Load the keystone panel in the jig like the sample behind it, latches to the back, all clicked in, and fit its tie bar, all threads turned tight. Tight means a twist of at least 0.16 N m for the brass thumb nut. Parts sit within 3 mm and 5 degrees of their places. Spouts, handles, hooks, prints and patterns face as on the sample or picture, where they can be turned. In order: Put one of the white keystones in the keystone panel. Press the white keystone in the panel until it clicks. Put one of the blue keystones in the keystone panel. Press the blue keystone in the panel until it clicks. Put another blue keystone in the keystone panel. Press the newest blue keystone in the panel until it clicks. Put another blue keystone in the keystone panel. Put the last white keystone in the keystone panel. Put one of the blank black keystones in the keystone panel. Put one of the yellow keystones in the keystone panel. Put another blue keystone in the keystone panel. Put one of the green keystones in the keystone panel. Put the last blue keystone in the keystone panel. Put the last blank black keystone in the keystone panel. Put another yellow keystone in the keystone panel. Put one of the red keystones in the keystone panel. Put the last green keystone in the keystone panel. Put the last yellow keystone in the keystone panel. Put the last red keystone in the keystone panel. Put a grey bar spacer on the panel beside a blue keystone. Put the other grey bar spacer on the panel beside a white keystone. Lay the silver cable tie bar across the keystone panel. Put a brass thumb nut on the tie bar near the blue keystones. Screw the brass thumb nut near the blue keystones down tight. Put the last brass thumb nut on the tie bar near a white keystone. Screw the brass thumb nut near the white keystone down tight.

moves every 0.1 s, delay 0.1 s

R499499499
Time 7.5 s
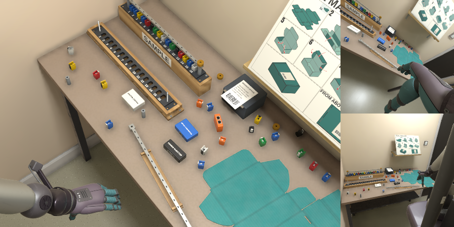C557 R449777355500600500588500548096t515488623i521606624m504606625r487607622l472604602e380653318

B503500501
B511500503
B522501507
B533502510
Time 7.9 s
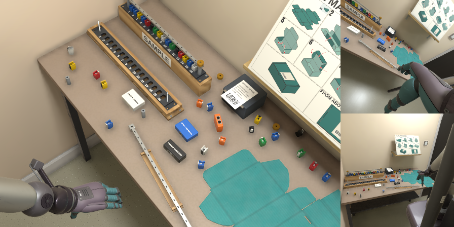C557 R452776358500600500587499549096t515488623i521606624m504606625r487607622l472604602e384653320

B542502513
B550503516
B556503518
B560503518
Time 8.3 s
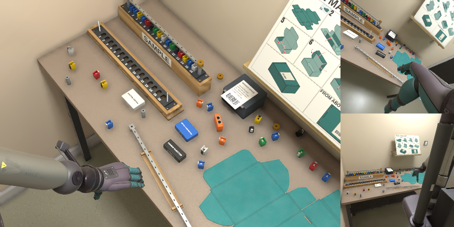C557 R468777375500600500585500553096t515488623i521606624m504606625r487607622l472604602e402653334

B562504519
R500500500 B563504520
B561504519
B558503518
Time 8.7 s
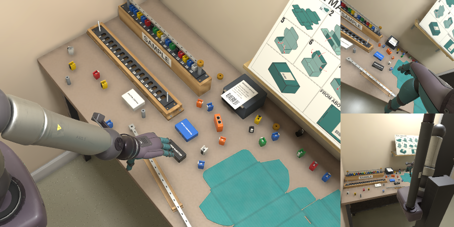C557 R488777398500600500581500558096t515488623i521606624m504606625r487607622l472604602e424653353

B553503516
B546502515
B537502512
B527501509
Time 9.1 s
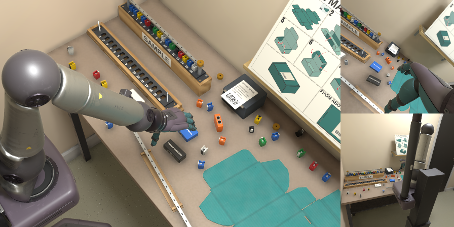C557 R502777416500600500579500562096t515488623i521606624m504606625r487607622l472604602e440653368

B517501505
hold
hold
hold
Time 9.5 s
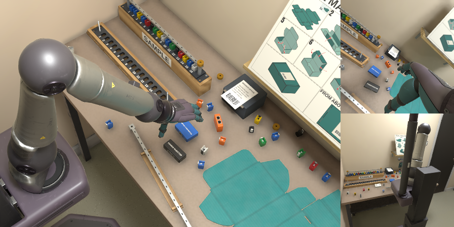C557 R505777419500600500578500562096t515488623i521606624m504606625r487607622l472604602e443653371

hold
hold
hold
hold
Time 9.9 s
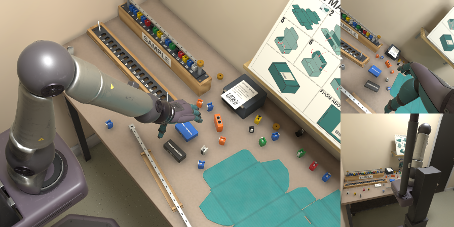C557 R505777419500600500578500562096t515488623i521606624m504606625r487607622l472604602e443653371

hold
R499500499
R499504499e500504500
R499511499e500511499
R499519499e500519501
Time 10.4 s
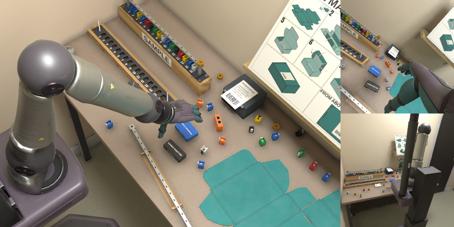C557 R505778419500600500578500562096t515488623i521606624m504606625r487607622l472604602e444654371

R499527500e501524509
R499531500e502526512
R499530500e501527509
R500528499e500527505
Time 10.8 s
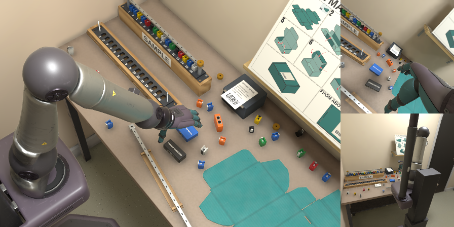C557 R505787419500600500578500562096t515488623i521606624m504606625r487607622l472604602e444663374

R500527499e500527502
R499526499e500527501
R499525499e500526499
R499525499e500526499
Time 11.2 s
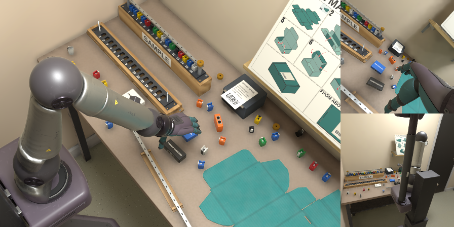C557 R505796419500600500578500562096t515488623i521606624m504606625r487607622l472604602e444672374

R499523499e499526496
R499518500e497525486
Re497516487
R500503499
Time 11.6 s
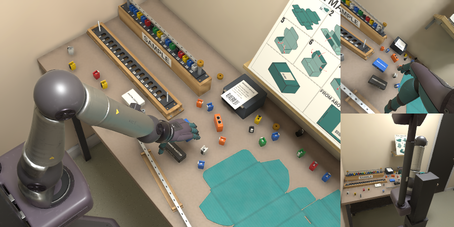C557 R505803420500600500578500562096t515488623i521606624m504606625r487607622l472604602e443680371

hold
hold
hold
hold
Ri499500500m500491500r500498500
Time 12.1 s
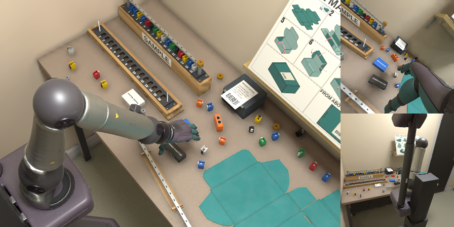C557 R505804419500600500578500562096t515488623i521606624m504606625r487607622l472604602e443680371

Ri497500500m500470494r500475500l501490505
Ri495500500m501448474r501445484l504460505
Ri495500500m502451454r502442458l507438483
Rm502472458r502464448l506450456
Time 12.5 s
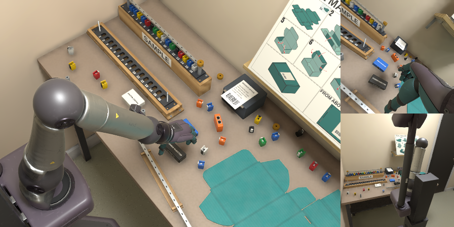C557 R505804419500600500578500562075t515488623i516605624m505552598r488551603l476560605e444680371

Rr501489467l503478457
Rr501499489l500499478
Rr501500498l500501494
Rr500500498l501500498
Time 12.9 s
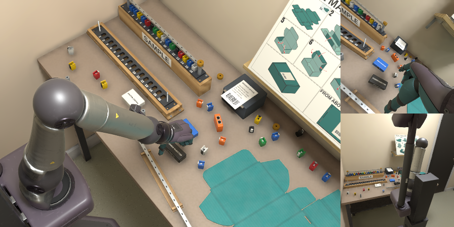C557 R505804419500600500578500562072t515488623i515605624m506543575r490540569l479539563e443680371

Rr500500496l500500496
Rl500501497
Rl500500499
hold
hold
Rl500500499
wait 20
R505504501500499500500t500505502i500490502
R512509503500498500500t500512502i500483502
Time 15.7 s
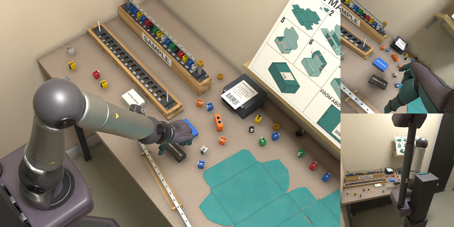C557 R505804419500600500578500562071t515488623i515605624m506543575r490540566l479539559e444680371

R523516507500496500500t500512501i500485501
R532522510500494500500t500512500i500489500
R538527512500492500500t500509500i500489500
R541529513500492500500t500511500i500489500
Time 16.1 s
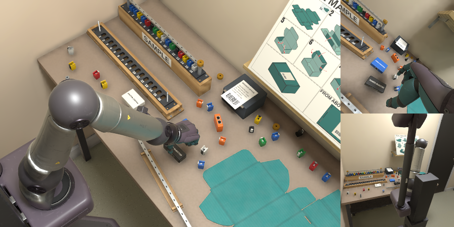C557 R513810422500600500575500566046t515503625i515586626m506543575r490540566l479539559e457686371

R540529512500492500500t500511500i500489500
R537527511501493500500t500509500i500495500
R529523508501494499500t500509500i500494500e540540471
R519518505t500509500
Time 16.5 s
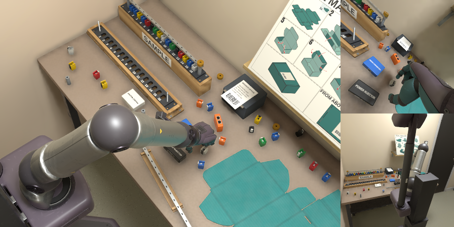C557 R526820427499600500568501573028t515515625i515574626m506543575r490540566l479539559e476701361

R509514503t500508499i501488498m500500499r500501499
R504510501t500503500i500498500m500500499r500501500
Rt501510498i501490498m500500499r500500499
Rt499500500i500504501m500500501r500500501
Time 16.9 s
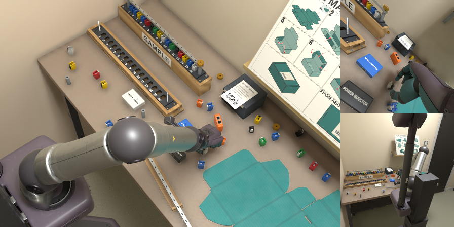C557 R530825428500600500567500575017t515524624i516567625m506543574r490540566l479539559e478703365

R500500499t499498500i499504500m500500501
Ri499506501
hold
hold
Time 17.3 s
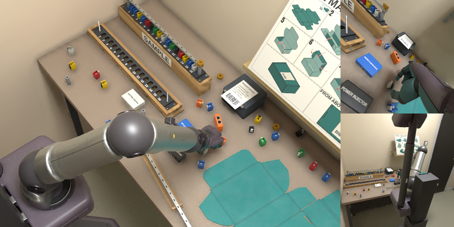C557 R530825428500600500567500574018t515524624i515570625m506543574r490540566l479539559e478703367

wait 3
R498499500
hold
R498499499
hold
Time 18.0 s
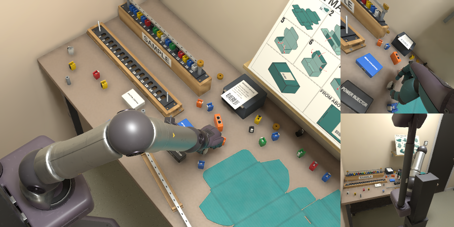C557 R530825428500600500567500574018t515523624i515570626m506543574r490540566l479539559e478702367

hold
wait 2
R499504500
R499509500500499500500
R499514500
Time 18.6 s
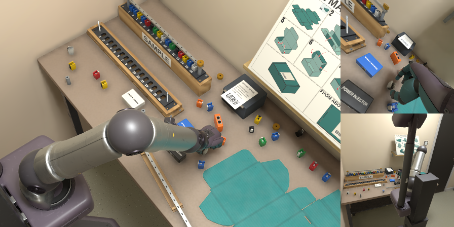C557 R530826427500600500567500574018t515523624i515570626m506543574r490540567l479539559e478702370

R499515500
R500511500
R500507499
hold
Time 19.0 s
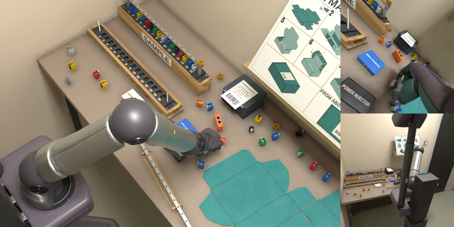C557 R530831428500600500566500575018t515523624i515570626m506543574r490540567l479539559e479703376

R499501499
hold
hold
Rt500505500i500494500
hold
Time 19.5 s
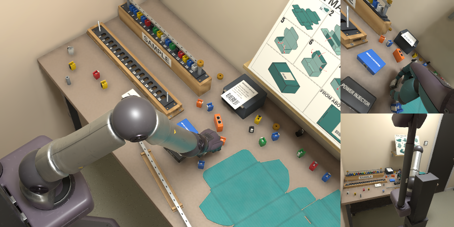C557 R530831427500600500566500575018t515523624i515570626m506543574r490540567l479539559e479703377

Rt500505500i500494500
Rt500504500i500494500
Rt500504500i500494500
Rt501503499i501495498r500500499
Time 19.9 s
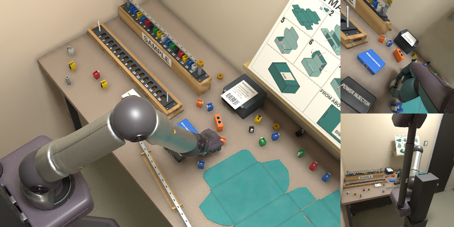C557 R530831427500600500566500575010t515529624i515563626m506543574r490540567l479539559e479703377

Rt501510497i502489496m500500497r500500497l500501498
Rt502517495i503483494l501500497
Rt502519494i503483494m500500497r500500497l501501497
Rt502519494i503482494m500500497r500500497l501501498
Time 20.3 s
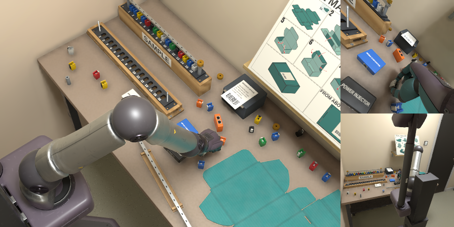C557 R530831427500600500566500575008t515529624i516561625m506544572r490540564l479539557e479703377

Rm500500497r500500497l500500498
Rm500500497r500500497l500500498
Rm500500497r500500497l500500498
hold
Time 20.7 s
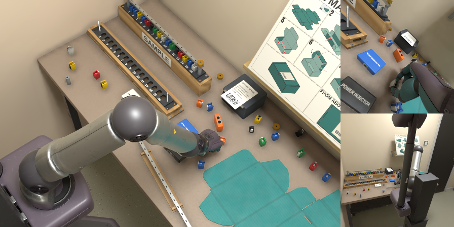C557 R530831427500600500566500575008t515530624i516561626m507544568r490540560l479540554e479703377

Rm500500497r500501497l500501498
R496496502500498500500
R490491507500495501500m500500497l500501498
R485489510500493501500m500501498r499501499l500501499e506509454
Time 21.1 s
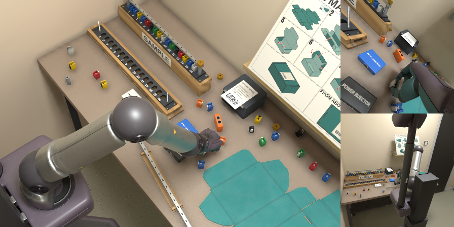C557 R528830428500600500564500576008t515530624i516561626m507544565r491541557l478541552e479703374

R485485511500492501500e510521433
R486483510500492500500e509525434
R488481510500492500500r500502499e505522447
R487483510500492500500
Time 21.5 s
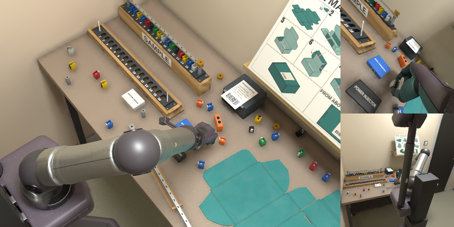C557 R524825432499600499556501583008t515530624i516561626m507545563r490543556l478542551e482710354

R486484511501492501500
R481486516501488501500
R474486521500483501500
R467489526500479501500
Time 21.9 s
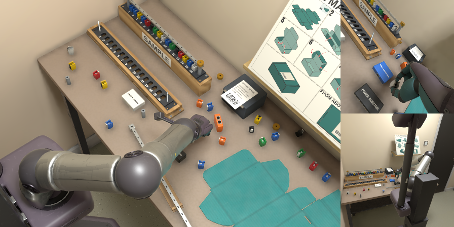C557 R518820437498600499546501589008t515530624i516561626m507545563r490543556l478542551e483715346

R465493528500477502500
R465496529500476502500
R467498528499476502500e520537500
R468499528499476502500
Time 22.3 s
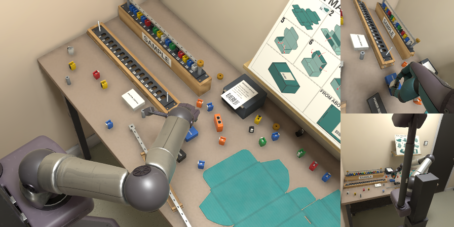C557 R507819446497600498520503598008t515530624i516561626m507545563r490543556l478542551e488725344

R470500527499476502500
R472500525499476502500
R473499524499476501500
R475499523499476501500
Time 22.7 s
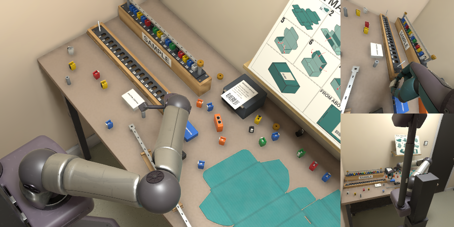C557 R497819455496600495492504600008t515530624i516561626m507545563r490543556l478542551e494736348

R476499523499476501500
R478500522499475502500
R479500521499475502500e512525528
R481499520499476501500e511525532
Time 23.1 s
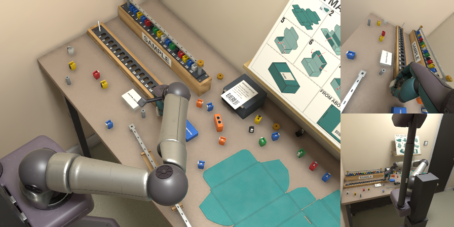C557 R490819463496600493464505593008t515530624i516561626m507545563r490543556l478542551e499744357

R482499519498476500500
R484499518498476500500
R485500517498476501500
R487499516498476501500
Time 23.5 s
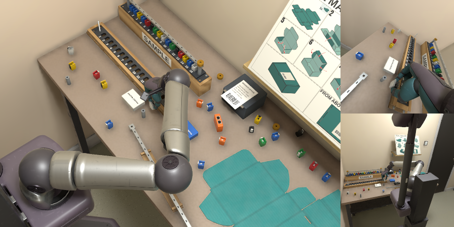C557 R485819469498599490439507579008t515530624i516561626m507545563r490543556l478542551e501750368

R488499516499476500500
R490499515499476500500e501513536
R492500514498476500500
R494500512498476500500
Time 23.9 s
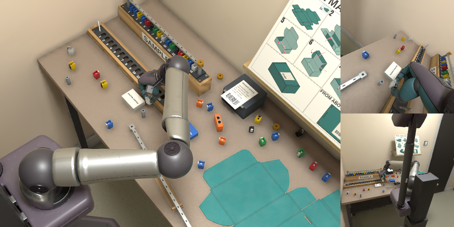C557 R481819474501599488420508559008t515530624i516561626m507545563r490543556l478542551e502754380

R495499511498476499500
R496499510498476499500
R498499510498476499500
R500500509498476499500e492505534
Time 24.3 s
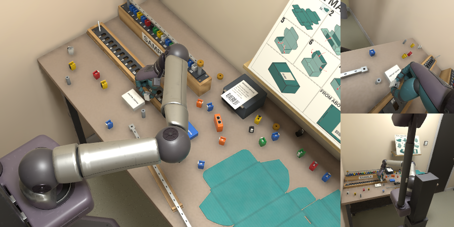C557 R480819478505599486406510534008t515530624i516561626m507545563r490543556l478542551e500755392

R501499508499476499500e492507533
R502499506499476499500
R504499505499476499500
R506500504498476499500
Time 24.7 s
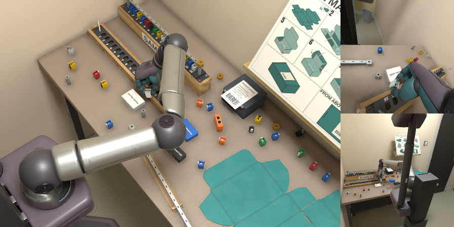C557 R481819481510599487401511506008t515530624i516561626m507545563r490543556l478542551e497757402

R508499504498476498500
R509499503498476498500t503518494m500500499
R510499502499476498500
R512499501499476499500
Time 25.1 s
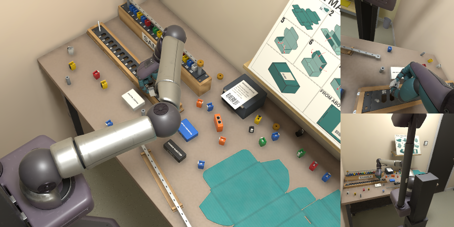C557 R485819482515598489403513478008t516530624i516561626m507545563r490543556l478542551e494756411

R514499500499476498500
R515499499499476498500e488486519
R516501498499476498500e488484517
R515502498500480499500e490485512
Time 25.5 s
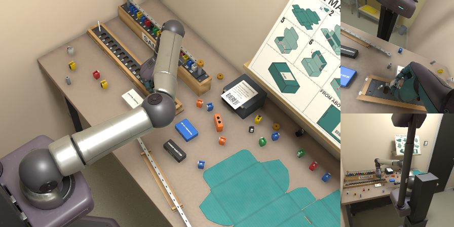C557 R490819483520598493415514449008t516530624i516561626m507545562r490543556l478542551e490752417

R512505498500485499500
R508505498500491499500
R504506498
R501504498
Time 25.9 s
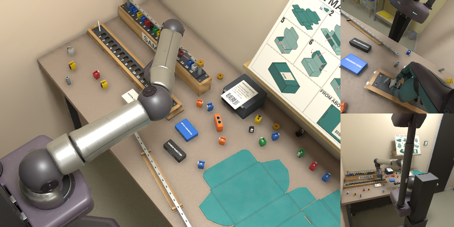C557 R493821483521598496421515440008t516530624i516561626m507545562r490543556l478542551e489751419

R500503498
hold
hold
hold
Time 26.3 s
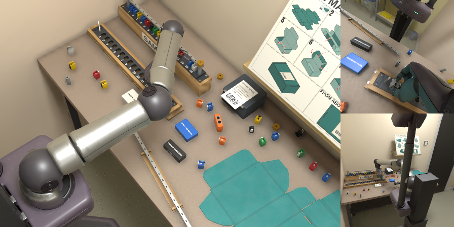C557 R493822483522598496421515440008t516530624i516561626m507545562r490543556l478542551e489751420

hold
hold
R500499498
hold
hold
R500499498
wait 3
R500499499500498501500
R499500499499496502500
R499501499
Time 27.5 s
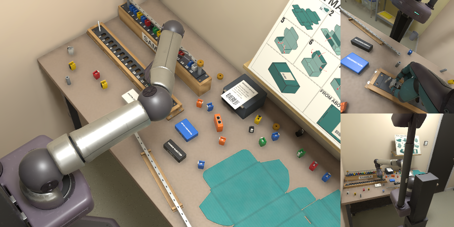C557 R493822482521598496422514439008t516530624i516561626m507545562r490543556l478542551e489751420

hold
R500501498500499500500e498497503
Rt501517495i503481493e497493503
R498500499
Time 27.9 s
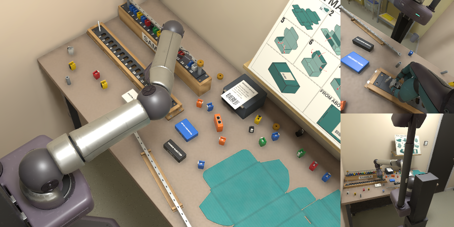C557 R493823482520598495423513437008t516530624i516561626m507545562r490543556l478542551e488750420

R496500499
R496500499
R497500499
R499501499500500503500
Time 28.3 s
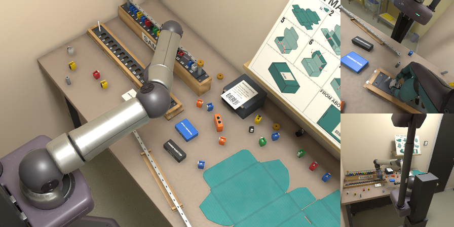C557 R492823482520598496423513437008t515530624i517561626m507545562r490543556l478542551e488749421

R501501498501500506500
R503502498502500510500
R505502497502500512500
R506502497502500514500
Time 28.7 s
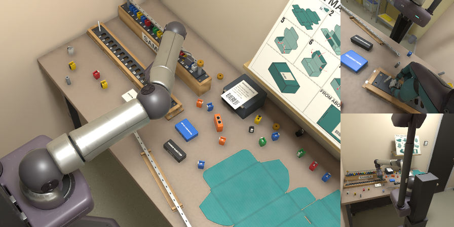C557 R493823482511599497423507437008t516529624i517561626m507545562r490543556l478542551e488752421

R506503498502500514500
R505503498502500511500
hold
R501500498501500503500t503518495
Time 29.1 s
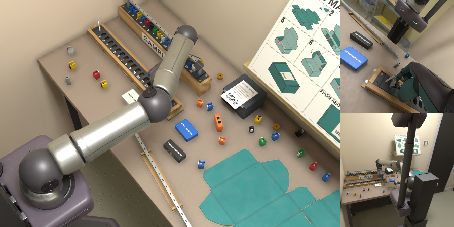C557 R494824482498600499422498437008t516530624i517561626m507545562r490543556l478542551e488756421

hold
hold
Rt502513496i501487495
Rt500504499i500496499
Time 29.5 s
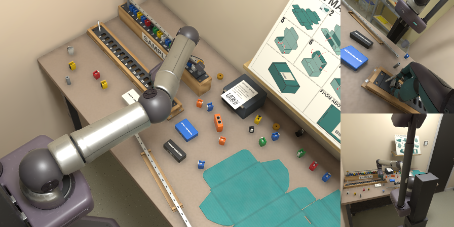C557 R494824482497600499422497437009t516529624i517561626m507545562r490543556l478542551e488756421

Rt500499500i500501500
Rt499497500i500503500
Rt499495500i500506500m500500501
Rt499495500i499507500m500499505r500499502l500500503
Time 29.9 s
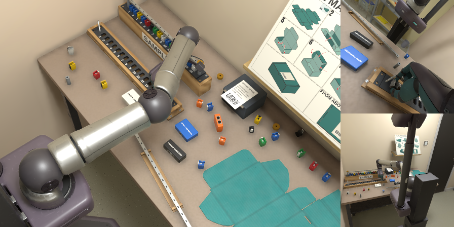C557 R494824482497600499422497437014t516526624i517565626m507545563r490543556l478542551e488756421

Rt500499500i499505500m500498507r500498506l501498505
Rt500501500i499501500m500498507r500499504l500499503
Rm500500506r500498506l501498505
Rm499501504
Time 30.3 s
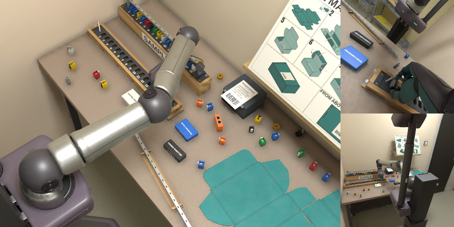C557 R494824482497600499422497437016t516525624i516569626m507542571r490541561l478540556e488756421

Rm500500502
Rm500501502r500500502l500500502
Rr500500502l500500501
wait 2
R500495499501500499500
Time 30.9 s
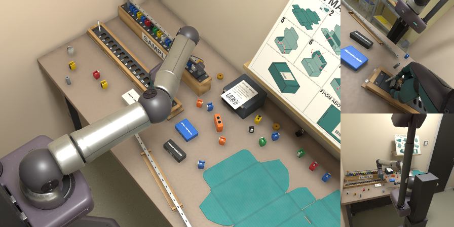C557 R494824482497600499422497437017t516525624i516569626m507544574r490540566l479539560e488756421

R500487498502500497500
R502482499504500496500
R505481500505500495500
R509485501505500494500
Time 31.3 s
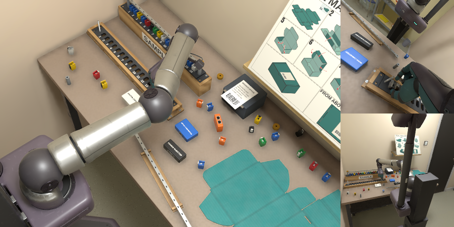C557 R495820482501600503422503437017t516525624i516569626m507544574r490540566l479539560e489752418

R512492503504500494500
R511500503503500496500
R507507501502500498500
R503512500
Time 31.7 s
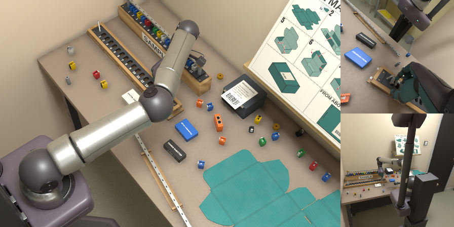C557 R499819484506600506423509437017t516525624i516569626m506544574r490540566l479539560e489750418

R501516499
R500515499
R501517500
R502518501i499502500
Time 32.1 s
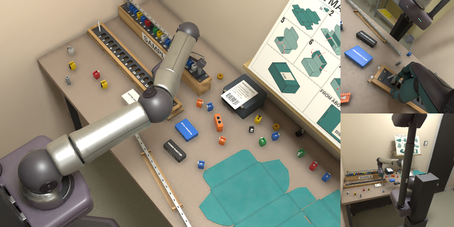C557 R498820483505600506423508437015t516525624i515566625m507544574r490540566l479539560e489752419

R502517501i499504501
hold
Ri499505502
Ri499506503
hold
R502514501i499507503
R503506501i500508503
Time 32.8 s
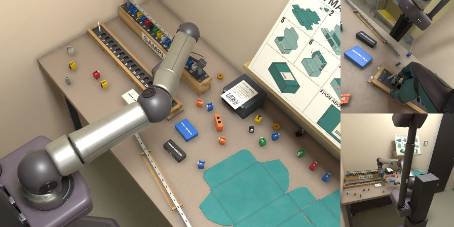C557 R498820483505600506422507437015t516525624i515566624m507544574r490540566l479539560e489752419

R503497501
R502489500i500508503e502494495
R499482498e503492494
R491482493500500498500i500502500
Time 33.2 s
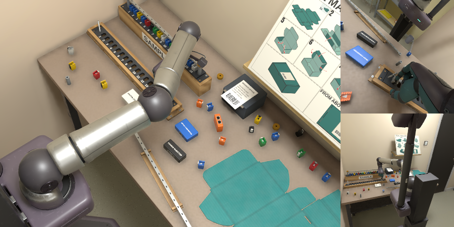C557 R499818484506600506422508437019t516525624i515574627m507544574r490540566l479539560e489751418

R481488488498500498500i500496498
R467496481496501498500i500495498
R455498475494501498500
R447499470493501498500
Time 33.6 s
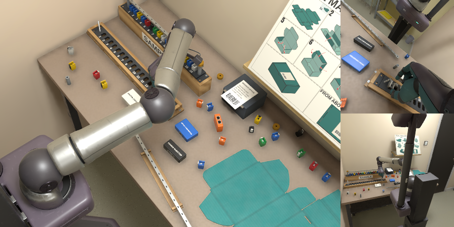C557 R492815480508600503422509437017t516525624i515570626m507544574r490540566l479539560e491746413

R444499468492501498500e505488483
R443500468492501498500
R442501468492501498500
R442503468492501498500
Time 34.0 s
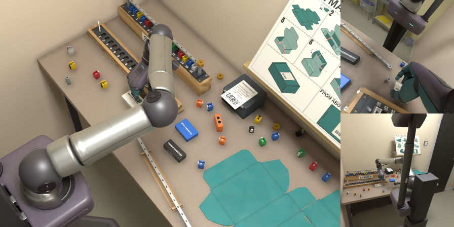C557 R474815470511599495422506438017t516525624i515569625m507544574r490540566l479539560e493741408

R442507468492501498500
R444512469492501498500e499501503
R449516471493501499500e499505506
R462518478495501499500
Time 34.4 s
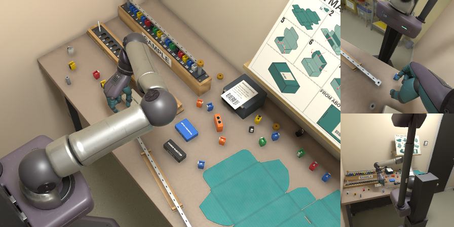C557 R454818459514598485422502438017t516525624i515569625m507544574r490540566l479539560e492739408

R475517485497501500500
R487514492
R495510496
R499506498500500500500
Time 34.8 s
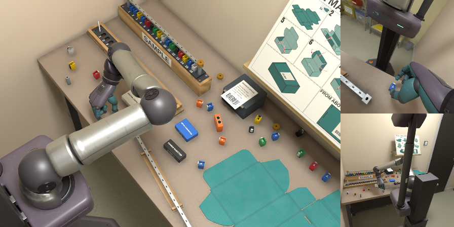C557 R446824454515597481421500439017t516525624i515569625m507544574r490540566l479539560e492741410

R500504499
hold
hold
hold
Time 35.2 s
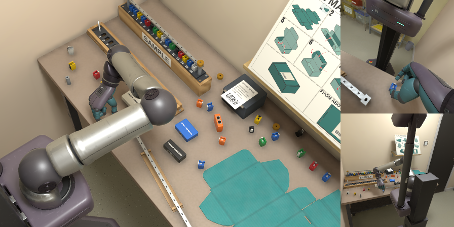C557 R446825454515597481421500439017t516525624i515569625m507544574r490540566l479539560e492742410

Rt500499500i500501500
R500501499
R500503500
R500505500
R500507499
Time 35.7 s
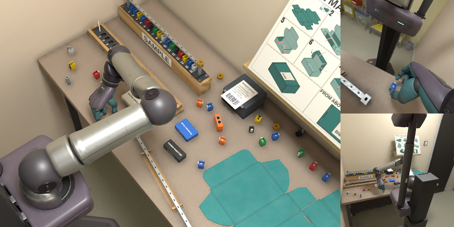C557 R446826455515597481421500439018t515524624i515570625m507544574r490540566l479539560e492742411

R499510499
R499513499
R499511499
R500508499500500500500
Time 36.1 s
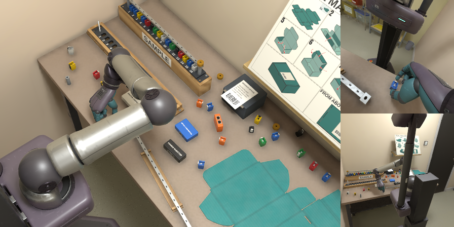C557 R446830455515597481421500439018t515524624i515570625m507544574r490540566l479539560e492744412

hold
hold
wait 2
Rt500505500i500495500
hold
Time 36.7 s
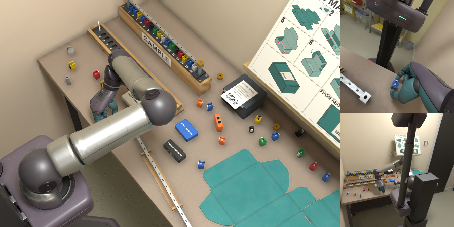C557 R446831455515597481421500439018t515524624i515570625m507544574r490540566l479539560e492745412

Rt500505500i500495500
Rt499504500i500495500
Rt499504500i500495500
Rt500501499i500498499
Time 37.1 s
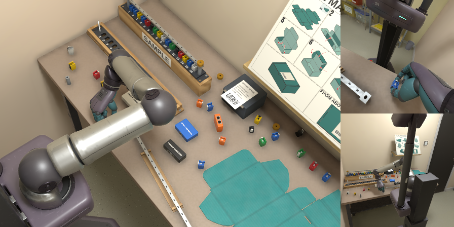C557 R446831455515597481421500439010t515530625i515564626m507544574r490540566l479539560e492745412

Rt501507498i501492498m500500499r500500499l500500499
Rt501514495i502485495m500500497r500500497l501500497
Rt502519494i503482494
Rm500500497r500500497l501501497
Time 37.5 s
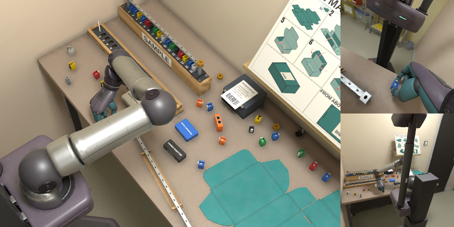C557 R446831455515597481421500439007t515531624i515563625m507544572r490540564l479539557e492745412

Ri503482494m500500497r500500497
Rm500500497r500500497l500500498
Rm500500497r500500497l500500498
hold
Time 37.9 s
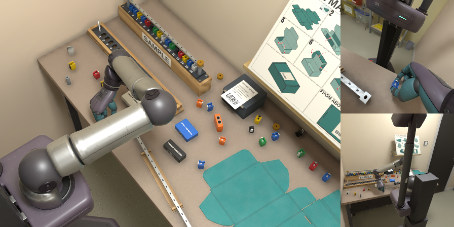C557 R446831455515597481421500439007t515531624i515562625m507544569r490540561l479540555e492745412

Rm500500497r500501497l500501498
hold
R500499499m500500497l500501498
R500494502499503500500m500500497r499501499
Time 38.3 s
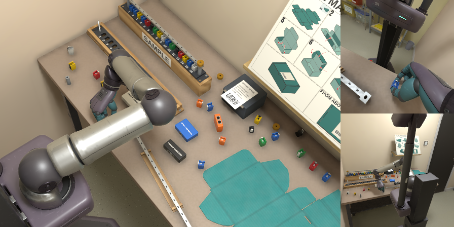C557 R446831455515597481421500439008t515531624i515562625m507544565r490541557l479541552e492745412

R499487506499507500500
R499476514499513500500e500494497
R499468519499518500500m500501499r500501499l500501499
R499469523499522500500
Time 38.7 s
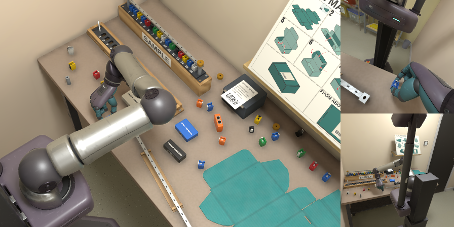C557 R446825459512597478414499449008t515531624i515562625m507545563r490542557l478541551e491743411

R499476525499523501500
R499487525498524501500
R499494525498524501500
R498498525498524501500
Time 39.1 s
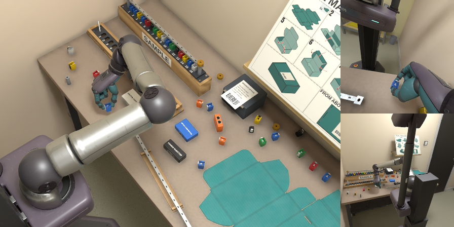C557 R445819467505596474403498474008t515531624i515562625m507545562r490542556l478542551e491742411

R498499525499523501500
R499499525499523501500
R499499524499524501500
R499500524499524501500e502506499
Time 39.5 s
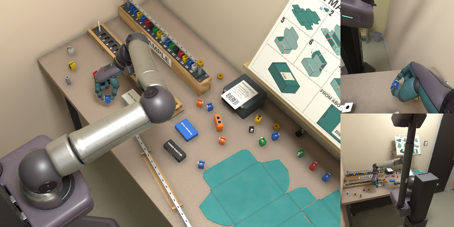C557 R444818476496596472400496502008t515531624i515562625m507545562r490542556l478542551e491743412

R499500524500524501500e503506497
R499500524500524501500
R499499524500524501500
R499499524500524502500
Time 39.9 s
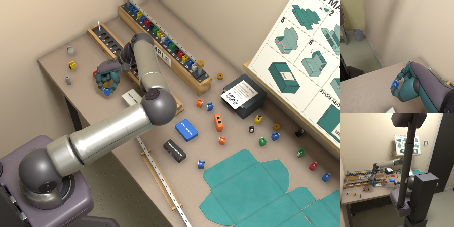C557 R444819485487595473405495529008t515531624i515562625m507545562r490542556l478542551e492744411

R500499524500524502500
R499499524500524502500
R499499524500523501500
R498499524500523501500
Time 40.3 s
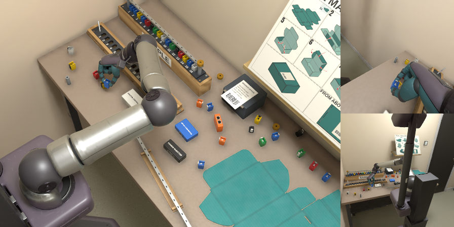C557 R443819493478595477416494555008t515531624i515562625m507545562r490542556l478542551e492743411

R499499523500524502500
R499500523500524502500
R499500523501524502500
R498499523501524501500
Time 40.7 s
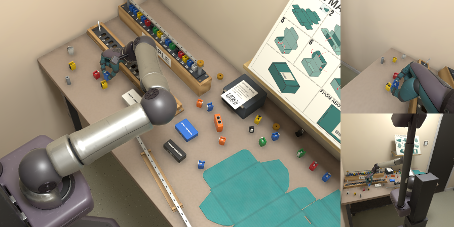C557 R442819502471594484435493575008t515531624i515562625m507545562r490542556l478542551e491741410

R498499522501522501500
R499499515501516501500
hold
hold
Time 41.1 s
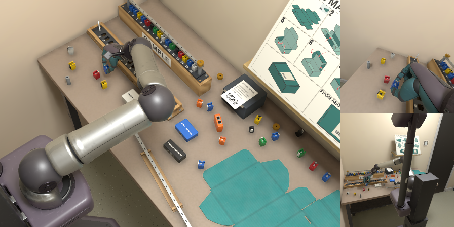C557 R442819509467594491452491587008t515531624i515562625m507545562r490542556l478542551e490739411

R500499499
hold
hold
R499499506500508500500
R498499514500516501500
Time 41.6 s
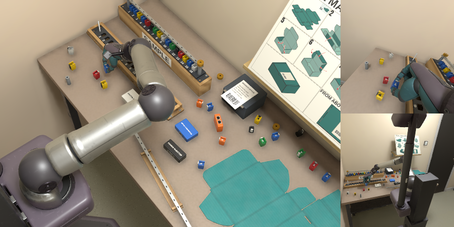C557 R442819509467594492454491588008t515531624i515562625m507545562r490542556l478542551e490738411

R498499520501521501500
R498499523501523502500
R498499523501524501500
R498499523501524501500
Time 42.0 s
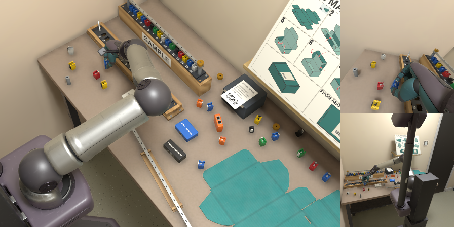C557 R441819516464593500475490596008t515531624i515562625m507545562r490542556l478542551e486732415

R497499523502524501500
R497499523502524501500
R497499523502524501500
R498499523502524501500
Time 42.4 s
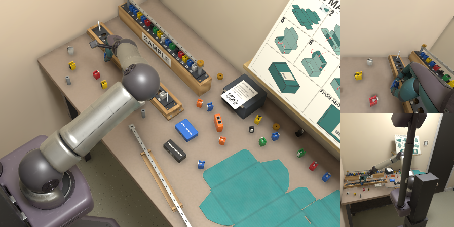C557 R440819525464593511502489599008t515531624i515562625m507545562r490542556l478542551e476723422

R498499523502524501500
R497499523502524500500
R497498523502524500500
R497498523502524500500
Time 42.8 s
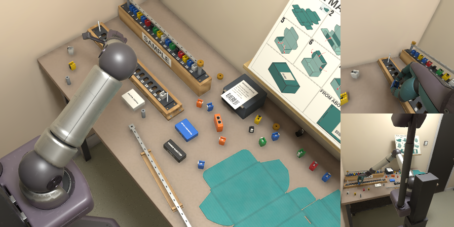C557 R439819534467592522530488595008t515531624i515562625m507545562r490542556l478542551e458715433

R498498523502524500500
R498498524502524499500
R497498524502524499500
R497498524502524499500
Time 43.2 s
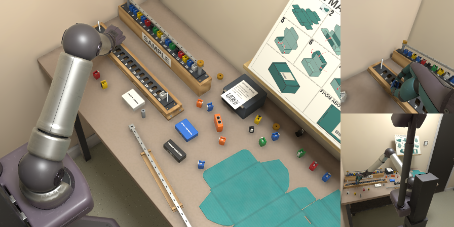C557 R439820542475591532555486582008t515531624i515562625m507545562r490542556l478542551e432712443

R497500522501523499500
R496500521502521499500
R495500518502517499500
R494501513502512499500
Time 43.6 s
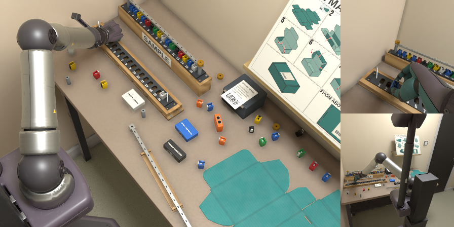C557 R439820550484591539575485565008t515531624i515562625m507545562r490542556l478542551e399721449

R495503507
R497504502
R500504499
hold
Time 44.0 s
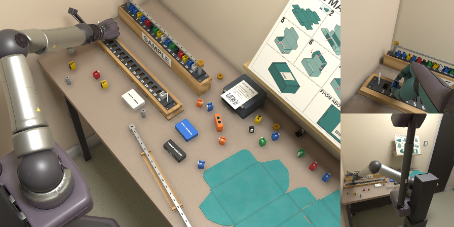C557 R438821553488590541579484559008t515531624i515562625m507545562r490542556l478542551e389729450

hold
hold
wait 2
R499501498
R499502498501500500500
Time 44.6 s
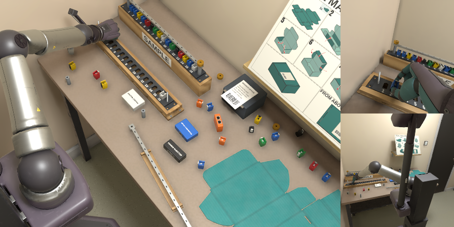C557 R438822553488590541579484559008t515531624i515562625m507545562r490542556l478542551e389729450

R499503498
R500502498
R500501498
hold
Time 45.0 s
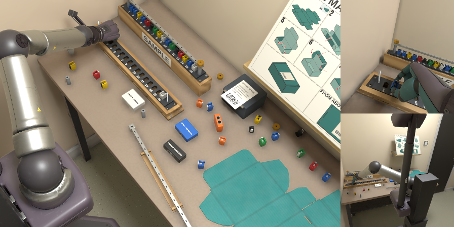C557 R438823553488590542579483559008t515531624i515562625m507545562r490542556l478542551e390729451

R500500496
R499500495
R499501495t503518495r500501500
R500501496
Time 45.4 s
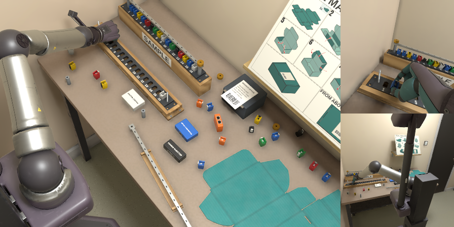C557 R437823552488590542579483559008t515531624i515562625m507545562r490542556l478542551e390728450

R500501498497500500500
R500502500493500500500
R500501503490500501500
R499501504488500501500
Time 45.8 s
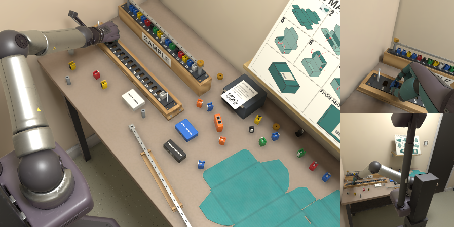C557 R438824552488592538579486559008t517531624i515563626m507545562r490543556l478542551e386732451

R500502505486500501500
R500502505486500501500
R501501503489501500500
hold
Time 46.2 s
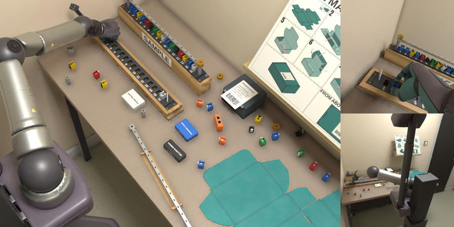C557 R438825554486596523579497561008t516531624i515563626m507545562r490543556l478542551e384740453

hold
R500499499500500500500
hold
hold
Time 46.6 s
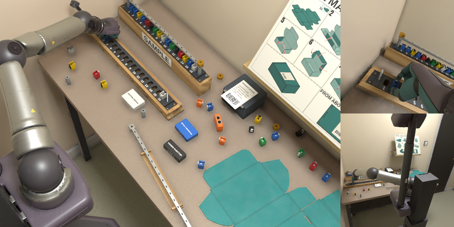C557 R438825554487597520580498560008t516531624i515562625m507545562r490543556l478542551e384741453

Rt501511497i502489497
Rt500502500i500498500
Rt500498500i500502500
Rt500497500i500504500
Rt500495499i500506499m500500502r500499501l500499501
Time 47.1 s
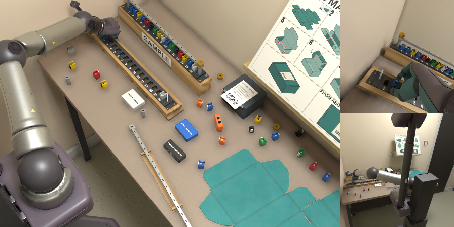C557 R438825554487597520580498560012t516528625i515565626m507545562r490543556l478542551e384741453

Rt499495500m500498506r500500503
Rt499497500m500498507r500499504l501498505
Ri499500500m499499507r500497504l501499503
Rm499500506r500498505l501499506
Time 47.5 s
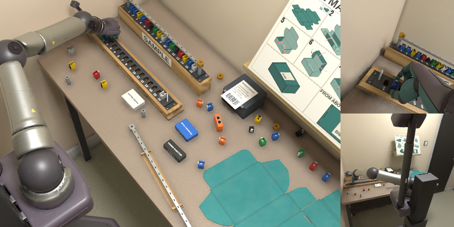C557 R438825554487597520580498560017t515524625i515570625m507543570r490541560l478540554e384741453

Rt500501500i500499500m500500502r500499505
Rm500500502l500499504
Rr500500502
Rr500500501
Rm500501501
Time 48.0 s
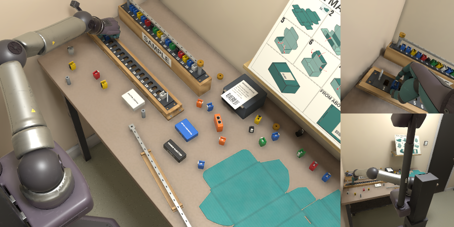C557 R438825554487597520580498560016t515525625i515569625m506543574r490540566l478539559e384741453

R500498499
R500493499499499501500
R501486499498499503500
R499482496497499505500
R496482492496498506500
R492487488496498506500
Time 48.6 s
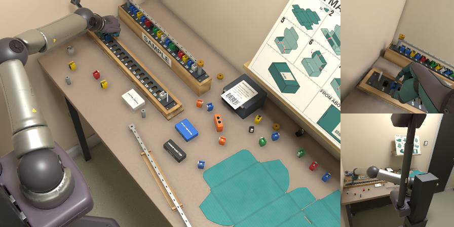C557 R437821554483597518579503561016t515525625i515569625m506544574r490540566l478539559e387737453

R491493486496498505500
R492501488497499504500
R495508491
R498513496
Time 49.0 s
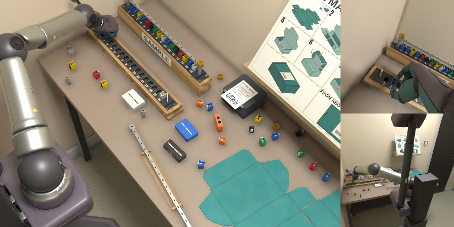C557 R435819550477597513577510562016t515525625i515569625m506544574r490540566l478539559e387733451

R499515498
R498518498
R497520497
Ri499504502
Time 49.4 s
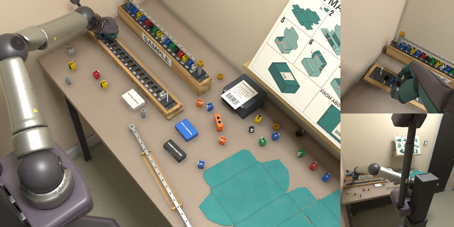C557 R435821550478596515578508563015t515525625i516565624m506544574r490540566l478539559e388734452

R496519496
Ri498507503
Ri498508504
Ri498510504
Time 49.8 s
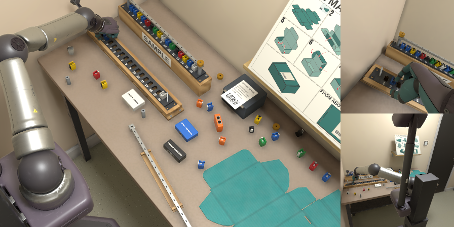C557 R436821550479596516578507563013t516525625i516563624m506544574r490540566l478539559e387734452

Ri498511504
R495521495i498512503
R495523496i498513502
R496525496i498514502
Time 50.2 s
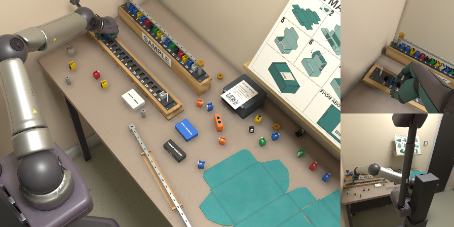C557 R435820550479596516578506563014t516525625i515564625m506544574r490540566l478539559e387734452

Ri498515502
Ri498516502
Ri498517502
Ri498518502
Ri498518502
Ri498519502
R496526496i498520502
R496527497i498520502
R496528497i498521502
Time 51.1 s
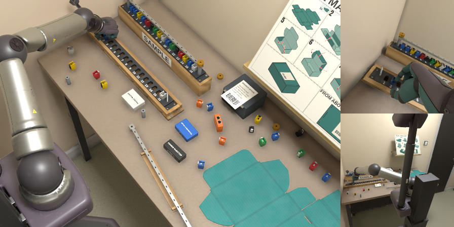C557 R435821550480596516578506563015t516525625i516565624m506544574r490540566l478539559e387734452

Ri498522503
hold
Ri498524503
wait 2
R496514496i497525503
R496502496
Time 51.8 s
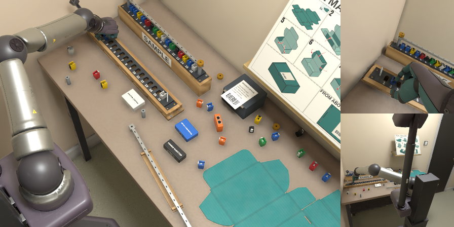C557 R435820550479597516578506563015t516525625i516566624m506544574r490540566l478539559e387734452

R497492497
R500486499
R500487502
R497490504i501489499
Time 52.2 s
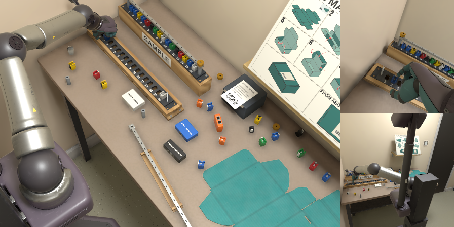C557 R434817550477597513577510562026t516525625i513589627m506544574r490540566l478539559e387732451

R494497504i502482499
R495501504i502483499
R497503502
R499502501i500496499
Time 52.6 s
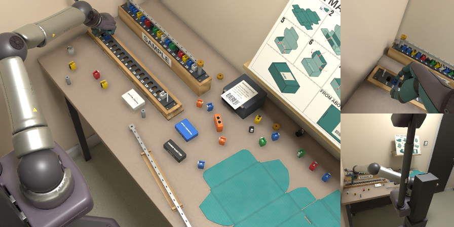C557 R432817551477596513577510562017t515525625i515570626m506544574r490540566l478539559e387733451

hold
hold
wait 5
R500506498
R500512498
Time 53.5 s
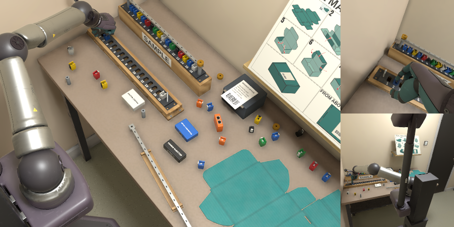C557 R432818552477596513577510563016t515525625i515569625m506544574r490540566l478539559e387733452

R500517498
R500517498e498514504
R499517498e498514504
R498518497i500503501
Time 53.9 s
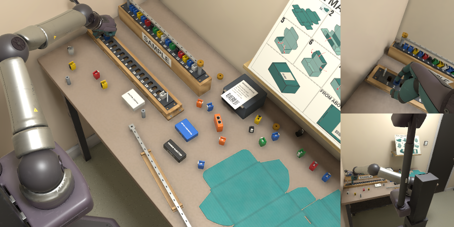C557 R433820552478596514578509563015t515525625i516566624m506544574r490540566l478539559e387736452

Ri499505502
R496517496i499507503
Ri498508503
Ri498510504
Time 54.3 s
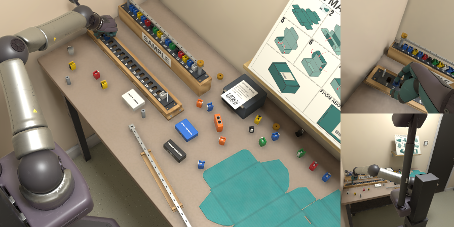C557 R434821552479596515578507563013t515525625i516563623m506544574r490540566l478539559e387736452

Ri498511504
Ri498512503
R496519496i498514503
R496521496i498514502
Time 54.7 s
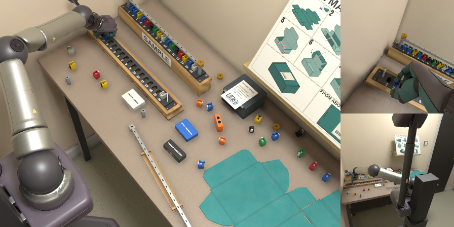C557 R434820552479596516578507563014t515525625i516564625m506544574r490540566l478539559e387736452

R496522496i498515502
Ri498516502
Ri497517502
Ri497518503
Ri497519503
Ri497520503
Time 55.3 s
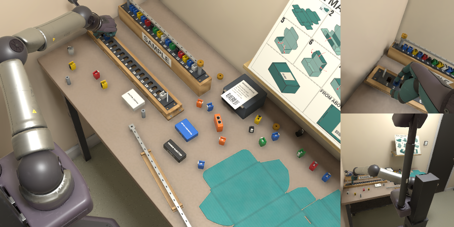C557 R433820552479596516578506563014t515525625i515565625m506544574r490540566l478539559e387736452

R497523497
R497525497i498521502
R497526497i498522502
R497527497
Ri497524502
hold
Ri497525501
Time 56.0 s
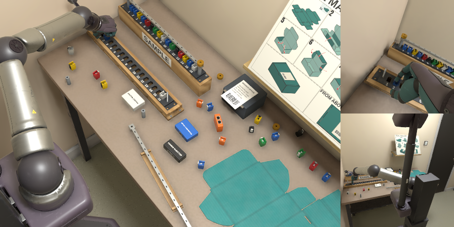C557 R433820552479596517578506563014t515525625i515565625m506544574r490540566l478539559e386737452

Ri497526501
R497526497i497527501
R497526497i497528502
R497528497
R497529497i497528502
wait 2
R497530496
R497531495
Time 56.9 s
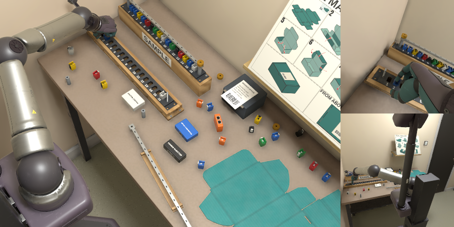C557 R433821552480596517578505563014t515525625i516565623m506544574r490540566l478539559e387737452

R497532495
R497532495
R497533495
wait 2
R496515496
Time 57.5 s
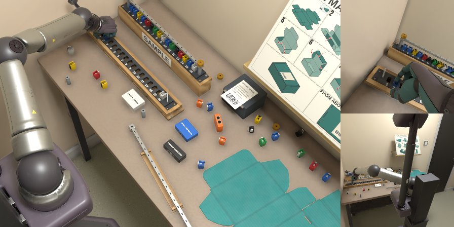C557 R434821552480596518578505563014t515525625i516564623m506544574r490540566l478539559e387737452

R496500497i496529503
R497489498
R500483498i496525501
R506484493498496501500i498511499
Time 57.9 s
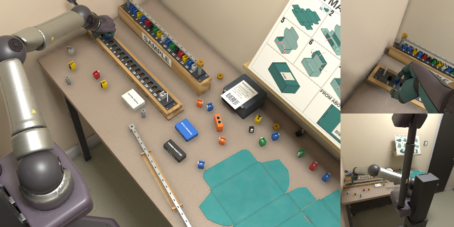C557 R432819551478597514578509562025t515525625i513587627m506544574r490540566l478539559e387734451

R511487483500492501500i502484500
R520493469500486500500i503479500
R528498458500481500500i502483499e542453488
R533500451501478499500i501492499
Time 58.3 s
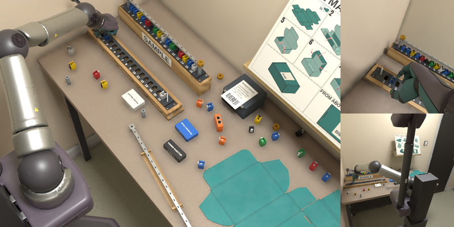C557 R437816546476597510571510570019t515525625i514574626m506544574r490540566l478539559e395722449

R534500448501476499500
R534500447501475499500
R533499447501475499500
R533498448501475499500
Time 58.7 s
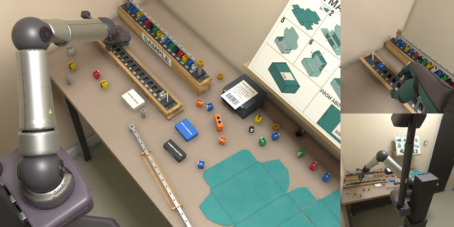C557 R449816528475597505550509586016t515525625i515570626m506544574r490540566l478539559e421706440

R533498448502474499500e567482468
R534498448502474500500
R535499448501474500500
R535500448501475500500
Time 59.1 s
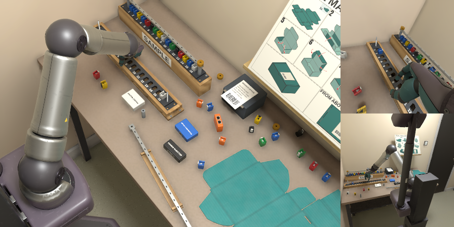C557 R460816511475597499523507597016t515525625i515569626m506544574r490540566l478539559e441701430

R535500447501475500500
R535500447501475500500
R535499447501475500500e530504482
R534500447501475501500e528506484
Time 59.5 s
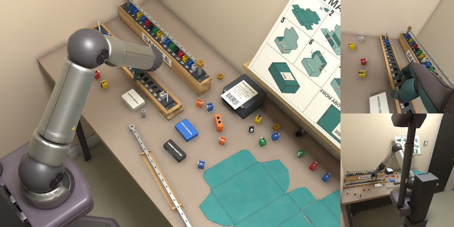C557 R472816493477597493494506600016t515525625i515569626m506544574r490540566l478539559e453700422

R535500447501475501500e527508486
R535500447501476501500e527510487
R535500447501476501500e526510487
R534500447501476501500e525512488
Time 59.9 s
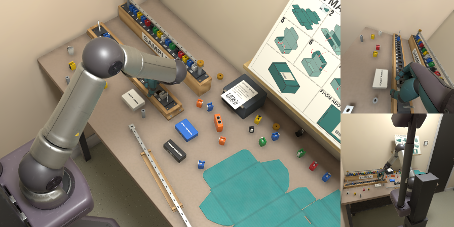C557 R484816476479597488465504594016t515525625i515569626m506544574r490540566l478539559e462703417

R535500447501475501500
R535500447501475501500
R535500447500475501500
R534500447500476501500
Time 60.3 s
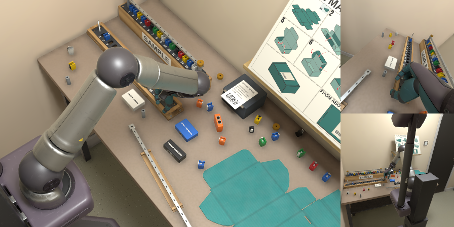C557 R496816458483597484440503580016t515525625i515569626m506544574r490540566l478539559e471707412

R534500448500476501500
R534500447500476501500e520517491
R534500448501475501500e519518492
R534502447500475501500
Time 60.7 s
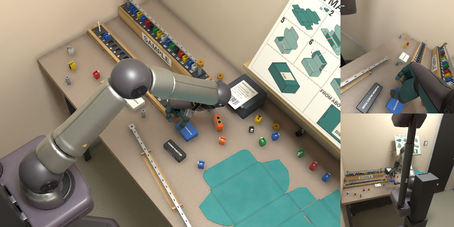C557 R508816441487597480420502560016t515525625i515569626m506544574r490540566l478539559e478712408

R534504448500476501500
R534510448500476501500
R532515451500477501500
R525518460500481500500
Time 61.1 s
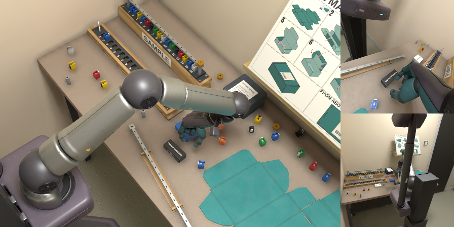C557 R520818423492597478406500535016t515525625i515569626m506544574r490540566l478539559e485720405

R517518472500487500500
R509515484500493500500
R504512493
R500508497
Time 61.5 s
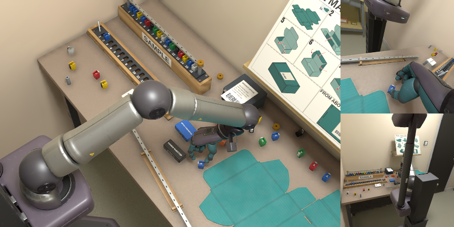C557 R526824414495597477402499521016t515525625i515569626m506544574r490540566l478539559e488725403

R499505499
hold
hold
hold
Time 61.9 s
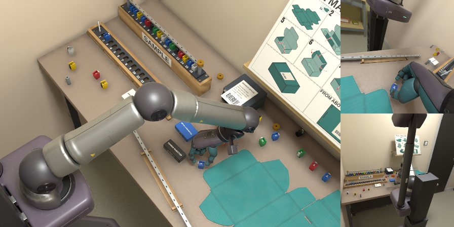C557 R526826414495597477402500520016t515525625i515569626m506544574r490540566l478539559e488726404

hold
hold
R499499500
R499499501
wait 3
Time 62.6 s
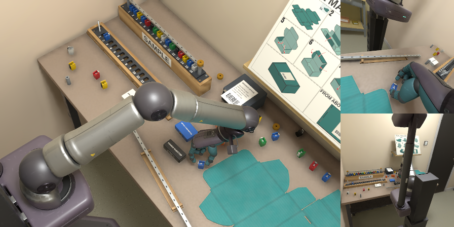C557 R526826414495597477402500520016t515525625i515569626m506544574r490540566l478539559e488726404

R500501501500499500500t500498500i500501500
R501501503
R501499503
hold
R499501500
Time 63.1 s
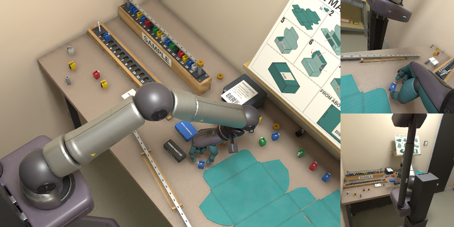C557 R527826415495597477402500519019t515523625i515570626m506544574r490540566l478539559e489727404

R499505499
R499510499e502508505
R500513499
R499512500
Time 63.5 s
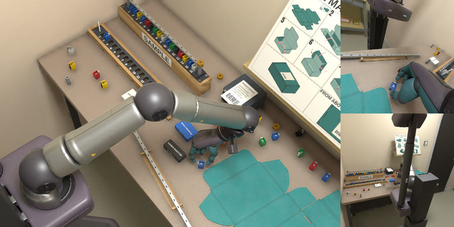C557 R527829415495597477402499519019t515523625i515570626m506544574r490540566l478539559e489728405

R499509499
R499505499
R500503499
hold
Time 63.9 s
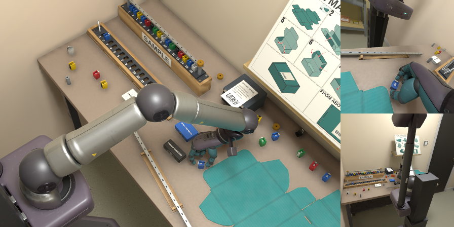C557 R527831415495597477402500519019t515523625i515570626m506544574r490540566l478539559e490730406

hold
hold
Rt500506500i500494500
hold
Rt500505500i500494500
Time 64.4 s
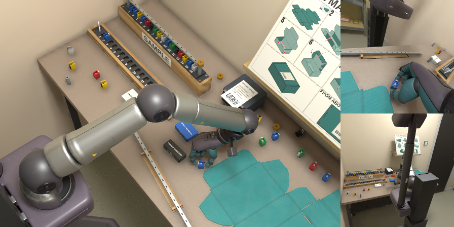C557 R527831415495597477402500519012t515528625i515566626m506544574r490540566l478539559e490730405

Rt499505500i500494500
Ri500494500
Rt500503499i500495499
Rt502510497i502489496m500500498r500500498l501501498
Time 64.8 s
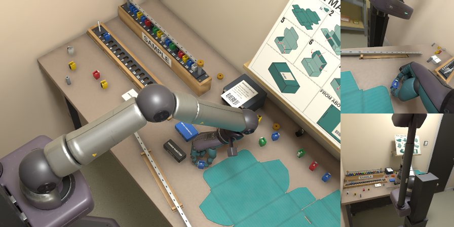C557 R527831415495597477402500519009t515529625i515563626m506544574r490540566l478539559e490730405

Rt502517494i503483493m500500497r500500497
Rt502519493i503483493m500500497r500500497l501500497
Rt502520494i503482494m500500497r500500497l500500498
Rm500500497r500500497l500500498
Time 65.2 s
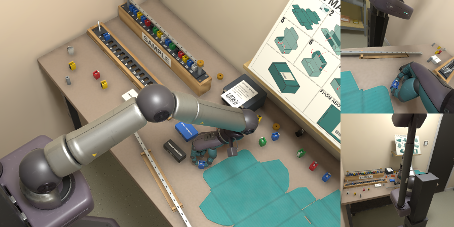C557 R527831415495597477402500519008t515530624i515562625m506544571r490540562l479539556e490730405

Rm500500497r500500497l501500498
Ri503481493m500500497r500500497l501501498
hold
Rm500500497r500501497l500500498
R497496502499501500500
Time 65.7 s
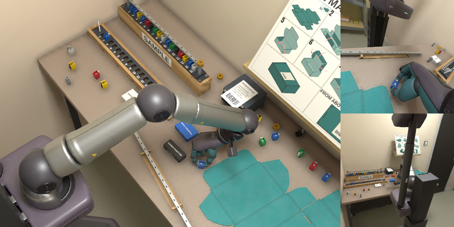C557 R527831415495597477402500519008t515531624i515562626m507544566r490540558l479540553e490730405

R494491506499504500500m500500497l500501498
R488480513499510500500
R482469520500516501500m500501498r499501499l500501499
R477459527500520502500
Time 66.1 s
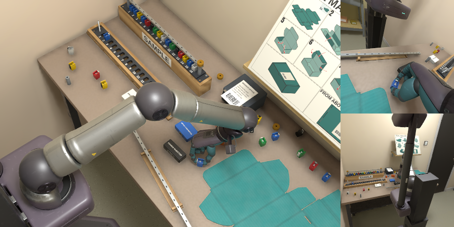C557 R525828418493597476403500526008t515531624i515562626m507544564r491541557l479541552e487725405

R475455531499522502500
R474459534499523502500r500502499
R473468535499523503500
R472480536500524503500e482479504
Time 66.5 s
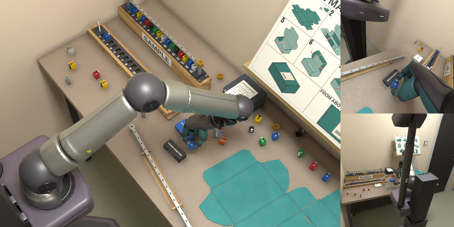C557 R516814428486596478413499550008t515531624i515562626m507545563r490542556l478541551e481714405

R471490537500524503500
R471496538500524502500
R471499539501524502500
R470499540501524502500
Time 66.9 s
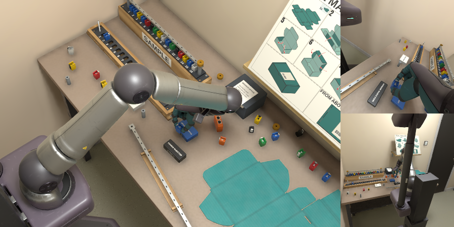C557 R506810441477596482430496572008t515531624i515562626m507545563r490543555l478541551e475709406

R470499542501524502500
R469499543501523502500
R468500544501523502500e482487508
R468500545501523502500e481488509
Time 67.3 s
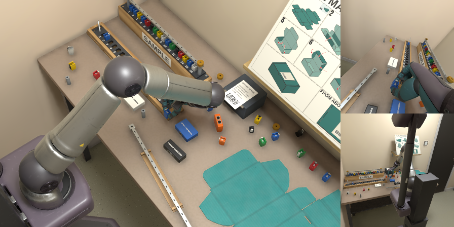C557 R496810456471595490453494588008t515531624i515562626m507545563r490543555l478541551e470704408

R468500546501524502500e480488509
R467499547502524502500e480489508
R466499548502524502500e481490509
R466499550502524502500e481491509
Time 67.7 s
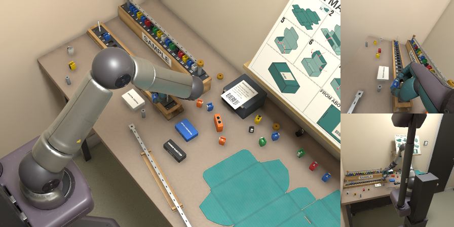C557 R485810473467594500479492597008t515531624i515562626m507545563r490543555l478541551e463700411

R466500551502524501500e482493511
R465500552502523501500e482495512
R464500553502523501500
R464499555502524501500
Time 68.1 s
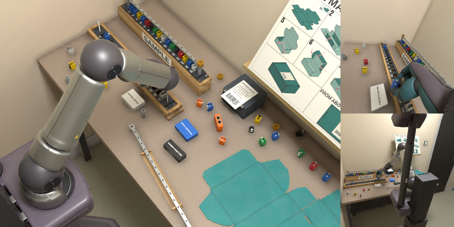C557 R474811491467594511506490599008t515531624i515562626m507545563r490543555l478541551e457698415

R463499556503524501500
R463499556503523501500e482505522
R463500554502522501500e469506531
R464501555502522501500
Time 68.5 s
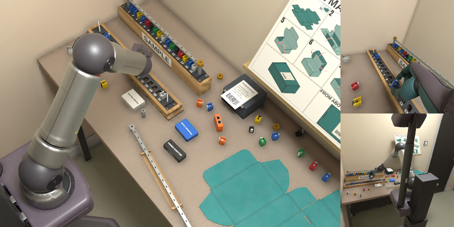C557 R462811511470593523533488594008t515531624i515562626m507545563r490543555l478541551e451699422

R464500556502522500500
R464500557502522500500
R463499559503521499500
R464500560503521499500e401535541
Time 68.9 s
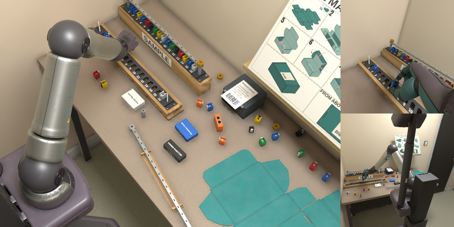C557 R450812530475592530556488582008t515531624i515562626m507545563r490543555l478541551e426703437

R463503560504521499500
R465508558504519498500
R468513551504516498500
R476517539503512498500e464547519
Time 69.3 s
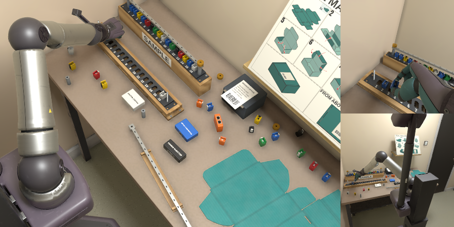C557 R438815550483591537573486567008t515531624i515562626m507545563r490543555l478541551e400718448

R485518523502508499500e481535514
R493516510e491523509
R498513502e495515506
R500509500e498510504
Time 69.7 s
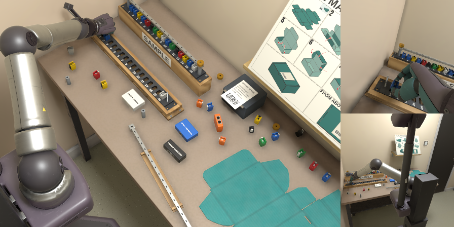C557 R433821558488591540579484559008t515531624i515562626m507545563r490543555l478541551e395727451

R500506499e500507503
hold
hold
hold
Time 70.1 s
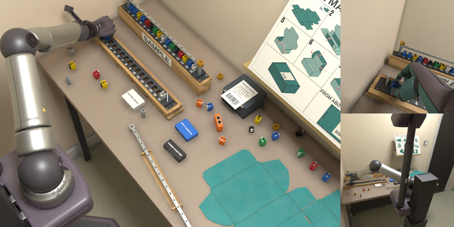C557 R433823558488591541579484559008t515531624i515562626m507545563r490543555l478541551e395729452

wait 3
R501498498
hold
hold
R500499498
R500499498
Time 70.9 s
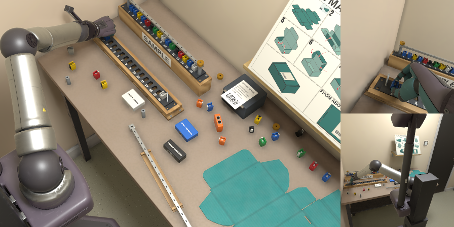C557 R434823558488591540579484559008t515531624i515562626m507545563r490543555l478541551e395729452

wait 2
R500499498
R500499498501499500500
R500500497
R500500497501499500500
hold
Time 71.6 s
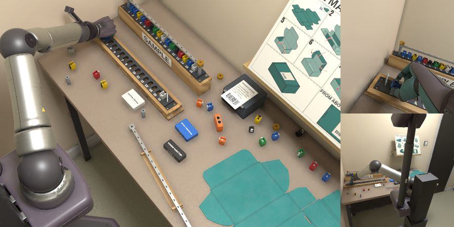C557 R434823558487590541578484560008t515531624i515562626m507545563r490543555l478541551e394729452

R500499496
R500499495
R499500495
R500502497499500500500
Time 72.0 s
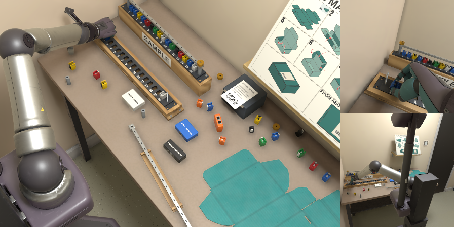C557 R434823557487590541578483560008t516531624i515562626m507545563r490543555l478541551e393729451

R500503499495500500500e528492503
R500503501491500500500e549488505
R500501503488500501500e557490505
R500500504486500501500t500517494
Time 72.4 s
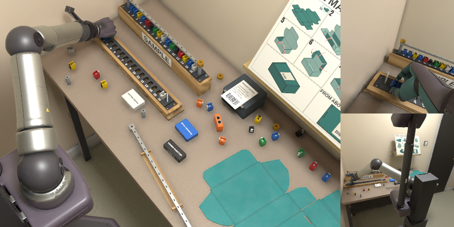C557 R434824557487593534578488561008t516532624i515563626m507545563r490543555l478541551e404726453

R500500505486500501500
R500500504488500501500
R501502502492500501500
R500502500
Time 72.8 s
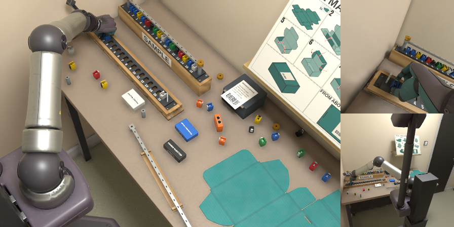C557 R434825559487597520578498562008t515531624i515562626m507545563r490543555l478541551e416728454

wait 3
R500500499t501510497i502489497
R500499498t500501500i500499500
Rt500498500i500502500
Rt500496500i500504500
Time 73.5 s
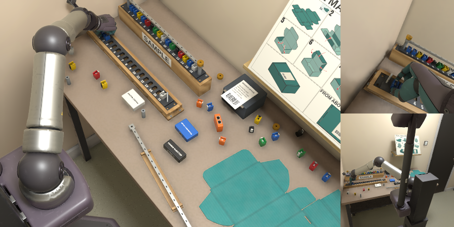C557 R434825559486597519578499562010t515529624i515563626m507545563r490543555l478541551e417728454

R500499499t500495500i500506500m500500502r500499502l500499502
Rm500498504r500498504l500499503
Rt500498500m500500506r500498507
Ri500500499m500500506l501499505
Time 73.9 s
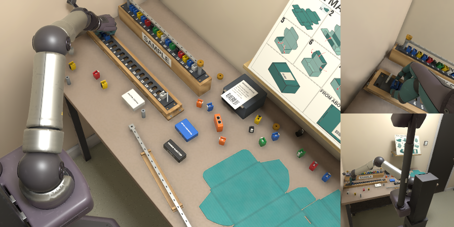C557 R434826559486597519578499562017t515525624i515569626m507544566r490541559l478540553e417728454

R500494498500500501500m500500506r500500503
R500485499498499502500m500500502r500500502l500499504
R500479497497498504500m499500502r500500502l500500502
R498478494496498505500m499500502r500500502
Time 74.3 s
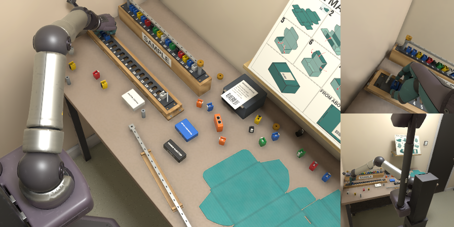C557 R434823559485597518578501562017t515524624i515569625m507544571r490541564l478539558e420727453

R494484489496498506500m500500502r500500502
R491491485496498506500l500500501
R491498486497499504500m500499501e512494496
R494506490e508501500
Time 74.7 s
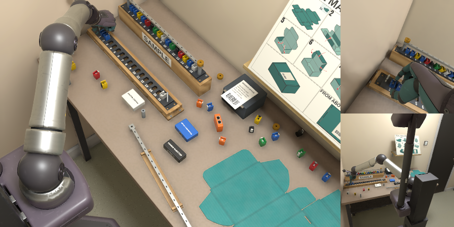C557 R432819555478597513576509564017t515524624i515569625m506544573r490541566l478539559e425722451

R496511495499500501500e504506502
R499515497e500510505
R499516498
R498518498i499501501
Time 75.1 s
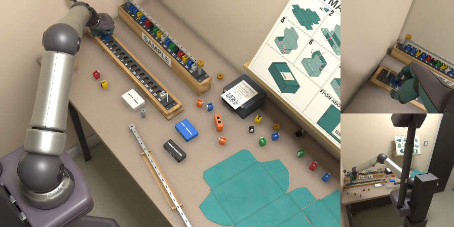C557 R431820554477597513576509564016t515524624i516567624m506543574r490541566l478539560e426723451

R497518497i499503502
Ri499505503
Ri499507503
Ri498509503
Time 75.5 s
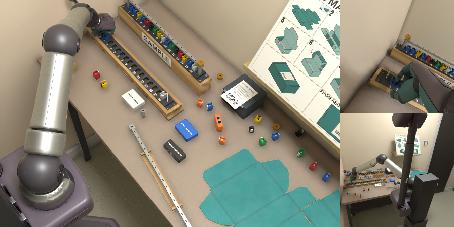C557 R432821555478597514577508564014t515524624i516563624m506543574r490541566l478539560e425724452

Ri498510503
Ri498511503
R495517495i498512503
R496509495i498513503
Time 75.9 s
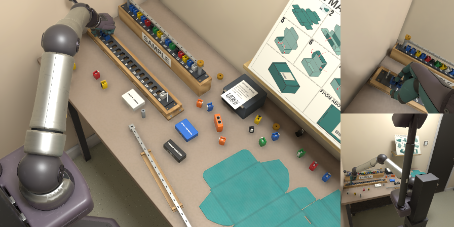C557 R431820555478597515577508564014t515524624i515564625m506543574r490541566l478539560e425724452

R496500495i498513503
R497492496i499513502
R499485498i499511501
R498485502
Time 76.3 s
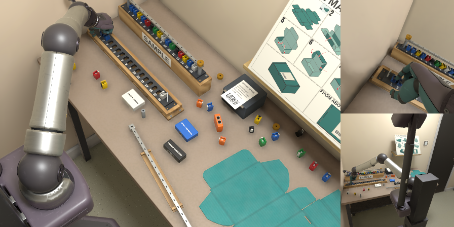C557 R430819554477597512576510564020t515524624i514576627m506543574r490541566l478539560e426722450

R496489504i500496499
R494497505i501492499
R495502504i501492499
R496503503
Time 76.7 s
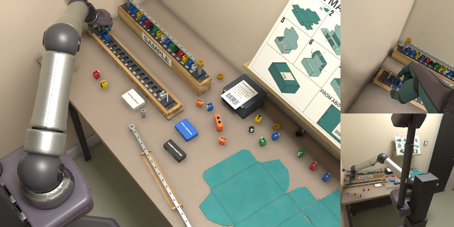C557 R429817556477597512576511564018t515524624i515571626m506543574r490541566l478539560e426723451

R498502501
R499501499i500499499
hold
R500500498
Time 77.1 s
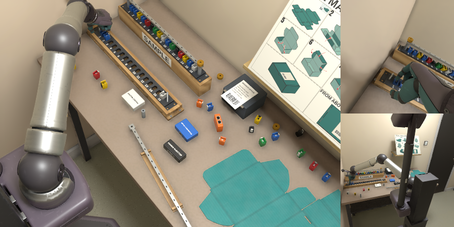C557 R428818556477597512576511564017t515524624i515569625m506543574r490541566l478539560e426724451

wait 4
R499504498
R499510498
R499515498e495508504
R500516498
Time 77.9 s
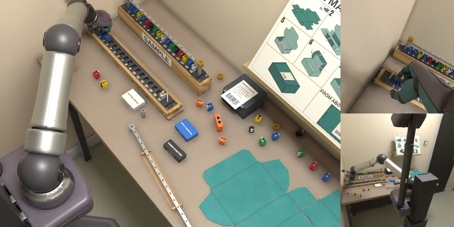C557 R428820556477597512576511564017t515524624i515569625m506543574r490541566l478539560e426725452

R499515497
R498516497i499502501
R498516496i499504502
hold
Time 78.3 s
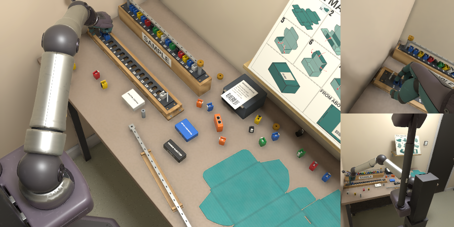C557 R429821557478596514576508564014t515524624i516564624m506543574r490541566l478539560e425726453

Ri499507503
R496515495i498509503
Ri498510503
Ri498511503
R496517495i498512503
R496519495i498513503
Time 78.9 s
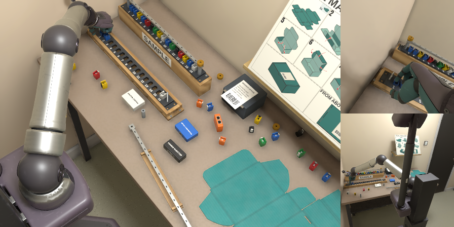C557 R429820557478596515576508564014t515524624i516564625m506543574r490541566l478539560e424726453

R497520496i497514502
Ri497515502
Ri497516502
hold
R497520495i498518502
Ri498519502
hold
R497522496i497520503
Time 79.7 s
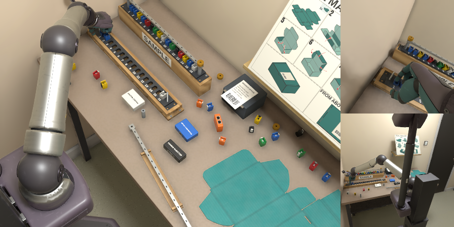C557 R429820557478596515576507564015t515524624i515565624m506543574r490541566l478539560e424726453

R497523496i497520503
R497524496i497521502
Ri497522502
Ri497523502
Ri497524502
Ri497525502
hold
R498525496i498526502
R498527496
R498528496
Ri497527502
hold
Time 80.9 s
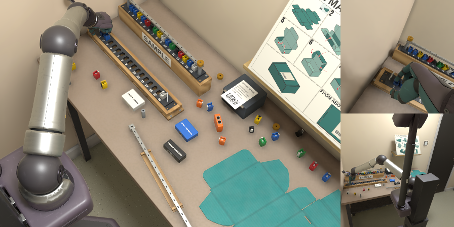C557 R429821557479596516577506564015t515524624i516565624m506543574r490541566l478539560e424726453

Ri497528501
hold
Ri497529501
hold
R497529496
R498531496
hold
Ri497529502
R497531496
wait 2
R497514496i497530502
R497498496
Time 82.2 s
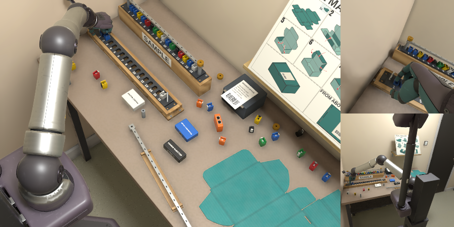C557 R429821557479596516577506564015t515524624i516565624m506543574r490541566l478539560e424726453

R498488497e506492495
R501482497i497526500e504490495
R509482491498503501500i500502499
R516486479499507500500i502481500
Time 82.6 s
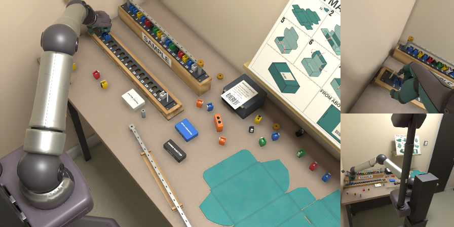C557 R428818556477597512576510564029t515524624i513593626m506543574r490541566l478539560e425723451

R529493466499512499500i502478500
R538498456499516498500
R546499450499519498500i501493499e496473483
R548499447498521498500e494475484
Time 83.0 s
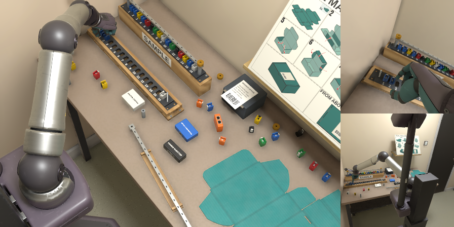C557 R438815545480597514585510552018t515524624i515571626m506543574r490541566l478539560e425713445

R549499447498522498500e495479485
R550499448497523498500e498483487
R551500449497523498500
R551499450497523498500
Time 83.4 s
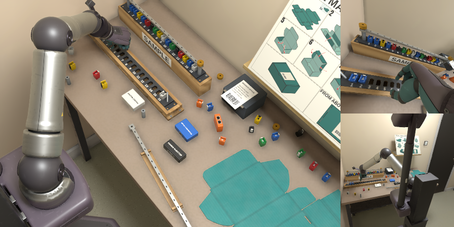C557 R455815528486598516595509529017t515524624i516569625m506543574r490541566l478539560e424707440

R551499451497524498500
R550499452497524498500e506496495
R549500455497524498500e507498497
R549500456496524498500e510501499
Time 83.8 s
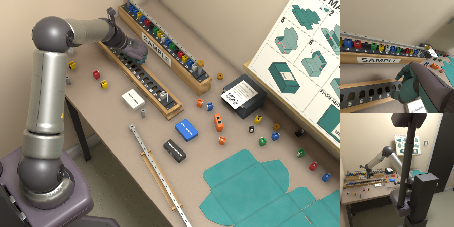C557 R473815512493598516600507501017t515524624i516569625m506543574r490541566l478539560e426704438

R549500459496524499500e514503500
R548500460496524499500e517505501
R547499463497524500500e523507500
R546499465497524500500e529508499
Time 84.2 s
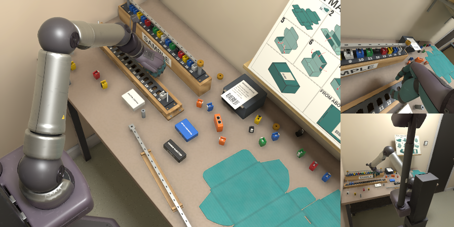C557 R490815498498599513596505473017t515524624i516569625m506543574r490541566l478539560e432705437

R546499467497524500500e532510498
R545500469496524500500e536513498
R545500471496524500500
R544499473496523501500e536518498
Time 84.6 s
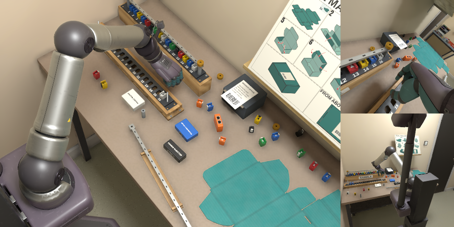C557 R505815488501600509585504447017t515524624i516569625m506543574r490541566l478539560e443709437

R544499474497523501500e537521497
R543500476497524501500e540525496
R542502478497524501500e541530497
R541506481497524501500e542537497
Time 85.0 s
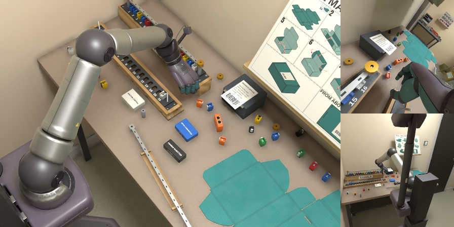C557 R520815480502600505567502426017t515524624i516569625m506543574r490541566l478539560e456716435

R540511483497523502500e541544498
R538516485498522502500e540551498
R530518488498518501500e533548498
R520519491499512501500
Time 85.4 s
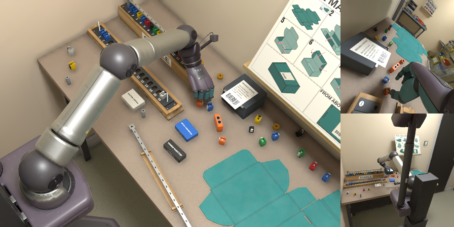C557 R535820474500600501543500409017t515524624i516569625m506543574r490541566l478539560e469731435

R510515495500507500500
R504512497
R501507498
R501504498500500500500
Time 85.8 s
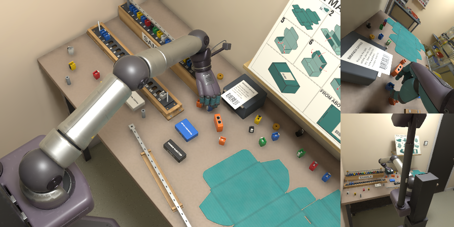C557 R537824473500600500537500407017t515524624i516569625m506543574r490541566l478539560e473738435

hold
R500500499
hold
hold
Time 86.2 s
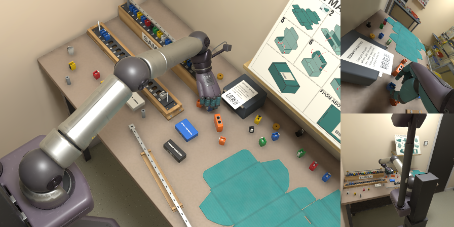C557 R537825473500600500537500407017t515524624i516569625m506543574r490541566l478539560e473738435

hold
R499505499
R499510500500499500500
R499514500
R499515500
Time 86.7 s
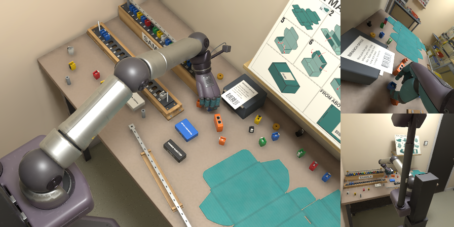C557 R537828473500600500538500407017t515524624i516569625m506543574r490541566l478539560e473740435

R499512499
R500507499
R500503498
hold
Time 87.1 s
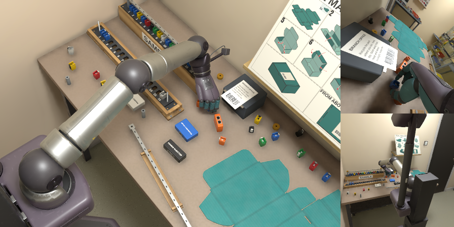C557 R537831473500600500538500407017t515524624i516569625m506543574r490541566l478539560e473742436

hold
hold
Rt500504500i500496500
hold
Rt500504500i500496500
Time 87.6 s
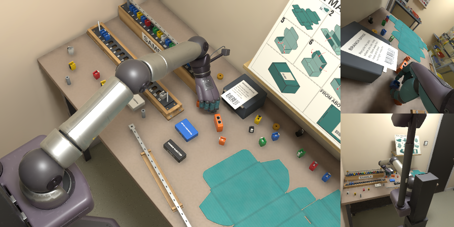C557 R537831473500600500538500407013t515527624i516567625m506543574r490541566l478539560e473742436

Rt500504500i500496500
Rt500504500i500496500
Rt500504500i500495500
Rt500505500i500495500
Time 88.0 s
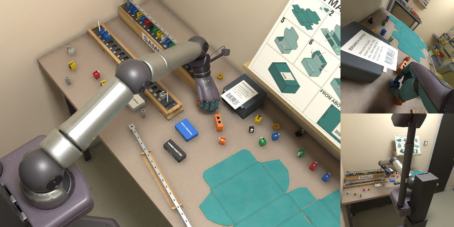C557 R537831473500600500538500407007t516531625i516562626m506543574r490541566l478539560e473742436

Rt500501500i500499500
Rt500508497i501493497m500501499r500500499l501500499
Rt501515495i502486495m500500497r500500497l501500497
Rt502518493i503482493
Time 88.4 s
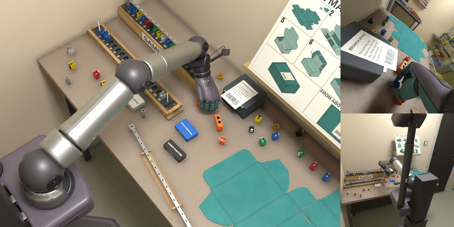C557 R537831473500600500538500407004t515533624i516561625m506544573r490541565l479539559e473742436

Rm500500497r500500497l501500497
Rm500500497r500500497
Rm500500497r500500497l500500498
Rm500500497r500500497l500500498
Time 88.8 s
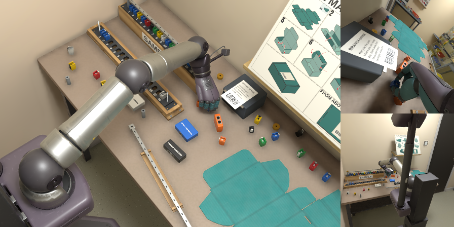C557 R537831473500600500538500407004t515534624i516561625m506544569r490540561l479539555e473742436

hold
Rm500500497r500501497l500501498
R499496499
R499490499m500500497l500501498
R495479500500497500500m500501498r499501498
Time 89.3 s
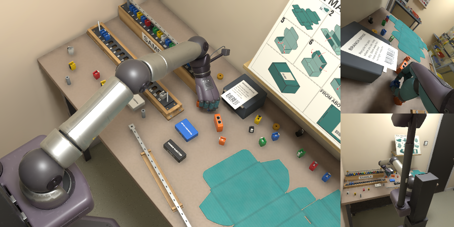C557 R537831473500600500538500407004t516534624i516561625m506544565r490541558l479540553e473741436

R489467502500492500500
R481461504499486500500
R474462507499481500500t502517495m500501499r500501499l500501499e478453495
R470471509498478500500e476458496
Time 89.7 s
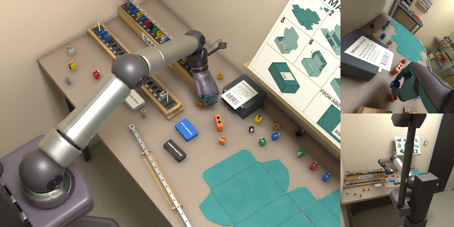C557 R533821474500600499547499412004t516534624i516561625m506545563r490542556l478541551e469728434

R469483510498477500500e477466497
R470492510498476500500e479472498
R470497510498476500500
R470498510498476500500
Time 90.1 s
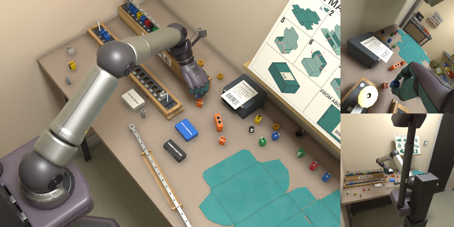C557 R523815478501600497569498428005t515533624i516561625m506545563r490543556l478542551e461717433

R470499510498476500500
R470499511498476500500
R470500511499476499500
R471499512499476499500
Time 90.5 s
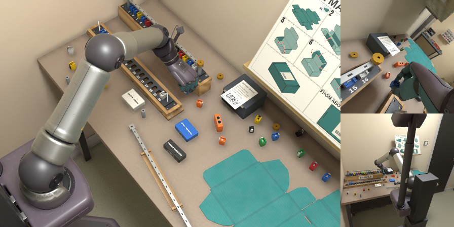C557 R513815482502600495587496450005t515533624i516561625m506545563r490543556l478542551e455711431

R471499512499476499500
R472499512499476499500
R472499513499476499500
R473499513499475499500
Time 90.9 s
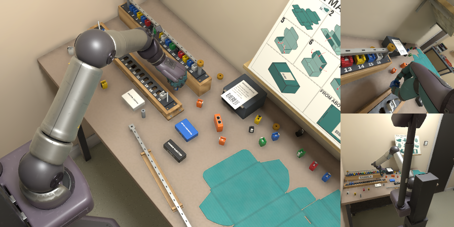C557 R504815487505600495597494476005t515533624i516561625m506545563r490543556l478542551e451706430

R474499513499476499500
R474500513499476499500e485491499
R474499513499476498500e485492499
R474499513499476498500
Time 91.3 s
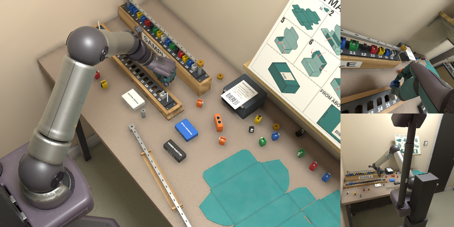C557 R495815492508600495600493505005t515533624i516561625m506545563r490543556l478542551e446703429

R474499514500476498500
R475499514500476499500
R475500515500476499500
R476499515500476498500
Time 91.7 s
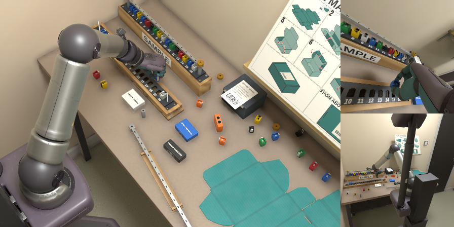C557 R486815497511599497594491532005t515533624i516561625m506545563r490543556l478542551e443700428

R477499515500476498500
R481499512500480498500
R488499507500487499500
hold
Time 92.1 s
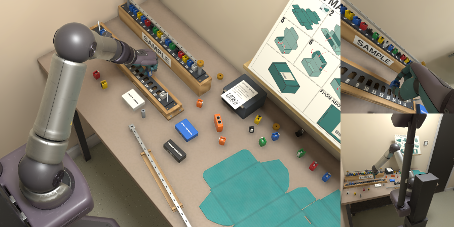C557 R479815502514599499582489555005t515533624i516561625m506545563r490543556l478542551e441699428

hold
hold
hold
R493499504501492500500
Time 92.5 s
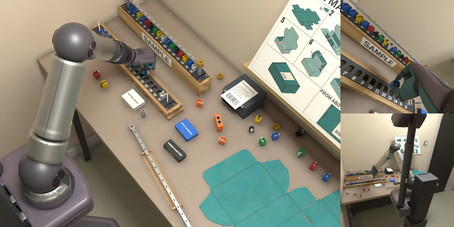C557 R479815503514599500581489558005t515533624i516561625m506545563r490543556l478542551e441699428

R486499510501484499500
R481499514500479498500
R479499516500477498500
R479500516500476498500
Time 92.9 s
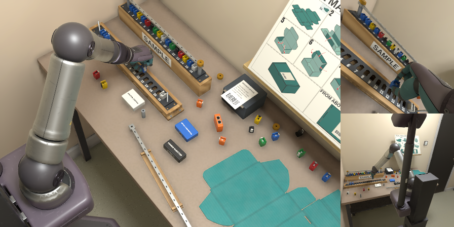C557 R473815507515599503567487573005t515533624i516561625m506545563r490543556l478542551e441699428

R479500517501476499500
R480499517501476499500
R480499517501476499500
R481499518501475499500
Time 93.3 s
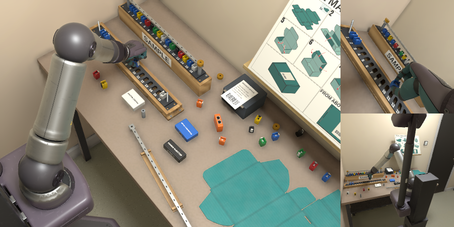C557 R466815515515598509540486591005t515533624i516561625m506545563r490543556l478542551e442700428

R481499518502475498500
R482499519502476499500
R483499519502476499500
R483499519502476499500t503517494
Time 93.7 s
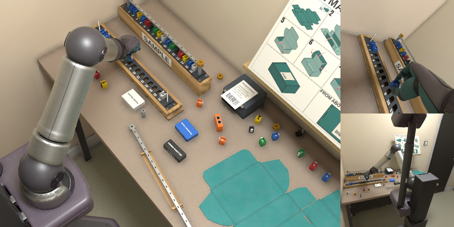C557 R460815521514598514516484597005t515533624i516561625m506545563r490543556l478542551e450703427

R484498519502476499500
R484498520502476499500
R485498520502476499500
R485499520502476500500
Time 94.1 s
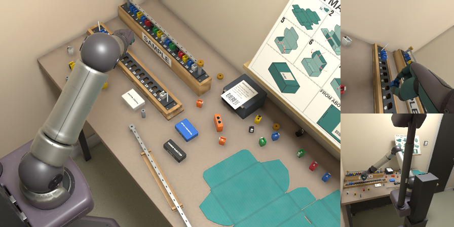C557 R455815528511598519488483598005t516533624i516561625m506545563r490543556l478542551e458709427

R486499521502476500500
R486499521503476500500
R486501522503476500500
R487504522503476500500
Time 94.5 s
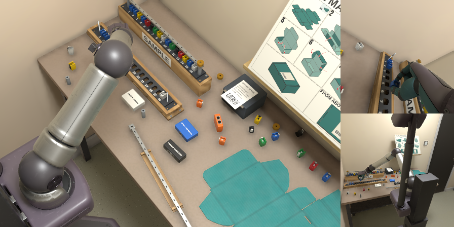C557 R450815536505597523461481590005t516533624i516561625m506545563r490543556l478542551e465717429

R488508521502477500500
R490512516502482500500
R493514510501487500500
R496512504
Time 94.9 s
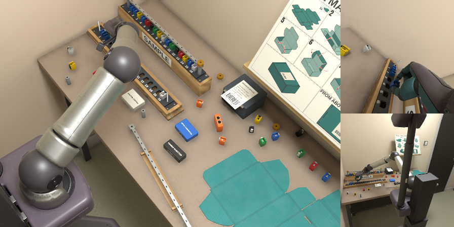C557 R446819542500597526442479579005t516533624i516561625m506545563r490543556l478542551e468728434

R498509501
R499506500
R500504499
hold
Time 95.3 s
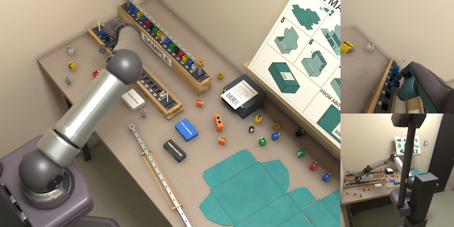C557 R446822543499597526440479577005t516533624i516561625m506545563r490543556l478542551e469731435

hold
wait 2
R500500498500499499500
R500501498499497498500
R500502499
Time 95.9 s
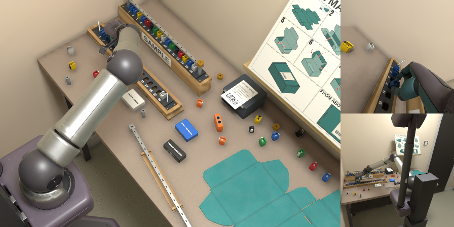C557 R446822543500597526439479577005t516533624i516561625m506545563r490543556l478542551e469731435

hold
R499501498
hold
R499500496
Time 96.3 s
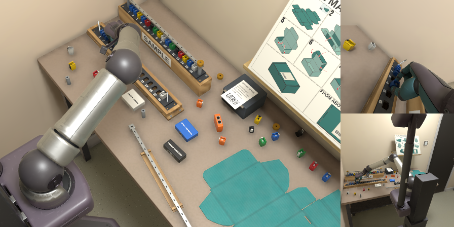C557 R446823543500597525437481576005t516534624i516561625m506545563r490543556l478542551e468731436

R500499495
R500500495
R500500497
R500501499496500500500e489497508
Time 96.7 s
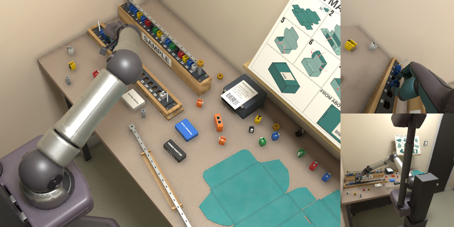C557 R446823542500597525438481576005t516534624i516561625m506545563r490543556l478542551e469731435

R500502501492500500500e481497514
R500502502489500500500
R501502503487500501500
R501502504486500501500
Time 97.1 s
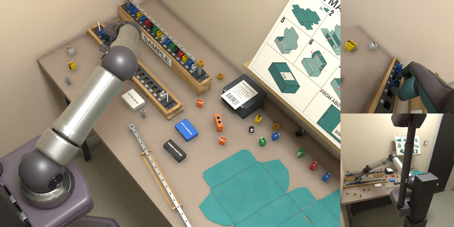C557 R445824543500599516438487577004t516534624i516561625m506545563r490543556l478542551e462731440

R501502505487500501500
R500503503491500500500
R500503501
hold
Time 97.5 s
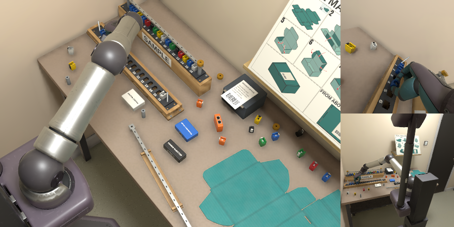C557 R446825544499600503438497578004t517534624i516561625m506545563r490543556l478542551e456734445

hold
hold
R500499499
Rt500516494
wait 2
R500499499500500500500
hold
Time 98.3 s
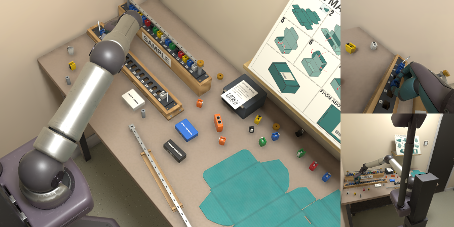C557 R446825544499600502438498578005t516534624i516561625m506545563r490543556l478542551e456734445

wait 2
Rt500516495
Rt500508498i501492498
Rt500499500i500501500
R500499498t500498500i500502500
Rt500496500i500504500
hold
Rt500498500
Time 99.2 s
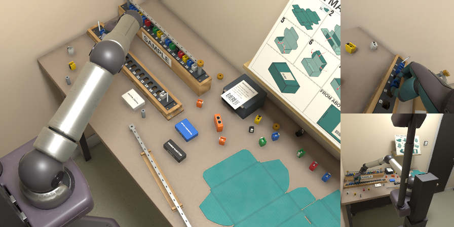C557 R446826544499600502438498578010t516530624i516564625m506545563r490543556l478542551e456734445

Rt499498500i499501500m500499505r500500503l500498504
Rm500498507r500499503l500499503
Rm500497505r500498507l501498506
Rm500499504r500499503l501500503
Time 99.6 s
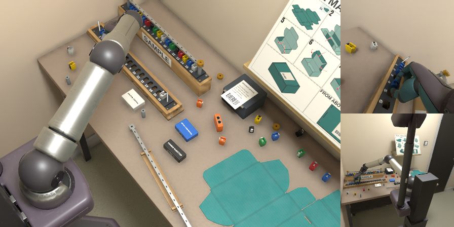C557 R446825544499600502438498578012t516528624i515566625m506544568r490542559l478540554e456734445

Rm500499503r500500502l500500503
Rm500500502r500500502l500500502
Rm500500502
Rr500500502
R500498499t500496500i500504500m500501502r500500502l501500501
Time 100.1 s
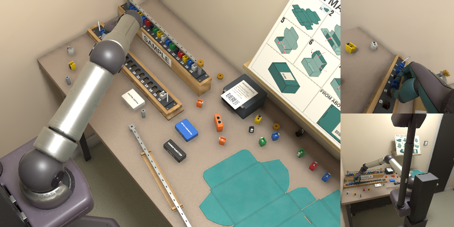C557 R446825544499600502438498578012t516528624i515566625m507542572r490541564l478540558e456733445

R500494499r500500502
R500490499
R499486499m500501501r500499501
R497483498500499500500
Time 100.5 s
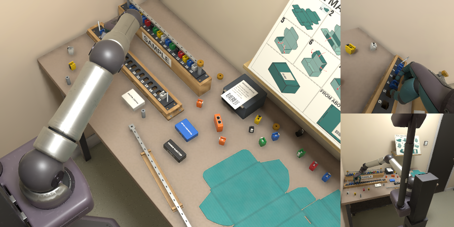C557 R446822544499600502438498578018t515524624i515570625m507544574r490540566l479540559e456732445

R491480498501495499500
R483479497502490498500
R473484497503485497500
R466490496504481496500
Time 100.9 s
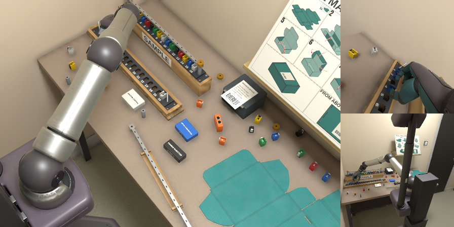C557 R441817544501600504431498572018t515524624i515570625m507544574r490540566l479540559e454729444

R462496495504479496500
R461498496504478496500
R460499496505477496500
R461499495505477496500
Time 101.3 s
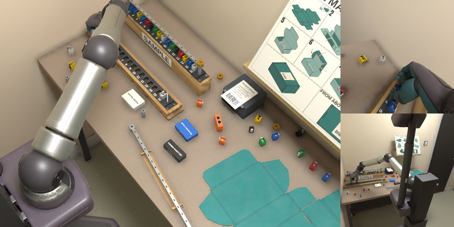C557 R428816543504599509415499552018t515524624i515570625m507544574r490540566l479540559e451729446

R461499495506478497500
R461500495505478498500
R461502495506478498500
R461506495506478498500
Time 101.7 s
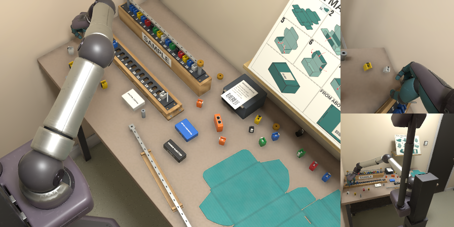C557 R415816542504599517404499528018t515524624i515570625m507544574r490540566l479540559e448730448

R463510496506478499500
R466514496505480499500
R474516496504485499500
R483515497503490500500
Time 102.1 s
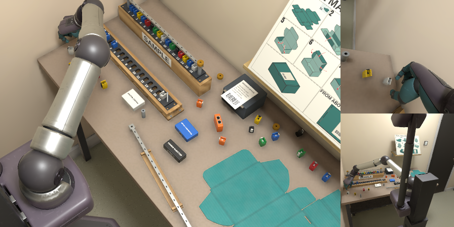C557 R403821541501597523400500505018t515524624i515570625m507544574r490540566l479540559e444735451

R491513497
R497510498
hold
R500503499
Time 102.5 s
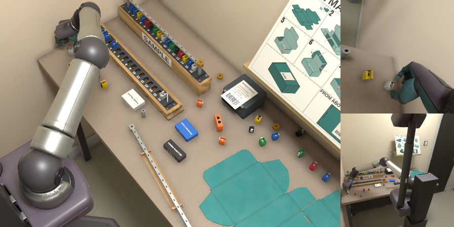C557 R401825541500597525400499501018t515524624i515570625m507544574r490540566l479540559e444738453

hold
hold
hold
R500504499500500499500
R500509499
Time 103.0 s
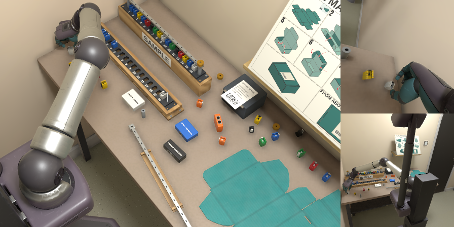C557 R401825541500597525400499501018t515524624i515570625m507544574r490540566l479540559e444739453

R500514499
R500514499500501500500
R499512499
R499507499
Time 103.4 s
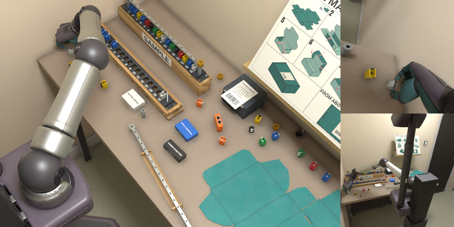C557 R401830541500597524400500501018t515524624i515570625m507544574r490540566l479540559e444741454

hold
hold
hold
Rt500504500i500495500
hold
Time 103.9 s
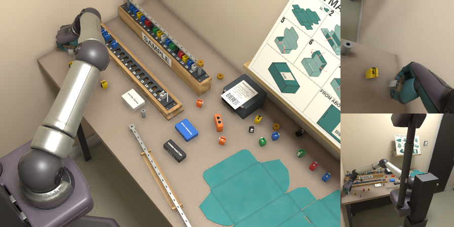C557 R401831542500597524400500501018t515524624i515570625m507544574r490540566l479540559e444742454

Rt500504500i500495500
Rt500503500i500495500
Rt499503500i500495500
Rt499503500i500495500
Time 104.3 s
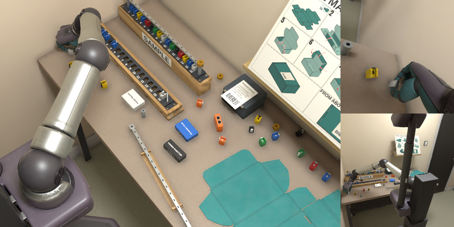C557 R401831541500597524400500501010t516528624i515564626m507544574r490540566l479540559e444742454

Rt500503499i500496498
Rt501510497i501489496m500500497r500501498l500500498
Rt502517495i503484494r500500497
Rt502518494i503484494m500500497r500500497l501500497
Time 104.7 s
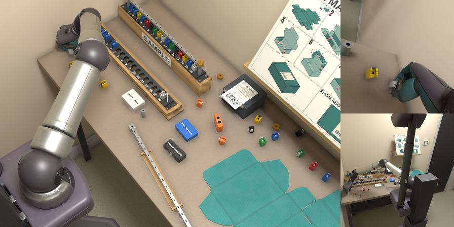C557 R401831541500597524400500501009t515529624i515562625m507544572r490540565l479540558e444742454

Rt502518494i503483494m500500497r500500497
Rm500500497r500500497l501500498
Rt502517495m500500497r500500497l500500498
Rm500500497r500500497l500500498
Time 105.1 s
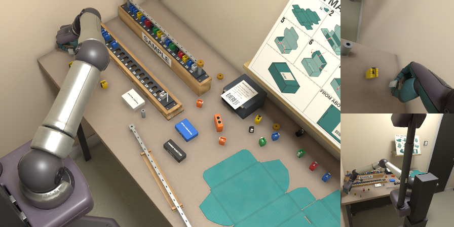C557 R401831541500597524400500501008t515530624i516562625m507544568r490540561l479540555e444742454

hold
Rm500500497r500501497l500501498
hold
R502496498500501500500m500500497l500501498
R504490497500504500500m500501498r499501499l500501499
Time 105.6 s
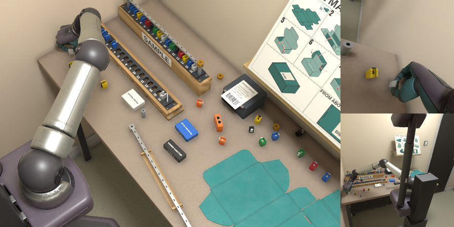C557 R401831541500597524400500501008t515530624i516562625m507544565r491541557l479541552e444742454

R509481495501510500500
R514470493501516501500
R518467492502521501500r500502499
R520472491502523501500
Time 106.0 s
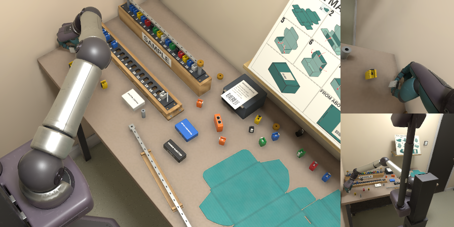C557 R404825540503597525401500514008t515530624i516562625m507545563r490542556l478541551e447732449

R520482491502524501500
R521491491502524501500
R521496491502524501500
R521498491502524500500
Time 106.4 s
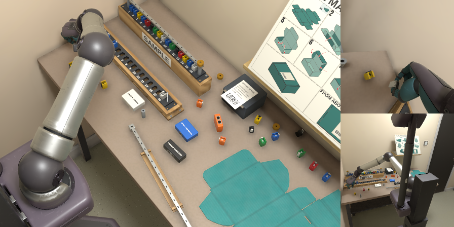C557 R412819538509596525409498541008t515530624i516562625m507545563r490543556l478542551e450722443

R520499491503524500500
R520499491503524500500
R520499490503524500500
R521499491502524500500
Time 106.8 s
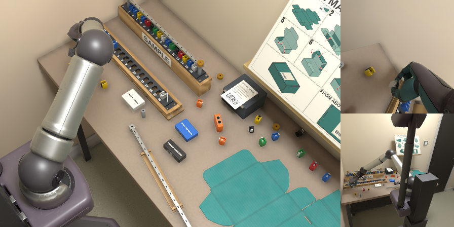C557 R419819535515596525424496564008t515530624i516562625m507545563r490543556l478542551e449715439

R520498491502524500500
R521499491502524499500
R520499491502524499500
R520499492503524499500t503518494
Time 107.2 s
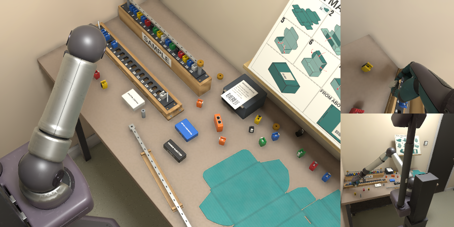C557 R426819533522595521445494583008t515530624i516562625m507545563r490543556l478542551e443709437

R520499492503524499500
R521499491502524498500
R521498491502524498500
R521498492502524498500e451495505
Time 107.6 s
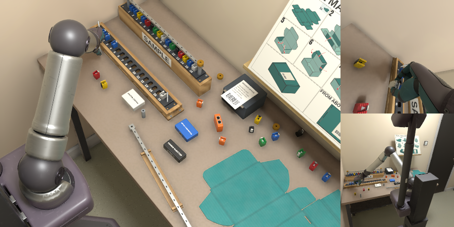C557 R434819530529594516473492596008t516530624i516562625m507545563r490543556l478542551e430705438

R521498492502524498500e449499506
R521499492502524498500
R520499492501524498500
R520500492501523498500
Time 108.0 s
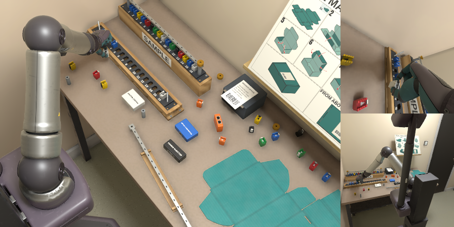C557 R441819527533594510497491600008t516530624i516562625m507545563r490543556l478542551e413705440

R519500492501521498500
R516498494502518498500
R513496496502516497500
R512495497502515497500
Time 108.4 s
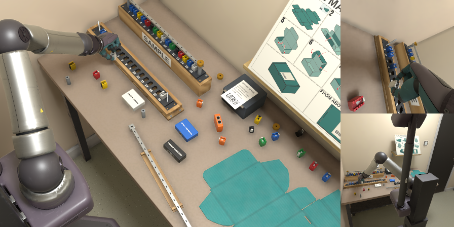C557 R447820525536593502521490597008t516530624i516562625m507545563r490543556l478542551e385717442

R514495496501517497500
R518495494501520497500
R521496492501523497500
R522496492501524497500
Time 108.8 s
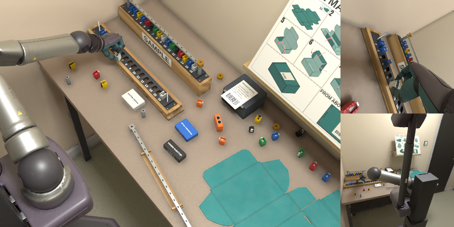C557 R452820523538592495540488591008t516530624i516562625m507545563r490543556l478542551e365742442

R522497492501525497500
R522499492501525497500
R522500492501524497500
R522501493501523497500
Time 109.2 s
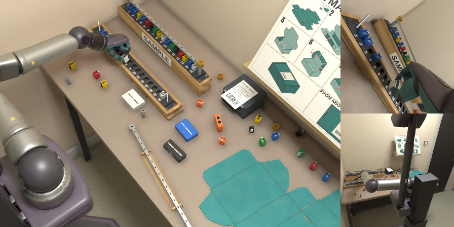C557 R459819521538591485563486576008t516530624i516562625m507545563r490543556l478542551e363761444

R517503494500519498500
R512506495500514498500
R507506496
R503505498
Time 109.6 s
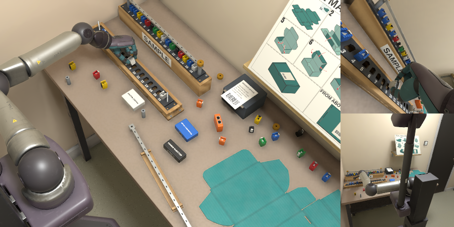C557 R465821519536590477577484561008t516530624i516562625m507545563r490543556l478542551e366769446

R501503499
R500502499
hold
hold
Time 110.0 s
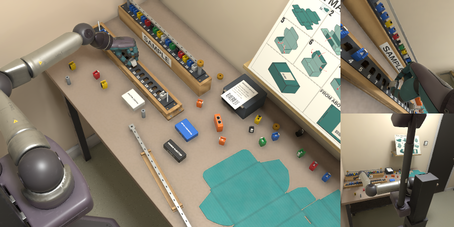C557 R465822519536590477578484560008t516530624i516562625m507545563r490543556l478542551e367770446

hold
R500500498
R500502497499498501500e499501499
R499503497499497501500e499502499
R499503497
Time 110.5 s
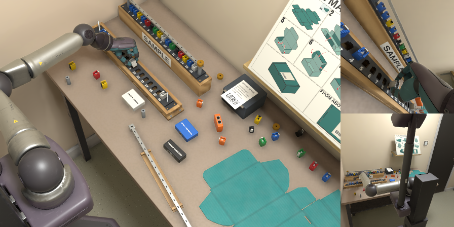C557 R465823518536590477577485562008t516530624i516562625m507545563r490543556l478542551e366770446

R500502498500498500500
R500501499
R499500499
R497499499
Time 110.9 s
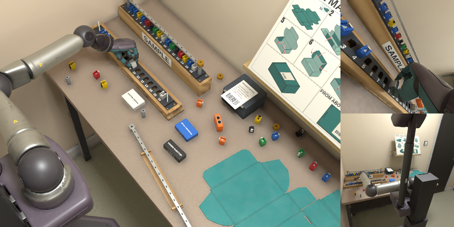C557 R465823518536590477576485563008t516530624i516562625m507545563r490543556l478542551e366770446

R496500499
R497500499
R498501499500500502500t501517495
R500501499501500505500
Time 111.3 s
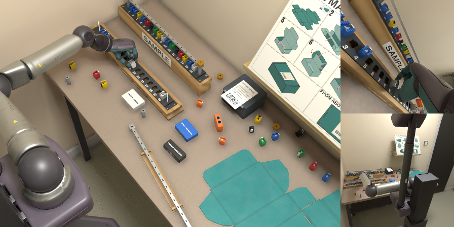C557 R464824519536590477576485563008t516531624i516562625m507545563r490543556l478542551e366770446

R502501498502500509500
R504502497502500512500
R505502497502500514500
R506502497502500514500
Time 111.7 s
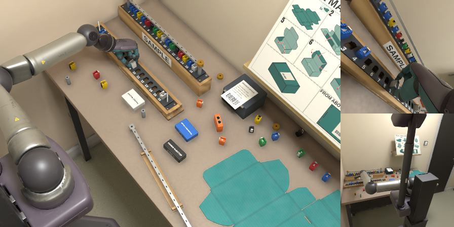C557 R465824518525594479578493563008t515531624i515562625m507545563r490543556l478542551e369763448

R505502498502500512500
R503503498502500508500
R502503498
R501503498
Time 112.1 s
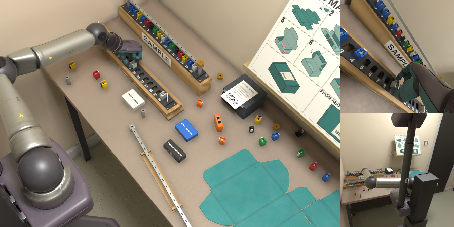C557 R466826518515597481578500563008t516531624i516562625m507545563r490543556l478542551e374756451

hold
hold
R500499499
hold
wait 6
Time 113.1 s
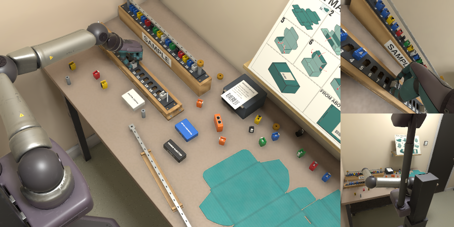C557 R466825518515597481578500562009t516530624i516563625m507545563r490543556l478542551e374756451

Rt502513496i502487496
Rt501504499i501496499
Rt500499500i500501500
Rt500497500i500503500
Rt500496500i500504500
hold
Ri500503500m500499503r500499502l500499502
Rm500499507r500497503l500499504
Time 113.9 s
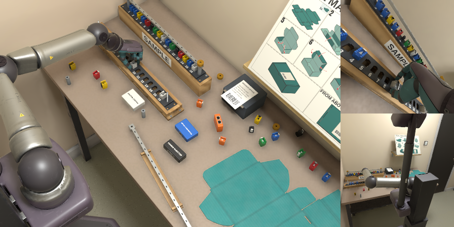C557 R466826518515597481578500562015t516526624i516567625m507545563r490543556l478541551e374756451

Ri499501500m500498507r500499505l500499503
Rm499500506r500499503l501499505
Rm499500502r500500502
Rm500500502r500500502l501499504
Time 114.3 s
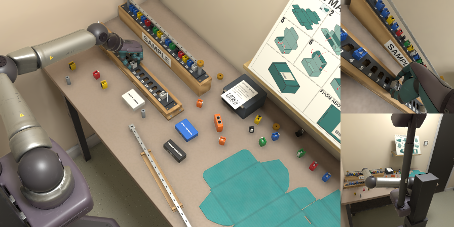C557 R466826518515597481578500562016t515525624i515568625m506543571r490541561l478540557e374756451

Rm500500502r500500502l500500502
Rm500500502r500500502
Rm500500502r500500502l500500501
R500496498t500501500i501498500r500499503
R500492498t500507499i501492498m500500499r500500501l501500499
R505488494500499500500t500502500i500497500m500501500r500500501l501500500
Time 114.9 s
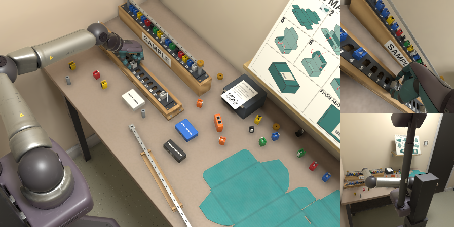C557 R466825518515597481578500562014t516526624i516567625m506543574r490540565l478539560e374755451

R512485487500498500500t500508498i500492498m500500498r500500499l500500498
R523480476500497500500t500510497i501490497m500500497r500500497l500500497
R533474466500495500500t500508498i501494498e513464500
R539470460500494500500t499494502i499508502m500500502r500500502l500500502e518454498
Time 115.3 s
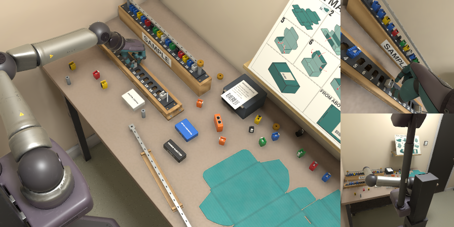C557 R471820514515597481576500564000t516535622i516557623m507543571r490540563l479539557e376747451

R541468459500493500500m500500502r500500502l500500502e523452497
R529476469m500500502r500500502
R516486483m500500502r500500501l500500501
hold
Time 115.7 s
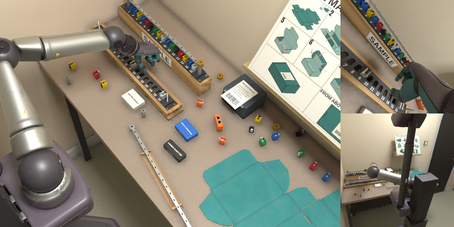C557 R483811502516597483572501569012t515528624i515566625m507543573r490540565l478539559e382734450

hold
hold
R508499494500499500500
R517499488500497500500
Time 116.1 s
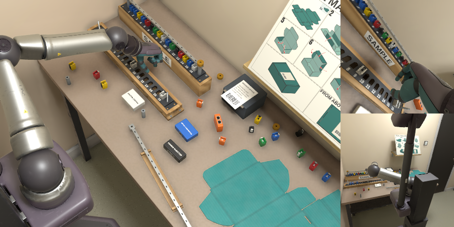C557 R483810502516597482572501570013t515527624i515566625m507543574r490540566l478539560e383733450

R532499480500494500500
R543499473501491500500e547467500
R552499468501490500500e558465498
R556499465501489500500e564468496
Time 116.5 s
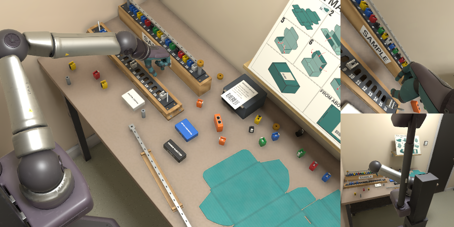C557 R494810495517597484566501575013t515527624i515566625m507543574r490540566l478539560e397724450

R557499464500489499500
R557499464500489499500
R557499464500488499500e562490493
R557498464500488500500e560497493
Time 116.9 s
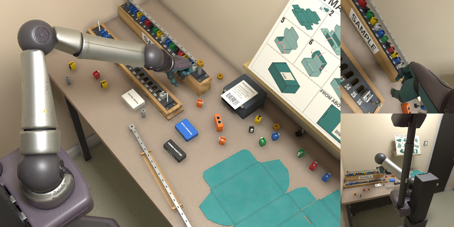C557 R514811484520597486557500582013t515527624i515566625m507543574r490540566l478539560e418716448

R557498464501488500500e559503493
R557499464501489500500
R557499464501489500500
R557499464500489499500
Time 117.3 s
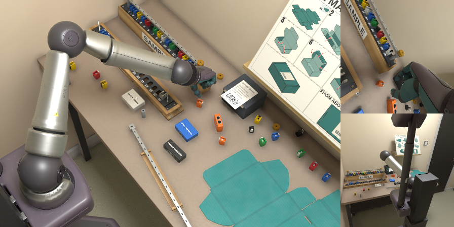C557 R533810473521597489545500589013t515527624i515566625m507543574r490540566l478539560e438718445

R557499464500489499500e558516484
R557500464500489499500e558520482
R557503464501489500500e559524478
R556506465501489500500e559527474
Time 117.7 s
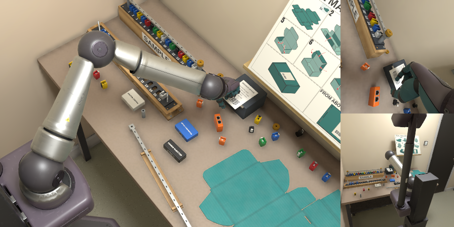C557 R553810461523597492533500594013t515527624i515566625m507543574r490540566l478539560e458723439

R552513467501490500500e556532473
R546519471500491500500
R532524479500494500500
R518525487501496500500
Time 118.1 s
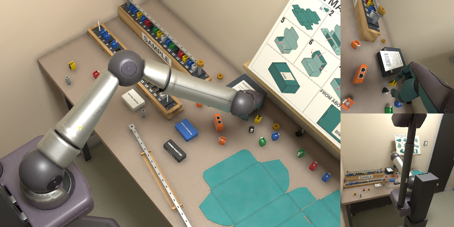C557 R570815451523597494522500598013t515527624i515566625m507543574r490540566l478539560e475734431

R507523494
R502520498
R500516499500500499500
R499513499
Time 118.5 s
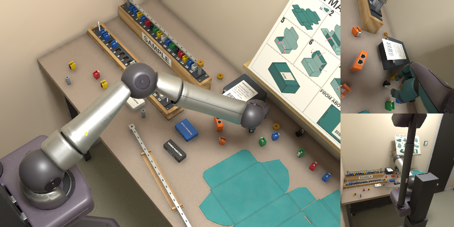C557 R573823449523597496519500598013t515527624i515566625m507543574r490540566l478539560e479738429

hold
R499504499
hold
hold
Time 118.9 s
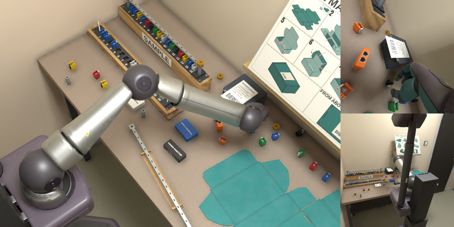C557 R573826449524597496519500598013t515527624i515566625m507543574r490540566l478539560e479739429

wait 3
R499499500
hold
hold
R499503501
R499507502
R500512502e502512502
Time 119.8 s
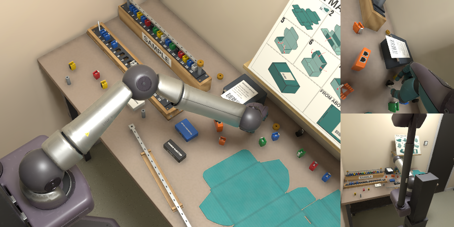C557 R573827449524597496519500598013t515527624i515566625m507543574r490540566l478539560e479740429

R500513501
R500511500
R499506500
R499503499
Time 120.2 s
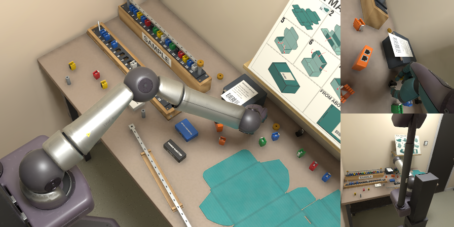C557 R573831450524597496519500598013t515527624i515566625m507543574r490540566l478539560e480743429

hold
hold
hold
Rt500506500i500496500
hold
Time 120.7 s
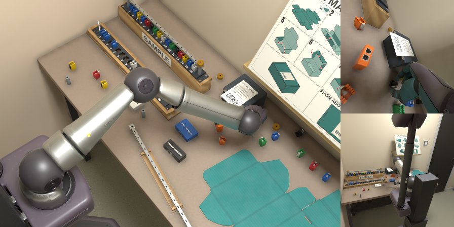C557 R573831450524597496519500598013t515527625i515566625m507543574r490540566l478539560e480743429

Rt500506500i500496500
Rt500505500i500496500
Rt500505500i500496500
Rt500501500i500499500
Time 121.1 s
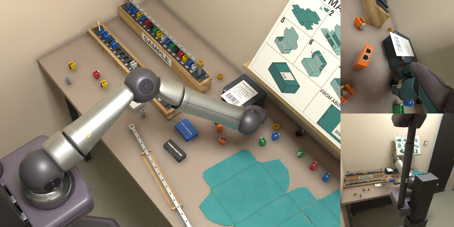C557 R573831450524597496519500598004t515534625i515562626m507543574r490540566l478539560e480743429

Rt501507498i501494498m500500499r500500499l501500499
Rt502513495i502487495m500500497r500500497l501500497
Rt502517493i503484494
Rm500500497r500500497l501500497
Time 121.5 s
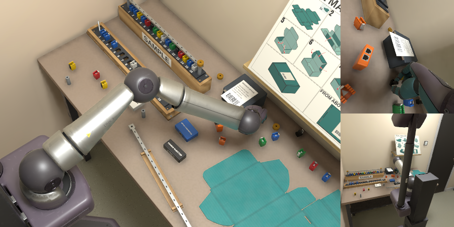C557 R573831450524597496519500598002t515535624i516560625m507543572r490540564l479539558e480743429

Rt502517494i503484494m500500497r500500497
Rm500500497r500500497l500500498
Rm500500497r500500497l500500498
hold
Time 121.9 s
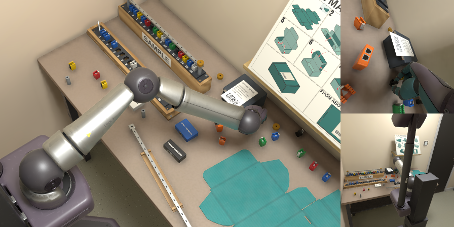C557 R573831450524597496519500598001t515536624i516560625m507544568r491540560l479539554e480743429

Rm500500497r500501497l500501498
R495496496500498500500
R488490491500495501500m500500497l500501498
R477480483500490501500r499501499
R466470475499485501500e489468498
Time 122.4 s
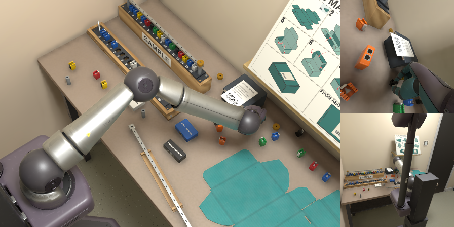C557 R571830448524597496516500599001t515536624i516560625m507544565r491541557l479541552e479739429

R457467470499480502500m500501498r499501499l500501499e487465497
R453472469499477502500e488469496
R451482471499476502500e490475496
R451491474499475502500r500502500e492481497
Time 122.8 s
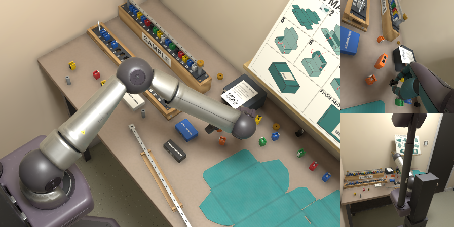C557 R557820439523597500494501600002t515536624i516560625m507545563r490542556l478542551e474728428

R452496478499475503500e493486498
R453498481498475503500e493489500
R455499484498475502500e492491502
R456499488498475502500
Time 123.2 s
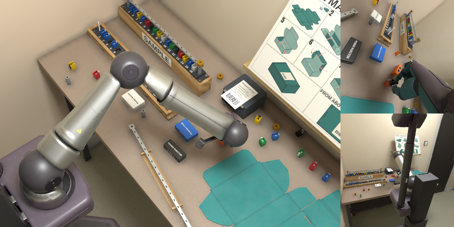C557 R542819432520598505466502594002t515536624i516560625m507545562r490543556l478542551e471723428

R457499492498475502500
R459500495498475502500
R460500499498475502500
R461499503498476501500e484496512
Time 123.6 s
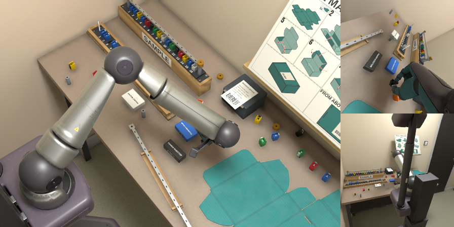C557 R527819430517598508440503580002t515536624i516560625m507545562r490543556l478542551e467720429

R462499507498476501500
R463499511498476501500
R465500514498475501500
R466500518498475500500
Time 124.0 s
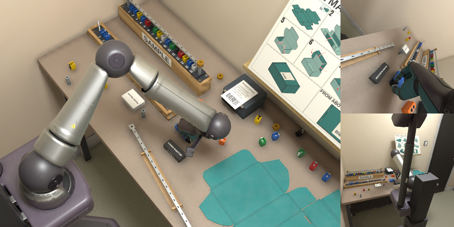C557 R515819433513599510420505560002t515536624i516560625m507545562r490543556l478542551e461718434

R468499521498475500500t503516494e483485500
R469499525498476500500e487480492
R470499529498476500500e490481491
R471499533498476500500e488487497
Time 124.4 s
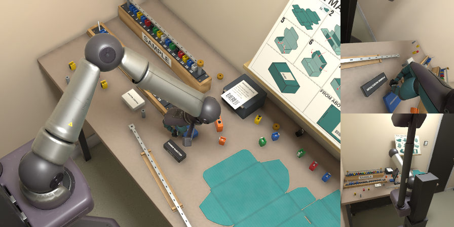C557 R503819441510599511406506534002t516536624i516560625m507545562r490543556l478542551e455712433

R472499537498475499500e486494504
R474499540498475499500
R475499543498476499500e487503510
R476499547498476499500e491505510
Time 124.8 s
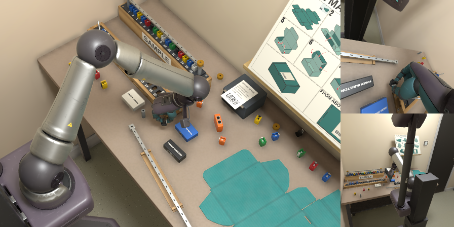C557 R494819453508599512400507506002t516536624i516560625m507545562r490543556l478542551e450711435

R477499551499476499500e491510513
R479499554499476499500e489516518
R479499558499476499500e489523522
R480499562499476498500e490529525
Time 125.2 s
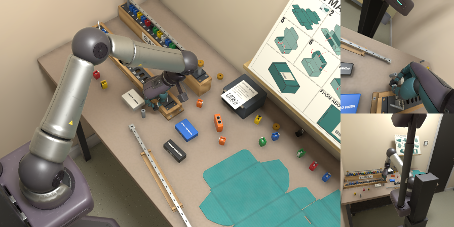C557 R487819471506599511403508478002t516536624i516560625m507545562r490543556l478542551e447716440

R481500565499476498500e492536526
R483501566499476498500e496545526
R486503559500479499500e500548523
R490505546500484499500e503543516
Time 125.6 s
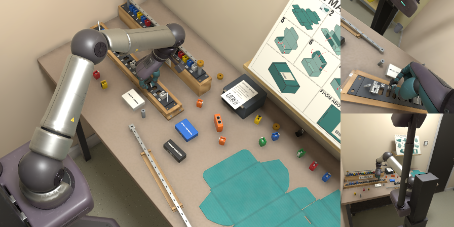C557 R480819493505599511413509451002t516536624i516560625m507545562r490543556l478542551e445729449

R494505529500490499500e504532510
R497505514e503520506
R499504505
hold
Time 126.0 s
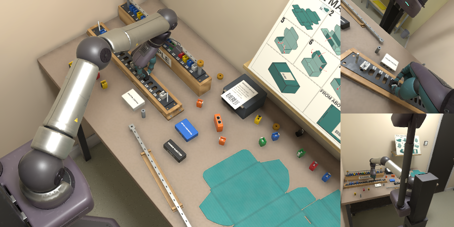C557 R478821503504599511420510441002t516536624i516560625m507545562r490543556l478542551e446737452

R500501499501500500500
hold
hold
hold
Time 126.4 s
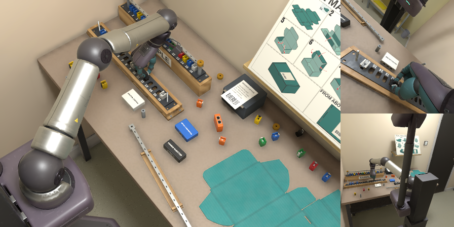C557 R479821504504599512420510441002t516536624i516560625m507545562r490543556l478542551e446737452

hold
hold
R500500497
hold
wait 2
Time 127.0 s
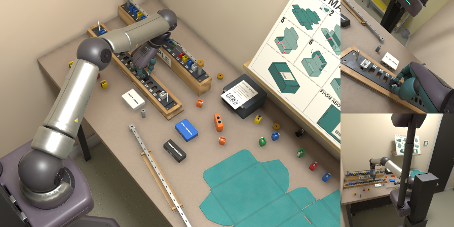C557 R479822503504599512420510441002t516536624i516560625m507545562r490543556l478542551e446737452

hold
R499500498500499500500
R499501497501497500500
R499502497
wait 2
R499500499
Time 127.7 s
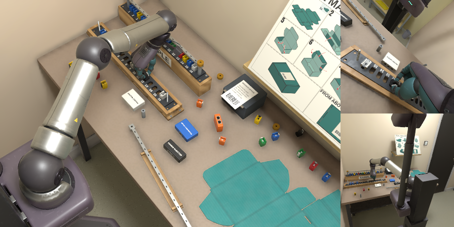C557 R478822503504599513421511439002t516536624i516560625m507545562r490543556l478542551e445737452

R498500499
R496500499
R496500499
R497500499500500501500
R500501498501500504500
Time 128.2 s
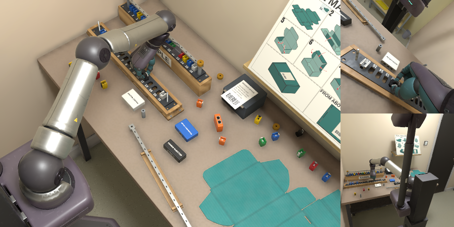C557 R477823503504599513421511439002t516536624i516560625m507545562r490543556l478542551e445737452

R503502498501500508500
R505503497502500511500
R506503497502500513500
R506502497503500514500
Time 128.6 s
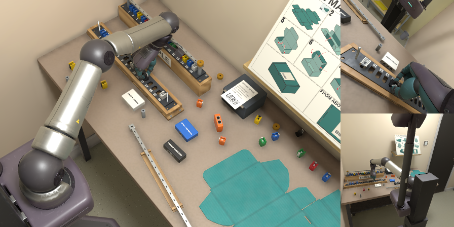C557 R478824503495599514421504439002t516535624i516560625m507545562r490543556l478542551e451741451

R506502497503500513500
R505504497502500509500
R502505498501500505500
hold
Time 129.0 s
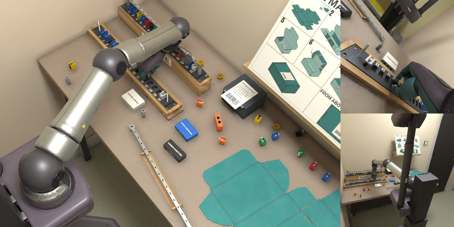C557 R479825503482597517421495439002t516536624i516560625m507545562r490543556l478542551e457748449

hold
hold
Rt502512497i501488496
Rt501504499i500496499
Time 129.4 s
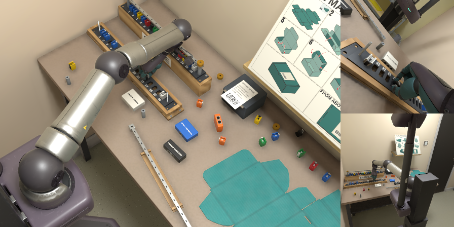C557 R479825503480597517421494439002t515535624i516560625m507545562r490543556l478542551e457749449

Rt500499500i500501500
Rt500497500i500503500
Rt501497500i501503500
hold
Rt500498500
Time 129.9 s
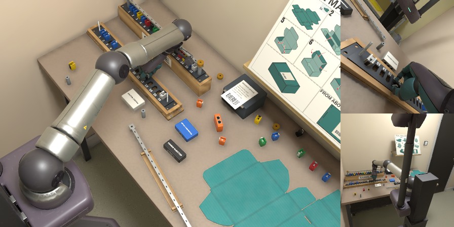C557 R479826503481597517421495439007t516532624i517564625m507545562r490543556l478542551e458749449

Rt500497500i500499500m500500501r500499501l500500501
Rt500497500i499500500m500499506r500498503l500499504
R500499498i499501500m500499508r500496504l500499503
Rm499499507r500498506l501498505
Rm499501504r500500504l501500503
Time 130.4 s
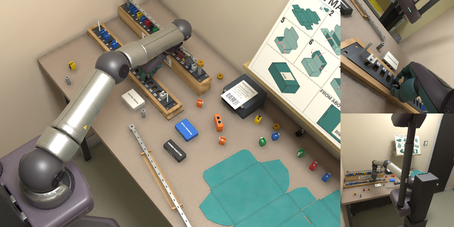C557 R479826503481597517421495439010t515529624i516565625m507543569r490540560l478540554e458749449

Rt500499500m500500502r500500503l500500503
Rm500500502r500500502l500500502
Rm500500502r500500502
R499496499t500495500i500505500m500500502r500500502
R499491499l501500501
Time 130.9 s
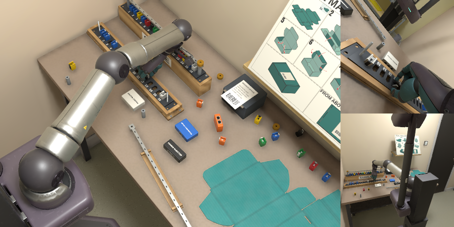C557 R480826503481597517421495439011t515528624i516566625m506543573r490540565l478540558e458748449

R495485498500501499500
R486483497498502498500i499501500l500499501
R471481495497503496500e483460499
R454478494495504495500e474449496
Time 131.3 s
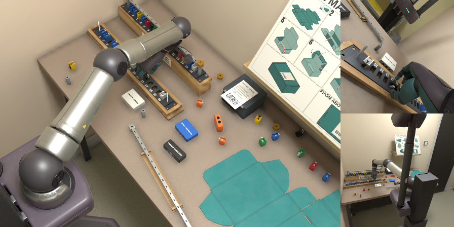C557 R477821503482597516420495441018t515524624i515570625m506543574r490540566l479539559e454741449

R440481493493505493500
R433490492492506492500
R431501492491506492500
R433510492491506492500
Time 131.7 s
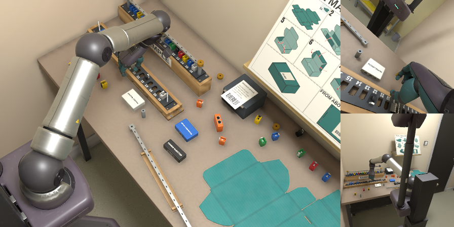C557 R458817501491599509416497446018t515524624i515570625m506543574r490540566l478539560e441724448

R442515493492505493500
R456517494494504495500
R473516496497503497500
R487513497
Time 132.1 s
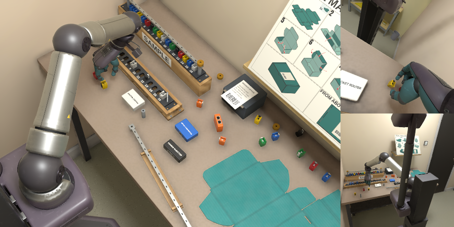C557 R440822499499600500413500451018t515524624i515570625m506543574r490540566l478539560e431722449

R495509498
R498506498e496505504
Re497504503
hold
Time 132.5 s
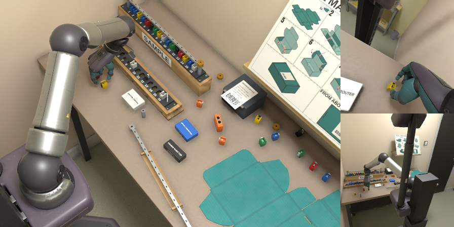C557 R438825498500600500412500452018t515524624i515570625m506543574r490540566l478539560e430723450

hold
R501499499
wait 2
R500504500
R499509500
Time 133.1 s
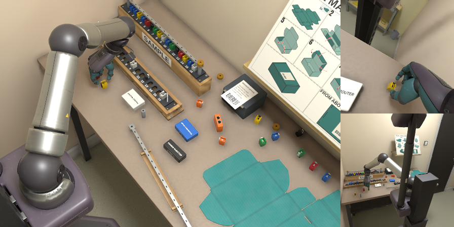C557 R438826498500600500412500452018t515524624i515570625m506543574r490540566l478539560e430723450

R499513500
R500514499
R500512499
R500508499
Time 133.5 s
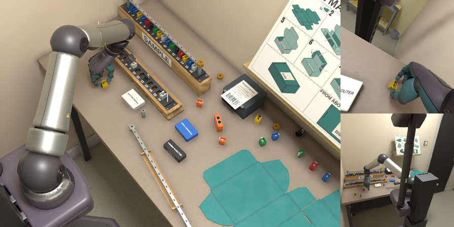C557 R438830499500600500412500452018t515524624i515570625m506543574r490540566l478539560e431726452

hold
hold
hold
hold
Rt500504500i500495500
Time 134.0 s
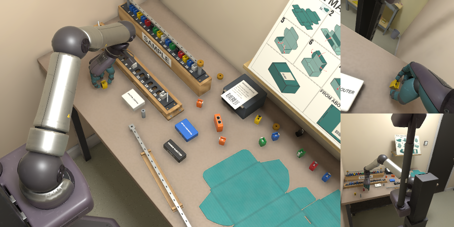C557 R438832499500600500412500452018t515524624i515570625m506543574r490540566l478539560e431727452

hold
Rt500504500i500495500
Rt499503500i500495500
Rt500503500i501495500
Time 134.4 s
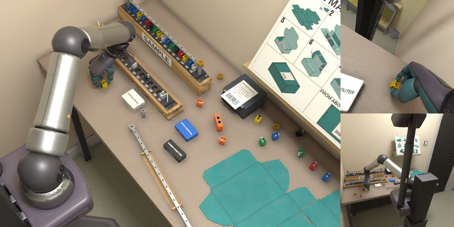C557 R438832499500600500412500452011t515528624i515564626m506543574r490540566l478539560e431727452

Rt500503500i501494500
Ri500496499
Rt501510497i501489496m500500498r500501498l501501498
Rt502517495i503484494m500500497r500500497
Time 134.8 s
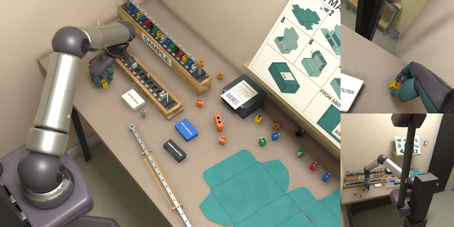C557 R438832499500600500412500452008t515529624i515561625m506543573r490541565l479539558e431727452

Rt502518494i503483494m500500497r500500497l501501497
Rt502519494i503483494m500500497r500500497
Rm500500497r500500497l500500498
Rm500500497r500500497l500500498
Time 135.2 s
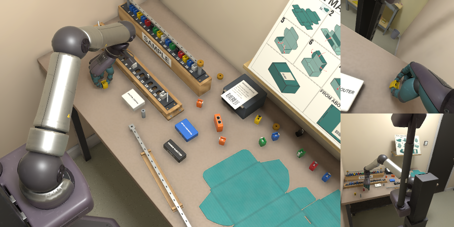C557 R438832499500600500412500452008t515530624i516561625m507544569r490540561l479540556e431727452

Rm500500497r500500497l500500498
hold
Rm500500497r500501497l500501498
R500498499
R501493500500503500500
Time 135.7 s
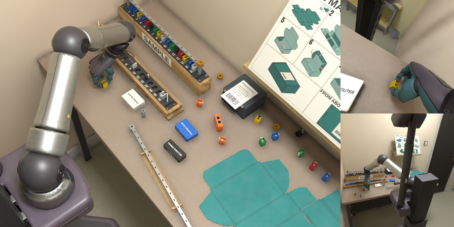C557 R438832499500600500412500452008t515530624i516561625m507544565r490541558l478541553e431727452

R502486501500507500500m500501498r500501499l500501498
R504474502500513501500
R505463503501518501500e503476487
R506460504501522502500r499501499e503474485
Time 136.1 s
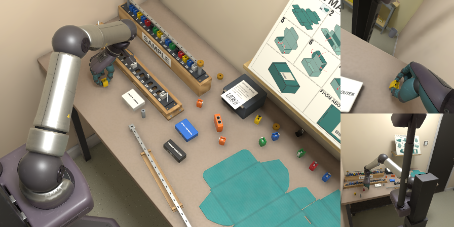C557 R439826500499600500408499460008t515530624i516561625m507545563r490542556l478542551e432722449

R506465505501523502500
R507477505501524502500
R506487505501524501500
R506495505502524501500
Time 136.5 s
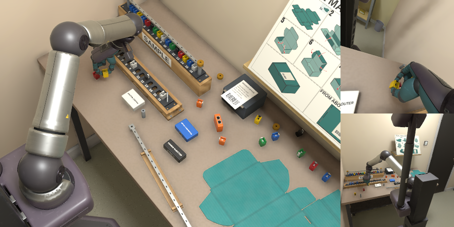C557 R441816502498600501401498486008t515530624i516561625m507545563r490542556l478542551e434715445

R506497505502524501500
R507499505502524501500
R507499505502523501500e501491493
R506499504502523501500t503518495r500501500e499491494
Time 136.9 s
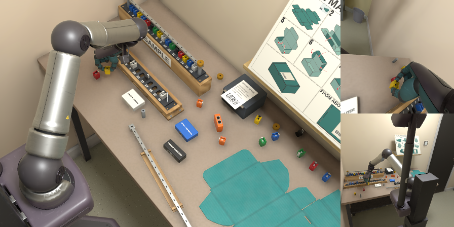C557 R443815504497600504401497514008t515530624i516561625m507545563r490542556l478542551e435711442

R506499504502524501500e498491493
R506499505502524501500
R507499505502524500500
R507499505502524500500
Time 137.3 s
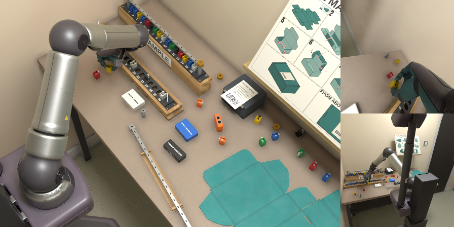C557 R445815506497600506409495541008t516530624i516561625m507545563r490543556l478542551e434708439

R506499504502524500500
R506499504503524500500
R506499505503523500500
R506499505502523500500e493492495
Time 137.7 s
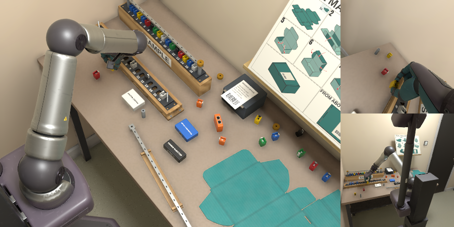C557 R447815509499600509424494565008t516530624i516561625m507545563r490543556l478542551e434704436

R506499505502524500500
R505499505502524499500
R506499505502524499500
R506499505502523499500
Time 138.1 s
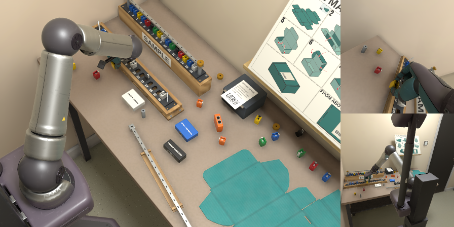C557 R449815511502599511445492583008t516530624i516561625m507545563r490543556l478542551e431701434

R505499504502522499500
R504499502502516499500
R502499500501509500500
hold
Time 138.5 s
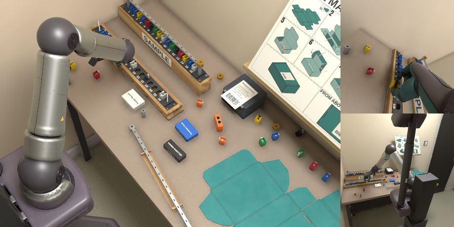C557 R451815513506599512465491593008t516530624i516561625m507545563r490543556l478542551e430700433

R500499499
hold
hold
R501499501501507499500
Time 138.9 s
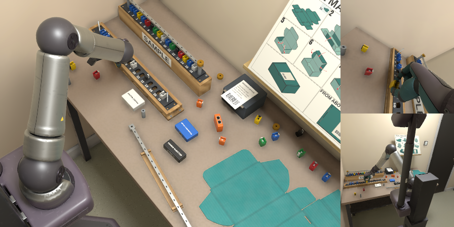C557 R451815513506599512466491594008t516530624i516561625m507545563r490543556l478542551e430700433

R504499503501515499500e491498500
R505499505502521499500
R505499505502523499500
R506499505502524498500
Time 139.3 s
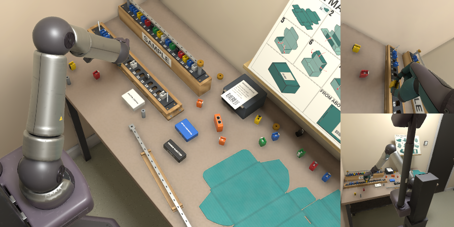C557 R453815515509599512486489598008t516530624i516561625m507545563r490543556l478542551e427699433

R506499505501524498500
R506499505501524498500
R505499505501524498500
R505499506501524498500
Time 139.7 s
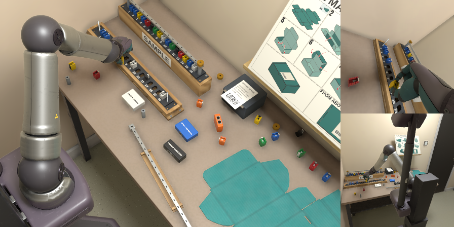C557 R455815517514598510514488598008t516530624i516561625m507545563r490543556l478542551e417700435

R505499506501524498500
R506498506501524498500
R506498506501524498500
R506498506501524498500
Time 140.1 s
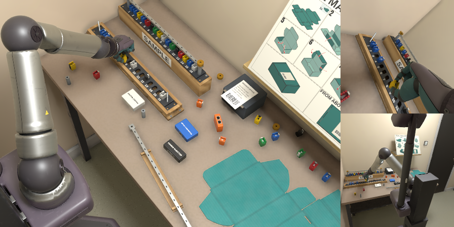C557 R457815519518598506540487591008t516530624i516561625m507545563r490543556l478542551e404705438

R505499506501524497500e475517509
R505500506501524497500t503519494
R506500507501523497500
R507504507501523497500
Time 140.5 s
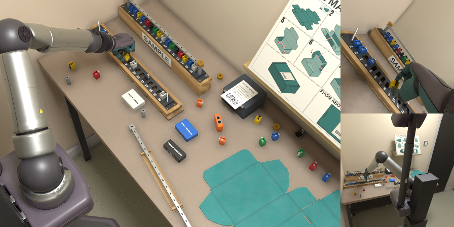C557 R459815521522598501563485576008t517530624i516561625m507545563r490543556l478542551e397710441

R505509506500522498500e502518514
R503513504500517498500
R503513502500512499500
R502512500
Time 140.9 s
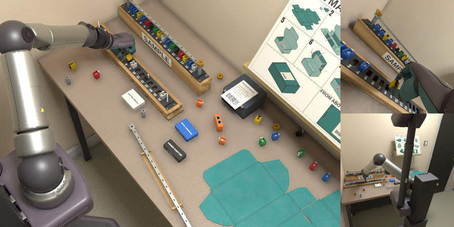C557 R461820523524597496578483560008t517530624i516561625m507545563r490543556l478542551e397716446

R501509499500503500500
R500506499
R500503499
hold
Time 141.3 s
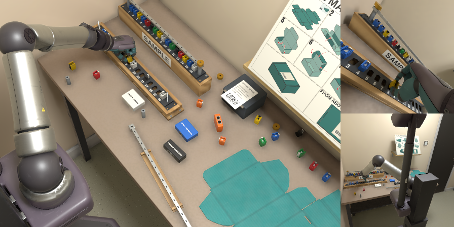C557 R461822523523597496579483559008t517530624i516561625m507545563r490543556l478542551e397718447

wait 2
R500500498500498500500
R501500498498495500500
R501501498498494500500
hold
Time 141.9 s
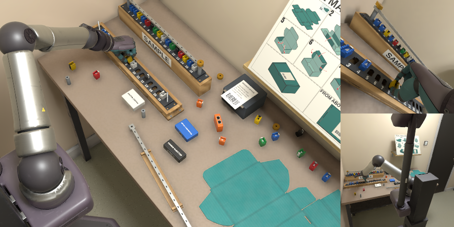C557 R462822523524597495577484561008t517530624i516561625m507545563r490543556l478542551e398718447

R500501499
R500501499
R500502499
R499501498t501519494
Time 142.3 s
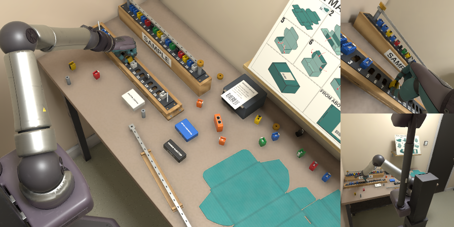C557 R462823523524597495576485564008t517530624i516561625m507545563r490543556l478542551e399718447

R498500498
R497500499
R496500499
R496501499
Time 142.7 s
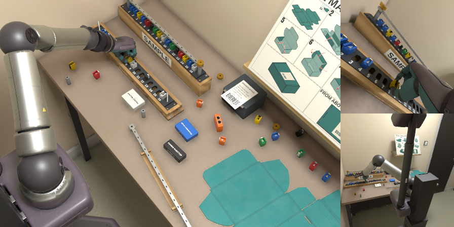C557 R461823523524597495576484563008t516530624i516562625m507545563r490543556l478542551e398718447

R498502499500500502500
R501502498501500505500
R504502497502500509500
R506503497502500512500
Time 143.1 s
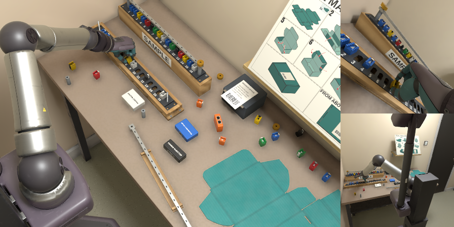C557 R461824523521598496576486563008t516531624i516562626m507545563r490543556l478542551e401717447

R506504496502500514500e544487496
R499499499500500499500e496502501
Re481507502
hold
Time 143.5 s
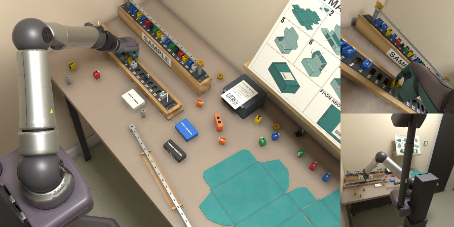C557 R461824523515599497577491564007t517531624i516563626m507545563r490543556l478542551e405715447

hold
hold
hold
R500496499
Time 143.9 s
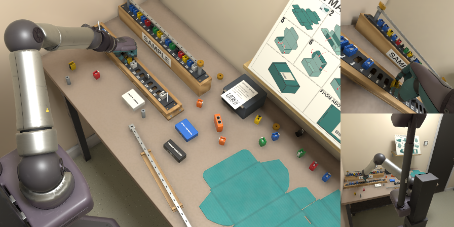C557 R461824523517599497577489563007t517531624i516563626m507545563r490543556l478542551e403716447

R500494499500500499500
R501493498499500496500
R501495497498500493500
R501497498498500493500
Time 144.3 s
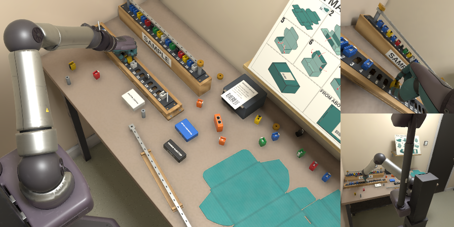C557 R461822523519598496576488564007t517531624i516562626m507545563r490543556l478542551e401716446

hold
hold
hold
hold
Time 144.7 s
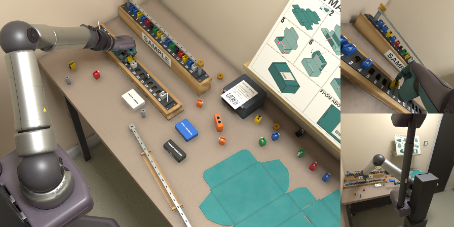C557 R461822523524597495576485564007t516531624i516562626m507545563r490543556l478542551e399717447

hold
Rt501517494
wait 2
R501499497505500500500
R501500495512498502500
R501501494515498502500
hold
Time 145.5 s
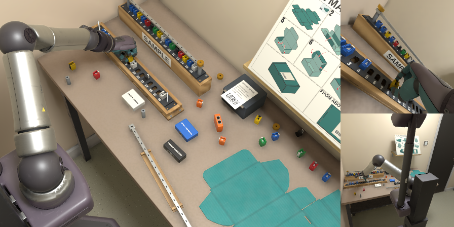C557 R462822523523597502575481563008t516531624i516562626m507545563r490543556l478542551e393719446

R500500497
R500501498
hold
hold
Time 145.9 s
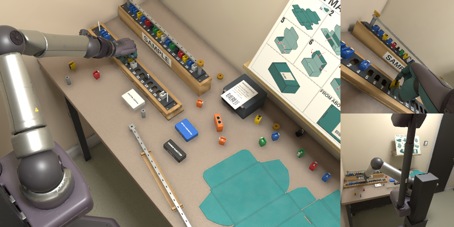C557 R462823523522597509575477562008t516531624i516562626m507545563r490543556l478542551e389721446

R498500499
R496500499
R494500500
R494500499
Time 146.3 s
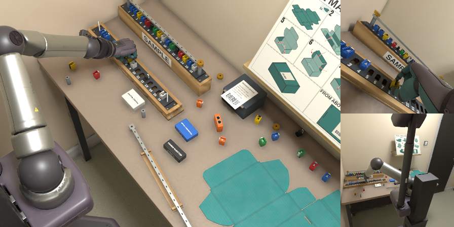C557 R461823523522597509575477562008t516531624i516562626m507545563r490543556l478542551e389721446

R496500499500500501500
R500501498501499504500
R502502498502499508500
R504503497502500511500
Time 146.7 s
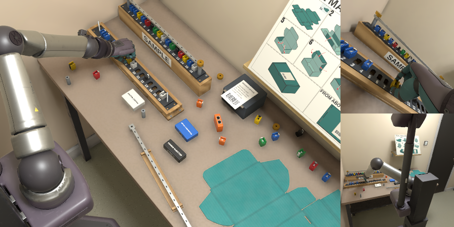C557 R460824523520598510575478562007t516531624i516563626m507545563r490543556l478542551e391720446

R504503498502500513500
R505503498502500514500
R506502498503500513500
R505502498502500510500
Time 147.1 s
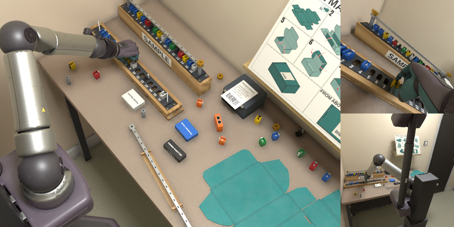C557 R462825523506599512578488562007t516532624i516563626m507545563r490543556l478542551e404714446

R503503498
hold
R501502498
hold
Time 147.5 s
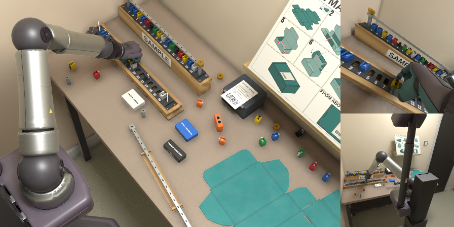C557 R462826523499599513578493562007t516531624i516563626m507545563r490543556l478542551e409713446

hold
R500499499500500500500
hold
hold
hold
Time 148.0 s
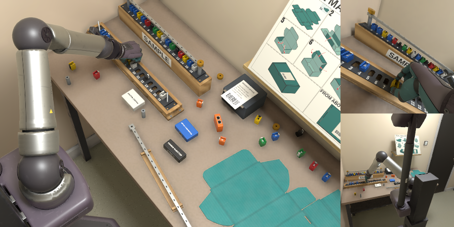C557 R462826523499599513578493562007t516531624i516562626m507545563r490543556l478542551e410712445

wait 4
Rt500513496i501485495
Rt500504499i500495499
Rt500499500i500501500
Rt500497500i501503500
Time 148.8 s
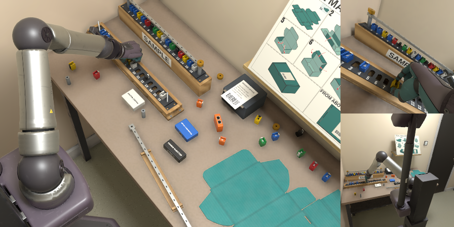C557 R462826523499599513578493562009t516530624i515563626m507545563r490543556l478542551e410712445

Rt500496500i500505500
Ri500504500
Rt500497500
hold
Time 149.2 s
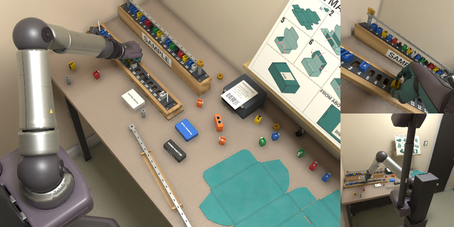C557 R462826523499599513578493562015t516526624i516568626m507545563r490543556l478542551e410713445

Rt500498500
hold
Rt501498500
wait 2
R500494498
R501490498
R501485497t499501501i500501500m500499503r500498502l500499502
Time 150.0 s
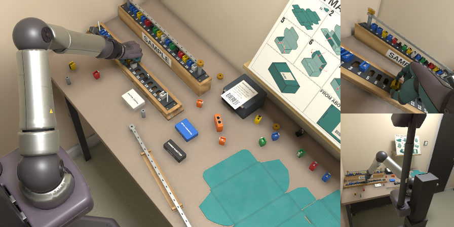C557 R462825523499599513578493562017t517524624i516568626m507545563r490543556l478542551e410711445

R501482496m500500506r500497504l500499503
R505473488m500500506r500498507l501498506
R510465478t499500500m500500506l501499504
R517458467m499499505r500499503l500500503
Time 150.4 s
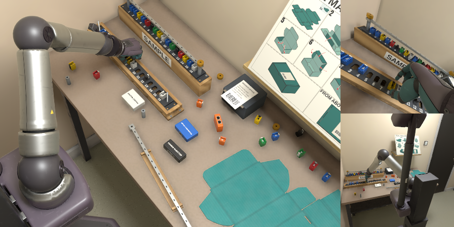C557 R463818521499599513578493562017t516525625i516569626m507544569r490540562l478540555e413705439

R523457460i499499500r500500502l500500502
R528462457m500500502r500500502e521467461
R533470457r500500502
R537482459l501500501
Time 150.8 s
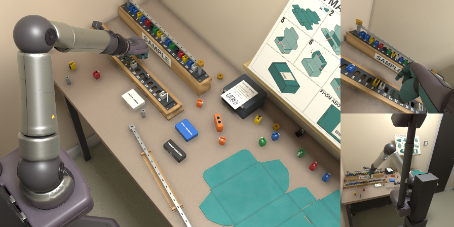C557 R471805508499599513578492562017t515525624i515569626m506543573r490540565l478540558e420693426

R542491461r500500501
R546496464
R549499467l500499501
R554499470
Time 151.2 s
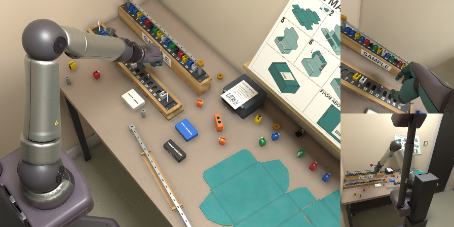C557 R485802496499599513578493562017t515525624i515569626m507543574r490540566l479540559e431689419

R557499473
R561499476
R564499479
R566499482e563518465
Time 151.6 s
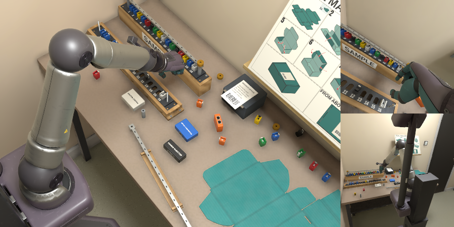C557 R505802487499599513578493562017t515525624i515569626m507543574r490540566l478539560e451691409

R565498485e560522466
R556498489
R543498492
R526498495
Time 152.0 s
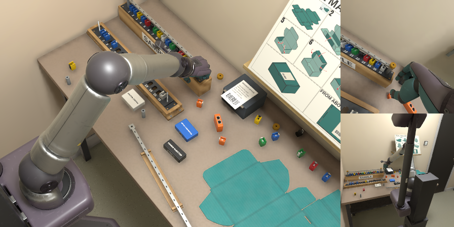C557 R525802483499599513578493562017t515525624i515569626m507543574r490540566l478539560e469698399

hold
hold
hold
hold
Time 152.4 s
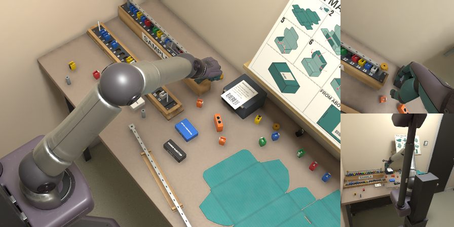C557 R530801482499599513578493562017t515525624i515569626m507543574r490540566l478539560e471700397

hold
R499500499
R499500500
hold
R499500500
hold
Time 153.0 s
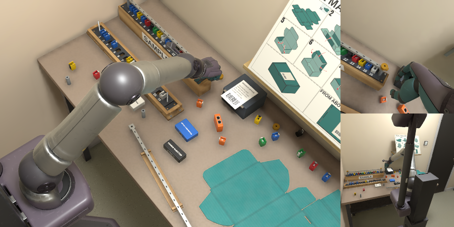C557 R530802483499599513578493562017t515525624i515569626m507543574r490540566l478539560e471700398

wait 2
B500497500
B500487500
B500472499
B501459499
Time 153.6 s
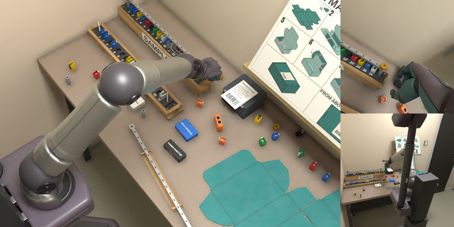C557 R531802481499599513578493562017t515525624i515569626m507543574r490540566l478539560e475700393

B501449499
B501443499
B501441498
B501443498
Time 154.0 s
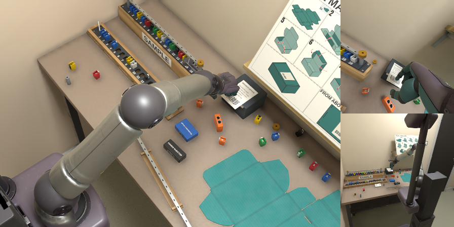C557 R547802462499599513579493561017t515525624i515569626m507543574r490540566l478539560e490700374

B501448499
B501456499
B501468499
B500482500
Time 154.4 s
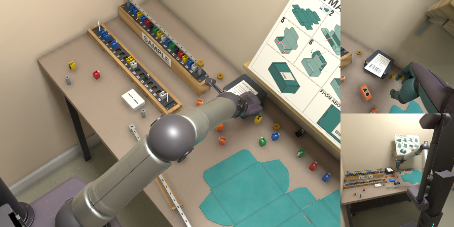C557 R562802444499599513579493561017t515525624i515569626m507543574r490540566l478539560e503700359

hold
hold
R498499500
hold
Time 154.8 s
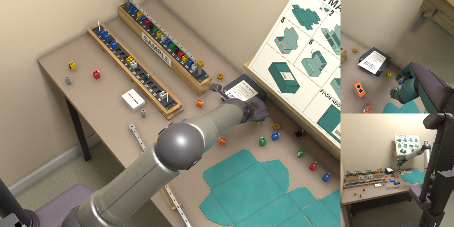C557 R563802443499599513579493561017t515525624i515569626m507543574r490540566l478539560e504700358

hold
hold
hold
hold
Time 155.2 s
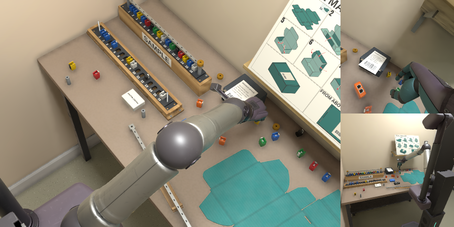C557 R563802442499599513579493561017t515525624i515569626m507543574r490540566l478539560e504700358

hold
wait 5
Re507504493
Re512507487
Re516510483
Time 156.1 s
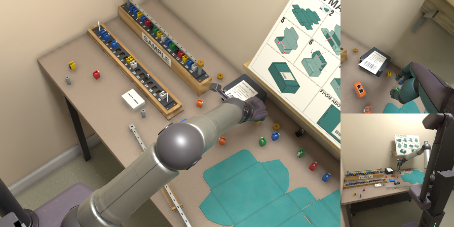C557 R563802442499599513579493561017t515525624i515569626m507543574r490540566l478539560e505701356

Re518511482
R501499498e517512482
R507499495501500497500e511508487
R515499489501500495500e503502494
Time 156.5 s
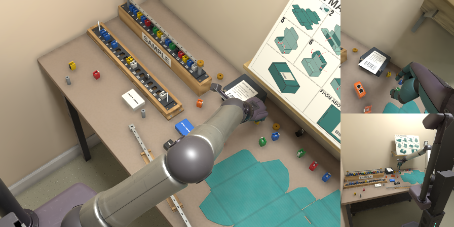C557 R564802442500599513579492561017t515525624i515569626m507543574r490540566l478539560e510704350

R528499481502500490500e495496504
R539500475502500487500e488491515
R543500472502500487500e492495513
R543500472501500488500e506505495
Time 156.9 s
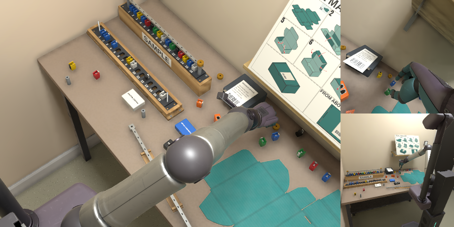C557 R576802435512598515577481561017t515525624i515569626m507543574r490540566l478539560e508702353

R544500471499500489500e518514481
R549502469498501490500
R552506469496501492500
R553514469495501494500
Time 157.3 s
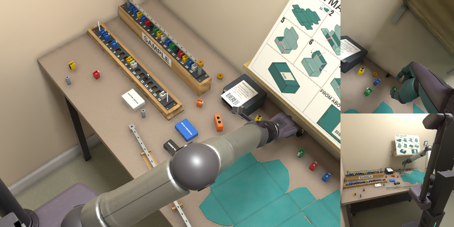C557 R592803425523596513575474561017t515525624i515569626m507543574r490540566l478539560e513706348

R548519472493501497500
R542520475493501499500
R536516480493501500500e493519556
R537516480491501501500e498529553
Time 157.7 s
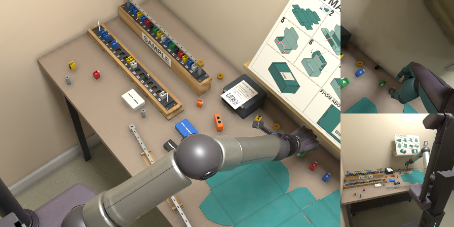C557 R608810416525597506575477562017t515525624i515569626m507543574r490540566l478539560e514712362

R542520477489501503500e504544551
R547524474486501505500
R548526474485500506500
R542524477486500506500
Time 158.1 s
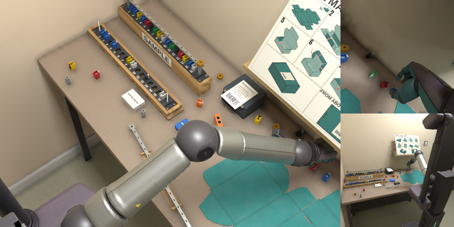C557 R623818408520598492576490564017t515525624i515569626m507543574r490540566l478539560e516729377

R529521483489500504500
R516517490493500502500
R507512495497500501500
R502508498
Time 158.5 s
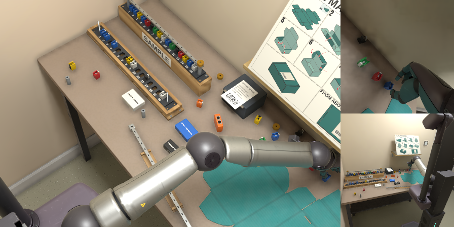C557 R631824403515597482576500565017t515525624i515569626m507543574r490540566l478539560e521744377

hold
hold
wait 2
R499501499t500499500i500501500
R499503499
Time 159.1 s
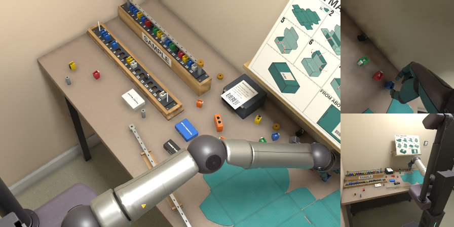C557 R631826403515597482576500565017t515525624i515569626m507543574r490540566l478539560e522745377

R499506499
R499507499500500499500
R499510499
R499512500
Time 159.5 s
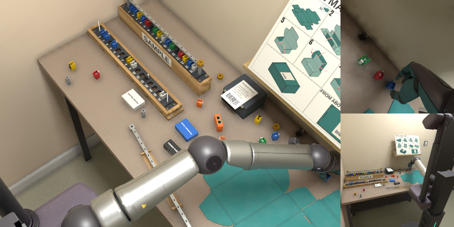C557 R631828403516597482576500565018t515524624i515570626m507543574r490540566l478539560e522747377

R499511500
R499508499
hold
R499501499500500500500
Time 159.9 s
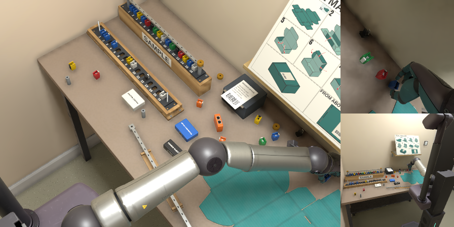C557 R631831403516597482576499565018t515524624i515570626m507543574r490540566l478539560e523749377

hold
R499499500
hold
hold
hold
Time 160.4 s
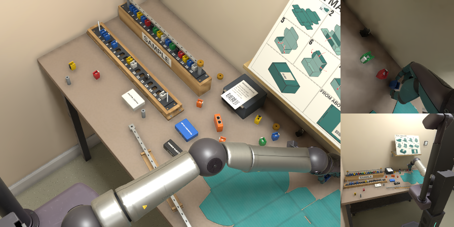C557 R631832403516597482576500565018t515524624i515570626m507543574r490540566l478539560e523749377

hold
R499498499
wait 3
Rt500506500i500493500
hold
Rt500505500i501492500
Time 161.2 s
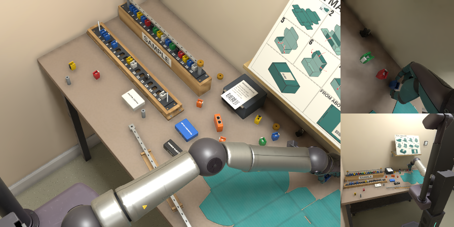C557 R631831403516597482576500565013t515527625i515566626m507543574r490540566l478539560e523749377

Rt500505500i501492500
Rt500503499i501494498
Rt501511497i502488496m500500498r500501498l500501498
Rt502518494i503483493m500500497r500500497l501500497
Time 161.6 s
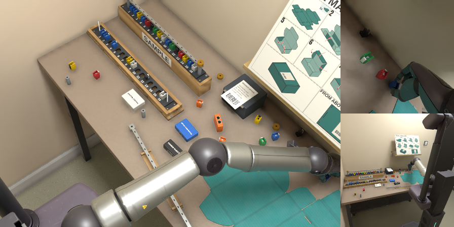C557 R631831403516597482576500565009t515528625i516561626m507544574r490540566l478539560e523749377

Rt502520493i503483493m500500497r500500497l501501497
Rt502520493i503481493m500500497r500500497l501501497
Rt502519494m500500497r500500497
Rm500500497r500500497l500500498
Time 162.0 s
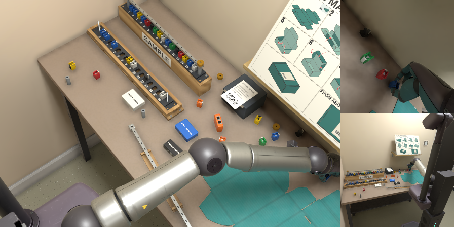C557 R631832403516597482576500565007t515530624i517561626m507544570r490540562l479540555e523749377

Rm500500497r500500497l500500498
hold
Rm500500497r500501497l500501498
hold
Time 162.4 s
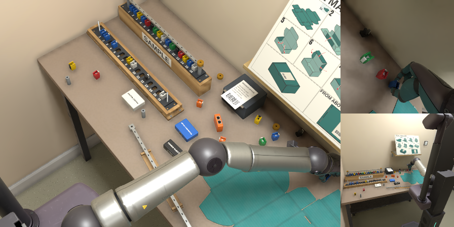C557 R631832403516597482576500565008t515530624i517561626m507544565r490541558l478541552e523749377

R498496500
R497490500m500501498r500501499l500501499
R489480501
R475469502500500499500
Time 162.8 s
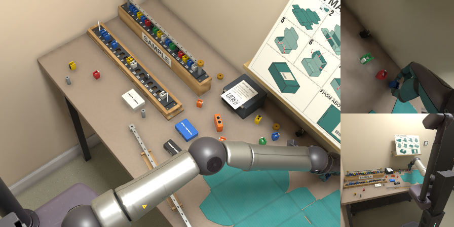C557 R630829403516597482576500565008t515530624i517561626m507545563r490542557l478542551e522746377

R460461504t503519494r499501499e469441517
R448459506500501498500
R441460508
R439461509499501499500
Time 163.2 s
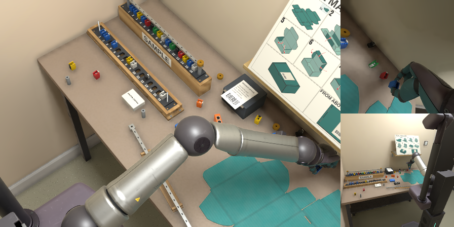C557 R613814406518597482577497564008t516530624i517561626m507545563r489542556l478542551e510724382

R438463510499500499500
R437468511499501498500
R434476513
R432485515500501498500
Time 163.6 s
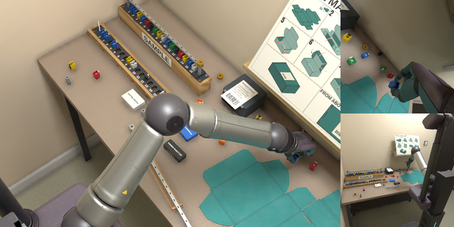C557 R594805409520596481577496564008t516530624i517561626m507545563r489542556l478542551e493707384

R431493517499501498500
R431497518499501498500
R433499521499501498500
R435499522500501497500
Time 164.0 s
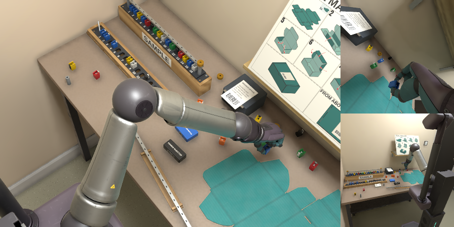C557 R571803416523595480578494563008t516530624i517561626m507545563r489542556l478542551e475698387

R436500524
R438500525500501497500
R440500527
R442499529499501497500e418529530
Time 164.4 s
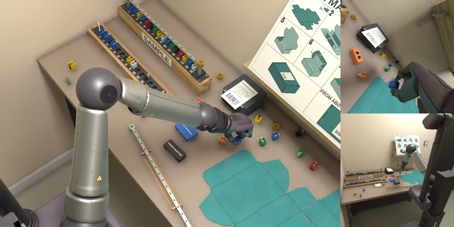C557 R550803425526595480578492562008t516530624i517561626m507545563r489542556l478542551e453699395

R444499530e416538527
R446499532499501497500
R448499534500501497500
R449499536500500497500
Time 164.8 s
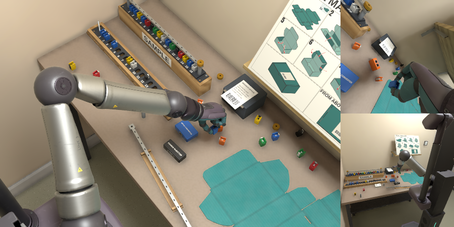C557 R532803435528594479579490561008t516530624i517561626m507545563r489542556l478542551e425713403

R451499537500500497500
R453499538500501497500
R456499540500501497500
R458499541e460551498
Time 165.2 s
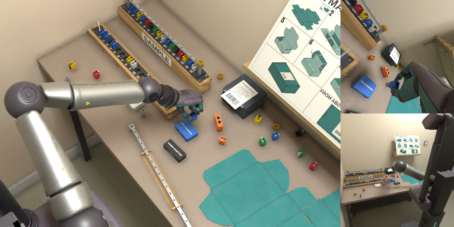C557 R516803449531593479579487561008t516530624i517561626m507545563r489542556l478542551e405730403

R460500542499501498500
R461500544499501498500t504519494i502481493r500501500
R463500546500501497500
R465499547500501497500
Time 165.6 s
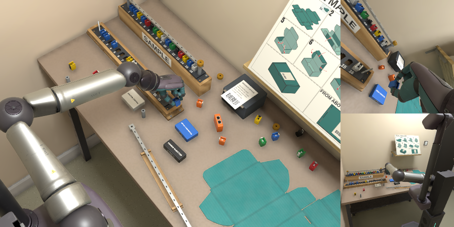C557 R503803464533592478579486560008t518530624i516561626m507545563r490543556l478542551e396745403

R468500548500501497500
R470500549e506531509
R475504546500500498500t500519494e510527510
R479510538500500498500e512526511
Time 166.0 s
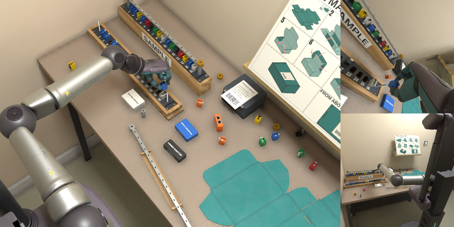C557 R492804483536590477579483559008t519530624i515561626m507545563r490543556l478542551e397755405

R486517526
R493522514
R498526505
R500528500
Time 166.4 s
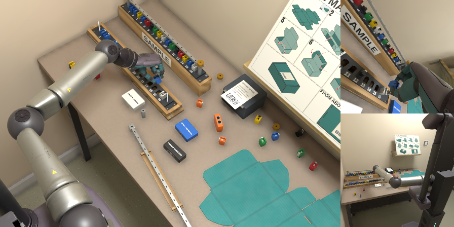C557 R490811488537590477579482559008t518530624i515561626m507545563r490543556l478542551e400762408

R499527499t499519494
R499524498
R500519499
R500514498
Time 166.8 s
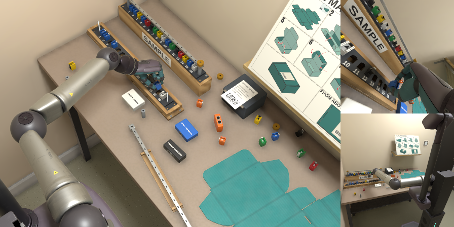C557 R489819488537590477579482559008t517530624i515561626m507545563r490543556l478542551e400766408

R500510498
hold
R500502499
hold
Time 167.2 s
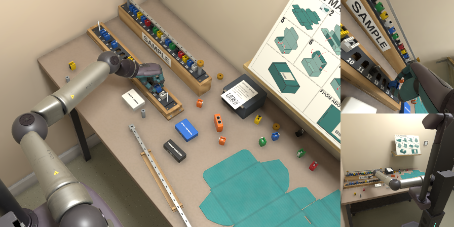C557 R489822488537590477579482559008t517530624i515561626m507545563r490543556l478542551e400768408

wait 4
R500499498
hold
Rt499518494
R500499498
hold
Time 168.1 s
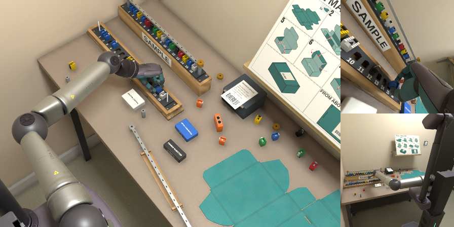C557 R490822488537590477579483559008t516530624i515561626m507545563r490543556l478542551e401768408

hold
hold
R500499498499498500500
R500499497498494500500
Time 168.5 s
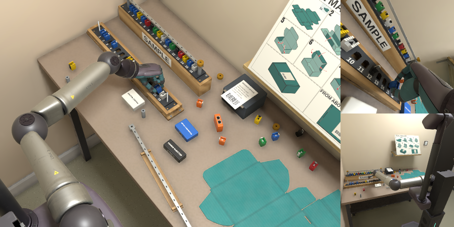C557 R490822488537590477578483560008t515530624i515561626m507545563r490543556l478542551e400768408

R500499497497492501500
R500500497
hold
R500501499t502518495i503480493
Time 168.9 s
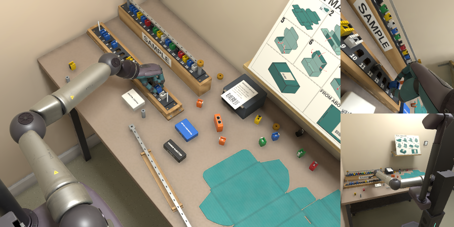C557 R490822487538590477574485565008t515530624i515561626m507545563r490543556l478542551e400765407

R500501499
hold
R499500499t503519494
R497499499
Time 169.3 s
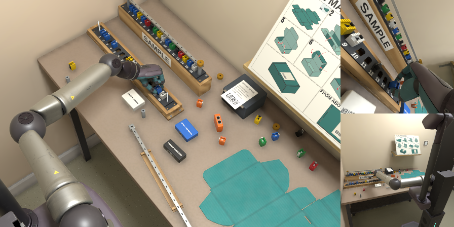C557 R490823487538590477574485565008t515530624i515561626m507545563r490543556l478542551e400766407

R496499499
R496500499
R498501499501500502500e501502501
R500501498501500506500
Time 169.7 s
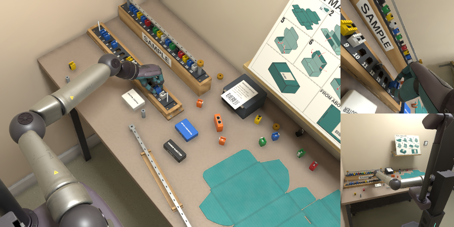C557 R489823487538590477574485565008t516530624i515562626m507545563r490543556l478542551e399766407

R503501497502500510500
R504501497502500512500
R505502497502500513500
R506502497503500514500
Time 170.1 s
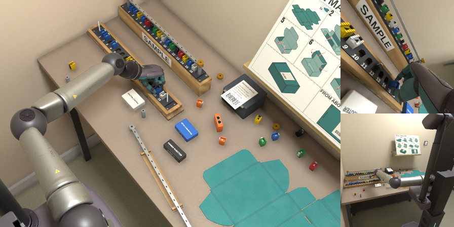C557 R490824487529594479576491565008t516530624i515562626m507545563r490543556l478542551e403759409

R505503498502500512500
R503503498
R501503498
hold
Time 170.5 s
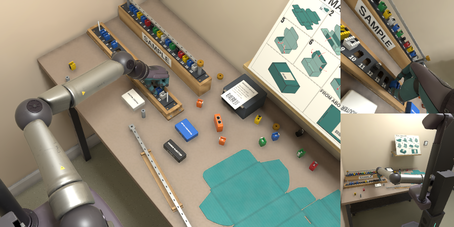C557 R490825487517597481576499565008t516530624i515561626m507545563r490543556l478542551e406754411

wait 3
Rt501514496i503485495
Rt500505499i501495499
Rt500499500i500501500
Rt500497500i499503500
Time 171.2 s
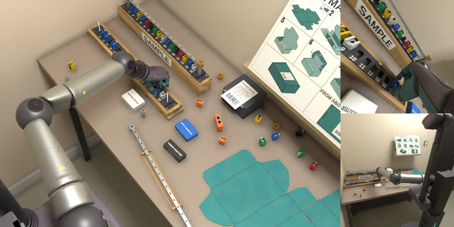C557 R490826487517597481576500565010t516529624i515563626m507545563r490543556l478542551e407754411

Rt500495500i499504500
Rt500493500i500507499m500499505r500498503l501498503
Rt499497500i500507499m500499504r500499503l500499503
Rt499500500m500499507r500498506l500499504
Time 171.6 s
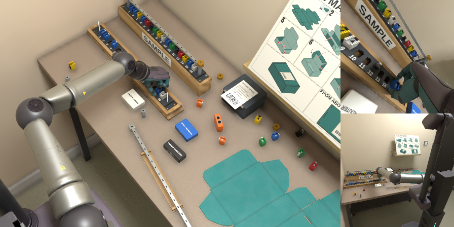C557 R491826487517597481576500565018t516523624i515570625m507544566r490542559l478541553e407754411

R500499499i499500500m500500506r500500504
Ri500498500m499500506r500500504
Rm499500502r500500502l500500502
Rm500500502r500500502
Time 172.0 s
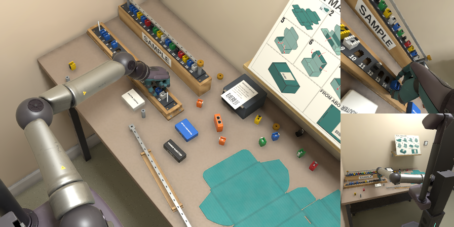C557 R491826487517597481576500565017t515524624i515570625m506543573r490541564l478540557e407754411

Rr500500502
Rl501500501
Rr500499501
R500496499r500499501
R500490499l500499501
R500485498
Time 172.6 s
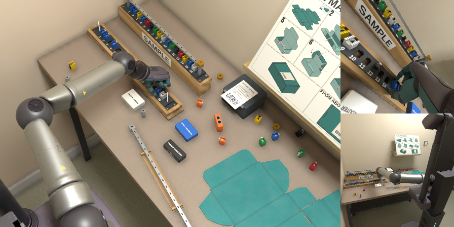C557 R491825487517597481576500565017t515524624i515569625m507543574r490540566l478540558e407753411

R500482498
R501476497l501500501e499490498
R504466497500498500500e500483497
R513459491501495500500
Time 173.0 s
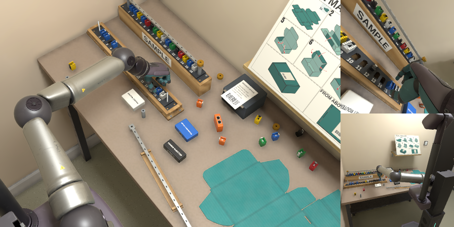C557 R491817487517597481576500565017t515524624i515569625m507543574r490540566l479539559e406749410

R526457483500489500500
R540464475500484500500
R550476469500480501500e539438495
R556488466500478501500
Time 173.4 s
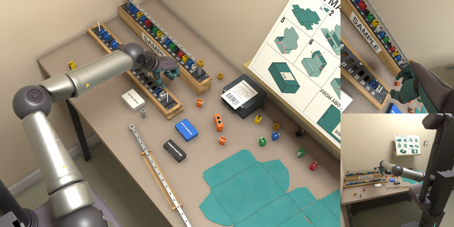C557 R502805480519597484564500577017t515524624i515569625m507543574r490540566l479539559e413732409

R558495464500477500500
R558497464500477499500
R558498464500477499500e589445476
R558497464501477499500e590457473
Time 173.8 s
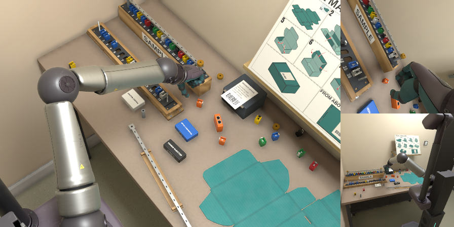C557 R525805468522597490539501592017t515524624i515569625m507543574r490540566l479539559e439710404

R558497465501476500500
R558498465501476500500
R559501465501476500500
R559507464501477499500e566509484
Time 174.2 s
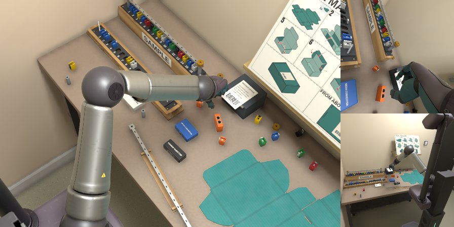C557 R542805458524597496516500599017t515524624i515569625m507543574r490540566l479539559e467703395

R559514464501477499500e563520489
R558522465500477500500
R557527465500477500500
R556529465500478500500
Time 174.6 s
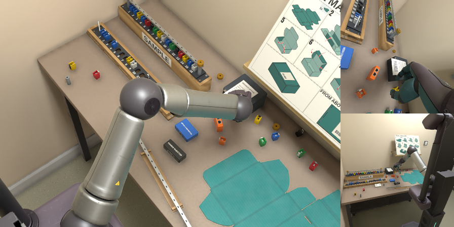C557 R562811447525597502490500599017t515524624i515569625m507543574r490540566l479539559e488711392

R555529466501479500500
R548527470500481500500
R536524477500486500500e539541490
R521520485500491500500
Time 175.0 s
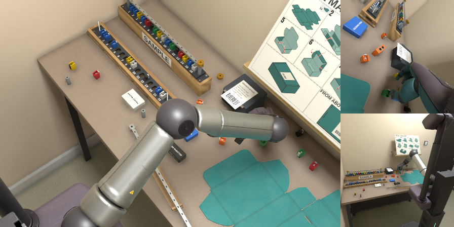C557 R579821438523597508468500595017t515524624i515569625m507543574r490540566l479539559e506725387

R510515492
R503510497
hold
hold
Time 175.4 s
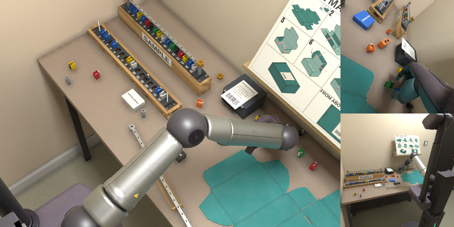C557 R581825436523597509464500593017t515524624i515569625m507543574r490540566l479539559e509730386

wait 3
R499500499
R499500500
hold
hold
R499499499
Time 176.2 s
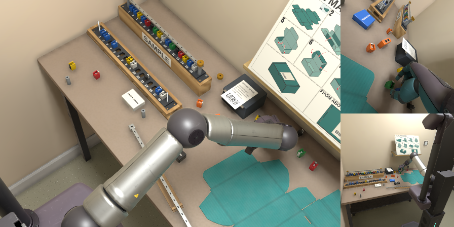C557 R581825436523597509464500593017t515524624i515569625m507543574r490540566l479539559e509730387

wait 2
R499501500t500499500i500501500
R500504501501500501500
R500506501
R500508500
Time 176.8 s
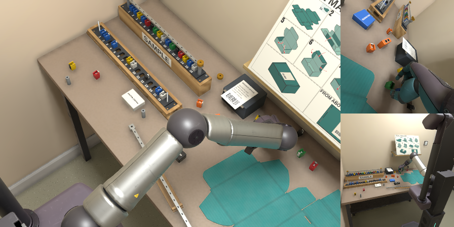C557 R581826437523597509464500593018t515524624i515570625m507543574r490540566l479539559e510731386

R499510500
R499513499
R499511499
R499508499
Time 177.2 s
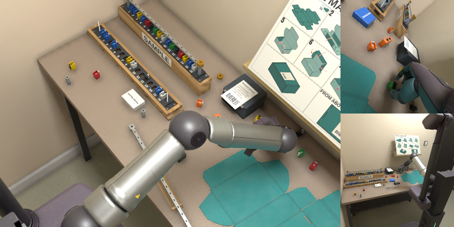C557 R581830437522597509464499593018t515524624i515570625m507543574r490540566l479539559e511733386

hold
hold
hold
hold
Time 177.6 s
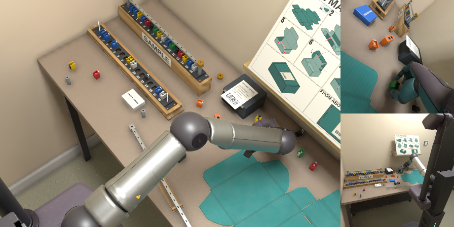C557 R581831437522597509464499593018t515524624i515570625m507543574r490540566l479539559e511734386

R500499499t500505500i500496500
hold
Rt500505500i500496500
Rt500505500i500496500
Rt500504500i500496500
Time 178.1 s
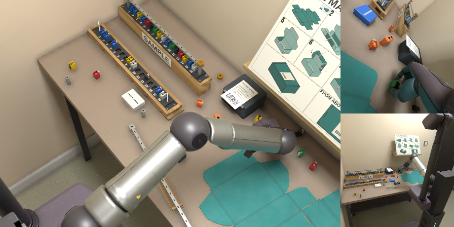C557 R581831437522597509464499593010t515529625i515566625m507543574r490540566l479539559e511734386

Rt500504500i500495500
Rt500504499i500496499
Rt501511497i502490497m500500498r500500498l500500498
Rt502518494i503484494m500500497r500500497
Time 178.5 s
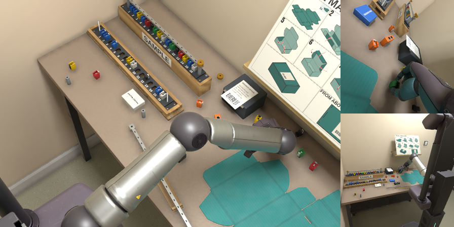C557 R581831437522597509464499593008t515531625i515564625m507543574r490540566l479540559e511734386

Rt502518494i503483494m500500497r500500497l501500497
Rt501519493i502482494m500500497r500500497
Rm500500497r500500497l501501498
Rm500500497r500500497l500500498
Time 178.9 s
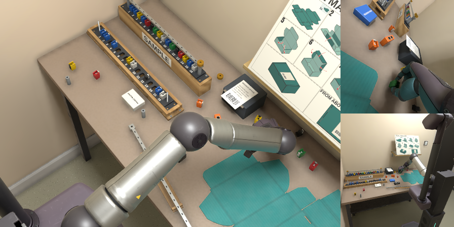C557 R581831437522597509464499593006t515532624i515564625m507544569r490540561l479540555e511734386

Rt502518494m500500497r500500497l500500498
hold
Rm500500497r500501497l500501498
R498498500
R492494504500502500500m500500497l500501498
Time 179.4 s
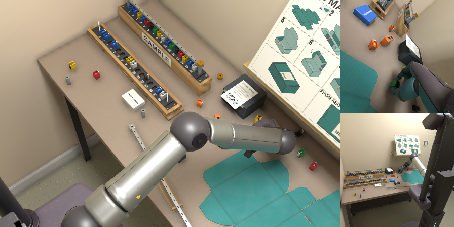C557 R581831437522597509464499593006t515532624i515564625m507544565r490541558l478541553e511734386

R484487509500505501500
R472476517501509501500m500501498r500501499l500501499e474471512
R462467523502513502500e464461513
R456461528502515502500e457457512
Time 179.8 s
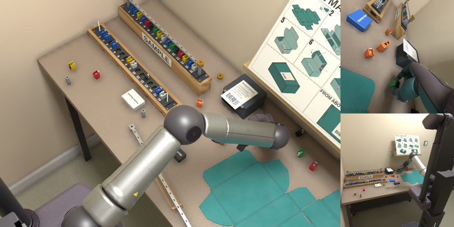C557 R572823443522597508475497597007t515532624i515564625m507545563r490541557l478542551e504725389

R453460529502516503500r499501499e454458510
R451463530502516503500e453462508
R449469532503517503500e453466507
R447480533503518503500e455473507
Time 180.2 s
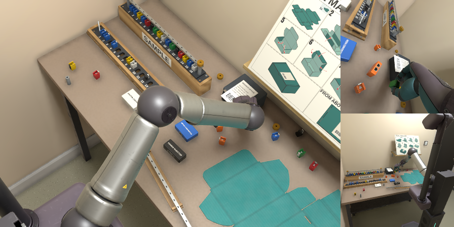C557 R557813452520598507491495599007t515532624i515564625m507545562r490542556l478542551e488711392

R445489534503518503500e457480507
R445496534503519503500e459485508
R445498534503519502500e460489508
R445499534504519502500e461491508
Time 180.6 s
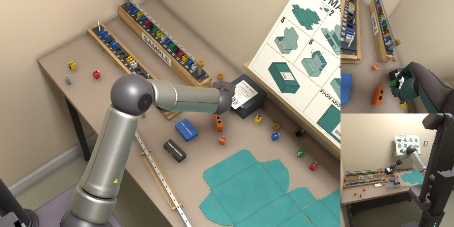C557 R539810464518598506514491599007t515532624i515564625m507545562r489542556l478542551e474705395

R444499534504518502500e462494508
R444499533504518502500e462497509
R445500533504518501500e460501510
R450500530503517501500e447510517
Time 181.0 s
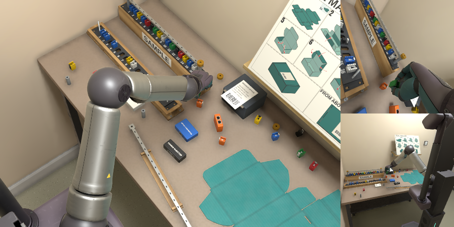C557 R520810476517598507535487593007t515532624i515564625m507545562r489542556l478542551e461703397

R455500527503516501500e428523524
R458500526503515500500e409539528
R455499528504516500500e394559526
R451497531505517500500e391576519
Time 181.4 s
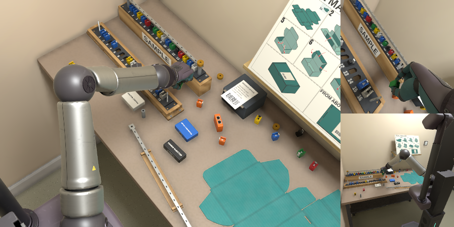C557 R506812486517598506551485585007t515532624i515564625m507545562r489542556l478542551e434714406

R446496534505518500500
R443497535505519500500
R443502535505519499500
R445509533505519499500
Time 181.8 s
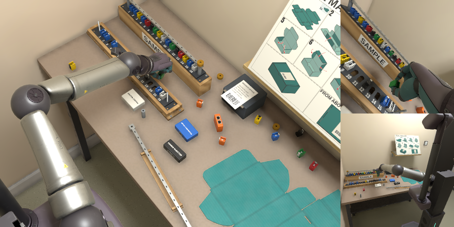C557 R487811498519598507567482572007t515532624i515564625m507545562r489542556l478542551e404743408

R453516528505516499500
R464520521504513499500
R479521512
R491519505e502526502
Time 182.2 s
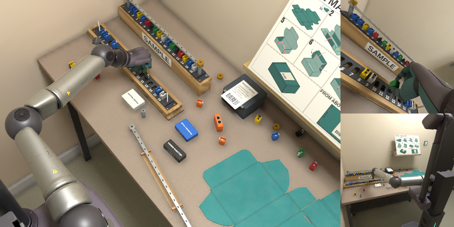C557 R474818506522597508577478559007t515532624i515564625m507545562r489542556l478542551e399762407

R498515501501502501500
R500511499
R500506499
hold
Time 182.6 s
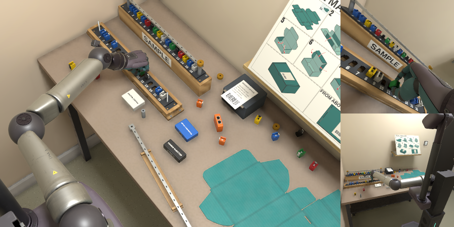C557 R473822507521597508578478558007t515532624i515564625m507545562r489542556l478542551e399766407

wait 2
R500499498
hold
R500500498
R500501499501500499500
R501502499
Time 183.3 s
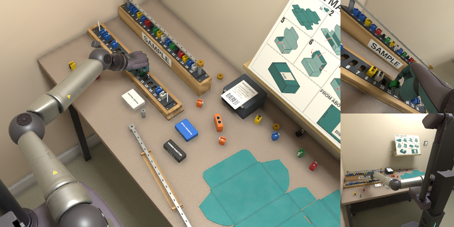C557 R473823506521597509578478558007t515532624i515564625m507545562r489542556l478542551e399767407

R500501498
R500500497
R499499495
R499499495
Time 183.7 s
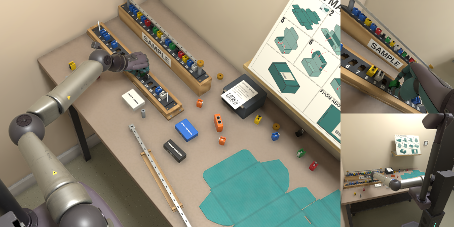C557 R474823506522597509578477558007t515532624i515564625m507545562r489542556l478542551e398767406

R499500496
R500501498498500501500
R500502500494500501500
R500502502490500501500
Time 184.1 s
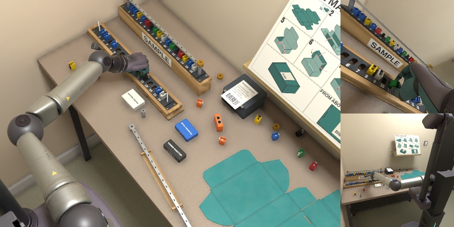C557 R473824506521597508578478558007t515533624i515564625m507545562r489542556l478542551e399767407

R500503503487500501500
R500503504486500501500
R501503505486500501500
R501503504489500501500
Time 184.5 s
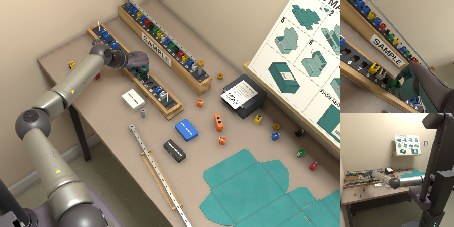C557 R473825507520598494578487561007t515533624i515564625m507545562r489542556l478542551e406766411

R501503501
R500502499
R500502499
hold
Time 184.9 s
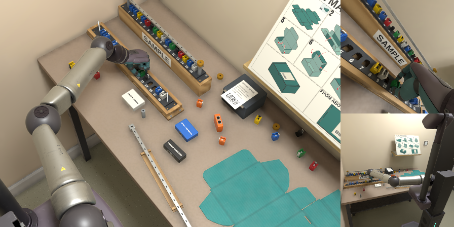C557 R473826507520597487579493561007t515533624i515564625m507545562r489542556l478542551e410766413

hold
R500499499
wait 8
Rt501511497i502487496r500501500
Rt500503499i500497499r500501500
Rt500499500i500502500r500499500
Rt500497500i500504500r500499500
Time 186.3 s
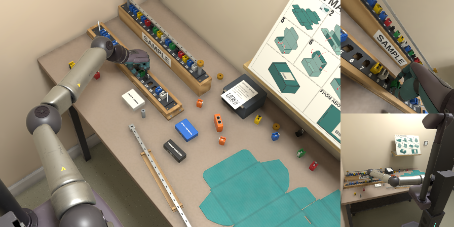C557 R474826508520597487579493561009t515531624i515565625m507545562r490542556l478542551e410766413

R500499498t500496500i500505500
Ri500503500
Ri500501500
Rt501498500i500499500
Rt501498500
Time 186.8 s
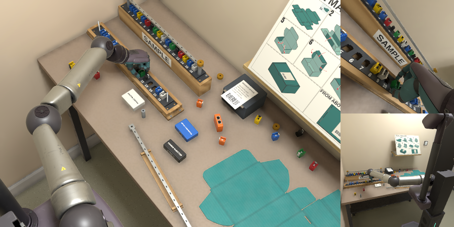C557 R474826508520597487579493561015t515527624i515568625m507545562r490542556l478542551e410766413

Rt501498500
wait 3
Rt500499500m500500501r500500501l500500501
Rm500499506r500500503l501498503
R500499498m500499508r500499503l501497504
Rm499499507r500499507l500499504
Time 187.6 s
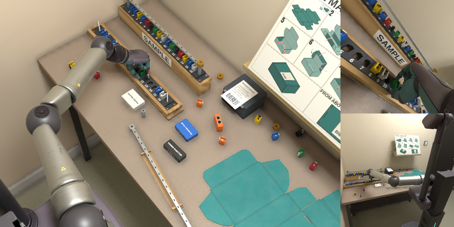C557 R474826508520597487579493561016t515525624i515568625m507544566r490541558l478541553e410766413

Rm499500505r500499505l500500503
Rm500500502r500500504l500500503
Rm500500502r500500502
Rm500500502r500500502
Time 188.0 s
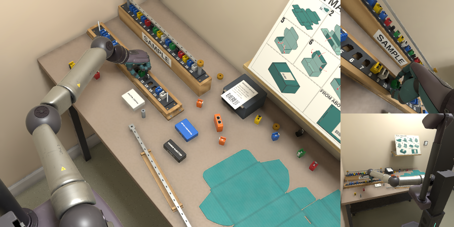C557 R474826507520597487579493561015t515525624i515568625m506543573r490540565l478540558e410766413

R500497498l501500501
R500493498m500501501l501500501
R500488498
R501484498
R504479495
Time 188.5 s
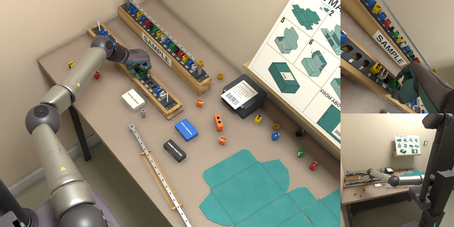C557 R474824507520597487579493561016t515525624i515568625m506544574r490540566l479539559e409764413

R510470487500501500500
R519462477501502501500
R528458468501504502500e490470493
R535462461502504503500e491471493
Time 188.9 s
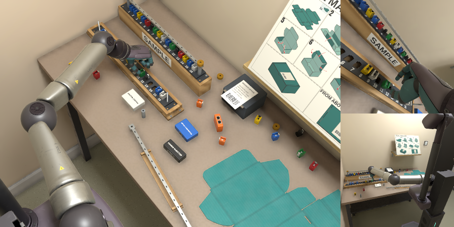C557 R478814503519597487579493560016t515525624i515568625m506544574r490540566l479539559e407756411

R540472458502505502500e495473494
R543482457502505502500e500477497
R545491458502505502500
R547496459502505502500
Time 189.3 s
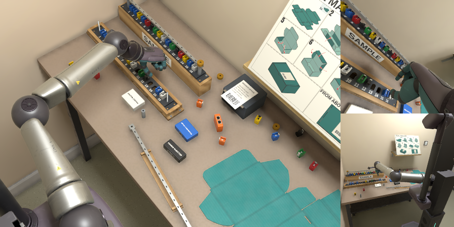C557 R491805490515598488583494556016t515525624i515568625m506544574r490540566l479539559e406747410

R549498460502505502500
R551499461502505503500e521482506
R552499463502505503500e526484508
R553499464502505502500e529484508
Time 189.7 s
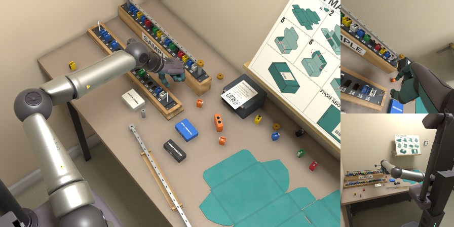C557 R508804477511599490586495551016t515525624i515568625m506544574r490540566l479539559e412740411

R554499465502505502500e533484508
R556499466503505502500e538483508
R558499467503505502500e542485508
R560499468503505502500e546488508
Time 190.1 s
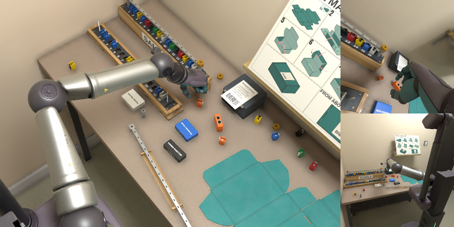C557 R526804466508599492589496545016t515525624i515568625m506544574r490540566l479539559e425734414

R561499469502505502500
R562500471502505502500
R563504473503505502500
R563509474503505502500e557503503
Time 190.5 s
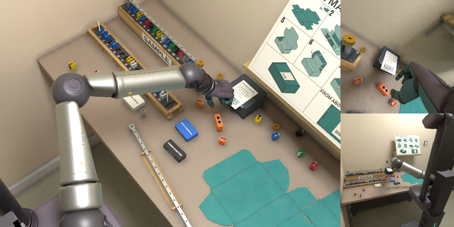C557 R547805456505600494592498540016t515525624i515568625m506544574r490540566l479539559e442731416

R563516475503504501500e558510502
R562522477503504501500e559518501
R562525478503504501500
R562527479503505502500
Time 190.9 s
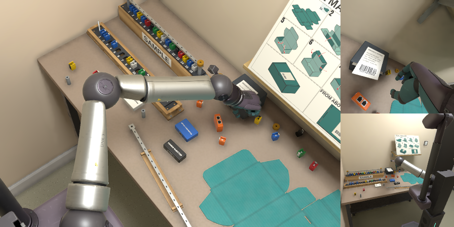C557 R568810449503600497594499535016t515525624i515568625m506544574r490540566l479539559e462735416

R562526481503505501500
R557525483502504501500
R545523487502503501500
R530520491
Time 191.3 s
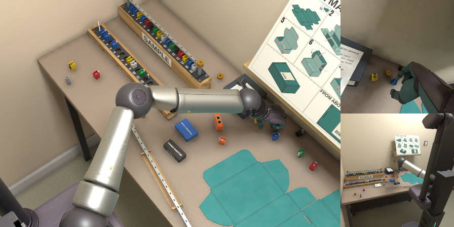C557 R588819443501600499595500530016t515525624i515568625m506544574r490540566l479539559e481744413

R516515495
R506510497
R502506498
hold
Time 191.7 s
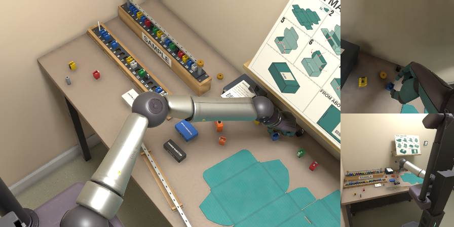C557 R594825442500600500596500529016t515525624i515568625m506544574r490540566l479539559e486747411

hold
hold
R498501500t500498500i500502500
R498503500
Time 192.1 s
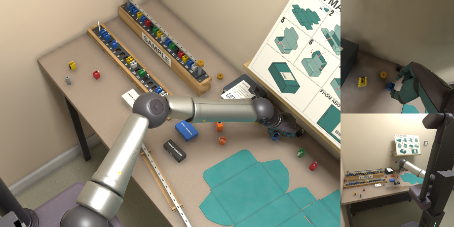C557 R594825442500600500596500529016t515525624i515569625m506544574r490540566l479539559e486747411

R498506500i500501500e499509502
R499507499
R499510499
R500512499
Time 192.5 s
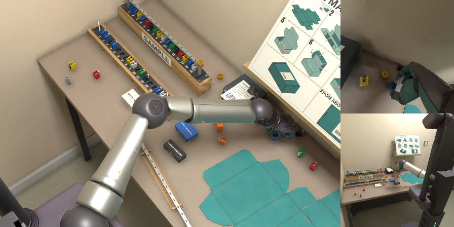C557 R594828442500600500596500529018t515523624i515570625m506544574r490540566l479539559e486750412

R500512499
R500508499
hold
hold
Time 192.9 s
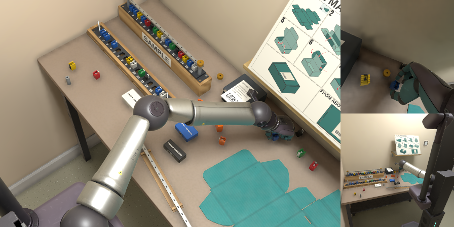C557 R594831442500600500596500529018t515523624i515570625m506544574r490540566l479539559e486752412

hold
Rt500504500i500495500
hold
Rt500504500i500495500
Rt500503500i500495500
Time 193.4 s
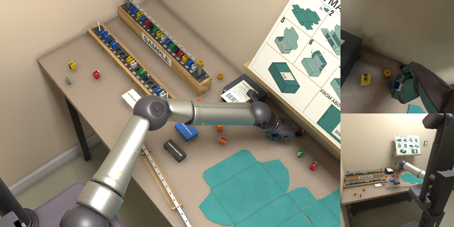C557 R594831442500600500596500529012t515527624i515565625m506544574r490540566l479539559e486752412

Rt500503500i500495500
Ri500494500
Ri500496499
Rt501510497i502489496m500500498r500500498l500500499
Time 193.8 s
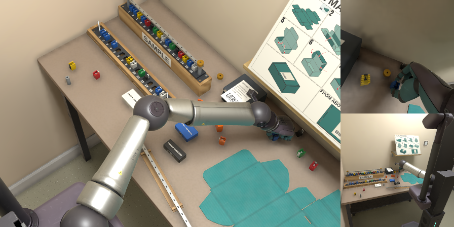C557 R594831442500600500596500529010t515528624i515562626m506544574r490540566l479539559e486752412

Rt502517495i503484494m500500497r500500497l500500497
Rt502518494i503484494m500500497r500500497l501500497
Rt502519495i503483494m500500497r500500497
Rm500500497r500500497l501501498
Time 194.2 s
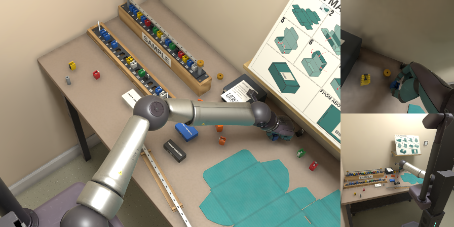C557 R594831442500600500596500529008t515529624i516561625m506544571r490540563l479540556e486752412

Rm500500497l500500498
Rm500500497r500500497l500500498
hold
Ri502482493m500500497r500501497l500501498
hold
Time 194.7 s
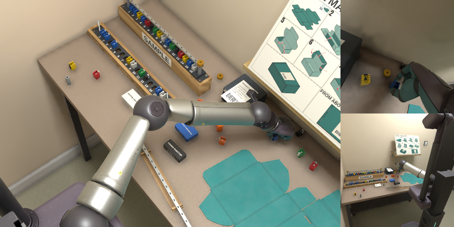C557 R594831442500600500596500529008t515530624i517561625m507544567r490540559l479540553e486752412

R497496499t502518494m500500497r500501498l500501498
R491491499500499499500
R480481501500498499500
R469468504499497498500m500501499r500501499l500501500
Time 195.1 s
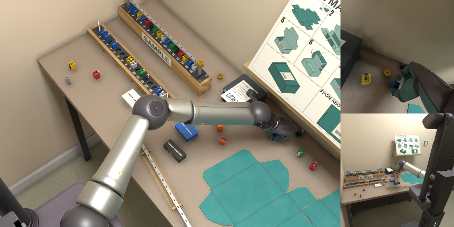C557 R591829442501600500595499530008t515530624i515561625m507544563r490541557l478541551e484749413

R459459507499497498500
R454454509499496498500e451466508
R452459510499496498500r499501499
R451468512498496498500
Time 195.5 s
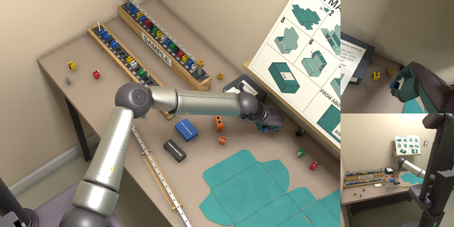C557 R579817445503600499594497534008t515530624i515561625m507545563r490542556l478542551e468737415

R450479515498496498500
R449489517498496498500
R449495519499496497500
R448498521499496497500e452501502
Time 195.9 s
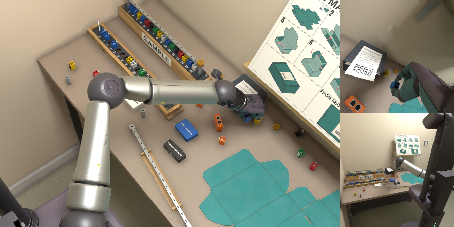C557 R562810451506600498592495538008t515530624i515561625m507545563r490543556l478542551e452731416

R447499523499496497500e451506501
R446500524498496498500e451510500
R446499526498496498500e452512498
R445499528499495498500e453515497
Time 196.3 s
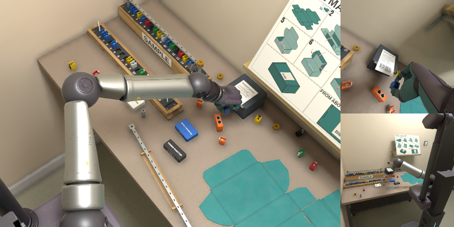C557 R544810459510599496590493543008t515530624i515561625m507545563r490543556l478542551e435733416

R445499531499495497500
R444499533499496497500
R443499535499496497500
R443499536499496498500
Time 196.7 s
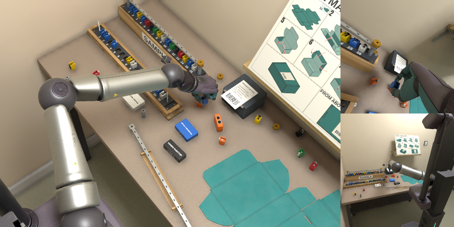C557 R526810470513599496588491547008t515530624i515561625m507545563r490543556l478542551e420740414

R443500537499496498500e465526492
R443499538499496498500e470528493
R443500540499496497500e474528493
R444499541500496497500e479527494
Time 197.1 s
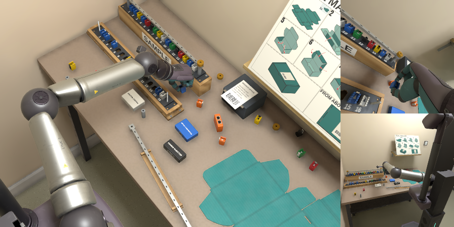C557 R507810483516599495585489551008t515530624i515561625m507545563r490543556l478542551e409748411

R445500541500496498500e485524495
R445501541500496498500e491523498
R446504542500496498500e497525501
R447508543500496498500
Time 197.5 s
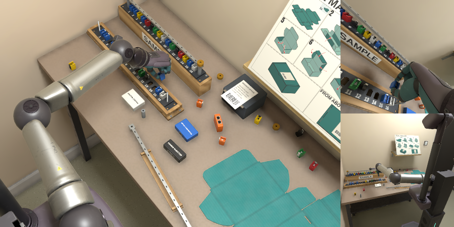C557 R488810497519598495582486555008t515530624i515561625m507545563r490543556l478542551e405756410

R451513540500497498500
R458518534500497498500
R469520525
R482519514
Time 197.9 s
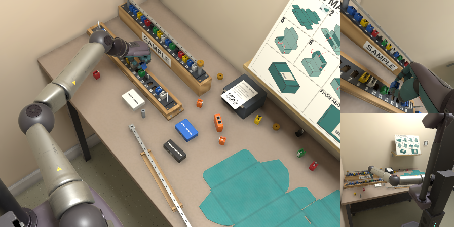C557 R472815511522597496580485558008t515530624i515561625m507545563r490543556l478542551e408764412

R492517505
R498513500
R500509498
R500504499
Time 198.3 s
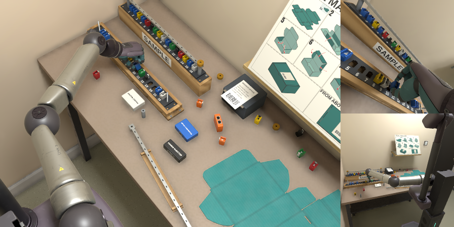C557 R469821513522597496579484559008t515530624i515561625m507545563r490543556l478542551e409767413

R500501499
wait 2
R500499498
R500501498499498500500
R499502498498496500500
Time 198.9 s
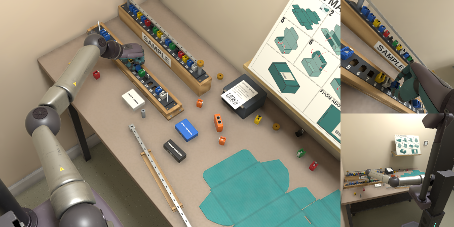C557 R469822513522597496579484559008t515530624i515561625m507545563r490543556l478542551e409767413

R499502498
R500502498
R500501498500499500500
hold
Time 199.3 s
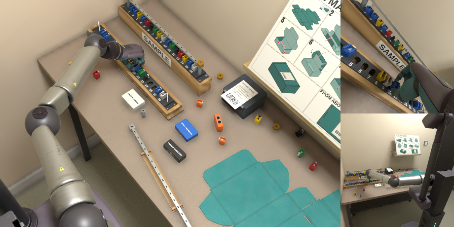C557 R469823513522597495577486562008t515530624i515561625m507545563r490543556l478542551e409767413

R498499499
R496499499
R496500499
R497501499
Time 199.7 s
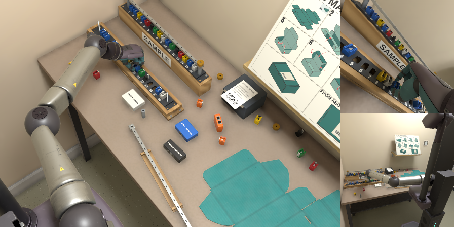C557 R469823513522597495577486562008t515530624i515561625m507545563r490543556l478542551e409767412

R500501498501500504500
R502502498501500508500
R504502498502500511500e506489503
R505502498502500513500e508487503
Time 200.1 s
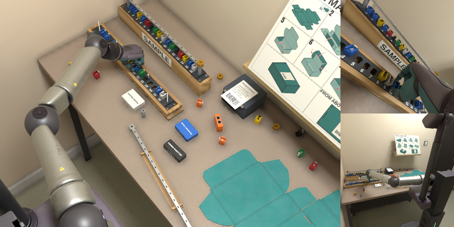C557 R469824513517598496578489562008t515530624i515562625m507545563r490543556l478542551e410765413

R506501497503500514500e508488504
R506501497503500513500e510485505
R504503498502500509500e508491503
R503503498501500505500
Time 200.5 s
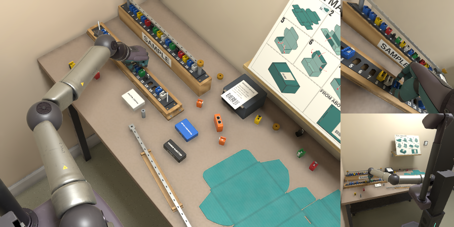C557 R470825513502600499579499562008t515530624i515562625m507545563r490543556l478542551e412760414

hold
hold
R500502499
hold
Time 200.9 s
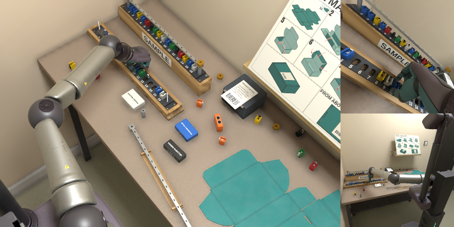C557 R470825513499600499579501562008t515530624i515561625m507545563r490543556l478542551e413759415

hold
R500499499
R500499499500500500500t501518494i503483494
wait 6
Ri503484495
Rt501508498i501492498
R500499499t500499500i499500500
Rt500498500i499502500
Rt500496500i500504500
Ri500504500
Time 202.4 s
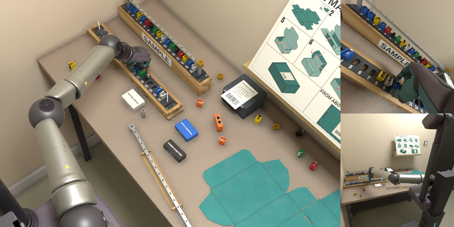C557 R470825513499600499579501562013t515527624i515564626m507545563r490543556l478542551e413759415

hold
Ri500503500m500499505r500500503l501498503
Rm500498507r500499503l500499503
Rm500498508r500498506l500499504
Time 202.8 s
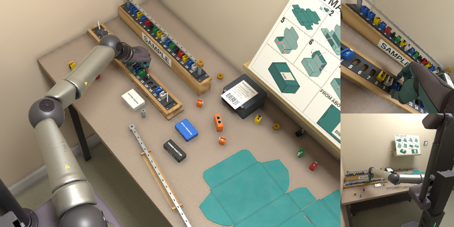C557 R470825513499600499579501562016t515525624i515568626m507544567r490542558l478541553e413759415

Rm500498504r500499503
Rm500500502r500500502
Rm500500502r500500502l501498503
Rm499501503
Rr500500502l501499503
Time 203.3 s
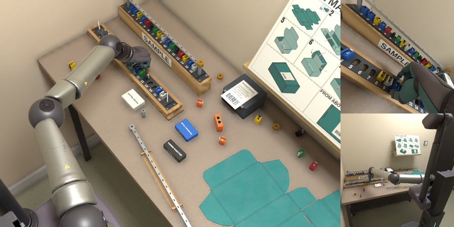C557 R470825513499600499579501562016t515525624i515568626m506542573r490541563l478539558e413759415

R500498498r500500502
R500494498m500501501r500500502
R500489498
R500485498
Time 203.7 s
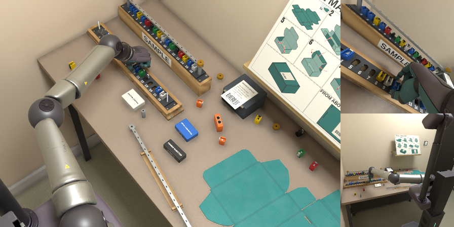C557 R470824513499600499578501562016t515525624i515569626m506543574r490541565l479539559e413758415

R500481494500499499500
R501473484499497499500
R502467472498494498500
R505470460497492497500r500499501e475465482
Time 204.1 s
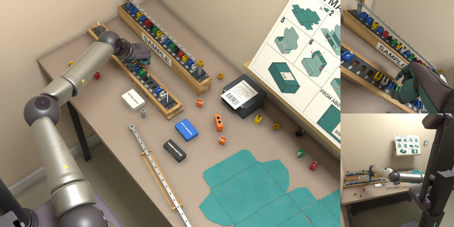C557 R471816509500600498577501564016t515525624i515569626m506544574r490541565l479539559e409752412

R508479451496489497500e474466479
R511489448496488496500
R514495447496488496500
R516498449496488495500
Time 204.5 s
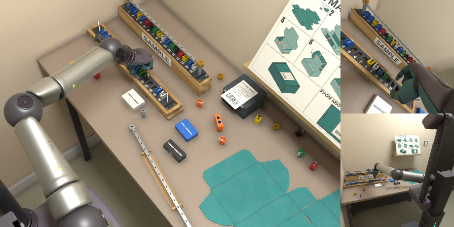C557 R474811493505600495568500574016t515525624i515569626m506544574r490540566l479539559e402739405

R518500451496487495500
R521500453496487495500e507462487
R524500455496487495500e514461489
R527499457496487495500e522460491
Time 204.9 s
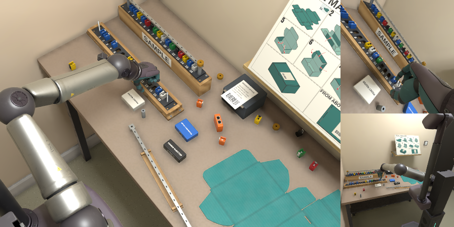C557 R481811477512599492556500583016t515525624i515569626m506544574r490540566l479539559e403726400

R530499460496488495500
R532499462497488495500
R535500464497487495500
R538499466498487495500e559456490
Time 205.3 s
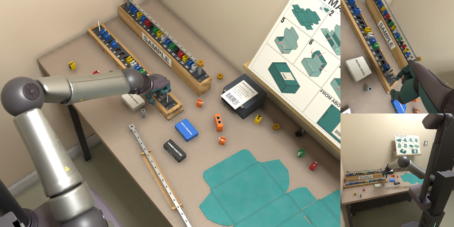C557 R492811465518598490544501590016t515525624i515569626m506544574r490540566l479539559e416710397

R541499468498487494500
R543499470498487494500
R545499472498487494500
R548499474498487494500
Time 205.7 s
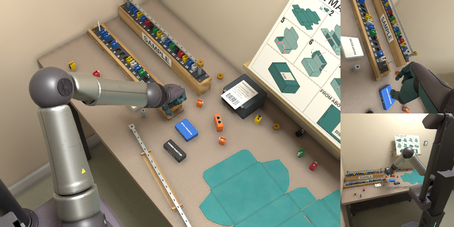C557 R509811454527596492528501596016t515525624i515569626m506544574r490540566l479539559e436700395

R550499476498487494500
R554499478499487494500
R557499480499487494500
R560499482500487494500
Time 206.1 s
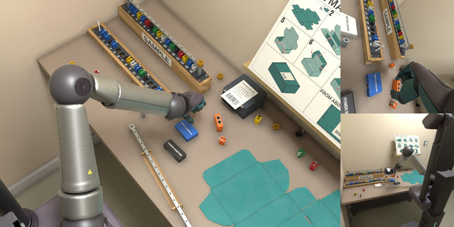C557 R525811448533594494516501599016t515525624i515569626m506544574r490540566l479539559e446702398

R563499485500487494500e540520515
R565499487500487494500e544523514
R567500489500487494500
R568499490500488494500
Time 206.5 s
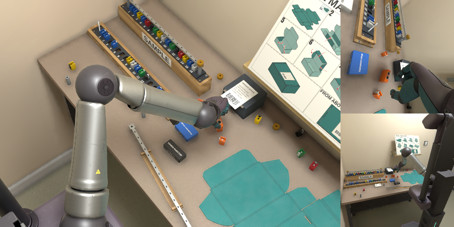C557 R547811444540592499500501600016t515525624i515569626m506544574r490540566l479539559e460709403

R569499492501488494500
R569500494501488495500
R570501496501489495500e557534498
R569505498501489495500e558539495
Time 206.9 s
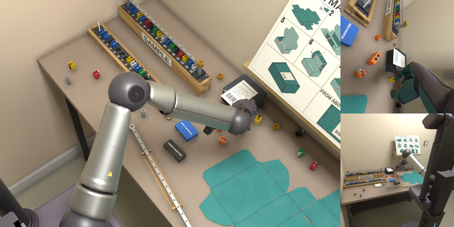C557 R571811443545589505487501599016t515525624i515569626m506544574r490540566l479539559e479719403

R568510500502489495500e558544491
R568515501502490495500e560548485
R567518502502490495500e561554479
R564518503502491496500e559559473
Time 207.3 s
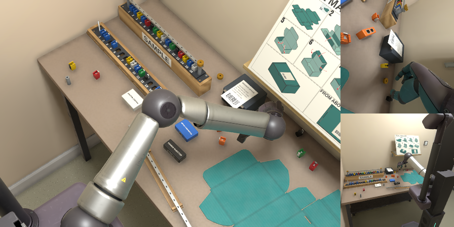C557 R597816444549586513473501596016t515525624i515569626m506544574r490540566l479539559e499734399

R560518504502492496500
R550518504502493497500
R538519503502495497500
R522517501
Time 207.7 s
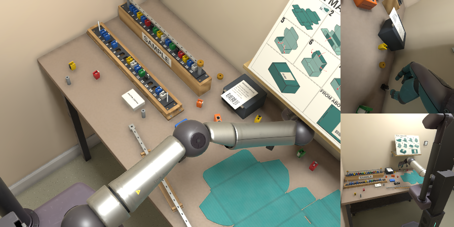C557 R613822445550585517466501594016t515525624i515569626m506544574r490540566l479539559e517755387

R510513501
R502508501501499499500
hold
hold
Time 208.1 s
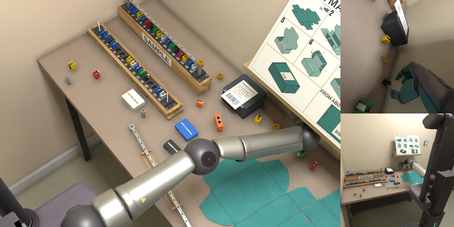C557 R615825446551584519465500594016t515525624i515569626m506544574r490540566l479539559e520761383

hold
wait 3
R498499499
hold
R498499499
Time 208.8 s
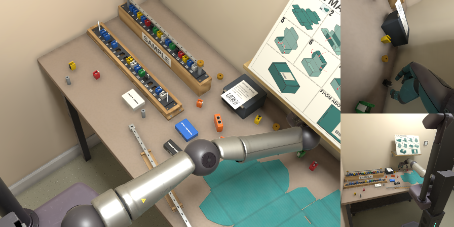C557 R615826446551584519465500594016t515525624i515569626m506544574r490540566l479539559e520761383

hold
hold
R499504500i500499500
R499509500500499500500t500505499i500494498m500500499r500501499
R499514500t500504500i500496500m501500500r500501500
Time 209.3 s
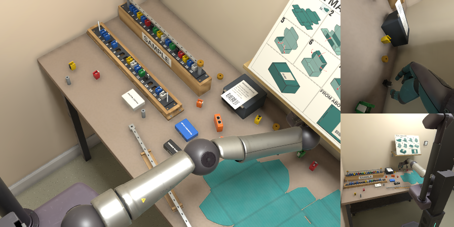C557 R615826446551584519465500594016t515525624i515568626m506544574r490540566l479539559e520762382

R499513500t500504499i500496499m500500499
R499511499t501509498i501490498m500500497r500500497l500501498
R498507499t500501500i500498500m499500500r500499500l501500500
R498503499t501505499i501495499m500500499r500500499l500500499
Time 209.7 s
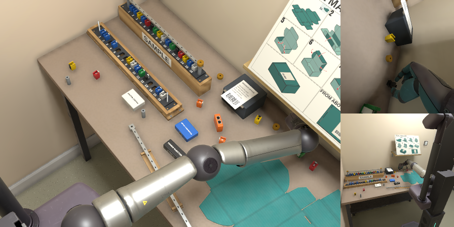C557 R615831446551584519464500593004t516533623i516559624m506544572r490540564l479539558e522766380

Rt499496501i499503501m500500502r500500501l500500501
Ri499505501r500500501l500500501
Rt500496501
hold
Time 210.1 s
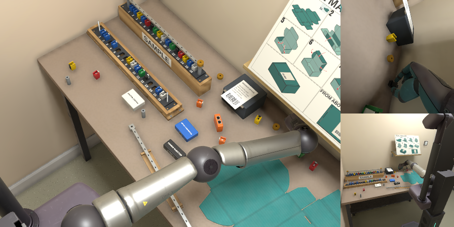C557 R615832446551584519464500593009t515530624i515563625m506543574r490540566l479539559e522767380

Rt500500501
Rt500504500i500496500
Rt500505500
Rt500505500i501496500
Ri501496500
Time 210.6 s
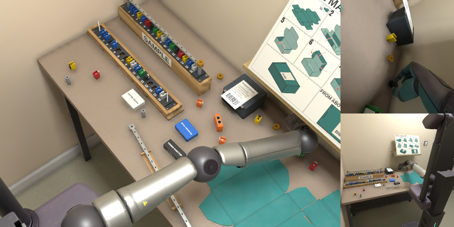C557 R615832446551584519464500593004t515533624i516560625m506544574r490540566l479539560e522767380

Rt499503500i500496500
Rt499500500i500499500
Rt501507498i501494498m500500499r500500499l500500499
Rt502513495i502488495m500500497r500500497l501500497
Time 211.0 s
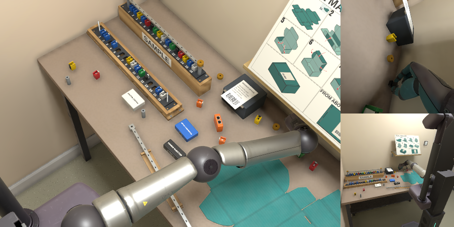C557 R615832446551584519464500593003t515534625i516559626m506544574r490540566l479539560e522767380

Rt502517494i502485494
Rm500500497r500500497l501501497
Ri503485494m500500497r500500497
Rm500500497r500500497l500500498
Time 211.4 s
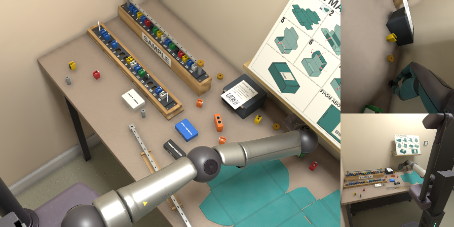C557 R615832446551584519464500593000t515535624i516558625m506544571r490540562l479540556e522767380

Rm500500497r500500497l500500498
hold
Rm500500497r500501497l500501498
hold
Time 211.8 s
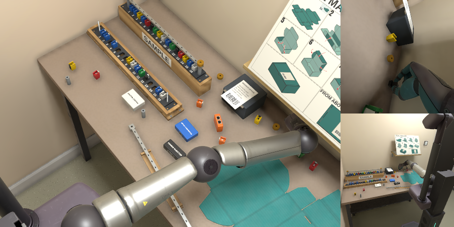C557 R615832446551584519464500593000t515535624i517557625m506544566r490540558l478540553e522767380

R498498499m500500497l500501498
R490494500
R480489501t503516494m500501498r500501499l500501499
R466480504500499499500
R454473505e458441541
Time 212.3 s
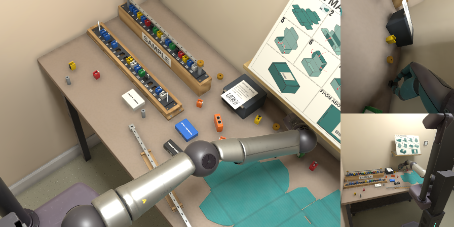C557 R610829447551583520464500593001t515536624i517558625m506545563r490541557l478542551e516757388

R445466506500498499500r499501499e451439538
R440463506
R439461507499498499500
R439460508
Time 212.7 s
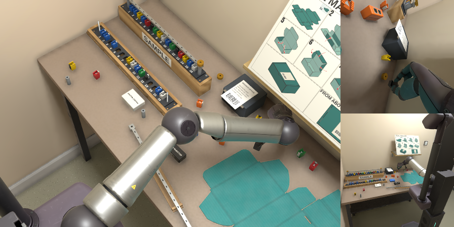C557 R591817450552583521462500592001t515536624i517558625m506545563r490542556l478542551e499736400

R439462510499498499500e446452513
R437465511499498498500e445456509
R435473513e445461506
R433483515500498498500e446467504
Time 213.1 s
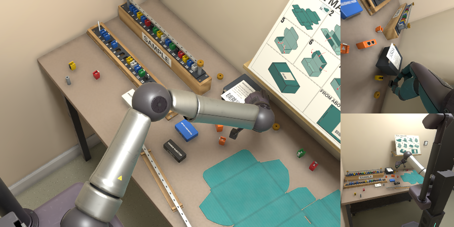C557 R573806453553582522460502592001t515536624i517558625m506545563r490542556l478542551e480719403

R432492516e448473502
R431497518500498498500e450477500
R431498520499498498500e452480498
R433499521499497498500e454483497
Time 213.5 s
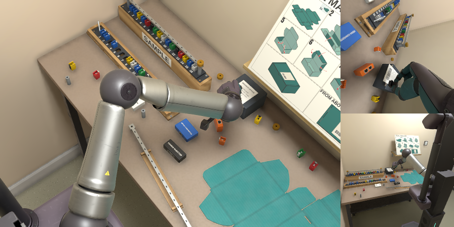C557 R550803460555580523458503591001t515536624i517558625m506545563r490542556l478542551e463711403

R435499523e456487496
R436499524500498498500
R437499526500498498500
R439499526500497498500
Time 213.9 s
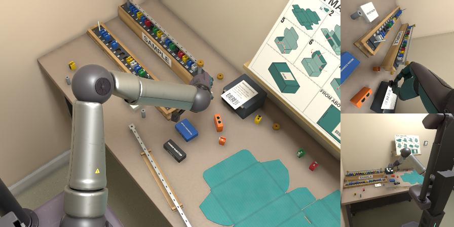C557 R528803468556579524456504590001t515536624i517558625m506545563r490542556l478542551e448706401

R441499528500497498500
R443499529
R444499530501498498500
R445499532501498498500t503515495r500501500
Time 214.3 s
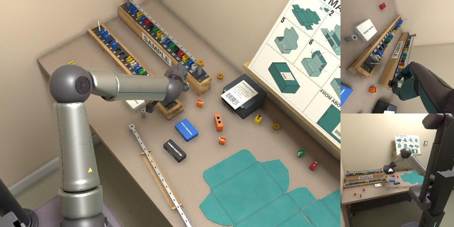C557 R508803478557578525454505588001t515536624i517558625m506545563r490542556l478542551e438705400

R447499533501497498500
R449499534500497498500
R451499536500497498500
R453499537501498498500
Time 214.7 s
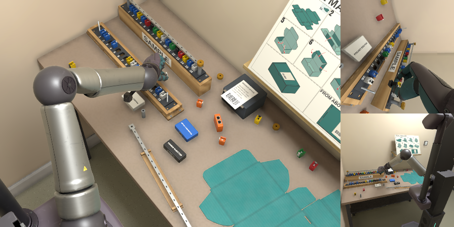C557 R489803491558576527451507587001t516536624i517558625m506545563r490543556l478542551e431707399

R454499538501498498500
R456499540501498497500e488515509
R458501541501498497500e482523513
R459506543501497498500e474536517
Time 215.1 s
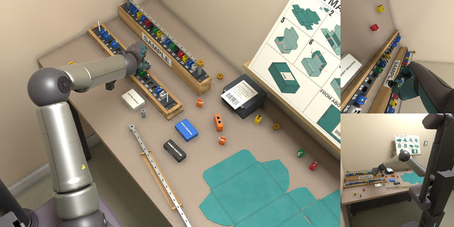C557 R474803505560574529449508586001t516536624i517558625m506545563r490543556l478542551e426711402

R461514544501497498500
R462521545
R464526546501498498500
R466528546501498498500
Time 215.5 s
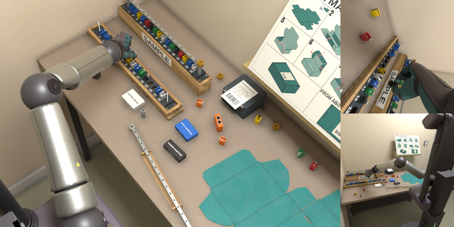C557 R463808519561573531447508584001t516536624i517558625m506545563r490543556l478542551e417729409

R470528540501498498500
R477526530
R486521518501499499500
R493515509
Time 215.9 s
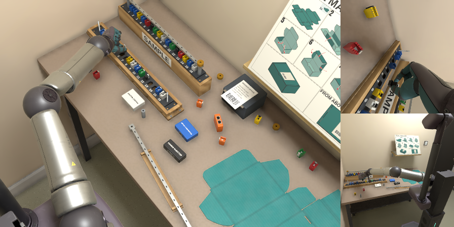C557 R453818532562572532446509583001t516536624i517558625m506545563r490543556l478542551e414748414

R498510502
hold
R500502499
hold
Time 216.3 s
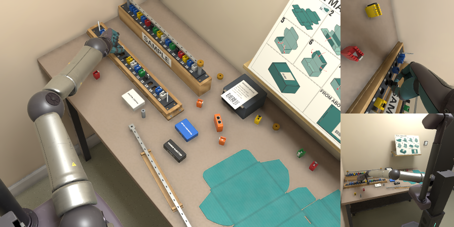C557 R452821534562571533445509583001t516536624i517558625m506545563r490543556l478542551e415751415

hold
R500499498
hold
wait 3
R500498498
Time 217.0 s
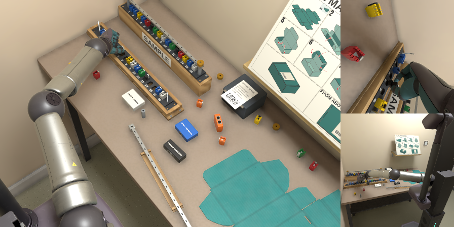C557 R452822534562571533445509583001t516536624i517558625m506545563r490543556l478542551e415751415

R501498498
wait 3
R500499497499498500500
R500499497498497499500
R500500497498497499500e501503501
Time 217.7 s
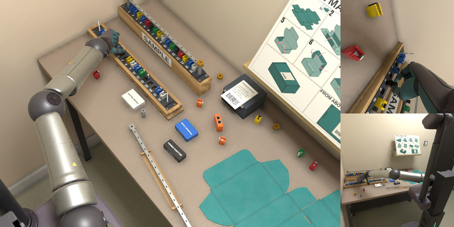C557 R453822534562571533444510582001t516536624i517558625m506545563r490543556l478542551e416750415

R499501497498497499500
hold
R500500498
hold
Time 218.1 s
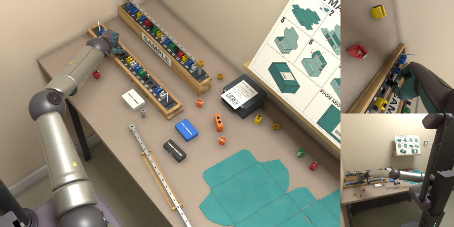C557 R452822533561572534442512581001t516536624i517558625m506545563r490543556l478542551e416750415

hold
R500499498
hold
R500499498
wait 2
R500500498500500499500
R499501498500501499500
R498502498
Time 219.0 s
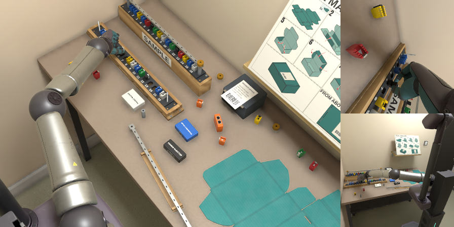C557 R452823533562571533442512581001t516536624i517558625m506545563r490543556l478542551e415751415

hold
R498500498
R497499498
R497499498
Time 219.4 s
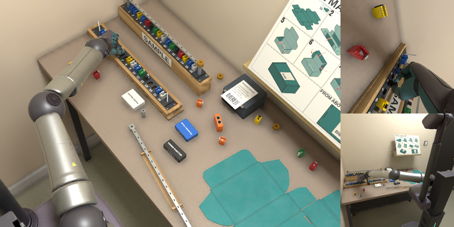C557 R452823533562571533443513581001t516536624i517558625m506545563r490543556l478542551e415752415

R497500498
R499501498501500502500
R501501498501500505500
R504501498502500509500t504516495
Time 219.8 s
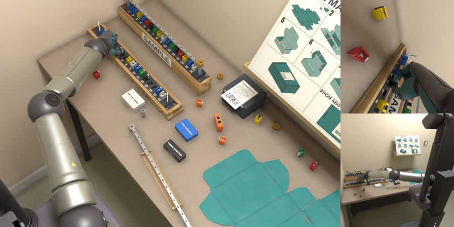C557 R451824533561572533443512581001t515535624i517558625m506545563r490543556l478542551e415751415

R505501498502500512500
R505500498503500514500
R506500497503500514500
R505501497502500512500
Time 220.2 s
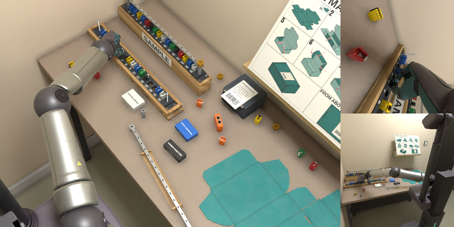C557 R452825533551578535442502581001t516535624i517558625m506545563r490543556l478542551e423745416

R503502498
R501503498
hold
hold
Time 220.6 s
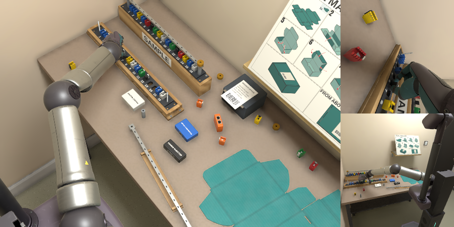C557 R453825533545582536442496581001t516536624i517558625m506545563r490543556l478542551e427743417

hold
Rt503512496i501489496
Rt501504499i500496499
Rt500499500i500501500
Rt500497500i500503500
Rt500497500i500503500
Rt501498500
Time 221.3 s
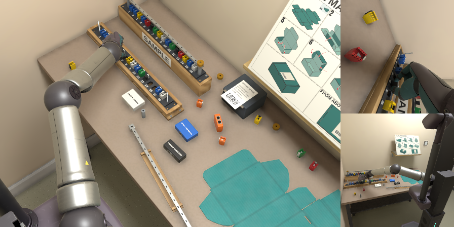C557 R453826533545582536442496581004t515533624i516560625m506545563r490543556l478542551e427743417

Ri500501500
Rt501498500
Ri500499500
Rt501498500
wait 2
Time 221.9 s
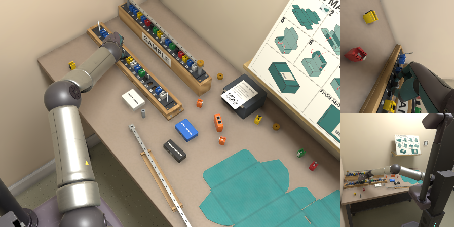C557 R453826533545582536442496581007t516531624i516561625m506545563r490543556l478542551e427743417

R500490498t501491501i500508500m500500502r500500503l500500502
R500482498t499492500i499508500m500499507r500500504l501498505
R500476497t499495500i499507500m500499505r500499503l500499503
R501477493500501500500i499503500m500500506r500498506l501498505e492488495
R505471481499504502500t499500500m500500505e489474489
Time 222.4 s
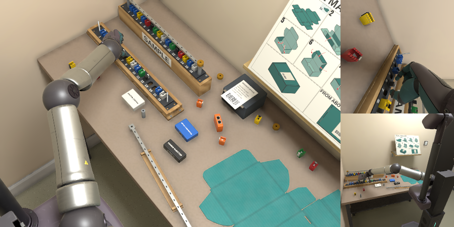C557 R453821533545582536442496581018t516524624i516569625m507544569r490542560l478540555e426739416

R509464467498507503500m500499504r500500502e485460481
R515459454498510504500m500500502r500500502l500500502e485449474
R517459446497512505500m500500502
R520460443496514506500
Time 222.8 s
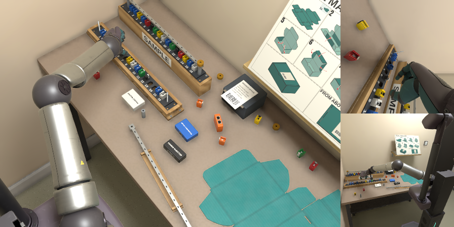C557 R457809522545584531449496586018t515524624i515570625m507543573r490541565l478539559e422723408

R521460442496514506500r500499501
R523460442496515506500
R525460442496515507500e488463465
R528464442497515507500e489468466
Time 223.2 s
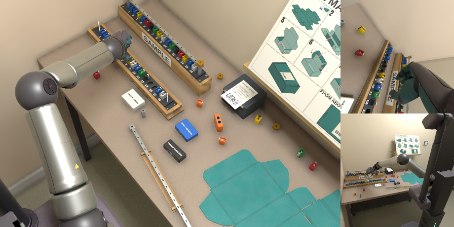C557 R464796503543588520464496593018t515524624i515570625m507543574r490540566l478539560e419708396

R530469441497515507500
R533479441497516508500
R536488442497517508500
R538495444498517508500e506482481
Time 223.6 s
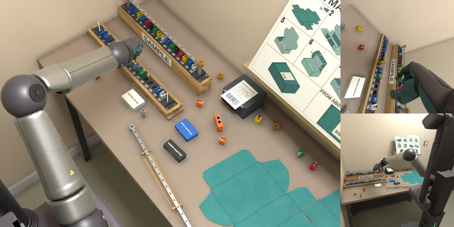C557 R475787481536593509483496599018t515524624i515570625m507543575r490540566l478539560e419697386

R539498448498516508500e508485485
R540498451498515507500e511488489
R542499455499515507500e514490493
R543499459499514507500e516492496
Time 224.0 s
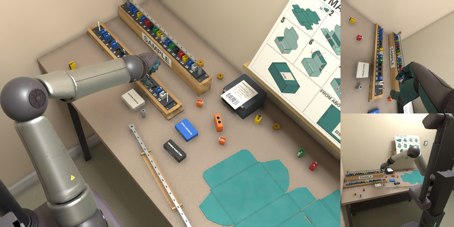C557 R487786466530595503500497600018t515524624i515570625m507543575r490540566l478539560e423692381

R545499463500514507500e518494500
R546499467500513507500e519497504
R547499470501513506500e520500507
R548499474501513506500e521503511
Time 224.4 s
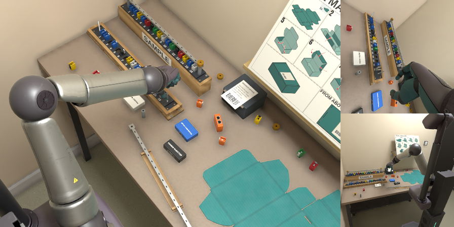C557 R501786454522598498516498599018t515524624i515570625m507543575r490540566l478539560e430691381

R549499477501512506500e523505514
R550500481501511506500
R551502485501511505500
R553509489501511505500
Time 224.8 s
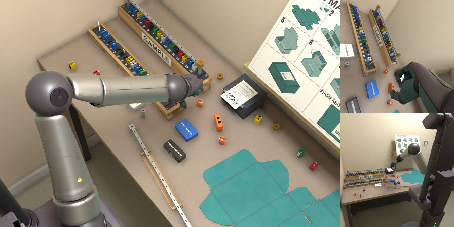C557 R518786447515599497530499596018t515524624i515570625m507543575r490540566l478539560e438693387

R554517493501510505500e536522529
R556526497502510504500e542528532
R556533500502509504500e546533532
R557537504502509504500e549538530
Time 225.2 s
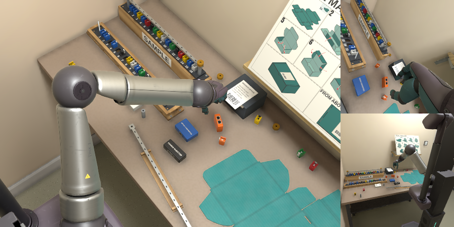C557 R538794446508600497542500591018t515524624i515570625m507543575r490540566l478539560e452701397

R557539507502508504500e551543527
R558540511502507503500e551547524
R558539514502507502500e551549519
R558537518502506502500e551552515
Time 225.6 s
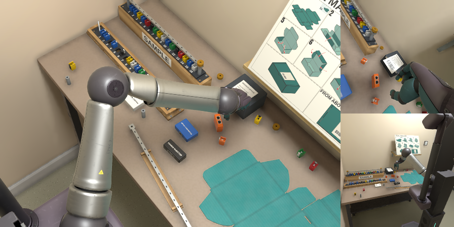C557 R555806449504600497549500587018t515524624i515570625m507543575r490540566l478539560e469717406

R558534521503506502500e550555510
R553530521502505502500
R545527520502504501500
R530522513
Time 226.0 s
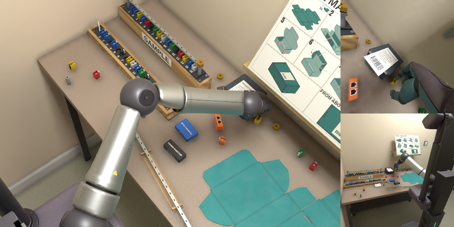C557 R574818456500600499555501584018t515524624i515570625m507543575r490540566l478539560e485734408

R516517507
R505512502501501499500
R501508501
R500505500
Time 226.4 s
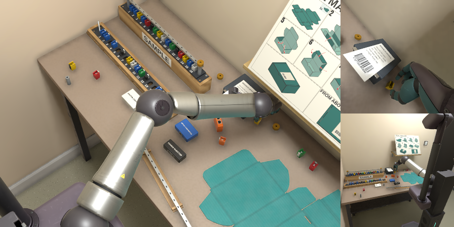C557 R580824459500600500556500583018t515524624i515570625m507543575r490540566l478539560e489740408

hold
hold
hold
R500504500
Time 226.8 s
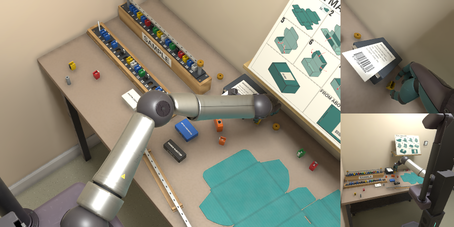C557 R580825459501600500556500583018t515524624i515570625m507543575r490540566l478539560e489740408

R500510502500500501500
R500514501
R500515500
R500512499
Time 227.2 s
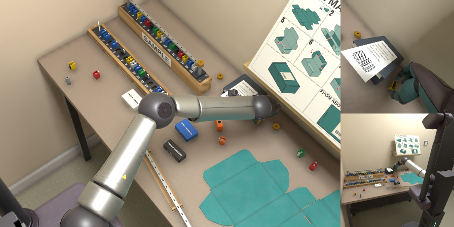C557 R580829460500600500557500583018t515524624i515570625m507543575r490540566l478539560e491743408

R499507499
R499504499
hold
R500500499
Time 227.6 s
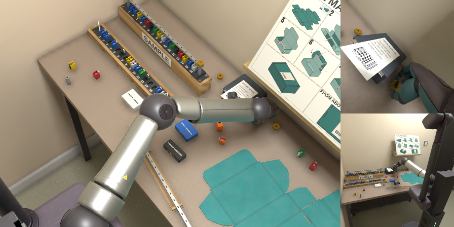C557 R580831460500600500556500583018t515524624i515570625m507543575r490540566l478539560e491744408

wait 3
Rt500504500i500496500
hold
Rt500504500i500496500
Rt500504500i500496500
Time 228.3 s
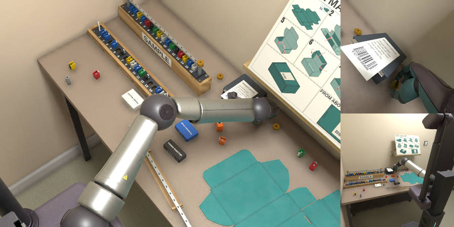C557 R580831460500600500556500583013t515527624i515567625m507543575r490540566l478539560e491744408

Ri500496500
Rt500504500i500495500
Rt500502499i500497499
Rt501509497i501491497m500500498r500500498l501500498
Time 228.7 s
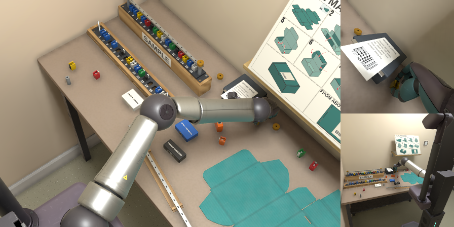C557 R580831460500600500556500583009t515529625i515564626m507543575r490540566l478539560e491744408

Rt501516495i502485495m500500497r500500497
Rt502518494i503484494m500500497r500500497l501500497
Ri503483494m500500497r500500497
Rm500500497r500500497l501500497
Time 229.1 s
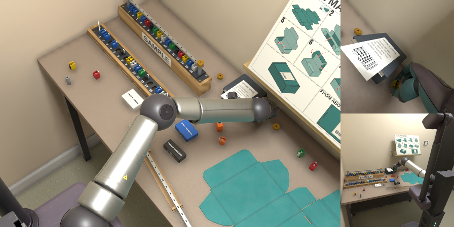C557 R580831460500600500556500583007t515531624i516562625m507544572r490540563l479539557e491744408

Rm500500497r500500497
Rt501517495m500500497r500500497l500500498
Rm500500497r500501497l500500498
hold
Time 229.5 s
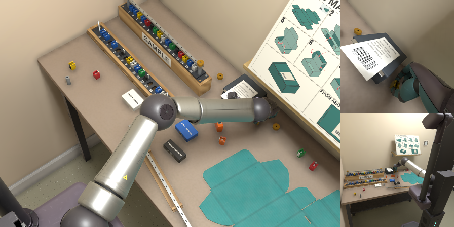C557 R580831460500600500556500583007t515531624i516562625m507544568r490540560l479539554e491744408

R499498497m500500497r500501498l500501498
R495493492
R490485485501501499500e486482503
R481472477501502498500m500501498r500501499l500501499e475466503
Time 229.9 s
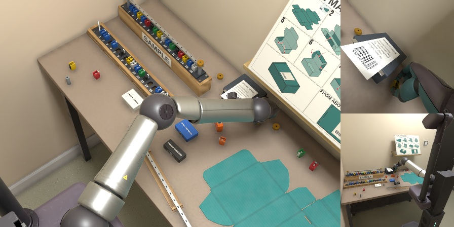C557 R580830459500600500557500583007t515531624i516562625m507544564r490541557l479540552e490741408

R473461469500504497500
R467453467500504496500
R463450468500505496500r499501499l500501500
R461452473500505497500
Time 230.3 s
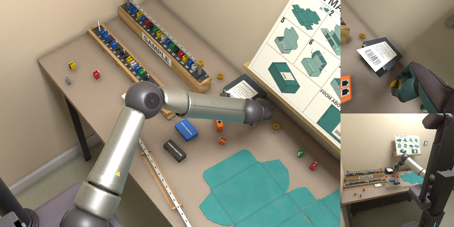C557 R571818450504600501560497580008t515531624i516562625m507545563r490542556l478541551e477724407

R459457479500505497500e453456489
R457469485500505497500e453465490
R456481491500504497500e455474492
R454491497500504497500
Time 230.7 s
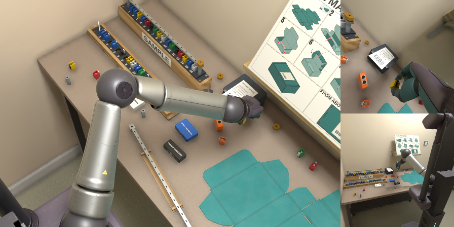C557 R557805443508600501564494576008t515531624i516562625m507545563r490542556l478542551e461710403

R453496503500504496500
R451499509500505496500
R450499514500505496500
R448499520500505497500e453498496
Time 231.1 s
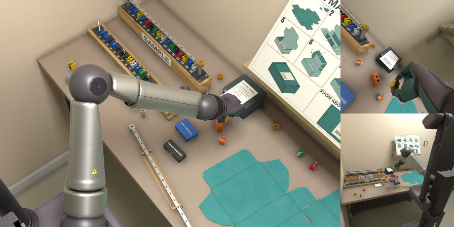C557 R542803445513599501568491573008t515531624i516562625m507545563r490542556l478542551e447705400

R447500526500505497500e448506500
R445500532500505496500e439520505
R444500537500504496500e429537510
R444499541500504496500
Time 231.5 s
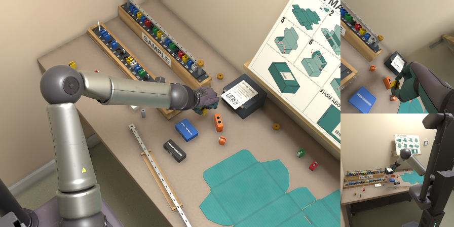C557 R522804456517599500572488569008t515531624i516562625m507545563r490542556l478542551e427710401

R445498545500504497500
R446498547500505497500t503517494r500501500
R448499549500505497500e446571504
R449499550500504497500e458569502
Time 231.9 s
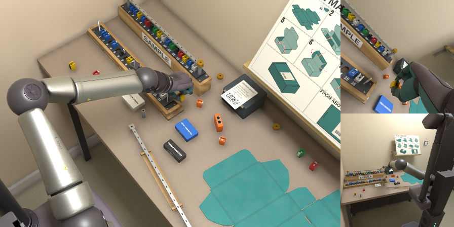C557 R506803470520598499574486566008t515531624i516562625m507545563r490543556l478542551e405731404

R451501551500504497500e472561502
R455506547500504498500e485551503
R462512540500503498500e493543504
R476519526e498534504
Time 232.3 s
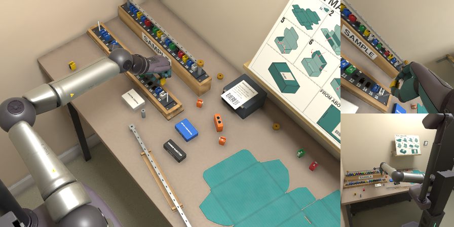C557 R490804487523597497576484563008t516531624i516562625m507545563r490543556l478542551e397750405

R488525513
R496528504
R499528500
R500526499
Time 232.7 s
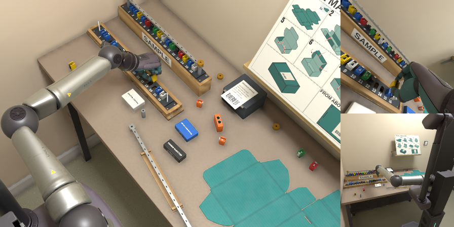C557 R485814492524597497577483562008t516531624i516562625m507545563r490543556l478542551e397757406

R500522499501500500500
R500517499
R500513498
R500508498
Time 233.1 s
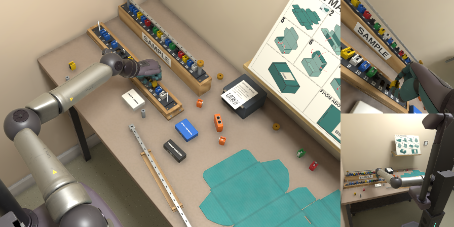C557 R485820492524597497577482562008t516531624i516562625m507545563r490543556l478542551e398761406

Rt501517495
R500501499
hold
hold
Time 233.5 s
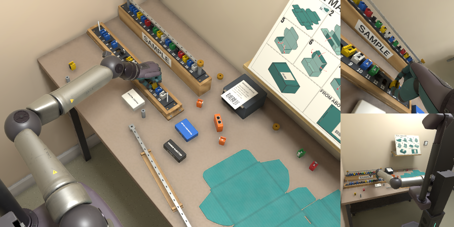C557 R485822492524597497577482562008t516531624i516562625m507545563r490543556l478542551e398761406

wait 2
R500500499
R500501499500499500500
R500502499
hold
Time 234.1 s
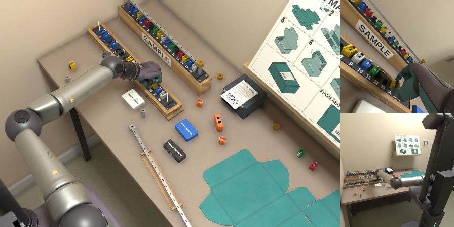C557 R485823492524597497576483562008t516531624i516562625m507545563r490543556l478542551e398761406

R500500499
R500500499
R498500499
R497500499
R496500499
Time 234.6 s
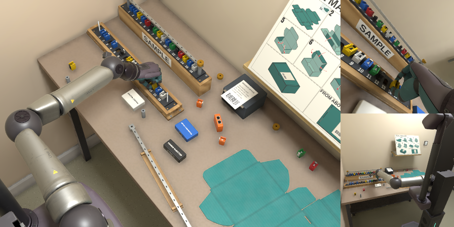C557 R485823492524597497576483562008t516531624i516562625m507545563r490543556l478542551e398762406

hold
R500501499500500504500
R502501498501500508500
R504502498502500511500e512481507
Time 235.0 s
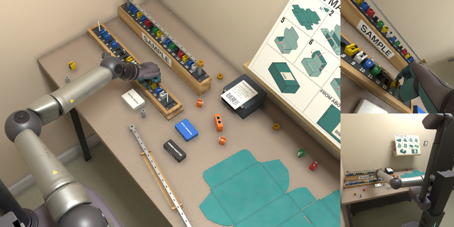C557 R485823493523597497577484562007t515531624i516563625m507545563r490543556l478542551e399760407

R505502497503500513500
R506502498503500514500
R506502498502500513500
R505503498501500509500
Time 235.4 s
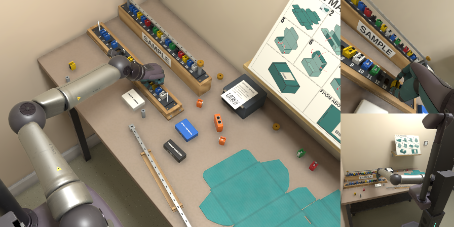C557 R486825492508600500578494562008t515531624i516563625m507545563r490543556l478542551e405751410

R502503498501500505500
R500502498
hold
hold
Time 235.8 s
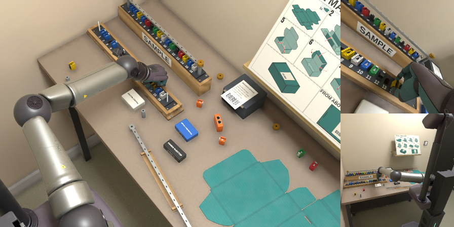C557 R486825492502600501578498562008t515531624i516563625m507545563r490543556l478542551e407749411

Rt501513496i502487496
Rt500504499i500496499
Rt500499500i500501500
Rt500497500i500503500
Rt500496500i500503500
hold
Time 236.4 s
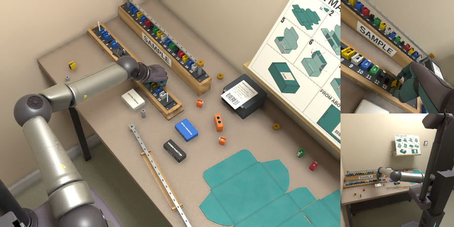C557 R486826492502600501578498562012t515528624i515566625m507545563r490543556l478542551e407749411

Ri500502500m500499503r500499502l500499501
Rt500498500m500499506r500500504l501498505
Rr500499504l500499503
Ri500501500m499500506r500497504l501498503
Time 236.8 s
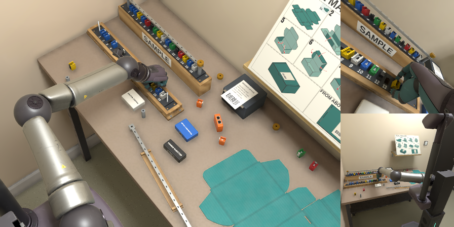C557 R486826492502600501579498562015t515526624i515568625m507544568r490542560l478540555e407749411

Rm499500505r500498504l501498503
Rm500500505r500499505
Rm500500502r500501503
Rm500500502r500500502l500500501
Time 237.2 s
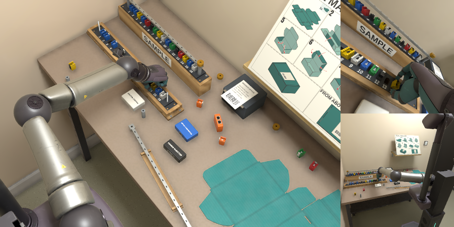C557 R486826492502600501579498562016t515525624i515569625m506543573r490540565l479538558e407749411

Rm500500501
R500496499l500501501
R500491499
R500485498l501501501
R500482497
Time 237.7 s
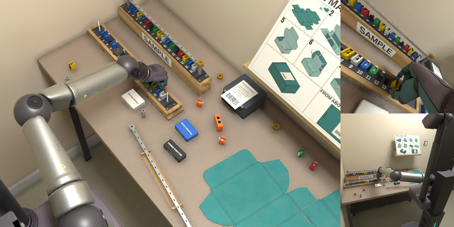C557 R486824492502600501579498562016t515525624i515569625m506543574r490540566l479539559e407748410

R503476492
R508467482500499500500e497476492
R513459470e497465488
R518454460e498458485
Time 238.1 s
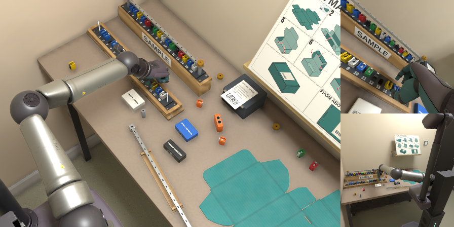C557 R488814488502600501578498562016t515525624i515569625m506543574r490540566l479539559e406740408

R522454455500499500500e502454483
R527457452e507454483
R529466451500498501500e512456484
R532477451
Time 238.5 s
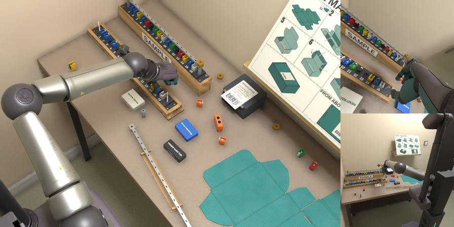C557 R497800472502600502577498563016t515525624i515569625m506543574r490540566l479539559e408724402

R534487452
R536494454499499500500
R538498456e531472495
R541499457500499500500e535475496
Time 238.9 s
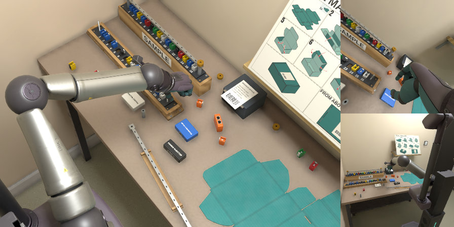C557 R509797457501600501576499564016t515525624i515569625m506543574r490540566l479539559e417712399

R543500459500499500500e539478497
R545499460500499500500e542481498
R546499462500498500500e543485499
R548499463
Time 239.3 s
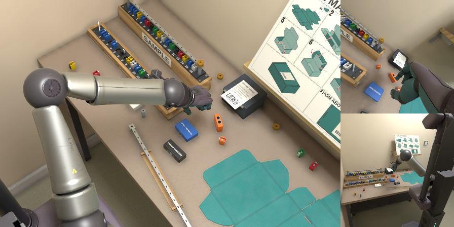C557 R524797444501600501576499566016t515525624i515569625m506543574r490540566l479539559e431705398

R551499465
R553499467500499500500
R555499469e548504506
R557499470500498500500e549508507
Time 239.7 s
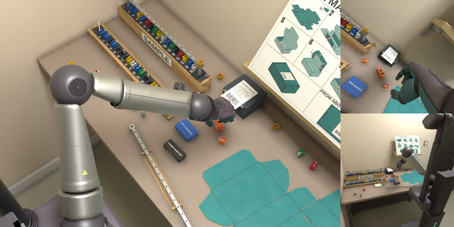C557 R542797433500600501575499567016t515525624i515569625m506543574r490540566l479539559e447703399

R559500472e551512507
R561502473e554515505
R562507475500499500500e557520503
R563513477500499500500e559525502
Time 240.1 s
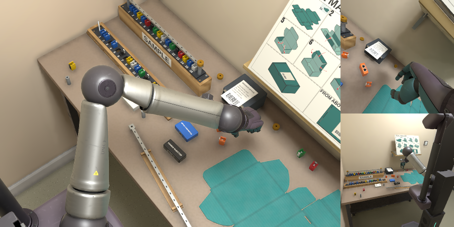C557 R562798425500600500573499568016t515525624i515569625m506543574r490540566l479539559e464708401

R563520479500499500500e560530500
R562525481500499500500e560535498
R561529483e560538494
R561530484500499500500e559542491
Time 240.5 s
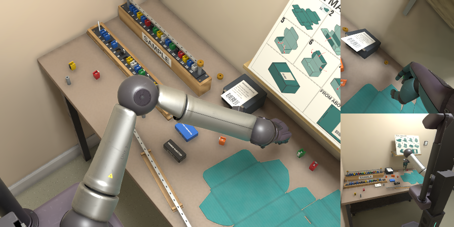C557 R583805419500600500573500569016t515525624i515569625m506543574r490540566l479539559e485719400

R561530486e558545486
R562529487501499499500e557548481
R563528489501499499500e556551475
R564526490e556554467
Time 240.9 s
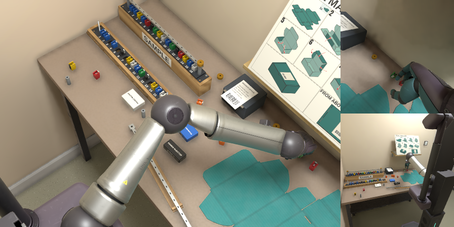C557 R605815414500600500572501570016t515525624i515569625m506543574r490540566l479539559e504734395

R557523492e549553465
R543521494
R526517497501499499500
R512512499
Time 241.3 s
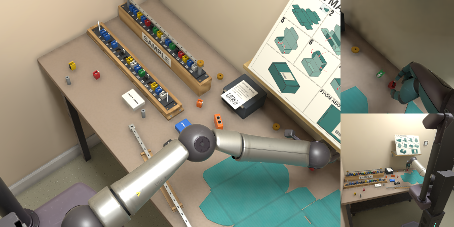C557 R621823412499600500571500570016t515525624i515569625m506543574r490540566l479539559e518750384

R504507500
R501504500500500500500
hold
hold
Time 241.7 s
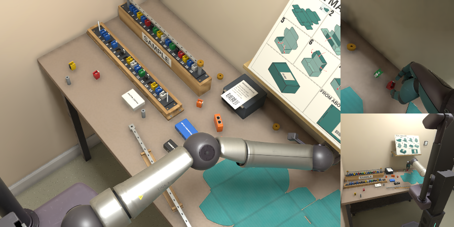C557 R622825412500600500571500571016t515525624i515569625m506543574r490540566l479539559e520753382

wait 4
R498499500
hold
R498499501
hold
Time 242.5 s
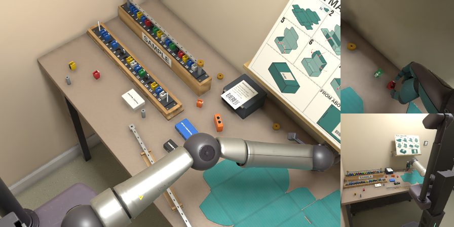C557 R622826413500600500571500571016t515525624i515569625m506543574r490540566l479539559e520752383

hold
hold
R500501500t501498500i500501500
R500502501500500499500
R500505501
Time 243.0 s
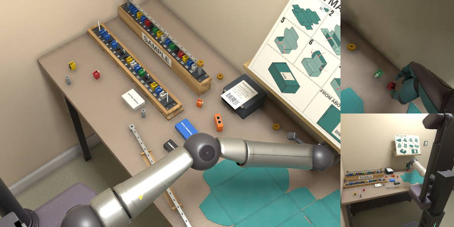C557 R622826413500600500571500571018t515524624i515570625m506543574r490540566l479539559e520753383

R499507501
R499510500
R499512499
R500511499
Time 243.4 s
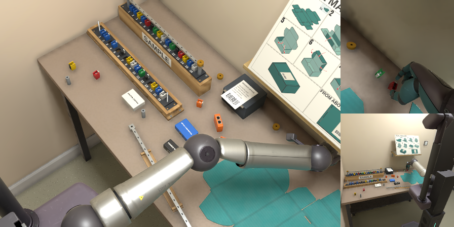C557 R622829413500600500571500571018t515523624i515570625m506543574r490540566l479539559e520755383

R500508499
hold
hold
hold
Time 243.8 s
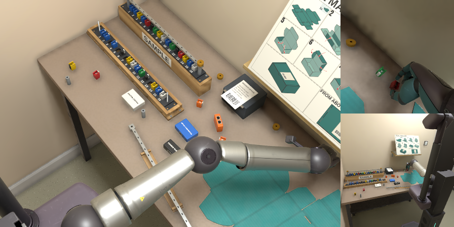C557 R623831413500600500571500571018t515523624i515570625m506543574r490540566l479539559e520756382

Rt500504500i500496500
hold
Ri500496500
Rt500503500i500496500
Ri500496500
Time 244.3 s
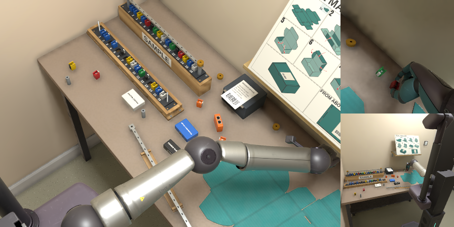C557 R623831413500600500571500571011t516528624i516565625m506543574r490540566l479539559e520756382

Rt500503500i500496500
Rt499503500i500495500
Rt500503500i500496499
Rt501510497i502490496m500500497r500501498l500500498
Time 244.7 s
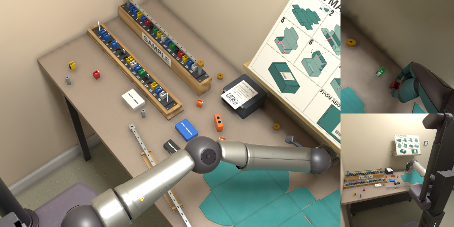C557 R623831413500600500571500571010t515528624i515562626m506543574r490540566l479539559e520756382

Rt502517495i503484494r500500497
Rt502518494i503484494m500500497r500500497l501500497
Ri502483494m500500497r500500497
Rm500500497r500500497l501500498
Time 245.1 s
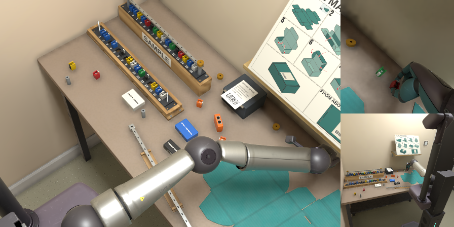C557 R623831413500600500571500571008t515530624i516561625m507544571r490540562l479539556e520756382

Rm500500497r500500497l500500498
Rm500500497r500500497l500500498
hold
Rm500500497r500501497l500501498
R496496498
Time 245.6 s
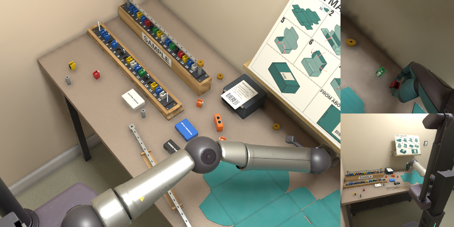C557 R623831413500600500571500571008t515530624i515562625m507544567r490540559l479540554e520756382

R491490496500501499500m500500497l500501498
R482479494
R472467493500501498500m500501498r500501499l500501499e473458525
R464457492500501498500e466449526
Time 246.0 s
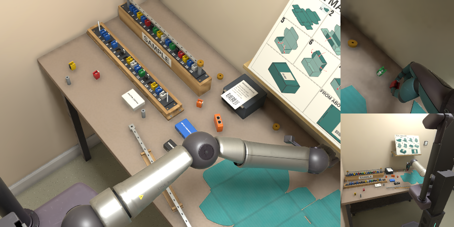C557 R619828412501600500571499570008t515530624i515562625m507544563r490541557l478541551e516747387

R459451493500501498500e461446524
R457451495500501498500r499502499e458448520
R456453497500501498500
R455462500500501498500
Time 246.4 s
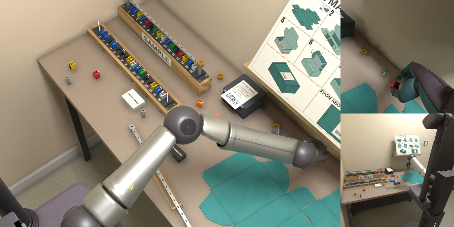C557 R606812410504600500572497569008t515530624i515562625m507545562r490543556l478542551e502729394

R455474503499501498500
R454486506499501498500
R453494509499501498500e459477512
R453497511500501498500e459480511
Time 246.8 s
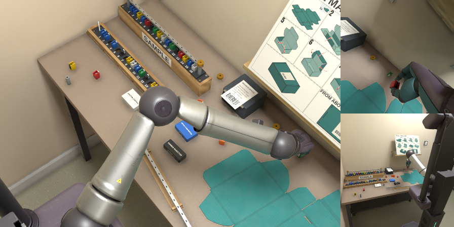C557 R591804412507600500573495568008t515530624i515562625m507545562r490543556l478542551e487717398

R452499514500502498500
R452499516500502498500
R451499520500501498500
R450499522499501498500e455486505
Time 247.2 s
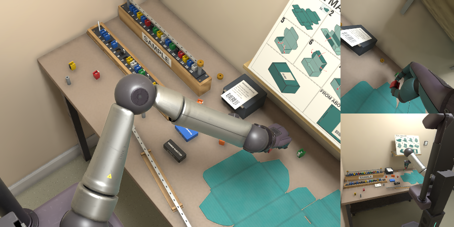C557 R575803417510599500574492567008t515530624i515562625m507545562r490543556l478542551e473711400

R449500525499501498500e453489505
R448500528499501498500e452491503
R448500531500501498500e453491501
R447499534500501498500e453492499
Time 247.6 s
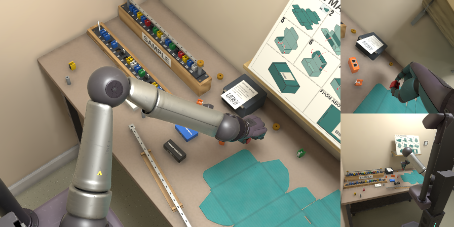C557 R558803426513599499575491566008t515530624i515562625m507545562r490543556l478542551e457707401

R446499536500501498500e454494498
R446499539500501498500e454497497
R446499542500501497500e453502499
R446500543e447513503
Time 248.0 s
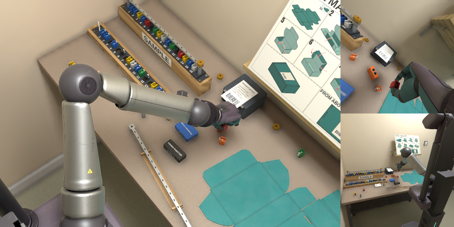C557 R540803439515599499575489565008t515530624i515562625m507545562r490543556l478542551e441705401

R446499545500501498500
R447499546500502498500
R448499548500502498500
R449499548500502497500e436559510
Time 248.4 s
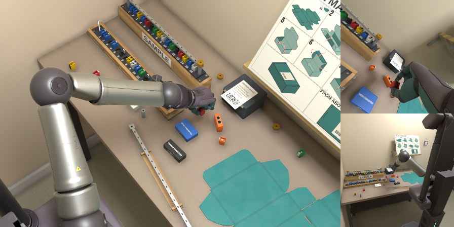C557 R520803457518598498576487564008t515530624i515562625m507545562r490543556l478542551e420716404

R450499549e443561506
R450500549500501498500
R450502550500501498500
R451506550500501498500
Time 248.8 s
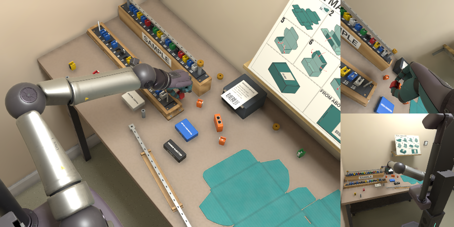C557 R505803472521598497576486563008t515530624i515562625m507545562r490543556l478542551e404736405

R453511550500501498500e482552503
R455516549e490551505
R457521548500501499500
R464525540500501499500
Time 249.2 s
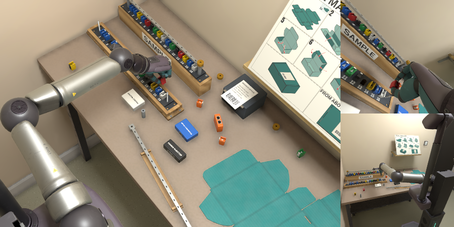C557 R488808491523597496577484562008t515530624i515562625m507545562r490543556l478542551e399752407

R476527526
R488526513
R495523504501500500500
R498519501
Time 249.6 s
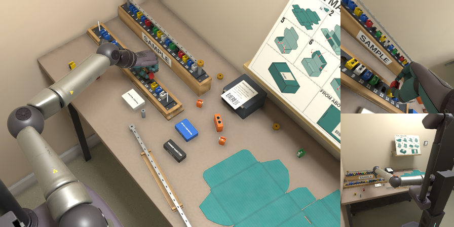C557 R482816498524597496577484562008t515530624i515562625m507545562r490543556l478542551e400761408

R499514499
R500509499
R500505499
hold
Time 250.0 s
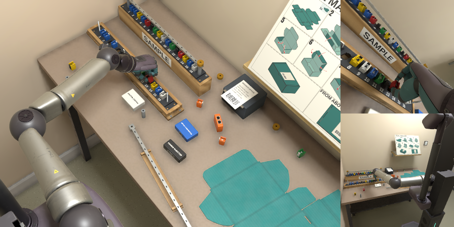C557 R482821499524597497577483562008t515530624i515562625m507545562r490543556l478542551e400763408

hold
R500500498
hold
hold
hold
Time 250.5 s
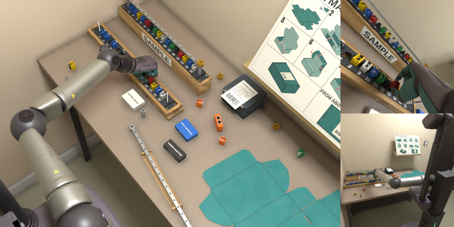C557 R482822499524597497577483562008t515530624i515562625m507545562r490543556l478542551e400764408

hold
hold
hold
R501498498
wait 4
R499499498
R498500496
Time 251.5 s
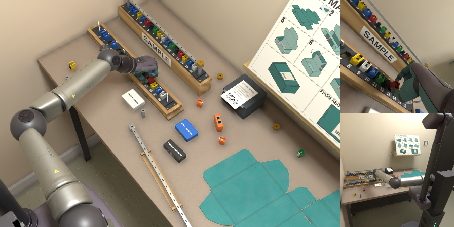C557 R482822498524597497577483562008t515530624i515562625m507545562r490543556l478542551e400763408

R498501495
hold
R500501498
R500501498
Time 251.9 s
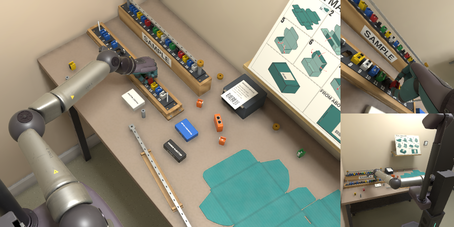C557 R481822498524597497577483562008t515530624i515562625m507545562r490543556l478542551e400763407

R500501498
hold
R499500499
R497499499
R496500499
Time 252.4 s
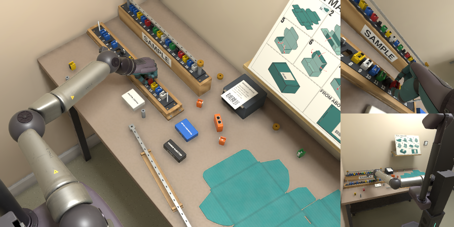C557 R481823498524597497577483562008t515530624i515562625m507545562r490543556l478542551e400764407

R497500499
R499501499500500502500
R501501499501500506500
R503502498502500509500e508486505
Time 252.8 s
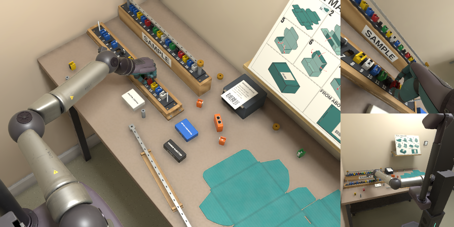C557 R481823498523597497577484562008t515531624i515562625m507545562r490543556l478542551e400763408

R504503497502500512500
R505503497502500513500
R506502497502500514500
R505502498502500512500
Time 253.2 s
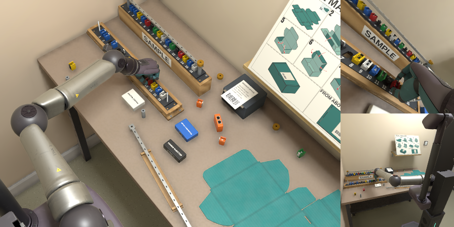C557 R482824497510600499579493561008t515531624i515562625m507545562r490543556l478542551e404755410

R503503498
R501503499
R501502498
hold
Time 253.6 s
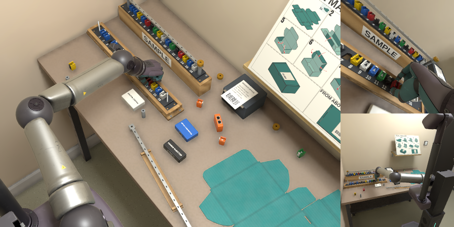C557 R482825497501600500579499561008t515530624i515562625m507545562r490543556l478542551e407752411

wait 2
Rt501509498i502491498
Rt499500500i500499500
Rt500498500i500502500
Rt500496500i500504500
hold
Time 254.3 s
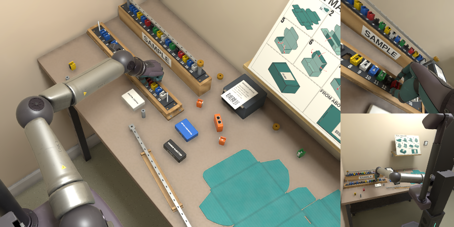C557 R482826497501600500579499561011t515528624i515564625m507545562r490543556l478542551e407752411

Ri500503500m500500501
Rm500499504r500499502l500499501
Ri500502500m500499505r500500503
Rm500500506r500499504l501498505
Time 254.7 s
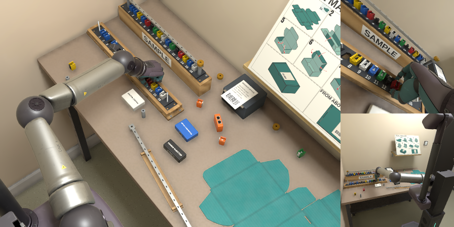C557 R483826497501600500579499561015t515526624i515567625m507544565r490542557l478541552e407752411

Rm500500506r500497504l500500504
Rm500500502r500498504l500499503
Rm499500502r500500502l500500502
Rt500499501m499500502r500500502
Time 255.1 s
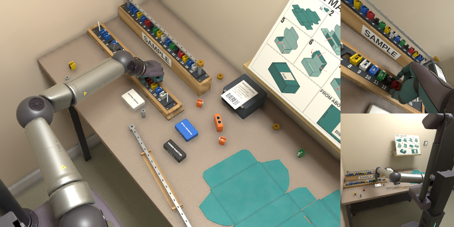C557 R482826497501600500579499561016t515526624i516568625m507544571r490540562l478540556e407752411

Rm500500503r500500502l501500502
R500498499r500500502
R500493499i499500500m500500502r500500502l501500502
R500487499r500500502e499497499
R500483498e498495498
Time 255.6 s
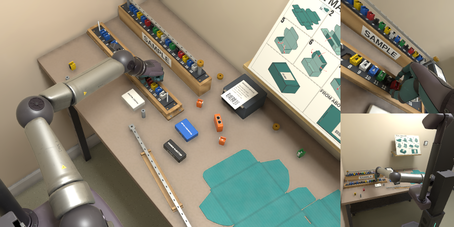C557 R483824497501600500579499561017t515525625i515569625m506543574r490540565l479540559e407752411

R501480495l500499501e497492497
R505471486e495482494
R510461475500501500500e493470490
R515454463e492463487
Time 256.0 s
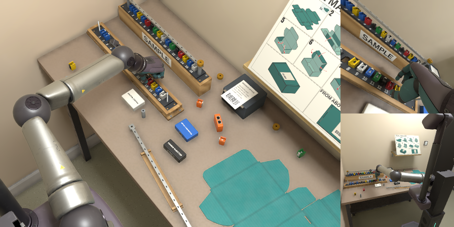C557 R484816494501600500579499561017t515525625i515569625m506543574r490540566l478539560e406746409

R520453456500502500500
R525456452
R528461451500502500500
R532472451500502500500e506465488
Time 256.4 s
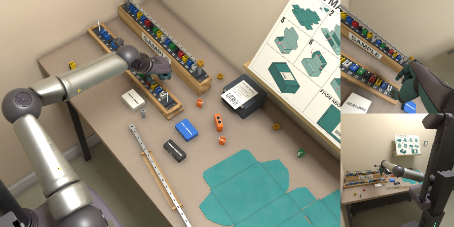C557 R492801479501600501580499560017t515525625i515569625m506543574r490540566l478539560e404731404

R534484452e511471492
R537493454500502500500e516476496
R539497456e521477498
R541499458500502500500
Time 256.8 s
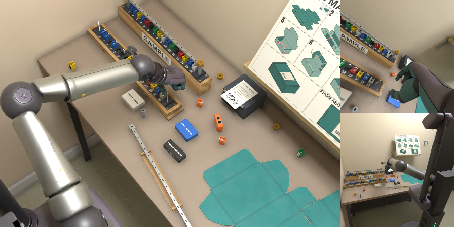C557 R504797464501600501582499558017t515525625i515569625m506543574r490540566l478539560e409721402

R543499459500502500500
R546499461500502500500
R548499463500502500500e538484505
R551499465500502500500
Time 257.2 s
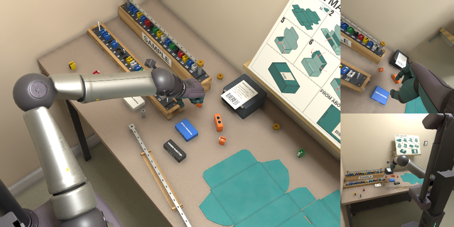C557 R519797451501600501583499556017t515525625i515569625m506543574r490540566l478539560e421714402

R553499467500502500500
R555499469500502500500e547493507
R557499470500502500500e549498507
R560500472500502500500e551503508
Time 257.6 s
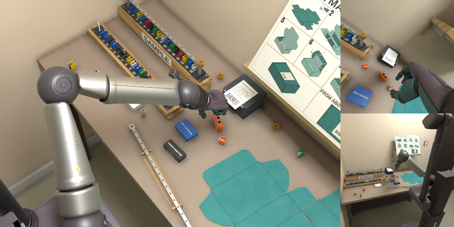C557 R538797441500600500584499554017t515525625i515569625m506543574r490540566l478539560e437711404

R562502474500502500500e554507507
R564508476500502500500e557512508
R564515478500502500500e559518507
R564522480500502500500e561523506
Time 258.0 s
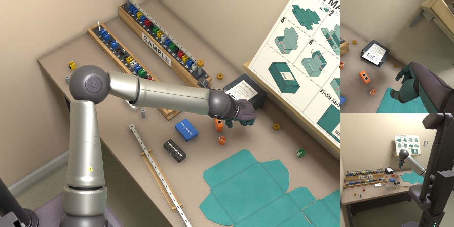C557 R559799433500600500585500552017t515525625i515569625m506543574r490540566l478539560e456714407

R564527482e561529504
R563529484501502499500e560533501
R563530486501502499500e560537498
R563530488e559540494
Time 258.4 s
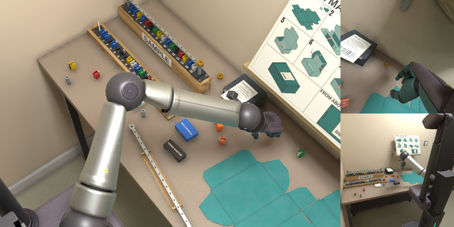C557 R581809428500600500586500550017t515525625i515569625m506543574r490540566l478539560e476725408

R564529489501502500500
R565527491
R564525492501502500500
R553522494
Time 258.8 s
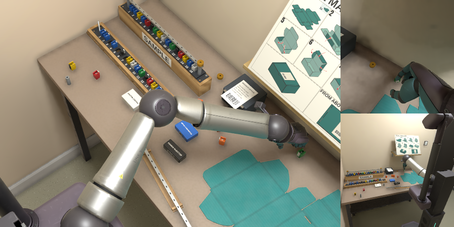C557 R603818425500600500587500549017t515525625i515569625m506543574r490540566l478539560e496739403

R539520496500501499500
R522515498
R509511500
R502506500
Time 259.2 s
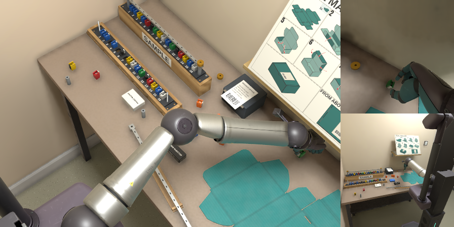C557 R613825424500600500588500548017t515525625i515569625m506543574r490540566l478539560e506748398

hold
hold
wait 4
R499499499
hold
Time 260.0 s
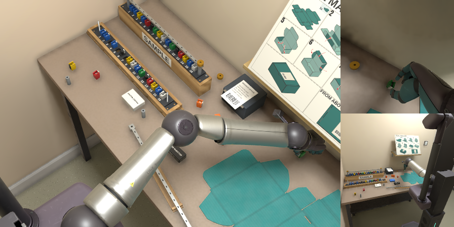C557 R613825424500600500588500548017t515525625i515569625m506543574r490540566l478539560e506749398

hold
R500502501t500499500i500501500
R501504503
R501506502
R500507500
R499511499
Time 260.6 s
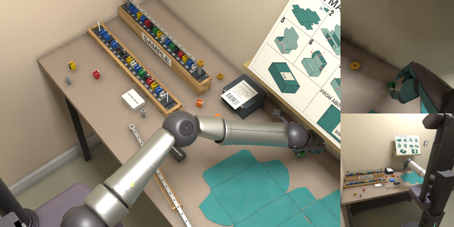C557 R613827425500600500588500548018t515524625i515570626m506543574r490540566l478539560e506750398

R499513499e504512500
R499511499e502510500
R500507499e501509500
hold
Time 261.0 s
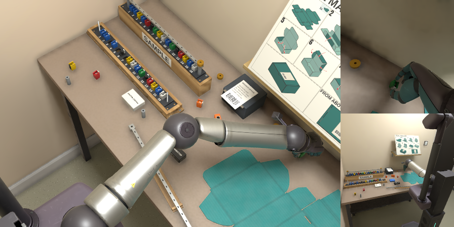C557 R613831425500600500588500548018t515524625i515570626m506543574r490540566l478539560e507753398

hold
hold
hold
Rt500507500i500494500
R499499499
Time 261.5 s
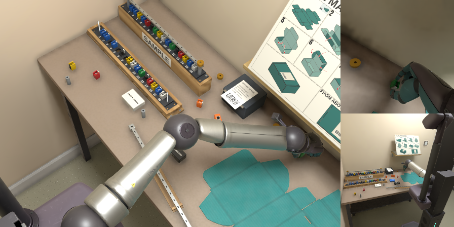C557 R613831425500600500588500548016t515525625i515569626m506543574r490540566l478539560e507753398

Rt500507500i500494500
Rt500506500i501494500
Rt500504499i500496499
Rt501511496i502489496m500500498r500500498l501501498
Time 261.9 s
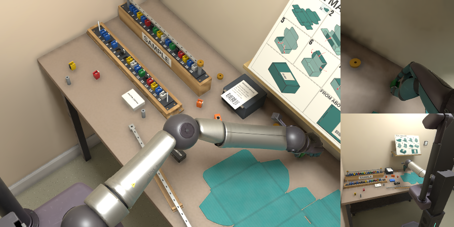C557 R613831425500600500588500548008t515530625i515564626m506543574r490540566l478539560e507753398

Rt502517494i503483494m500500497r500500497
Rt502519493i503482493m500500497r500500497l501500497
Ri502482494m500500497r500500497l501500497
Rm500500497r500500497
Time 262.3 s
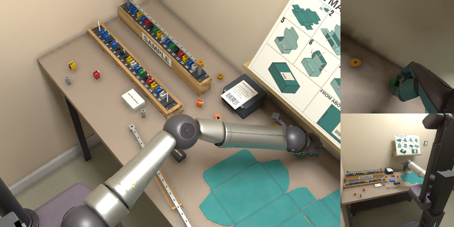C557 R613831425500600500588500548007t515532624i515563625m506544571r490540562l479539557e507753398

Rm500500497r500500497l500500498
Rm500500497r500500497l500500498
hold
Rm500500497r500501497l500501498
R498498499501499500500
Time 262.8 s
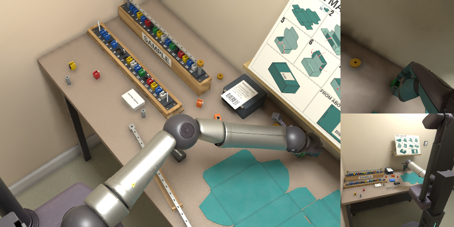C557 R613831425500600500588500548007t515532624i515563625m506544567r490540558l479540553e507753398

R491493496500497500500i503481493m500500497l500501498
R482486492500493500500
R469475487499488500500m500501498r500501499l500501499
R458465483499483500500e478448504
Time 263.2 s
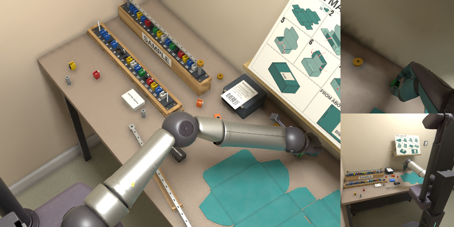C557 R610829424500600500585500552007t515532624i515563625m507544564r490541557l478541552e504746399

R451458482499480500500e474442501
R448456481499478501500r499502499e473444497
R447461481499477501500
R447469481498476500500
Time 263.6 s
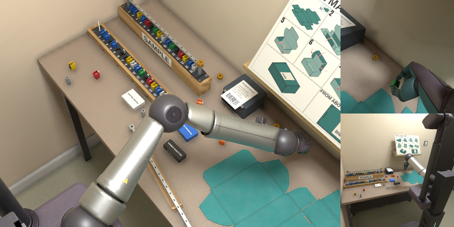C557 R594815418501600499571500570007t515532624i515563625m507545563r490543556l478542551e494726399

R447480482498476500500
R448490483498476500500e482470491
R449496484499476500500e485476492
R451499485499476500500e486480493
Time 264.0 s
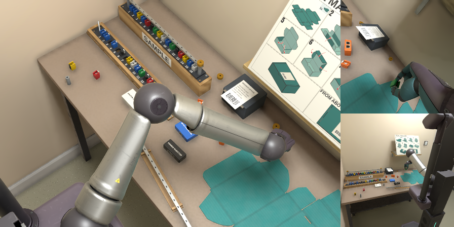C557 R577809413502600497549501587007t515532624i515563625m507545563r490543556l478542551e487714395

R453499486499476500500e488481492
R454499487498475500500e488483493
R455499488498475500500e489485493
R456500489499476499500e489486494
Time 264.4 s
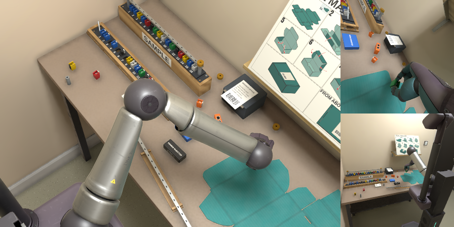C557 R561809408504600497523502597007t515532624i515563625m507545563r490543556l478542551e483708393

R458500490499476499500e489488494
R460499492499476499500e490489495
R461499493499476499500e490490495
R463499494499476499500e490491496
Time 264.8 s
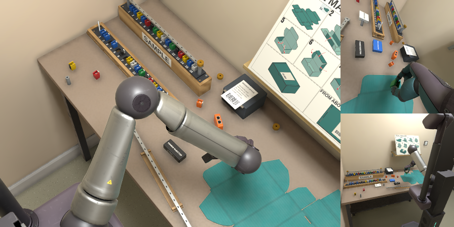C557 R547809406507600497495504600007t515532624i515563625m507545563r490543556l478542551e479703391

R464499495499476499500e490492497
R465499496499476499500e491493497
R467499497500476499500e491493498
R468500498500476499500e491495498
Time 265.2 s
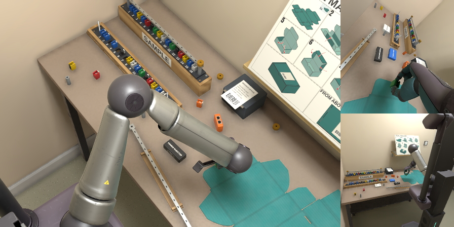C557 R534809404509600498464505593007t515532624i515563625m507545563r490543556l478542551e475700390

R470500499500476499500e491495499
R472500500500478499500e491496499
R481499500500484500500
hold
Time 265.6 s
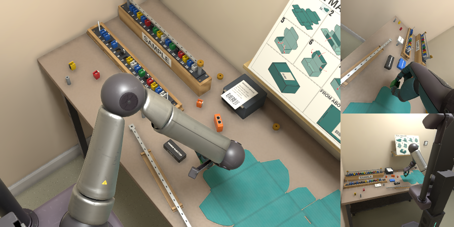C557 R525809405511599501444506582007t515532624i515563625m507545563r490543556l478542551e472698389

hold
hold
hold
hold
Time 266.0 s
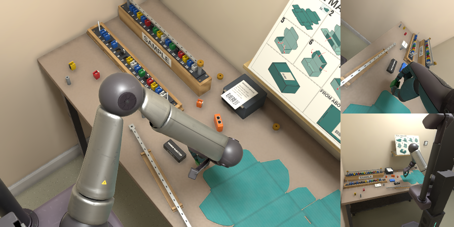C557 R524809405510599501440505580007t515532624i515563625m507545563r490543556l478542551e472698389

hold
R500500498
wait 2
R492499500500492499500
R484499502500484498500
R478499503500478498500
R477499505501477498500e490499502
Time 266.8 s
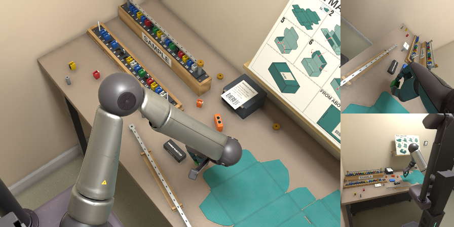C557 R521809405512599502432506573007t515532624i515563625m507545563r490543556l478542551e470698389

R478500506501476499500
R480500507500476499500
R481499508500476499500t501518494
R483499509501476499500
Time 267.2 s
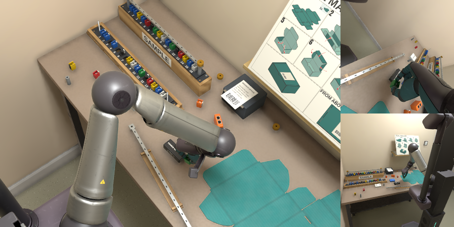C557 R514809408512599506414508551007t515532624i515563625m507545563r490543556l478542551e467697390

R484499510501476499500e492502505
R486500511501476499500e492503507
R487500512501476499500e493504507
R488499513501476499500e494504507
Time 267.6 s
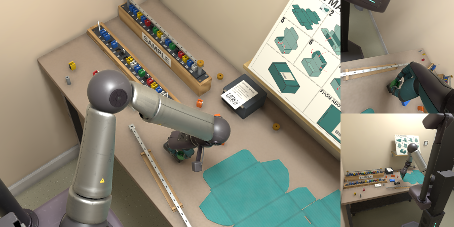C557 R508809412511599510404509525007t515532624i515563625m507545563r490543556l478542551e465698391

R491499514502477499500e497503504
R492499515502477499500e505499497
R493499517502476499500e514495490
R495499518502476499500e521494486
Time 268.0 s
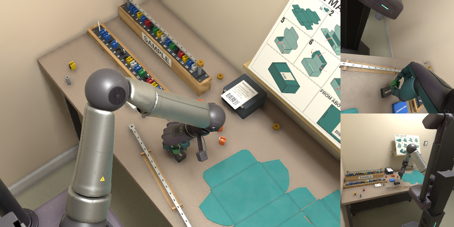C557 R505809417509598515400510498007t515532624i515563625m507545563r490543556l478542551e465698391

R497499519502476499500e524496486
R498499520502477499500e525500489
R499499522502477499500e526503491
R500499523501476499500e528506493
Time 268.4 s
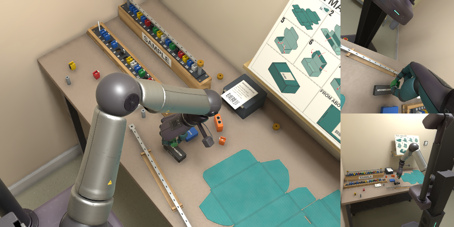C557 R504809424506598519405511471007t515532624i515563625m507545563r490543556l478542551e474697387

R502499523501476500500e529510496
R503499523502477500500e529513497
R503499520502481500500e525512498
R503499515502486500500e519510499
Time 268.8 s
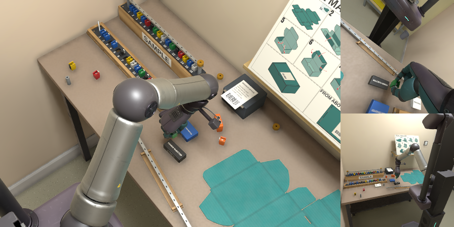C557 R504809433500598521417512446007t515532624i515563625m507545563r490543556l478542551e483701385

Re511507500
R501499503
hold
hold
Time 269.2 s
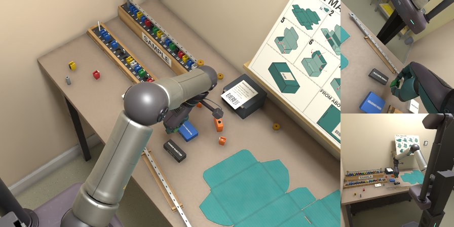C557 R505809436498598522422513439007t515532624i515563625m507545563r490543556l478542551e486702385

hold
B500502500
B500509500
B500518500
B500528500
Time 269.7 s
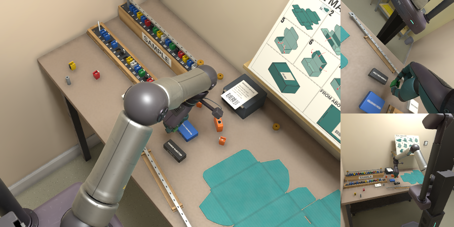C557 R503809438498597522422513439007t515532624i515563625m507545563r490543556l478542551e483702388

B500536500
B500544500
B500551500
B501556500
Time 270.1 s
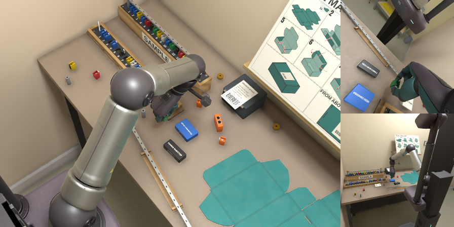C557 R491809454498597522422513439007t515532624i515563625m507545563r490543556l478542551e472702403

B501560499
B500564499
B500566500
B500566500
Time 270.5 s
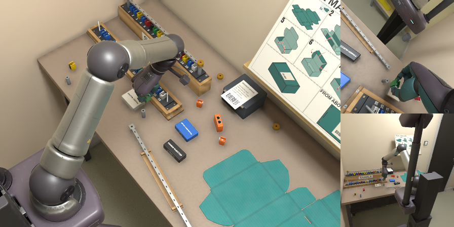C557 R476809473498598522422513439007t515532624i515563625m507545563r490543556l478542551e455702425

B500564500
B500562500
B501559500
B501554499
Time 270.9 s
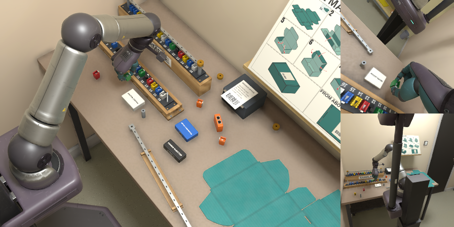C557 R459809495499598522422513439007t515532624i515563625m507545563r490543556l478542551e438702447

B500548500
B500540500
B500532500
B500524500
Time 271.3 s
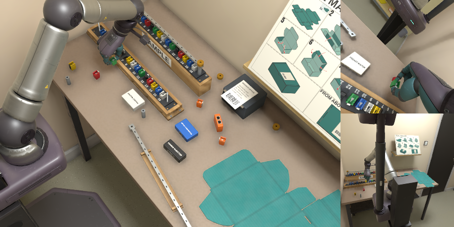C557 R446809511499598522422513439007t515532624i515563625m507545563r490543556l478542551e427702461

B500515500
B500506500
hold
hold
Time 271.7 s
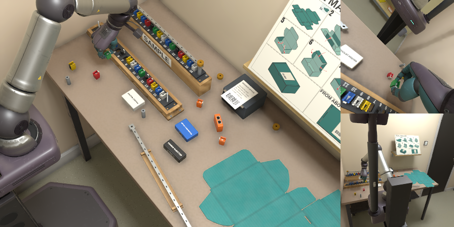C557 R443809516499598522422513439007t515532624i515563625m507545563r490543556l478542551e424702465

hold
hold
hold
hold
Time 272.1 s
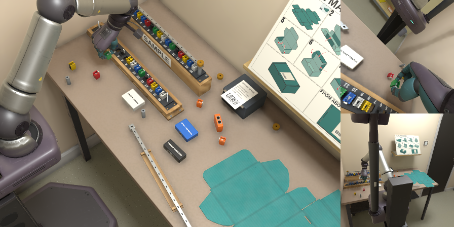C557 R443809515499598522422513439007t515532624i515563625m507545563r490543556l478542551e424702465

hold
R505503502
R510507508e513513504
R520512516e525525507
R528517523e533535509
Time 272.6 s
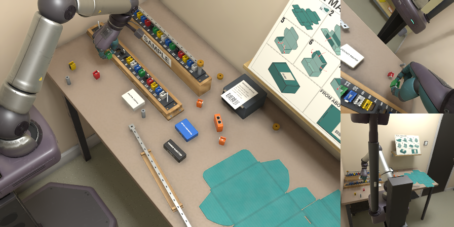C557 R445810517498598522422512439007t515532624i515563625m507545563r490543556l478542551e428706466

R532519526500500499500e530541515
R531521525e523542517
R522519518e516535515
R513517510e509525512
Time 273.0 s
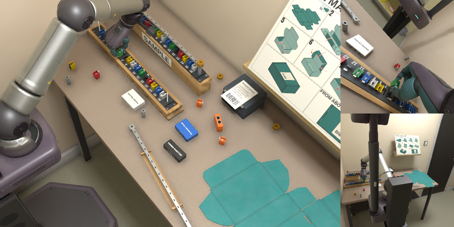C557 R455817526499598522422512439007t515532624i515563625m507545563r490543556l478542551e436719471

R506512504t502517495i503481493e505515507
R502509501
hold
R500503499
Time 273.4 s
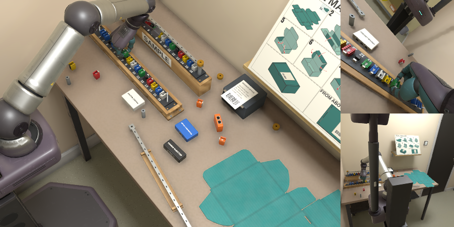C557 R458821528499598522422513439008t515531624i515562625m507545563r490543556l478542551e437723472

hold
hold
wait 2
R499501497
R499502495500501499500
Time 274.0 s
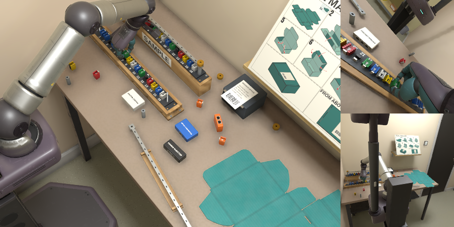C557 R458822528499598522422513439008t515531624i515562625m507545563r490543556l478542551e437723472

R499503495
R499502497501501499500
R500501498
R500500498
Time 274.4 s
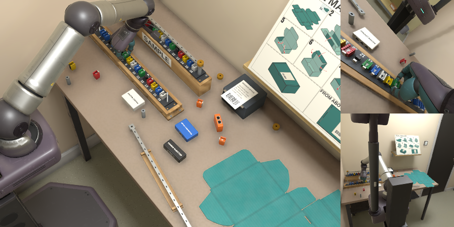C557 R458823527500598522421514440008t515531624i515562625m507545563r490543556l478542551e437722472

R500500497
R499500495
R499500495
R499501496499500500500
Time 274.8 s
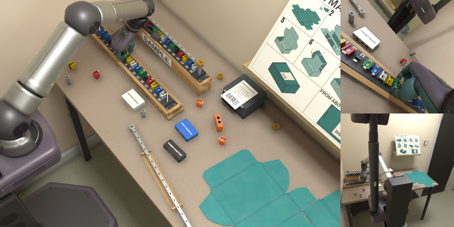C557 R458823527501597523421514440008t515531624i515562625m507545563r490543556l478542551e437722471

R499501498496500500500
R499502500492500500500
R499502502489500501500
R500503503487500501500
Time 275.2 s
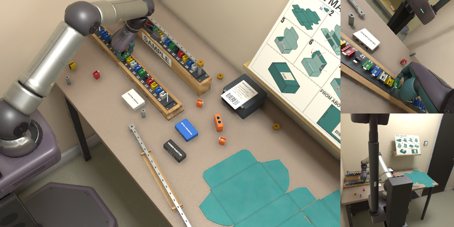C557 R458824527501598518421512439008t515530625i515562625m507545563r490543556l478542551e437725474

R500503504486500501500
R500503504486500501500
R500504503490500501500t502520494i503483494
R500505501
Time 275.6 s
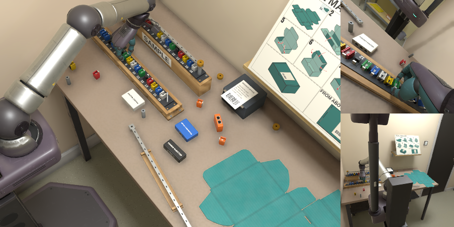C557 R458825528499600502421501438008t515530625i515562625m507545563r490543556l478542551e436736480

R500504500498500500500
hold
hold
R500499499
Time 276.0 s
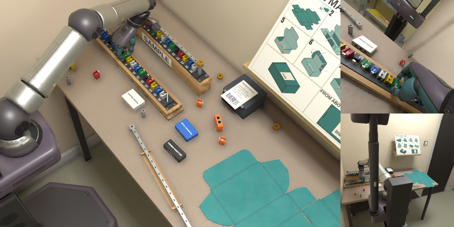C557 R458825528499600499421499438008t515531625i516562625m507545563r490543556l478542551e436738481

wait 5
Rt502513496i502487496
Rt500504499i500496499
Rt500499500i500501500
Rt500497500i500503500
R499500499t500494500i500505500m500500501
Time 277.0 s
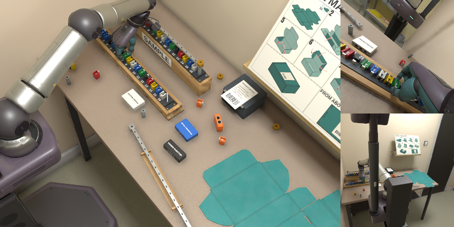C557 R458825528499600499421499438011t515529625i515565625m507545563r490543556l478542551e436738481

Rt500494500i500505500m500501504r500499502l500500503
Rt500497500i500503500m500500506r500498506l500499504
Rm500500506r500499504l501498506
Rr500498506
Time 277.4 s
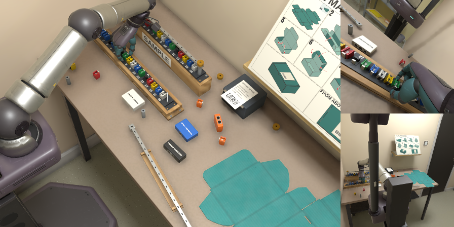C557 R458826528499600499421499438018t515524625i515569625m507545569r490542560l478540555e436738481

Rm500500502l500500502
Rm500500502l500500502
Rr500500502
Rm500500502r500500502
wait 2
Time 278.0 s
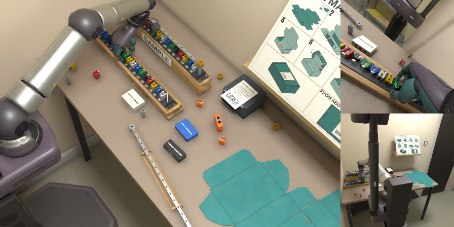C557 R458826528499600499421499438018t515524625i515569625m507545572r490540566l478540559e436738481

R500496498m500499501
R500490498
R499485498m500499501
R498483498
R490482497
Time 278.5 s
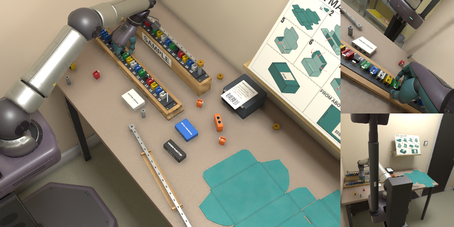C557 R457822528499600499421499438017t515524625i515569625m507543574r490540566l478540559e436735480

R479479496
R463481494
R448487492500499500500
R439493491
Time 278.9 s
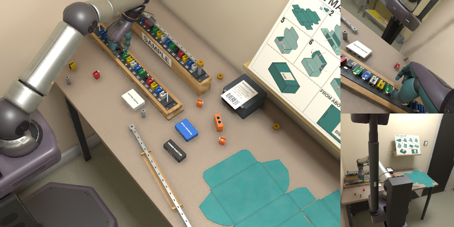C557 R450816527499600499421499438017t515524625i515569625m507543574r490540566l478540559e431725478

R435497490500499499500
R435501490e473471497
R435505490501499500500e474477499
R436510490e476483501
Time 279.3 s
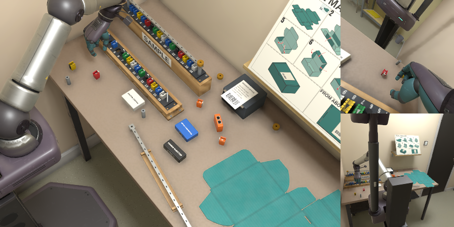C557 R428816525500600499422500437017t515524625i515569625m507543574r490540566l478540559e422714477

R438514490
R448517492
R463517494500500500500
R479515496
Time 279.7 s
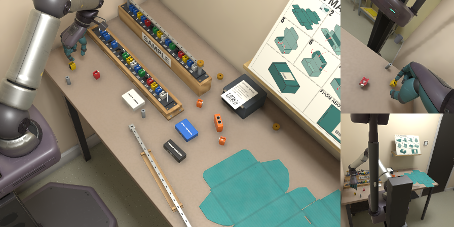C557 R408821522500600500422500437017t515524625i515569625m507543574r490540566l478540559e416711478

R490512497
R496509498
hold
R500502499
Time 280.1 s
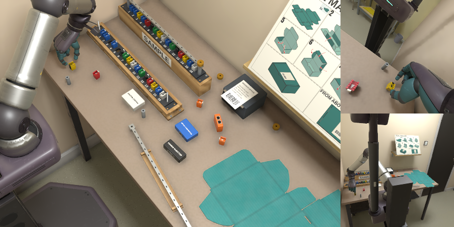C557 R405825522500600500422500437017t515524625i515569625m507543574r490540566l478540559e416713479

hold
hold
hold
R500501498t500499500i500501500
R500502498501499500500
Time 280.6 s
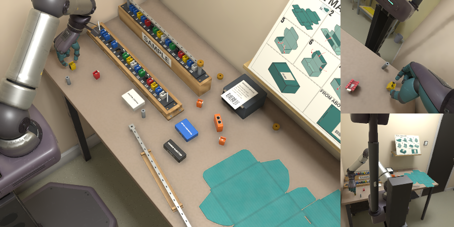C557 R405826522500600500422500437017t515524625i515570625m507543574r490540566l478540559e416713479

R500504498
R500506499
R500510499
R500513499
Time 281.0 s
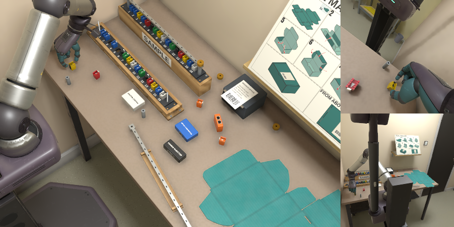C557 R405828522500600501423500436018t515523625i515570625m507543574r490540566l478540559e417714480

R500512498
R500508499
hold
hold
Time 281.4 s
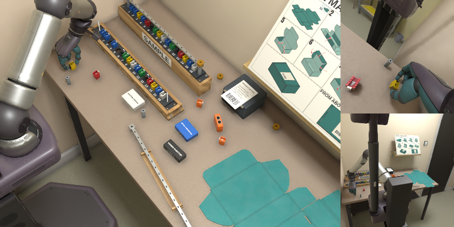C557 R405832522500600500423500436018t515523625i515570625m507543574r490540566l478540559e417717481

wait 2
Rt500506500i499495500
hold
Rt500506500i500495500
Rt500505500i501494500
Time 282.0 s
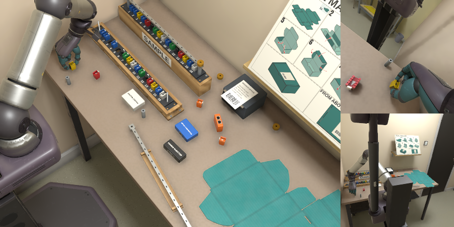C557 R405832522500600500423500436011t515528625i515566625m507543574r490540566l478540559e417717481

Rt500505500
Rt500503499i500496499
Rt501510497i501490497m500500498r500500498l501500499
Rt502517494i503484494m500500497r500500497l501500497
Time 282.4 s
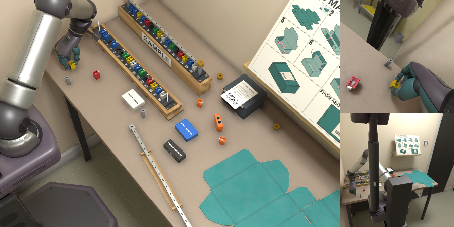C557 R405831522500600500423500436008t515530625i515564626m507543574r490540566l478540559e417717481

Rt502519494i503482494m500500497
Rt502519494i503481494m500500497r500500497l501500498
Rm500500497r500500497l501501498
Rm500500497l501501498
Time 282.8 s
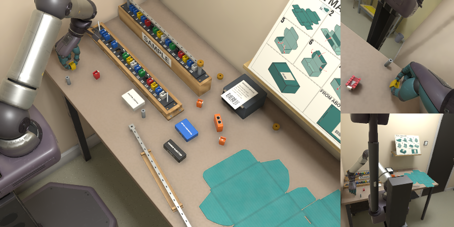C557 R405832522500600500423500436007t515531624i515563626m507544570r490540562l479540556e417717481

Rm500500497r500500497l500500498
Rm500500497l500500498
R500498498500501500500m500500497r500501497l500500498
R501493499500503500500
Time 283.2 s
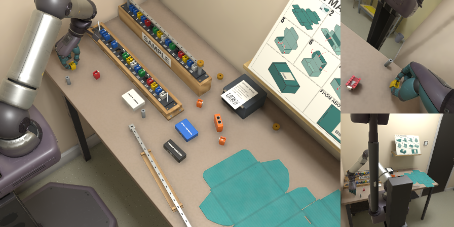C557 R405832522500600500423500436007t515531624i515563626m507544566r490540559l479540553e417717481

R503486501499507500500m500501498l500501498
R505474503499513500500
R507464505499518500500m500501498r500501499e500480485
R509461505499522501500e501479483
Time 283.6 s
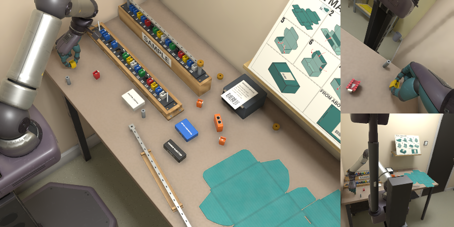C557 R406826523500600499417500444007t515531624i515563626m507545563r490541557l478541551e418712478

R509465505498523501500
R510477505498524501500r500501499
R510488506498524501500
R510495506499524501500
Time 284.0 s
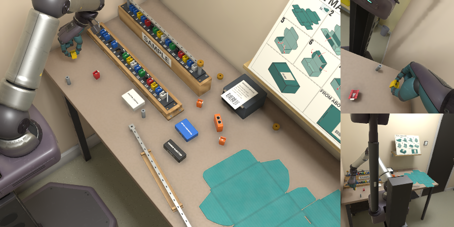C557 R409816525499600497405498468008t515531624i515563626m507545562r490542556l478541551e419707473

R510498506499524501500
R510499506499524501500
R510499505499524501500
R510499505499524501500
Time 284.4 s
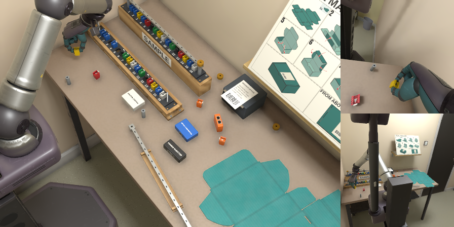C557 R412815527497600496400497496008t515531624i515563626m507545562r490542556l478541551e422706471

R510499505499523501500
R510499505499523502500
R510499505499524502500e503496494
R510499506500524502500
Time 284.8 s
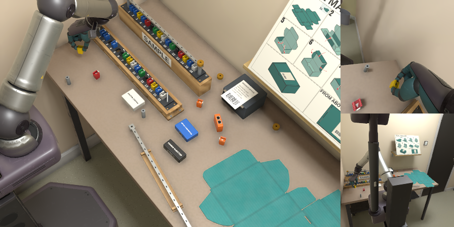C557 R416815530493600496404495527008t515531624i515563626m507545562r490542556l478541551e424705468

R509499505500524502500
R510500505500524501500
R510499505500524501500
R510499505500524502500
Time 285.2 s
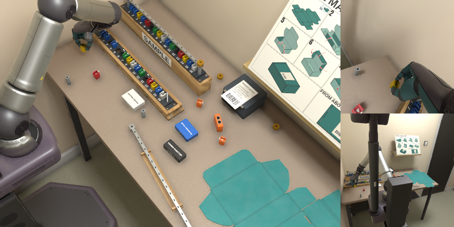C557 R419815532491600497414493550008t515531624i515563626m507545562r490542556l478541551e424703465

R510499505500524502500
R510499505500524502500
R509499505500523502500
R509499505500523502500e498494494
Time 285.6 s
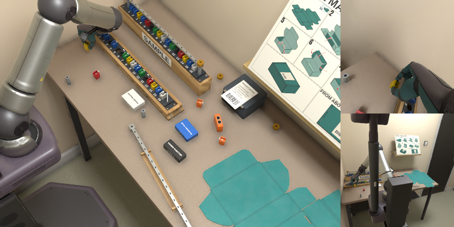C557 R422815534488599500431492572008t515531624i515563626m507545562r490542556l478541551e425701462

R509500505500522501500
R506500503500516501500
hold
R501499499501503500500
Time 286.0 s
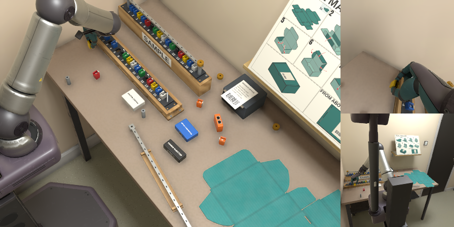C557 R425815536487599502449491586008t515531624i515563626m507545562r490542556l478541551e425700461

hold
hold
hold
R503499501500508501500
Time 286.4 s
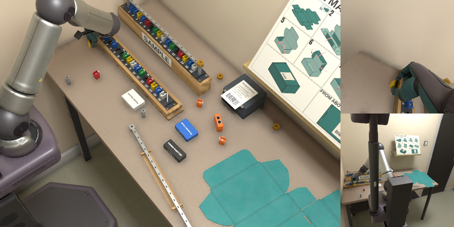C557 R425815536487599503451491586008t515531624i515563626m507545562r490542556l478541551e425700461

R506499503500516501500
R509499504501522501500
R509499504501523501500
R510499504501524502500
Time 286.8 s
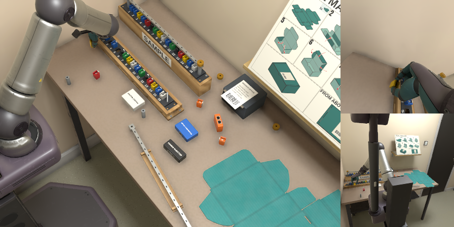C557 R427815538487599506467490594008t515531624i515563626m507545562r490542556l478541551e425698459

R509499505501524502500e502497493
R510499505502524501500e504498493
R509499505502524501500
R509500504501524501500
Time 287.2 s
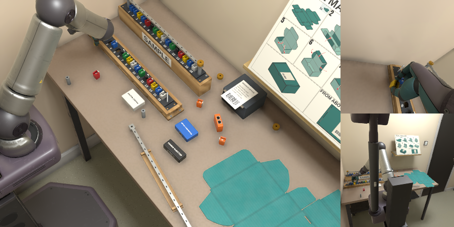C557 R430815540487598511494488599008t515531624i515563626m507545562r490542556l478541551e427698456

R509500503501524501500
R509500503501524501500
R509499504501524501500
R509498506502524501500
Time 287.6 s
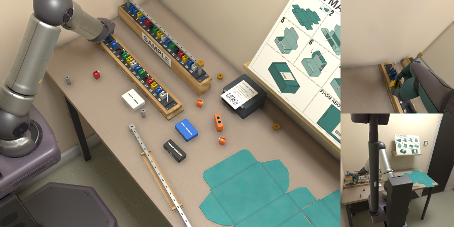C557 R433816542489598516522487597008t515531624i515563626m507545562r490542556l478541551e419696460

R510499505502524500500e443499529
R510499505502524500500e437504531
R509498506503524500500e434508530
R509498506503525500500e434513528
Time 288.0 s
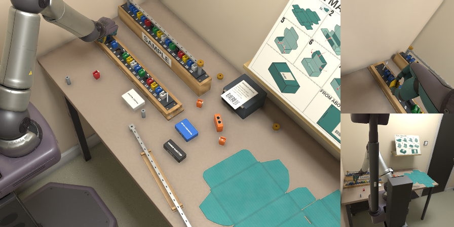C557 R437816544493598520547486587008t515531624i515563626m507545562r490542556l478541551e400696469

R509499506502525499500e435518527
R509503506502524499500e437525527
R508507506502522499500e439532527
R506511504502518500500e449533524
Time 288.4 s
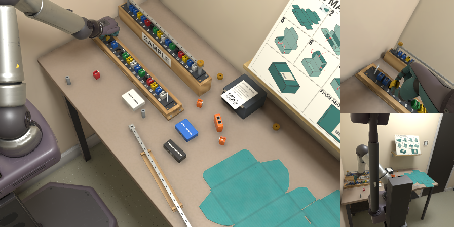C557 R440817546499597523570484570008t515531624i515563626m507545562r490542556l478541551e380703478

R504512503502512499500
R503511501501507499500
R502510500
R500506499e491511506
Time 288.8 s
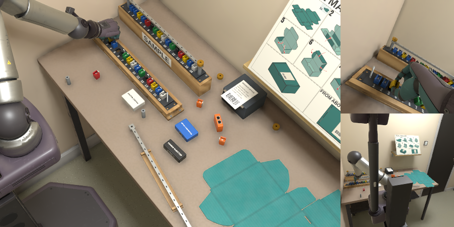C557 R441821548503597524578483560008t515531624i515563626m507545562r490542556l478541551e371711483

R500503499e493508504
R499501499e495505502
Re497503501
hold
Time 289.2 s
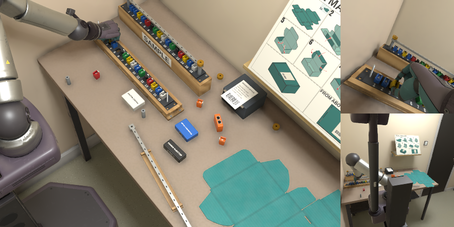C557 R441822548503597524579483559008t515531624i515563626m507545562r490542556l478541551e369713484

hold
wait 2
R500500498
R500502497501499501500
Re497505503
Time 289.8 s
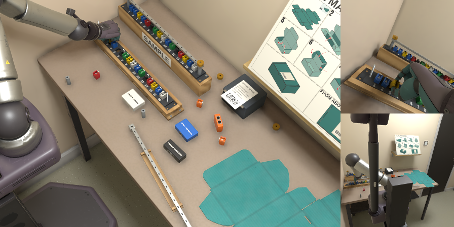C557 R441822548503597524579483559008t515531624i515563626m507545562r490542556l478541551e369714484

hold
R499500497
R499500495
Re492505501
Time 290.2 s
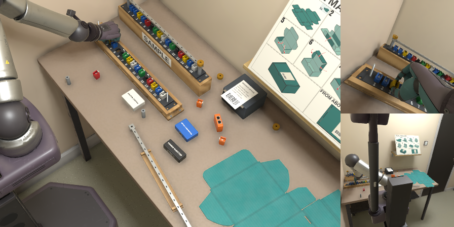C557 R441823547502597525578483560008t515531624i515563626m507545562r490542556l478541551e368715485

R500500496499500500500
R499501499496500500500
R499502501492500500500e512492498
R500503502489500501500
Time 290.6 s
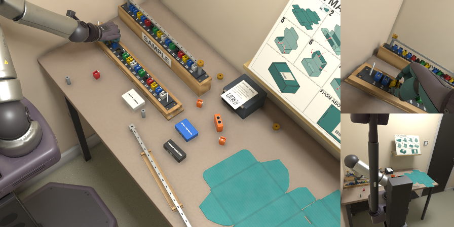C557 R441823547502597523578484560007t516532624i515563626m507545562r490542556l478541551e368714485

R500503503487500501500
R500503504486500501500
R500502504486500500500e553482490
R500502503
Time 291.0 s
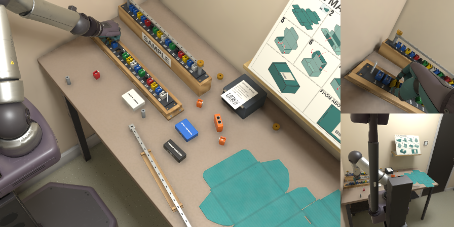C557 R441825548501600508579494562007t516532624i515564626m507545562r490542556l478541551e382708482

R501501501495500500500
R500502500
hold
hold
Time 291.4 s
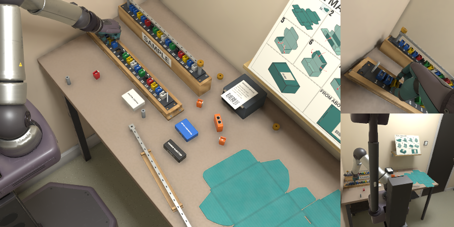C557 R441825549501600501579498562007t516532624i515563626m507545562r490542556l478541551e388707481

hold
R500499499
hold
hold
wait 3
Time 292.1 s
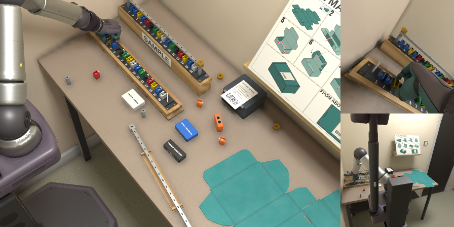C557 R441825549501600501578498562007t516532624i515563626m507545562r490542556l478541551e388707481

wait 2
Rt501512496i502486495
Rt500504499i500496499
Rt500499500i500501500
Rt500497500i500504500
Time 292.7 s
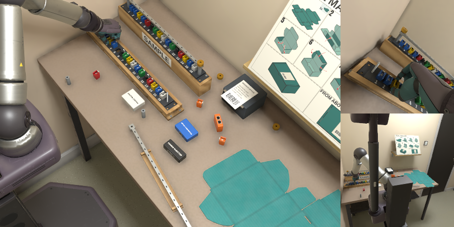C557 R441825549501600501579498562009t516530625i515564626m507545562r490542556l478541551e388707481

Rt500495500i500505500m500500501r500500501
Rt500494500i500505500m500499505r500498503l501498503
Rt500496500i500503500m500499506r500498506l500498505
Rt500499500i500500499m499500506r500499504l500499504
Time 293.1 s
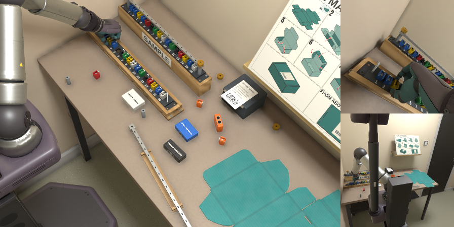C557 R441825549501600501579498562017t515524625i515570626m507544567r490540559l479540554e388707481

Ri500499500m499500506r500500503l500500502
Rm500500502r500500502l500500502
Rm500500502
Rm500500502r500500502
Rr500500502l501500502
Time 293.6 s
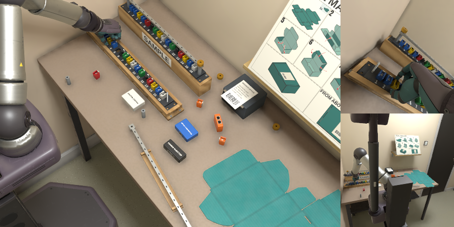C557 R441825549501600501579498562017t515525625i515569626m506544573r490540564l478539558e388707481

Rm500500502r500500502
Rr500500502
R500496498m500500501l500500501
R500491498
R500486498
R500484498
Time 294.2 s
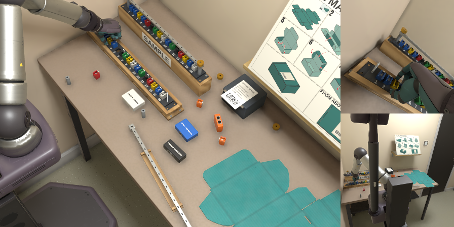C557 R441824549501600501578498562017t515525625i515569626m506543574r490540566l479539559e389705480

R498482491
R494480480500498500500
R489482465500497500500
R485487451500495500500
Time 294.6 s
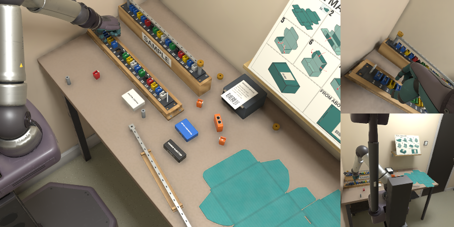C557 R441818545501600502578498563017t515525625i515569626m506543574r490540566l479539559e388699474

R482496443499495501500
R481504439499494501500e450496490
R481510439499494501500e445507498
R482514441499494501500e444517504
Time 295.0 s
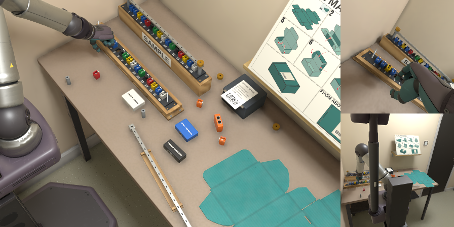C557 R434818524500600501573500568017t515525625i515569626m506543574r490540566l479539559e372697470

R486515452500496500500e455520507
R491515467500497500500e468522510
R496513481
R499511491
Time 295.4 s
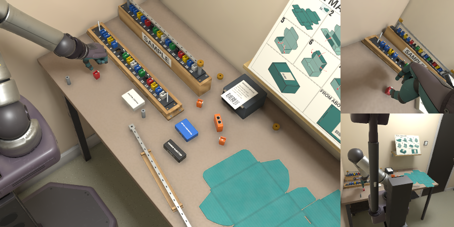C557 R430822512500600501570500571017t515525625i515569626m506543574r490540566l479539559e359703473

R499508496
R500505498
hold
R500501499
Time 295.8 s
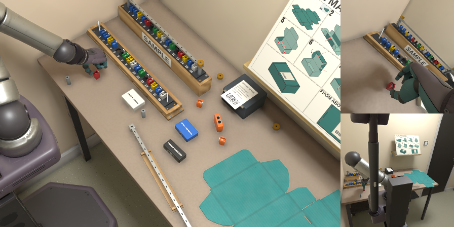C557 R430825510500600500570500572017t515525625i515569626m506543574r490540566l479539559e358706475

hold
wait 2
R500501499t500499500i500501500
R500502499
R500505499
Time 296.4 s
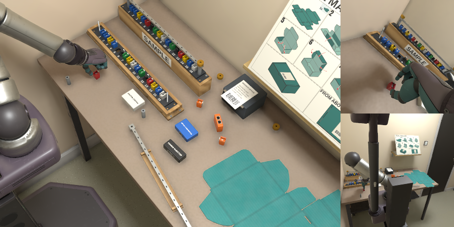C557 R430826511500600500570500571017t515524625i515570626m506544574r490540566l479539559e358707475

R500507499
R500511499
R500513499
R500511499
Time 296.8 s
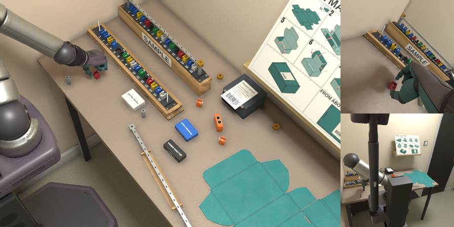C557 R430829511500600500570500571018t515524625i515570626m506544574r490540566l479539559e356711478

R500507499
hold
R500501499
hold
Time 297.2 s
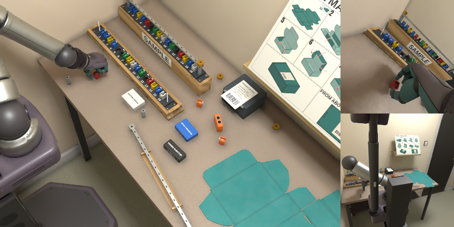C557 R430831511500600500570500571018t515524625i515570626m506544574r490540566l479539559e355714480

hold
hold
Rt500506500i500493500
hold
Rt499506500i500493500
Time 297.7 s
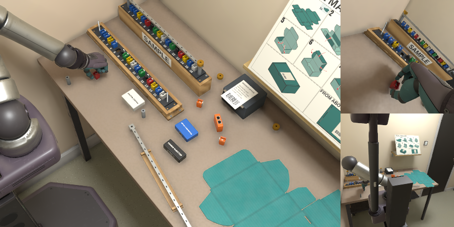C557 R430831511500600500570500571011t515528625i515565626m506544574r490540566l479539559e355714480

Rt500505500i501493500
Rt500503499i501494499
Rt501510497i502488496m500500498r500500498l500500499
Rt502517494i503482493m500500497r500500497l501500497
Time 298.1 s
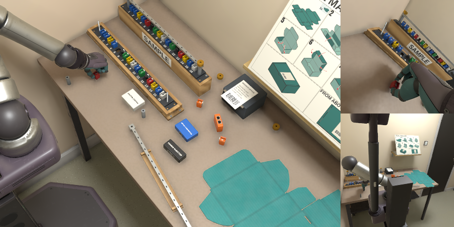C557 R430831511500600500570500571009t515529625i516562626m506544573r490540566l479539559e355714480

Rt502520493i503482493m500500497
Rt502521493i502481493m500500497r500500497l501501497
Ri502481493m500500497r500500497
Rt502519494m500500497l500500498
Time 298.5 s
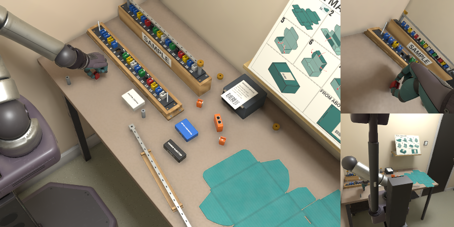C557 R430831511500600500570500571008t515530624i515561626m507544569r491540561l479540555e355714480

Rm500500497r499500497l500500498
hold
Rm500500497r500501497l500501498
R501499500
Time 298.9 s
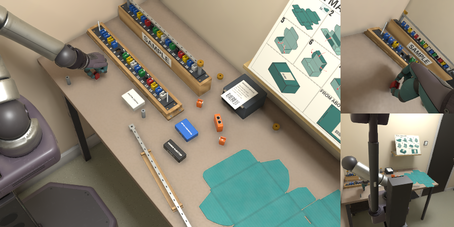C557 R430831511500600500570500571008t515530624i515561626m507544566r490540558l479540553e355714480

R504494505500501498500m500500497r500501498l500501498
R509488513500502496500
R516478524500504494500
R522470534500505492500m500501499r500502499
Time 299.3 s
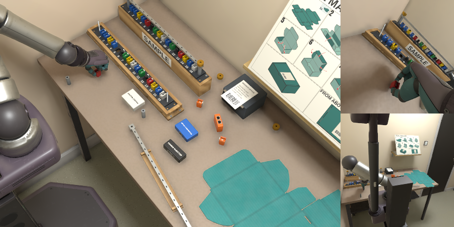C557 R432828515503600500571498570008t515530624i515561626m507544563r490541557l478541551e356712479

R527466542500506490500
R530468545500507488500
R530479546499507488500
R528492543499507489500
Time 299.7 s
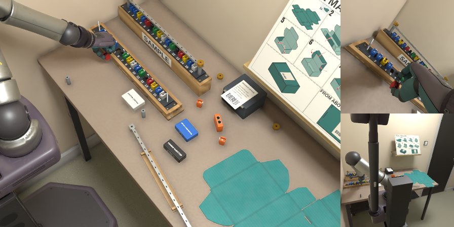C557 R442818530516599499576489565008t515530624i515561626m507545563r490543556l478541551e363707477

R521503533500505491500
R513509521500503494500
R506510510
R503508503
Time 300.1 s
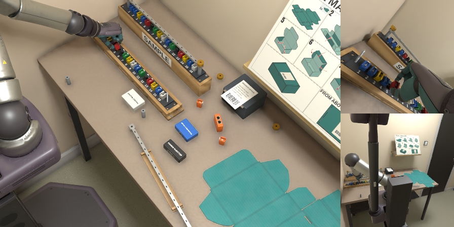C557 R448820539523597497577483561008t515530624i515561626m507545563r490543556l478541551e365713483

R501505500
R500503498
hold
hold
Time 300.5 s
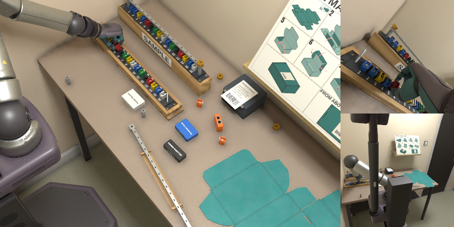C557 R449822539524597497577483561008t515530624i515561626m507545563r490543556l478541551e364715484

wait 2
R500501499
R500503499499501501500
R499503499
Re500502501
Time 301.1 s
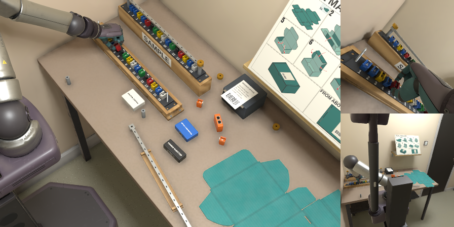C557 R449823539523597496578484561008t515530624i515561626m507545563r490543556l478541551e365715485

R497500499
R496500499
R496500499
R498501499
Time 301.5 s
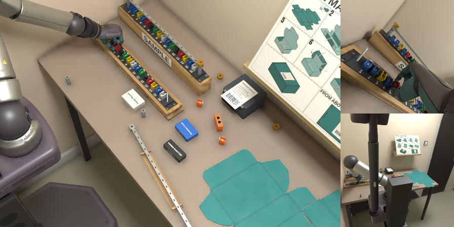C557 R448823539523597496578484561008t515530624i515561626m507545563r490543556l478541551e364716485

R500502498501500504500
R502503498501500508500
R504503497502500511500
R504503497502500513500
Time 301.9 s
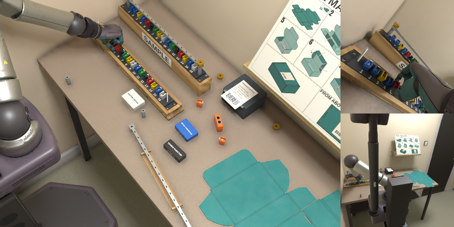C557 R448824539518598497579488560008t515531624i515562626m507545563r490543556l478541551e371712484

R505502497503500514500
R505501497503500514500
R504502498
R502502498
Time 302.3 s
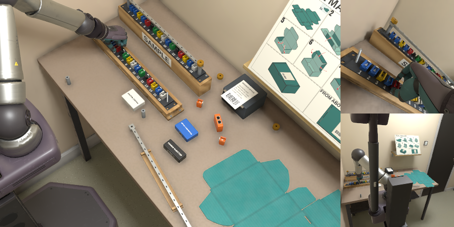C557 R449825539503600500580498560008t515531624i515562626m507545563r490543556l478541551e388705480

R500503499
hold
hold
R500499499
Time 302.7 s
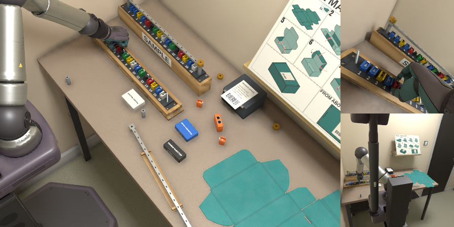C557 R449825539500600500580500560008t515531624i515562626m507545563r490543556l478541551e390705480

hold
Rt503519494r499500500
hold
hold
hold
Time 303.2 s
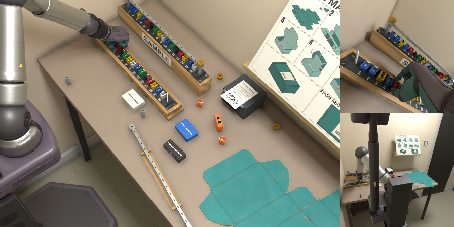C557 R450825539500600500580500560008t515530624i515562626m507545563r490543556l478541551e390705480

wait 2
Rt502518494i503481493
Rt501509498i501491498
Rt500499500i500501500
Rt500498500i500502500
Rt500496500i499504500
Rt500494500i500507500m500499503r500499502l500499501
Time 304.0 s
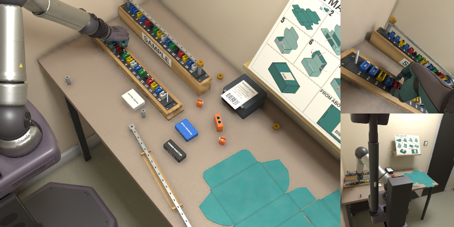C557 R450825539500600500580500560011t515528624i515564626m507545563r490543556l478541551e390705480

Rt500496500i500505500m500500504r500499504l500499503
Rt500499500i500502499m500499508r501497505l501497504
Rm500499507r500499506l501499505
Rm499499506
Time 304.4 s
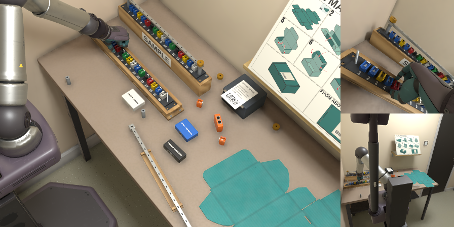C557 R450825539500600500580500560017t515524624i515569625m507543570r490540562l479539556e390705480

Rm499500502r500501503l500500503
Rm500500502r500500502
Rl500500502
Rr500499501
hold
R500498498r500500501
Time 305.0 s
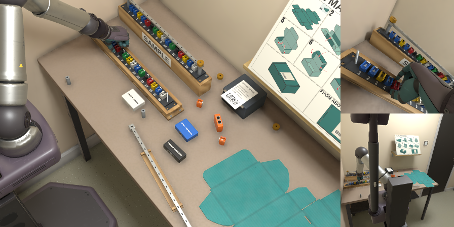C557 R450825539500600500580500560017t515524624i515569625m507543574r490540566l478539559e390705480

R500494498
R500490498500499501500
R500486498501496501500
R500483497502493502500
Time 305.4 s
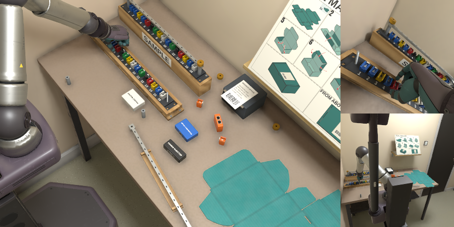C557 R450823539500600500579500561017t515524624i515569625m507543574r490540566l478539560e392703477

R496480495503487503500
R492479491504483504500
R485484486505480504500
R478490480505478505500
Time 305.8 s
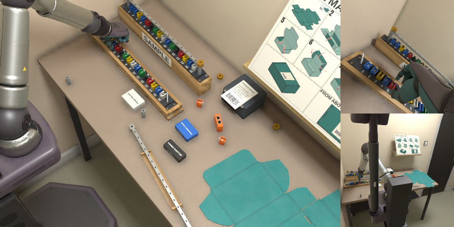C557 R447817537496600504567500574017t515524624i515569625m507543574r490540566l478539560e401696468

R469496475504478505500e522484471
R462498469504478506500
R455499464504478506500
R450500459503478506500
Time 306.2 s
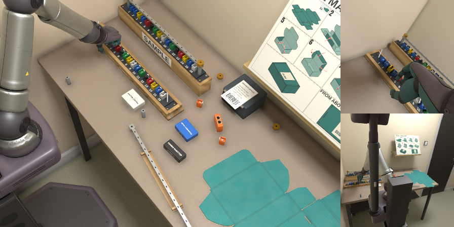C557 R435816528489599506546500589017t515524624i515569625m507543574r490540566l478539560e406690459

R447502457502479506500
R445504456502481506500e497490483
R445507455502483506500
R447509457501484506500
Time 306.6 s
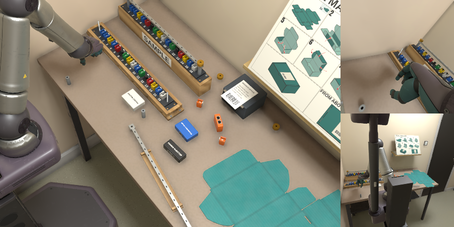C557 R417817513481598506525499597017t515524624i515569625m507543574r490540566l478539560e405687453

R456512464501487504500
R467513473500491503500
R481513483500495502500
R491510491
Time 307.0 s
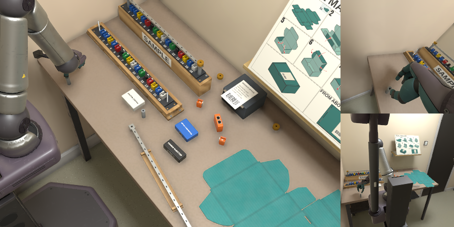C557 R404821503477597503513500599017t515524624i515569625m507543574r490540566l478539560e403687455

R497506497
R499504498
hold
hold
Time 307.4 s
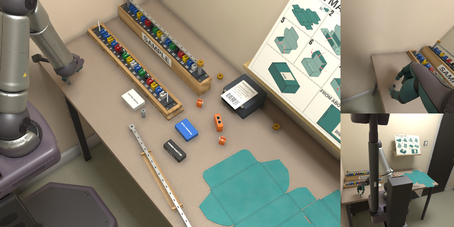C557 R404823503476597503512500599017t515524624i515569625m507543574r490540566l478539560e404689457

hold
R501503499
R501507498t500506499i501496499r500500499
R501511498t500503500i500497500r500499500
R500513498t500505499i501496499r500500499
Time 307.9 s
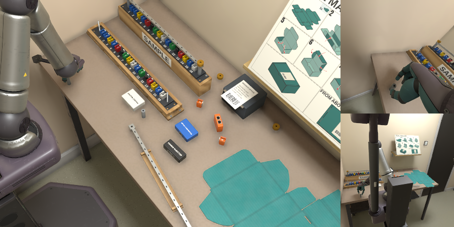C557 R404825503476597503512500599013t515527624i515567625m507543574r490540566l478539560e404690459

R500510499t500499501i500500501r500500501
R500507499t500505499i500497499r500501500
Rt499498501i499501501
hold
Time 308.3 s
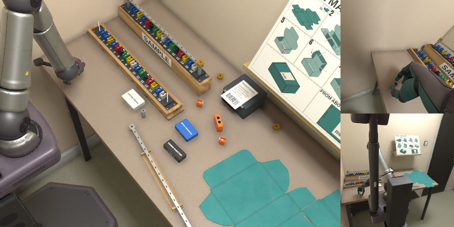C557 R404828503476597503512500599009t515530624i516565625m507543574r490540566l478539560e405693463

hold
Rt500499500
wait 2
Rt500506500i500494500
hold
Rt500506500i501493500
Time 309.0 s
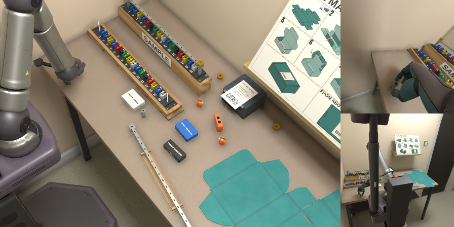C557 R404828503476597503512500599007t515531625i515563626m507543574r490541566l478539560e405693463

Rt500506500i501493500
Rt500506500i501493500
Rt501504498i501495498
Rt501510496i502489496m500500498r500500498l501500498
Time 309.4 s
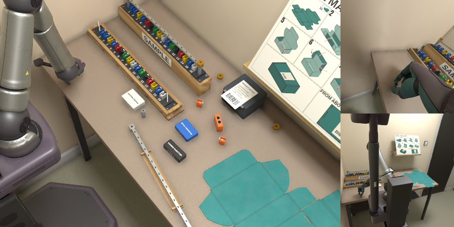C557 R404828503476597503512500599002t515534625i516559627m507543574r490541566l478539560e405693463

Rt502517493i503484493m500500497r500500497
Rt502518493i503483493m500500497r500500497l501500497
Rt502518494m500500497r500500497
Rm500500497r500500497l501500498
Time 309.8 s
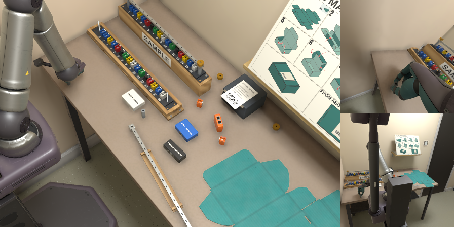C557 R404828503476597503512500599000t514535624i517558626m507543570r490541562l479539556e405693463

Rt503517494m500500497r500500497l501500498
Rt504517494m500500497r500500497l500500498
hold
R500498500m500500497r500501497l500500498
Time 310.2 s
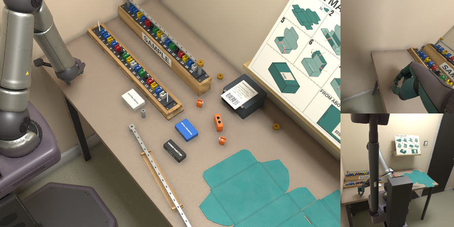C557 R404828503476597503512500599000t514535624i517558626m507543567r490540559l479539554e405693463

R503494506500501500500
R507488515500502500500
R512478528500504500500t504517494m500501498r499501499l500501499
R517468538500505500500
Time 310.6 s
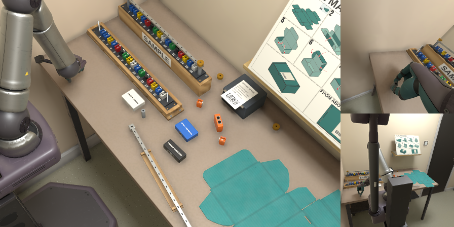C557 R406825507476597503514500599001t514535624i517558626m507544564r490541557l479540552e405691460

R520461545501506499500
R521459548501506499500t504518494m500501499r500501499l500501499e508488476
R521460549501506499500
R523462551501507499500
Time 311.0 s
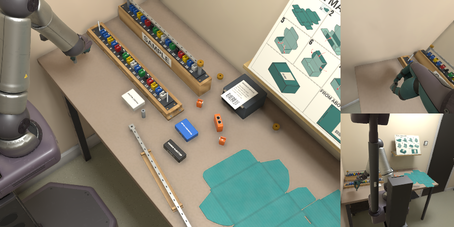C557 R412812523477597505520500598001t515535624i517558626m507545562r490542556l478541551e407687452

R524470554501508499500
R525479556501508499500
R524489558501508499500
R525494557501508499500
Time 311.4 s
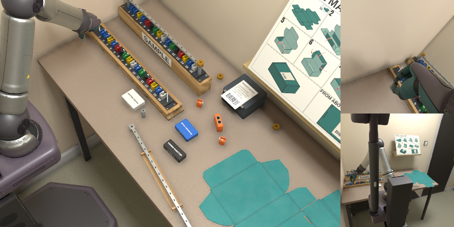C557 R421805543478597508529499596001t515535624i517558626m507545562r490543556l478541551e407689457

R523497555501507499500t505517494r500501500l500501500
R521498551501507499500
R516499539
R510499525501504499500
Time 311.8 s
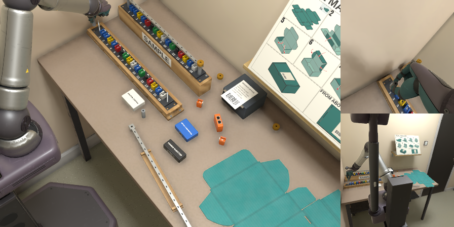C557 R428804561480597510536498593002t517535624i517558626m507545562r490543556l478542551e402697469

R505499511
hold
hold
R500499499
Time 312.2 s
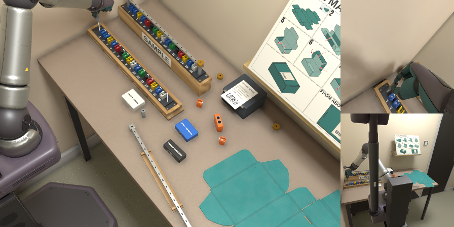C557 R430804564481597511538497593002t517535624i517558626m507545562r490543556l478542551e401698471

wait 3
R500499499
R501499499500500499500
R501500499
R500501499
R500502499
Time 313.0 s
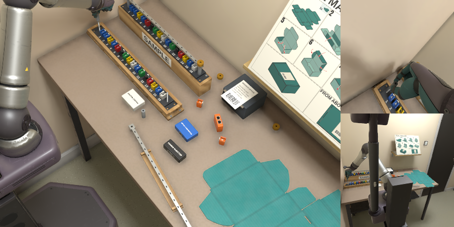C557 R430805564481598511538497593002t517535624i517558626m507545562r490543556l478542551e401698472

R500503498
R500504498
R500504498e500503503
Rt501518494
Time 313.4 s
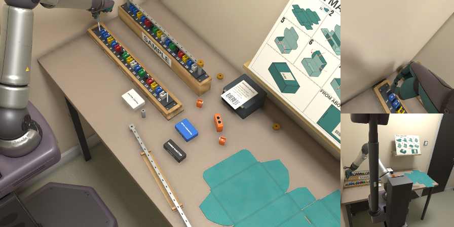C557 R430806564481598511538497593002t517535624i517558626m507545562r490543556l478542551e401699472

hold
hold
hold
R499508499
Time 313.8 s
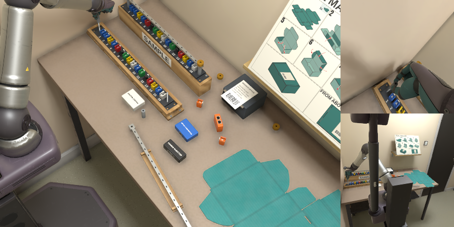C557 R430806564481598511538497593001t516535624i517558626m507545562r490543556l478542551e401699472

R499516499
R500527498
R500532498
R500529498
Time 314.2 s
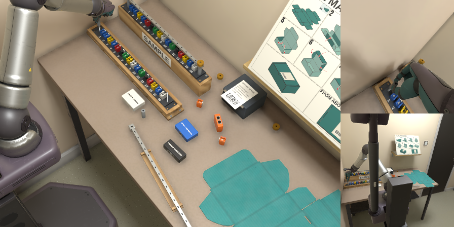C557 R430814564481598511538497593001t516535624i517558626m507545562r490543556l478542551e407703474

R500520499
R500511499
R499506499
hold
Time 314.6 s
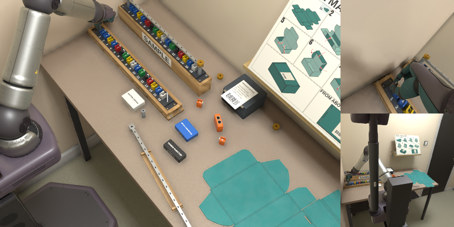C557 R430820564481598511538497593001t516535624i517558626m507545562r490543556l478542551e413706475

hold
hold
Rt503513495i501487495
Rt501504499i500495499
Rt500499500i500501500
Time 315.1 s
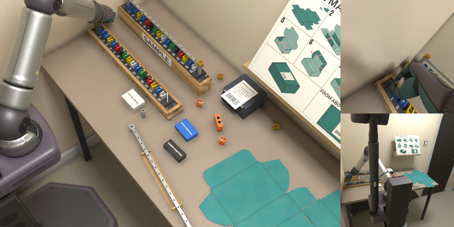C557 R430820564481598511538497593002t517535624i517559626m507545562r490543556l478542551e413706475

Rt499497500i500503500
Rt500495500i500505500
Rt499493500i499507500m500499505r500498503l501498503
R500499498t499495500m500498507r500499503l500499503
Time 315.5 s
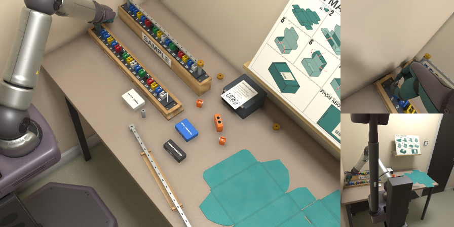C557 R430820564481598511538497593008t516531625i517563626m507545563r490543556l478542551e413706475

Ri498502500m500499508r500498506l500499504
Rm500500506r500499504
Rm499500505l501498504
Rm499500502r500500502
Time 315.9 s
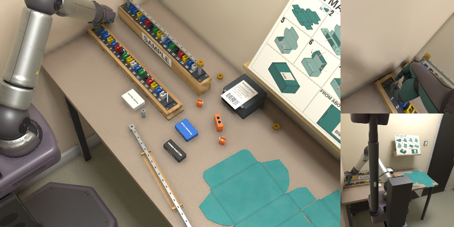C557 R430820564481598511538497593013t515527624i515567626m507543572r490541562l478540556e413706475

Rm500500502r500500502l501499503
Rr500500502
Rr500500502
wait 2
R506494494500501500500
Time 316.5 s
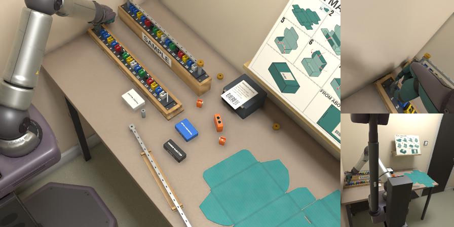C557 R430820564481598511538497593013t515527624i515567626m507543574r490541565l479539559e413706475

R514488488499502500500
R527482478499505499500e490486491
R536479469498507498500
R542483462498508497500
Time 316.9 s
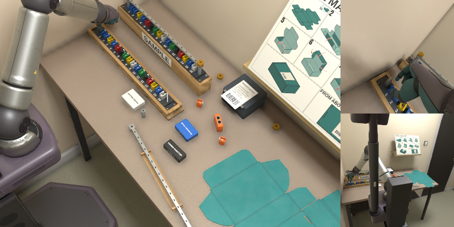C557 R437816558483598510542498591013t515527624i515567626m507543574r490541565l479539559e411702472

R543490458498508497500
R542496455498508497500
R540499453498508497500
R537499451498508497500
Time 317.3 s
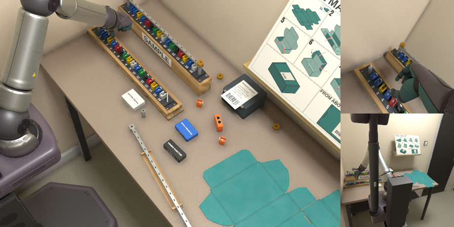C557 R452813544487599510550498586013t515527624i515567626m507543574r490541565l479539559e416697463

R534499449498508497500e520490471
R531499448498508498500e521490467
R527501447497508498500e529493458
R525501445497508498500e539496446
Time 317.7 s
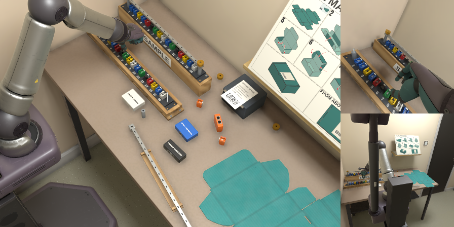C557 R463813527491599508558499581013t515527624i515567626m507543574r490541565l479539559e425694452

R523500444497508497500
R521499442498508497500
R518499439498509498500
R516499436498509498500
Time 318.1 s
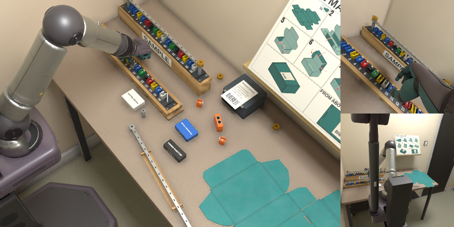C557 R471813508495600506566499575013t515527624i515567626m507543574r490541565l479539559e436693432

R514499434497509498500
R511502433497508498500e502497452
R508506432497508498500e503500450
R506511433497508498500e506505448
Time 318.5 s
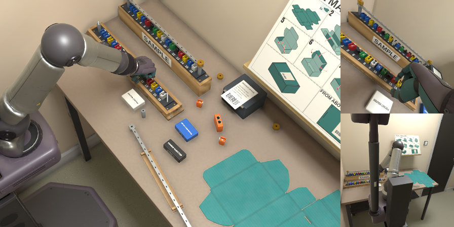C557 R475814483498600503574500567013t515527624i515567626m507543574r490541565l479539559e437692415

R504515435497507498500e506509450
R502517448498506499500e509512458
R500517463e510514468
R499515480499502500500e511514480
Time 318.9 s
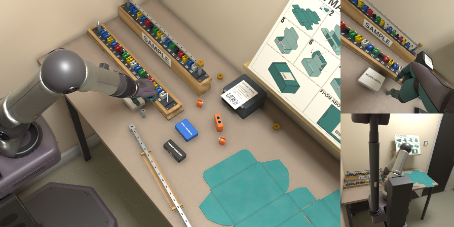C557 R476819467499600501578500563013t515527624i515567626m507543574r490541565l479539559e440695400

R499512490e511512489
R499508496e508508495
R499504499
hold
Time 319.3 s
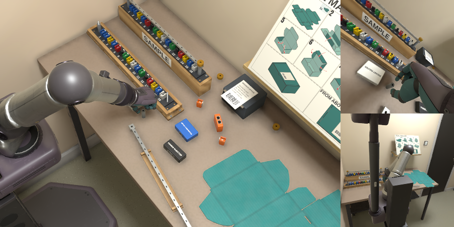C557 R476823465499600500578501562013t515527624i515567626m507543574r490541565l479539559e443699397

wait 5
R499499500
hold
hold
hold
R499504500500501499500
R500508501
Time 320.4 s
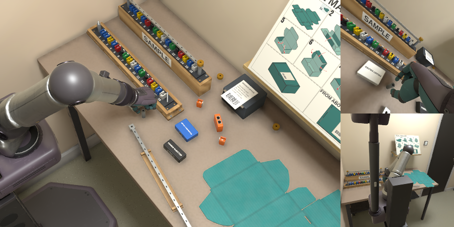C557 R476823465499600500579501562013t515527624i515567626m507543574r490541565l479539559e444699397

R500512501
R500513501
R499511500
R499508499
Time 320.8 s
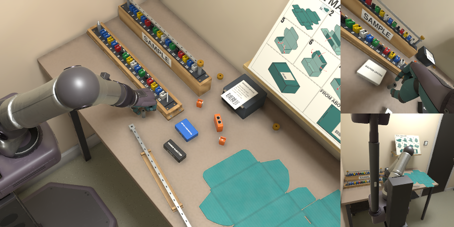C557 R477827466500600500579500561013t515527624i515567626m507543574r490541565l479539559e448704396

hold
hold
hold
hold
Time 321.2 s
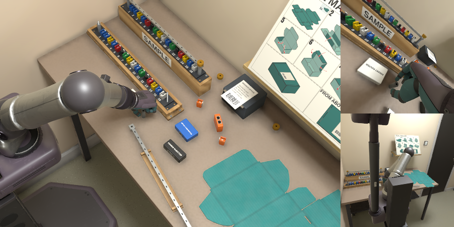C557 R477828465500600500579500561013t515527624i515567626m507543574r490541565l479539559e449705396

Rt500505500i501493500
hold
Rt500505500i501492500
Rt500505500i501493500
Rt500505500i501492500
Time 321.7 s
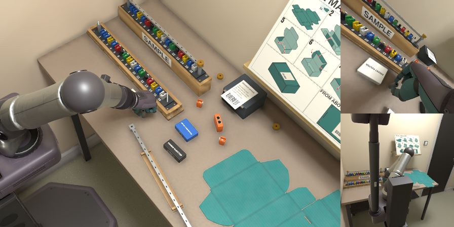C557 R477828465500600500579500561005t515532625i516559626m507543574r490541565l479539559e449705396

Rt500504499i501494498m500500499
Rt501511496i502488495m500500497r500500498l500501498
Rt502518493i503483492r500500497l501500497
Rm500500497l501500497
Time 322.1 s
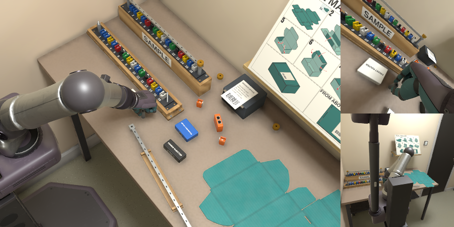C557 R477828465500600500579500561002t515533625i516556626m507543572r490541564l479539558e449705396

Rt501518494i502482493m500500497r500500497l501500498
Ri502482493m500500497r500500497l500500498
Rm500500497l500500498
Rm500500497r500500497l500500498
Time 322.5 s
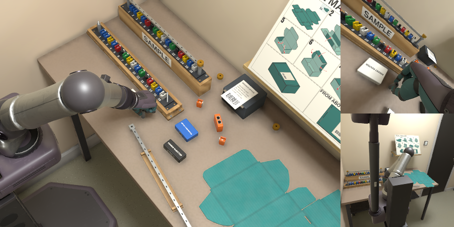C557 R477828465500600500579500561002t515534624i516557626m507544569r490541560l479539555e449705396

hold
R499498500t502517494m500500497r500501497l500501498
R499493500
R499486500
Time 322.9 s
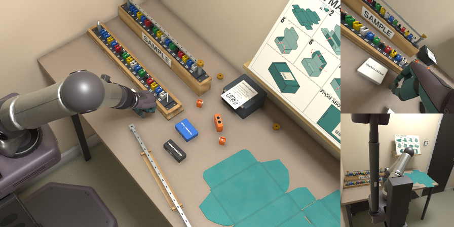C557 R477828465500600500579500561002t515534624i516557626m507544565r490541557l479540553e449704396

R502473501501500499500m500501498r499501499l500501499
R506462502
R519455508
R531454515501500499500
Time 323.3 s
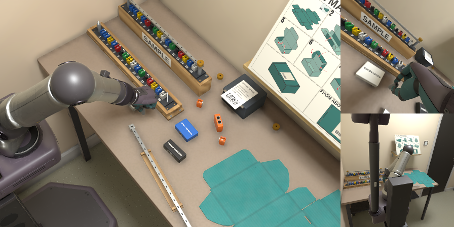C557 R478819466501600500579499561002t515534624i516557626m507545563r490542556l478541551e438694401

R543458523502500498500
R548465526503499498500
R542476522
R530486516502499498500
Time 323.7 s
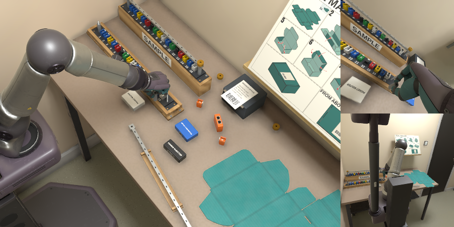C557 R492806473502600502579497562002t515534624i516557626m507545563r490542556l478541551e430687418

R517493508
hold
hold
hold
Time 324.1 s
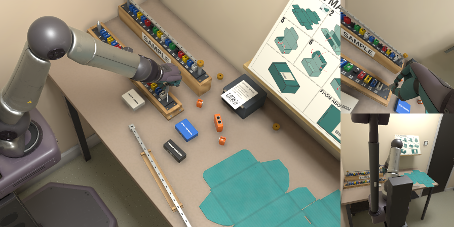C557 R498804476503600504578495562002t515534624i516557626m507545563r490542556l478541551e430687421

hold
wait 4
R500501499500501500500
R500503500
R500504500
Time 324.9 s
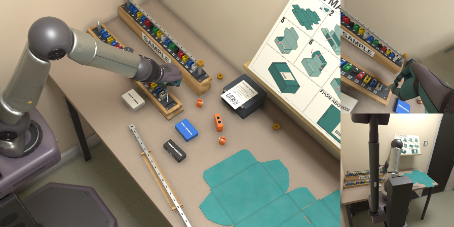C557 R498805476503600504579495562002t515534624i516557626m507545563r490542556l478541551e430688421

R500504500
R500505499
R500505499
hold
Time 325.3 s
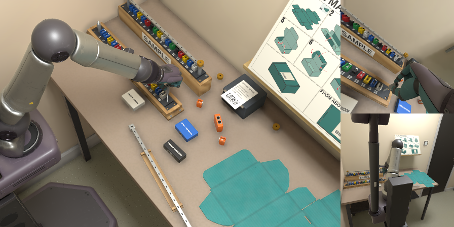C557 R499806477503600503579495561002t515534624i516557626m507545563r490542556l478541551e433689419

hold
hold
R499508499
R499517499
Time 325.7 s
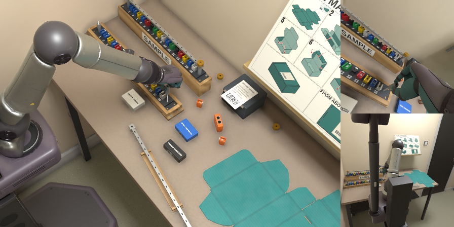C557 R499807477503600504579495561002t515534624i516557626m507545563r490542556l478541551e434689419

R499528499e532523477
R499532499500500500500e536529473
R499528499e531527477
R499519499e522521483
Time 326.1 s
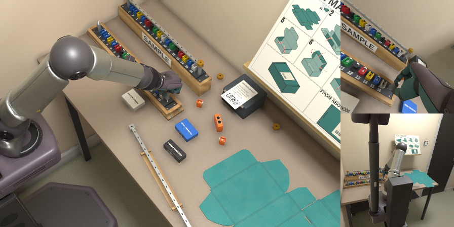C557 R499818476503600503579496561002t516534624i516557626m507545563r490542556l478541551e445698411

R499511500e513513490
R499506500e508508495
Re504504498
R500501499
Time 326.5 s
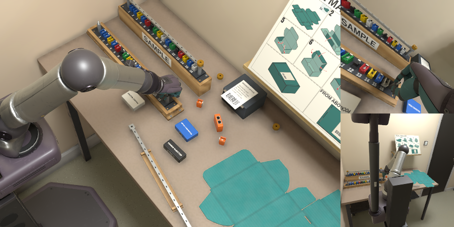C557 R498820477503600503579495561002t516534624i516557626m507545563r490542556l478541551e448701408

hold
hold
Rt501509498i502490497
Rt499500500i500499500
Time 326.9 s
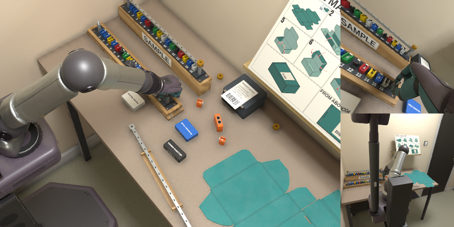C557 R499820476503600503579495561002t516534624i516557626m507545563r490542556l478541551e448701408

Rt500498500i500502500
Rt500496500i499504500
Rt500493500i499510499m500500502r500499502l500499502
Rt500493500m500499505r501497503l500499504
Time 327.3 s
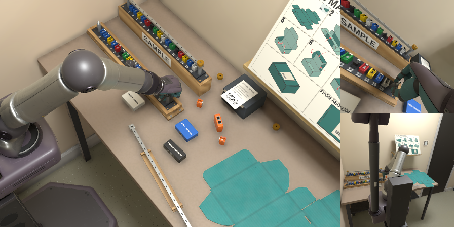C557 R499821476503600503579496561010t516529624i515562626m507545564r490542557l478541552e448701408

Rt500498500i500505500m500499503r500499506l500499503
Ri500501500m500499506r500500504l501499505
Ri500499500m499500505r500500503
Rm499500505r500500502l501499504
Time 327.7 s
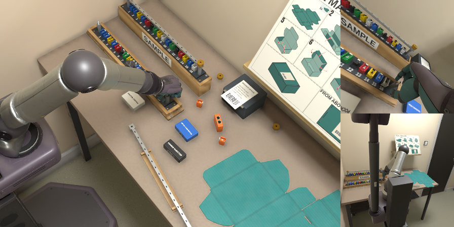C557 R499821476503600503579496561014t516526624i515567626m507543570r490540563l479539557e448701408

Rr500500502l500500502
Rm500500502r500500502l500500501
Rm500500502r500500502
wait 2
R499495499
R499490497500501500500
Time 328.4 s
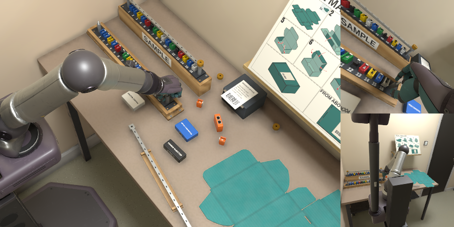C557 R499820476503600503579496561013t516527624i515567625m506543574r490540566l479539559e448701408

R498482489
R497477479500502500500
R496482464500502500500
R495491452500503500500
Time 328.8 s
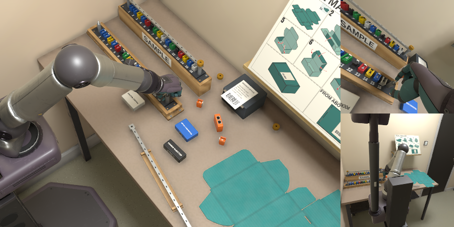C557 R498815472503600503580495560013t516527624i515567625m506543574r490540566l479539559e441695407

R495501444500504500500
R494508440500504501500
R494511440499504501500
R494512440499504501500
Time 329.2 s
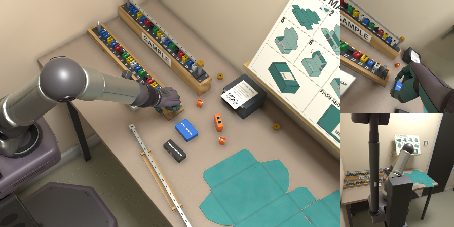C557 R497815454503600503582496557013t516527624i515567625m506543574r490540566l479539559e438696391

R494510442499504500500
R494508445500504500500
R495505455
R496503467500502500500
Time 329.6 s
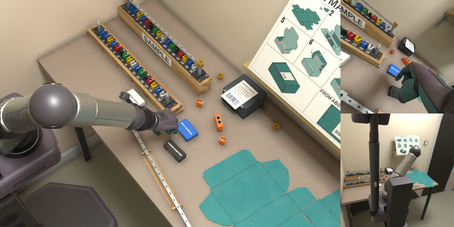C557 R495819433503600502585496553013t516527624i515567625m506543574r490540566l479539559e433699376

R497501481
hold
hold
hold
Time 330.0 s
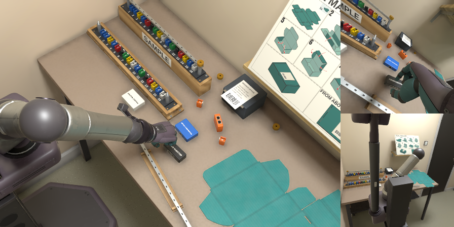C557 R494819428503600502585497552013t516527624i515567625m506543574r490540566l479539559e431699373

hold
Rt499496501i500506501m500500504
Rt499485502i500518502m499504521
Rt499472501i502529501m498526542
Rt500468498i506528498m498549543
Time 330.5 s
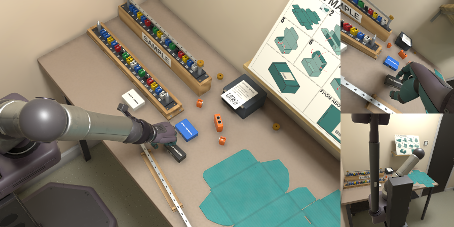C557 R494819428503600502585497552041t515511627i516586628m505549599r490540566l479539559e431699373

Rt501476496i506519496m500556526
Ri506510497m502535507
Rm502518500
hold
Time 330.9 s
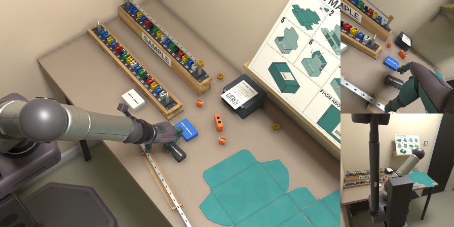C557 R494819428503600502585497552096t515488623i523602626m506603625r490540566l479539559e431699373

Ri501504499
hold
hold
R499499492t500513502i500492501m500493500
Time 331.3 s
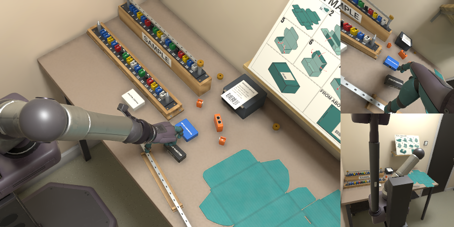C557 R494819428503600502585497552096t516487623i524606624m506607625r490540566l479539559e431699373

R498500482500501500500t499518502i500486501m500488500
R497501466500502500500t499516501i500487500m500488500
R495504453500503500500t500512500i500490500m500488500
R495508445499504501500t500513500i500489500m500488500
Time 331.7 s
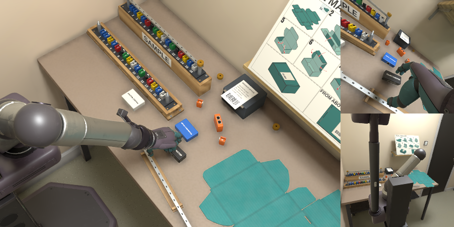C557 R494820419503600502586497550069t515507624i524589625m506592625r490540566l479539559e427700368

R495512446499504501500t500514500i500488500m500488500
R496514459t500512500i500489500m500488500
R497515474t500509500i500488500m500488500
R498513487t500509500i500488500m500488500
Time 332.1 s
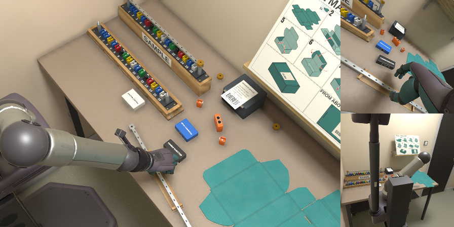C557 R493825403502600501588498548035t515523625i524572626m506574625r490540566l479539559e422704359

R499510495t500508500i500494500m500488500
R499506499t500503500i500494500m500495500
R499503500i500499500
Rt501505499i500496499m500498499
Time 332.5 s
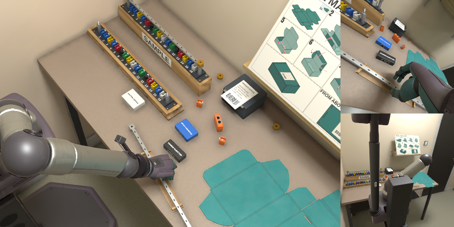C557 R493827402502600501588498547024t515528625i524566626m506567625r490540566l479539559e422707357

Rt500501500i500499500m501500500
Rt500506498i500496499m500497499r500500499l500500499
Rt501511497i499494499m500494499r500500497l501500497
Rt500498500i500501500m500499500r500500501l501500500
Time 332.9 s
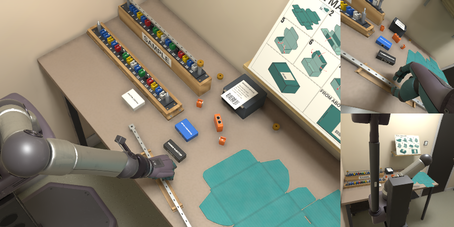C557 R493827402502600501588498547013t515535623i524561625m506563624r490540564l479539558e423707357

Ri500503501m500501501
Rt499493502r500500502l500500502
hold
R500500501
hold
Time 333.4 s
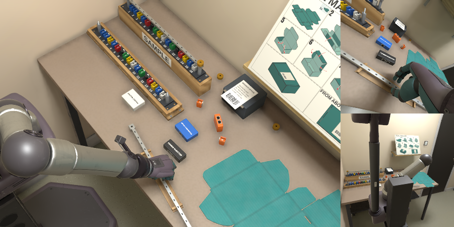C557 R493827402502600501588498547020t515529624i524564626m506564625r490540566l479539560e423707357

hold
hold
R500505501500501499500
R500510501
R500513501
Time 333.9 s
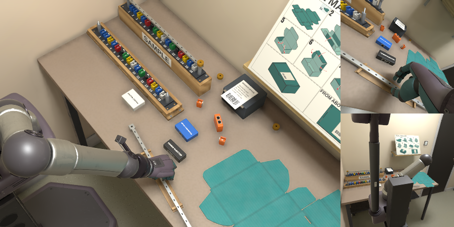C557 R493828402502600501588498547020t515529625i524564626m506564625r490540566l479539560e423709356

R500513500
R500511500
R500508500e501512491
Re499508493
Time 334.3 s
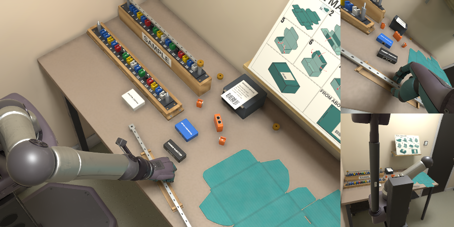C557 R493832402503600501588497547020t515529625i524564626m506564625r490540566l479539560e425713353

hold
hold
hold
hold
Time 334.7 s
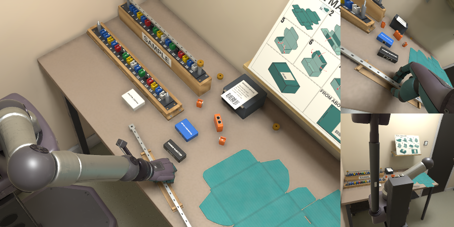C557 R493833402503600501588497547020t515529625i524564626m506564625r490540566l479539560e425714352

Rt500506500i500494500m500495500
hold
Rt500506500i500494500m500495500
Rt500505500i500494500m500495500
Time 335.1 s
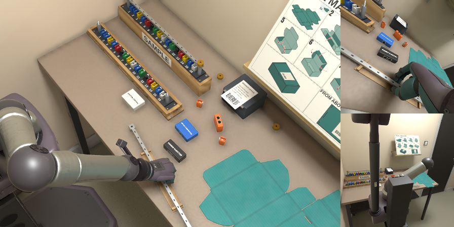C557 R493833402503600501588497547010t515534625i524559626m506559625r490540566l479539560e425714352

Rt500503500i500494500m500495500
Rt500504499i500497499m500499499
Rt501511496i499495497m500497497r500500498l500500499
Rt502518493i498493496m500494496r500500497l500500497
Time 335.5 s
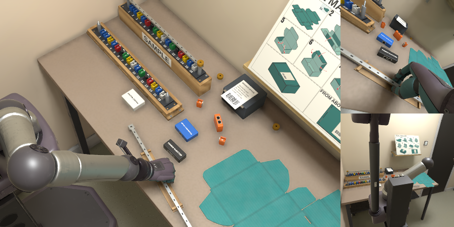C557 R493833402503600501588497547006t515536625i524557626m506558625r490540565l479539559e425714352

Rt502518493i498491497m500493497r500500497l501500497
Ri498491497m499492497r500500497l501501497
Rr500500497
Ri498490496r500500497l500500498
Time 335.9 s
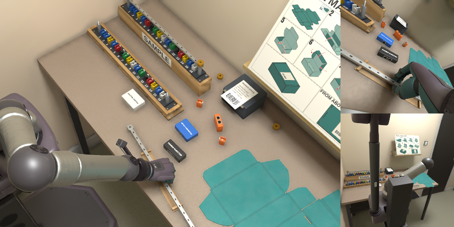C557 R493833402503600501588497547005t515537624i524557626m506558625r490540562l479540556e425714352

Rr500500497l500500498
hold
Rr500501497l500501498
R498496505
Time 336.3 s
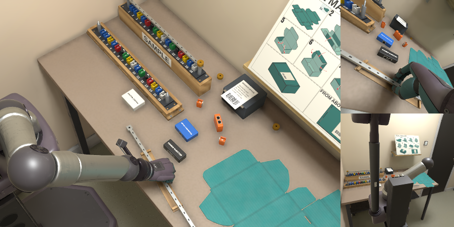C557 R493833402503600501588497547005t515536624i524556625m506558625r490540559l479540553e425714352

R496491513
R493482525500499499500r499501499l500501499
R489472538500498499500
R487464547
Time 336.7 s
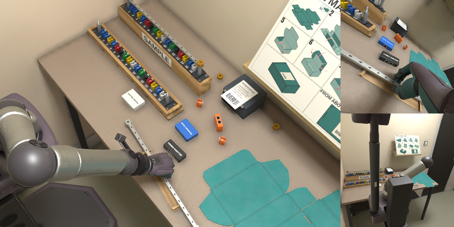C557 R492828409503600501588497547005t515536624i524556625m506558625r490541557l478541552e425710356

R486460552500498499500t503517494r500502499l500501499
R485458553
R485458553500498500500
R485460554500498500500
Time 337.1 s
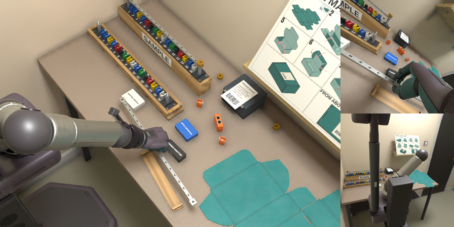C557 R487813429504600501587496549005t515536624i524556625m506557625r490543556l478542551e423696371

R484465557500498499500
R484473560500498499500
R483484561500498499500
R483492562500498499500
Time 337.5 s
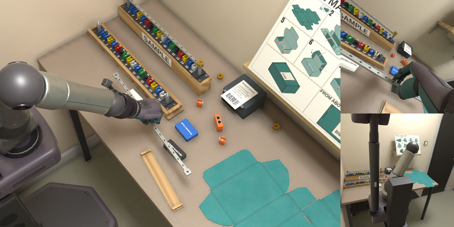C557 R482805447505600501586496551005t515536624i524556625m506557625r490543556l478542551e419685390

R483497563500498499500e515498536
R483498563500497499500e518501534
R483499563e520504533
R483499562500497499500e521506533
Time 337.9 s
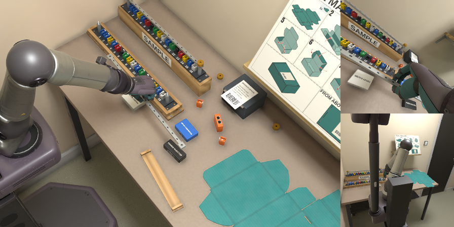C557 R477804468506600501584495554005t515536624i524556625m506557625r490543556l478542551e425685403

R483499562e522509533
R483499562501498499500e522511534
R483499563501498499500e522513535
R483499563500497499500e521515536
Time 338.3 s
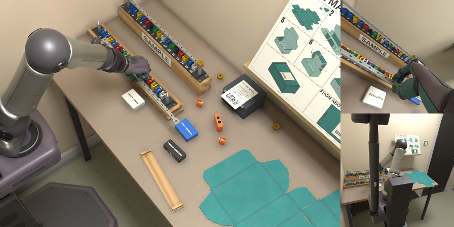C557 R471804489507600501583494555005t515536624i524556625m506557625r490543556l478542551e432688414

R483499563e521517538
R483499561500498499500e519518538
R483499559500498499500
R486499549
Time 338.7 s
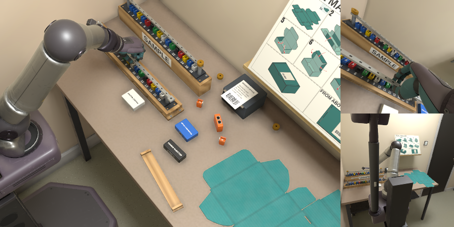C557 R466804511508600501581493558005t515536624i524556625m506557625r490543556l478542551e439694427

R490498535
R494498520501499500500
hold
hold
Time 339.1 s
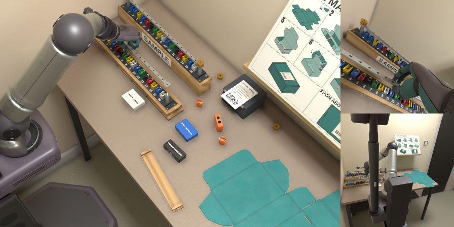C557 R463804520508600501581493559005t515536624i524556625m506557625r490543556l478542551e440697433

R499499500
hold
hold
hold
hold
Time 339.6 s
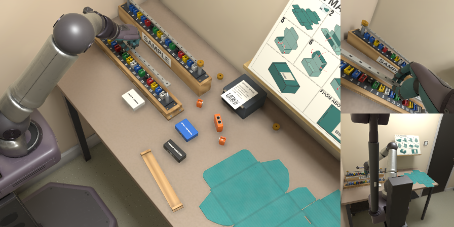C557 R463804521508600501581493559005t515536624i524556625m506557625r490543556l478542551e441697434

hold
R500499498
R501499497
hold
hold
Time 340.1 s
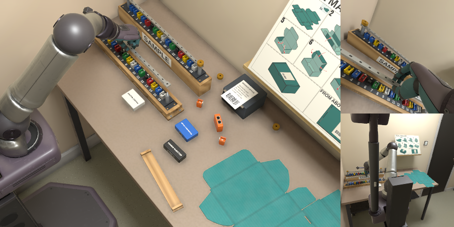C557 R463804520508600501581493559005t515536624i524556625m506557625r490543556l478542551e441697433

hold
hold
R500504499
R501509499
R501515499
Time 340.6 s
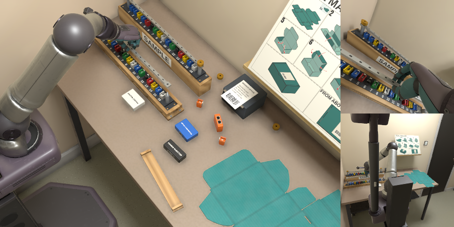C557 R463805520508600501581493559005t515536624i524556625m506557625r490543556l478542551e441698434

R502516499
R501513499
R501509499
hold
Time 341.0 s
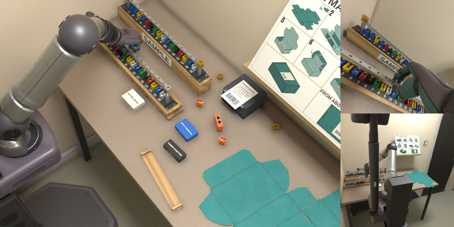C557 R464810520508600501581493559005t515536624i524556625m506557625r490543556l478542551e444701436

R500501499
hold
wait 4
R499500499
R499501500t504517494i497490496m500492496
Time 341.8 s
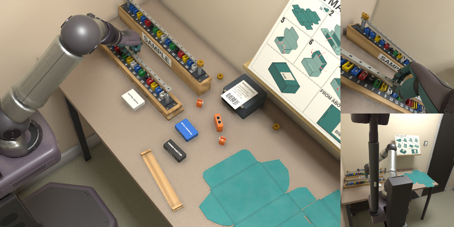C557 R464811520508600501581493559005t515536624i524556625m506557625r490543556l478542551e444701436

R499502500
R499502500
R500503499
hold
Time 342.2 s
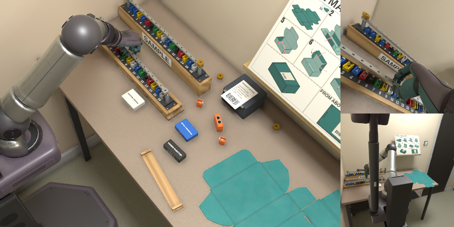C557 R464812521508600501581493559005t516536624i523556625m507557625r490543556l478542551e444702437

R500502499
R499502498
R499502498
R499502498
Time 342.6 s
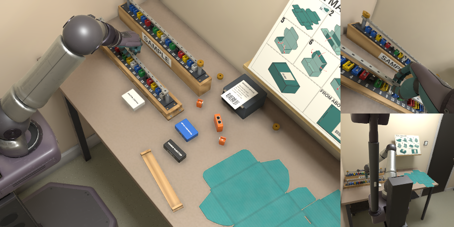C557 R464813521508600501581493559005t516536624i523556625m507557625r490543556l478542551e445702437

R500501499
hold
hold
hold
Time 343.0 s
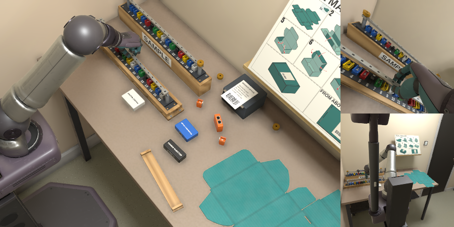C557 R464814521508600501581493559005t516536624i523556625m507557625r490543556l478542551e445703438

R500491499
R499484498
R495484495
R490490492t502517494i499490497m499493497e495493494
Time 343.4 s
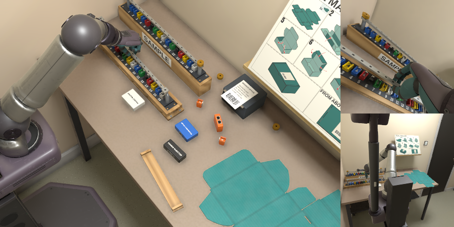C557 R464810520508600501581493559005t516536624i523556625m507557625r490543556l478542551e443700436

R491496493
hold
hold
hold
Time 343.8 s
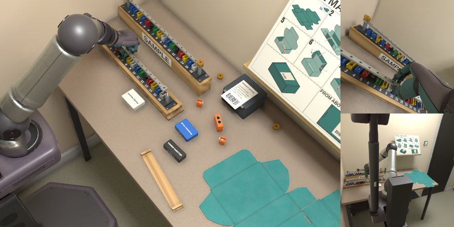C557 R462810519508600501581493559005t515536624i524556626m506557625r490543556l478542551e443699435

hold
hold
hold
R502498500
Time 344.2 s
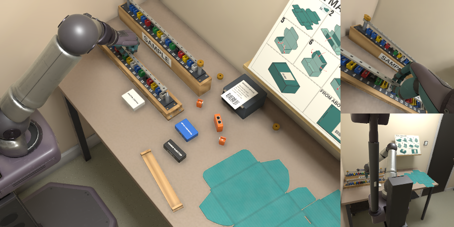C557 R461810519508600501581493559005t515536624i525556626m506557625r490543556l478542551e443699435

R504497501
hold
R502498500
hold
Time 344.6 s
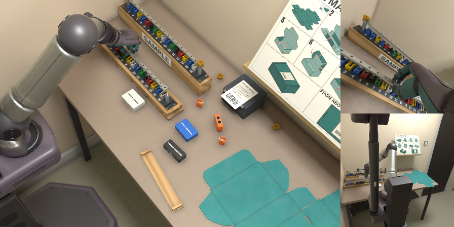C557 R463809519508600501581493559005t515536624i525556626m506557625r490543556l478542551e443699435

hold
hold
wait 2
R500500499
R500501500
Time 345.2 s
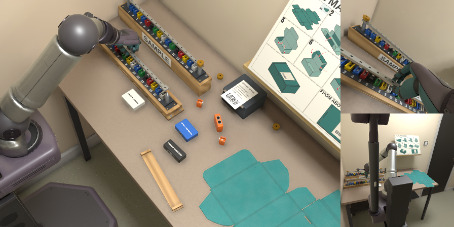C557 R463809519508600501581493559005t515536624i525556626m506557625r490543556l478542551e443699435

Rt502517494i497490496
R500502500
R500502499
R501503499
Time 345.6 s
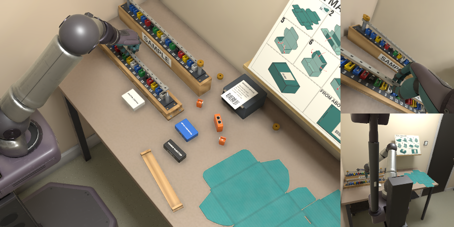C557 R463810520508600501581493559005t515536624i523556626m506557625r490543556l478542551e443700436

R500502499
R499502499
R498501498
R499501498
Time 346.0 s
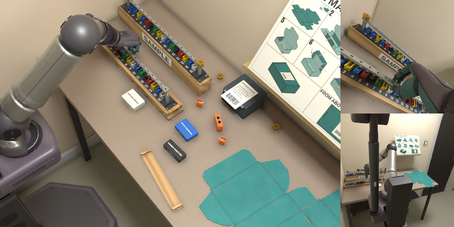C557 R463811520508600501581493559005t515536624i523556626m506557625r490543556l478542551e444701436

R500501499
hold
hold
hold
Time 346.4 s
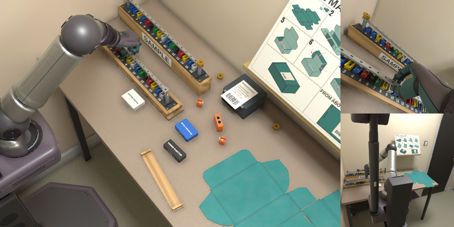C557 R463812520508600501581493559005t515536624i523556626m506557625r490543556l478542551e444701436

hold
R500501499
R501504499501499501500
R502505499501499502500
R502504499501499502500
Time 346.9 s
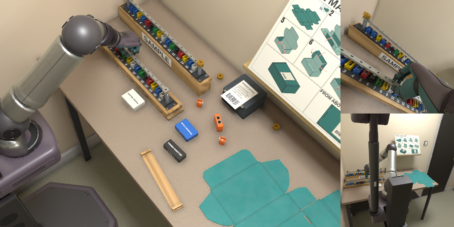C557 R463813520507600502580494559005t515536624i523556626m506557625r490543556l478542551e445702436

R501503499501499501500
R501503499
R500504499501499500500
R501503500
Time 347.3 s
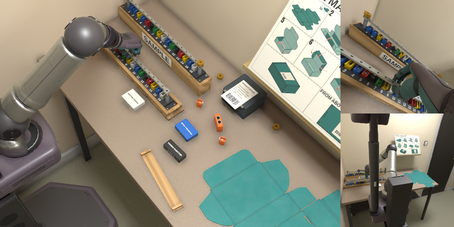C557 R464814520506600503580494560005t515536624i523556626m506557625r490543556l478542551e446703436

R501503500501499501500
R502502500
R501502499
R500501499501500500500
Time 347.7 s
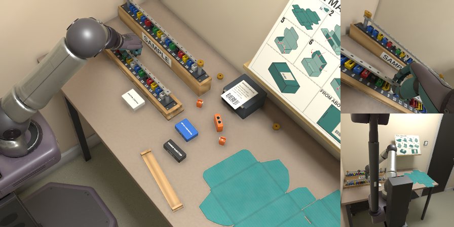C557 R464816520505600504579494561005t515536624i523556626m506557625r490543556l478542551e447704436

R499502498
R499503498501501500500
R499504498
R500505499501500501500
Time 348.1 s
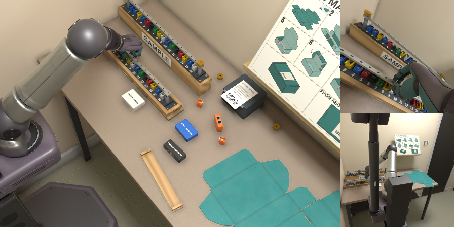C557 R464817520505600504580494560005t515536624i523556626m506557625r490543556l478542551e448705436

R500504499
hold
R499501499500500500500
hold
R499500499
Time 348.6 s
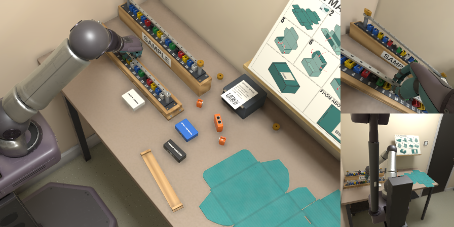C557 R464818520504600505579494560005t515536624i523556626m506557625r490543556l478542551e448705437

hold
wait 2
Rt501509497i499494498m500496498
Rt500501500i500499500m500499500
Rt500498500i500502500m500502500
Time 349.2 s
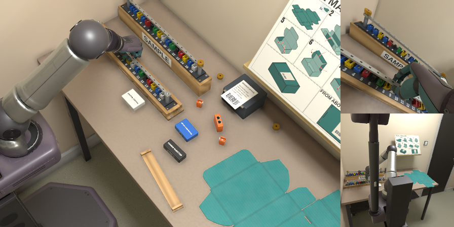C557 R464818520504600505580494560006t515535624i523556626m506557625r490543556l478542551e448705437

Rt500497500i500504500m500504500
Rt500494500i500509500m500507500r500499502l500499501
R500500499i500507499r500498504l500499502
Rt500497499i500504499m500503500r500497505l501498505
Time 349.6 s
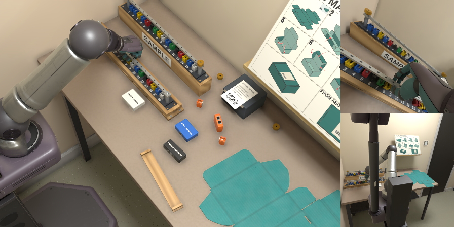C557 R464818520504600505579494560017t515531625i524563626m506563625r490542557l478542551e448706437

Rt501500500r500499506l501499503
Rl501498505
Ri500499500r500501503
Rr500500502
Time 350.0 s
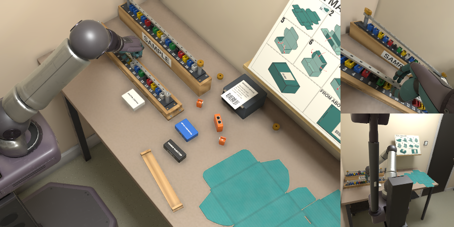C557 R464818520504600505579494560020t515529625i524565625m506564625r490541564l479539557e448706437

Rr500500502l500500502
hold
Rr500500501
hold
R500496499
R501491498
R508482498500499500500
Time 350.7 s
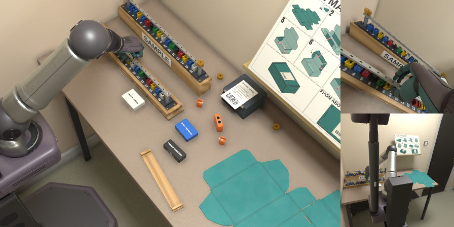C557 R464818520504600505580494560020t515529625i524564625m506564625r490541566l478539560e448705436

R517475496500498500500e493488484
R531474495500497500500
R541479494500496500500
R539486494
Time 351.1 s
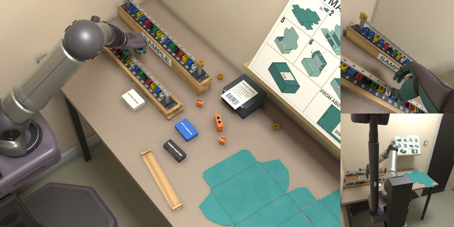C557 R471810519504600504578494562020t515529625i524564625m506564625r490541566l479539560e446701431

R531493495500497501500
R519497497
R509499498500499500500
hold
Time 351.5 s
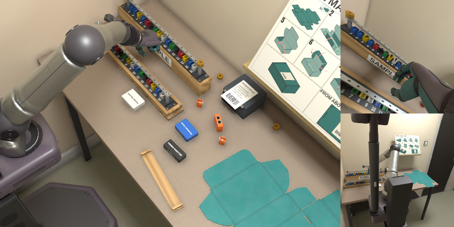C557 R481808518503600504576495565020t515529625i524564625m506564625r490541566l479539560e447702428

hold
hold
Rt500499500i500502501
Rt499491502i499511503m499493495
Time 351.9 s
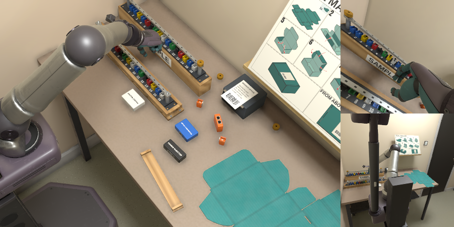C557 R481808518503600504576495565020t515529625i524565625m506564625r490541566l479539560e447702428

Rt499477502i497525503m499482479
Rt500466500i494533499m500482464
Rt501469496i494528495m501490462
Ri495516495m501497474
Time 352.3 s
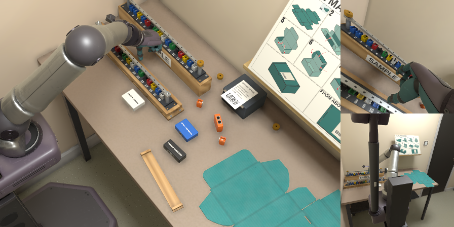C557 R481808518503600504576495565061t515496625i518599626m506544588r490541566l479539560e447702428

Rt500492498
Rm500499494
hold
Rm500500499
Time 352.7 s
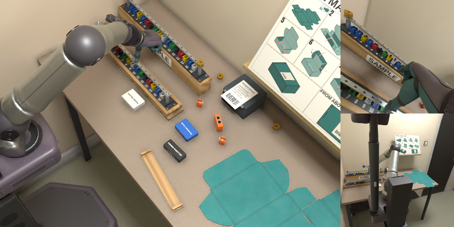C557 R481808518503600504576495565069t515488623i516601625m506543575r490541566l479539560e447702428

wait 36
R507493488501500499500t500511501i499494500
R516487477502499497500t500516501i499489500
R527478464503498495500t500514501
R535474456504497494500t500512500i500495499e487484462
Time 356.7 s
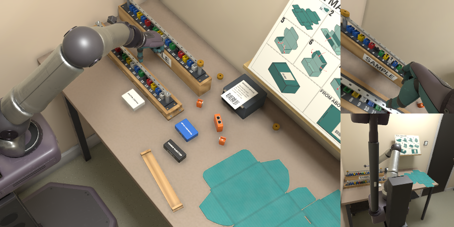C557 R486805513506600506575491565049t515503624i515590626m506543575r490541566l479539560e445699423

R541473451505497493500t500513500i500492499e488487459
R544477449505497493500t500512500i500489500e492492458
R547484451505497493500t500511500i500489500
R549492453505497493500t500504500i500492500
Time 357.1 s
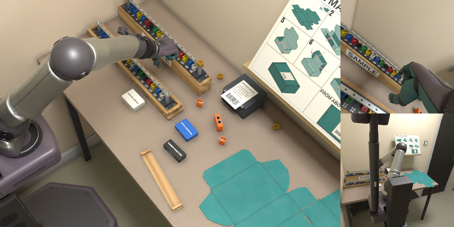C557 R501797497514598512572482567029t515517625i515579626m506543575r490541566l479539560e442696409

R550497460504496494500t500503499i501495499m500500499r500500499l500500499
R549499466503496495500t500501500i500495500m500501500r500499500l501500500
R546500476502496496500t500503500i500496500m500501500
R544500483500496497500t500504500i500495500m500500499
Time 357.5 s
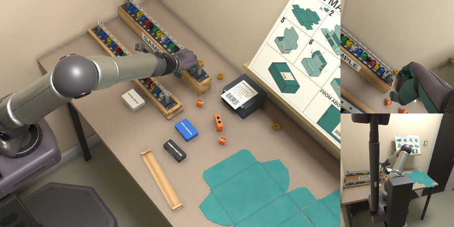C557 R518796485519597517567475570023t515520624i515573625m506544574r490540566l479539559e445699402

R542500493499496499500t500502500i500499500m500499500
R541498501498496501500t500505499i500494499r500501499l500500499
R539498511496497503500t500499500i500501500m500500501r500501500l499500500
R537499518495497504500t500499500i500501500
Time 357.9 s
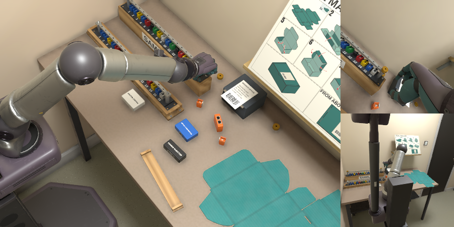C557 R532797484517597516564477573017t515524624i515569625m506543574r490540566l479539559e447700418

R534506527493496505500l500500501
R532513535492496507500
R529523544491496508500
R526529549491497509500
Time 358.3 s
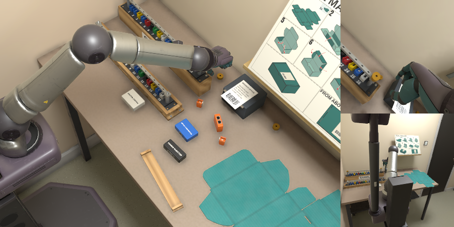C557 R543801495509599508562488578020t515522624i515571625m506543574r490541566l479539560e452711439

R521534548492497508500
R515537541494498506500
R509537527
R503536514
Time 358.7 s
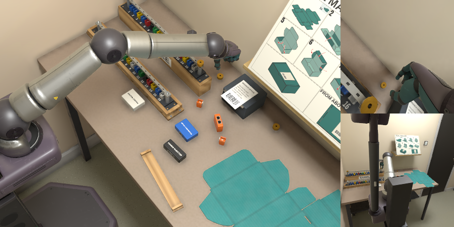C557 R549813509500600500560500580020t515522624i515571625m506543574r490541566l479539560e458732453

R501533504500500500500
R499530501
R500525499
R499521499
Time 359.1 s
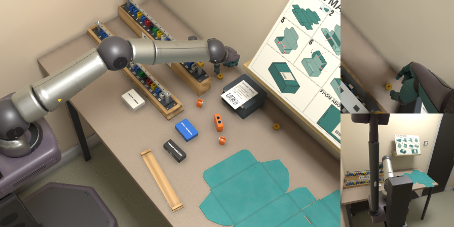C557 R549825510500600500560500580020t515522624i515571625m506543574r490541566l479539560e460739454

R499515499
R499510499
R500505499
hold
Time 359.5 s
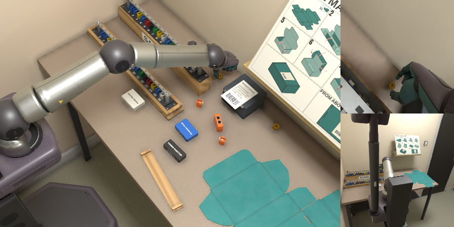C557 R549828510500600500560500580020t515522624i515571625m506543574r490541566l479539560e461742454

hold
R499500499
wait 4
R498499499
hold
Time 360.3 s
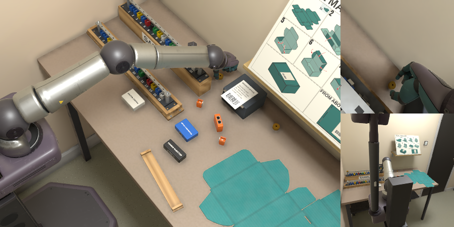C557 R549829510500600500560500580020t515522624i515571625m506543574r490541566l479539560e461742454

hold
hold
R500503500
R500507501
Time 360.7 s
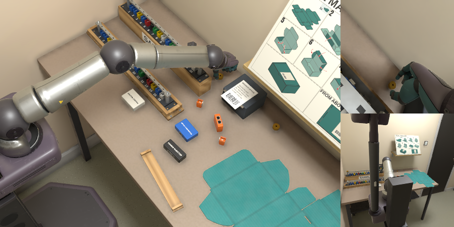C557 R549829510500600500560500580020t515522624i515571625m506543574r490541566l479539560e461742454

R500512501
R500513500
R499510499
R499507499
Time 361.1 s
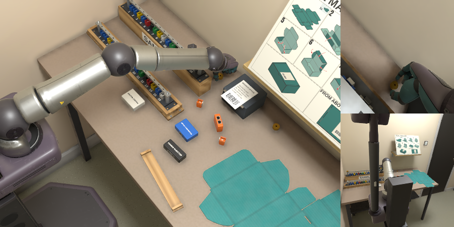C557 R549833511500600500560500580020t515522624i515571625m506543574r490541566l479539560e462745454

Re499506505
hold
hold
hold
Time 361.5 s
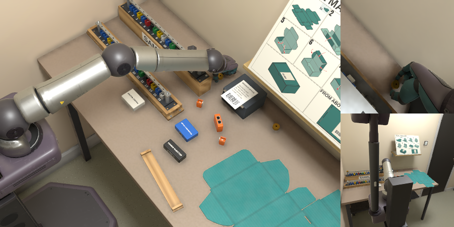C557 R550834511500600500560500580020t515522624i515571625m506543574r490541566l479539560e461746455

hold
Rt500505500i500496500
hold
Ri500496500
Rt500504500i500496500
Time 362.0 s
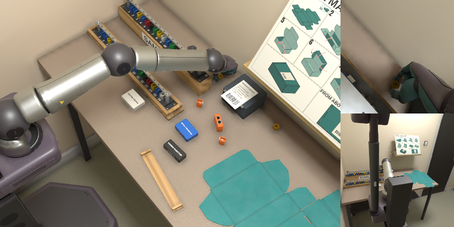C557 R550834511500600500560500580014t515527624i516568625m506543574r490541566l479539560e461746455

Ri500496500
Rt500504500i500496500
Rt500503499i500497499
Rt501508498i501492498m500500497r500500498l500500498
Rt501513496i502487496r500500497l501500497
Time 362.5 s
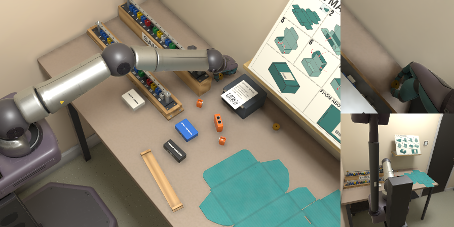C557 R549834511500600500560500580011t515529624i515566625m506543574r490541566l479539560e461746455

Rt501514496i502486496m500500497
Rt501515496i502485496m500500497r500500497l501501497
Ri502485495m500500497r500500497
Rt502515495m500500497r500500497l500500498
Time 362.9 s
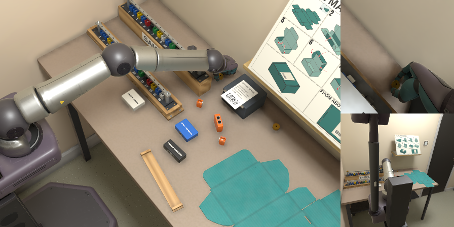C557 R549834511500600500560500580009t515530624i516564625m506544570r490541562l479540556e461746455

Rt503516495i502485495m500500497r500500497l500500498
Rm500500497l500500498
Rt502511497i500490497m500500497r500501497l500501498
Rt502507499i500495499m500500497l500501498
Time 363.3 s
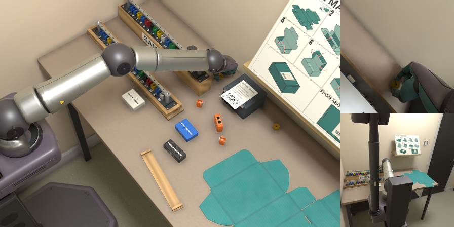C557 R550834511500600500560500580009t515530624i516564625m506544566r490541559l479540553e461746455

R499496499m500501498
R499490500i501494498r499501499l500501499
R495480505500499500500t501507498i501493498
R487467513500498500500
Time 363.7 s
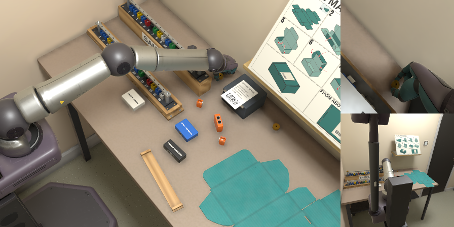C557 R549833511500600500560500580010t515529624i515565625m506545564r490542557l478541552e461744455

R478458522500496500500
R470453529500495500500
R465452533499494500500
R462452534499495500500t501508498i501492498r500501499
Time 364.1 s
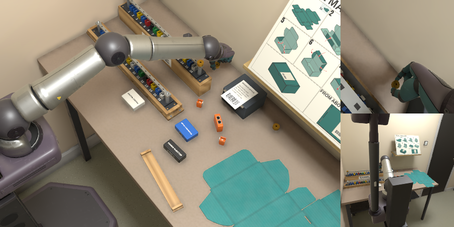C557 R542819519500600500557500582010t515529624i515565625m506545564r490542557l478542551e454732459

R460452533500495500500m500500499
R458453532500494500500
R456454531500494500500t501509498i501491498
R454456531500494500500
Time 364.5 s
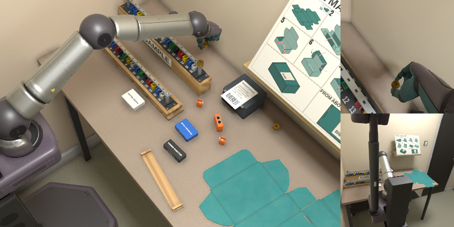C557 R529803530500600500551500586010t515529624i515565625m506545563r490543556l478542551e445720463

R451463530500494500500
R449474529500494500500
R446485528500494500500
R444492526500494500500e469482510
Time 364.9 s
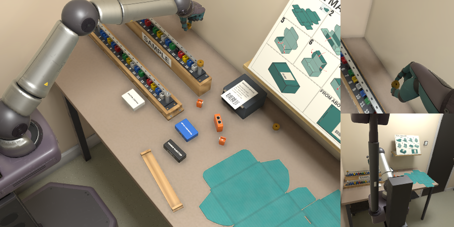C557 R513792541501600500545500589010t515530624i515565625m506545563r490543556l478542551e434711465

R441496525500494500500
R440498523500494500500
R438499522500494500500
R437499521500494500500
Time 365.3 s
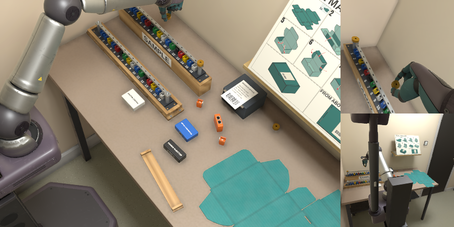C557 R493791550501600500539500592010t515530624i515565625m506545563r490543556l478542551e423705468

R434501519500494500500
R433502518500493500500
R433507516500494500500
R434513514499494500500
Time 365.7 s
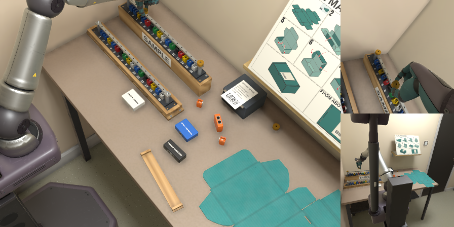C557 R471792557501600500532500595010t515530624i515565625m506545563r490543556l478542551e413700468

R434518512499494500500
R434522510500494500500
R435524509500495500500
R435524507500495500500
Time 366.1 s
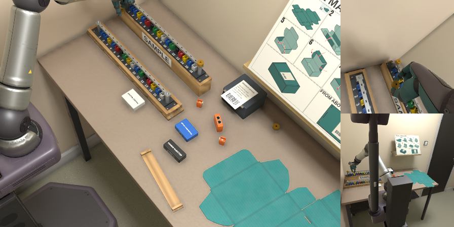C557 R449798561502600499525501597010t515530624i515565625m506545563r490543556l478542551e405699470

R443523506500496500500
R456521503500497500500
R473518501500498500500
R486514500
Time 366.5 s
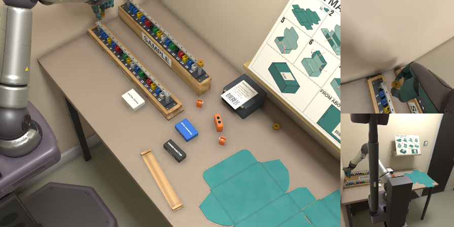C557 R430806564502600499521501598010t515530624i515565625m506545563r490543556l478542551e399699473

R495510499
R498505499t500508498
hold
hold
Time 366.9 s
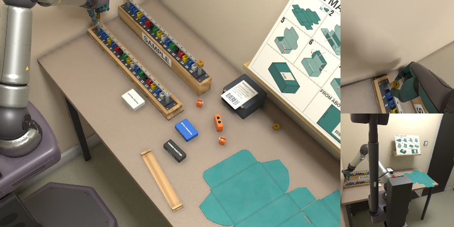C557 R428810564502600499520501598010t515530624i515565625m506545563r490543556l478542551e399701474

hold
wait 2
R501499498
hold
hold
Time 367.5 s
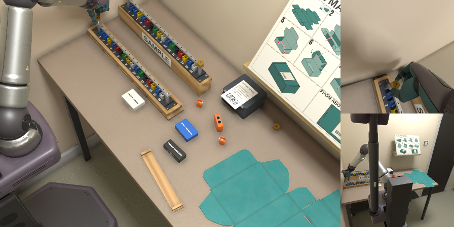C557 R428810564502600499520501598010t514530624i515565625m506545563r490543556l478542551e400701474

hold
R501500499502500500500
R502501500503500501500
hold
R502502499
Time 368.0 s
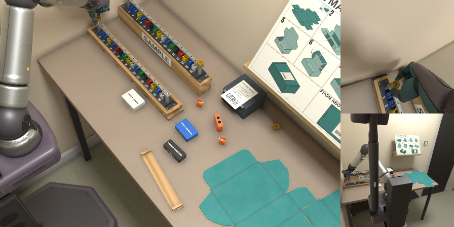C557 R429810564501600501520499598010t514530624i515565625m506545563r490543556l478542551e402701474

R500502499
R500503498
R500504499
R500505498
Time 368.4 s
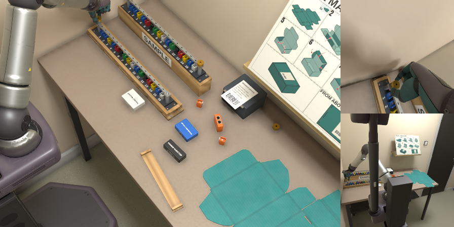C557 R429811564501600501520498598010t514530624i515565625m506545563r490543556l478542551e403701474

Rt502509497i502490497
Rt503511497i502489497
Rt501509498i501491498m500501500
Rt500506499i500494499
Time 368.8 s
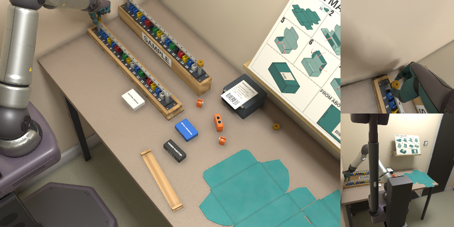C557 R429813564501600501520499598010t515530624i516564625m506545563r490543556l478542551e404702474

hold
Ri501493498m500500501
R499500499500500497500
R498501499500500491500
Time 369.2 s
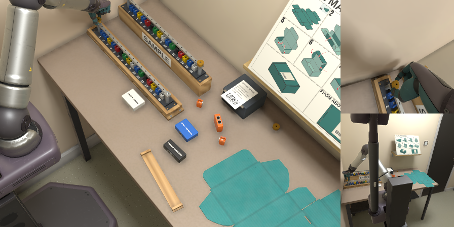C557 R429813564501600501520499598010t515529624i515564625m506545563r490543556l478542551e403702474

R497502499499500486500
R497503498499500483500
R498502499499500485500t501509498i501492498
Rt501510497i501490497
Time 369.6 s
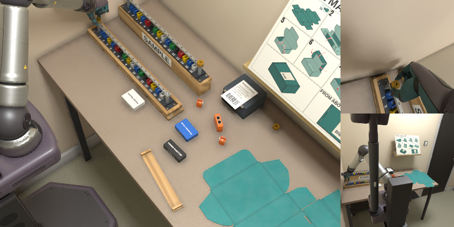C557 R429813564516599500520496598010t515529624i516564625m506545563r490543556l478542551e390703478

Rt501512497i501489497
R501501498500500498500t501514496i502487496
Rt501516495i502486495m500500499
Ri502485495
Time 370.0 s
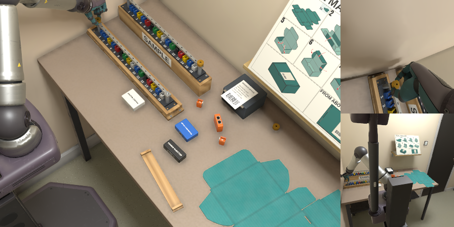C557 R429813564521598500520496598009t515530624i515564625m506545563r490543556l478542551e386703478

Rt501513496i502487496m500500501
Rt500500499i500500499m500500502r500500501l500500501
Rt500495500i501505500m500500503r500499502l500499502
Rt496496500i504504500m500500503r500499503
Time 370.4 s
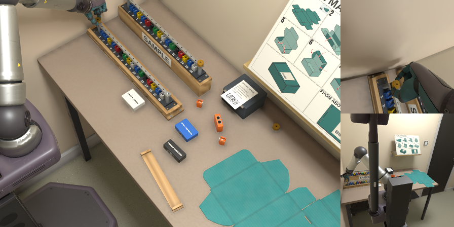C557 R429813564522598500520496598012t516528624i515566624m507545565r490542557l478541552e386703478

Rt490499500i509501500m500500503l501499502
Rt486504500i512496500r500500502l501500502
Rt488507500i512493500m500500502
Rt495508500i505492500r500500501
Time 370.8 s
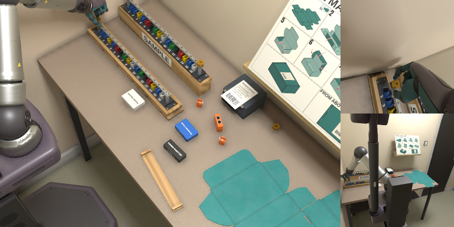C557 R429814564522598500520496598010t501530624i529564625m507545568r490542560l479541555e386704478

Rt504511499i497489498r500500501l500500501
Rt511514498i493486496m500500501
Rt513510499i493488496
Rr500500501
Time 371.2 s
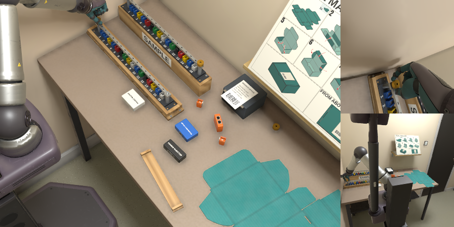C557 R429814564522598500520496598001t503536624i528558625m507545569r490542561l478541555e386704478

Rt512509499i494489496
Rt512510497i494488495l501500501
Rt513511496i494488494m500500501
Ri494487494
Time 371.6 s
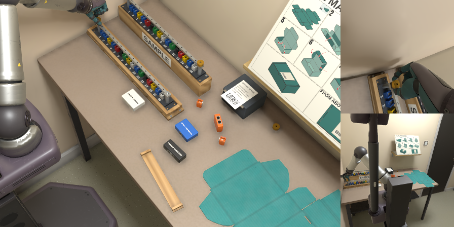C557 R429814564522598500520496598005t506533624i524561625m506545569r490542562l479541556e386704478

Rt513514495i494486494
Rt512515495
Rt511516495i498485495
R499499499t505499500i498500500
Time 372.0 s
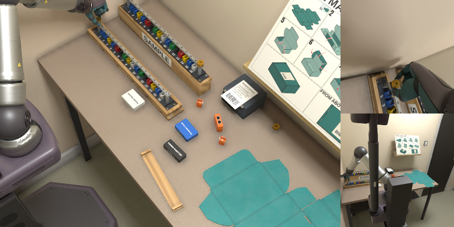C557 R429814564522598500520496598008t514531624i516564625m507545570r490542562l479541556e386704478

Rt503497500i498502500
Rt502495500i499504500
Rt500496500i501503499
Rt493499500i506501500
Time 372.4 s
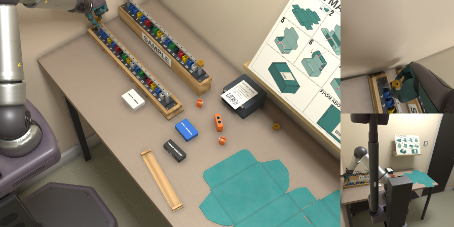C557 R429814564522598500520496598015t516526624i515568625m507545570r490542562l479541556e386704478

Rt487503500i512497500
Rt485507500i514494500
Rt491508500i509492500
Rt500510499i501491498
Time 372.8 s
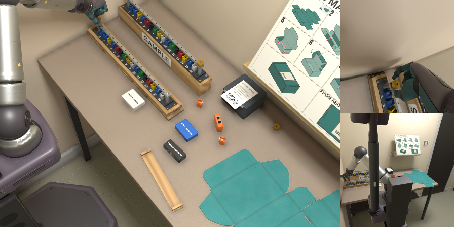C557 R429814564522598500520496598007t500531624i530562625m507545570r490542562l479541556e386704478

Rt508513498i494487496
Rt511514498i492485495
Rt513509499i494488496
Ri494489496
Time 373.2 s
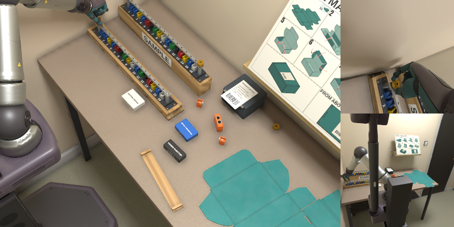C557 R429814564522598500520496598002t503535624i528559625m507545570r490542562l479541556e386704478

Rt513510498i494488495
Rt513511497i493488495
Rt513512495i494487494
Rt512513495i494486494
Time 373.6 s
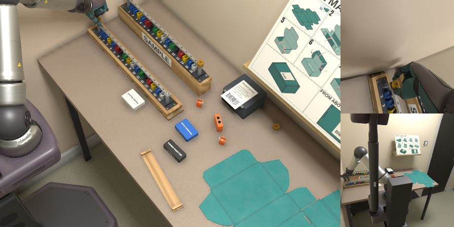C557 R429814564522598500520496598007t509532625i523563626m507545570r490542562l479541556e386704478

Ri495485494
Rt509515495
Ri500484495
Rt502498500i499501500
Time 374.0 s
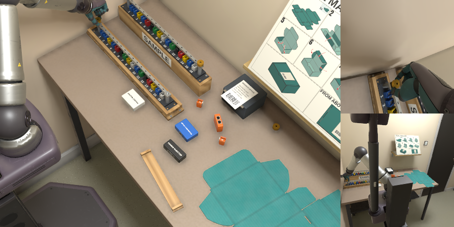C557 R429814564522598500520496598008t516531624i515564625m507545570r490542562l479541556e386704478

Rt501495500i499504500
Rt500495500
Rt496497500i504502500
Rt489501500i510499500
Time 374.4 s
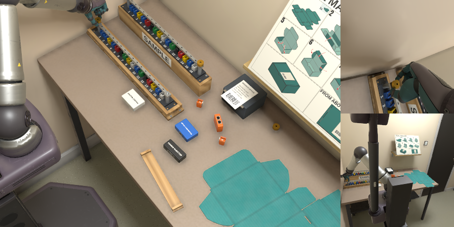C557 R429814564522598500520496598015t515526624i516568625m507545570r490542562l479541556e386704478

Rt485505500i514495500
Rt487507499i512493499
Rt496509500i504492499
Rt505512499i496489497
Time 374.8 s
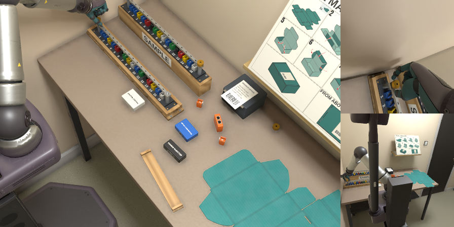C557 R429814564522598500520496598005t500533624i531560625m507545570r490542562l479541556e386704478

Rt511515498i492486496
Rt513509499i494489497
Ri495489496
Rt512509498i495489496
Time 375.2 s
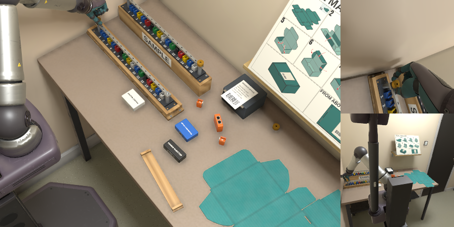C557 R429814564522598500520495598002t505535625i527559625m507545570r490542562l479541556e386703478

Rt512510497i494488495
Rt512511496i493488494
Rt512512495
Rt512514495i495486494
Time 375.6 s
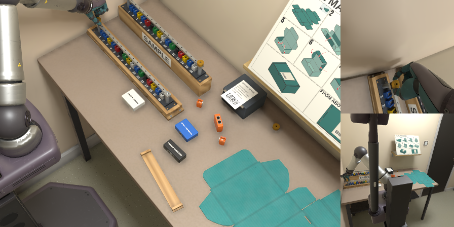C557 R429814564522598500520496598007t509532624i522562625m507545570r490542562l479541556e386704478

Rt511515495i496485495
hold
Rt504499500i497500500
Rt503496500i499503500
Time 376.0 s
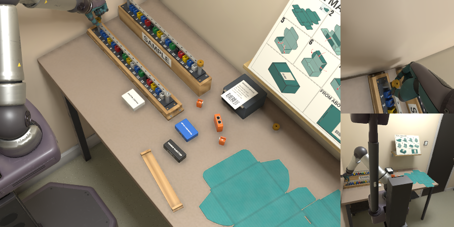C557 R429814564522598500520496598010t515530624i515564626m507545570r490542562l479541556e386704478

Rt502495499i500504499
Rt498497499i502503499
Rt491499500i508501500
Rt486504500i513497500
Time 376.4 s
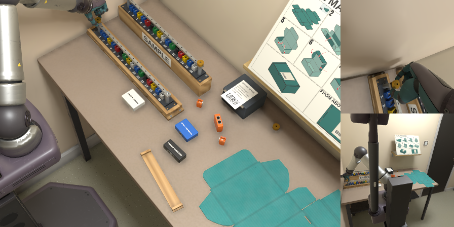C557 R429814564522598500520496598016t513526624i518568625m507545570r490542562l479541556e386704478

Rt485507500i513493500
Rt492508500i507492499
Rt502511499i499490498
Rt510514498i494487496
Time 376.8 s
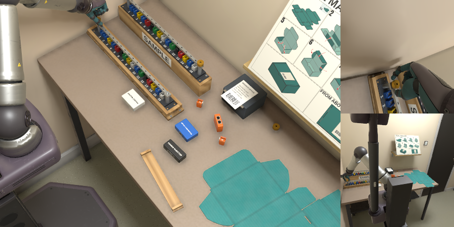C557 R429814564522598500520496598002t501535624i530559624m507545570r490542562l479541556e386704478

Rt511514498i492486496
Rt512509499i493489496
Rt512509499
Rt513510497i495489495
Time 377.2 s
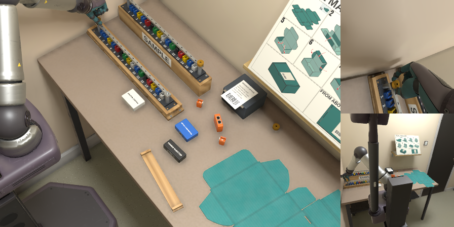C557 R429814564522598500520495598003t504534625i526560625m507545570r490542562l479541556e386703478

Rt513511496i494488495
Rt513512496
Rt513513495i495487494
Rt512515495i496486495
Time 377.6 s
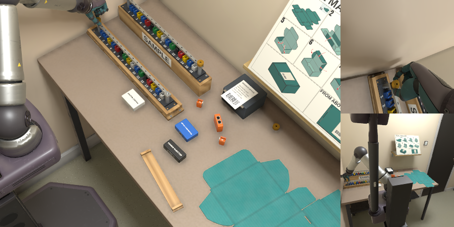C557 R429814564522598500520496598008t509531624i521563625m507545570r490542562l479541556e386704478

hold
Rt509516495i499484495
Rt504497500i498501499
Rt502494500i498504499
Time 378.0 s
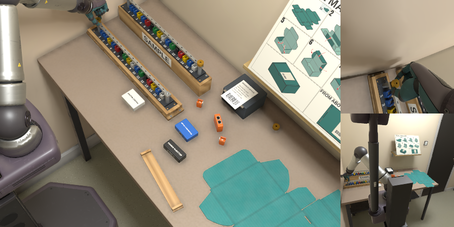C557 R429814564522598500520496598011t515529624i515565625m507545570r490542562l479541556e386704478

Rt500495500
Rt495498500i505502500
Rt488502500i511498500
Rt485506500i514494500
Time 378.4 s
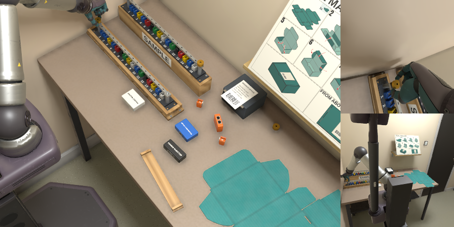C557 R429814564522598500520496598015t510526624i521568625m507545570r490542562l479541556e386704478

Rt489508500i510492500
Rt498510500i502491499
Rt507513499i495488497
Rt512514497i493485495
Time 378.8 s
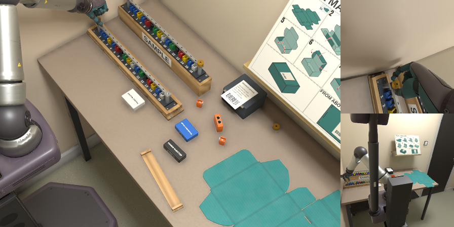C557 R429814564522598500520496598002t501535624i529559625m507545570r490542562l479541556e386704478

Rt513509498i494488496
Ri494488496
Rt512509498i493488495
Rt512511497i493487495
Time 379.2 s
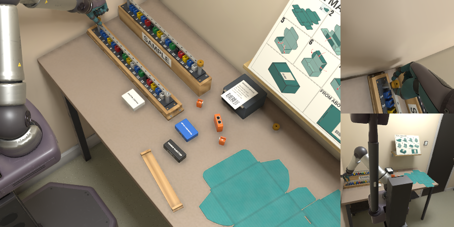C557 R429814564522598500520495598004t506534625i527561626m507545570r490542562l479541556e386704478

Rt511512496i493487494
Rt511513495i494486494
Rt510514495
Rt509515495i497485495
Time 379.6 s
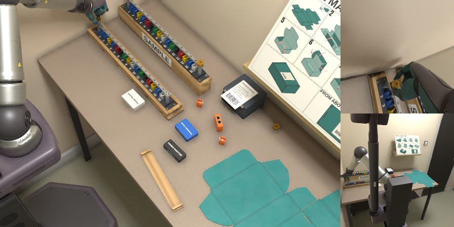C557 R429814564522598500520496598008t513531624i519564626m507545570r490542562l479541556e386704478

Rt508516495i499484495
Rt503498500i498500500
Rt502495500i500503500
Rt501494500i500504499
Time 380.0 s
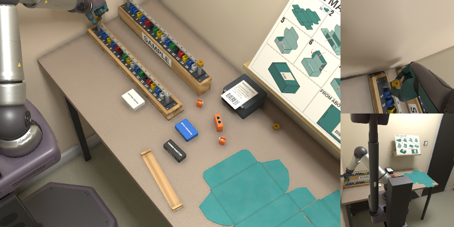C557 R429814564522598500520496598013t517528624i515566626m507545570r490542562l479541556e386704478

Rt497497500i503503499
Rt490500500i509500500
Rt485505500i513496500
Rt486507500i513493500
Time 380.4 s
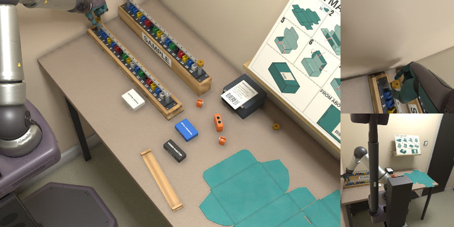C557 R429814564522598500520496598014t507527624i524566625m507545570r490542562l479541556e386704478

Rt494509499i506492499
Rt504512499i498489498
Rt510514498i492486496
Rt513509499
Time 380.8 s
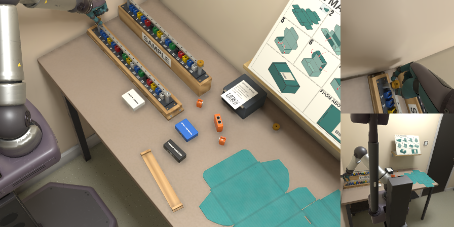C557 R429814564522598500520496598000t503536624i529558625m507545570r490542562l479541556e386704478

hold
Rt512509498i495489496
Rt511510497i494489495
Rt511511496i493488494
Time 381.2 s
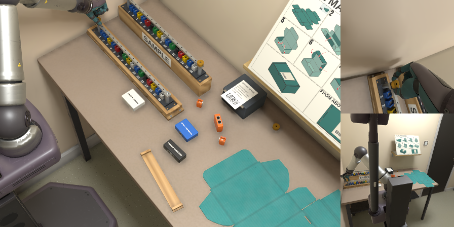C557 R429814564522598500520495598004t506533625i526560625m507545570r490542562l479541556e386703478

Rt512512495i493488494
Rt512514495
Rt511515495i496486495
R500499499t510516495
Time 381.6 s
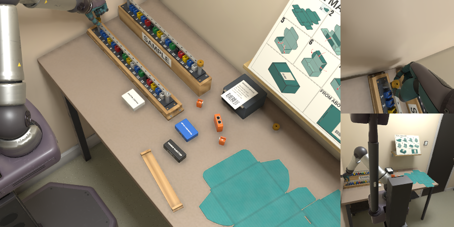C557 R429814564522598500520496598008t512531624i518564625m507545570r490542562l479541556e386704478

Rt504499500i497500500
Rt503497500i499502500
Rt502495500i499504500
Rt499497500i500503500
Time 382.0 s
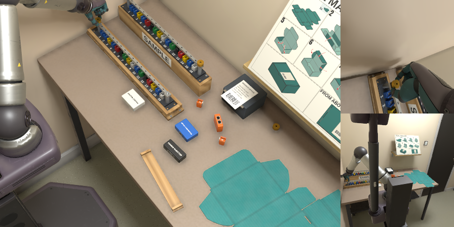C557 R429814564522598500520496598013t516527624i515566625m507545570r490542562l479541556e386704479

Rt492499500i506502500
Rt486503500i512497500
Rt485507500i514494500
Rt491508499i509492499
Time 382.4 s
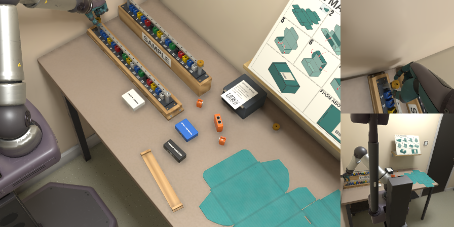C557 R429814564522598500520496598011t503528624i527565626m507545570r490542562l479541556e386704479

Rt501510499i501491498
Rt509513499i495487497
Rt512514498i493486495
Rt513509499i494489496
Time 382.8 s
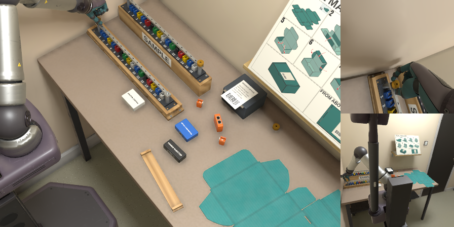C557 R429814564522598500520495598001t503536624i529558625m507545570r490542562l479541556e386704479

Ri493489496
Rt512509498
Rt513511497i494489495
R500500498t513512495i494488494
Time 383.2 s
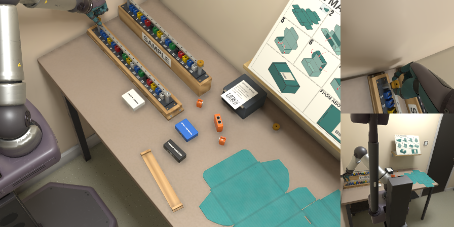C557 R429814564522598500520495598005t506533625i525560626m507545570r490542562l479541556e386704478

Rt513513495i494487494
Rt512514495i495486495
Rt511516495
Rt509516495
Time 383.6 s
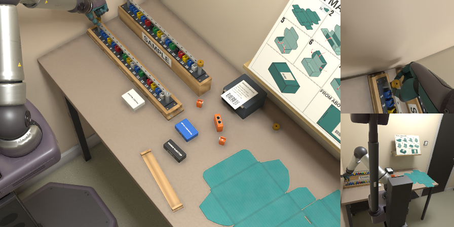C557 R429814564522598500520496598008t513531624i517564626m507545570r490542562l479541556e386704479

Rt504498500i499501499
Rt503494500i499503499
Rt502495500i499504499
Rt496497500i503502500
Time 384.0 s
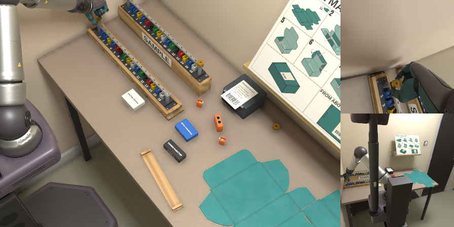C557 R429814564522598500520496598015t517526624i515567625m507545570r490542562l479541556e386704479

Rt489501500i510499500
Rt485505500i514495500
Rt487507500i512493500
Rt496509500i504491500
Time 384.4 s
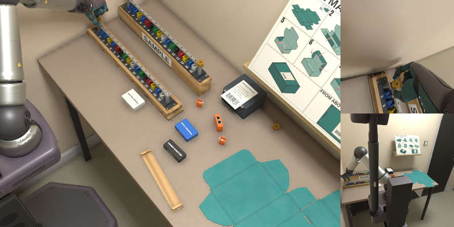C557 R429814564522598500520496598010t501530624i530564625m507545570r490542562l479541556e386704479

Rt505512499i496488498
Rt511515498i492485496
Rt513510499i493488496
hold
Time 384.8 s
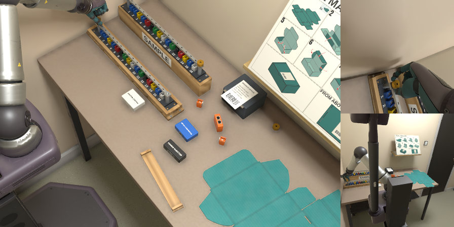C557 R429814564522598500520496598002t503535624i528559626m507545570r490542562l479541556e386704479

Rt513510498i494488495
Rt512511496i493488494
Rt513511496i493487494
Rt512512495i494486494
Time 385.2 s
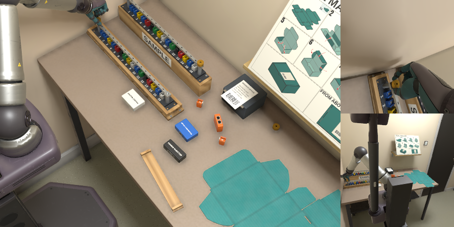C557 R429814564522598500520496598007t510532624i522563626m507545570r490542562l479541556e386704479

Rt511514495i495485494
hold
Rt508516495
Rt502499500i498500500
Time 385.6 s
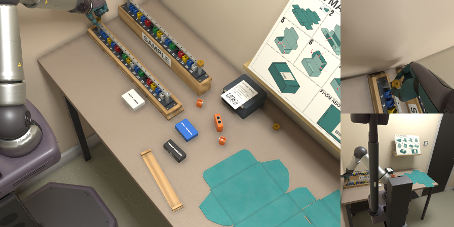C557 R429814564522598500520496598008t516531624i516564625m507545570r490542562l479541556e386704479

Rt502496500i499503500
Rt501495500i499504500
Rt498496499i501503499
Rt491499499i507501499
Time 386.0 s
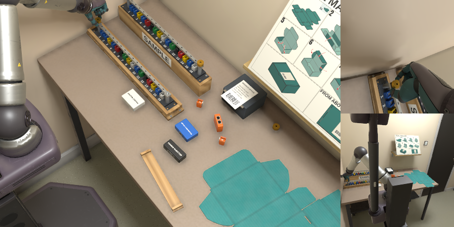C557 R429814564522598500520496598016t515526624i516568625m507545570r490542562l479541556e386704479

Rt486504500i513496500
Rt486507500i514493500
Rt492508500i507492499
Rt502511500i499490498
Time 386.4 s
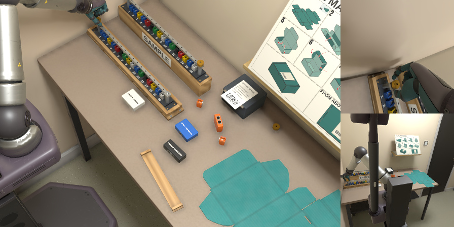C557 R429814564522598500520496598007t500532624i531561625m507545570r490542562l479541556e386704479

Rt509514499i493487497
Rt511514498i492486496
Rt512509498i494489496
Rt512509498
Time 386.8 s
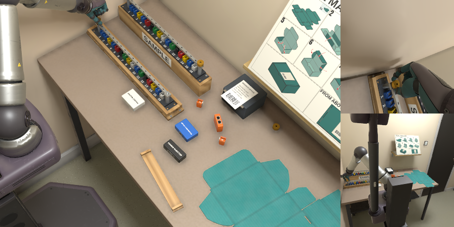C557 R429814564522598500520495598002t504535625i527559626m507545570r490542562l479541556e386704478

Rt512510497i495489495
Rt512511496i494488494
Rt512512495i494488494
Rt512513495i495487494
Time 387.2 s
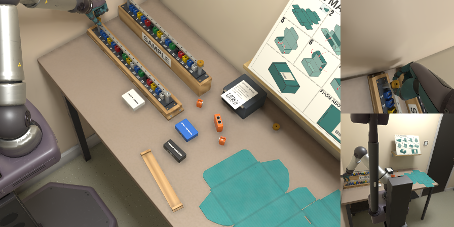C557 R429814564522598500520496598006t509532624i523562625m507545570r490542562l479541556e386704479

Rt511514495i495486495
Rt510515495
hold
Rt503497500i499501500
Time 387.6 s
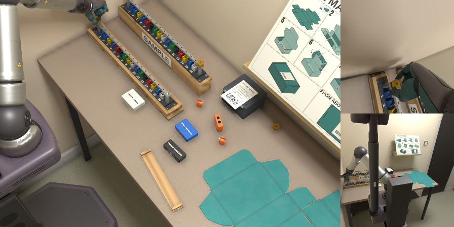C557 R429814564522598500520496598009t515531624i515564625m507545570r490542562l479541556e386704479

Rt502494500i499504500
Rt500495500
Rt494498500i505502500
Rt487502500i511498500
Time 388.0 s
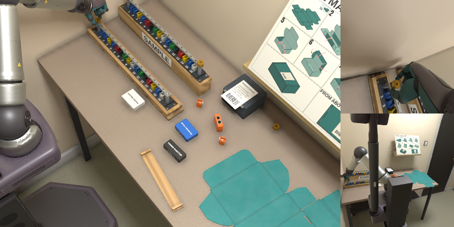C557 R429814564522598500520496598016t513526624i518568625m507545570r490542562l479541556e386704479

Rt484506500i514494500
Rt489508500i510493499
Rt498510500i502491499
Rt507513499i495488497
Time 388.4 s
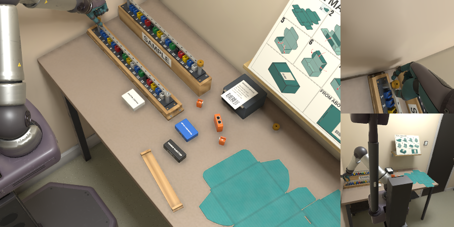C557 R429814564522598500520496598004t500533624i530560625m507545570r490542562l479541556e386704479

Rt512514498i493486496
Rt513509499i494489496
hold
Rt512509497i494489495
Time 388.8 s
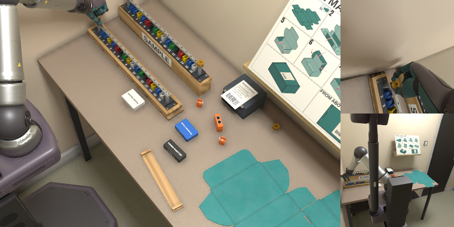C557 R429814564522598500520495598002t504535625i527559625m507545570r490542562l479541556e386704478

Rt513510497i494488495
Rt513511496i494488495
Rt513513495i494487494
Rt512514495
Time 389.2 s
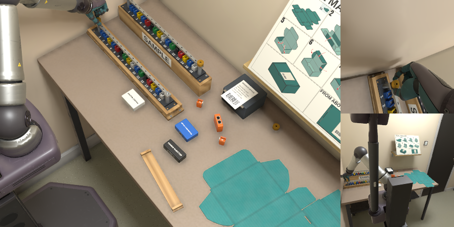C557 R429814564522598500520496598007t509531624i521563626m507545570r490542562l479541556e386704478

Rt511515495i496485494
hold
Rt504498500i498500500
Rt503495500i500504500
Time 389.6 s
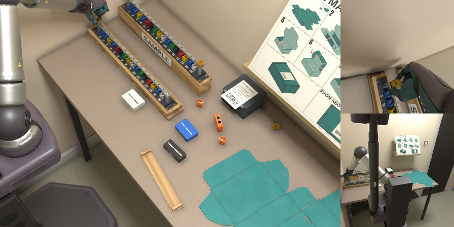C557 R429814564522598500520496598009t515530624i515564625m507545570r490542562l479541556e386704479

Rt502495500i500504500
Rt498497500i503503500
Rt490500500i509500500
Rt485505500i513495500
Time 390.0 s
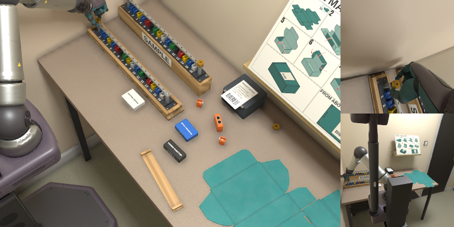C557 R429814564522598500520496598016t513526624i519568625m507545570r490542562l479541556e386704479

Rt486507500i512493500
Rt494509500i505492499
Rt504511499i498489497
Rt510514498i493486496
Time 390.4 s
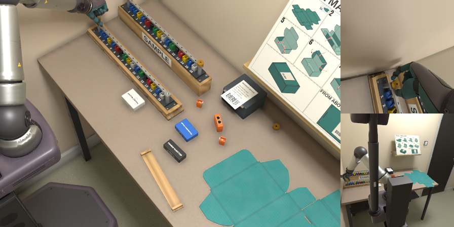C557 R429814564522598500520496598002t501535624i530559625m507545570r490542562l479541556e386704479

Rt513510499
hold
Rt513509498i494488495
Rt512511497i493487495
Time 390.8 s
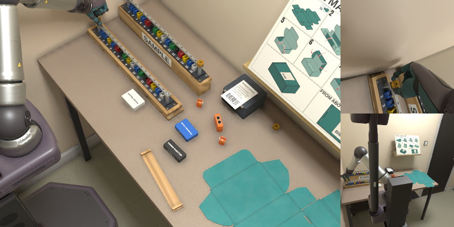C557 R429814564522598500520495598004t505534625i528560626m507545570r490542562l479541556e386704478

Rt512512496i493487494
Rt511513495i493487494
Rt511514495
Ri496485494
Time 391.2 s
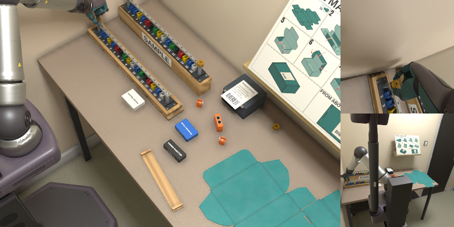C557 R429814564522598500520496598008t512531624i520564626m507545570r490542562l479541556e386704479

Rt508515495
Rt503499500i497500500
Rt502496500i498502500
Rt502495500i499504500
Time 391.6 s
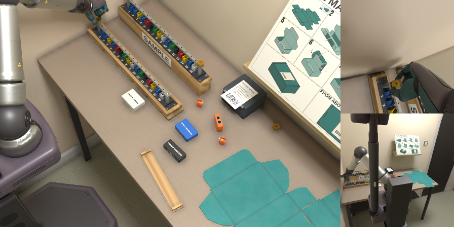C557 R429814564522598500520496598011t515529625i515566626m507545570r490542562l479541556e386704479

Rt500496499i501503499
Rt493499499i507501499
Rt486503500i512497500
Rt485507500i514494500
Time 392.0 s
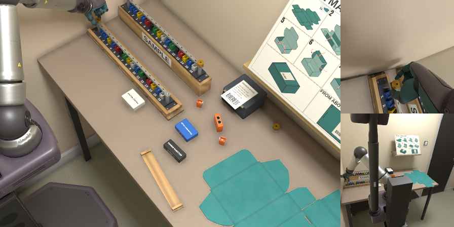C557 R429814564522598500520496598014t509526624i522567625m507545570r490542562l479541556e386704479

Rt490508500i508493500
Rt500510500i500491499
Rt509513499i494487497
Rt512514498i493485495
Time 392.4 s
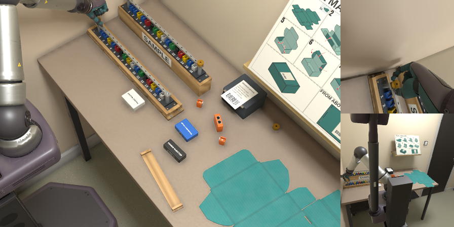C557 R429814564522598500520496598000t502537624i529559625m507545570r490542562l479541556e386704479

Rt512508499i494489496
Rt512508499
Rt512509497i493489495
Rt512511496
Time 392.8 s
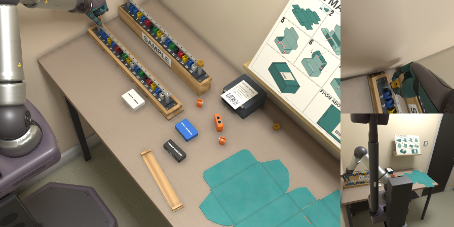C557 R429814564522598500520495598004t506534625i526560625m507545570r490542562l479541556e386704478

Rt512512495i494487494
Rt512513495i495487494
Rt511514495i495486494
Rt511515495i497485495
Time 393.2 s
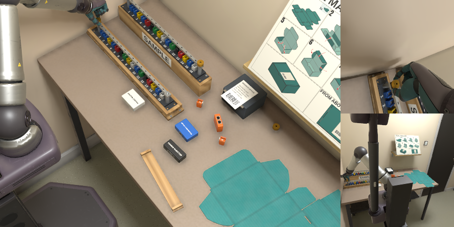C557 R429814564522598500520496598008t511531624i519563625m507545570r490542562l479541556e386704479

hold
Rt504498500i498501500
Rt502495500i498504500
Rt501495500i499504499
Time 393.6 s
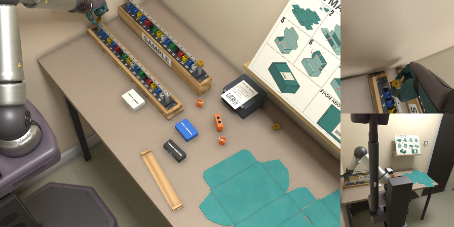C557 R429814564522598500520496598012t516528624i515566625m507545570r490542562l479541556e386704479

Rt496497500i504502500
Rt488501500i510499500
Rt485505500i514495500
Rt487507500i512493500
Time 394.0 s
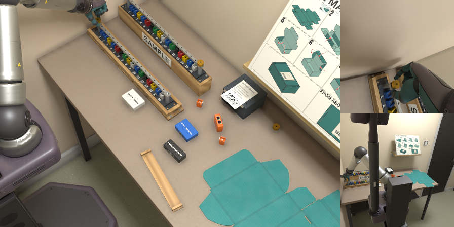C557 R429814564522598500520496598013t505527624i525566625m507545570r490542562l479541556e386704479

Rt496509500i504492499
Rt506512499i496488497
Rt511515498i492485496
Rt513509499i494489496
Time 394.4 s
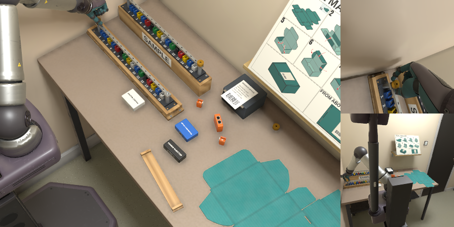C557 R429814564522598500520496598001t503536624i529558625m507545570r490542562l479541556e386704479

Ri494489496
Rt512509498i494489495
Rt512510497i494488495
Rt512512496i493488495
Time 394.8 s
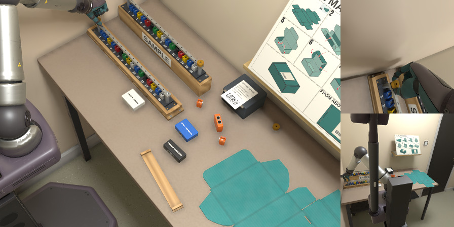C557 R429814564522598500520495598004t506533625i526560625m507545570r490542562l479541556e386704478

Rt513513495i494487494
Ri494486494
Rt511515494
Rt510516495
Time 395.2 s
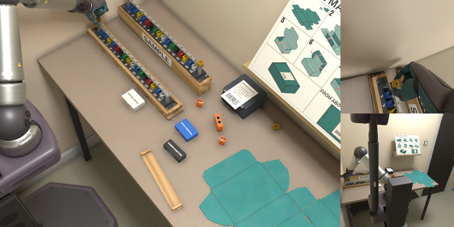C557 R429814564522598500520496598008t513531624i516564625m507545570r490542562l479541556e386704479

R499499499t504499500i499500500
Rt502496500i499503500
Rt502495500i499504500
Rt499496500i502503499
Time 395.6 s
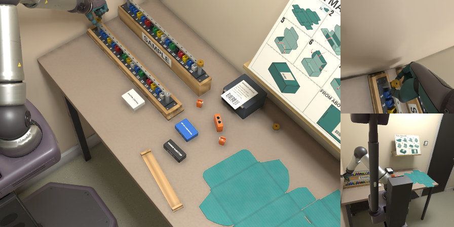C557 R429814564522598500520496598014t516527624i515567625m507545570r490542562l479541556e386704479

Rt492499500i508501500
Rt486504500i513496500
Rt485507500i513493500
Rt492509500i507492499
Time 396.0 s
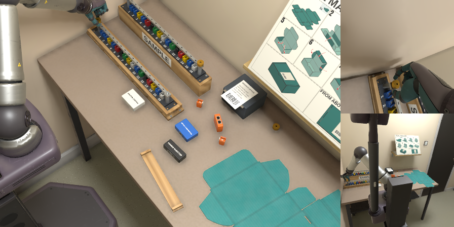C557 R429814564522598500520496598011t503529624i528564625m507545570r490542562l479541556e386704479

Rt502511499i499490498
Rt510514498i494487496
Rt511514497i492485495
Rt513509499i494488496
Ri494488496
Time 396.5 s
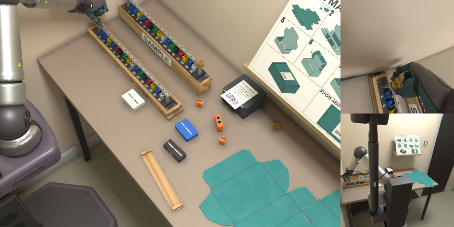C557 R429814564522598500520496598001t502536624i528559625m507545570r490542562l479541556e386704479

Rt513509498i493488495
Rt513511496
Rt512512495i493487494
Rt511513495i494486494
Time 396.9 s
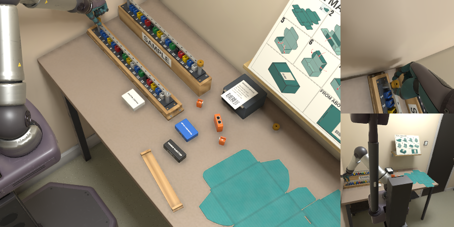C557 R429814564522598500520495598006t509532625i524562626m507545570r490542562l479541556e386704479

Rt510515495i495485494
hold
Rt507516495
Rt502497500i499501500
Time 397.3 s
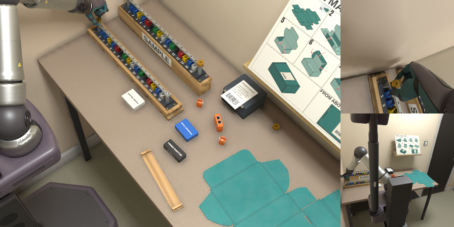C557 R429814564522598500520496598008t516531624i515564625m507545570r490542562l479541556e386704479

Rt501494500i499504500
Rt500495500i500504500
Rt494498500i505502500
Rt487502500i511498500
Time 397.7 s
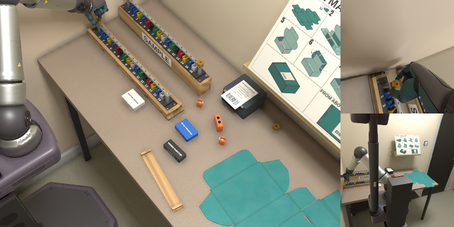C557 R429814564522598500520496598015t516526624i515568625m507545570r490542562l479541556e386704479

Rt484506500i514494500
Rt489508499i510493499
Rt499510499i503491498
Rt507512499i495488497
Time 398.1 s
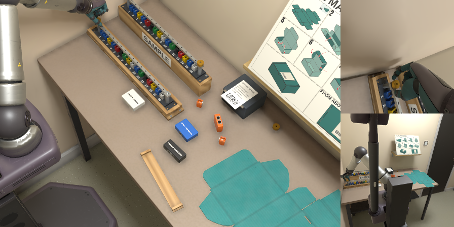C557 R429814564522598500520496598006t500532624i530561625m507545570r490542562l479541556e386704479

Rt511514498i492486496
Rt513509499i494489497
Ri495489496
Rt512509498
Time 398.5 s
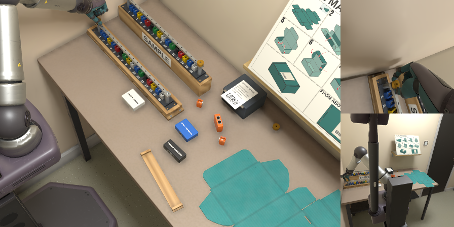C557 R429814564522598500520495598002t505535625i527559625m507545570r490542562l479541556e386704478

Rt512511497i494488495
Rt512512496i493488494
Rt512513495i493487494
Rt512514494i495486494
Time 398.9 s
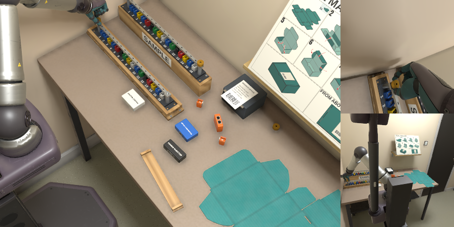C557 R429814564522598500520496598006t508532625i522562625m507545570r490542562l479541556e386704479

Ri497485495
Rt510516495
R500499499t504499500i498500499
Rt503496500i499503499
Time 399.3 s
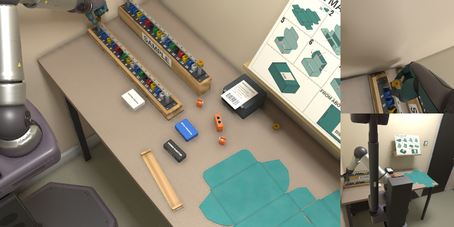C557 R429814564522598500520496598009t515531624i516564626m507545570r490542562l479541556e386704479

Rt502495500i499504499
Rt496497500i502503500
Rt489500500i508500500
Rt485504500i514495500
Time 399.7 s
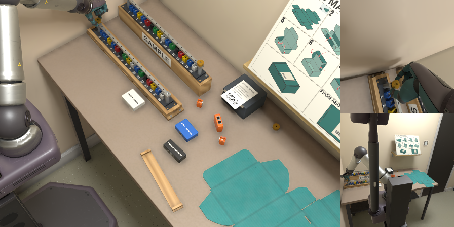C557 R429814564522598500520496598016t514526624i517568625m507545570r490542562l479541556e386704479

Rt487507500i513493500
Rt495509500i506492500
Rt504512499i497489498
Rt510514498i492486496
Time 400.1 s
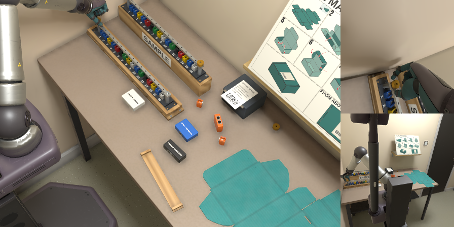C557 R429814564522598500520496598004t501534624i531560625m507545570r490542562l479541556e386704479

Rt513509499
hold
Rt512509498
Rt512510497i494488495
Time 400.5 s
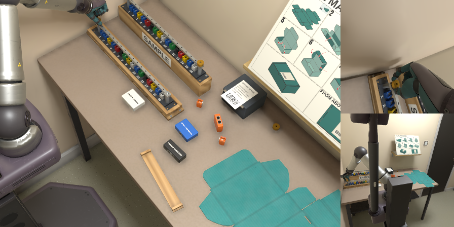C557 R429814564522598500520495598003t505534625i527560625m507545570r490542562l479541556e386704479

Rt512511496i493488494
Rt513512496i493487494
Rt512514495i494486494
Rt512515495
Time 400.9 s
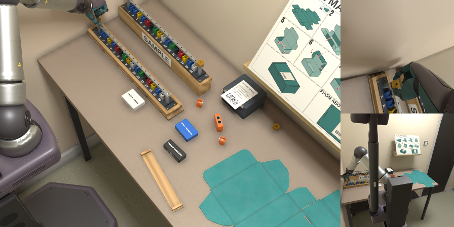C557 R429814564522598500520496598008t509531624i521563625m507545570r490542562l479541556e386704479

hold
Rt504499500i498500500
Rt503497500i499502500
Rt503495500i499504500
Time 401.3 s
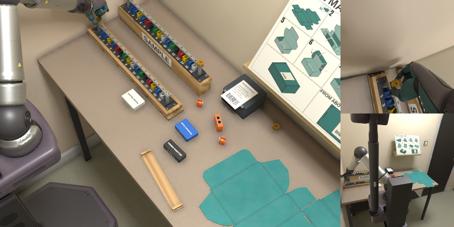C557 R429814564522598500520496598010t515530624i515565625m507545570r490542562l479541556e386704479

Rt500496500i500503500
Rt493499500i506501500
Rt486503500i512497500
Rt485507500i514494500
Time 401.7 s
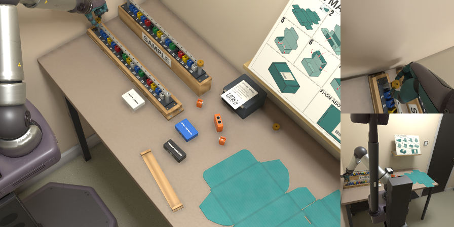C557 R429814564522598500520496598015t512526624i519567625m507545570r490542562l479541556e386704479

Rt491508500i509493499
Rt501510499i501491498
Rt508513498i494487496
Rt511514497i492485495
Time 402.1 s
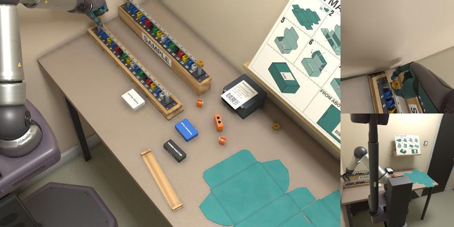C557 R429814564522598500520496598002t502535624i529559625m507545570r490542562l479541556e386704479

Rt512509499i493488496
Rt512509499
Rt513510498
Rt513511497i494487495
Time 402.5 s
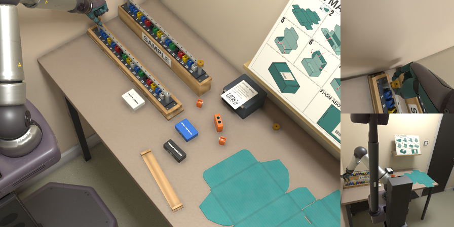C557 R429814564522598500520495598004t504534625i526561625m507545570r490542562l479541556e386704479

Rt513512495i493487494
Rt513513495
Ri496485494
Rt509515495
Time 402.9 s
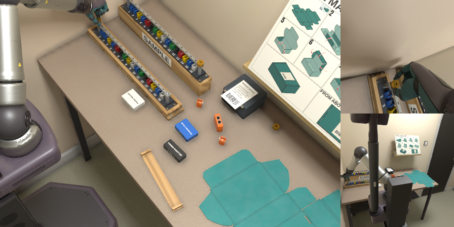C557 R429814564522598500520496598008t513531624i519564625m507545570r490542562l479541556e386704479

Rt508516495i499484495
Rt503498500i498501500
Rt502495500i498503500
Rt501494500i499503499
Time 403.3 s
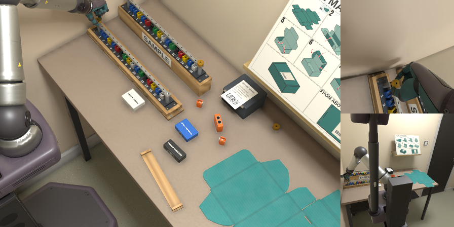C557 R429814564522598500520496598011t516530624i516566626m507545570r490542562l479541556e386704479

Rt495497500i503502499
Rt488501500i510499500
Rt484505500i514495500
Rt487507500i512493500
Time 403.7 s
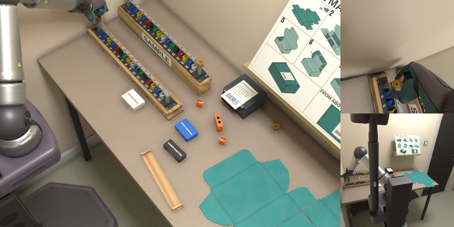C557 R429814564522598500520496598014t508527624i522567625m507545570r490542562l479541556e386704479

Rt496509499i504492499
Rt506512499i496489498
Rt512515498i493486496
Rt513509499i494489496
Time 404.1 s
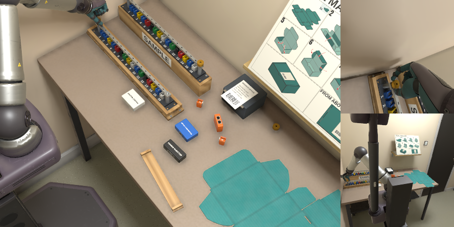C557 R429814564522598500520496598001t502536624i529558625m507545570r490542562l479541556e386704479

Ri494489496
Rt512509498
Rt511510497i493488495
Rt512511496
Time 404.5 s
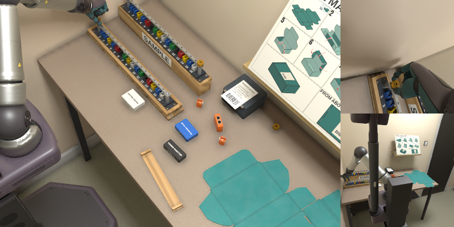C557 R429814564522598500520495598004t506534625i526560626m507545570r490542562l479541556e386704479

Rt512513495i494487494
Rt511514495i495486494
Rt511515495
hold
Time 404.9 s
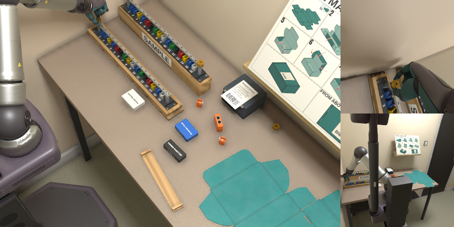C557 R429814564522598500520496598008t512531624i518563625m507545570r490542562l479541556e386704479

R500499499t504499500i498500500
Rt502496500i498503500
Rt502495500i498504500
Rt498497499i501503499
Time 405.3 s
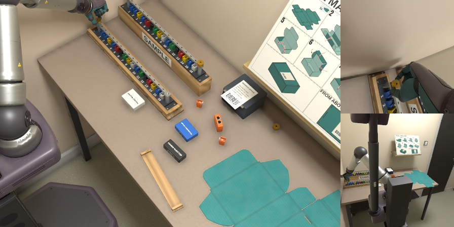C557 R429814564522598500520496598013t516528624i515566626m507545570r490542562l479541556e386704479

Rt492499500i508501500
Rt486504500i513497500
Rt486507500i514493500
Rt492508500i507492499
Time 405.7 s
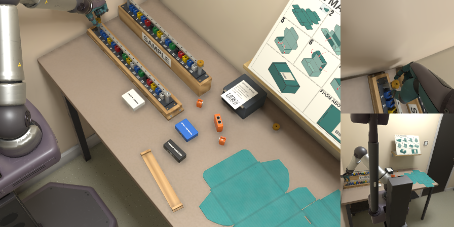C557 R429814564522598500520496598013t505528624i526566625m507545570r490542562l479541556e386704479

Rt502511499i499490498
Rt509514498i493487496
Rt511514497i492486495
Rt512508499i494489496
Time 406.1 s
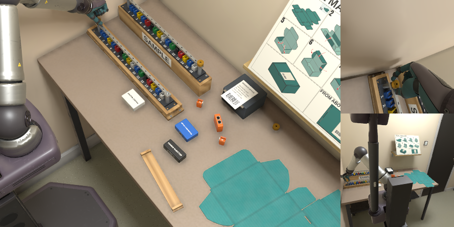C557 R429814564522598500520496598001t503536624i528559625m507545570r490542562l479541556e386704479

Rt513508499
Rt513509498i495489496
Rt512511496i494488495
Rt512512496i493488495
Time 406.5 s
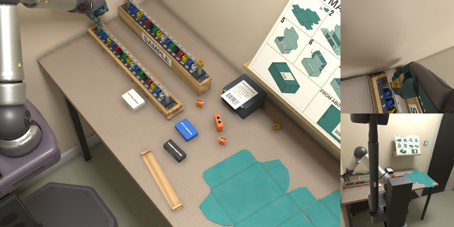C557 R429814564522598500520495598004t506533625i525561625m507545570r490542562l479541556e386704479

Rt512513495
Rt512515495i496486494
hold
Rt509516495i499484495
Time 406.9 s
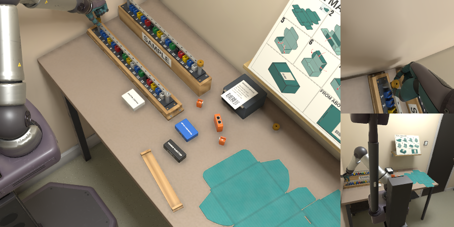C557 R429814564522598500520496598008t512531624i518564625m507545570r490542562l479541556e386704479

Rt504497500i498501500
Rt502494500i498504500
Rt500495500i500504499
Rt494498500i505502500
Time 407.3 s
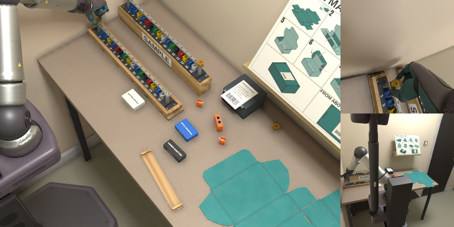C557 R429814564522598500520496598015t516526624i515567625m507545570r490542562l479541556e386704479

Rt488502500i512498500
Rt485506500i514494500
Rt489508500i510493500
Rt498509500i502491499
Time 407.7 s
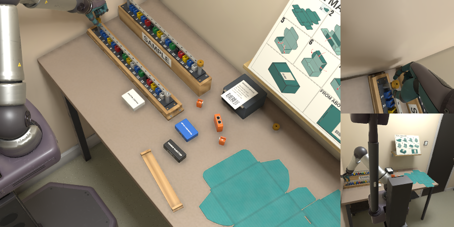C557 R429814564522598500520496598010t502529624i529564625m507545570r490542562l479541556e386704479

Rt507513499i495488497
Rt511514498i492485495
Rt513509499i493488496
Rt513509498
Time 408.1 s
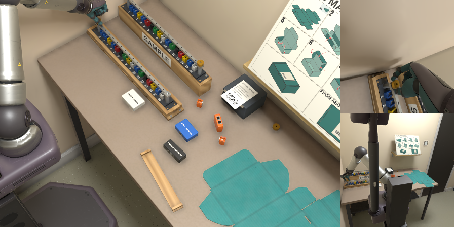C557 R429814564522598500520495598002t502536625i528560625m507545570r490542562l479541556e386704479

Ri494488495
Rt512511496i494487494
Rt512512496i494487494
Rt512512495i494486494
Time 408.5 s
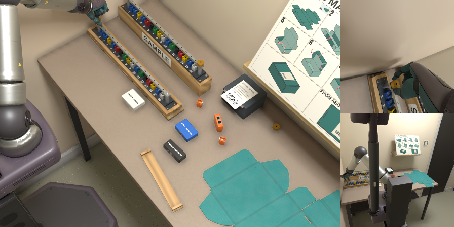C557 R429814564522598500520495598005t507534624i524562626m507545570r490542562l479541556e386704479

Rt512513495i495485494
Rt512513495
Rt510515495
Rt505498500i499501500
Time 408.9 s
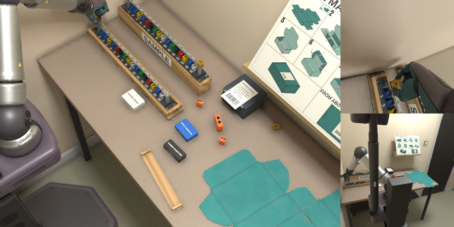C557 R430814564522598500520496598007t514532624i516563625m507545570r490542562l479541556e386704479

Rt503495500i498504500
Rt503494501i499504500
Rt498496500i503502499
Rt490500500i509500500
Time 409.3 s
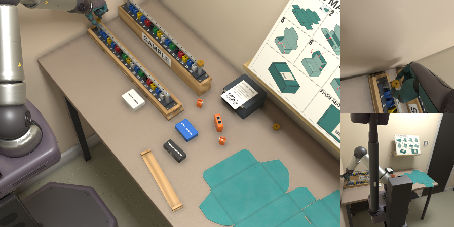C557 R429814564522598500520496598015t516526624i516567625m507545570r490542562l479541556e386704479

Rt485505500i513496500
Rt486507500i512493500
Rt494509500i505492499
Rt504511499i498489498
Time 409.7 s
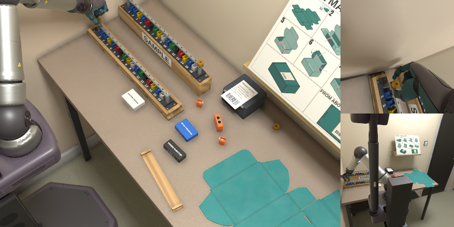C557 R429814564522598500520496598008t500531624i530562625m507545570r490542562l479541556e386704479

Rt511514498i493486496
Rt513509499
hold
Rt512510498i494488496
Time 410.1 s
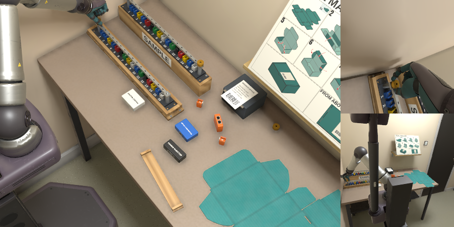C557 R429814564522598500520495598003t505535625i528560625m507545570r490542562l479541556e386704479

Rt510510497i493488495
Rt511511496i493487494
Rt511512495i494486494
Rt511514495i495486494
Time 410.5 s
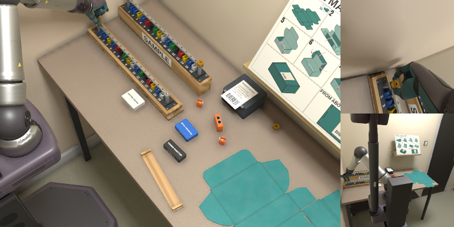C557 R429814564522598500520496598006t509532625i523562626m507545570r490542562l479541556e386704479

Rt510515495i496485495
Rt509515495
Rt504499500i498500500
Rt502496500i498502499
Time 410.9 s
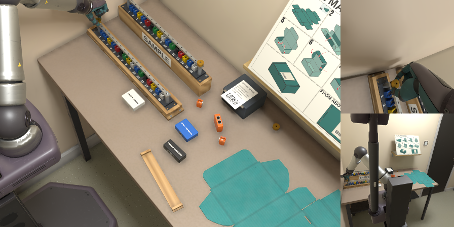C557 R429814564522598500520496598008t515531624i516564626m507545570r490542562l479541556e386704479

Rt502495500i499504499
Rt499496499i500503499
Rt493499500i507501500
Rt486503500i512497500
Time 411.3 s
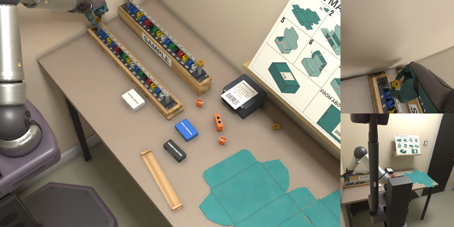C557 R429814564522598500520496598016t516526624i516568625m507545570r490542562l479541556e386704479

Rt485507500i514494500
Rt491508500i509493500
Rt500510500i500491499
Rt508513499i494487497
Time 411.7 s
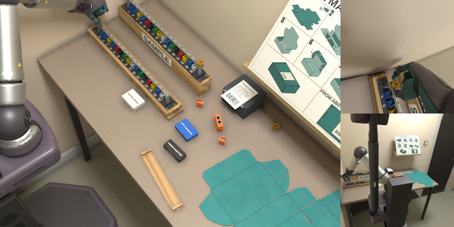C557 R429814564522598500520496598005t500533624i531561625m507545570r490542562l479541556e386704479

Rt511514497i492485495
Rt512508499i494489496
Rt513508499
Rt512509497i494489495
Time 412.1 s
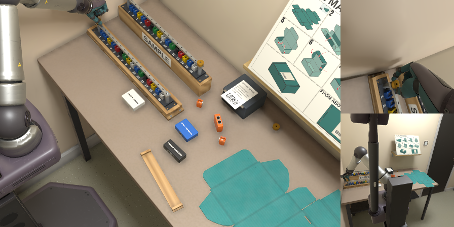C557 R429814564522598500520495598002t504535625i527559625m507545570r490542562l479541556e386704479

Rt512511497
Rt512512496i494487495
Rt512513495i495486494
Ri495486494
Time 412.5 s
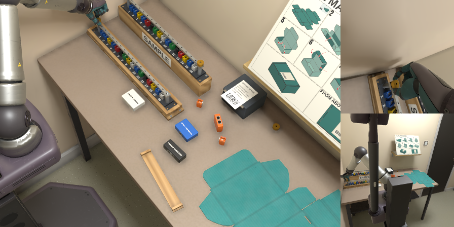C557 R429814564522598500520496598006t509532625i522562626m507545570r490542562l479541556e386704479

Rt511515494
R500499499t509516495i499484495
Rt504498500i498501500
Rt503495500i499504500
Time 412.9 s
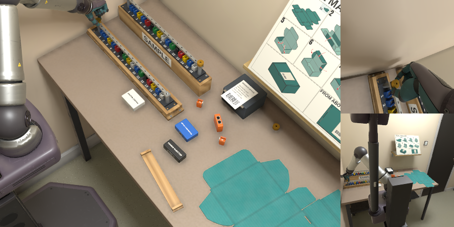C557 R429814564522598500520496598009t515530624i516564625m507545570r490542562l479541556e386704479

Rt501495500i499504499
Rt496498500i504503500
Rt488501500i510499500
Rt485505500i514495500
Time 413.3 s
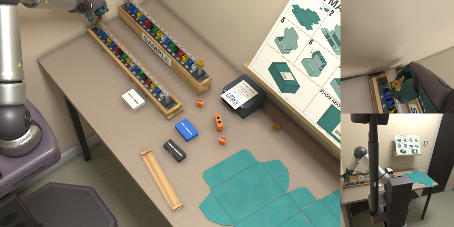C557 R429814564522598500520496598016t514526624i518568625m507545570r490542562l479541556e386704479

Rt487507500i512493500
Rt496509500i504492499
Rt506513499i496488497
Rt511515498i492485496
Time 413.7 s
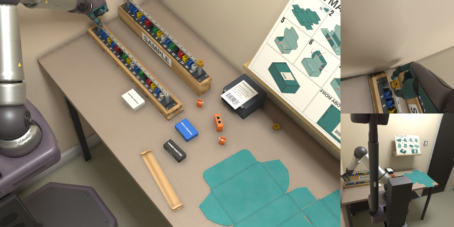C557 R429814564522598500520496598003t500534624i530560625m507545570r490542562l479541556e386704479

Rt513509499i493488496
Ri494489496
Rt512509498i494489495
Rt512511497
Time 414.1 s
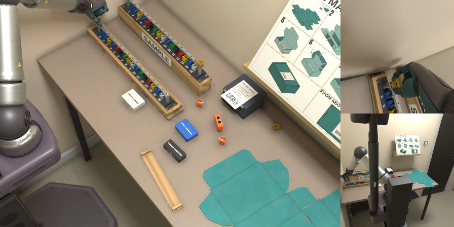C557 R429814564522598500520495598003t504534625i527560625m507545570r490542562l479541556e386704479

Rt513512496i494488495
Rt513513495i494487494
Rt513513495i494486494
Rt512514495
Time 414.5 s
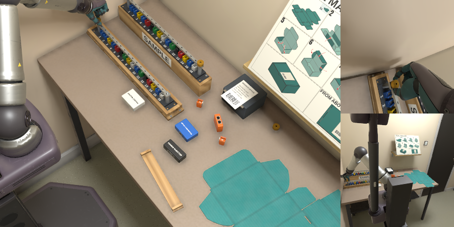C557 R429814564522598500520496598007t509533624i520563625m507545570r490542562l479541556e386704479

hold
Rt505498500i499500500
Rt503495500i499503500
Rt503494500i499504500
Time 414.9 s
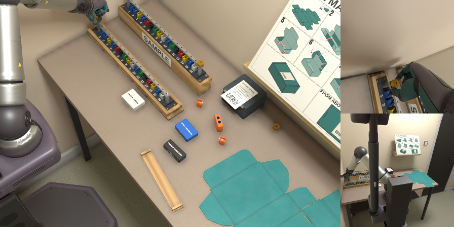C557 R430814564522598500520496598010t515530624i515565625m507545570r490542562l479541556e386704479

Rt499496500i502503500
Rt492500500i508501500
Rt486504500i513497500
Rt485507500i513493500
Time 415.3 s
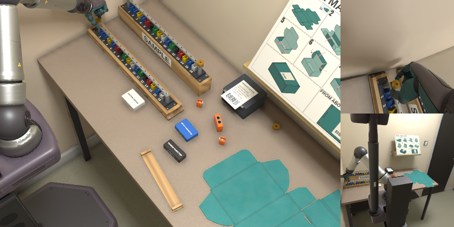C557 R429814564522598500520496598015t511526624i521567625m507545570r490542562l479541556e386704479

Rt492508500i507492499
Rt502511499i499490498
Rt509514498i493487496
Rt511514497i492485495
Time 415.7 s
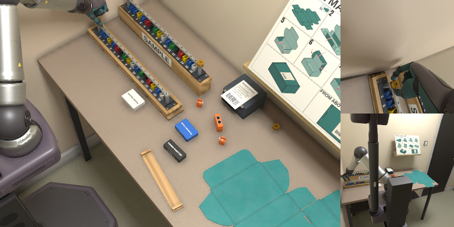C557 R429814564522598500520496598002t502535624i530559625m507545570r490542562l479541556e386704479

Rt513509499i494488496
Ri494488496
Rt513510498i494488495
Rt512511496i493487494
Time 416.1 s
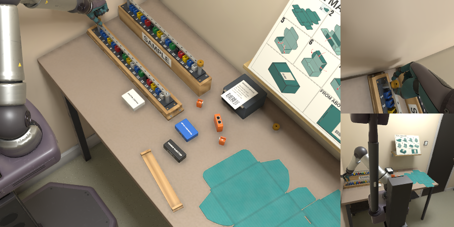C557 R429814564522598500520495598004t505534625i527561626m507545570r490542562l479541556e386704479

Rt512512495i494486494
Rt512513495i494485494
Rt511514495
hold
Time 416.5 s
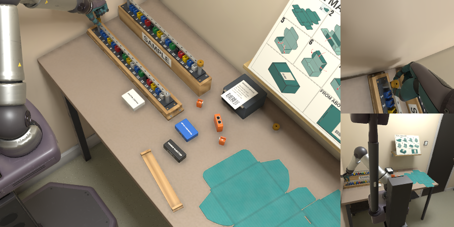C557 R429814564522598500520496598008t513531624i518564625m507545570r490542562l479541556e386704479

Ri500484495
R499499499t502497500i498502500
Rt502494500i498504499
Rt500495500
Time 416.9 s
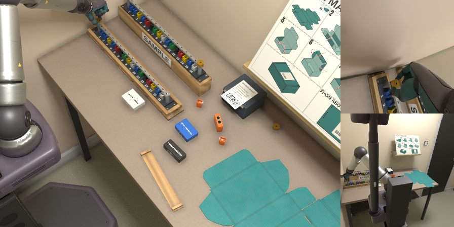C557 R429814564522598500520496598011t516529624i515565626m507545570r490542562l479541556e386704479

Rt494498500i505502500
Rt488502500i512498500
Rt485506500i514494500
Rt489508500i510493500
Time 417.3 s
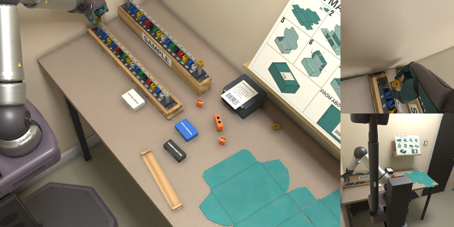C557 R429814564522598500520496598014t507527624i524566625m507545570r490542562l479541556e386704479

Rt498509500i502491499
Rt507513499i495488497
Rt512514497i493486495
Rt513509499i494489496
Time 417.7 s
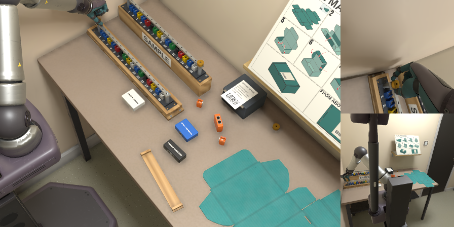C557 R429814564522598500520496598000t503537624i528559625m507545570r490542562l479541556e386704479

Ri494489496
Rt512509498
Rt512510497i494488495
Rt513511496i494488495
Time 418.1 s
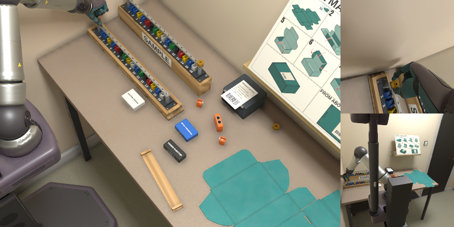C557 R429814564522598500520495598003t505535625i526560625m507545570r490542562l479541556e386704479

Rt513512495i493487494
Rt513513495i494486494
Rt511515495
Rt509516495
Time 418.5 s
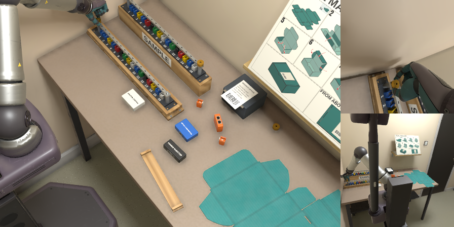C557 R429814564522598500520496598008t512531624i517563625m507545570r490542562l479541556e386704479

Rt504499500i498501500
Rt503496500i498504500
Rt502495500i499504500
Rt497497500i503503500
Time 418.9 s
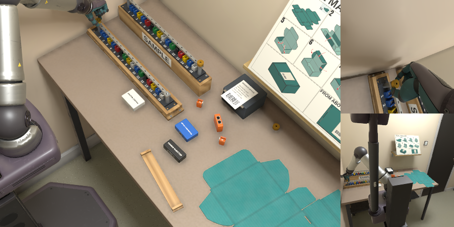C557 R429814564522598500520496598014t516527624i515567625m507545570r490542562l479541556e386704479

Rt490500500i509500500
Rt485505500i513496500
Rt486507500i512493500
Rt494509500i506492499
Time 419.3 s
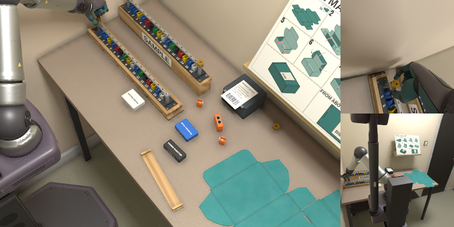C557 R429814564522598500520496598012t504528624i527565626m507545570r490542562l479541556e386704479

Rt504511499i498489497
Rt511514498i493486496
Rt513509499
Ri494489496
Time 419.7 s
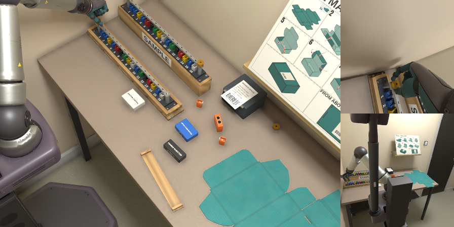C557 R429814564522598500520496598000t503536624i528559625m507545570r490542562l479541556e386704479

Rt512509498i494489495
Rt512510497i493488495
Rt513511496
Rt514512496i494487495
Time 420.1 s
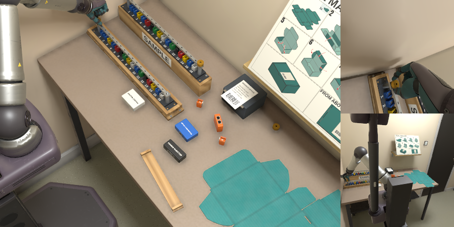C557 R429814564522598500520496598004t505534624i524561625m507545570r490542562l479541556e386704479

Rt514513495i495487494
Ri495486494
Rt510515495
Rt504499500i498500500
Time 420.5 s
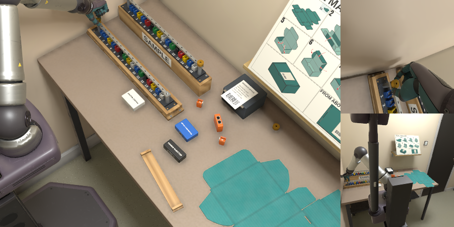C557 R429814564522598500520496598008t513531624i516564625m507545570r490542562l479541556e386704479

Rt503496500i500502500
Rt502494500i499504500
Rt500496500i501503499
Rt493499500i507501500
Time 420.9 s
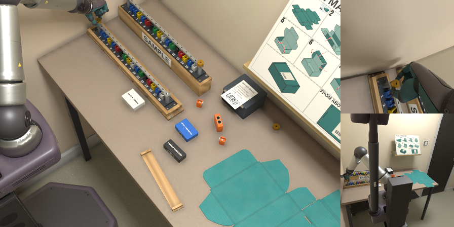C557 R429814564522598500520496598015t516526624i515567625m507545570r490542562l479541556e386704479

Rt486503500i512497500
Rt485507500i514494500
Rt491508500i509493500
Rt501510499i501491498
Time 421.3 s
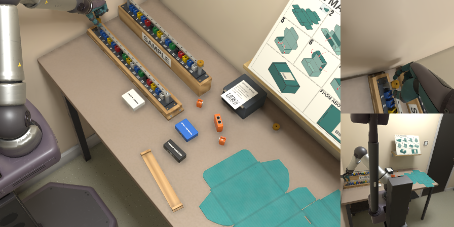C557 R429814564522598500520496598009t501530624i529563625m507545570r490542562l479541556e386704479

Rt509513498i494487496
Rt511514498i492485495
Rt512509499i493488496
Rt512509499
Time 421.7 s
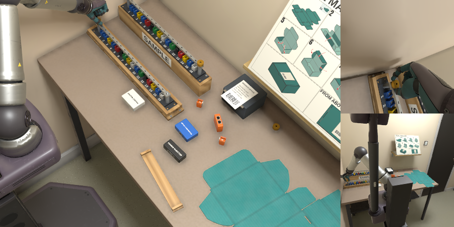C557 R429814564522598500520495598002t503535624i529559625m507545570r490542562l479541556e386704479

Rt512510497i493488495
Rt513511497
Rt513512496i493487494
Rt513512496i494486494
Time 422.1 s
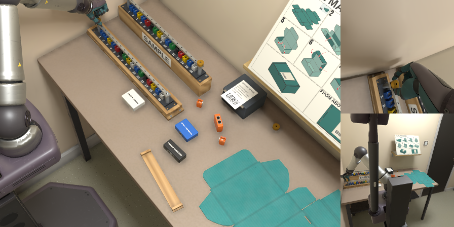C557 R429814564522598500520495598005t507534624i523562626m507545570r490542562l479541556e386704479

Rt513513495i495485494
hold
Rt510515495i500485495
Rt505497500i499502500
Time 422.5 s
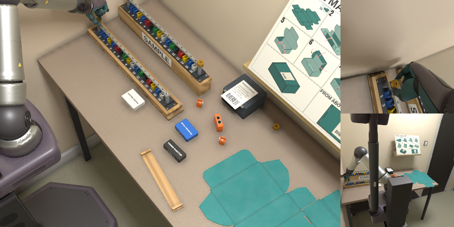C557 R430814564522598500520496598007t513532624i516563625m507545570r490542562l479541556e386704479

Rt504494500i499505500
Rt502494500
Rt496497500i504502500
Rt488501500i510499500
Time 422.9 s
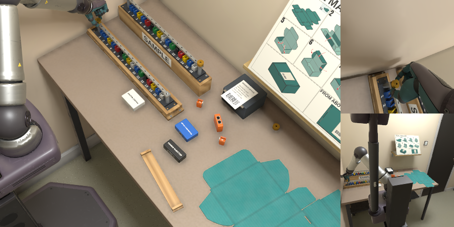C557 R429814564522598500520496598015t516526624i515568625m507545570r490542562l479541556e386704479

Rt485505500i514495500
Rt488507500i512493500
Rt496509500i504491499
Rt505512499i496488497
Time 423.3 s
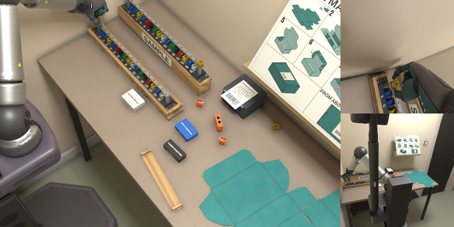C557 R429814564522598500520496598008t500531624i531562625m507545570r490542562l479541556e386704479

Rt511515498i492485495
Rt513509499i493488496
hold
Rt512510498i494488495
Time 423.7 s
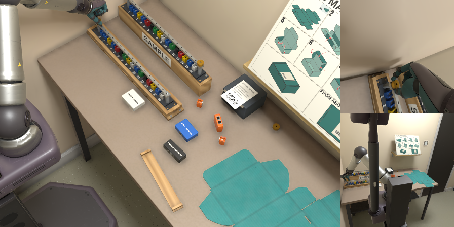C557 R429814564522598500520495598003t504535625i528560625m507545570r490542562l479541556e386704479

Rt511510497i493487495
Rt512511496i493487494
Rt513512495i494486494
Ri496486494
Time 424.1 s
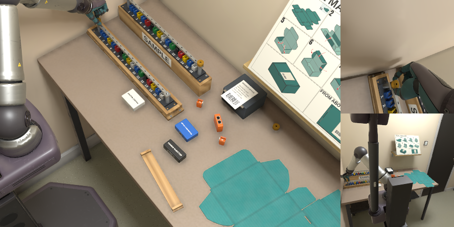C557 R429814564522598500520496598007t509532624i522563626m507545570r490542562l479541556e386704479

Rt510515495i497485494
hold
Rt503498500i497500500
Rt502496500i498503500
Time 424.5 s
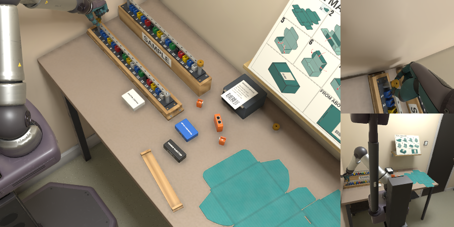C557 R429814564522598500520496598008t515531624i516564625m507545570r490542562l479541556e386704479

Rt502495500i499504500
Rt499496500i502503499
Rt492499500i508501500
Rt486504500i513496500
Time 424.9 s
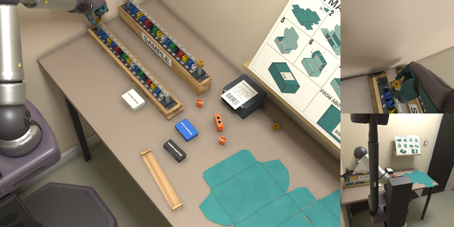C557 R429814564522598500520496598016t515526624i517568625m507545570r490542562l479541556e386704479

Rt485507500i513493500
Rt492508500i507492499
Rt502511499i499490498
Rt510514498i494487496
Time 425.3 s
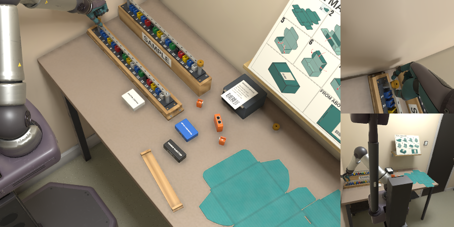C557 R429814564522598500520496598005t500533624i530560625m507545570r490542562l479541556e386704479

Rt511514497i492486495
Rt512508499i494489496
Ri494489496
Rt512509498i494489496
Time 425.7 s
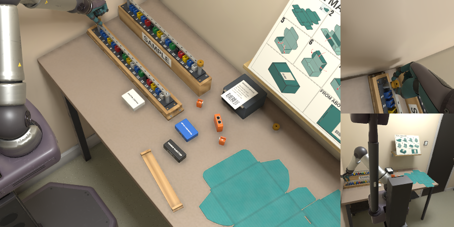C557 R429814564522598500520495598002t504535624i528559625m507545570r490542562l479541556e386704479

Rt512510497i493488495
Rt513511496
Rt513513495i494487494
Rt512514495
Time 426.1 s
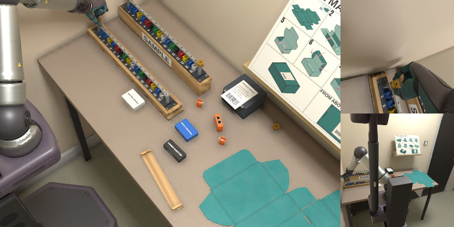C557 R429814564522598500520496598007t509532624i522562626m507545570r490542562l479541556e386704479

hold
Rt509516495i500484495
Rt504497500i498502500
Rt503495500i498504500
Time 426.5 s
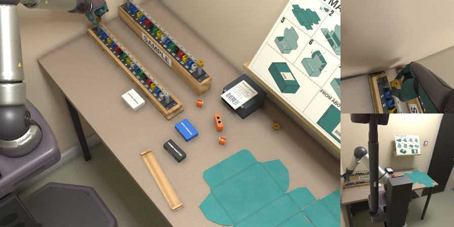C557 R429814564522598500520496598010t515530624i516564625m507545570r490542562l479541556e386704479

Rt500495500i499504500
Rt494498500i505502500
Rt488502500i512498500
Rt485506500i514494500
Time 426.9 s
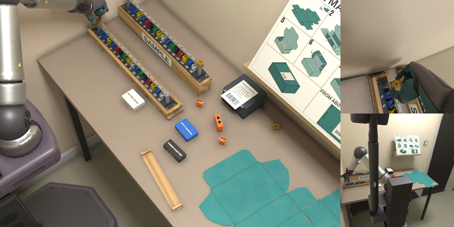C557 R429814564522598500520496598016t513526624i518568625m507545570r490542562l479541556e386704479

Rt489508499i510493499
Rt498510499i502491498
Rt507513499i495488497
Rt511514498i492486496
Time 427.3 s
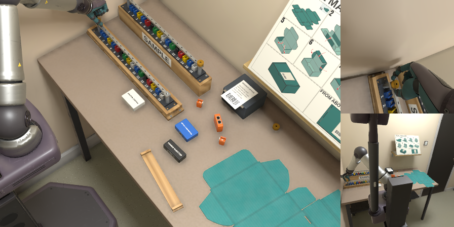C557 R429814564522598500520496598002t501535624i530559624m507545570r490542562l479541556e386704479

Rt513509499i494489496
Ri495489496
Rt513509498i495489496
Rt512510497i493488495
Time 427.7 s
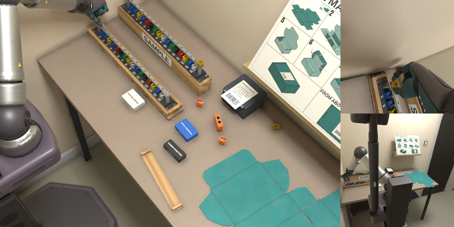C557 R429814564522598500520495598003t505534625i527560625m507545570r490542562l479541556e386704479

Rt513511496
Rt513513495i494487494
Rt513514495i496486494
Ri497485494
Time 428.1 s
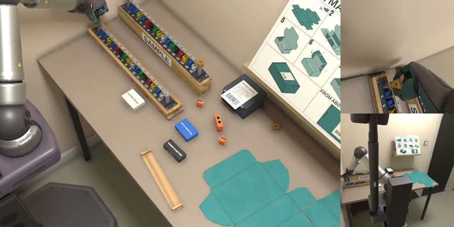C557 R429814564522598500520496598008t510532624i519563625m507545570r490542562l479541556e386704479

Rt510515495
Rt505513496i500486495
Rt504505498i500494498
Rt504496500i499503500
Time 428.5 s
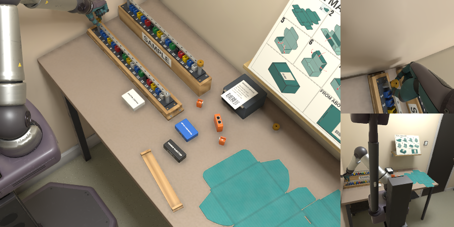C557 R429814564522598500520496598008t513531624i516564625m507545570r490542562l479541556e386704479

Rt504494500i499505500
hold
Rt500498500
hold
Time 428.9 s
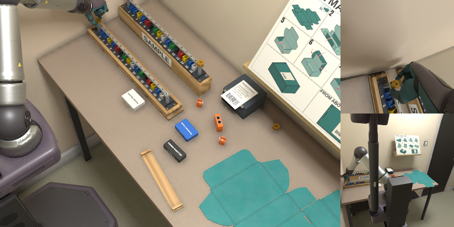C557 R429814564522598500520496598017t517525624i515569625m507545570r490542562l479541556e386704479

Ri501500500
Ri500499500m500500501
Rt499500500i500500501m500499504r500499503l500500502
Ri499500500r500498504
R500500499500500501500t499500501
R501500499500500506500l500499501
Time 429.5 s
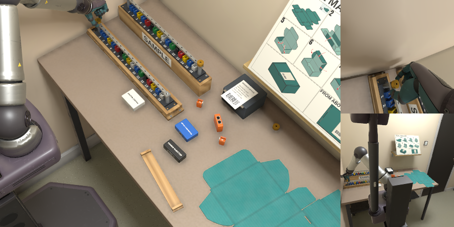C557 R429814564522598500520496598016t515525624i515568626m507544574r490540565l479540558e386704479

R502499499500500512500
R504497499500501516500i501500500
R503496499500500517500l500499501e542499491
R502496499501500513500e530500494
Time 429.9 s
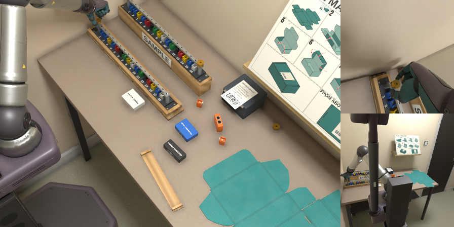C557 R429814564509600499521499598016t515525625i515568625m507544574r490540566l478540559e399703476

Re516501497
hold
R499499499
hold
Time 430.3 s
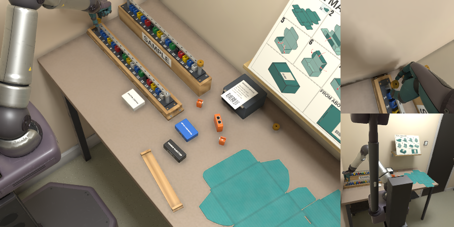C557 R429814564500600500521500598016t515525625i516568625m507544574r490540566l478539560e403703475

hold
Rt500506500i499496500
hold
Rt500506500i500496500
Rt500500499i501495500
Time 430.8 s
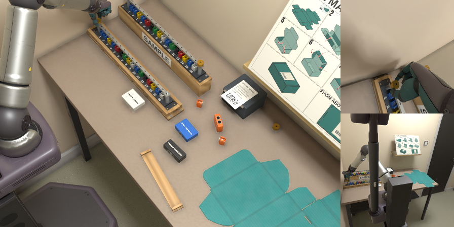C557 R429814564500600500521500598012t515528625i515565625m507544574r490540566l478539560e403703475

Rt500504499i500498500
Rt501510497i501494498m500500499r500501499l501500499
Rt501516496i501489496m500500497r500500497l501500497
Rt501518495i502487496
Rm500500497r500500497l501500497
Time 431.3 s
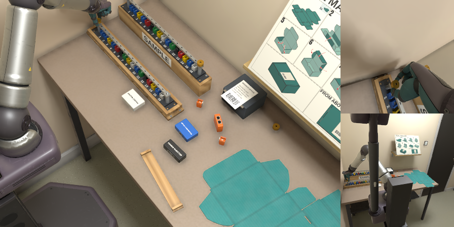C557 R429814564500600500521500598010t515529625i515563625m507544572r490540564l479539557e403703475

Rm500500497r500500497l501501497
Rm500500497r500500497
Rm500500497r500500497l500500498
Rt501516495m500500497r500501497l500500498
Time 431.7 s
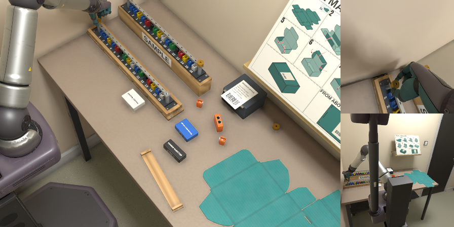C557 R429814564500600500521500598009t515529625i515563625m507544568r490540560l479540554e402703476

hold
Rm500500497r500501498l500501498
hold
hold
Ri502487496m500501498r499501499l500501499
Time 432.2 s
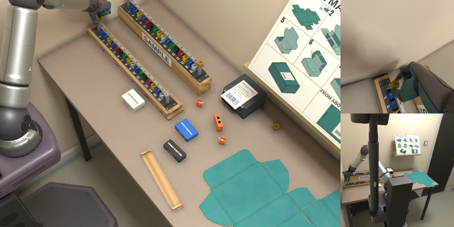C557 R429814564500600500521500598010t515529624i515563625m507545563r490543556l478542551e402703476

hold
hold
Rr500502499l500501500
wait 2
Rt500508498i501493498m500500501r500499501l500499501
Rt500496500i500504500m500500502r500498502l500499502
Rt499496500i502505500m500500503r500499503
Rt493498500i506503500l501500502
Rt488502500i512498500m500500502r500500502
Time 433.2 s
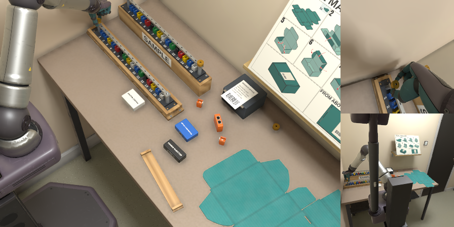C557 R429814564500600500521500598015t515526625i517567625m507545565r490542558l478541553e402703476

Rt486506500i513494500m500500502
Rt491508500i509493500r500499502l500499501
Rt500510500i501491499m500500502l500499501
Rt508514499i494487497
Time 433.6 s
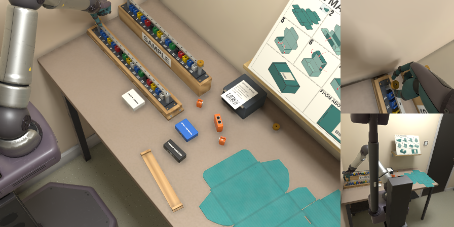C557 R429814564500600500521500598006t500531625i530560625m507545568r490541561l478540555e402703475

Rt512516497i492485495r500500501l501500501
Rt513510498i494489496
Ri494489496
hold
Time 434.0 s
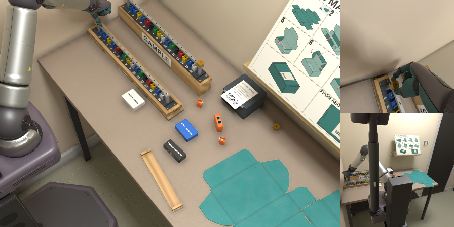C557 R429814564500600500521500598003t504533625i527558625m507545568r490541562l479540555e402703476

Rt512511497i494489495
Rt513512496i494489494
Rt514513496i494489495m500500501
Rt514514496i495488495
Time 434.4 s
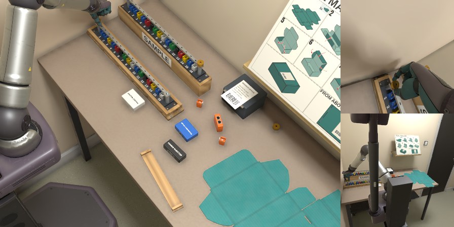C557 R429814564500600500520500598006t506532624i522560625m507545568r490541562l479540556e403703475

Rl500500501
Rt512516495i498486495r500500501
Rt507514496i500488496
Rt505505498i499496498
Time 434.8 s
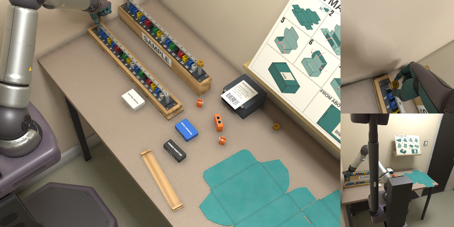C557 R429814564500600500520500598009t511530625i516562625m507545569r490541563l479540556e403703475

Rt504497500i499505500
Rt505496500i499506500
hold
Rt501498500
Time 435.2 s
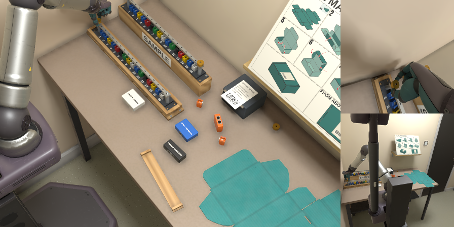C557 R429814564500600500521500598015t515526625i515567625m507545569r490541563l479540556e403703475

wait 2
Rm500499501
Rm499499504r500500502l500500502
Rm499499504
R500499498500499501500m499499503r500500502
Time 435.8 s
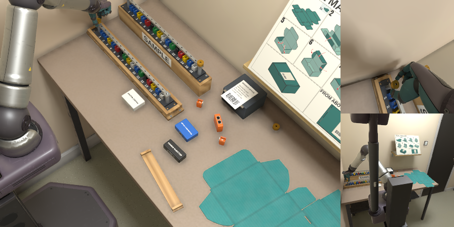C557 R429814564500600500521500598016t516525625i515569625m506544573r490541564l478540558e403703475

R501500498500496506500r500500502l500499501
R502500499500493512500m500500501r500499501
R504500499501491516500
R504499499501490518500l501500501
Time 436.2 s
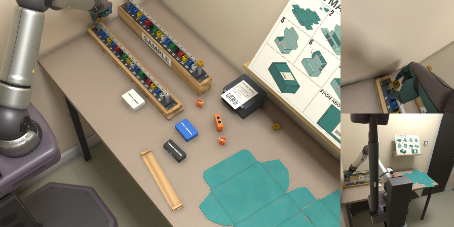C557 R429814564489599499514502599016t516525625i516569625m506543574r490540566l478539559e412705474

R503498499502490518500
R503498499502490518500
R503499499502490518500
R503500499501490519500
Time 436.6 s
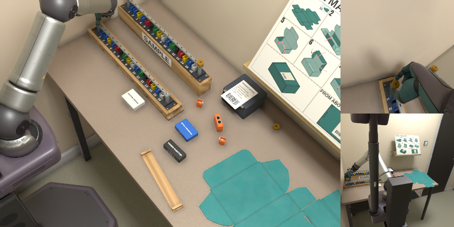C557 R430814564469595499502502600016t516525625i516569625m506544574r490540566l479539560e427711471

R503500500501490519500
R503500499501491517500
R502500499501494512500
hold
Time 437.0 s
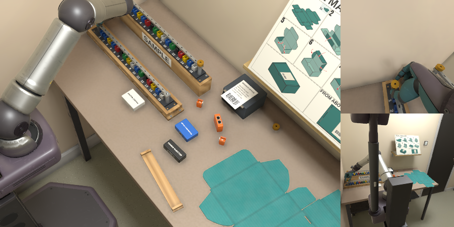C557 R430814565451587495491500600016t516525625i516569625m506544574r490540566l479539560e435720472

hold
hold
R500499498
hold
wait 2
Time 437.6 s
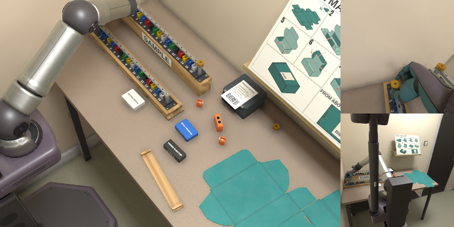C557 R430814564450586495490500600016t516525625i516569625m506544574r490540566l479539560e436721471

Rt499506500i499497501
hold
Rt500505500i500495500
Rt500500499i501493500
Ri501493499
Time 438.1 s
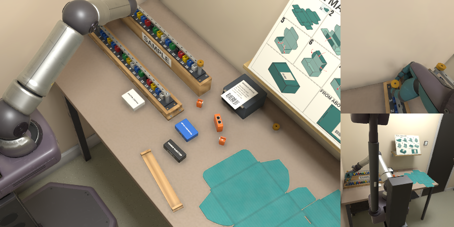C557 R430814564450587495491500600011t515528625i515565626m506544574r490540566l479539560e436721471

Rt501510497i501491497l500500499
Rt502523493i503482493m500500497r500500498l500500497
Rr500500497
Rt501518495i502486495m500500497r500500497l501500497
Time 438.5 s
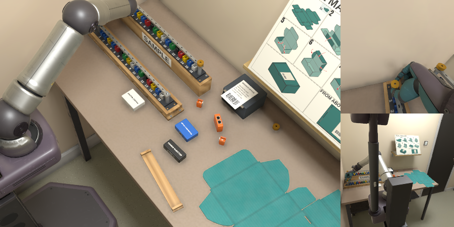C557 R430814564450587495491500600009t515529624i516563625m506544573r490540565l479539558e436721471

Rt501519495i502484495m500500497r500500497
Rt502520494i503482494m500500497r500500497l501501498
Rm500500497r500500497l500500498
Rt502521493m500500497r500500497l500500498
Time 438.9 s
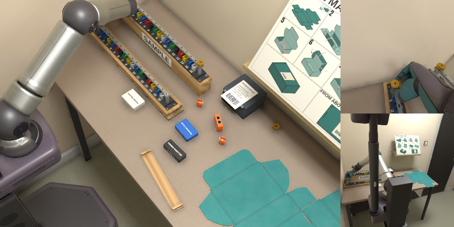C557 R430814564450587495491500600009t515530624i516564625m506544569r490540561l479540555e436721471

Rt502524492i503478492m500500497r500501497l500500498
Rt503528489i504474489m500500497l500501498
R499499499500503500500t503532487i505471487m500500497
R500499498500508500500r499501499l500501499
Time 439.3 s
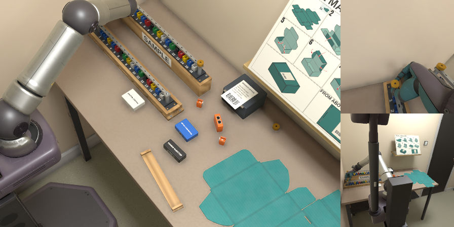C557 R430814564450587495491500600009t516530624i515563625m506544565r491541558l479541552e436720471

R500498498500513500500t503534486i506470486m500501498l500501499
R500498497500516500500t504534485i506469485r500501499
R500499497501516500500r500501499
R500499497501517500500
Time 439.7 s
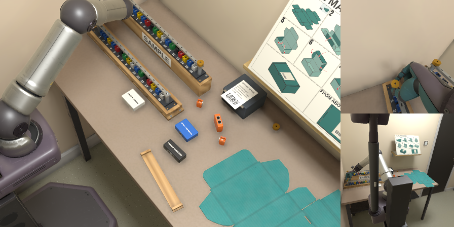C557 R430814564450586503508500600008t514531624i516563625m506545563r490542556l478542551e436716469

R500499497500517500500
R500499498500517499500
R500499498500517499500
R500499497500517500500
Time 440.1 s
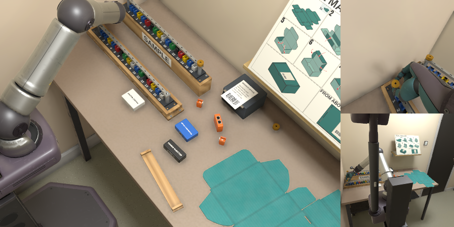C557 R430814564452587513527500596007t511532624i516563625m506545563r490542556l478542551e435712466

R500499497500517500500t509532486r500501499
R500499497500517500500
R500499497501517499500
R499499497501517500500t511532486
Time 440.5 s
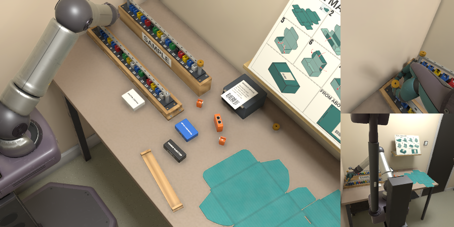C557 R430814564455587522545500589007t511532623i516563625m506545563r490543556l478542551e435710463

R499499497500517500500
R499500497500517500500
R499500498500517500500
R499499498500517500500t512532486i505469485
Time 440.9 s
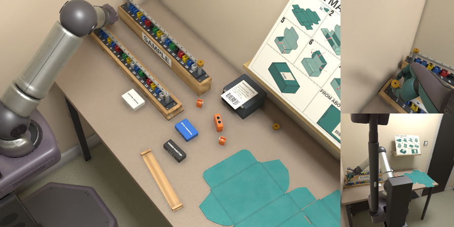C557 R430814564460587530562501579007t511532624i516563625m506545563r490543556l478542551e440711459

R499499498500517500500
R499499498501517499500e509508498
R499499498501517499500
R499499498501517500500
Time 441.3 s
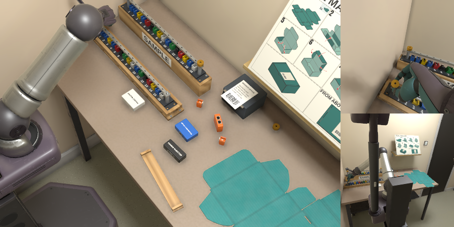C557 R430814564468587539577500563007t512532624i516563625m506545563r490543556l478542551e443714459

R500499499500498500500t513532486
hold
hold
hold
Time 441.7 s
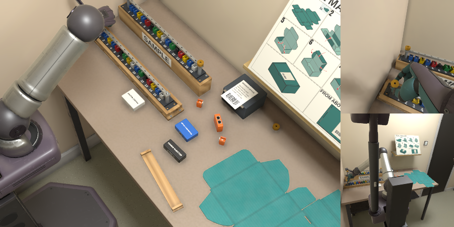C557 R430814564467587537575500566008t514531624i516563625m506545563r490543556l478542551e443713459

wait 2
R499499499500501500500
R499499499500505500500
R499499498500510500500
R499499498500513500500
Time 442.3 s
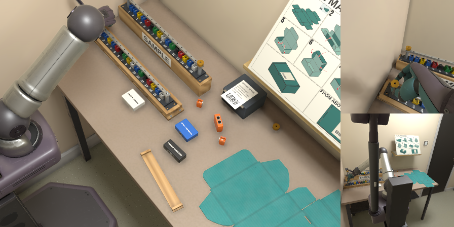C557 R430814564468587538576500565008t515531624i515563625m506545563r490543556l478542551e442713459

R498499498500515500500
R498499498500515500500
R498499498500515500500
R499499498500515500500
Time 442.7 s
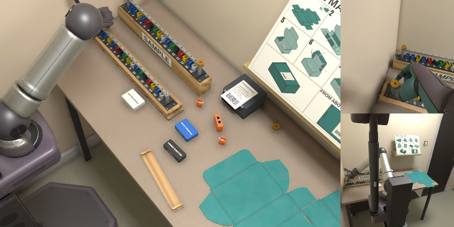C557 R430814564474587542585500552008t515531624i515563625m506545563r490543556l478542551e440713461

R499499498500515500500
R499499498500511500500
R499499498500507500500
hold
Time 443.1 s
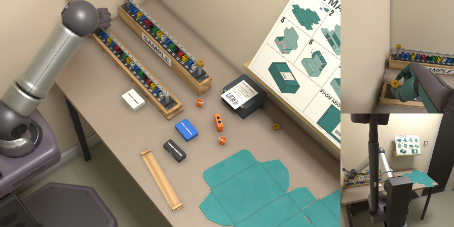C557 R429814564480587546592500539008t514531624i516563625m506545563r490543556l478542551e438713464

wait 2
Rt509527490i504475490
Rt504511497i501490497
Rt500499500i500501500
Rt500497500i500503500
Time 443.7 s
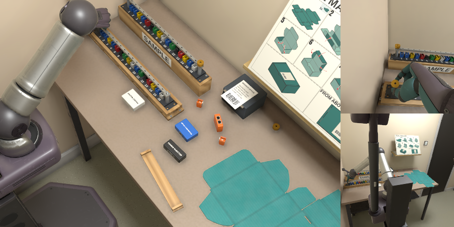C557 R429814564481587546593500538009t513530624i515565626m506545563r490543556l478542551e438713464

Rt501495500i500504500
Rt502494500i500505500m500499505r500498503l500499503
Rm500498507r500498506
Rt501498500i500501500m500498508r500499504l501497504
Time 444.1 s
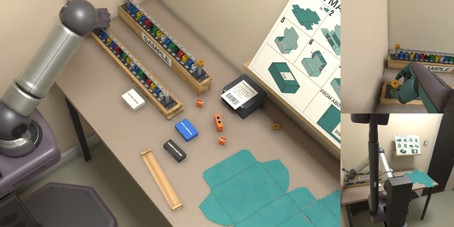C557 R429814564481587546593500537018t515524624i515570626m506544567r490541559l478541553e438713464

Rm500500506r500501505l501499504
Rr500500504l500499504
Rr500500503l500500503
Rm500500502r500500502
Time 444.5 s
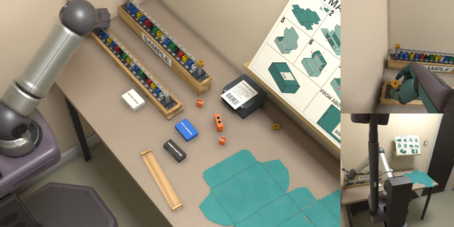C557 R429814564481587546593500537018t515524624i515570626m506543574r490541565l479539559e438713464

Rr500500502l500500501
Rr500499501
Rr500499501
R500499499500497500500
R500499499500490500500
R501499500500483500500
R502499500501479500500
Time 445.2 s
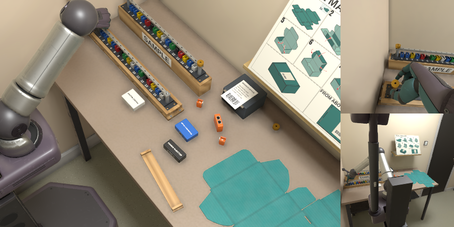C557 R429814564479587545590500543018t515524624i515570626m506543574r490540566l478539559e439713463

R502498500501477500500
R502499500500476500500e511502489
R501499500500476500500
R501499501500477500500
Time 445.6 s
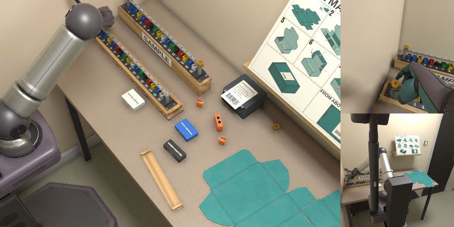C557 R430814564468587537576500565018t515524624i515570626m506543574r490540566l478539559e442713459

R501499500501477500500
R501498501501477500500
R501498501501477501500
R501497501501476501500
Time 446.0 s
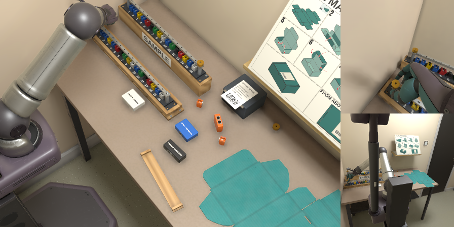C557 R430815564459587528556500583018t515524624i515570626m506543574r490540566l478539559e437711462

R501497501500476500500
R501499500500476500500
R501500500500477500500
R501500500500477500500
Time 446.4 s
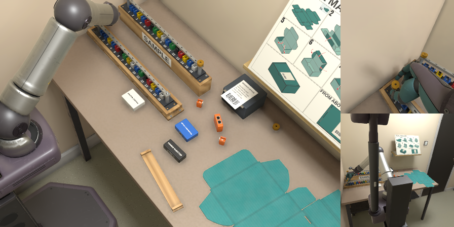C557 R430814565452587515530500595018t515524624i515570626m506543574r490540566l478539559e434712467

R501499500500477500500
R500499501500477500500
R500499500500480500500
R500499499500487500500
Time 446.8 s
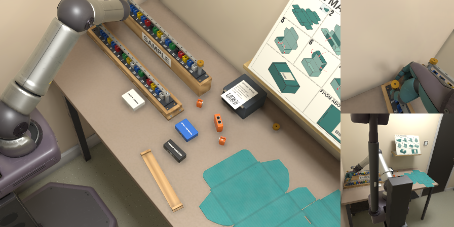C557 R430814565450587502504500600018t515524624i515570626m506543574r490540566l478539559e435717470

hold
hold
R500499499
hold
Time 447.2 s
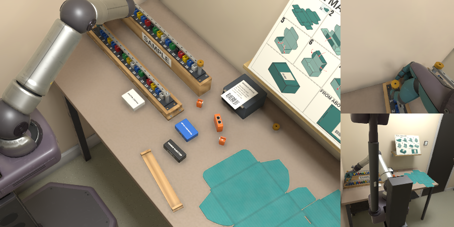C557 R430814565450587498496500600018t515524624i515570626m506543574r490540566l478539559e435719471

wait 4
Rt500504500i500495500
hold
Rt500504500i500494500
Rt500504500i500494500
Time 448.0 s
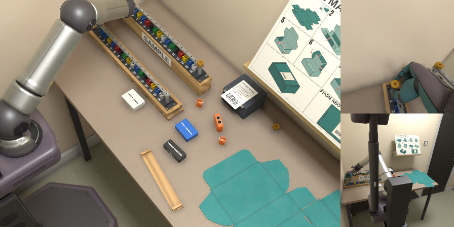C557 R430814565450587498496500600013t515527624i516566626m506543574r490540566l478539559e435719471

Rt500499500i500498500
Rt501511497i502488496m500500499r500500499
Rt502523492i504477490m500500497r500500497l501501498
Rt503533487i506469485
Rm500500497r500500497l501501497
Ri506470486m500500497r500500497
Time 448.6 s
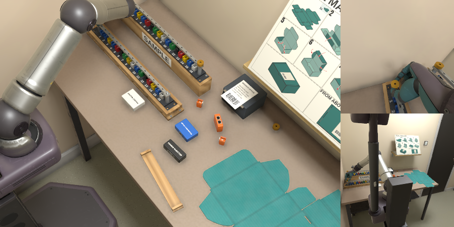C557 R430814565450587498496500600009t516529624i515562625m507543572r490540563l479540557e435719471

Rm500500497r500500497l500500498
Rm500500497r500500497l500500498
hold
Rm500500497r500501497l500501498
R500499498500500500500
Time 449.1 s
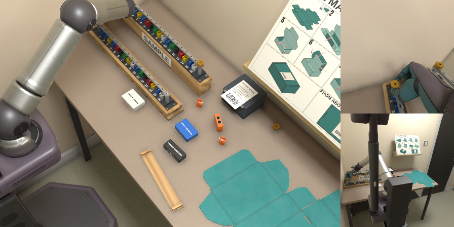C557 R430814565450587498496500600009t516529624i515562625m507544566r491541558l479541553e435719471

R500499498500505500500m500500497l500501498
R500499497500510500500r499501498l500501498
R500498497500514500500
R500499497500516500500m500501499r499501499e495487493
R500499497500517500500
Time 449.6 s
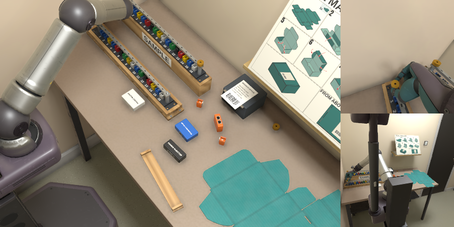C557 R430814565450587504507500600008t514530624i515562625m507544564r490542556l478542551e434715469

R500499497500517500500
R500499497500517500500
R500499497501517500500
R500499497501517500500
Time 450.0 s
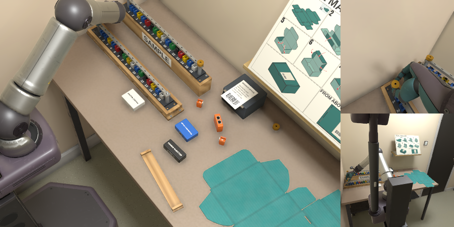C557 R430814565452586515529500596008t511530623i515562625m507545563r490542556l478542551e434711466

R500499497500517500500t509530487m500501499r500501500
R500499497500517499500
R499500497500516499500
R500500498500512500500
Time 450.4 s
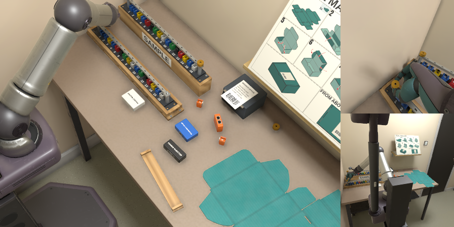C557 R430814564455587523545500589008t510531623i516562625m507545562r490542556l478542551e435710463

R500500498500507500500
R500499499500499500500t512529488
hold
hold
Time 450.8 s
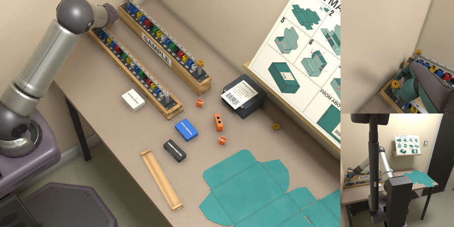C557 R430814564457587525550500587007t509532622i516562625m507546562r490542556l478542551e435709463

Rt513529488
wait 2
Rt512524491i504475489
Rt505509498i501490497
Rt500499500i500501500
Rt500497500i500503500
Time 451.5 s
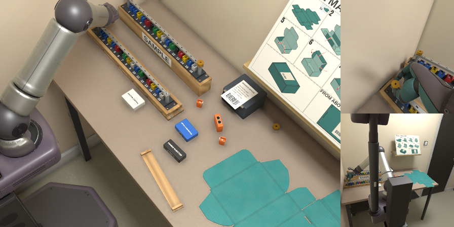C557 R430814564456587524549500587009t510531623i516563625m507546562r490542556l478542551e435709463

Rt500496500i500505500
hold
Rt500498500
Rt503498501m500499505r500498503l500500502
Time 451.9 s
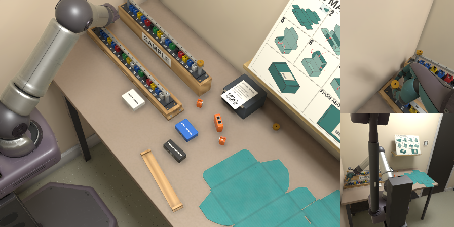C557 R430814564456587525549500587015t509527623i516568625m507546562r490542556l478542551e435710463

Rt504498501i499501500m500498507r500498506l501498505
Rt504499501m500498507r500498506l500499503
Rm499500506r500500502l501498505
Rt502500501m499500505r500500502
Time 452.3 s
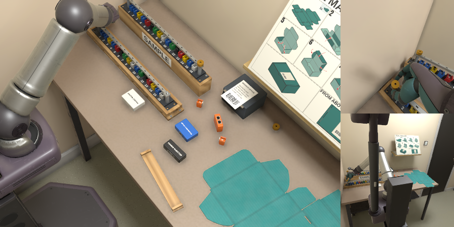C557 R430814564456587525549500587016t513525624i515569625m507543570r490540562l478541555e435710463

Rm500500502r500500502
Rm500500502l500500502
Rr500500502
R500497498t500497500i500502500r500500502l500500501
R500492498
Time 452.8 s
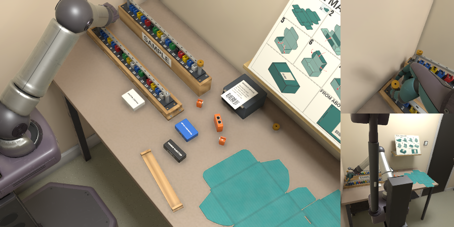C557 R430814564456587525549500587017t515525625i515570625m506543574r490540565l479539559e435709463

R499483499r500500501
R499472499
R499468499
R500471498
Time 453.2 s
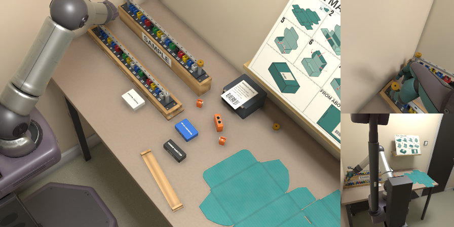C557 R430808565456587525549500587021t515522625i515571626m506543574r490540566l479539560e428704462

R500479498500501500500
hold
hold
hold
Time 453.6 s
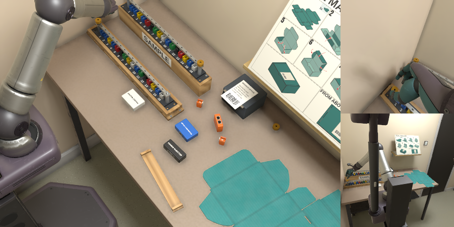C557 R430802564457587525550500587021t515522625i515571626m506543574r490540566l479539560e424700462

hold
B500498500
B500490500
B500479501
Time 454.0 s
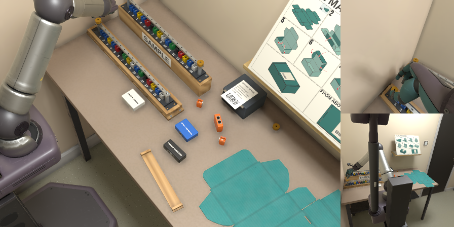C557 R430802564457587525550500587021t515522625i515571626m506543574r490540566l479539560e425700461

B500466501
B499456501
B499448502
B499442502
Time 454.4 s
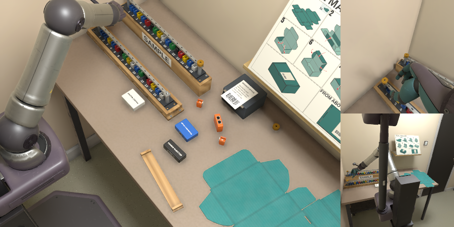C557 R441802549457587525550500587021t515522625i515571626m506543574r490540566l479539560e436700446

B500438502
B500437502
B500437503
R499499499 B499440502
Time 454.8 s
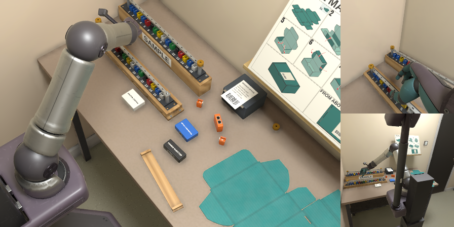C557 R457802527456587524549500587021t515522625i515571626m506543574r490540566l479539560e452700425

B499445502
B499452501
B500461501
B500471501
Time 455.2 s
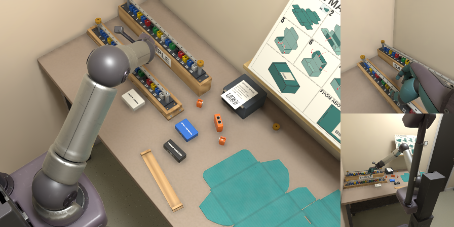C557 R470801510456586524549500587021t515522625i515571626m506543574r490540566l479539560e465700408

B500482501
hold
hold
hold
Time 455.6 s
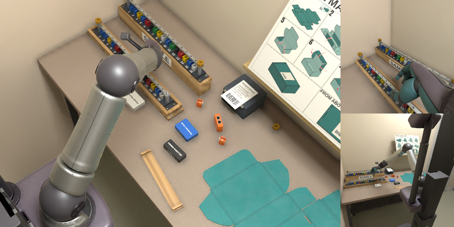C557 R472802507456587524549500587021t515522625i515571626m506543574r490540566l479539560e468700404

hold
hold
hold
hold
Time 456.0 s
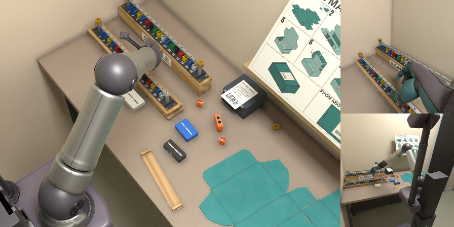C557 R472802507456587524548500587021t515522625i515571626m506543574r490540566l479539560e468700404

hold
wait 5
R503499491500501499500
R506499483499502498500
R513499470498503497500
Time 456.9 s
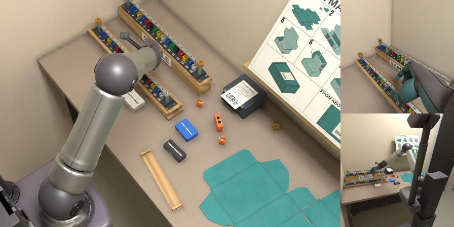C557 R473802506457587524549500587021t515522625i515571626m506543574r490540566l479539560e469699403

R519498460497504496500
R524498455497504495500
R528499453497505494500
R531499455496505494500
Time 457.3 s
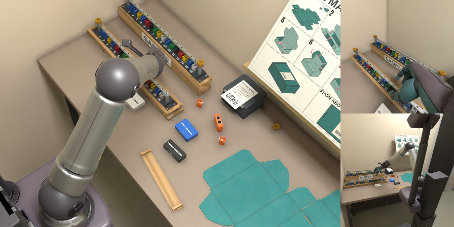C557 R480801493462590523553500585021t515522625i515571626m506543574r490540566l479539560e471694393

R534499457496505494500
R536499460496505494500
R539500461496505494500
R543499463496505495500
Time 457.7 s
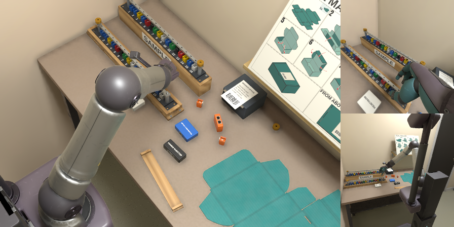C557 R493801478471593521559500581021t515522625i515571626m506543574r490540566l479539560e471691386

R545499465496505495500e495495495
R548499468496505495500e495497499
R551499471495505494500e497499502
R554499473495505494500e501502504
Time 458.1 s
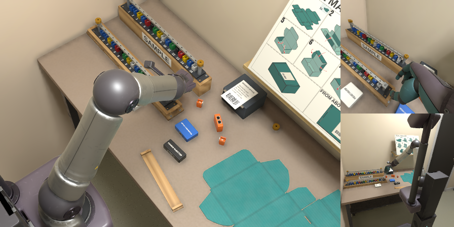C557 R507802468477595519563500578021t515522625i515571626m506543574r490540566l479539560e470690384

R556499475495505495500
R559500477495506495500
R561501479495506495500
R564506482495505494500
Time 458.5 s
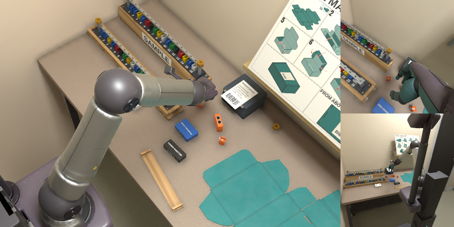C557 R527802460484598514567500574021t515522625i515571626m506543574r490540566l479539560e472692387

R566511484496505494500
R566519486496505495500
R565524488496505495500
R564528491496505496500
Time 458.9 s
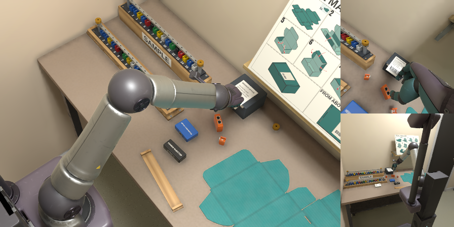C557 R549806455490599510572500570021t515522625i515571626m506543574r490540566l479539560e481701392

R564529493496505496500
R564529495496504496500
R564528496496504495500
R566526497496504495500e527561521
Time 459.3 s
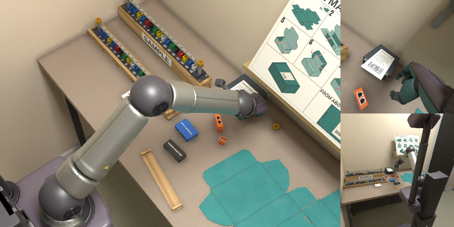C557 R572816453494600505575501566021t515522625i515571626m506543574r490540566l479539560e491716399

R564524499496504496500
R553522501497503497500
R539520501498503497500
R523515500
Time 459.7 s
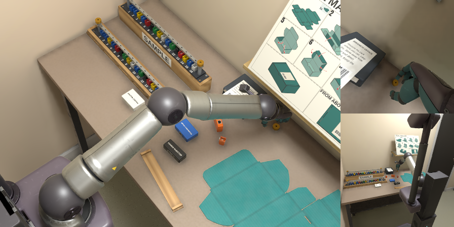C557 R594825453499600500578501562021t515522625i515571626m506543574r490540566l479539560e499737403

R510511500
R503506500
R500503499
hold
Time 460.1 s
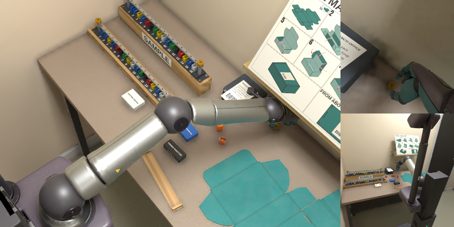C557 R597828453500600500579500562021t515522625i515571626m506543574r490540566l479539560e501742404

hold
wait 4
R498500500
hold
hold
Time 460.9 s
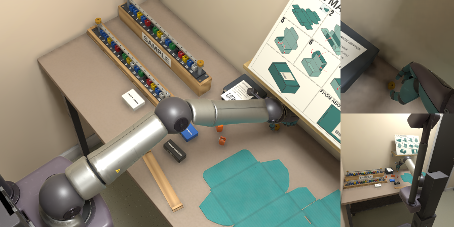C557 R596829453500600500579500562021t515522625i515571626m506543574r490540566l479539560e501742404

hold
hold
R499502500
R499507500500499500500
R499511500
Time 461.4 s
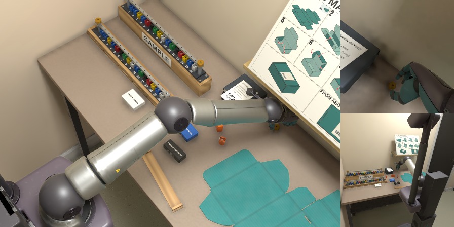C557 R596830453500600500579500562021t515522625i515571626m506543574r490540566l479539560e501742404

R499513499
R499510499
R499506500
hold
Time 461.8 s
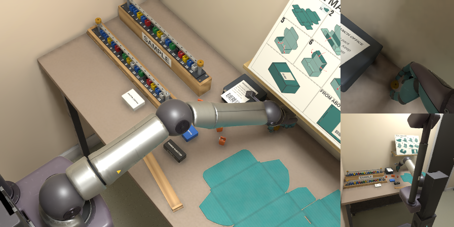C557 R596834453500600500578500562021t515522625i515571626m506543574r490540566l479539560e502745404

R500501499
hold
hold
R499499499
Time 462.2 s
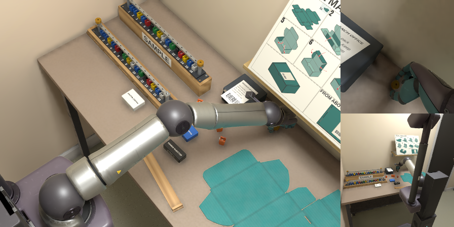C557 R596834453500600500578500562021t515522625i515571626m506543574r490540566l479539560e502745404

hold
Rt501506500i500495500
hold
Rt500506500i500494500
Rt500505500i500494500
Rt500505500i500494500
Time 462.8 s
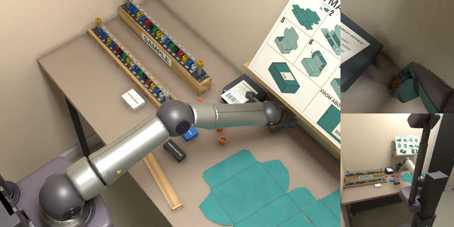C557 R596834453500600500578500562012t515528625i515566626m506543574r490540566l479539560e502745404

Rt500502499i500497499
Rt500509497i501491497m500500498r500500498l500500499
Rt501515495i502485495m500500497r500500497l501500497
Rt502518495i503484495m500500497r500500497
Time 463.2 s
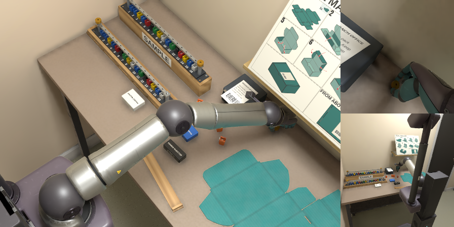C557 R596834453500600500578500562009t515529624i515564625m506544573r490540565l478539559e502745404

Rt501517495i503483495m500500497r500500497l501501497
Ri503483494m500500497r500500497
Rm500500497r500500497l500500498
Rm500500497r500500497l500500498
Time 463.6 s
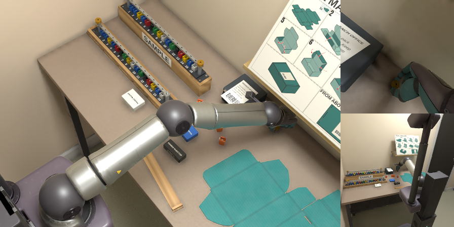C557 R596834453500600500578500562008t515530624i516563625m506544569r490540561l479540555e502745404

hold
R498498499m500500497r500501498l500501498
R489494499
R477487498m500500497r500501498l500501498
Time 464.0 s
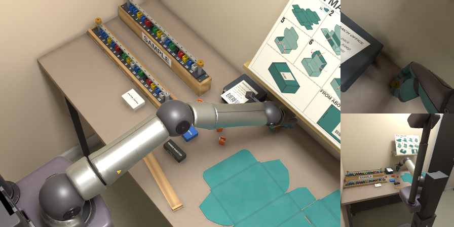C557 R595834453500600500578500562008t515530624i516563625m506544565r490541558l478541553e501744404

R462478498
R450471498
R443466499t502517495m500501499r499502499l500501499
R441464499
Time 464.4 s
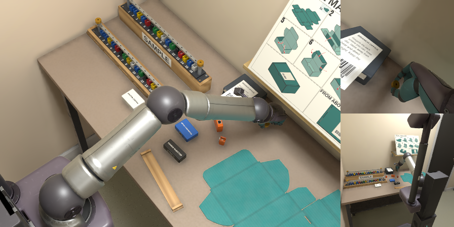C557 R581825453500600501578499562009t515530624i516563625m506544563r490541556l478542551e493725404

R441463500499500500500
R441464502
R440469504
R438475505500500500500
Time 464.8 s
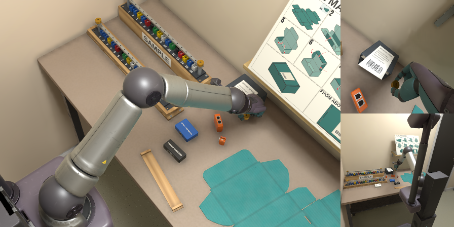C557 R561814454501600500578499562009t516530624i516563625m506545563r490543556l478542551e479707403

R437484507
R437492508500500499500
R438497511
R439499513
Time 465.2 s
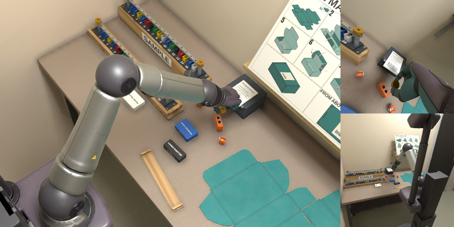C557 R540810457502600500578498562009t516530624i516563625m506545563r490543556l478542551e465698403

R442499515
R445499516
R448499518
R450499520
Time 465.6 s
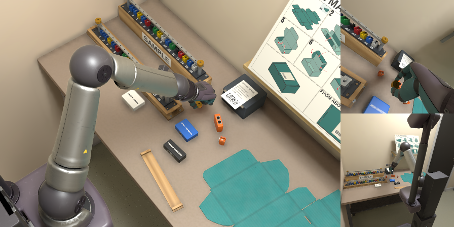C557 R521810463502600500578498562009t516530624i516563625m506545563r490543556l478542551e450695408

R452499523500500499500
R455499524
R459499525e443516522
R464499524e448518520
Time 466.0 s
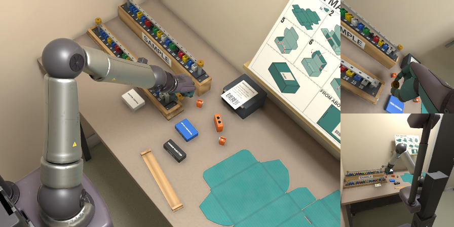C557 R506810471503600500579498562009t516530624i516563625m506545563r490543556l478542551e433698414

R473499520e460516515
R482499513e475511509
Re488506504
hold
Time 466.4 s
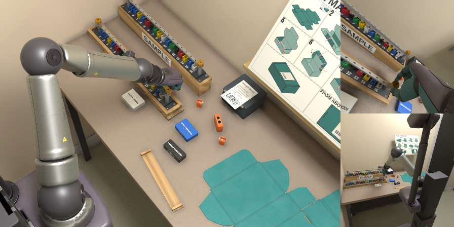C557 R498810477503600500578498562009t516530624i516563625m506545563r490543556l478542551e422702418

hold
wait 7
R501499498
hold
hold
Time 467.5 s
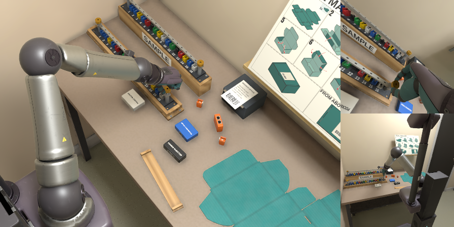C557 R498810477503600500578498562009t516530624i516563625m506545563r490543556l478542551e422702418

hold
R499501498
R499502498500501500500
R499503498
R499503498
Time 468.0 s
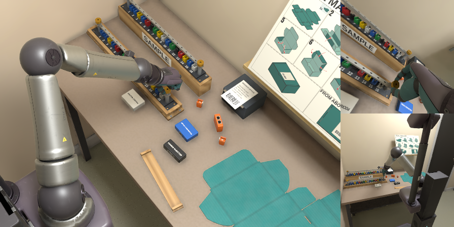C557 R498811477503600500579498562009t516530624i516563625m506545563r490543556l478542551e422702418

R500504499
R500504498
hold
R500501498
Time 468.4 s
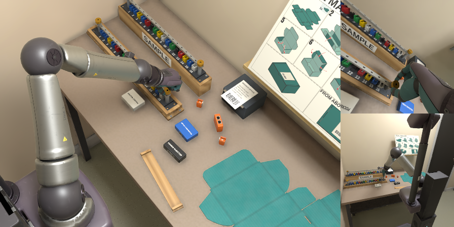C557 R498812477503600500579498561009t516530624i516563625m506545563r490543556l478542551e423703419

hold
hold
hold
R500501499499500500500
R500502499498500500500
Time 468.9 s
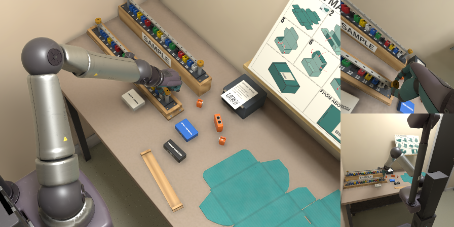C557 R498813477503600500579498561009t516530624i516563625m506545563r490543556l478542551e423703419

hold
R500501498
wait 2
Rt501508498i501493498m500500501r500500501l500500501
Rt500496500i500504500m500500502r500499502
Rt498495500i501504500m500500503r500499502l500499502
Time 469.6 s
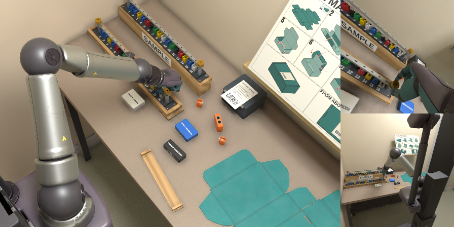C557 R498813477503600498579499561010t517529624i516564625m506545563r490543556l478542551e422704420

Rt493497500i506503500m500500503r500499502l501499502
Rt488502500i511498500r500500502
Rt486506500i513494500m500500502r500500502l501500501
Rt491508500i509493500l500500501
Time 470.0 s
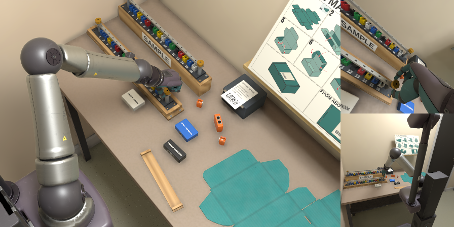C557 R498813476503600498579499561013t507527624i525565625m506545567r490541559l478541553e422704420

Rt500510500i501491499r500500501l500500501
Rt508513499i494487497m500500501r500500501
Rt512514497i492485495r500500501
Rt513509499i494489496l501500501
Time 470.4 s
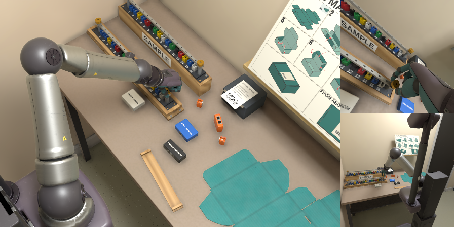C557 R498813477503600498579499561000t503536625i529557625m506545568r490541561l478541555e422704420

Rt513509498i494489495m500500501r500500501
Ri493489495
Rt513511497i493488495
Rt512512496i493488495
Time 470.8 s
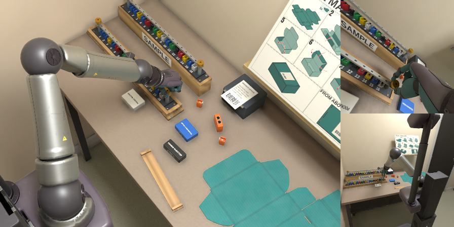C557 R498813477503600498579499561004t507533625i526560626m506545569r490542562l478541555e422704420

Rt512514495i494487494
Rt512515494i495486494
Ri497485494
hold
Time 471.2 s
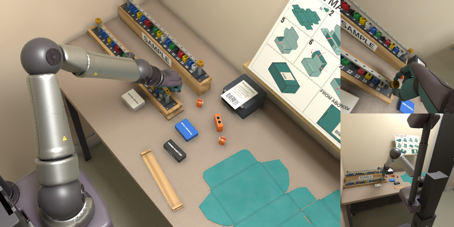C557 R498813476503600498579499561009t515530625i518563626m506545569r490542562l478541555e422704420

Rt502499500i498500500
Rt501496500i498504500
Rt501496500
Rt496497500i503502500
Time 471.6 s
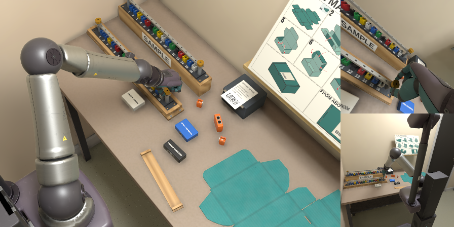C557 R498813477503600498579499561013t518528625i515566626m506545569r490542562l478541555e422704420

Rt489500500i510499500
Rt485505500i514496500
Rt487507500i513494500
Rt495509499i505492499
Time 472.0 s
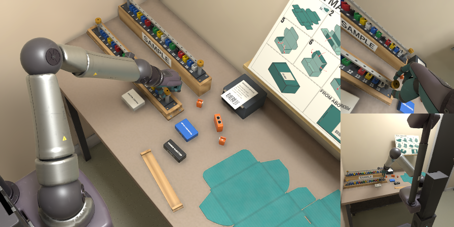C557 R498813477503600498579499561011t505528625i528564626m506545569r490542562l478541555e422704420

Rt505512499i497488498
Rt511514498i492485496m500500501
Rt513510499
Ri493489495
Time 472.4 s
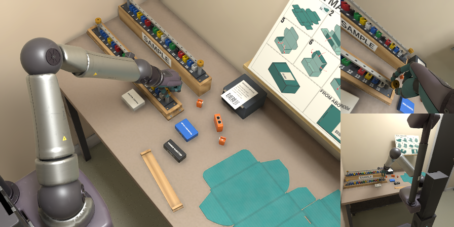C557 R498813477503600498579499561001t503535625i529558626m506545570r490542562l478541555e422704420

Rt513510498
Rt513511497i493488495
Rt513512496i493488494
Rt513513495
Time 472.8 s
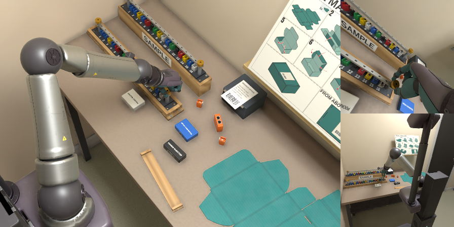C557 R498813477503600498579499561005t507532625i525560626m506545570r490542562l478541555e422704420

Rt513515495i495486494
Ri496484494
Rt509517495
Rt504500499i497499499
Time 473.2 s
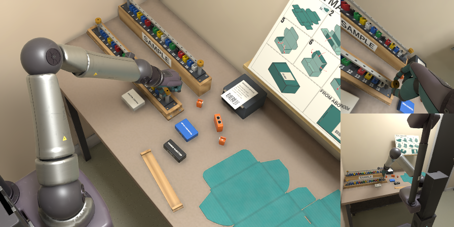C557 R498813476503600498579499561010t515530625i517564626m506545570r490542562l478541555e422704420

Rt502498499i499502500
Rt501496499i499503500
Rt499497500i502502500
Rt492499500i507500500
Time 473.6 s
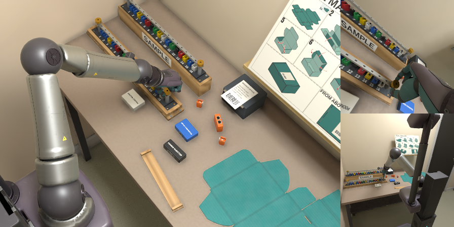C557 R498813477503600498579499561014t517526624i515567626m506545570r490542562l478541555e422704420

Rt486503500i513497500
Rt485507500i513494500
Rt492508500i508493499
Rt502511499i500490498
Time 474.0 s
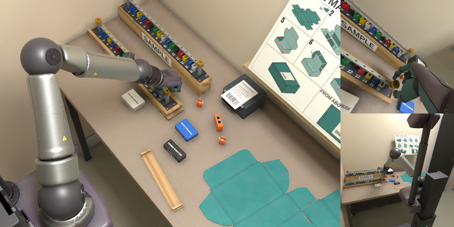C557 R498813477503600498579499561009t502530625i530563626m506545570r490542562l478541555e422704420

Rt509514498i494486496
Rt511515497i492485495
Rt513510499i493489496
hold
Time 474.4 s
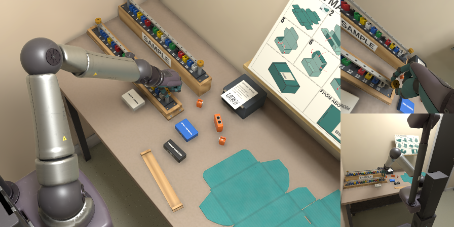C557 R498813477503600498579499561002t503535624i528558625m506545570r490542562l478541555e422704420

Rt513511497i494489495
Rt513512496i494488495
R499500499t512513495i493487494
Rt511515495
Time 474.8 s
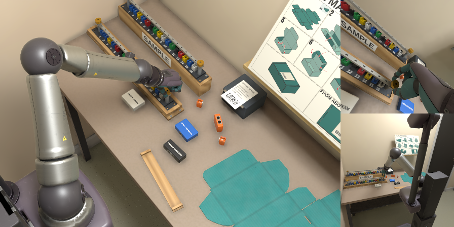C557 R498813476503600498579499561007t510531625i524561626m506545570r490542562l478541555e422704420

Rt510516494i496485494
Ri497484495
hold
Rt501499500i498501500
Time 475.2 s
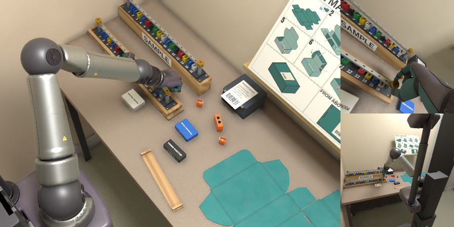C557 R498813476503600498579499561009t517530625i516563626m506545570r490542562l478541555e422704420

Rt500495500i500504500
Rt499495500
Rt494497500i505502500
Rt488501500i511499500
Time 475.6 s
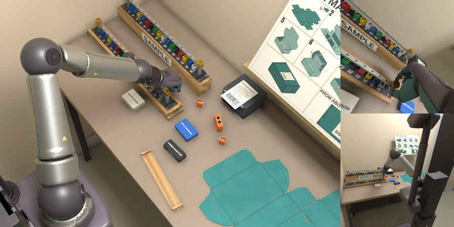C557 R498813477503600498579499561015t517526625i515567626m506545570r490542562l478541555e421704420

Rt485506500i514495500
Rt489508499i511493499
Rt497509500i503491499
Rt506512499i495488497
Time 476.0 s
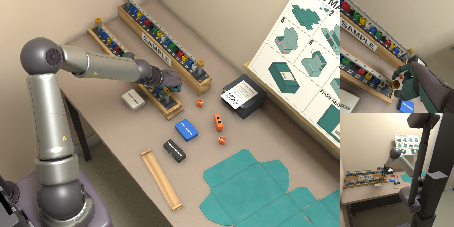C557 R498813477503600498579499561006t502532624i531561625m506545570r490542562l478541555e422704420

Rt511514498i492485496
Rt513509499i494489496
Ri494489496
Rt513510498i494489495
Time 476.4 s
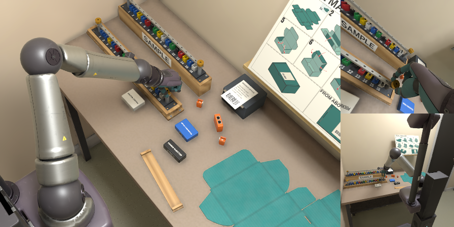C557 R498813477503600498579499561002t505534625i528558626m506545570r490542562l478541555e422704420

Rt512511497i493488495
Rt512512495i493488494
Rt513514495
Ri495486494
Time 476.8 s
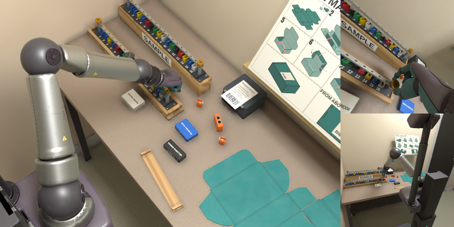C557 R498813477503600498579499561007t509531625i522562626m506545570r490542562l478541555e422704420

Rt510516495
Rt509517494
Rt503500499i497500500
Rt502497500i498503500
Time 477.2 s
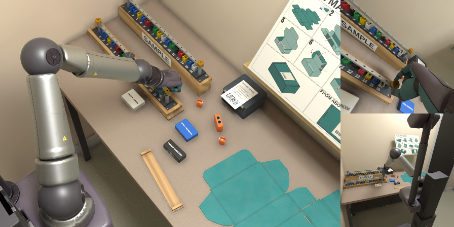C557 R498813476503600498579499561009t517530625i517564626m506545570r490542562l478541555e422704420

Rt501496500i498503500
Rt497497500i502502500
Rt491499500i509500500
Rt486504500i514496500
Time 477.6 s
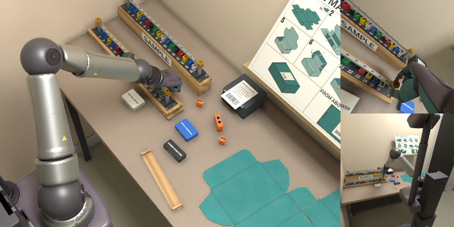C557 R498813477503600498579499561015t516526625i517567626m506545570r490542562l478541555e422704420

Rt486507499i513493499
Rt493508499i506492499
Rt503511499i498490498
Rt510514498i493486496
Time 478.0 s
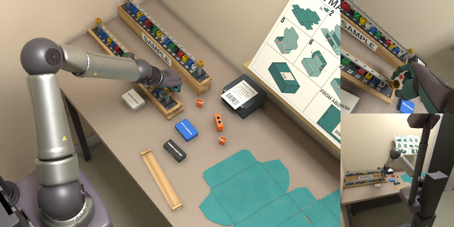C557 R498813477503600498579499561004t502533624i531559625m506545570r490542562l478541555e422704420

Rt511514498i492486495
Rt512510499i493489496
Rt513510498
Rt513510497i494488495
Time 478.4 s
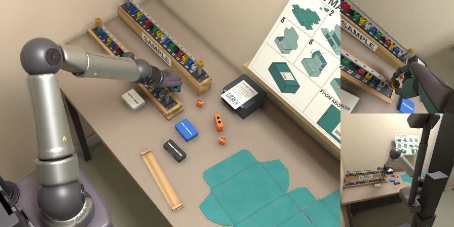C557 R498813477503600498579499561003t504534625i527559625m506545570r490542562l478541555e422704420

Rt513512496i493488494
Rt513513496i493487494
Rt513514495i494486494
Rt512516495
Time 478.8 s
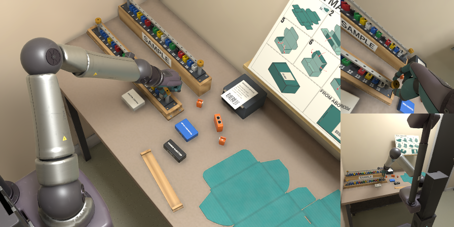C557 R498813477503600498579499561008t510531625i521563626m506545570r490542562l478541555e422704420

Ri498484495
hold
Rt500498500i498501500
Rt499495500i499504500
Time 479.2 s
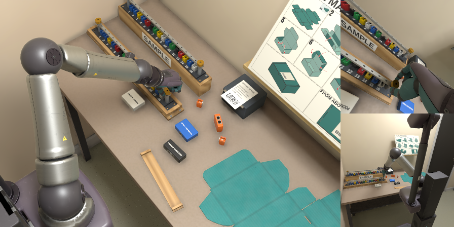C557 R498813476503600498579499561009t519530625i515564626m506545570r490542562l478541555e422704420

Rt498495499i501503499
Rt493498499i507501499
Rt487502500i512498500
Rt485506500i514495500
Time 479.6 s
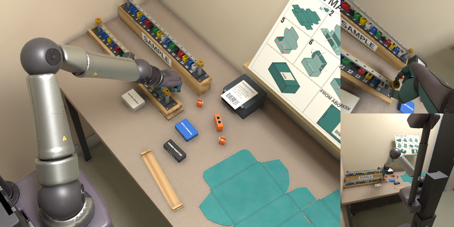C557 R498813477503600498579499561015t514526624i520567625m506545570r490542562l478541555e422704420

Rt490508500i509493500
Rt499510500i501491499
Rt507513499i494487497
Rt511514498i492485496
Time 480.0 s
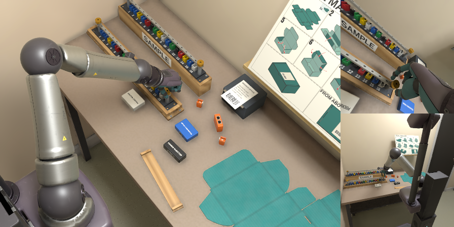C557 R498813477503600498579499561002t503535625i530558625m506545570r490542562l478541555e422704420

Rt513509498i494489496
Rt513509498i494489496
Ri494489495
Rt512512497i494488495
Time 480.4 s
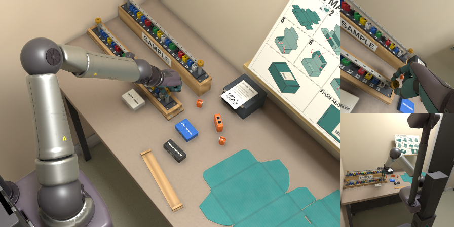C557 R498813477503600498579499561004t507533625i527559626m506545570r490542562l478541555e422704420

Rt512513495i494488494
Rt512514495i494487494
Ri494486494
Rt510516495
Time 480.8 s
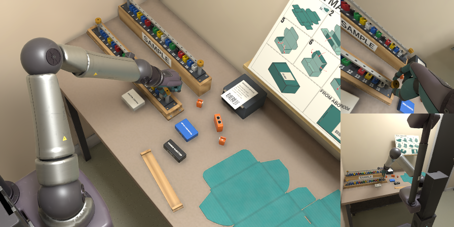C557 R498813477503600498579499561008t512531625i521562626m506545570r490542562l478541555e422704420

hold
Rt502499499i498501500
Rt501496499i499504500
Rt500496500
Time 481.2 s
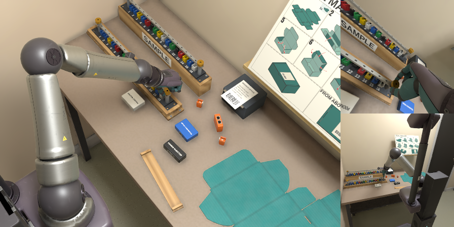C557 R498813477503600498579499561011t518529625i515565626m506545570r490542562l478541555e422704420

Rt496497500i504502500
Rt489500500i510499500
Rt485505500i514495500
Rt486507500i512493500
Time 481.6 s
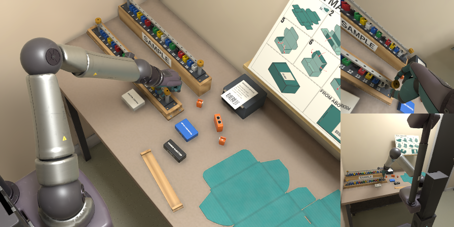C557 R498813477503600498579499561014t510526624i523566626m506545570r490542562l478541555e422704420

Rt495509500i505492499
Rt505512499i497489497
Rt511514498i492486496
Rt513510498
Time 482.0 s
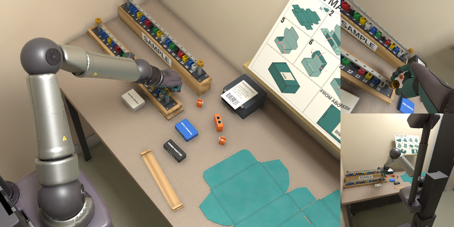C557 R498813477503600498579499561001t503535625i530558625m506545570r490542562l478541555e422704420

Rt513509498
Ri494488495
Rt513511497i493488494
Rt513512496i493488494
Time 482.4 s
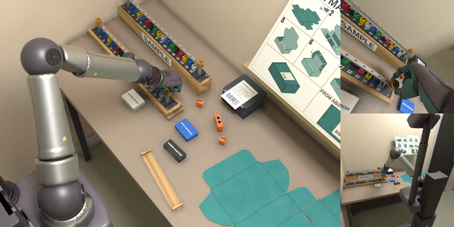C557 R498813477503600498579499561004t506533625i527559626m506545570r490542562l478541555e422704420

Rt513513495i493487494
Rt513515495i494486494
hold
Rt510517495i498484495
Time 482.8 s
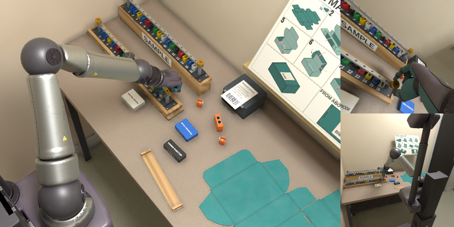C557 R498813477503600498579499561009t513530625i519563626m506545570r490542562l478541555e422704420

Rt503501500i497499500
Rt501498500i498502500
Rt500496499i498503499
R500500499t498497499i501502499
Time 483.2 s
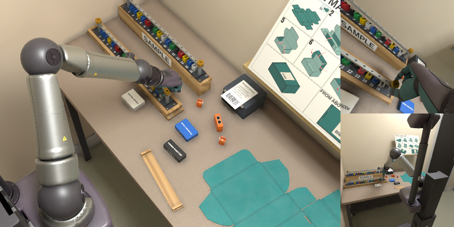C557 R498813477503600498579499561012t518528625i515566626m506545570r490542562l478541555e422704420

Rt492499500i508501500
Rt486503500i513497500
Rt485507500i513494500
Rt492508500i508492500
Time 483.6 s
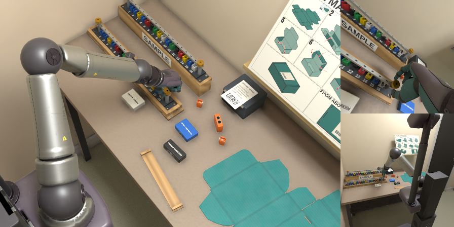C557 R498814477503600498579499561012t507528625i526565625m506545570r490542562l478541555e422704420

Rt501510499i500490498
Rt509513498i494486496
Rt511514497i492486495
Rt512509499i493489497
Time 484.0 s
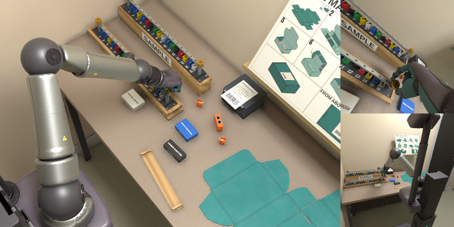C557 R498814477503600498579499561000t503536624i529557625m506545570r490542562l478541555e422704420

Rt513509499i494490496
Rt513510497i494489495
Rt512512496i493488494
Rt512513495
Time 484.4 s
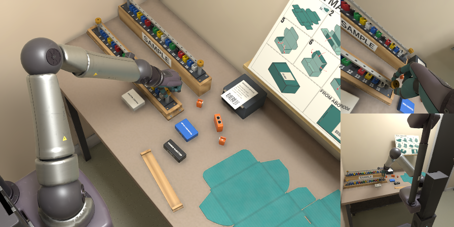C557 R498813477503600498579499561005t508532625i526560626m506545570r490542562l478541555e422704420

Rt511515495i494487494
Rt510516495
Rt509517495i497485495
hold
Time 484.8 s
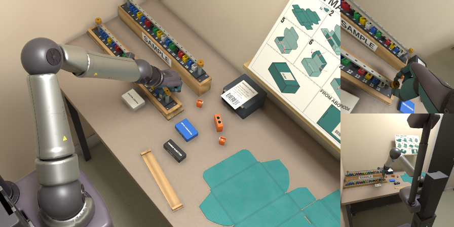C557 R498814477503600498579499561009t516530625i517563625m506545570r490542562l478541555e422704420

Rt501499499i498501500
Rt500495500i499504500
Ri500504500
Rt494498500i505502500
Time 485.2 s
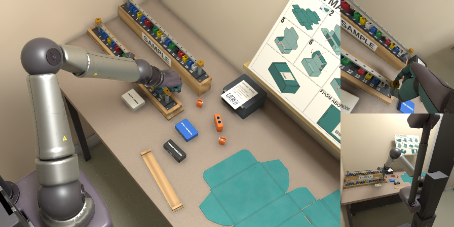C557 R498814477503600498579499561013t518527625i515566626m506545570r490542562l478541555e422704420

R500499498t488501500i511499500
Rt484505500i514495500
Rt489508499i511493499
Rt497509499i503491499
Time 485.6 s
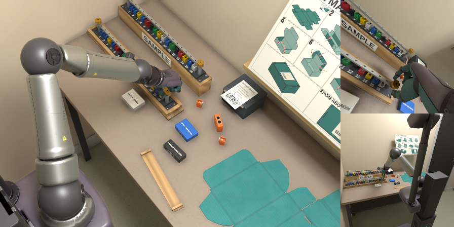C557 R498814477503600498579499561011t503529625i528564626m506545570r490542562l478541555e422704420

Rt507512498i496488497
Rt511514498i492485496
Rt513510499i493488496
hold
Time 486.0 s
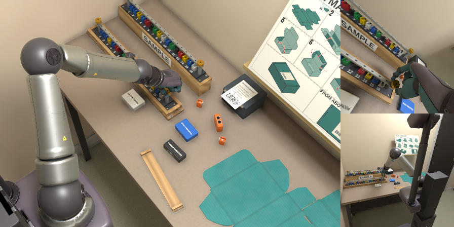C557 R498813477503600498579499561001t504535624i528558625m506545570r490542562l478541555e422704420

Rt513510498i494489495
Rt513511497i494488495
Rt513512496i493487494
Rt513513495i493486494
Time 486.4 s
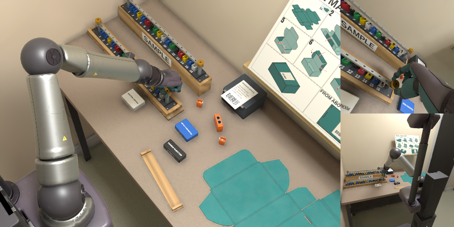C557 R498813477503600498579499561005t507532625i526561626m506545570r490542562l478541555e422704420

Rt512515495
Rt511516494i496484494
hold
Rt504500499i498500499
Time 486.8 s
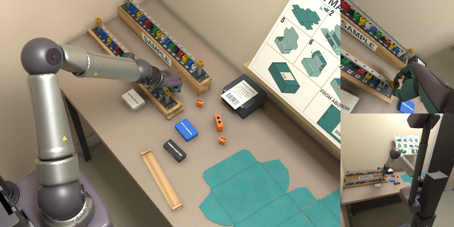C557 R498814477503600498579499561010t515529625i516564626m506545570r490542562l478541555e422704420

Rt502497500i500502500
Rt500496500i499503500
Rt497497500i503502500
Rt491500500i509500500
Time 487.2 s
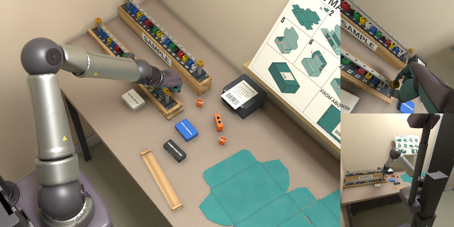C557 R498814477503600498579499561015t518526624i515567626m506545570r490542562l478541555e422704420

Rt486504500i514496500
Rt486507500i513493500
Rt493508500i506492499
Rt503511499i498489497
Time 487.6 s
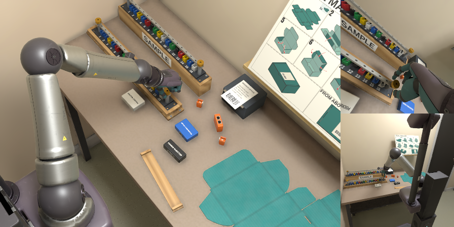C557 R498814477503600498579499561008t502530625i531562626m506545570r490542562l478541555e422704420

Rt510514498i493486496
Rt511514497i492486495
Rt512509499i493489496
Rt513509498
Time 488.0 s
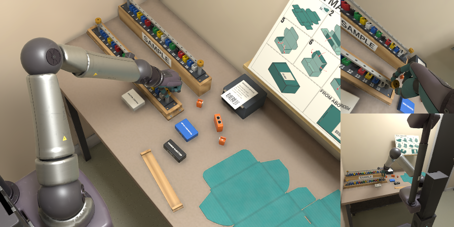C557 R498814477503600498579499561001t504535624i528558625m506545570r490542562l478541555e422704420

Ri494489495
Rt512512496i494488495
Rt512514495i494487494
Rt511515495i494486494
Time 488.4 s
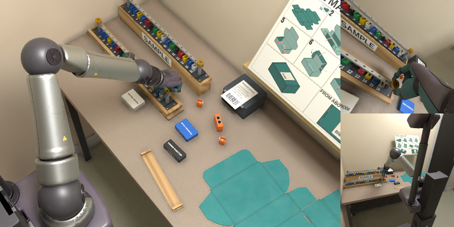C557 R498813477503600498579499561006t510531625i524561626m506545570r490542562l478541555e422704420

Rt510516494
Rt509516494i497484494
Ri499484495
Rt501498500i498502500
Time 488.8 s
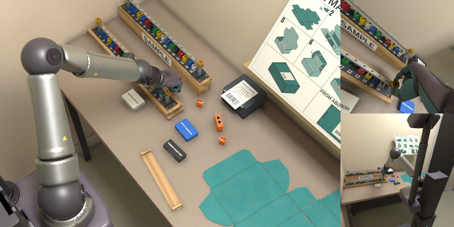C557 R498814476503600498579499561009t518530624i516563625m506545570r490542562l478541555e422704420

Rt500495500i499505500
Rt498495500i501504500
Rt492498500i506501500
Rt486502500i512498500
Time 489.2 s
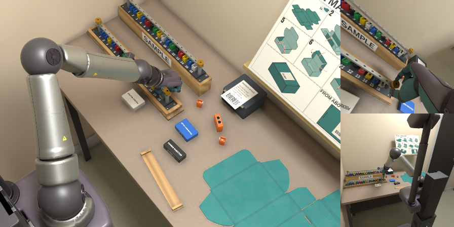C557 R498814477503600498579499561015t517526624i516567626m506545570r490542562l478541555e422704420

Rt485506500i514494500
Rt490508500i509493500
Rt499510499i501491498
Rt508513498i495487496
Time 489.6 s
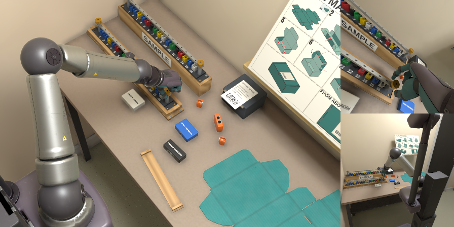C557 R498814477503600498579499561006t501532625i531561626m506545570r490542562l478541555e422704420

Rt512514498i493485495
Rt513509499i493488496
hold
Rt513510497i493489495
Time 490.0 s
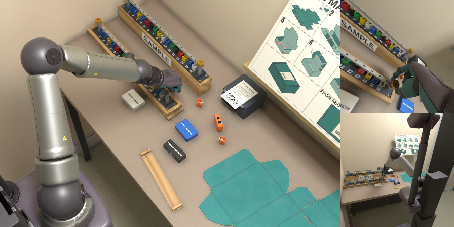C557 R498813477503600498579499561002t504535625i528558625m506545570r490542562l478541555e422704420

Rt513511497i494488495
Rt513512496i493487495
Rt513514495i494486494
Rt512515495i495485494
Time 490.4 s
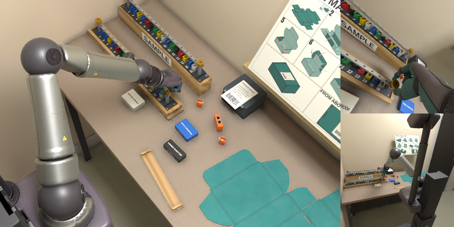C557 R498813477503600498579499561008t509531625i522562626m506545570r490542562l478541555e422704420

Rt511517494i497484494
hold
Rt503500499i498500499
Rt501497500i499503500
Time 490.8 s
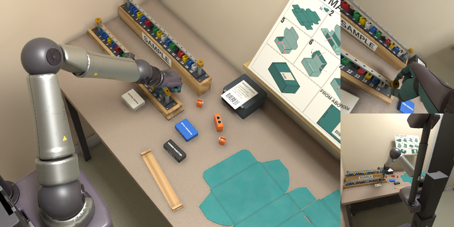C557 R498814476503600498579499561010t518529625i515564626m506545570r490542562l478541555e422704420

Rt500496500i500503500
Rt495497500i504502500
Rt489500500i510499500
Rt485505500i514495500
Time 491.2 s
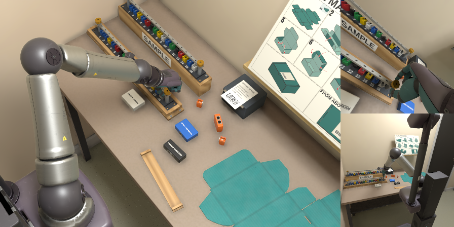C557 R498814477503600498579499561015t515526625i518567626m506545570r490542562l478541555e422704420

Rt487507500i512493500
Rt496509500i505492499
Rt505512499i497489497
Rt511515497i492486495
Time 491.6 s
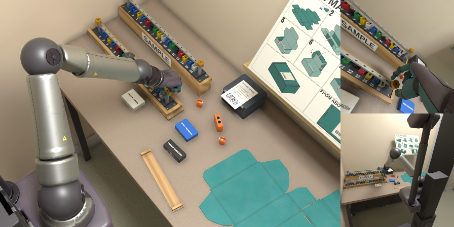C557 R498814477503600498579499561003t502534625i531559625m506545570r490542562l478541555e422704420

Rt513510498
hold
Rt512510498i494489496
Rt512511497i494488495
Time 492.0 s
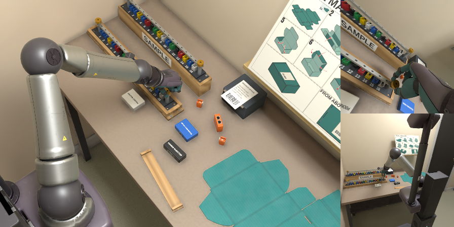C557 R498814476503600498579499561003t506533625i528558625m506545570r490542562l478541555e422704420

Rt512512496i493488495
Rt512514495
Ri494486494
Rt510516494i496485494
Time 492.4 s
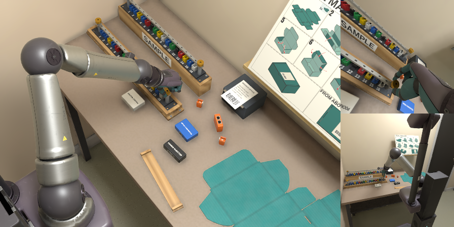C557 R498814477503600498579499561008t512531625i522562626m506545570r490542562l478541555e422704420

Ri497484494
Rt502500500i497500500
Rt501497500i499502500
Rt500496500i499504500
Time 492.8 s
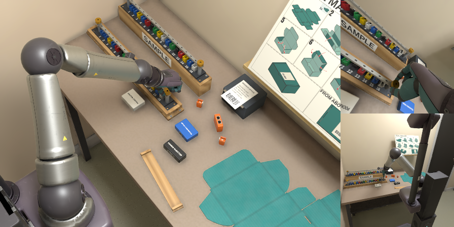C557 R498814477503600498579499561010t518529625i515564626m506545570r490542562l478541555e422704420

Rt498497499i502503499
Rt492499500i508501500
Rt486503500i513497500
Rt485506500i513494500
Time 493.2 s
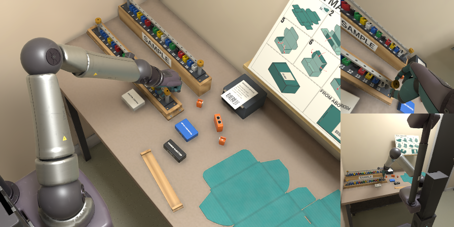C557 R498814477503600498579499561014t510527625i523567626m506545570r490542562l478541555e422704420

Rt492508499i508492499
Rt501510499i500490498
Rt509513499i494487497
Rt511514498i492485496
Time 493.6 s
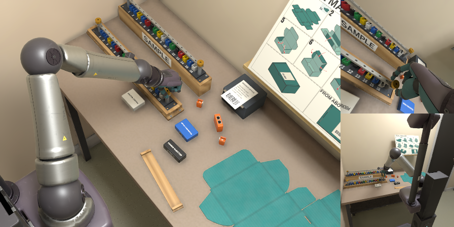C557 R498814477503600498579499561002t503535624i530558625m506545570r490542562l478541555e422704420

Rt512509499i493489496
Rt513509498
Ri493489495
Rt513512496
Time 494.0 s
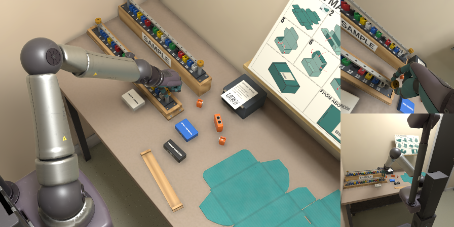C557 R498813477503600498579499561004t506533625i527559626m506545570r490542562l478541555e422704420

Rt513513495i494487494
Rt512514495i494486494
Rt512515495
Ri496484494
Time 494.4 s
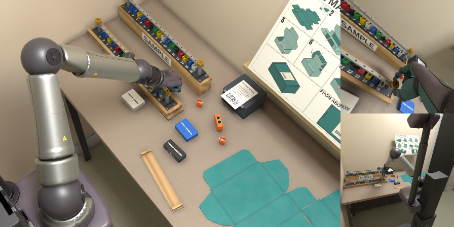C557 R498814477503600498579499561009t512530625i520563626m506545570r490542562l478541555e422704420

Rt508517495
Rt502499500i498501500
Rt501496500i500503500
Rt499496499i501503499
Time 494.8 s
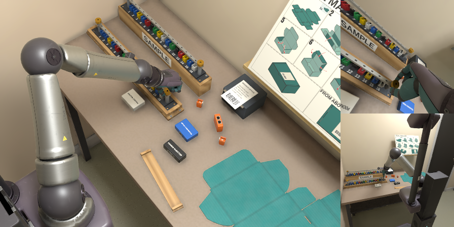C557 R498814476503600498579499561012t518528625i515565626m506545570r490542562l478541555e422704420

R500500499t494498499i505501499
Rt488501500i511499500
Rt485505500i514495500
Rt489508500i511493500
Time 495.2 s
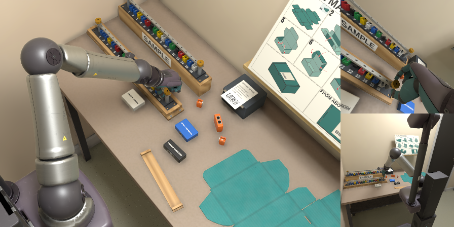C557 R498814477503600498579499561014t509526625i524566625m506545570r490542562l478541555e422704420

Rt497509499i503491499
Rt506513499i495488498
Rt511514498i492485496
Rt513510499i494489496
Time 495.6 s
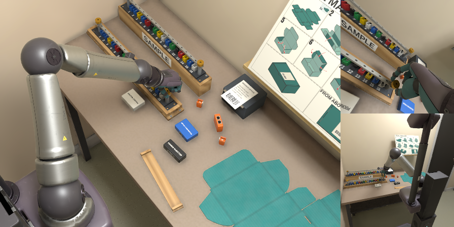C557 R498814477503600498579499561001t503535624i529557625m506545570r490542562l478541555e422704420

Ri494489496
Rt512510498i493489495
Rt512511497
Rt512513495i493488494
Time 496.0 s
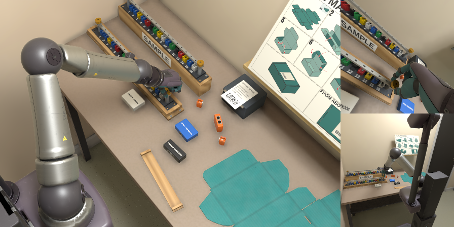C557 R498814477503600498579499561005t507532625i526559626m506545570r490542562l478541555e422704420

Rt512514495
Ri495486494
Rt510516495i497485495
hold
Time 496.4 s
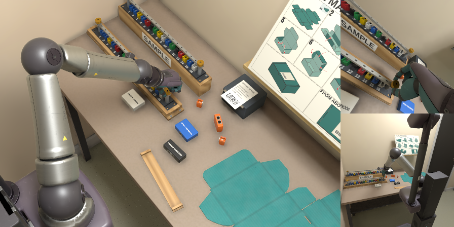C557 R498814477503600498579499561009t514530625i519563625m506545570r490542562l478541555e422704420

Rt502500499i497500500
Rt500496499i498503499
Rt500495499i499504499
Rt497497500i503503500
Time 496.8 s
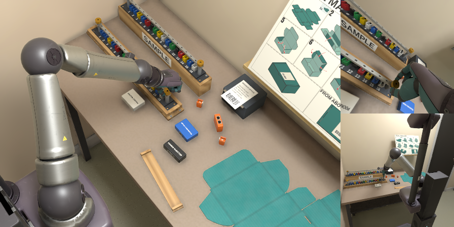C557 R498814477503600498579499561012t518528624i515565625m506545570r490542562l478541555e422704420

Rt491500500i509500500
Rt485504500i513496500
Rt486507500i513493500
Rt493508500i506492500
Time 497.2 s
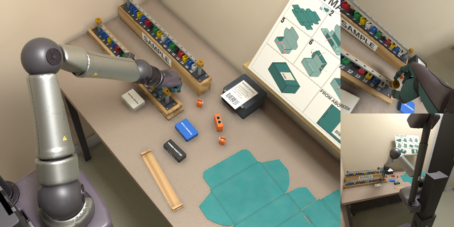C557 R498814477503600498579499561012t505528624i527565625m506545570r490542562l478541555e422704420

Rt503511499i498490498
Rt510514498i492486496
Rt511514498i492486495
Rt513509499i494489496
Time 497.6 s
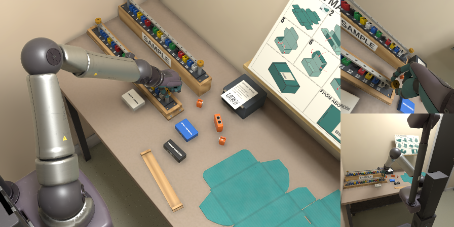C557 R498814477503600498579499561001t503535624i528558625m506545570r490542562l478541555e422704420

hold
Rt513510497i494489495
Rt513512496
Rt513513495i494487494
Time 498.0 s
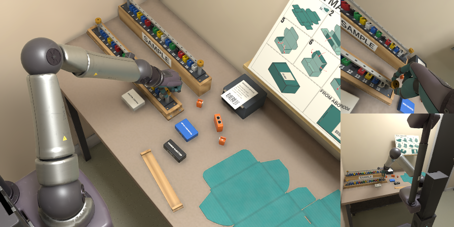C557 R498814477503600498579499561005t507532625i525560626m506545570r490542562l478541555e422704420

Rt512514495i494486494
Rt512515495
Rt510517495
Ri500484495
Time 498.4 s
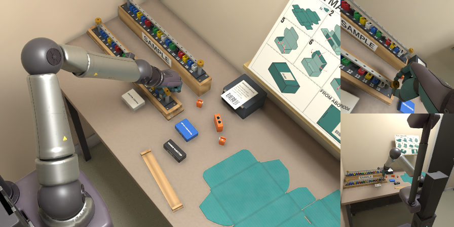C557 R498814477503600498579499561010t515529625i517563626m506545570r490542562l478541555e422704420

Rt502499500i498501500
Rt501496500i498504500
Rt499496499i501503499
Rt493498499i506501499
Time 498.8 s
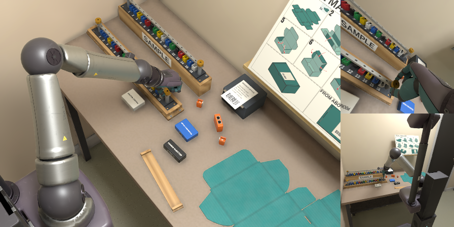C557 R498814477503600498579499561013t518527625i515566626m506545570r490542562l478541555e422704420

Rt487502500i512498500
Rt485506500i514494500
Rt490508500i509493500
Rt499510500i501491499
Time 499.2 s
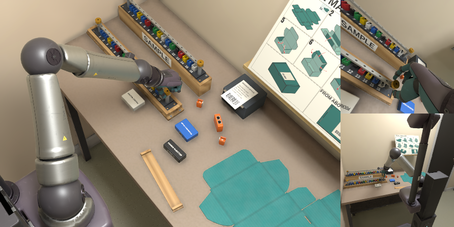C557 R498814477503600498579499561009t503529625i529563625m506545570r490542562l478541555e422704420

Rt508513499i495487497
Rt512514497i493485495
Rt513510498i493488496
Rt513510498
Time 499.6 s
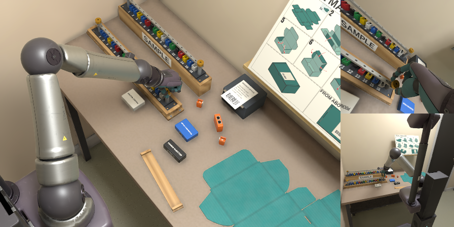C557 R498814477503600498579499561001t504535625i530557625m506545570r490542562l478541555e422704420

Ri493489495
Rt513512497i493488495
Rt512514495i493487494
Rt512515494i493486494
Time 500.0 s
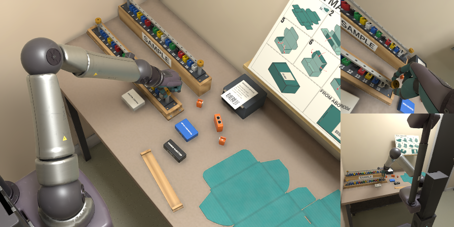C557 R498814477503600498579499561007t509531625i525561626m506545570r490542562l478541555e422704420

Rt511516494
Ri497484494
hold
Rt500499500i498501500
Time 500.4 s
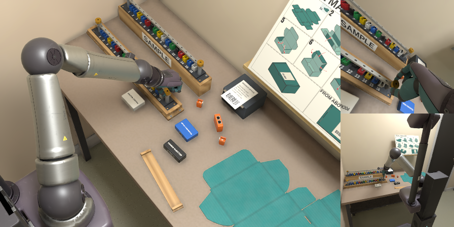C557 R498814476503600498579499561009t518530625i516563625m506545570r490542562l478541555e422704420

Rt499496500i499504500
Rt499496500i500504500
Rt495497500i504502500
Rt489500500i510500500
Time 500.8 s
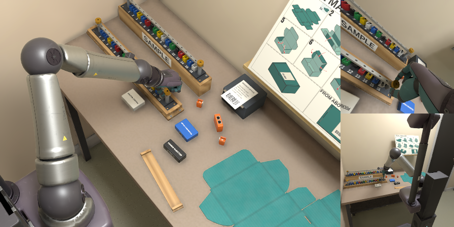C557 R498814477503600498579499561015t517526625i516567626m506545570r490542562l478541555e422704420

Rt485505500i514496500
Rt487507500i512494500
Rt496509499i505492499
Rt505512498i497488497
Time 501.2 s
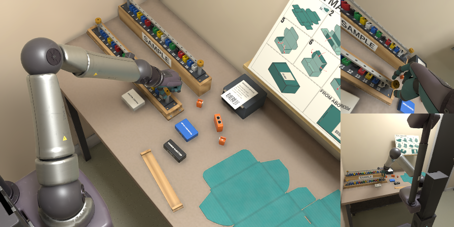C557 R498814477503600498579499561008t501531625i531562626m506545570r490542562l478541555e422704420

Rt511515498i492485496
Rt513509499
Ri494489496
Rt512510498i494489495
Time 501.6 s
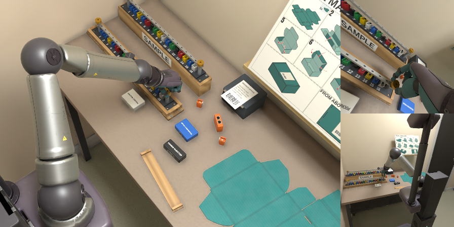C557 R498814477503600498579499561002t505534625i528558626m506545570r490542562l478541555e422704420

Rt512511497i493489495
Rt512512496i493488494
Rt512513495i494487494
Rt511515495i495486494
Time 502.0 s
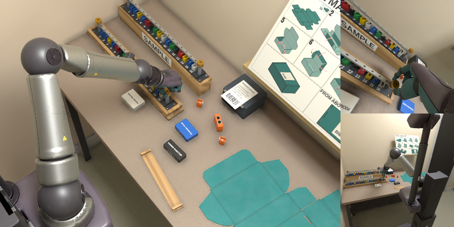C557 R498814477503600498579499561007t509531625i523561626m506545570r490542562l478541555e422704420

Rt510516495
Rt509517495i498484495
Rt503500500i498500500
Rt502497500i499502500
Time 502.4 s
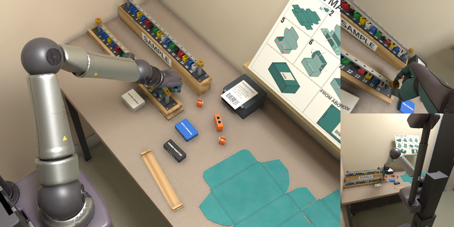C557 R498814477503600498579499561009t517530625i515564626m506545570r490542562l478541555e422704420

Rt501496499i500504499
Rt498497499i502502499
Rt492499500i508501500
Rt486503500i513497500
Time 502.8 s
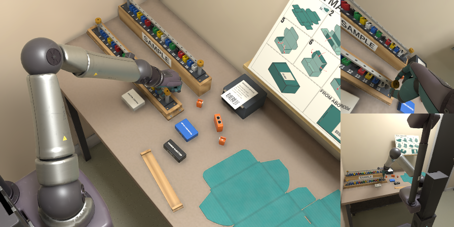C557 R498814477503600498579499561015t517526624i517567625m506545570r490542562l478541555e422704420

Rt485507500i513494500
Rt491508500i507492500
Rt501510499i499490498
Rt509513498i493486496
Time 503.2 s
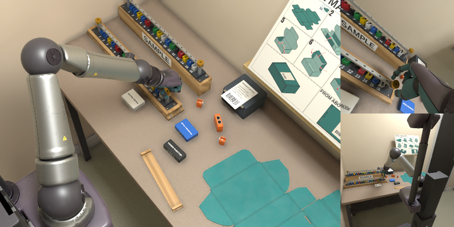C557 R498814477503600498579499561005t501533625i531560625m506545570r490542562l478541555e422704420

Rt512514497i492485495
Rt513510499i494488497
Rt513510498i494489496
Rt513511498i494488495
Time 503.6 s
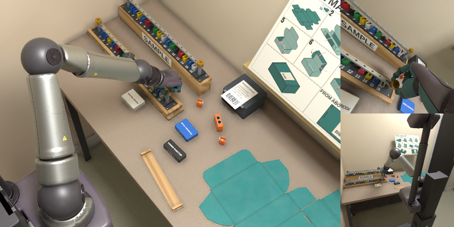C557 R498814477503600498579499561003t504534625i528559626m506545570r490542562l478541555e422704420

Rt513512496i493488494
Rt513513496i493487494
Rt514514495i494486494
Ri495485494
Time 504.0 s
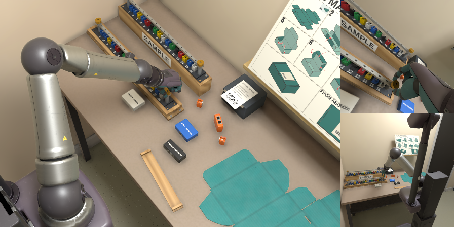C557 R498814477503600498579499561008t509530625i521562626m506545570r490542562l478541555e422704420

Rt510517494
Rt507517494
Rt500499500i499501500
Rt499495500i499504500
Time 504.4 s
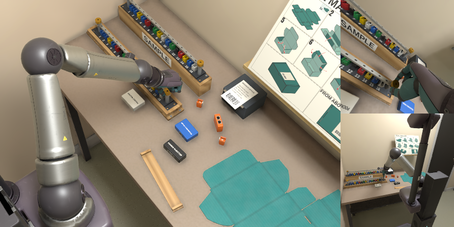C557 R498814476503600498579499561010t519530625i515564625m506545570r490542562l478541555e422704420

Rt498495500i500504500
Rt494497500i505502500
Rt488502500i512499500
Rt485506500i515495500
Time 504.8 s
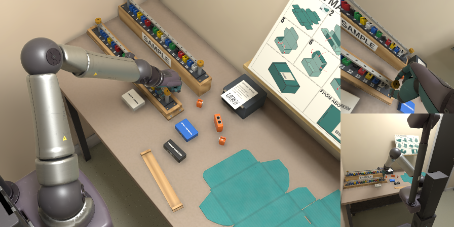C557 R498814477503600498579499561016t514525625i518567626m506545570r490542562l478541555e422704420

Rt489508499i511493499
Rt497509499i503491499
Rt506512499i495488497
Rt511514498i492485496
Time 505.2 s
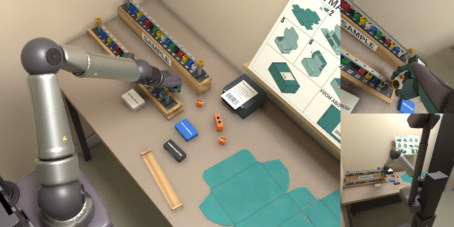C557 R498814477503600498579499561002t502534624i530558625m506545570r490542562l478541555e422704420

Rt512509499i493489496
Rt513509498
hold
Rt512511497i494489495
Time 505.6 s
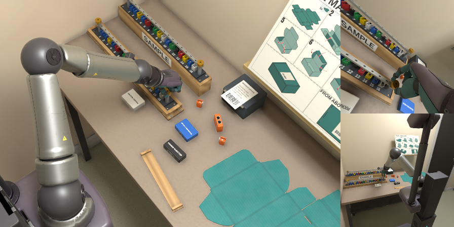C557 R498814477503600498579499561003t506533625i527558625m506545570r490542562l478541555e422704420

Rt512513496i493488495
Rt512514495i493487494
Rt512515495i495486494
Ri496485494
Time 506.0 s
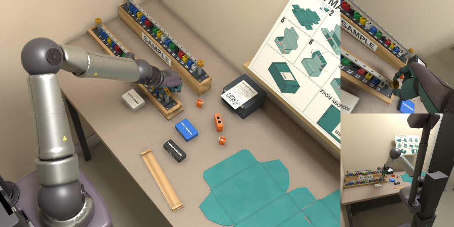C557 R498814477503600498579499561008t512530625i520562626m506545570r490542562l478541555e422704420

Rt508517494
Rt503500500i498500500
Rt501497499i500503500
Rt500496500i499504500
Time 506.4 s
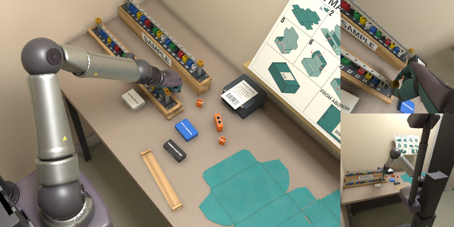C557 R498814477503600498579499561012t518528625i515565626m506545570r490542562l478541555e422704420

Rt497497499i503502499
Rt490499500i509500500
Rt485504500i513496500
Rt486507500i513494500
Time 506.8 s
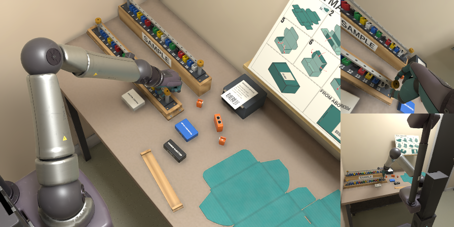C557 R498814477503600498579499561015t511526624i522567625m506545570r490542562l478541555e422704420

Rt493508500i506492500
Rt503511499i498490498
Rt510514498i493486496
Rt511514497i492485495
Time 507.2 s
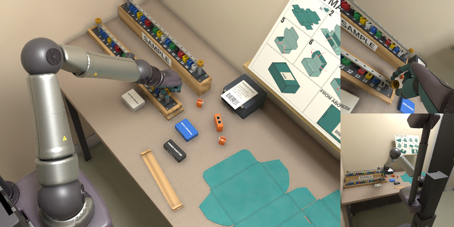C557 R498814477503600498579499561002t503535624i529558625m506545570r490542562l478541555e422704420

Rt513510499i494488496
Rt513509498i493489495
Rt514510498
Rt513512496i493488494
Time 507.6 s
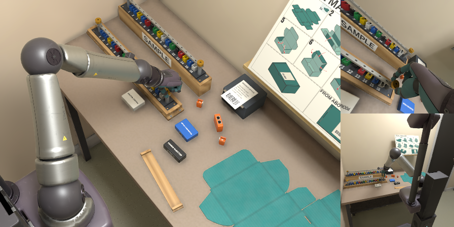C557 R498814477503600498579499561004t505533625i526560626m506545570r490542562l478541555e422704420

Rt513513495
Rt513515495i495486494
Rt512516495i496485495
Ri496484495
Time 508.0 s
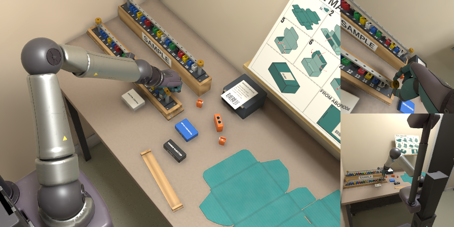C557 R498814477503600498579499561009t512530625i520563626m506545570r490542562l478541555e422704420

hold
Rt501498499i498501499
Rt499495499i499504499
Rt498496500i501504500
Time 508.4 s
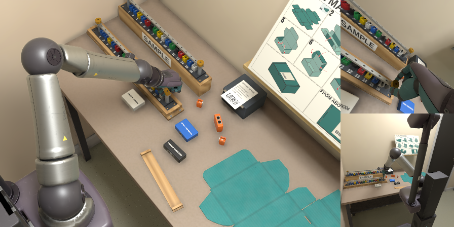C557 R498814476503600498579499561011t519529625i515565625m506545570r490542562l478541555e422704420

Rt492498500i506502500
R500500498t487502500i512498500
Rt485506500i514494500
Rt490508500i510493500
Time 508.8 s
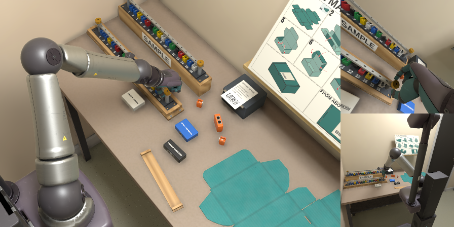C557 R498814477503600498579499561014t508527624i524566625m506545570r490542562l478541555e422704420

Rt499510500i501491499
Rt508513499i495487497
Rt511514497i492485495
Rt513509498i494489496
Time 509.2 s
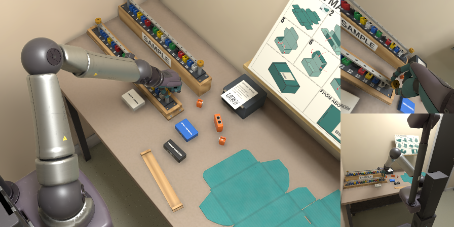C557 R498814477503600498579499561001t503536625i529557625m506545570r490542562l478541555e422704420

Ri494489496
Rt513510498i494489495
Rt512511497i493489495
Rt512512496
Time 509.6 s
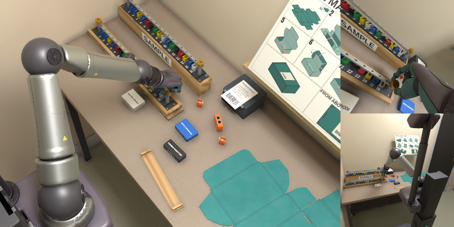C557 R498814477503600498579499561005t508532625i526560626m506545570r490542562l478541555e422704420

Rt512514495i494487494
Ri495486494
Rt510516494i496485494
Ri498484495
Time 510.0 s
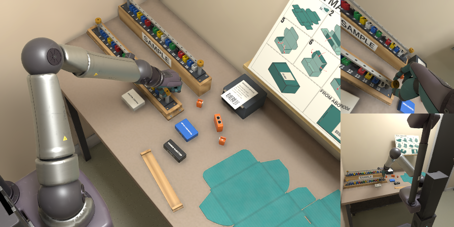C557 R498814477503600498579499561008t514530625i519563625m506545570r490542562l478541555e422704420

Rt503499500i497500500
Rt502496500i499503500
Rt500495500i499504500
Rt496497500i504502500
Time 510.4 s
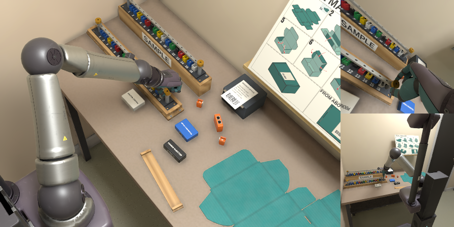C557 R498814477503600498579499561013t518528625i515566626m506545570r490542562l478541555e422704420

Rt489500500i510499500
Rt485505500i514495500
Rt487507499i512493499
Rt495509500i505492499
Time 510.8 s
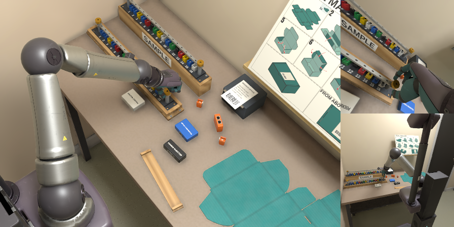C557 R498814477503600498579499561011t505528625i528564626m506545570r490542562l478541555e422704420

Rt505512499i497489497
Rt511515498i492486496
Rt513510498
hold
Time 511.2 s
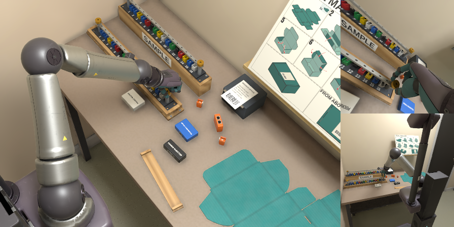C557 R498814477503600498579499561001t503535625i529558625m506545570r490542562l478541555e422704420

Rt513510498i494488495
Rt512511497i493488495
Rt513512496i493488494
Rt513513495i493487494
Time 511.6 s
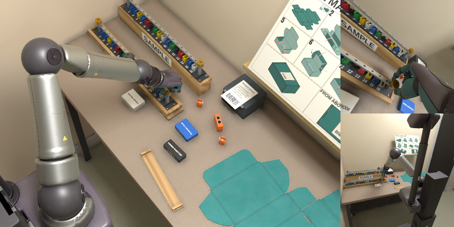C557 R498814477503600498579499561006t508532625i524561626m506545570r490542562l478541555e422704420

Rt513515495
Ri496484495
Rt509517495
Rt503501499i497499499
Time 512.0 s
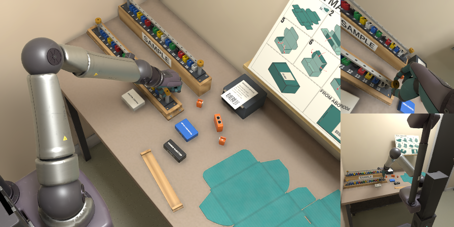C557 R498814476503600498579499561009t517530625i517564626m506545570r490542562l478541555e422704420

Rt500497499i499502499
Rt499496499i499504499
Rt498497500i502502500
Rt492499500i508501500
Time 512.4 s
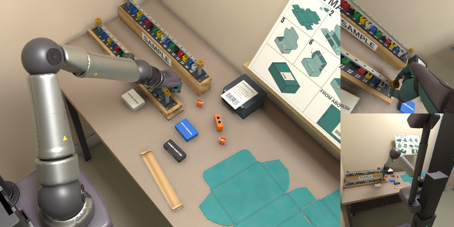C557 R498814477503600498579499561014t518527624i515567625m506545570r490542562l478541555e422704420

Rt486503500i513497500
Rt485507500i513494500
Rt492508500i508492500
Rt501510500i500490499
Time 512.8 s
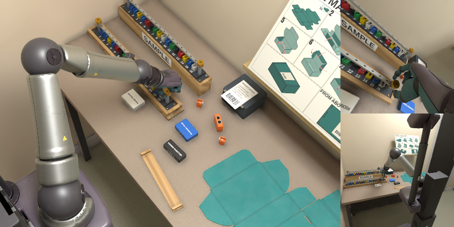C557 R498814477503600498579499561009t502530624i530563625m506545570r490542562l478541555e422704420

Rt509513498i494486496
Rt511514498i492486495
Rt512509499i493489496
Rt512509499
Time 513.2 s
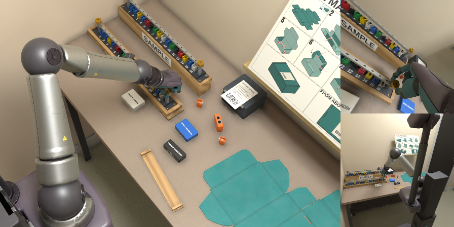C557 R498814477503600498579499561001t504535625i528557625m506545570r490542562l478541555e422704420

Rt513510497i494489495
Ri493488494
Rt512513495
Rt511514495i494486494
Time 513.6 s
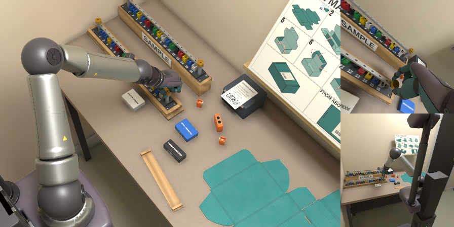C557 R498814477503600498579499561006t509531625i523561626m506545570r490542562l478541555e422704420

Rt511516495
Rt509516495i497485495
hold
Rt502499499i498501500
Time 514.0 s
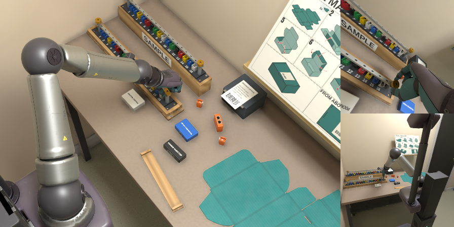C557 R498814476503600498579499561009t517530625i516563626m506545570r490542562l478541555e422704420

Rt500495500i499504500
Rt499495500
Rt494497500i505502500
Rt488501500i511499500
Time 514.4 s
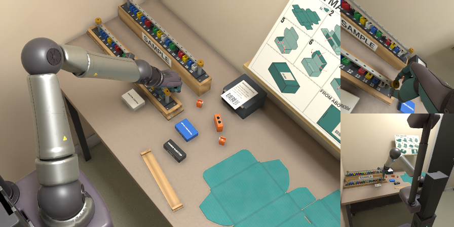C557 R498814477503600498579499561015t517526625i515567626m506545570r490542562l478541555e422704420

Rt485506500i514495500
Rt489508499i511493499
Rt497509499i503491498
Rt506512499i496488497
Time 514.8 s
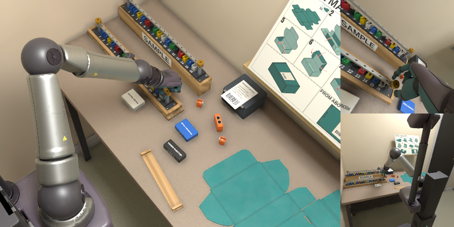C557 R498814477503600498579499561004t502533624i531560625m506545570r490542562l478541555e422704420

Rt511514498i492485496
Rt513510499i493488497
hold
Rt513510498i494489495
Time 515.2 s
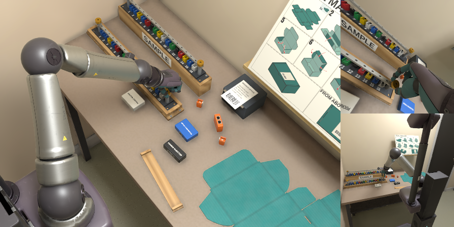C557 R498814477503600498579499561002t504534625i528558626m506545570r490542562l478541555e422704420

Rt513511496i494488494
Rt513512496i493487494
Rt513513495i493487494
Rt512515495
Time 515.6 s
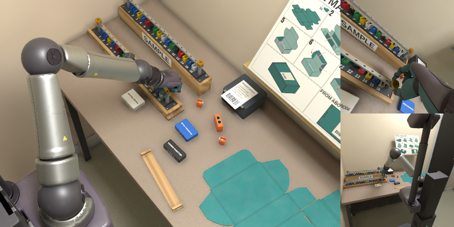C557 R498814477503600498579499561007t509531625i523562626m506545570r490542562l478541555e422704420

Rt511516494i496484494
hold
Rt504500500i498500500
Rt501497500i499502500
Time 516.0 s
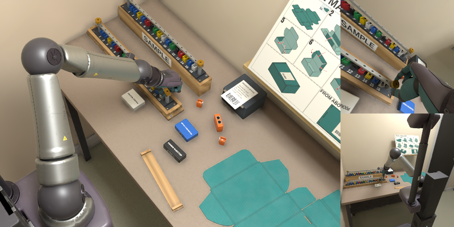C557 R498814477503600498579499561010t518529624i515564625m506545570r490542562l478541555e422704420

Rt500496500i500504500
Rt496497500i502502500
Rt490500500i509500500
Rt485504500i513496500
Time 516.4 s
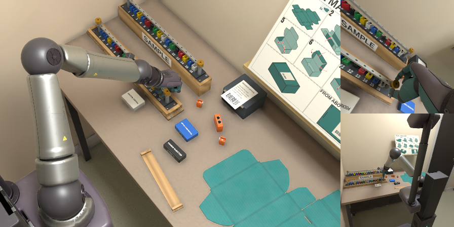C557 R498814477503600498579499561015t516526625i517567626m506545570r490542562l478541555e422704420

Rt486507500i513493500
Rt494508499i507492499
Rt503511499i498489498
Rt510514498i493486496
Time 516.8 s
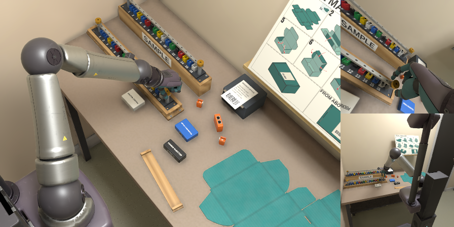C557 R498814477503600498579499561004t502533624i531559625m506545570r490542562l478541555e422704420

Rt511514498i492486495
Rt513509499i494489496
Rt513509498i494489495
Rt513510497i494489495
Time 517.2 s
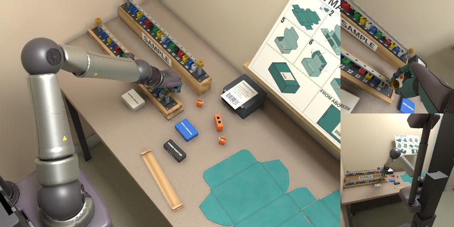C557 R498814477503600498579499561002t505534625i528558626m506545570r490542562l478541555e422704420

Rt512512496i493488494
Rt512513495i493487494
Rt512514495i494486494
Rt510515495i495485495
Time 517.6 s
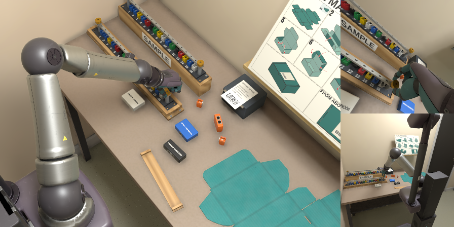C557 R498814477503600498579499561008t511531625i522562626m506545570r490542562l478541555e422704420

Rt508516495
Rt506517495
Rt501498500i499502500
Rt500495500i500504500
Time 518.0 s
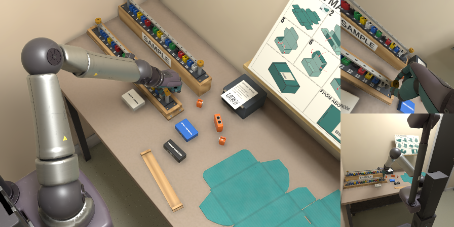C557 R498814476503600498579499561009t518530625i515563626m506545570r490542562l478541555e422704420

Rt498495499i501504499
Rt493498499i507501499
Rt487502500i512498500
Rt485506500i514494500
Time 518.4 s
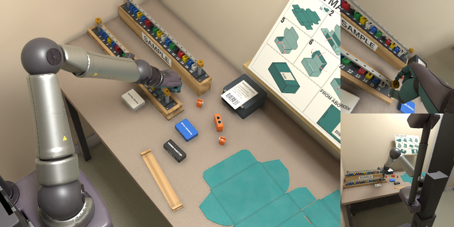C557 R498814477503600498579499561014t511526624i522567625m506545570r490542562l478541555e422704420

Rt490508500i509493500
Rt499510500i501491499
Rt508513499i494487497
Rt511514498i492485495
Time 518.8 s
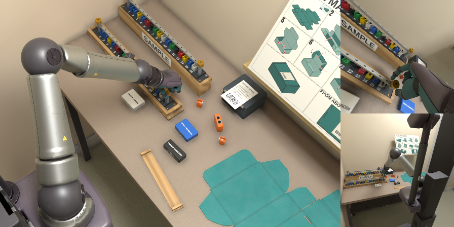C557 R498814477503600498579499561002t502535625i530559625m506545570r490542562l478541555e422704420

Rt513509499i493488496
Rt513509498
Ri494489495
Rt513511496i494488494
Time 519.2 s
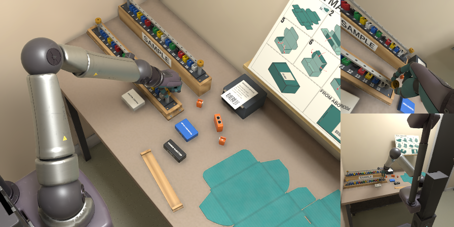C557 R498814477503600498579499561004t506533625i527559626m506545570r490542562l478541555e422704420

Rt513513496i493487494
Rt513514495
Rt512515495i494485494
hold
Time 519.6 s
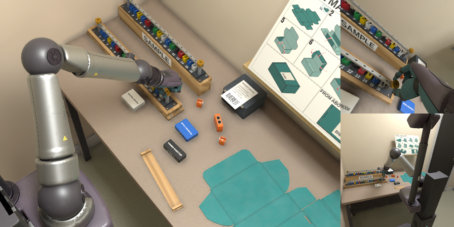C557 R498814477503600498579499561009t512530625i520563626m506545570r490542562l478541555e422704420

Rt509517495i498484495
Rt503500500i498500500
Rt501497500i499503500
Rt500496499i500503499
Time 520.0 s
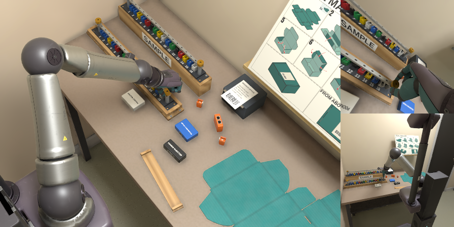C557 R498814476503600498579499561011t518529625i515565626m506545570r490542562l478541555e422704420

Rt495497499i504502499
Rt489500500i510499500
Rt485505500i514496500
Rt487507500i512493500
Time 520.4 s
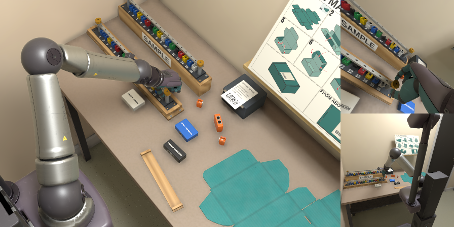C557 R498814477503600498579499561015t510526625i522567625m506545570r490542562l478541555e422704420

Rt496509499i505492499
Rt505512499i497489498
Rt511514498i493486496
Rt513509499i493489496
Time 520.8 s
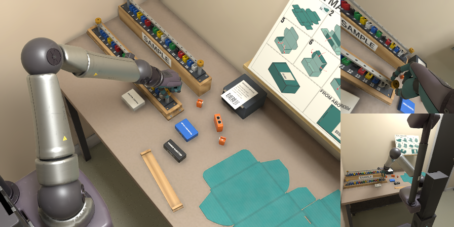C557 R498814477503600498579499561001t503535624i529557625m506545570r490542562l478541555e422704420

hold
Rt512510498
Rt512511497i494488495
Rt512512496i493488495
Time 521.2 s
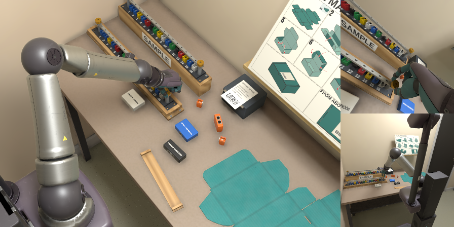C557 R498814477503600498579499561004t507533625i527559625m506545570r490542562l478541555e422704420

Rt512513495
Rt511515495i494486495
Rt511516494
hold
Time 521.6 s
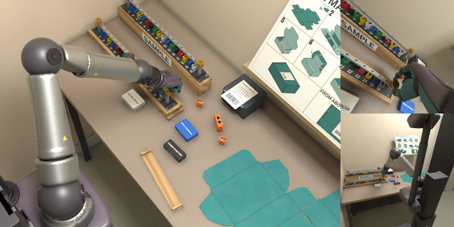C557 R498814477503600498579499561008t513530625i519562626m506545570r490542562l478541555e422704420

Rt503500499i497500499
Rt502497500i498503499
Rt502496500i498504499
Rt499497500i501503500
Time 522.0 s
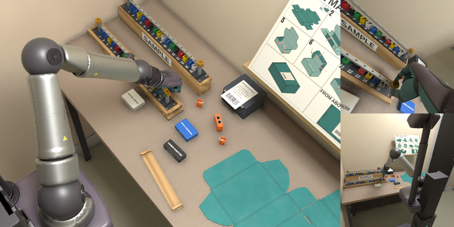C557 R498814477503600498579499561012t517528624i515566625m506545570r490542562l478541555e422704420

Rt492499500i507501500
Rt486503500i513497500
Rt485506500i514493500
Rt491508500i508492500
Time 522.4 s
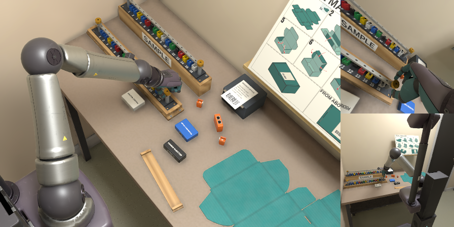C557 R498814477503600498579499561013t507528625i526566625m506545570r490542562l478541555e422704420

Rt501510499i499490498
Rt509514498i493487496
Rt512514497i493486495
Rt513509499i494489497
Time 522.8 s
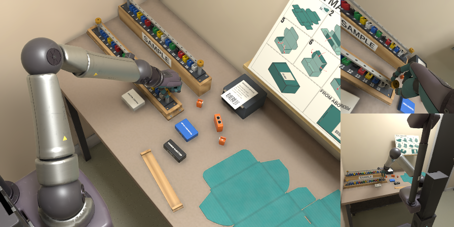C557 R498814477503600498579499561001t503536624i528558625m506545570r490542562l478541555e422704420

Ri494489496
Rt513509498i493489495
Rt513511497
Rt514512496i494488495
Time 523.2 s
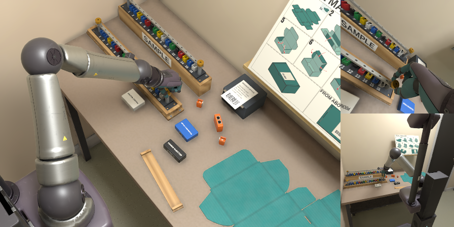C557 R498814477503600498579499561004t506533625i526560626m506545570r490542562l478541555e422704420

Rt514513495i494487494
Ri494486494
Rt513515495
hold
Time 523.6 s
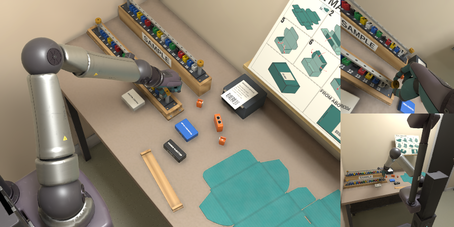C557 R498814477503600498579499562008t511531624i518562625m506545570r490542562l478541555e422704420

Rt507498500i498502500
Rt505495500i498505500
Rt503496500i499504500
Rt495498500i504502500
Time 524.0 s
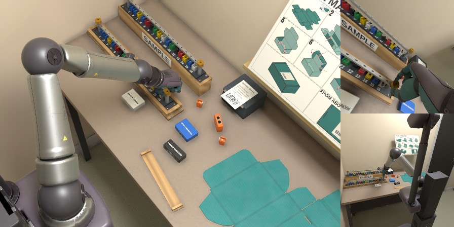C557 R498814477503600498579499562013t517527625i515566625m506545570r490542562l478541555e422704420

Rt488501500i511498500
Rt485505500i514495500
Rt489508500i511493500
Rt497509499i503492499
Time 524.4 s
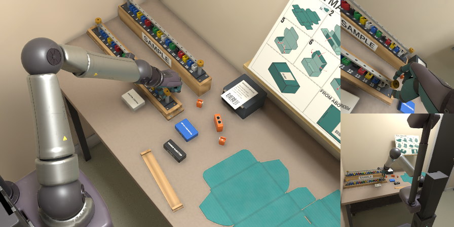C557 R498814477503600498579499561011t504529625i528564626m506545570r490542562l478541555e422704420

Rt506513499i495488497
Rt511514497i492485495
Rt513509499i494489496
hold
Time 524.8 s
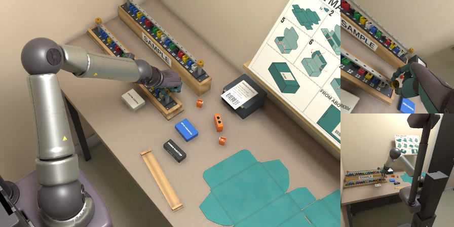C557 R498814477503600498579499561000t503536624i528558625m506545570r490542562l478541555e422704420

Rt513509498i494489496
Rt513510497i493489495
Rt514511496
Rt515512496i494488495
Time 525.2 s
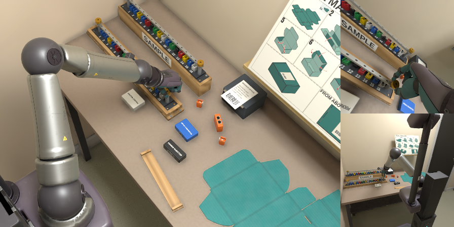C557 R498814477503600498579499562003t505534624i525560625m506545570r490542562l478541555e422704420

Rt515513496i494487495
hold
Rt514515495
Rt510514496i499486495
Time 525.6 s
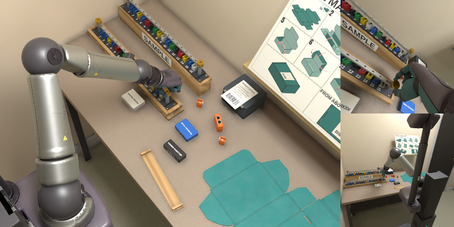C557 R498814477503600498579499562007t508531624i518562626m506545570r490542562l478541555e422704420

Rt509506498i498494497
Rt510497500i497503499
Rt510495501i498505500
hold
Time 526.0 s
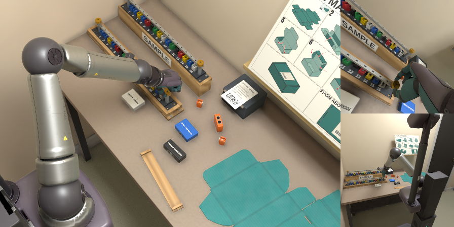C557 R498814477503600498579499562012t514528624i516565625m506545570r490542562l478541555e422704420

Rt501498500
R500500499
Ri501500500
Ri500501500
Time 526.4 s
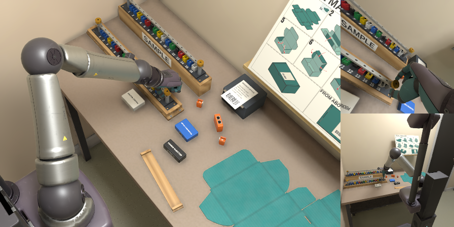C557 R498814477503600498579499561016t517525624i516567625m506545570r490542562l478541555e422704420

Rt498500500m500499503r500500502l500499502
Rm500499504
R500500499500499500500r500500502l500499502
R500500498500493500500r500500502
R500500498500487501500l500500501
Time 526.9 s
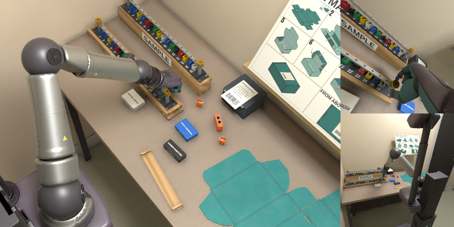C557 R498814477503600498578499562016t515525624i515569625m507544574r490541564l478540558e424704420

R501499498500482501500r500499501
R501498499500480501500r500499501l501500501
R500498500501479501500
R499498500501478501500
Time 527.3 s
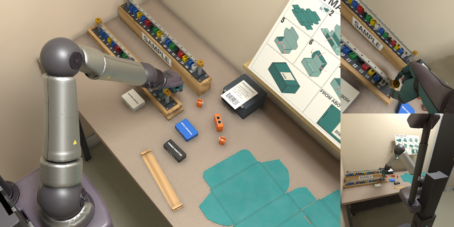C557 R498815476502600498565500576016t515525624i515569625m507544574r490540565l479540559e443696411

R500497499501478501500l500499501
R500497499501478501500
R500497500501479501500
R500498500501479501500
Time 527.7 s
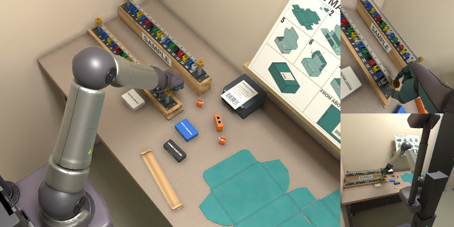C557 R498814476502600498543501590016t515525624i515569625m507544574r490540566l478539560e462695401

R500498500501479502500
R500498499501480502500
R500498498501485501500
hold
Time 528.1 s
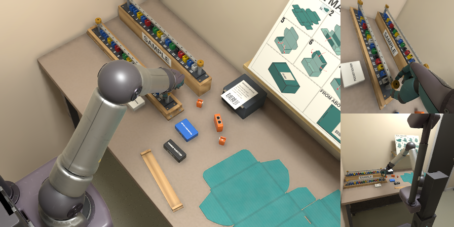C557 R498814477501600499520501598016t515525624i515569625m507544574r490540566l478539560e475697394

hold
hold
R500500499
hold
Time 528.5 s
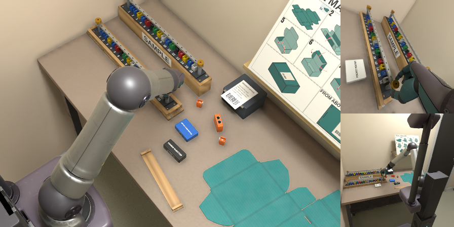C557 R498814477501600500516500599016t515525624i515569625m507544574r490540566l478539560e476697393

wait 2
Rt500505500i500495500
hold
Rt500505500i500495500
Rt500501500i500499500
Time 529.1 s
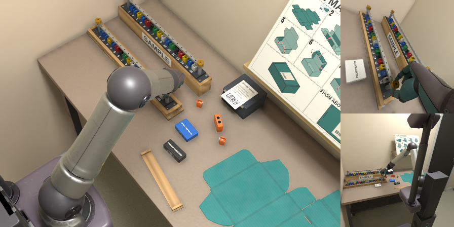C557 R499814477501600500516500599010t516529624i516564625m507544574r490540565l479539559e476698393

Rt501512496i502488496m500500499r500500499l501500499
Rt502524491i504476490m500500497r500500497l501500497
Rt503533486i505468485
Ri505469486m500500497r500500497l501500497
Rm500500497r500500497l501500497
Rm500500497
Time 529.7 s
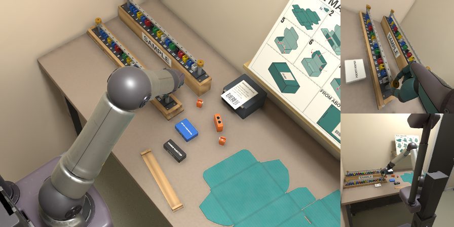C557 R499814477501600500516500599008t517530624i516563625m507544570r490540562l479539556e476698393

Rm500500497r500500497l500500498
hold
Rm500500497r500501497l500501498
hold
Rm500500497l500501498
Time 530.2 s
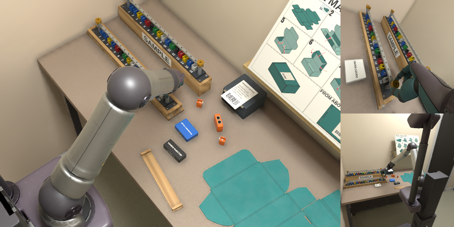C557 R499814477501600500516500599008t517530624i516563625m507544566r490540558l479540553e476698393

R499499499500504500500
R499499499500510500500m500501498r499501499l500501499
R499499499500515500500
R499499499500517500500
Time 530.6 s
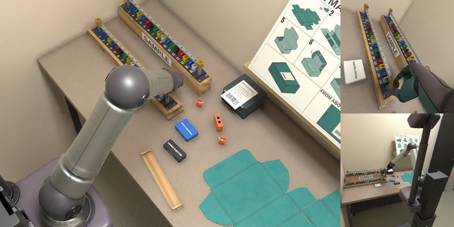C557 R498814477500600500523500597008t516530624i516563625m507545563r490541557l478541551e472696395

R500499499500517500500r500502499l500501500
R500499499500517500500
R500499499500517500500
R501499498500518500500
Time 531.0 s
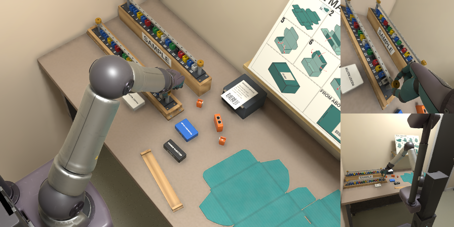C557 R498814477500600500542500591008t512531624i517562625m507545563r490543556l478542551e462695401

R501499498500518499500t509531487
R501499498500518499500
R501499498500517499500
R501499498500517500500t512531487
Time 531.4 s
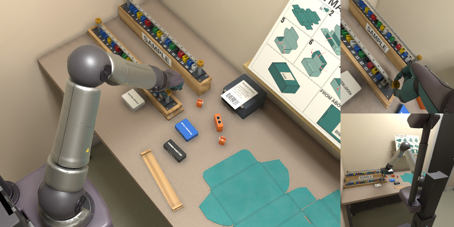C557 R498814477500600500559500580007t510531623i518562625m507545563r490543556l478542551e447695409

R501499498500518500500
R501499498500518500500t514531487
R500498498500518499500
R500498498500518499500t515532486
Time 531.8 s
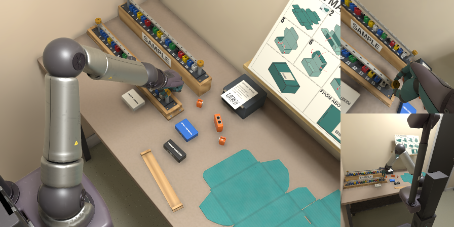C557 R498814477499600500574500567007t509531623i518561625m507545563r490543556l478542551e431700417

R500498498500518499500
R500498498500518499500t516532486
R500498498500518500500
R500498498499518500500t518532486
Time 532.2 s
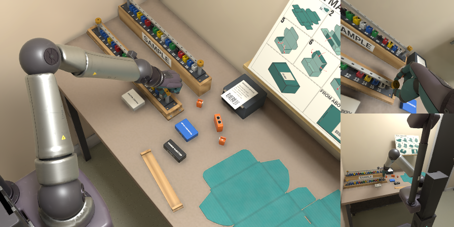C557 R498814477500600500586500551007t509531623i518562625m507545563r490543556l478542551e414710424

R500498498500518500500
R500498498500518499500
R500498498500518499500t519532485
R500498499500518499500
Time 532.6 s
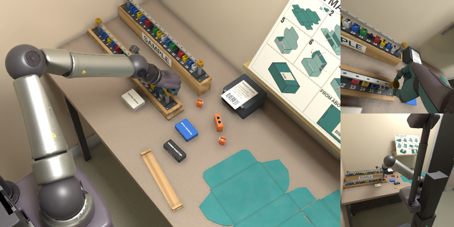C557 R498814477500600500595500532007t509531623i518561625m507545563r490543556l478542551e404722428

R500498499500513500500
R500498499500508500500
hold
hold
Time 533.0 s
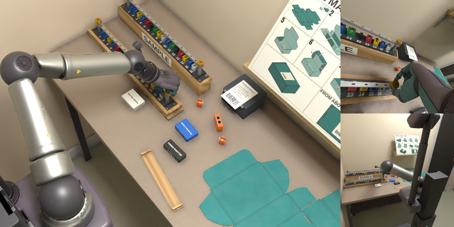C557 R499814476500600500598500519008t513530624i518562625m507545563r490543556l478542551e400728430

Rt516533485i503471486
hold
Rt510519494i501483494
Rt501502500i501498500
Rt500498500i501502500
Rt500497500i500504500
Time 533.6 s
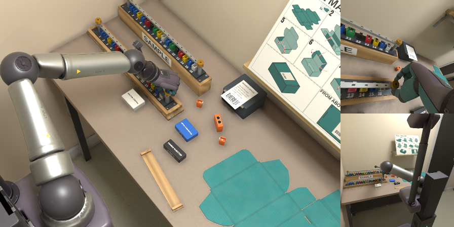C557 R499814477500600500598500519011t513528624i518564626m507545563r490543556l478542551e400728430

Rt501494500i499506500m500499502r500499502l500499501
Rt502495500i498506500m500499506r500497503l501498503
Rt502497500i498502500r500497505l501498506
Rt501500500i498500500m500500506r500499506l500500504
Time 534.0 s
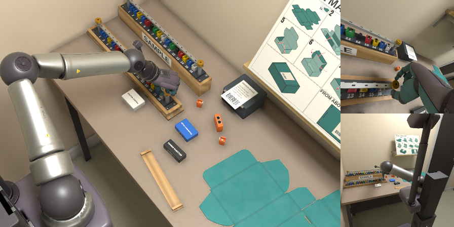C557 R498814477500600500598500519019t514523624i517570626m507544567r490541558l478540553e400728430

Rm500500506l500500502
Rr500501503l500500502
Rt500501500r500500502
Rr500500502
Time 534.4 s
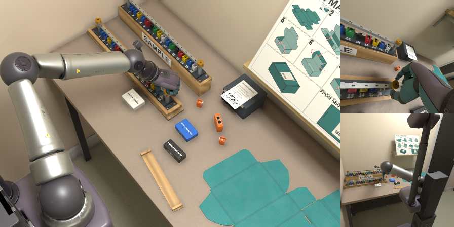C557 R499814477500600500598500518017t515524624i515569626m507544574r490540565l478540558e400728430

Rl501500501
hold
Rt500495500i500504500
R499494499t500485500i500515500l500499501
R498488499
R488476500
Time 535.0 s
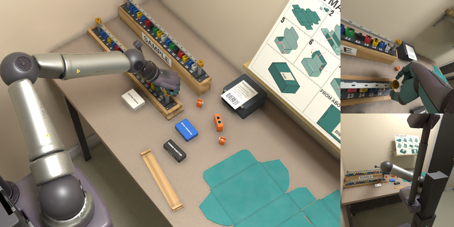C557 R498813477500600500598500518031t515515624i515579626m507544574r490541566l479539559e399728429

R476466500e476491484
R461460502
R452461502
R455469502499500500500
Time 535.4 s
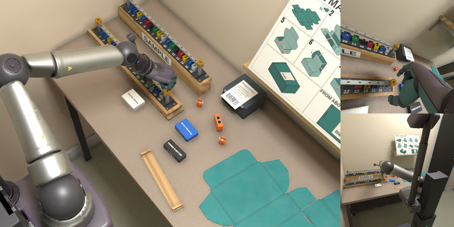C557 R490802477501600500598499519040t515509624i515584626m507544574r490541566l479539559e390724422

R465478501
R479488500
R489494500
hold
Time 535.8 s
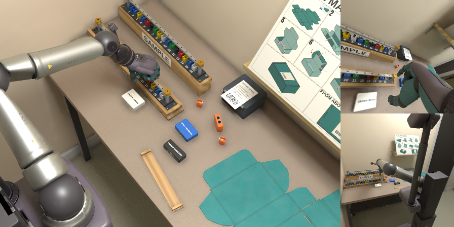C557 R479795478501600499598499518040t515509624i515584626m507544574r490541566l479539559e383724418

R499499499
hold
hold
hold
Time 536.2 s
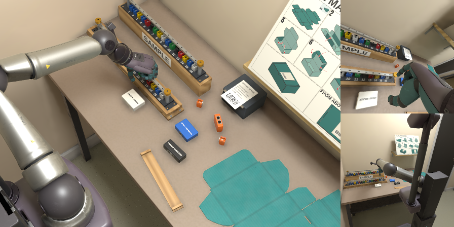C557 R478795478501600499598500518040t515509624i515584626m507544574r490541566l479539559e383724417

hold
hold
hold
hold
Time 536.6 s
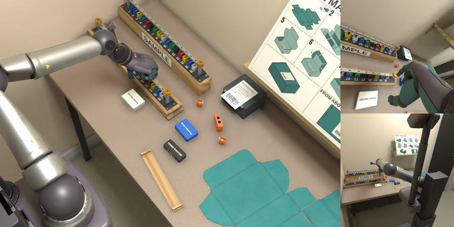C557 R478795478501600499598500519040t515509624i515584626m507544574r490541566l479539559e383724417

hold
hold
hold
hold
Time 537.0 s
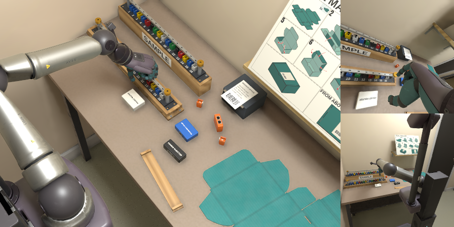C557 R478795478500600499598500519040t515509624i515584626m507544574r490541566l479539559e383724417

done
